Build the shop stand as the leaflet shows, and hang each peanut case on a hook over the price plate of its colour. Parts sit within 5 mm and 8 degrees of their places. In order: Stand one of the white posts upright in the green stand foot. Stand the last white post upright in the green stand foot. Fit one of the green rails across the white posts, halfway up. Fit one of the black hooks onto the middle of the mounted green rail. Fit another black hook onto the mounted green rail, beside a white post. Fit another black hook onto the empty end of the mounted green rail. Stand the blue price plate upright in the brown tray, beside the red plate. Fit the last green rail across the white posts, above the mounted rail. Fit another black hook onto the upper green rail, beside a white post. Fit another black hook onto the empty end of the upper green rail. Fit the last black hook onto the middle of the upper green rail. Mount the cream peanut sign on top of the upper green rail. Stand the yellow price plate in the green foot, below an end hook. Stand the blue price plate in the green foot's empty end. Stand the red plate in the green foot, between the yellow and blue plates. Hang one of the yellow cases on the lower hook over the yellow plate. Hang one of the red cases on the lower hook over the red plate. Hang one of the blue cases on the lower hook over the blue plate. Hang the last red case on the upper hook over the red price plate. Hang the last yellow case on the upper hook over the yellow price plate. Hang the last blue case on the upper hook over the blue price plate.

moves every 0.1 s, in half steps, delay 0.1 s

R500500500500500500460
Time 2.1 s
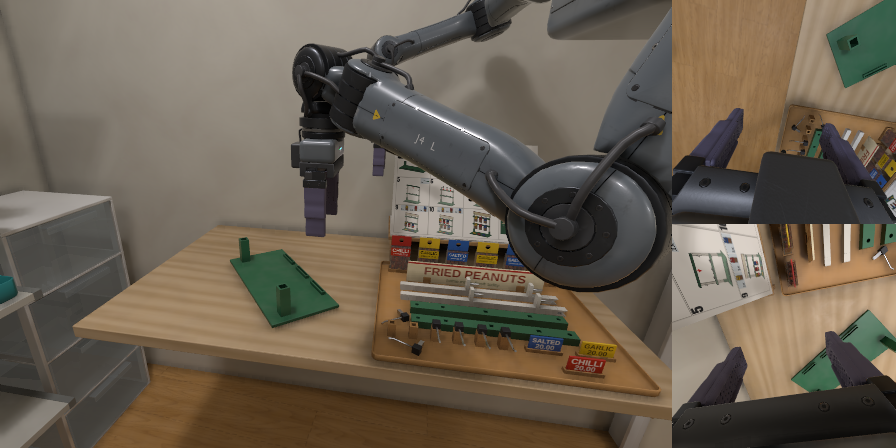C520 R532547488500600500484500401094e598449502 L498547378500600500516500599094e552521312

R500500500500500500460 L507502487500498500500
R500500500500500500460 L517506466500494500500
R501500498500500500460 L531514439499488502500
R501502498500500500460 L539522417498480503500
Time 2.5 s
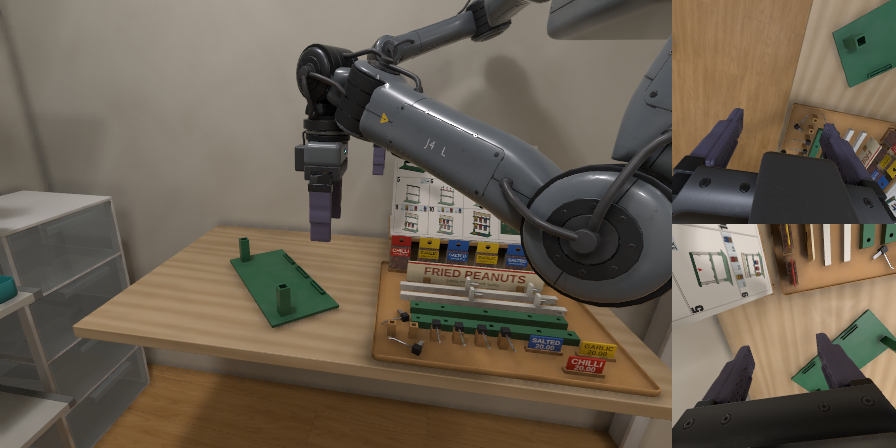C520 R532547488500600500484500401067e598449502 L500548373500600500513500599094e554522309

R501502498500500500472 L543528408496476502500
L543532405496474502500
L541534404496474502500
L541536404496474502500
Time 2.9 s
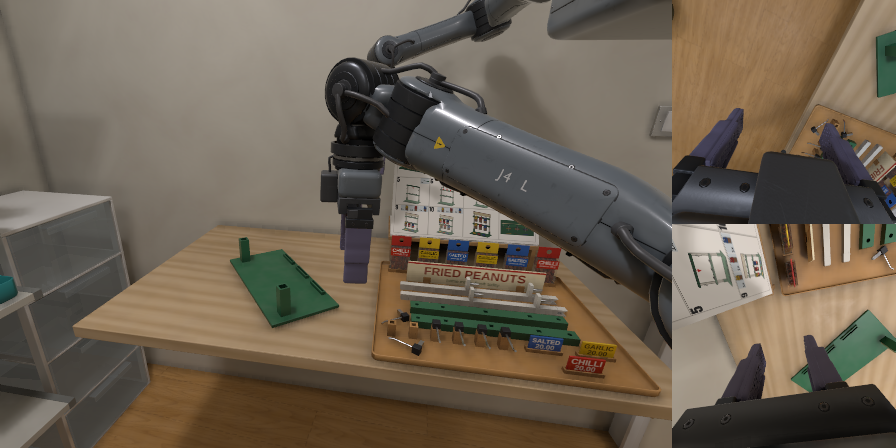C520 R532548488500600500484500401040e598449502 L510554353498600497495503600094e564525290

L542538407498476503500
L541540409498476503500
L542544410496474502500
L541546411496474502500
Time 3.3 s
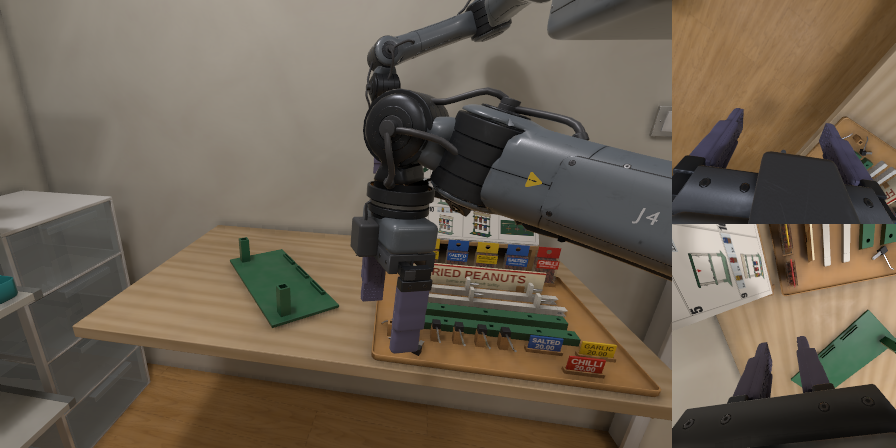C520 R532548488500600500484500401032e598449502 L519563333496600495475504597094e577522270

L543550413496474502500
L543554415498474503500
L545558419497476505500
L545562424495476504500
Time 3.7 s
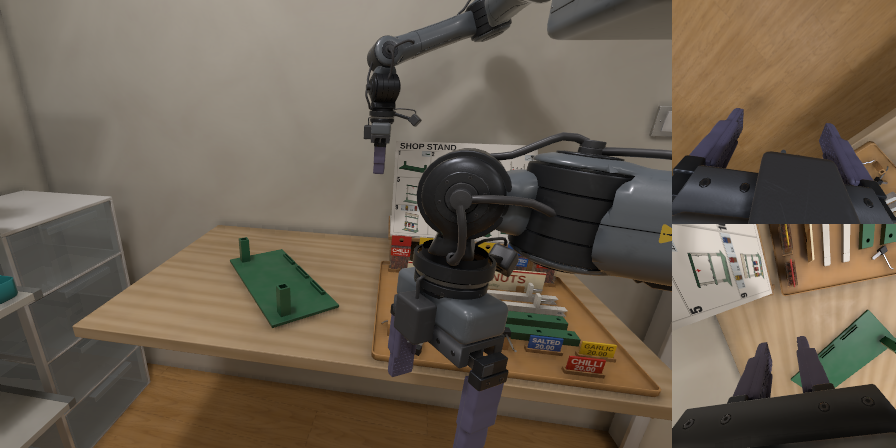C520 R532548488500600500484500401032e598449502 L529575313496600492456505590094e594514259

L544566431496476502500
L546572442498478503500
L541566456498484503500
L530552472499492502500
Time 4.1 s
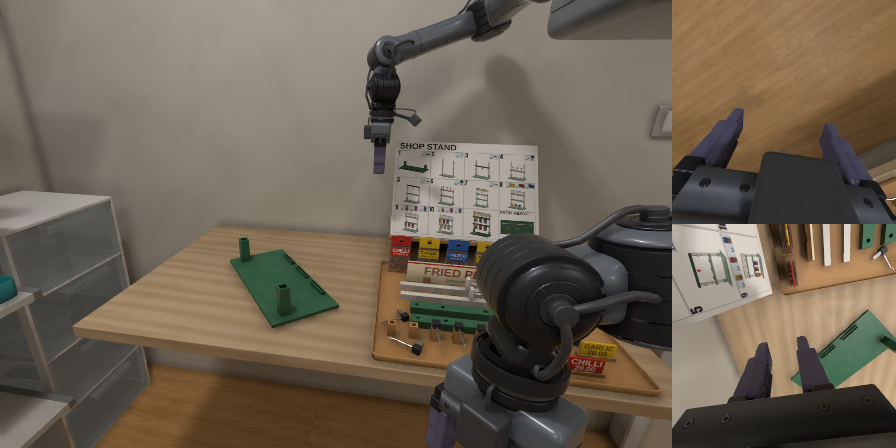C520 R532548488500600500484500401032e598449502 L539590299496599489441506581094e614508264

L517532487
hold
R500500500
hold
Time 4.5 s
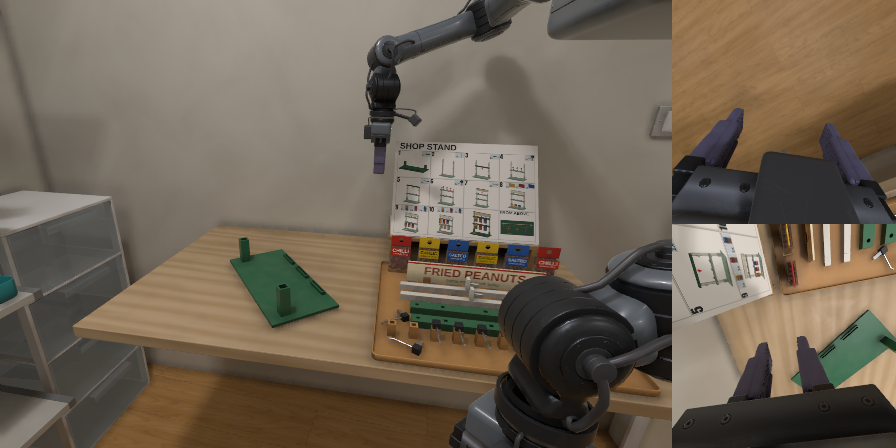C520 R532548488500600500484500401032e598449502 L542595297495599489440506580094e621506272

L500500500
hold
hold
B505502496
B513504489
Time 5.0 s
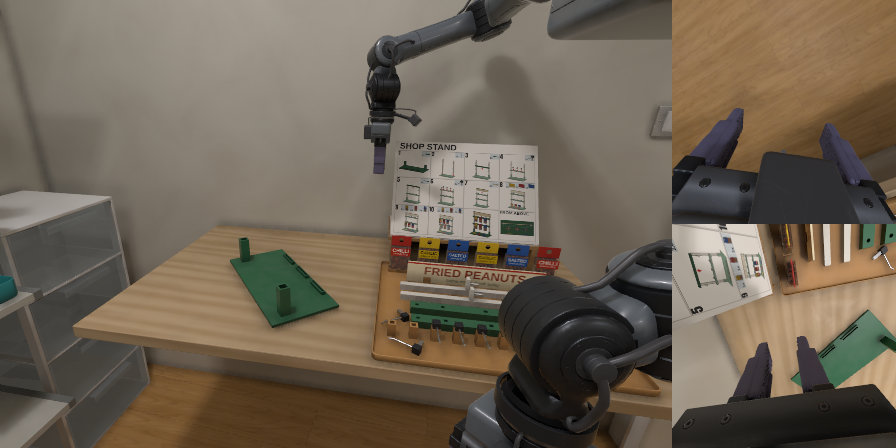C520 R532548488500600500484500401032e598449502 L542595297495599489440506580094e621506271

B523507482
B531510476
B538512470
B545514464
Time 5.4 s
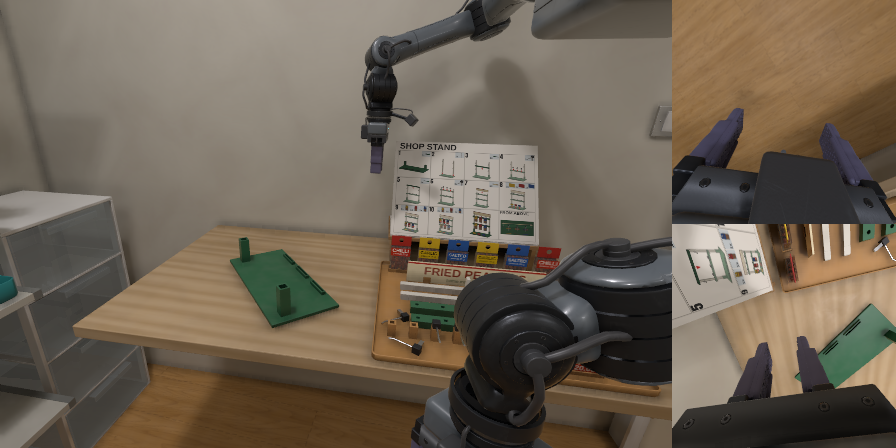C520 R530548489500600500479500402032e596449500 L530595298495599489444506583094e607506269

B552516459
B557517455
B560518451
B563518449
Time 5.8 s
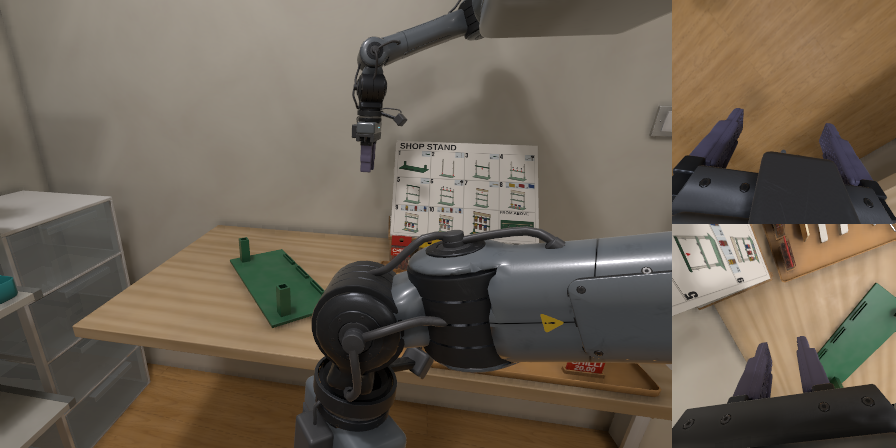C520 R524548493500600500467500406032e591449496 L500595303493599490455506589094e573506265

B565519448
B565519448
B565519449
B563518450
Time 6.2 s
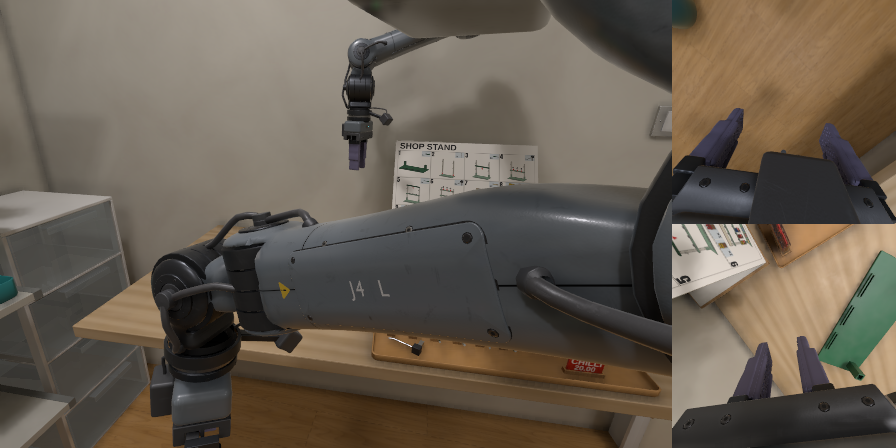C520 R517548500500600500452500412032e583449492 L463595316492599491469506595094e530506267

B560517452
B555516456
B549515461
B542513466
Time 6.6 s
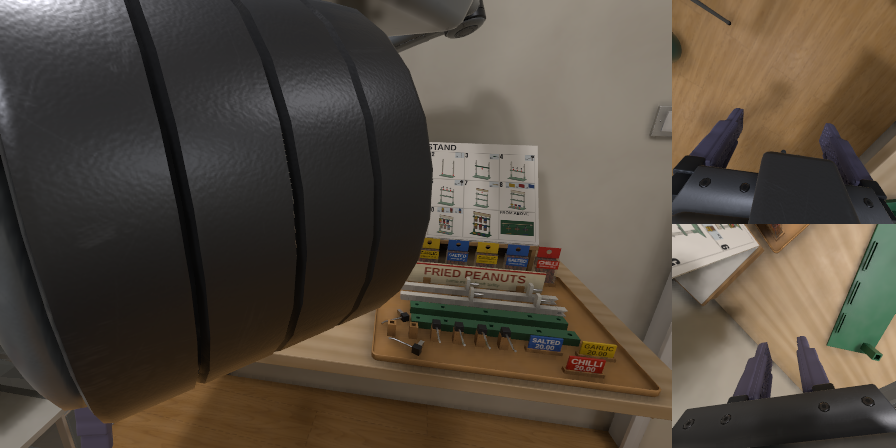C520 R511548507500600500440500420032e576449489 L431595333490599492484506598094e490506274

B536511471
B529509477
B520507484
B511504491
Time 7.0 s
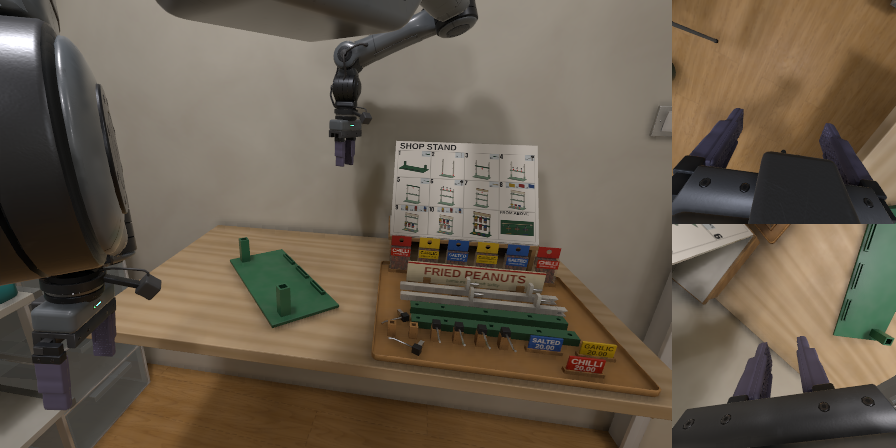C520 R508547512500600500433500426032e571449488 L413595346490599493493506600094e466506282

hold
hold
hold
hold
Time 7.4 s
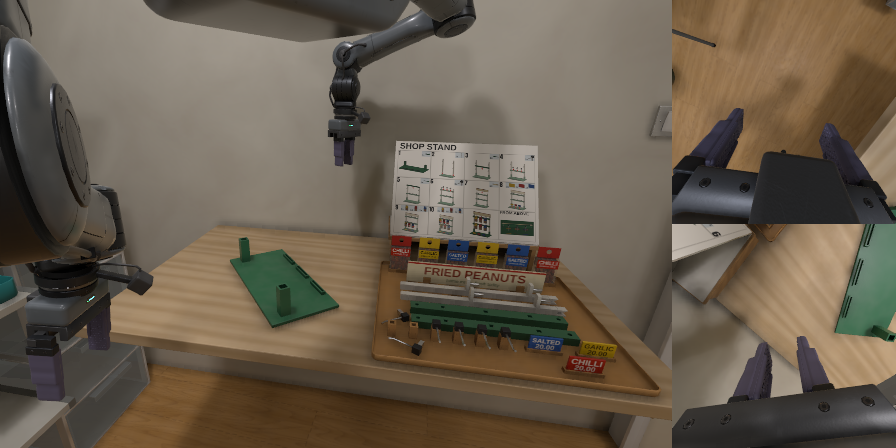C520 R508548513500600500432500427032e570449488 L410595348490599493494506600094e462506284

hold
hold
R515510486502498501500
R531524470500494503500
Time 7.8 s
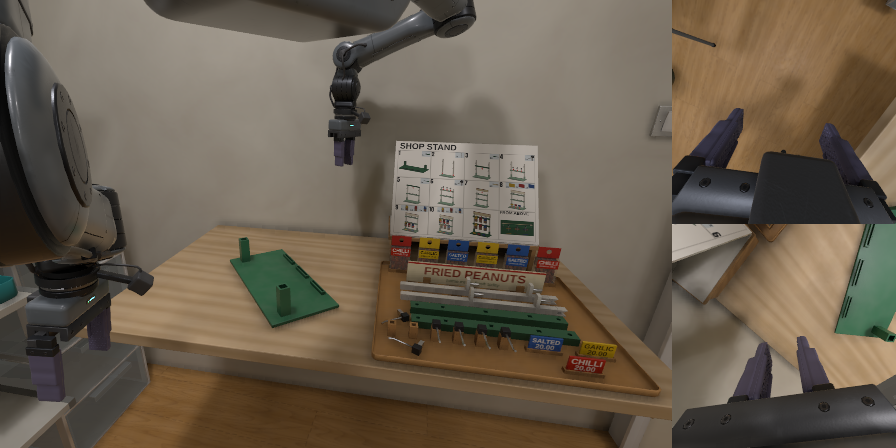C520 R508548513500600500432500427032e570449488 L410595348490599493494506600094e462506284

R548534453501490506500
R558538443504486508500
R565540436506484509500
R566540434505484511500
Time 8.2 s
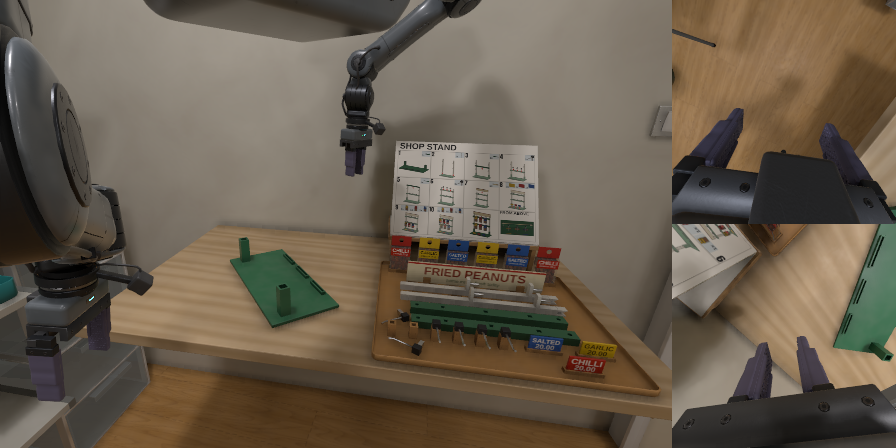C520 R518555503497600502437499422032e574436486 L410595348490599493494506600094e462506284

R566540434505484511500
R569542434505482511500
R569542434505482511500
R566542434505484511500
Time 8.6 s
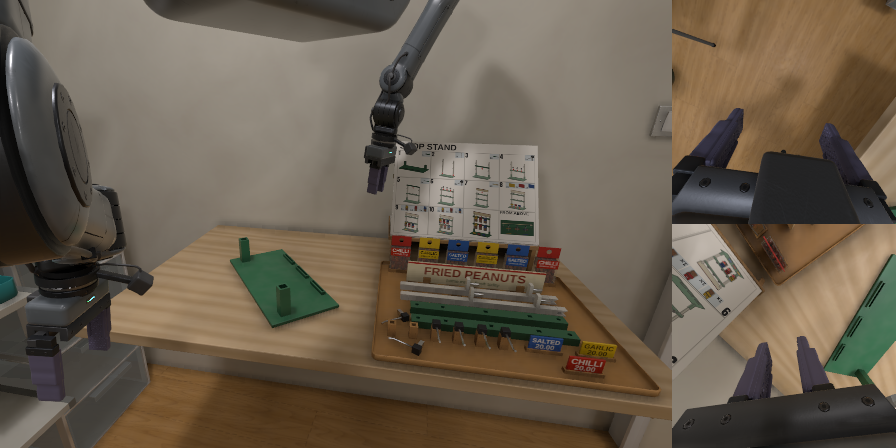C520 R533564489489599504448498415032e574426484 L410595348490599493494506600094e462506284

R565542436504484508500
R564544435504484508500
R564546435505484511500
R565546436505484511500
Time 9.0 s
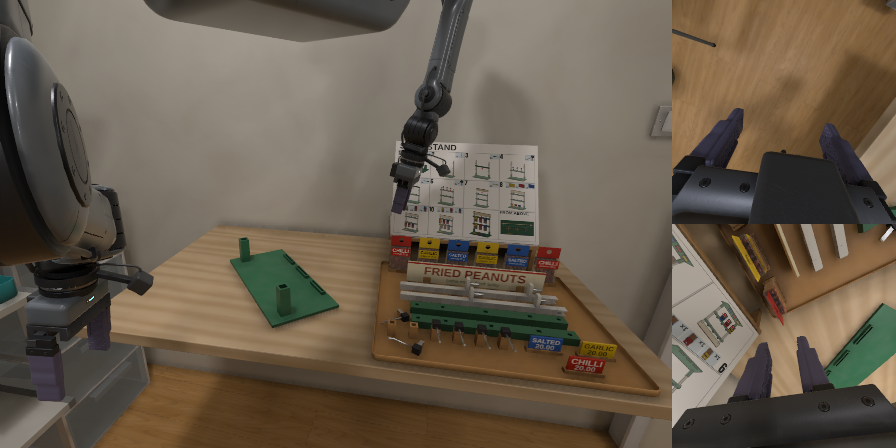C520 R548573475482598505459497409032e575431484 L410595348490599493494506600094e462506284

R564548438506484509500
R561552438506484509500
R559554439506484509500
R557558440504484508500
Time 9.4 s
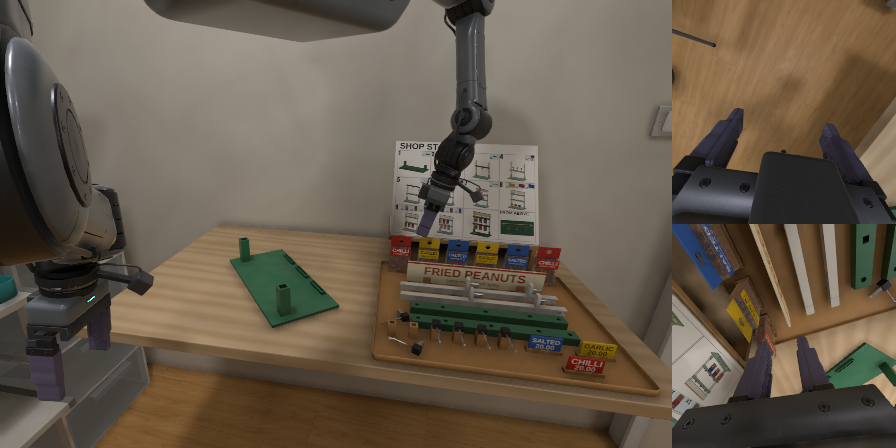C520 R562584461474596506471498404032e578446481 L410595348490599493494506600094e462506284

R551564443504484508500
R542568451504486508500
R525560469
R510544485
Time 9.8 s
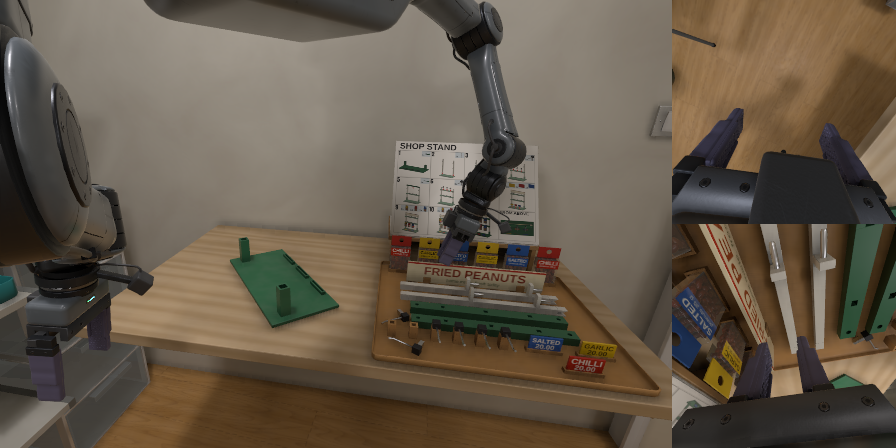C520 R573598449466594505483500401032e582465473 L410595348490599493494506600094e462506284

R502524497
hold
hold
hold
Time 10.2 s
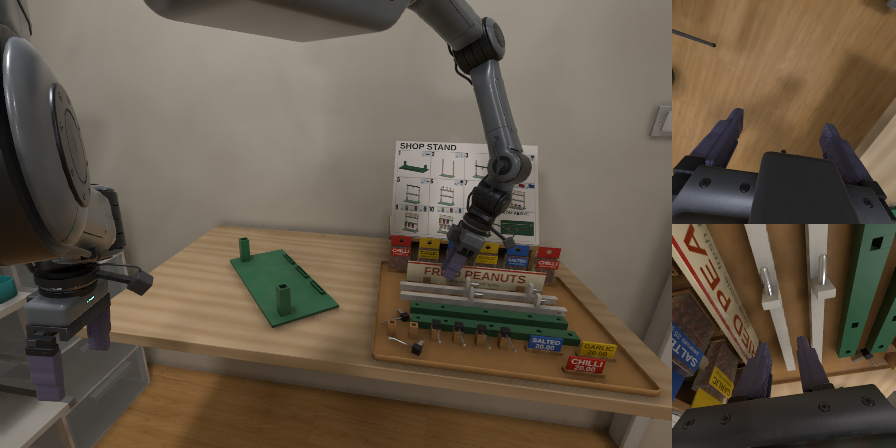C520 R575604446466594506484500401032e582471469 L410595348490599493494506600094e462506284

R498514503
R495530504
R489542502
R486544502
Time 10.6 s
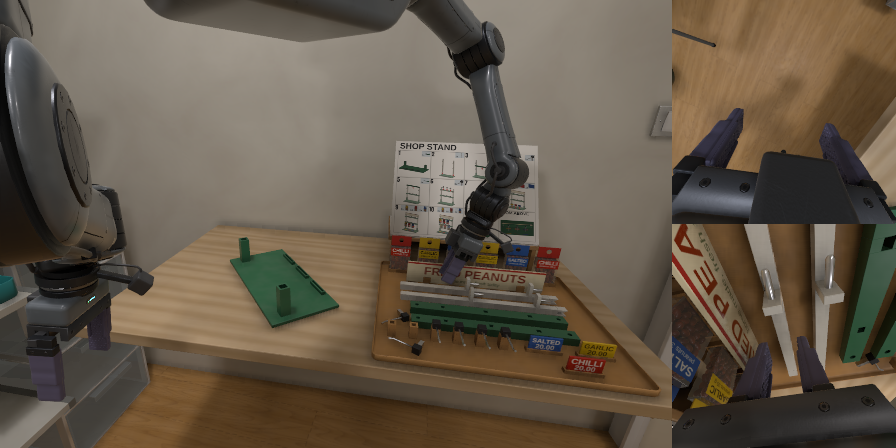C520 R574609447466594506484500401032e582473468 L410595348490599493494506600094e462506284

R486538502
R490528503
R496516502
hold
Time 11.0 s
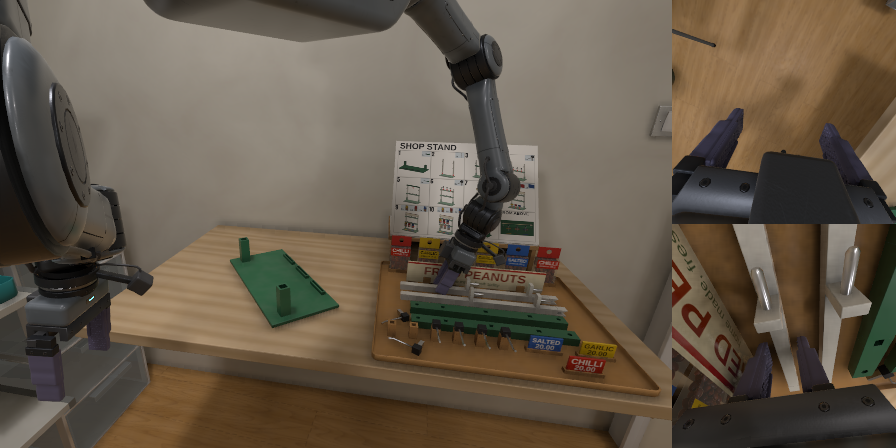C520 R571616447466594506484500401032e581480465 L410595348490599493494506600094e462506284

hold
R500500500501498498468
hold
R500500500500500500500
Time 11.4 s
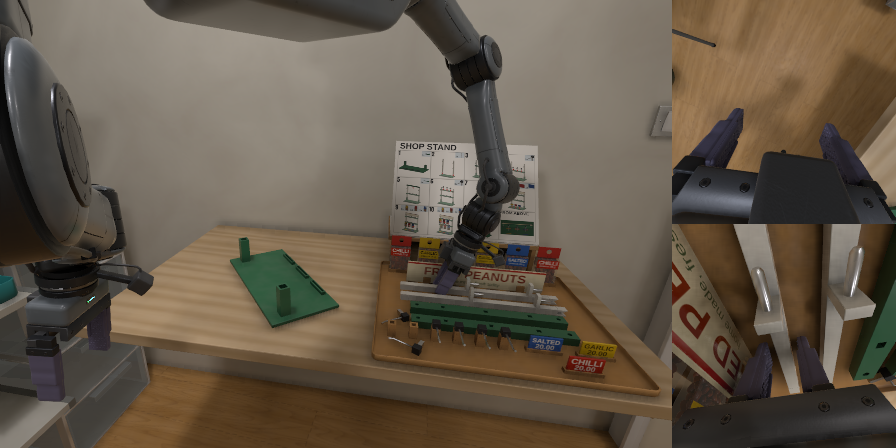C520 R571617447467594506484501401032e581480464 L410595348490599493494506600094e462506284

hold
hold
hold
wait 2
R500476500
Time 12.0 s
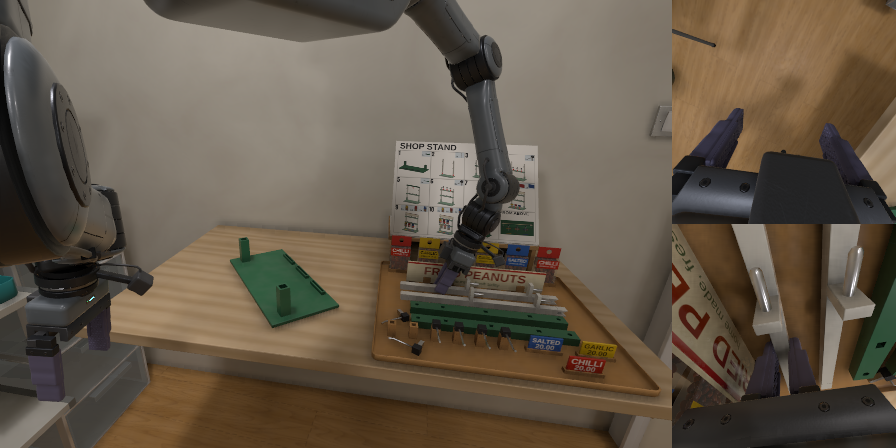C520 R571617447467594506484500401016e581480464 L410595348490599493494506600094e462506284

R501450498500498500500
R508426489502488501500
R512412477503478502500
R516414467507472505500
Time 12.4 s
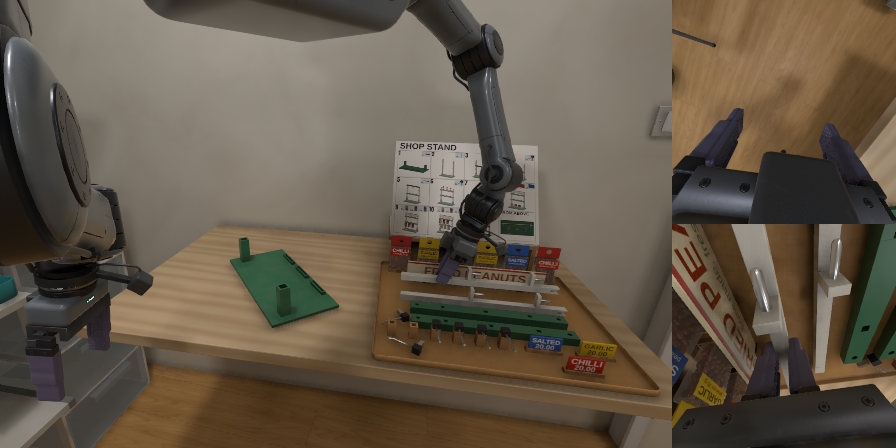C520 R571607447466594505488501401016e582472468 L410595348490599493494506600094e462506284

R516422464508468506500
R514428463507464507500
R514434466508464506500
R516436467510466507500
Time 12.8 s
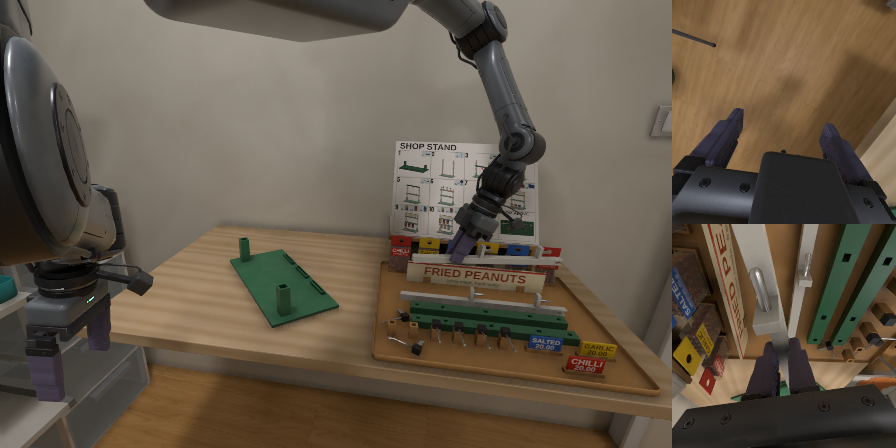C520 R575589439461592501513506401016e583461472 L410595348490599493494506600094e462506284

R513436468510466507500
R514436466510466507500
R512436469511466508500
R510436468510468510500
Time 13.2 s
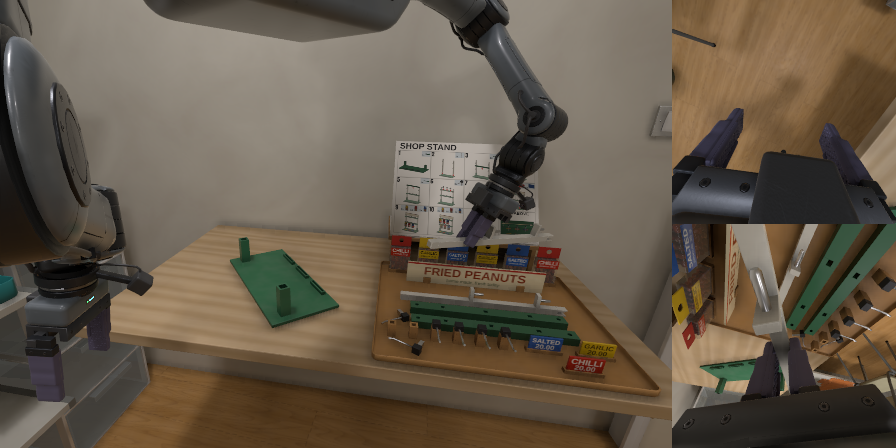C520 R578575432456590496538515409016e584455474 L410595348490599493494506600094e462506284

R510436468510468510500
R509436470513468509500
R509434470513466509500
R507434470515468510500
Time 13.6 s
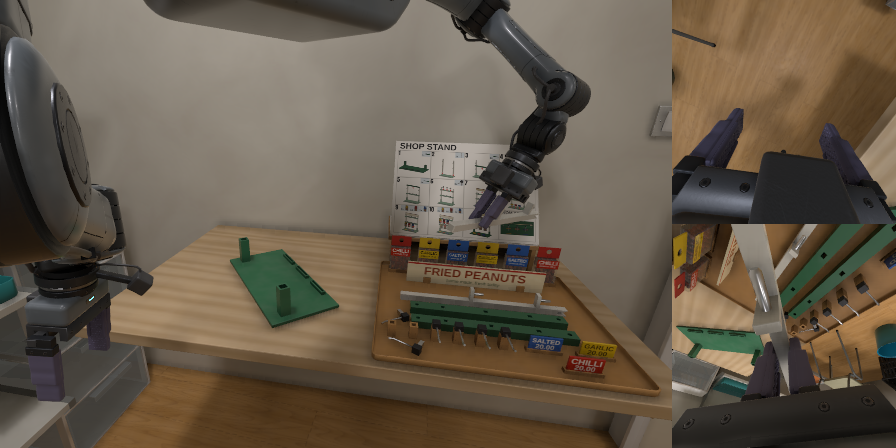C520 R580561425451587492559526423016e584450476 L410595348490599493494506600094e462506284

R504434473513468512500
R500432476513468512500
R497432480515468510500
R487434488516470512500
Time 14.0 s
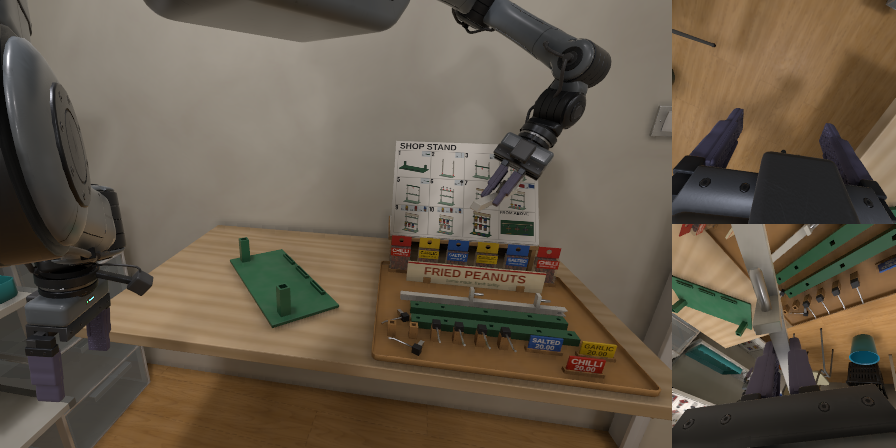C520 R581546419446583487573539444016e583446477 L410595348490599493494506600094e462506284

R475436497515470513500
R462450515515470513500
R452468530517470514500
R445486539517470514500e469450522
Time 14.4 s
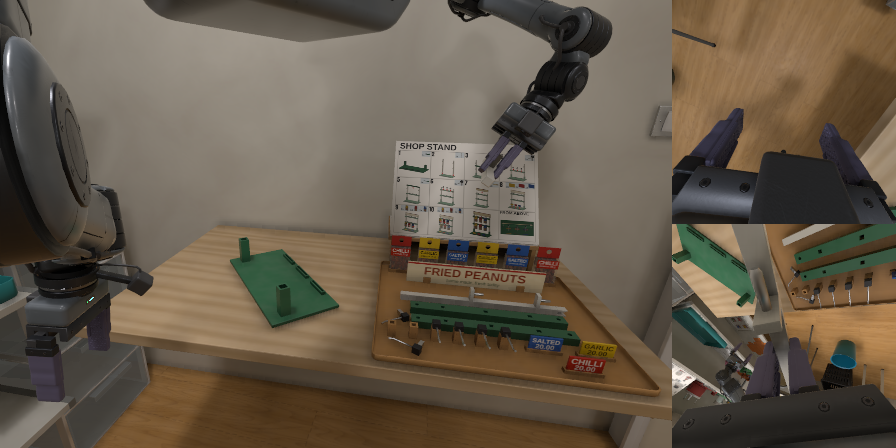C520 R575533418442580483580551468016e578438482 L410595348490599493494506600094e462506284

R444498544517470514500
R447506546518472516500
R453510542517474514500
R470508525511484508500
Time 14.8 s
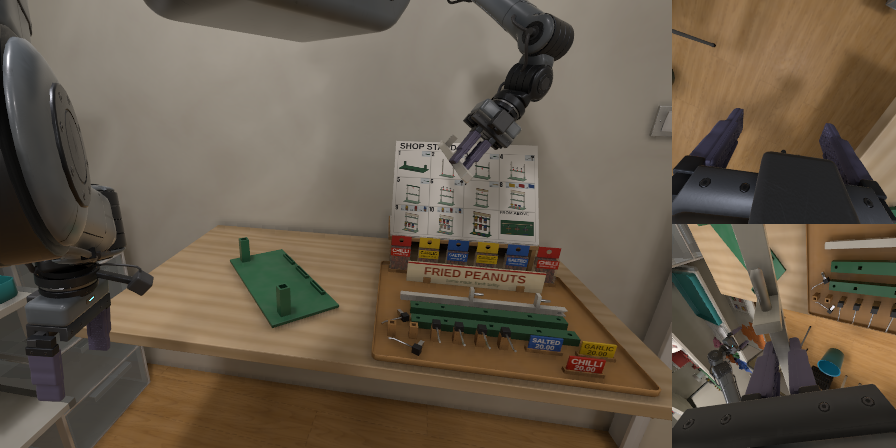C520 R563532427437575479578563493016e572428486 L410595348490599493494506600094e462506284

R490502510
hold
hold
R500500500502500501500
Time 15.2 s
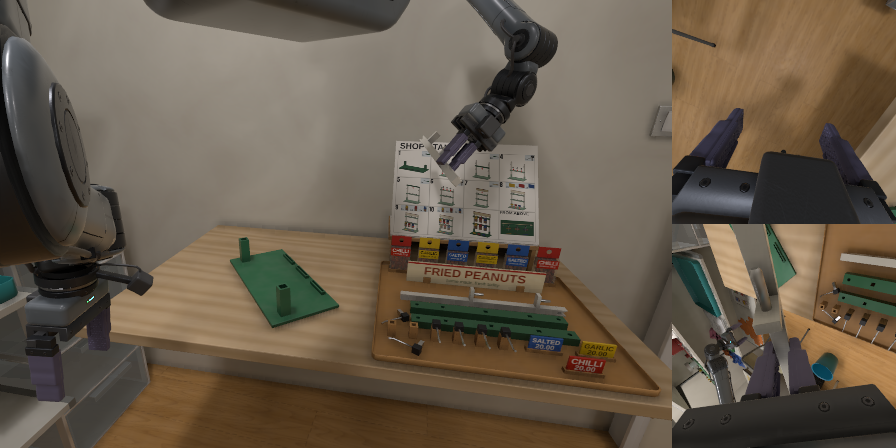C520 R559533430436574477575566502016e570426487 L410595348490599493494506600094e462506284

hold
R489504512507494505500
R468512531515482510500
R453518542520474514500
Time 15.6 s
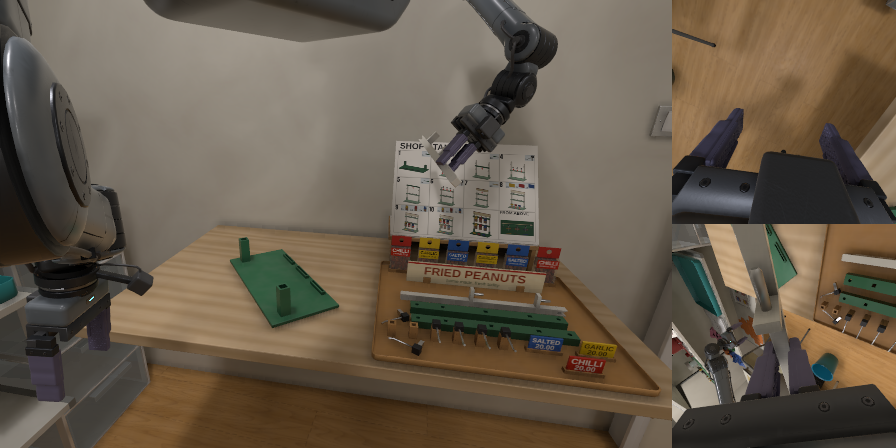C520 R558534431436573477574567504016e570426487 L410595348490599493494506600094e462506284

R449520544520472517500
R450520546520472517500
R451522544520474517500
R450522543522474518500
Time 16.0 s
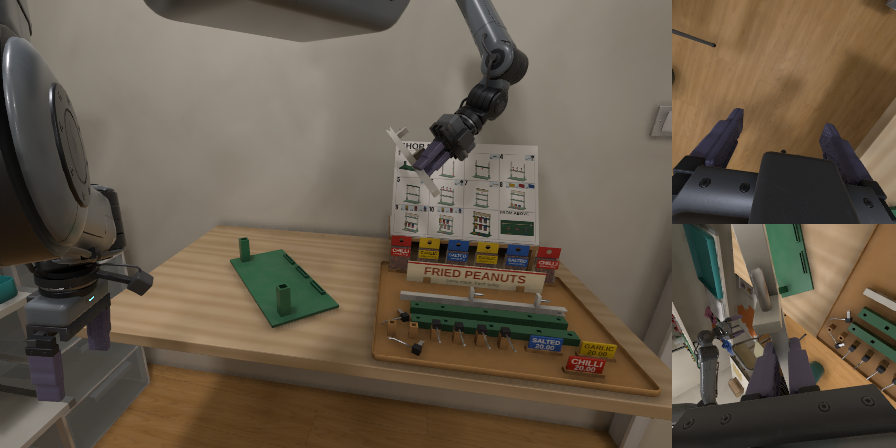C520 R548538440432568473562573528016e568424488 L410595348490599493494506600094e462506284

R450522543522474518500
R450522543522476518500
R450524543523476519500
R448524542523476519500
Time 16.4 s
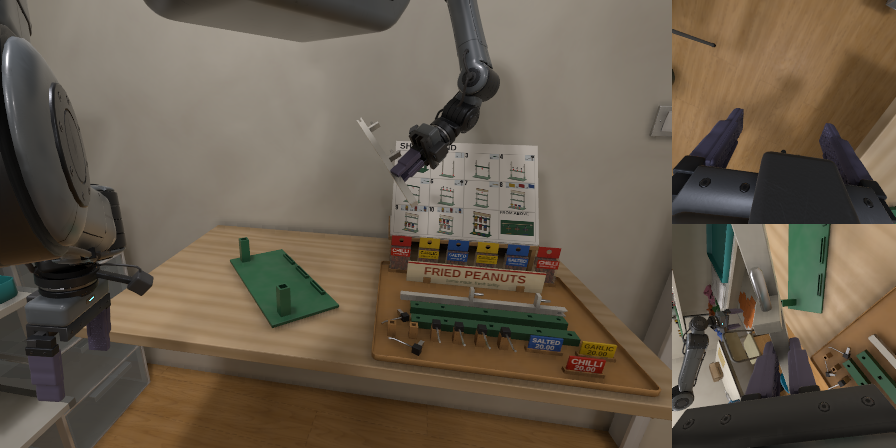C520 R536544450429563469544574550016e568425488 L410595348490599493494506600094e462506284

R447524540522478521500
R448524539522478521500
R448522539522478521500
R446522538523478519500
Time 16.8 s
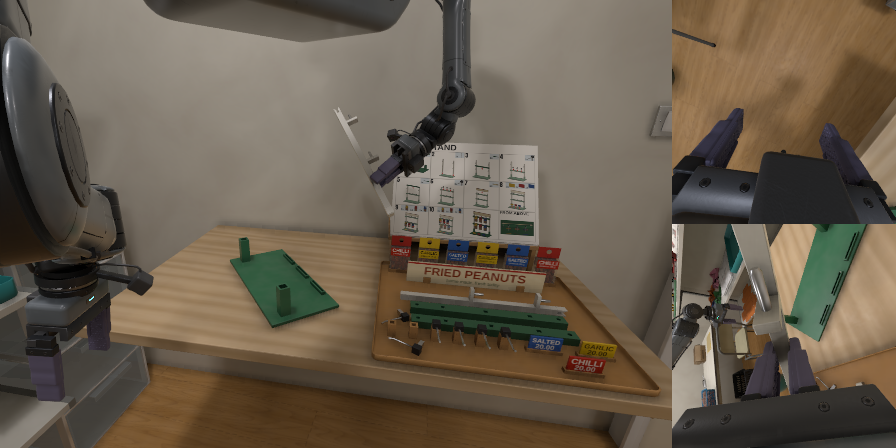C520 R525549458426558465522569568016e571430487 L410595348490599493494506600094e462506284

R444522537524478522500
R443522535524480522500
R442520533522480521500
R442520530524480522500
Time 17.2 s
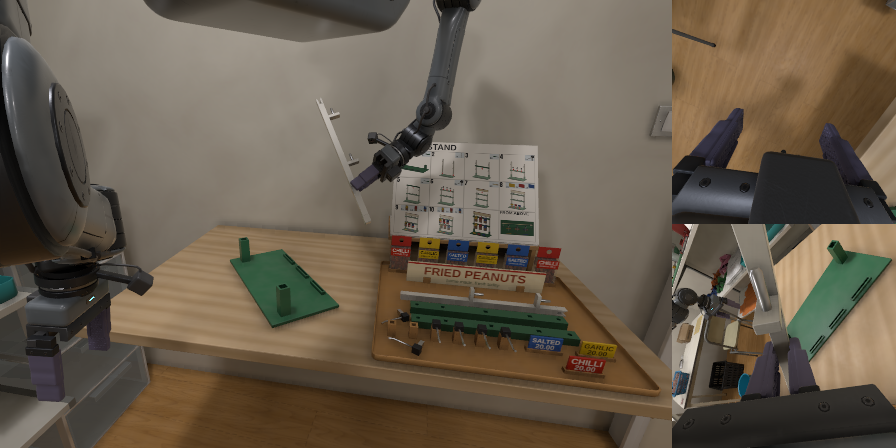C520 R512555466424552462499558581016e574439486 L410595348490599493494506600094e462506284

R440518529524480522500
R438518525524482522500
R435516522523482523500
R434516517523482523500
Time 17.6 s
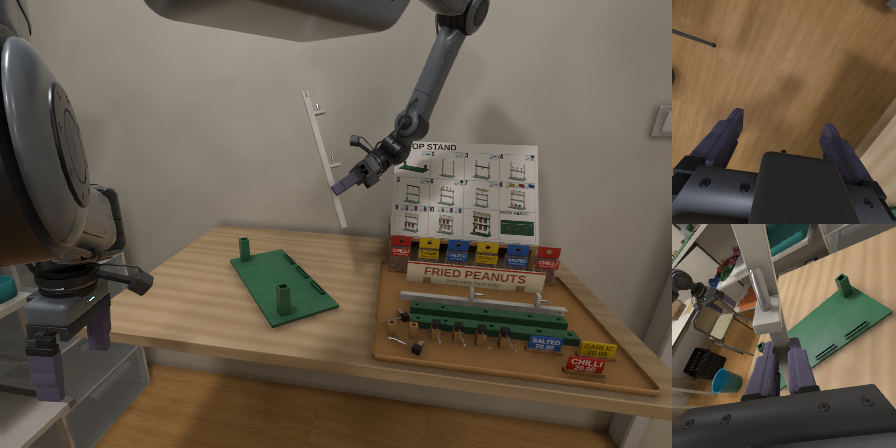C520 R499559472422546459478541588016e576450483 L410595348490599493494506600094e462506284

R432514513524482522500
R431514507525484523500
R430514502524484525500
R427518492521486522500
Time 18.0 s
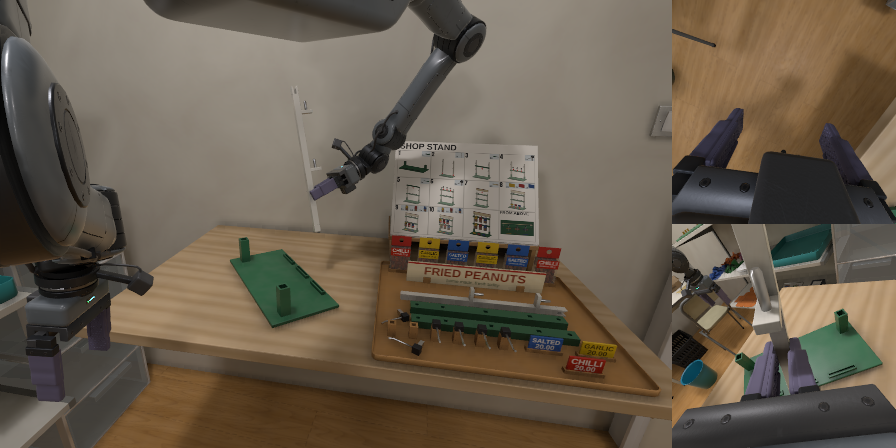C520 R483563475420540456460519590016e574465481 L410595348490599493494506600094e462506284

R417520482519488518500
R423520477513492512500
R440516477
R466512486
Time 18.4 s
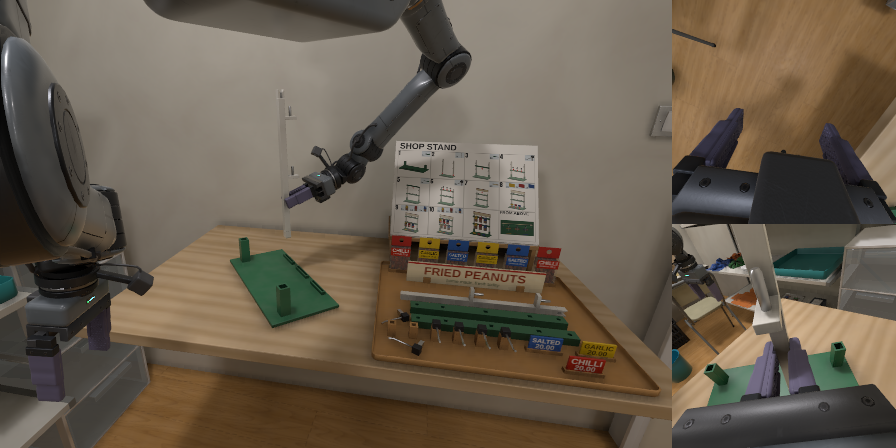C520 R466567471419535453450500587016e567479480 L410595348490599493494506600094e462506284

R487504493499500502500
hold
hold
hold
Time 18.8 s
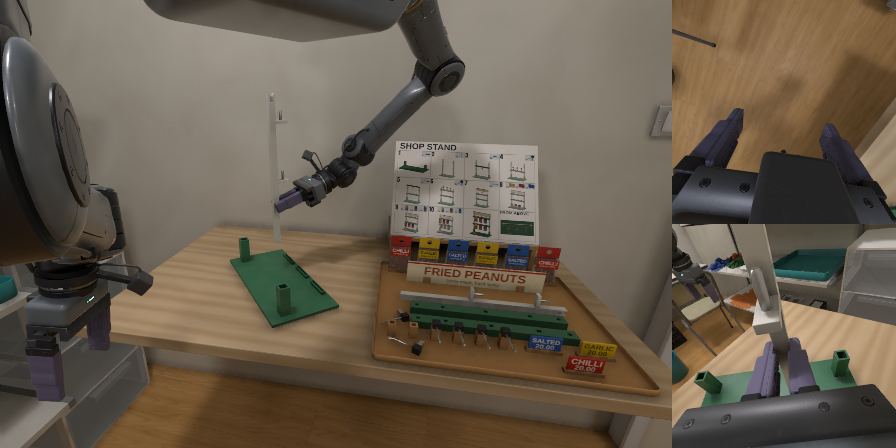C520 R462569469419534453450499587016e564482479 L410595348490599493494506600094e462506284

R479496512
R457492526
R433492538
R419494545499500502500
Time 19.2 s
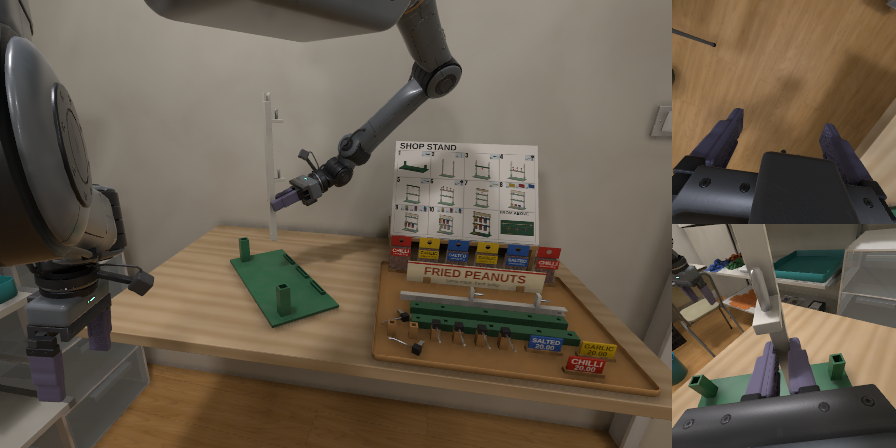C520 R458568472419534453450500587016e562484480 L410595348490599493494506600094e462506284

R415500547
R420506543
R442510533500500500500
R466512520
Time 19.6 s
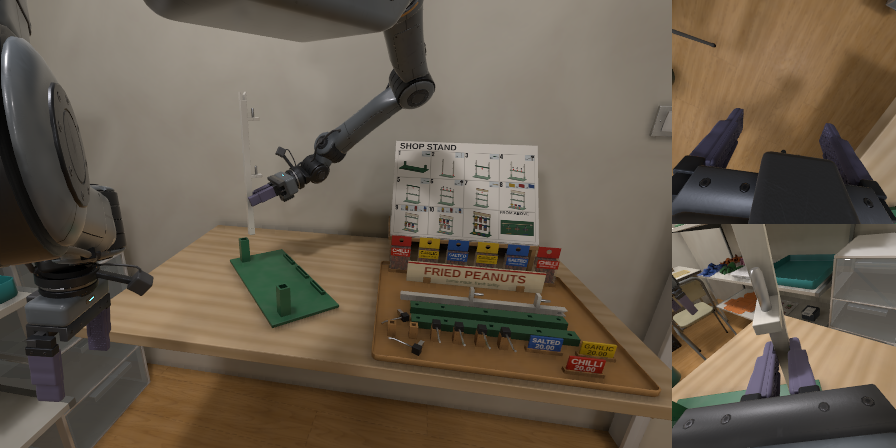C520 R440568481418533453450500586016e547491483 L410595348490599493494506600094e462506284

R487514508
R496514502
R500514500
R500514500
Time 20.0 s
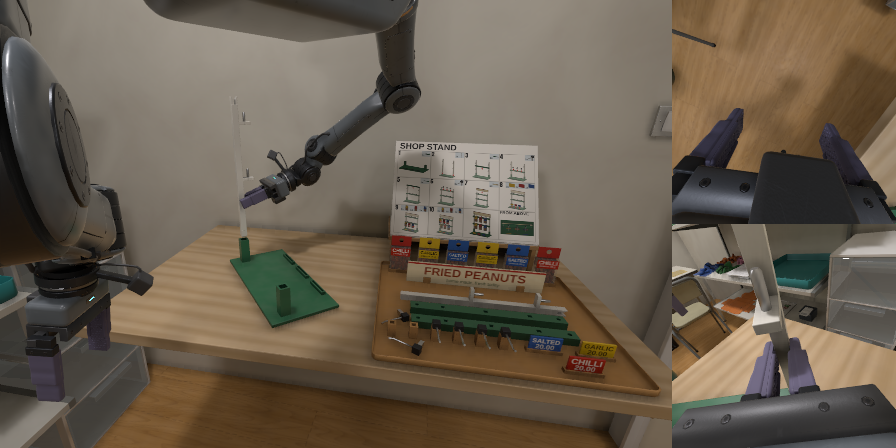C520 R435572484419534453450500587016e540494484 L410595348490599493494506600094e462506284

R502514501
R502512501
R500508500
hold
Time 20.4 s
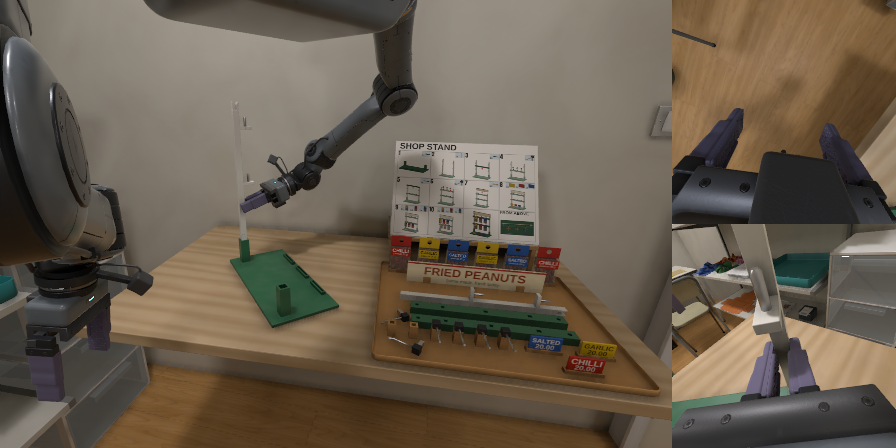C520 R435575484418533453450500587016e538495483 L410595348490599493494506600094e462506284

hold
hold
hold
R502518501
R502538501
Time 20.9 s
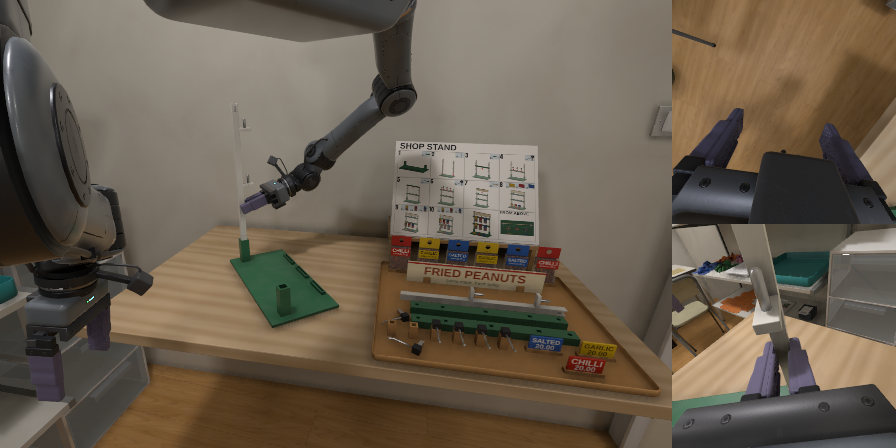C520 R435575484418533453450500587016e538495483 L410595348490599493494506600094e462506284

R500552500e461512499
R500556500e457512499
R502550501e457516494
R503540500e467514491
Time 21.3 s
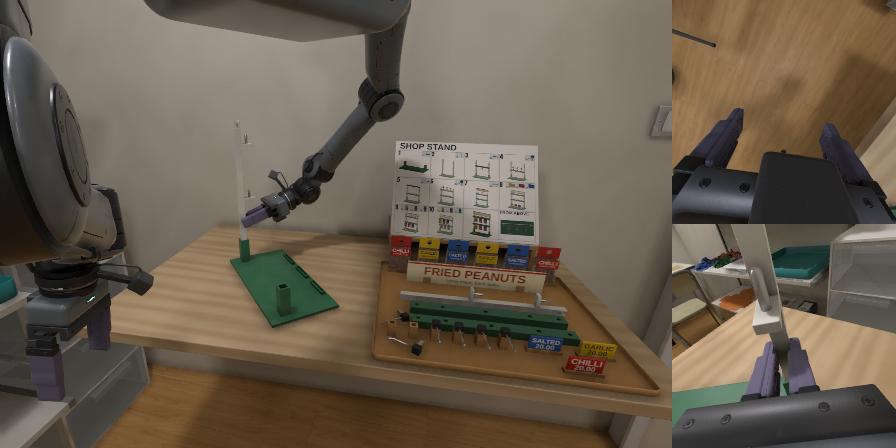C520 R435587484418533452450500586016e530499482 L410595348490599493494506600094e462506284

R503522500e481508496
Re494502501
hold
hold
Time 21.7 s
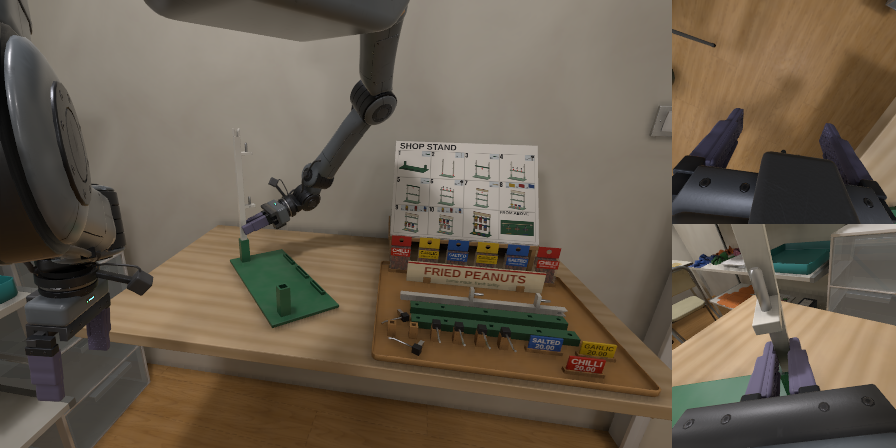C520 R435591484418533453450500587016e525501480 L410595348490599493494506600094e462506284

R503500500498500499510
hold
hold
hold
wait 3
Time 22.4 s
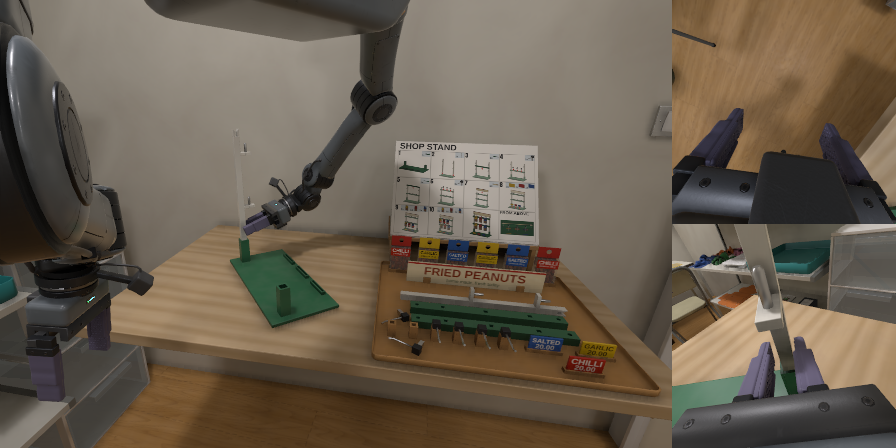C520 R435591484418533453450500587026e525500480 L410595348490599493494506600094e462506284

hold
hold
R516494512
R538482522
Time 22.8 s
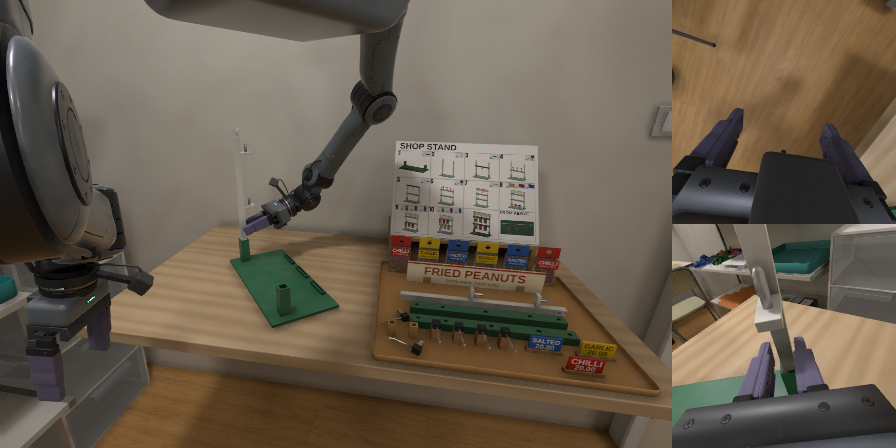C520 R435591484419533453450501587026e525500480 L410595348490599493494506600094e462506284

R552460530
R552438530500500500506
R546420528
R541410525
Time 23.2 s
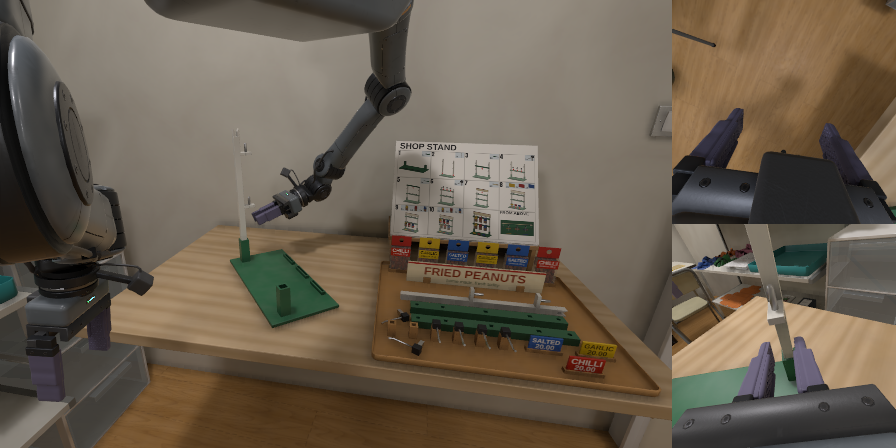C520 R445583489418534453450500587026e536493485 L410595348490599493494506600094e462506284

R540404523
R538402522
R535404520
R534410517
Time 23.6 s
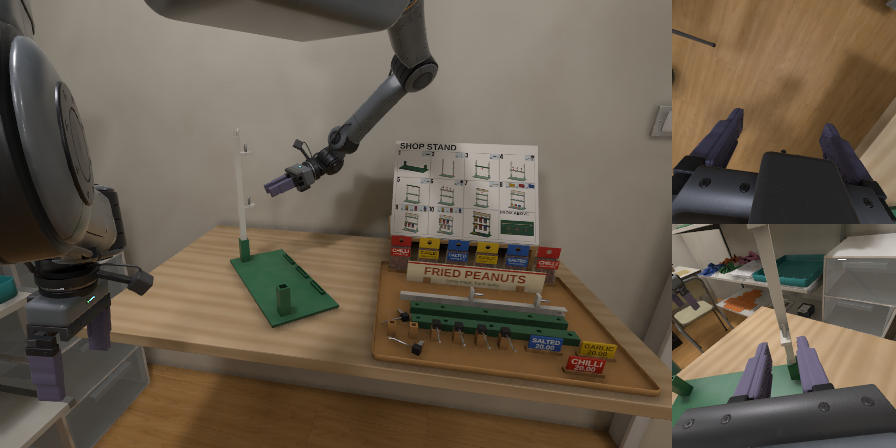C520 R454562495418534453450500587032e552478489 L410595348490599493494506600094e462506284

R528430515
R519452511
R508474506
R502492501
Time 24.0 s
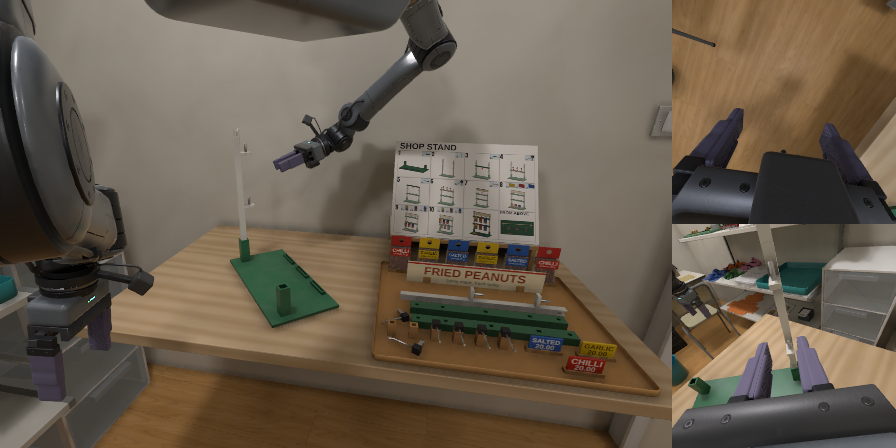C520 R460546498419534453450500587032e561467490 L410595348490599493494506600094e462506284

hold
hold
hold
B498502494
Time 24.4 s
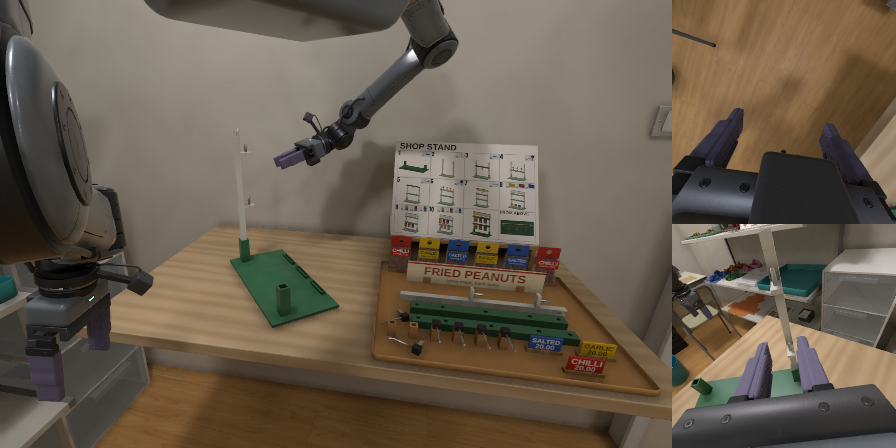C520 R460545498419533453450500587032e562466490 L410595348490599493494506600094e462506284

B496506482
B494510469
B492514458
R500500500 B490518448
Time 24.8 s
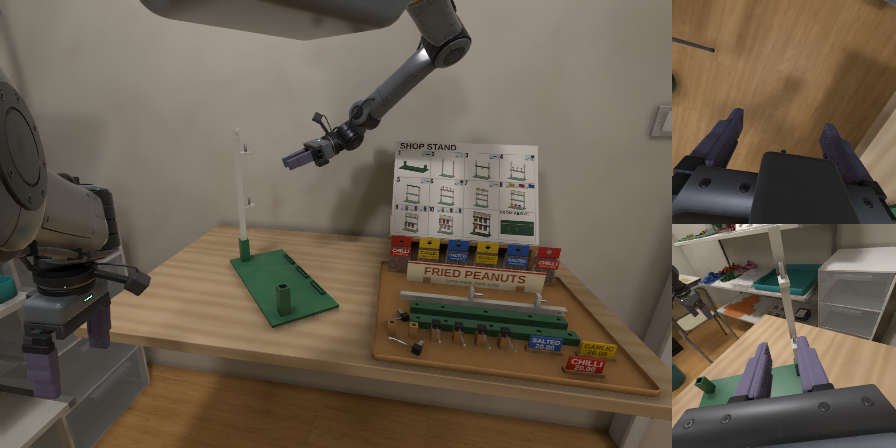C520 R468545496416533458456500590032e567466483 L408595350489599494501506600094e457506282

B489521439
B488523432
B487525428
B487526426
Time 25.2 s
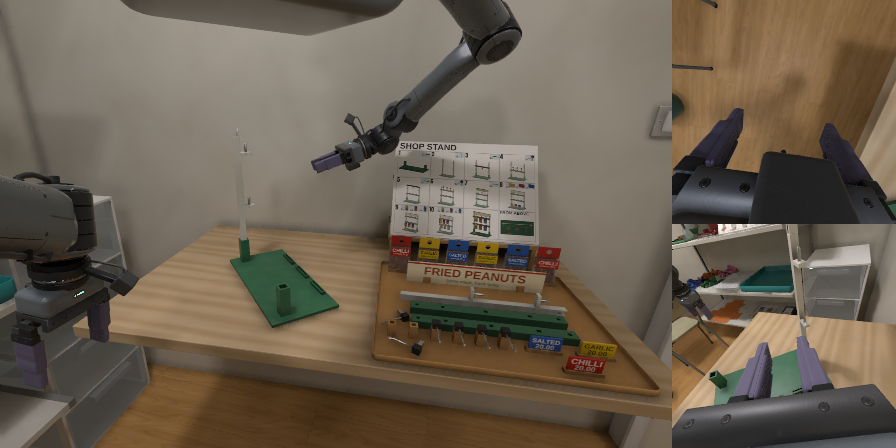C520 R490545487409534475474500597032e584466456 L403595355488599496520506598094e439506279

B487526425
B487525427
B488524431
B489522437
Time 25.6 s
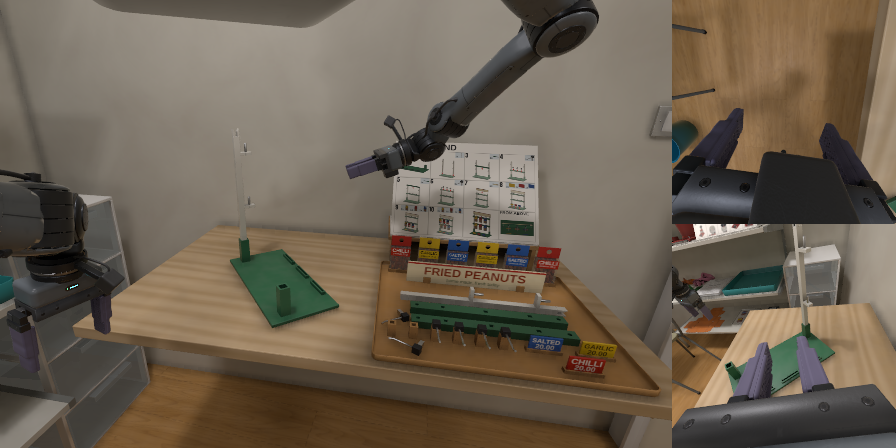C520 R512545470406533497497500600032e597466419 L398595361488599499542506591094e415506280

B490519445
B492515454
B494511465
B496507477
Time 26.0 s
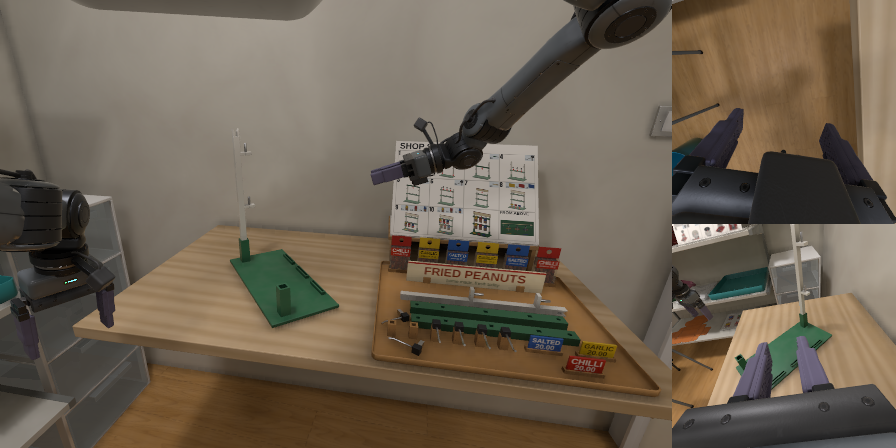C520 R526545456406533512513501599032e601466390 L395595367488599501556506583094e398506284

B498503490
hold
hold
R507510497493502500500 B500500499
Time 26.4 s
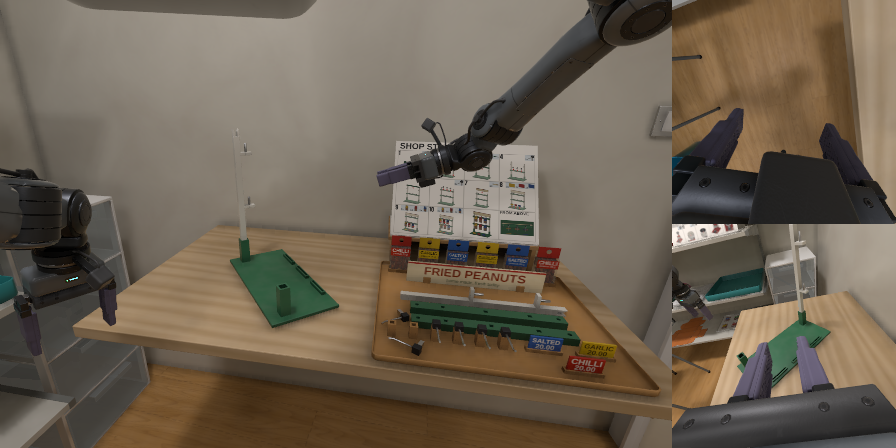C520 R528545454407533514515500599032e601466383 L395595368488599501558506581094e394506286

R515520493484506498500
R519522491475510497500
R520522492469512495500
R519522491466514496500
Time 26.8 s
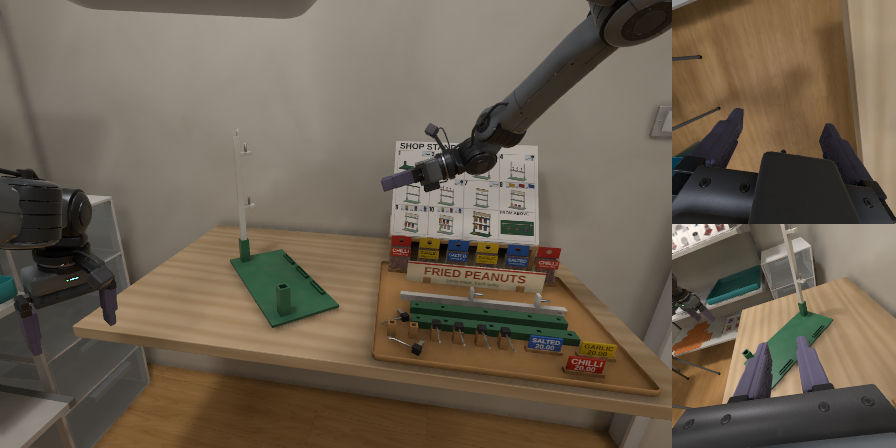C520 R531549452408537515521514597032e601466382 L395595368488599501558506581094e394506286

R519522491465514494500
R519520491465514494500
R517520493466516496500
R519522491467516494500
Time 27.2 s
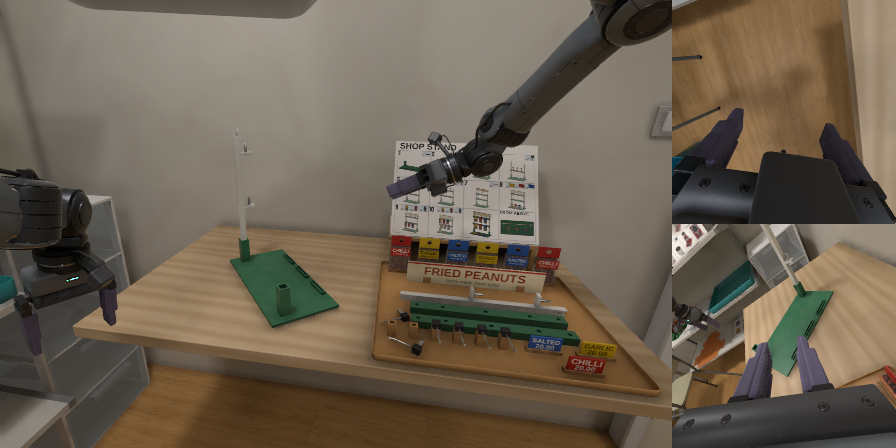C520 R535553450411544514532538587032e602466382 L395595368488599501558506581094e394506286

R520520492467516494500
R519520494469518495500
R519520494469518495500
R519520491467518494500
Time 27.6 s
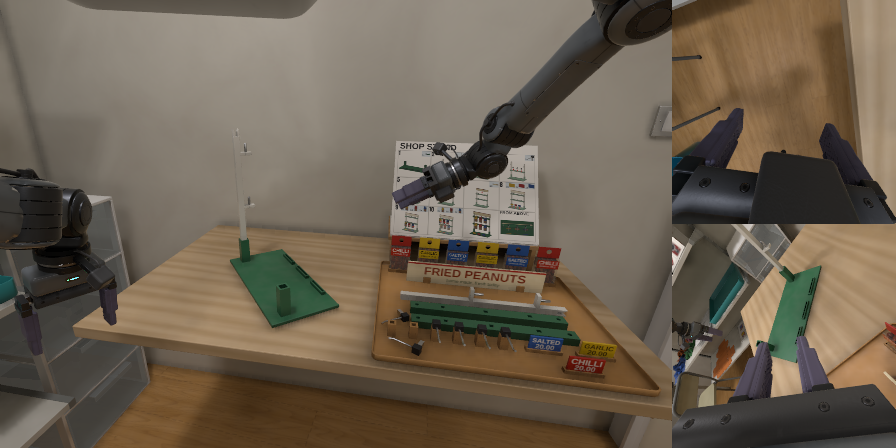C520 R539558449415551514545556570032e602466381 L395595368488599501558506581094e394506286

R519520491469520495500
R519522491469520495500
R519522491469520495500
R519520494470520493500
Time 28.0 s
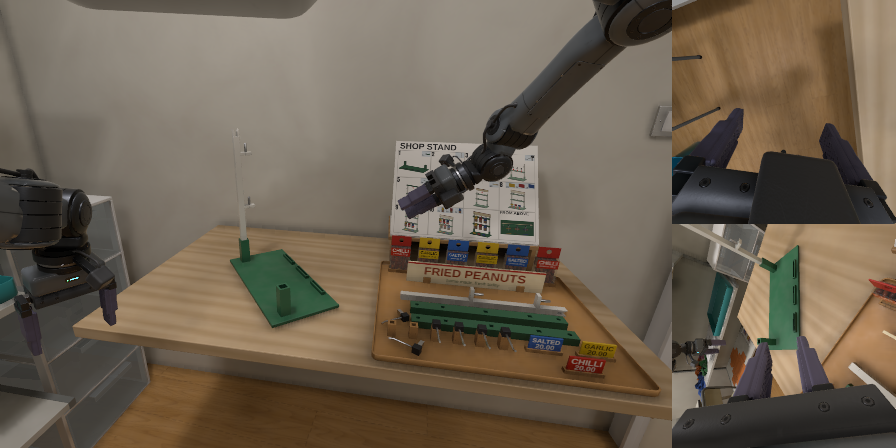C520 R544563447419558513556568547032e602466381 L395595368488599501558506581094e394506286

R520520492470522493500
R519520491472522495500
R519520491472522495500
R517520493472524495500
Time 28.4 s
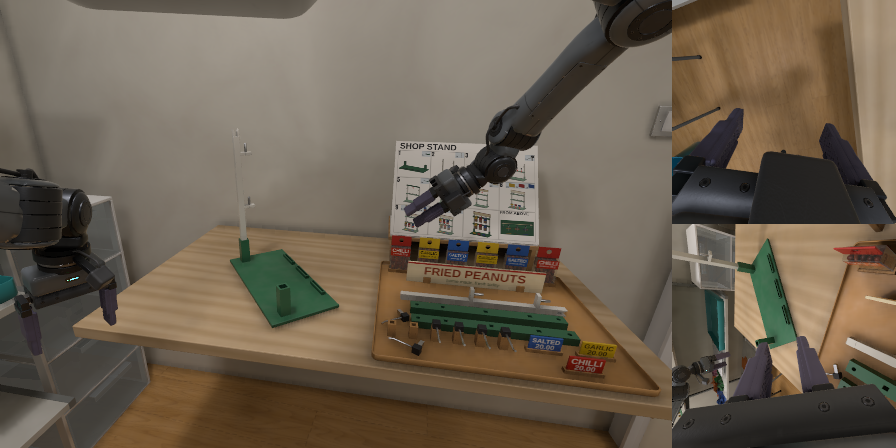C520 R548567445424564512565573521032e602467380 L395595368488599501558506581094e394506286

R517520493472524495500
R519522491472524495500
R520520492472524495500
R520520492473524493500
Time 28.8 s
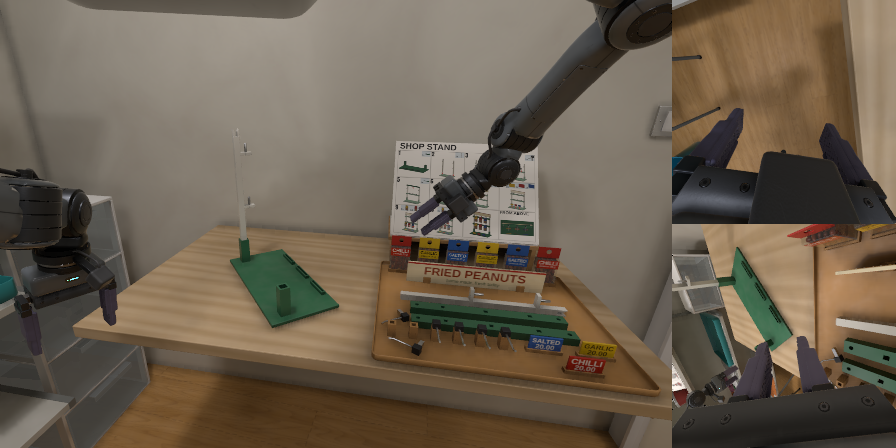C520 R552572443429569511569572492032e602468380 L395595368488599501558506581094e394506286

R517520493475526494500
R517522493475526494500
R519522491475526494500
R520520492476526493500
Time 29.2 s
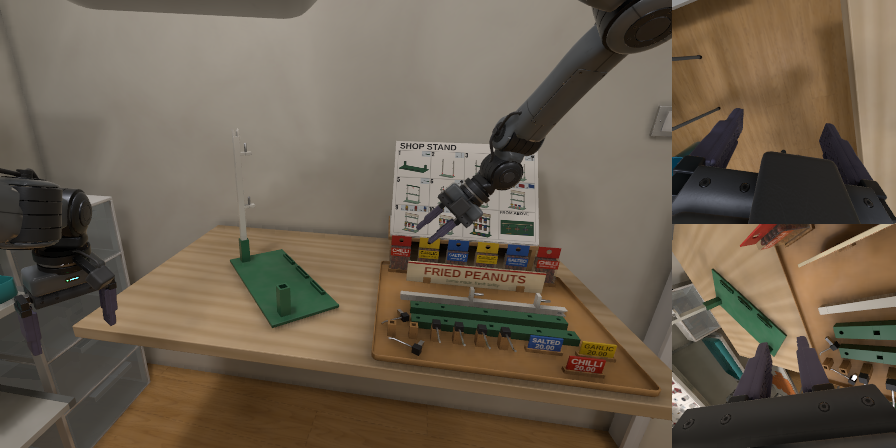C520 R557577442435575510567563462032e601469380 L395595368488599501558506581094e394506286

R519520491476528493500
R517522493477528494500
R517522493477528494500
R517520493477528494500
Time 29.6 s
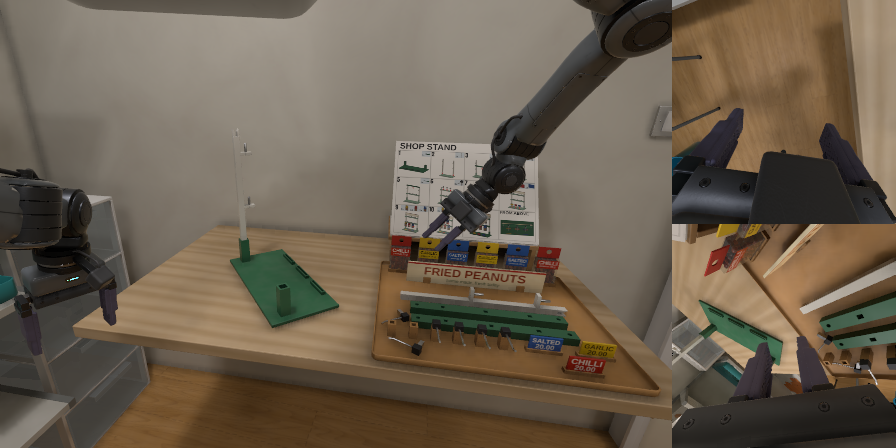C520 R560581440440580510561553440032e601470379 L395595368488599501558506581094e394506286

R517520493477528494500
R517522493479530492500
R517522493479530492500
R517522493480530493500
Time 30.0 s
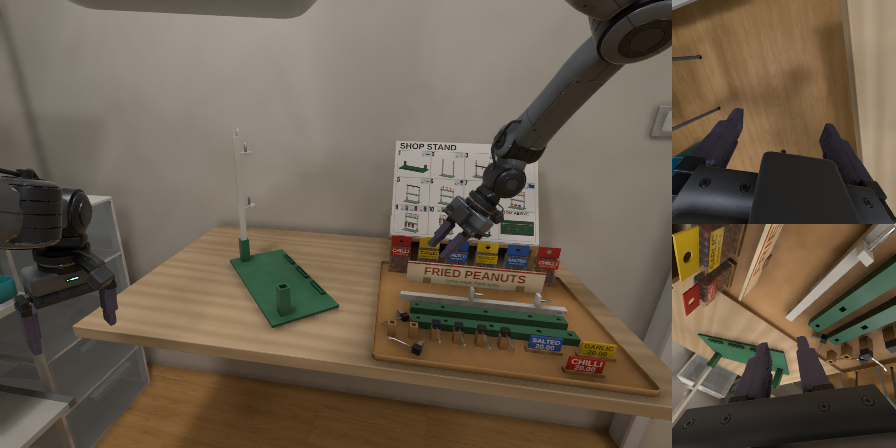C520 R564586438447584508547538420032e600472379 L395595368488599501558506581094e394506286

R517522493480530493500
R517524493481530492500
R516522494483532493500
R516522494483532493500
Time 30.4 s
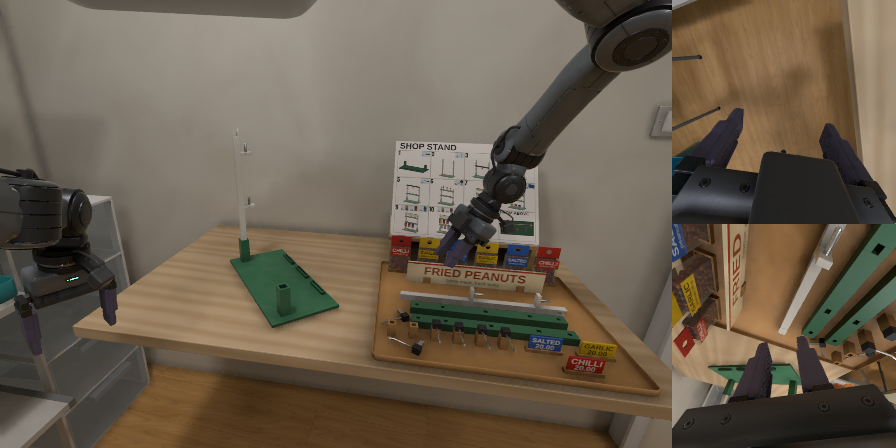C520 R568591437453588507528523407032e599475379 L395595368488599501558506581094e394506286

R516524492483532493500
R513524492483532493500
R513524495483532493500
R512526497486532492500
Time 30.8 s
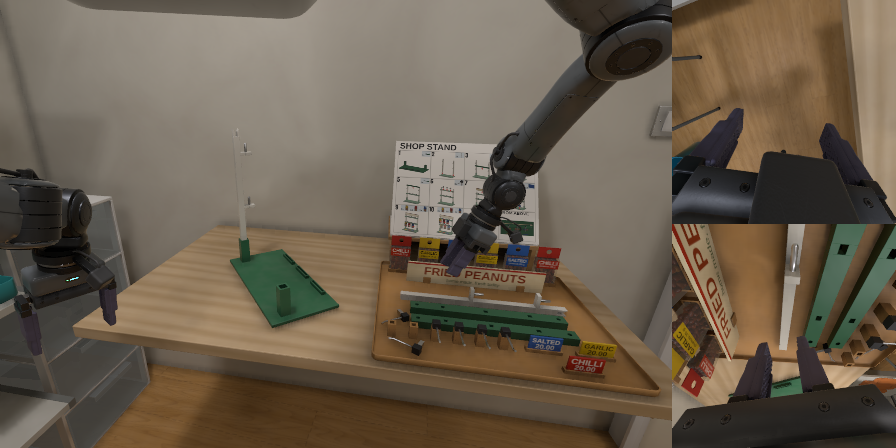C520 R572597435461592506502507400032e597479379 L395595368488599501558506581094e394506286

R511528495486530492500
R509530494489522495500
R504532498495514497500
R501520498
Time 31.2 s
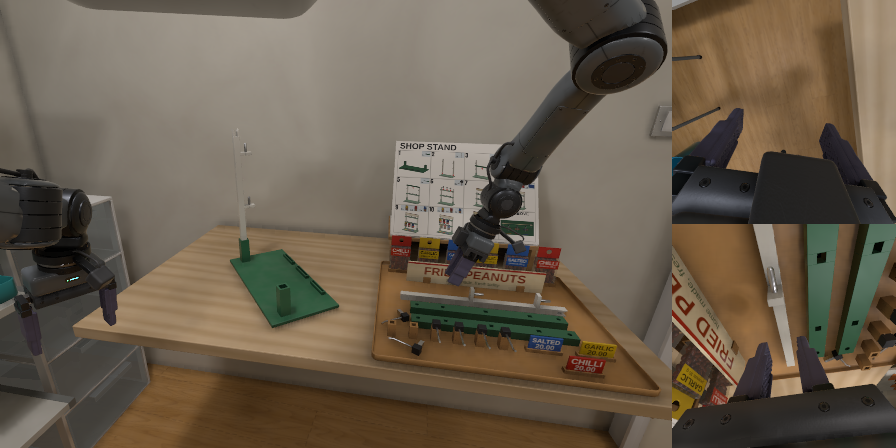C520 R574603434465594505485500401032e595482379 L395595368488599501558506581094e394506286

hold
hold
R502500501
hold
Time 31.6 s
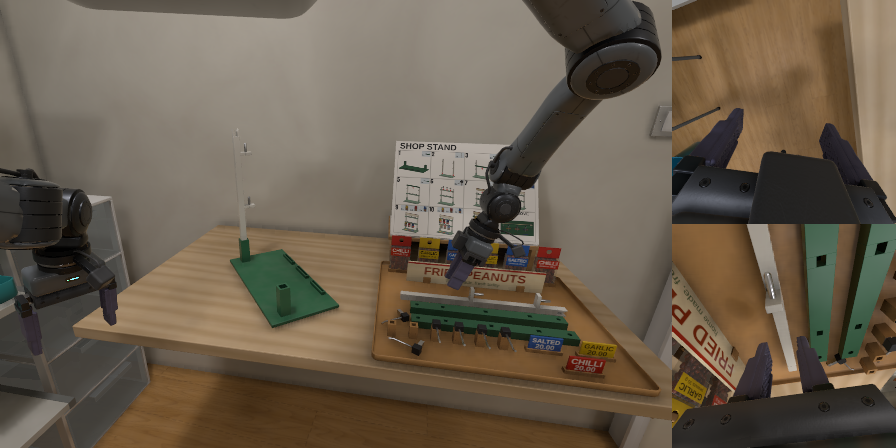C520 R574604434466594506484500401032e594484379 L395595368488599501558506581094e394506286

R498502499
R494514501
R489528502
R483540503498500499500
R483546503
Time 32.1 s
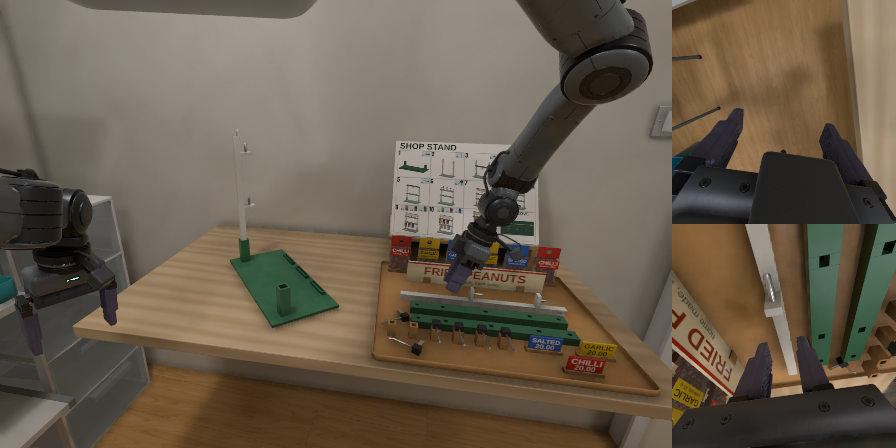C520 R573607434466594506484500401032e592486380 L395595368488599501558506581094e394506286

R485540504
R490530503501500498500
R497516500
hold
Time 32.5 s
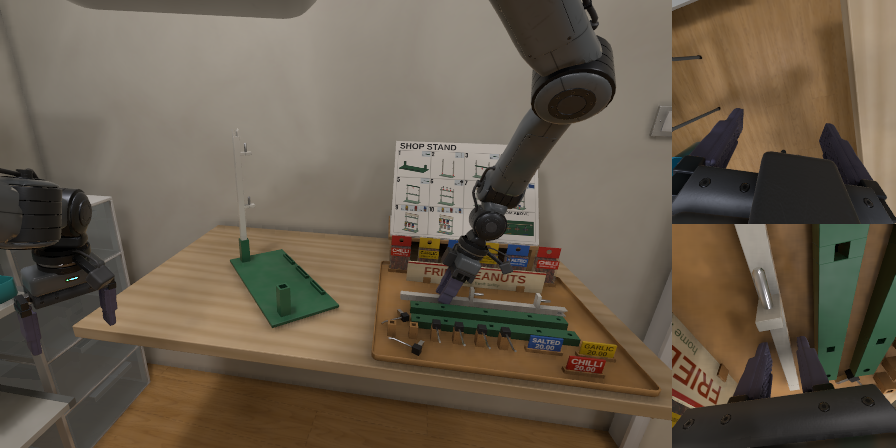C520 R569616435467594505484500401032e586493384 L395595368488599501558506581094e394506286

hold
R499498502500500500468
R499500502
hold
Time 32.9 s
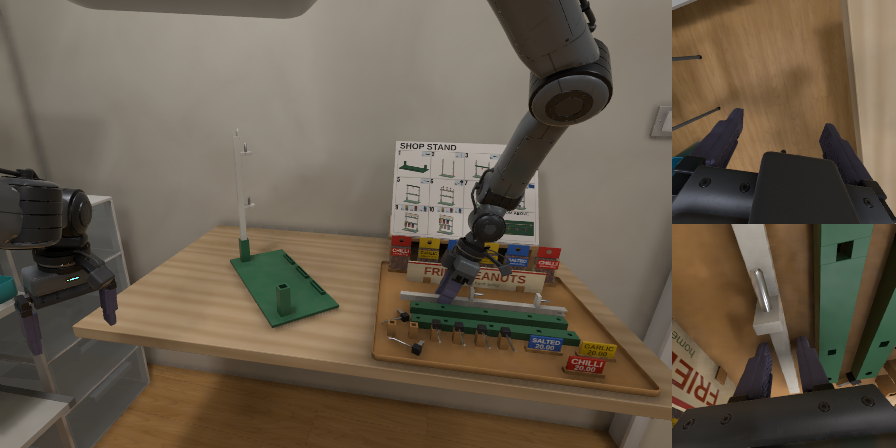C520 R569617435467594505484500401032e586493384 L395595368488599501558506581094e394506286

hold
hold
hold
hold
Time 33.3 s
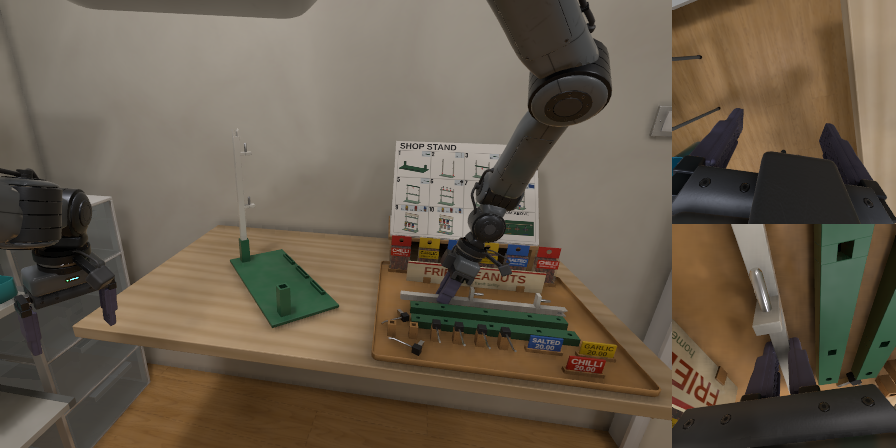C520 R569617435467594505484500401016e585493384 L395595368488599501558506581094e394506286

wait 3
R500476500
R500450500499502502500
R496440502493510503500
R482442504485520507500
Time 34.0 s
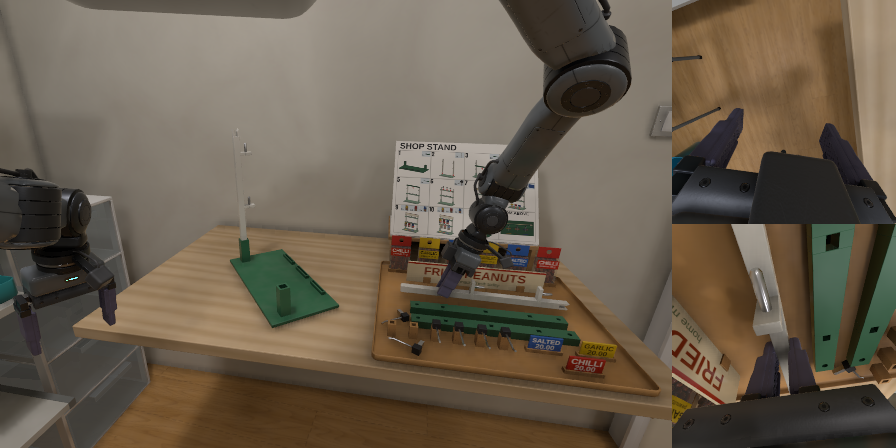C520 R569610435466594505482499402016e589490382 L395595368488599501558506581094e394506286

R470452508480526510500
R467460508480528510500
R465466507479528509500
R465470507477528511500
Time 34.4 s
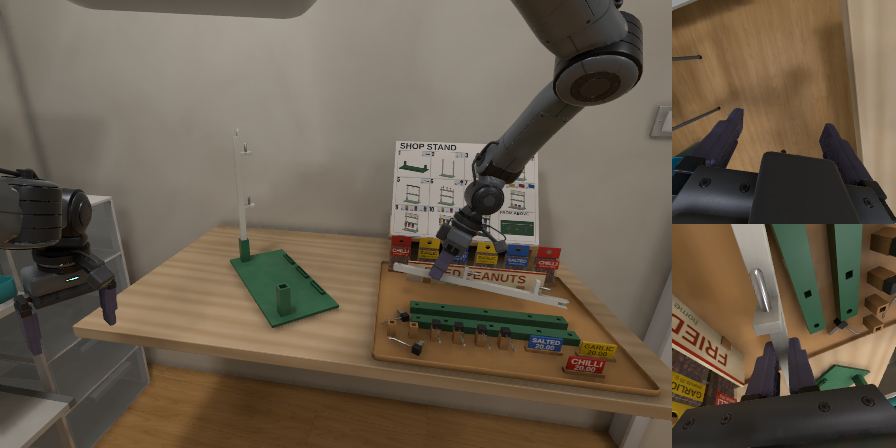C520 R563600437460591500463483409016e592486381 L395595368488599501558506581094e394506286

R460472511477528511500
R460472511477526508500
R460472511475526507500
R459474510475526507500
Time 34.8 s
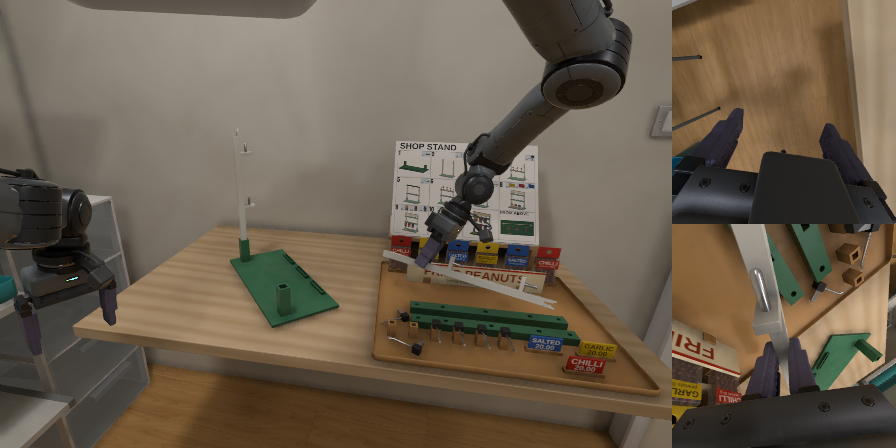C520 R554594439452588494446465423016e590487384 L395595368488599501558506581094e394506286

R459476510474526506500
R459478510473526507500
R459478510473524507500
R457478509474524506500e483502527
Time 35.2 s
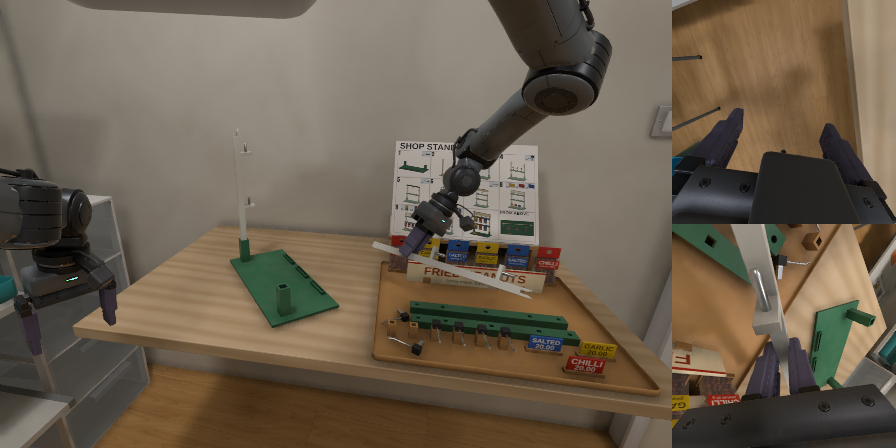C520 R545589441445583487435448445016e586490388 L395595368488599501558506581094e394506286

R457478509472524505500e486496530
R459478510470524503500e484496533
R456478510470524503500e484496533
R456480510470522503500e482490532
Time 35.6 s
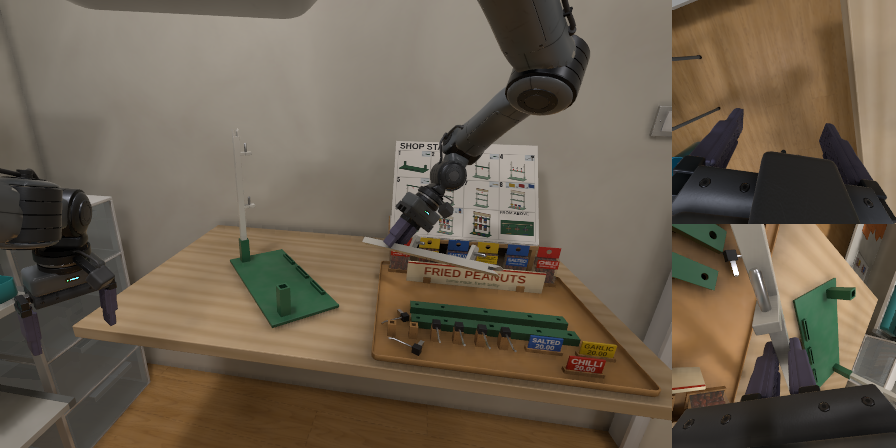C520 R535584443440578481428437470016e583490394 L395595368488599501558506581094e394506286

R457482509470522503500e481492533
R457480509469522502500e481492533
R458480507469522502500e480494535
R455482507469520502500e477492533
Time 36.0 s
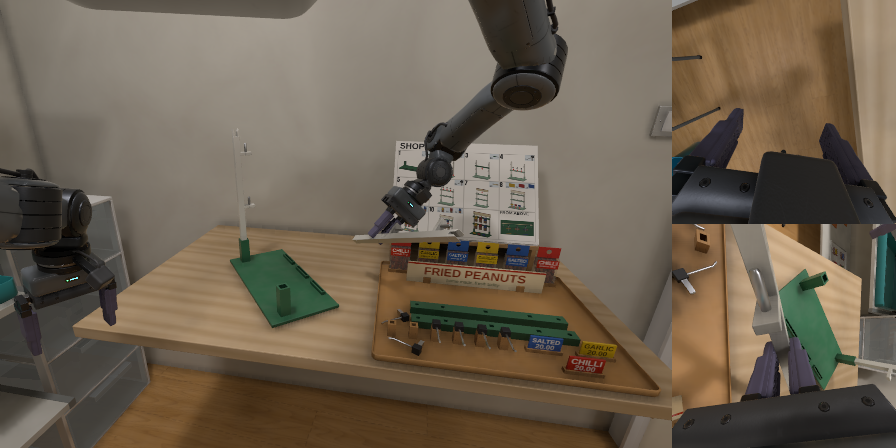C520 R525580445434571476427432498016e579489401 L395595368488599501558506581094e394506286

R455482507469520502500e476492534
R454482509467520501500e474492533
R455482507467518501500e471492533
R455484507467518501500e472494532
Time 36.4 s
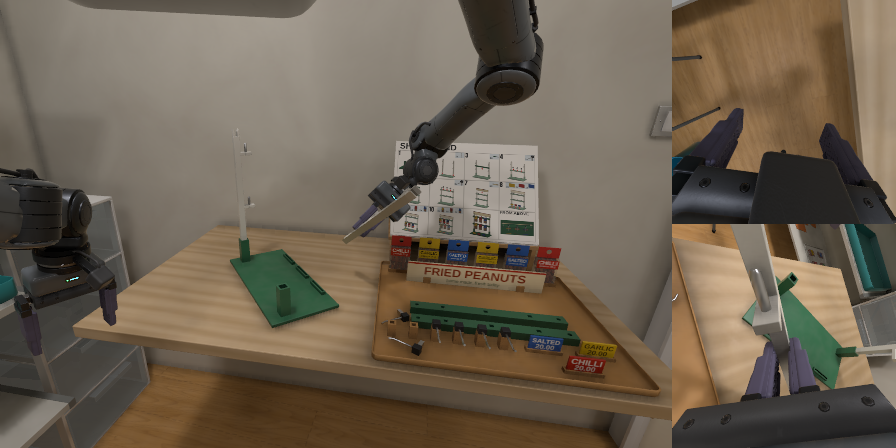C520 R515576446429564470429434527016e574487407 L395595368488599501558506581094e394506286

R455484507467518498500e471494531
R455484507467516498500e465498529
R454484506467516498500e463498528
R454486506467516498500e463496528
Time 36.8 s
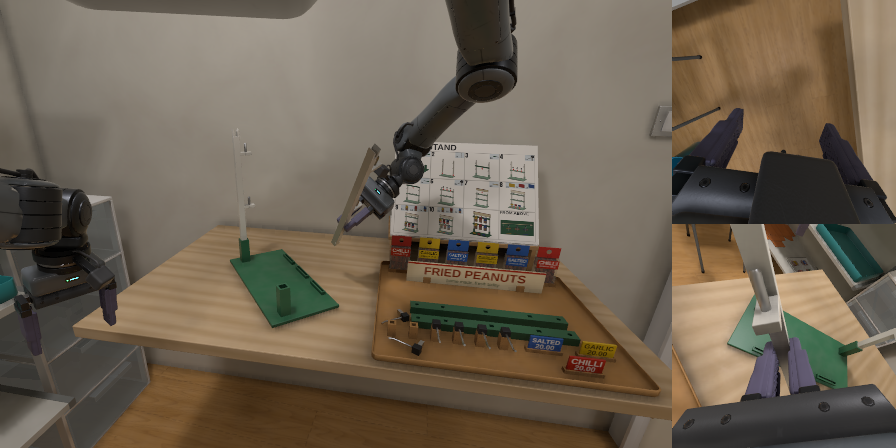C520 R505573448425556464434445551016e567486414 L395595368488599501558506581094e394506286

R454486506467516498500e461498527
R455488505465514497500e457500526
R453488504465514497500e454500523
R453488504465512497500e446500520
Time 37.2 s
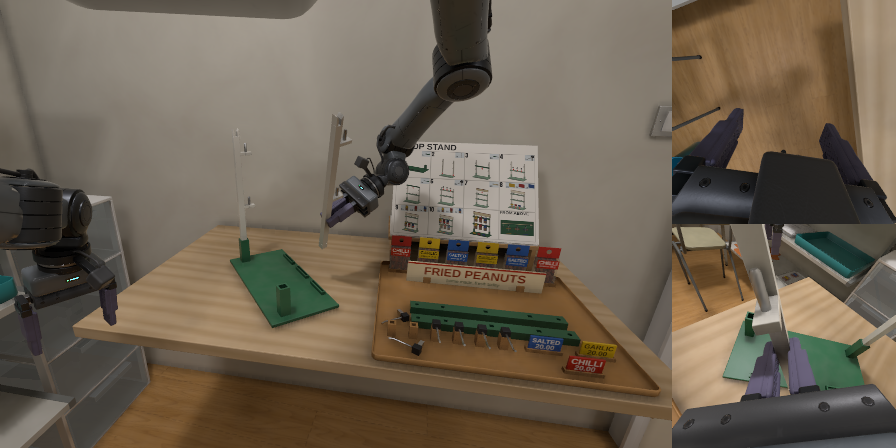C520 R495570449422548459440463571016e558486420 L395595368488599501558506581094e394506286

R454490502465512497500e438506522
R452492502466512496500
R450494498466510496500
R449496496466508496500
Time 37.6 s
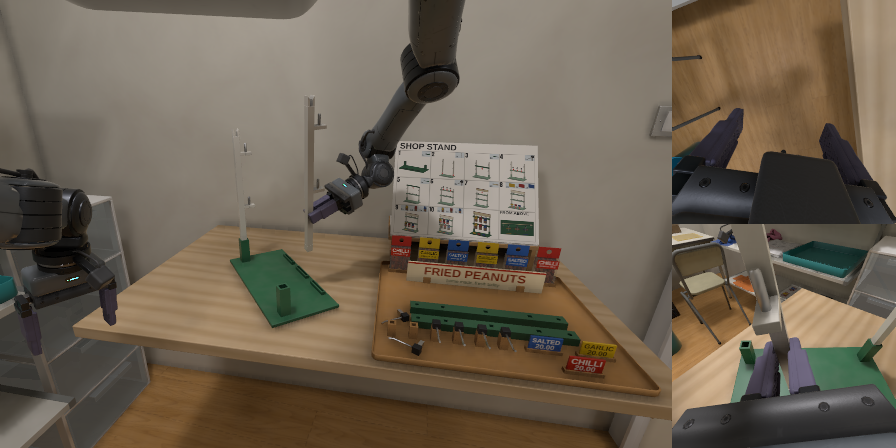C520 R484568449420539455447486583016e545487424 L395595368488599501558506581094e394506286

R450500494478506497500
R457504489490504497500
R477504491
hold
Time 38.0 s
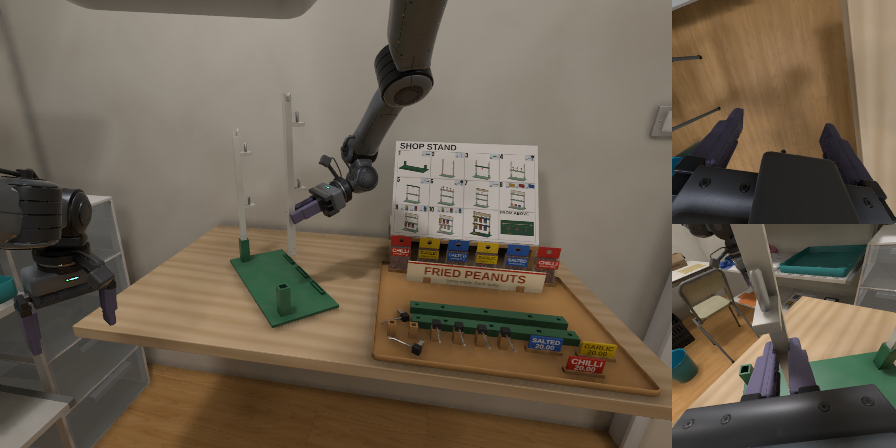C520 R474569447419534453450500587016e533489425 L395595368488599501558506581094e394506286

hold
R500498500
hold
hold
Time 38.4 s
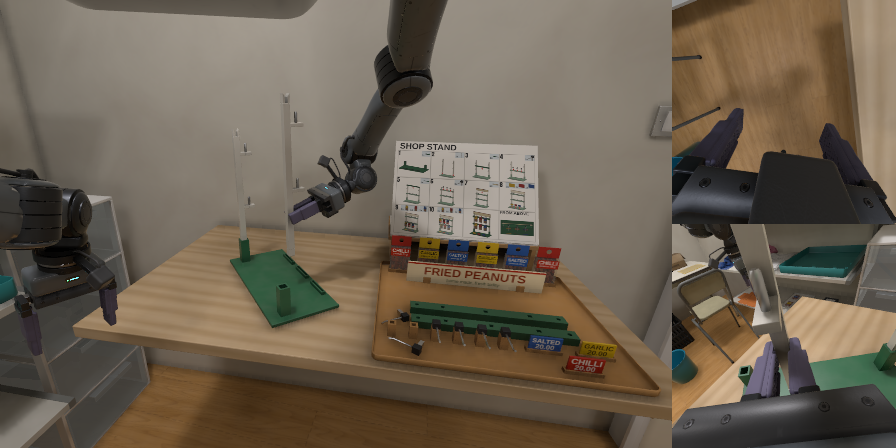C520 R474569447419534453450500587016e533489425 L395595368488599501558506581094e394506286

R500498476499500502500e539512483
R497494449e585532460
R501492427499500502500e609546430
R503490414e606548416
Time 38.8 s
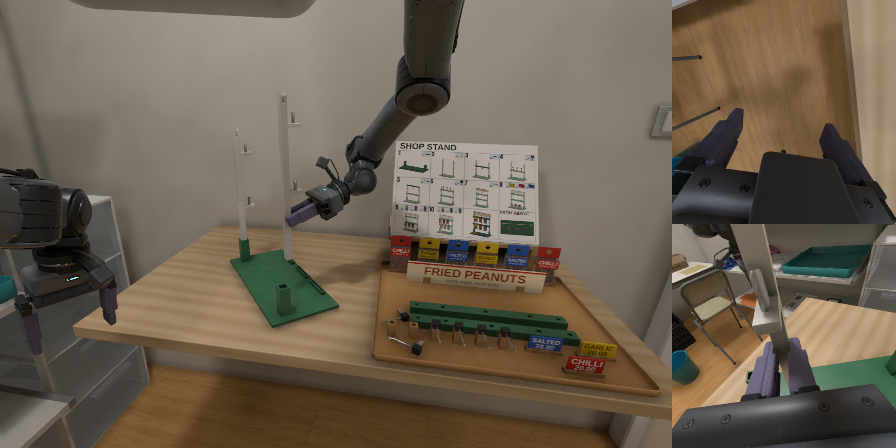C520 R473568440419534453450500587016e542492421 L395595368488599501558506581094e394506286

R501494410e586538417
R500502411e563530425
R500508431e538522446
R500512458e517512473
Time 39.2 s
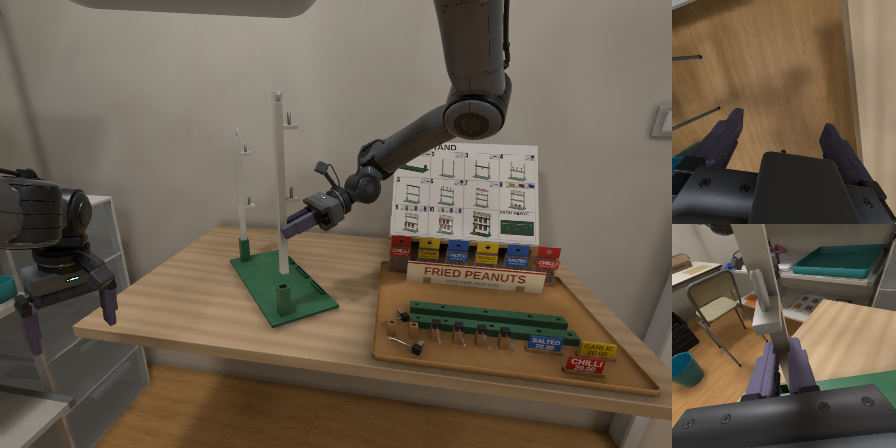C520 R474569421419534453450500587016e561501403 L395595368488599501558506581094e394506286

R500512483499500502500
R501512496
R500514500
R500514500
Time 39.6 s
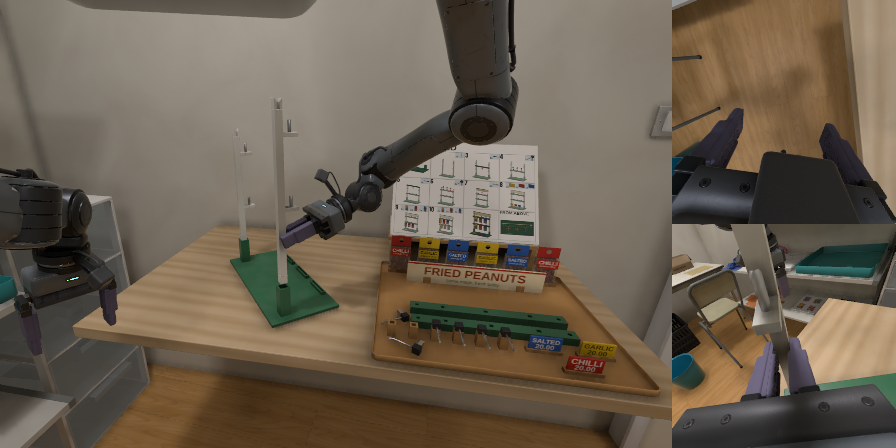C520 R474572417418533453450500587016e563503400 L395595368488599501558506581094e394506286

R500514500
R500512500
R500508500
hold
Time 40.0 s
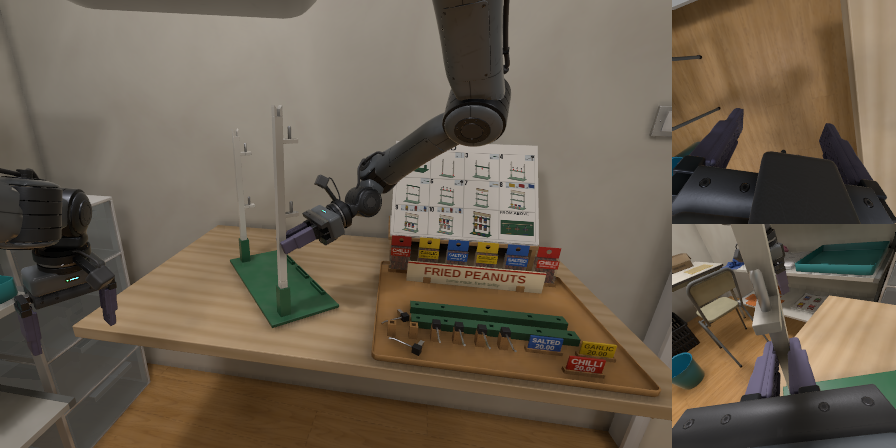C520 R474575417418533453450500587016e560503401 L395595368488599501558506581094e394506286

hold
hold
R500518500
R500540500
R500552500
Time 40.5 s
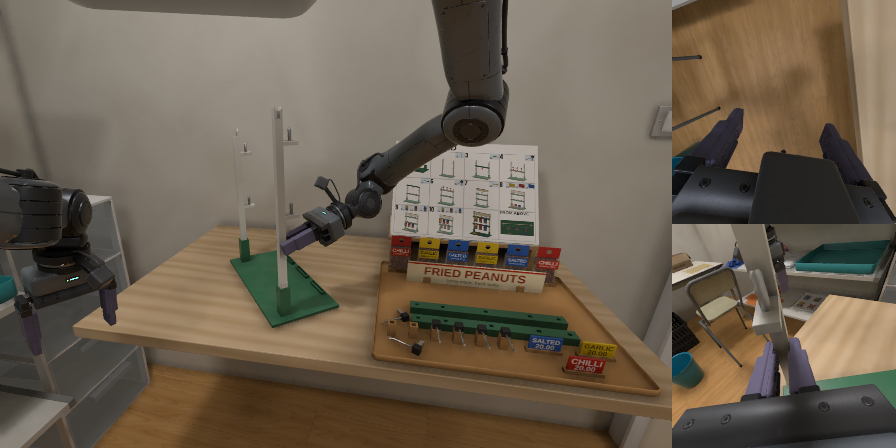C520 R474576417418533453450500587016e559504401 L395595368488599501558506581094e394506286

R500554500
R498550499
R498540499
R500522500
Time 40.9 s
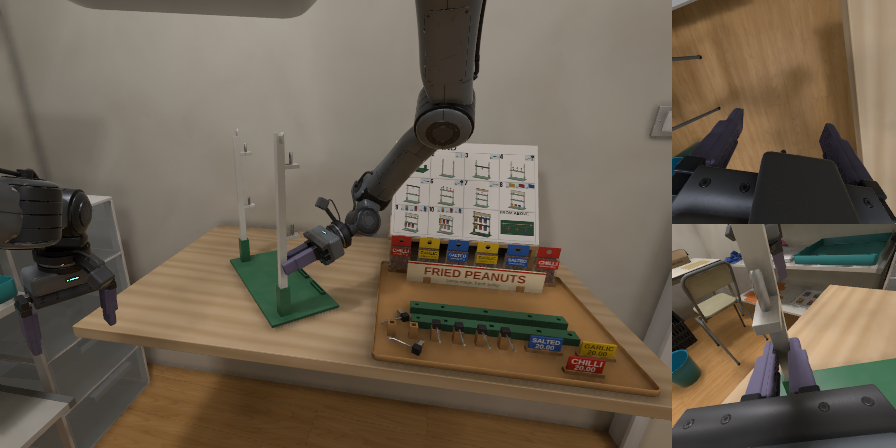C520 R474588417418533453450500587016e547506406 L395595368488599501558506581094e394506286

hold
hold
R500500500500500500510
hold
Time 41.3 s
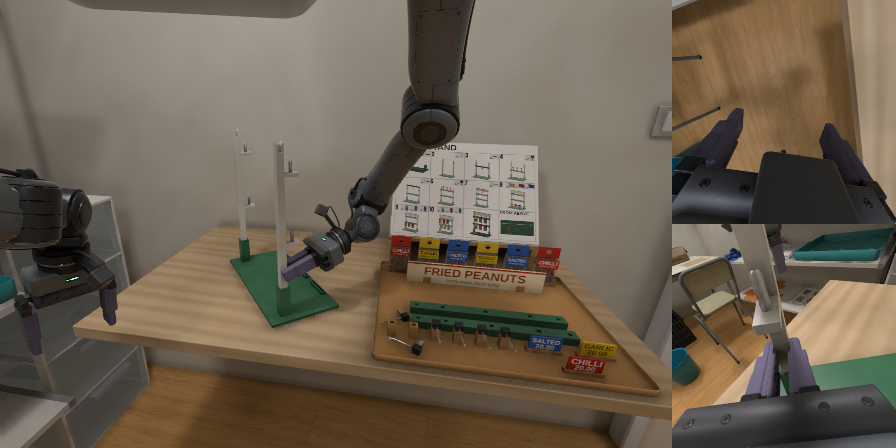C520 R474591417418533453450500587016e543506407 L395595368488599501558506581094e394506286

hold
hold
hold
hold
hold
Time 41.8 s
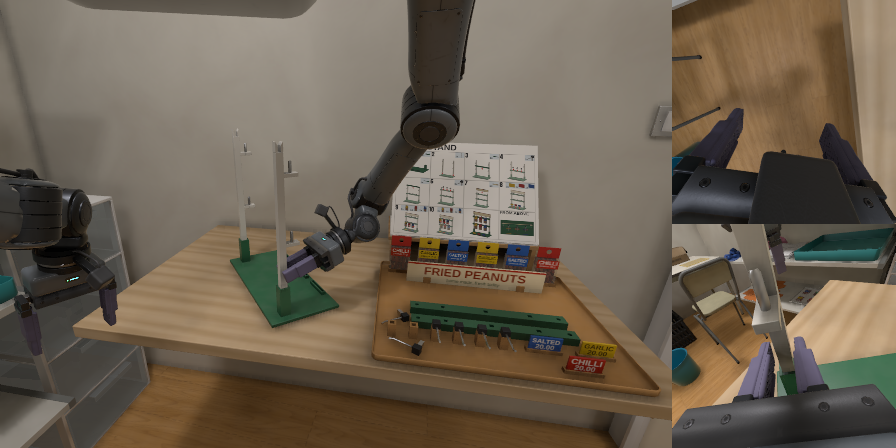C520 R474591417418533453450500587026e543506407 L395595368488599501558506581094e394506286

hold
hold
hold
R519492511
R539484521500498500500
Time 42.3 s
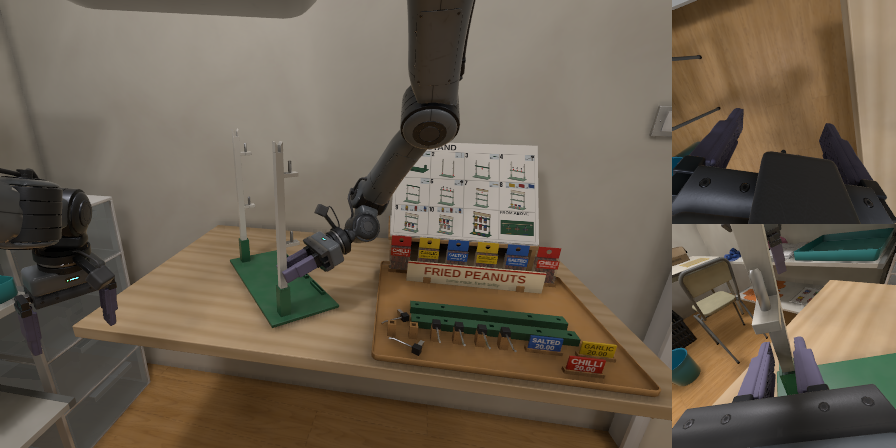C520 R474591417418533453450500586026e543505408 L395595368488599501558506581094e394506286

R556482525507490500500
R562484520515480503500e509464536
R561488511519474504500e510460537
R558494505520472502518e506464533
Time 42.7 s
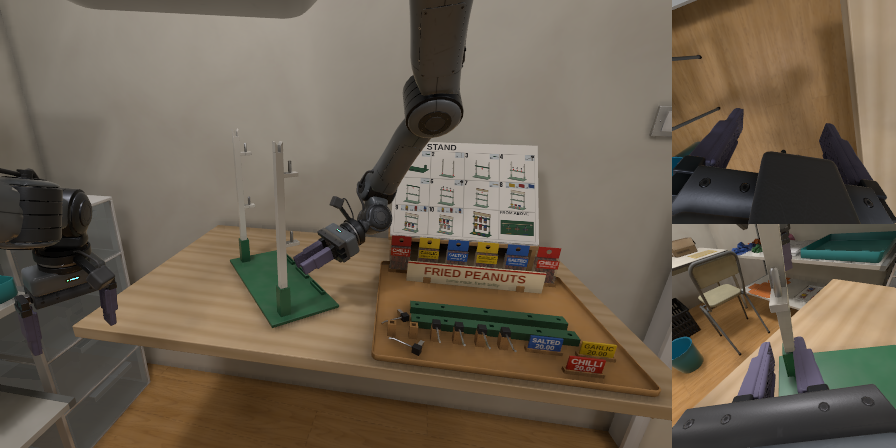C520 R485587421422535448443495582026e545500413 L395595368488599501558506581094e394506286

R556496501522470503500e502468528
R554498500521468505500e503470524
R554498497521470505500e507472522
R557500496522470503500e513474517
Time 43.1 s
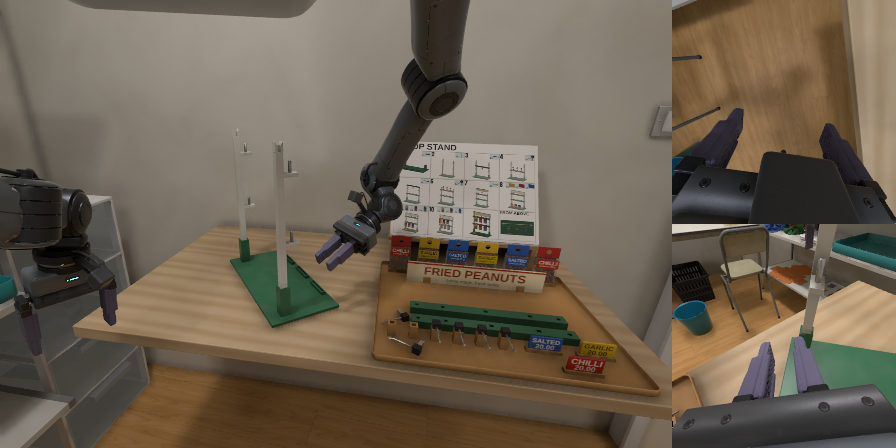C520 R497586422433542438427481566026e546493419 L395595368488599501558506581094e394506286

R557500496522470503500
R556502498522470503500
R556502498522470503500
R557502496522470503500
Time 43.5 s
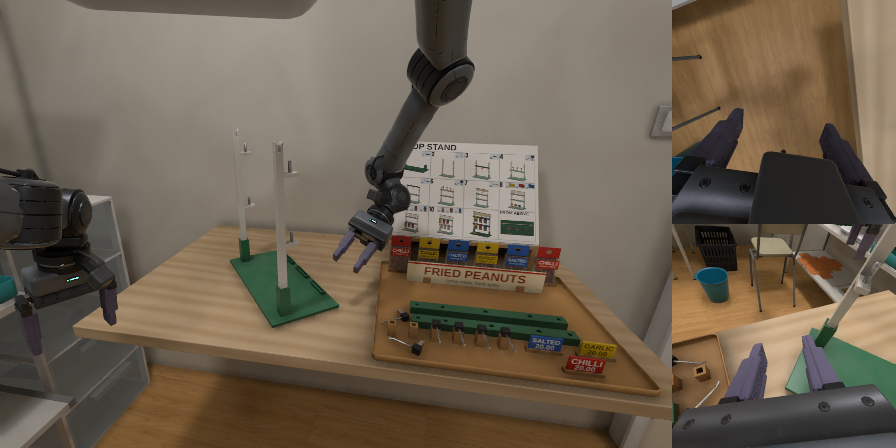C520 R510587422447551433416469543044e550487422 L395595368488599501558506581094e394506286

R557502496522468503500
R557504496522468503500
R556504498522470503500
R557504496522470503500
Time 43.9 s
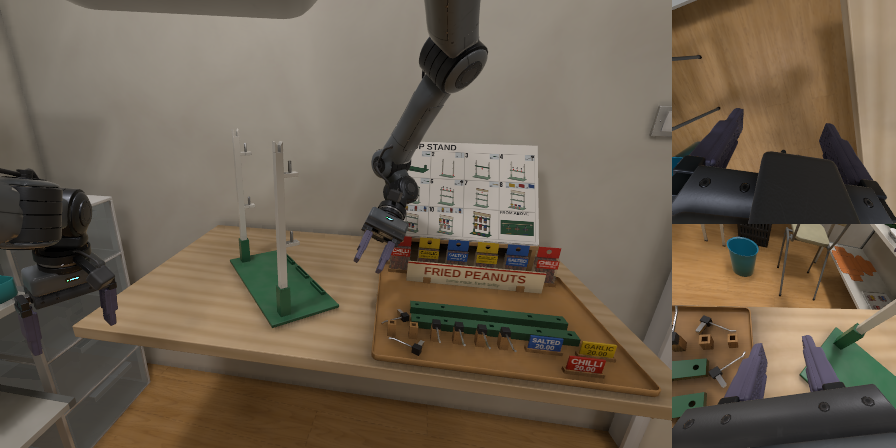C520 R522587421461562432410460516044e556481424 L395595368488599501558506581094e394506286

R557506496522470503500
R556506498522470503500
R556506498522470503500
R556506498522470503500
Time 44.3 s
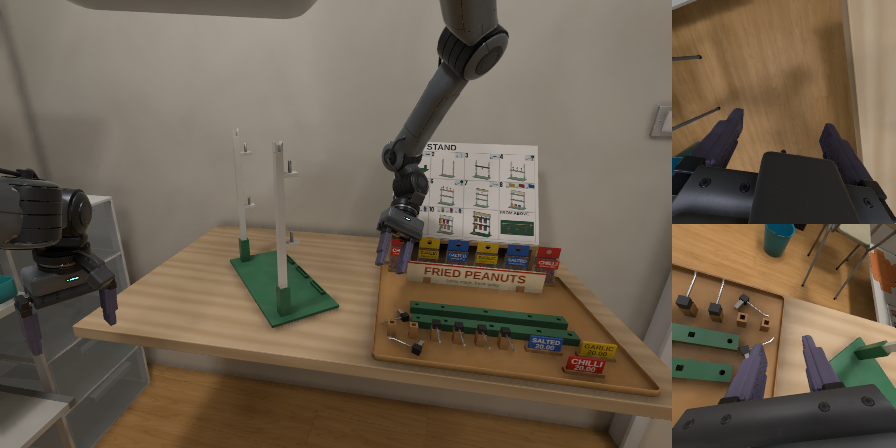C520 R535588420474572436410457488044e564475423 L395595368488599501558506581094e394506286

R556506498522470503500
R556508498522470503500
R556508498522470503500
R554508497522472503500e545484471
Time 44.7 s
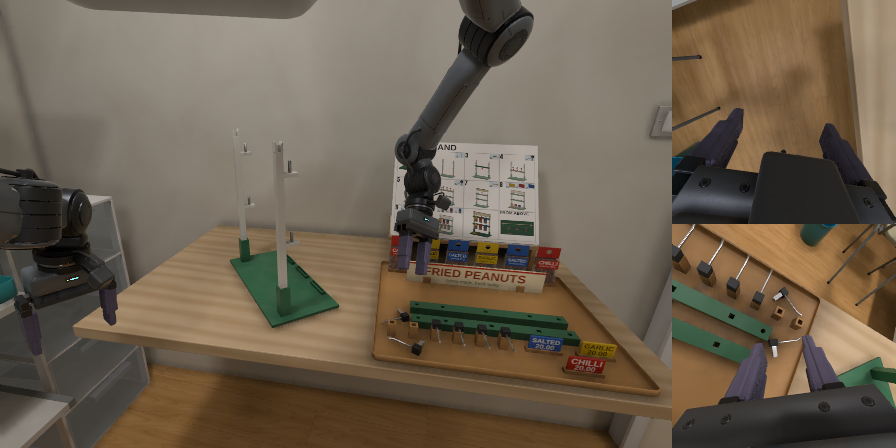C520 R547590420486582444418459461044e572470420 L395595368488599501558506581094e394506286

R553508498522472503500e547490462
R556508498522470503500e543486467
R554510500522470503500e538480471
R553512498524470505500e540486465
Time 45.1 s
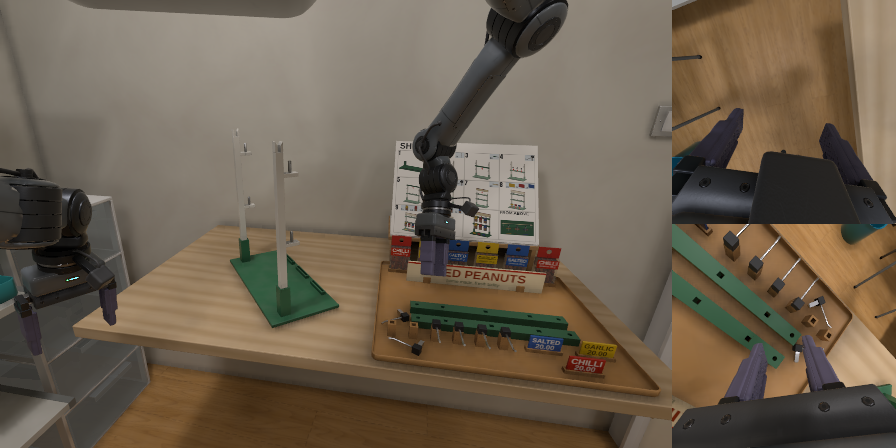C520 R559592420495590456430465437044e581466414 L395595368488599501558506581094e394506286

R551512497524470505500e541490456
R552512496522470503500e539490456
R552514500522470503500e536492457
R552516500522470503500e534494453
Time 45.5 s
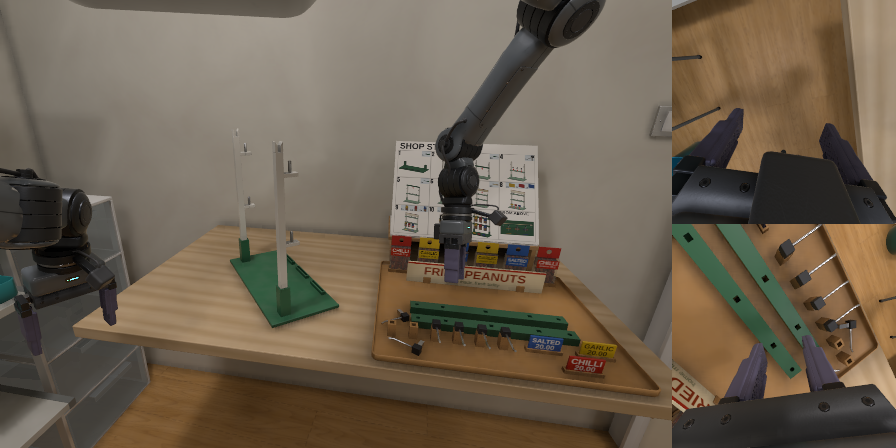C520 R571594419500596472449476418044e590464405 L395595368488599501558506581094e394506286

R548516498522470503500
R548518498524470505500
R547526499524472505500
R547530499522474503500
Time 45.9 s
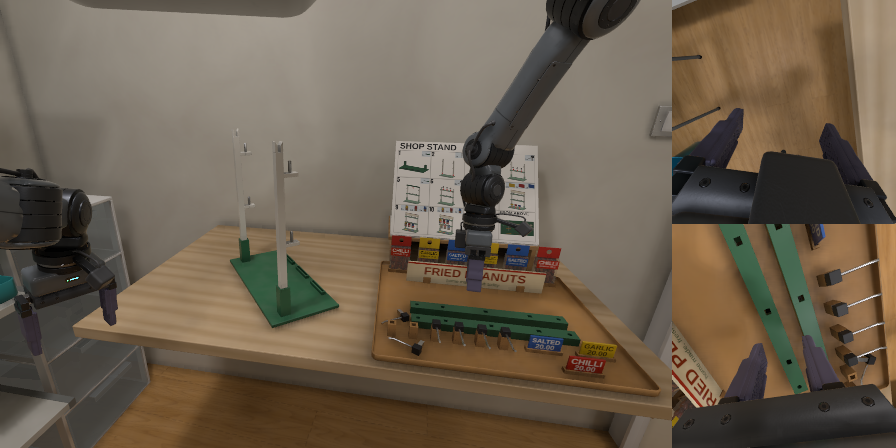C520 R582598419501599489470490405044e597462396 L395595368488599501558506581094e395506286

R536536498513482502500e503518482
R522536496506492502500
R508524499
hold
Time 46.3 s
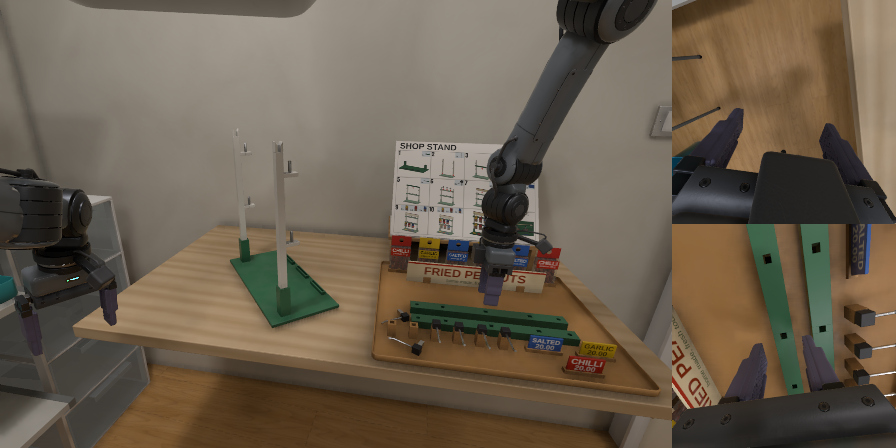C520 R590606419500600499484499401044e597466392 L395595368488599501558506581094e394506286

hold
hold
hold
hold
R500522500
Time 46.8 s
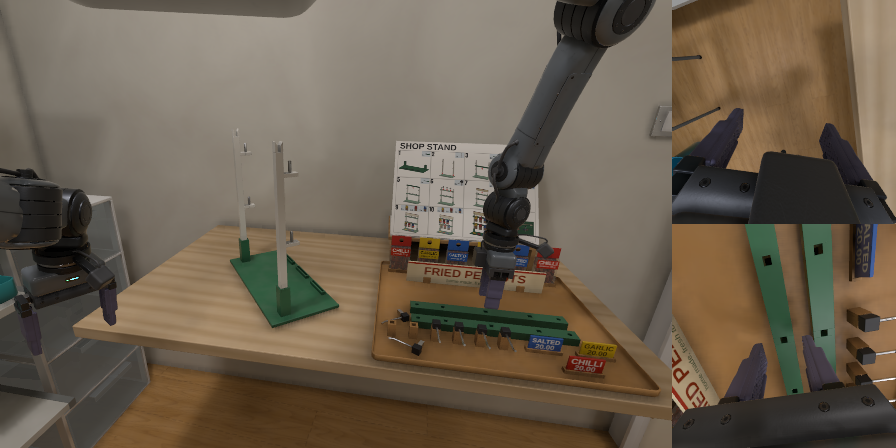C520 R590607419500600500483500401044e597466393 L395595368488599501558506581094e394506286

R500544500
R496550499
R497542500501498498500
R502524501
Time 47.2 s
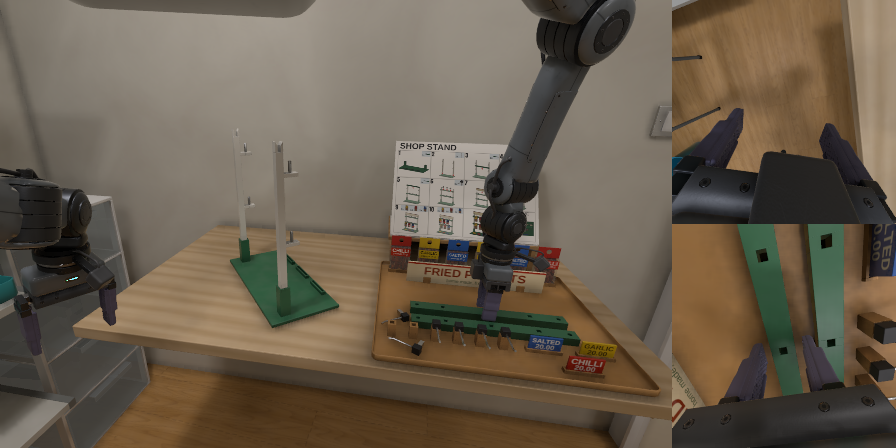C520 R590615419500600500484500401044e593473395 L395595368488599501558506581094e394506286

hold
hold
R499500502500500500460
R499500502500500500460
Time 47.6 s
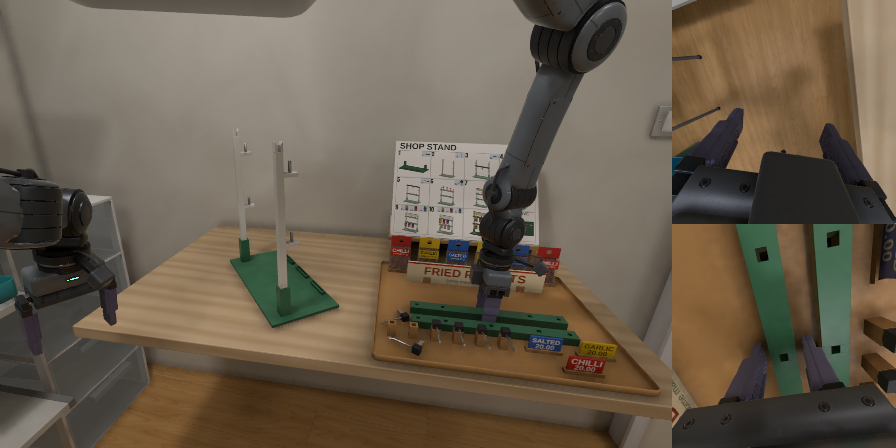C520 R590617419500600500484500401044e591475395 L395595368488599501558506581094e394506286

R500500500500500500460
R501500498500500500460
R500500500
hold
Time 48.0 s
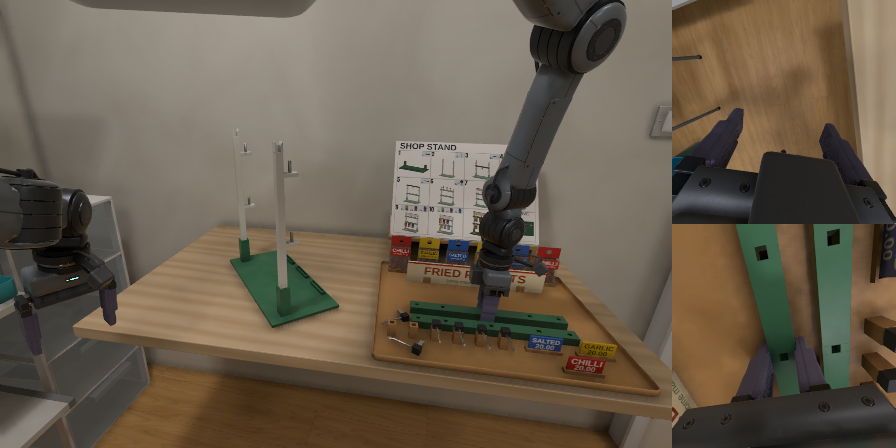C520 R590617419500600500484500401028e591475396 L395595368488599501558506581094e394506286

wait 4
R500476500
R496452502500502500500
R482432512500506500500
R458422517500510500500
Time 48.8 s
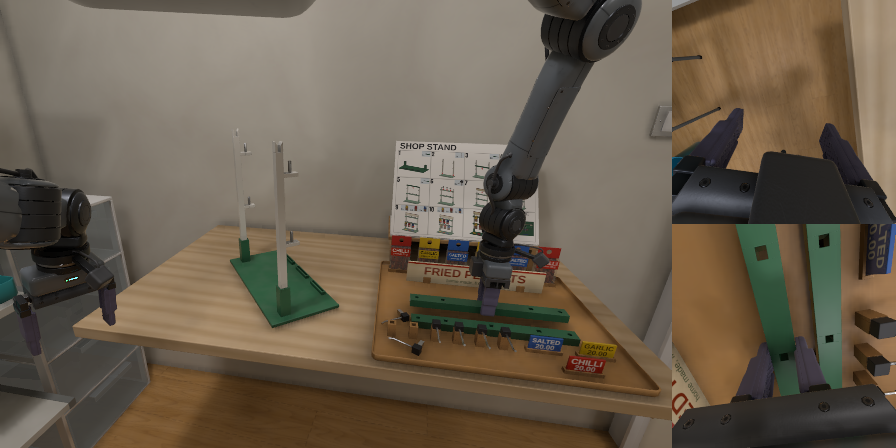C520 R589611419501600500483500401028e594471394 L395595368488599501558506581094e394506286

R433428526499516502500
R418438532499518502500e503474512
R411446535500518500500
R408452535500520500500
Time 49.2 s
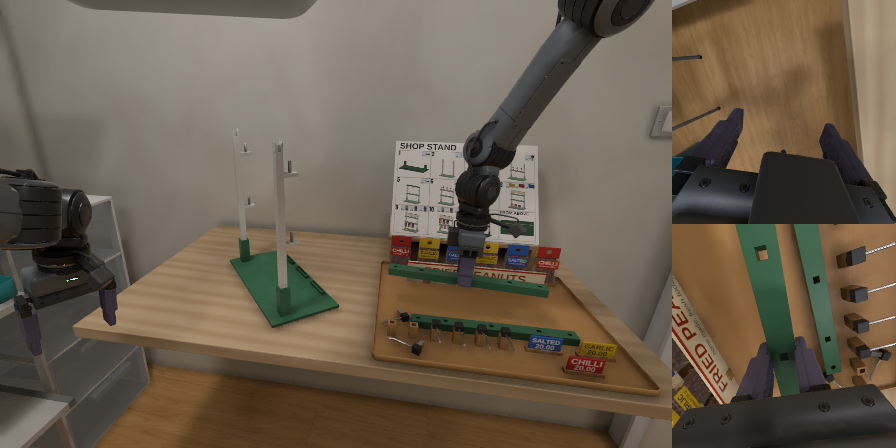C520 R574596425501600500471500404028e598462393 L395595368488599501558506581094e394506286

R407456534499520502500
R406458536500518503500
R406458536502518501500
R405460533500520500500e464508548
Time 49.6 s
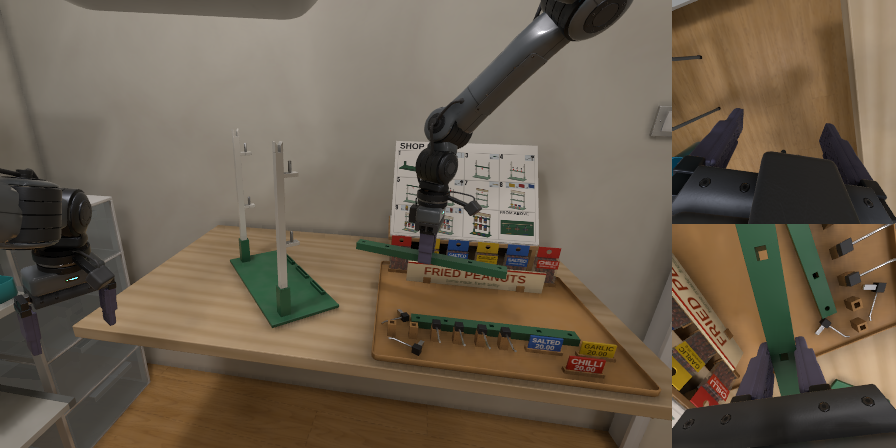C520 R553586432500600500457500410028e595462399 L395595368488599501558506581094e394506286

R404462535500520500500e457506553
R403464536500520500500e456508552
R402466534500518500500e449508554
R402466531500518500500
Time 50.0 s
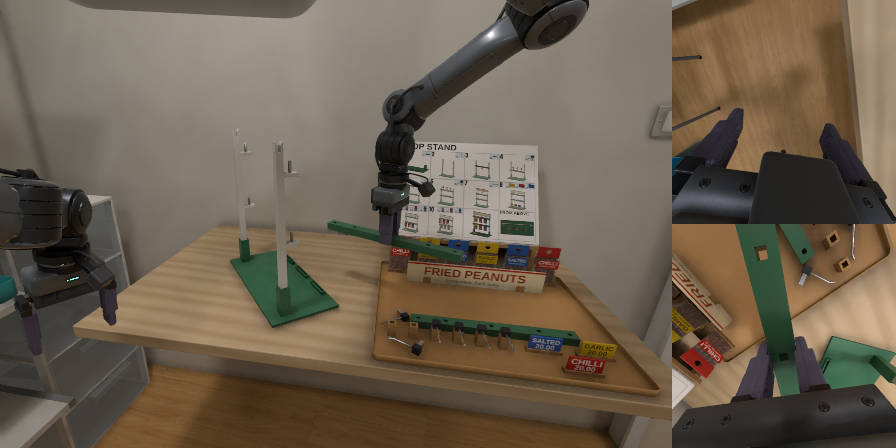C520 R532578439501600500443500418028e586464410 L395595368488599501558506581094e394506286

R401466532502520501500
R401470532499520502500
R401470532499520502500
R399470531500518500500
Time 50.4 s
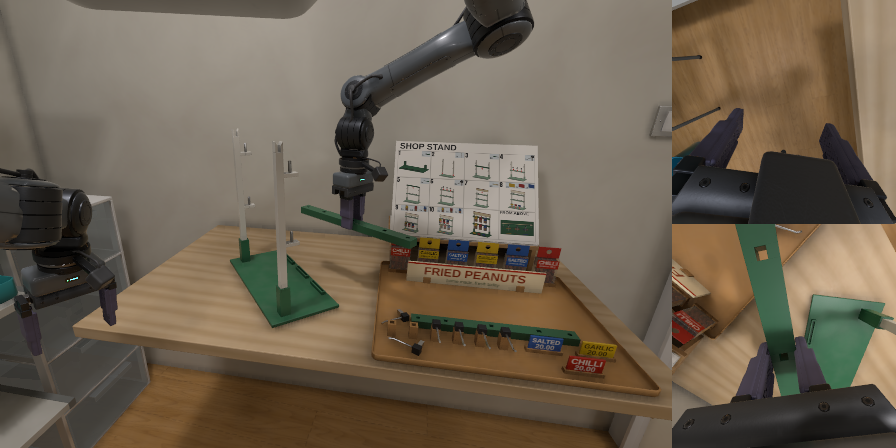C520 R510572446500600499431500428028e572467422 L395595368488599501558506581094e394506286

R399472528502518501500e417502544
R397474527502518501500
R399476524500518500500
R396478522500518500500e404502527
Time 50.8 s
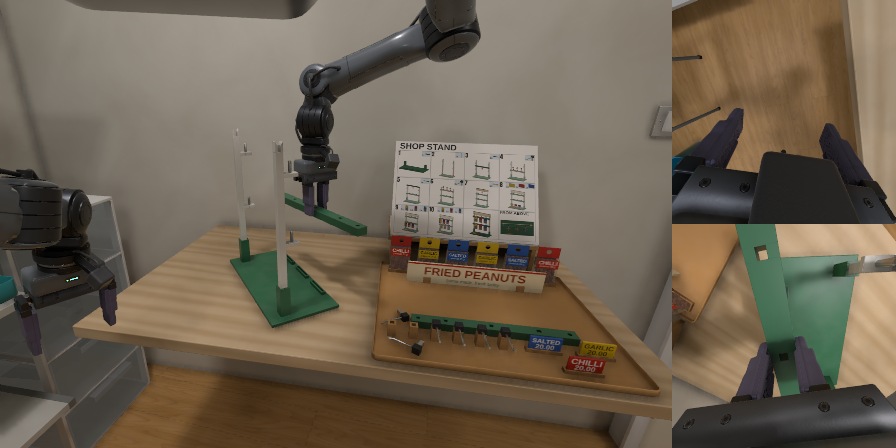C520 R487566452500600500421500439028e554468431 L395595368488599501558506581094e394506286

R395484516502518501500e401484528
R401488511502514501500e404486520
R423494501502508501500e424498510
R446500493
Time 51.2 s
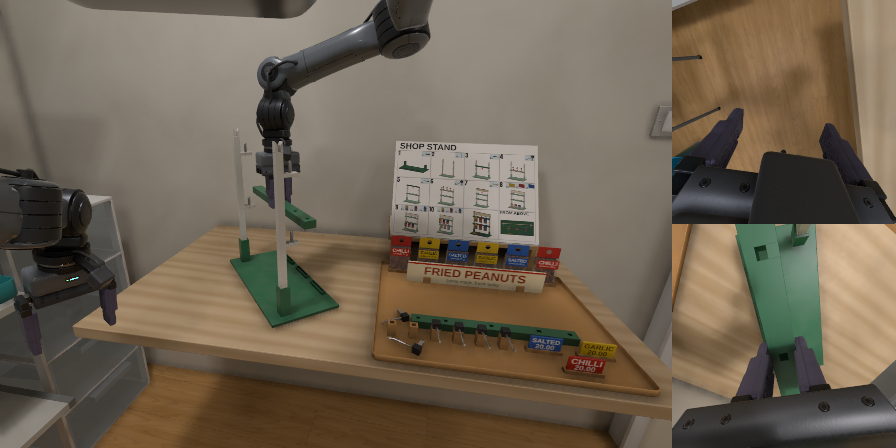C520 R465564455500600500414500449028e532467436 L395595368488599501558506581094e394506286

R476502495500500500500
R494500498
hold
hold
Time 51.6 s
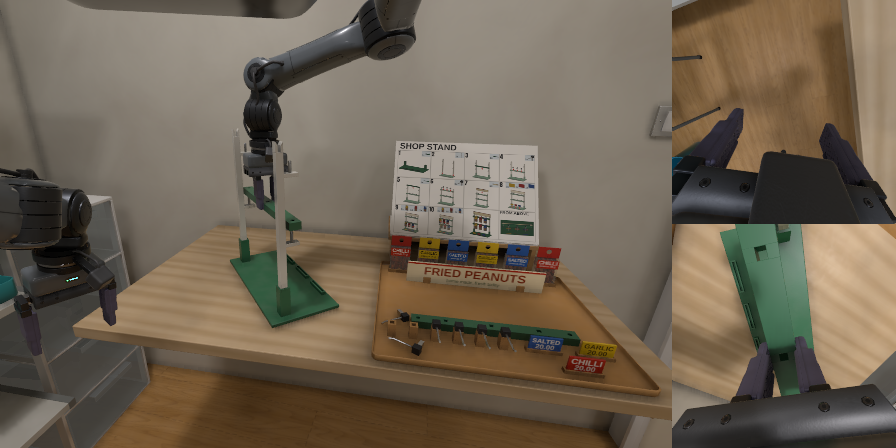C520 R460564454500600500414500449028e525468436 L395595368488599501558506581094e394506286

hold
R496498499
R494500498
R494500498
R497500500
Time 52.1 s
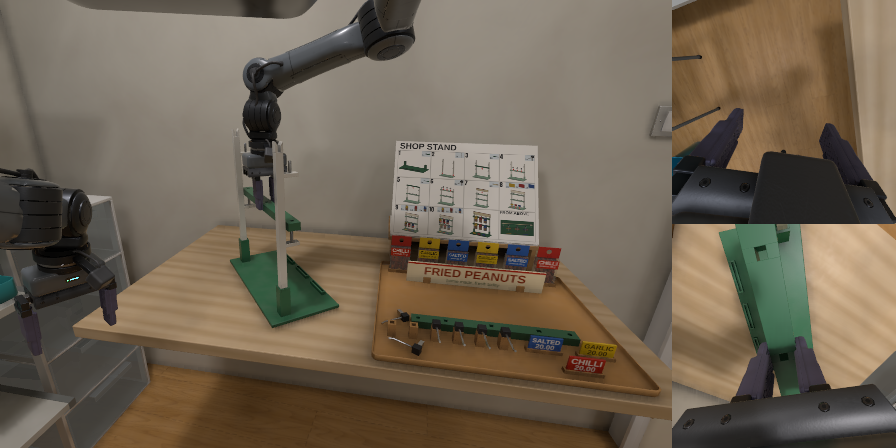C520 R460565454500600500414500449028e525468436 L395595368488599501558506581094e394506286

R502502501
R503504502
R502506501
R499506502
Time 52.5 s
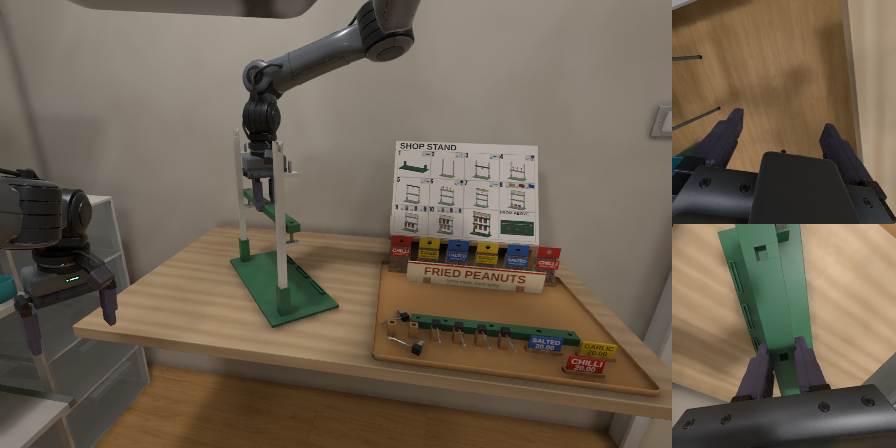C520 R460566454500600500414500449028e525469436 L395595368488599501558506581094e394506286

R500508500
R502508501
R502508501
R500508500
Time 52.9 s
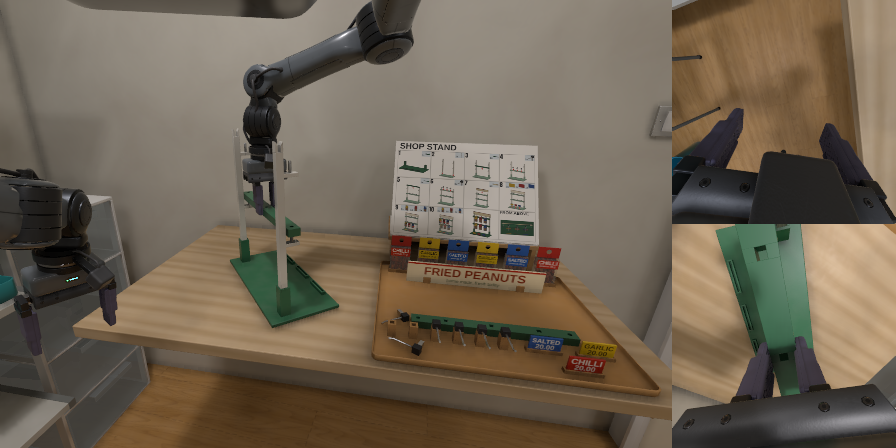C520 R460568454500600500414500449028e524470436 L395595368488599501558506581094e394506286

R500510500
R500510500
R500508500
R499508502
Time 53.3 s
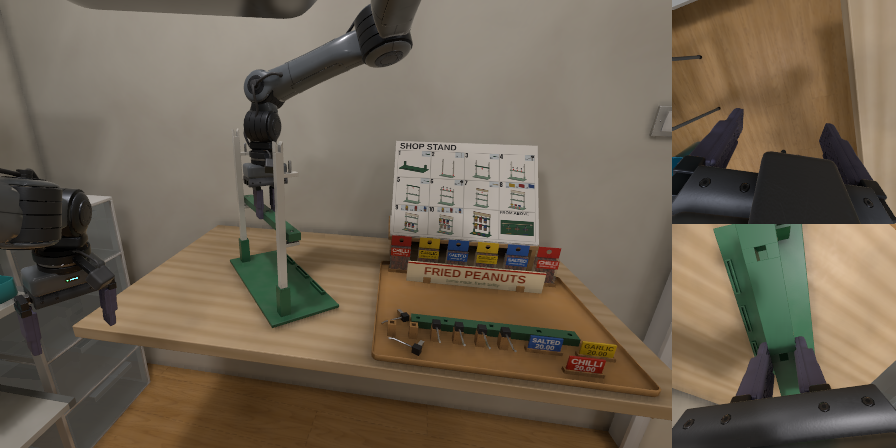C520 R460571454500600500414500449028e524471435 L395595368488599501558506581094e394506286

R499506502
hold
hold
R500502500500502500510
R500502500500502500509
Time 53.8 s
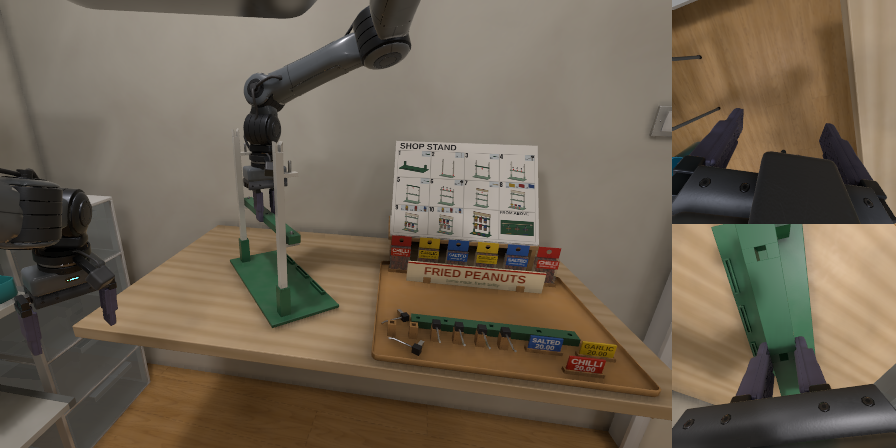C520 R460572454500600500414500449028e523472435 L395595368488599501558506581094e394506286

R500502500500500500500
hold
hold
hold
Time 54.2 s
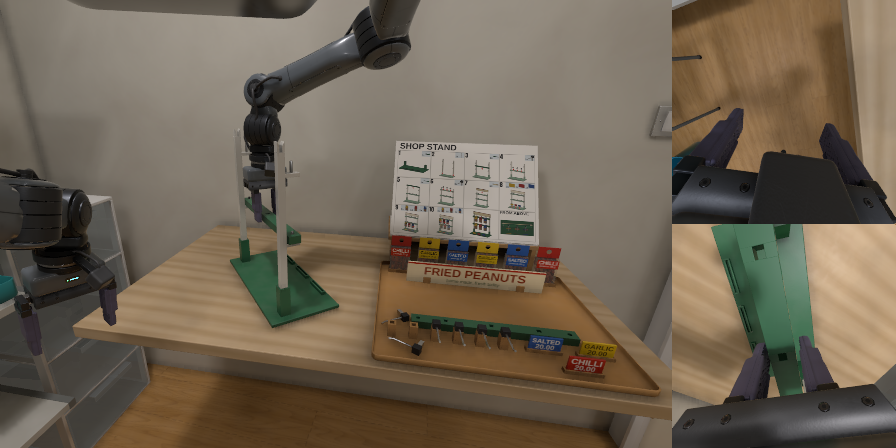C520 R460572454500600500414500450037e523472435 L395595368488599501558506581094e394506286

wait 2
R500478500
R504456501
R530444507500504500500
R561444507503510500495e569458510
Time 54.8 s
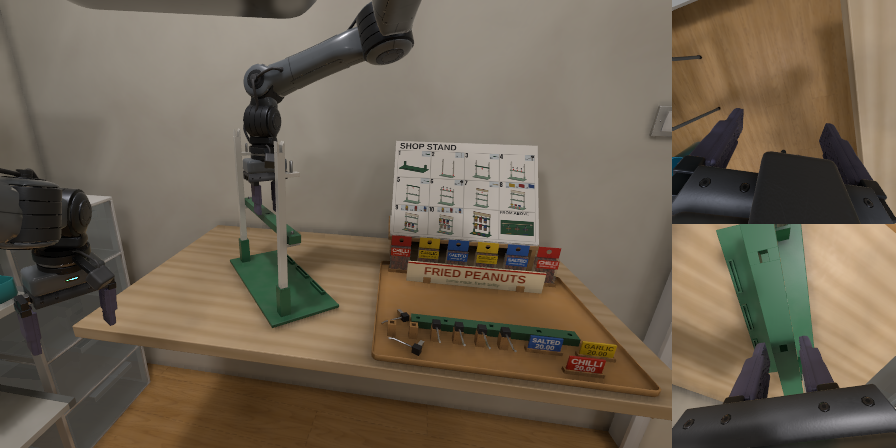C520 R461566454500600500413500450037e525470435 L395595368488599501558506581094e394506286

R584456496504514501500e588460504
R593472480504514501500e600476490
R595488467503514500500e601490479
R594498461504516501500e598496469
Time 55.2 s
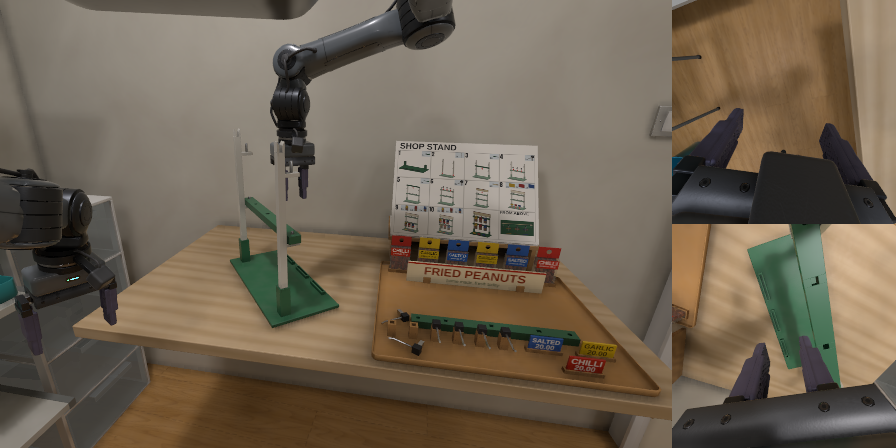C520 R479557452500600504409501459036e543463436 L395595368488599501558506581094e394506286

R591508455504516501500
R589514451504516501500
R588518450504516501500
R586522448504514501500
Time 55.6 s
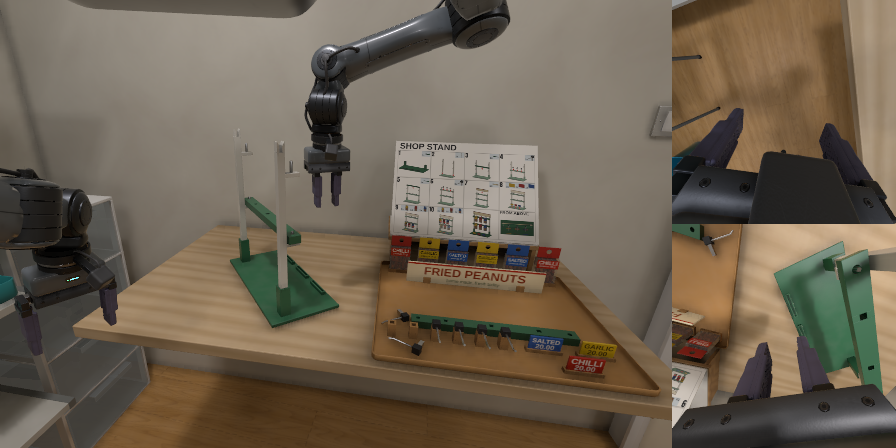C520 R500559442500600507404502471032e564463428 L395595368488599501558506581094e395506286

R583526449504514501500
R583528446504516501500e574496437
R581532445504516501500e569494434
R578534445504516501500e566494429
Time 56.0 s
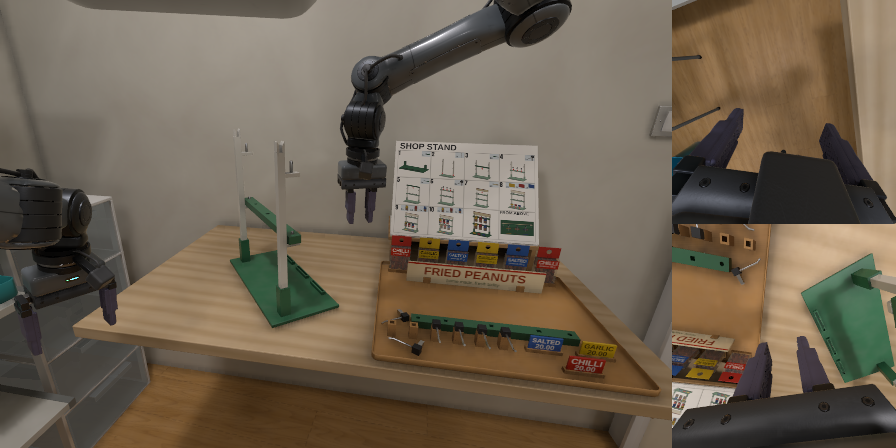C520 R518565430500599511402502482032e582463415 L395595368488599501558506581094e395506286

R578536445504516501500e561492425
R579538444504514501500
R577540444506514502500
R574540445506516502500
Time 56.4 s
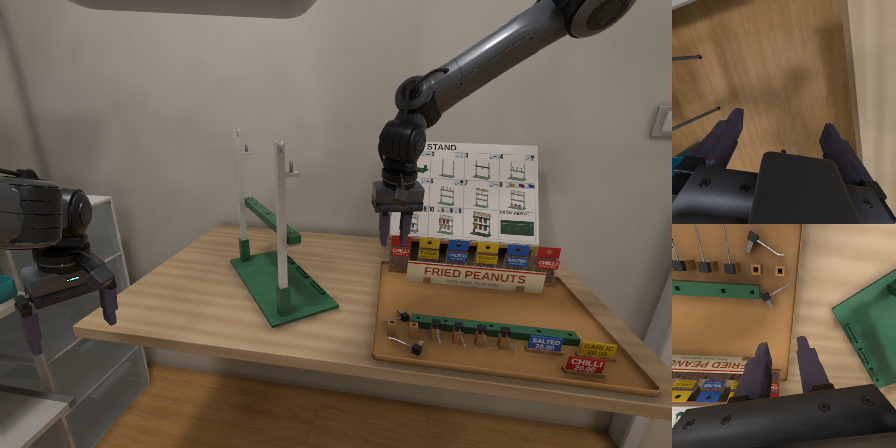C520 R536573418501599514400502494032e595461398 L395595368488599501558506581094e394506286

R574544445504516501500
R574548447504516501500
R572552448506516502500
R567554447506514502500
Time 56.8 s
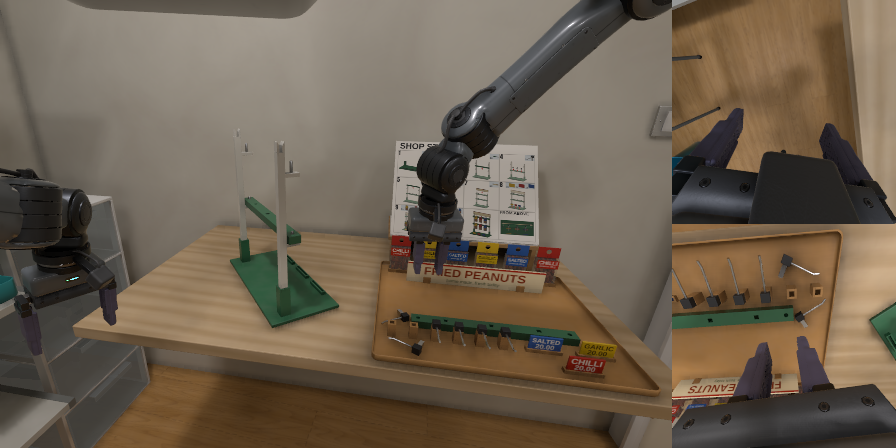C520 R554585405503598518400501508032e604458382 L395595368488599501558506581094e394506286

R561560453506512502500
R552562461503512502500
R536554474502508501500
R521542488e487528515
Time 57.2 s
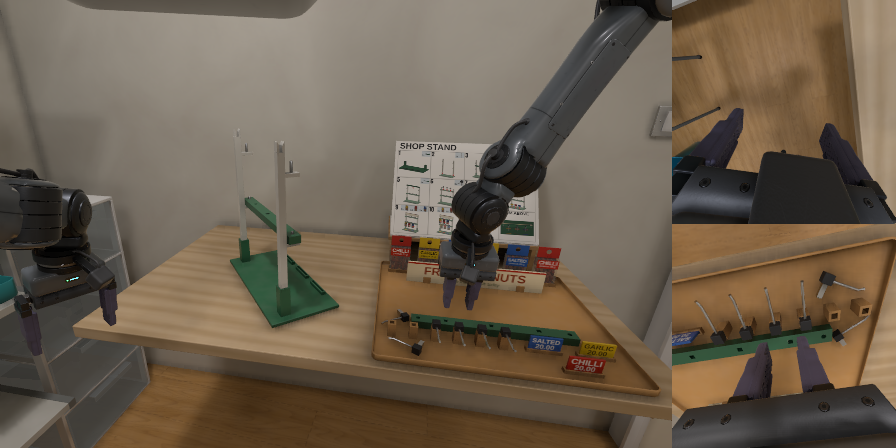C520 R565597396504598520401500516032e604461380 L395595368488599501558506581094e394506286

R507524497
hold
hold
hold
R501522506
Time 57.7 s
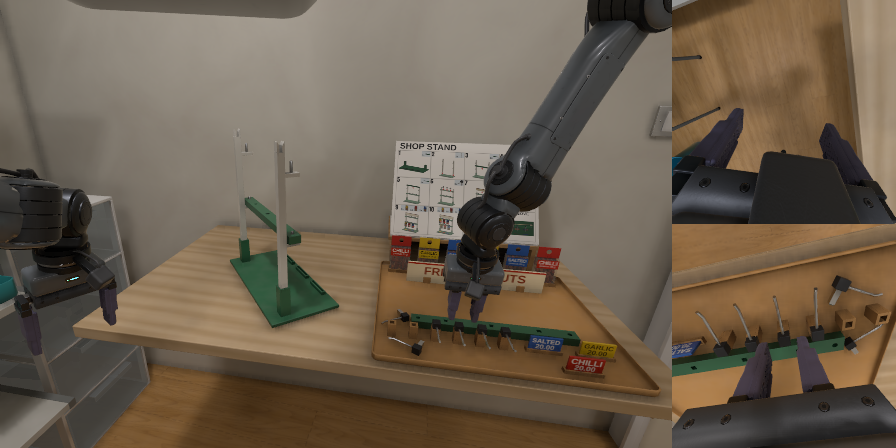C520 R567601396503598520401500516032e602465382 L395595368488599501558506581094e394506286

R502542511
R500546510502500501500
R501540508
R502524504
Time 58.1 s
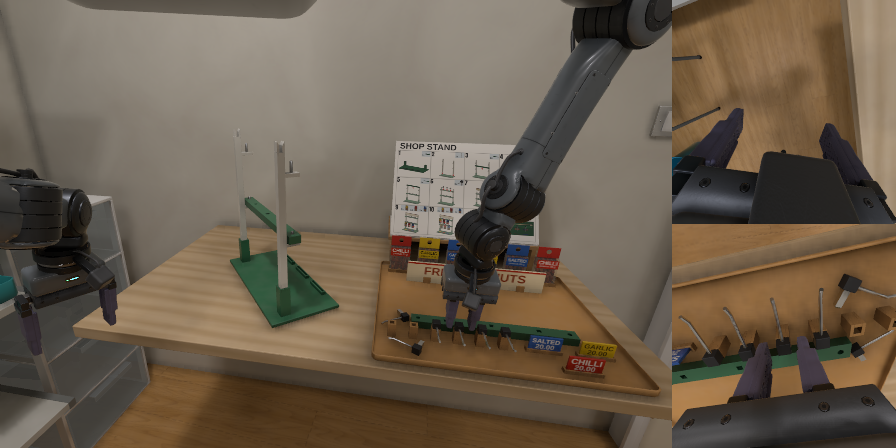C520 R567608397503598521401500516032e599470385 L395595368488599501558506581094e394506286

hold
R500500500
R500500500500500500468
hold
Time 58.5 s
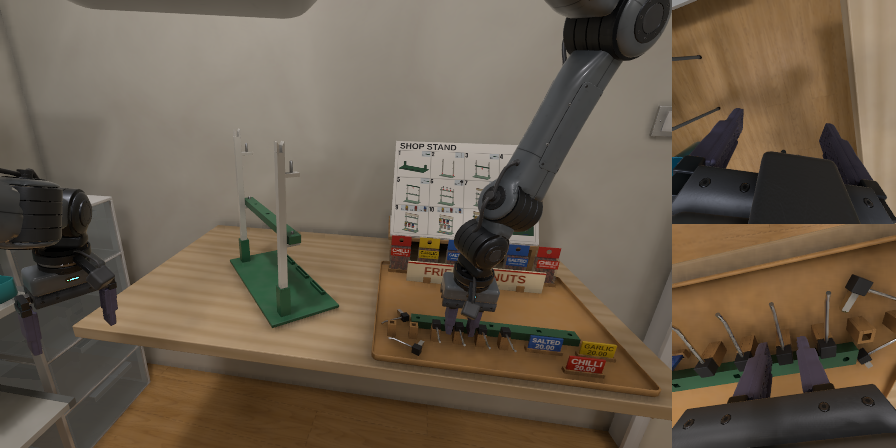C520 R567611398503598521401500516032e598473385 L395595368488599501558506581094e394506286

hold
hold
hold
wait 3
R500476500
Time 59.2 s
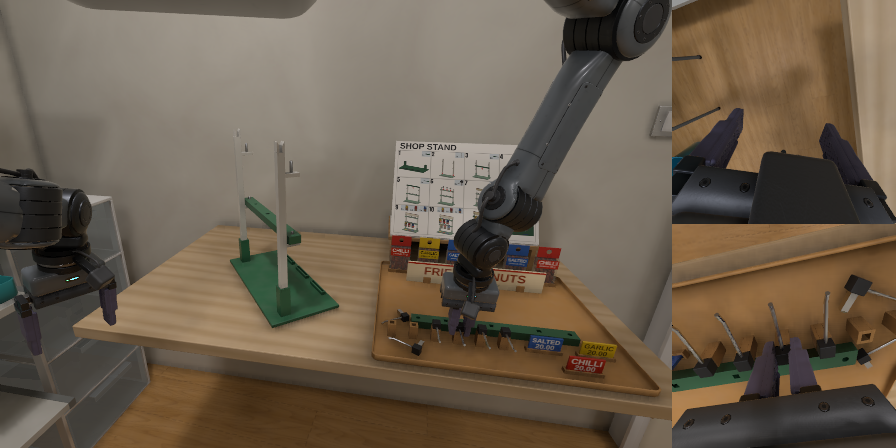C520 R567611398503598521401500516017e598473385 L395595368488599501558506581094e394506286

R499450502500498500500
R490428507500492500500
R480416515503484500500
R463424525503472500500
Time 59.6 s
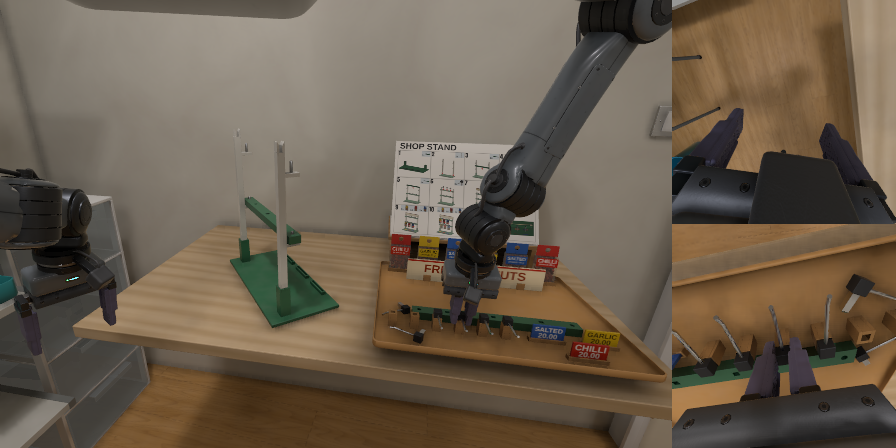C520 R567603398503598520401500515017e602466383 L395595368488599501558506581094e394506286

R450442533502462501500
R443454538502458501500e497486515
R447464536498460499500e497490518
R446476538500462500500e493502520
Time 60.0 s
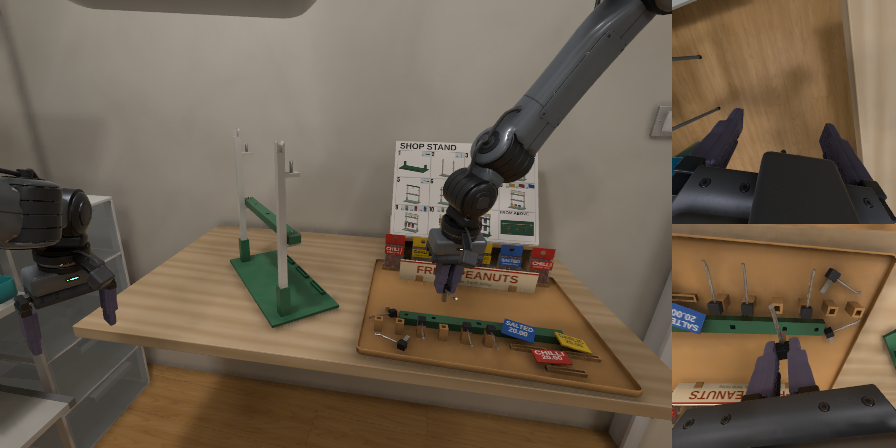C520 R557589404498598521400500490015e604458381 L395595368488599501558506581094e394506286

R446478535500462500500
R443474538500462500500
R443472538500462500500
R443474538500462500500
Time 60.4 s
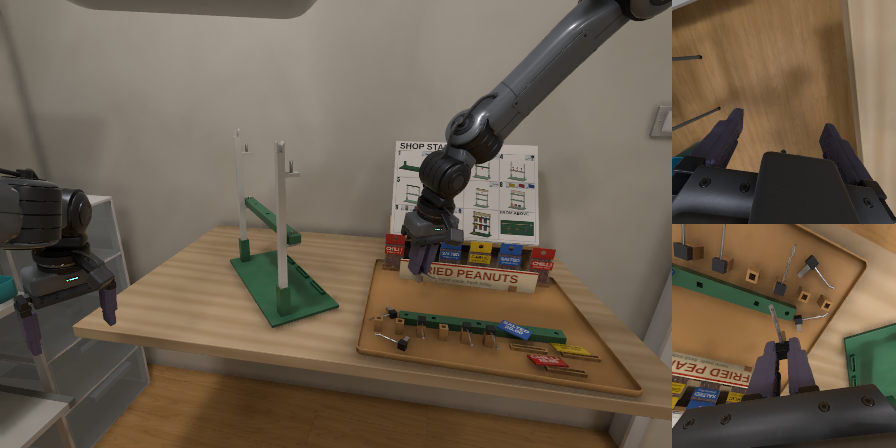C520 R545583413492598520408500462015e602459386 L395595368488599501558506581094e394506286

R442474537500462500500
R442476537498464499500
R442476537498464499500
R442478537500462500500
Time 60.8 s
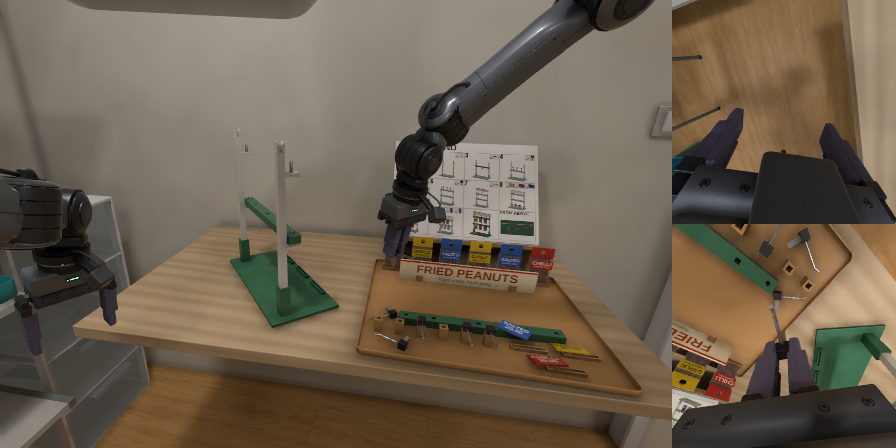C520 R532578421487598516423500437015e598460394 L395595368488599501558506581094e394506286

R443478535500462500500e468500551
R440478536500462500500
R440478536500462500500
R441480534500462500500
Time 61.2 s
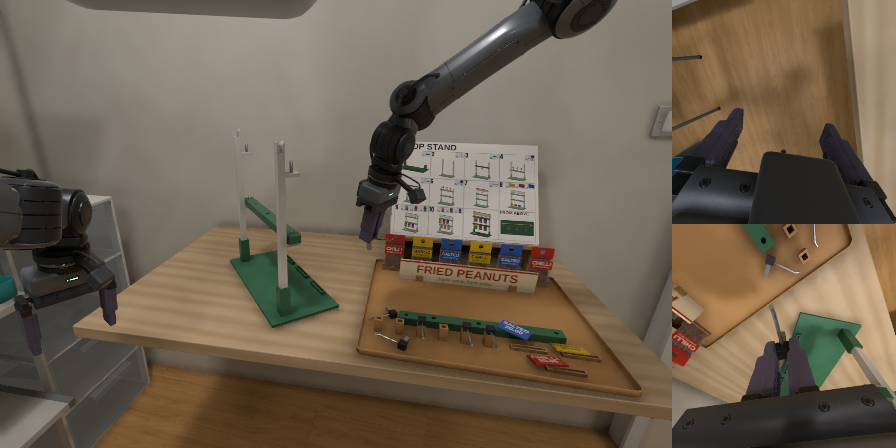C520 R519573429483598512444500417015e591461405 L395595368488599501558506581094e394506286

R440482536500462500500
R438482535500464500500
R438482535500464500500
R440482533500462500500e444488551
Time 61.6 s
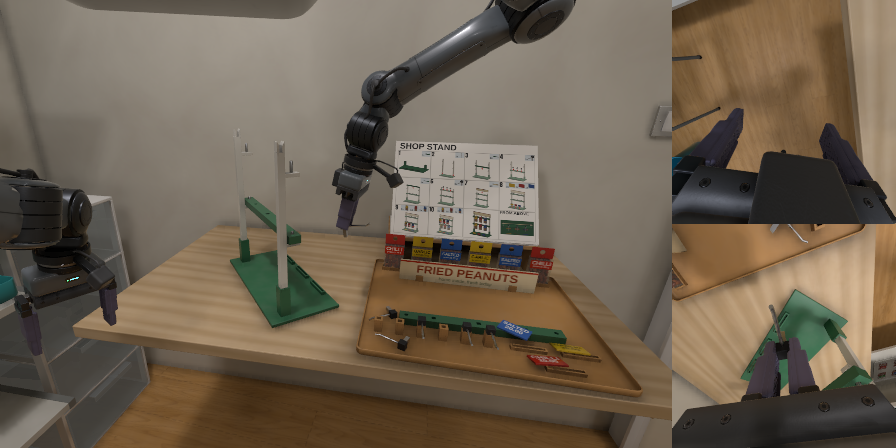C520 R506569436480598507470500404015e581461416 L395595368488599501558506581094e394506286

R440482533500462500500e441488549
R440484533500462500500
R439486530500462500500
R436484531500462500500
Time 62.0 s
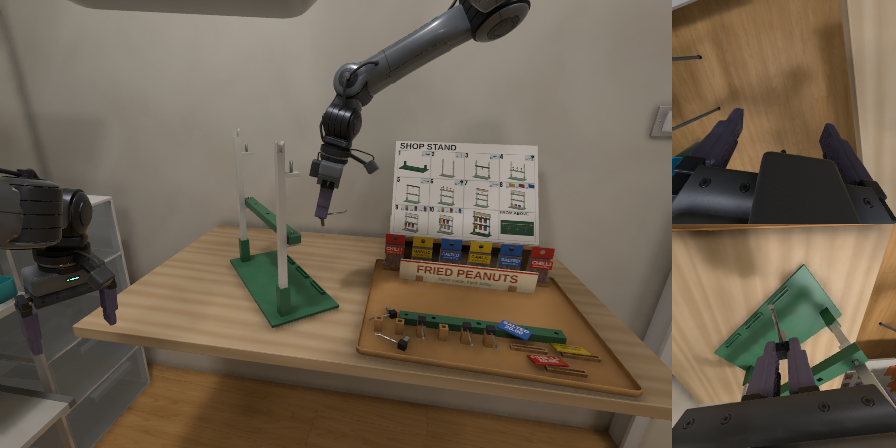C520 R492565444479598500499500400015e569460426 L395595368488599501558506581094e394506286

R437486529500462500500
R436488528500462500500
R434490524500464500500
R429492523501464498500e413488529
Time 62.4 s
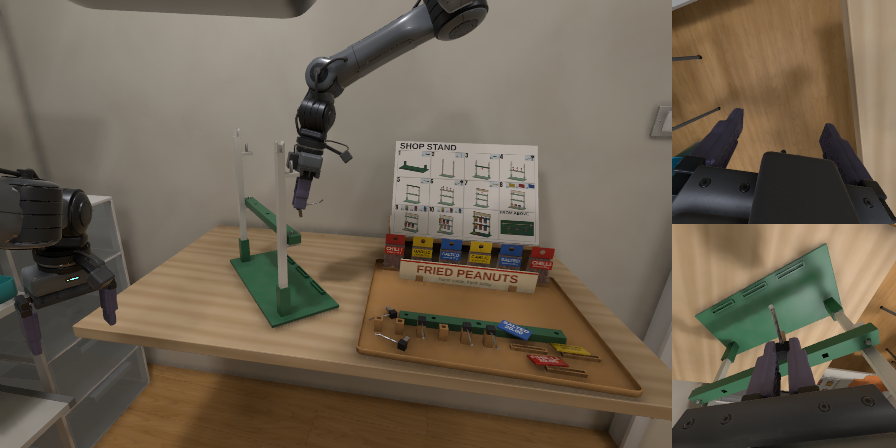C520 R478562450480598494529500404015e554458434 L395595368488599501558506581094e394506286

R426494518500468500500e415488523
R435500508500480500500
R451506500500492500500
R473504496
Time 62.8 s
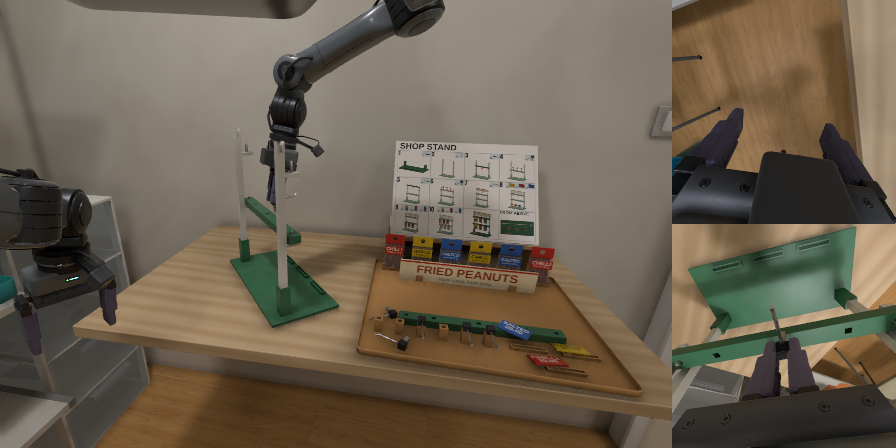C520 R461561454482598489550500413015e534458439 L395595368488599501558506581094e394506286

hold
R500500500
hold
hold
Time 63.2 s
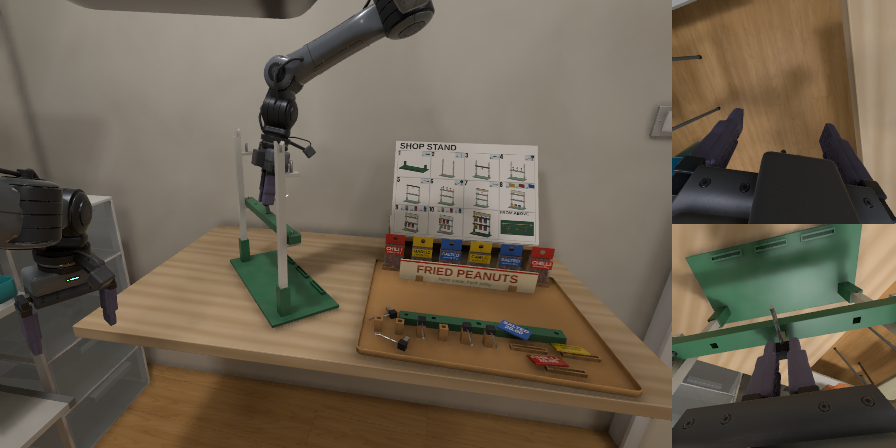C520 R459562453482598489550500413015e533458439 L395595368488599501558506581094e394506286

hold
R502496501497498508500
R502492501491498516500
R503490500490500517500
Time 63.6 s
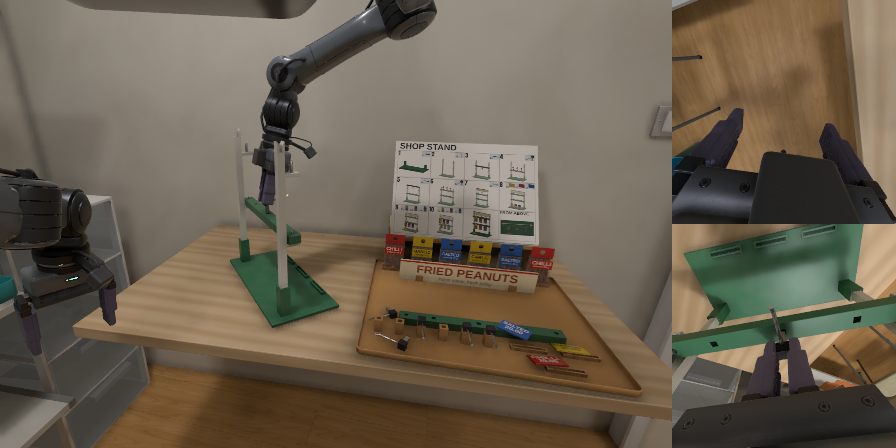C520 R459561453478597487551500414015e534458438 L395595368488599501558506581094e394506286

R503492500490500515500
R500494500
R499498502498500503500
hold
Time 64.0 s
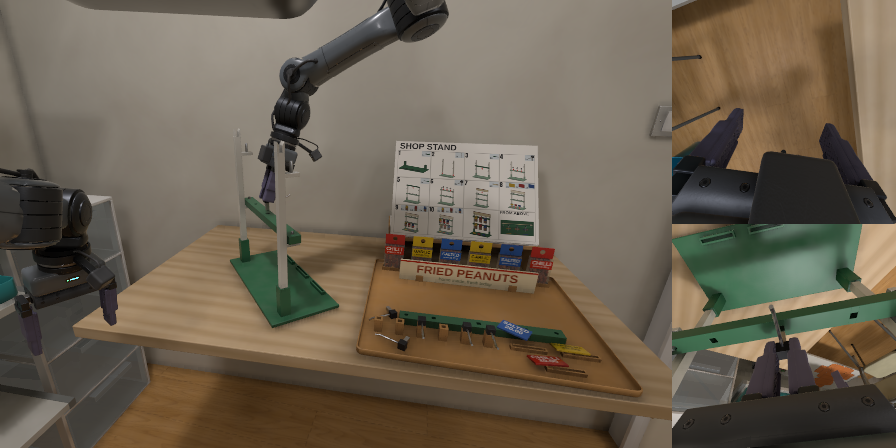C520 R460559453470594482551499414015e539459437 L395595368488599501558506581094e394506286

hold
hold
R502504501
R502508501
R502510501
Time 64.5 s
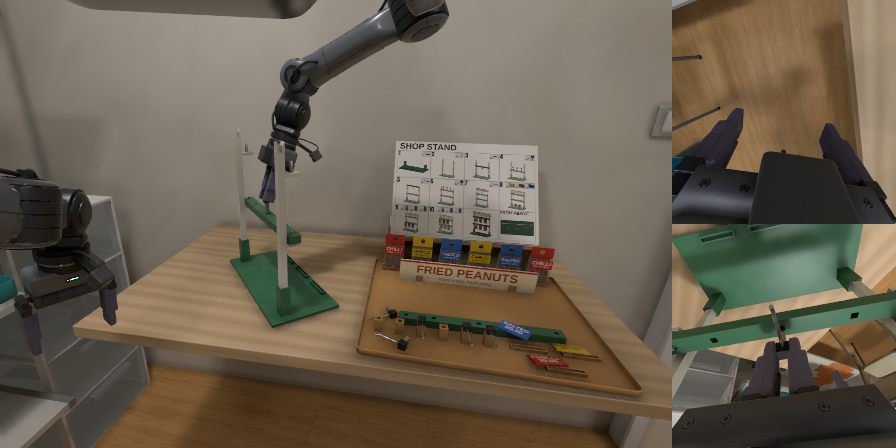C520 R460560453470594482551499414015e540459437 L395595368488599501558506581094e394506286

R500512500
R500512500
R500512500
R500510500
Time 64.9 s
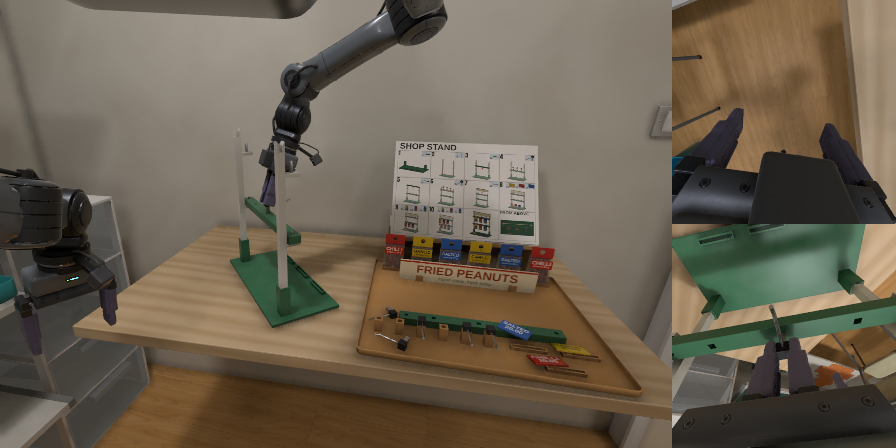C520 R460562453470594481551499414015e539461437 L395595368488599501558506581094e394506286

R500510500
R500510500
R500512500
R500512500
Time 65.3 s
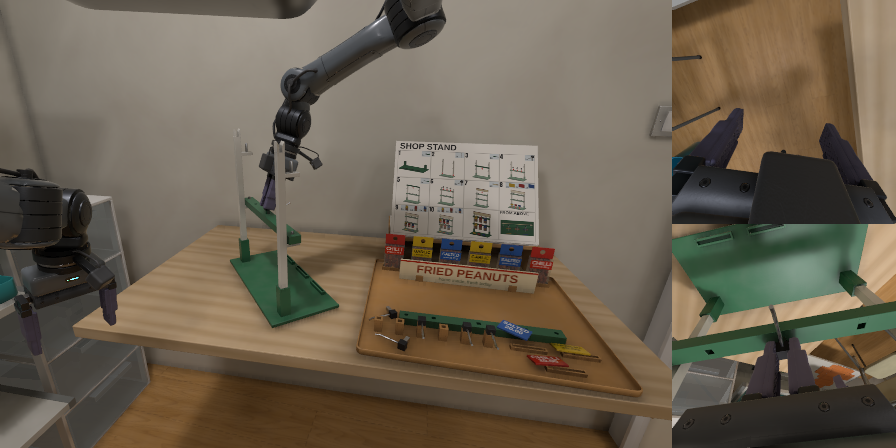C520 R460565453470594481551499414015e538462437 L395595368488599501558506581094e394506286

R500512500
hold
hold
R500502500502500501510
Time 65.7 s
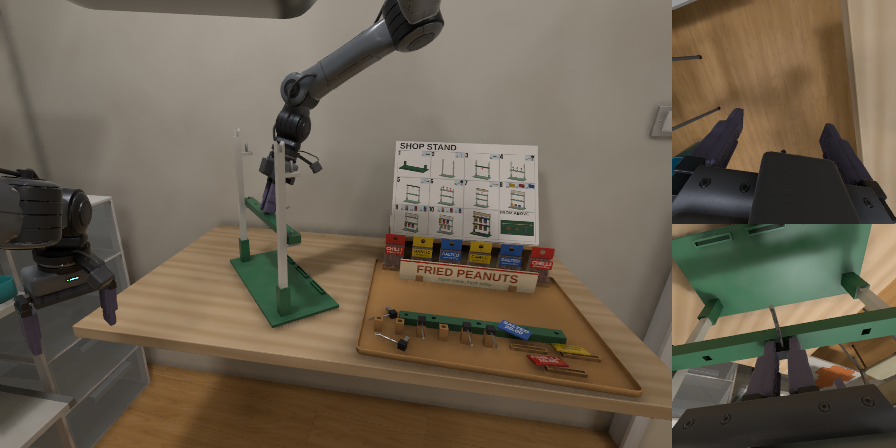C520 R460567453470594482551499414015e537463437 L395595368488599501558506581094e394506286

hold
hold
hold
hold
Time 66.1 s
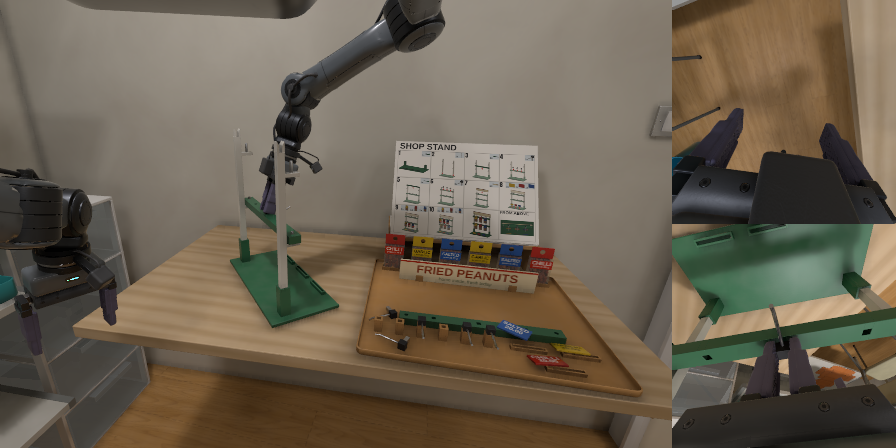C520 R460567454469594482551500414025e538464436 L395595368488599501558506581094e394506286

hold
R508478503
R520458507498502499500
R544456504500510500500
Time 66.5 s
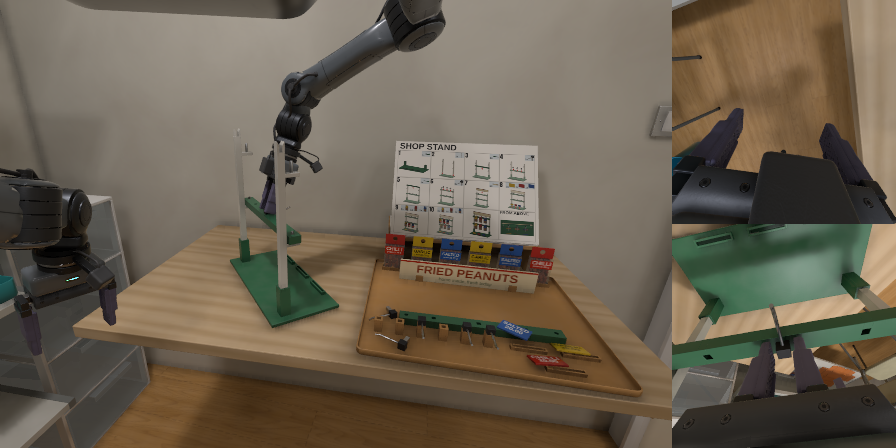C520 R460565454469594482551500414025e539463437 L395595368488599501558506581094e394506286

R565466495502520501500e582476485
R576484483500530500500
R575496475499536502507
R574504469500538503500
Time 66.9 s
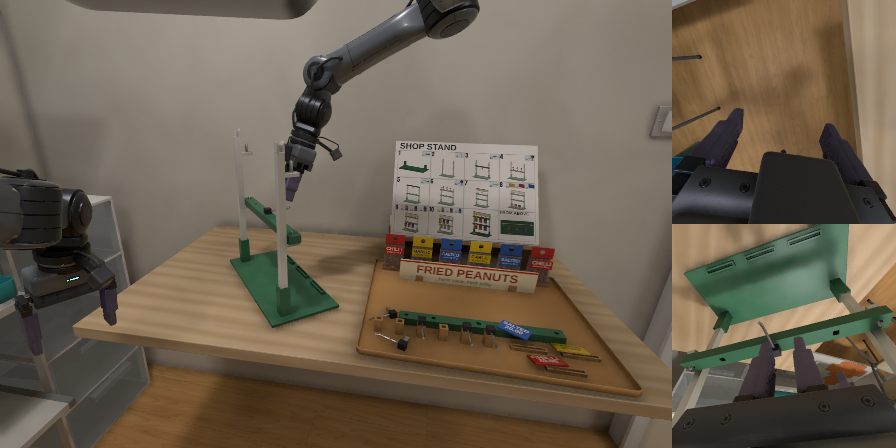C520 R473558453467594487538501407025e555458433 L395595368488599501558506581094e394506286

R573508466502538501500
R572512465502538501500
R569514466500536503500
R570514464500538503500e567496440
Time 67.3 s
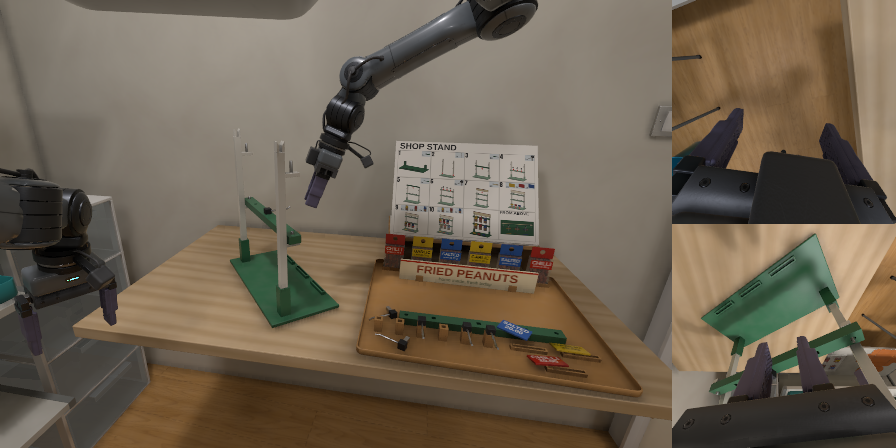C520 R491560445464593500506502400032e579460418 L395595368488599501558506581094e394506286

R571516462502538501500
R570518461500538500500
R570518461499538502500
R568518463502538501500
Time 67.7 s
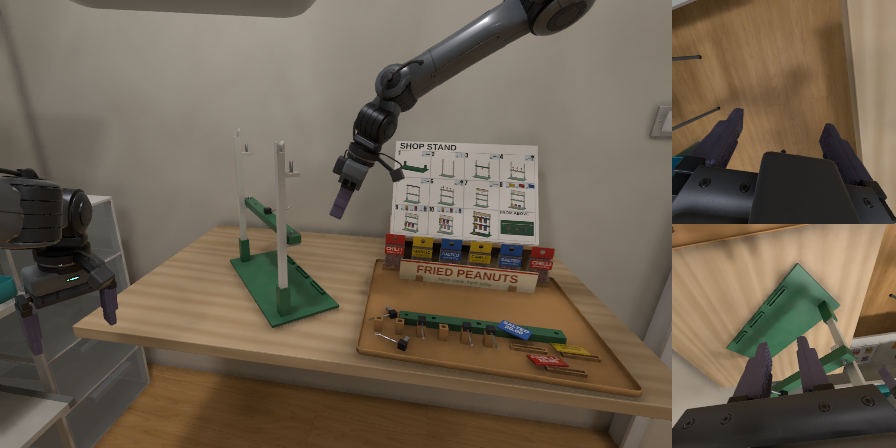C520 R505563437464593509480502402032e589459408 L395595368488599501558506581094e395506286

R570520461502536501500
R571520460502536501500
R570520461502538501500
R570522461500538503500
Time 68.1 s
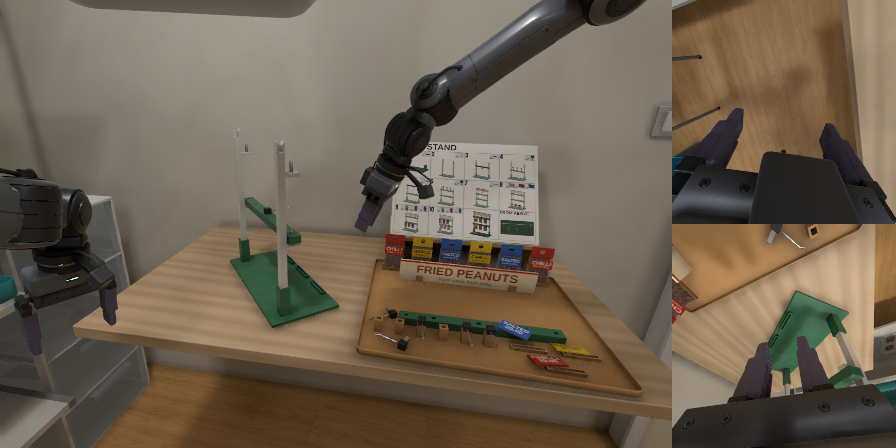C520 R520567429467592520453502412032e600457392 L395595368488599501558506581094e395506286

R570522461500538503500
R571522460502538501500
R568524460502538501500
R568524460502538501500
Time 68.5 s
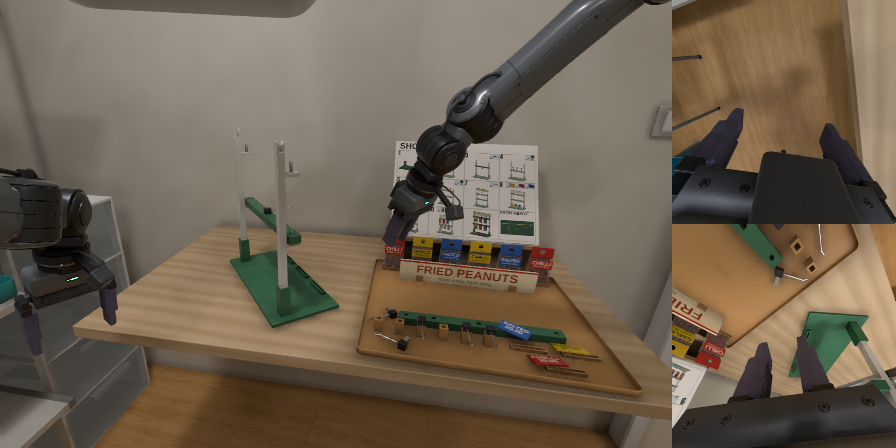C520 R536572420473592529429502429032e605454380 L395595368488599501558506581094e395506286

R570524461502538501500
R571526460502538501500
R569528458502536501500
R567530457502536501500
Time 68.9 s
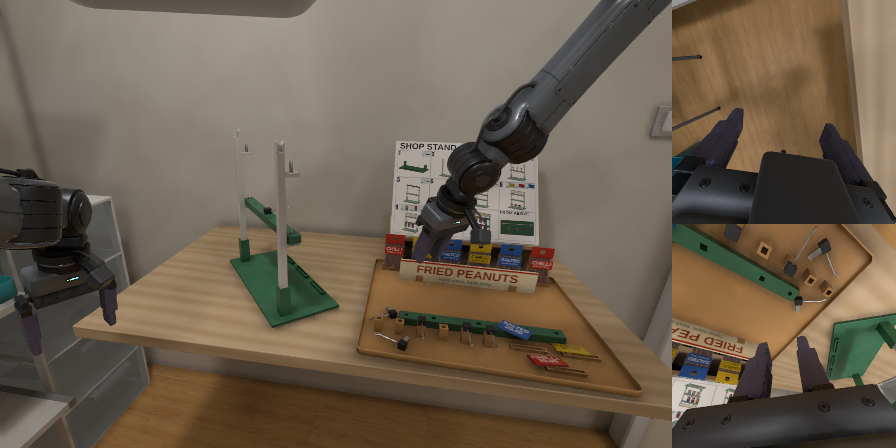C520 R551577412482591537412502453032e607452373 L395595368488599501558506581094e395506286

R568530460502538501500
R568530460502538501500
R568532460502538501500
R565534460500538500500
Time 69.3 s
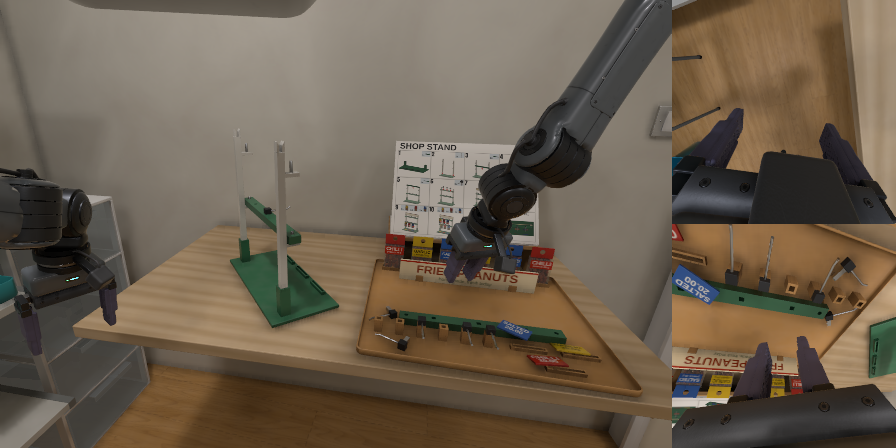C520 R567584403492591541402501480032e608453372 L395595368488599501558506581094e394506286

R565538460500538500500
R567546462502534501500
R566552463502530501500
R547550475500518500500
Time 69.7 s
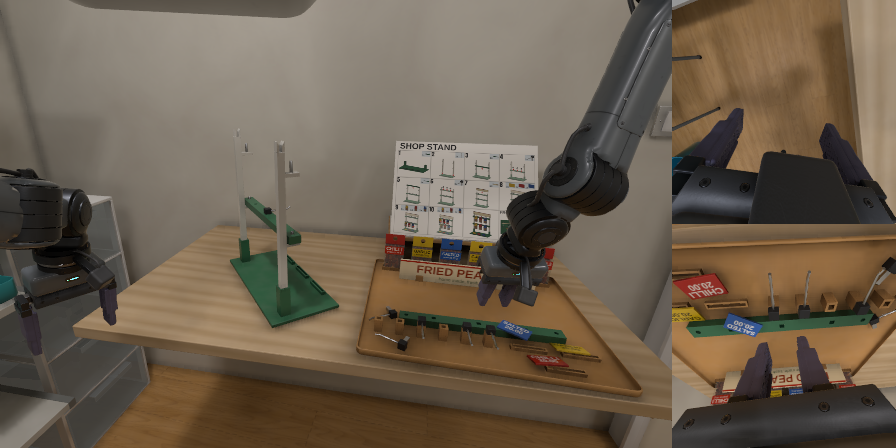C520 R581593394503591542400500508032e606459373 L395595368488599501558506581094e394506286

R527542490
R511524498500502500500
hold
hold
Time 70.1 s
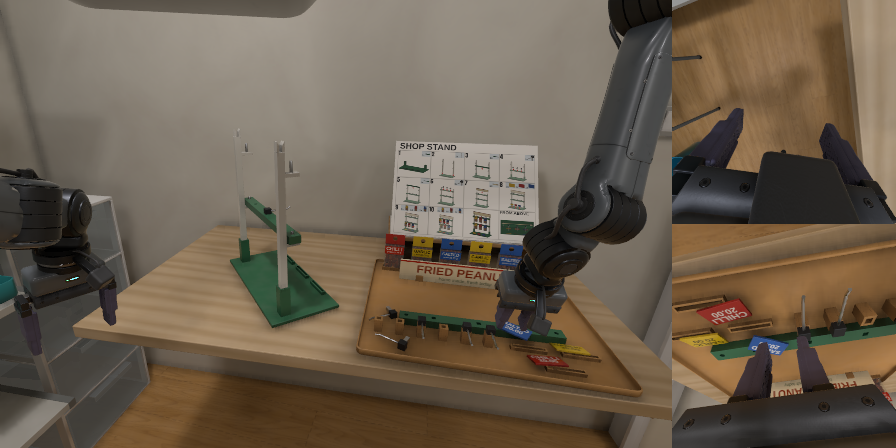C520 R589602391506590542401500516032e604466374 L395595368488599501558506581094e394506286

hold
R481494506493500500500
R459488513484502501500
R438484522478506504500
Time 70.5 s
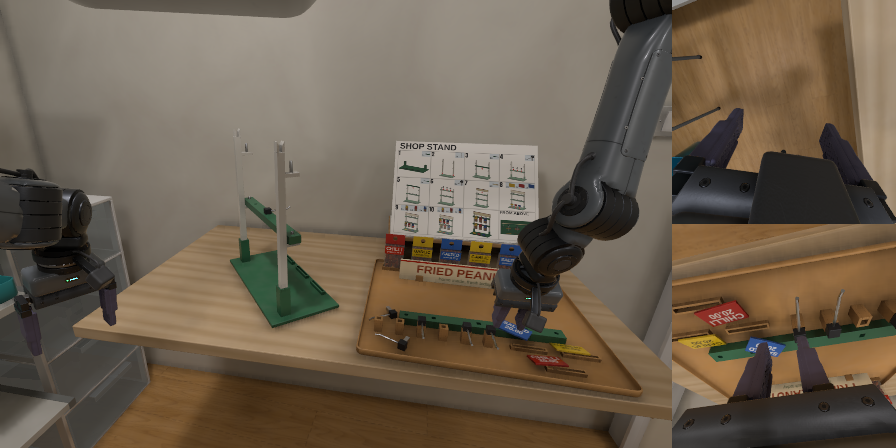C520 R586601391507592538401500517032e604465374 L395595368488599501558506581094e394506286

R427482524474506506500
R439490520477504505500
R461504514483502503500
R480508508
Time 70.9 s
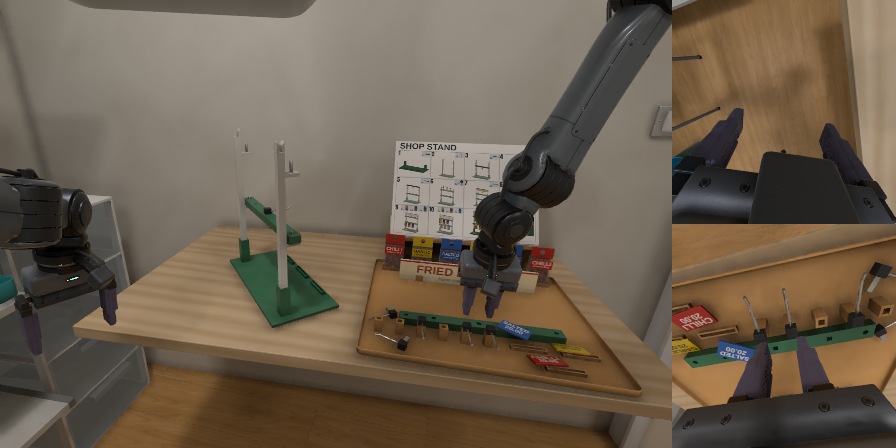C520 R573598396505597523402500520032e605461377 L395595368488599501558506581094e394506286

hold
hold
hold
R499520504
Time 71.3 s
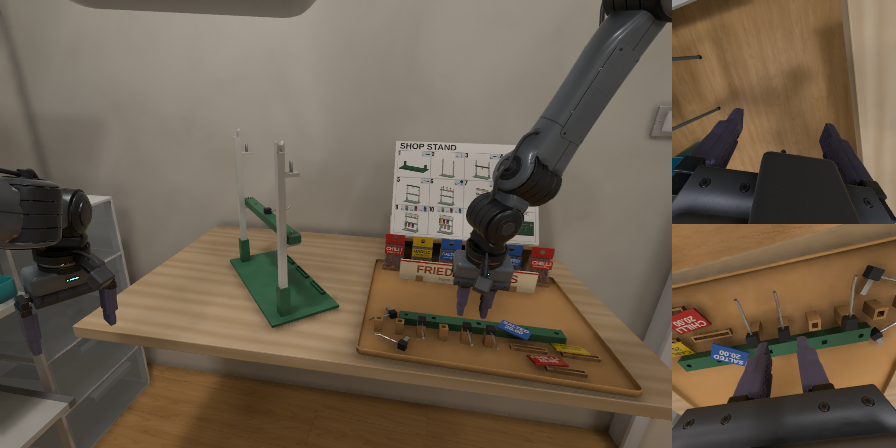C520 R571599396505598520402500520032e604462378 L395595368488599501558506581094e394506286

R500540510
R500546510
R501540508
R502524504
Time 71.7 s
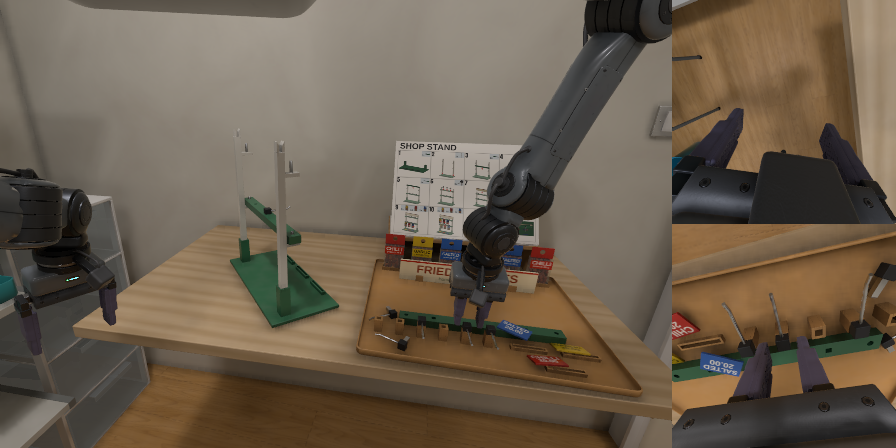C520 R571607398504598520402500520032e601468381 L395595368488599501558506581094e394506286

hold
hold
R500500500499500502468
R500500500
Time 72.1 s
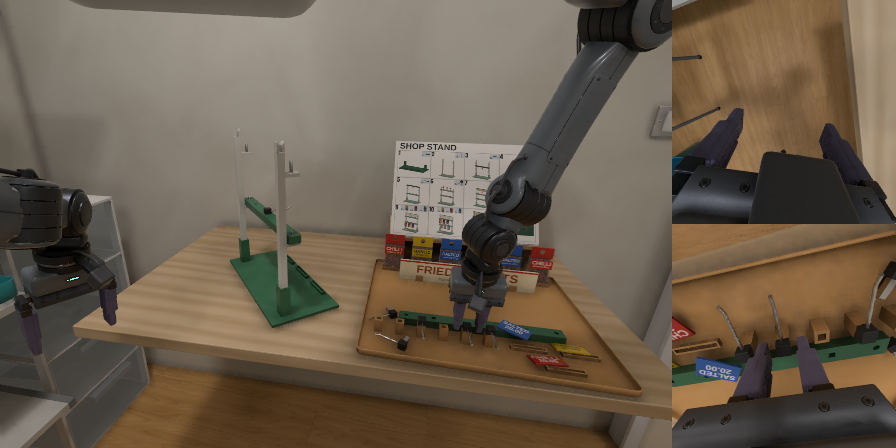C520 R571609399504598520402500520032e600470382 L395595368488599501558506581094e394506286

hold
hold
hold
hold
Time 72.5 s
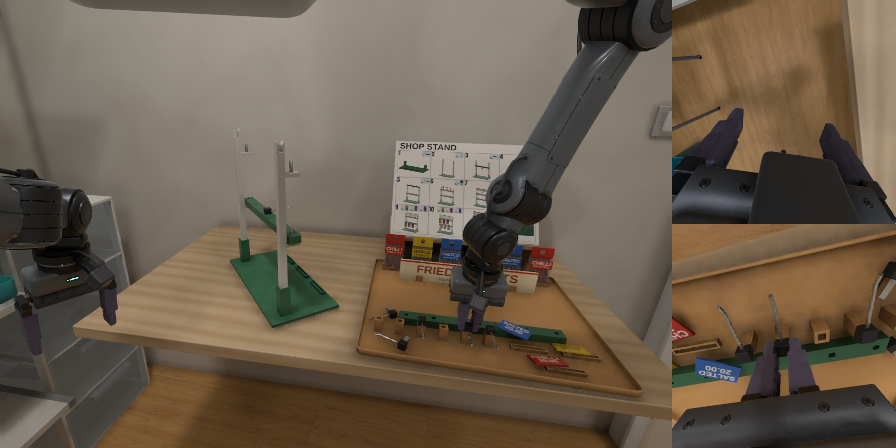C520 R571609399504598520402500520015e600470382 L395595368488599501558506581094e394506286

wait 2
R500478500
R499452502
R498436506500494500500
R491428513500486500500
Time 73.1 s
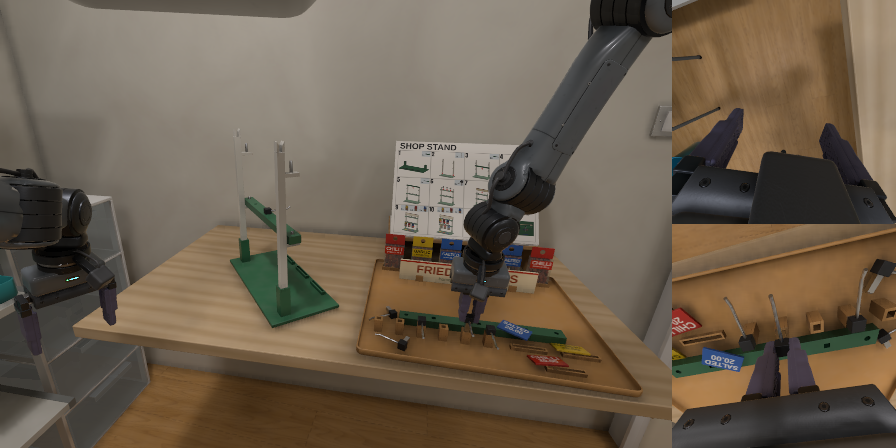C520 R571602399504598520402500520015e602466380 L395595368488599501558506581094e394506286

R482434522500476500500
R475444531500468500500
R469450537500464500500
R467454536500464500500
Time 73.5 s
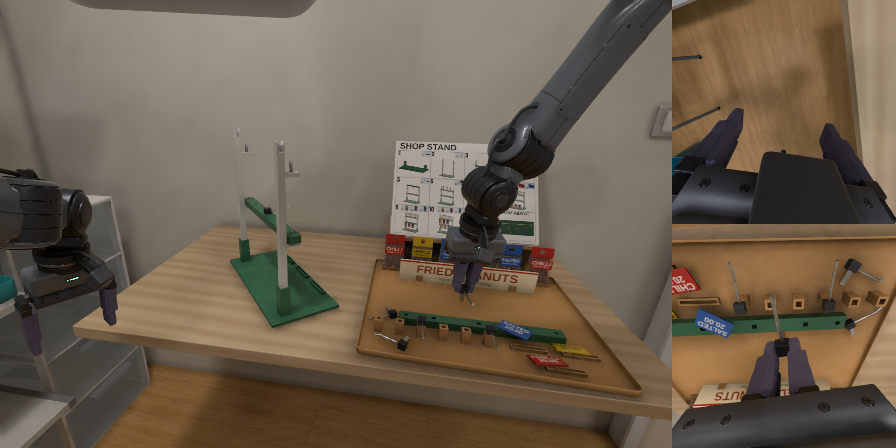C520 R567588404500598521400500500015e606456376 L395595368488599501558506581094e395506286

R466456537500464500500
R464458540500464500500
R461460541500464500500
R459462540500464500500
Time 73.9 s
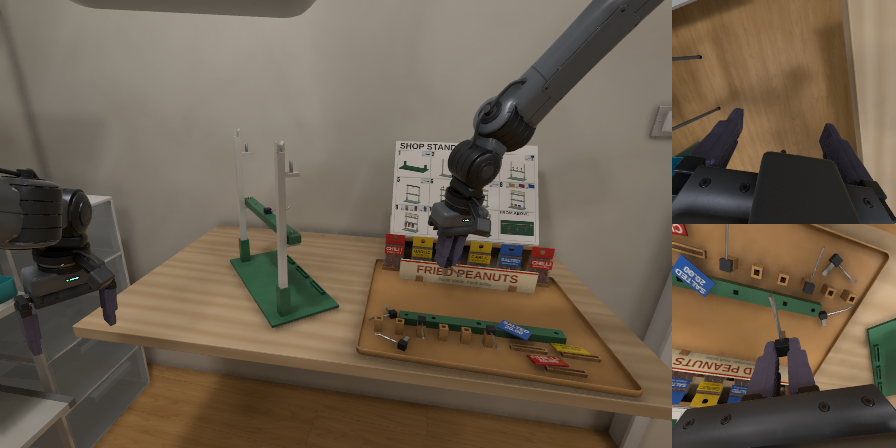C520 R559578413494598520404500472015e607452375 L395595368488599501558506581094e394506286

R458464539500464500500
R456466537500464500500
R456468537500464500500
R453468538500464500500
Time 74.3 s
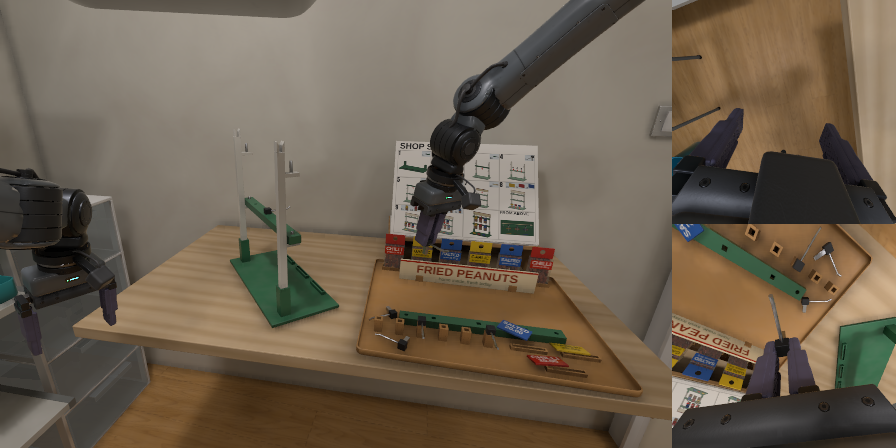C520 R549570421489598518415500447015e606452378 L395595368488599501558506581094e394506286

R452468537500464500500
R448470534500464500500
R448472534500464500500e481506548
R447474533500464500500e480506549
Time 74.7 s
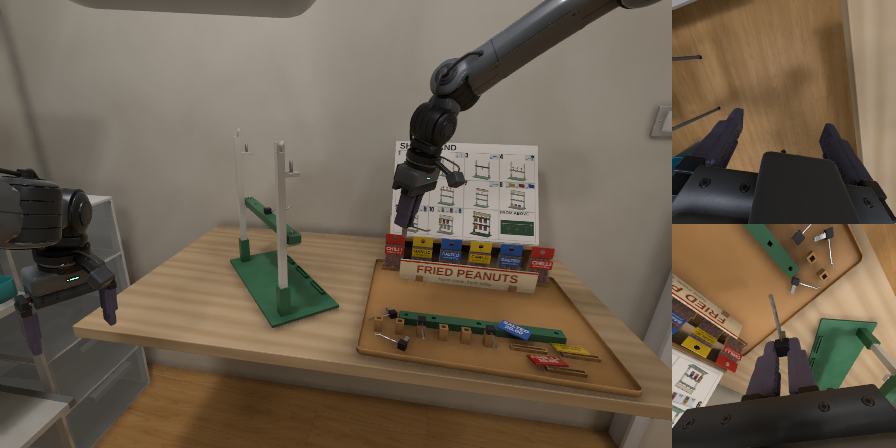C520 R537563430484598514436500423015e603454388 L395595368488599501558506581094e394506286

R445474532498464499500
R444478527498464499500
R441480527500464500500
R440480526500464500500
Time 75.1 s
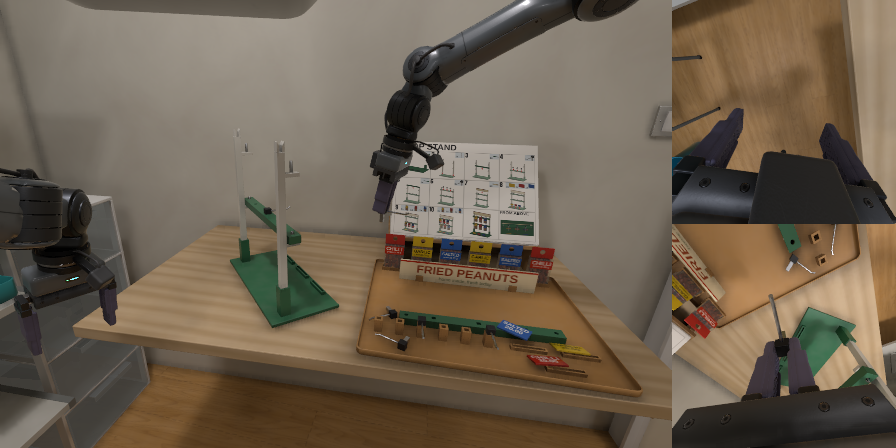C520 R526558435481598509457500410015e598456396 L395595368488599501558506581094e394506286

R438482522500464500500
R437486519500464500500
R436490514500464500500
R434490510500464500500
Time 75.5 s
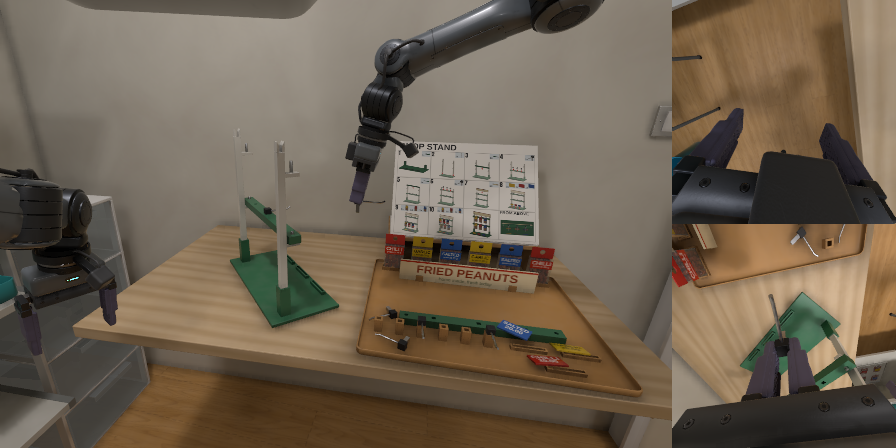C520 R512555440480598503484500401015e590459407 L395595368488599501558506581094e394506286

R434494507500464500500e448504552
R433498504500464500500
R432500498500464500500
R434504492500464500500
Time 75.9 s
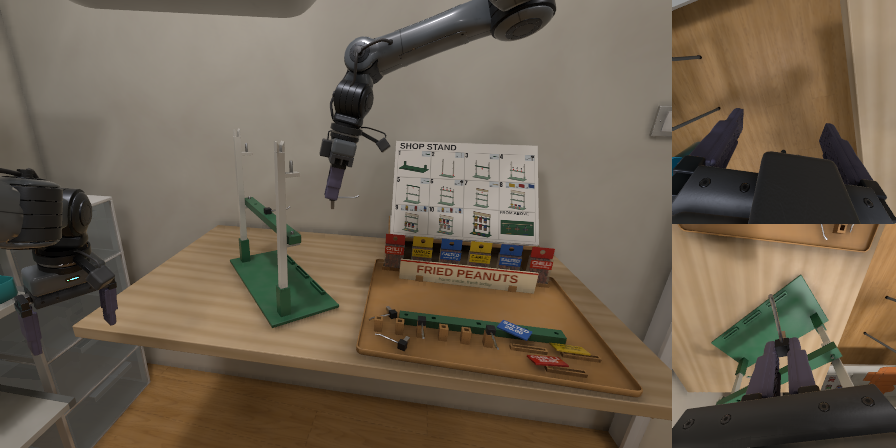C520 R498554441480598498511500401015e579460419 L395595368488599501558506581094e394506286

R435508488500464500500
R434510485500466500500
R429516476500466500500
R428520470500470500500e429516530
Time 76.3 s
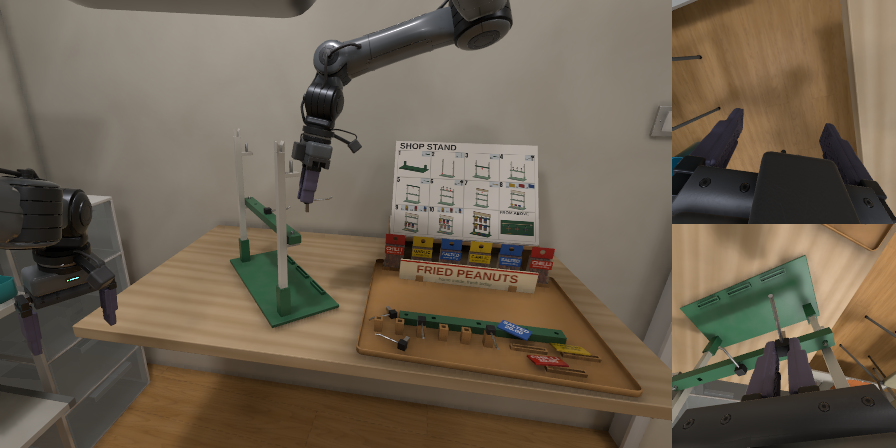C520 R483556438481598492538500407015e566463427 L395595368488599501558506581094e394506286

R439518471500480500500e442512523
R458514480500488500500
R479508488
hold
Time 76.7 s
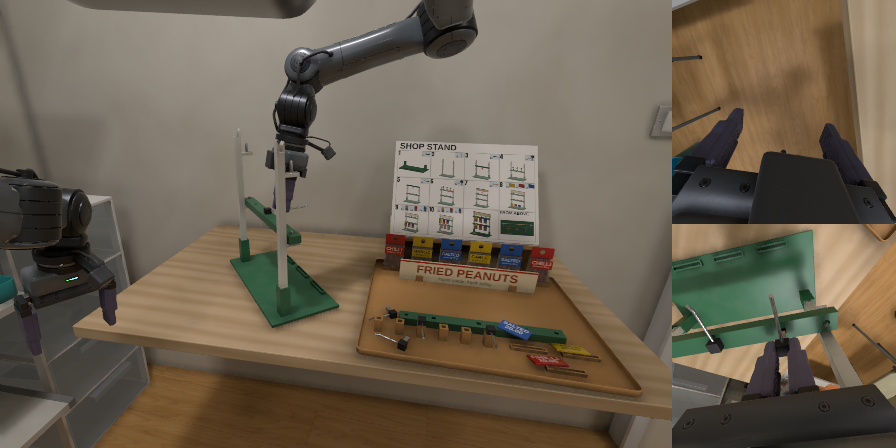C520 R471559433483598489551500414015e553467432 L395595368488599501558506581094e394506286

hold
hold
hold
R502504501
R502510501
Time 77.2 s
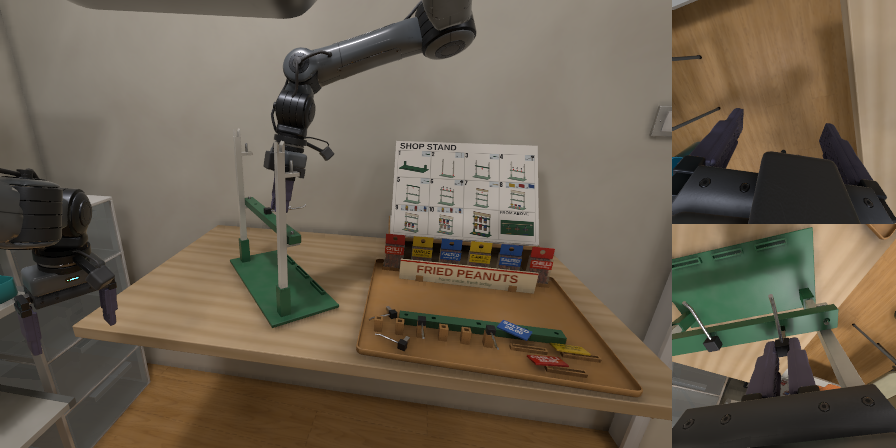C520 R471559432482598489550500414015e552467432 L395595368488599501558506581094e394506286

R502512501
R499512502
R499510502
R500510500502498501500
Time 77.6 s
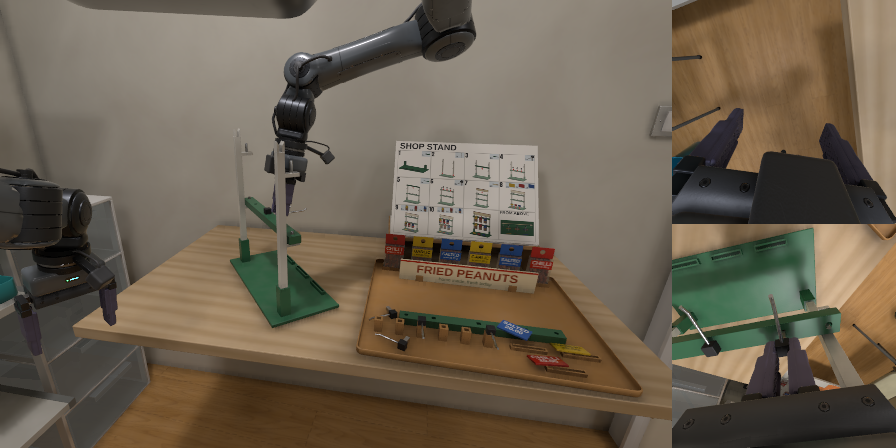C520 R471562433482598489550500414015e552468432 L395595368488599501558506581094e394506286

R500512500
R500512500500500500500
R500510500
R500510500
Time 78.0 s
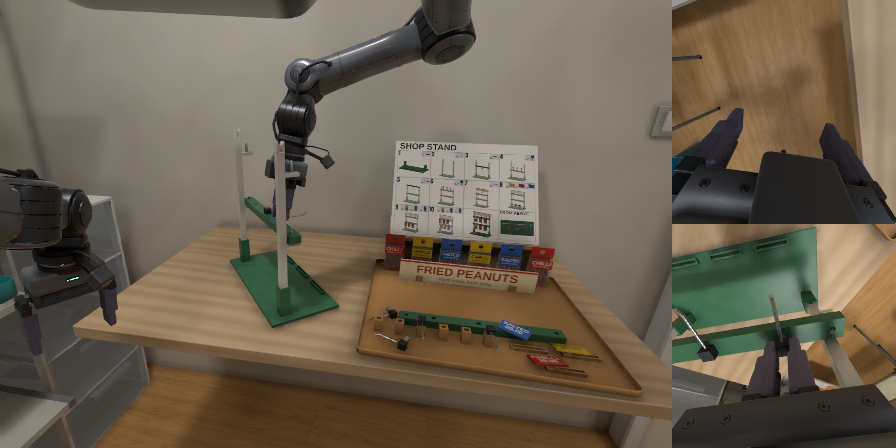C520 R471564433482598490551500414015e551469431 L395595368488599501558506581094e394506286

R500512500
R500512500
hold
R500502500
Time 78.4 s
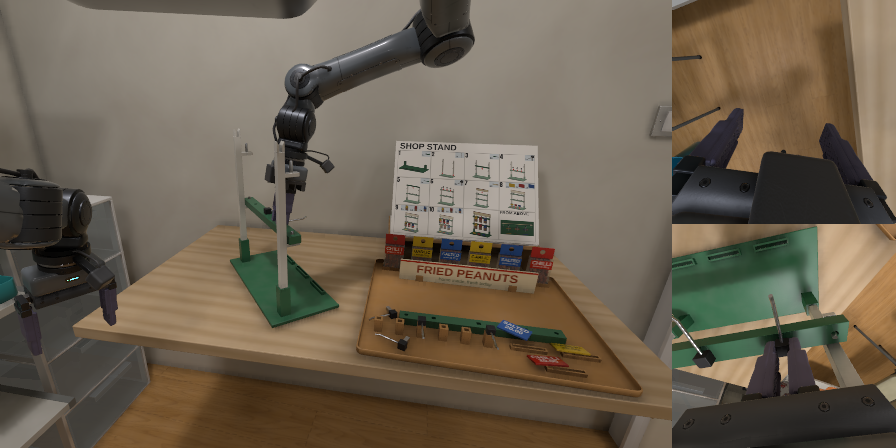C520 R471567433482598490551500414015e551471431 L395595368488599501558506581094e394506286

hold
hold
R500502500500500500510
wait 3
R500500500
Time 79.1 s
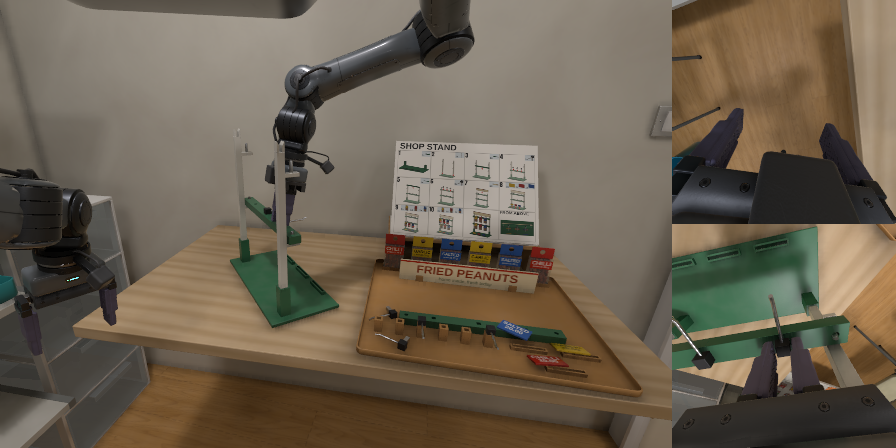C520 R471567433482598489551500414025e551471431 L395595368488599501558506581094e394506286

hold
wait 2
R503478502
R511454505500502500500
R527442514502510501500
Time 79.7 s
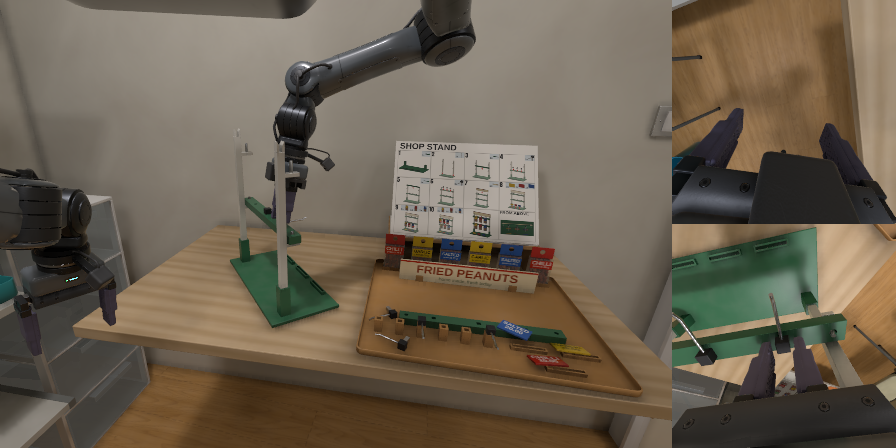C520 R472564433482598490551500414025e552470431 L395595368488599501558506581094e394506286

R541444522504522505500
R547450521504530508500
R544458517504534508507e567474472
R545464513505534506500
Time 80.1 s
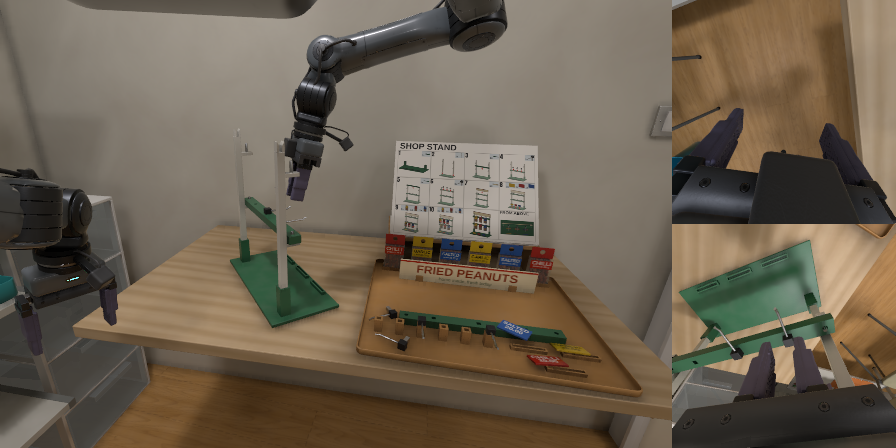C520 R480552437477597496534504406025e564464428 L395595368488599501558506581094e394506286

R550468509505534506500
R554476504504534508500
R556482498506534509500
R556488491507534507500
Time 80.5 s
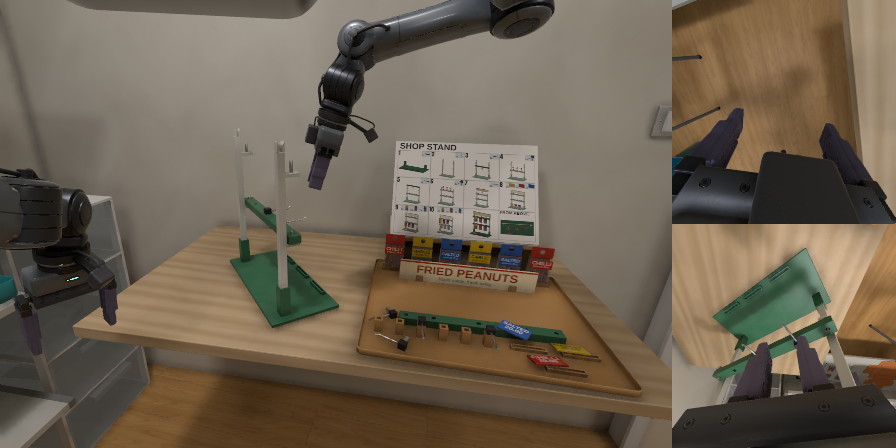C520 R492546439472596507508510401032e579460419 L395595368488599501558506581094e394506286

R556496486504536508500
R556504481504536508500
R555510478507534507500
R551516473507534507500
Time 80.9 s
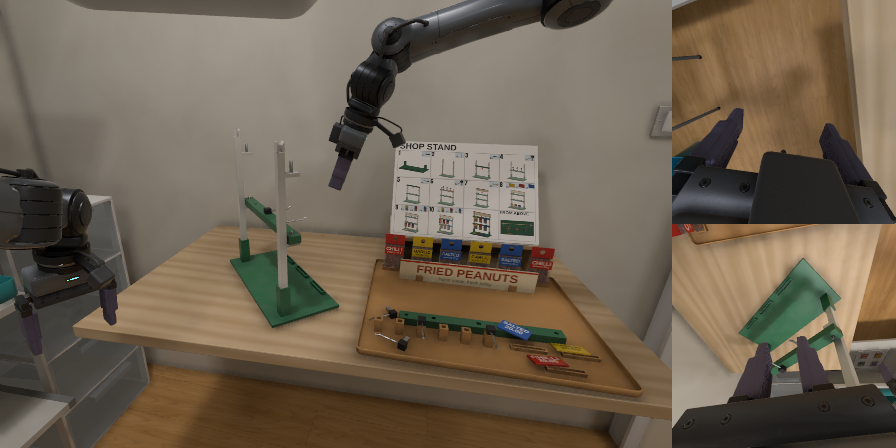C520 R504545435470593519480514403032e592458405 L395595368488599501558506581094e394506286

R548522470506534509500
R544524473506534509500
R544526470504534508500
R540530467504534508500
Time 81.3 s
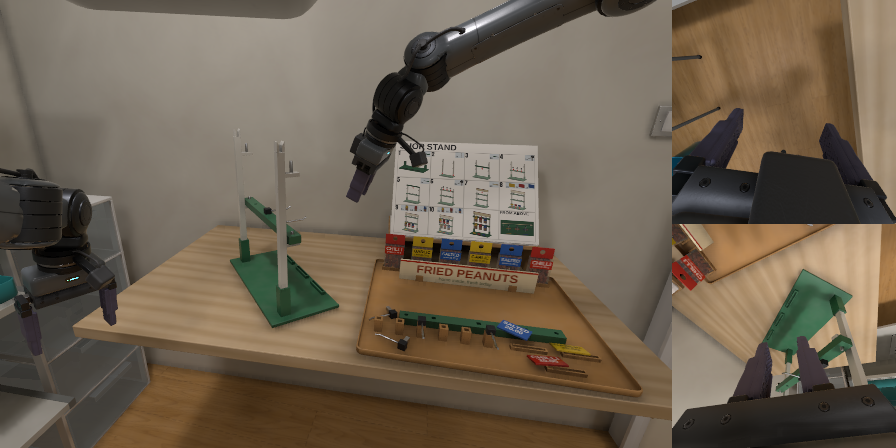C520 R515550429471590531455516412032e602456389 L395595368488599501558506581094e394506286

R538532468507536507500
R538534468507536507500
R536534467506534509500
R535536468507534507500
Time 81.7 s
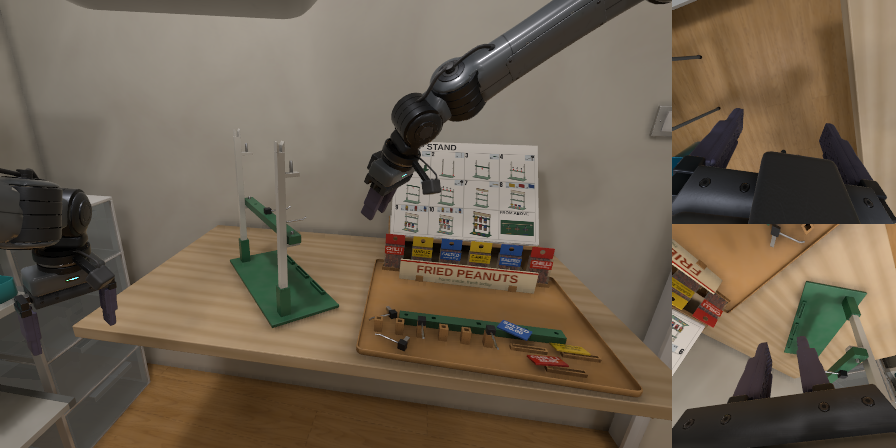C520 R523557422476587542432515428032e606454379 L395595368488599501558506581094e394506286

R535538468507536507500
R532538469507536507500
R532538469507534507500
R531542470507534507500e486546510
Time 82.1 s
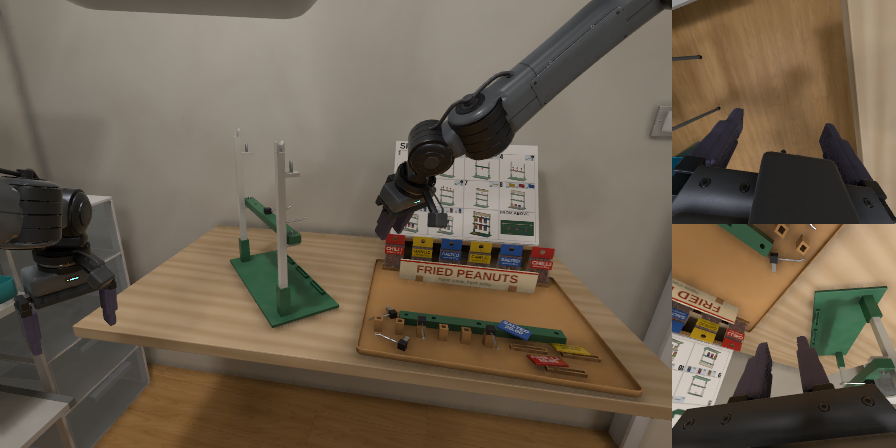C520 R531566415483584551415514450032e606459376 L395595368488599501558506581094e394506286

R529542469507536507500
R526542470507536507500
R528544468507536507500
R528546468507536507500
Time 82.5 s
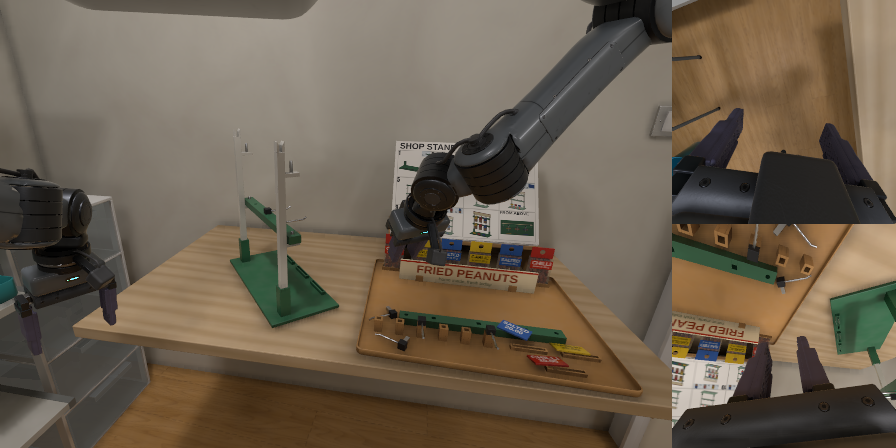C520 R537575408493581558404510475032e602469377 L395595368488599501558506581094e394506286

R526546470507534507500
R525548471507534507500
R524550473507536507500
R523554475504534508500
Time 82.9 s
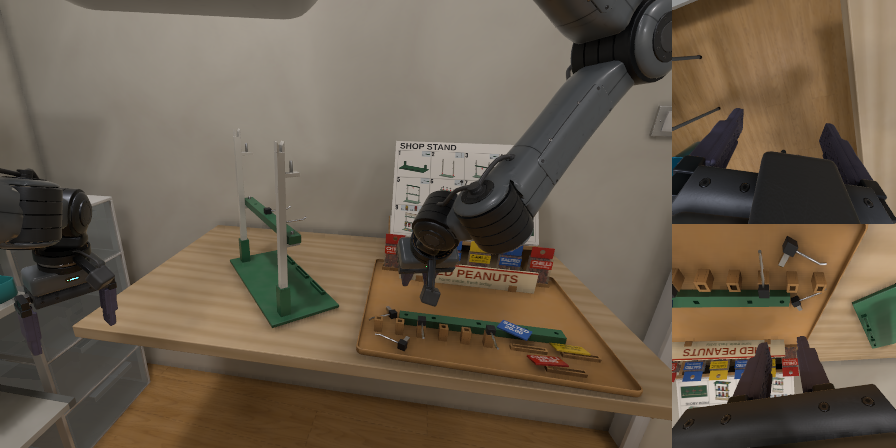C520 R543586401504578562400504501032e596483375 L395595368488599501558506581094e394506286

R522560479503530507500
R518556488503520502500e472538495
R511544495502508501500e479526502
R504524501
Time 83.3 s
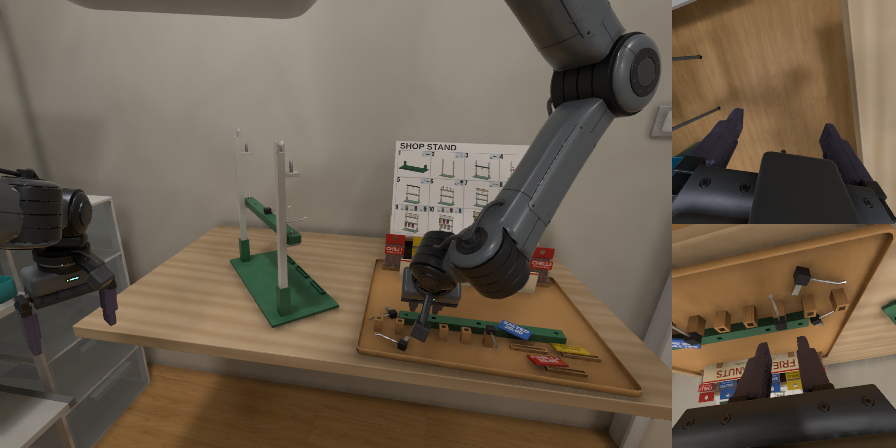C520 R548598397513576563402500520032e590493373 L395595368488599501558506581094e394506286

hold
hold
hold
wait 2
R503516512
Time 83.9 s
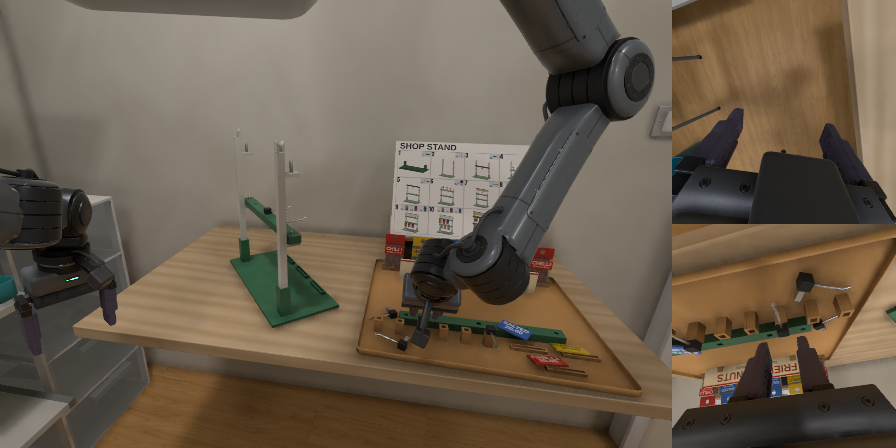C520 R548600397513577563402500520032e589494373 L395595368488599501558506581094e394506286

R506532526500498500500
R506536533500496500500
R505532528
R504518515
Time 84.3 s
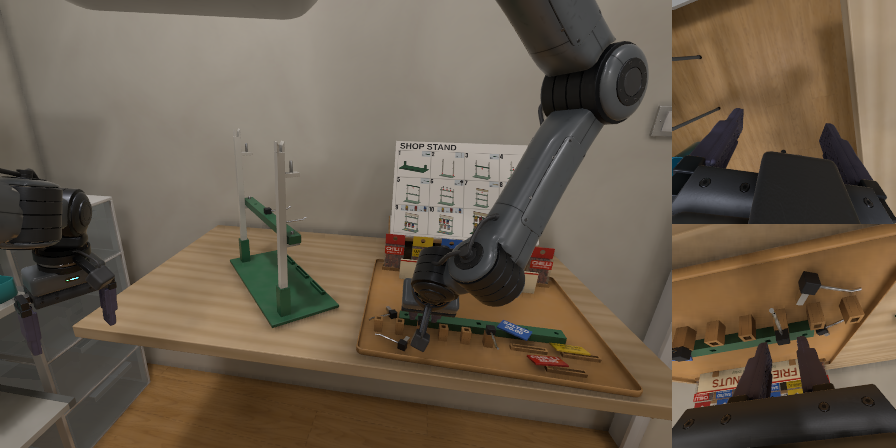C520 R549605402512576563402500519032e588495374 L395595368488599501558506581094e394506286

hold
R500500500
R500500500500500500468
hold
hold
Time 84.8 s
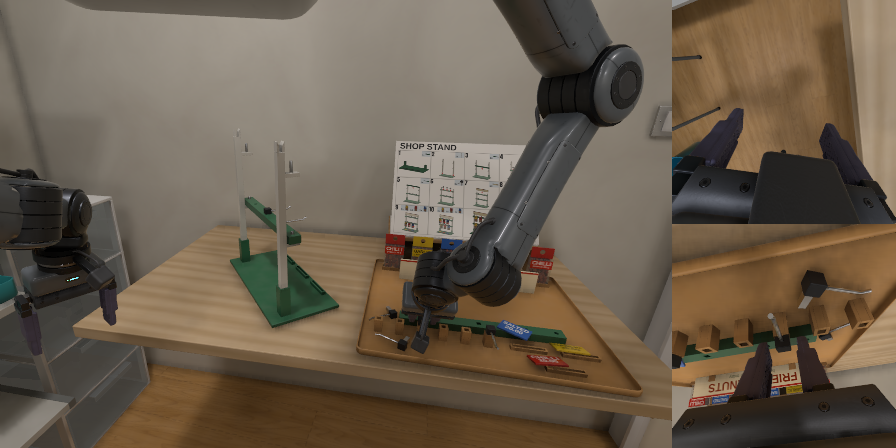C520 R549608404512577563402500518032e587496375 L395595368488599501558506581094e394506286

hold
hold
hold
hold
hold
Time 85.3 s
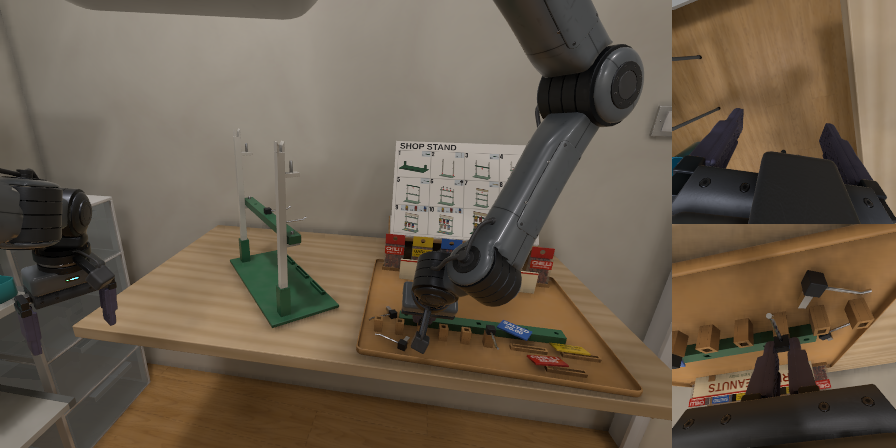C520 R549608404512577563402500518015e587496375 L395595368488599501558506581094e394506286

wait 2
R500478500
R499454502500498500500
R493436510500494500500e526462511
R484430518500488500500
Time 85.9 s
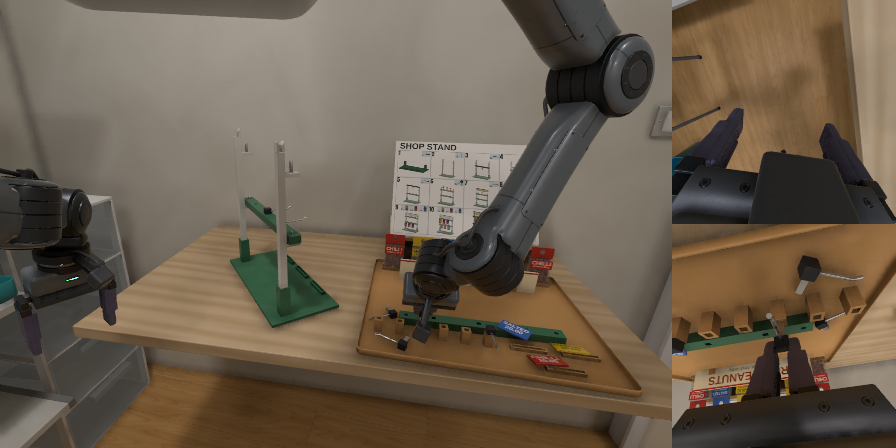C520 R549601404511577563401500517015e590493375 L395595368488599501558506581094e394506286

R474436530500478500500
R465448542500468500500
R459458547500464500500
R457462550502462501500
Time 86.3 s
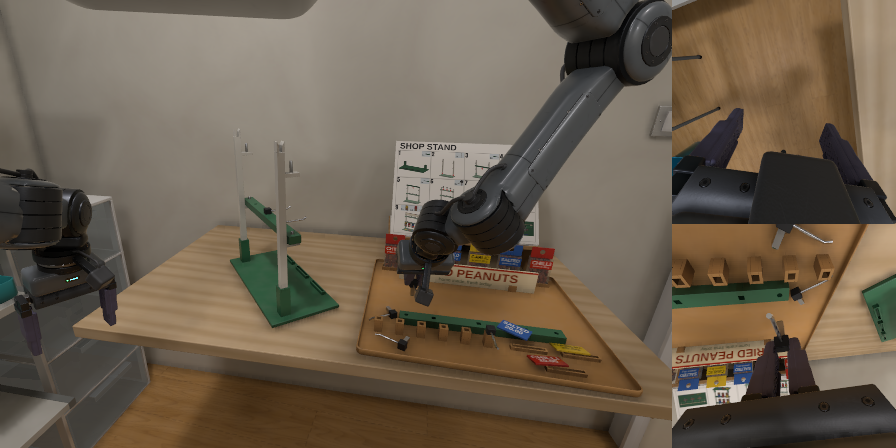C520 R543588412500577564400501499015e596482378 L395595368488599501558506581094e394506286

R454464551502462501500
R454466551500464500500
R452468550499464502500
R454470548499464502500
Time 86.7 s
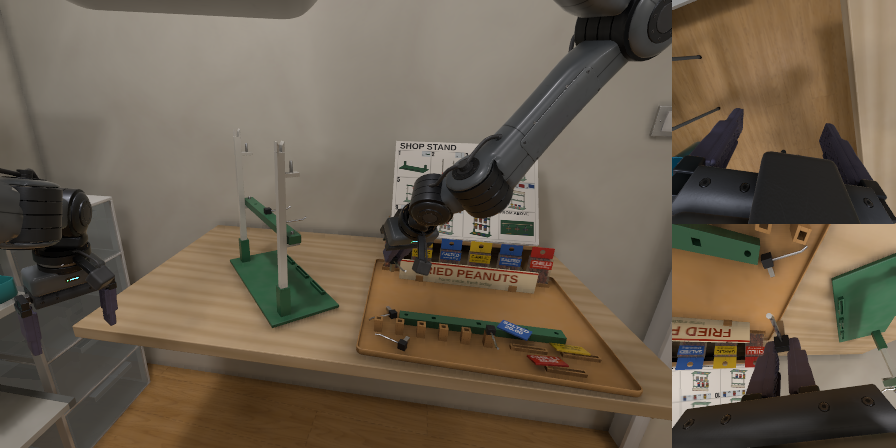C520 R532580423482576562404501471015e599474381 L395595368488599501558506581094e394506286

R454470548500464500500e504468522
R452472550500462500500
R450472550497462500500
R451474548497464500500
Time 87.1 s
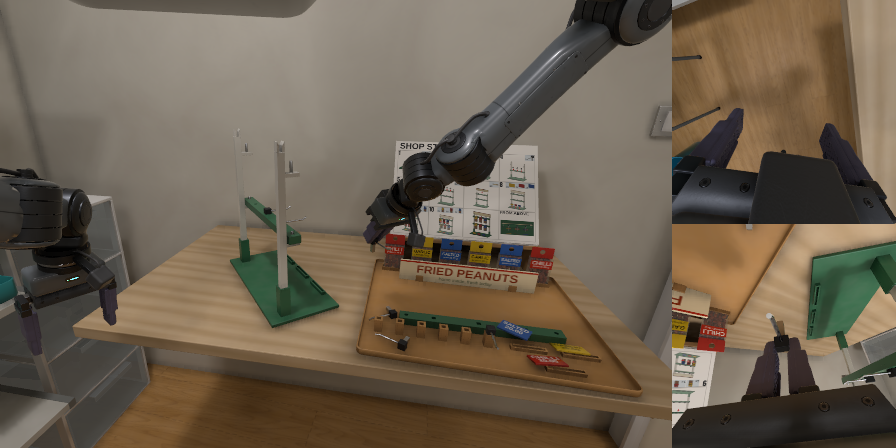C520 R522574434465576554416500445015e600467385 L395595368488599501558506581094e394506286

R451474548500464500500
R450476546500464500500
R447476546500464500500
R449478547500464500500
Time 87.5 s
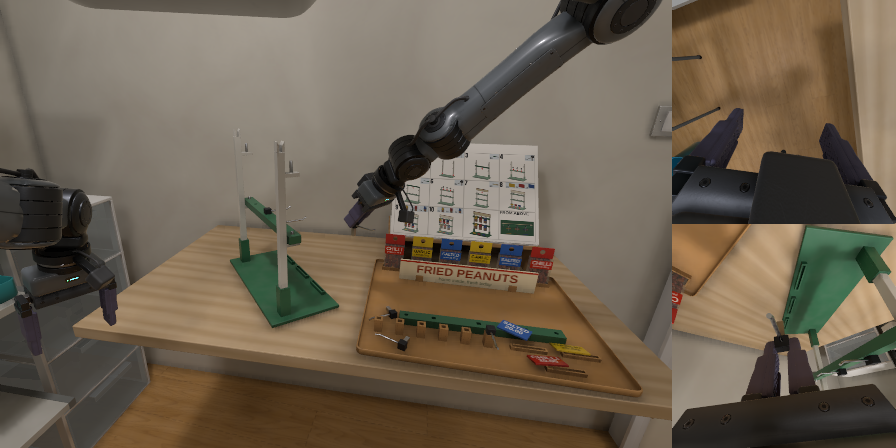C520 R511568444452577542435500424015e598465391 L395595368488599501558506581094e394506286

R447478546500464500500
R449478544500464500500
R447480543500464500500e464494558
R447480543500464500500
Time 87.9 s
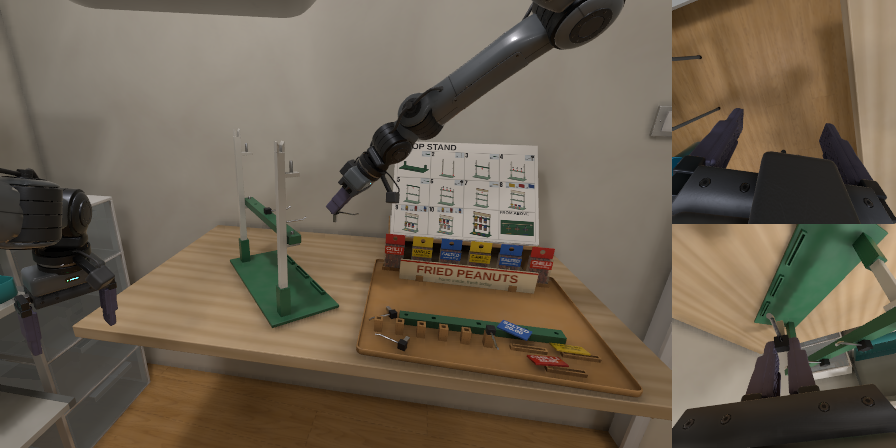C520 R499563454442576527458500409015e592465401 L395595368488599501558506581094e394506286

R445480542498464499500
R444482541498464499500
R444484541500464500500
R443484538500464500500
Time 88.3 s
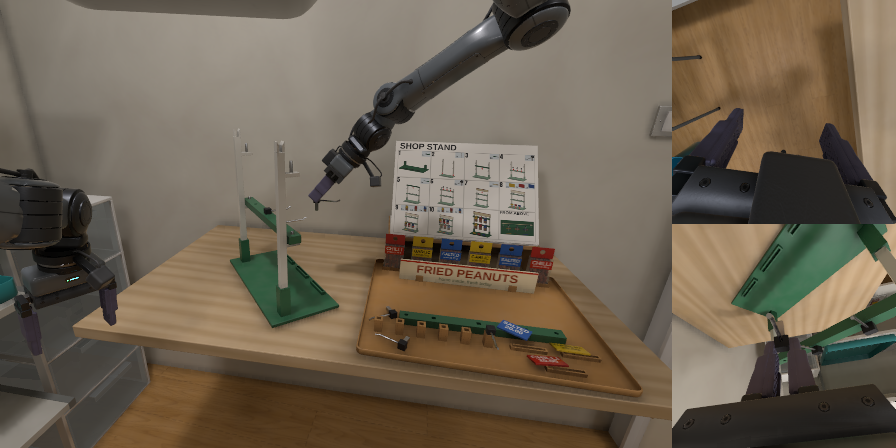C520 R487559463437577510485500401015e582464415 L395595368488599501558506581094e394506286

R443486535500464500500
R441488534500464500500
R440490533500464500500
R437492529500464500500
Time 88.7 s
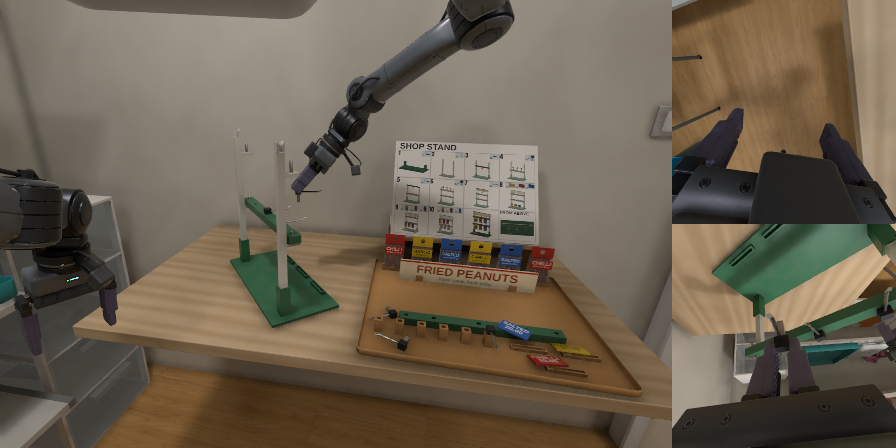C520 R474556471436576492513500401015e565463427 L395595368488599501558506581094e394506286

R434494524501464498500
R433498518501464498500
R427502509500466500500
R424508500500470500500
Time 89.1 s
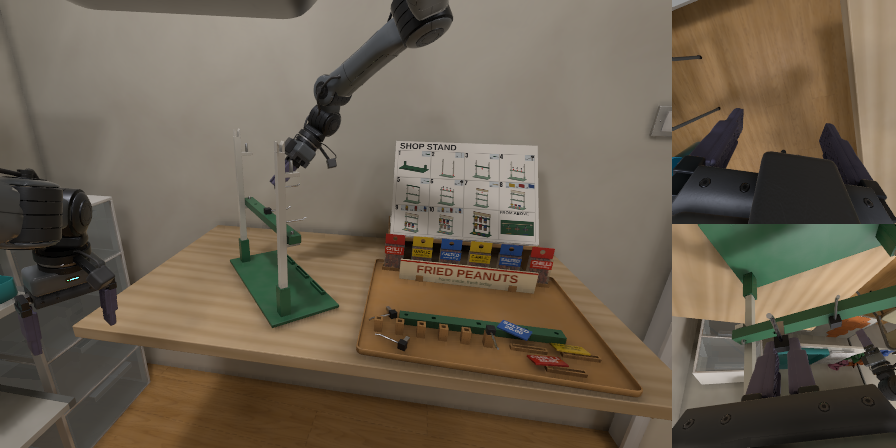C520 R459556475441577475539500408015e541462436 L395595368488599501558506581094e394506286

R435512491501482498500
R453512486501494498500
R480510490500498500500
hold
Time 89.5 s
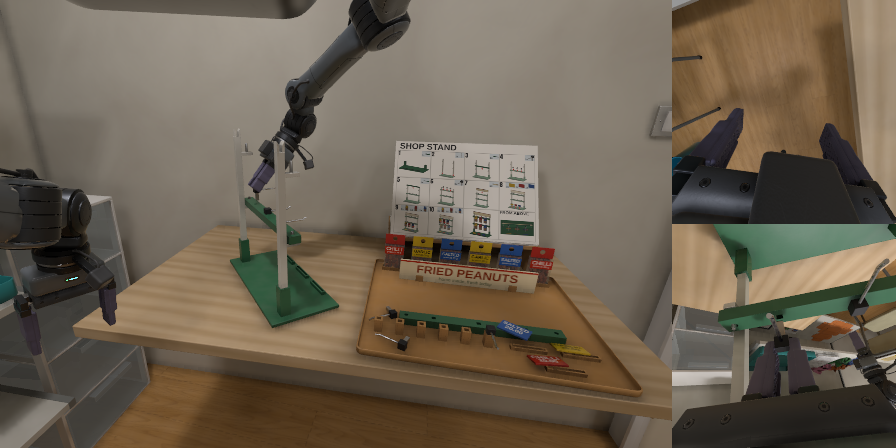C520 R447558473445577468550500413015e522463438 L395595368488599501558506581094e394506286

hold
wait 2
R499504502500502500500
R499510502
R500512500
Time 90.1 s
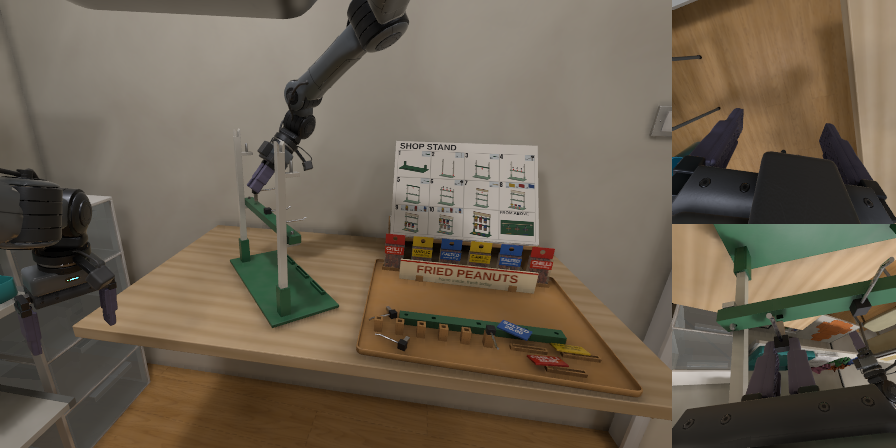C520 R447558473444577468550500413015e521464437 L395595368488599501558506581094e394506286

R501512498
R500510500
R500510500
R500512500
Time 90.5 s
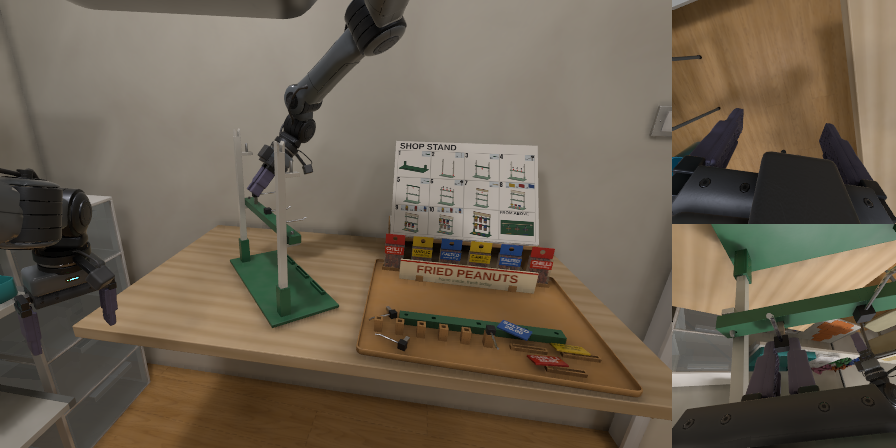C520 R446561473444576468550500413015e520466437 L395595368488599501558506581094e394506286

R500512500
R502510501
R502510501
R500512500
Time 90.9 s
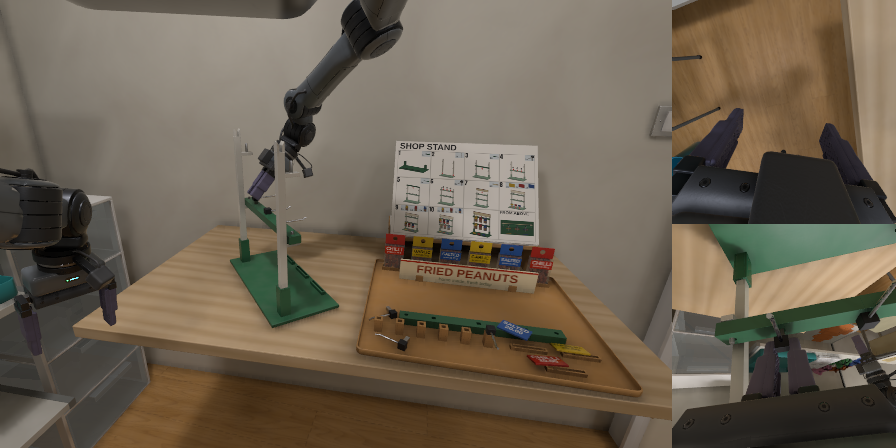C520 R446563473444576468550500413015e518467436 L395595368488599501558506581094e394506286

R500512500
hold
hold
hold
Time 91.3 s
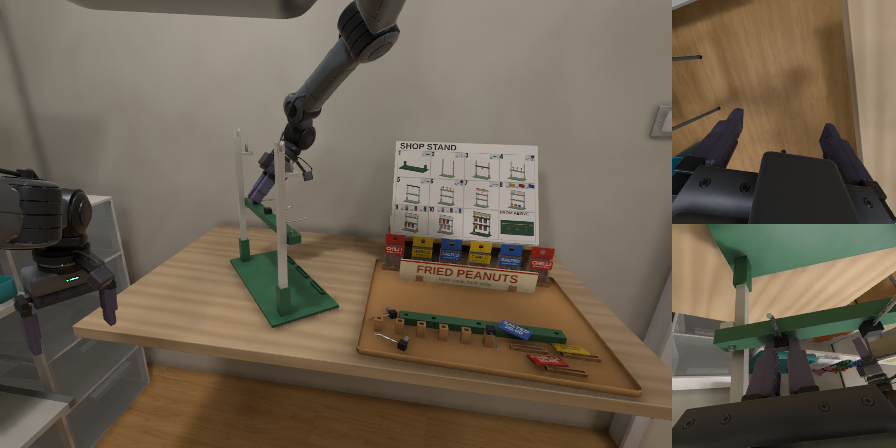C520 R447565473444577468550500413015e517469435 L395595368488599501558506581094e394506286

R500500500500500500510
hold
hold
hold
hold
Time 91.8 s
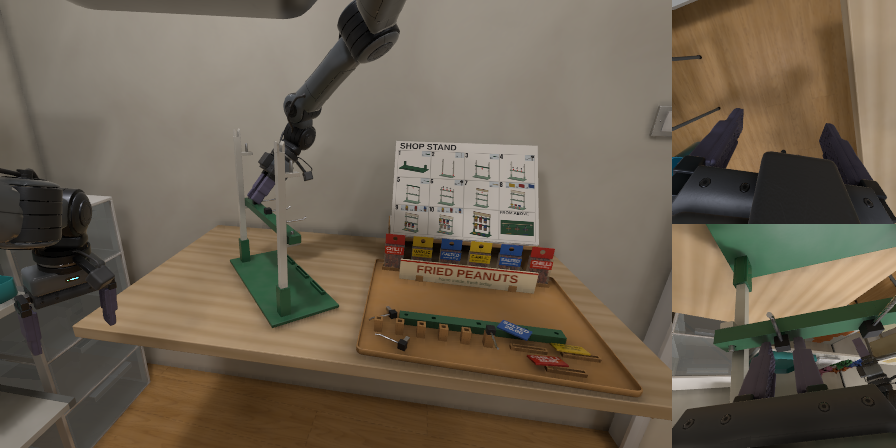C520 R447565473444577468550500413025e517469435 L395595368488599501558506581094e394506286

hold
R513482507
R530466514500502500500
R554464514497508498500
R569474503490516493500e576470507
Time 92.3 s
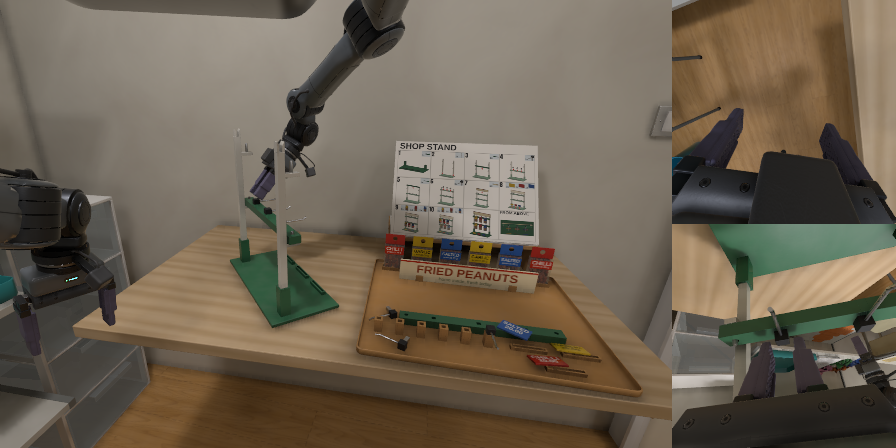C520 R449562475444577468549500413025e521466437 L395595368488599501558506581094e394506286

R572486492487524491500
R572496485484528488540
R570504478482530487540
R568506477482530487540
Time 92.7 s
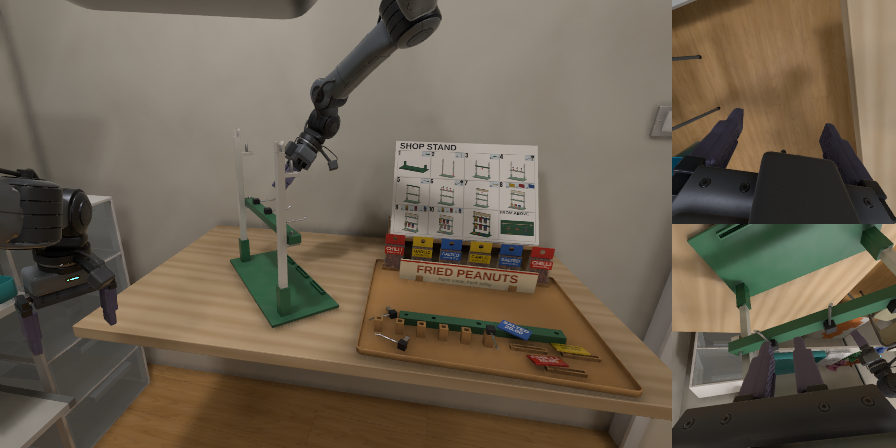C520 R467558473444578471530487406025e542462436 L395595368488599501558506581094e394506286

R569506476482530487540
R567508474484530488534
R566510473485528487500
R566510473482528487500
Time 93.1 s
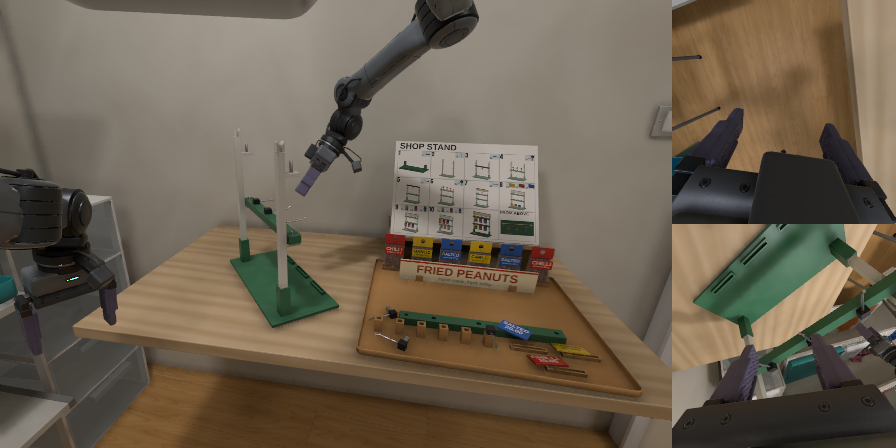C520 R480559469445580474509475404071e554462433 L395595368488599501558506581094e394506286

R566510473482530487500e552496476
R567514472482530487500
R567512472484530488500
R565512470484530488500
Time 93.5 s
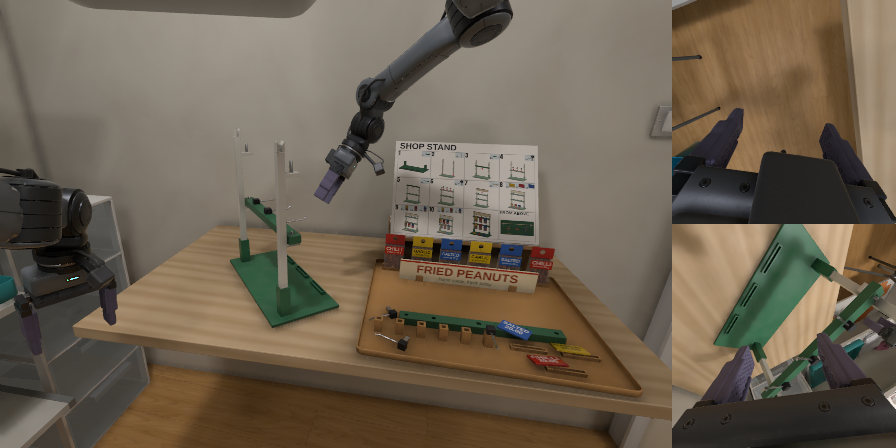C520 R495562463448582475484463409076e566462427 L395595368488599501558506581094e395506286

R565514470482530487500
R565514470483530486500
R564514469483530486500
R566516469482530487500
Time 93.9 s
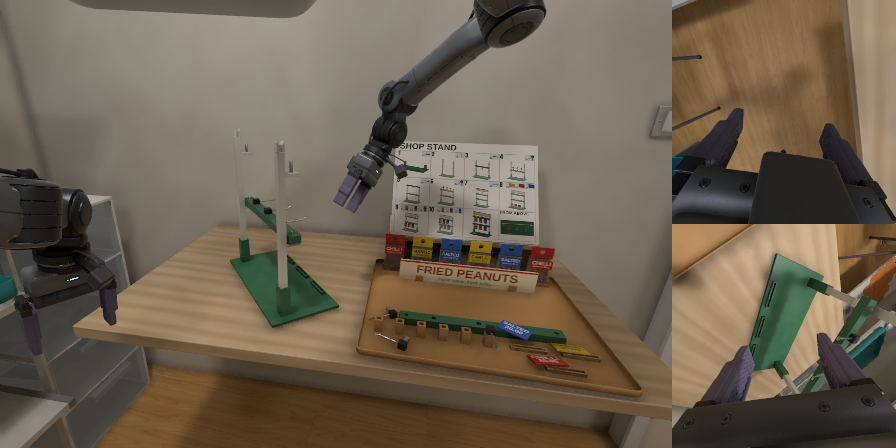C520 R509565456451584477460455421076e577463420 L395595368488599501558506581094e395506286

R565514470484528488500
R564514469484528488500
R564516469484530488500
R564518469482530487500e525492476
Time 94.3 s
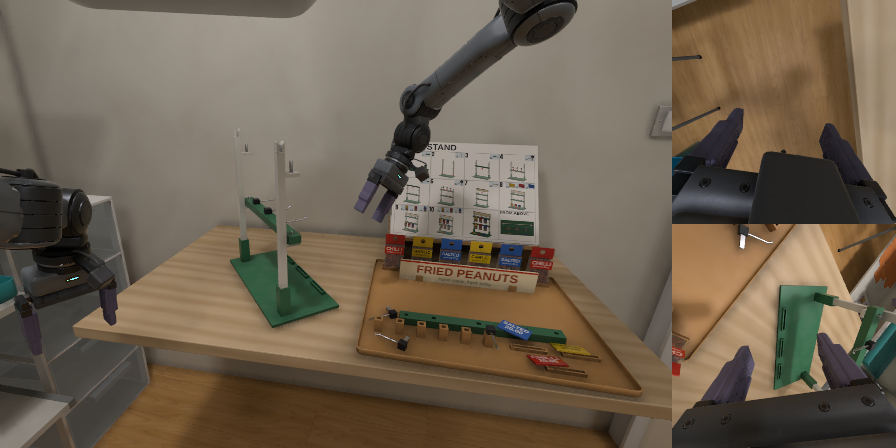C520 R524568450454586477439450438076e584463412 L395595368488599501558506581094e395506286

R562516468483530486500
R564516469485530487500
R566518466484530488500
R563518467482530487500
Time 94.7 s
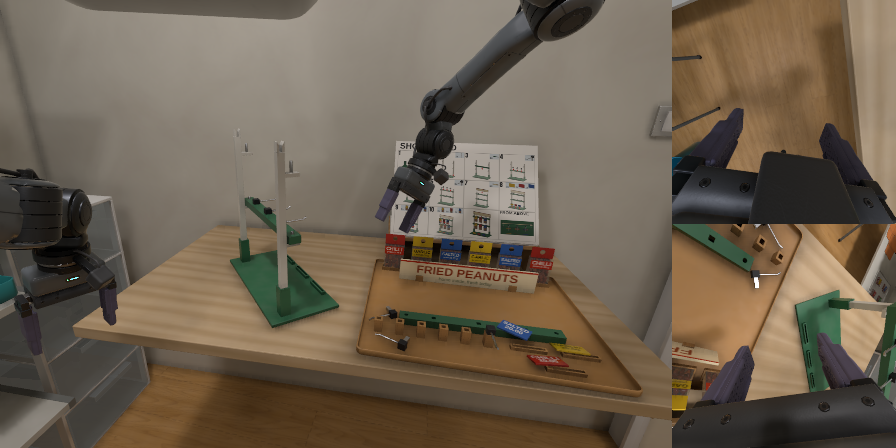C520 R538572443457587477422451461076e590461406 L395595368488599501558506581094e394506286

R562518468482530487500
R562518468485530487500
R563520467485530487500
R563520467482530487500
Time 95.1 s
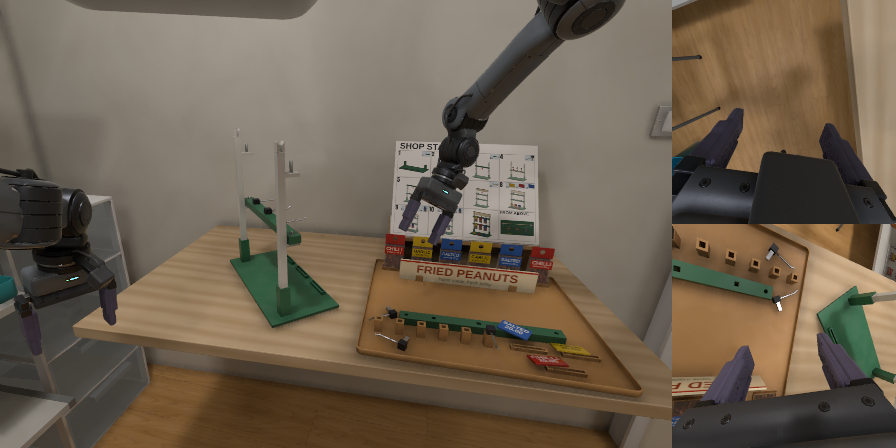C520 R552576436460588475411456487076e594462401 L395595368488599501558506581094e394506286

R560520467482528487500
R560520467485528487500
R562522465485530487500
R563522464482530487500
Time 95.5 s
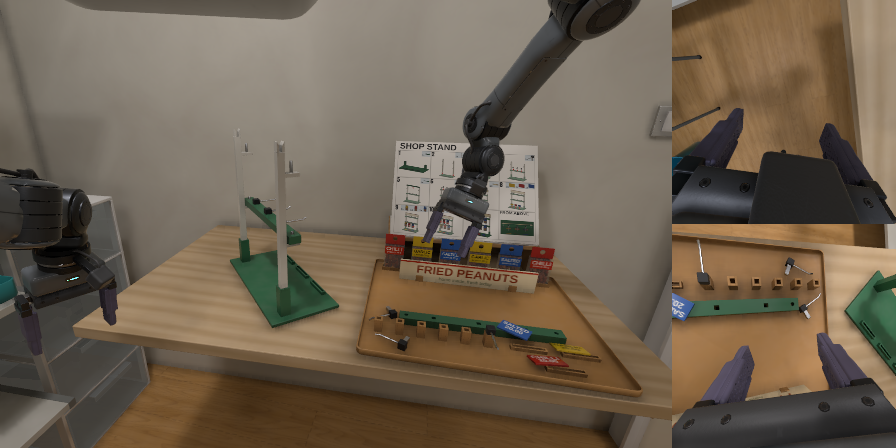C520 R566580428463589473407465513076e596462397 L395595368488599501558506581094e394506286

R560522467482530487500
R560524467485530487500
R559524466485530487500
R560526464482530487500e492512501
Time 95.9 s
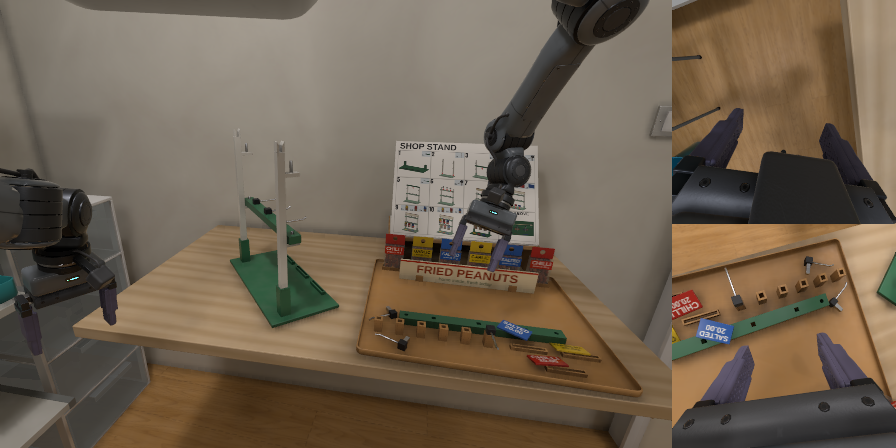C520 R581586420465589470411479541076e597465394 L395595368488599501558506581094e394506286

R556528466482530487500
R556530466485528487500
R560538461487526488500
R558544460488524489500
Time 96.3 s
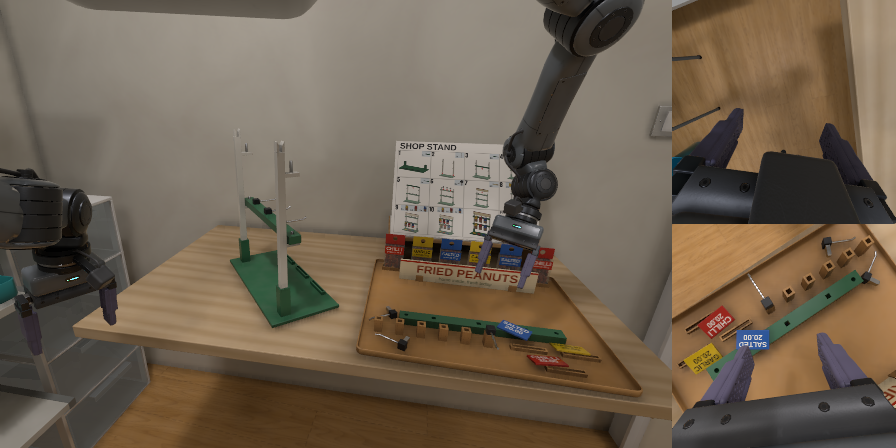C520 R593592413466588466420492560076e595469395 L395595368488599501558506581094e394506286

R540544467492514494500
R523538477497504498500
R509524491
hold
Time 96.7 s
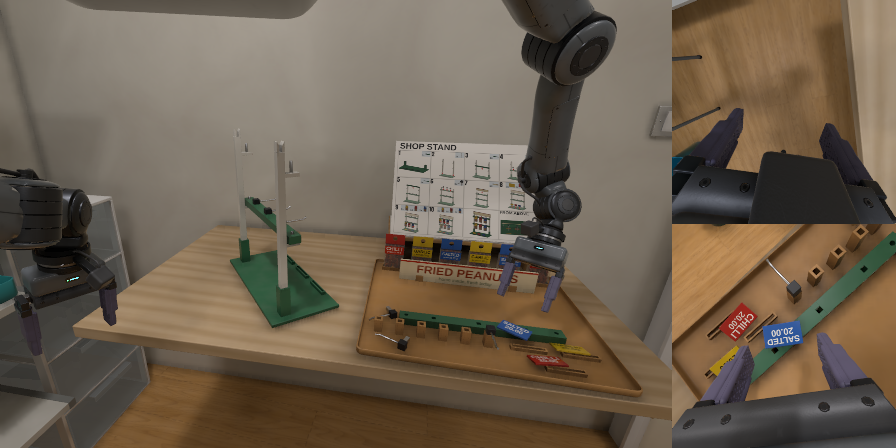C520 R602601406466587465428500569076e588480396 L395595368488599501558506581094e394506286

hold
hold
hold
hold
hold
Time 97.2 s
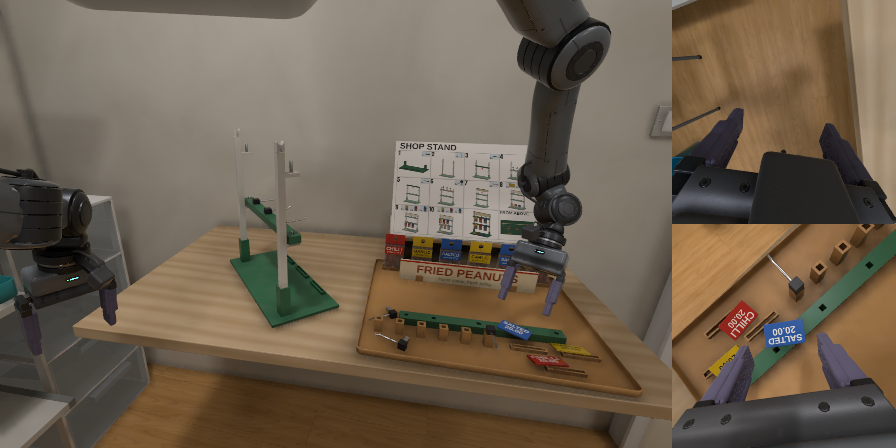C520 R602602406466587465427500569076e588481396 L395595368488599501558506581094e394506286

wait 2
R493520493
R486538485500502500500
R481542482
R484538484498502499500
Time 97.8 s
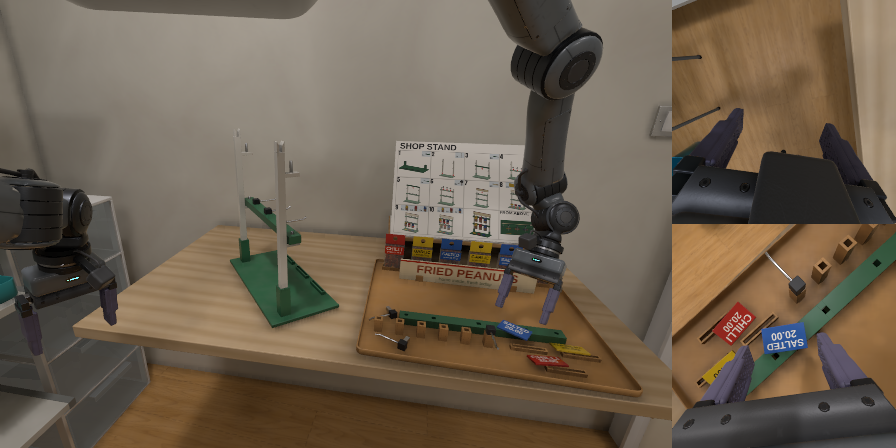C520 R600607404466587465428500569076e586484396 L395595368488599501558506581094e394506286

R490528490
R492518494
R497508498
hold
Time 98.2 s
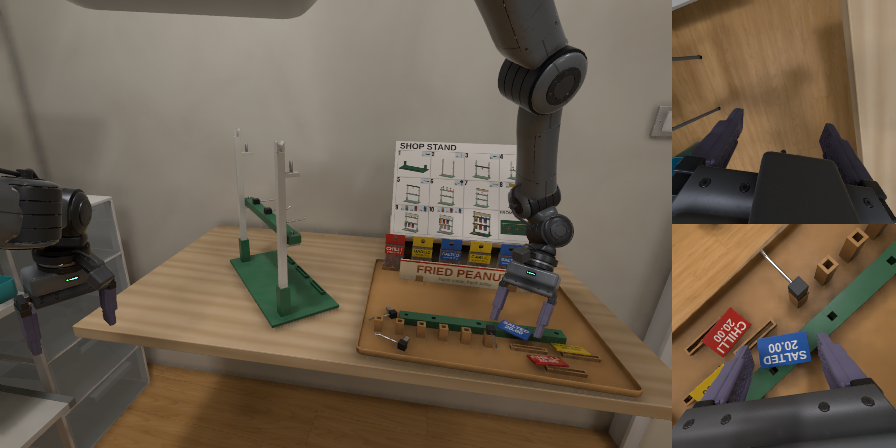C520 R598612402466587464428501570076e581490395 L395595368488599501558506581094e394506286

hold
R501500498501500498460
R500500500500500500460
R503500500500500500460
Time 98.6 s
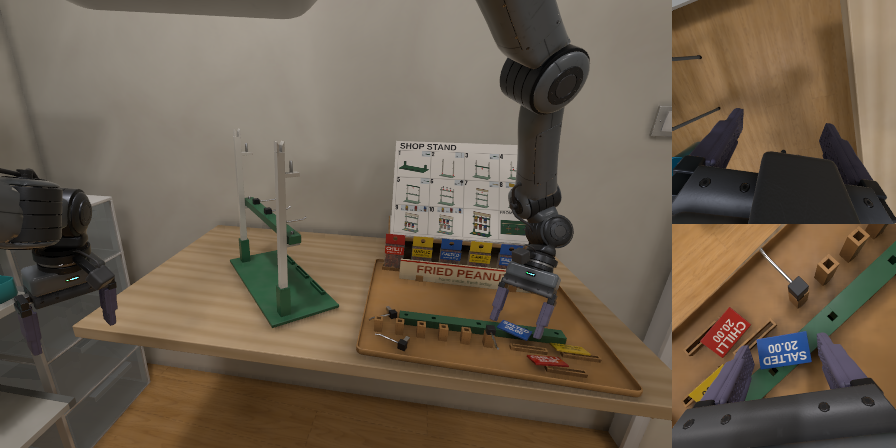C520 R598612401467588465428501570076e582490395 L395595368488599501558506581094e394506286

hold
R500500500500500500460
R501500498500500500460
R501502498500500500490
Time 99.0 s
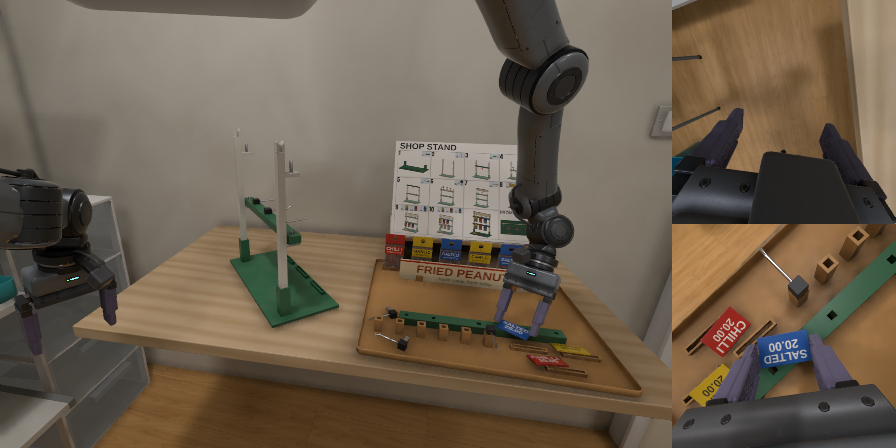C520 R598612402466587465428500570059e582490395 L395595368488599501558506581094e394506286

R501502498500500500490
R500502497500500500490
hold
hold
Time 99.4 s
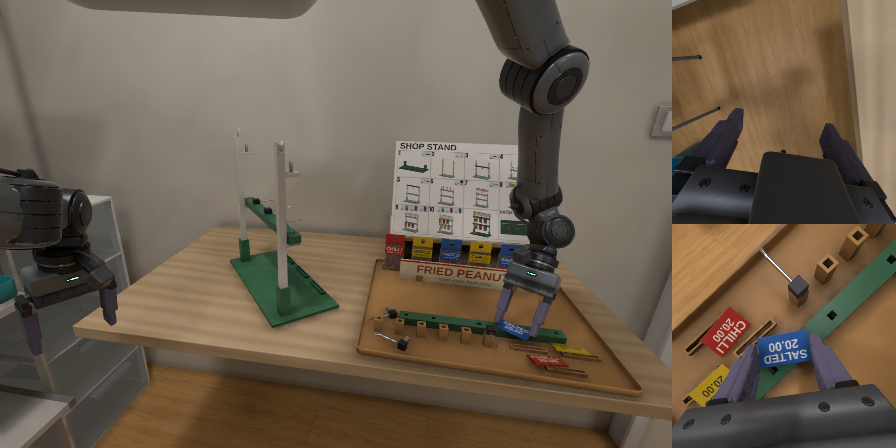C520 R598612402466587465429500570059e582490395 L395595368488599501558506581094e394506286

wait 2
R501480498
R500460497501498498500
R504460498511494495500
R503474495519490491500
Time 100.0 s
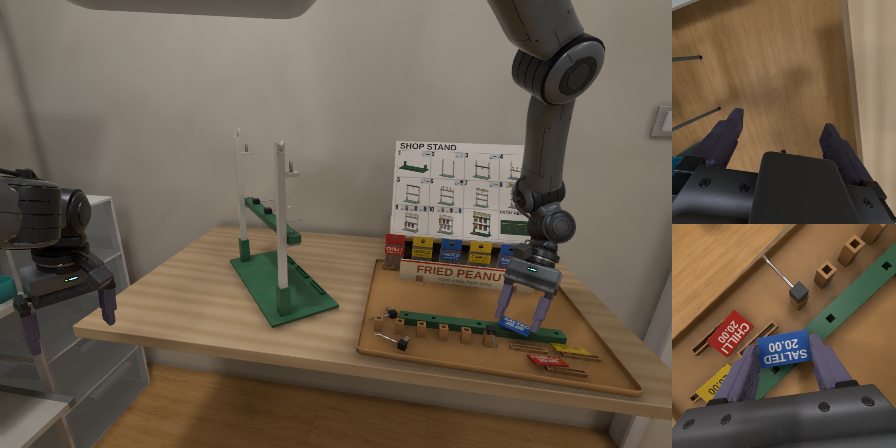C520 R598608401467588466428500570059e588484393 L395595368488599501558506581094e394506286

R501488491527490487500
R501496491529488487500
R505500489532488486500
R503502490532488486500
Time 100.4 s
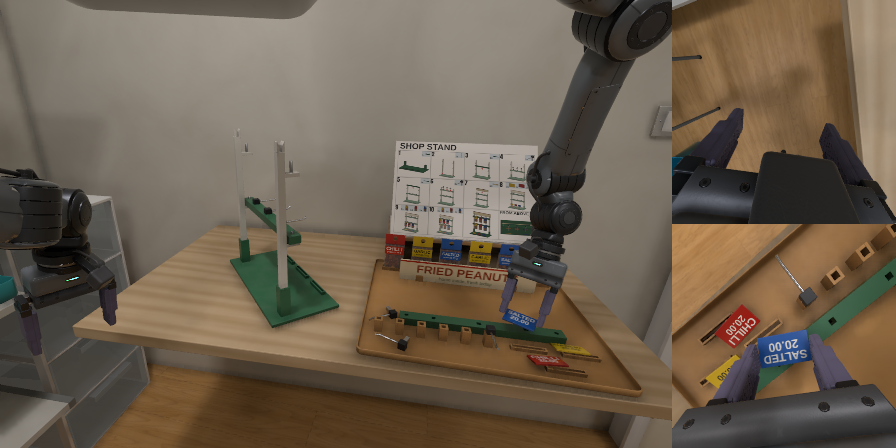C520 R599605399478595480422495563059e600470382 L395595368488599501558506581094e394506286

R504502488532486486500
R503504490529486487500
R504504488529488487500
R503504490532488486500
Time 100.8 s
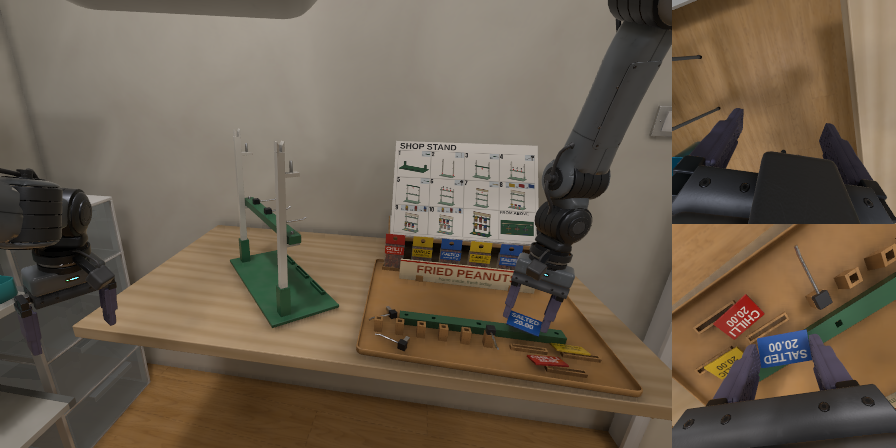C520 R600605397489599501415490553059e605463375 L395595368488599501558506581094e394506286

R502504487532486486500
R504504488530486485500
R503506490530488485500e496518492
R500506490530488485500e492530494
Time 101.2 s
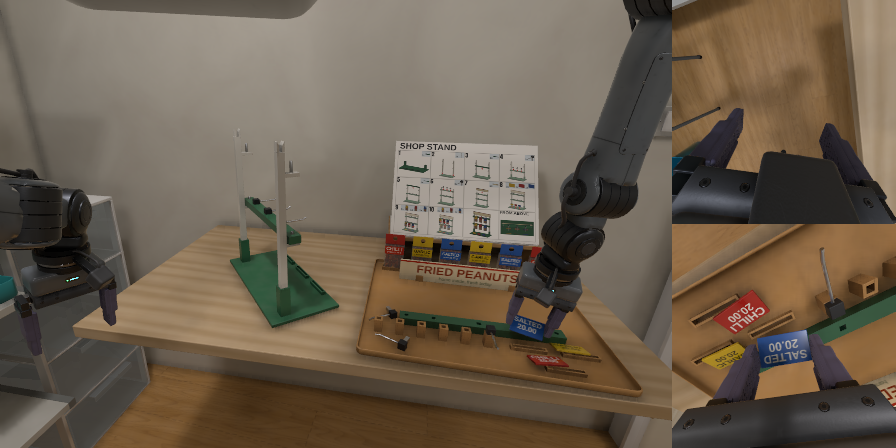C520 R600606395499597524410489541059e606463371 L395595368488599501558506581094e394506286

R501506491532486486500
R503508490530486485500
R501508491530486485500
R500508493529488487500
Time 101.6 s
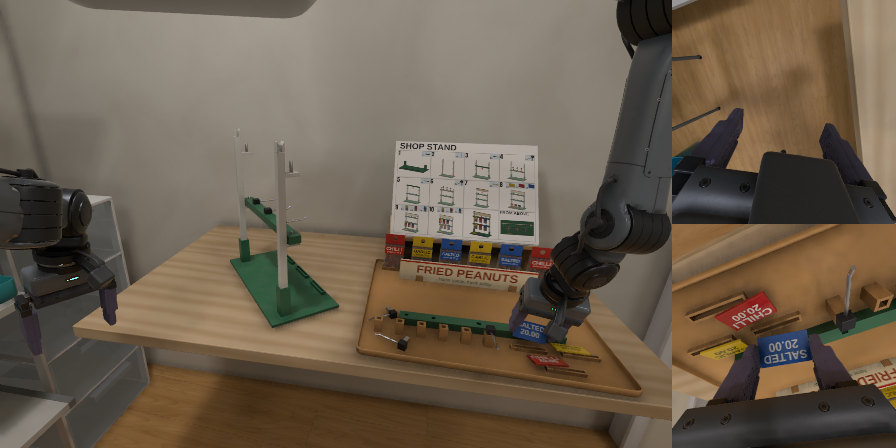C520 R601607393505589545405491530059e603471369 L395595368488599501558506581094e394506286

R499510494521490491500
R501512496515494493500
hold
R500502500503500500500
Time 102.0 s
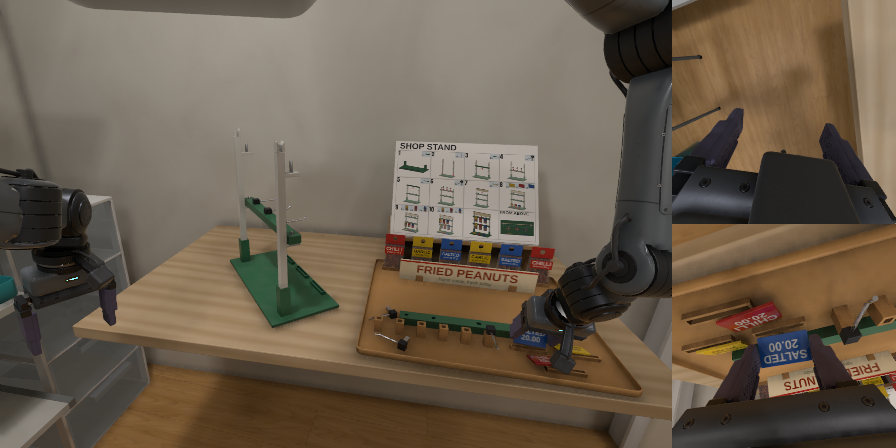C520 R601610391508579561402494521059e599482364 L395595368488599501558506581094e394506286

hold
hold
hold
R500504503500498500500
R502508504
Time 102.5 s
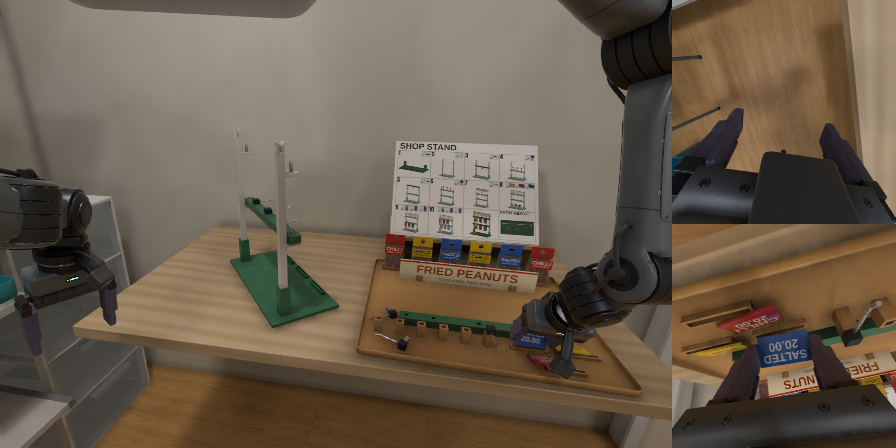C520 R601610391508579561402494521059e599482364 L395595368488599501558506581094e394506286

R502506504
R503504502
R505502503
R504502505503500500500
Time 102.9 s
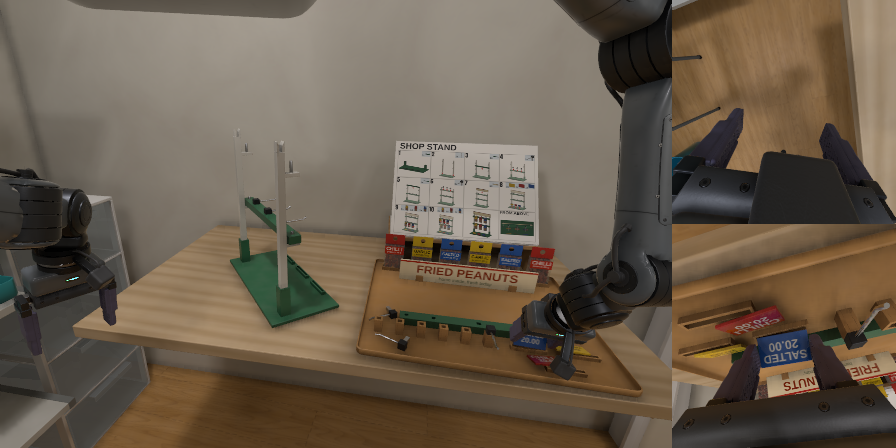C520 R602611392508579561402494520059e598483364 L395595368488599501558506581094e394506286

R502502501511500498500
R501502498521500495500
R501504498523502492500
R501504498521502491500
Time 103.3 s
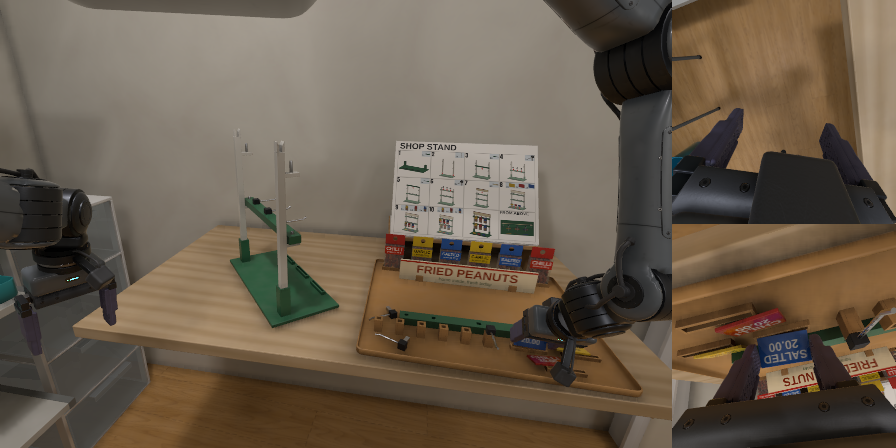C520 R602611392508574567402493519059e595488361 L395595368488599501558506581094e394506286

R501504498520502492500
R501504498520502492500
R498504499519500491500
R498504499517500490500
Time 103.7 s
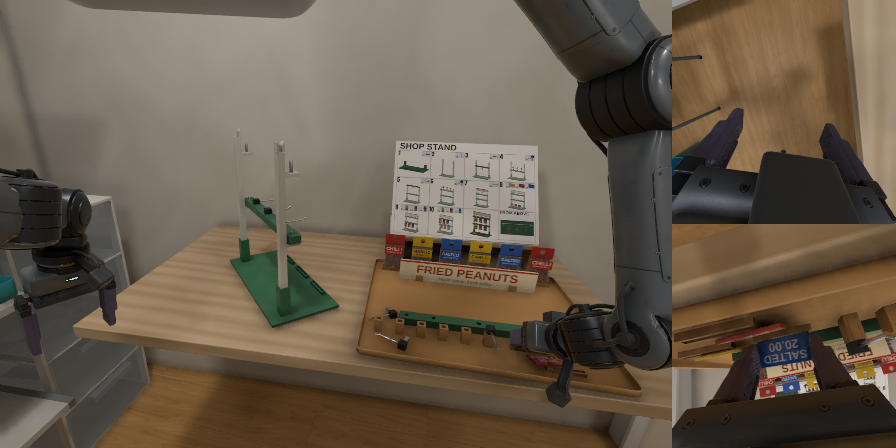C520 R601612391513561578402496520059e587498354 L395595368488599501558506581094e394506286

R498506499517500490500
R498504499515502493500
R498502499
hold
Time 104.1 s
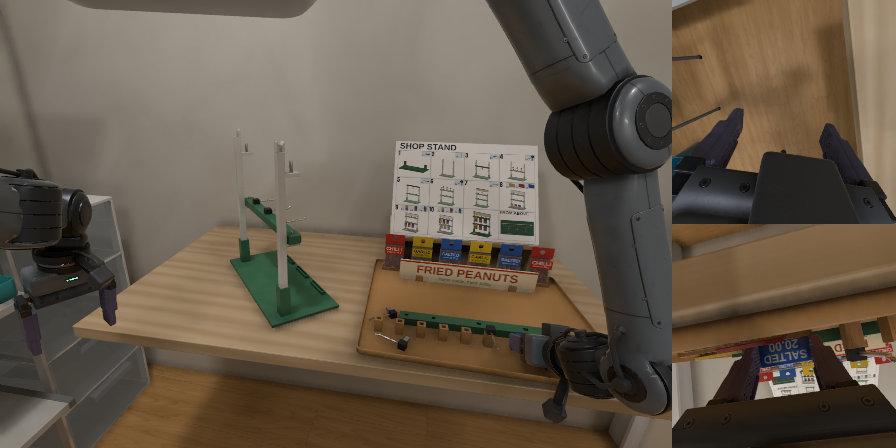C520 R601613391517550585402500520059e574509345 L395595368488599501558506581094e394506286

hold
hold
R500502500498500499510
hold
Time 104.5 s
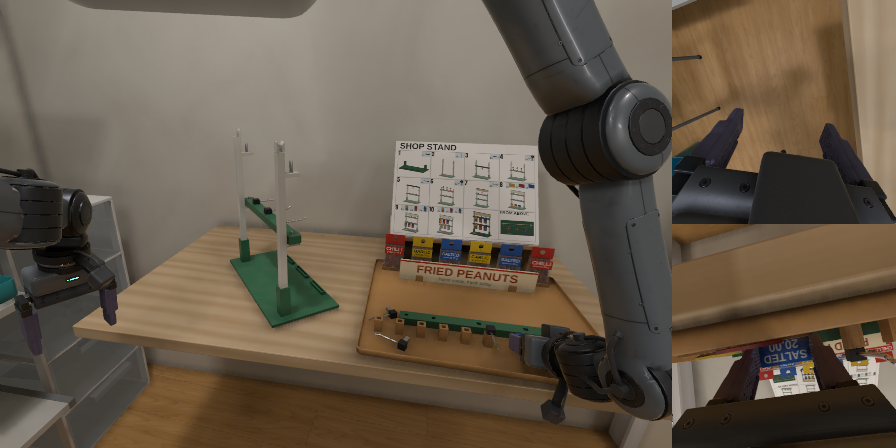C520 R601613391517550585402500520059e575509346 L395595368488599501558506581094e394506286

hold
hold
hold
hold
R497488480
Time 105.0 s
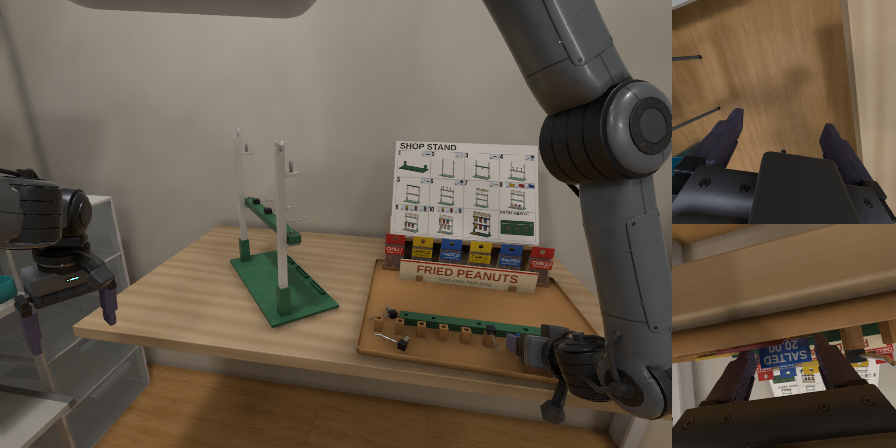C520 R601613391517550585402500520069e575509346 L395595368488599501558506581094e394506286

R491476464500498500500
R489474470497488498500
R487478488492478494500
R487482505489472492500
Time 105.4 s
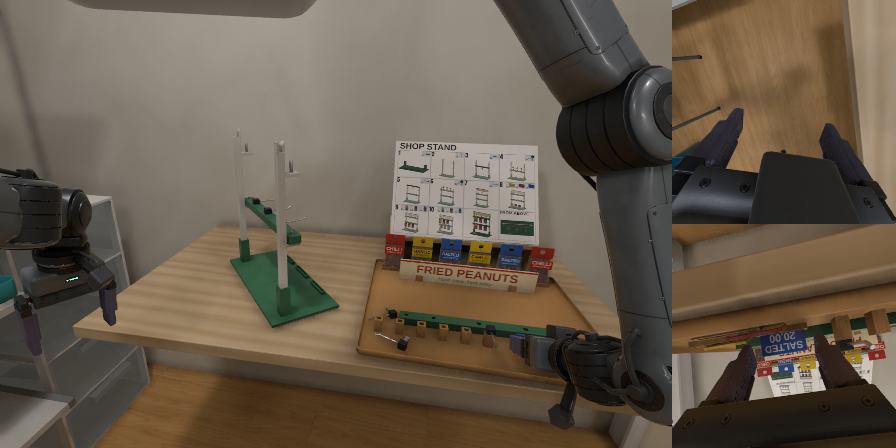C520 R599609385513552585401502514069e582503346 L395595368488599501558506581094e394506286

R485484514487468491500
R486488517487468491500
R487490518486468492500
R487492518486466492500
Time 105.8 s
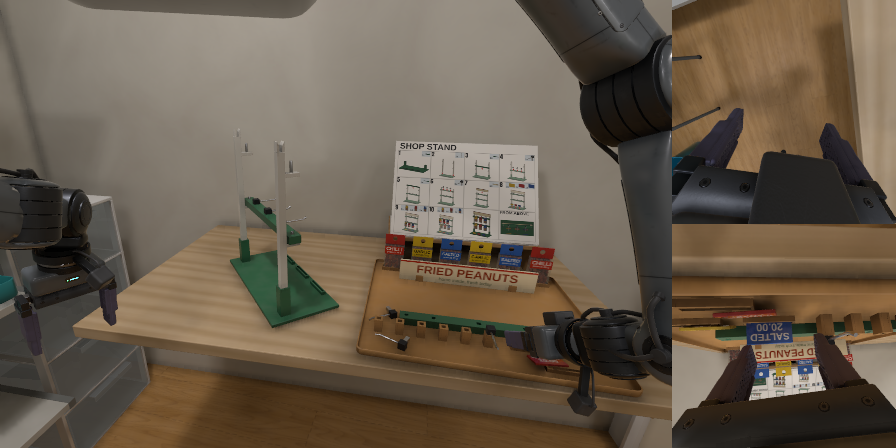C520 R596606388500558581401509494069e589497353 L395595368488599501558506581094e394506286

R489492519487466491500e528462547
R487492518484468491500e527460549
R489492519484468491500
R490494517486466492500
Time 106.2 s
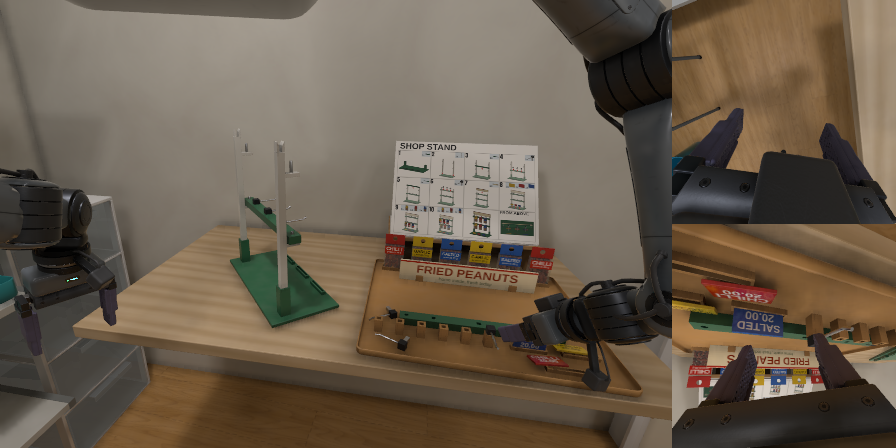C520 R593604392485567572406513468069e595488362 L395595368488599501558506581094e394506286

R488496516486466492500
R488494516487468491500
R490494517487468491500
R490496517484468491500e519452521
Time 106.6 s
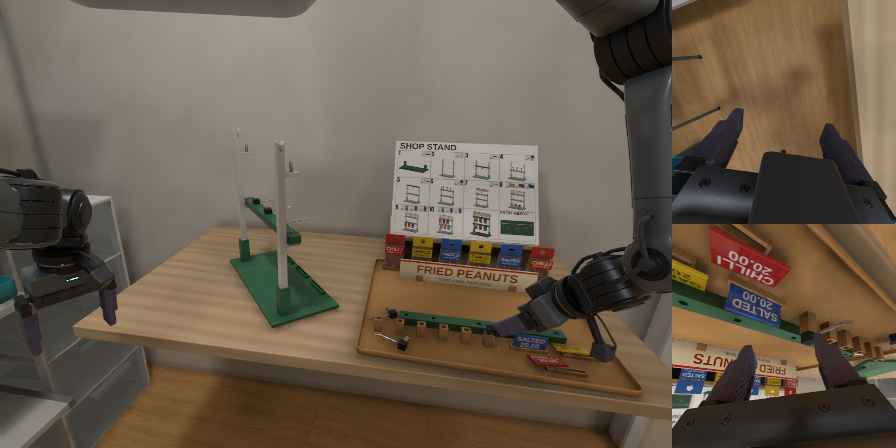C520 R591603395473576560418515444069e600479370 L395595368488599501558506581094e395506286

R492496519484468491475e517454517
R492496519486466492500
R490498517487466491500
R490500517485468490500
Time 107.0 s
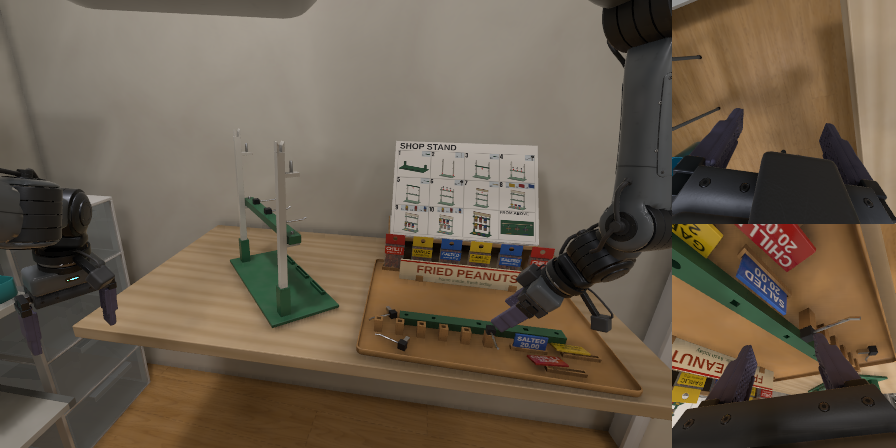C520 R589602399466583543436513424069e603469374 L395595368488599501558506581094e394506286

R493500517484468491500
R493502517484468491500
R493504517485468490500
R491508516487468491500
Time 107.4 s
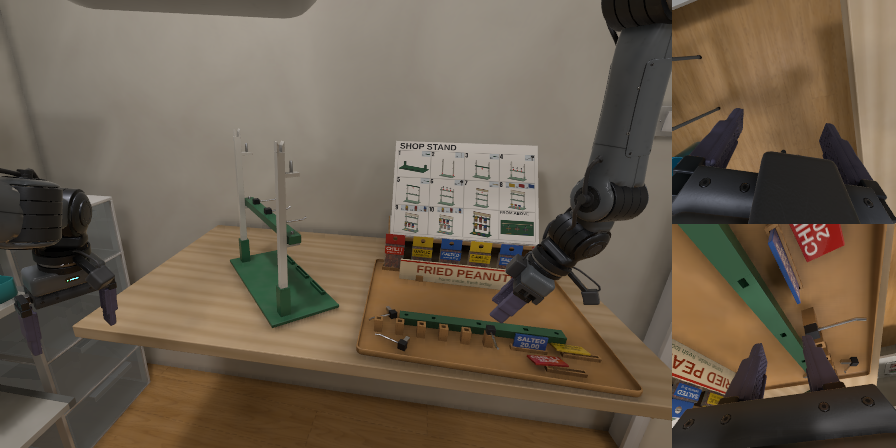C520 R587602403464590525458508410044e604464378 L395595368488599501558506581094e394506286

R492510514486472492500
R497506508492484494500
R498502503497494498500
hold
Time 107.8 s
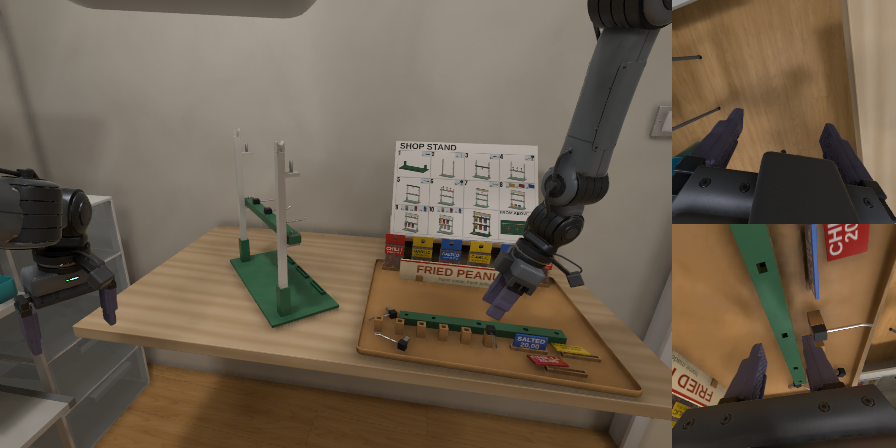C520 R585604406465593510476502403044e602463383 L395595368488599501558506581094e394506286

R500502500
R498510503498496499500
R495518504497490498500e491518509
R495514504
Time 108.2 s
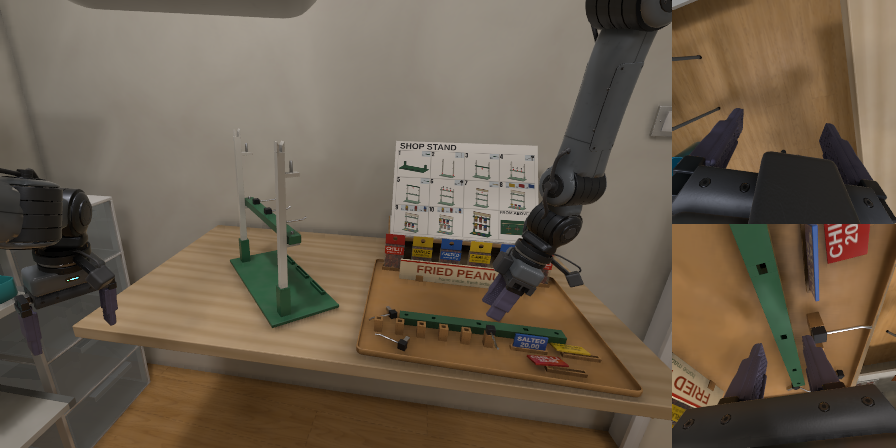C520 R585605406466594508478501402044e602464383 L395595368488599501558506581094e394506286

R499506502498498499500
R502500501
hold
R500502500
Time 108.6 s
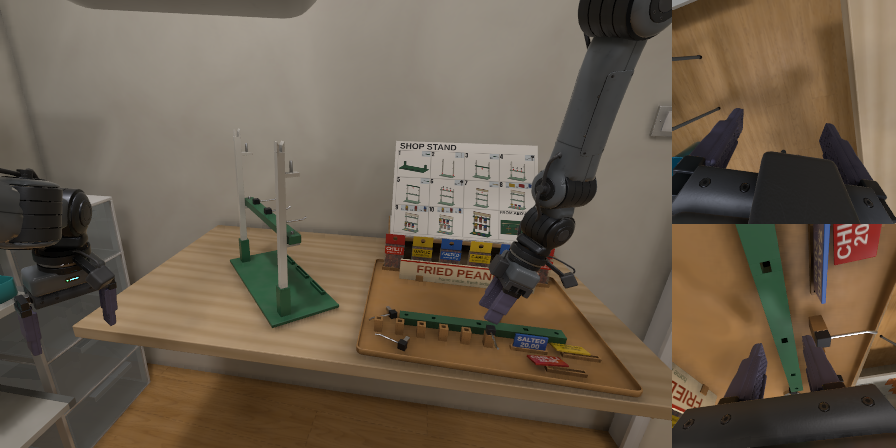C520 R585607407467594506481500402044e601466384 L395595368488599501558506581094e394506286

R493520503
R486538502
R483544503
R486540502
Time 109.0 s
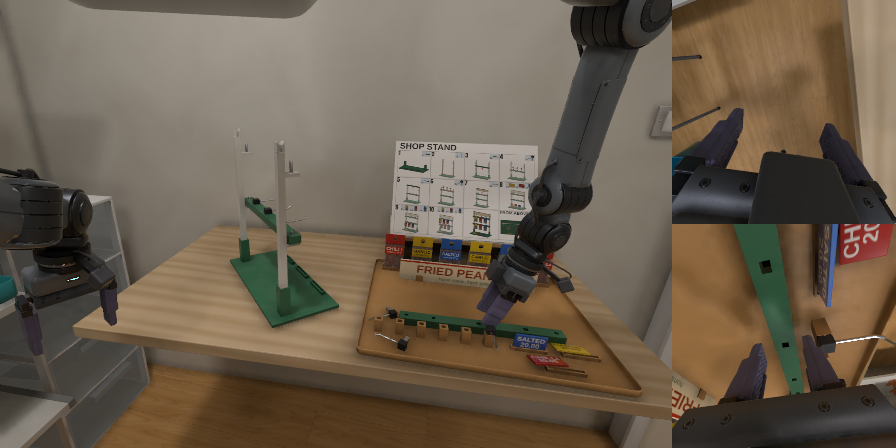C520 R583611407466594506481500402044e599470386 L395595368488599501558506581094e394506286

R493522503
R497506500
R502500501501500498500
R502500501501500498460
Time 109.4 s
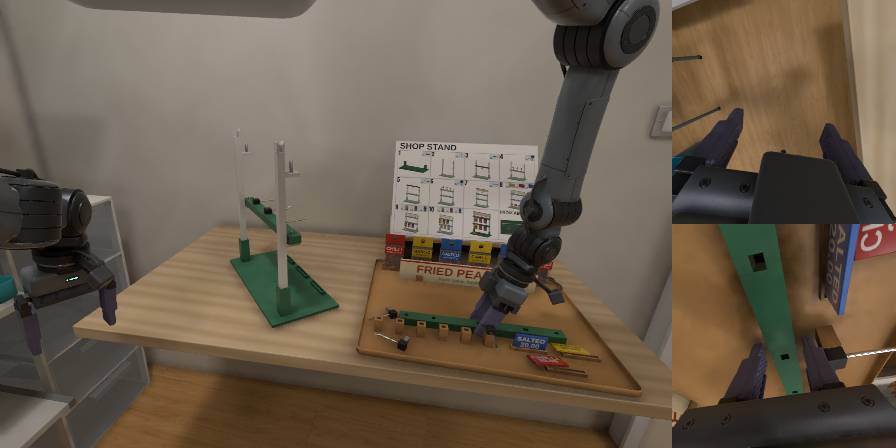C520 R581616407466594506481500402044e596476387 L395595368488599501558506581094e394506286

R500500500500500500460
R500500500500500500460
hold
hold
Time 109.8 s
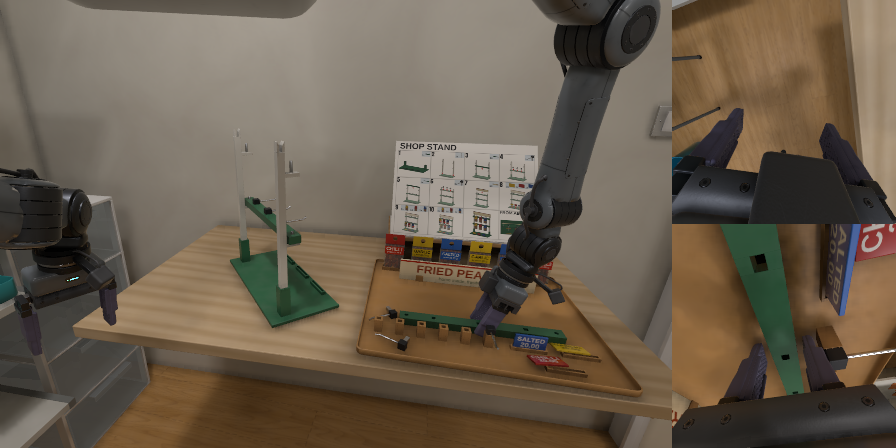C520 R582616407467594506481500402038e596475387 L395595368488599501558506581094e394506286

R500500500500500500469
hold
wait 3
R500476503
R498450503
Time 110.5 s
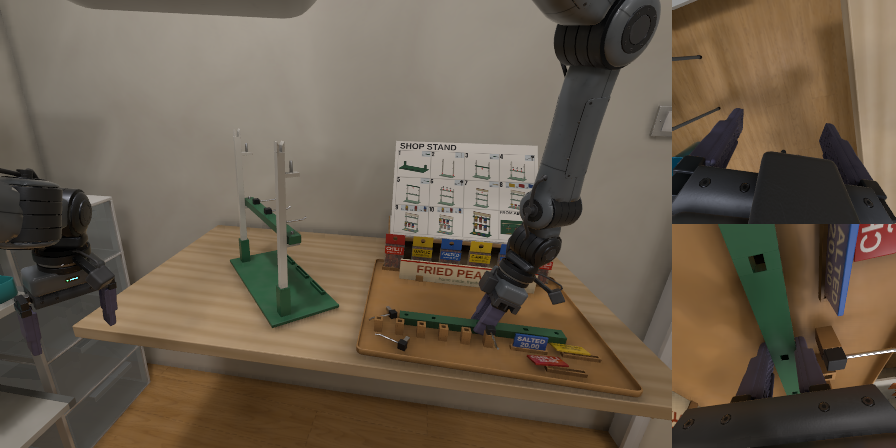C520 R581616407467594506482500402028e596475387 L395595368488599501558506581094e394506286

R486428510500504500500
R467416518499510502500
R446414528500514503500
R434420534500516503500
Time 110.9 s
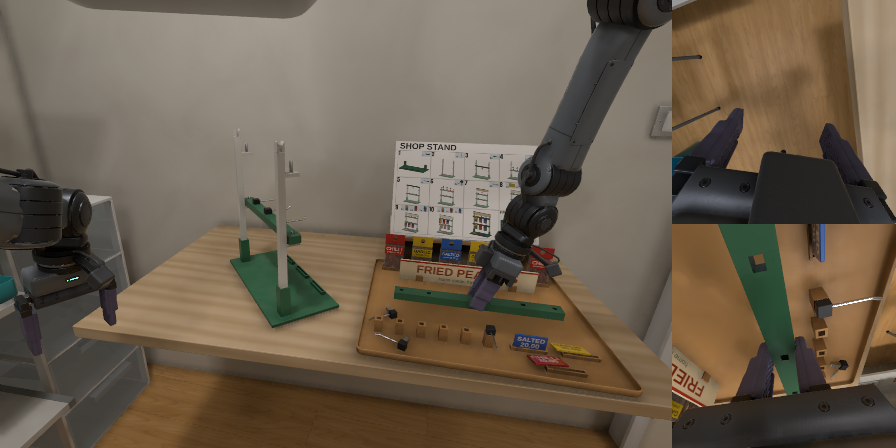C520 R576600410468594508476500403028e602463383 L395595368488599501558506581094e394506286

R427426537500518503500
R425428540500518503500
R423432539499516502500
R422434540499516502500
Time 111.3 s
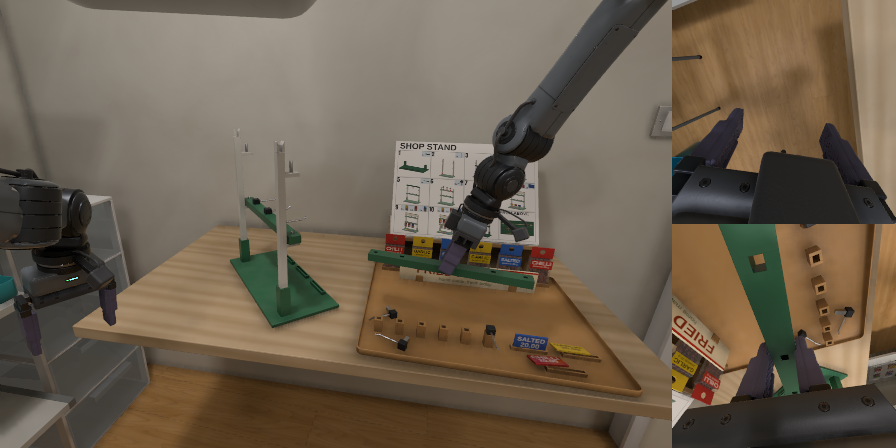C520 R560584418469594513463500407028e606454378 L395595368488599501558506581094e394506286

R422434540502518501500
R422436540502518501500
R420438539500516503500
R417438541500516503500e486504537
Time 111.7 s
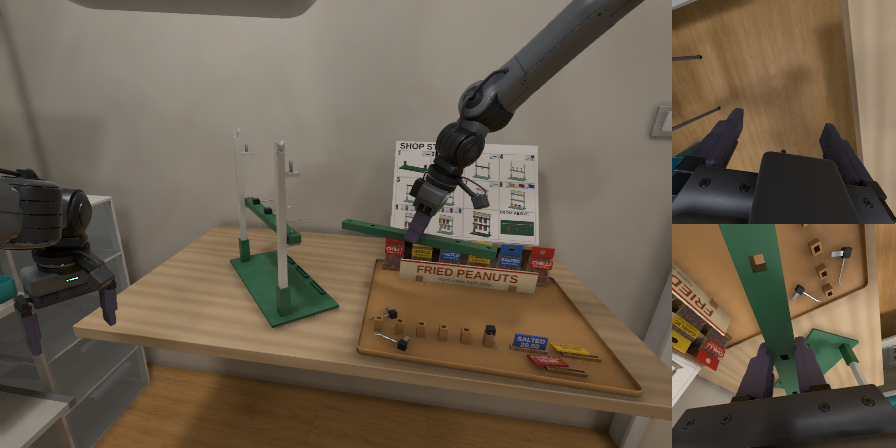C520 R543570427471594517450501413028e606452380 L395595368488599501558506581094e394506286

R418440540500518500500e482502549
R418440540502518501500e474508553
R416440538500516503500
R414440537499516502500
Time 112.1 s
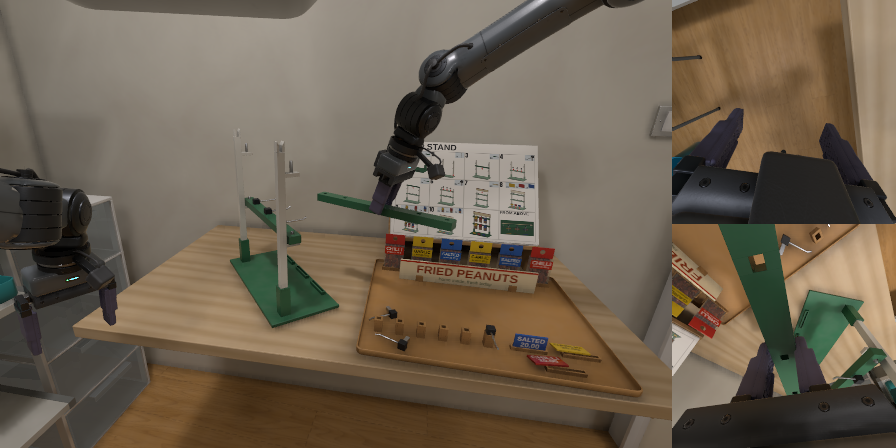C520 R522555436474594521438500422028e600453393 L395595368488599501558506581094e394506286

R415442540500518500500
R413444539502518501500
R412444538502518501500
R413446536500516500500e427494585
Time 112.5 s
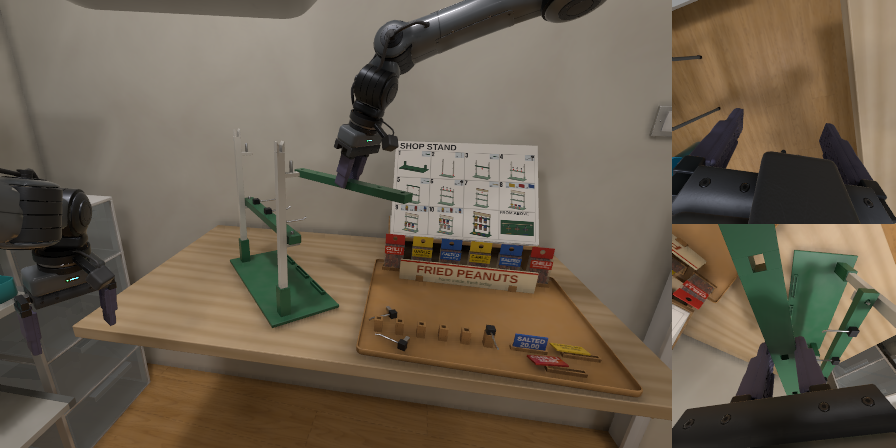C520 R506544443477594525428500430028e592455406 L395595368488599501558506581094e394506286

R410446537499516502500e416488583
R410448534502518501500e413484578
R407450530502518501500e403486571
R406454529500516500500e397480564
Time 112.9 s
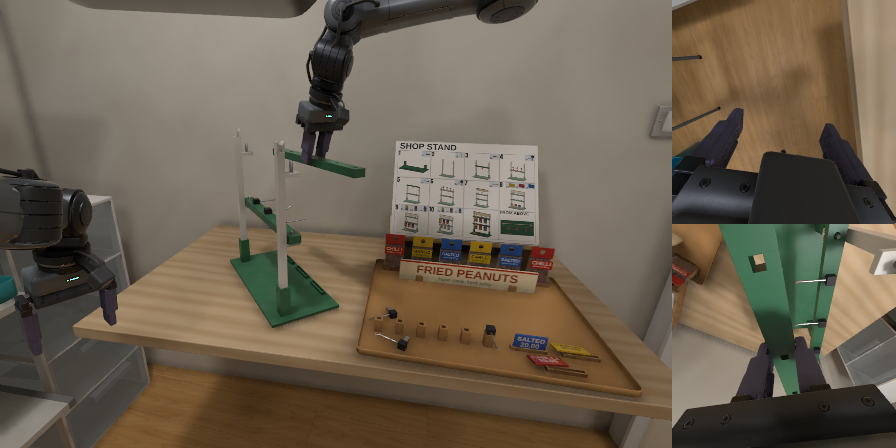C520 R486533451480594528419501441028e574453424 L395595368488599501558506581094e394506286

R405460523500514500500e395460558
R408466515502512501500e396448546
R426478504e419454531
R449492496e447474516
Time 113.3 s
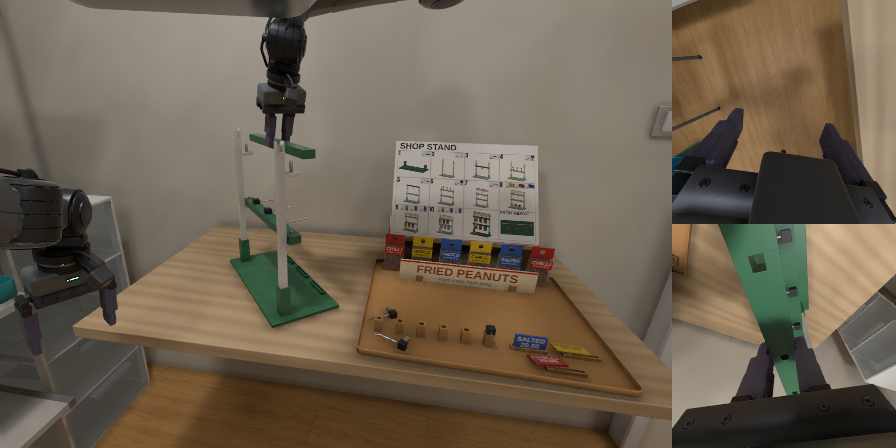C520 R465526455483594530414500449028e551445437 L395595368488599501558506581094e394506286

R473498496 Le497502500
hold
hold
R502496501500502500500
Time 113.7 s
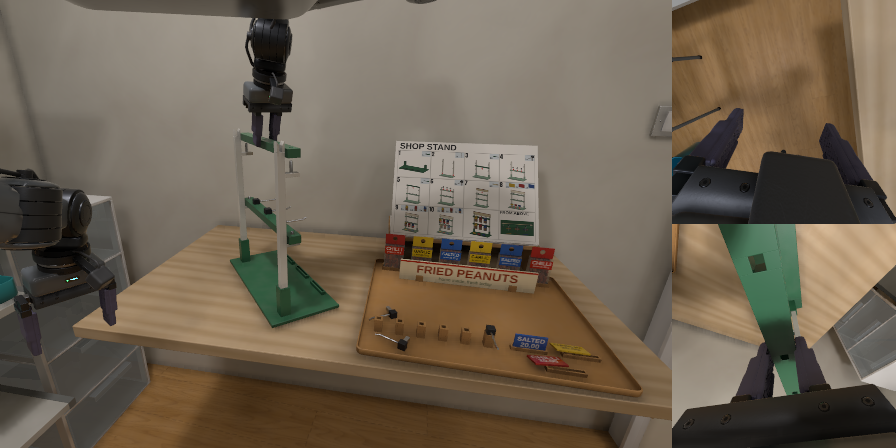C520 R460525454483594529414500449028e543443439 L395595368488599501558506581094e394506286

hold
hold
hold
R496500499
R492502497
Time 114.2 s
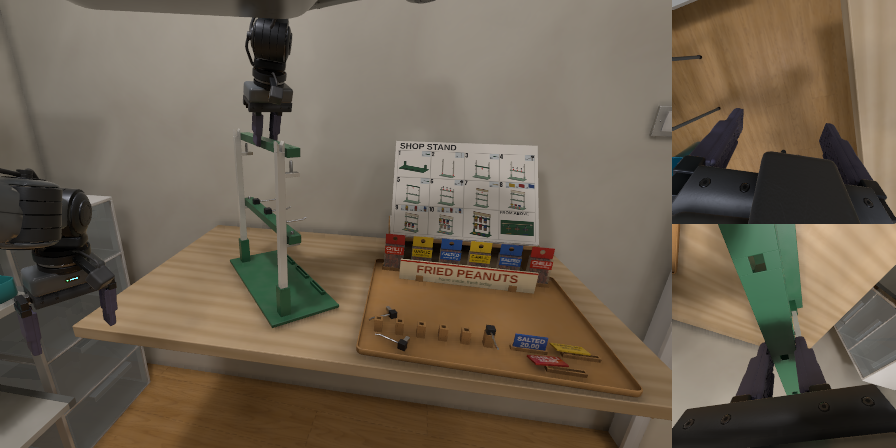C520 R460526454483594529413500450028e543443439 L395595368488599501558506581094e394506286

R495502497
hold
R502502501
R503504502
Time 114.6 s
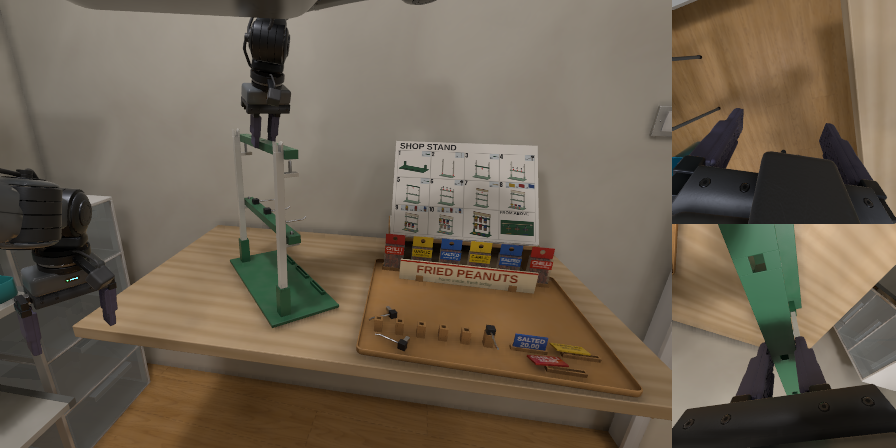C520 R460526454483594529413500450028e542443439 L395595368488599501558506581094e394506286

R502506501
R502508501
R500508500
R500508500
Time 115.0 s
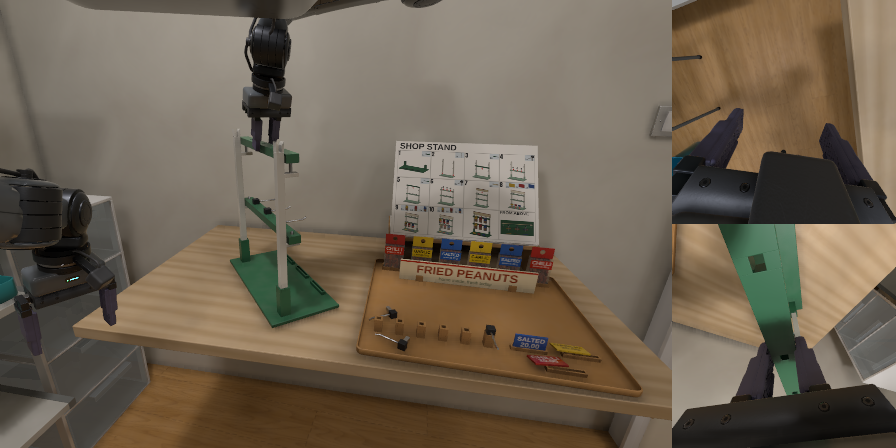C520 R460529454483594529413500450028e542444439 L395595368488599501558506581094e394506286

R500508500
R500508500
R500508500
R500510500
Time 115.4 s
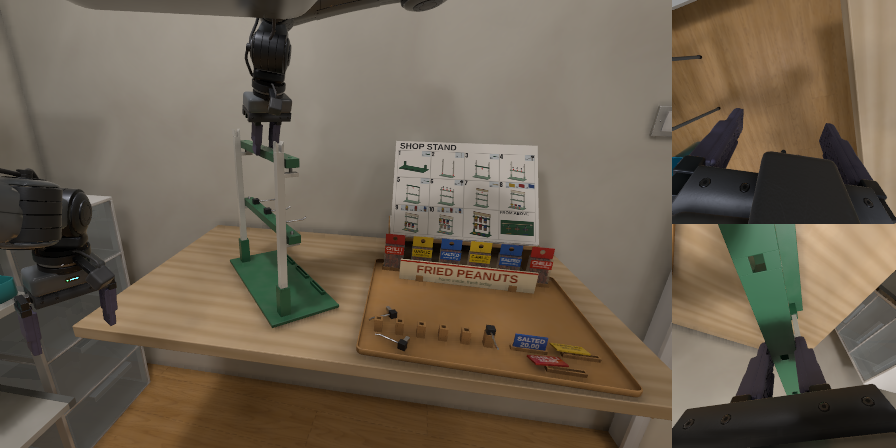C520 R460531454483594529413500450028e542446439 L395595368488599501558506581094e394506286

R500510500
R500508500
R500506500
hold
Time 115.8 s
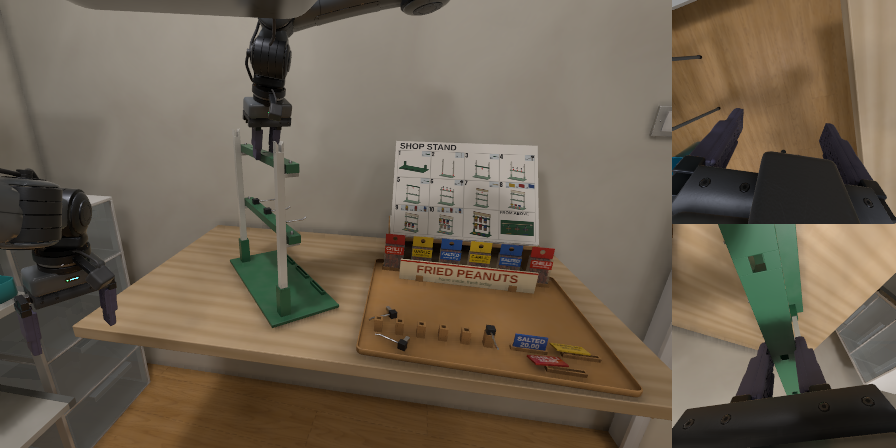C520 R460533454483594529413500450028e542448439 L395595368488599501558506581094e394506286

hold
R500502500500500500510
R500502500500500500509
hold
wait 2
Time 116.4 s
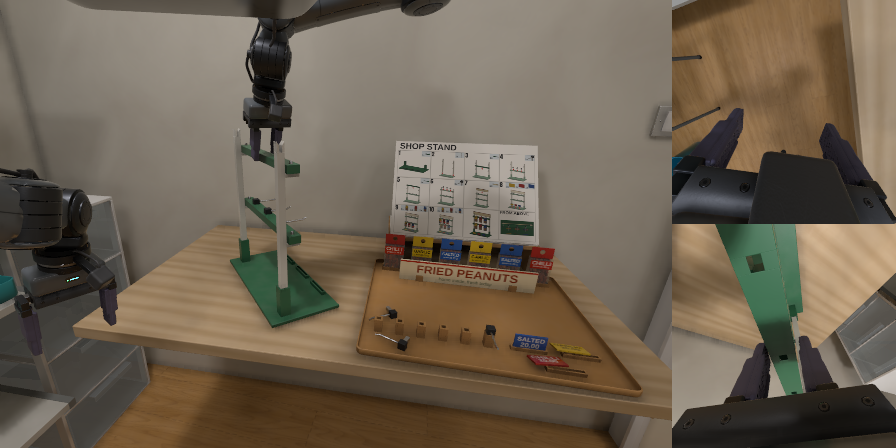C520 R460534454483594529413500450038e542448439 L395595368488599501558506581094e394506286

hold
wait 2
R507478497e507482500
R520456492e521466498
R551454490495496497500e549464490
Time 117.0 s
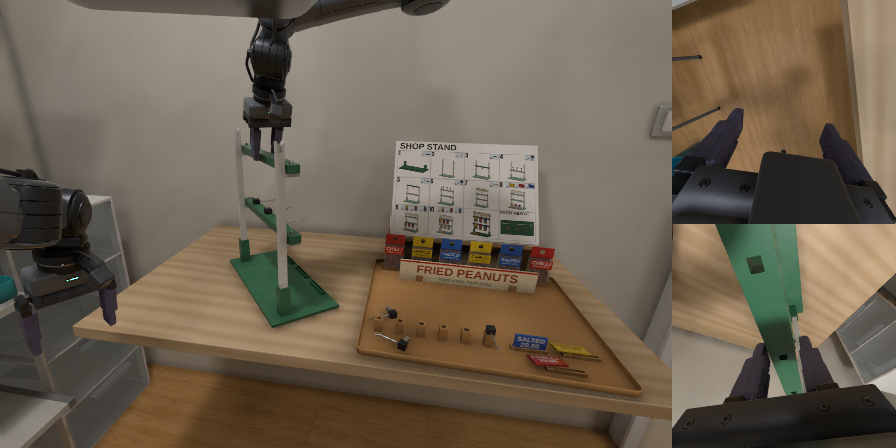C520 R460532453483594529414500450037e542447439 L395595368488599501558506581094e394506286

R581466486490492493483
R593494473490490490500
R590526456488490489500e562484475
R583552446487488488500e550492479
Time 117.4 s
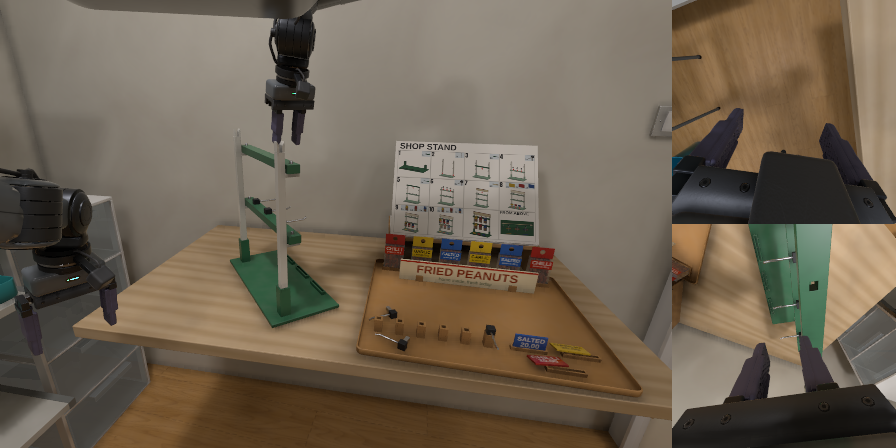C520 R476525450486596524416501446037e556441435 L395595368488599501558506581094e394506286

R576560446488488489500e545514478
R569570441488490489500e538530481
R565574440487490488500
R558576443488488489500
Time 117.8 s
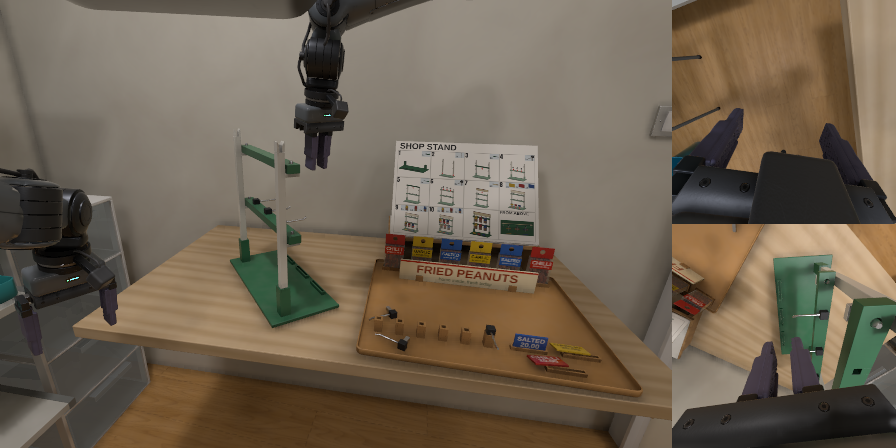C520 R493538438493599514421503438020e566443430 L395595368488599501558506581094e394506286

R556578446488490489500
R554580445488490489500
R550582444488488489500
R548584443488488489500
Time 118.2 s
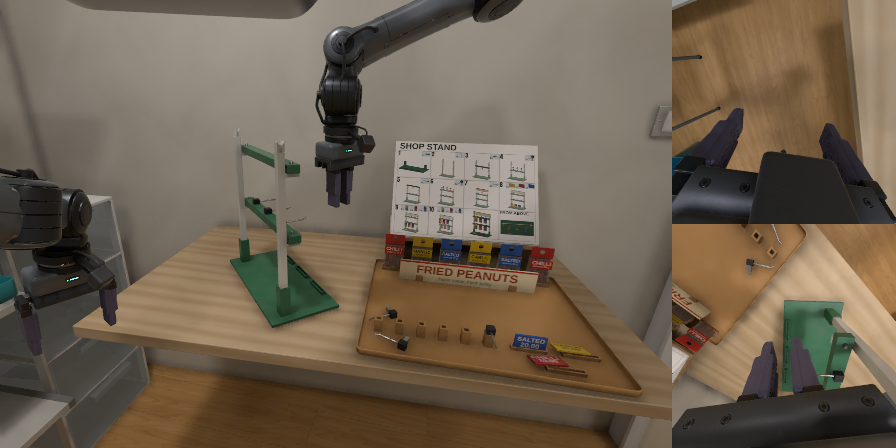C520 R506556426501600504427503432020e571453426 L395595368488599501558506581094e394506286

R547584445488490489500
R546586447488490489500
R543588447488490489500
R542588449488490489500
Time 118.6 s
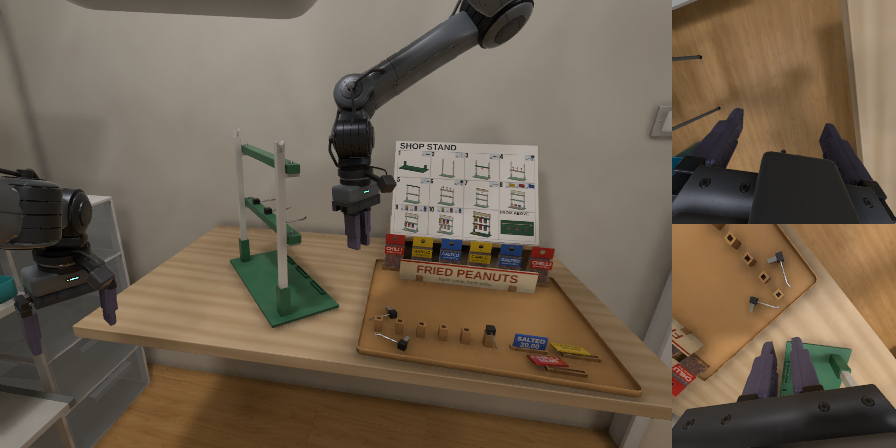C520 R516575413509599495433503425020e571464424 L395595368488599501558506581094e394506286

R539588452488488489500
R537590455490490490500
R531588460490492493500
R523572472493494495500e489550477
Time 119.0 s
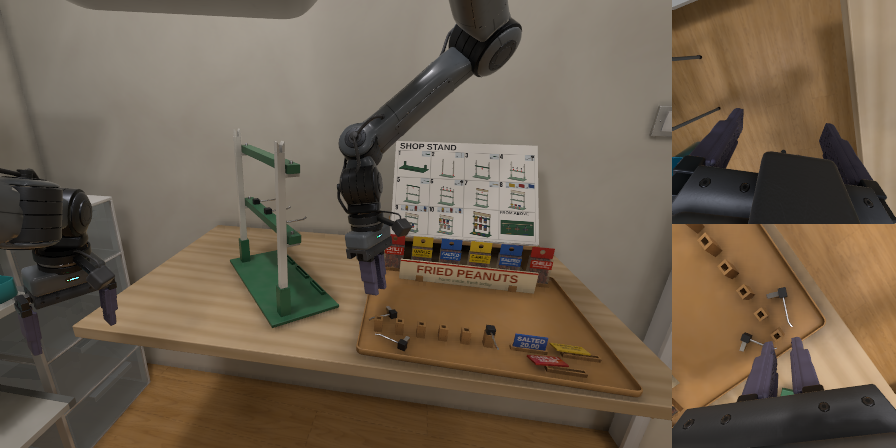C520 R525595402518598488440501420020e566476421 L395595368488599501558506581094e394506286

R512550487e500540473
R506524495
R503506500
hold
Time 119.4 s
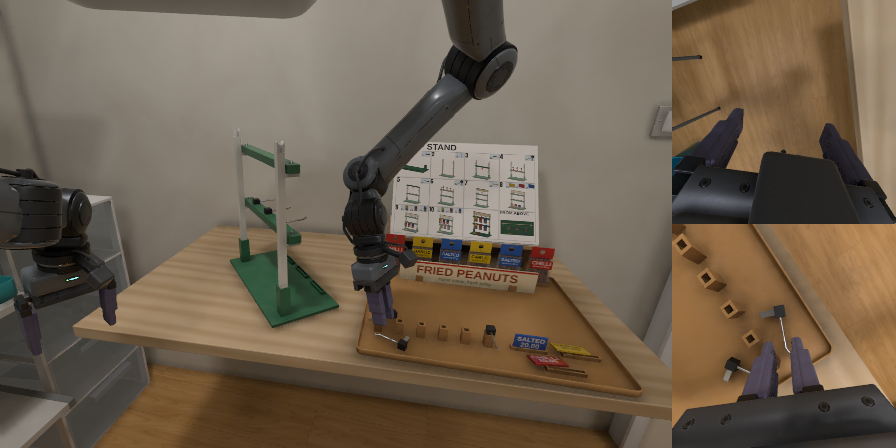C520 R528607398521597485442500419020e565484416 L395595368488599501558506581094e394506286

R500500500
hold
hold
R504516498
R506534495
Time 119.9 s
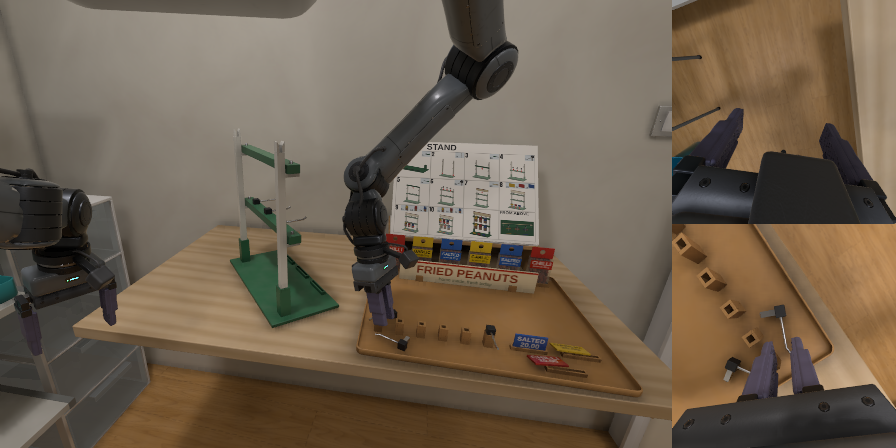C520 R529607398521597485442500419020e565484416 L395595368488599501558506581094e394506286

R509538491
R506534495
R505526496
R504518498
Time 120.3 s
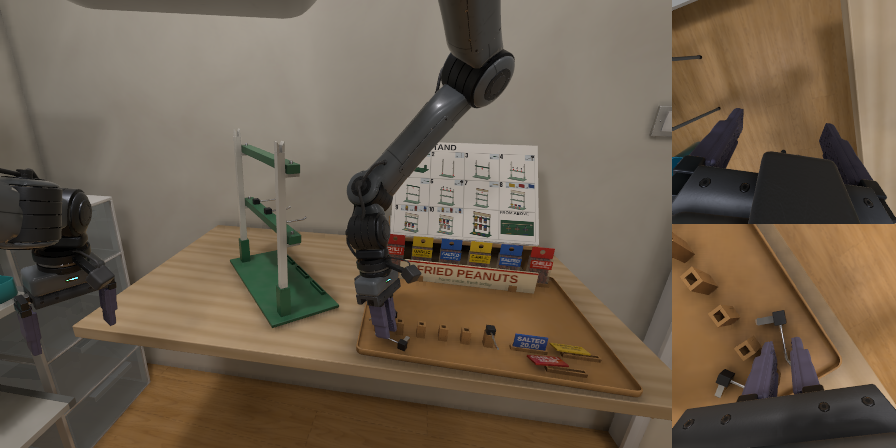C520 R530614397521597485442500419020e563489414 L395595368488599501558506581094e394506286

hold
R501502498
R500500500
R500500500500500500480
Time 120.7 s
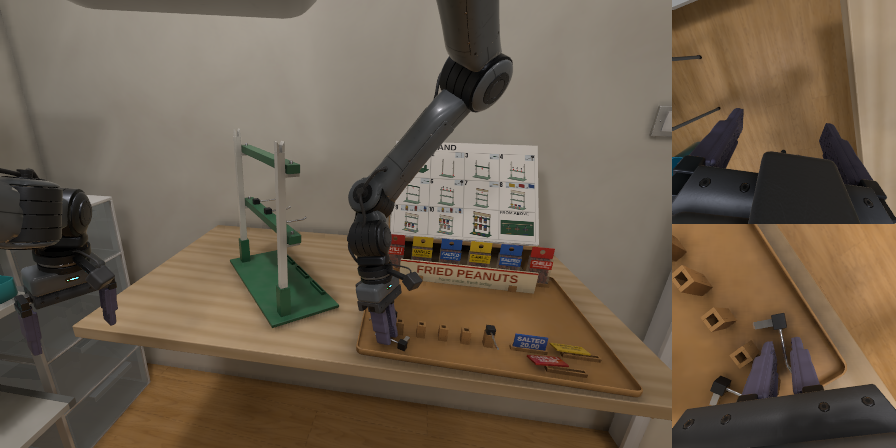C520 R531617397521597485442500419020e563490414 L395595368488599501558506581094e394506286

hold
hold
hold
hold
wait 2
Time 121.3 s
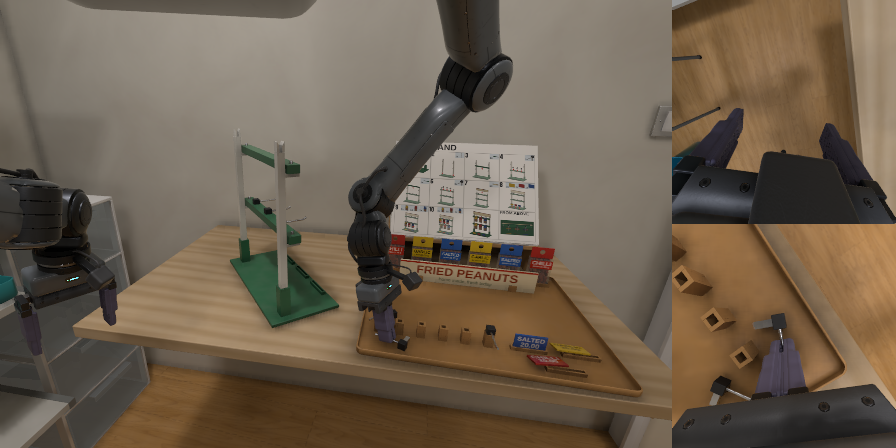C520 R531617397521597485442500419002e563490414 L395595368488599501558506581094e394506286

hold
R500476500
R500452500500502500500
R498434503499506504500e537458507
R493424507499510512500e550446502
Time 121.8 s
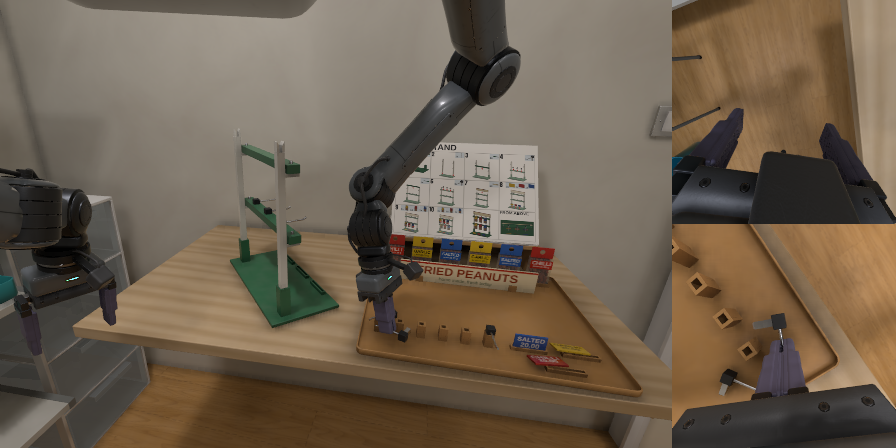C520 R531610397520597485441500419002e566487414 L395595368488599501558506581094e394506286

R485424514500516520500e564440489
R480430520501522526500
R476436527502524528500
R472440532502524528500
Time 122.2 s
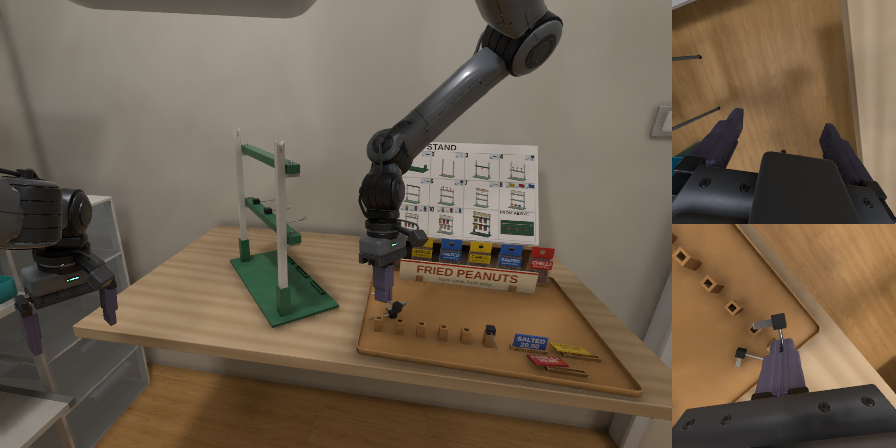C520 R527593400502599485431490428002e579475412 L395595368488599501558506581094e395506286

R467444536501524530500
R466446537501524530500
R467446540502524528500
R467446543502524528500
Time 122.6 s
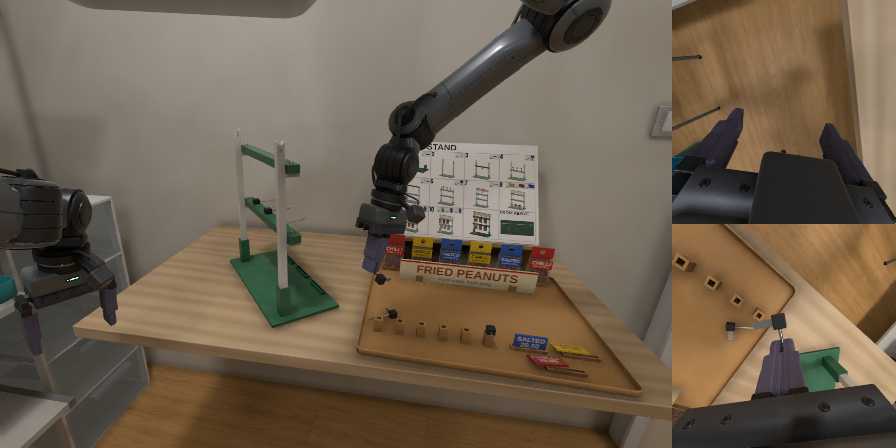C520 R520581408478597487423475441002e590466404 L395595368488599501558506581094e395506286

R466450544502522528500
R463450545501522530500
R462452547501524530500
R462452549502524528500
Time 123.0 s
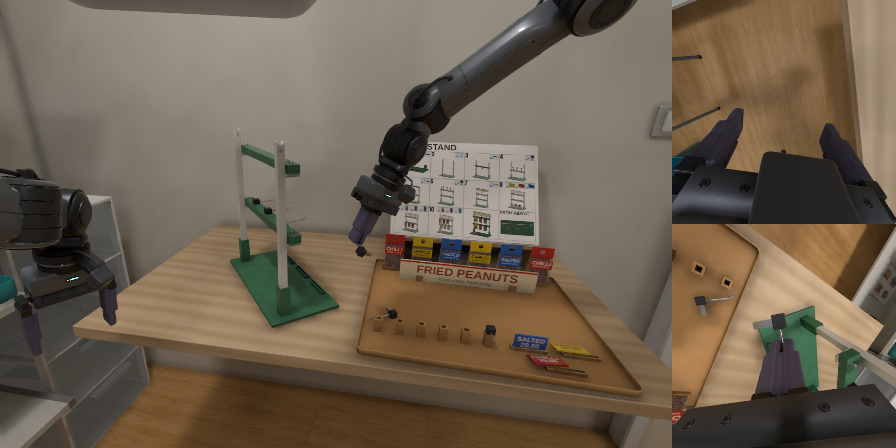C520 R512569418456589494421458455002e596461398 L395595368488599501558506581094e394506286

R462452549502524528500e512486487
R461454548502524528500e509488491
R461454551503524530500
R461454551503524530500
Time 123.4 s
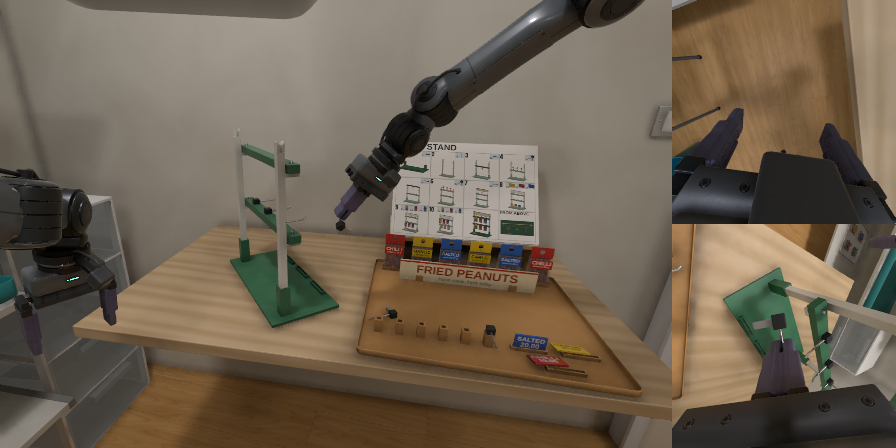C520 R503559429437578505425442469002e598458395 L395595368488599501558506581094e394506286

R461456551501524530500
R460456553501524530500
R459456554502524528500
R460458553502524528500
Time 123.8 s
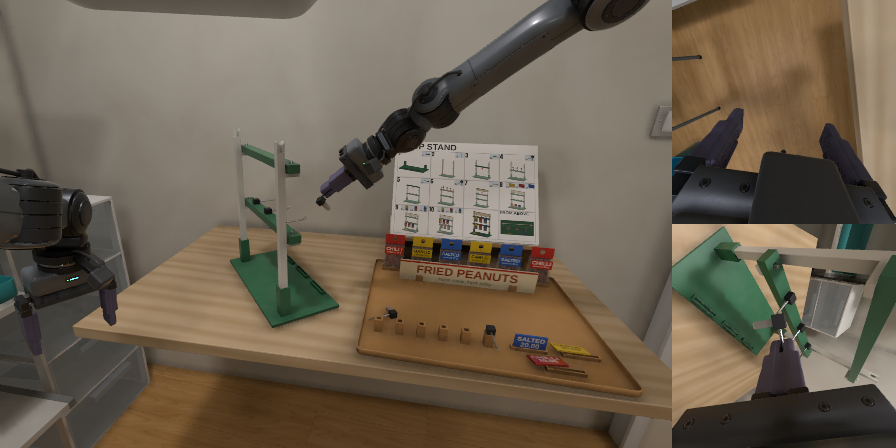C520 R494549441424562519435426481002e598459394 L395595368488599501558506581094e394506286

R460458553503524530500
R461458551503524530500
R460460553502524528500
R462460554502524528500e480526518
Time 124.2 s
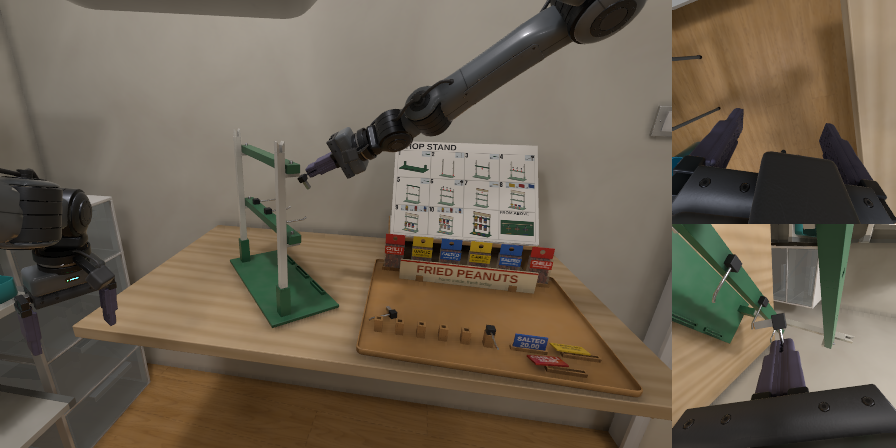C520 R485540452417544534450414491002e596464396 L395595368488599501558506581094e394506286

R460460553502524528500e476530520
R458462551502524528500e473534520
R457464550502524528500
R457464550502526528500
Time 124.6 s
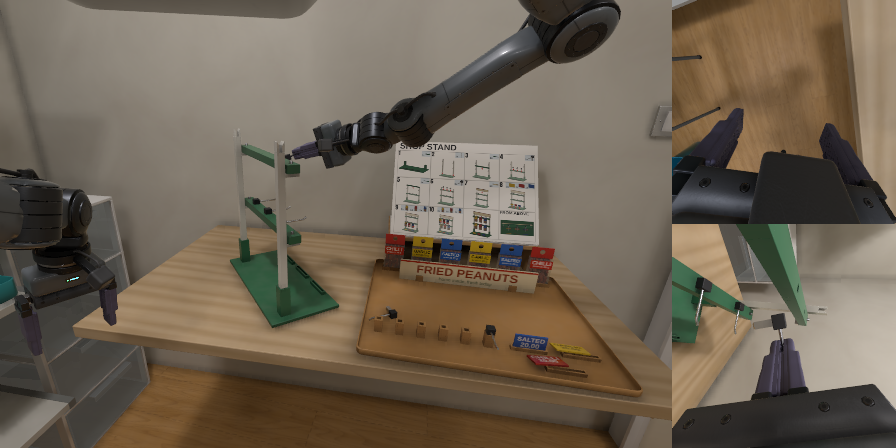C520 R476531464417526549469405497002e591470400 L395595368488599501558506581094e394506286

R457466550502526528500
R454468548502524528500
R446470545502522528500
R440474539501522526500e434554524
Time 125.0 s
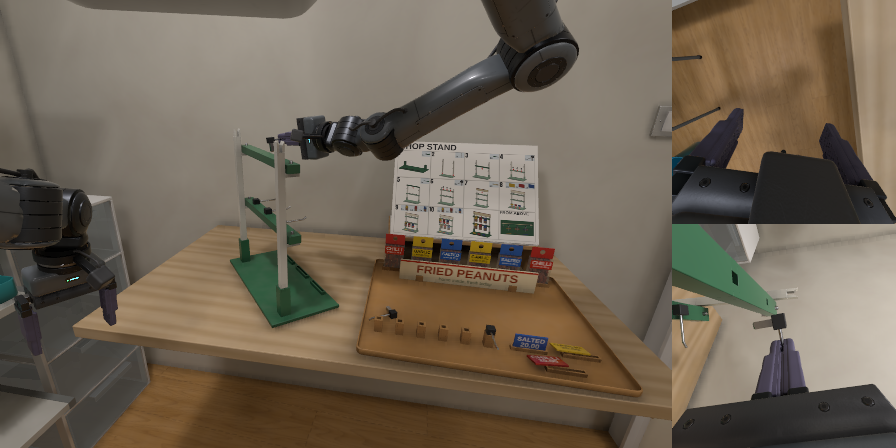C520 R464523476425505566493400500002e579484405 L395595368488599501558506581094e394506286

R445486522501514516500
R454498506
R474502499
hold
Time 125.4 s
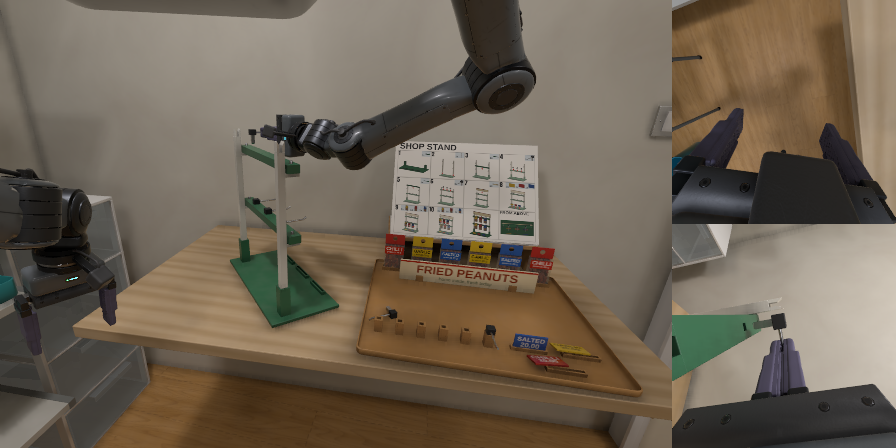C520 R455521479429500570500400500002e570490408 L395595368488599501558506581094e394506286

hold
hold
hold
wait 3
R500504500
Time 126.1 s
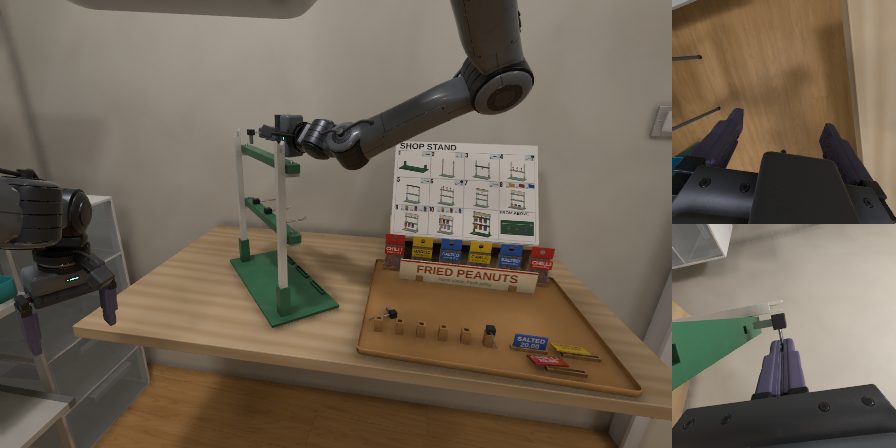C520 R455521479429500570500400500002e569491408 L395595368488599501558506581094e394506286

R502508501502502501500
R502510501
R502510501
R502510501
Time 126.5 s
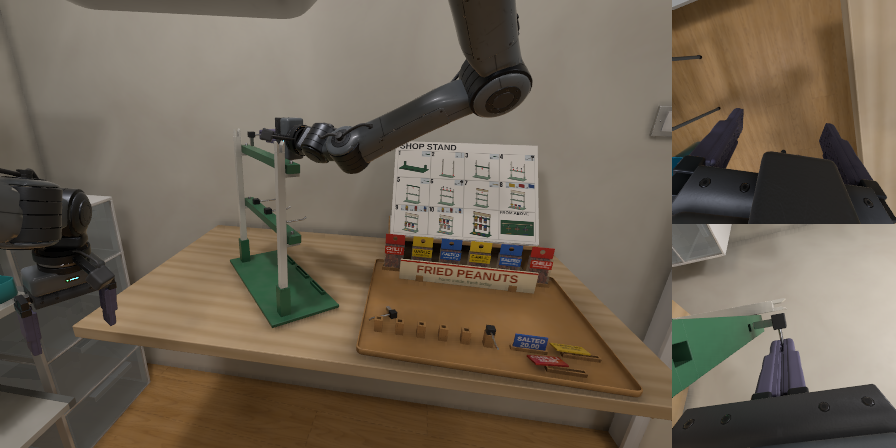C520 R455523479429499571500400499002e569492408 L395595368488599501558506581094e394506286

R500512500
R498512499499500502500
R500510500
R501512498
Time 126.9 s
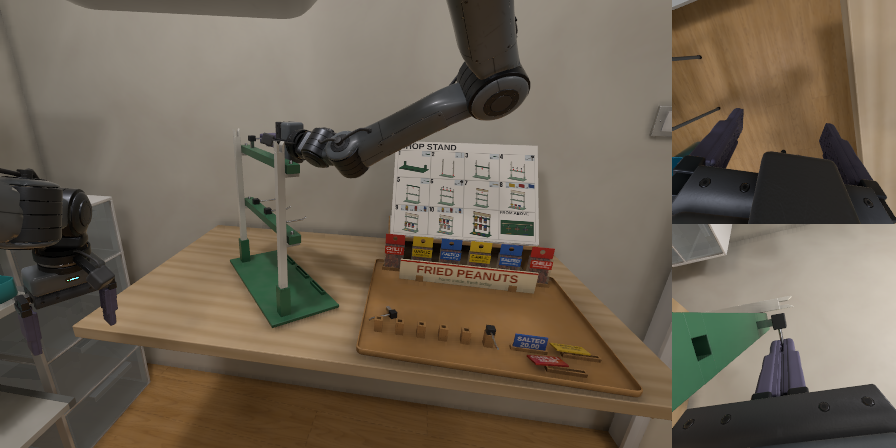C520 R455525479430499571501400500002e568493407 L395595368488599501558506581094e394506286

R500512500
R500512500
R500510500
R501512498
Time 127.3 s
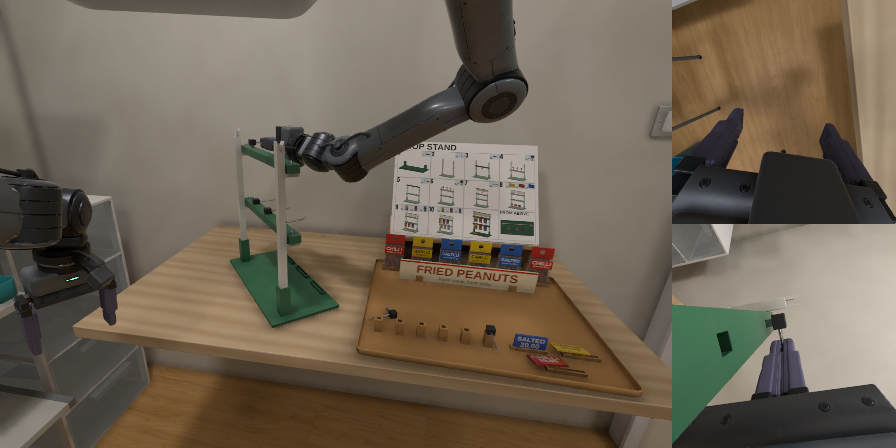C520 R455528479430499571501400500002e567494407 L395595368488599501558506581094e394506286

R498510499
hold
R500500500
hold
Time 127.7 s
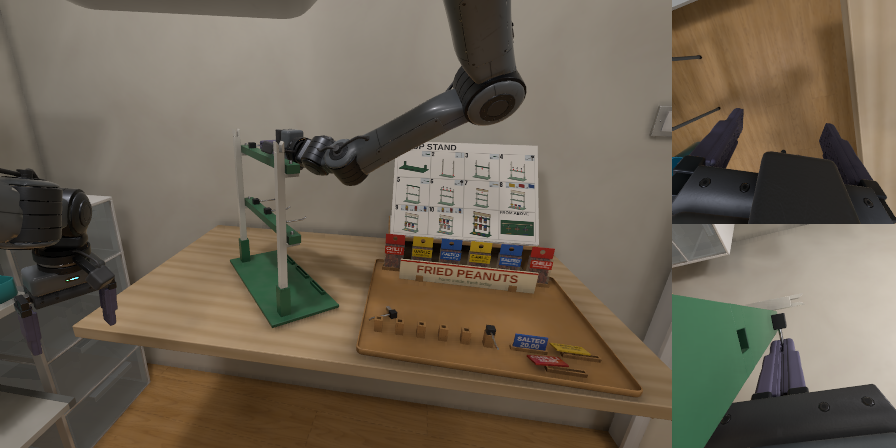C520 R455529479430499571501400500002e566495406 L395595368488599501558506581094e394506286

hold
R500500500500500500510
hold
hold
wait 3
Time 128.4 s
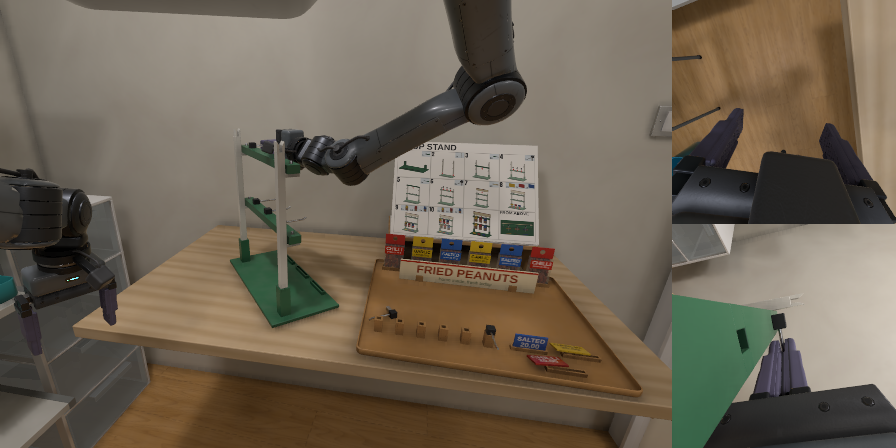C520 R455529479430499571501400500012e566495406 L395595368488599501558506581094e394506286

hold
hold
R517500483e515492496
R535498468501498498500
R553494471504492491500
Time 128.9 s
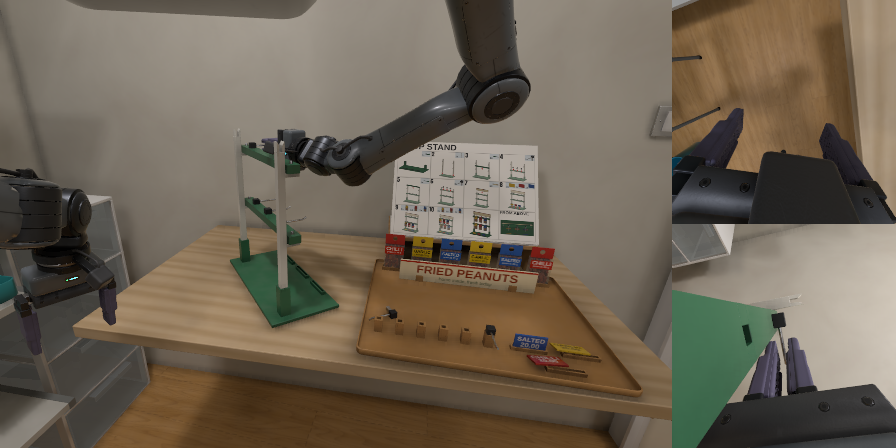C520 R458529477429499571501400500012e568494406 L394595368488599501558506581094e394506286

R562486483509482484500
R561484490511476481500
R554490490512472479500
R549494486513472478500
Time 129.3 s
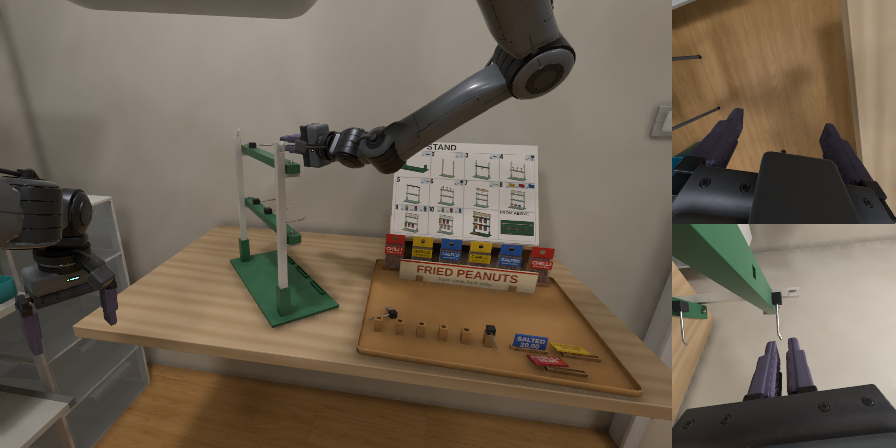C520 R470527473421504561489401492012e581484403 L395595368488599501558506581094e394506286

R550496484513472478500
R550500482513472478500e535444493
R548504480513472478500e529448494
R550510479513472478500
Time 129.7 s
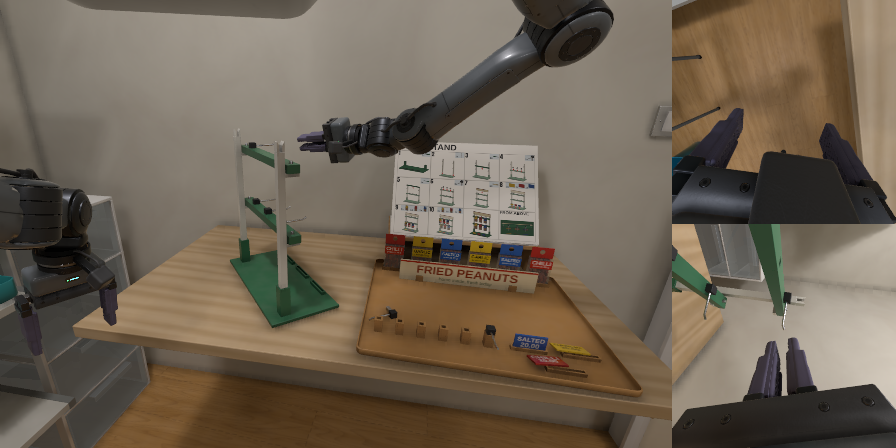C520 R481526469411513544476405478012e590472401 L395595368488599501558506581094e394506286

R549514476513472478500
R546518474513472478500
R544522473512472477500
R543524471512472477500
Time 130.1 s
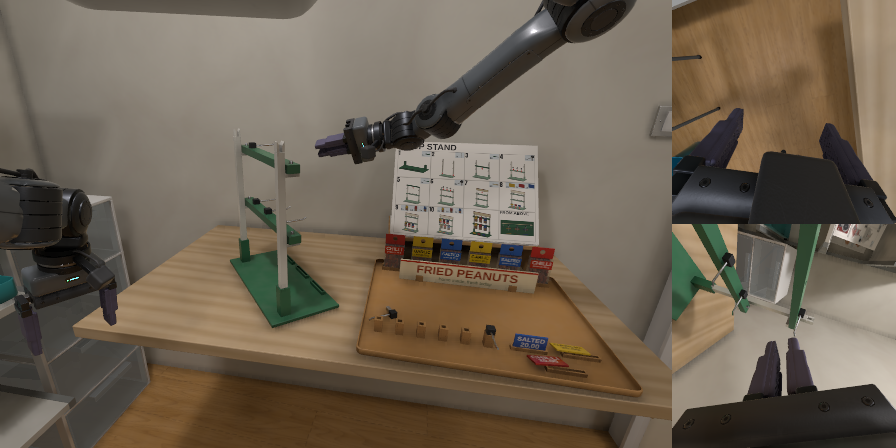C520 R492530463407525526467413463012e595463398 L395595368488599501558506581094e394506286

R542528469513472478500
R538530468513472478500
R536534467513474478500
R533536467513472478500
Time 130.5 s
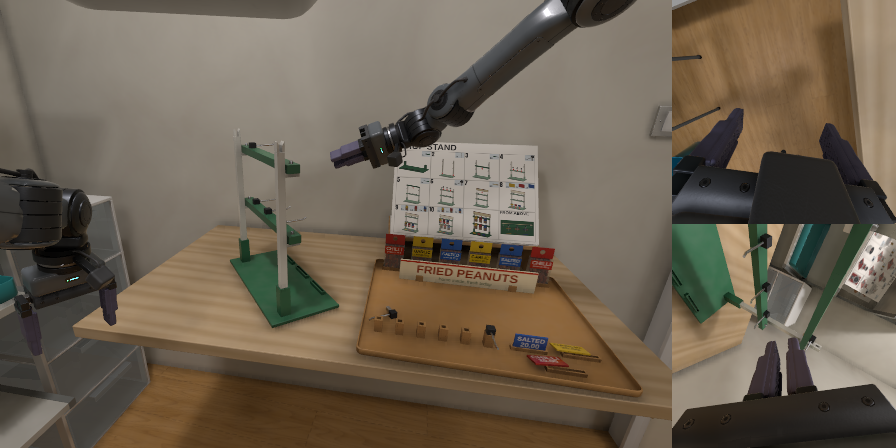C520 R501536456408539510462424447012e597458398 L395595368488599501558506581094e394506286

R532538466512472477500
R529540467512472477500
R527542465513472478500e493486517
R526544464513472478500e490486520
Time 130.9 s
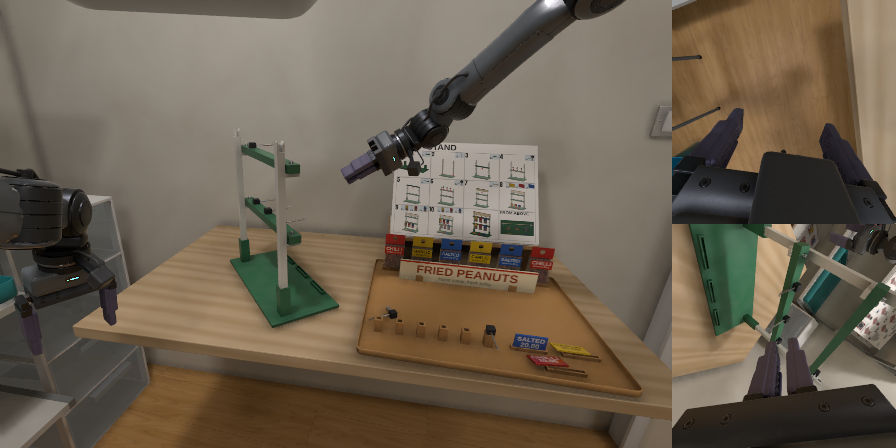C520 R508545449416554496463437432012e597455399 L395595368488599501558506581094e394506286

R526544467512474477500
R523544467512474477500
R522546466513472478500
R520548468515472476500
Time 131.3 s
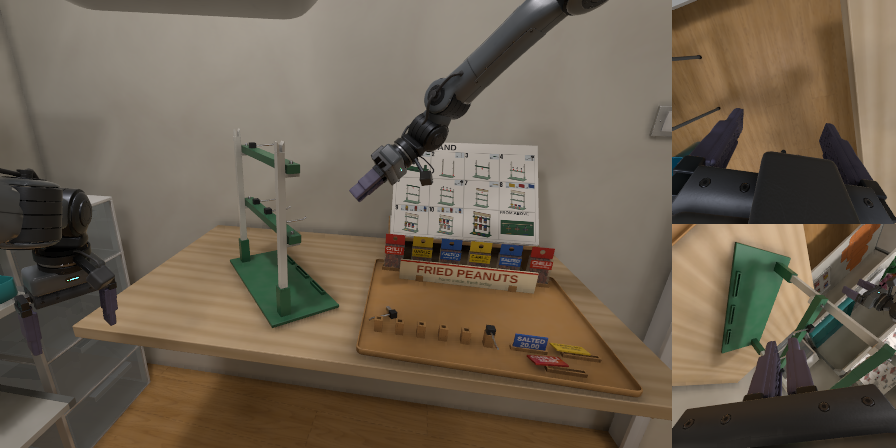C520 R514554441428568486469451419012e595453403 L395595368488599501558506581094e394506286

R520548468515472476500
R519546470513474478500
R519546470512474477500e486512517
R516548470512472477500
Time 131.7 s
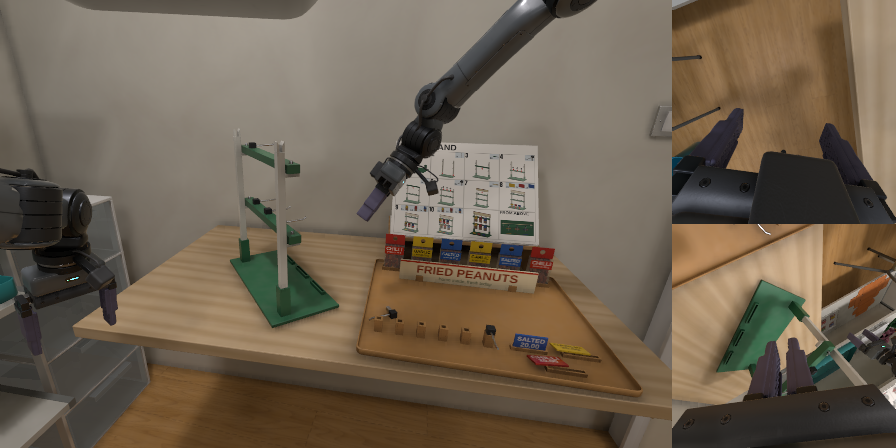C520 R518565434444581481480465409012e592453407 L395595368488599501558506581094e394506286

R514548470513472478500
R515548472513474478500e485524511
R515548472513474478500
R515550472513474478500
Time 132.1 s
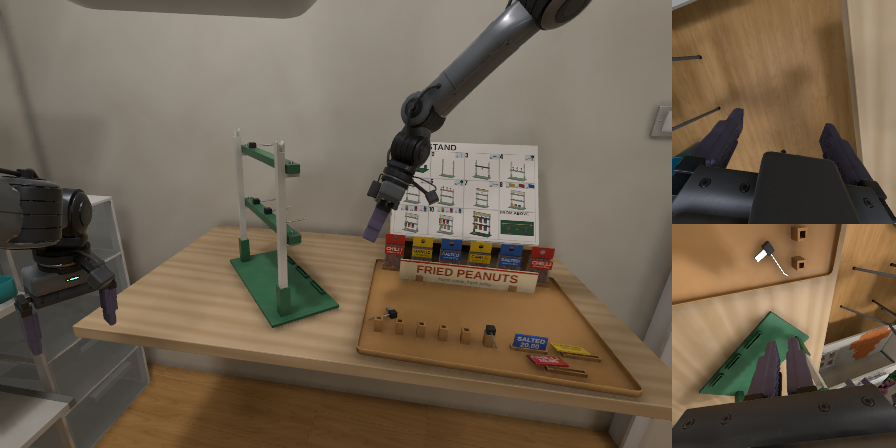C520 R522576428463591480495476403012e588457410 L395595368488599501558506581094e394506286

R513548475515474476500
R512548477513474475500e475534514
R511548478512472477500e472536515
R511550478513472478500e466530520
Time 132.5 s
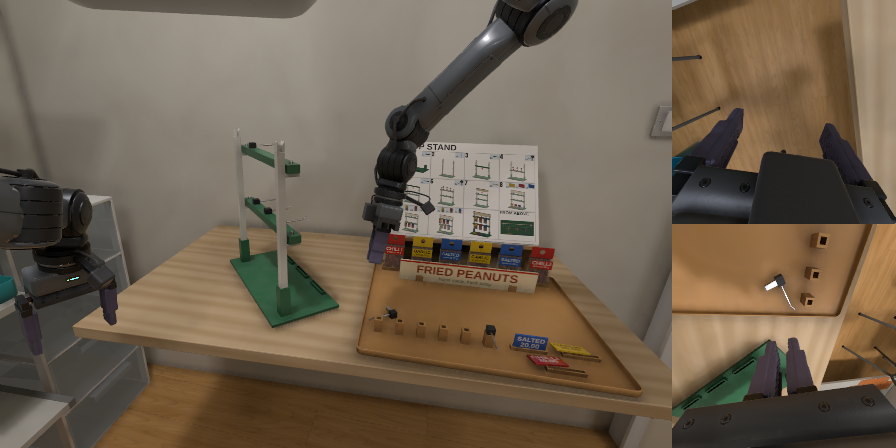C520 R525587422484597484512486402012e583463414 L395595368488599501558506581094e394506286

R511550481515474479500e467534516
R510556480513474478500e465548507
R508560479512476479500
R504556483507486487500
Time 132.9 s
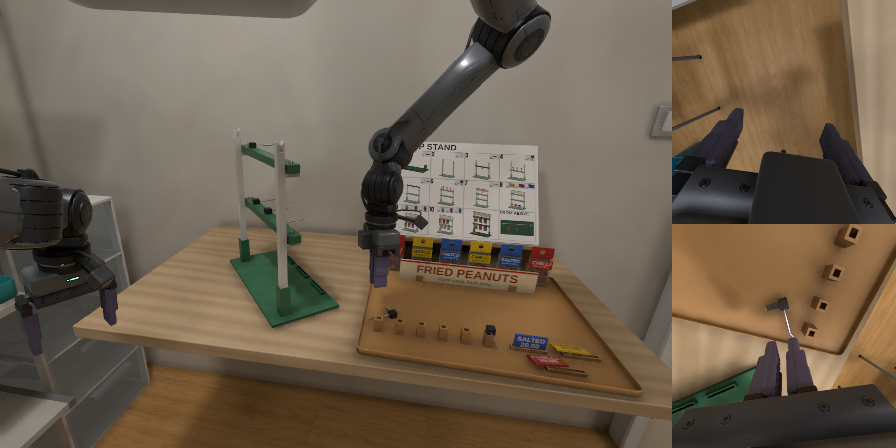C520 R527599418503600493530492405012e576471417 L395595368488599501558506581094e394506286

R504546491503494495500
R502526497
hold
hold
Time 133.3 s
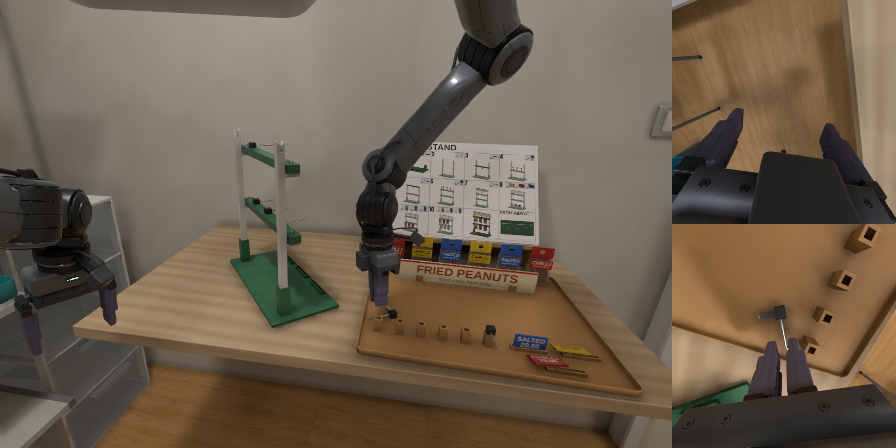C520 R528607416507600496534494406012e570478417 L395595368488599501558506581094e394506286

hold
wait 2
R501518498
R504534498
R503538495498500499500
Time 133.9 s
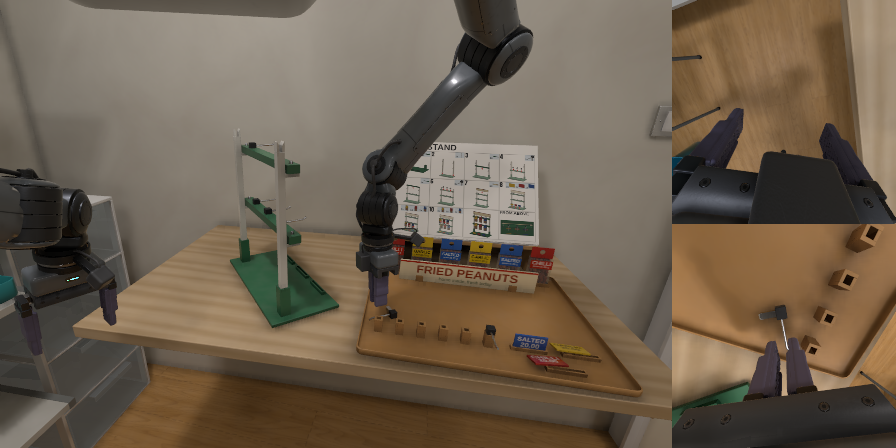C520 R528608416507600496534494406012e570479417 L395595368488599501558506581094e394506286

R502534497
R501528498
R503520500
hold
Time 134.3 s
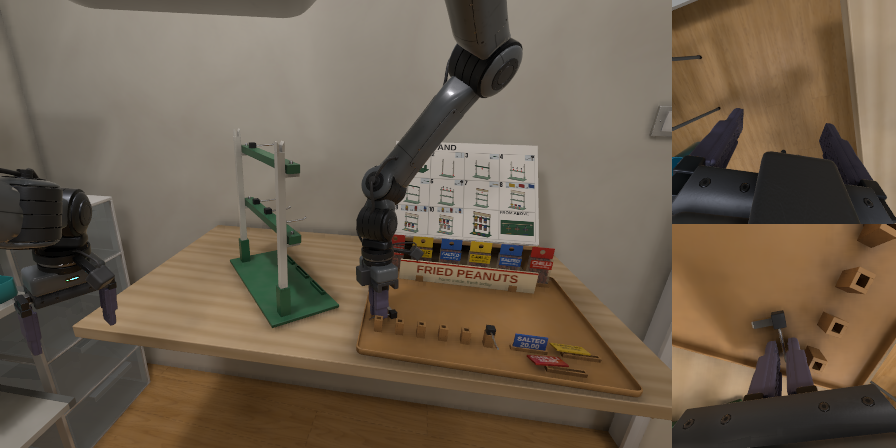C520 R528616415507600495534493406012e566484416 L395595368488599501558506581094e394506286

R500502500
R500500500500500500488
hold
hold
hold
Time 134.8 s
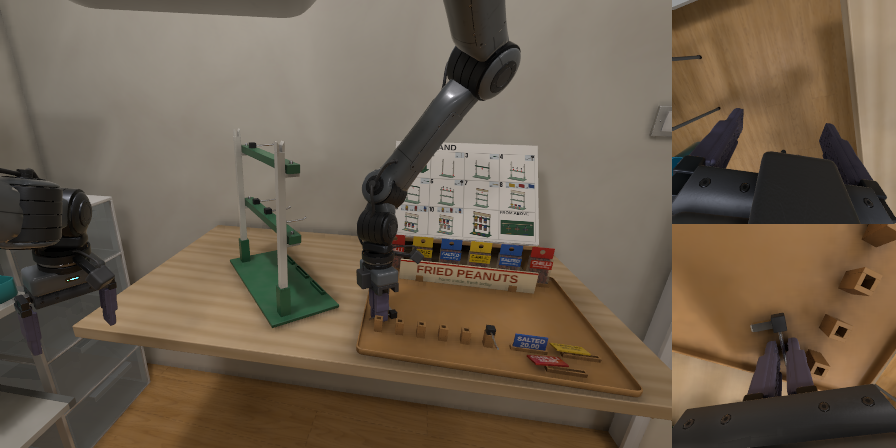C520 R528617415507600495534493406012e566485415 L395595368488599501558506581094e394506286

hold
hold
hold
hold
R500476500
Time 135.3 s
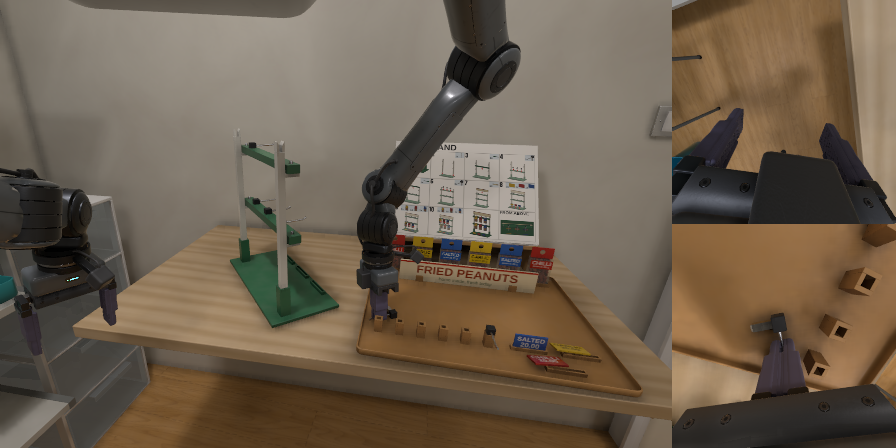C520 R528617415507600495534493406002e566485415 L395595368488599501558506581094e394506286

R500452500500502500500e524466507
R499438502498508506500e537456504
R494434501493514513500
R493442500492520519500
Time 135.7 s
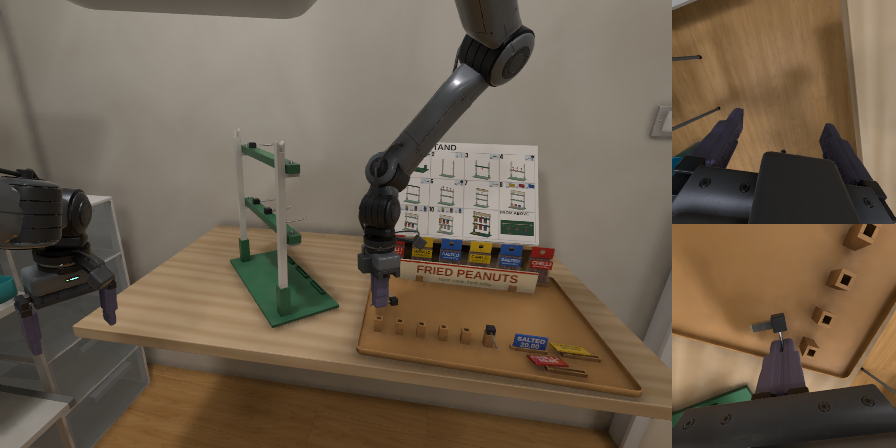C520 R528605415502600493529493405002e574476416 L395595368488599501558506581094e394506286

R490452500489524522500
R487458501487526525500
R485460504489526526500
R485460504490526525500
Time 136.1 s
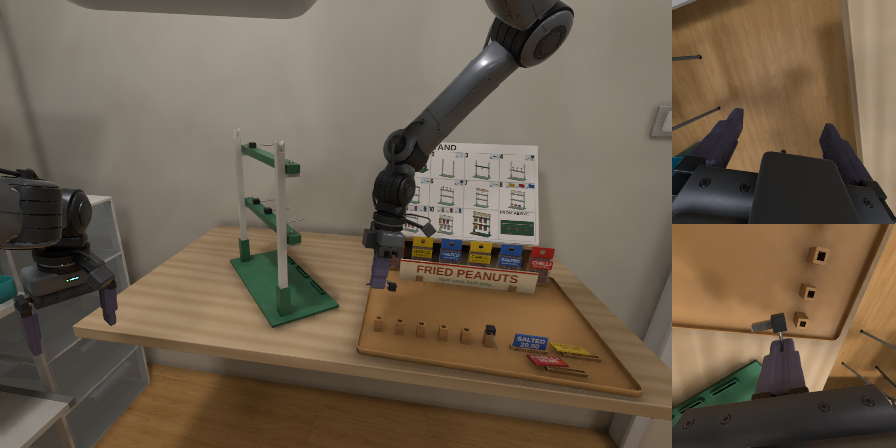C520 R526596416485598487514489402002e582471411 L395595368488599501558506581094e394506286

R485460504490526525500
R484460506489528526500
R485460507487528525500
R483460507488526523500
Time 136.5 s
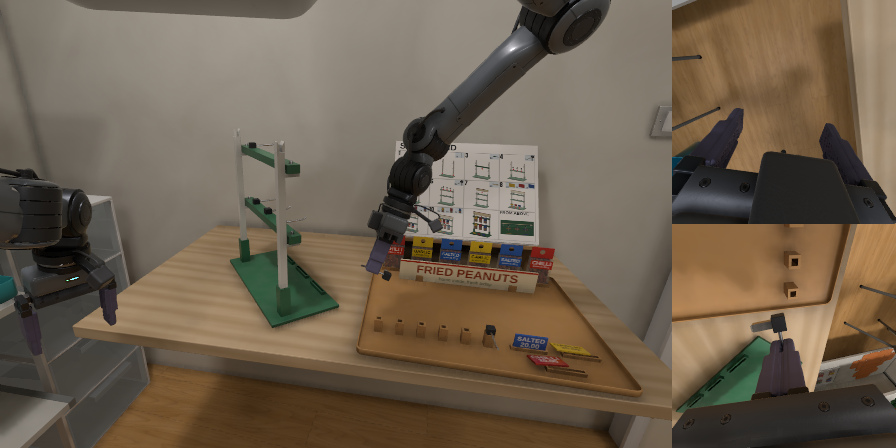C520 R522587417464592484496481402002e590466404 L395595368488599501558506581094e394506286

R481460509490526525500
R481460509490526525500
R483460510489526526500
R482460512489526526500
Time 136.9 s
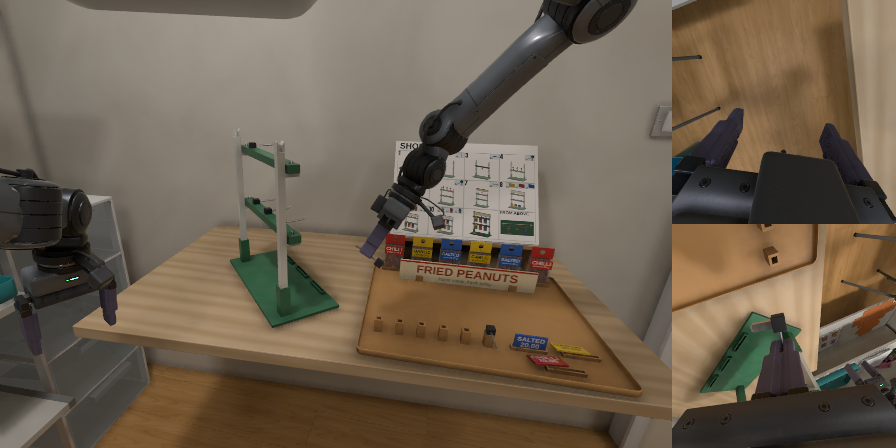C520 R518578419445582486481471406002e595463398 L395595368488599501558506581094e394506286

R480460510490526525500e515486479
R480460510490526525500
R481458513490526525500
R481460513487528525500
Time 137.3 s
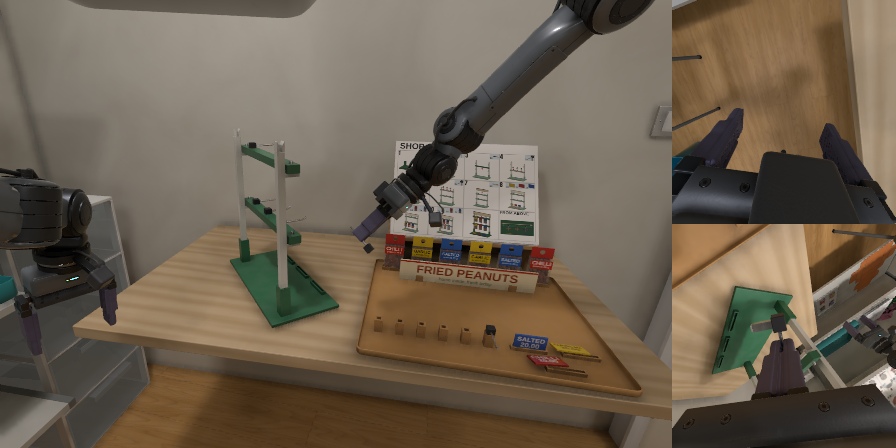C520 R514569421428569492470459414002e599461393 L395595368488599501558506581094e394506286

R479460512487528525500
R480460515490526525500
R481460513490526525500
R480460515490528525500
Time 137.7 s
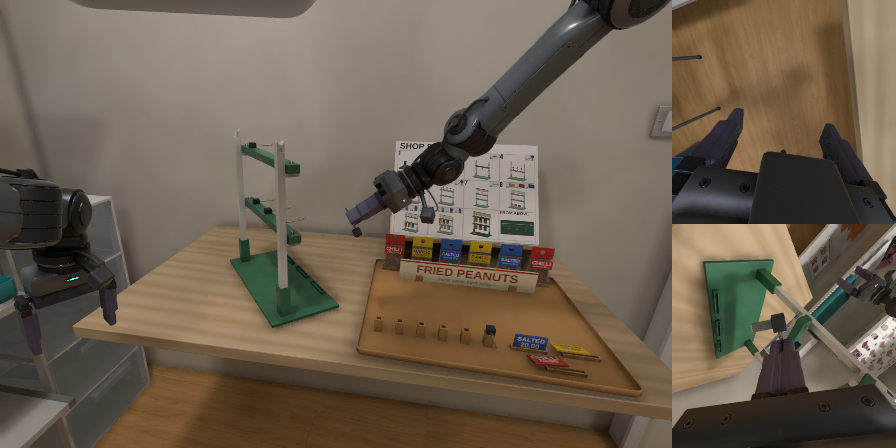C520 R509560424416554502462445426002e601460388 L395595368488599501558506581094e394506286

R480460515490528525500
R480460515490526525500
R481462516490526525500
R481462516490526525500
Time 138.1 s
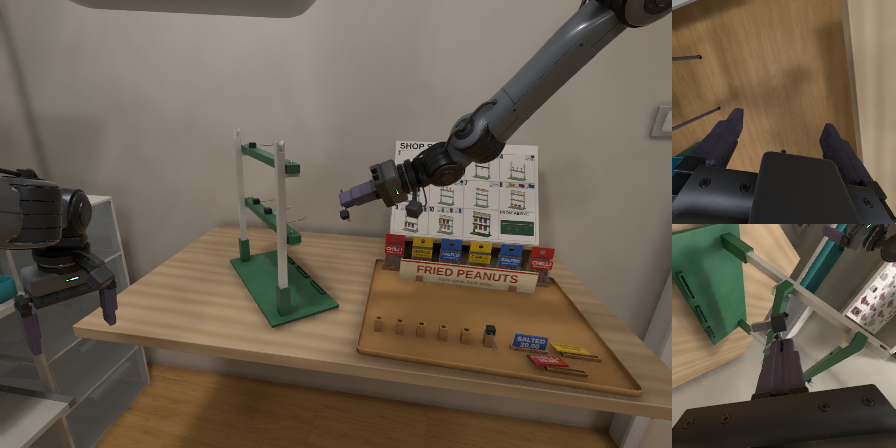C520 R504550428409537519460430441002e603461384 L395595368488599501558506581094e394506286

R480462515490528525500
R480464515490528525500
R480464515489526526500
R480464518489526526500
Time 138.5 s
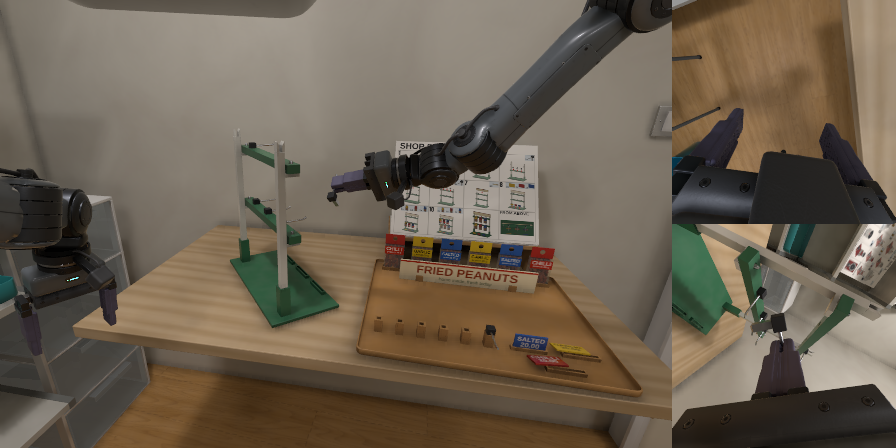C520 R500543431409524533462420454002e603463382 L395595368488599501558506581094e394506286

R478464517490526525500
R477464515490528525500
R480466515490528525500
R478466514490526525500e487530508
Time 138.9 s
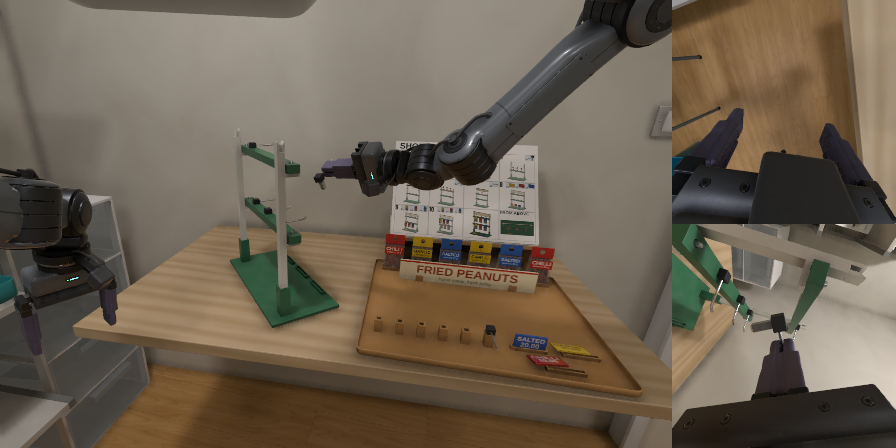C520 R496535434414510550471410468002e601468382 L395595368488599501558506581094e394506286

R478468514490526525500
R475468514490528525500
R476470513488528523500
R475472511488526523500
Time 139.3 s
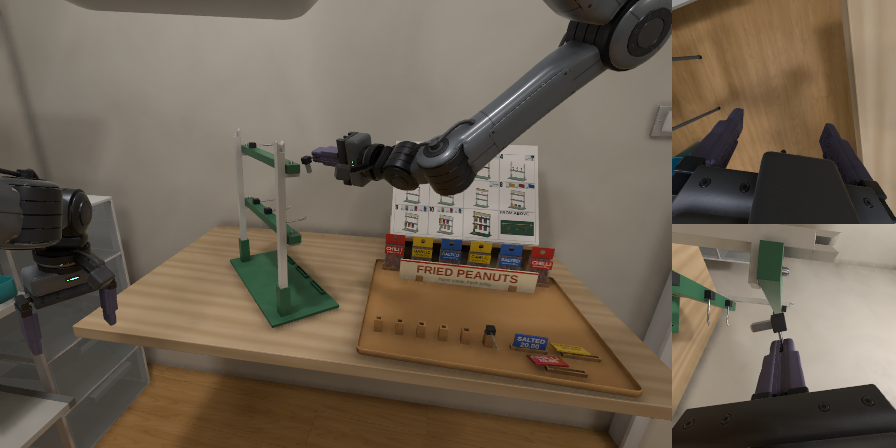C520 R490527438427499568485403483002e597478383 L395595368488599501558506581094e394506286

R474474509490526525500
R471476506490526525500
R468482504491526523500
R462490498494518515500
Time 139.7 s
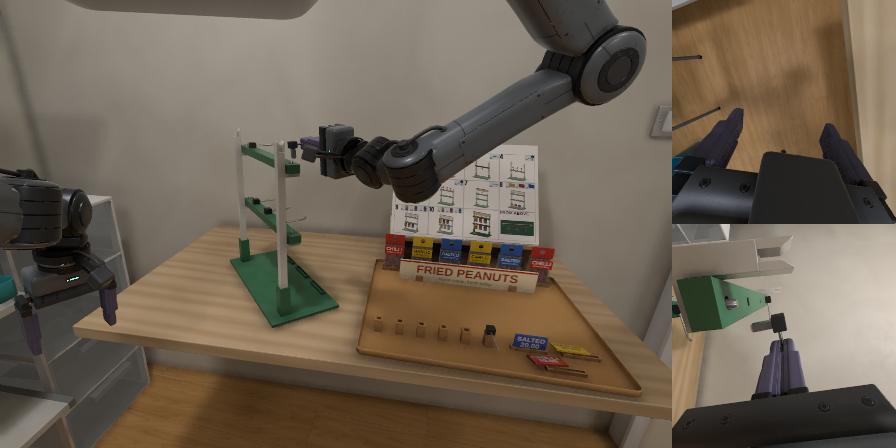C520 R485522439440494580498400491002e591487383 L395595368488599501558506581094e394506286

R463498490497508508500
R479500492
R492500497
R500498500500500500500
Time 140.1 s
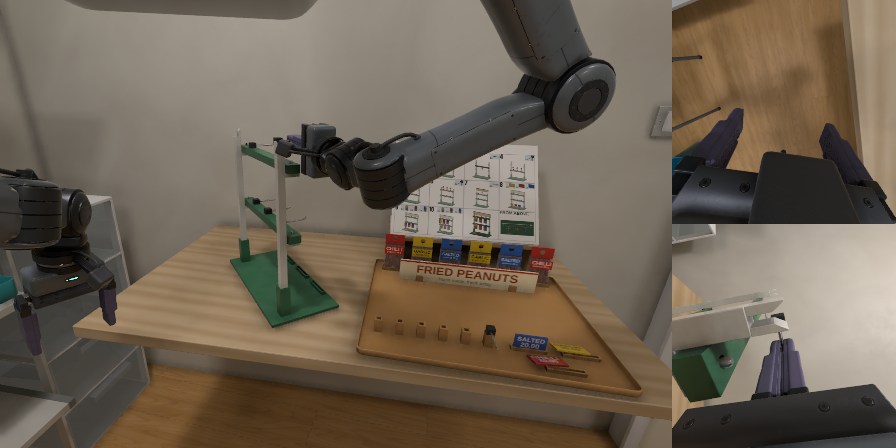C520 R479521438445493583503400494002e584496382 L395595368488599501558506581094e394506286

R500500500
hold
R502504501
R503508502499500502500
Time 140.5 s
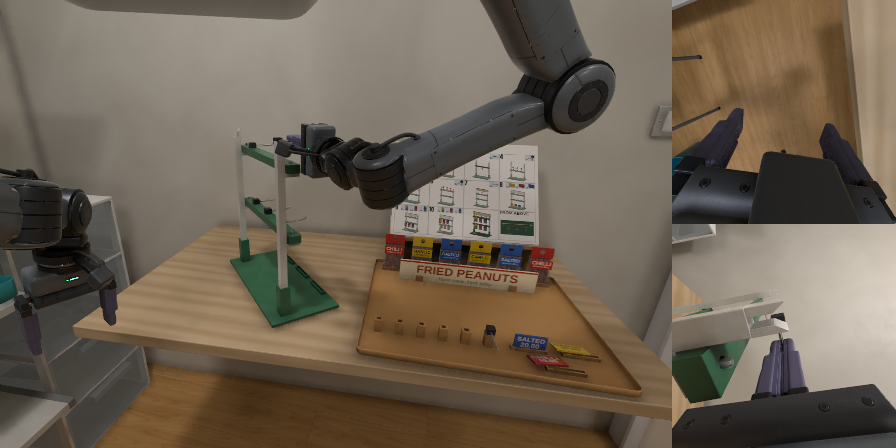C520 R479521438446493584504400494002e583497382 L395595368488599501558506581094e394506286

R503510502e498498506
R502510501
R499512502
R500512500
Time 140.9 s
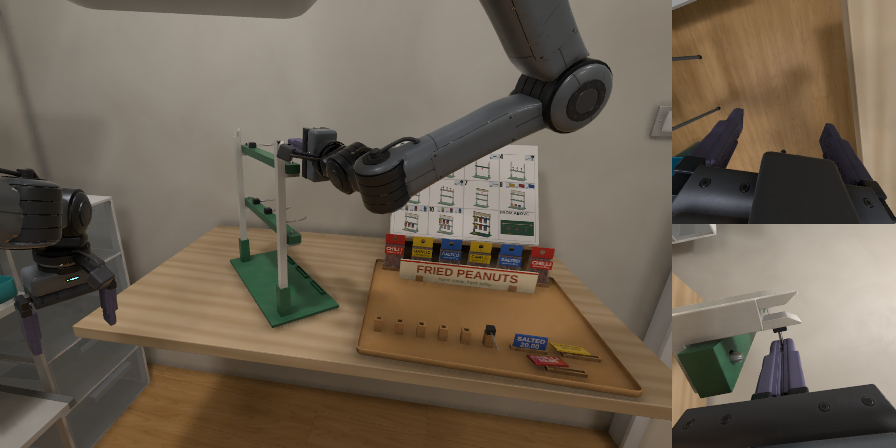C520 R479524439446493584504400494002e583497383 L395595368488599501558506581094e394506286

R500510500
R500512500
R498512499
R500510500
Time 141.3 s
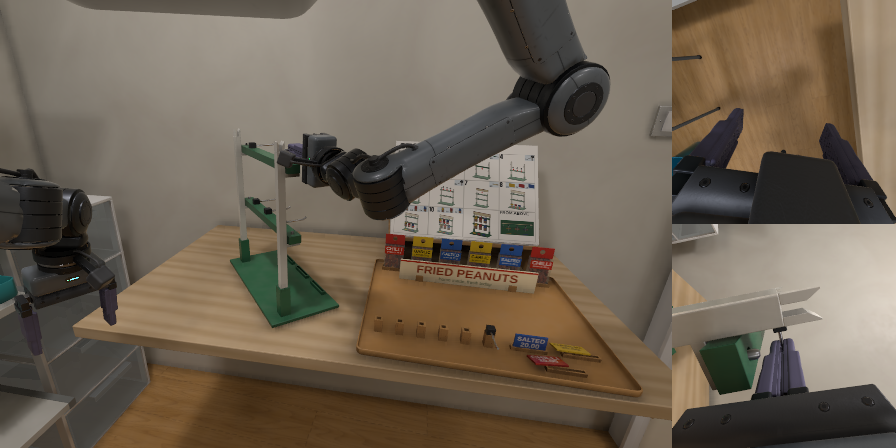C520 R479526438446493584504400494002e582498382 L395595368488599501558506581094e394506286

R500510500
R500512500
R500510500
R501506498
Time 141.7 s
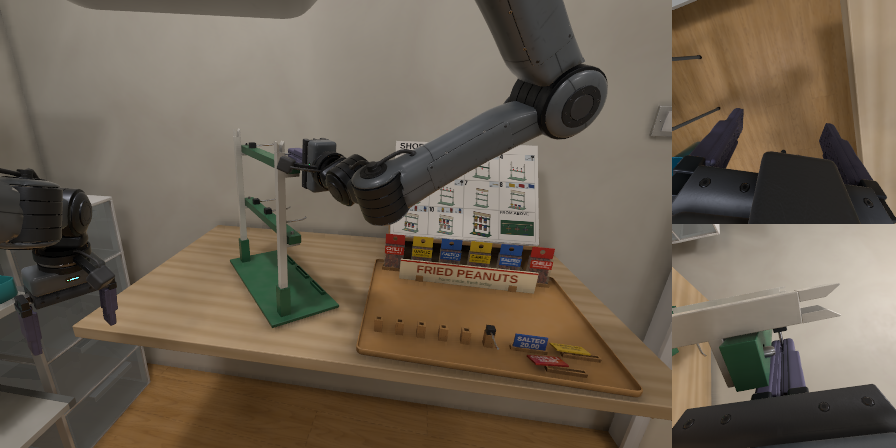C520 R479529439446493584504400494002e581499382 L395595368488599501558506581094e394506286

hold
hold
R500500500498498499510
hold
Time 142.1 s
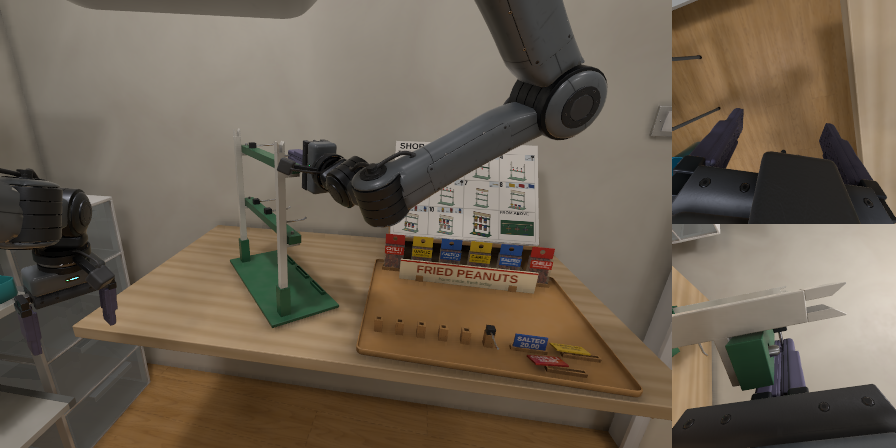C520 R479529438446493584504400494002e581499382 L395595368488599501558506581094e394506286

R500500500500500500500
hold
hold
hold
R514502480
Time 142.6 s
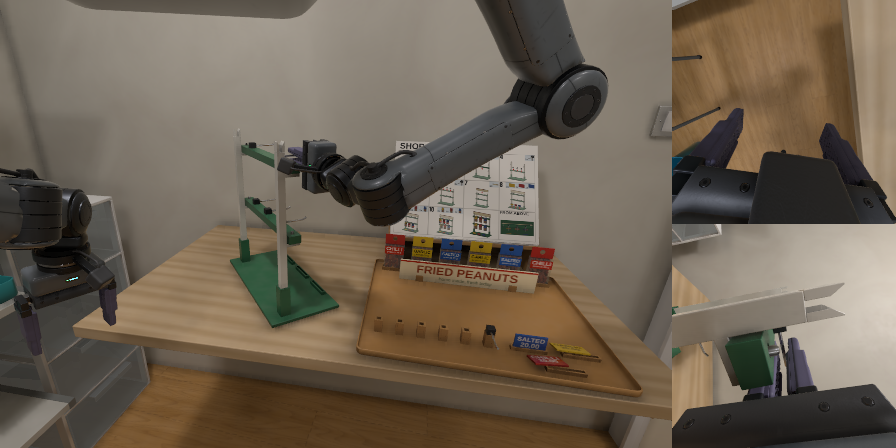C520 R479529438445493583504400495012e581499382 L395595368488599501558506581094e394506286

R527506458498500499500
R545514444494498491500
R557522445491494481519e550450482
R565530450487492473500
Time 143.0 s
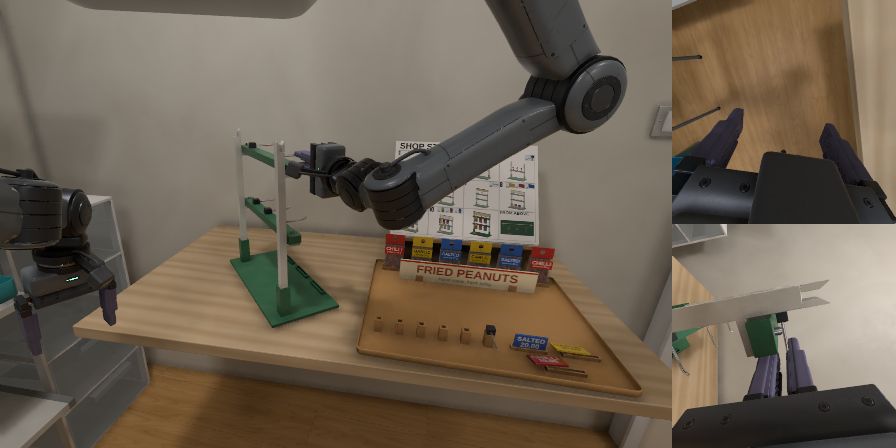C520 R485531431445497583501400497012e586495378 L395595368488599501558506581094e394506286

R569536458482490470500
R571540460482490467500
R573542463483490468500
R573544466483490468500
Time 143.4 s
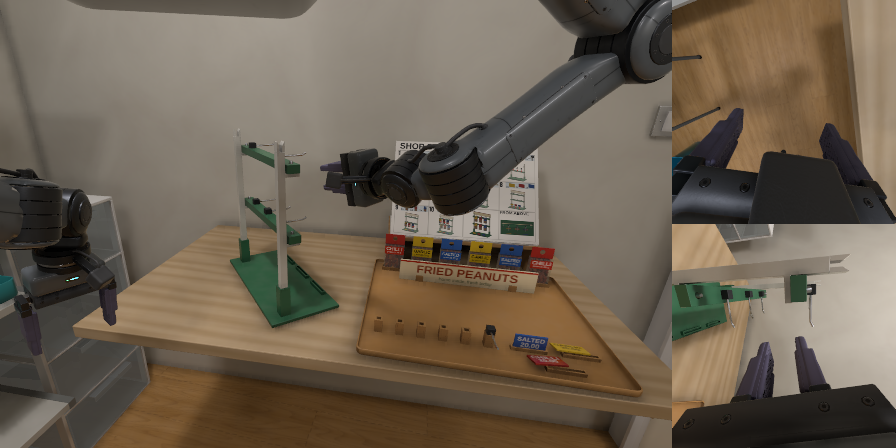C520 R500538421441519578478403508032e598479374 L395595368488599501558506581094e394506286

R574544469482490467500
R575546470482490467500
R575546470482490467500
R575548470482492467500
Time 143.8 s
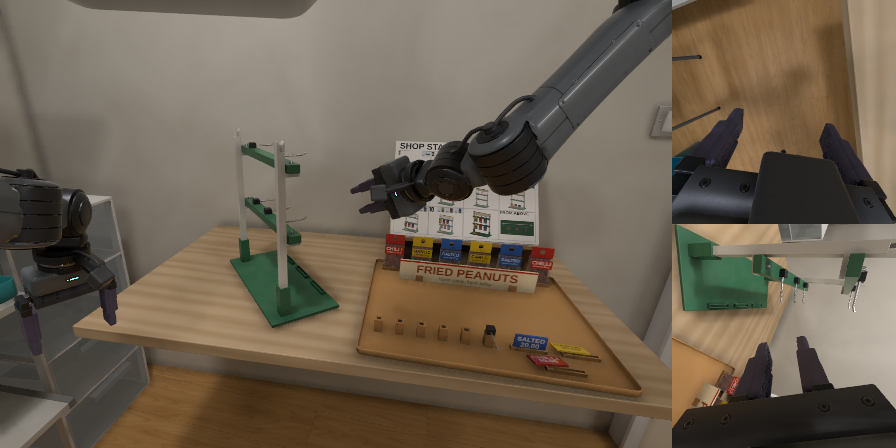C520 R516548414443544570454413517031e606463371 L395595368488599501558506581094e394506286

R574548472482492467500
R576548473480490469500
R577548474480490469500
R577550474482490467500
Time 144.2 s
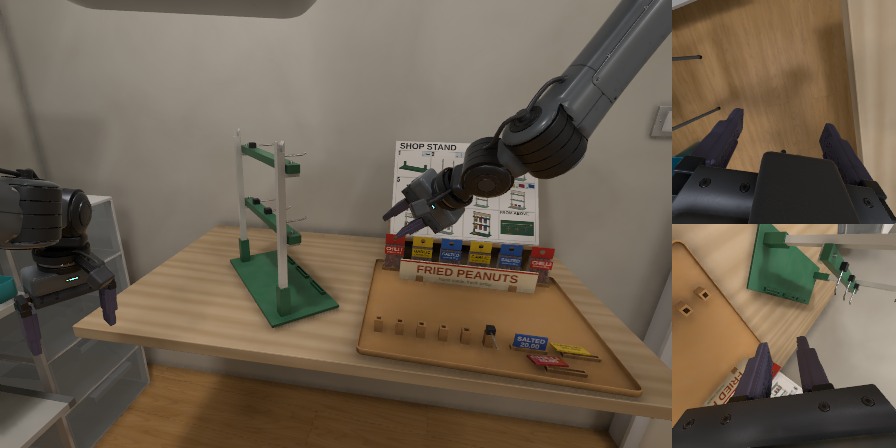C520 R533559407452566558433430525031e608451368 L395595368488599501558506581094e394506286

R577550474482490467500
R576550476482490467500
R576552476482490467500
R576554476482492467500
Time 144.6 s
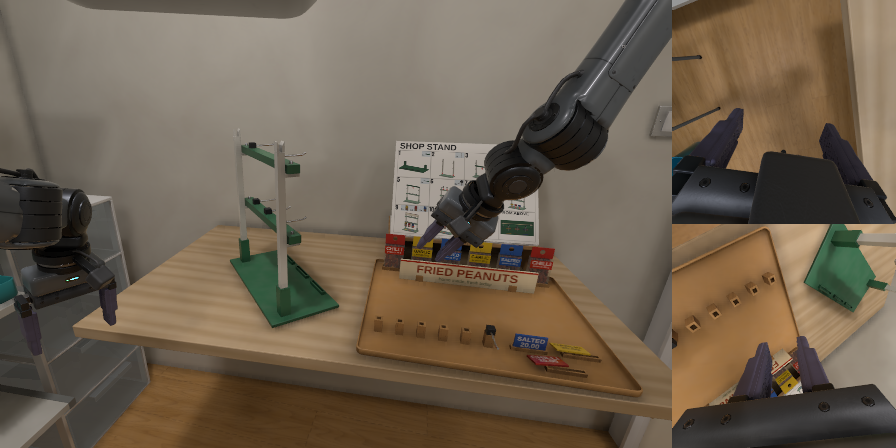C520 R550570402467583545417452527031e609446367 L395595368488599501558506581094e394506286

R575554477482492467500
R574554479482490467500
R571556480482490467500
R569562483483492468500
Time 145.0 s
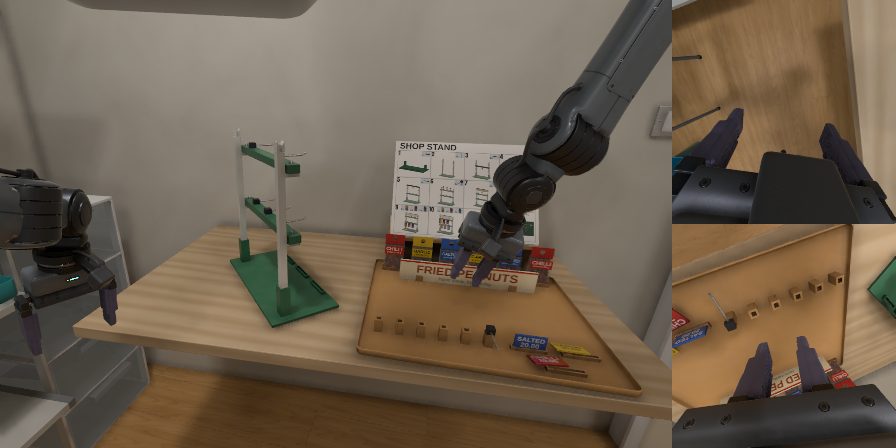C520 R567582397486594531406478525031e609448368 L395595368488599501558506581094e394506286

R562566485485492472500
R543560491488494482500
R524548497
R508526499
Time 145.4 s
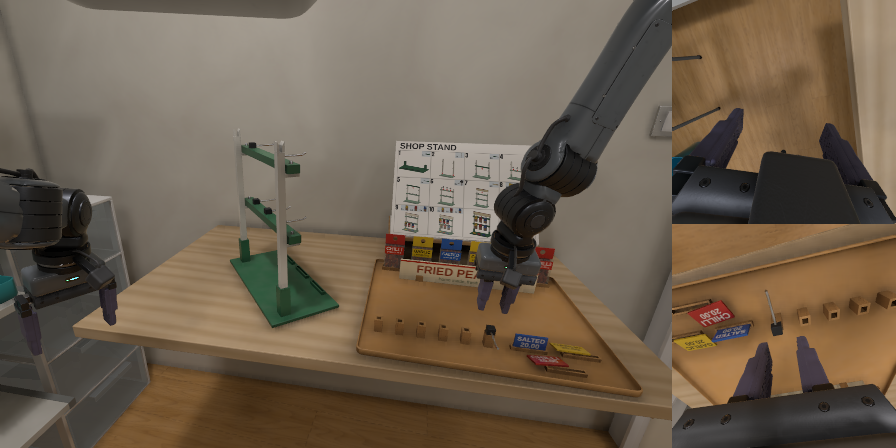C520 R580596394503598521402499521031e607457371 L395595368488599501558506581094e394506286

hold
R501500498
hold
R502504501
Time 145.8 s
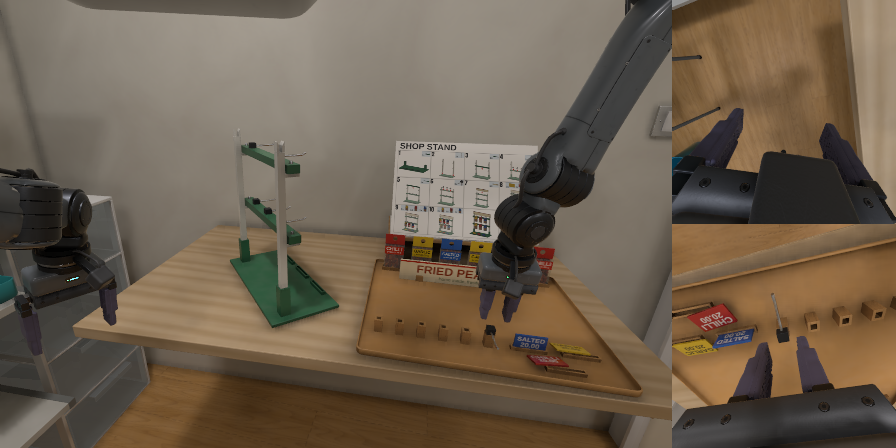C520 R582599394504598520402500521031e606459372 L395595368488599501558506581094e394506286

R501520506e492518514
R502538511501498498500
R504544515
R504540508
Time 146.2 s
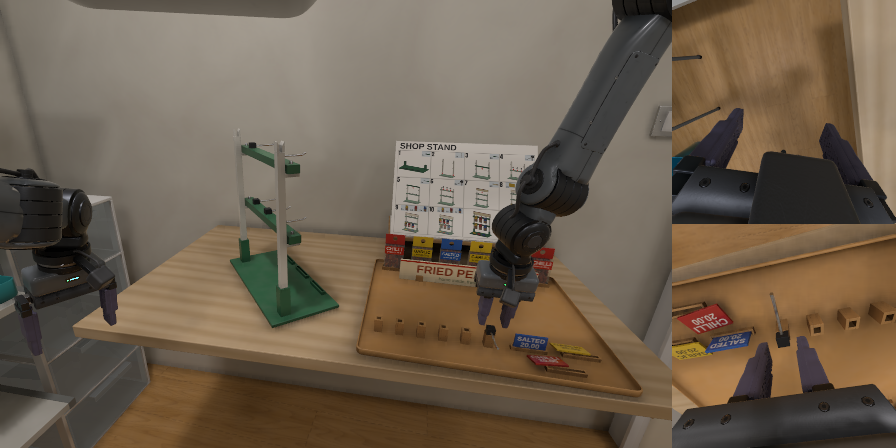C520 R582605395504598521402500520031e605463374 L395595368488599501558506581094e394506286

R503524507
R500508503
hold
R501498498500500500469
hold
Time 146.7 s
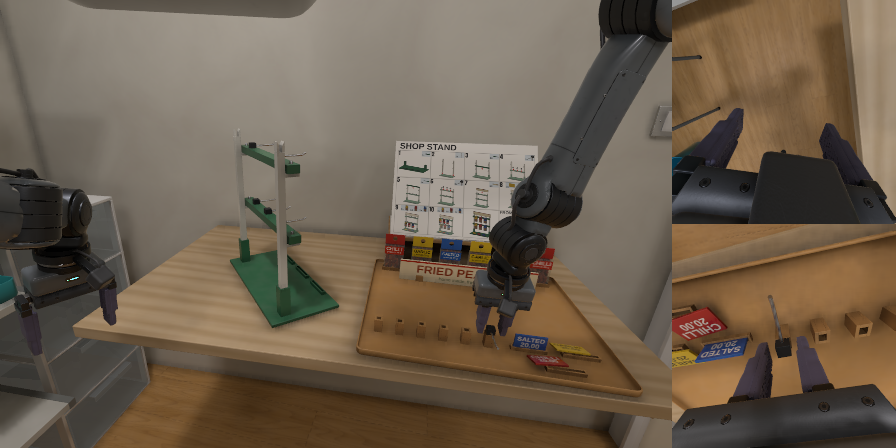C520 R582609396504598521402500520031e603468376 L395595368488599501558506581094e394506286

R500500500
hold
hold
hold
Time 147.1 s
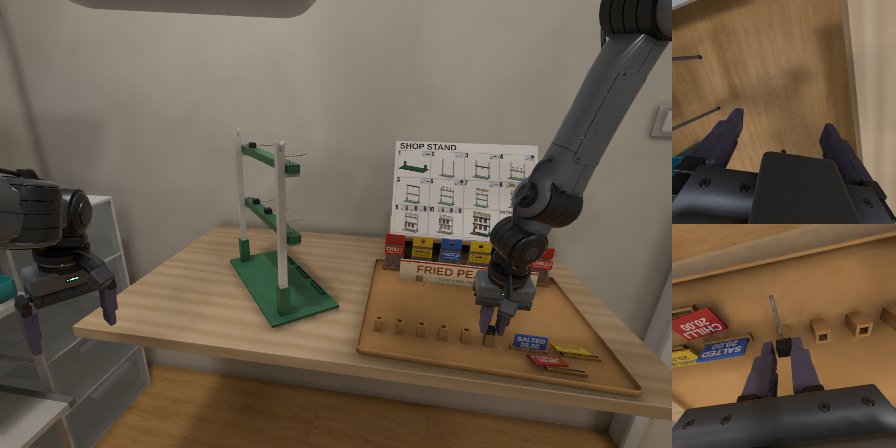C520 R582609396504598521402500520016e603468376 L395595368488599501558506581094e394506286

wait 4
R503500502
hold
hold
R503478500
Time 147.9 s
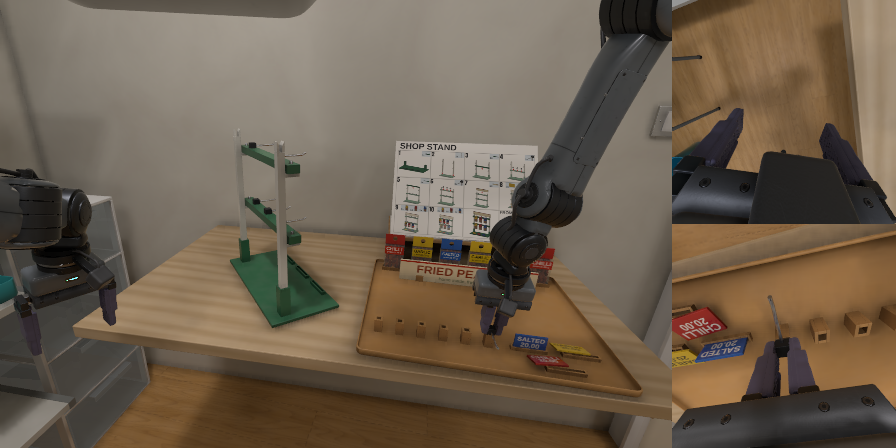C520 R582609396504598521402500520015e603468376 L395595368488599501558506581094e394506286

R502452501498498499500
R495432507498494499500
R485424514500488500500
R468426524500478500500
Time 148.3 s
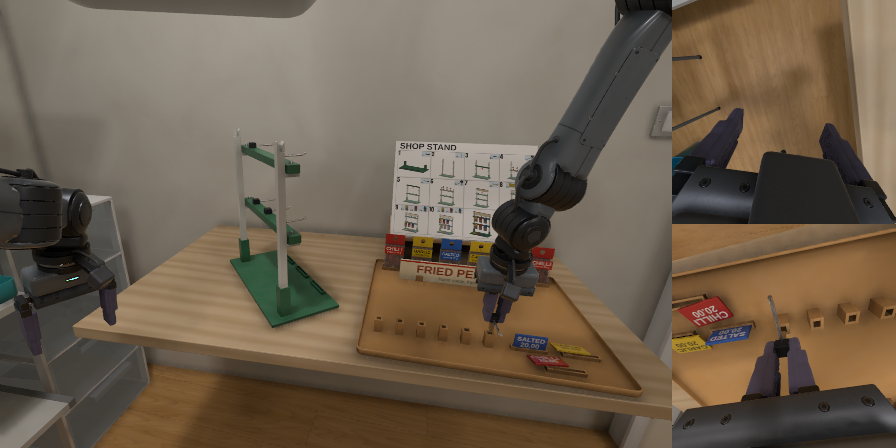C520 R582600397504598520402501518015e606460374 L395595368488599501558506581094e394506286

R455434532500468500500
R448440539499464502500
R447442540499462502500
R448444542500462500500
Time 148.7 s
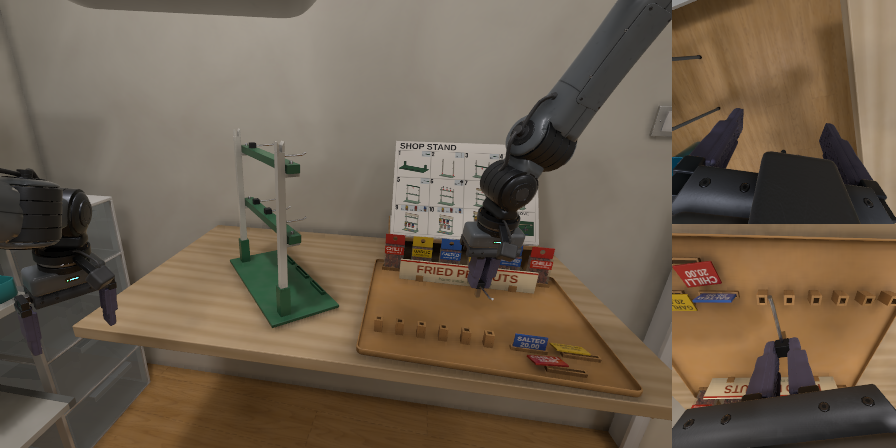C520 R572583405499598521400500492015e608449371 L395595368488599501558506581094e394506286

R447448540500464500500
R444450541500464500500
R441450541500462500500
R441450541499462502500
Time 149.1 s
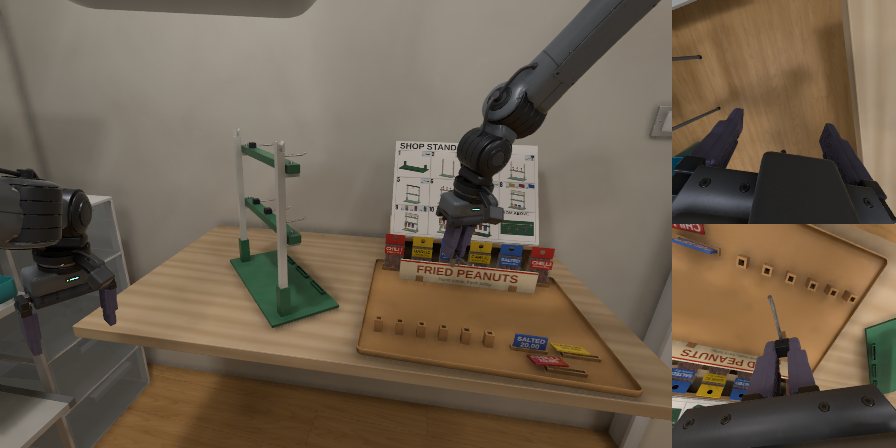C520 R562573413494598520405501468015e608447371 L395595368488599501558506581094e394506286

R441450541499464502500
R441452541500464500500
R439454540500464500500
R438454539500464500500
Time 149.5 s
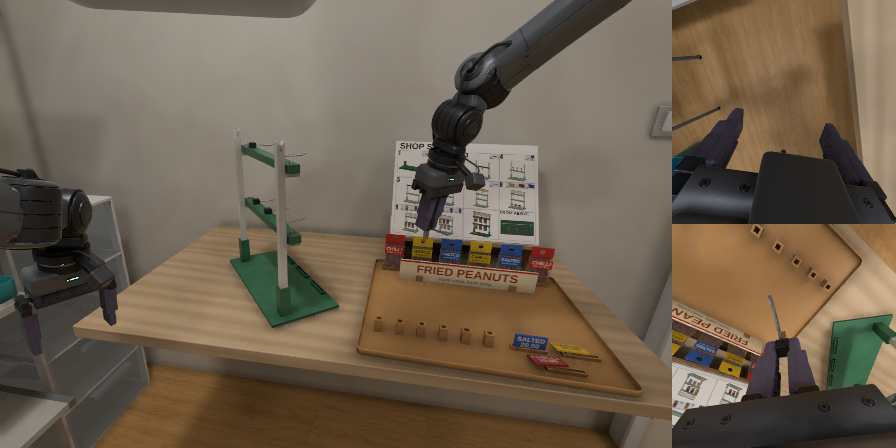C520 R548562422488598517418500442015e607449375 L395595368488599501558506581094e394506286

R438454539500462500500
R438456539498462499500
R437456541498464499500e473524562
R437458541500464500500e469518564
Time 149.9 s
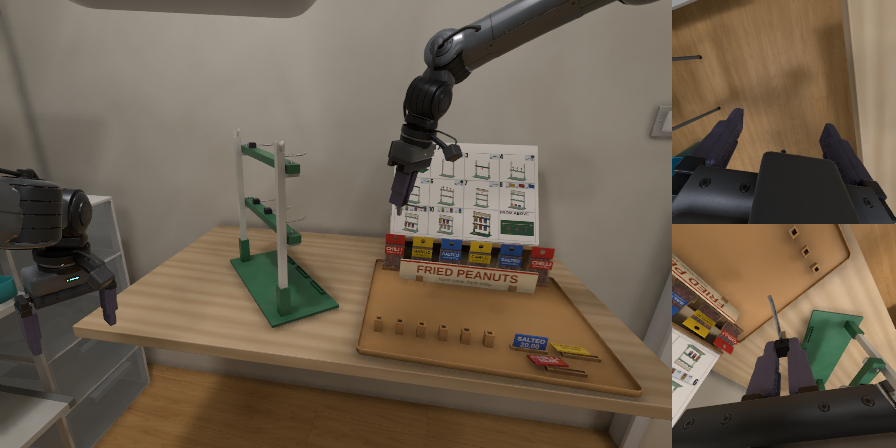C520 R535551430484598513438500421015e604454385 L395595368488599501558506581094e394506286

R436458538500464500500
R434458537500464500500
R434460537500464500500
R433460536500462500500e453500570
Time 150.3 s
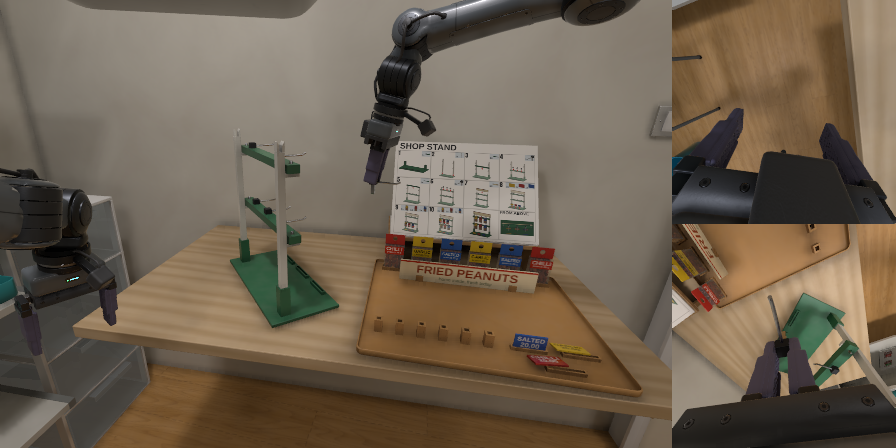C520 R520542439481598508462500407015e596458399 L395595368488599501558506581094e394506286

R431460534500462500500e445478577
R431462534500464500500e444460575
R431464532500464500500e439452572
R429464530500464500500e435446567
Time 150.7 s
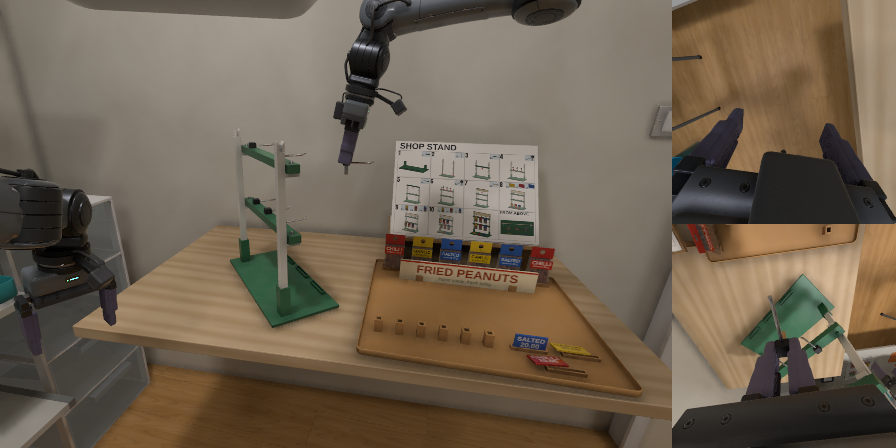C520 R505533446480598502490500400015e585454415 L395595368488599501558506581094e394506286

R427466529500464500500e433442560
R424468527499462502500e427446554
R424470524499462502500e425462547
R422474520500464500500e420460543
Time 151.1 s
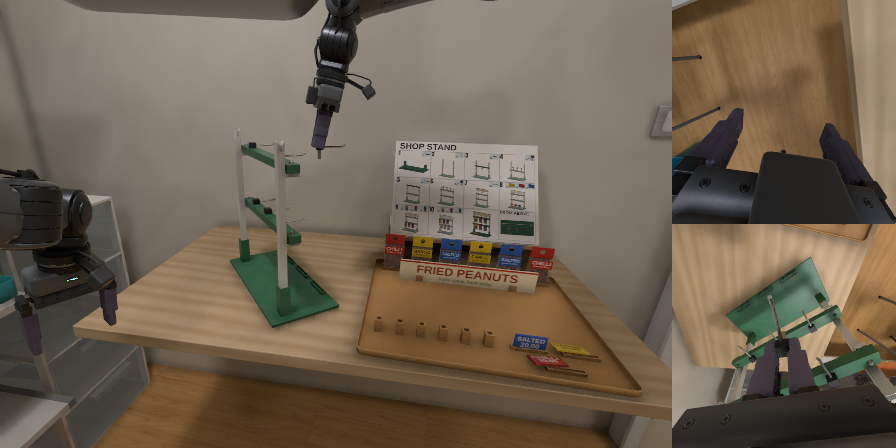C520 R489526453480598496519500402015e569443428 L395595368488599501558506581094e394506286

R419480514500464500500e412460538
R412486506502468501500e414474532
R411494498502476501500
R428502488500486500500
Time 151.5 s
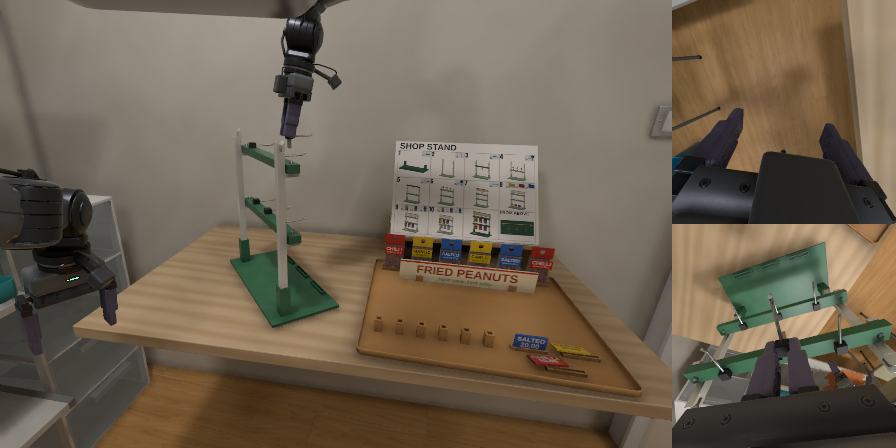C520 R471521456481598491544500410015e550435437 L395595368488599501558506581094e394506286

R450506484
R477506491
R494502498
hold
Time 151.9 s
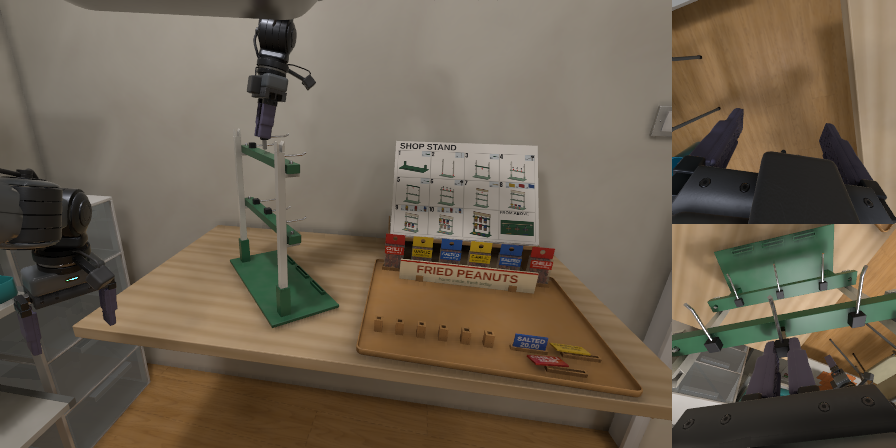C520 R459522453482598490550500413015e540436439 L395595368488599501558506581094e394506286

hold
hold
hold
R498500499
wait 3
R500502500
R502506501501498498500
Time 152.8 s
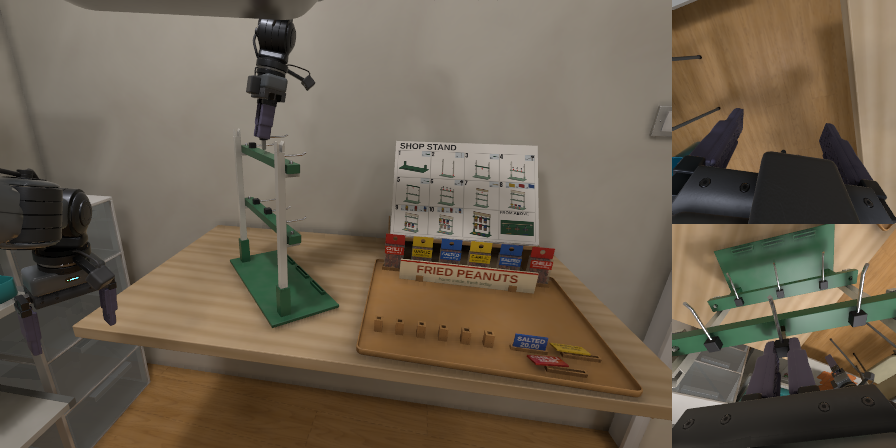C520 R459522453482598490550500413015e540436439 L395595368488599501558506581094e394506286

R502510501
R502512501
R502512501
R500512500
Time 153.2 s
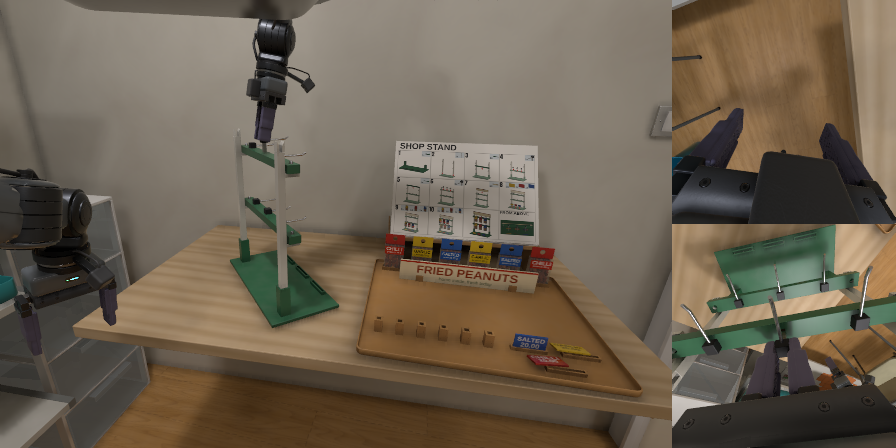C520 R459524453483598490550500414015e539437439 L395595368488599501558506581094e394506286

R500510500
R500510500
R500512500
R500512500
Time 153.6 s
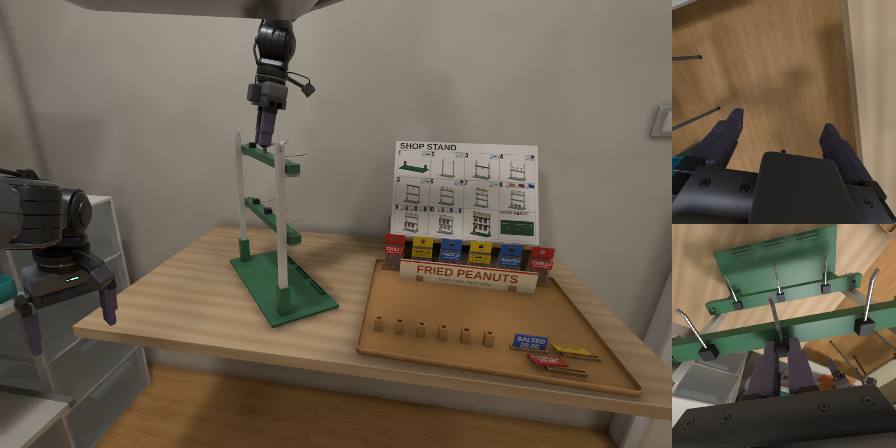C520 R459526453483598490550500414015e539438440 L395595368488599501558506581094e394506286

R500510500
R500510500
R500510500
hold
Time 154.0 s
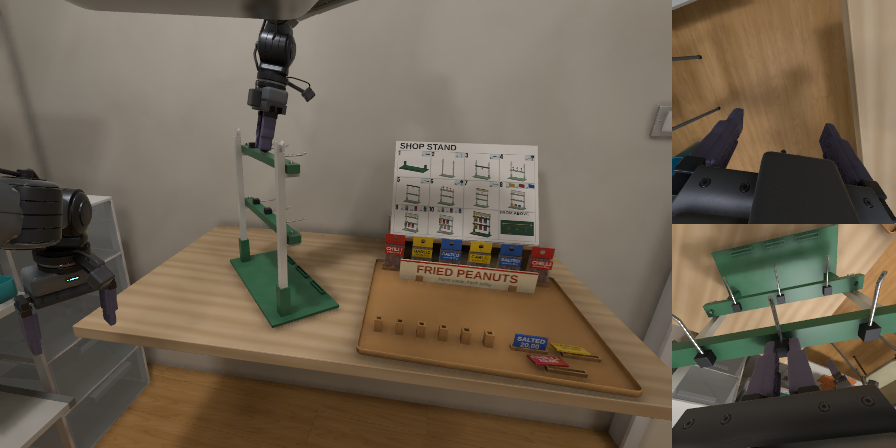C520 R459529453483598490550500414015e539440440 L395595368488599501558506581094e394506286

hold
R500500500500500500510
hold
hold
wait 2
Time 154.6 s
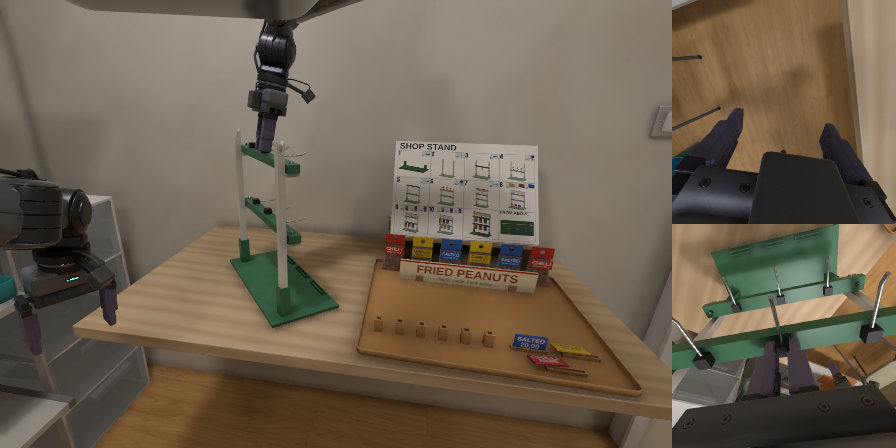C520 R459530453482598490550500414020e539440440 L395595368488599501558506581094e394506286

hold
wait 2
R503478502
R514458505
R541460512500504500500
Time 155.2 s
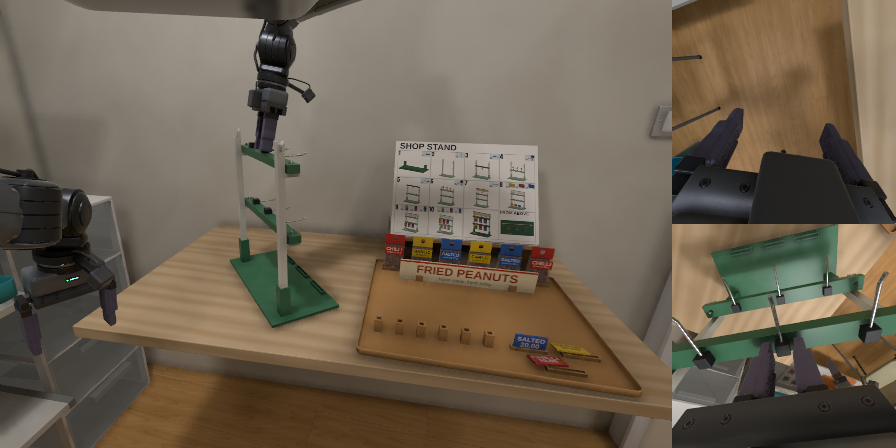C520 R459528453483598490550500414025e539439440 L395595368488599501558506581094e394506286

R568476514500508497496e556478486
R590498512500512497500e567488479
R598516511501514496500
R601530506501514496500
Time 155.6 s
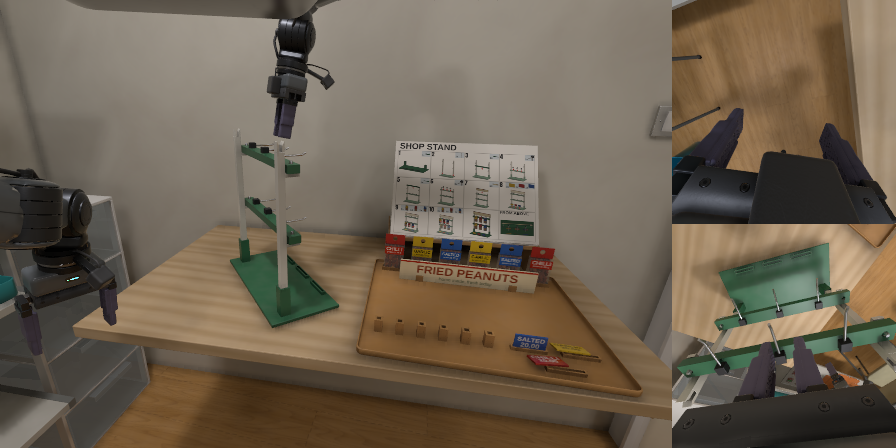C520 R473522456483598491545500411025e551435437 L395595368488599501558506581094e395506286

R599536502501514496500
R599540502501516496500
R598542501499516494500
R596544500499516494500e554510465
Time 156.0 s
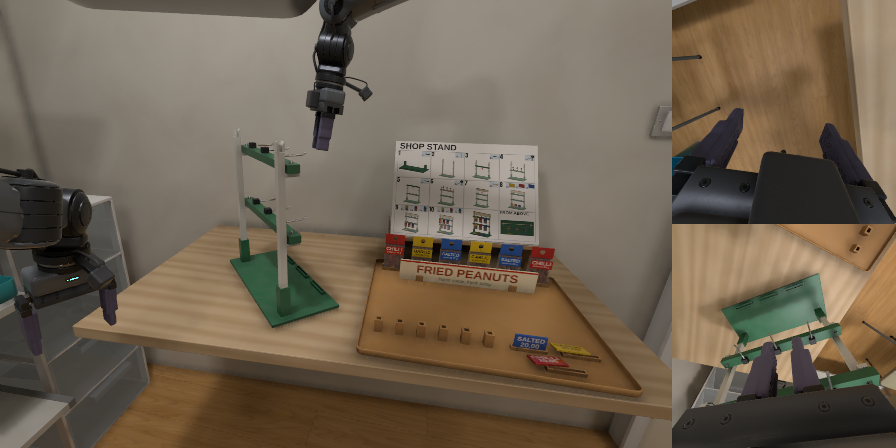C520 R495530457485599494535499406021e567439429 L395595368488599501558506581094e395506286

R595546501502516494500
R595548501502514494500
R596550497501514496500
R594550499501516496500
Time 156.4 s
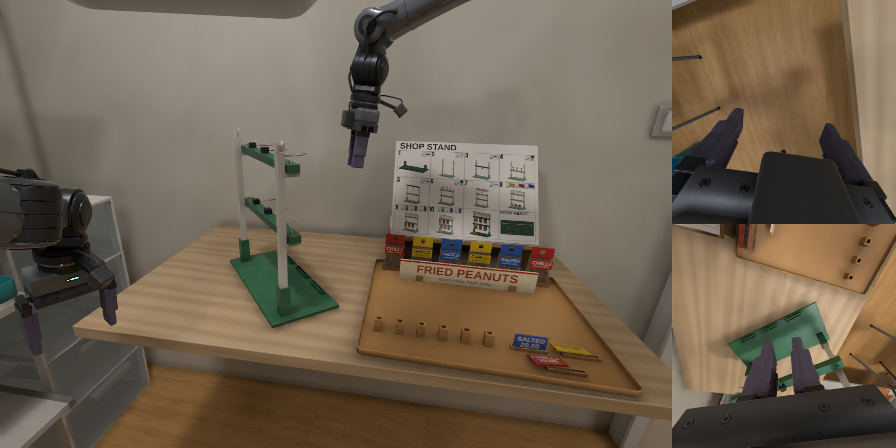C520 R517540458489599495524498403021e579442421 L395595368488599501558506581094e395506286

R594550499501516496500
R592552499502516497500
R593554497501516496500e528512468
R592554499502514494500e520510475
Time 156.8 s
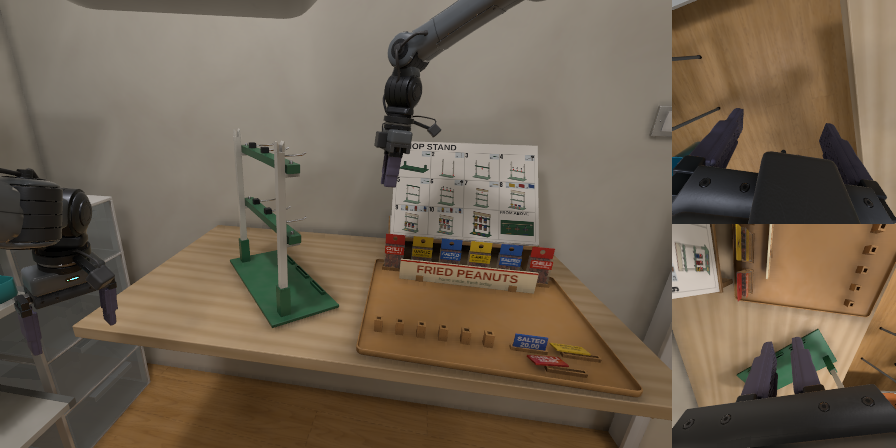C520 R537551457491600497511498401021e588446413 L395595368488599501558506581094e395506286

R589554500502514494500e519514474
R588558497501516496500e514518480
R588560497501516496500e510518483
R588560497501516496500e505520489
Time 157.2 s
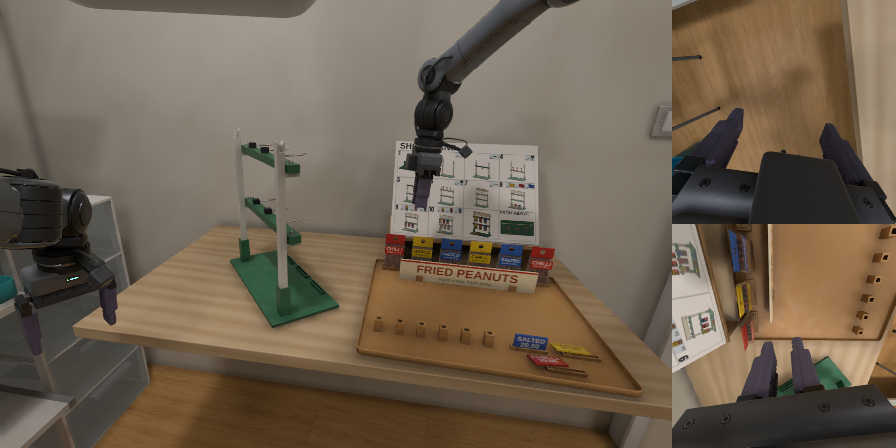C520 R557564457494600498500498400021e592449408 L395595368488599501558506581094e394506286

R586560497502516497500
R583564498503516495500
R581566496502514494500
R576570497501512496500
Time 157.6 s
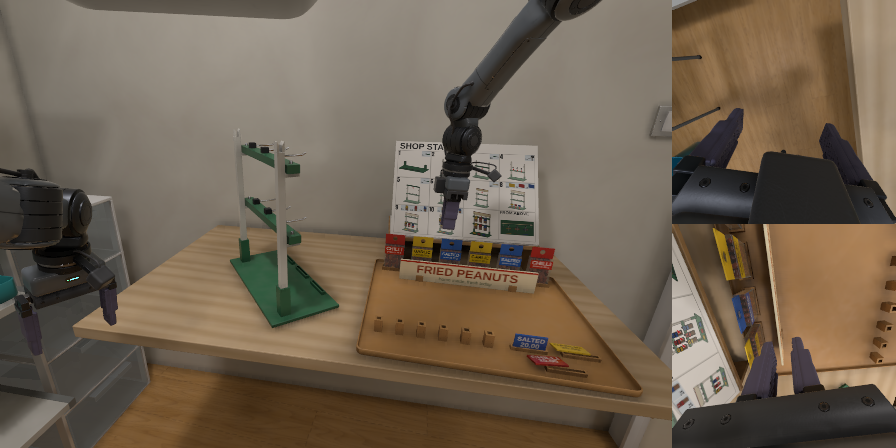C520 R577578456497600499487499401021e592455406 L395595368488599501558506581094e394506286

R564570499502512497500
R543560499
R523544499
R509524501
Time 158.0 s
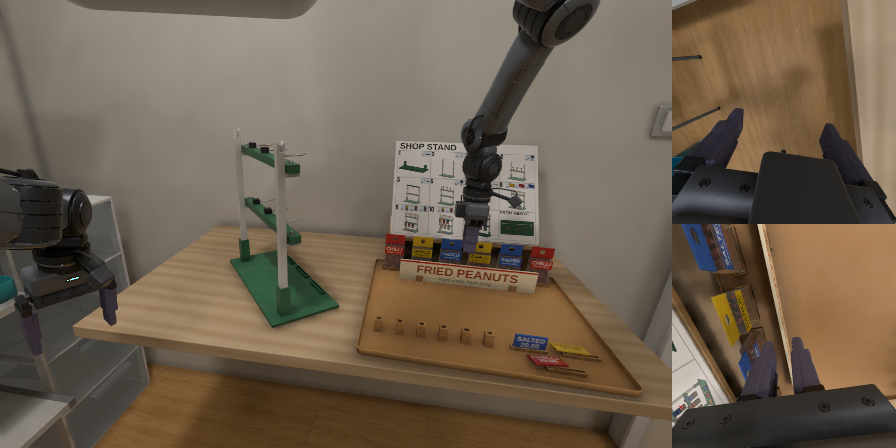C520 R590593456500600500480500402021e588465408 L395595368488599501558506581094e394506286

hold
hold
hold
R500516500
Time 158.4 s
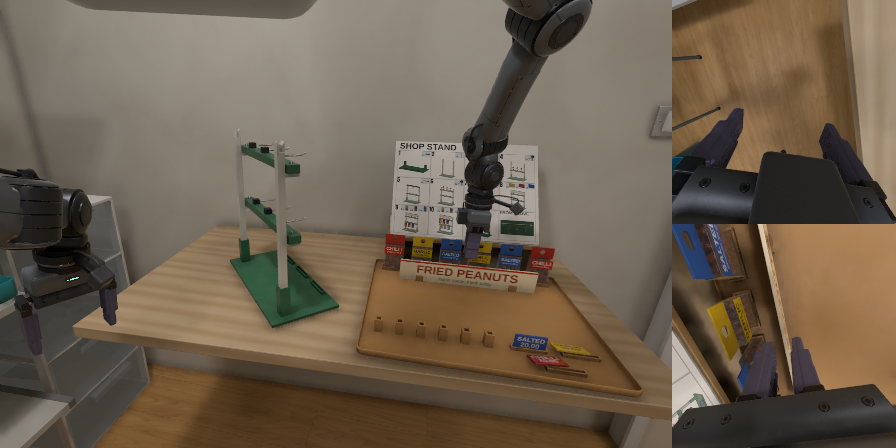C520 R592596456500600500480500402021e586467409 L395595368488599501558506581094e394506286

R500534500
R498548499
R500552500
R500546500
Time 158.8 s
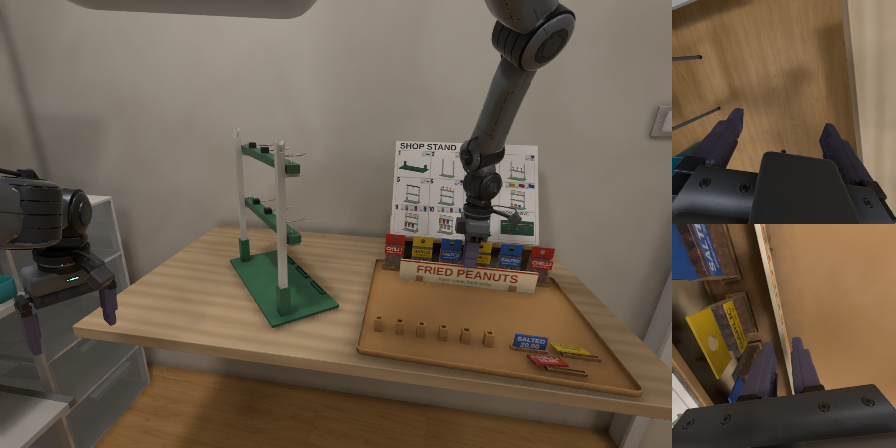C520 R592604456500600500480500402021e582473410 L395595368488599501558506581094e394506286

R500534500
R500518500
hold
hold
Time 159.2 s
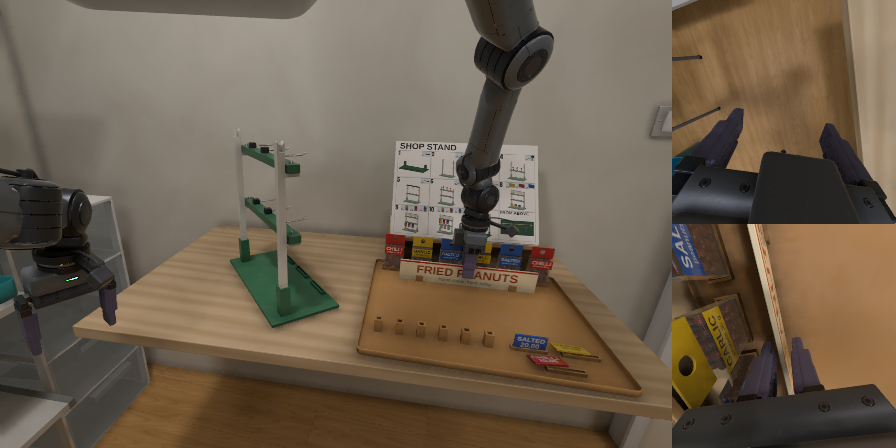C520 R591610456500600500480500402021e576480411 L395595368488599501558506581094e394506286

R502498501500500500479
R500500500
hold
hold
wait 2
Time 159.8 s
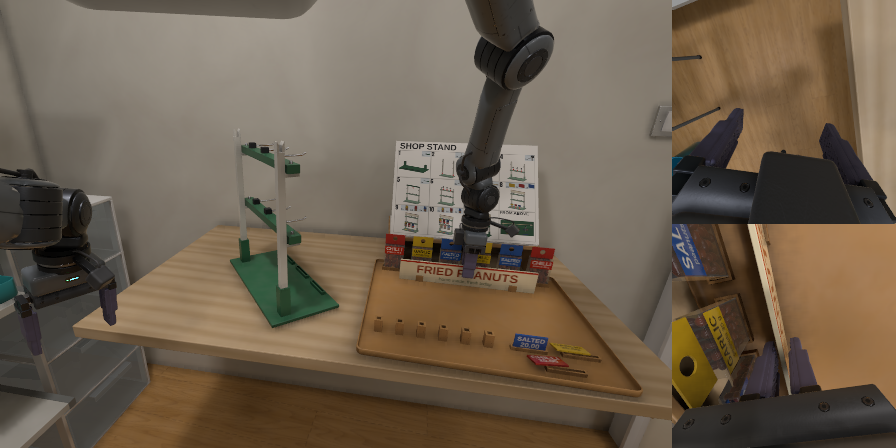C520 R592610456500600500480500402010e576480411 L395595368488599501558506581094e394506286

hold
hold
R502476501
R500450500500498500500
R494428501498492499500e545428495
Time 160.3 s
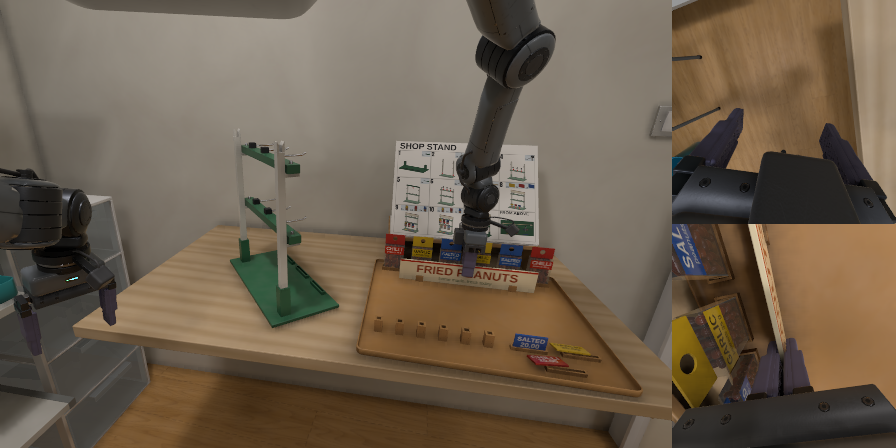C520 R591608456500600500480500402008e578478411 L394595368488599501558506581094e394506286

R483416500498486499500e546422494
R468416500500476500500e543426484
R458420497499468502500e534438483
R450426498499464502500e525446486
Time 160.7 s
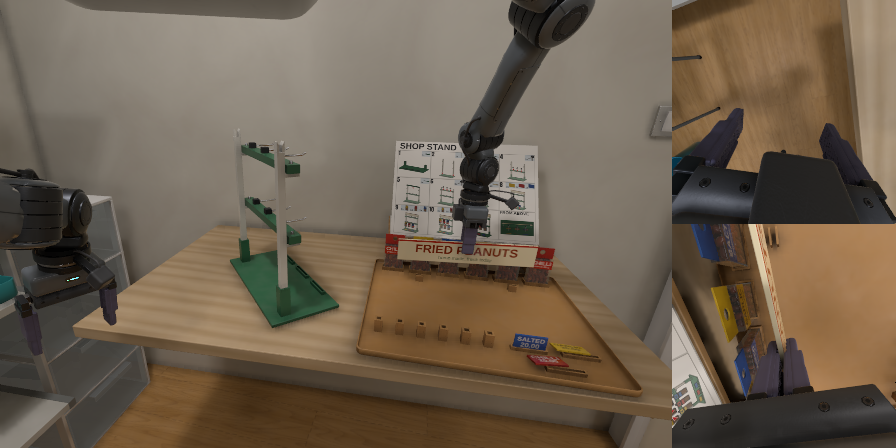C520 R588591456501600501491501400008e588462408 L395595368488599501558506581094e394506286

R444430499499462502500e517454493
R440434499498462499500e513470492
R438436497498464499500e512478487
R435438498499464502500
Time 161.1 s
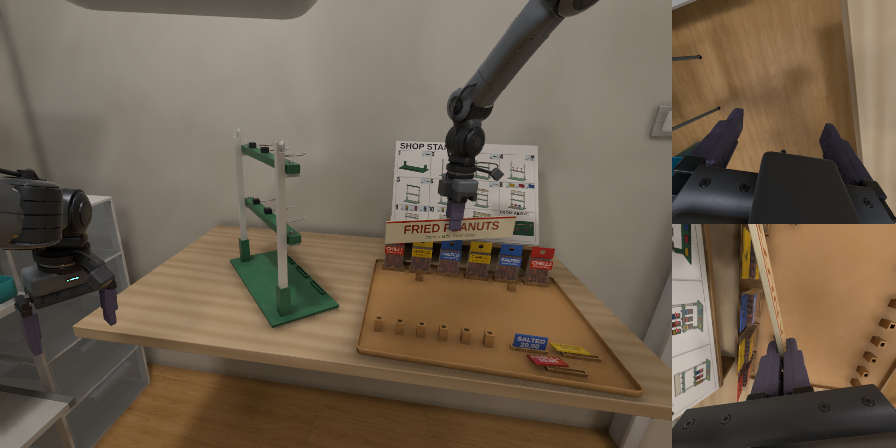C520 R576575456501600501520500402008e593452406 L395595368488599501558506581094e394506286

R434440500499464502500
R431442500500464500500
R430444499500462500500
R428444498497462500500
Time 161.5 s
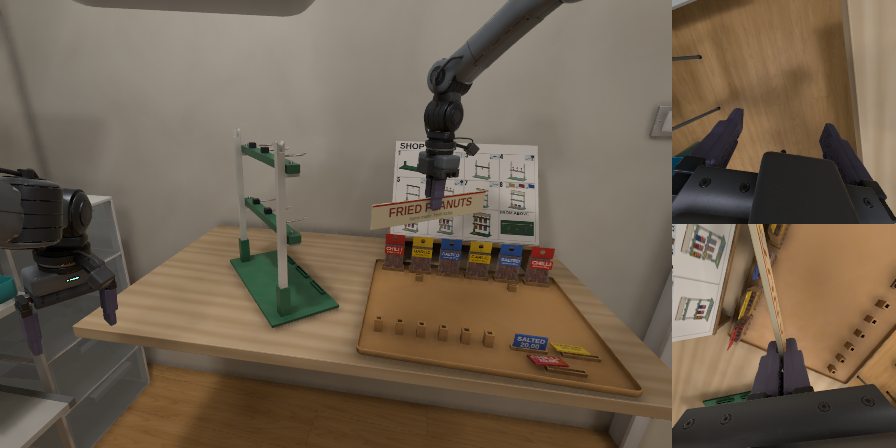C520 R561561455500600501546500411008e594448405 L395595368488599501558506581094e395506286

R428446498497464500500
R428448498500464500500e480478528
R425448498500464500500e477474533
R427448499500464500500e472476532
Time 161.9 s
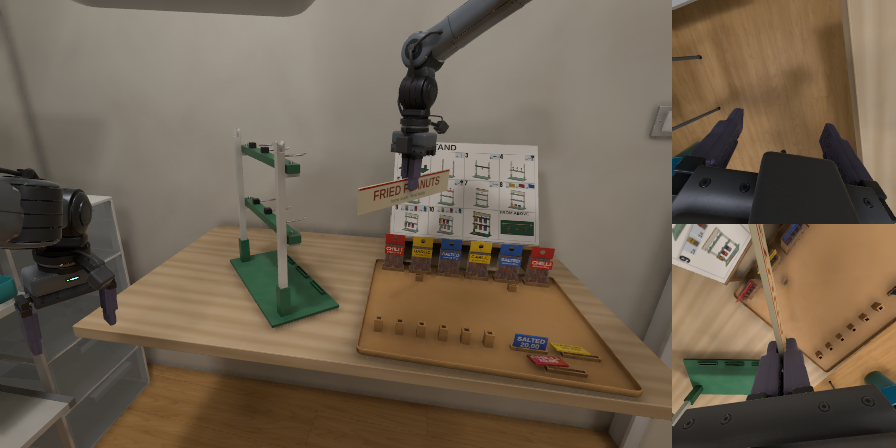C520 R545549454500600500569500428008e591443410 L395595368488599501558506581094e395506286

R425450498500464500500
R422452499499464502500e460472538
R424454497497464500500e457466540
R424452500500462500500
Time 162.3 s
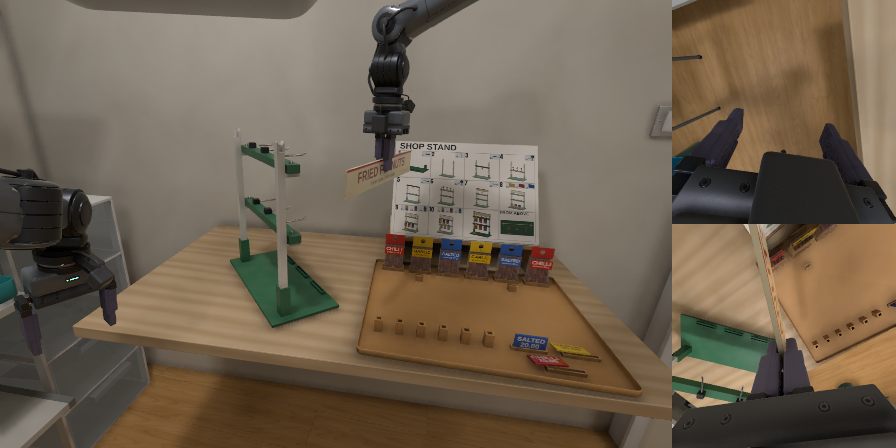C520 R529538454500600500587500450008e584438417 L395595368488599501558506581094e394506286

R425454498500462500500
R422456496500464500500
R421456497500464500500e440468536
R420456499499464502500e438458532
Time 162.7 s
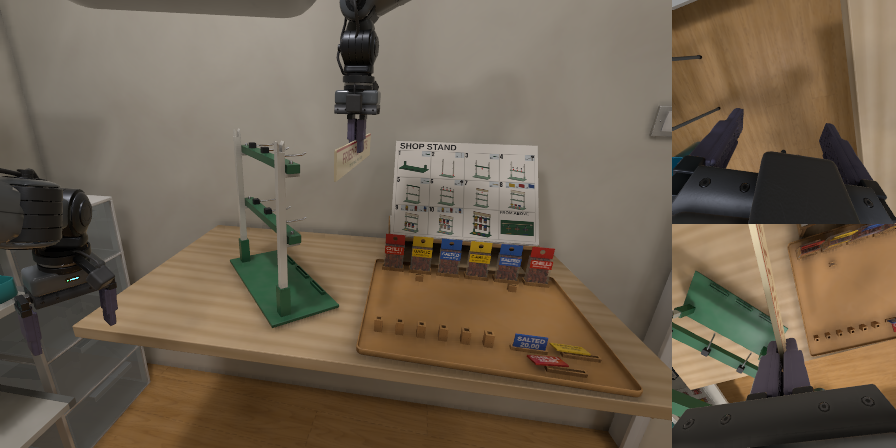C520 R512528453500600501597500477008e573432425 L395595368488599501558506581094e395506286

R420458499499464502500e435462530
R421460497500464500500e428452525
R419460496500464500500e426452521
R420462499500464500500e428464518
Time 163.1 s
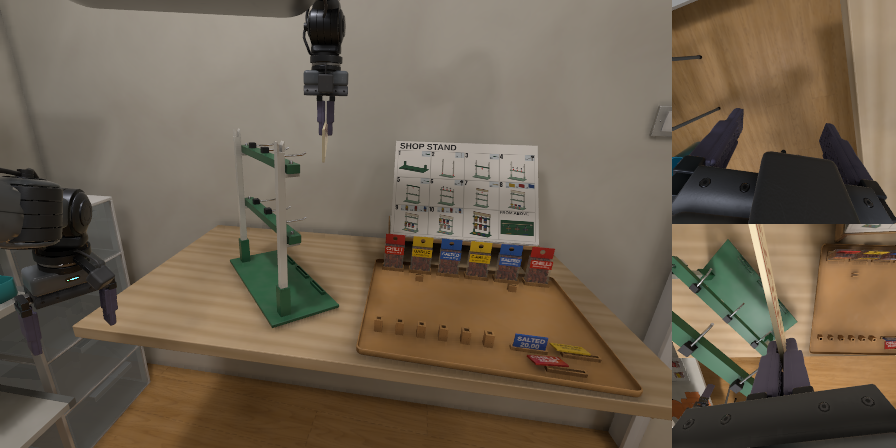C520 R494519452500600500600500505008e558422432 L395595368488599501558506581094e394506286

R418464498500462500500e428472515
R415466498500462500500e427476512
R415468498499464502500e424480510
R411476498499470502500e418486508
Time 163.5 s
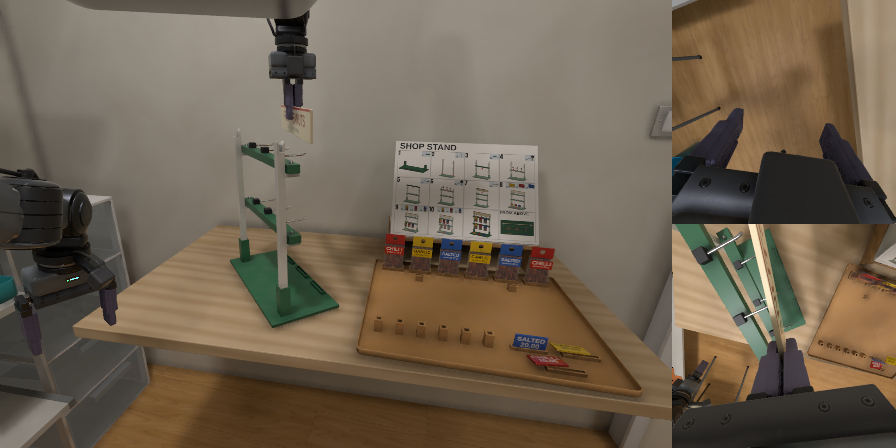C520 R475511452501600500594499533008e542415435 L395595368488599501558506581094e394506286

R411484498500476500500e418490505
R432502498500484500500
R458516500
R481514499
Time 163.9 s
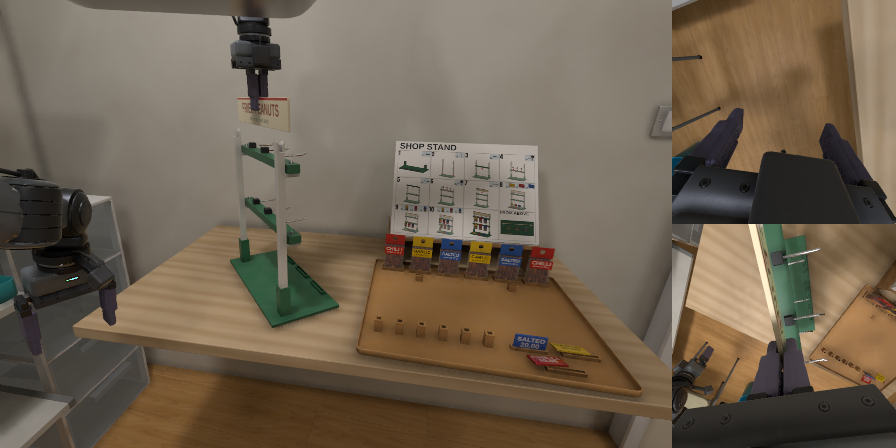C520 R457508451501600500586500550008e525413436 L394595368488599501558506581094e394506286

hold
R500500500
hold
hold
R500504503
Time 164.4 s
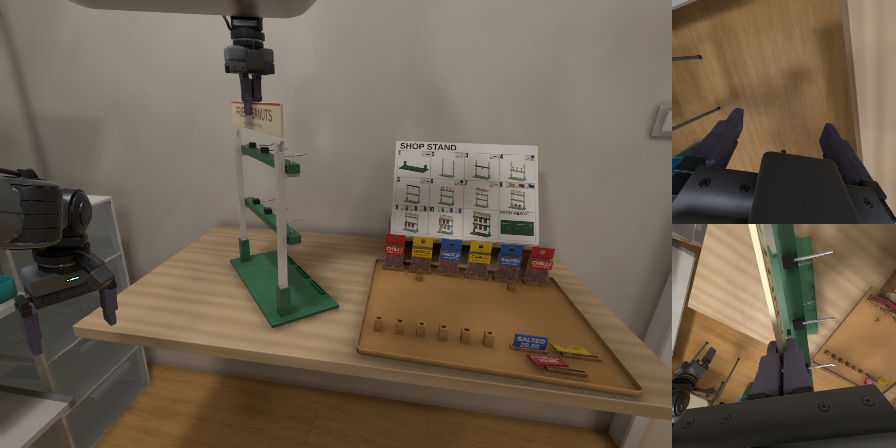C520 R455509451500600500586500550008e523414437 L395595368488599501558506581094e395506286

R499508504501500498500
R499512502
R500512500
R500510500
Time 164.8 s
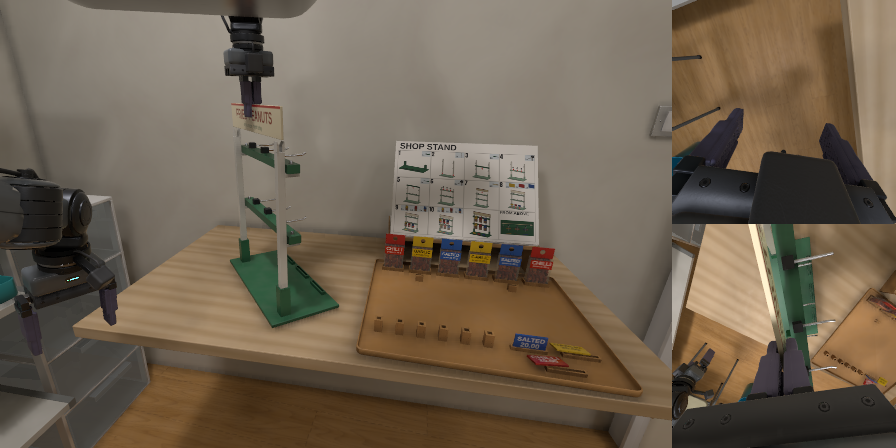C520 R455511452501600500586499550008e522416437 L395595368488599501558506581094e395506286

R500510500
R500510500
R500510500
R500512500
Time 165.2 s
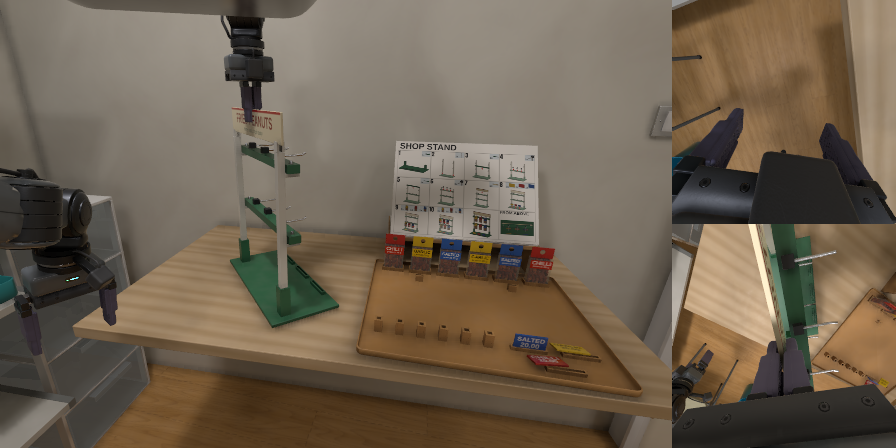C520 R455513452501600500586499550008e521417437 L395595368488599501558506581094e395506286

R500512500
R500510500
R500508500
hold
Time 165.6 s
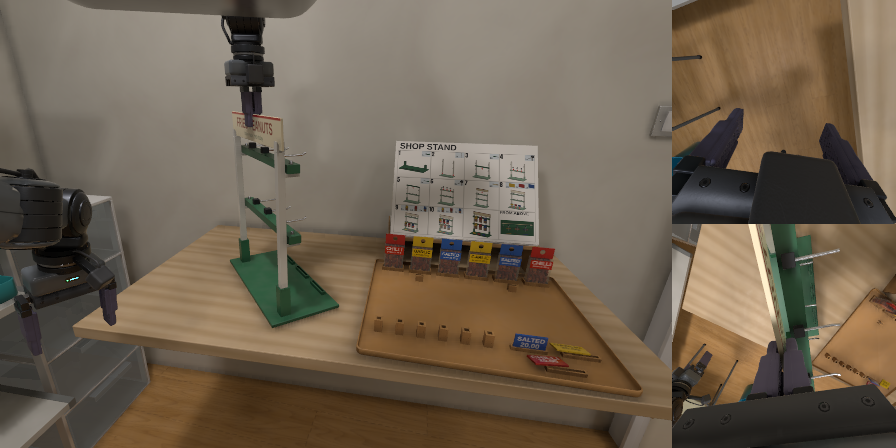C520 R455516452501600500586499550008e521419438 L395595368488599501558506581094e395506286

R500502500
hold
hold
R500502500500500500510
R500502500500500500509
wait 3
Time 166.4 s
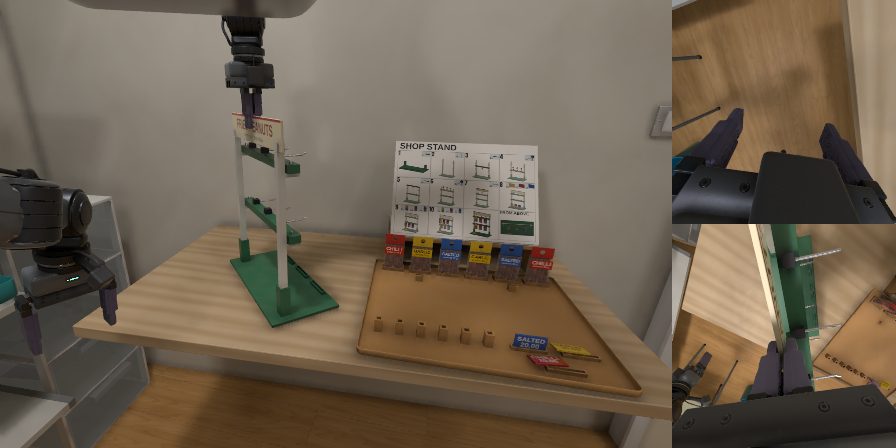C520 R455517452501600500586499550016e521419438 L395595368488599501558506581094e395506286

hold
hold
hold
R500476500
R502450501
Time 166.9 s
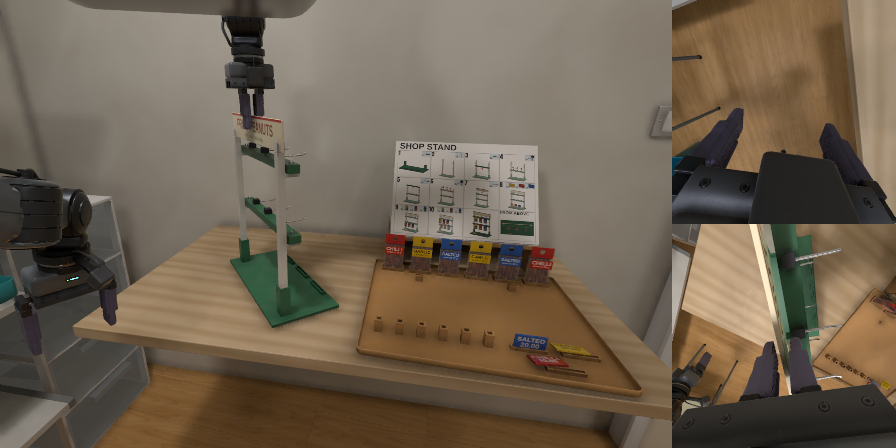C520 R455517452501600500586499550017e521419438 L395595368488599501558506581094e395506286

R515434510
R528432515498500499540e526448481
R532444518500500500540e526452481
R529462518500500500540
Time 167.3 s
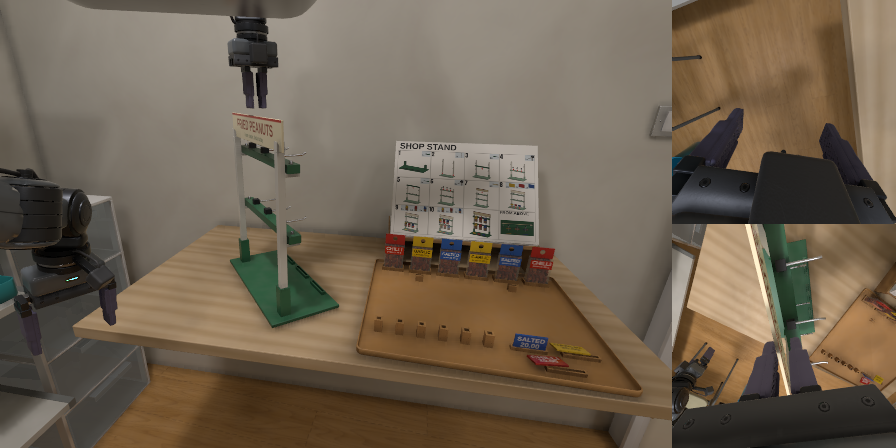C520 R458504453501600500586499550017e525410435 L395595368488599501558506581094e395506286

R517482510500500500540
R506496502500500500540
R500500500500500500540
R500500500500500500529
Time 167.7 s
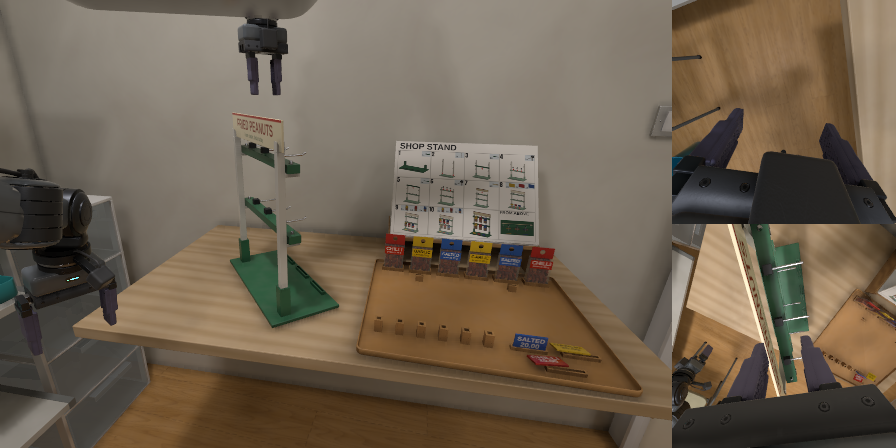C520 R462499456501600500586499550047e529407434 L395595368488599501558506581094e394506286

hold
hold
hold
hold
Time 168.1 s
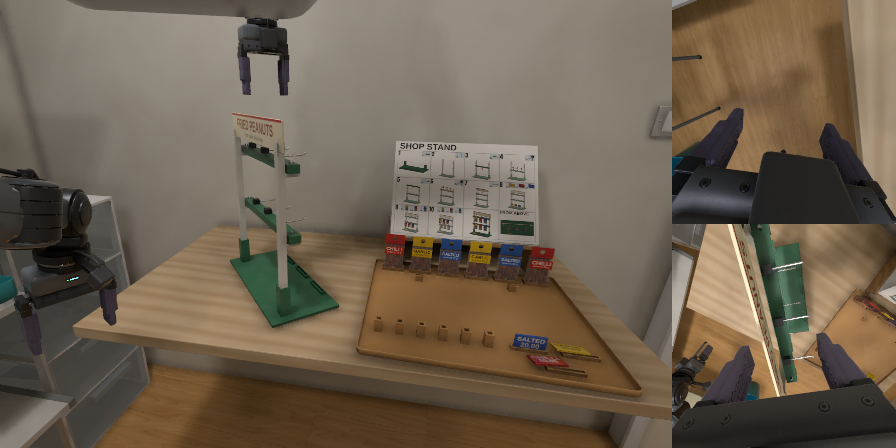C520 R462499456501600500586499550076e529407434 L395595368488599501558506581094e394506286

B503499500
B510495499
B521489498
B532483496
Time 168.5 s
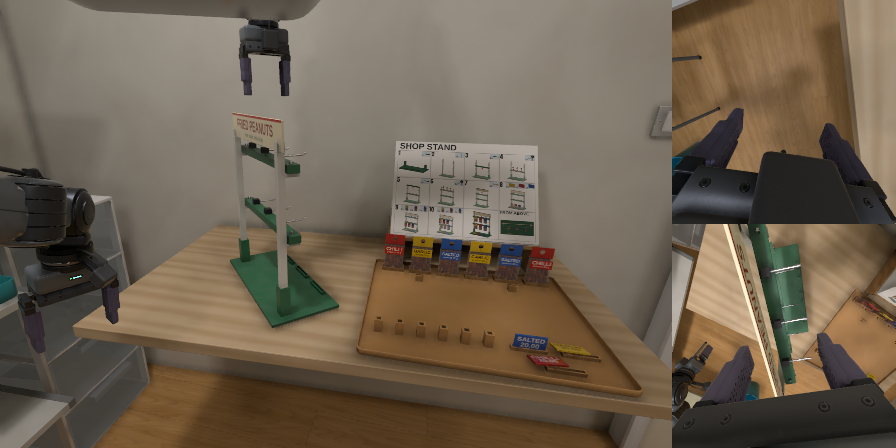C520 R463499458501600500587499550076e530407435 L395595371488599501558506581094e395506288

B542479495
B548476494
B553473494
B555471494
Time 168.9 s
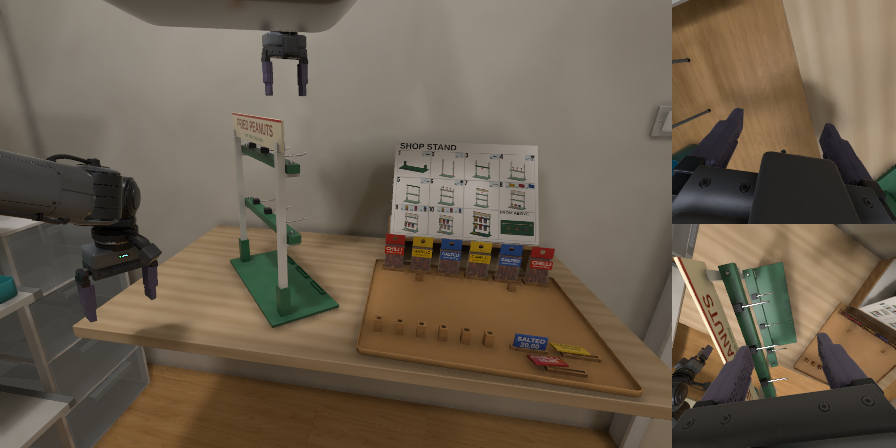C520 R472499479501600500587499549076e537407453 L403595393488599502560506580094e401506307

B555472494
B553473493
B548475494
R500500500 B541479495
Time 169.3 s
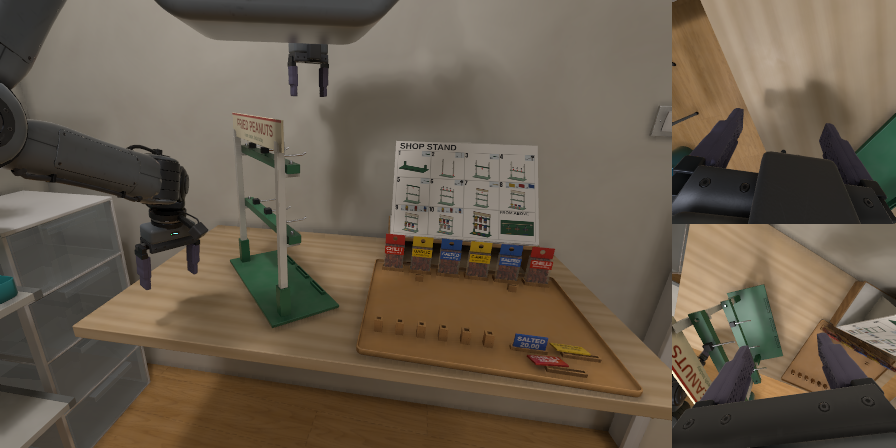C520 R484499505501600500588499547076e549407477 L413595420488599502561506579094e409506334

B532484496
B522489497
B511494499
hold
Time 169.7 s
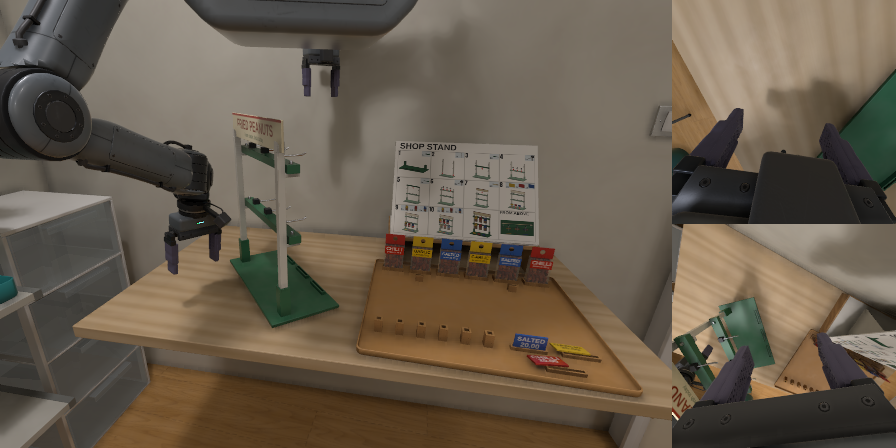C520 R491499518501600500589499546076e556407492 L419595434488599502562506578094e415506350

hold
hold
hold
hold
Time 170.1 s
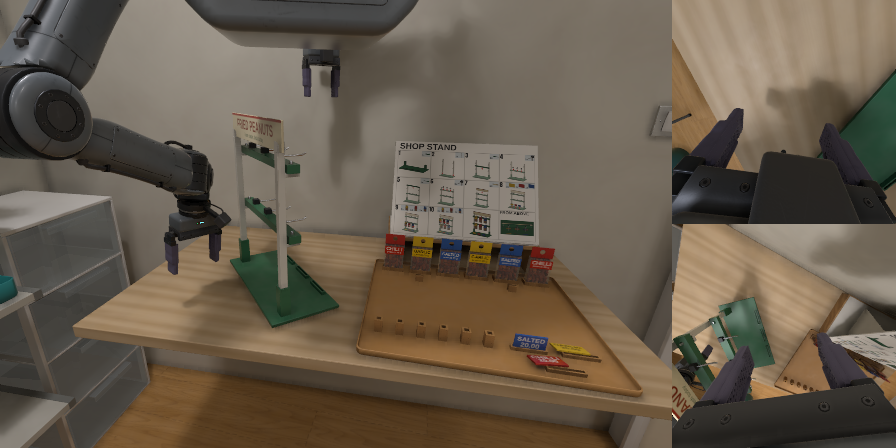C520 R491499518501600500589499546076e556407492 L419595433488599502562506578094e415506351

hold
R515512486
R534526473497502500500
R553540457491506499500
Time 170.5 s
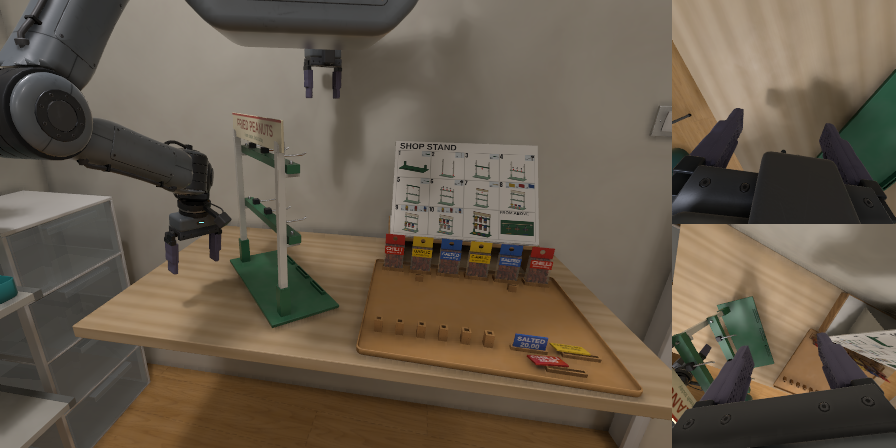C520 R493501516501600500589499546076e558407492 L419595434488599502562506578094e415506351

R564548448487510498500
R569550441486510500500
R573552439486510500500
R573552439484510498500
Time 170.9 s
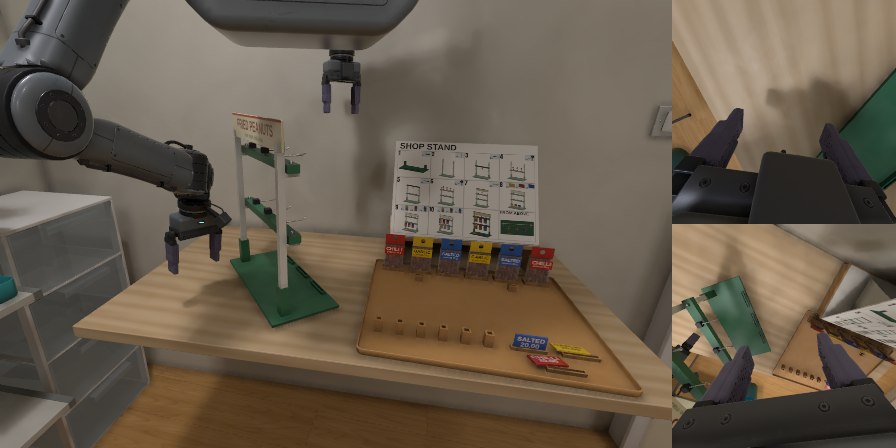C520 R507511504501600491592503540076e571413492 L419595434488599502562506578094e415506351

R572552441484510498500e559532486
R572552441485510497500e559530483
R573552439485512497500e557530479
R570552440484512498500e559536476
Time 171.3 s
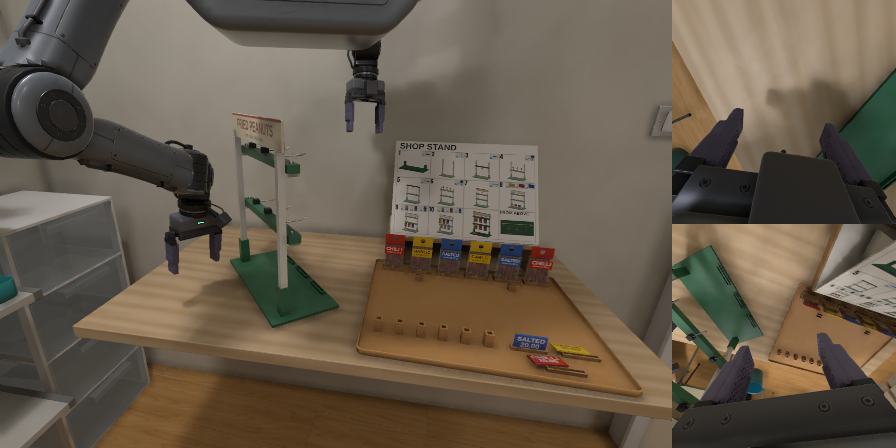C520 R523523491502598479595505532076e585421489 L419595434488599502562506578094e415506351

R570550440484510498500e559538473
R572550441484510498500e556536469
R572552441487510498500
R570552440487510498500e558546460
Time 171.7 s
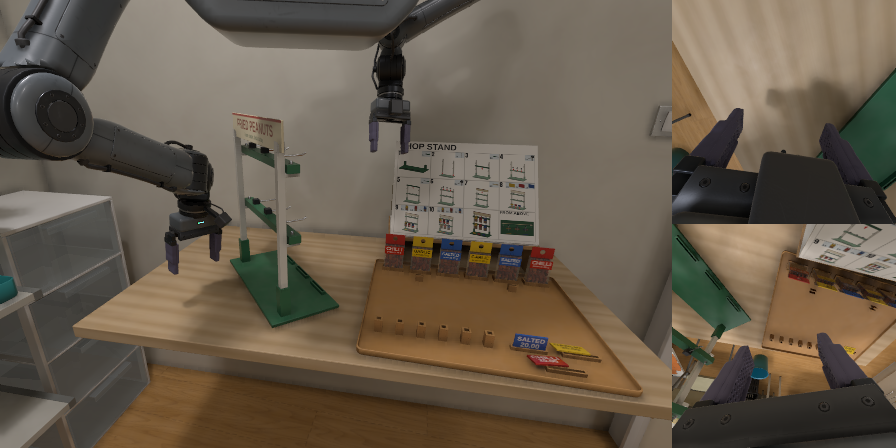C520 R539534478500595468597507523076e598429483 L419595434488599502562506578094e415506351

R569550441484510498500e554554455
R571552442484510498500
R570552440485510497500e549544449 Le499502502
R570552440485512497500e544546448
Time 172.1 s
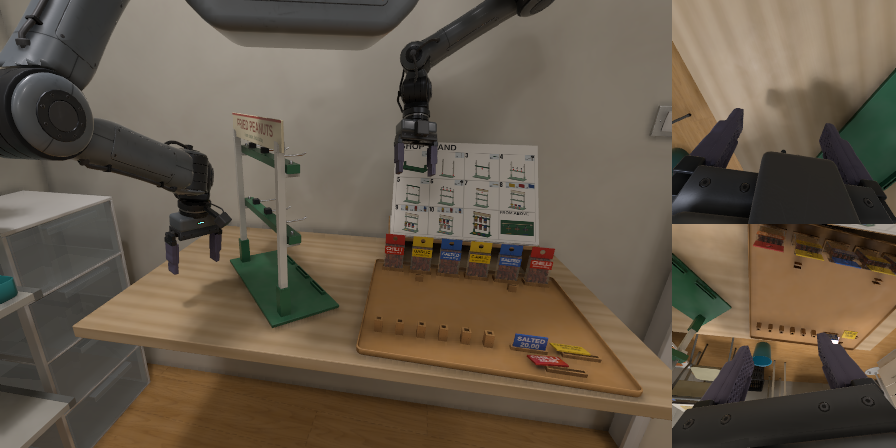C520 R555546465499590457599508514076e610439474 L419595434488599502562506578094e415506351

R569552441487512498500
R569552441486510500500e534534448
R570552440486510500500e529536449
R570552440485510497500e525532451
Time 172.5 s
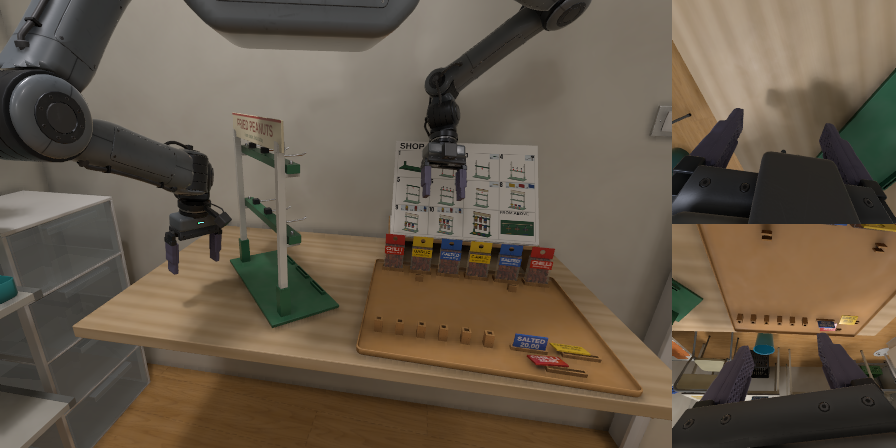C520 R571558451495585447600508505076e619448462 L419595434488599502562506578094e415507351

R569552441485510497500e518526461
R568554443487510498500e514532463
R566552442487510498500
R567552440484510498500
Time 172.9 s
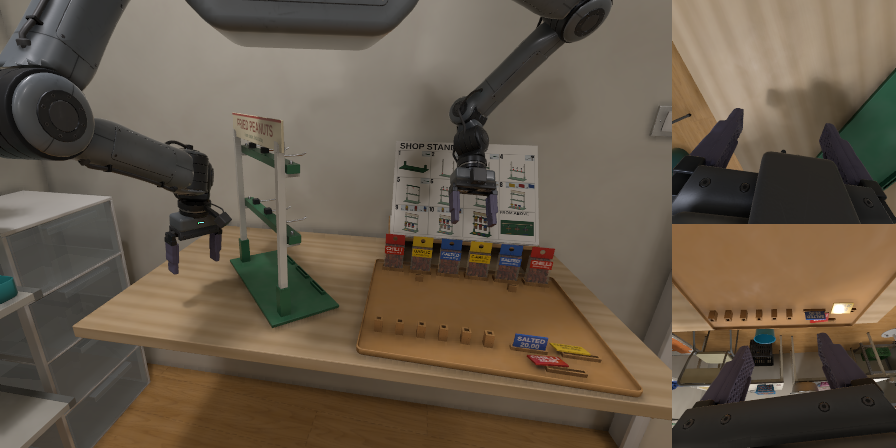C520 R586569438492578438600507496076e624455453 L419595434488599502562506578094e415506351

R566554442486512500500e500532483
R566554442487512498500
R566556439485510497500e490542493
R563556442487510498500e484550501
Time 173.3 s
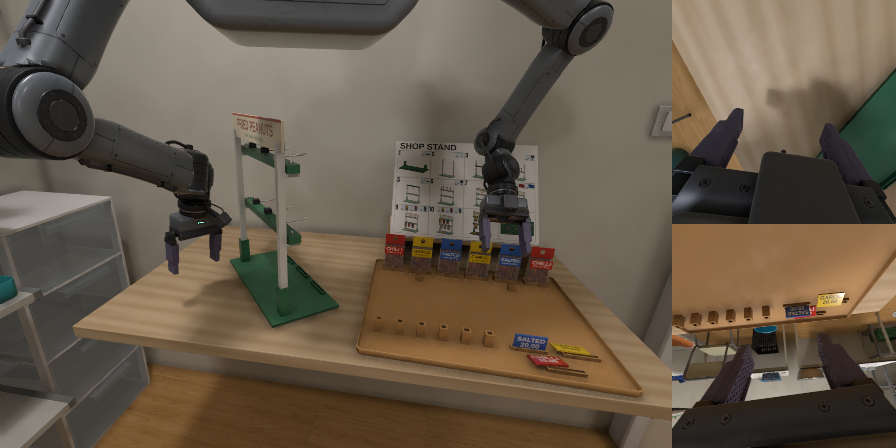C520 R601581425487570430599504487076e623462449 L419595433488599502562506578094e415506351

R561556443487510498500e479554502
R562558441487510498500
R559560441487510498500
R555562443490508497500
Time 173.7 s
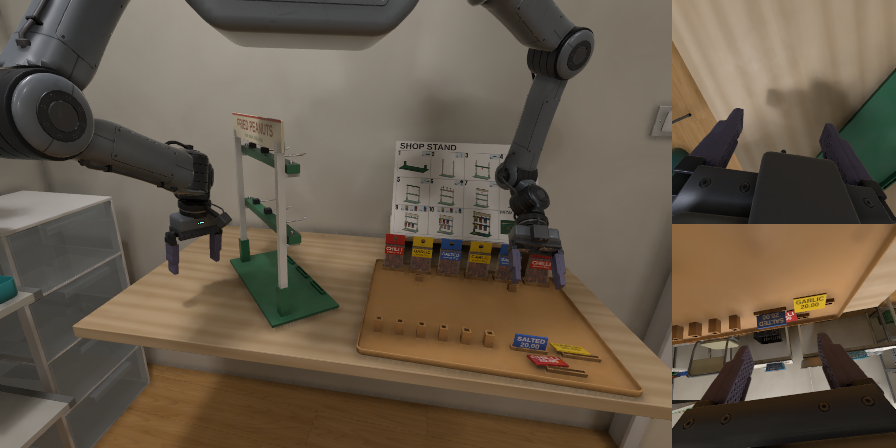C520 R615594412482562424598501478076e618475450 L419595434488599502562506578094e415506351

R547562448492504497500
R533552457e453578474
R517540473500500500500e464556474
R508522486e482528487
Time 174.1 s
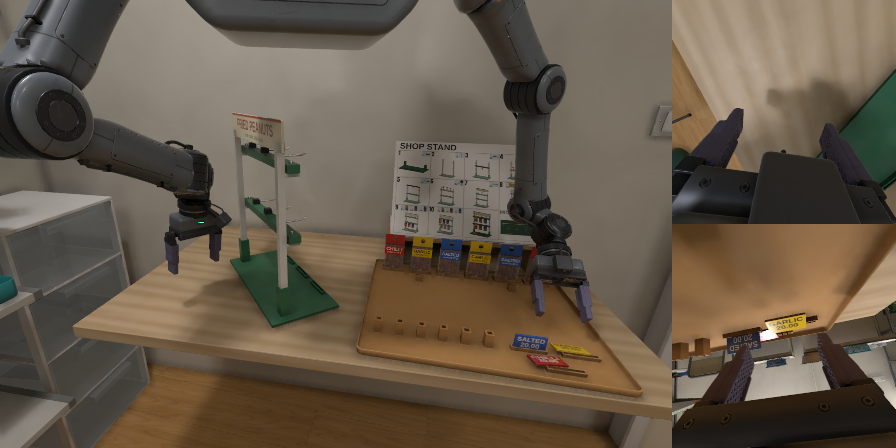C520 R623606401480558421597499475076e607493447 L419595433488599502562506578094e415506351

R504508498e495506497
hold
hold
hold
hold
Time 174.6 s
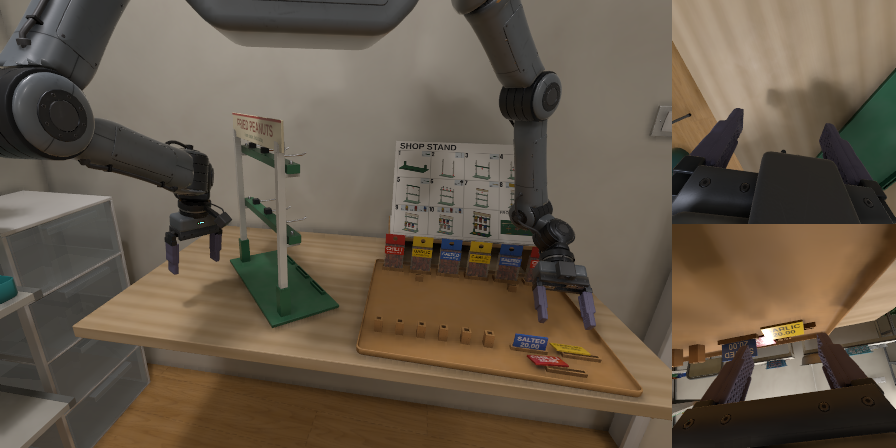C520 R624608400480559421597500475076e605497445 L419595434488599502562506578094e415506351

R496512485504496498500
R490522469504494498500
R489526460503494500500
R488526465
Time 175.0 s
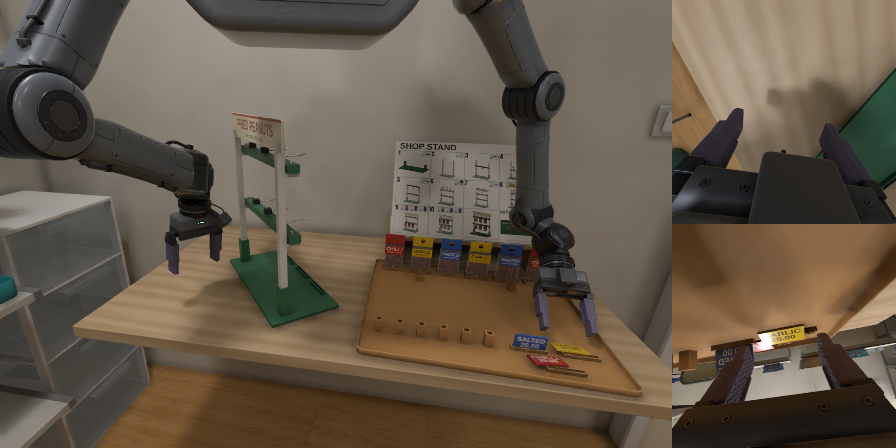C520 R623611396483560422598499478076e605497443 L419595434488599502562506578094e415506351

R493520475
R499514484
hold
R500502497
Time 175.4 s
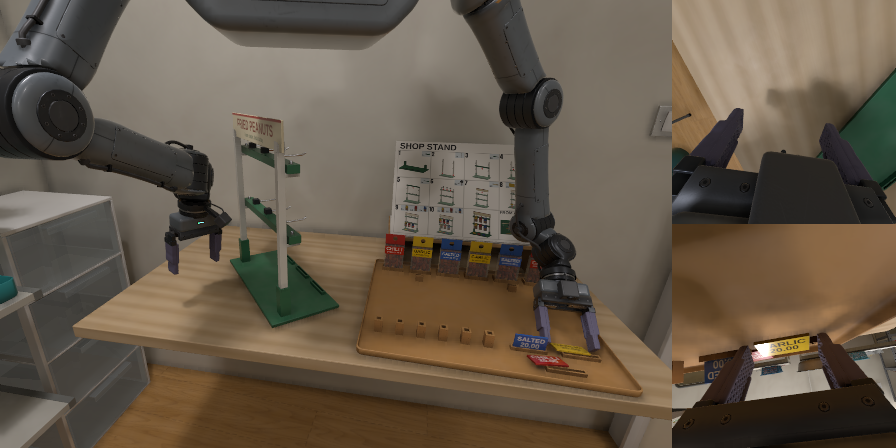C520 R621615391484561422598499479076e603501440 L419595434488599502562506578094e415506351

R500500500501500498460
R500500500501500498460
R500502500500500500460
hold
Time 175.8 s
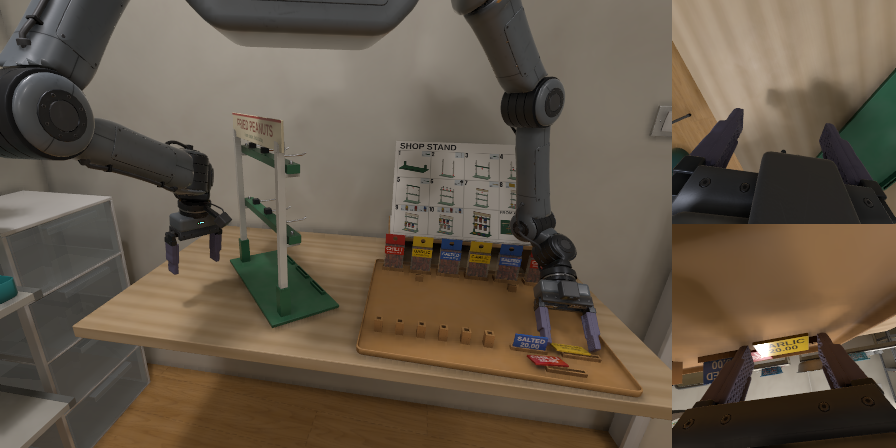C520 R622615391484561422598499479076e604500440 L419595434488599502562506578094e415506351

hold
R500500500501500498460
R502500501501500498490
R502500501500500500490
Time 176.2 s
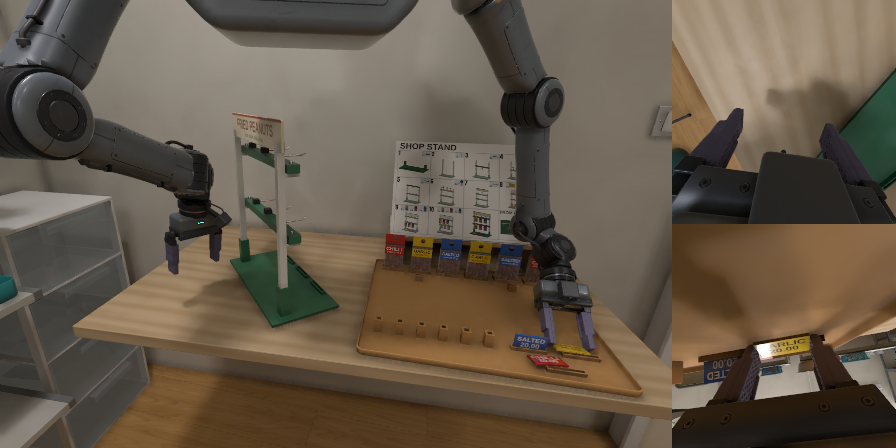C520 R621615391484561423598499479059e604500440 L419595434488599502562506578094e415506351

R499500502500500500490
R498500499
hold
hold
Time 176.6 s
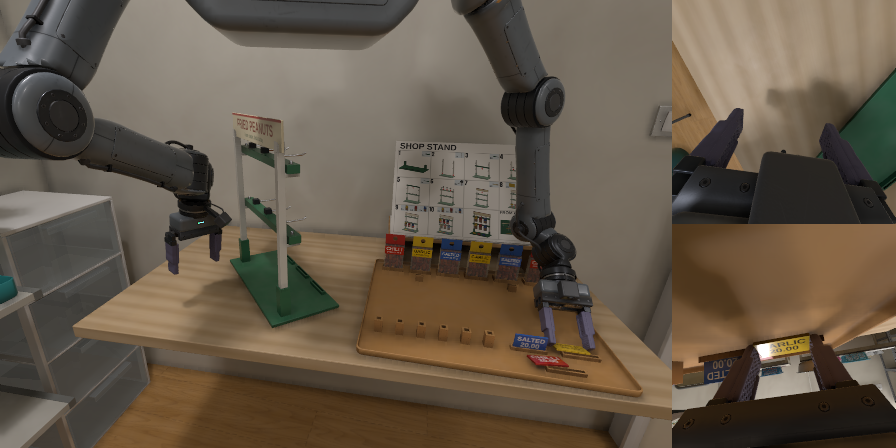C520 R621615391484561423598499479059e604500440 L419595434488599502562506578094e415506351

hold
R500478500
R499454502
R486442512503496510500
R463446520508490520500
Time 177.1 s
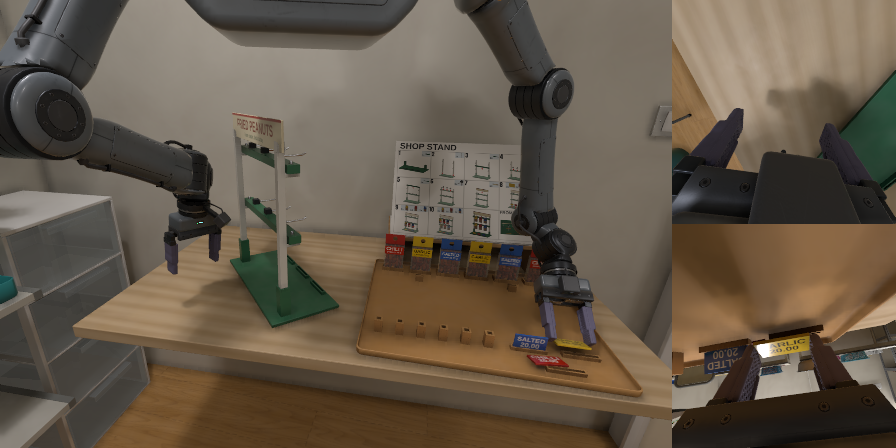C520 R621610391484561423598499479059e610494441 L419595434488599502562506578094e415506351

R446462528511484525500
R442476530512482528500
R441484531513482529500
R441488531513482529500
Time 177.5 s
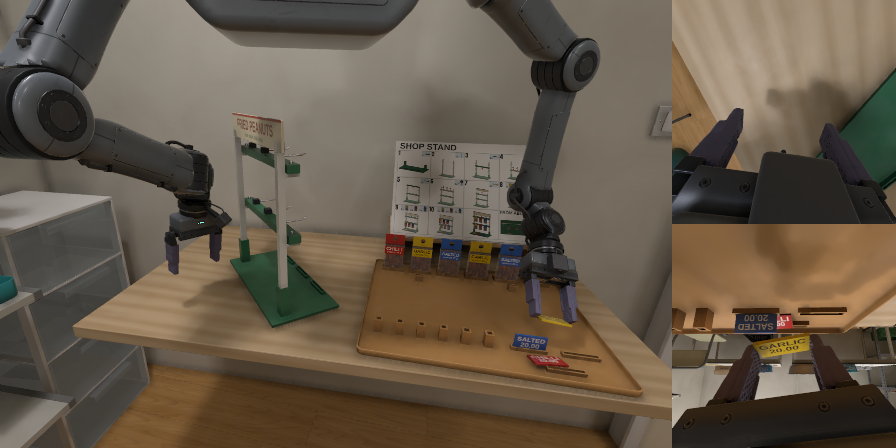C520 R611601396481564426598518491059e618481443 L419595434488599502562506578094e415506351

R441492531515482528500
R438494532515482528500
R438496532515480528500
R440498533516480526500
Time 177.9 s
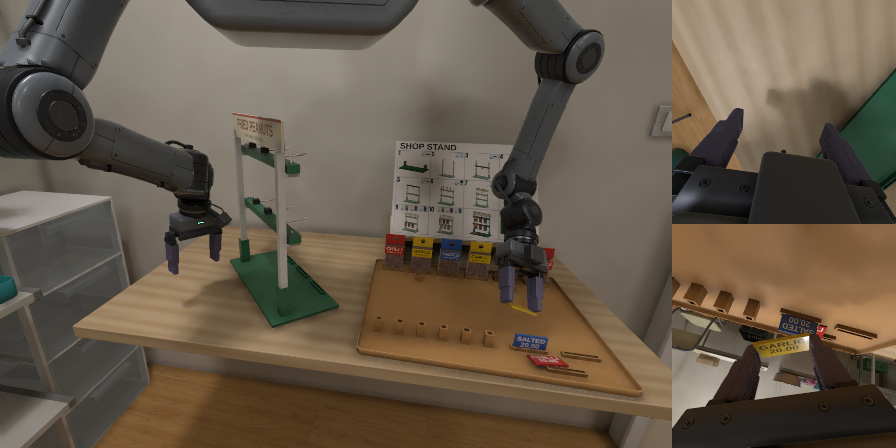C520 R598599403478568430592538508059e620477444 L419595434488599502562506578094e415506351

R440498533517480527500
R439498530517480527500
R439500530517480524500
R439500530517478524500
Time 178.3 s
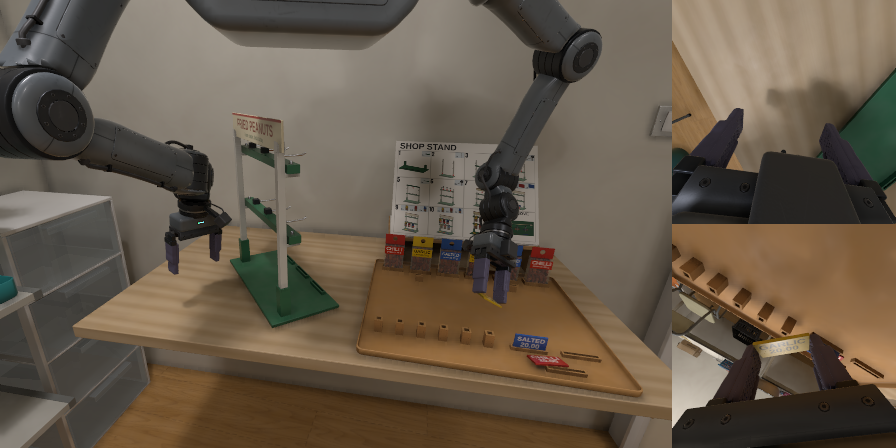C520 R584599410474571435579554528059e619476446 L419595434488599502562506578094e415506351

R438502532517478524500
R438502532517478524500
R439502530518478523500
R439502530518478523500
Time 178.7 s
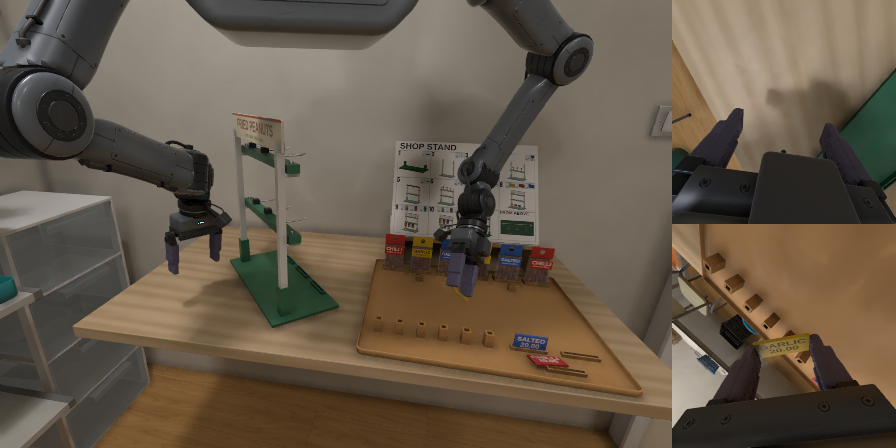C520 R570599417471574440562563547059e617478449 L419595434488599502562506578094e415506351

R437502529518476523500
R436504531519476521500e481508526
R436504531521476522500
R439504530519476521500
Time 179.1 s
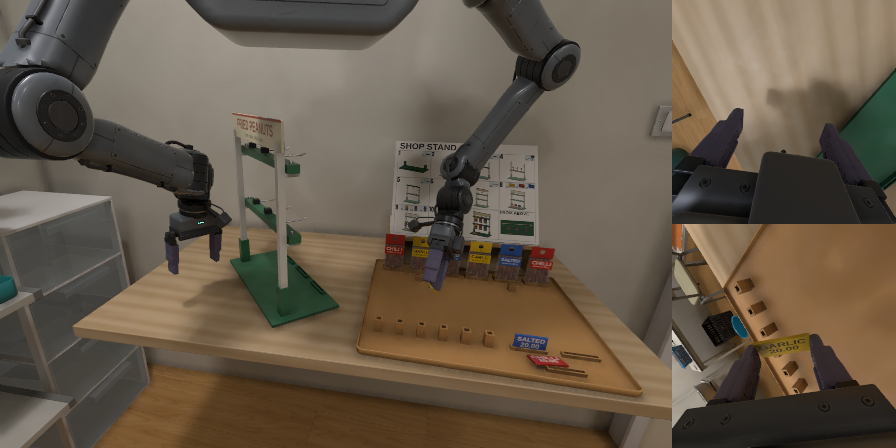C520 R556600424468577445541563566059e614480454 L419595434488599502562506578094e415506351

R440504529519478521500
R437504529520476520500
R439504527522476518500
R436506528520476520500
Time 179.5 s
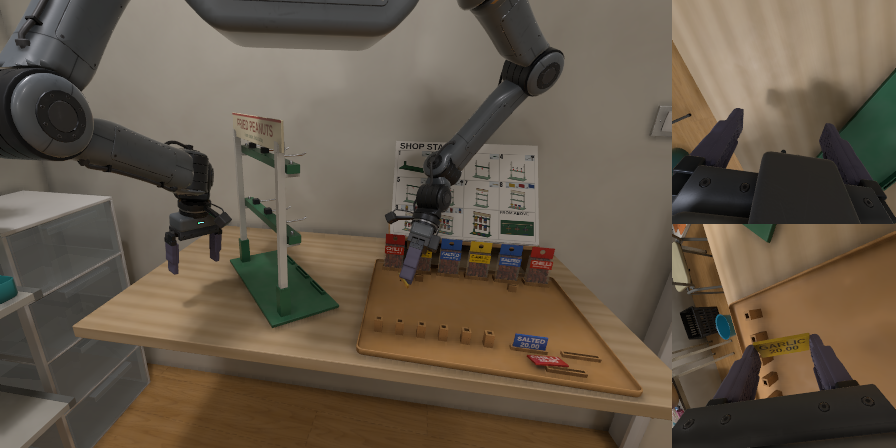C520 R543601430465580451517557581059e609483458 L419595434488599502562506578094e415506351

R437506526519476518500
R439506527520474517500
R437508529523474516500
R437508526523474516500
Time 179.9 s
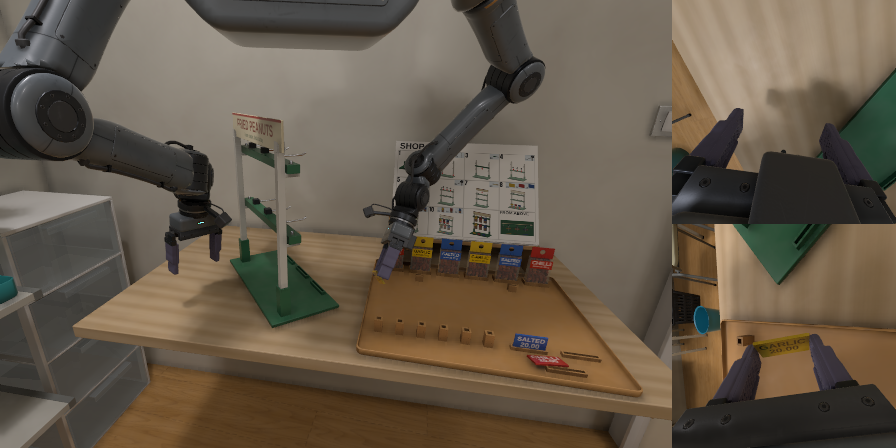C520 R529602436463582457493544589059e602486463 L419595434488599502562506578094e415506351

R437508523521476515500
R435508522521476515500
R435508522523474516500
R434510520522474513500
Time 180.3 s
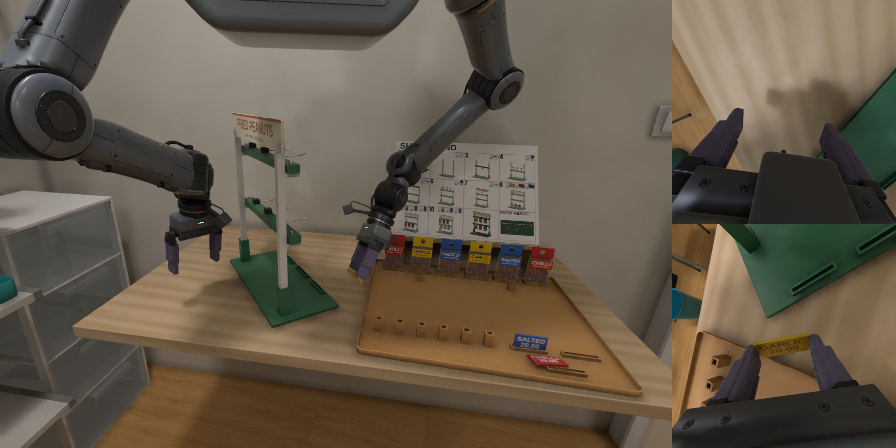C520 R512604442460584464468524592059e591491468 L419595434488599502562506578094e415506351

R430512519521476512500
R425514515519478511500
R435514505513486507500
R452512495505496503500
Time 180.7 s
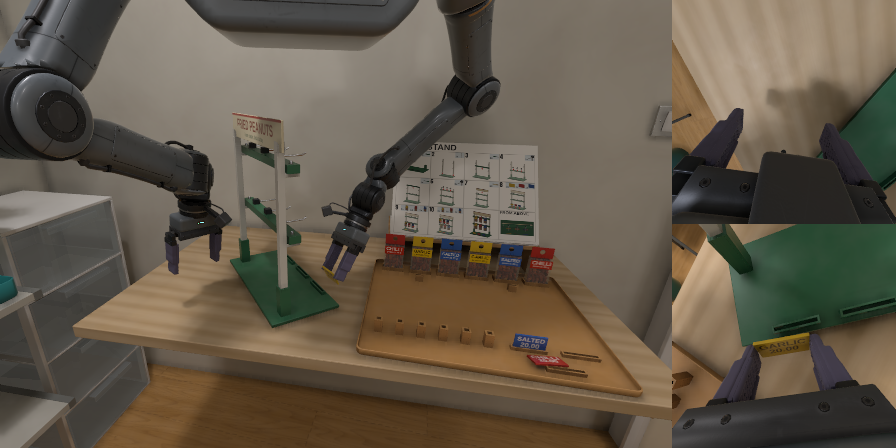C520 R499607446459586469452509587059e582495471 L419595434488599502562506578094e415506351

R475508494
R494502498500500500500
hold
hold
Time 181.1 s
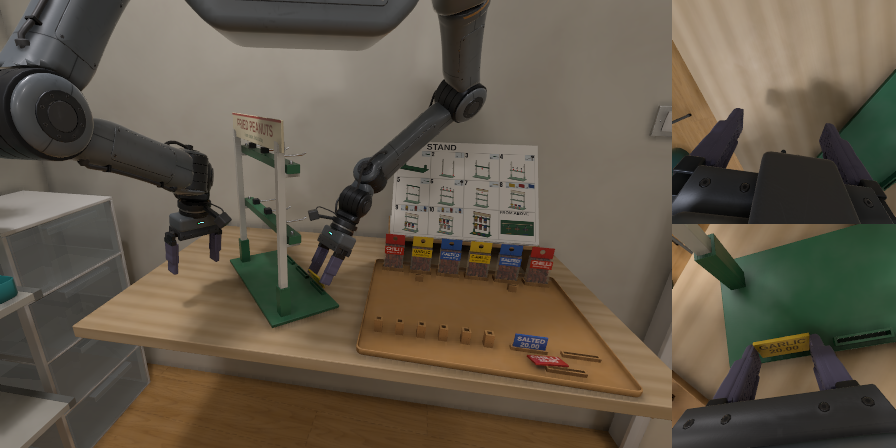C520 R492608445458586470450506587059e577498472 L419595433488599502562506578094e415506351

hold
R497504500
R497506500499500502500
R496506499
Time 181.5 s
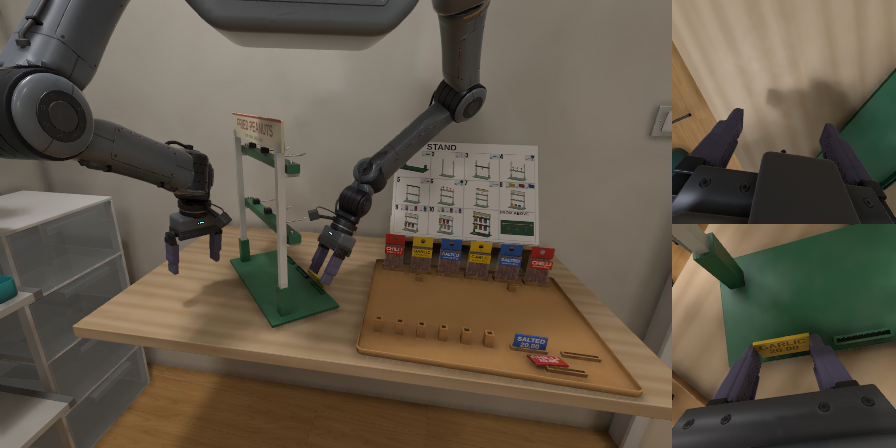C520 R492609445458585469450506586059e576498471 L419595434488599502562506578094e415506351

R496504502
R494502501
R494502501499500502500
R497502500495500511500
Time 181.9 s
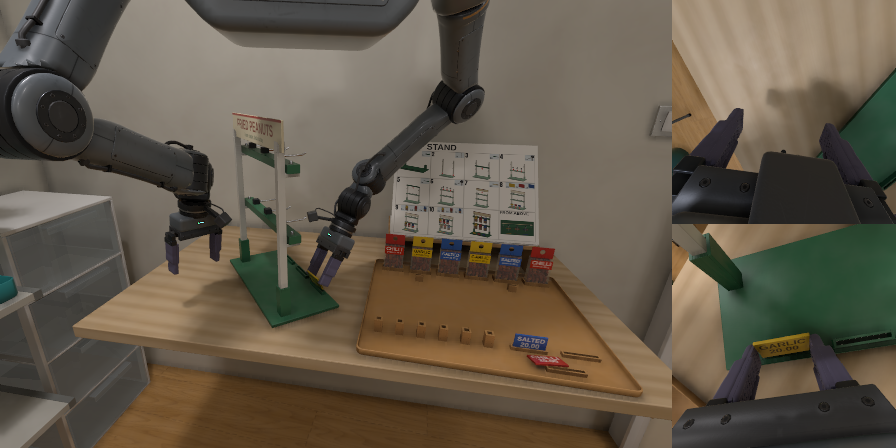C520 R491610445457585469450506586059e575498471 L419595434488599502562506578094e415506351

R500502503492502519500
R500502503491502523500
R502504504492502521500
R503504502493502520500
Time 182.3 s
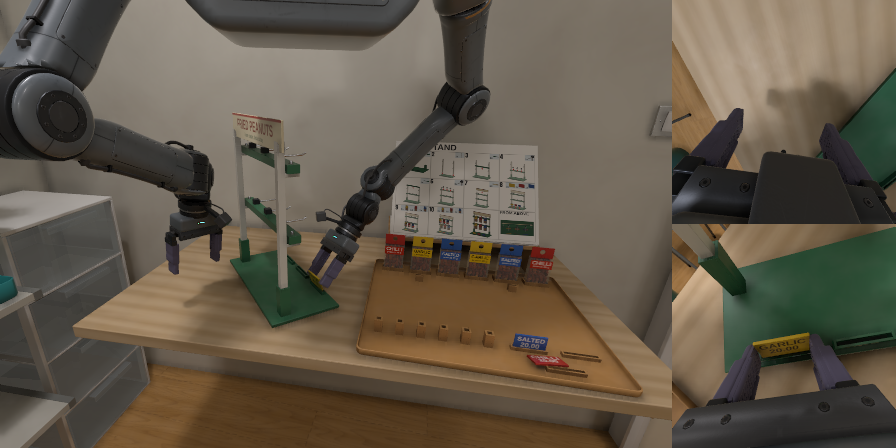C520 R491610445446576464450505586059e578499469 L419595434488599502562506578094e415506351

R503506502493500520500
R503506502494500518500
R503506502496502517500
R503506502497502515500
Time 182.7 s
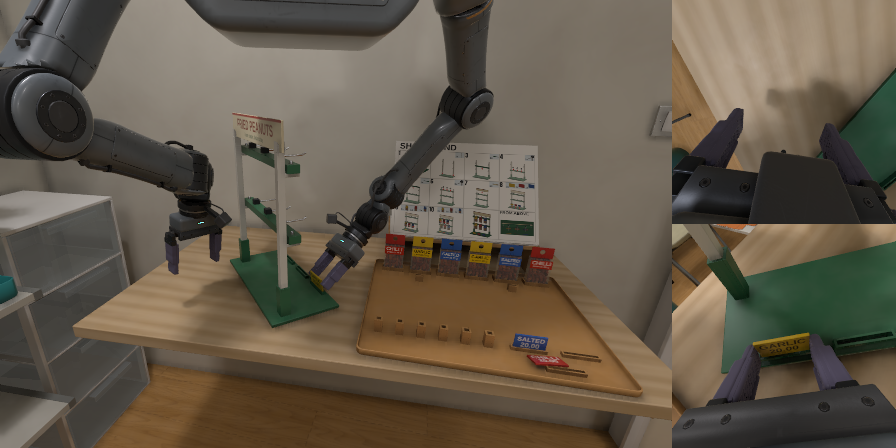C520 R492611445436566461449502586059e579501466 L419595433488599502562506578094e415506351

R504506501498500513500
R503504500500500507500
hold
hold
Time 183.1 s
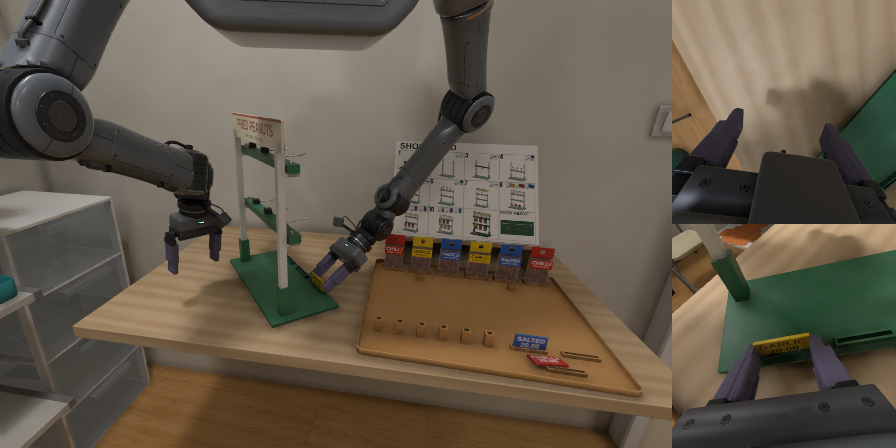C520 R492612445430560460450500587059e579503464 L419595434488599502562506578094e415506351

R502500501500498500510
hold
hold
hold
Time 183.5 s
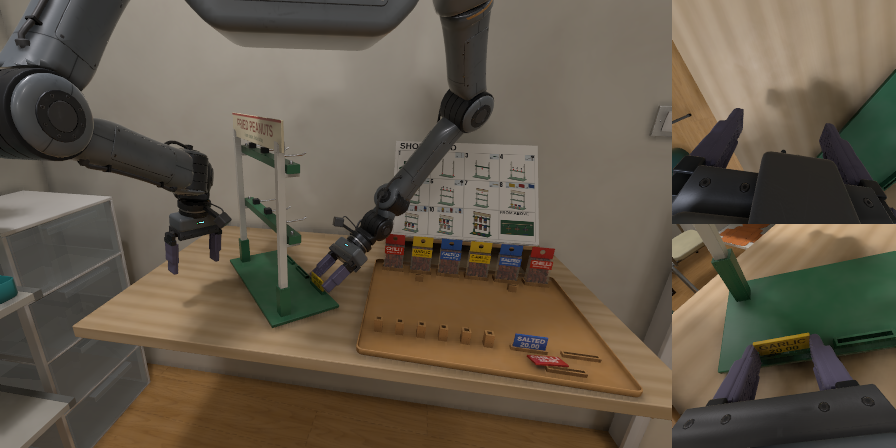C520 R492612445431559460449500586063e579503464 L419595434488599502562506578094e415506351

hold
hold
hold
hold
R516486509
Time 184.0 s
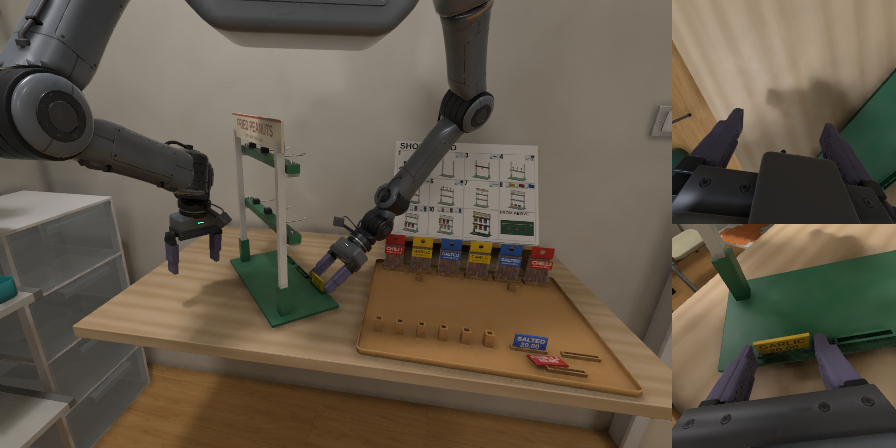C520 R493612445431560460449500586069e579503464 L419595434488599502562506578094e415506351

R534470517498502499500
R553466516497512498500
R561468507498524496500
R561474490496532495500
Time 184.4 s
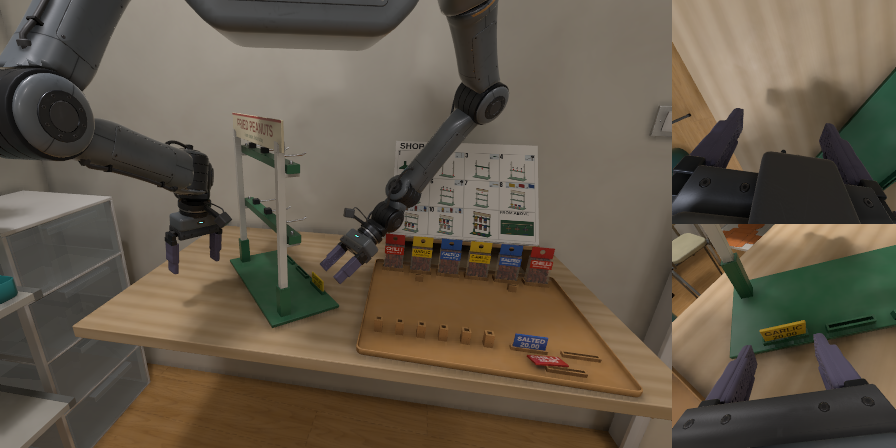C520 R501606449429560463455501589069e587498465 L419595434488599502562506578094e415506351

R557478482495536494507
R553482477495538494500
R555486475495538494500
R555488471495536494500
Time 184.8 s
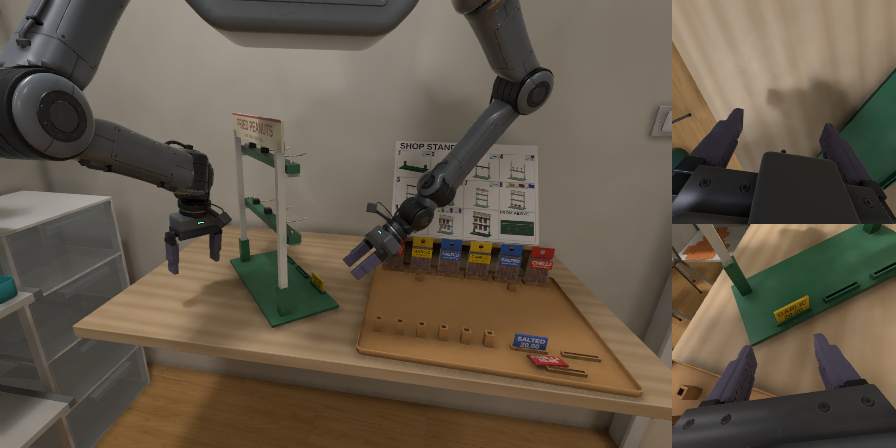C520 R514602445425563482481506598070e604492454 L419595434488599502562506578094e415506351

R554488470496536495500
R555488468496538495500
R554490465495538494500
R553490467495538494500
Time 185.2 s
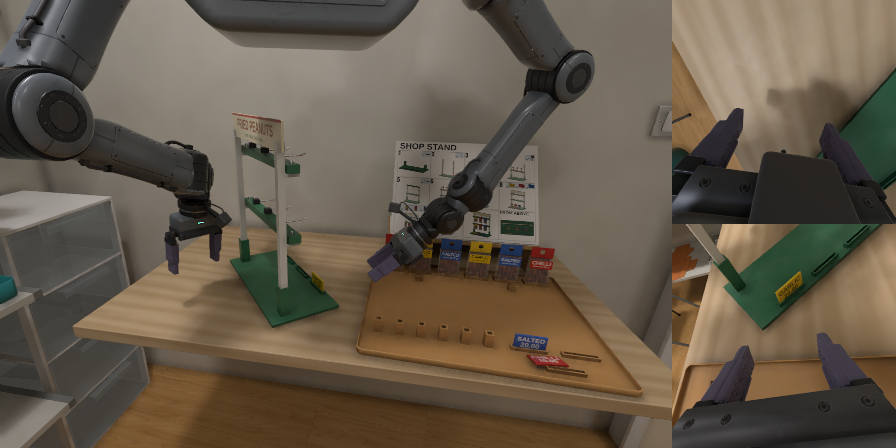C520 R526599438425567501510510599076e615487441 L419595434488599502562506578094e415506351

R553490467495538494500
R554492465495538494500
R553494464497536493500
R553494464497536493500
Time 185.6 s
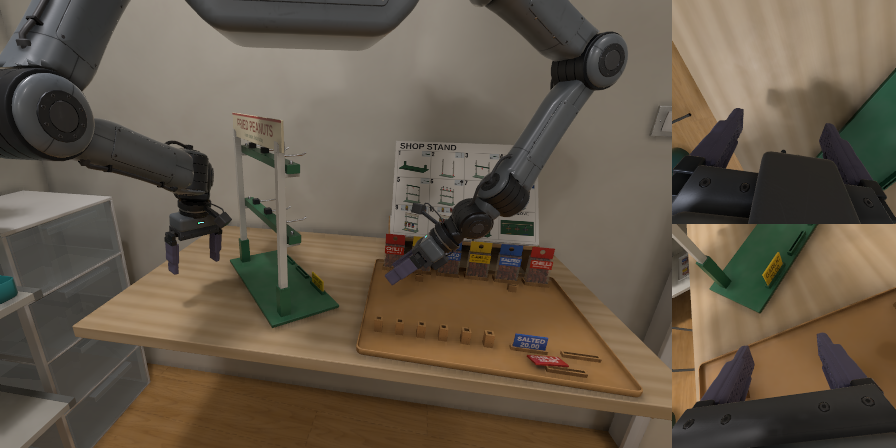C520 R538597430432571518538513591076e621482430 L419595434488599502562506578094e415506351

R554494462495538494500
R556494463495538494500
R555494461496538492500e503500472
R555496461496536492500
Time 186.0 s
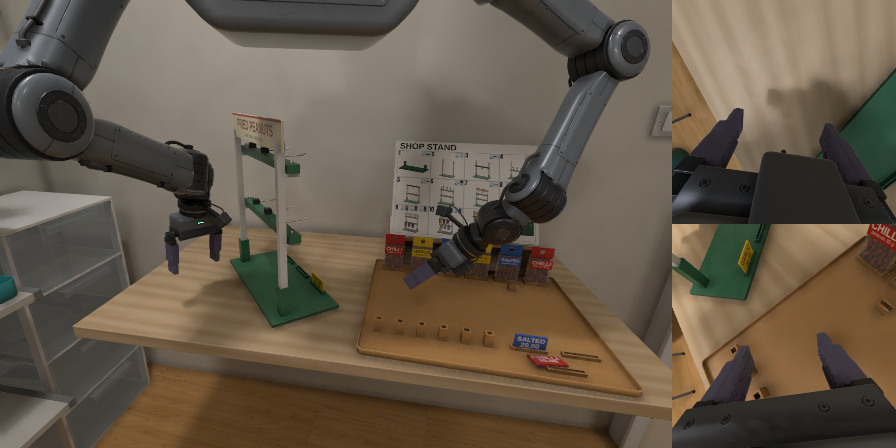C520 R551595422443575534563513576076e624480422 L419595434488599502562506578094e415506351

R554498462496536495500
R555498461495538494500
R556498459496538492500
R555498458496538492500
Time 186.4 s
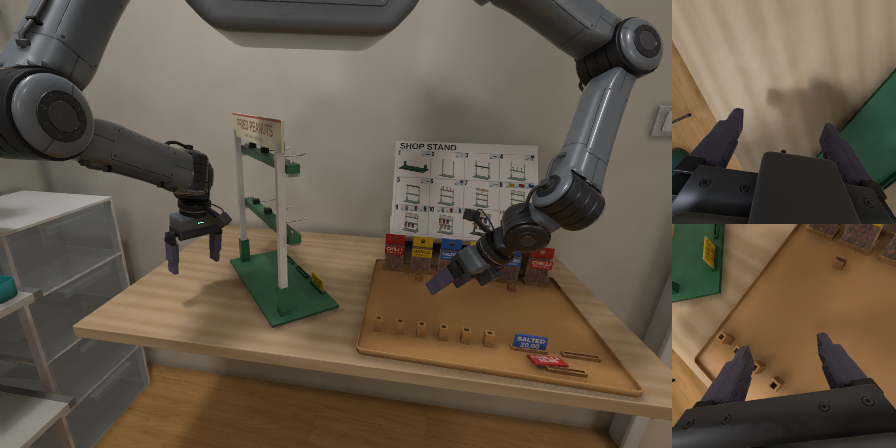C520 R563595413459579545583512555076e624481415 L419595434488599502562506578094e415506351

R555500458496538492500
R556502459496536492500
R556502459496536492500
R557502457495538494500
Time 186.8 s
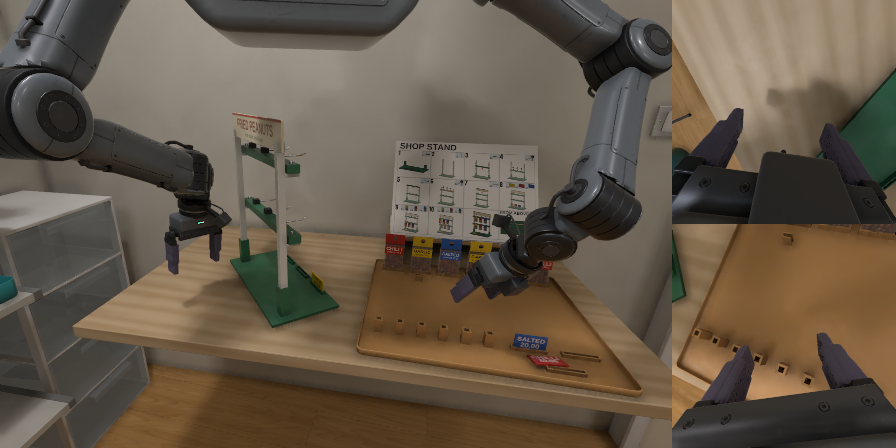C520 R576595404477583551595509529076e622483408 L419595434488599502562506578094e415506351

R556504456495538494500
R556508456496536492500
R556510456496536492500e489498453
R559516456496536492500e490494449
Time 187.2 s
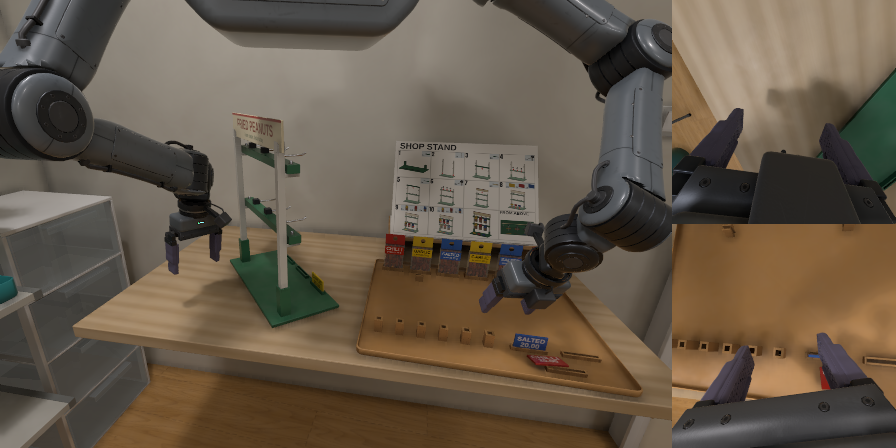C520 R588596395496585552600505501076e621484401 L419595434488599502562506578094e415506351

R560522457496534492500
R544530473496522495500
R527534487
R513522495498502499500
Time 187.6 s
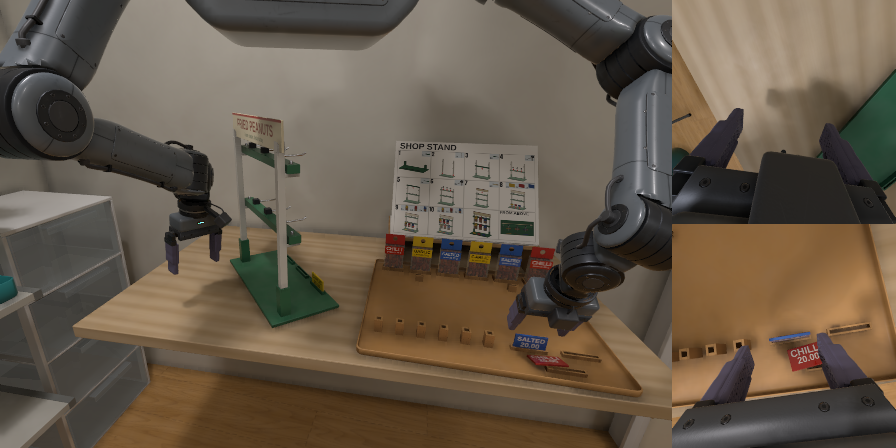C520 R599601387510587549598500481076e618485392 L419595434488599502562506578094e415506351

hold
R500502500
R500502500500500500500
hold
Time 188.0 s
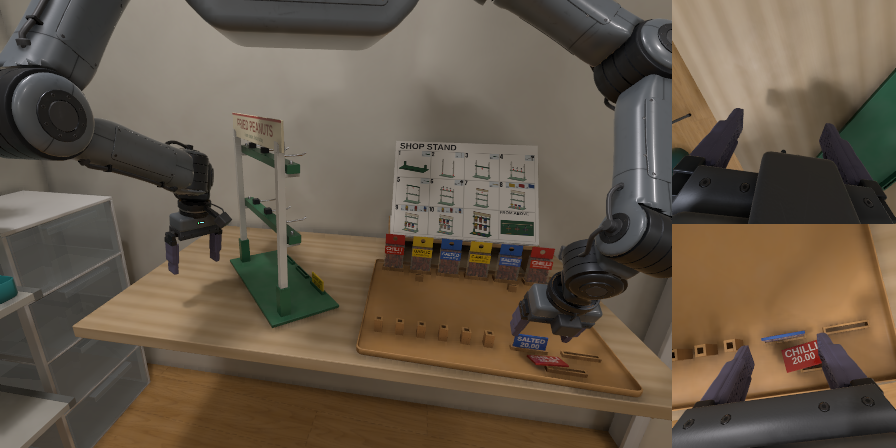C520 R600604387510587549598500480076e617486391 L419595434488599502562506578094e415506351

R499502502
R502520511
R504540522
R504546525
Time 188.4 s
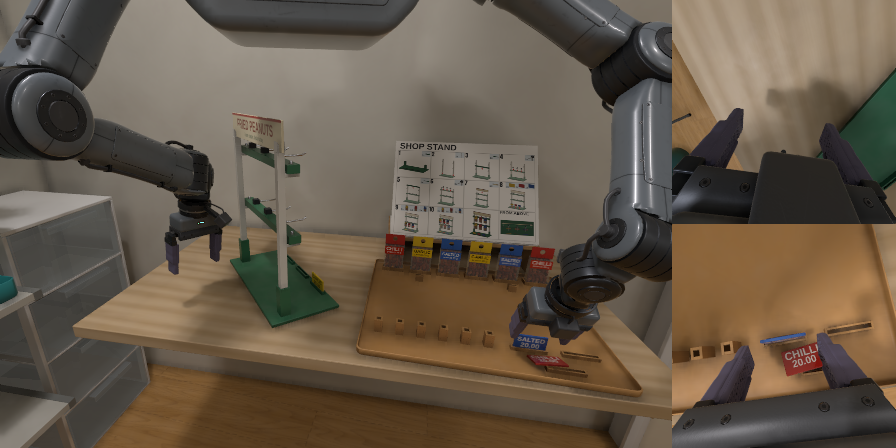C520 R601607388510587549598500480076e616487391 L419595433488599502562506578094e415506351

R504540522
R503524512
hold
R500500500
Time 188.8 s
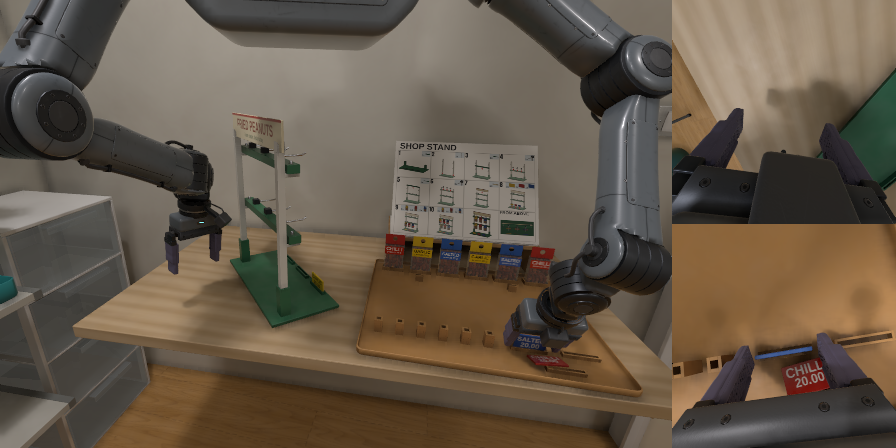C520 R601614392510587549598500480076e613491392 L419595434488599502562506578094e415506351

R500498500500500500460
R500500500500500500460
R500500500500500500460
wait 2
R500500500500500500460
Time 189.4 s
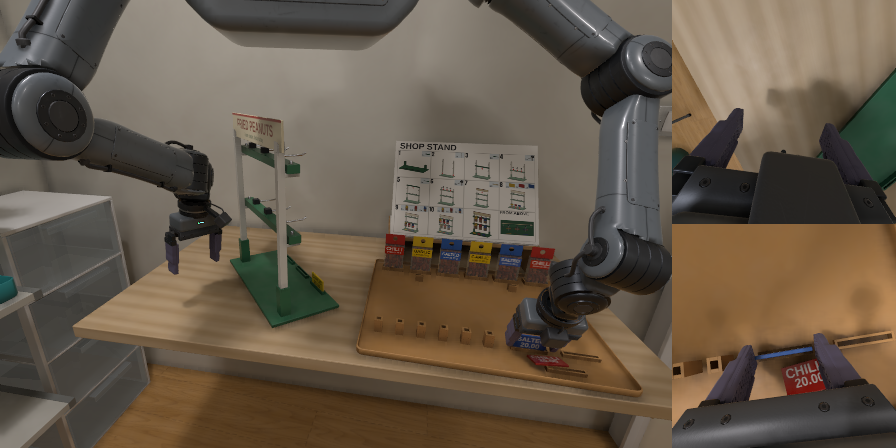C520 R601614392510587549598500480062e613491392 L419595434488599502562506578094e415506351

R498500499500500500490
R500500500500500500490
R500500500500500500490
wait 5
R500478500
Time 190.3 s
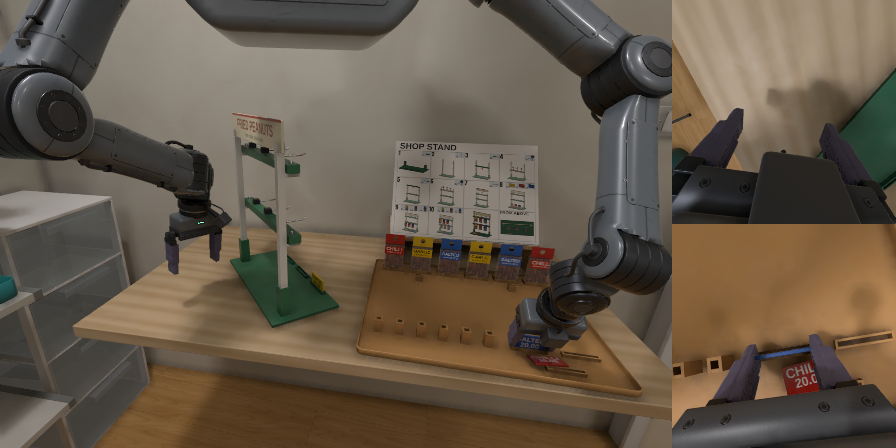C520 R601614392510587549598500480059e613491392 L419595434488599502562506578094e415506351

R496454502500498500500
R483442517500490503500
R462446537504480505500
R444460551505472506500
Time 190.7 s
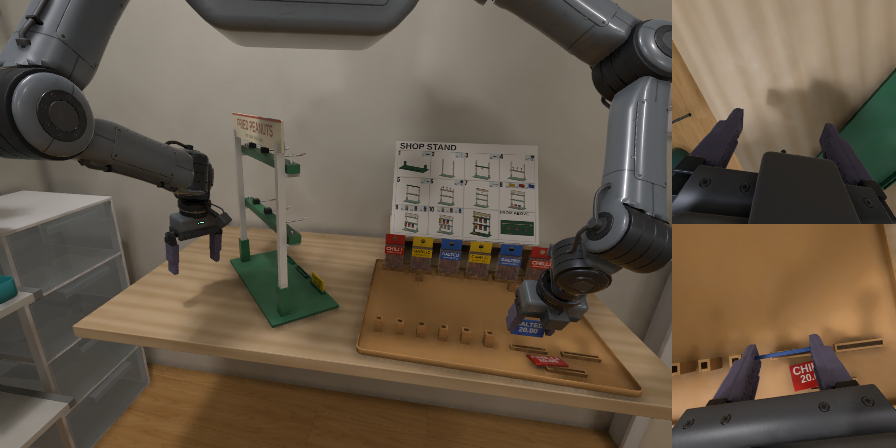C520 R598604395507587549599501485059e618486395 L419595433488599502562506578094e415506351

R434474554504466508500
R432482557504464508500
R431486559504464508500
R429488558504464508500
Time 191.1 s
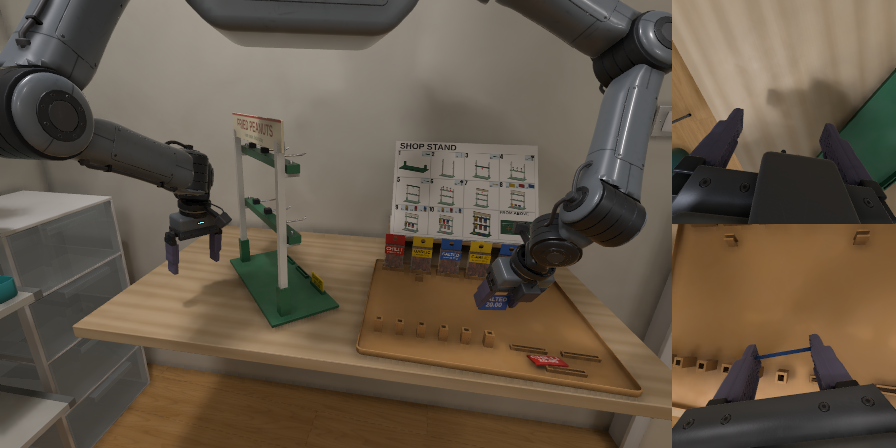C520 R584598407489585552599506511059e622481402 L419595434488599502562506578094e415506351

R430490556504464508500
R430492556504464508500
R430494556504464508500
R430496556501464508500
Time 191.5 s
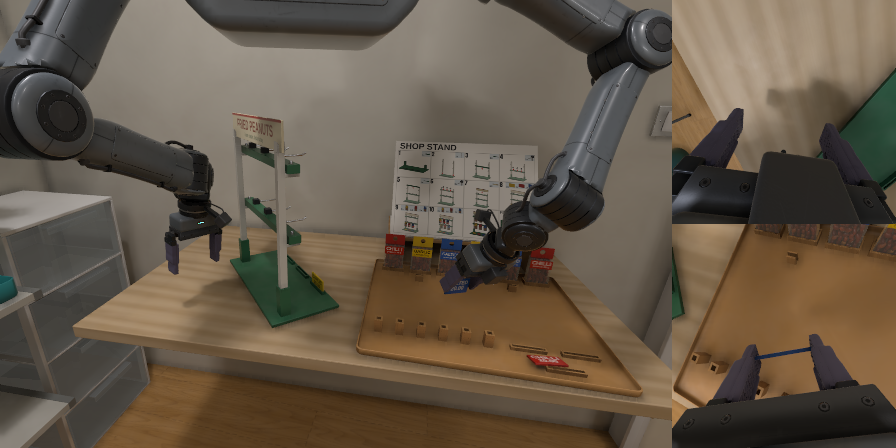C520 R568596419471582549592510537059e624479409 L419595434488599502562506578094e415506351

R430496556501464508500e503496541
R432496554504464508500
R430498553504464508500
R431500552503464507500
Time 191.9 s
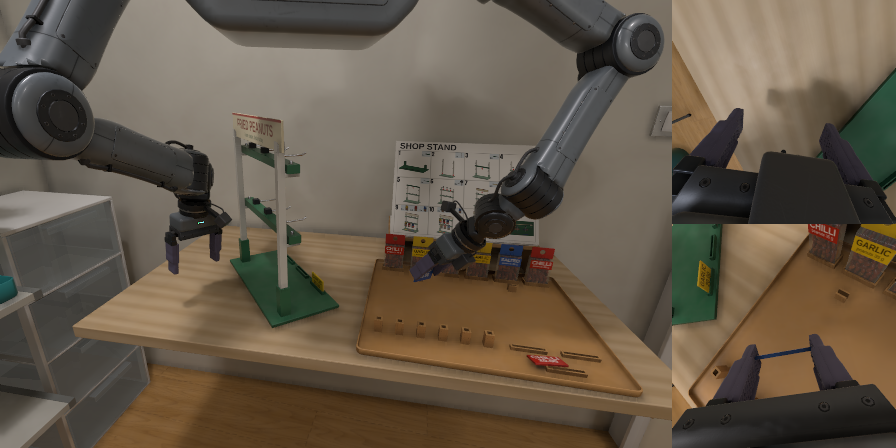C520 R553595431454579541578514561059e625478417 L419595434488599502562506578094e415506351

R430500553503464507500
R430500553503464507500
R431500552503466507500
R432500550504466508500
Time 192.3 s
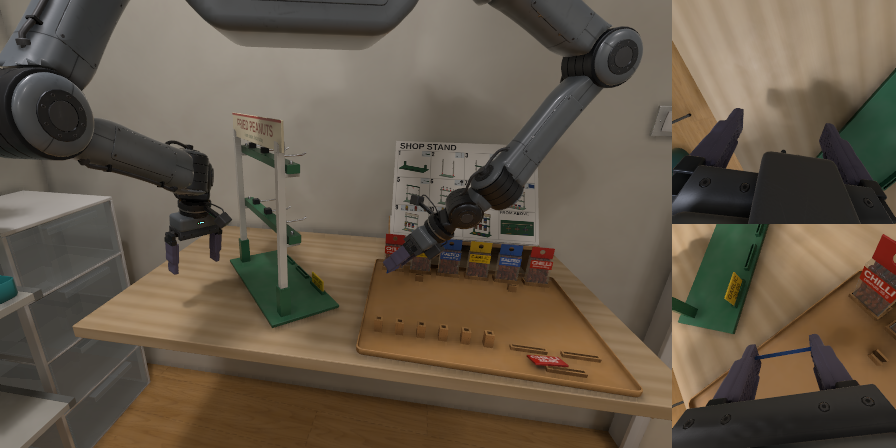C520 R537595443440575528557515580059e623481424 L419595434488599502562506578094e415506351

R431502552504464508500
R431502552503464507500
R432502550503464507500
R434504548503464507500
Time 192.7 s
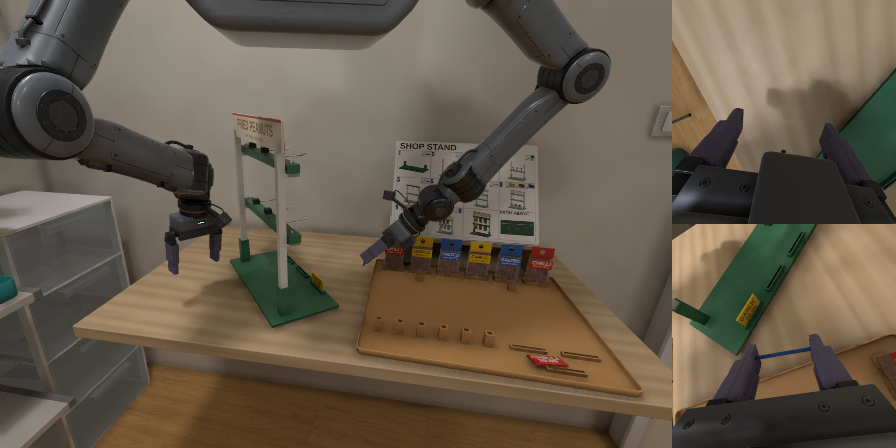C520 R522596454430571513533515593059e618486434 L419595434488599502562506578094e415506351

R434506548503464507500
R432506550503464507500
R434506548503464507500
R432508547504464508500
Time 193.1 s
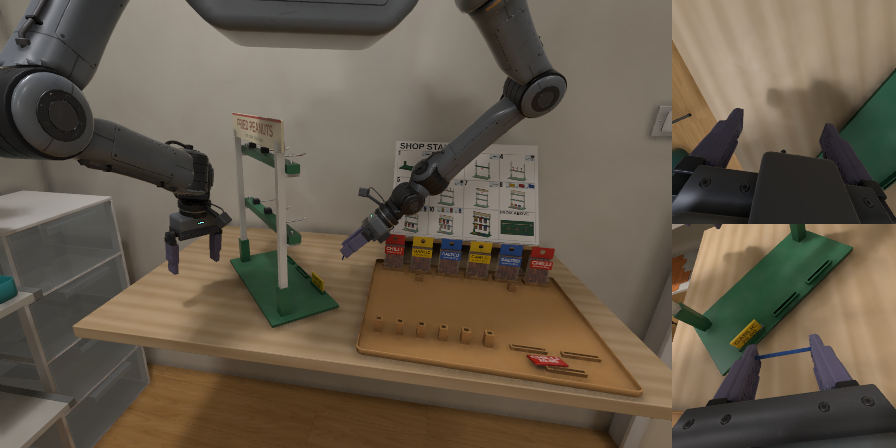C520 R507597465426567494505514599059e607493447 L419595434488599502562506578094e415506351

R433508546505466506500
R431508544504466505500
R431510544504464505500
R431514544504464508500
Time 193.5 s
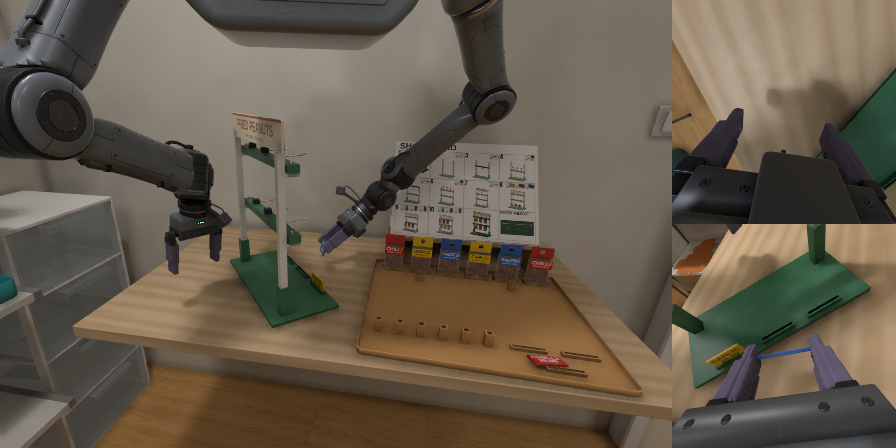C520 R492599475426563476477511597059e590498462 L419595434488599502562506578094e415506351

R431518542503466507500e371498567
R427522537504468505500e355492559
R426526538505474503500e349496532
R440526526502486501500e378506502
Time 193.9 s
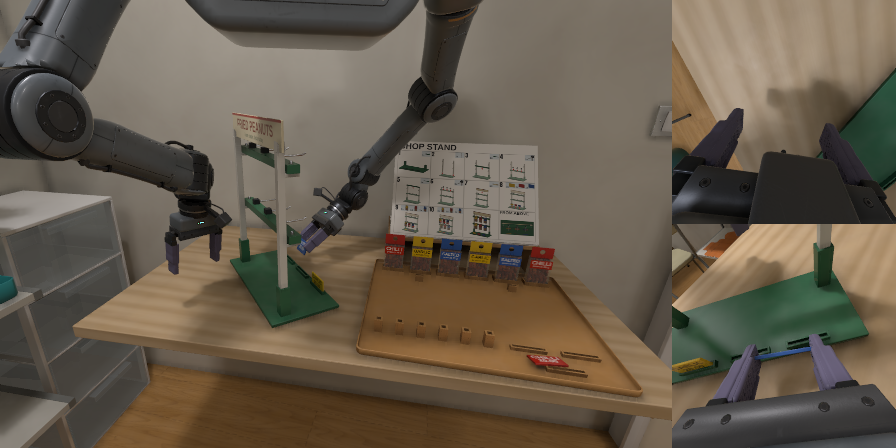C520 R476603484431560459453507588059e561498476 L419595434488599502562506578094e415506351

R459524510
R482516502
hold
hold
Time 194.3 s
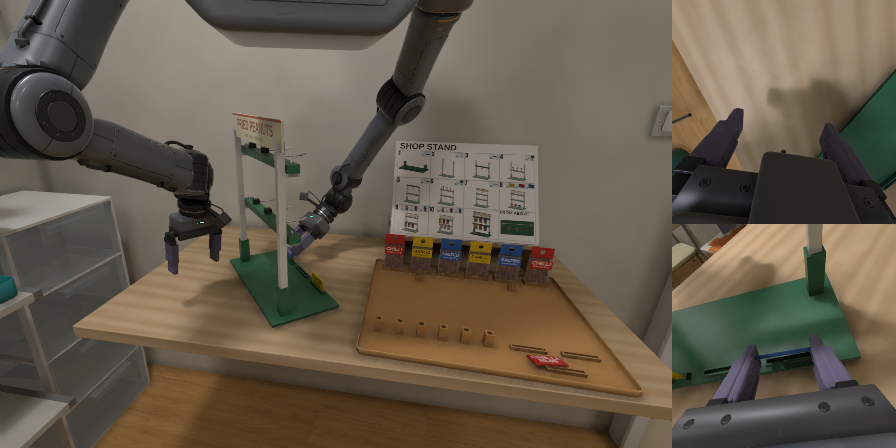C520 R468607486433560456450506586059e541500475 L419595433488599502562506578094e415506351

R502500501502500501500
hold
R500502500
R500506500
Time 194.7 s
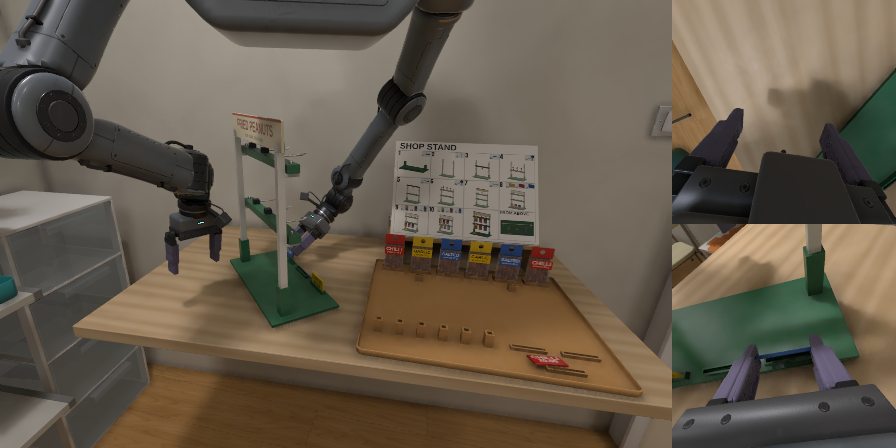C520 R468607486432560457450506586059e542500475 L419595434488599502562506578094e415506351

R500508500
R502508501
R503506502
R502504504
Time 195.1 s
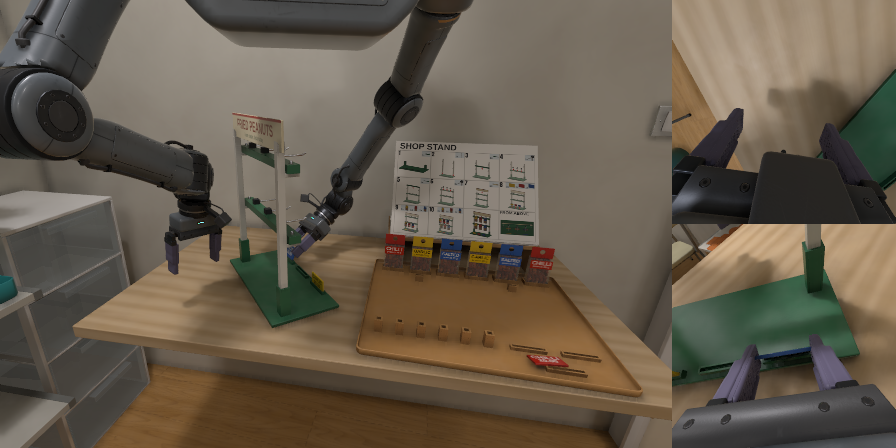C520 R468609486432560457450506586059e540501473 L419595434488599502562506578094e415506351

R502502504
R500502503503500492500
R499504502510500483500
R499504502515500479500
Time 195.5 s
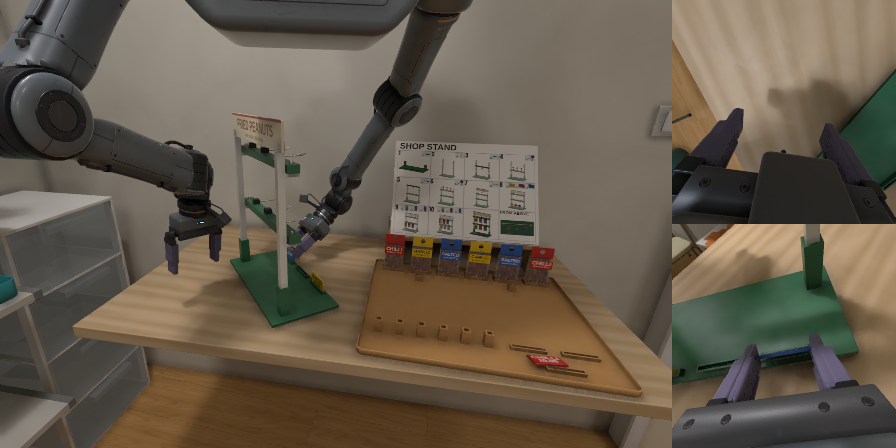C520 R468610487435563458450506586059e539501474 L419595433488599502562506578094e415506351

R500502500516498477500
R498504499516498477500
R500506497517500480500
R500508497517500483500
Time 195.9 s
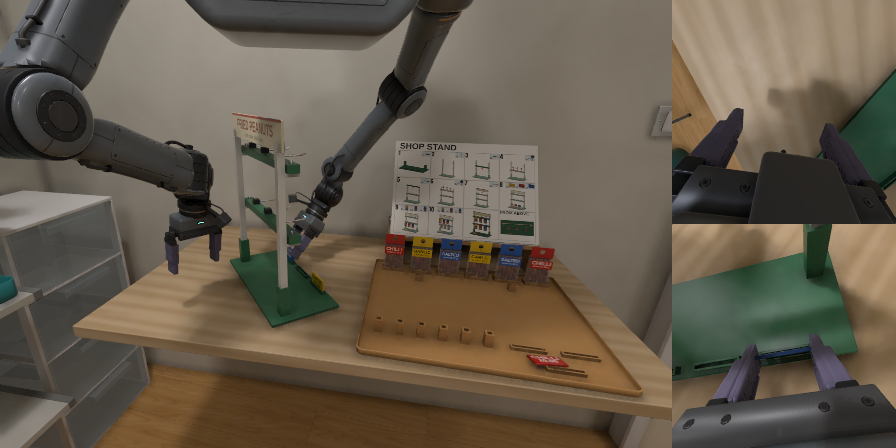C520 R468611486449580468450503587059e543495480 L419595434488599502562506578094e415506351

R500508497516500484500
R500506497511500491500
hold
hold
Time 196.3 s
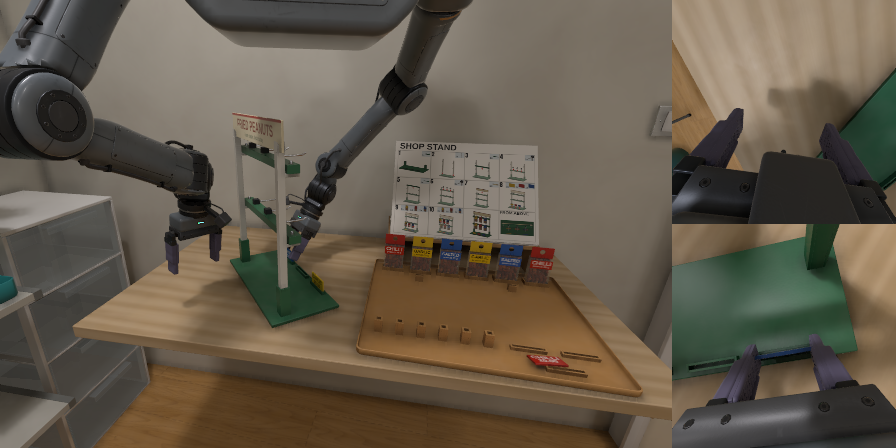C520 R467611486455586475450499587059e543494481 L419595434488599502562506578094e415506351

R501502498500500500510
hold
hold
hold
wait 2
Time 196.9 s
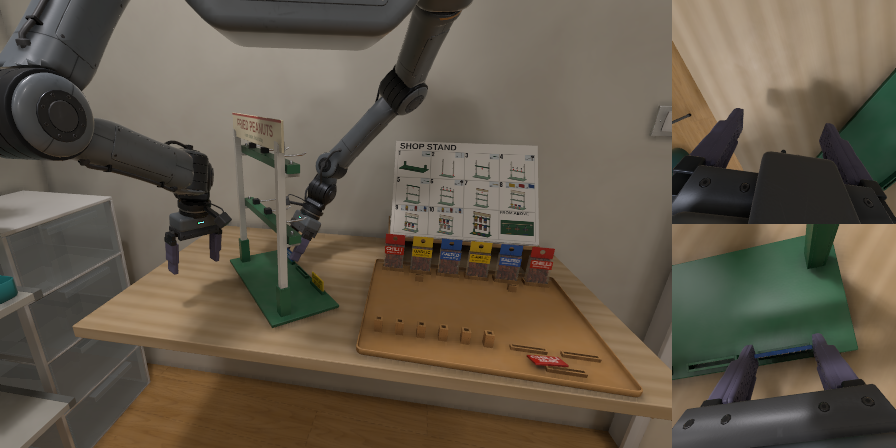C520 R468612486455586475450499587069e544494481 L419595434488599502562506578094e415506351

hold
hold
hold
R508480506
R522462511500500497500
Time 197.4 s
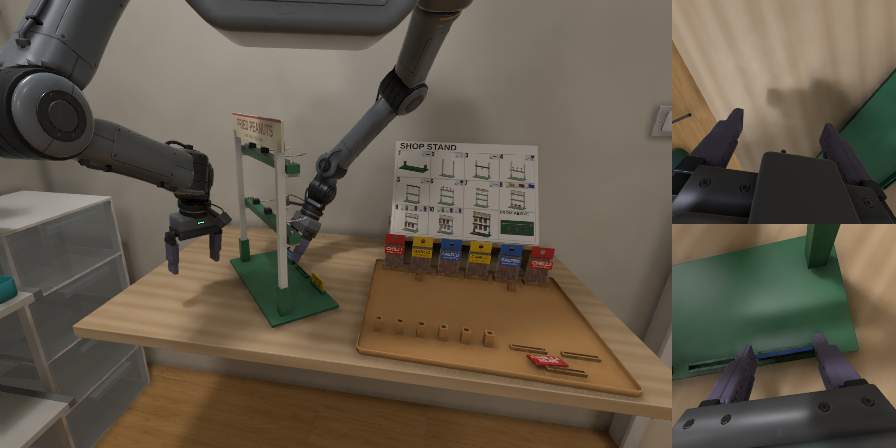C520 R468611485455585475450499587069e544494480 L419595433488599502562506578094e415506351

R547458509497506493500
R567462496493512490507
R576472480489518485500
R575482470485524480500
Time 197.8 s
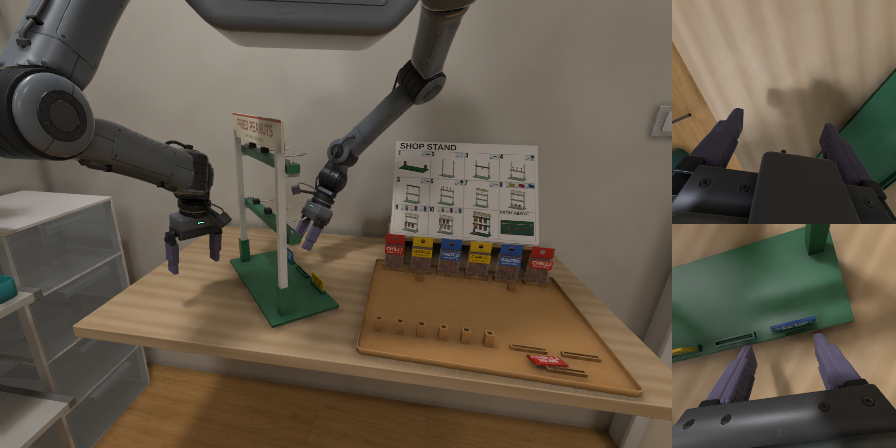C520 R479603486459587475456505590069e555488485 L419595434488599502562506578094e415506351

R574488465483526478500
R574490462485524480500
R573492459486524478500
R572494458486524478500
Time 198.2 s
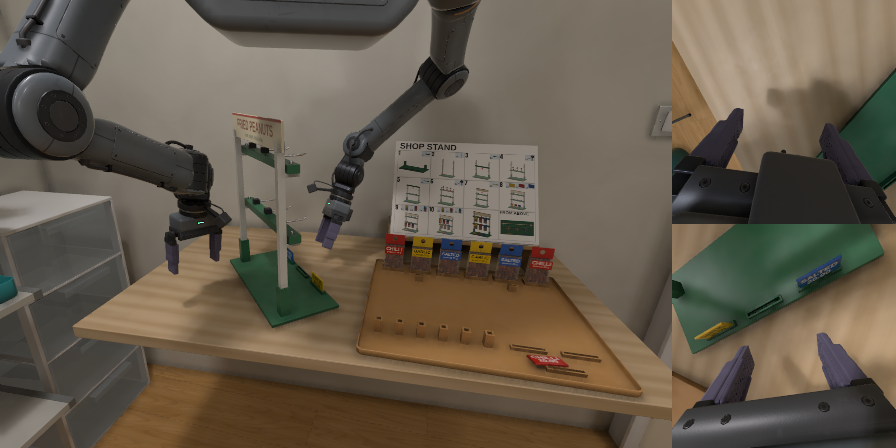C520 R496600478468591472476521595076e569484485 L419595434488599502562506578094e415506351

R570494457483526478500
R570494454483526478500
R570496454486524478500
R571498452486524478500
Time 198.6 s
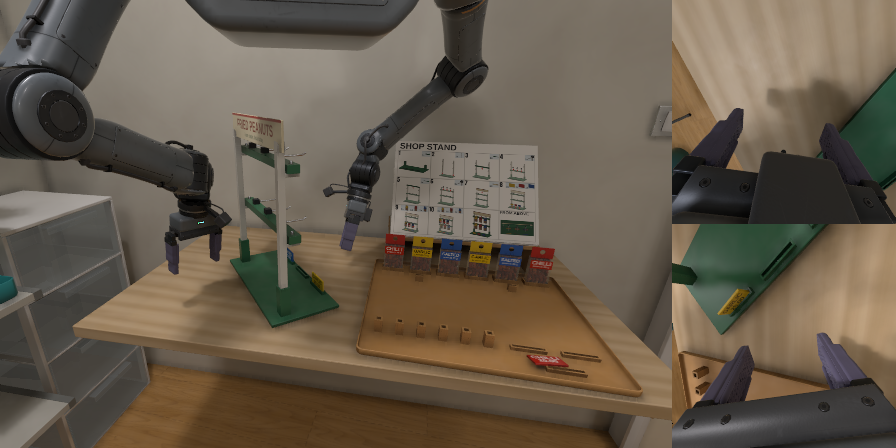C520 R511598469477592467500533594076e579483482 L419595434488599502562506578094e415506351

R571498452486524478500
R570496454485526477500
R568498453483526478500
R568498450485524480500
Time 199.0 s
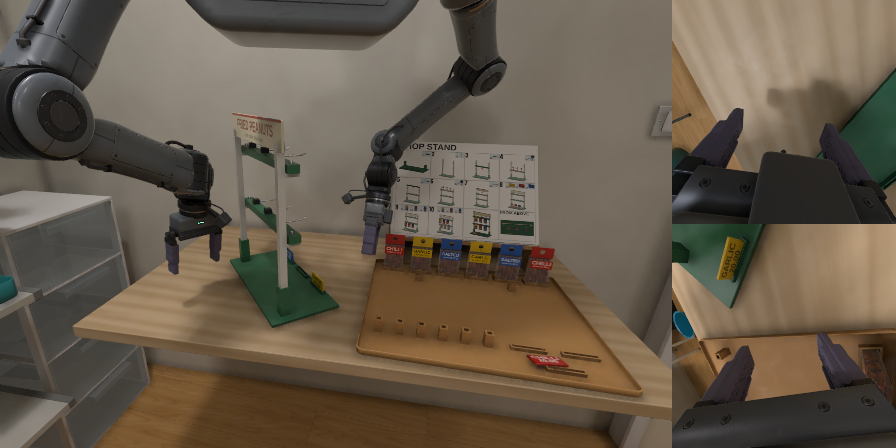C520 R527598458486591461524541588076e588482478 L419595434488599502562506578094e415506351

R569498448486524478500
R566498452486524478500
R566500452485524477500
R568500450485526477500
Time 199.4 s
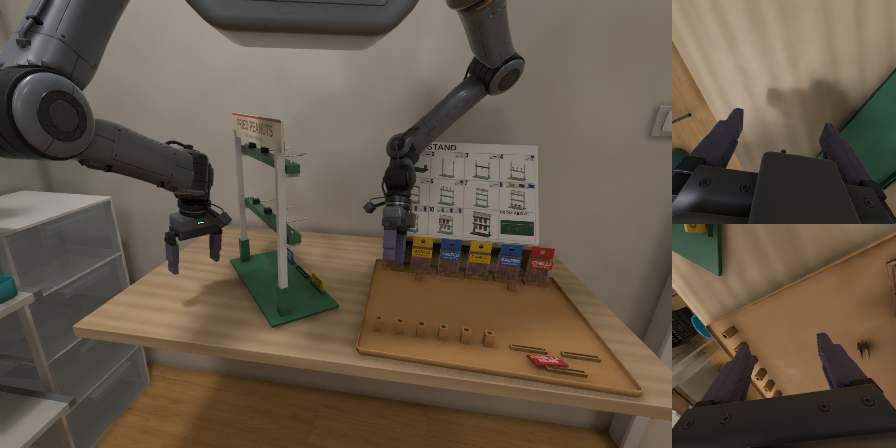C520 R542597447493588454547544576076e596481473 L419595434488599502562506578094e415506351

R566500449486526478500
R566500449485524480500
R566500449485524480500
R565502450486526478500
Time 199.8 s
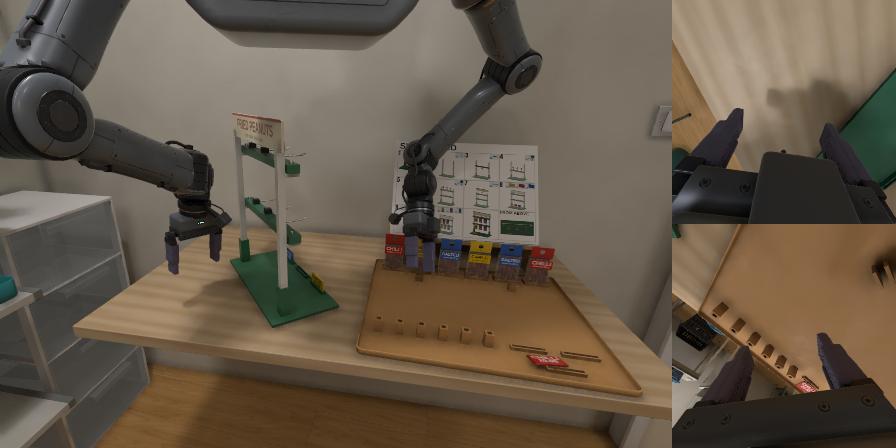C520 R557597436497583445568542560076e603481467 L419595434488599502562506578094e415506351

R564502448486526478500
R564502448486524478500
R564502448486524478500
R562504448486526478500
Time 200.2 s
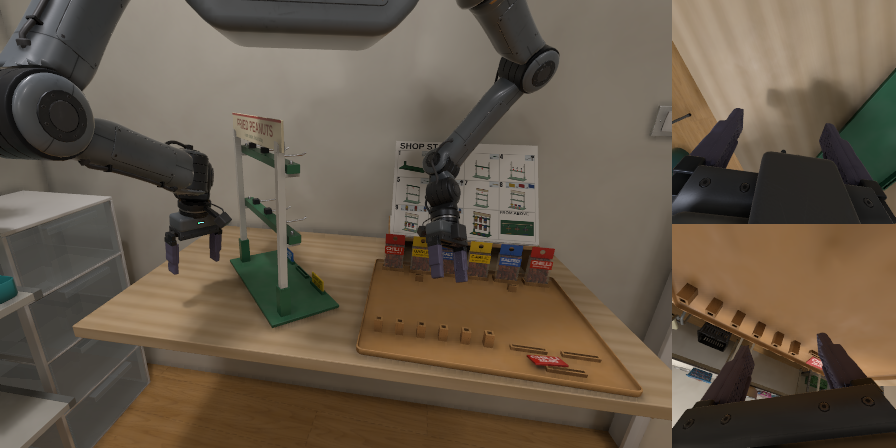C520 R571598425499577437584534541076e608480461 L419595434488599502562506578094e415506351

R563506447485526480500
R563506447485524480500
R560506447486524478500e507504483
R558508446486526478500
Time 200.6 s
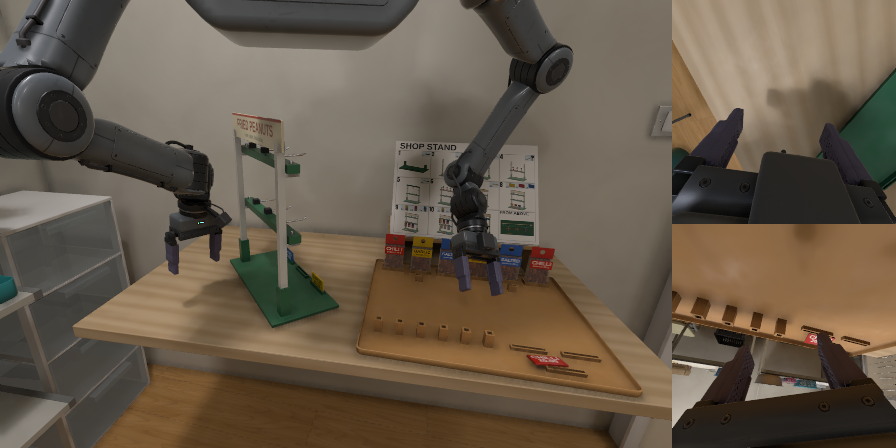C520 R585599413498570429595523520076e612481455 L419595434488599502562506578094e415506351

R558512446486526478500
R560514444486524478500
R559520441487522481500
R556526442489518485500
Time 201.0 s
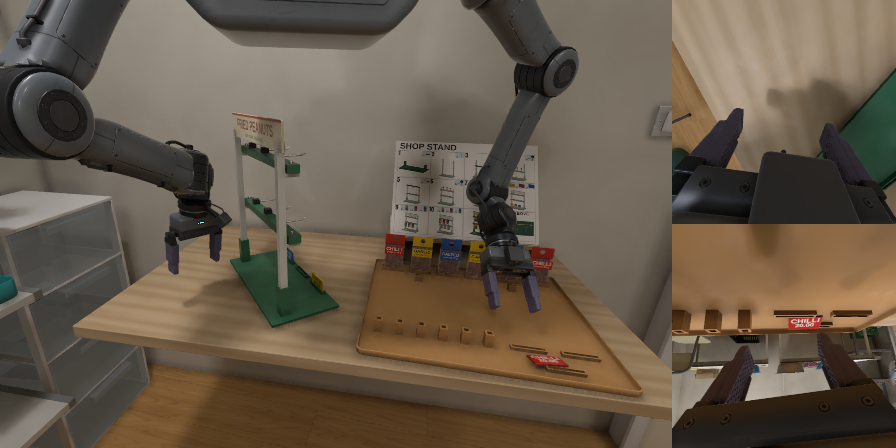C520 R598602401495563422600507500076e613484450 L419595434488599502562506578094e415506351

R539528452494510491500
R520528468
R509518484
hold
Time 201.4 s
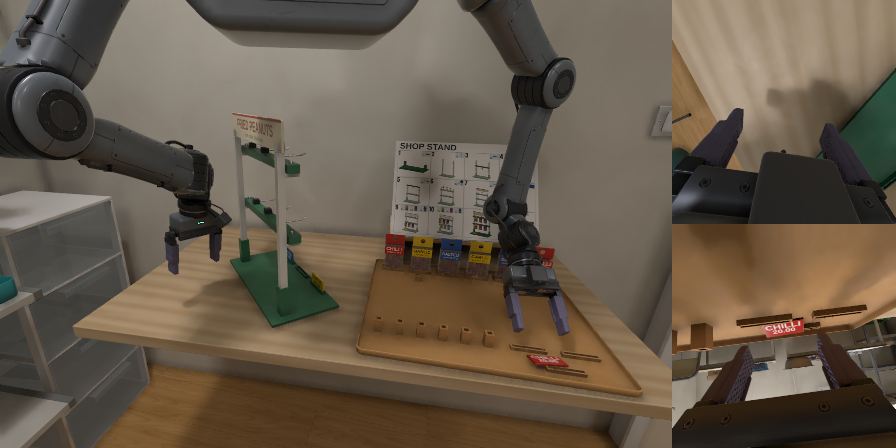C520 R606608391493560420600502493076e610490446 L419595434488599502562506578094e415506351

hold
hold
R497514483501500498500
R496526468502500497500
R496528460504502498500
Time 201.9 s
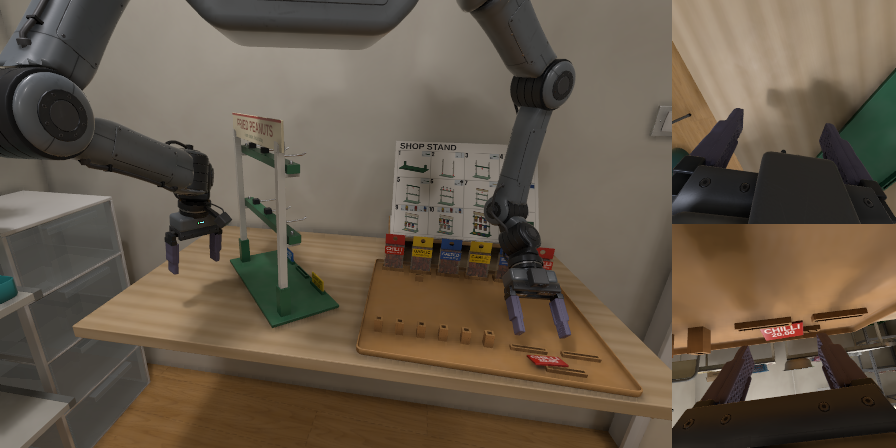C520 R606609390494560420600501493076e610492445 L419595434488599502562506578094e415506351

R497526466504502498500
R499518474
R496512485
R497506493
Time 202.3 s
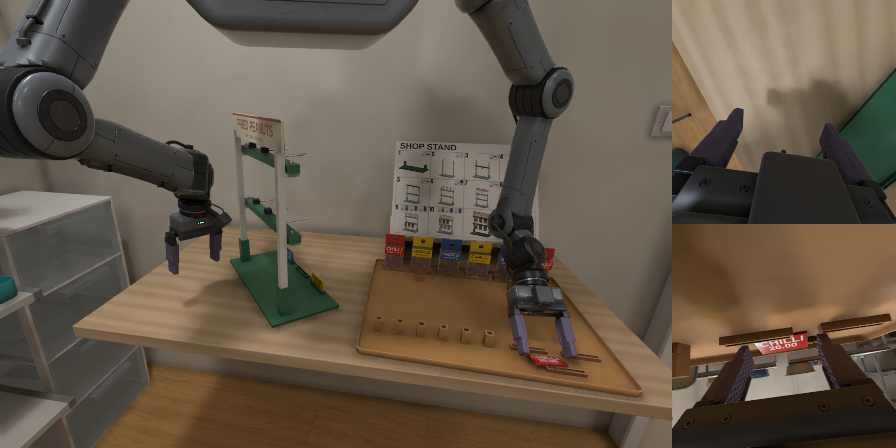C520 R605614383494562422600500492076e608496441 L419595434488599502562506578094e415506351

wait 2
R500500500500500500460
R500500500500500500460
R500500500500500500460
hold
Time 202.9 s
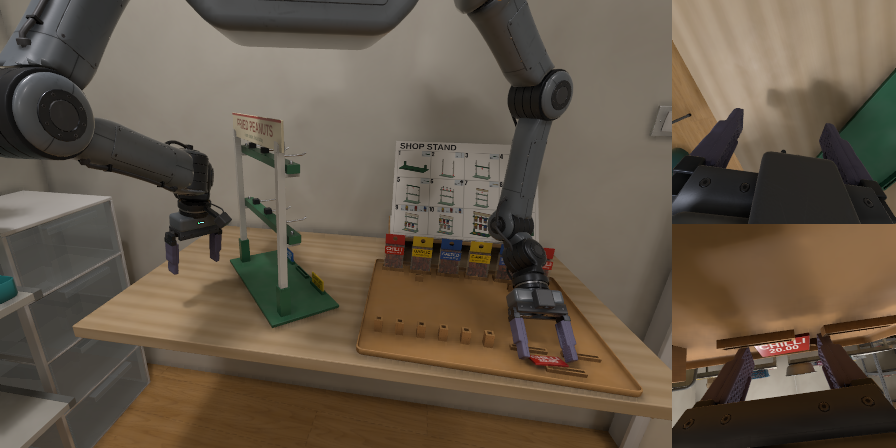C520 R605615382494562422600500492076e607496440 L419595434488599502562506578094e415506351

R500500500500500500460
R500500500500500500460
R503500500500500500490
R501500498500500500490
R500500500500500500490
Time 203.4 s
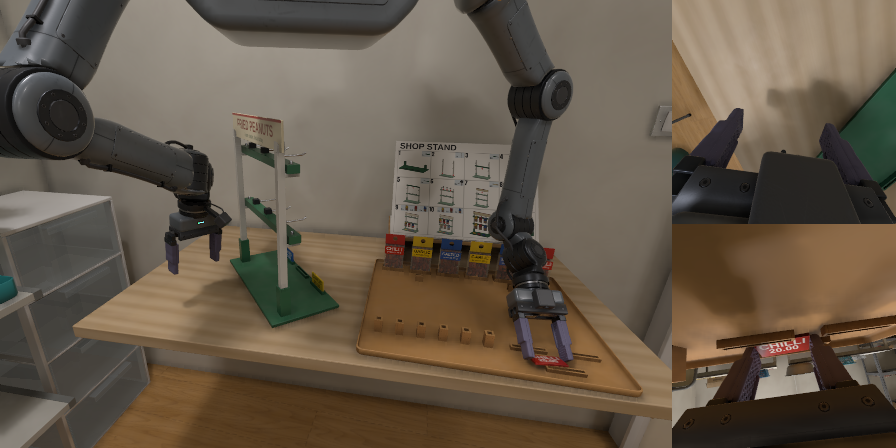C520 R605615382494562422600500492059e607496440 L419595434488599502562506578094e415506351

R500500500
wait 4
R500478500
R498454503502498501500
R486444517503494510500
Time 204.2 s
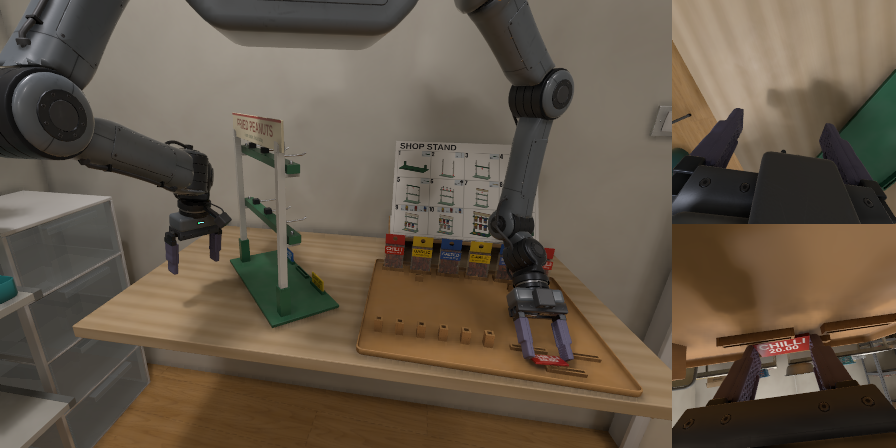C520 R605613382494562422600500492059e609495441 L419595434488599502562506578094e415506351

R465446529504490518500
R450462538509486526500
R447476543511484530500
R444486544511484530500
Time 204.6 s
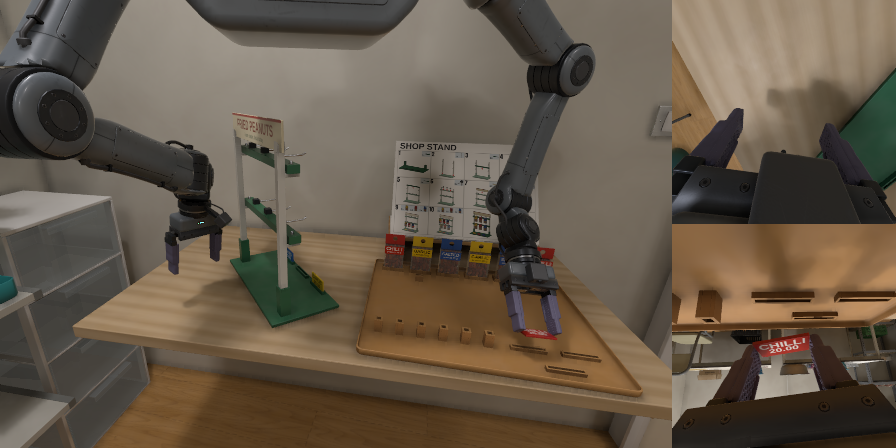C520 R598603387492565424599512500059e617483443 L419595434488599502562506578094e415506351

R443490545512484531500
R442492547513482529500
R442494547513482529500e495490524
R442496547513482529500e493494524
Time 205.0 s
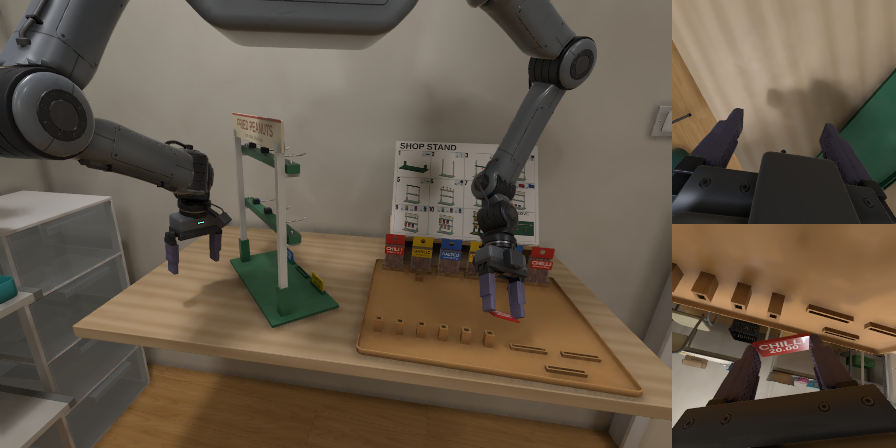C520 R584600399486570430592536517059e617480447 L419595433488599502562506578094e415506351

R442498547515480528500
R443498545515480528500
R442500547516480526500
R440500546516480526500
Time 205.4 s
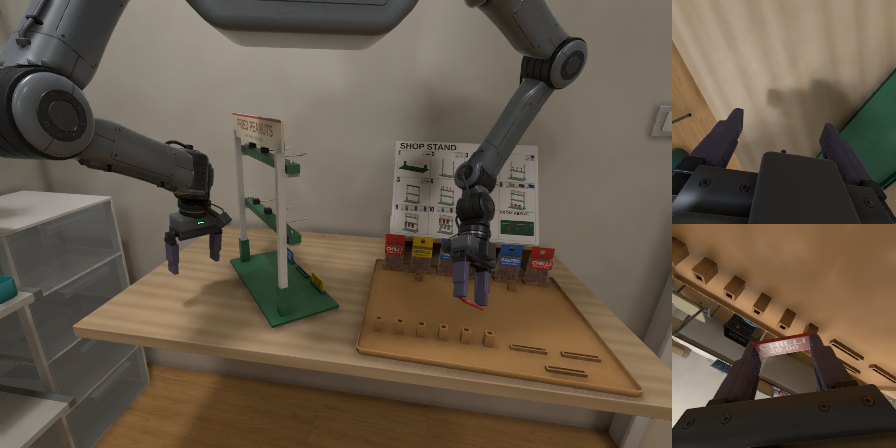C520 R573599408481573434580550533059e616479450 L419595434488599502562506578094e415506351

R440500546517480527500
R442500547519480526500
R442502547517480524500
R440502546517478524500
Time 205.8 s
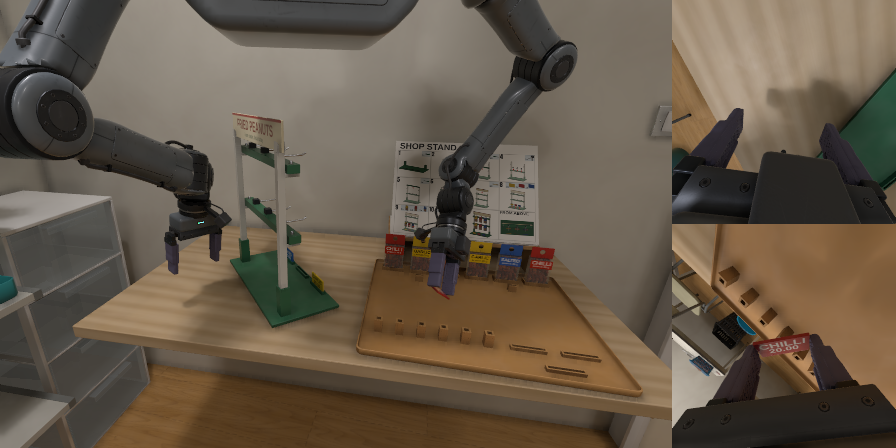C520 R560599418476577441562559552059e613480454 L419595434488599502562506578094e415506351

R441502544518478523500
R441502544520478524500
R440504546520478524500
R440504546519478521500
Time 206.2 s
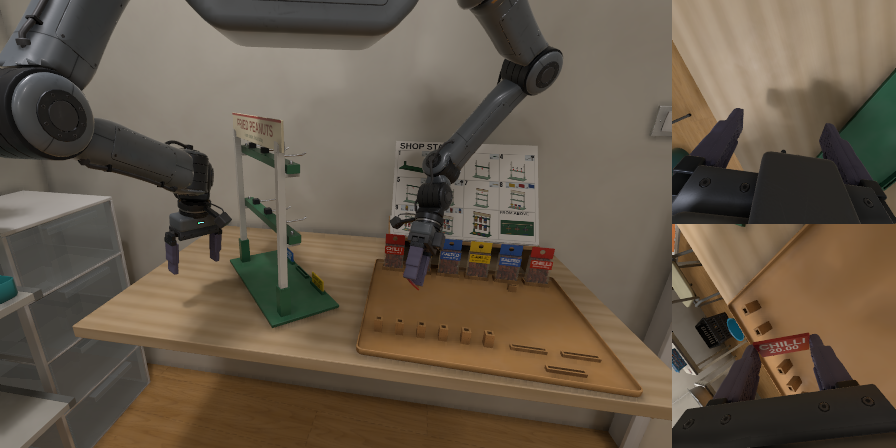C520 R547600428471580447540560569059e609482459 L419595434488599502562506578094e415506351

R440504546520478520500
R440504546522478521500
R439504545522478521500
R440506543520476520500
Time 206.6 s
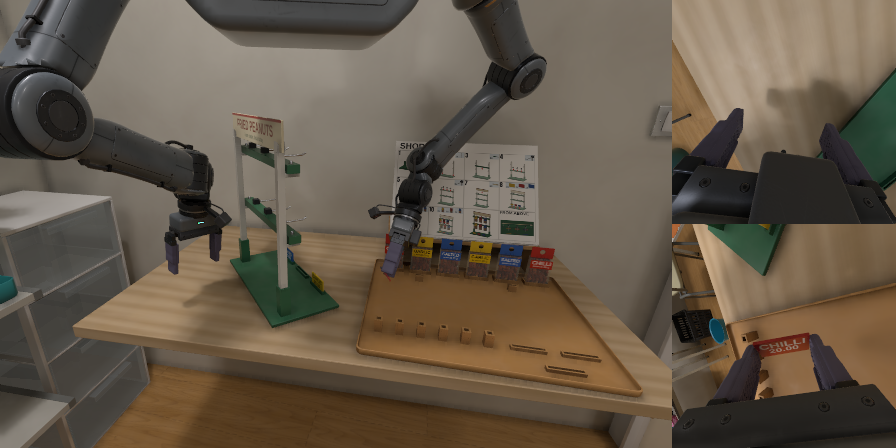C520 R533601438466582454518553583059e603484464 L419595434488599502562506578094e415506351

R440506543522476518500
R438506542522476518500e463508528
R438506542522476518500e460508528
R438506542523476516500
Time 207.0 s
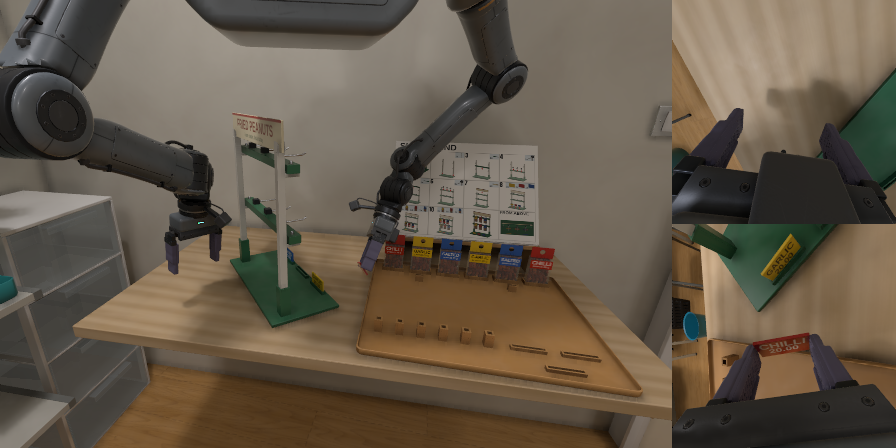C520 R520602447462584461495540592059e595487469 L419595434488599502562506578094e415506351

R439508540524478515500
R438508539524476515500
R438508539524476515500
R436508538524476515500
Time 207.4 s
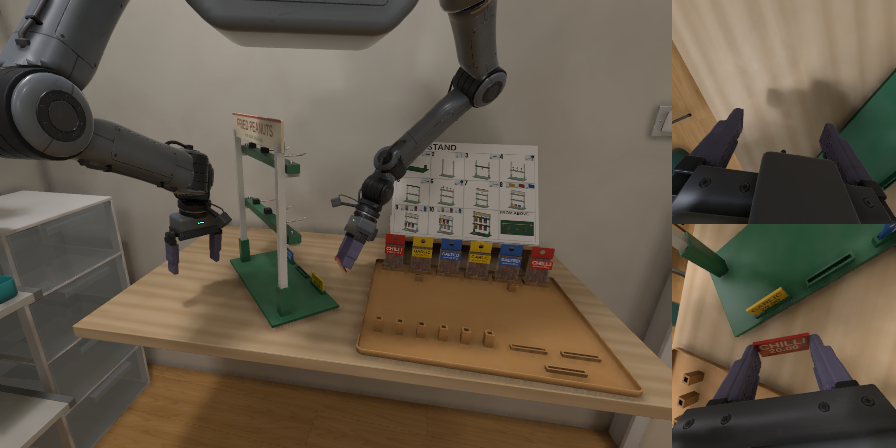C520 R506604456458585469473521594059e586489474 L419595433488599502562506578094e415506351

R436510535524476515500
R429512530523478512500
R427514527522480511500
R435514515514488508500
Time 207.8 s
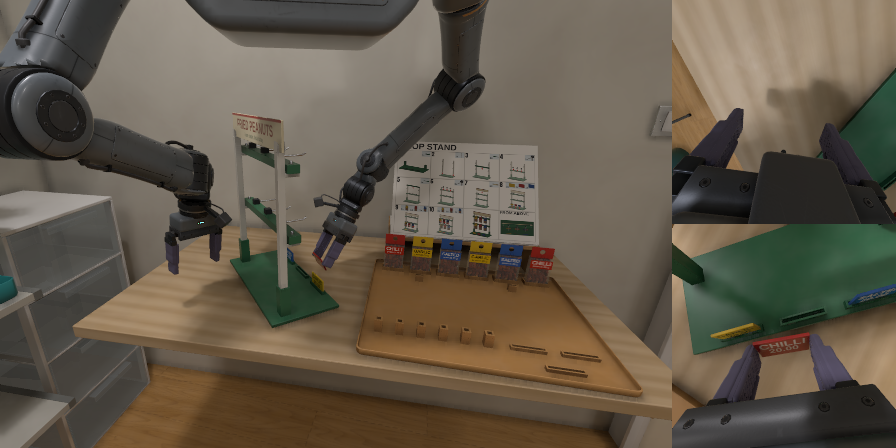C520 R489606465454586477453499588059e572493478 L419595434488599502562506578094e415506351

R452512502505496503500
R475506497
R493502500
hold
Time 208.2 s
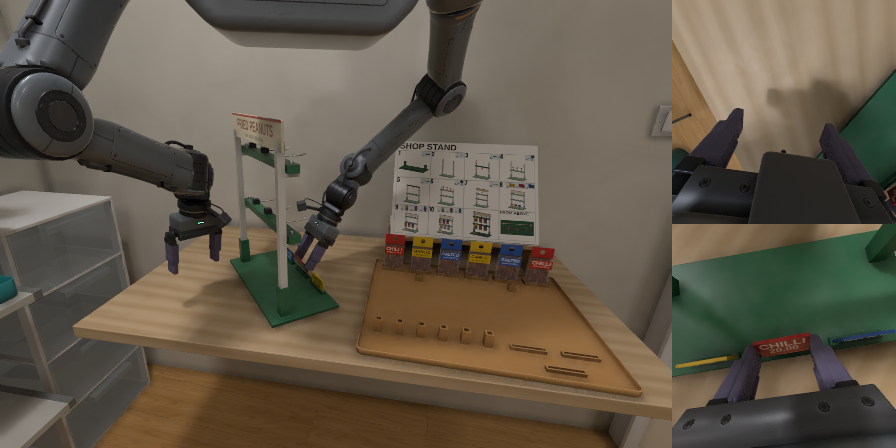C520 R480608465452585479450494586059e566495478 L419595434488599502562506578094e415506351

hold
hold
R498504499
R500508497501500498500
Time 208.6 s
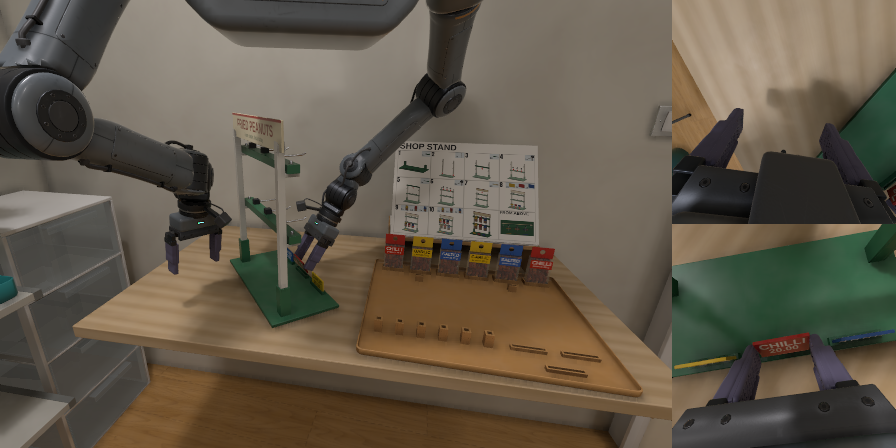C520 R480609466452585479450494587059e566495478 L419595434488599502562506578094e415506351

R498508496
R498504496
R498502496
R499502494499500502500
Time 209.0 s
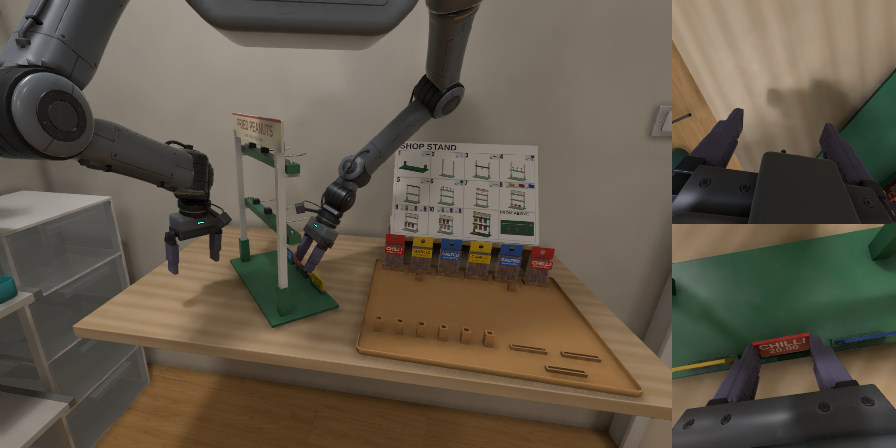C520 R480610465453586479450494587059e565496477 L419595434488599502562506578094e415506351

R500502497493498510500
R503502500489498519500
R503504500486498520500
R503504500487498518500
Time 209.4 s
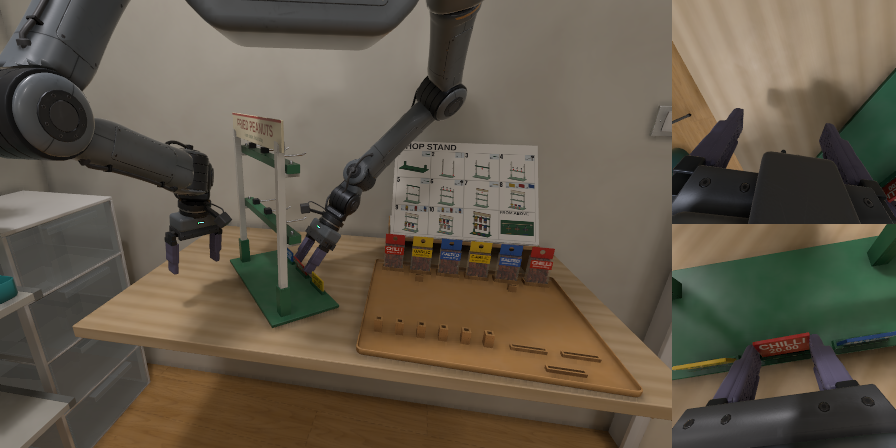C520 R480610465446580474450494586059e566497476 L419595434488599502562506578094e415506351

R503504502487500518500
R503506502487500515500
R502506501486500512500
R502506501486500512500
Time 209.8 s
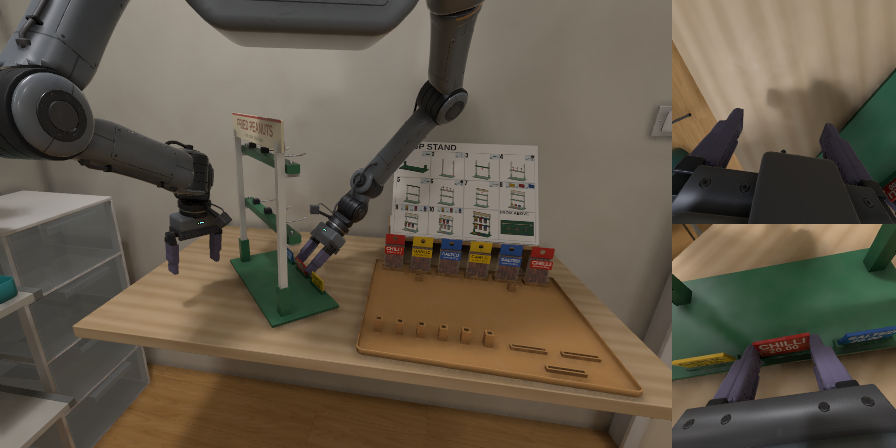C520 R480611465437569466450497587059e566499474 L419595434488599502562506578094e415506351

R503506502488498513500
R502506504490498510500
R500502503495500504500
hold
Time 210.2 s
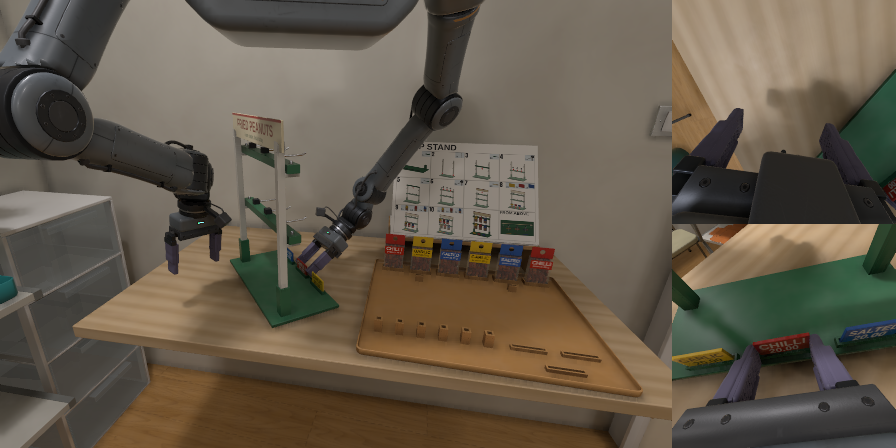C520 R481612466431560459449500586059e563502471 L419595434488599502562506578094e415506351

hold
R502500501500500500510
hold
hold
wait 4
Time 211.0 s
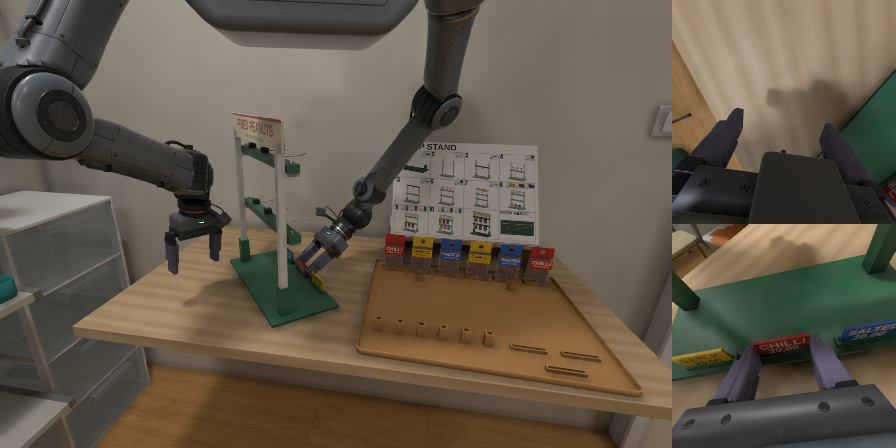C520 R481612466431560460450500586064e563502471 L419595434488599502562506578094e415506351

hold
R498500499
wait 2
R516486509
R533470519500502500500
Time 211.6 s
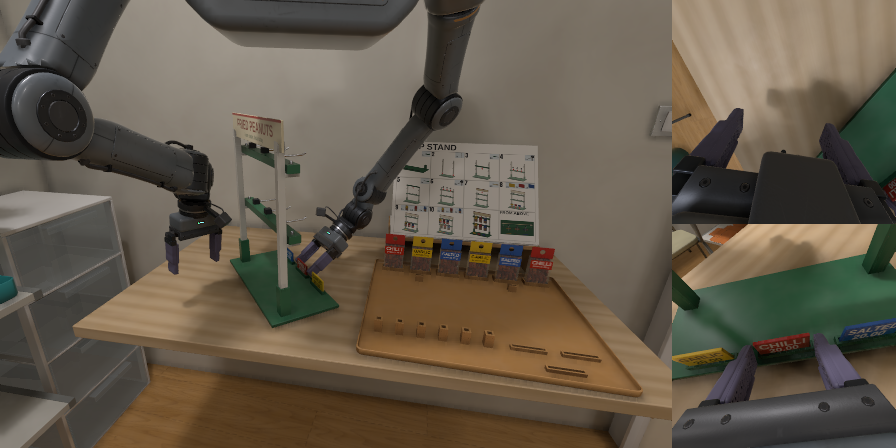C520 R481612466431561460450500586069e563502471 L419595434488599502562506578094e415506351

R549456528500512500500
R553448526498524499497
R553450518498532499500
R551458514498536499500
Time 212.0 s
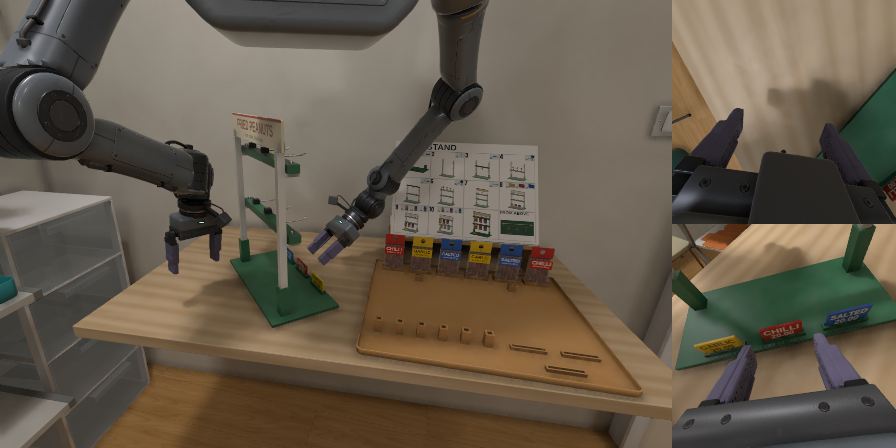C520 R490604471428561466458501591069e578496473 L419595434488599502562506578094e415506351

R552464510498538499500
R554466507498538499500
R556470503498538499500
R556472503498538499500
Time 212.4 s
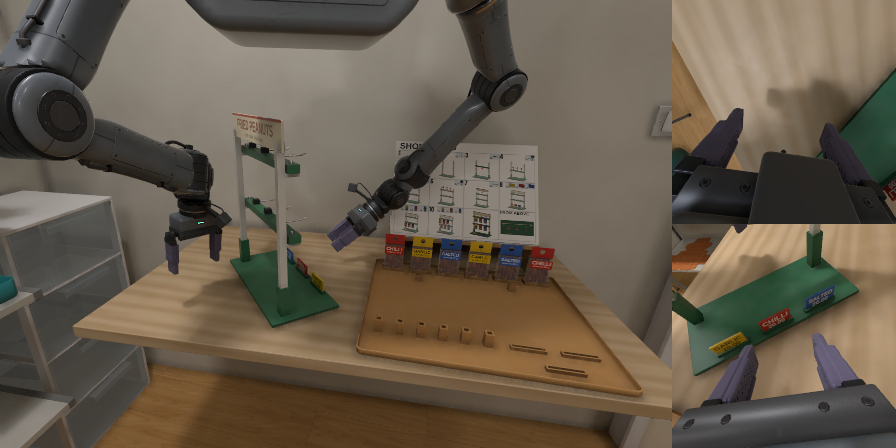C520 R502595473423562487485502599066e598490464 L419595434488599502562506578094e415506351

R558474502498538499500
R562476500498538499500
R563478498498538499500
R561480497498538499500
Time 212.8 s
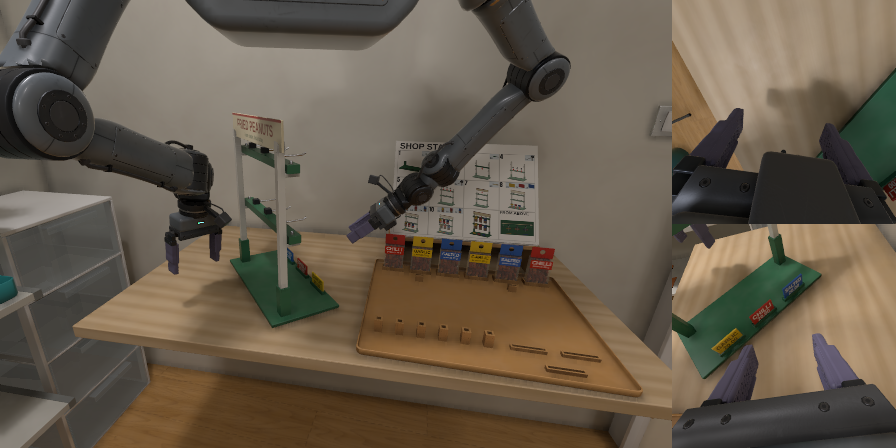C520 R515589474423563509514504599066e612484452 L419595434488599502562506578094e415506351

R562480495500538497500
R564482496500538497500
R565484495498538499500
R566486493498538499500
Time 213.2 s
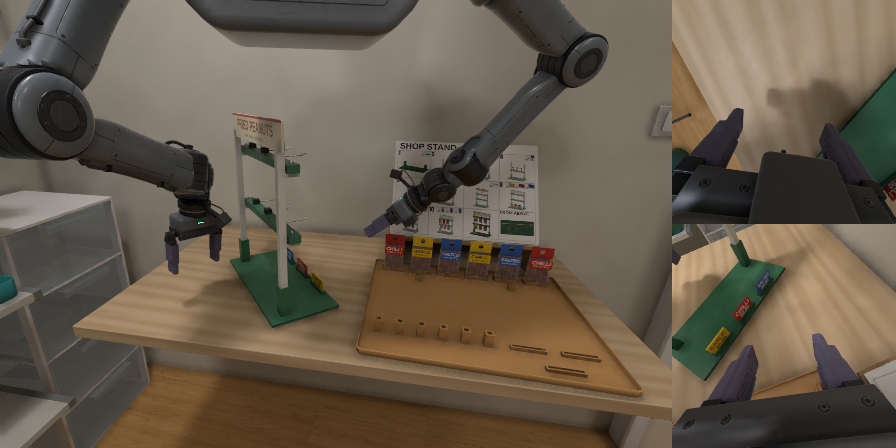C520 R529584473430565530542504590066e621478441 L419595434488599502562506578094e415506351

R565486492500538497500
R566486490500536497500
R567488492498536499500
R569490490498538499500
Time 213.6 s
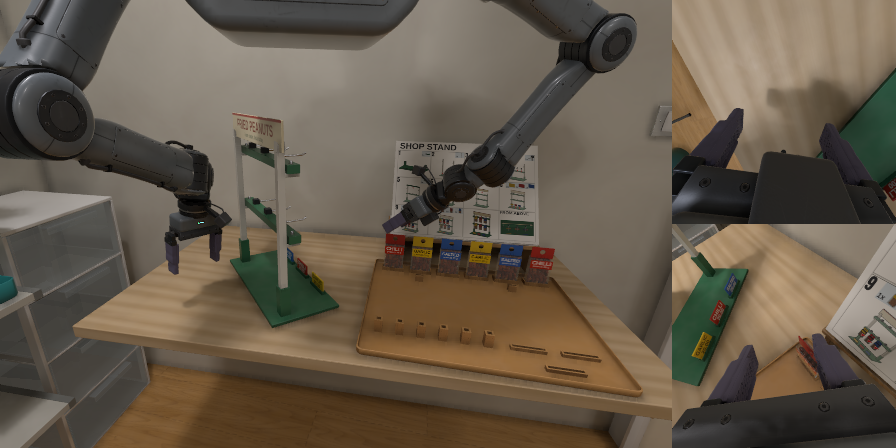C520 R544581472442567548566504575066e626472433 L419595434488599502562506578094e415506351

R569492490500538497500
R567492489500538497500
R568492487500538497500
R568494487500538497500
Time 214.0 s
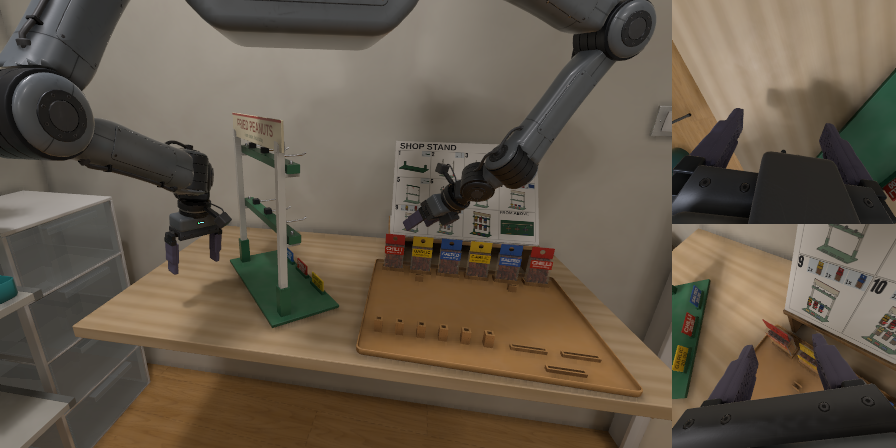C520 R559579469459568561585504552066e628469427 L419595434488599502562506578094e415506351

R570496488498538499500
R571498487498538499500e501498496
R572500485498538496500
R571502487500538497500
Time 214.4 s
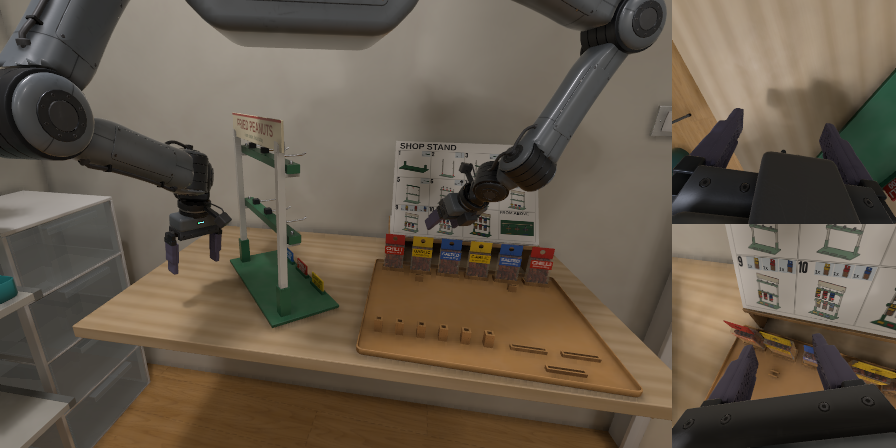C520 R575578466479569569597503526066e629467425 L419595434488599502562506578094e415506351

R569506486500538497500
R571508487498538496500
R573514488498538496500
R570522491500534497500
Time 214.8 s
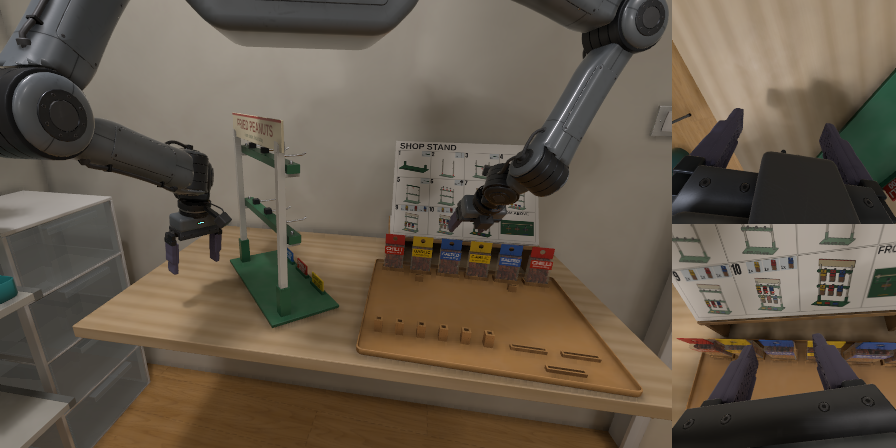C520 R593579463504571571600501493066e629468423 L419595434488599502562506578094e415506351

R553532498500522497500
R533534506
R514520505500502500500
R504506501
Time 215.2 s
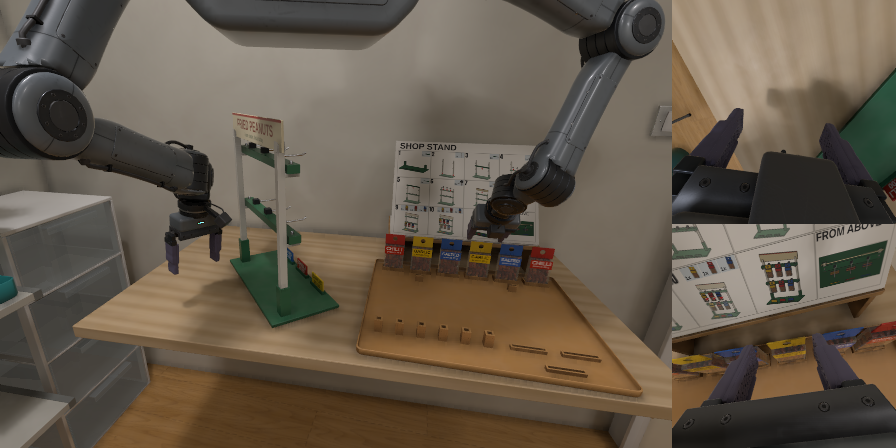C520 R602585463515570569598500480066e628471423 L419595434488599502562506578094e415506351

hold
hold
R500516507
R501534513
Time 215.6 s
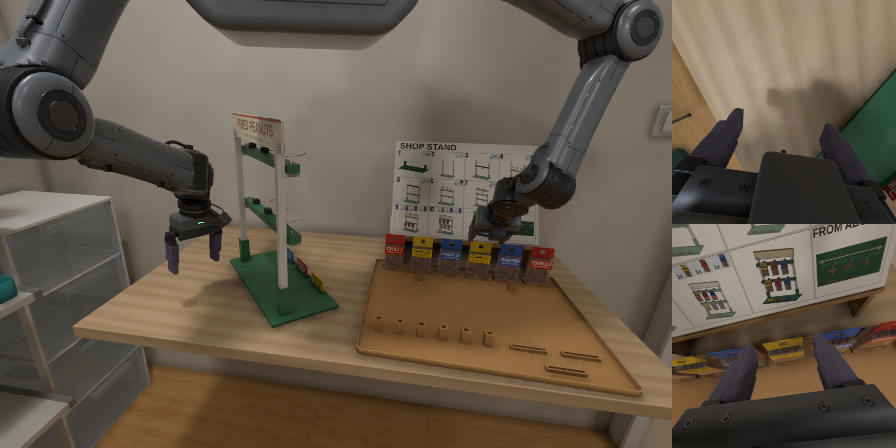C520 R603586463515571569598500480066e628472423 L419595434488599502562506578094e415506351

R500544517
R502550518
R503552520
R504550518
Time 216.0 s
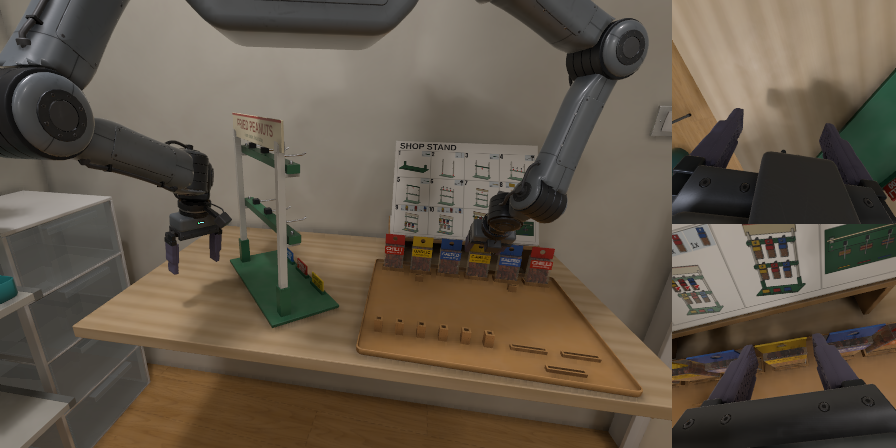C520 R604598468514570570598500480066e623481424 L419595434488599502562506578094e415506351

R504542515498500499500
R502532511e486522512
R500516507
R500504503
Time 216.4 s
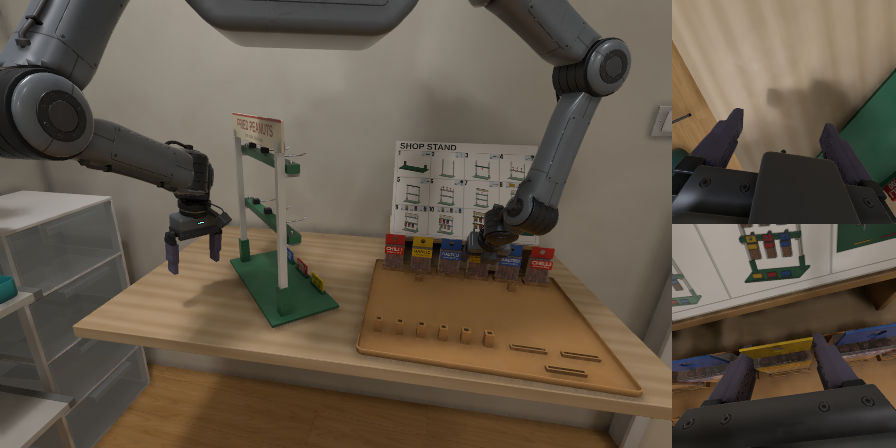C520 R604605470515571569598500480066e620485426 L419595434488599502562506578094e415506351

hold
R501500498500500500460
R500500500500500500460
R500500500500500500460
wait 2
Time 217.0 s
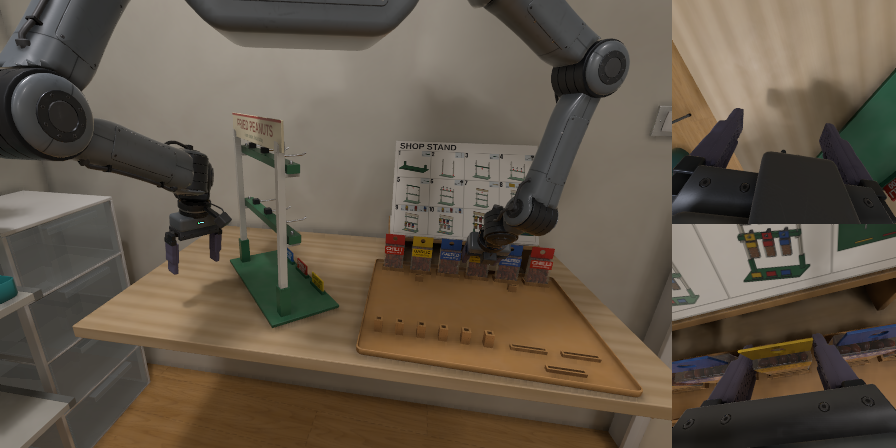C520 R604605470515571569598499480060e620486426 L419595434488599502562506578094e415506351

R500500500500500500490
R500500500500500500490
R500500500500500500490
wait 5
R500476500
R500452497500498500500
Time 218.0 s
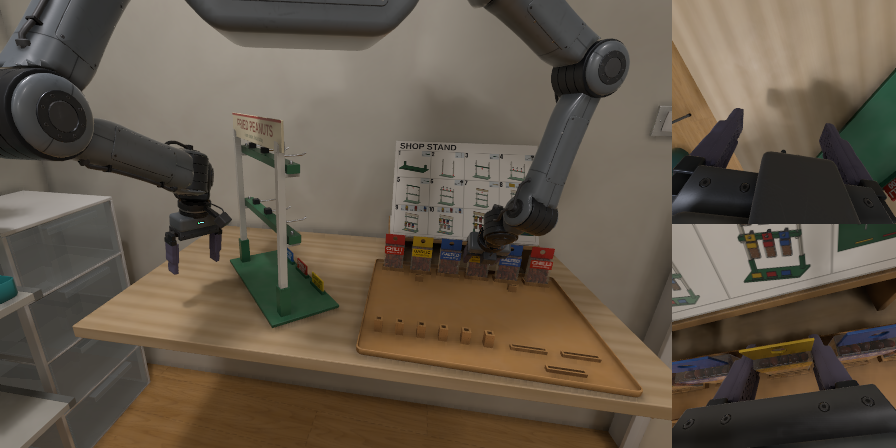C520 R604605470515571569598499480058e620486426 L419595434488599502562506578094e415506351

R500436483500488500500
R495432469500478500500
R486442458500470500500
R471454455502464501500
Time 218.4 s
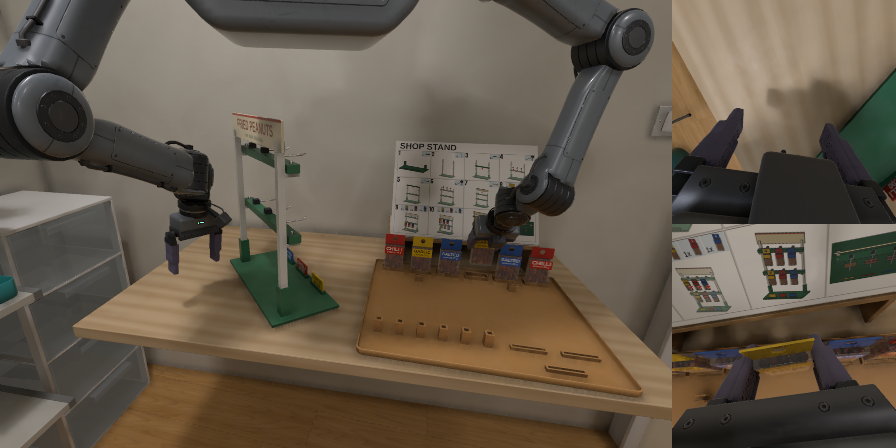C520 R603591466507571570600499491058e626475425 L419595434488599502562506578094e415506351

R455462460502460501500
R444468468499460502500
R436474479499462502500
R429480486502462501500
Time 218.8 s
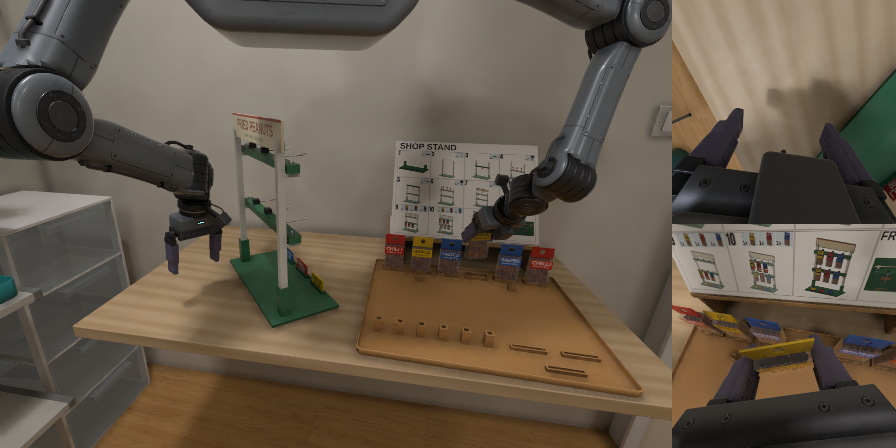C520 R591582457484571568597499524058e630465423 L419595434488599502562506578094e415506351

R424484493502462501500
R426488497499462502500
R427490502499462502500
R427492502500462500500
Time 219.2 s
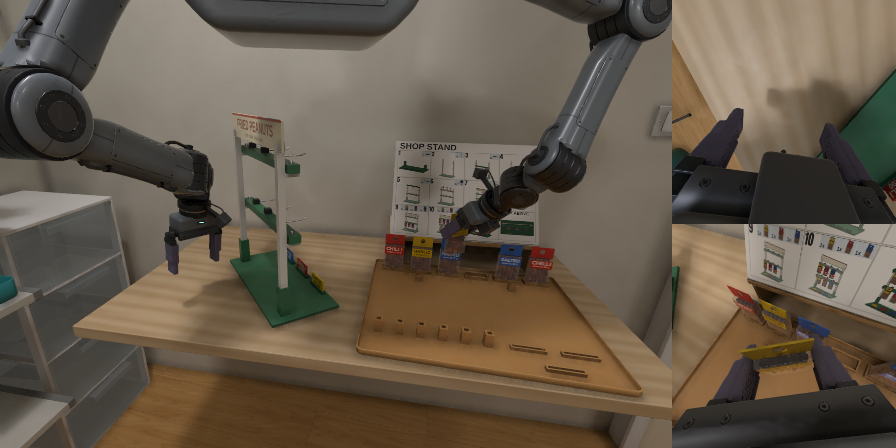C520 R577579456467571562588500547058e630464423 L419595434488599502562506578094e415506351

R424492503500462500500
R426492501500462500500
R427494502500462500500
R427496502499462502500
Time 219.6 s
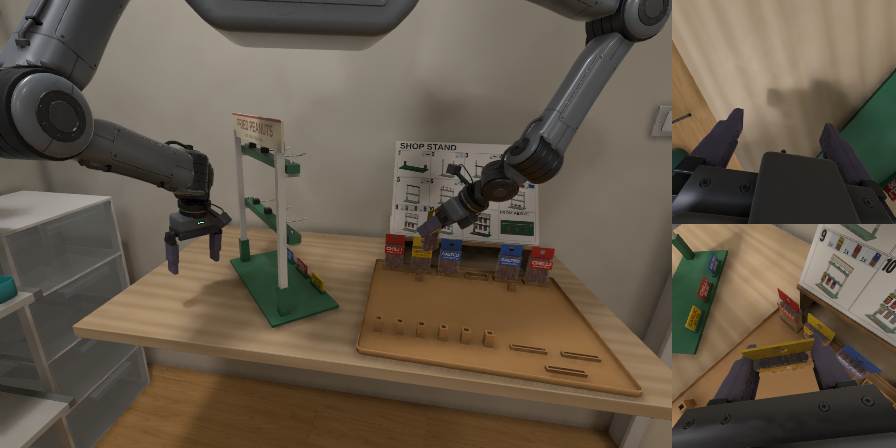C520 R560578456451571550571499571058e630463425 L419595434488599502562506578094e415506351

R428496500497462500500
R427496499500462500500e494508525
R427496499500462500500
R428498498500462500500
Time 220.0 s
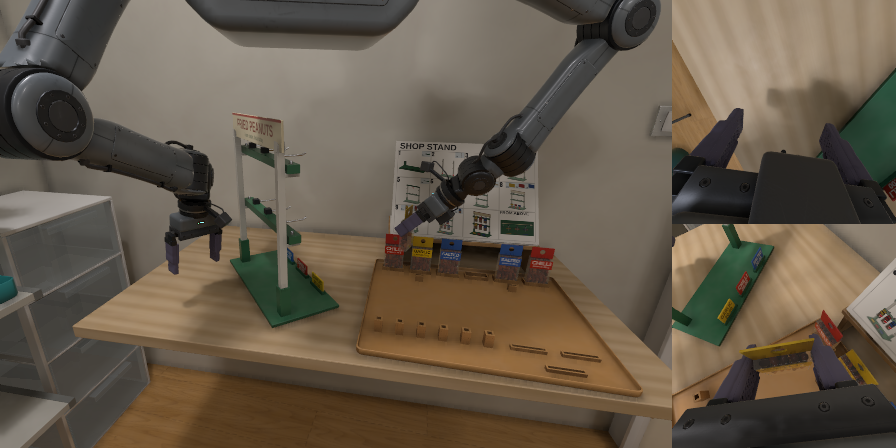C520 R544577456438571534548499588058e629464429 L419595434488599502562506578094e415506351

R429498496499460502500
R429498493497462500500
R430500492498462499500
R429500489500462500500
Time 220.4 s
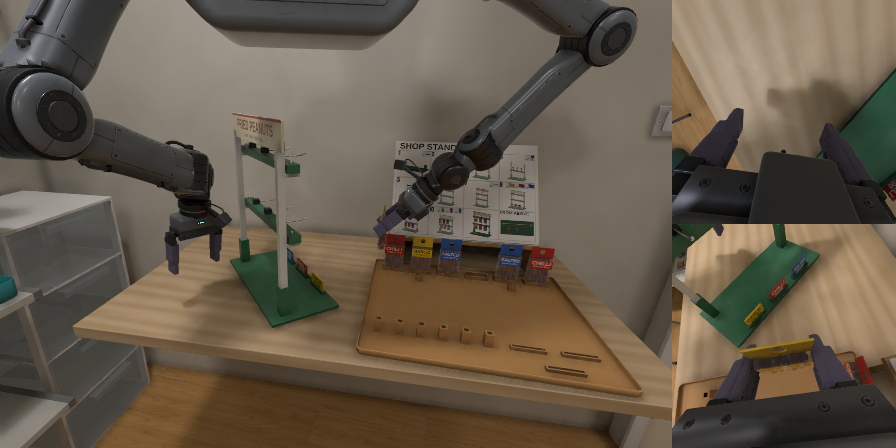C520 R528577455431571514520500598058e626469436 L419595434488599502562506578094e415506351

R432500488500462500500
R432500486500462500500
R432500486500462500500e458532559
R433500484500462500500
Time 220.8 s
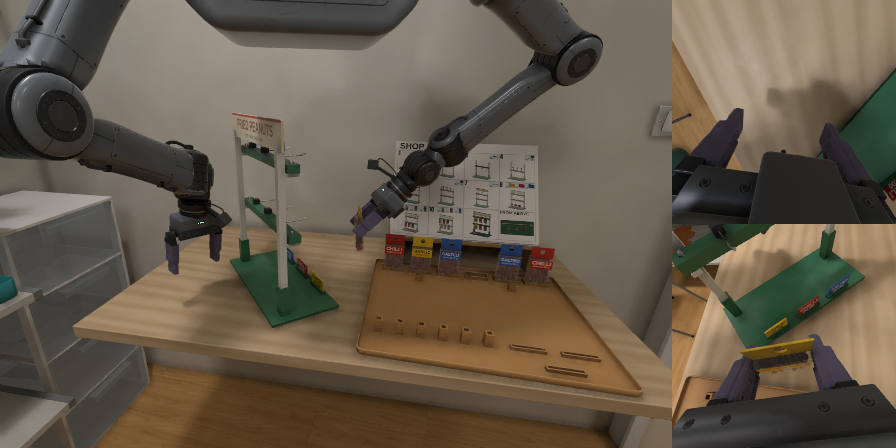C520 R513577452430571494491500600058e619477445 L419595434488599502562506578094e415506351

R435500481500462500500
R434502475498462499500
R431502473498464499500
R429500472500466500500
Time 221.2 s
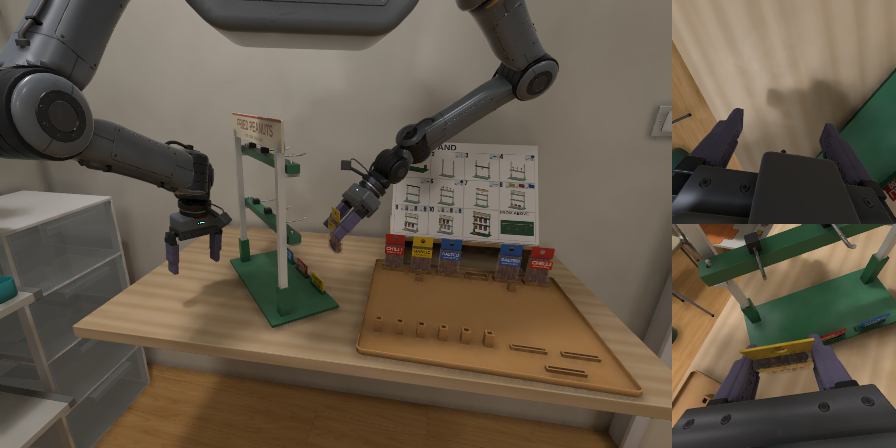C520 R498577447435571473462500593058e607484458 L419595434488599502562506578094e415506351

R441500473500478500500
R455500477500490500500
R476500485
hold
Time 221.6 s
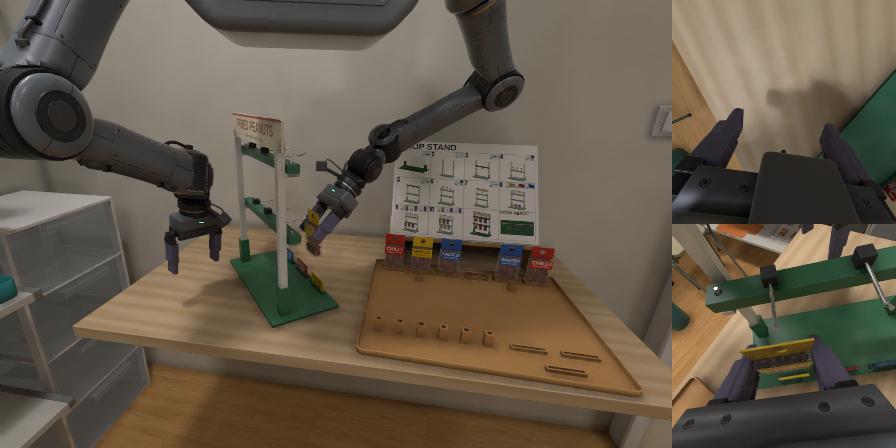C520 R486577441439571464450500586058e595490466 L419595434488599502562506578094e415506351

hold
hold
R489500492
R476502485
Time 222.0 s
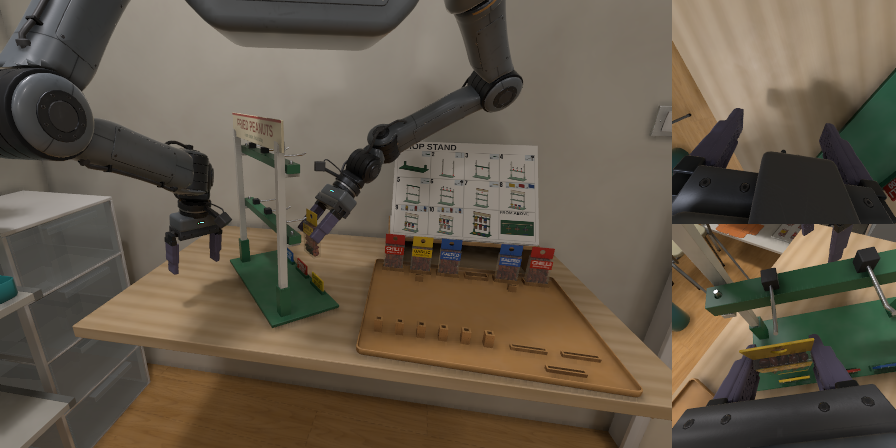C520 R486577441439571465450500586058e594491466 L419595434488599502562506578094e415506351

R471504482
R472504485
R473504486
R475504487
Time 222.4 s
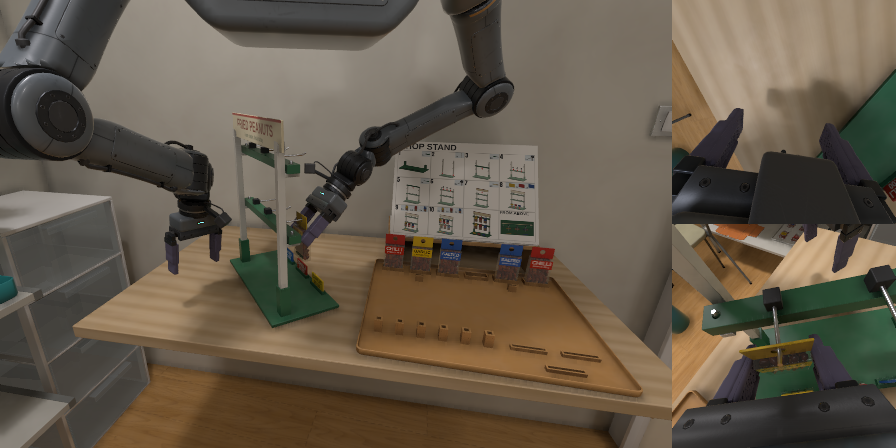C520 R479578437439571464450500586058e590494467 L419595434488599502562506578094e415506351

R484506491
R495506497
R502504501
R502502501
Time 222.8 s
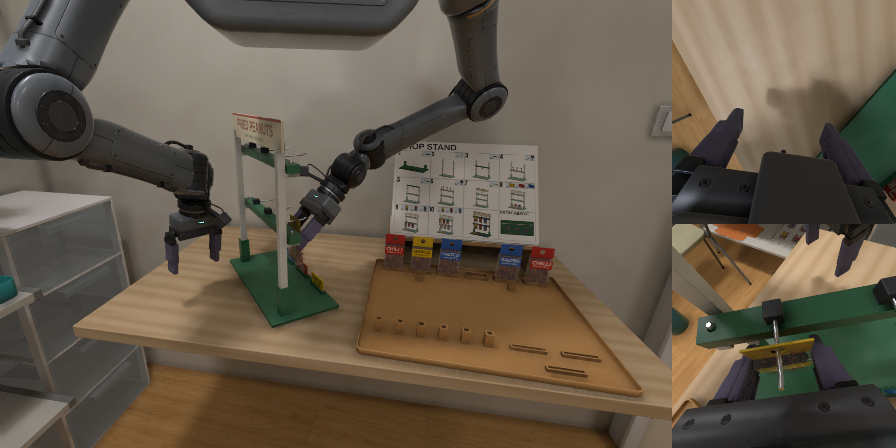C520 R477579436439571464450500586058e587496467 L419595434488599502562506578094e415506351

hold
hold
R500500500500500500510
R500500500500500500509
hold
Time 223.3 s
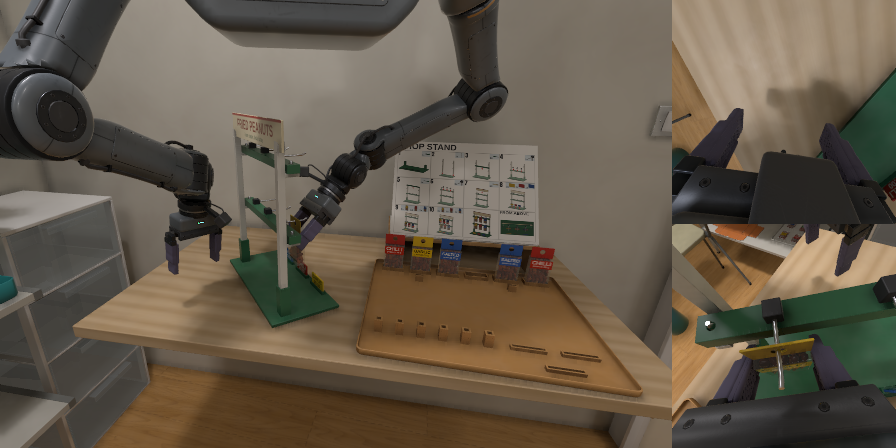C520 R477580436439571465450500586058e587497467 L419595434488599502562506578094e415506351

hold
hold
hold
hold
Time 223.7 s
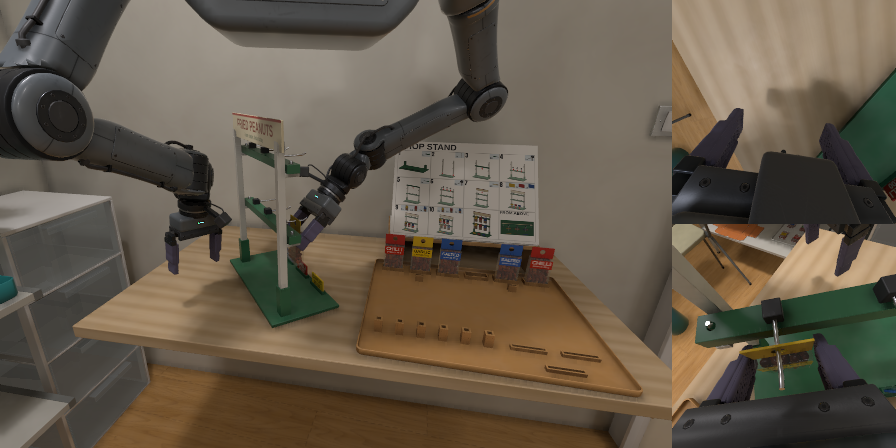C520 R477580436439571465450500586067e587497467 L419595434488599502562506578094e415506351

hold
hold
R514484508
R530468516500502500500
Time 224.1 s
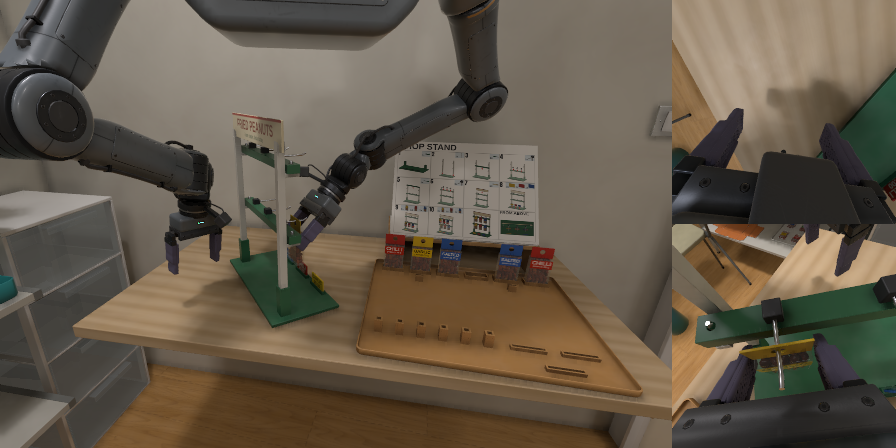C520 R477580436439571465450500586067e587497467 L419595434488599502562506578094e415506351

R539468525500512500500
R539476525500524500500
R534484522499532502500
R530492519499536502500
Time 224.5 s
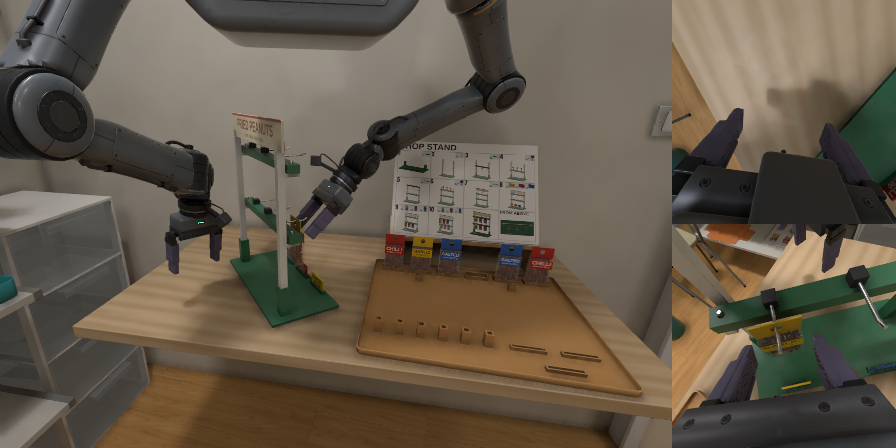C520 R484573441436571471458500591067e597491464 L419595434488599502562506578094e415506351

R532496520500538500500
R532496520500538500500
R532498520500538500500
R534500522500536500500
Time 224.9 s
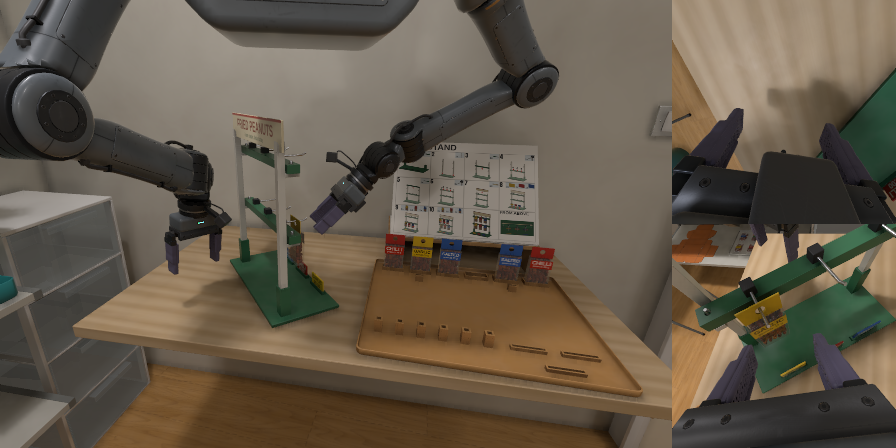C520 R491572445430571489485500599067e608488454 L419595434488599502562506578094e415506351

R534502522500536500500
R534502522500538500500e523490467
R535502520500538500500
R535502520500538500500
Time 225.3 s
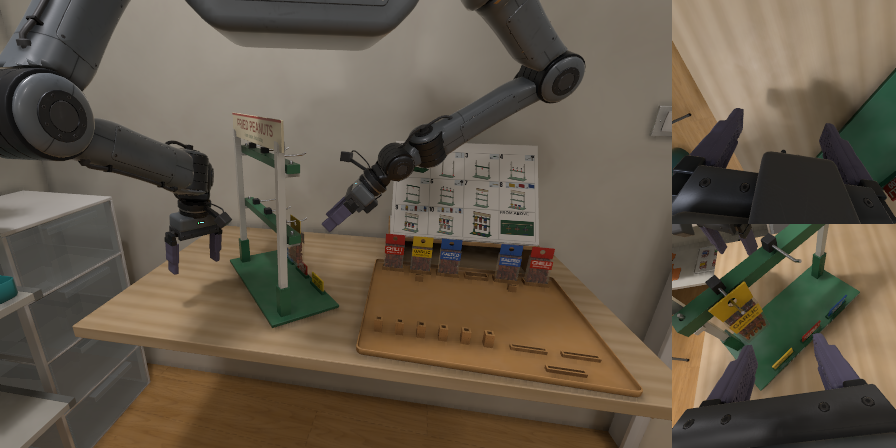C520 R499572450430571509514501599067e614485445 L419595434488599502562506578094e415506351

R535502520502538501500
R537502521503538500500
R537504521501538498500
R535506520500536500500
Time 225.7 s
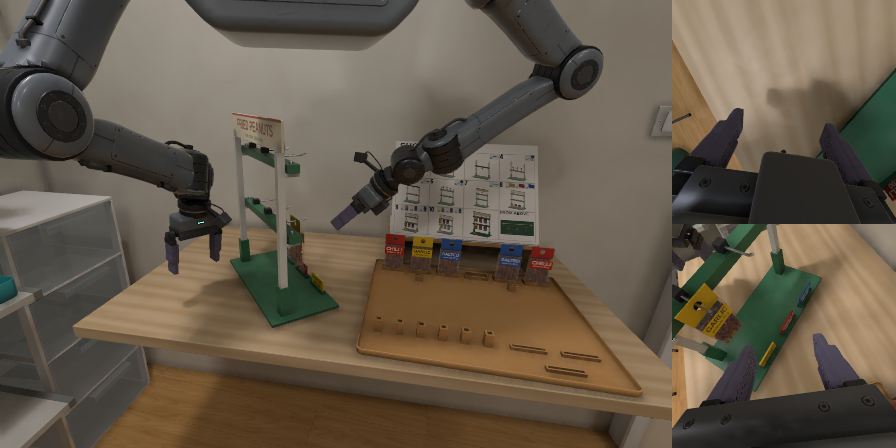C520 R507572455435571529541500591067e618485438 L419595434488599502562506578094e415506351

R535506520500536500500
R538506520500538500500
R538506520502538501500
R538506520501538498500
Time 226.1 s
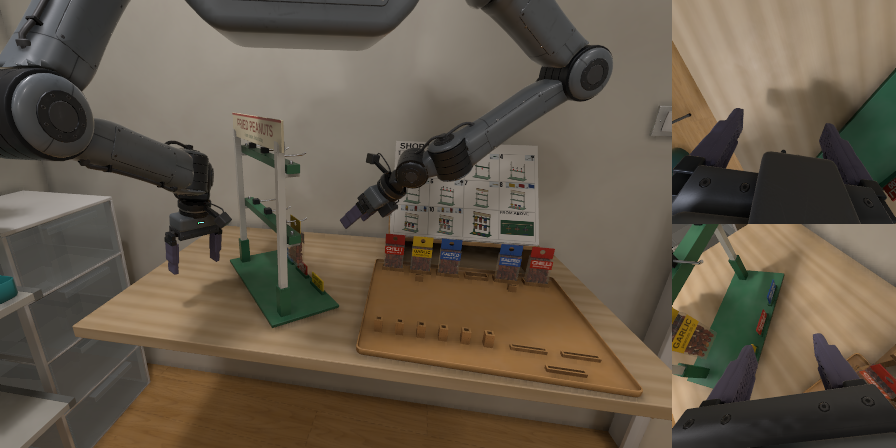C520 R515574459446571545565501576067e618486433 L419595434488599502562506578094e415506351

R538506520501538498500
R538508520500538500500
R536508518500538500500
R536508518501538498500
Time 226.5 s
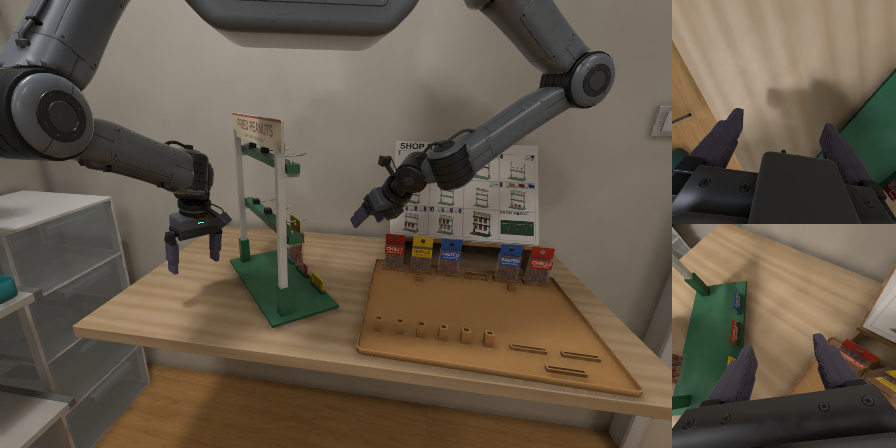C520 R523575463462571559584501554067e617490428 L419595434488599502562506578094e415506351

R537510517501538498500
R539510518500538500500e480524490
R539512518500536500500e477524494
R537512517501536498500
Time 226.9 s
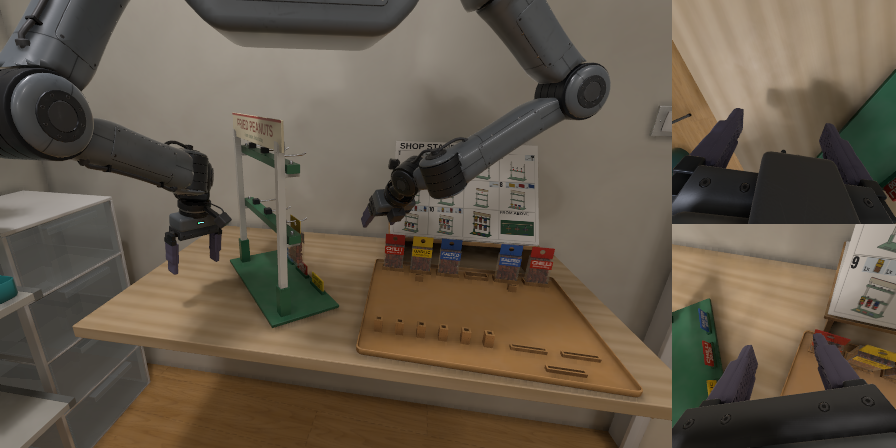C520 R532577467480571568596500528067e613496425 L419595433488599502562506578094e415506351

R536514516501538498500
R534516517500538500500
R533518516500536500500e471530479
R533520516500534500500e469530471
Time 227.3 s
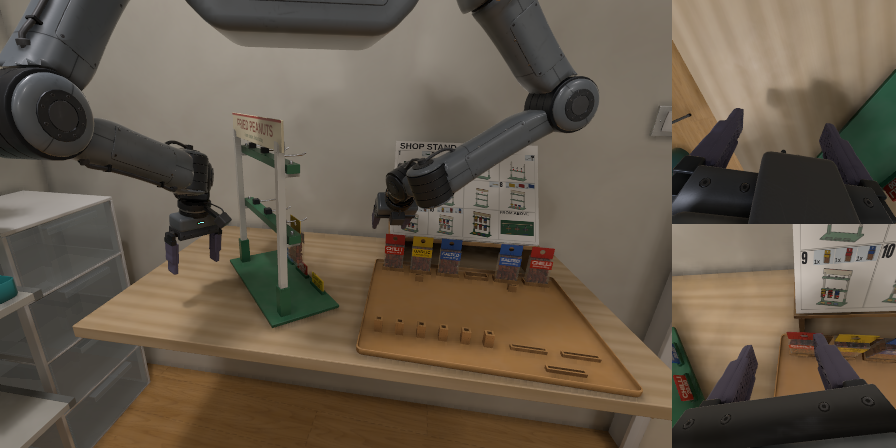C520 R540580471500571571600500500067e608501422 L419595433488599502562506578094e415506351

R527524514500526500500e477522471
R520526514501516498500e483514476
R510516510e490508486
R502504504500502500500
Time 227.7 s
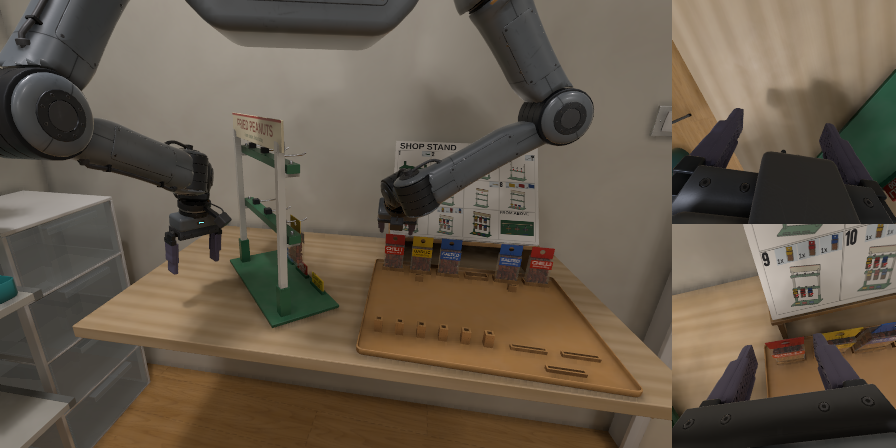C520 R546586475514571569598500480067e603506417 L419595434488599502562506578094e415506351

hold
R500500500
R500504500
R501516506
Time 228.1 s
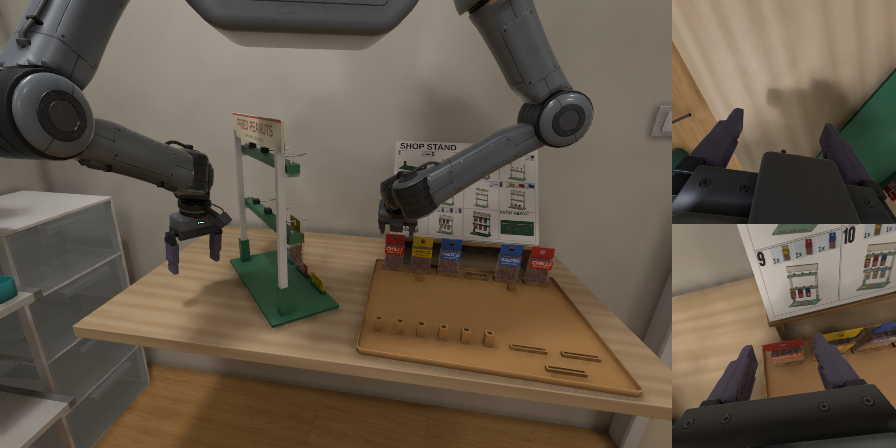C520 R546586475515571569598500479067e602507416 L419595434488599502562506578094e415506351

R501530513
R501542516
R501550516
R503552517
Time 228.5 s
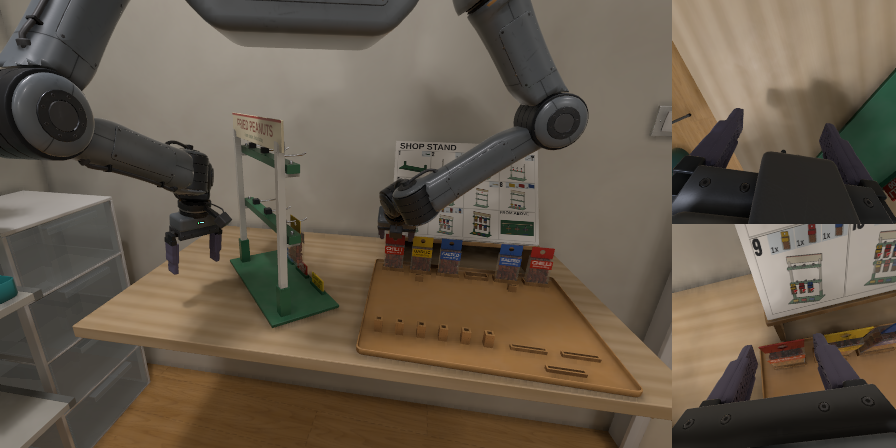C520 R546592477515570570598500479067e601508417 L419595434488599502562506578094e415506351

R503550520
R500542517
R500532510
R499518504
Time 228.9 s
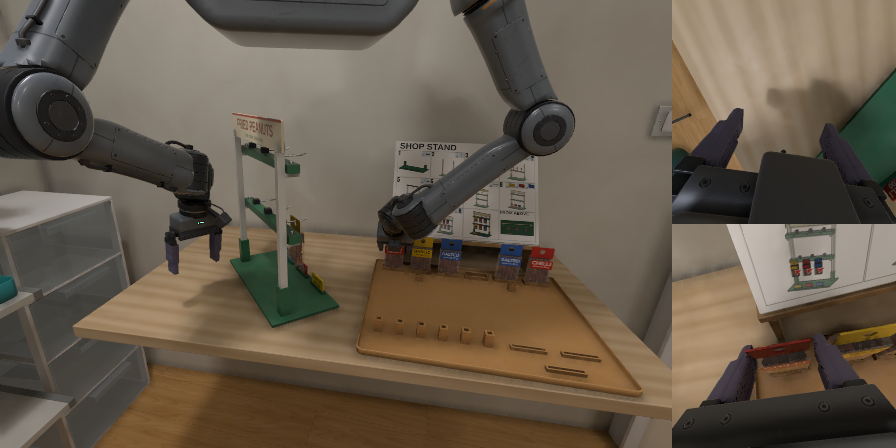C520 R547603481515570570598500479067e596511418 L419595434488599502562506578094e415506351

hold
hold
R503500500498500499460
R501500498498500499460
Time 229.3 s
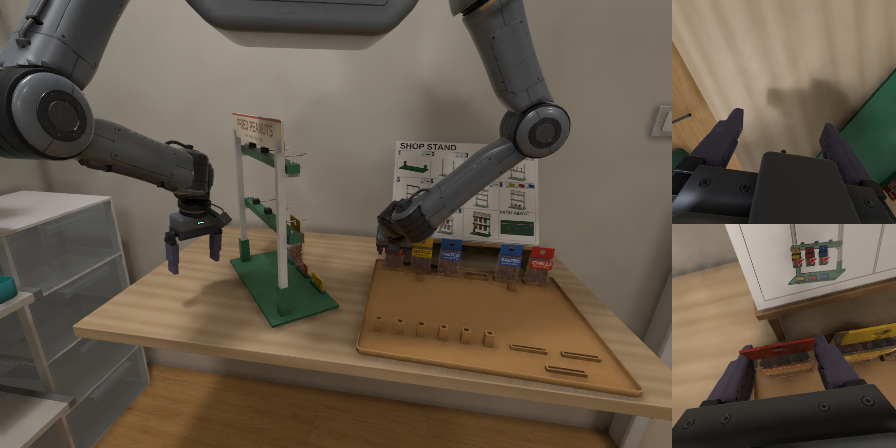C520 R546605482515571569598500479067e595512419 L419595434488599502562506578094e415506351

R500498500500500500460
hold
R500500500500500500490
R500500500500500500490
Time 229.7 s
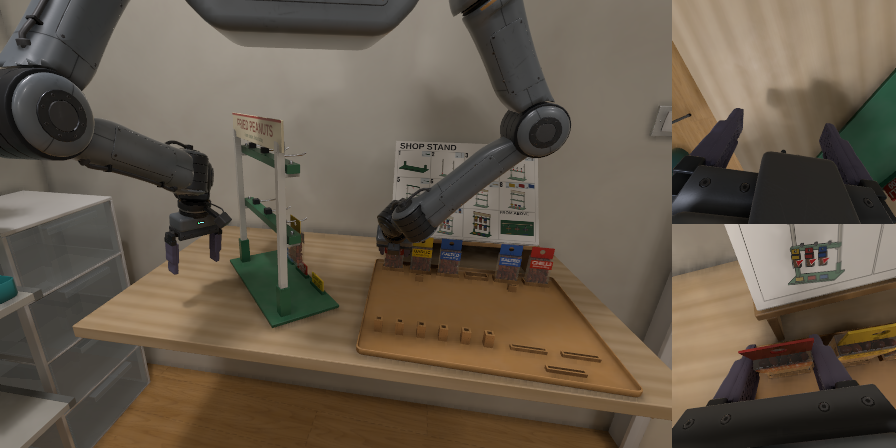C520 R547605482515571569598500479058e596511419 L419595434488599502562506578094e415506351

R500500500500500500490
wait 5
R500476500
R497454500500498500500
R491448499500486500500
R481452499500474500500
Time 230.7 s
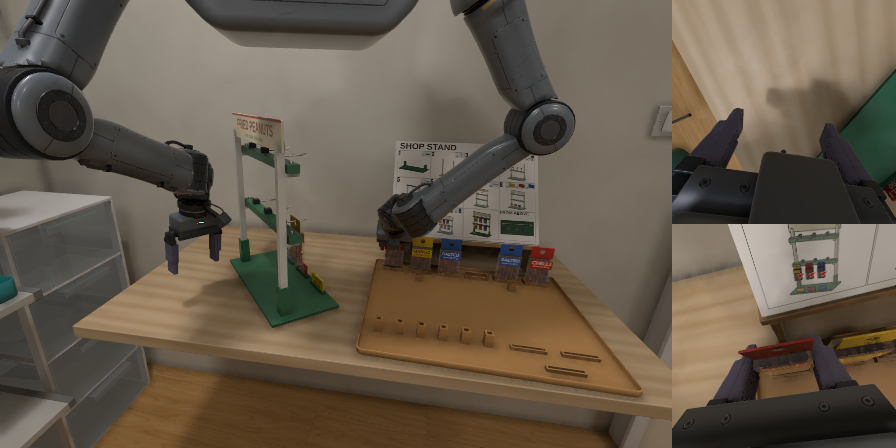C520 R546600482514571569598500480058e598510419 L419595434488599502562506578094e415506351

R473462500500468500500
R466472500502464501500
R460478498502462501500
R459482495500462500500
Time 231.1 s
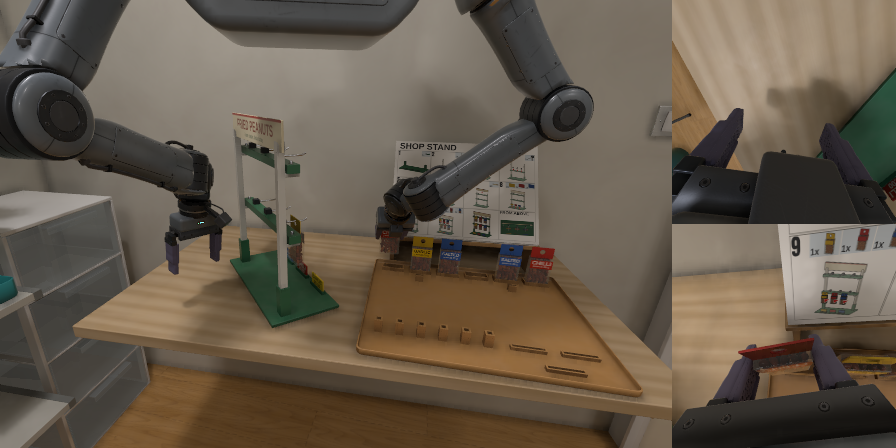C520 R541592482498571571600500503058e606503421 L419595434488599502562506578094e415506351

R459484495499464502500
R459484495499462502500
R459486493500462500500
R459486493500462500500
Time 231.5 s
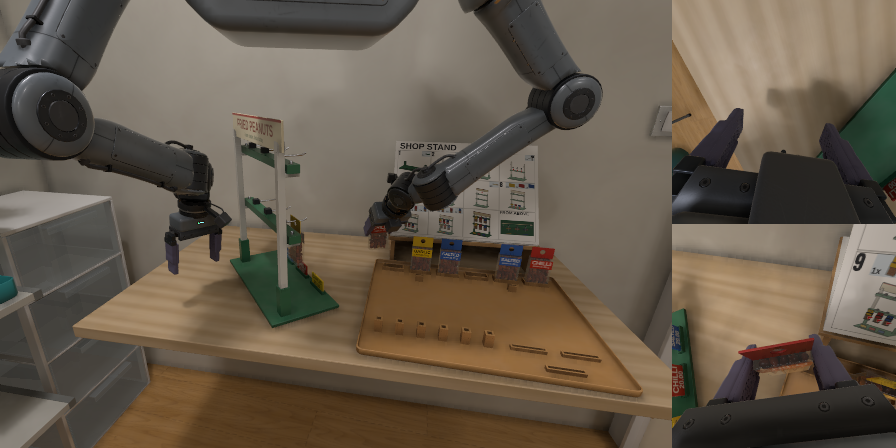C520 R532588480478571567595500531058e611498425 L419595434488599502562506578094e415506351

R459488493500462500500
R456488493499462502500
R459490493499464502500
R459490493500464500500
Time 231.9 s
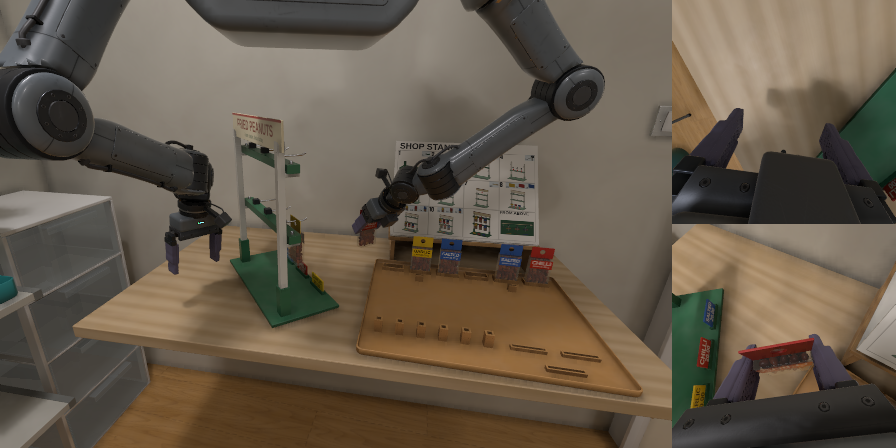C520 R522585479460571558582500557058e613494429 L419595434488599502562506578094e415506351

R458490490500462500500
R457490489499462502500e500486534
R458490490499462502500
R460492491500462500500
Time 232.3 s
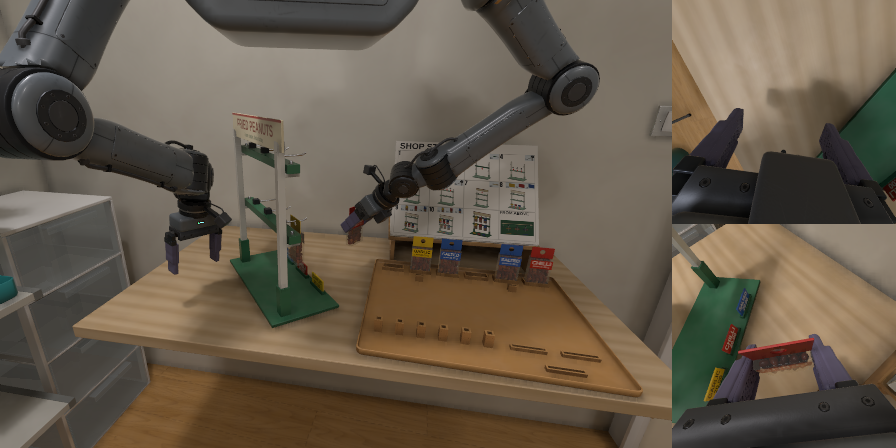C520 R513583476445571545563500578058e614491435 L419595433488599502562506578094e415506351

R459492488500462500500
R459492488500462500500
R459492488498462499500
R459492488498462499500
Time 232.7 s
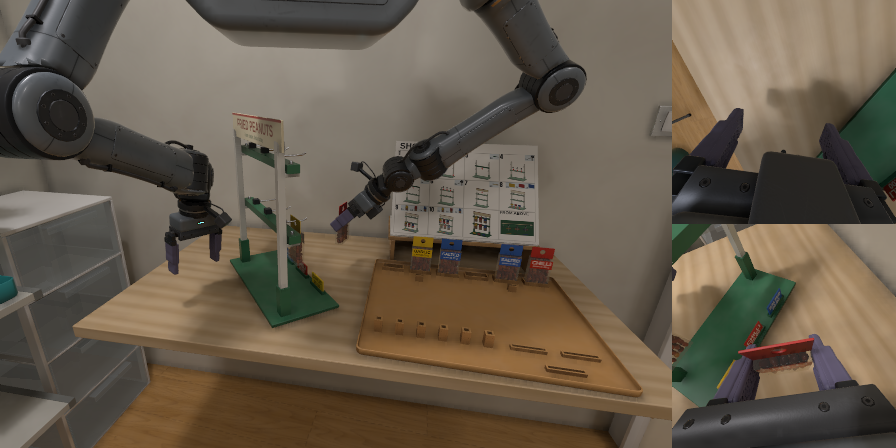C520 R504581474435571527538500593058e612490442 L419595434488599502562506578094e415506351

R462494488500464500500
R462494488499464502500
R460494487500462500500
R462494488500462500500
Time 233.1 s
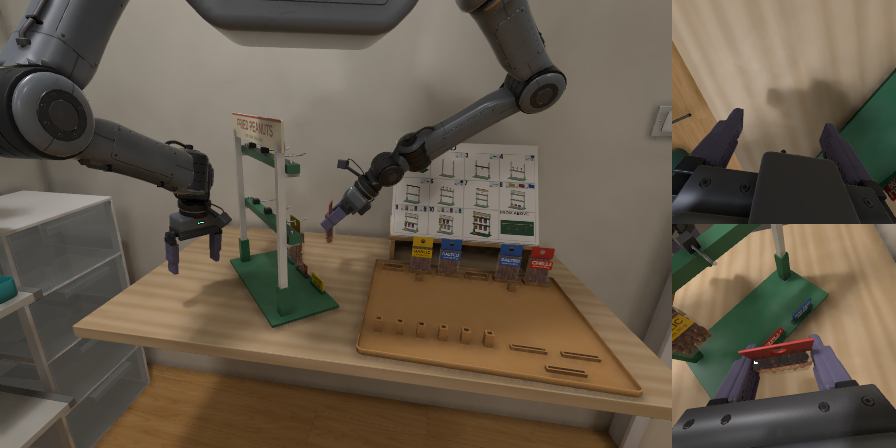C520 R495580471430571507511500599058e607491450 L419595433488599502562506578094e415506351

R463494486500462500500
R464494484498462499500
R463494486498464499500
R463494486500464500500
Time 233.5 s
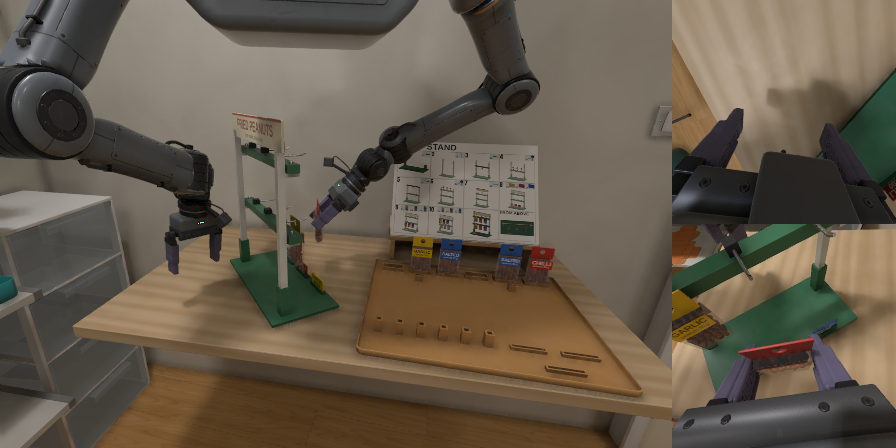C520 R487579468431571487481500598058e599492460 L419595434488599502562506578094e415506351

R464496484500464500500
R464496482500466500500
R464498482500474500500
R464498484500486500500
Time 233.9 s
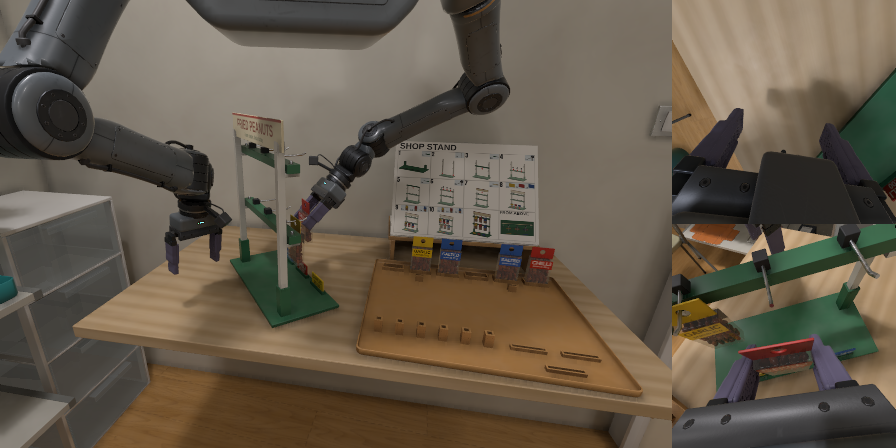C520 R479578464437571469456500590058e587493470 L419595434488599502562506578094e415506351

R478500489500494500500
hold
hold
hold
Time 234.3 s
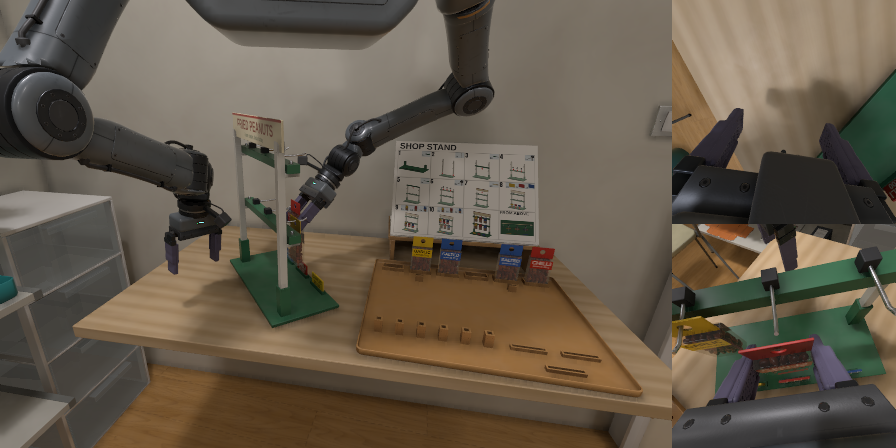C520 R474578462439571464449500586058e581494472 L419595434488599502562506578094e415506351

R487498493
R476500485498502499500
R471502482
R471504482
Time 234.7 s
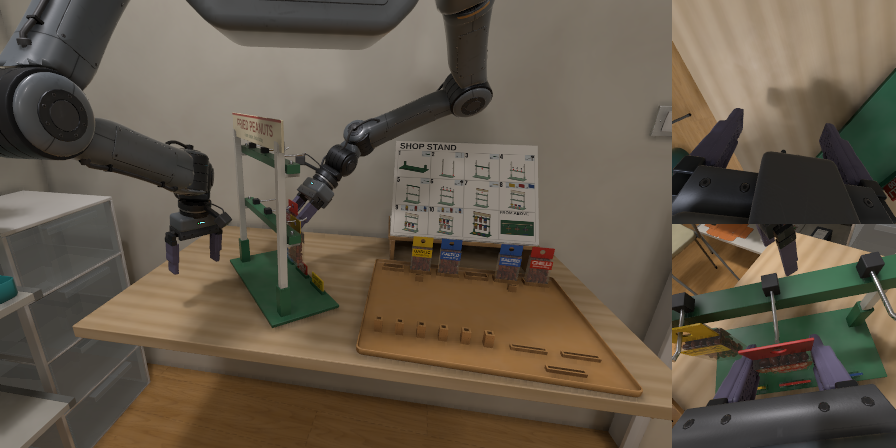C520 R472578460439571464450501587058e580495472 L419595434488599502562506578094e415506351

R472504485
R473504486
R484506491
R495508497
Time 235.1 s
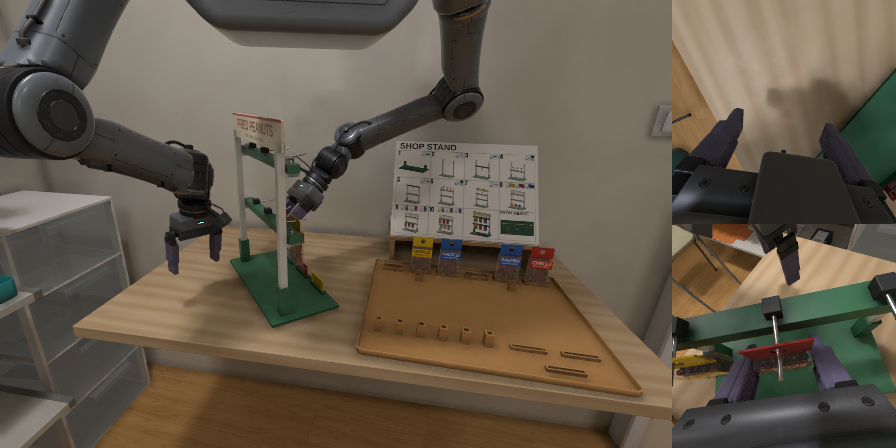C520 R465579457439571464450501587058e575497472 L419595434488599502562506578094e415506351

hold
hold
hold
R502500501501500498510
R502500501501500498509
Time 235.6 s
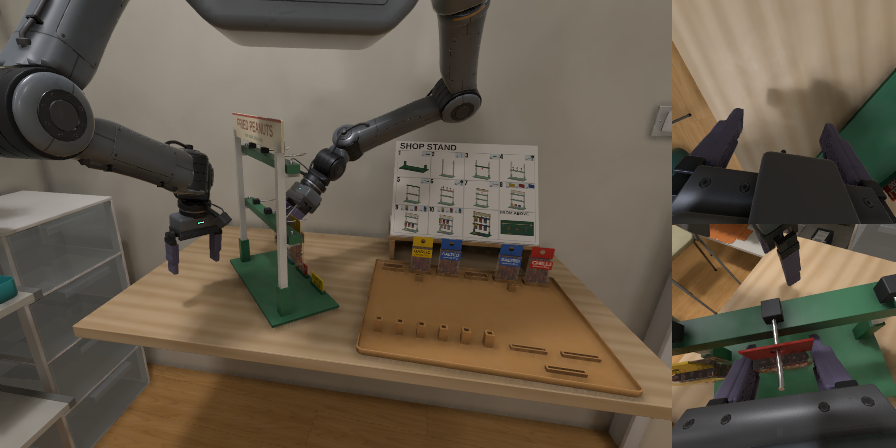C520 R465580456439571464450501587058e574498472 L419595434488599502562506578094e415506351

R500500500500500500500
hold
hold
hold
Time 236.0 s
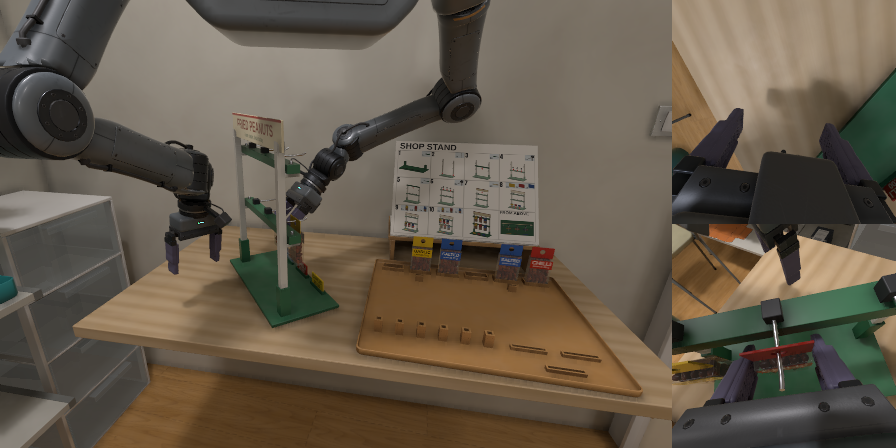C520 R465580456439571465450501587068e574498472 L419595434488599502562506578094e415506351

hold
hold
hold
hold
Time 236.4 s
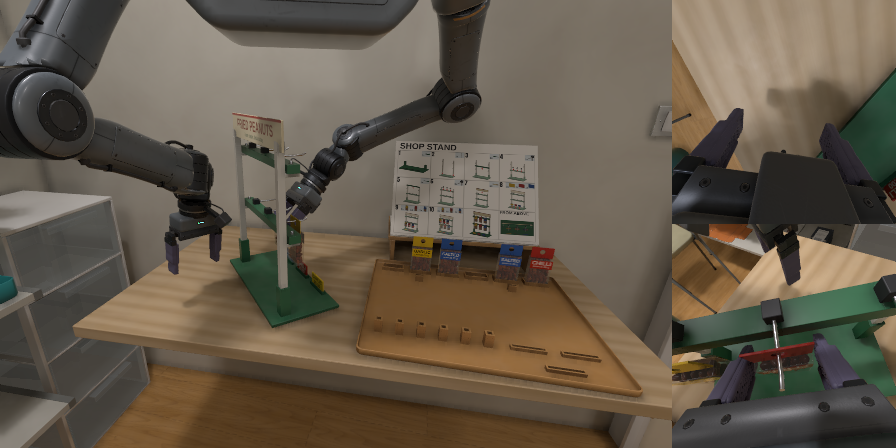C520 R465580456439571465450501587067e574498472 L419595434488599502562506578094e415506351

hold
R514484508
R530468516500502500500
R553464523500508500500
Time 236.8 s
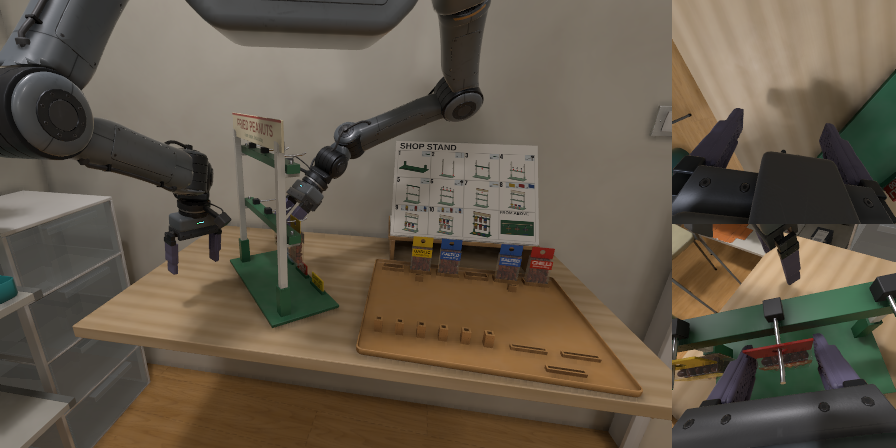C520 R467577457439571465451501587067e576497472 L419595433488599502562506578094e415506351

R568468519500516500500
R575476512500526500500
R574484506500534500500
R575492505500536500500
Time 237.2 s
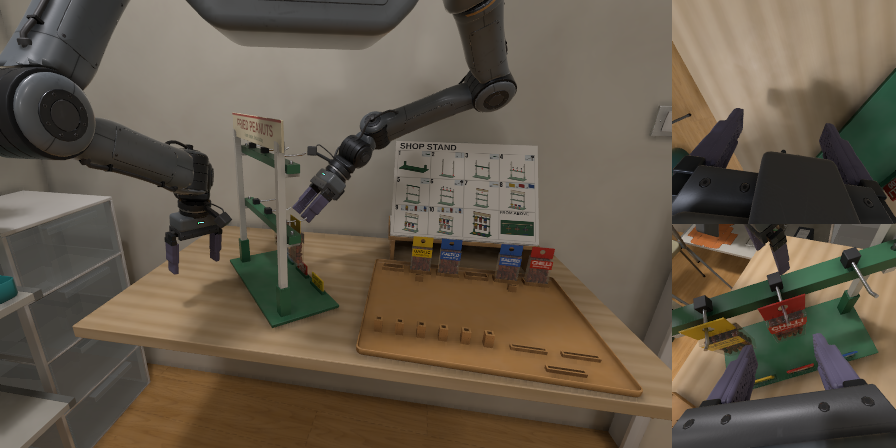C520 R482571461435572475465501594067e592491468 L419595434488599502562506578094e416506351

R575494502499536502500
R575494502499536502500
R576496500500536500500
R576498500502536501500
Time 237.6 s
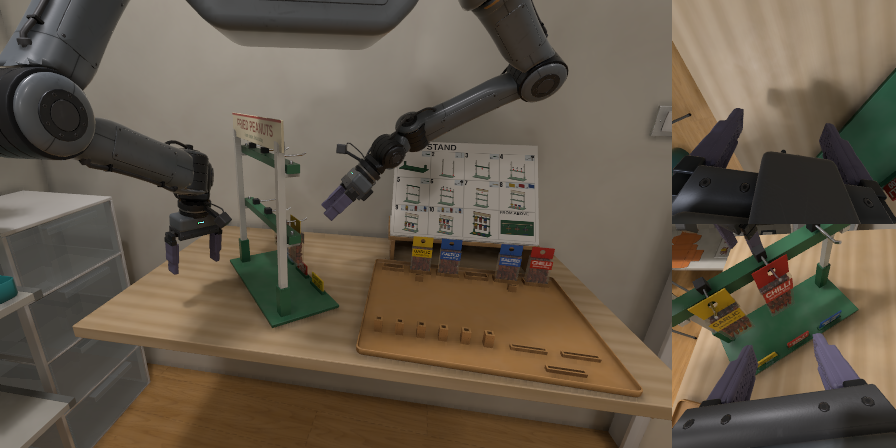C520 R498569462430571493492501600067e610485454 L419595434488599502562506578094e416506351

R578498501502538501500
R579498500500538500500
R579500500500536500500
R577502499500536500500
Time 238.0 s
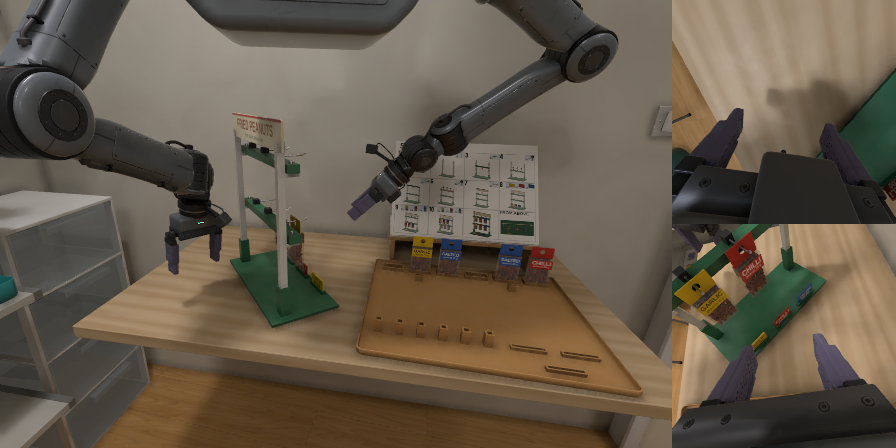C520 R518569462432571516523501597067e624473437 L419595434488599502562506578094e416506351

R578502497500536500500
R578502497502536501500
R580502498502536501500
R580504498501536498500
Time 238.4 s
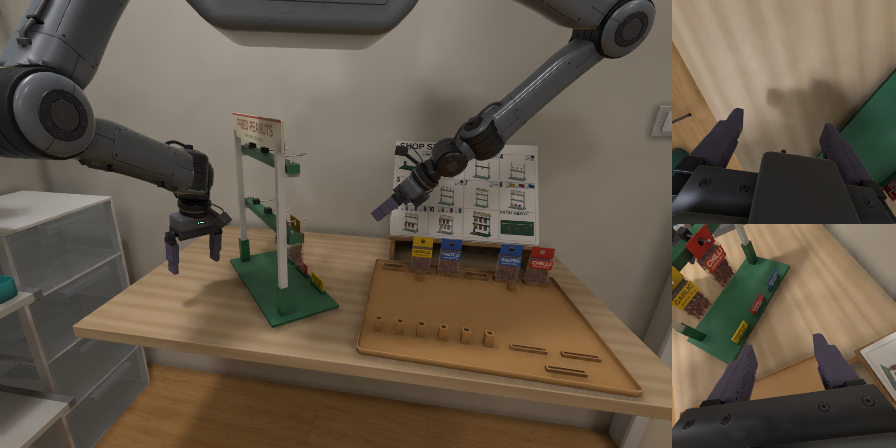C520 R533569462437571532546501589067e628466430 L419595434488599502562506578094e416506351

R581504496501536498500
R581504496500536500500
R581506496500538500500
R581506496502538501500
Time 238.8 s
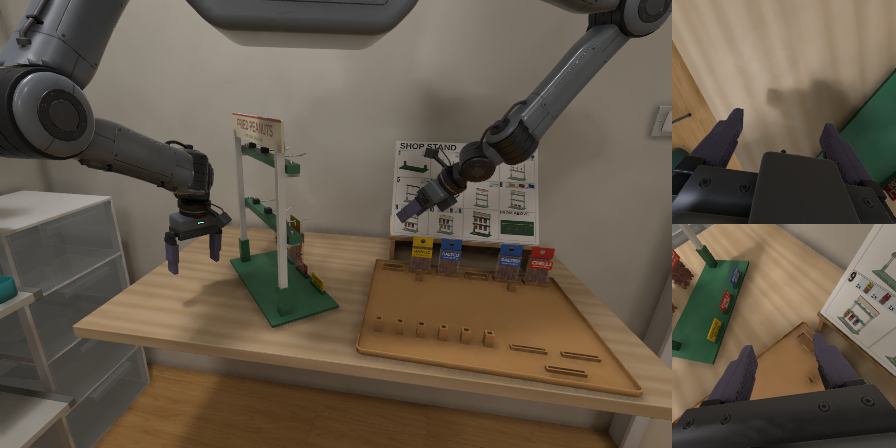C520 R552570461449571548569500573067e631460425 L419595434488599502562506578094e416506351

R580506495502536501500
R581508496500536500500
R584508496501536498500
R582508495501536498500
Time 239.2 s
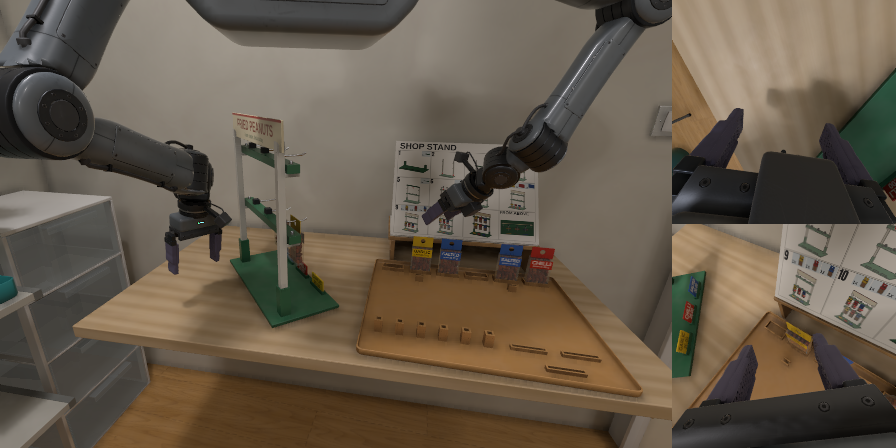C520 R570572460464571560586501551067e632457423 L419595434488599502562506578094e416506351

R582510492500538500500
R582512495500538500500
R582512495501536498500
R582514495501536498500
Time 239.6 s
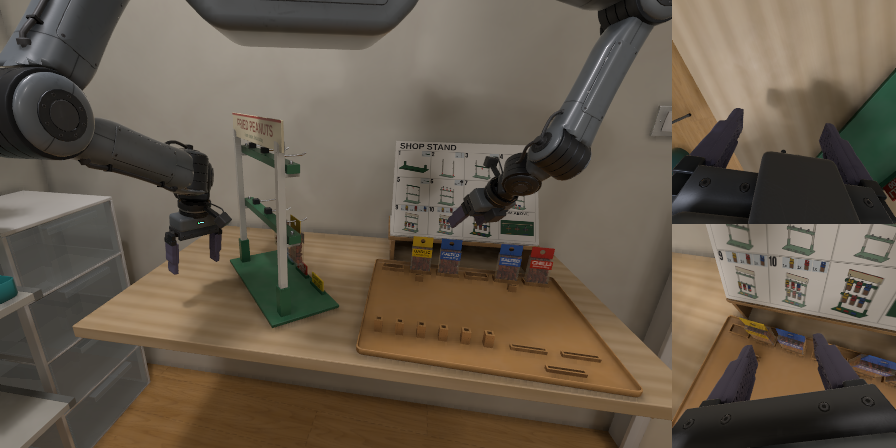C520 R588574459482571568597500525067e632458421 L419595434488599502562506578094e415506351

R581516494500536500500
R581518494500536500500
R582520495498536499500
R583526498498534499500e495516507
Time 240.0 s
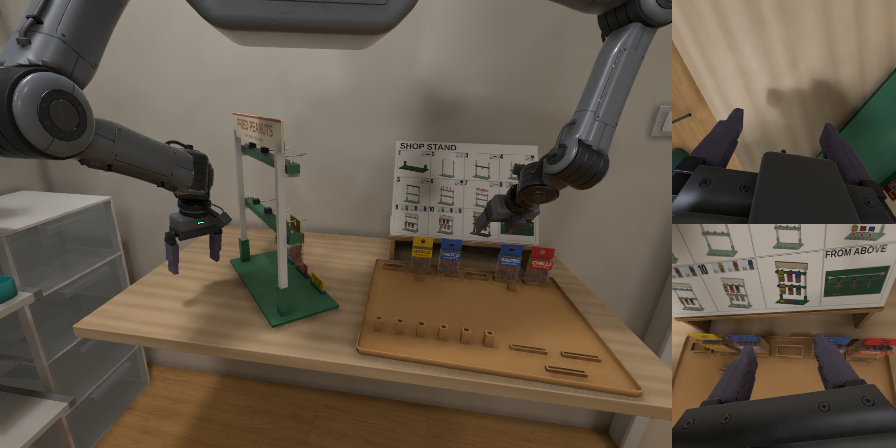C520 R606577458501571570600501498067e632460420 L419595434488599502562506578094e415506351

R580532501501530498500
R559534507501518498500
R534534504
R515520506
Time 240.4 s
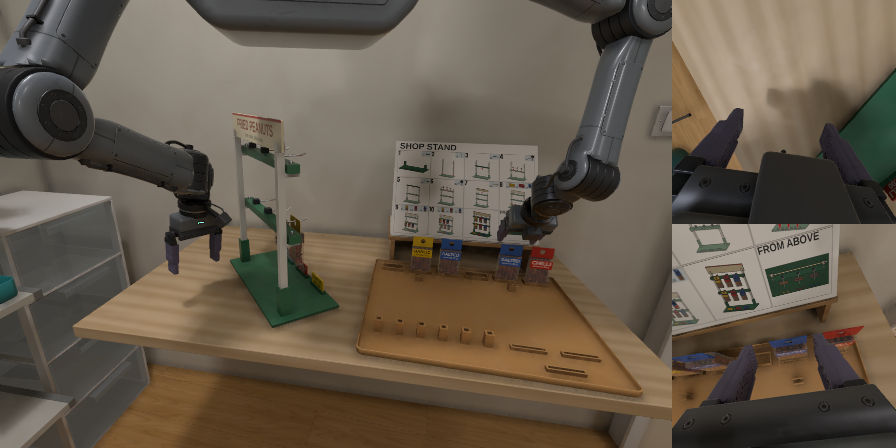C520 R621584459514571569598500480067e630464421 L419595434488599502562506578094e415506351

hold
R500500500
hold
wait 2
R501516506
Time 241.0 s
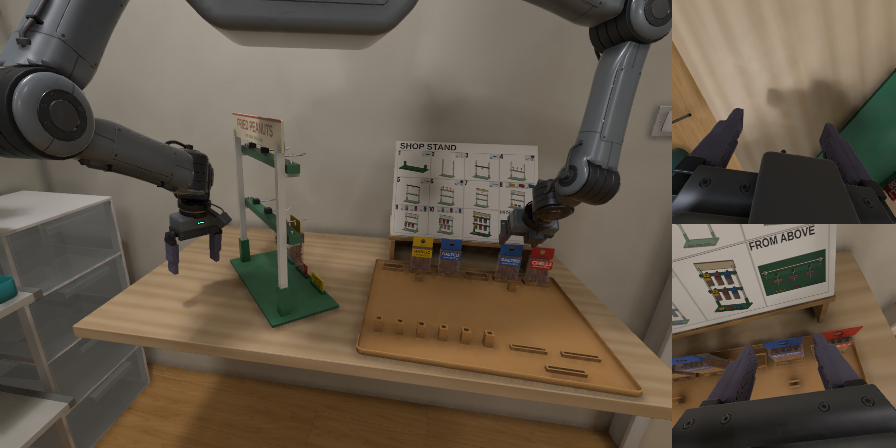C520 R622586459514571569598500480067e630465421 L419595434488599502562506578094e415506351

R501532513
R500544517
R503550520
R503552520
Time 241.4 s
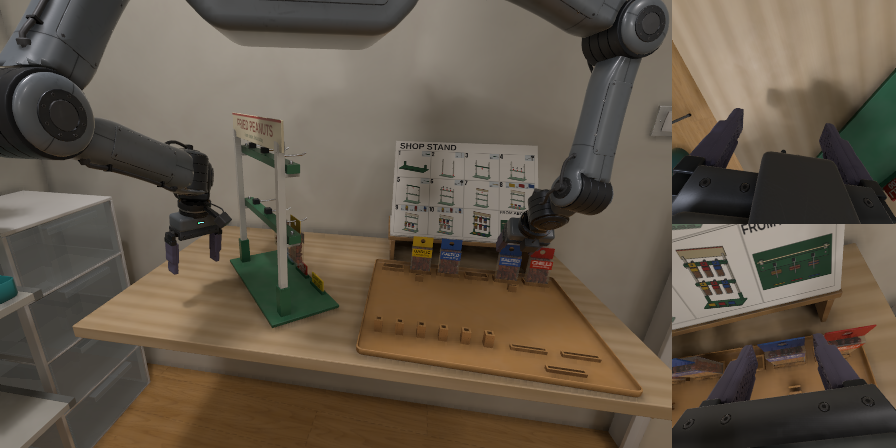C520 R623594462514571569598500480067e628471421 L419595434488599502562506578094e415506351

R502550518
R501544516
R502532511
R503516507
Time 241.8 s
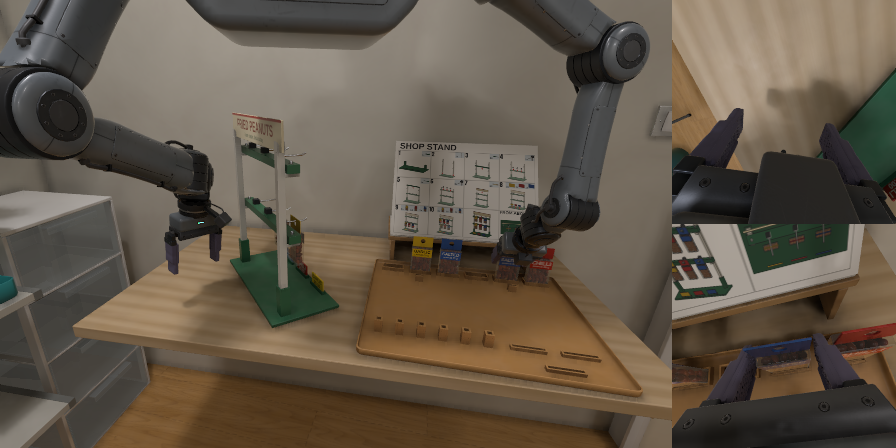C520 R623605466514571569598500480067e623481422 L419595434488599502562506578094e415506351

R500506503500502500500
hold
R500500500500500500460
R501498498500500500460
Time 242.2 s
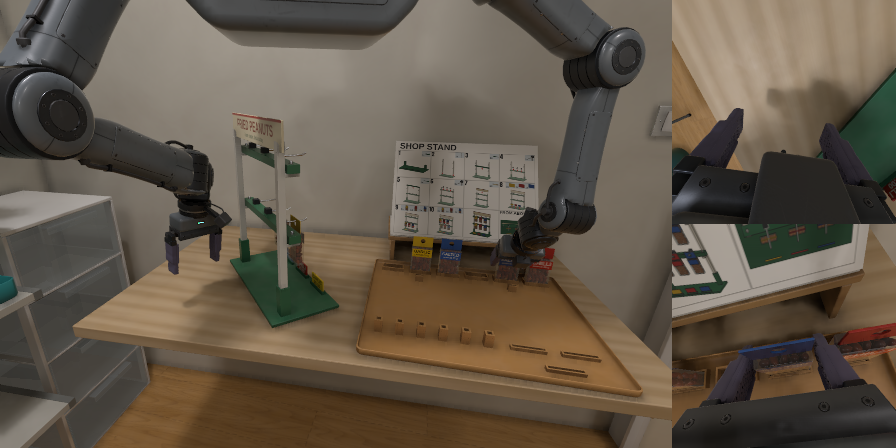C520 R623605466515571569598500479067e622482422 L419595434488599502562506578094e415506351

R501498498500500500460
R500500500
R500500500500500500490
R500500500500500500490
R500500500500500500490
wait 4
R500478500
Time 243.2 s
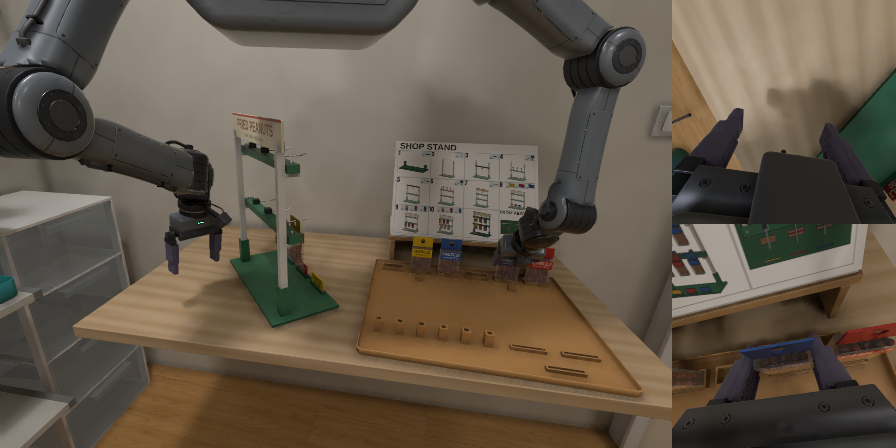C520 R623605466515571569598500479058e623482422 L419595434488599502562506578094e415506351

R499452502500498500500
R496428502500492500500
R488414503500484500500
R474410506500474500500
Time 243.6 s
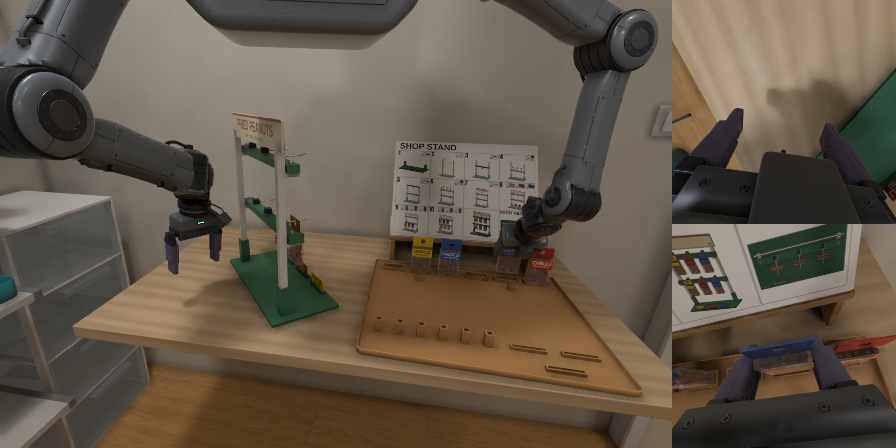C520 R622593466512571569599500483058e629468422 L419595434488599502562506578094e416506351

R459414513502466501500
R444424514502462501500
R431436514499460502500
R422448516499462502500
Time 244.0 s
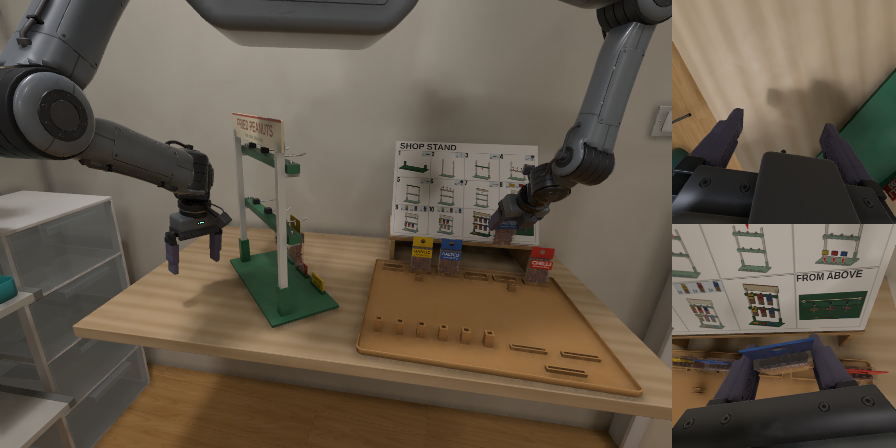C520 R612575469494571570600499509058e633452422 L419595434488599502562506578094e416506351

R416456518502462501500
R411466518502462501500
R407472517499462502500
R407478517499462502500
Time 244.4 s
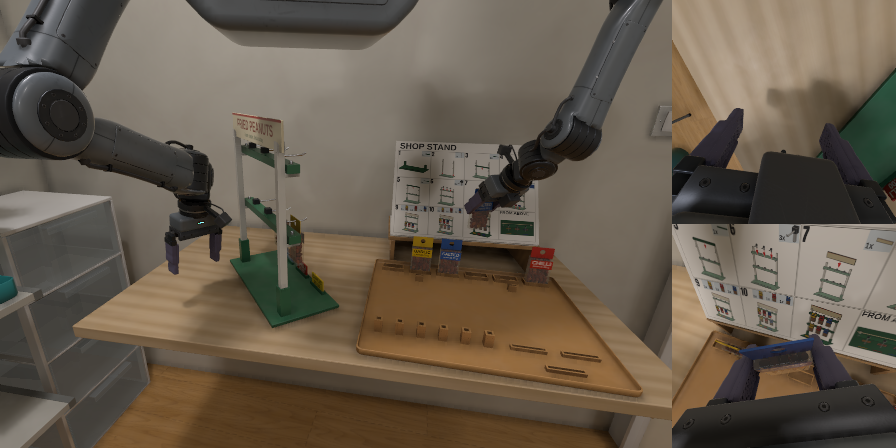C520 R596567472477571567594499533058e633446422 L419595433488599502562506578094e415506351

R407484517500462500500
R405490516500462500500
R404494515499462502500
R405496516499462502500
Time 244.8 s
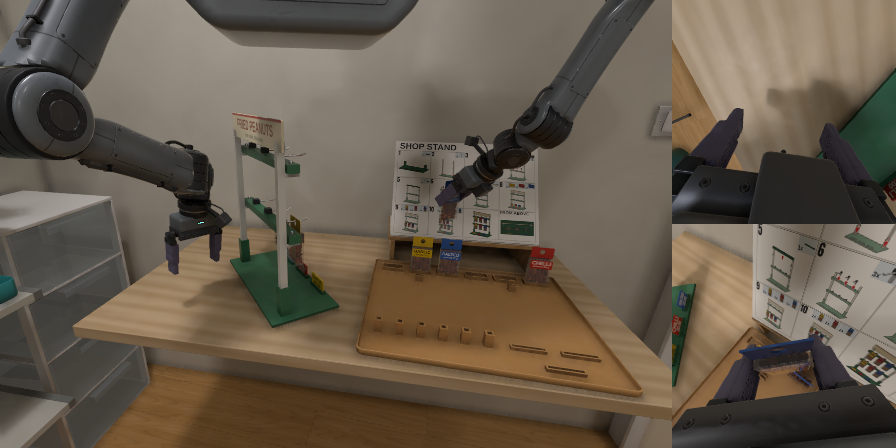C520 R572563476457571556579500561058e633447424 L419595434488599502562506578094e415506351

R406498514500464500500
R406500514500464500500
R407504513499462502500
R407506513499462502500
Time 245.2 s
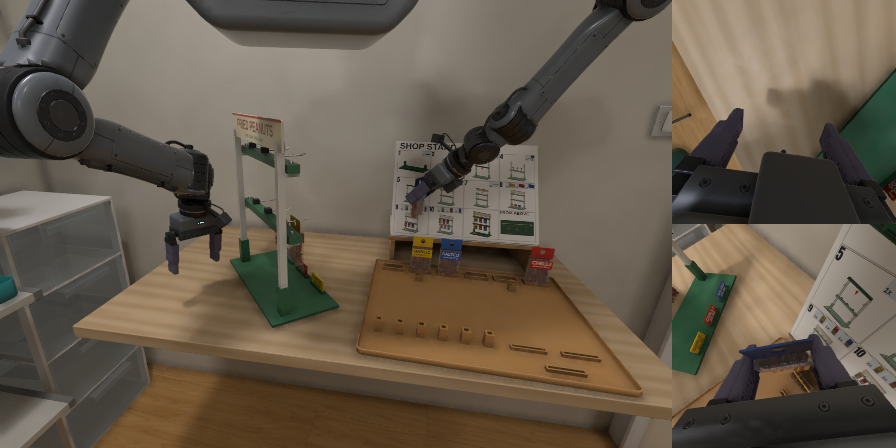C520 R554563478445571543562500579058e632452426 L419595434488599502562506578094e415506351

R407508513500464500500e481554540
R409508511500464500500
R410510512500462500500
R410512509500462500500
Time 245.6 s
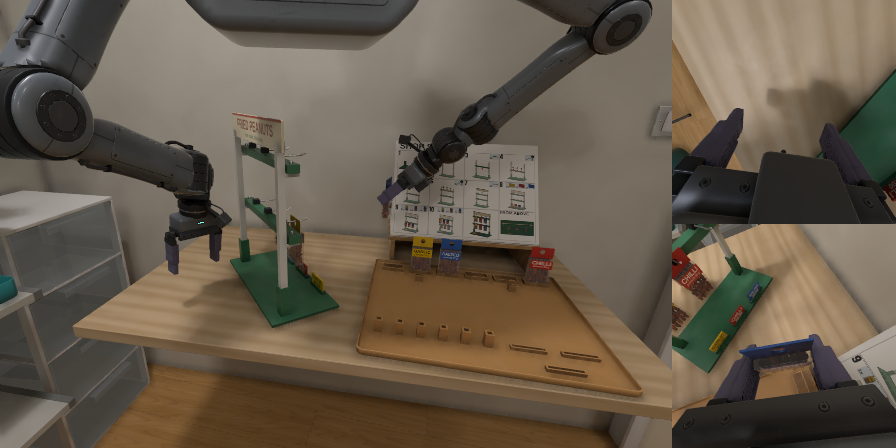C520 R533565481434571526537500593058e628464435 L419595434488599502562506578094e415506351

R410512509500464500500
R410514509498464499500
R411514508498462499500
R411514508500462500500
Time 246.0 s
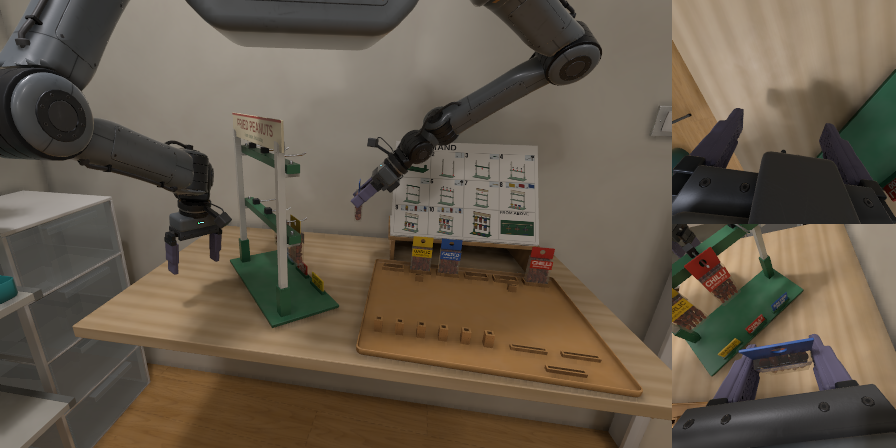C520 R513568483430571506509500600058e618478447 L419595433488599502562506578094e415506351

R412516506500464500500
R412518506500464500500
R412518506500464500500
R413516504500464500500
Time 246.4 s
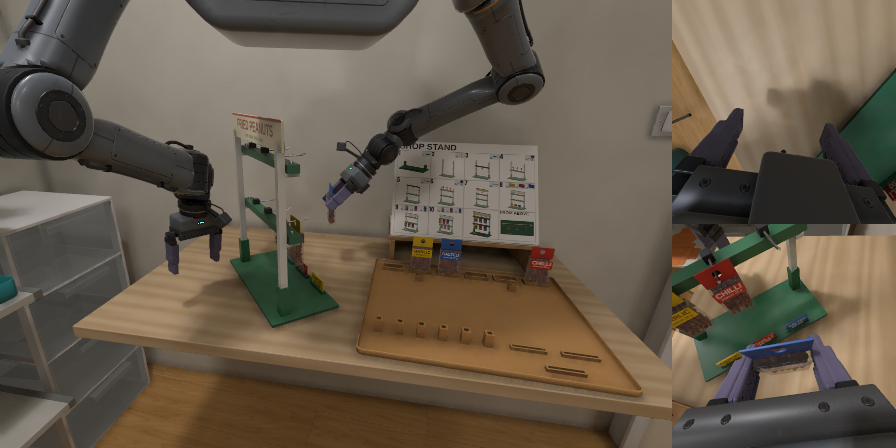C520 R494571484431570486480500598058e601488463 L419595434488599502562506578094e415506351

R414518500500464500500
R409518497500468500500
R407516495501476498500
R427512492501486498500
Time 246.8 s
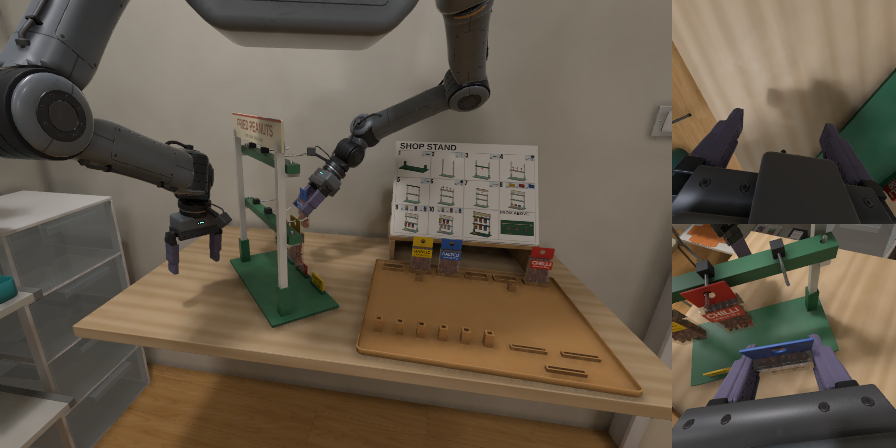C520 R474575484436570468455500589058e577492476 L419595434488599502562506578094e415506351

R451508490
R477504494
hold
hold
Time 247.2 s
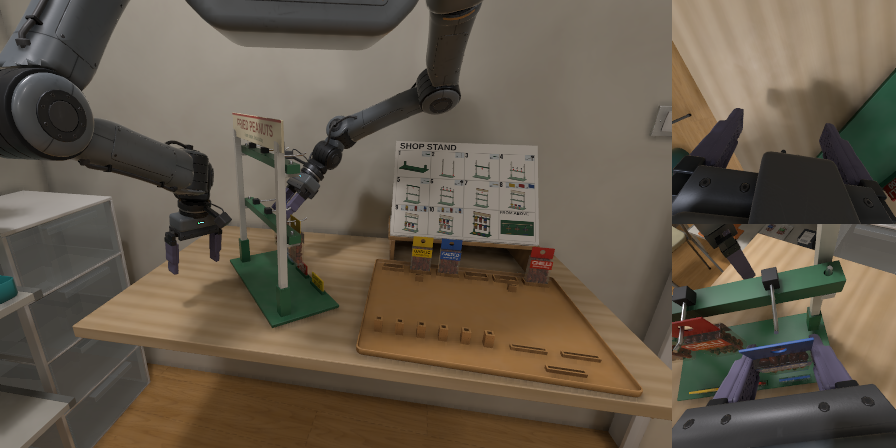C520 R462577482439571464449501586058e565494479 L419595433488599502562506578094e415506351

hold
R489500492
R476500485501502498500
R470502481
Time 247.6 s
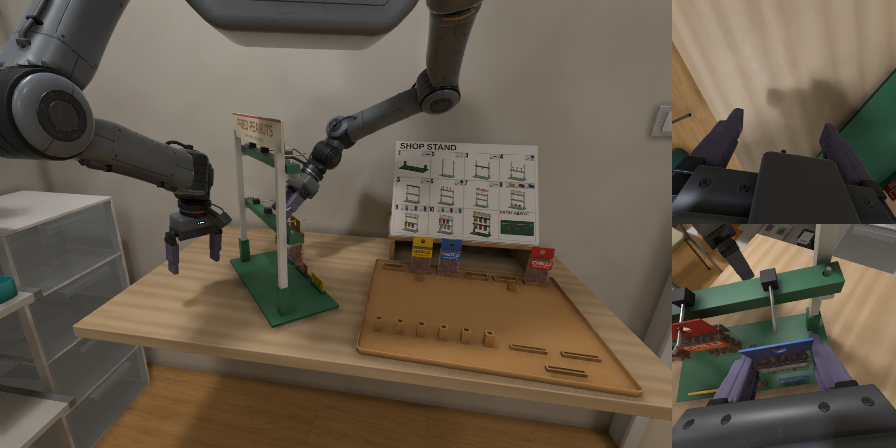C520 R461577482439571464450500586058e564494479 L419595434488599502562506578094e415506351

R470504484
R473504486
R476504485
R487506491
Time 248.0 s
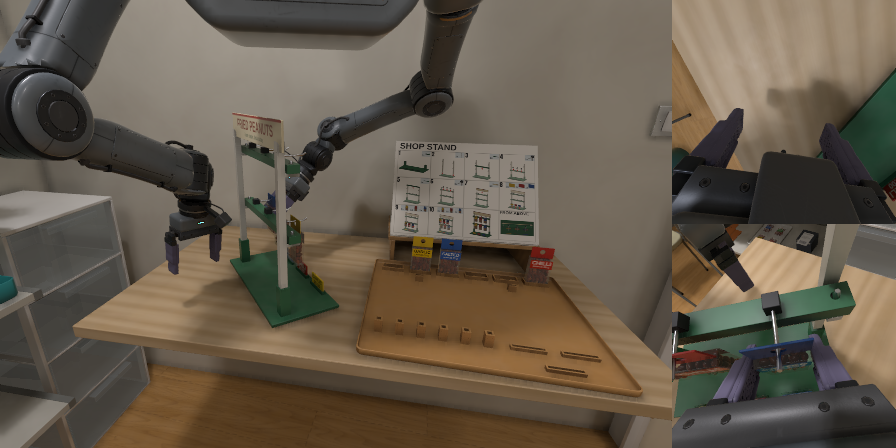C520 R454578478439571465450500587058e559496478 L419595434488599502562506578094e415506351

R495508497
hold
hold
hold
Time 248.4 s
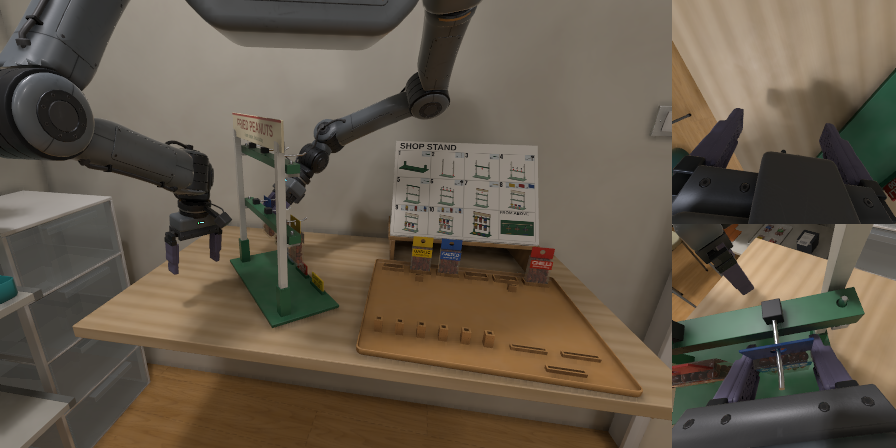C520 R453579477439571465450500587058e558497478 L419595434488599502562506578094e415506351

R502500501500500500510
R500500500500500500509
hold
hold
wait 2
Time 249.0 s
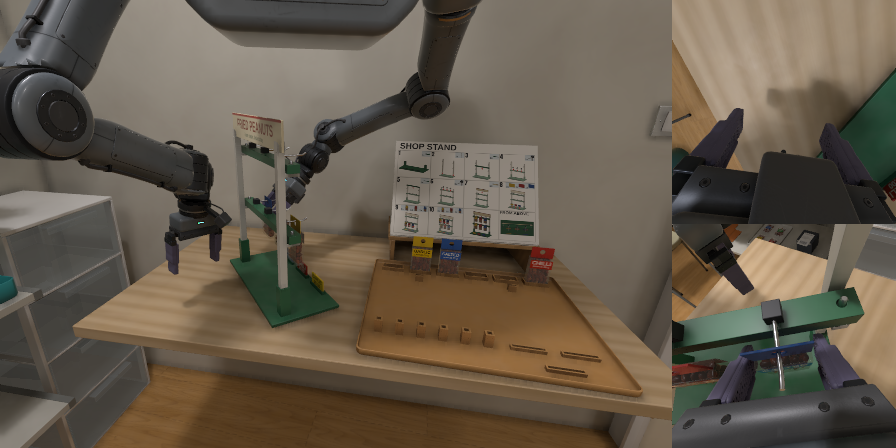C520 R453579477439571465450500587067e558497478 L419595434488599502562506578094e415506351

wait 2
R516484509
R533468516
R556462518500508500500
R574468513500518500504
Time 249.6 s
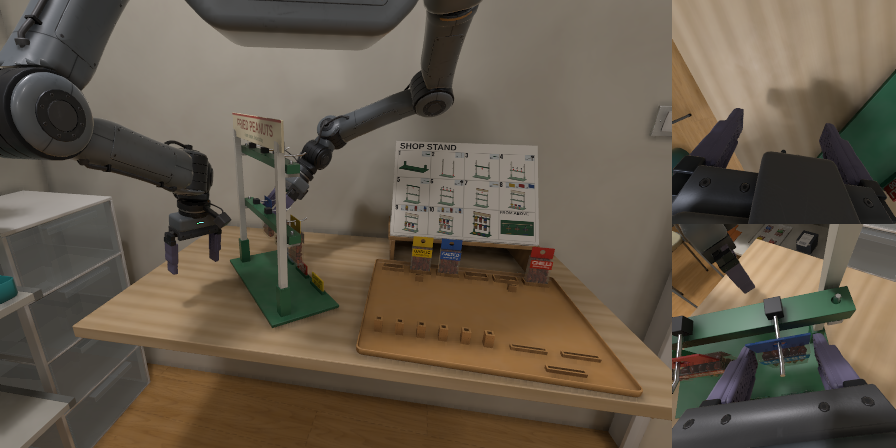C520 R456576479439571465450500587067e562495479 L419595434488599502562506578094e415506351

R588478504500526500500
R591486496499532502500
R592492492499536502500
R593494490500538500500
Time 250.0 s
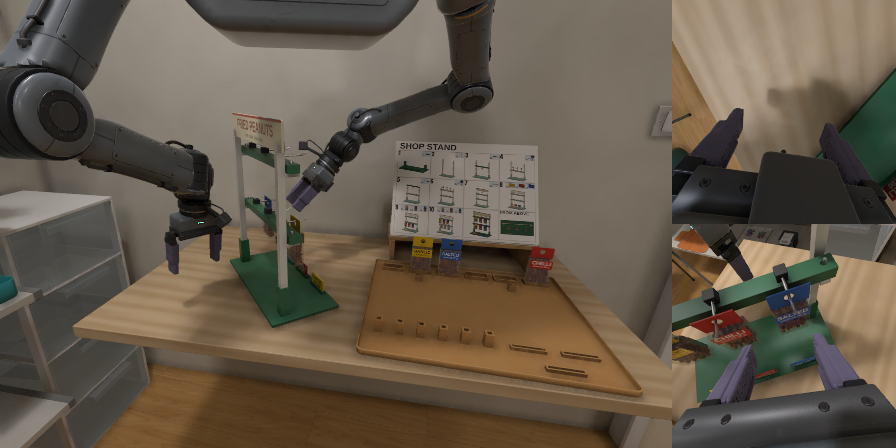C520 R474570480434571477468500595067e585492472 L419595434488599502562506578094e416506351

R593494487500538500500
R593496487500536500500
R593498487500536500500
R594498489500536503500
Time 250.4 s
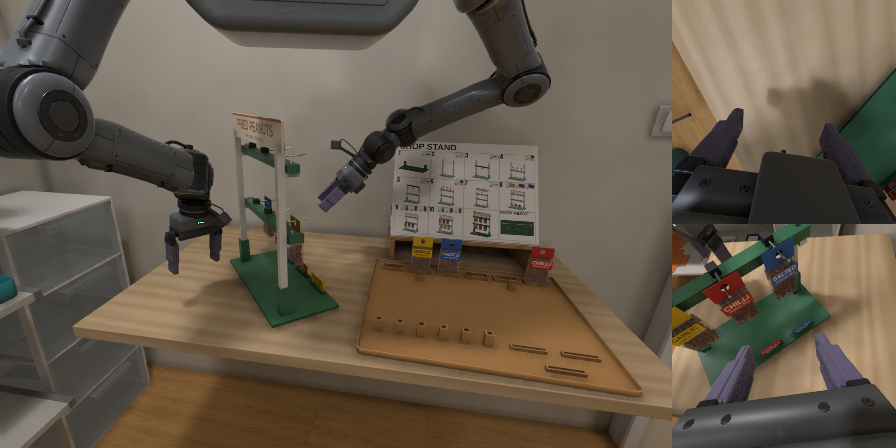C520 R495569478430572497496500600071e607487456 L419595434488599502562506578094e416506351

R595500487500538503500
R595502484500538500500
R595502484500536500500
R594502486500536500500
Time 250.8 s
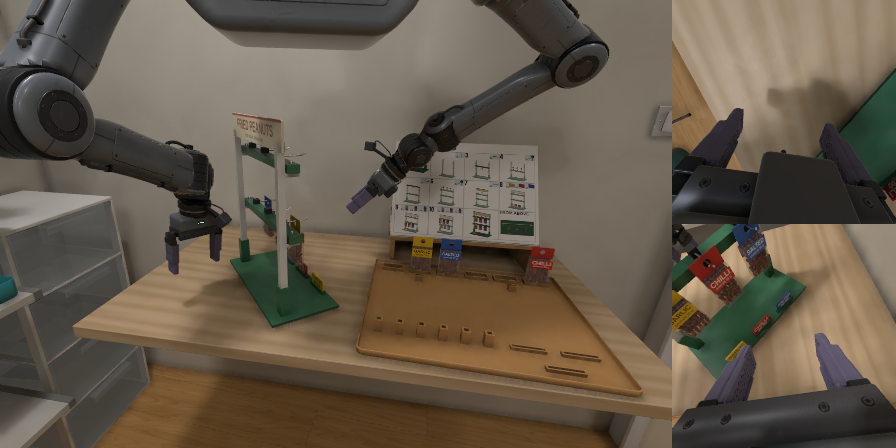C520 R516569475432571517524500597071e622476440 L419595434488599502562506578094e416506351

R595502484500538500500
R595504484500538500500
R598504484502536501500
R598504484502536501500
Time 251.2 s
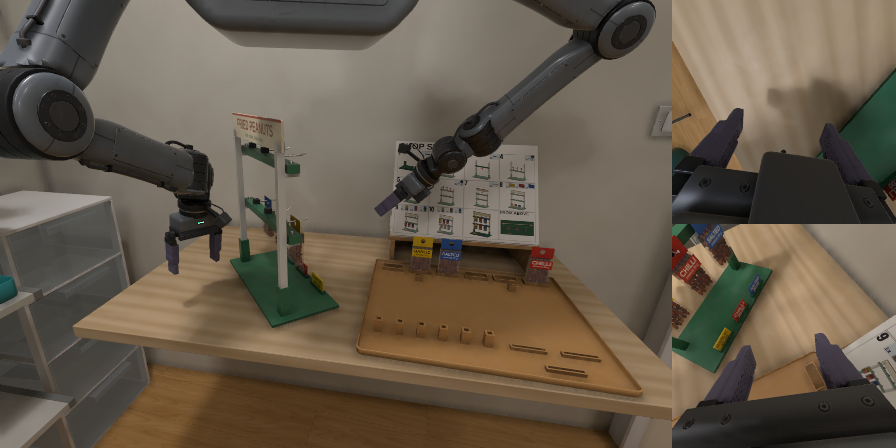C520 R538569472440572535551501586071e629465429 L419595434488599502562506578094e415506351

R598506484500538500500
R596506483500538500500
R597506481500536500500
R599506482501536498500
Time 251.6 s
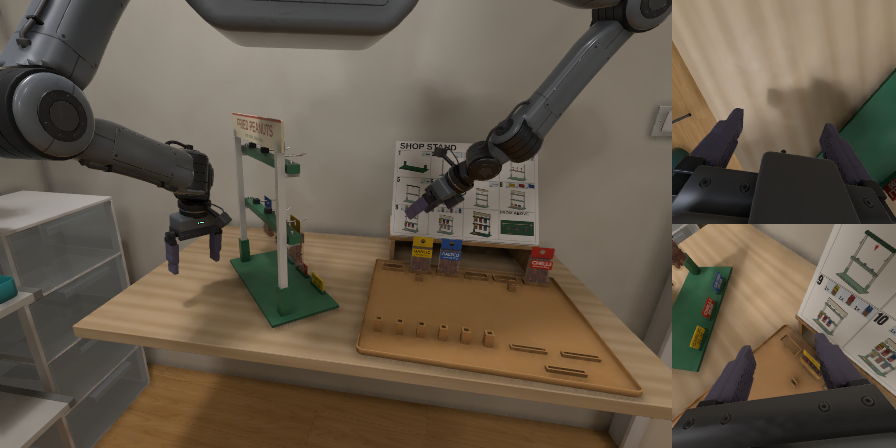C520 R559570468451571551573501569071e632456424 L419595434488599502562506578094e415506351

R599508482501538498500
R597510481500538500500
R597510481500538500500
R599510482501538498500
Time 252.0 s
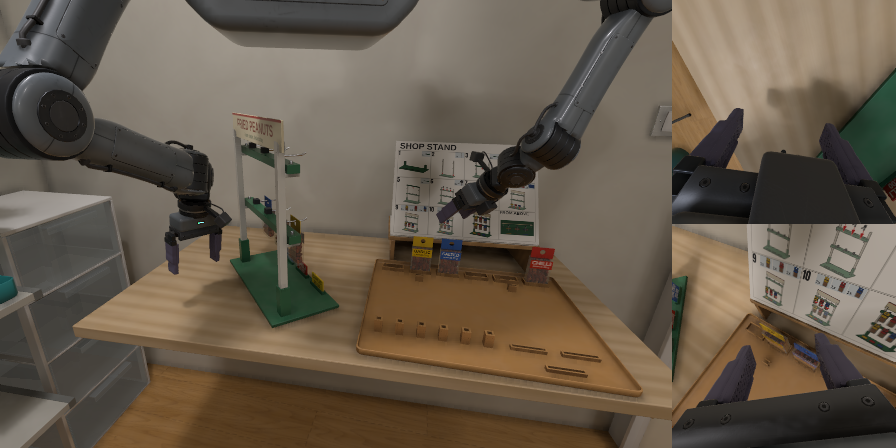C520 R581572464468571562589501546071e633453422 L419595434488599502562506578094e415506351

R600512480501536498500
R598512479500536500500
R597514481502538501500
R599516482501538498500
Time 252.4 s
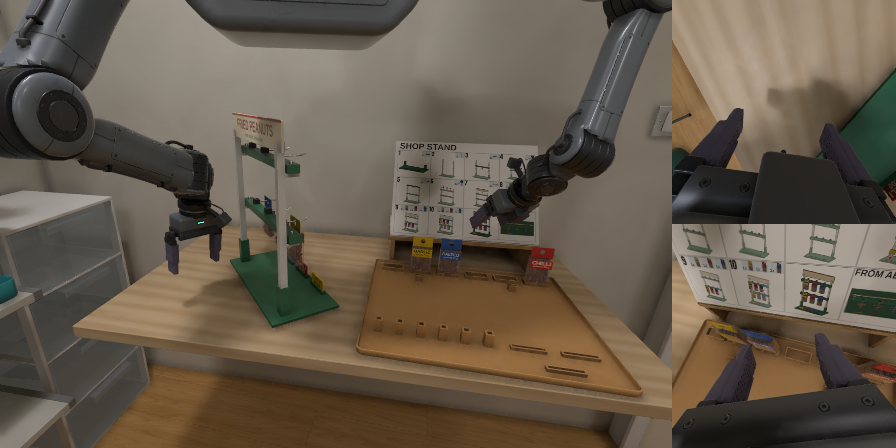C520 R603574460486571569598500519071e633454421 L419595434488599502562506578094e415506351

R598518479500538500500
R600522480500536500500
R598528484501530498500
R593534487500524497500
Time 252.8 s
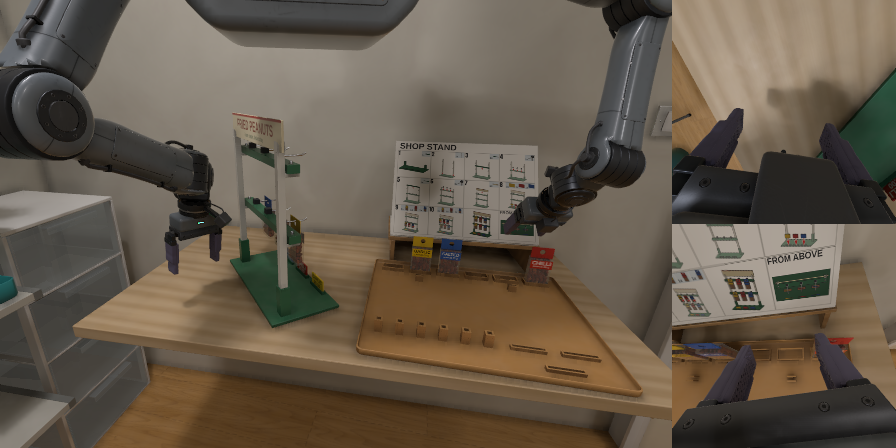C520 R626578456506571570600501491071e632457419 L419595434488599502562506578094e415506351

R568536494498514499500e493530500
R539532503e492528504
R515520506
hold
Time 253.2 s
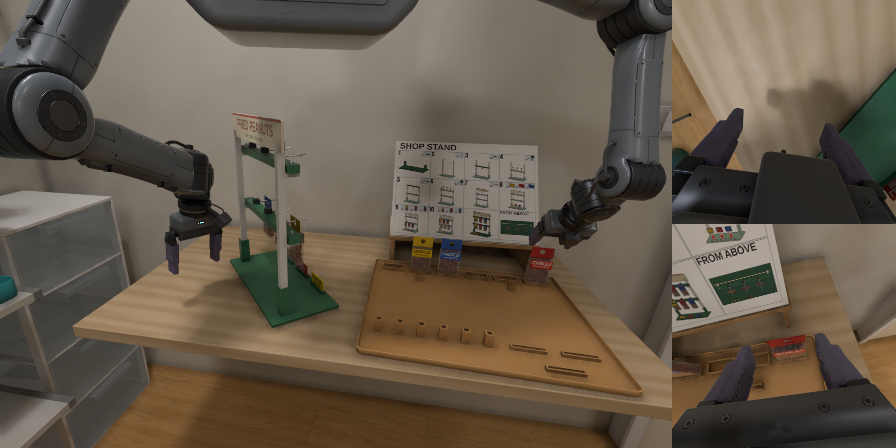C520 R641585455514571569598501480071e631463419 L419595434488599502562506578094e415506351

hold
hold
R501516506
R502532511
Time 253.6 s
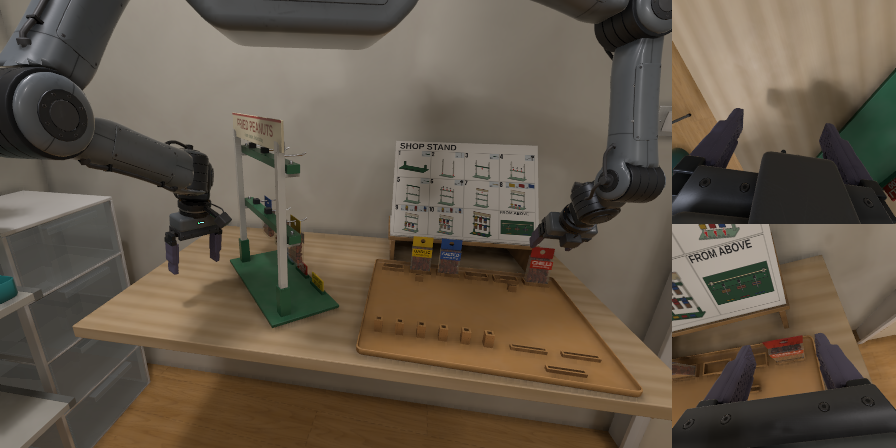C520 R641587455514571569598500480071e630464419 L419595434488599502562506578094e415506351

R500544517
R502550521
R504552522
R503548520
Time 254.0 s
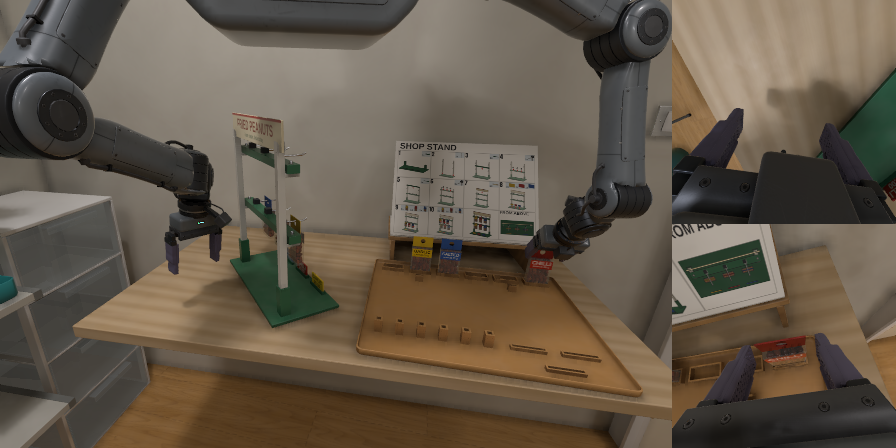C520 R642597459514571569598500480071e627472419 L419595434488599502562506578094e415506351

R502542514
R502532511
R503518507
R500504503
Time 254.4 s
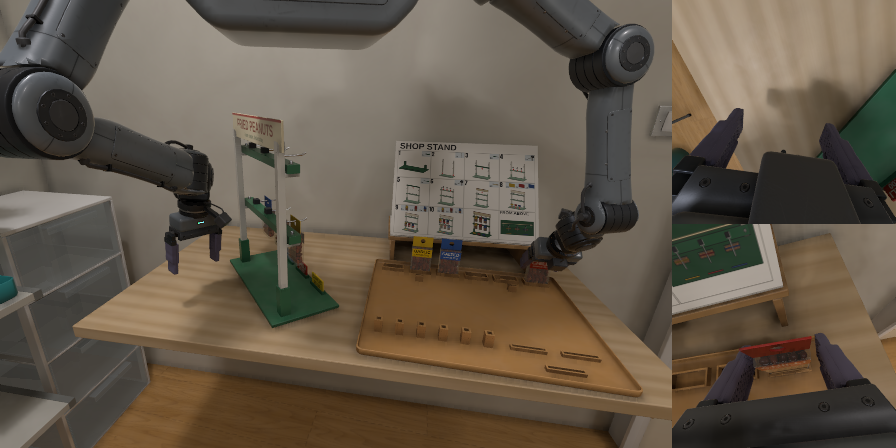C520 R642605462514571569598500480071e623482418 L419595434488599502562506578094e415506351

hold
R500500500501500498460
R500500500500500500460
R498500499500500500460
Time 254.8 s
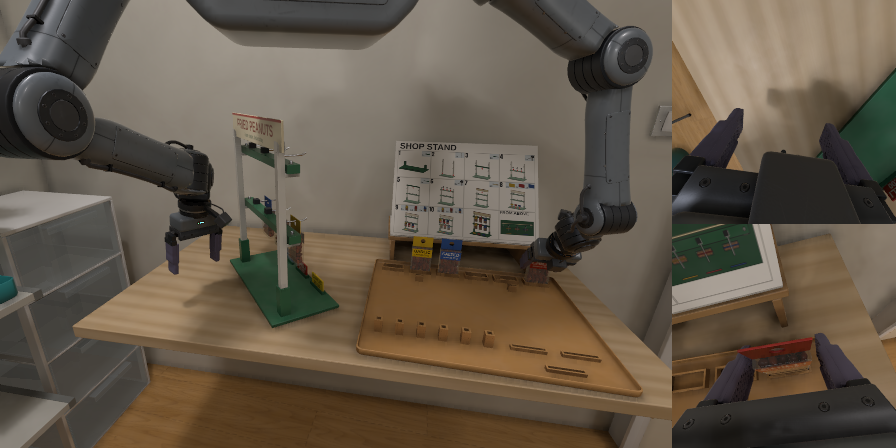C520 R642605462515571569598500480071e623483418 L419595434488599502562506578094e415506351

hold
R500500500500500500460
R500500500500500500490
R500500500500500500490
R500500500500500500490
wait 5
R500478500
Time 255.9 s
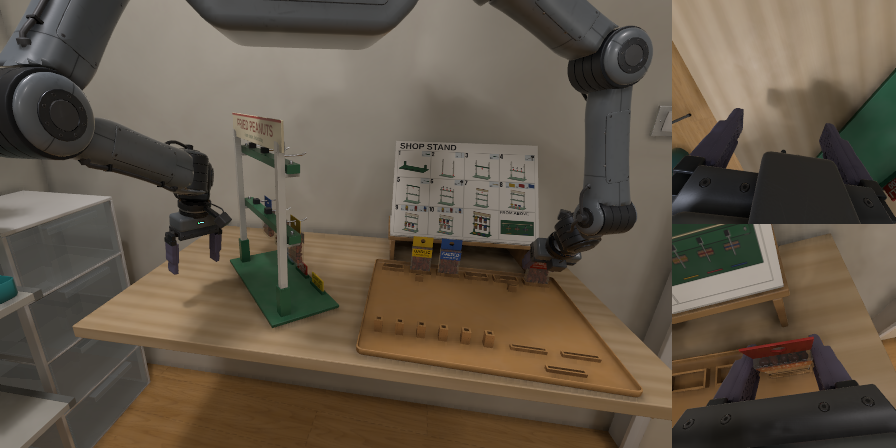C520 R642605462515571569598500480058e623482418 L419595434488599502562506578094e415506351

R497454500
R483436503500492500500
R458432507500482500500
R435438508500472500500
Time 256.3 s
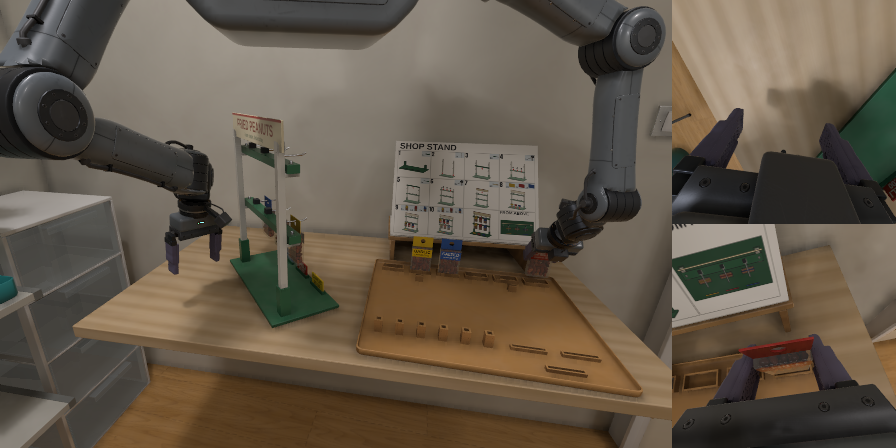C520 R641597463513571569598499482058e627473419 L419595434488599502562506578094e416506351

R421448510500466503500
R414456510500462503500
R411460508500462500500
R411462508502462501500
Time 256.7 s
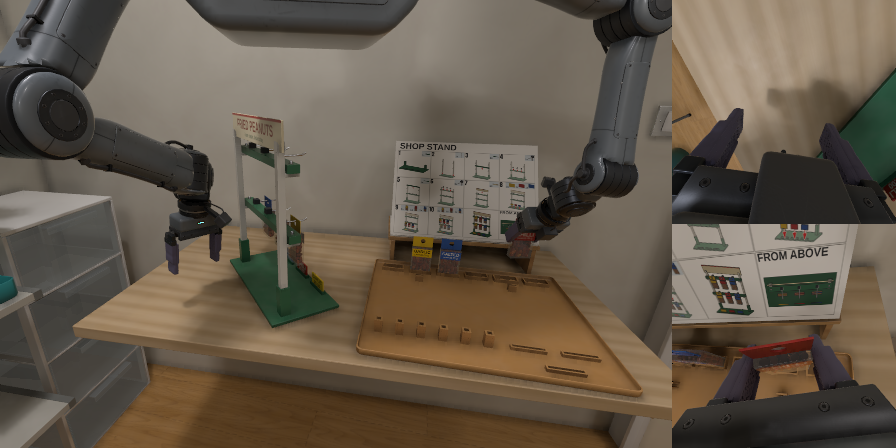C520 R624584464496571570600500505058e631461421 L419595434488599502562506578094e416506351

R410464509502462501500
R409466507500462500500
R408468505499462502500
R409468507499462502500
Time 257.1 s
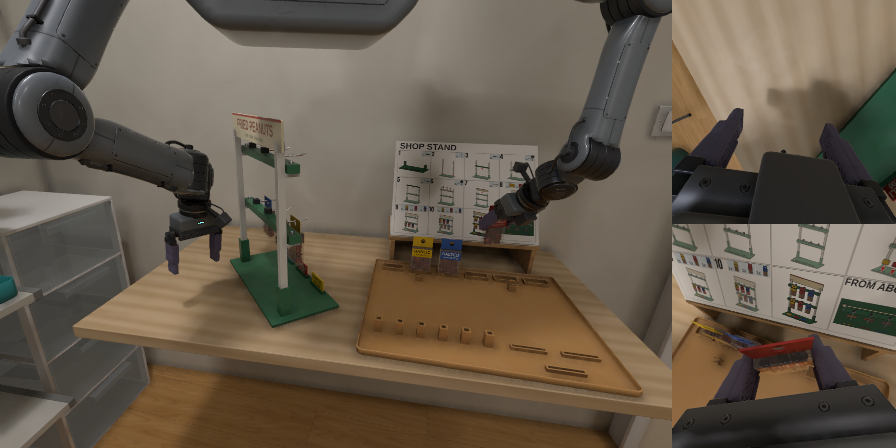C520 R605576466477571567594499533058e633453422 L419595434488599502562506578094e415506351

R409468507499462502500
R408470505499462502500
R409470504500462500500
R409470504500462500500
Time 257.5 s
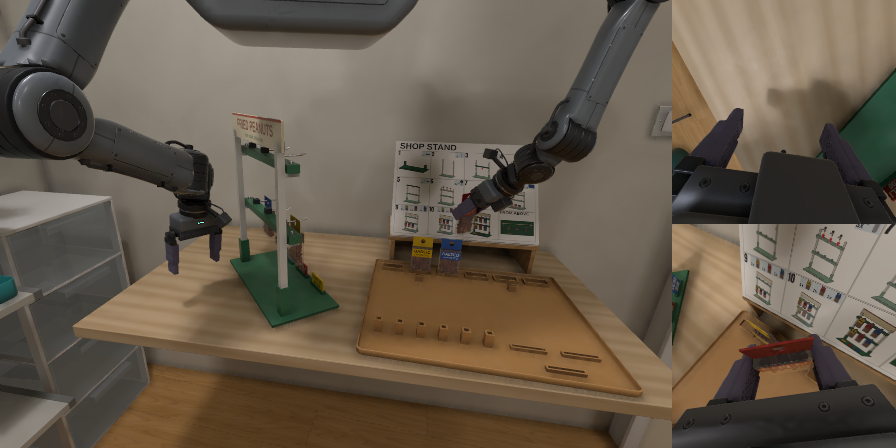C520 R584569467459571557581500558058e633447423 L419595434488599502562506578094e415506351

R410472505499464502500
R410472502499464502500
R408472501500462500500
R410474502500462500500
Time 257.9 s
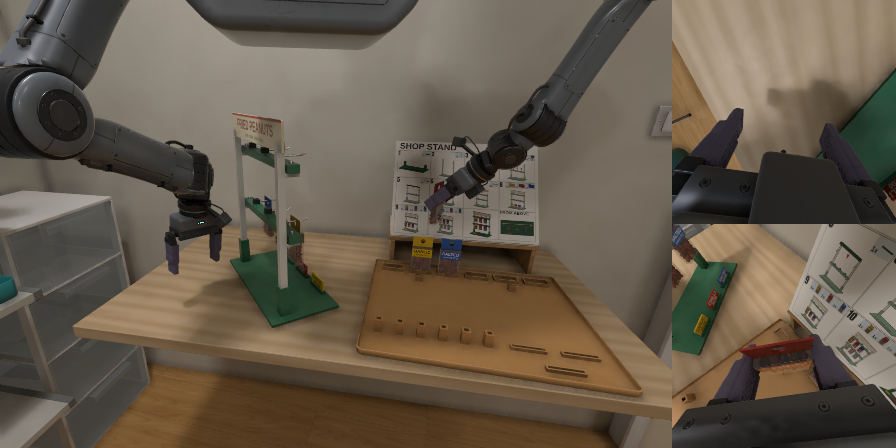C520 R564563467445571544562500579058e633445424 L419595434488599502562506578094e415506351

R410474502499464502500
R411474500499464502500
R411474500500464500500
R411474500500462500500
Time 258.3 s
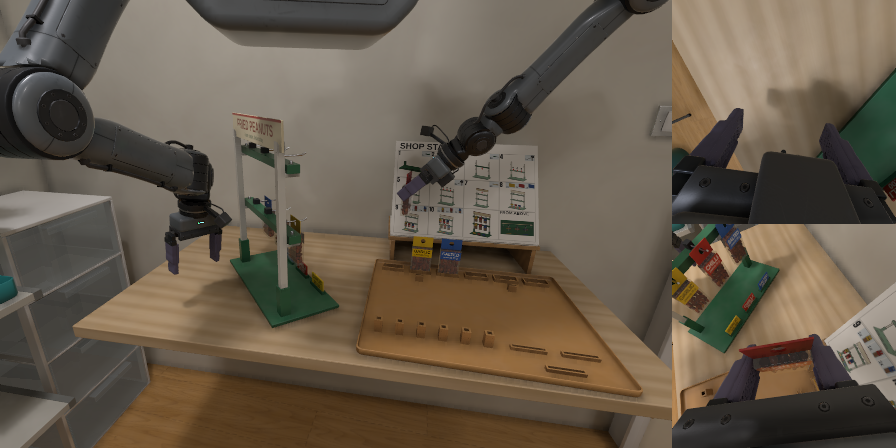C520 R544557468434571526537500593058e633449426 L419595434488599502562506578094e415506351

R411474498500462500500
R411474498500464500500e479554547
R411476498500464500500
R412476499500462500500
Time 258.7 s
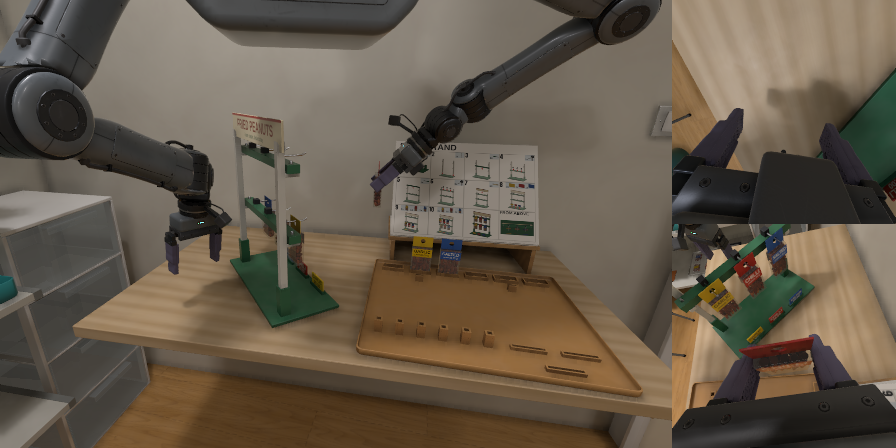C520 R524551467430571507510500600058e629460433 L419595433488599502562506578094e415506351

R415478496497464500500
R415478496498464499500
R412478496500464500500
R413478494500464500500
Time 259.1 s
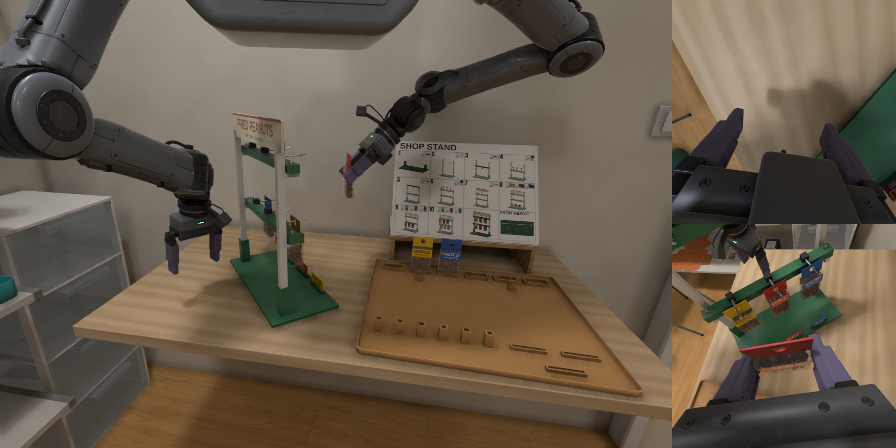C520 R505546466431571487482500598058e619474448 L419595433488599502562506578094e415506351

R413478492500464500500
R411480490500468500500
R412482489500474500500
R429488486500484500500
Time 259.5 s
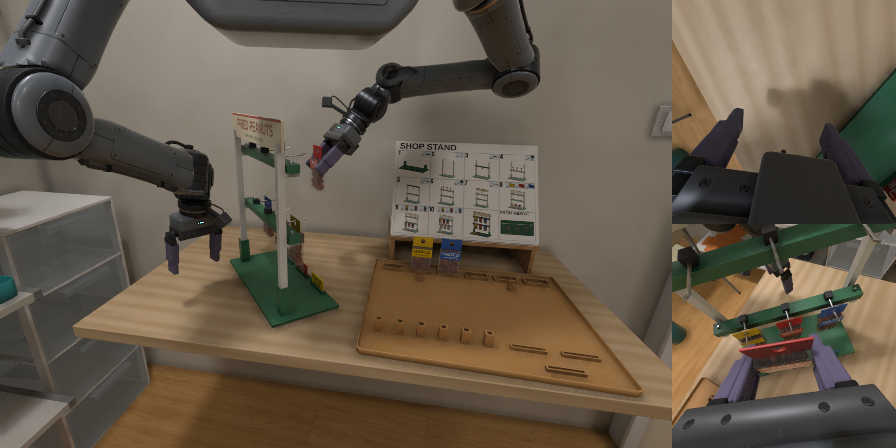C520 R486542465436571469456500590058e601484466 L419595434488599502562506578094e415506351

R450492487500494500500
R477496491
R492498497
hold
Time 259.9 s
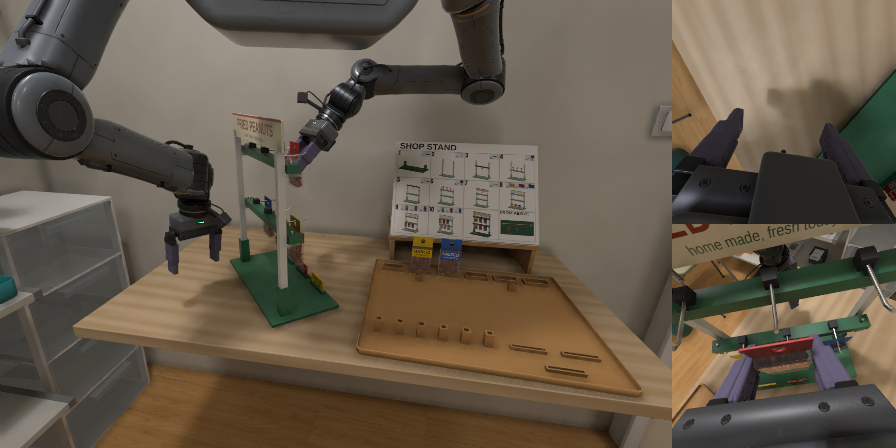C520 R474540462439571465450500587058e589488473 L419595434488599502562506578094e415506351

hold
R489500495
R478500487
R472504485
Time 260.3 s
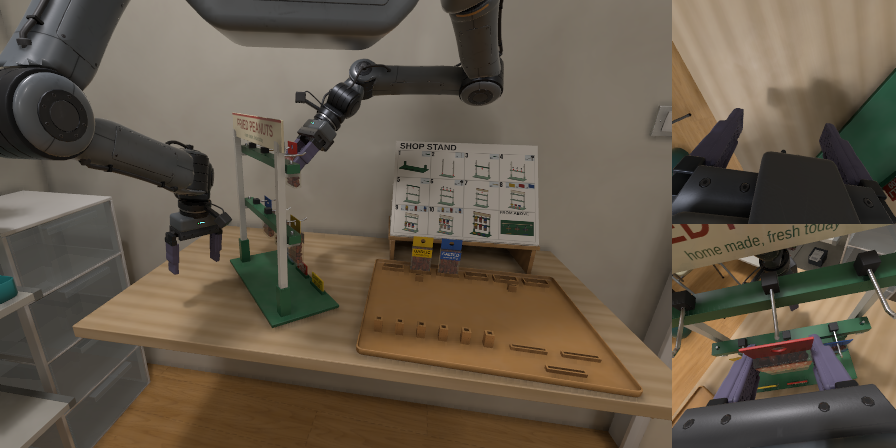C520 R472540461439571465450500587058e588488473 L419595434488599502562506578094e415506351

R473504483
R474504484
R476504485
R484506491
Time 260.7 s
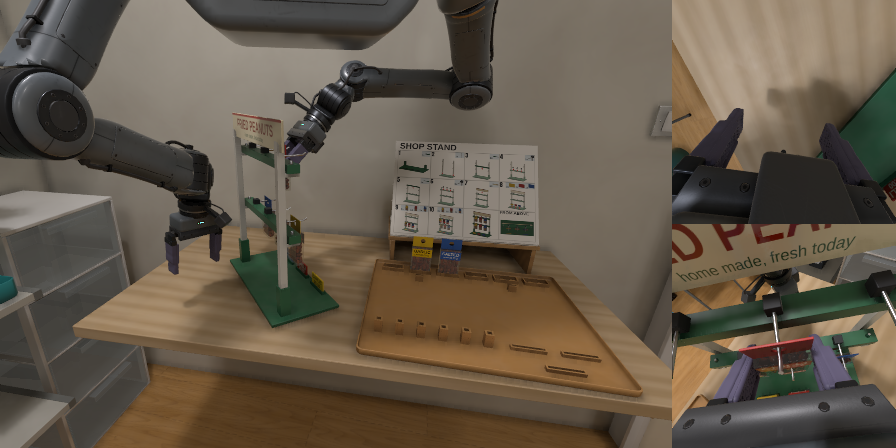C520 R466541457439571465450500587058e583491474 L419595434488599502562506578094e415506351

R494508498
hold
hold
hold
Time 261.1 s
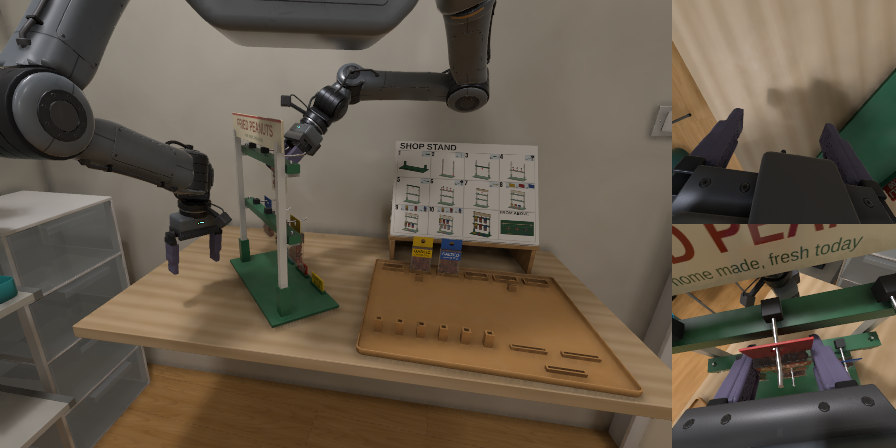C520 R465542457439571465450500587058e581492474 L419595434488599502562506578094e415506351

R500500500500500500510
R500500500500500500509
hold
hold
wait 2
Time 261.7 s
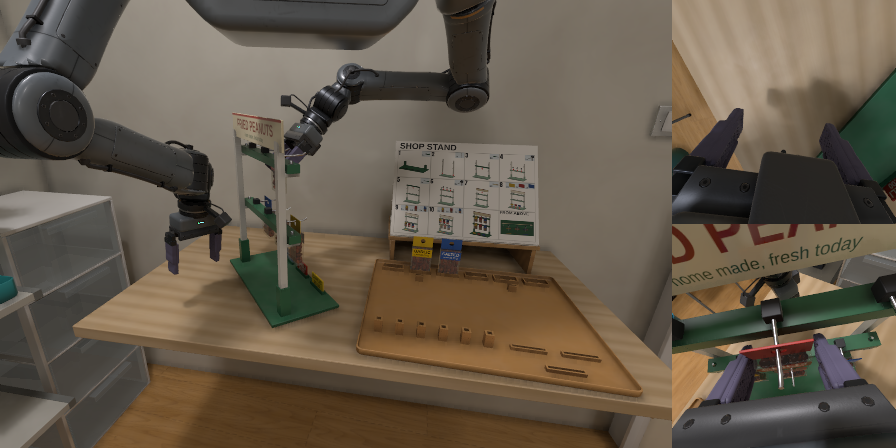C520 R465542457439571465450500587067e581492474 L419595434488599502562506578094e415506351

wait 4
R516484509
R532468518500502500500
R548468522502512501500
R557478521502522501500
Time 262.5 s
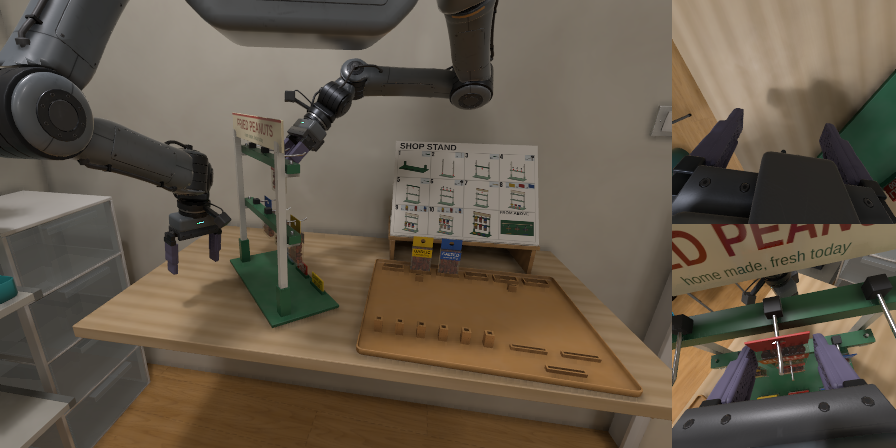C520 R468538459438571465451500587067e584489474 L419595434488599502562506578094e415506351

R557492516502530504500
R554504514502536504500
R553510508502538504500
R551514507504538505500
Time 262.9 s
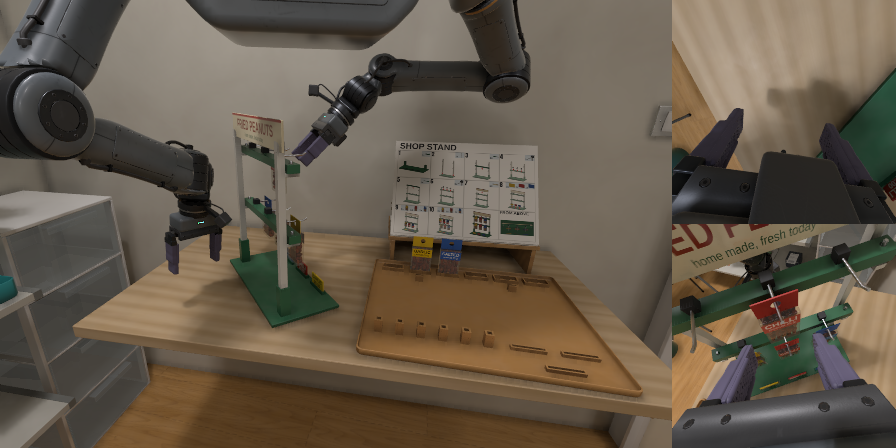C520 R481536463431570481471498596067e602486464 L419595434488599502562506578094e416506351

R553516508504538505500
R553518506504538505500
R553520506504538505500
R552522503504536505500
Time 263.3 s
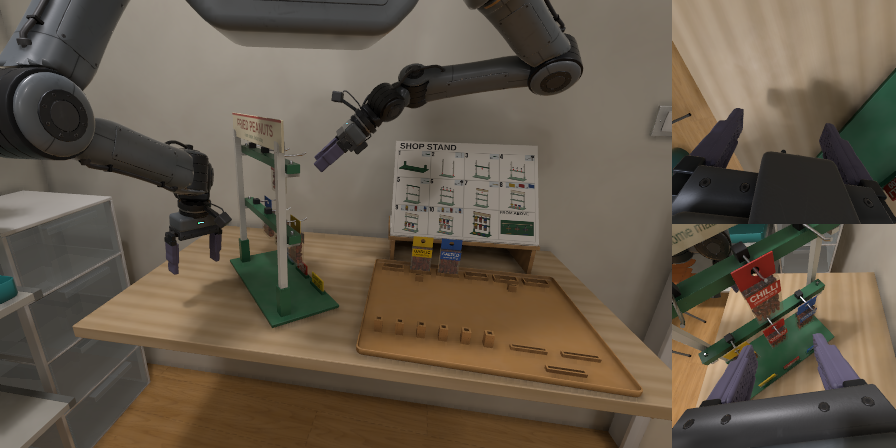C520 R492539464426567503500495600067e617481446 L419595434488599502562506578094e416506351

R554524504504536505500
R553522506504538505500
R552524503504538505500
R552526503504538505500
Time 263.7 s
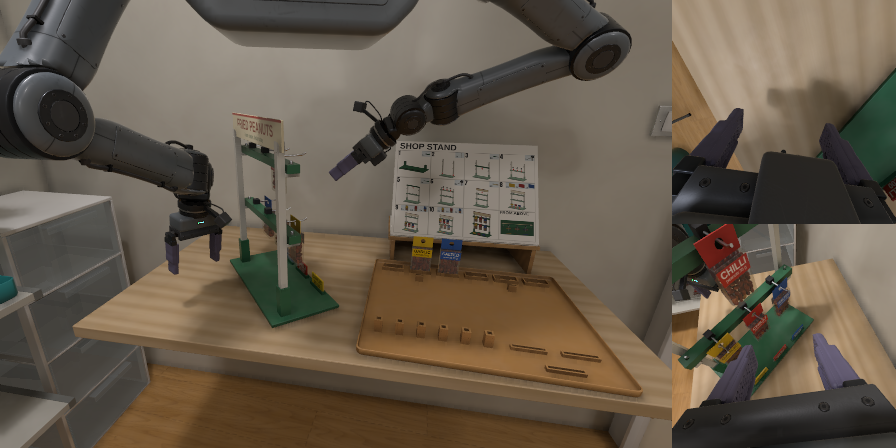C520 R504544465428565526527493596067e625474433 L419595434488599502562506578094e416506351

R554526504505538503500
R554526504505538503500
R552528503504540505500e499512477
R552528503504540505500
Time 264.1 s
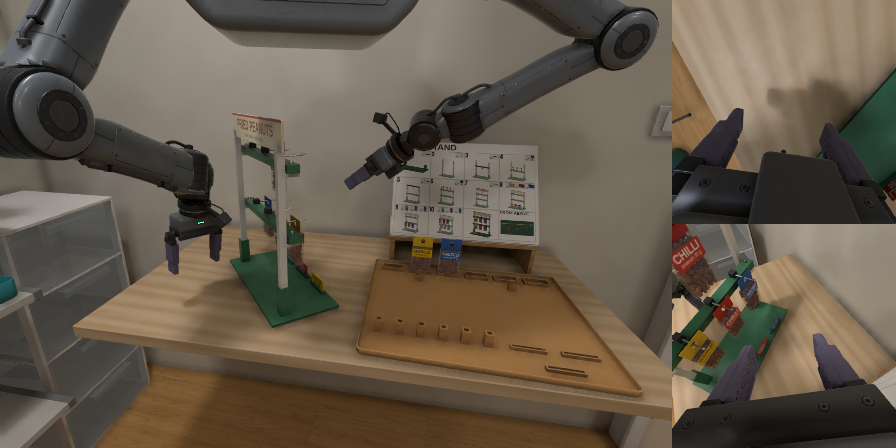C520 R516550466436562547554492584067e627472425 L419595434488599502562506578094e416506351

R552528503504538505500
R553530501504538505500
R550530502504538505500
R550530502505538503500
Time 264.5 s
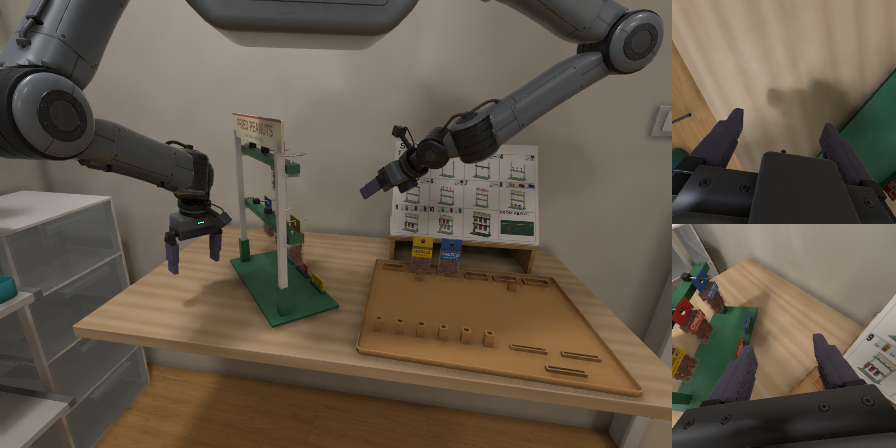C520 R528556466451558565576492565067e626476420 L419595434488599502562506578094e415506351

R550530502505538503500
R550532502504538505500
R550534502504538505500
R549534503504538505500
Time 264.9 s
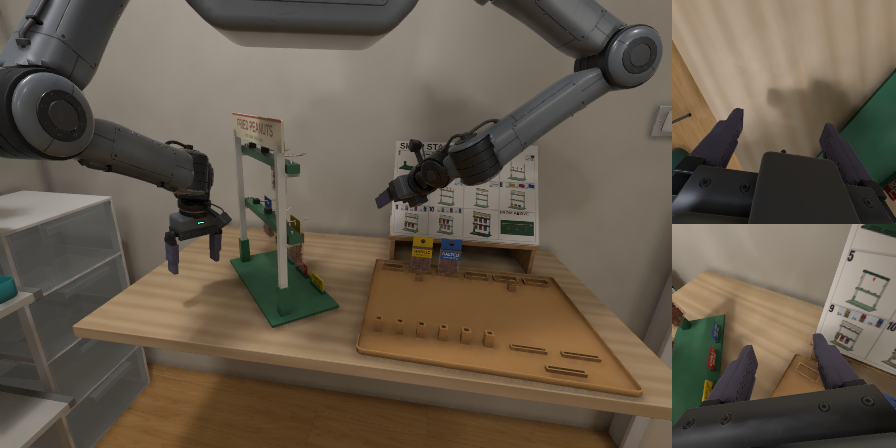C520 R541564466472555579593494537067e621485412 L419595434488599502562506578094e415506351

R549534503504538505500
R549536503502540504500
R549538503502540504500e465540463
R545540503504538505500e462536450
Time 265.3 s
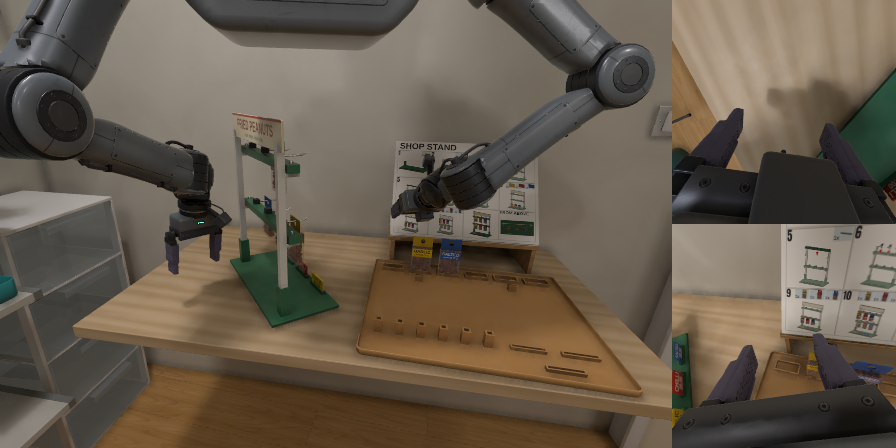C520 R551571467491552585599496512067e616492407 L419595434488599502562506578094e415506351

R547542504504536505500e456536444
R544544507503534502500e454534447
R535546510502524501500e462530470
R522540513500512500500
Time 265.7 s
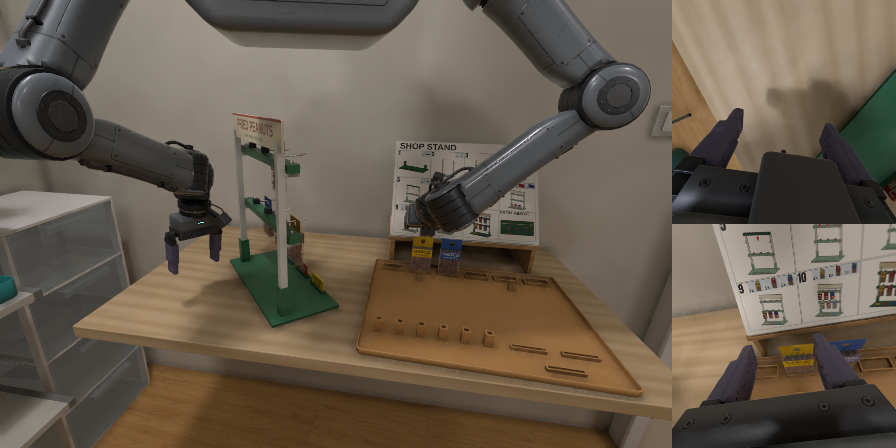C520 R562580468513550586599500485067e607499396 L419595434488599502562506578094e415506351

R512522511
hold
R500502500499500502500
hold
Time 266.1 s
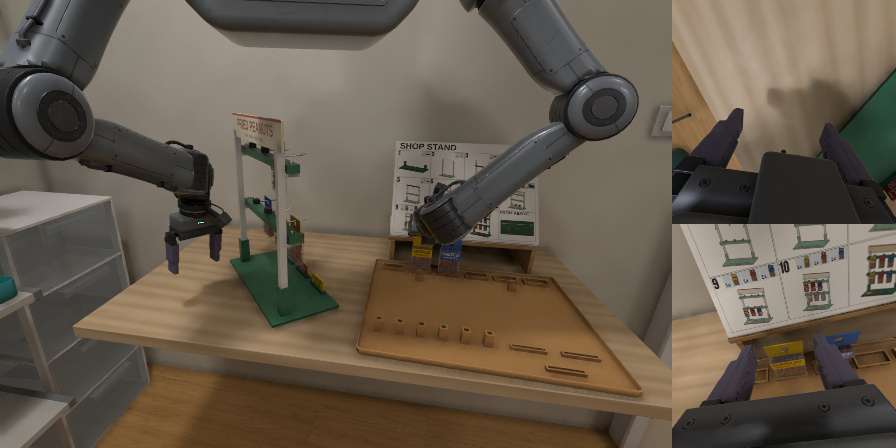C520 R565586470518550585598500480067e604502396 L419595434488599502562506578094e415506351

hold
R500514507
R501532516
R502542521
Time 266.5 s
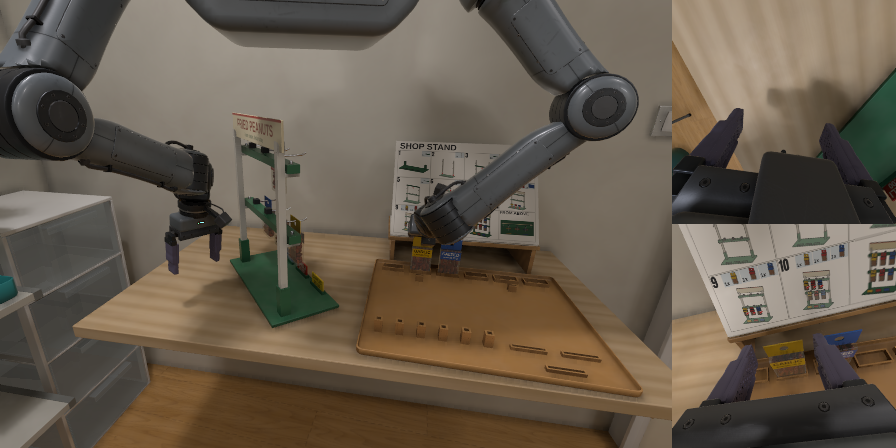C520 R565587470517550585598500480067e604503396 L419595433488599502562506578094e415506351

R502548521
R504550522501500498500
R504550522
R500542520
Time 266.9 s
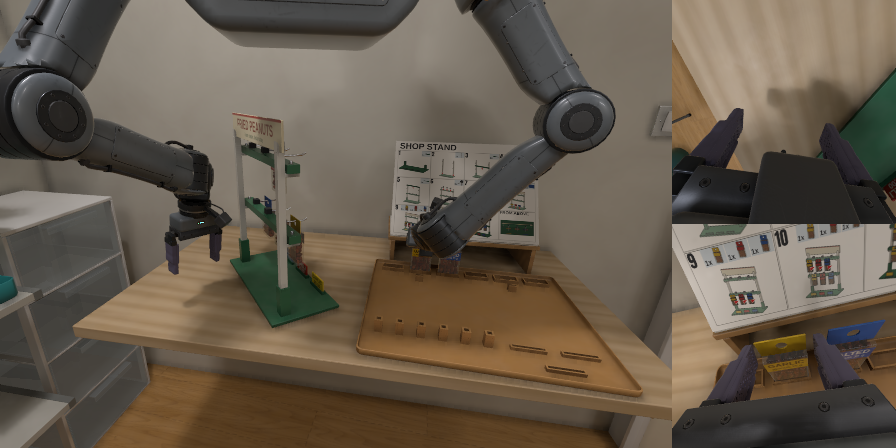C520 R566597475518549585598500480067e598508398 L419595434488599502562506578094e415506351

R502532514
R501516508
hold
hold
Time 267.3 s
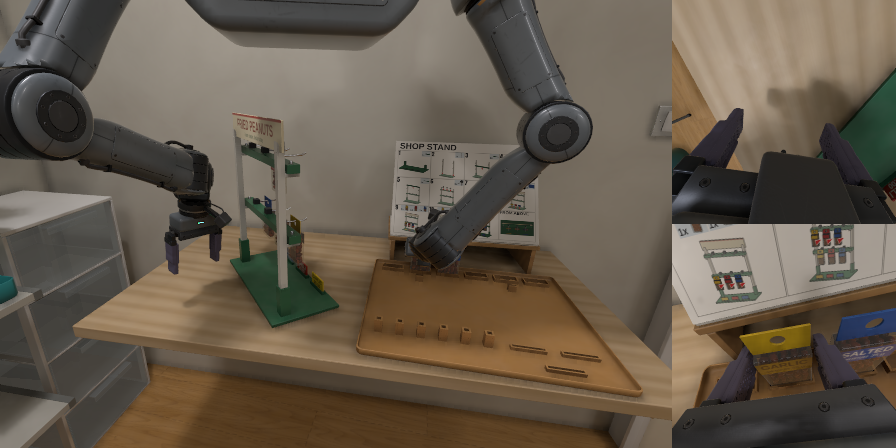C520 R566604479518549585598500480067e594512400 L419595434488599502562506578094e415506351

R501500498498500499460
R500500500498500499460
R500500500500500500460
hold
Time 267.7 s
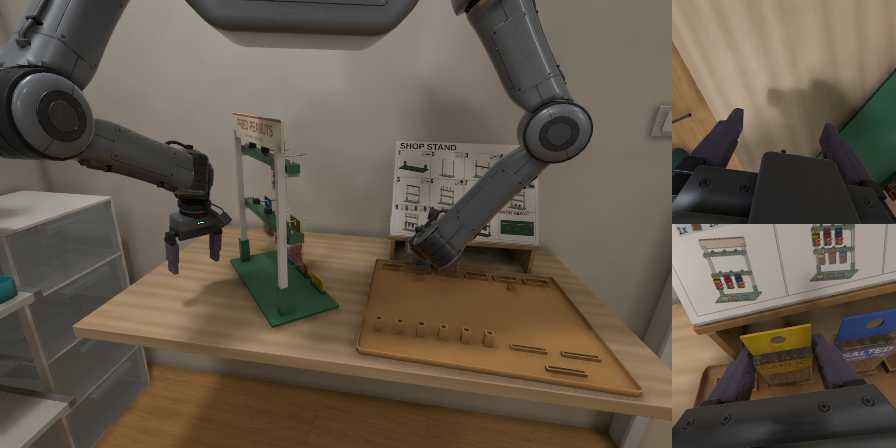C520 R566604479518550585598499480065e594511400 L419595434488599502562506578094e415506351

R498500499500500500460
R498500499500500500490
R500500500500500500490
R500500500500500500490
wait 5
R500478500
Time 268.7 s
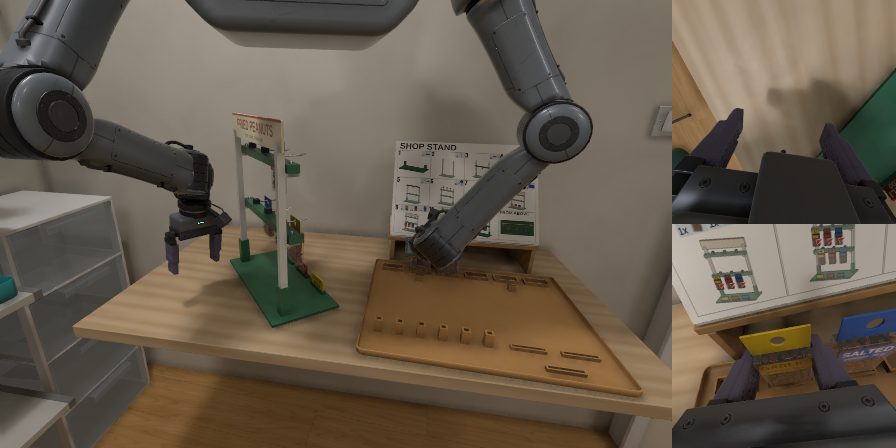C520 R566604479518550585598499480058e594511400 L419595434488599502562506578094e415506351

R498452499500498500500
R491440499500488500500
R482438497500476500500
R473442496500468500500
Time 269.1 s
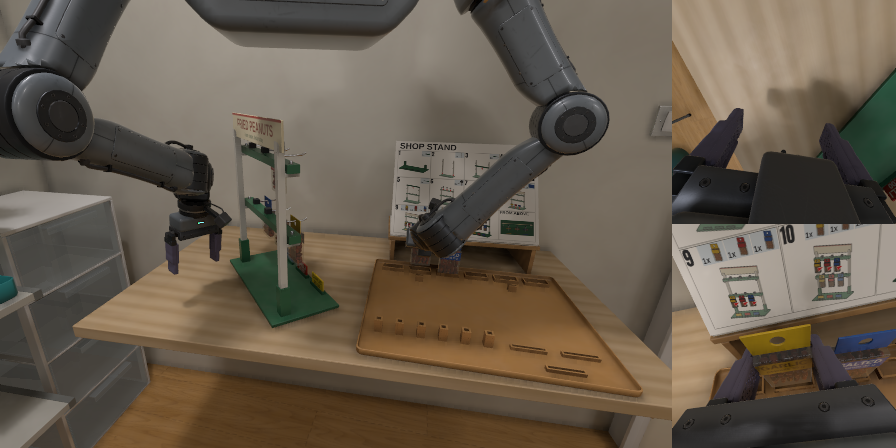C520 R565596478515550585599499483058e600507400 L419595434488599502562506578094e415506351

R469450492502464501500
R463456490502462501500
R459460488500460500500
R458460490500462500500
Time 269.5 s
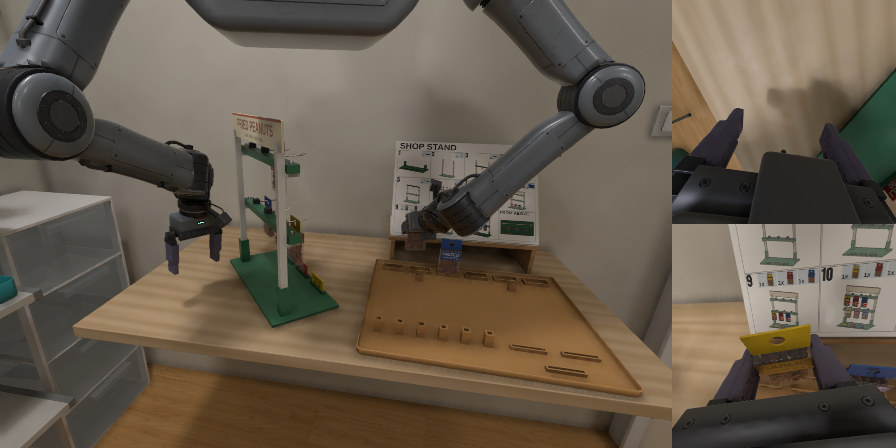C520 R558584477492550586600499509058e612496403 L419595434488599502562506578094e415506351

R457462489500462500500
R454464485499462502500
R456464483499462502500
R454464485502462501500
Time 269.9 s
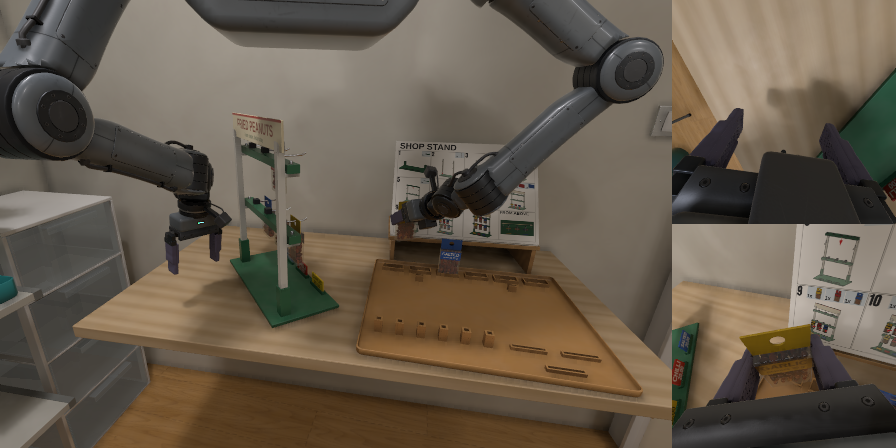C520 R548576474468550580593499537058e620486409 L419595434488599502562506578094e415506351

R454466485502462501500
R454466482500462500500
R454466482500462500500
R454468482500460500500
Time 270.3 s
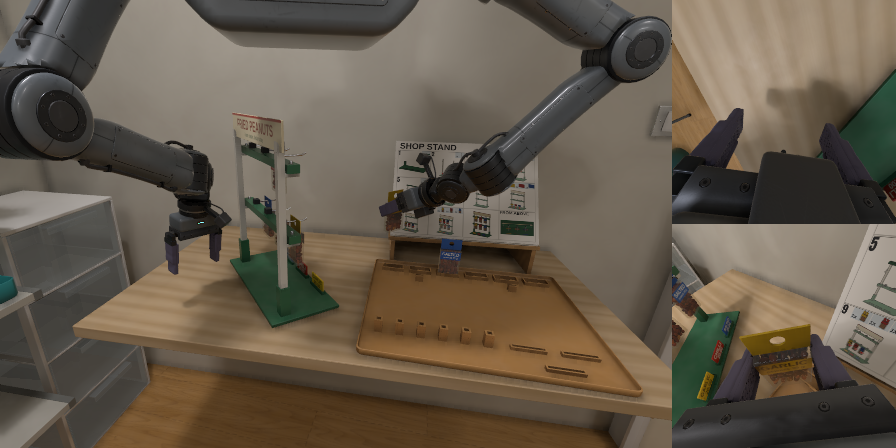C520 R538568470446550568578499562058e625478414 L419595434488599502562506578094e415506351

R455470480499460502500
R455468480499462502500
R453468479500462500500
R453470479500462500500
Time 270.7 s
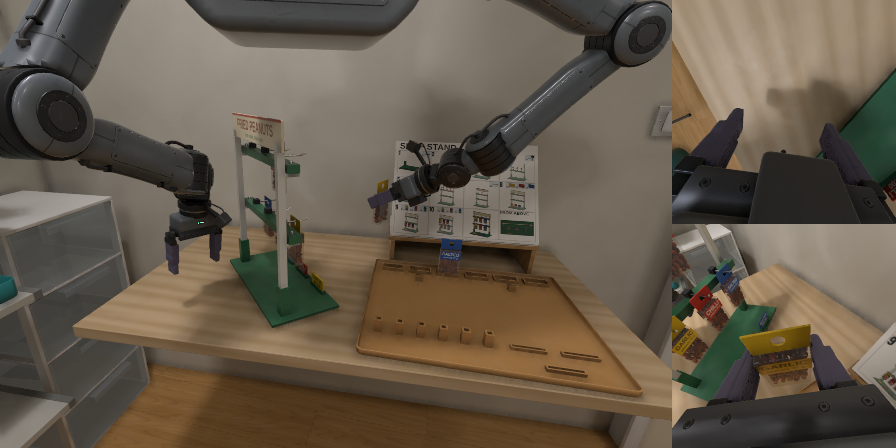C520 R528561465429550549557500582058e628471420 L419595434488599502562506578094e415506351

R455472477500462500500
R455472477500462500500
R455472477500462500500
R455472477498462499500
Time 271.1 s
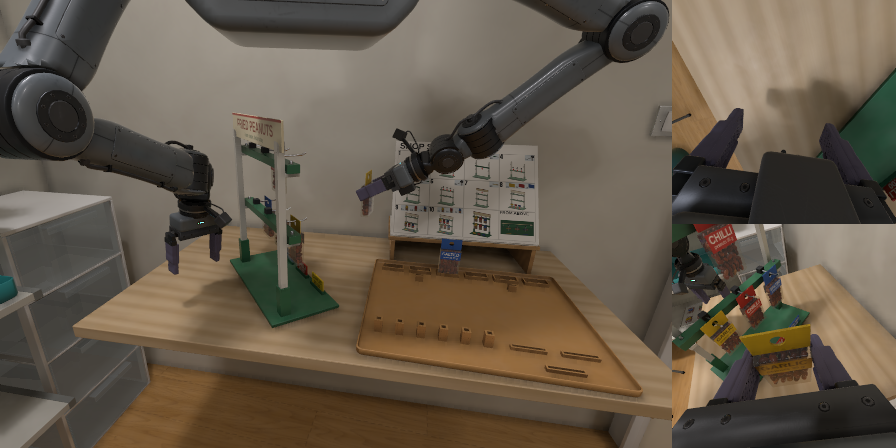C520 R518555460418550527531499595058e629468424 L419595434488599502562506578094e415506351

R455472477498462499500
R456474476499462502500
R456474476499462502500
R456474476500462500500
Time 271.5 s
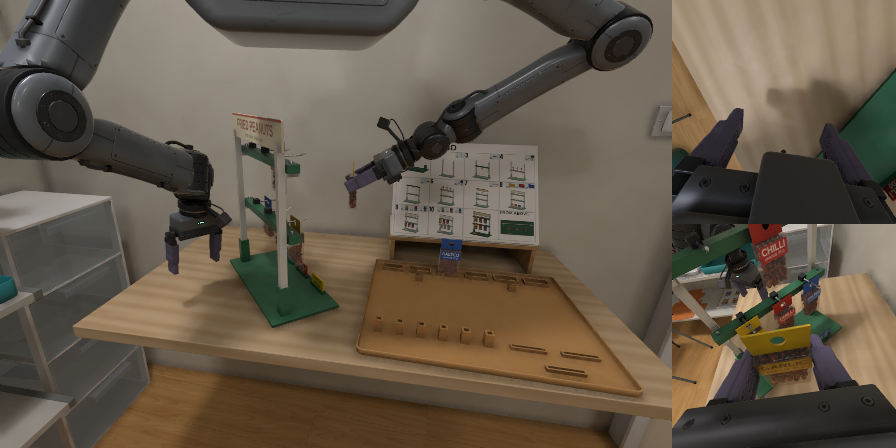C520 R508549455414550502503500600058e627471429 L419595434488599502562506578094e415506351

R456476476500462500500
R456478476500462500500
R455480473500462500500
R454480472500462500500e451540561
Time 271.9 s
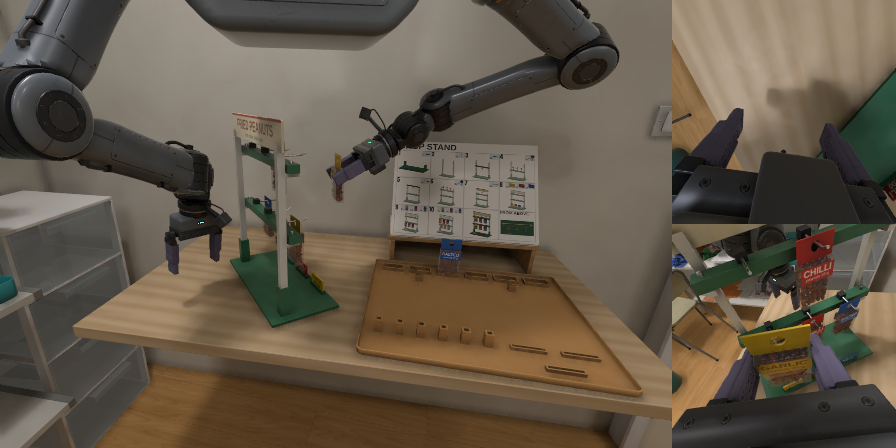C520 R498543449416550478474500597058e621480437 L419595434488599502562506578094e415506351

R454482472498466499500
R454486475498476499500
R460492477500488500500
R476496485
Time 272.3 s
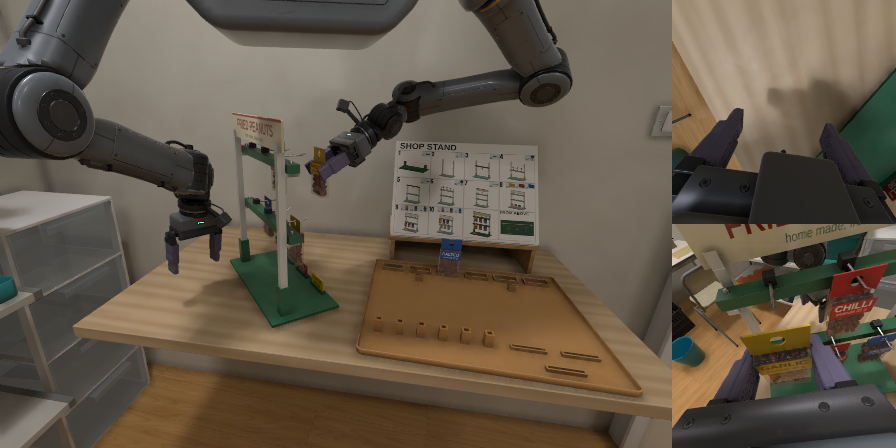C520 R488540443424550458451500587058e610488449 L419595434488599502562506578094e415506351

hold
hold
hold
R489500492
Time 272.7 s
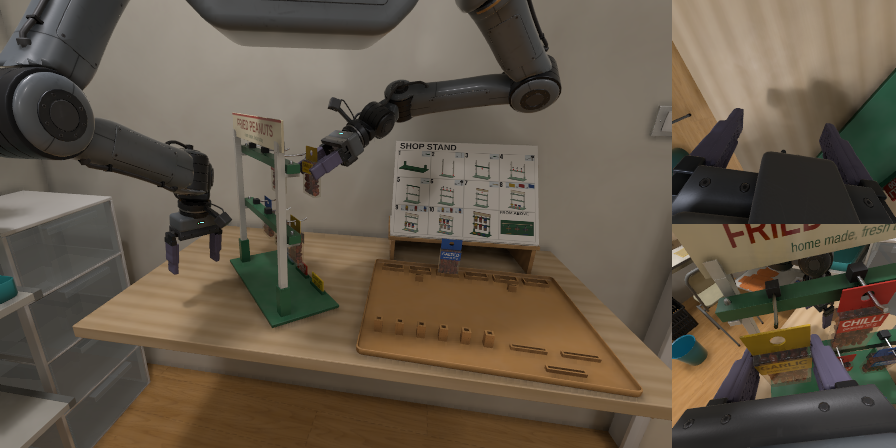C520 R485539441425550457450500587058e608491450 L419595434488599502562506578094e415506351

R474502484
R468504482
R472506485
R474504484
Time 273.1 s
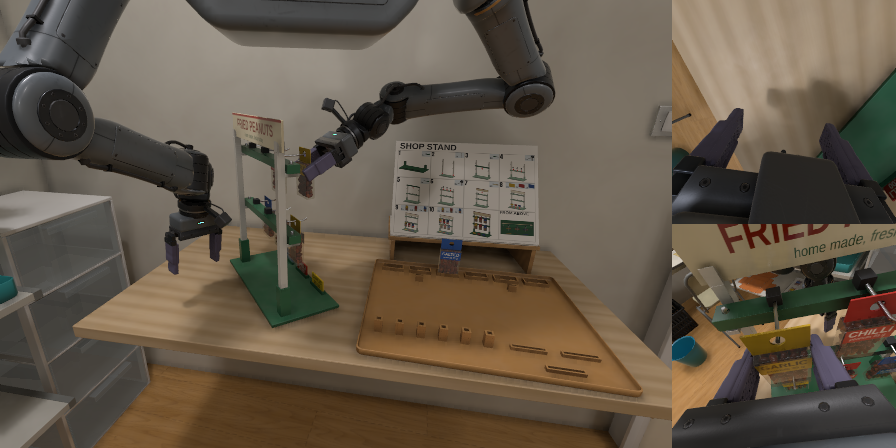C520 R481540438425550457450500587058e605494451 L419595433488599502562506578094e415506351

R476504485
R484506491
R494508498
hold
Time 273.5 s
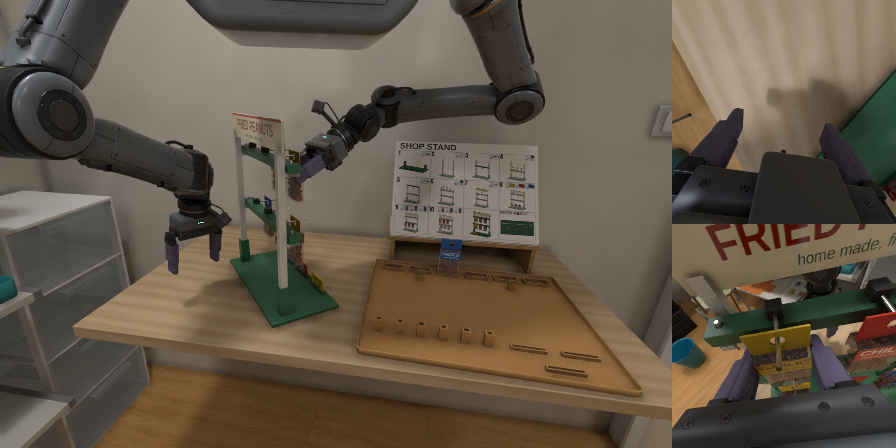C520 R476541435425550457450500587058e601497451 L419595434488599502562506578094e415506351

hold
hold
R500500500500500500510
R500500500500500500509
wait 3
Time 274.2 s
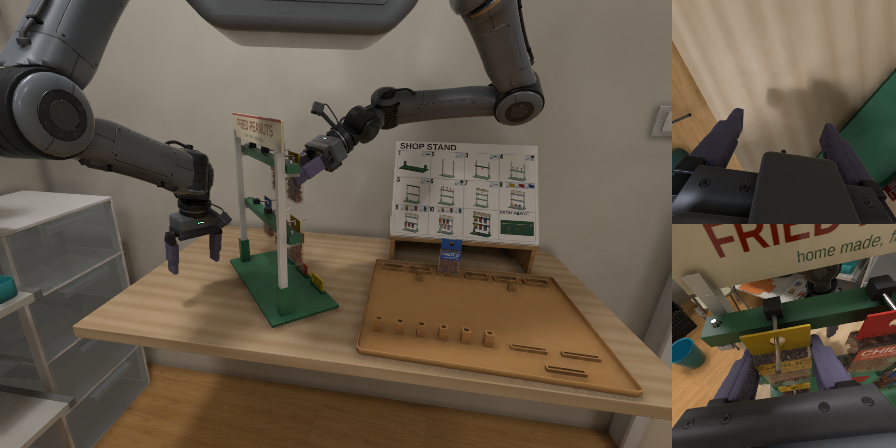C520 R476541436425550457450500587062e601497451 L419595434488599502562506578094e415506351

hold
hold
hold
hold
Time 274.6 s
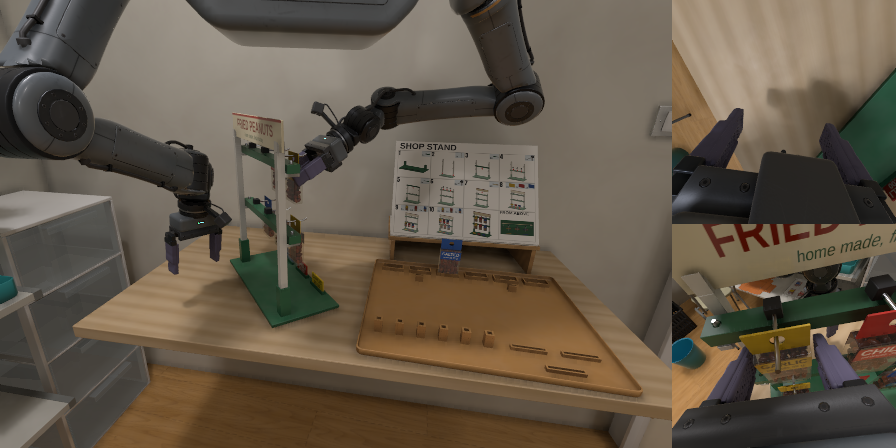C520 R476541436425550457450500587067e601497451 L419595434488599502562506578094e415506351

hold
R519488511
R539478521500502500500
R553478528498512499500
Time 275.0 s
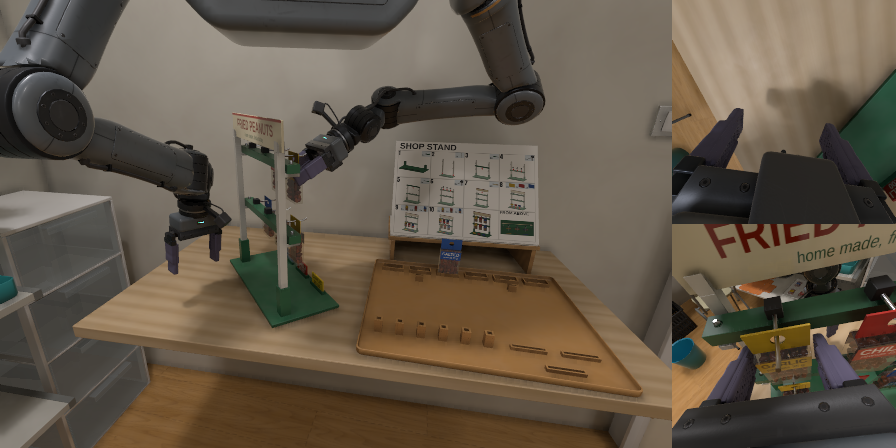C520 R477540436425550457450500587067e602496451 L419595433488599502562506578094e415506351

R561482529497522498500
R560494526497530498500
R557504523498534496504
R555510520496536495500
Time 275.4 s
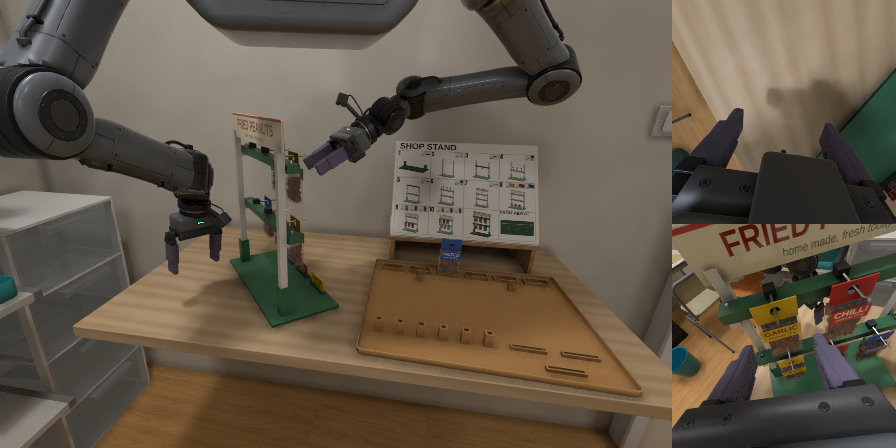C520 R490537443420551468464502593067e615485443 L419595434488599502562506578094e416506351

R555512520496538495500
R558516519498538496500
R557516516497538498500
R557518516497538498500
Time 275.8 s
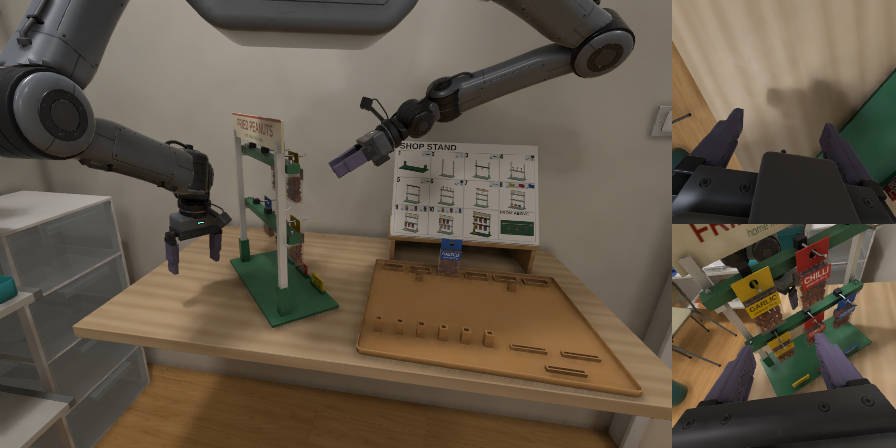C520 R502539447416553490491505599071e626471432 L419595434488599502562506578094e416506351

R557520516498538496500
R557522516496538495500
R557522513496538495500
R557524513498538496500
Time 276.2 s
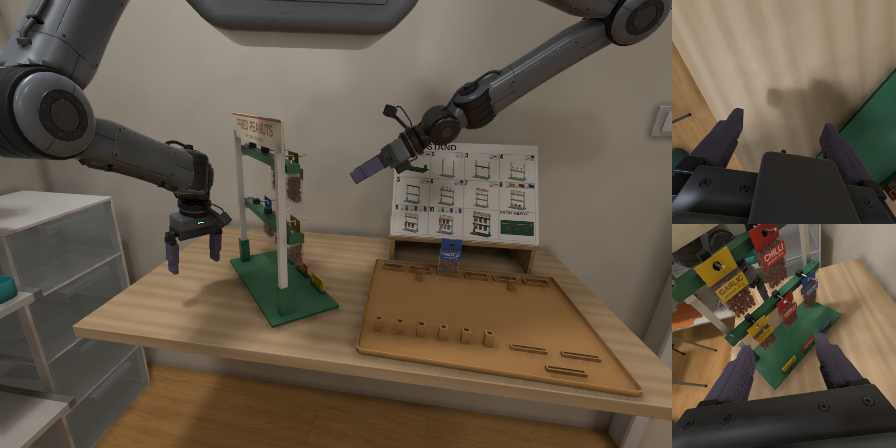C520 R515544451418556512520508598071e631459426 L419595434488599502562506578094e416506351

R558526515498538496500
R558526515496538495500
R557526513496538495500
R557526513498538496500
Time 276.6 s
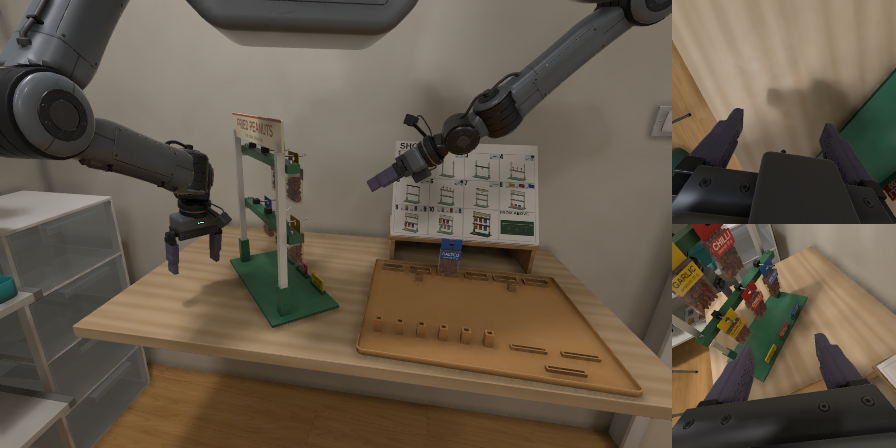C520 R528549454427559534547509588071e632454423 L419595434488599502562506578094e416506351

R557528513499538494500
R558528512496538495500
R558528512496538495500
R560530513498538496500
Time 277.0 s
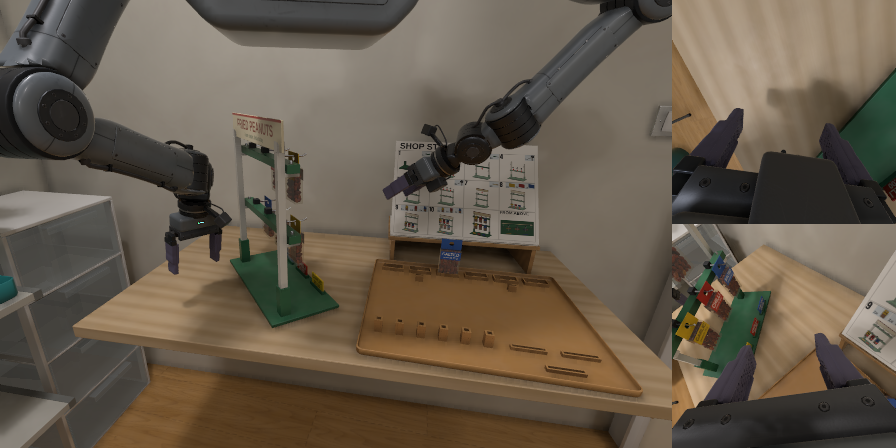C520 R541555457441563551571509570071e632456421 L419595434488599502562506578094e416506351

R558532512498538496500
R556530511496538495500
R556532511496538495500
R558532512497538493500
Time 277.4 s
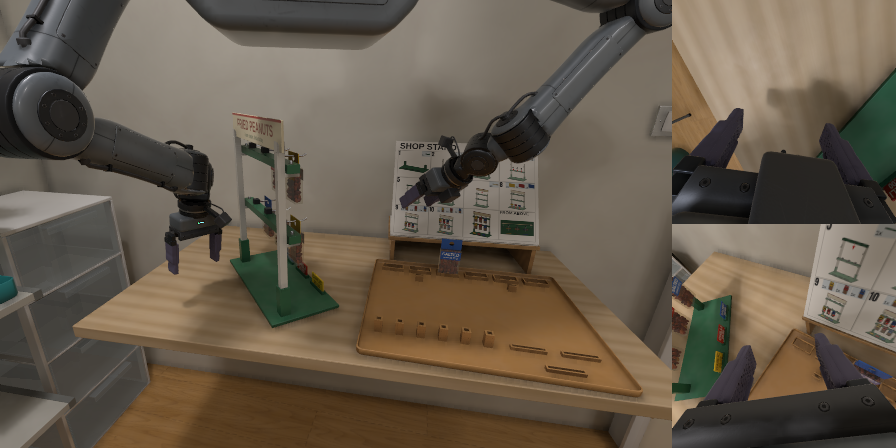C520 R554562460460566564588508547071e631460418 L419595434488599502562506578094e415506351

R556534511497538493500
R555534510498538496500
R555536510498538496500
R555538510496538495500
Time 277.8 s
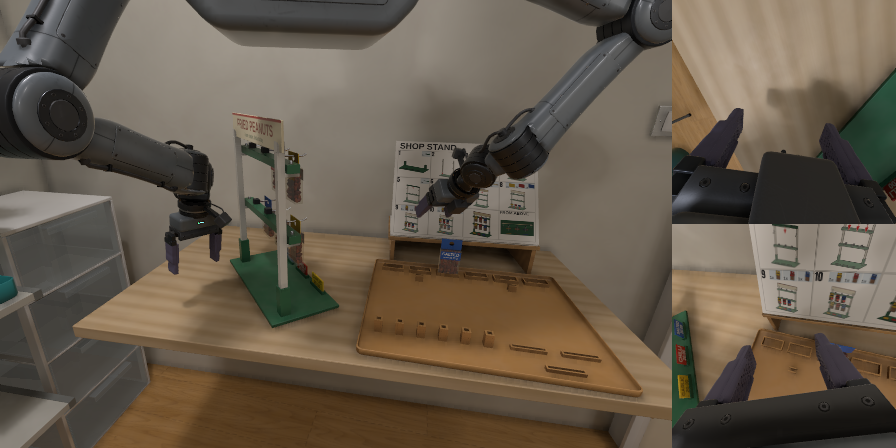C520 R567569462482568571598505520071e629467415 L419595434488599502562506578094e415506351

R552538510496538495500
R551542512496536495500e482540497
R548546512496534495500
R536546516498524496500
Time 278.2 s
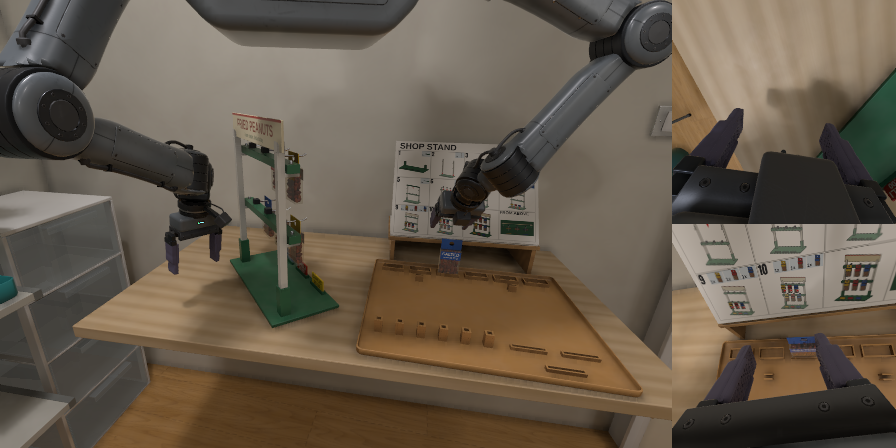C520 R578578464505570571600502491071e626475413 L419595433488599502562506578094e415506351

R522540513498512499500
R511524508
hold
hold
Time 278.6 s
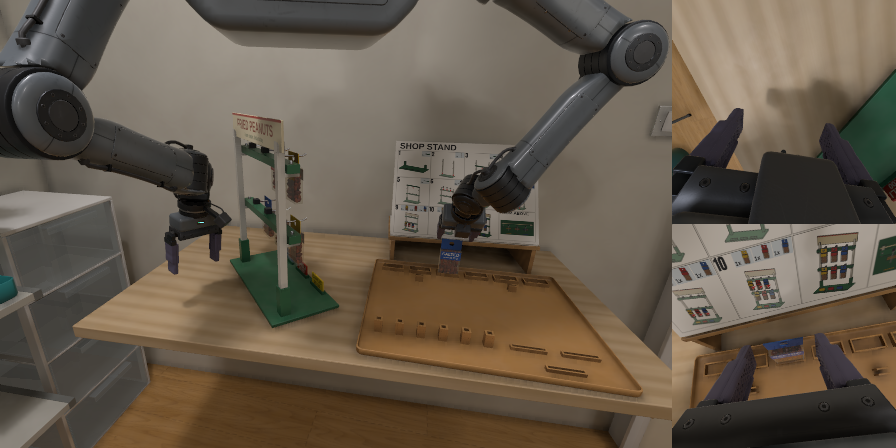C520 R584586467514571569598501480071e624481413 L419595434488599502562506578094e415506351

hold
hold
R501516506
R501532513
R500544517501500498500
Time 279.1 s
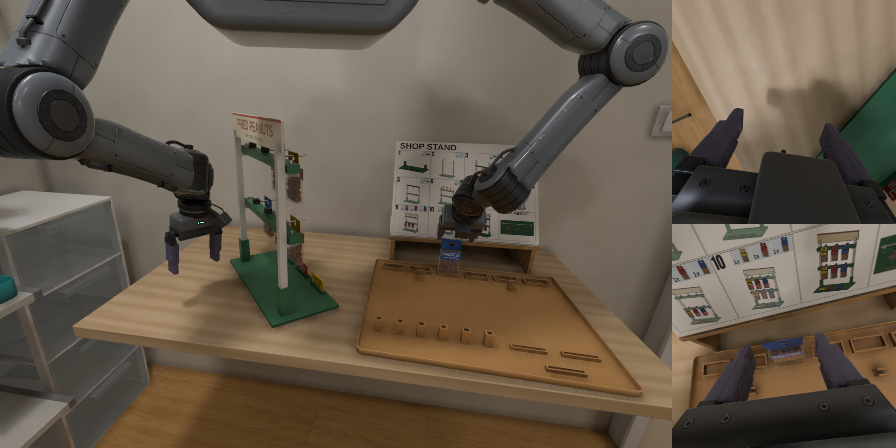C520 R584588467514571569598500480071e623482413 L419595434488599502562506578094e415506351

R502550518
R502552518
R502550518
R501542516
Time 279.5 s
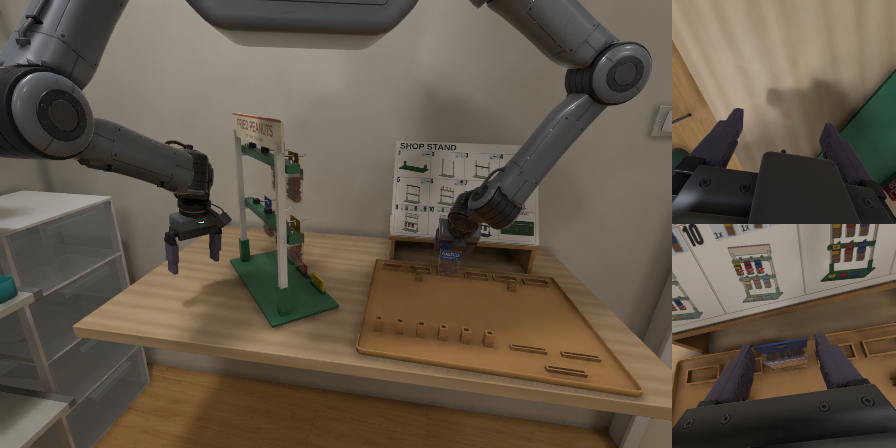C520 R584598472514570570598500480071e618489413 L419595434488599502562506578094e415506351

R501532513
R501516506
R502504501
hold
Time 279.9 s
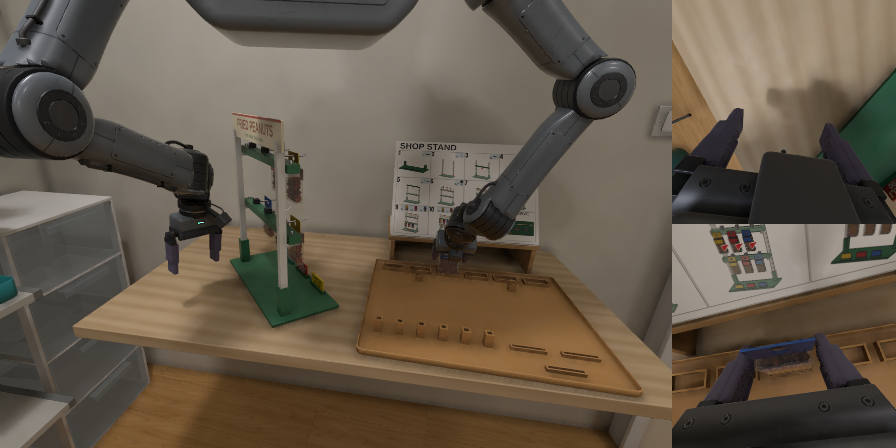C520 R585605474514570570598500480071e615494413 L419595434488599502562506578094e415506351

R500500500500500500460
R500500500500500500460
R500500500500500500460
hold
hold
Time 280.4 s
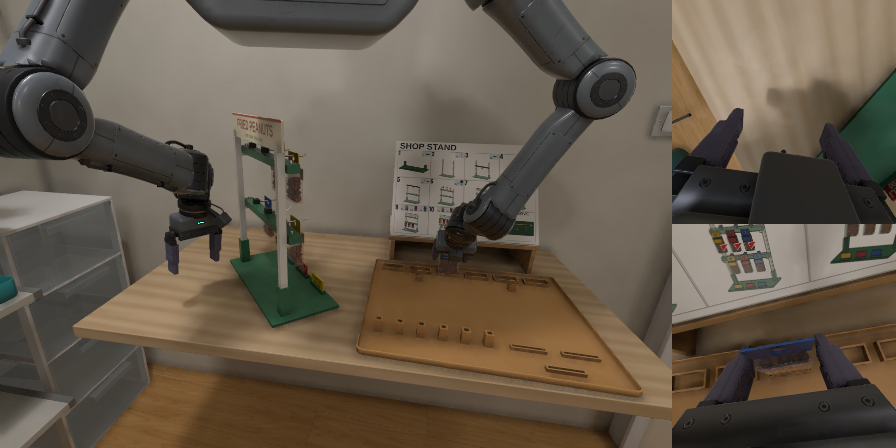C520 R585605474514570569598500480067e615494414 L419595434488599502562506578094e415506351

R500500500500500500460
R500500500500500500490
R500500500500500500490
R500500500500500500490
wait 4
R500476500
R497450500500498500500
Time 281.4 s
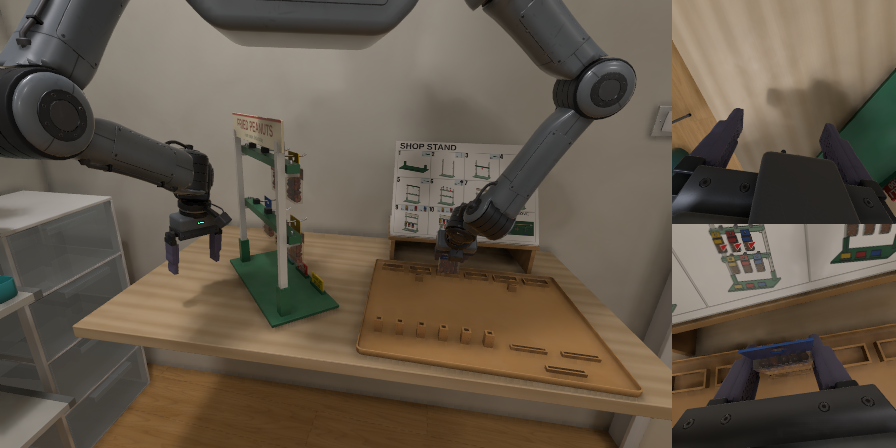C520 R585605474514570569598500480058e615494413 L419595434488599502562506578094e415506351

R485436504500488500500
R467432508500478500500
R452438512500470500500
R444448514500464500500
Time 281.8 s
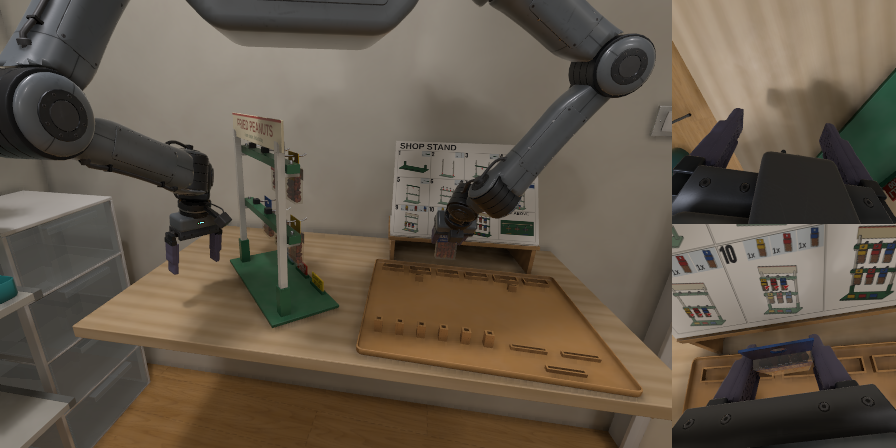C520 R580591475507571570600499491058e621485415 L419595434488599502562506578094e416506351

R436456514500462500500
R434458514502460501500
R434460514500460500500
R435464512500462500500
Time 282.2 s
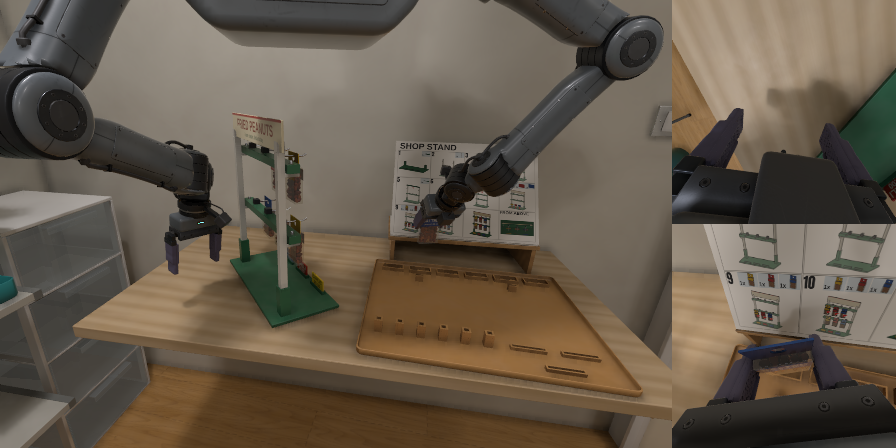C520 R566581478486571569598499520058e625477419 L419595434488599502562506578094e415506351

R433464511499462502500
R433466511499462502500
R432466513500462500500
R431466510500462500500
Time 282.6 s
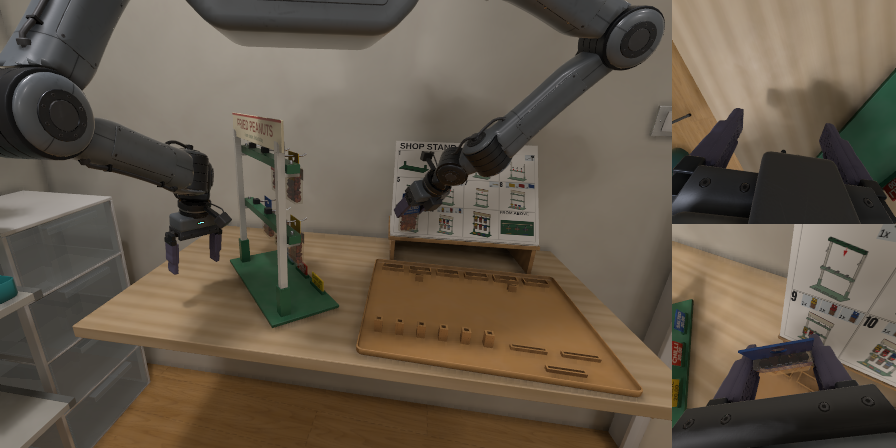C520 R551573481467571562588499548058e627472422 L419595434488599502562506578094e415506351

R430468509499460502500
R431468510499460502500
R431468510500462500500
R431470507500462500500
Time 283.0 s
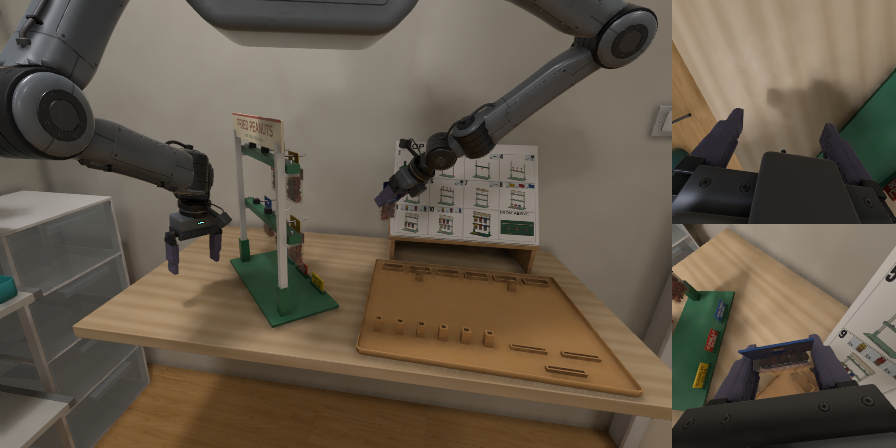C520 R535566483450571550570499571058e628470427 L419595434488599502562506578094e415506351

R431472507499462502500
R431470507499462502500
R431470507498462499500
R432472506498462499500e477522550
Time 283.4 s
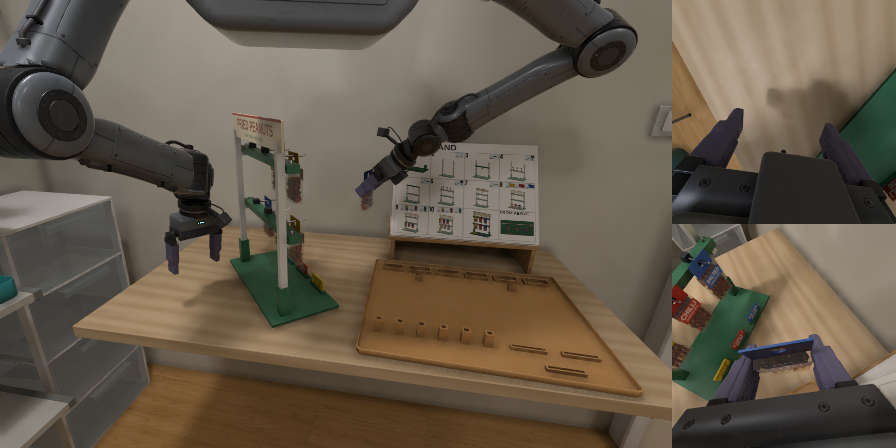C520 R520559484438571533547500588058e625473432 L419595434488599502562506578094e415506351

R432472506500462500500
R432472506500462500500
R432474503499462502500
R432474503499462502500
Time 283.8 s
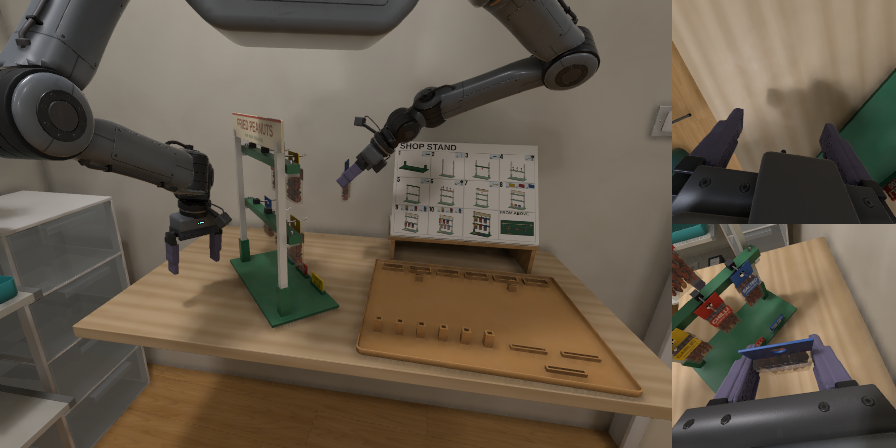C520 R505553485431571514519500598058e619479444 L419595434488599502562506578094e415506351

R433474504498462499500
R433474504498462499500
R432476503500462500500
R432478498500460500500
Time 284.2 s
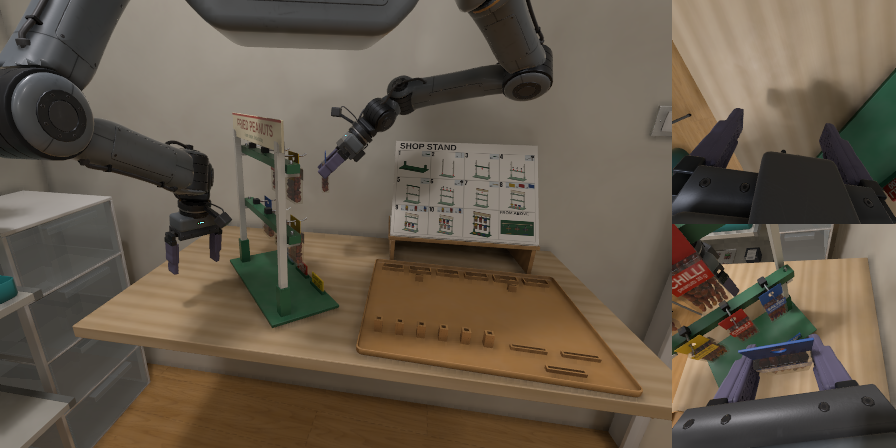C520 R490548486430571493490500600058e607485458 L419595434488599502562506578094e415506351

R434478497500462500500
R432478498500462500500
R427478495500464500500
R425478491500468500500
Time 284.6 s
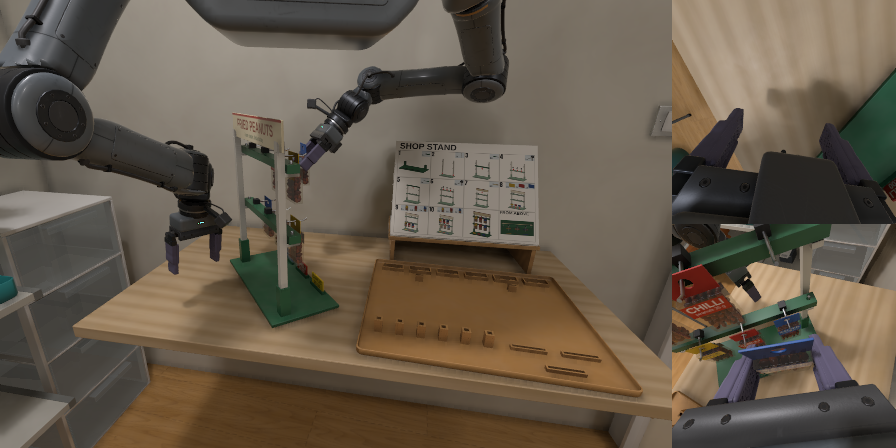C520 R475543485435571473461500592058e590486473 L419595434488599502562506578094e415506351

R435484488500480500500
R452492488500492500500
R474496491
hold
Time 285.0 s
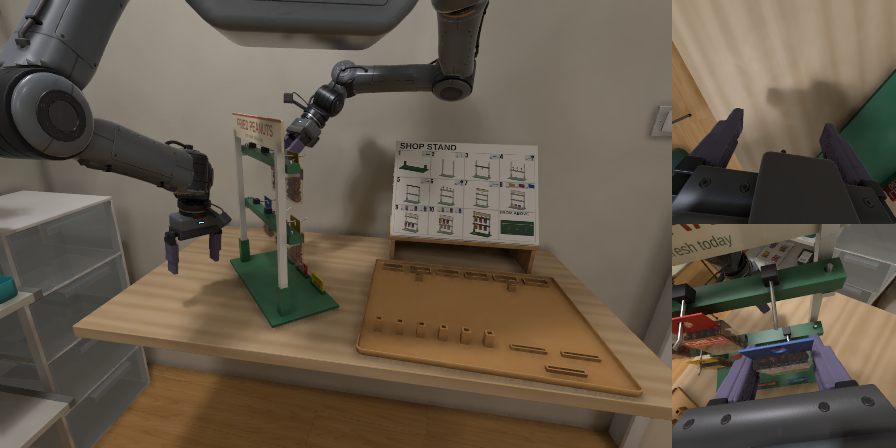C520 R462540482439571464450500586058e575486482 L419595434488599502562506578094e415506351

hold
R502500501500500500500
R498500499
R487500493
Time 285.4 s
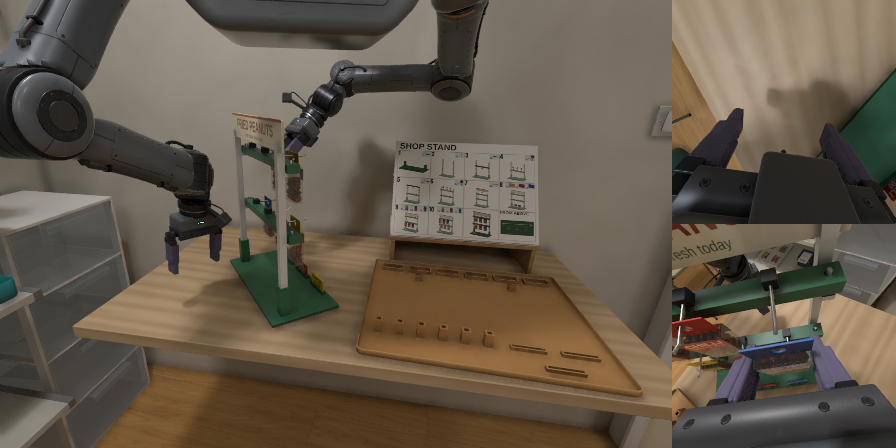C520 R462540482439571464450500587058e574486482 L419595434488599502562506578094e415506351

R478502487
R473504483
R471504482
R472504485
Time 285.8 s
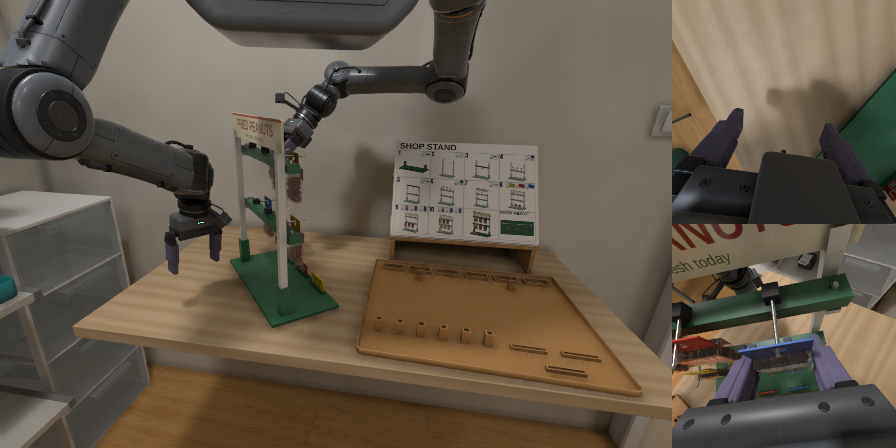C520 R457541479439571464450500586058e571487483 L419595434488599502562506578094e415506351

R475504487
R486506492
R495508497
hold
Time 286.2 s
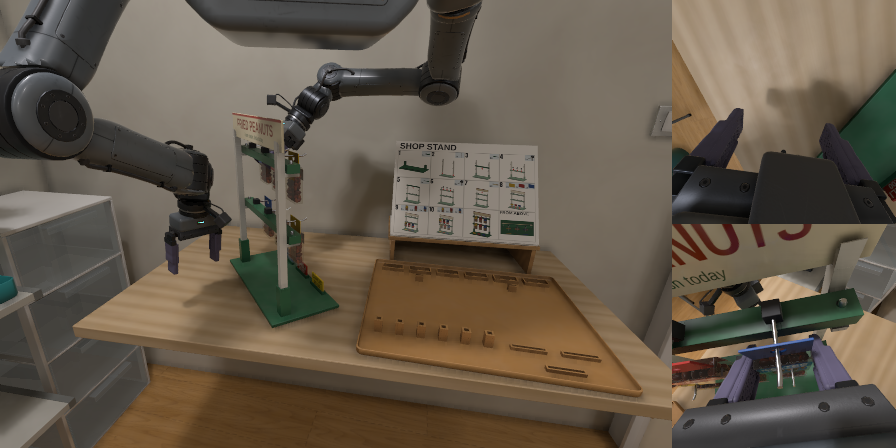C520 R453542477439571464450500586058e566489483 L419595434488599502562506578094e415506351

hold
hold
R502500501500500500510
R500500500500500500509
R500500500
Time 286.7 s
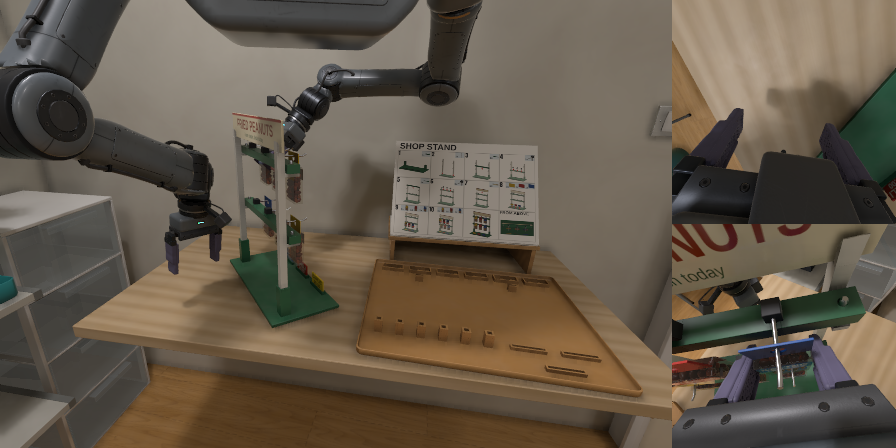C520 R453542477439571464450500587058e566489482 L419595434488599502562506578094e415506351

hold
hold
hold
hold
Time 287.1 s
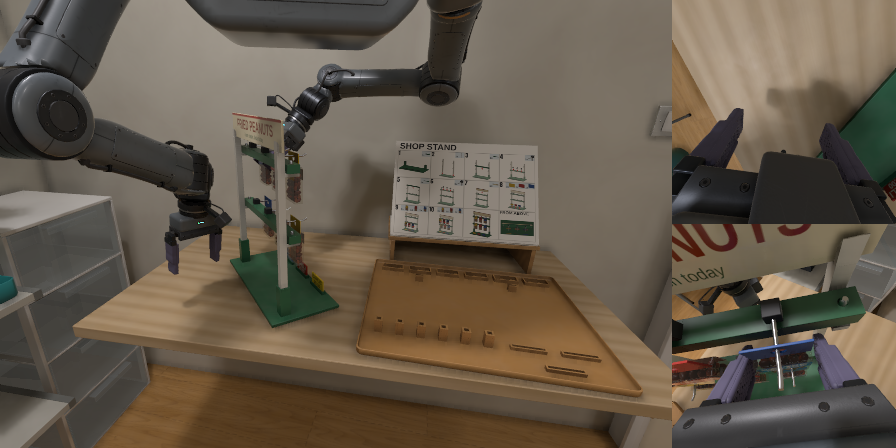C520 R453542477439571464450500587067e566489482 L419595434488599502562506578094e415506351

hold
R511488505
R522472513
R534460522
R543452526
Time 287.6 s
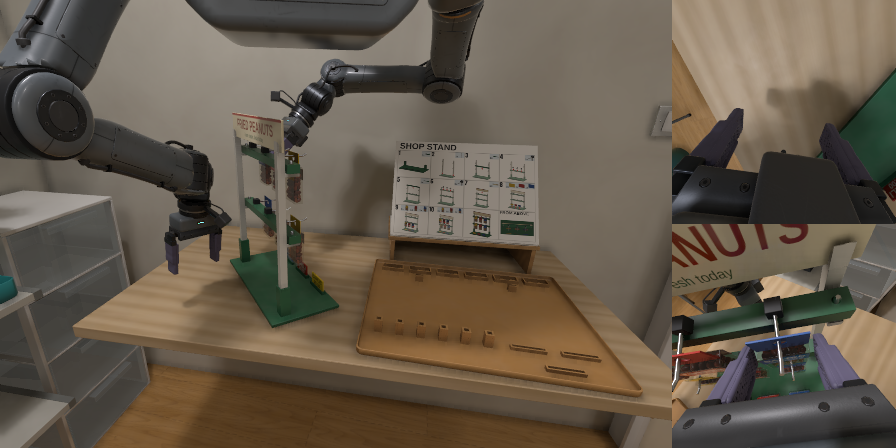C520 R456538479439571465450500587067e569487483 L419595434488599502562506578094e415506351

R549444528
R552440530
R552442530
R549446528498500499500
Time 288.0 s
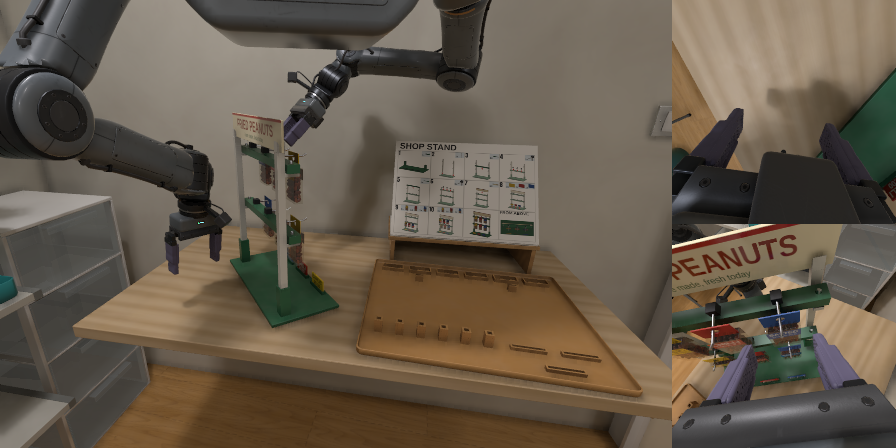C520 R467526485439571465450500587067e578480484 L419595434488599502562506578094e415506351

R538458520
R524472515
R513486507
hold
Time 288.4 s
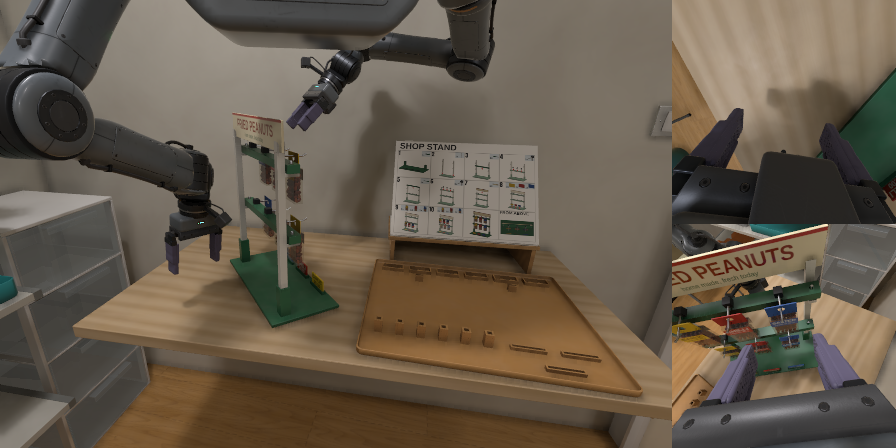C520 R475518490439571465450501587067e584474485 L419595434488599502562506578094e415506351

hold
hold
hold
hold
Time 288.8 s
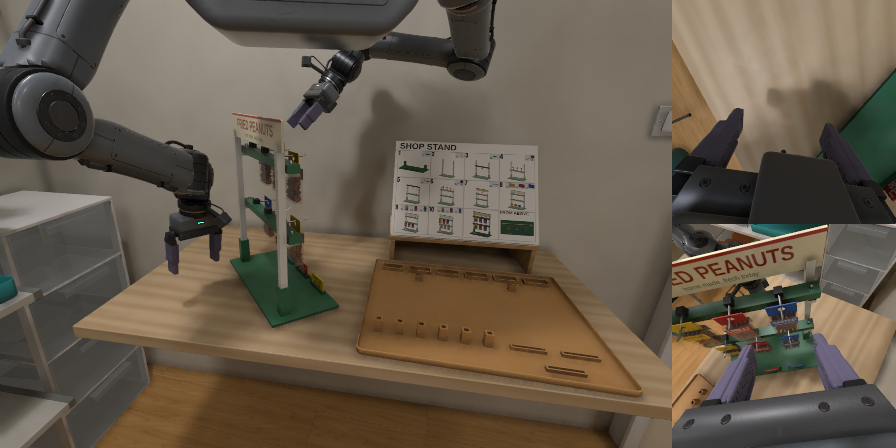C520 R475517490439571464450501587067e584474485 L419595434488599502562506578094e415506351

hold
hold
hold
hold
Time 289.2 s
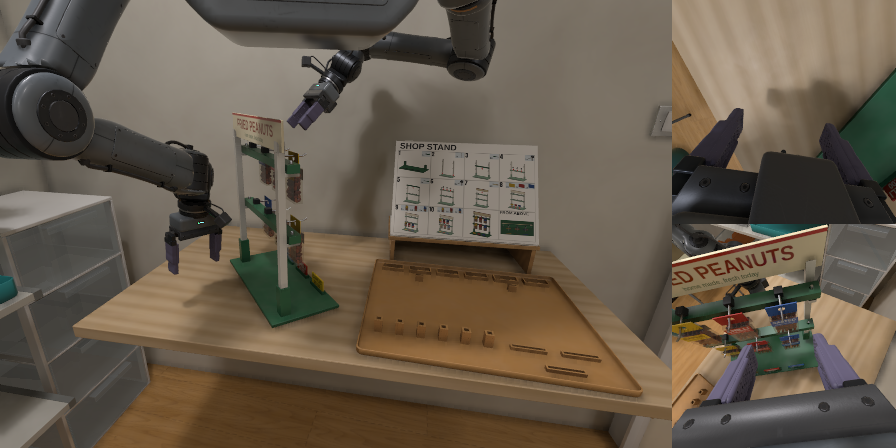C520 R475518490439571464450501587067e584474485 L419595434488599502562506578094e415506351

done
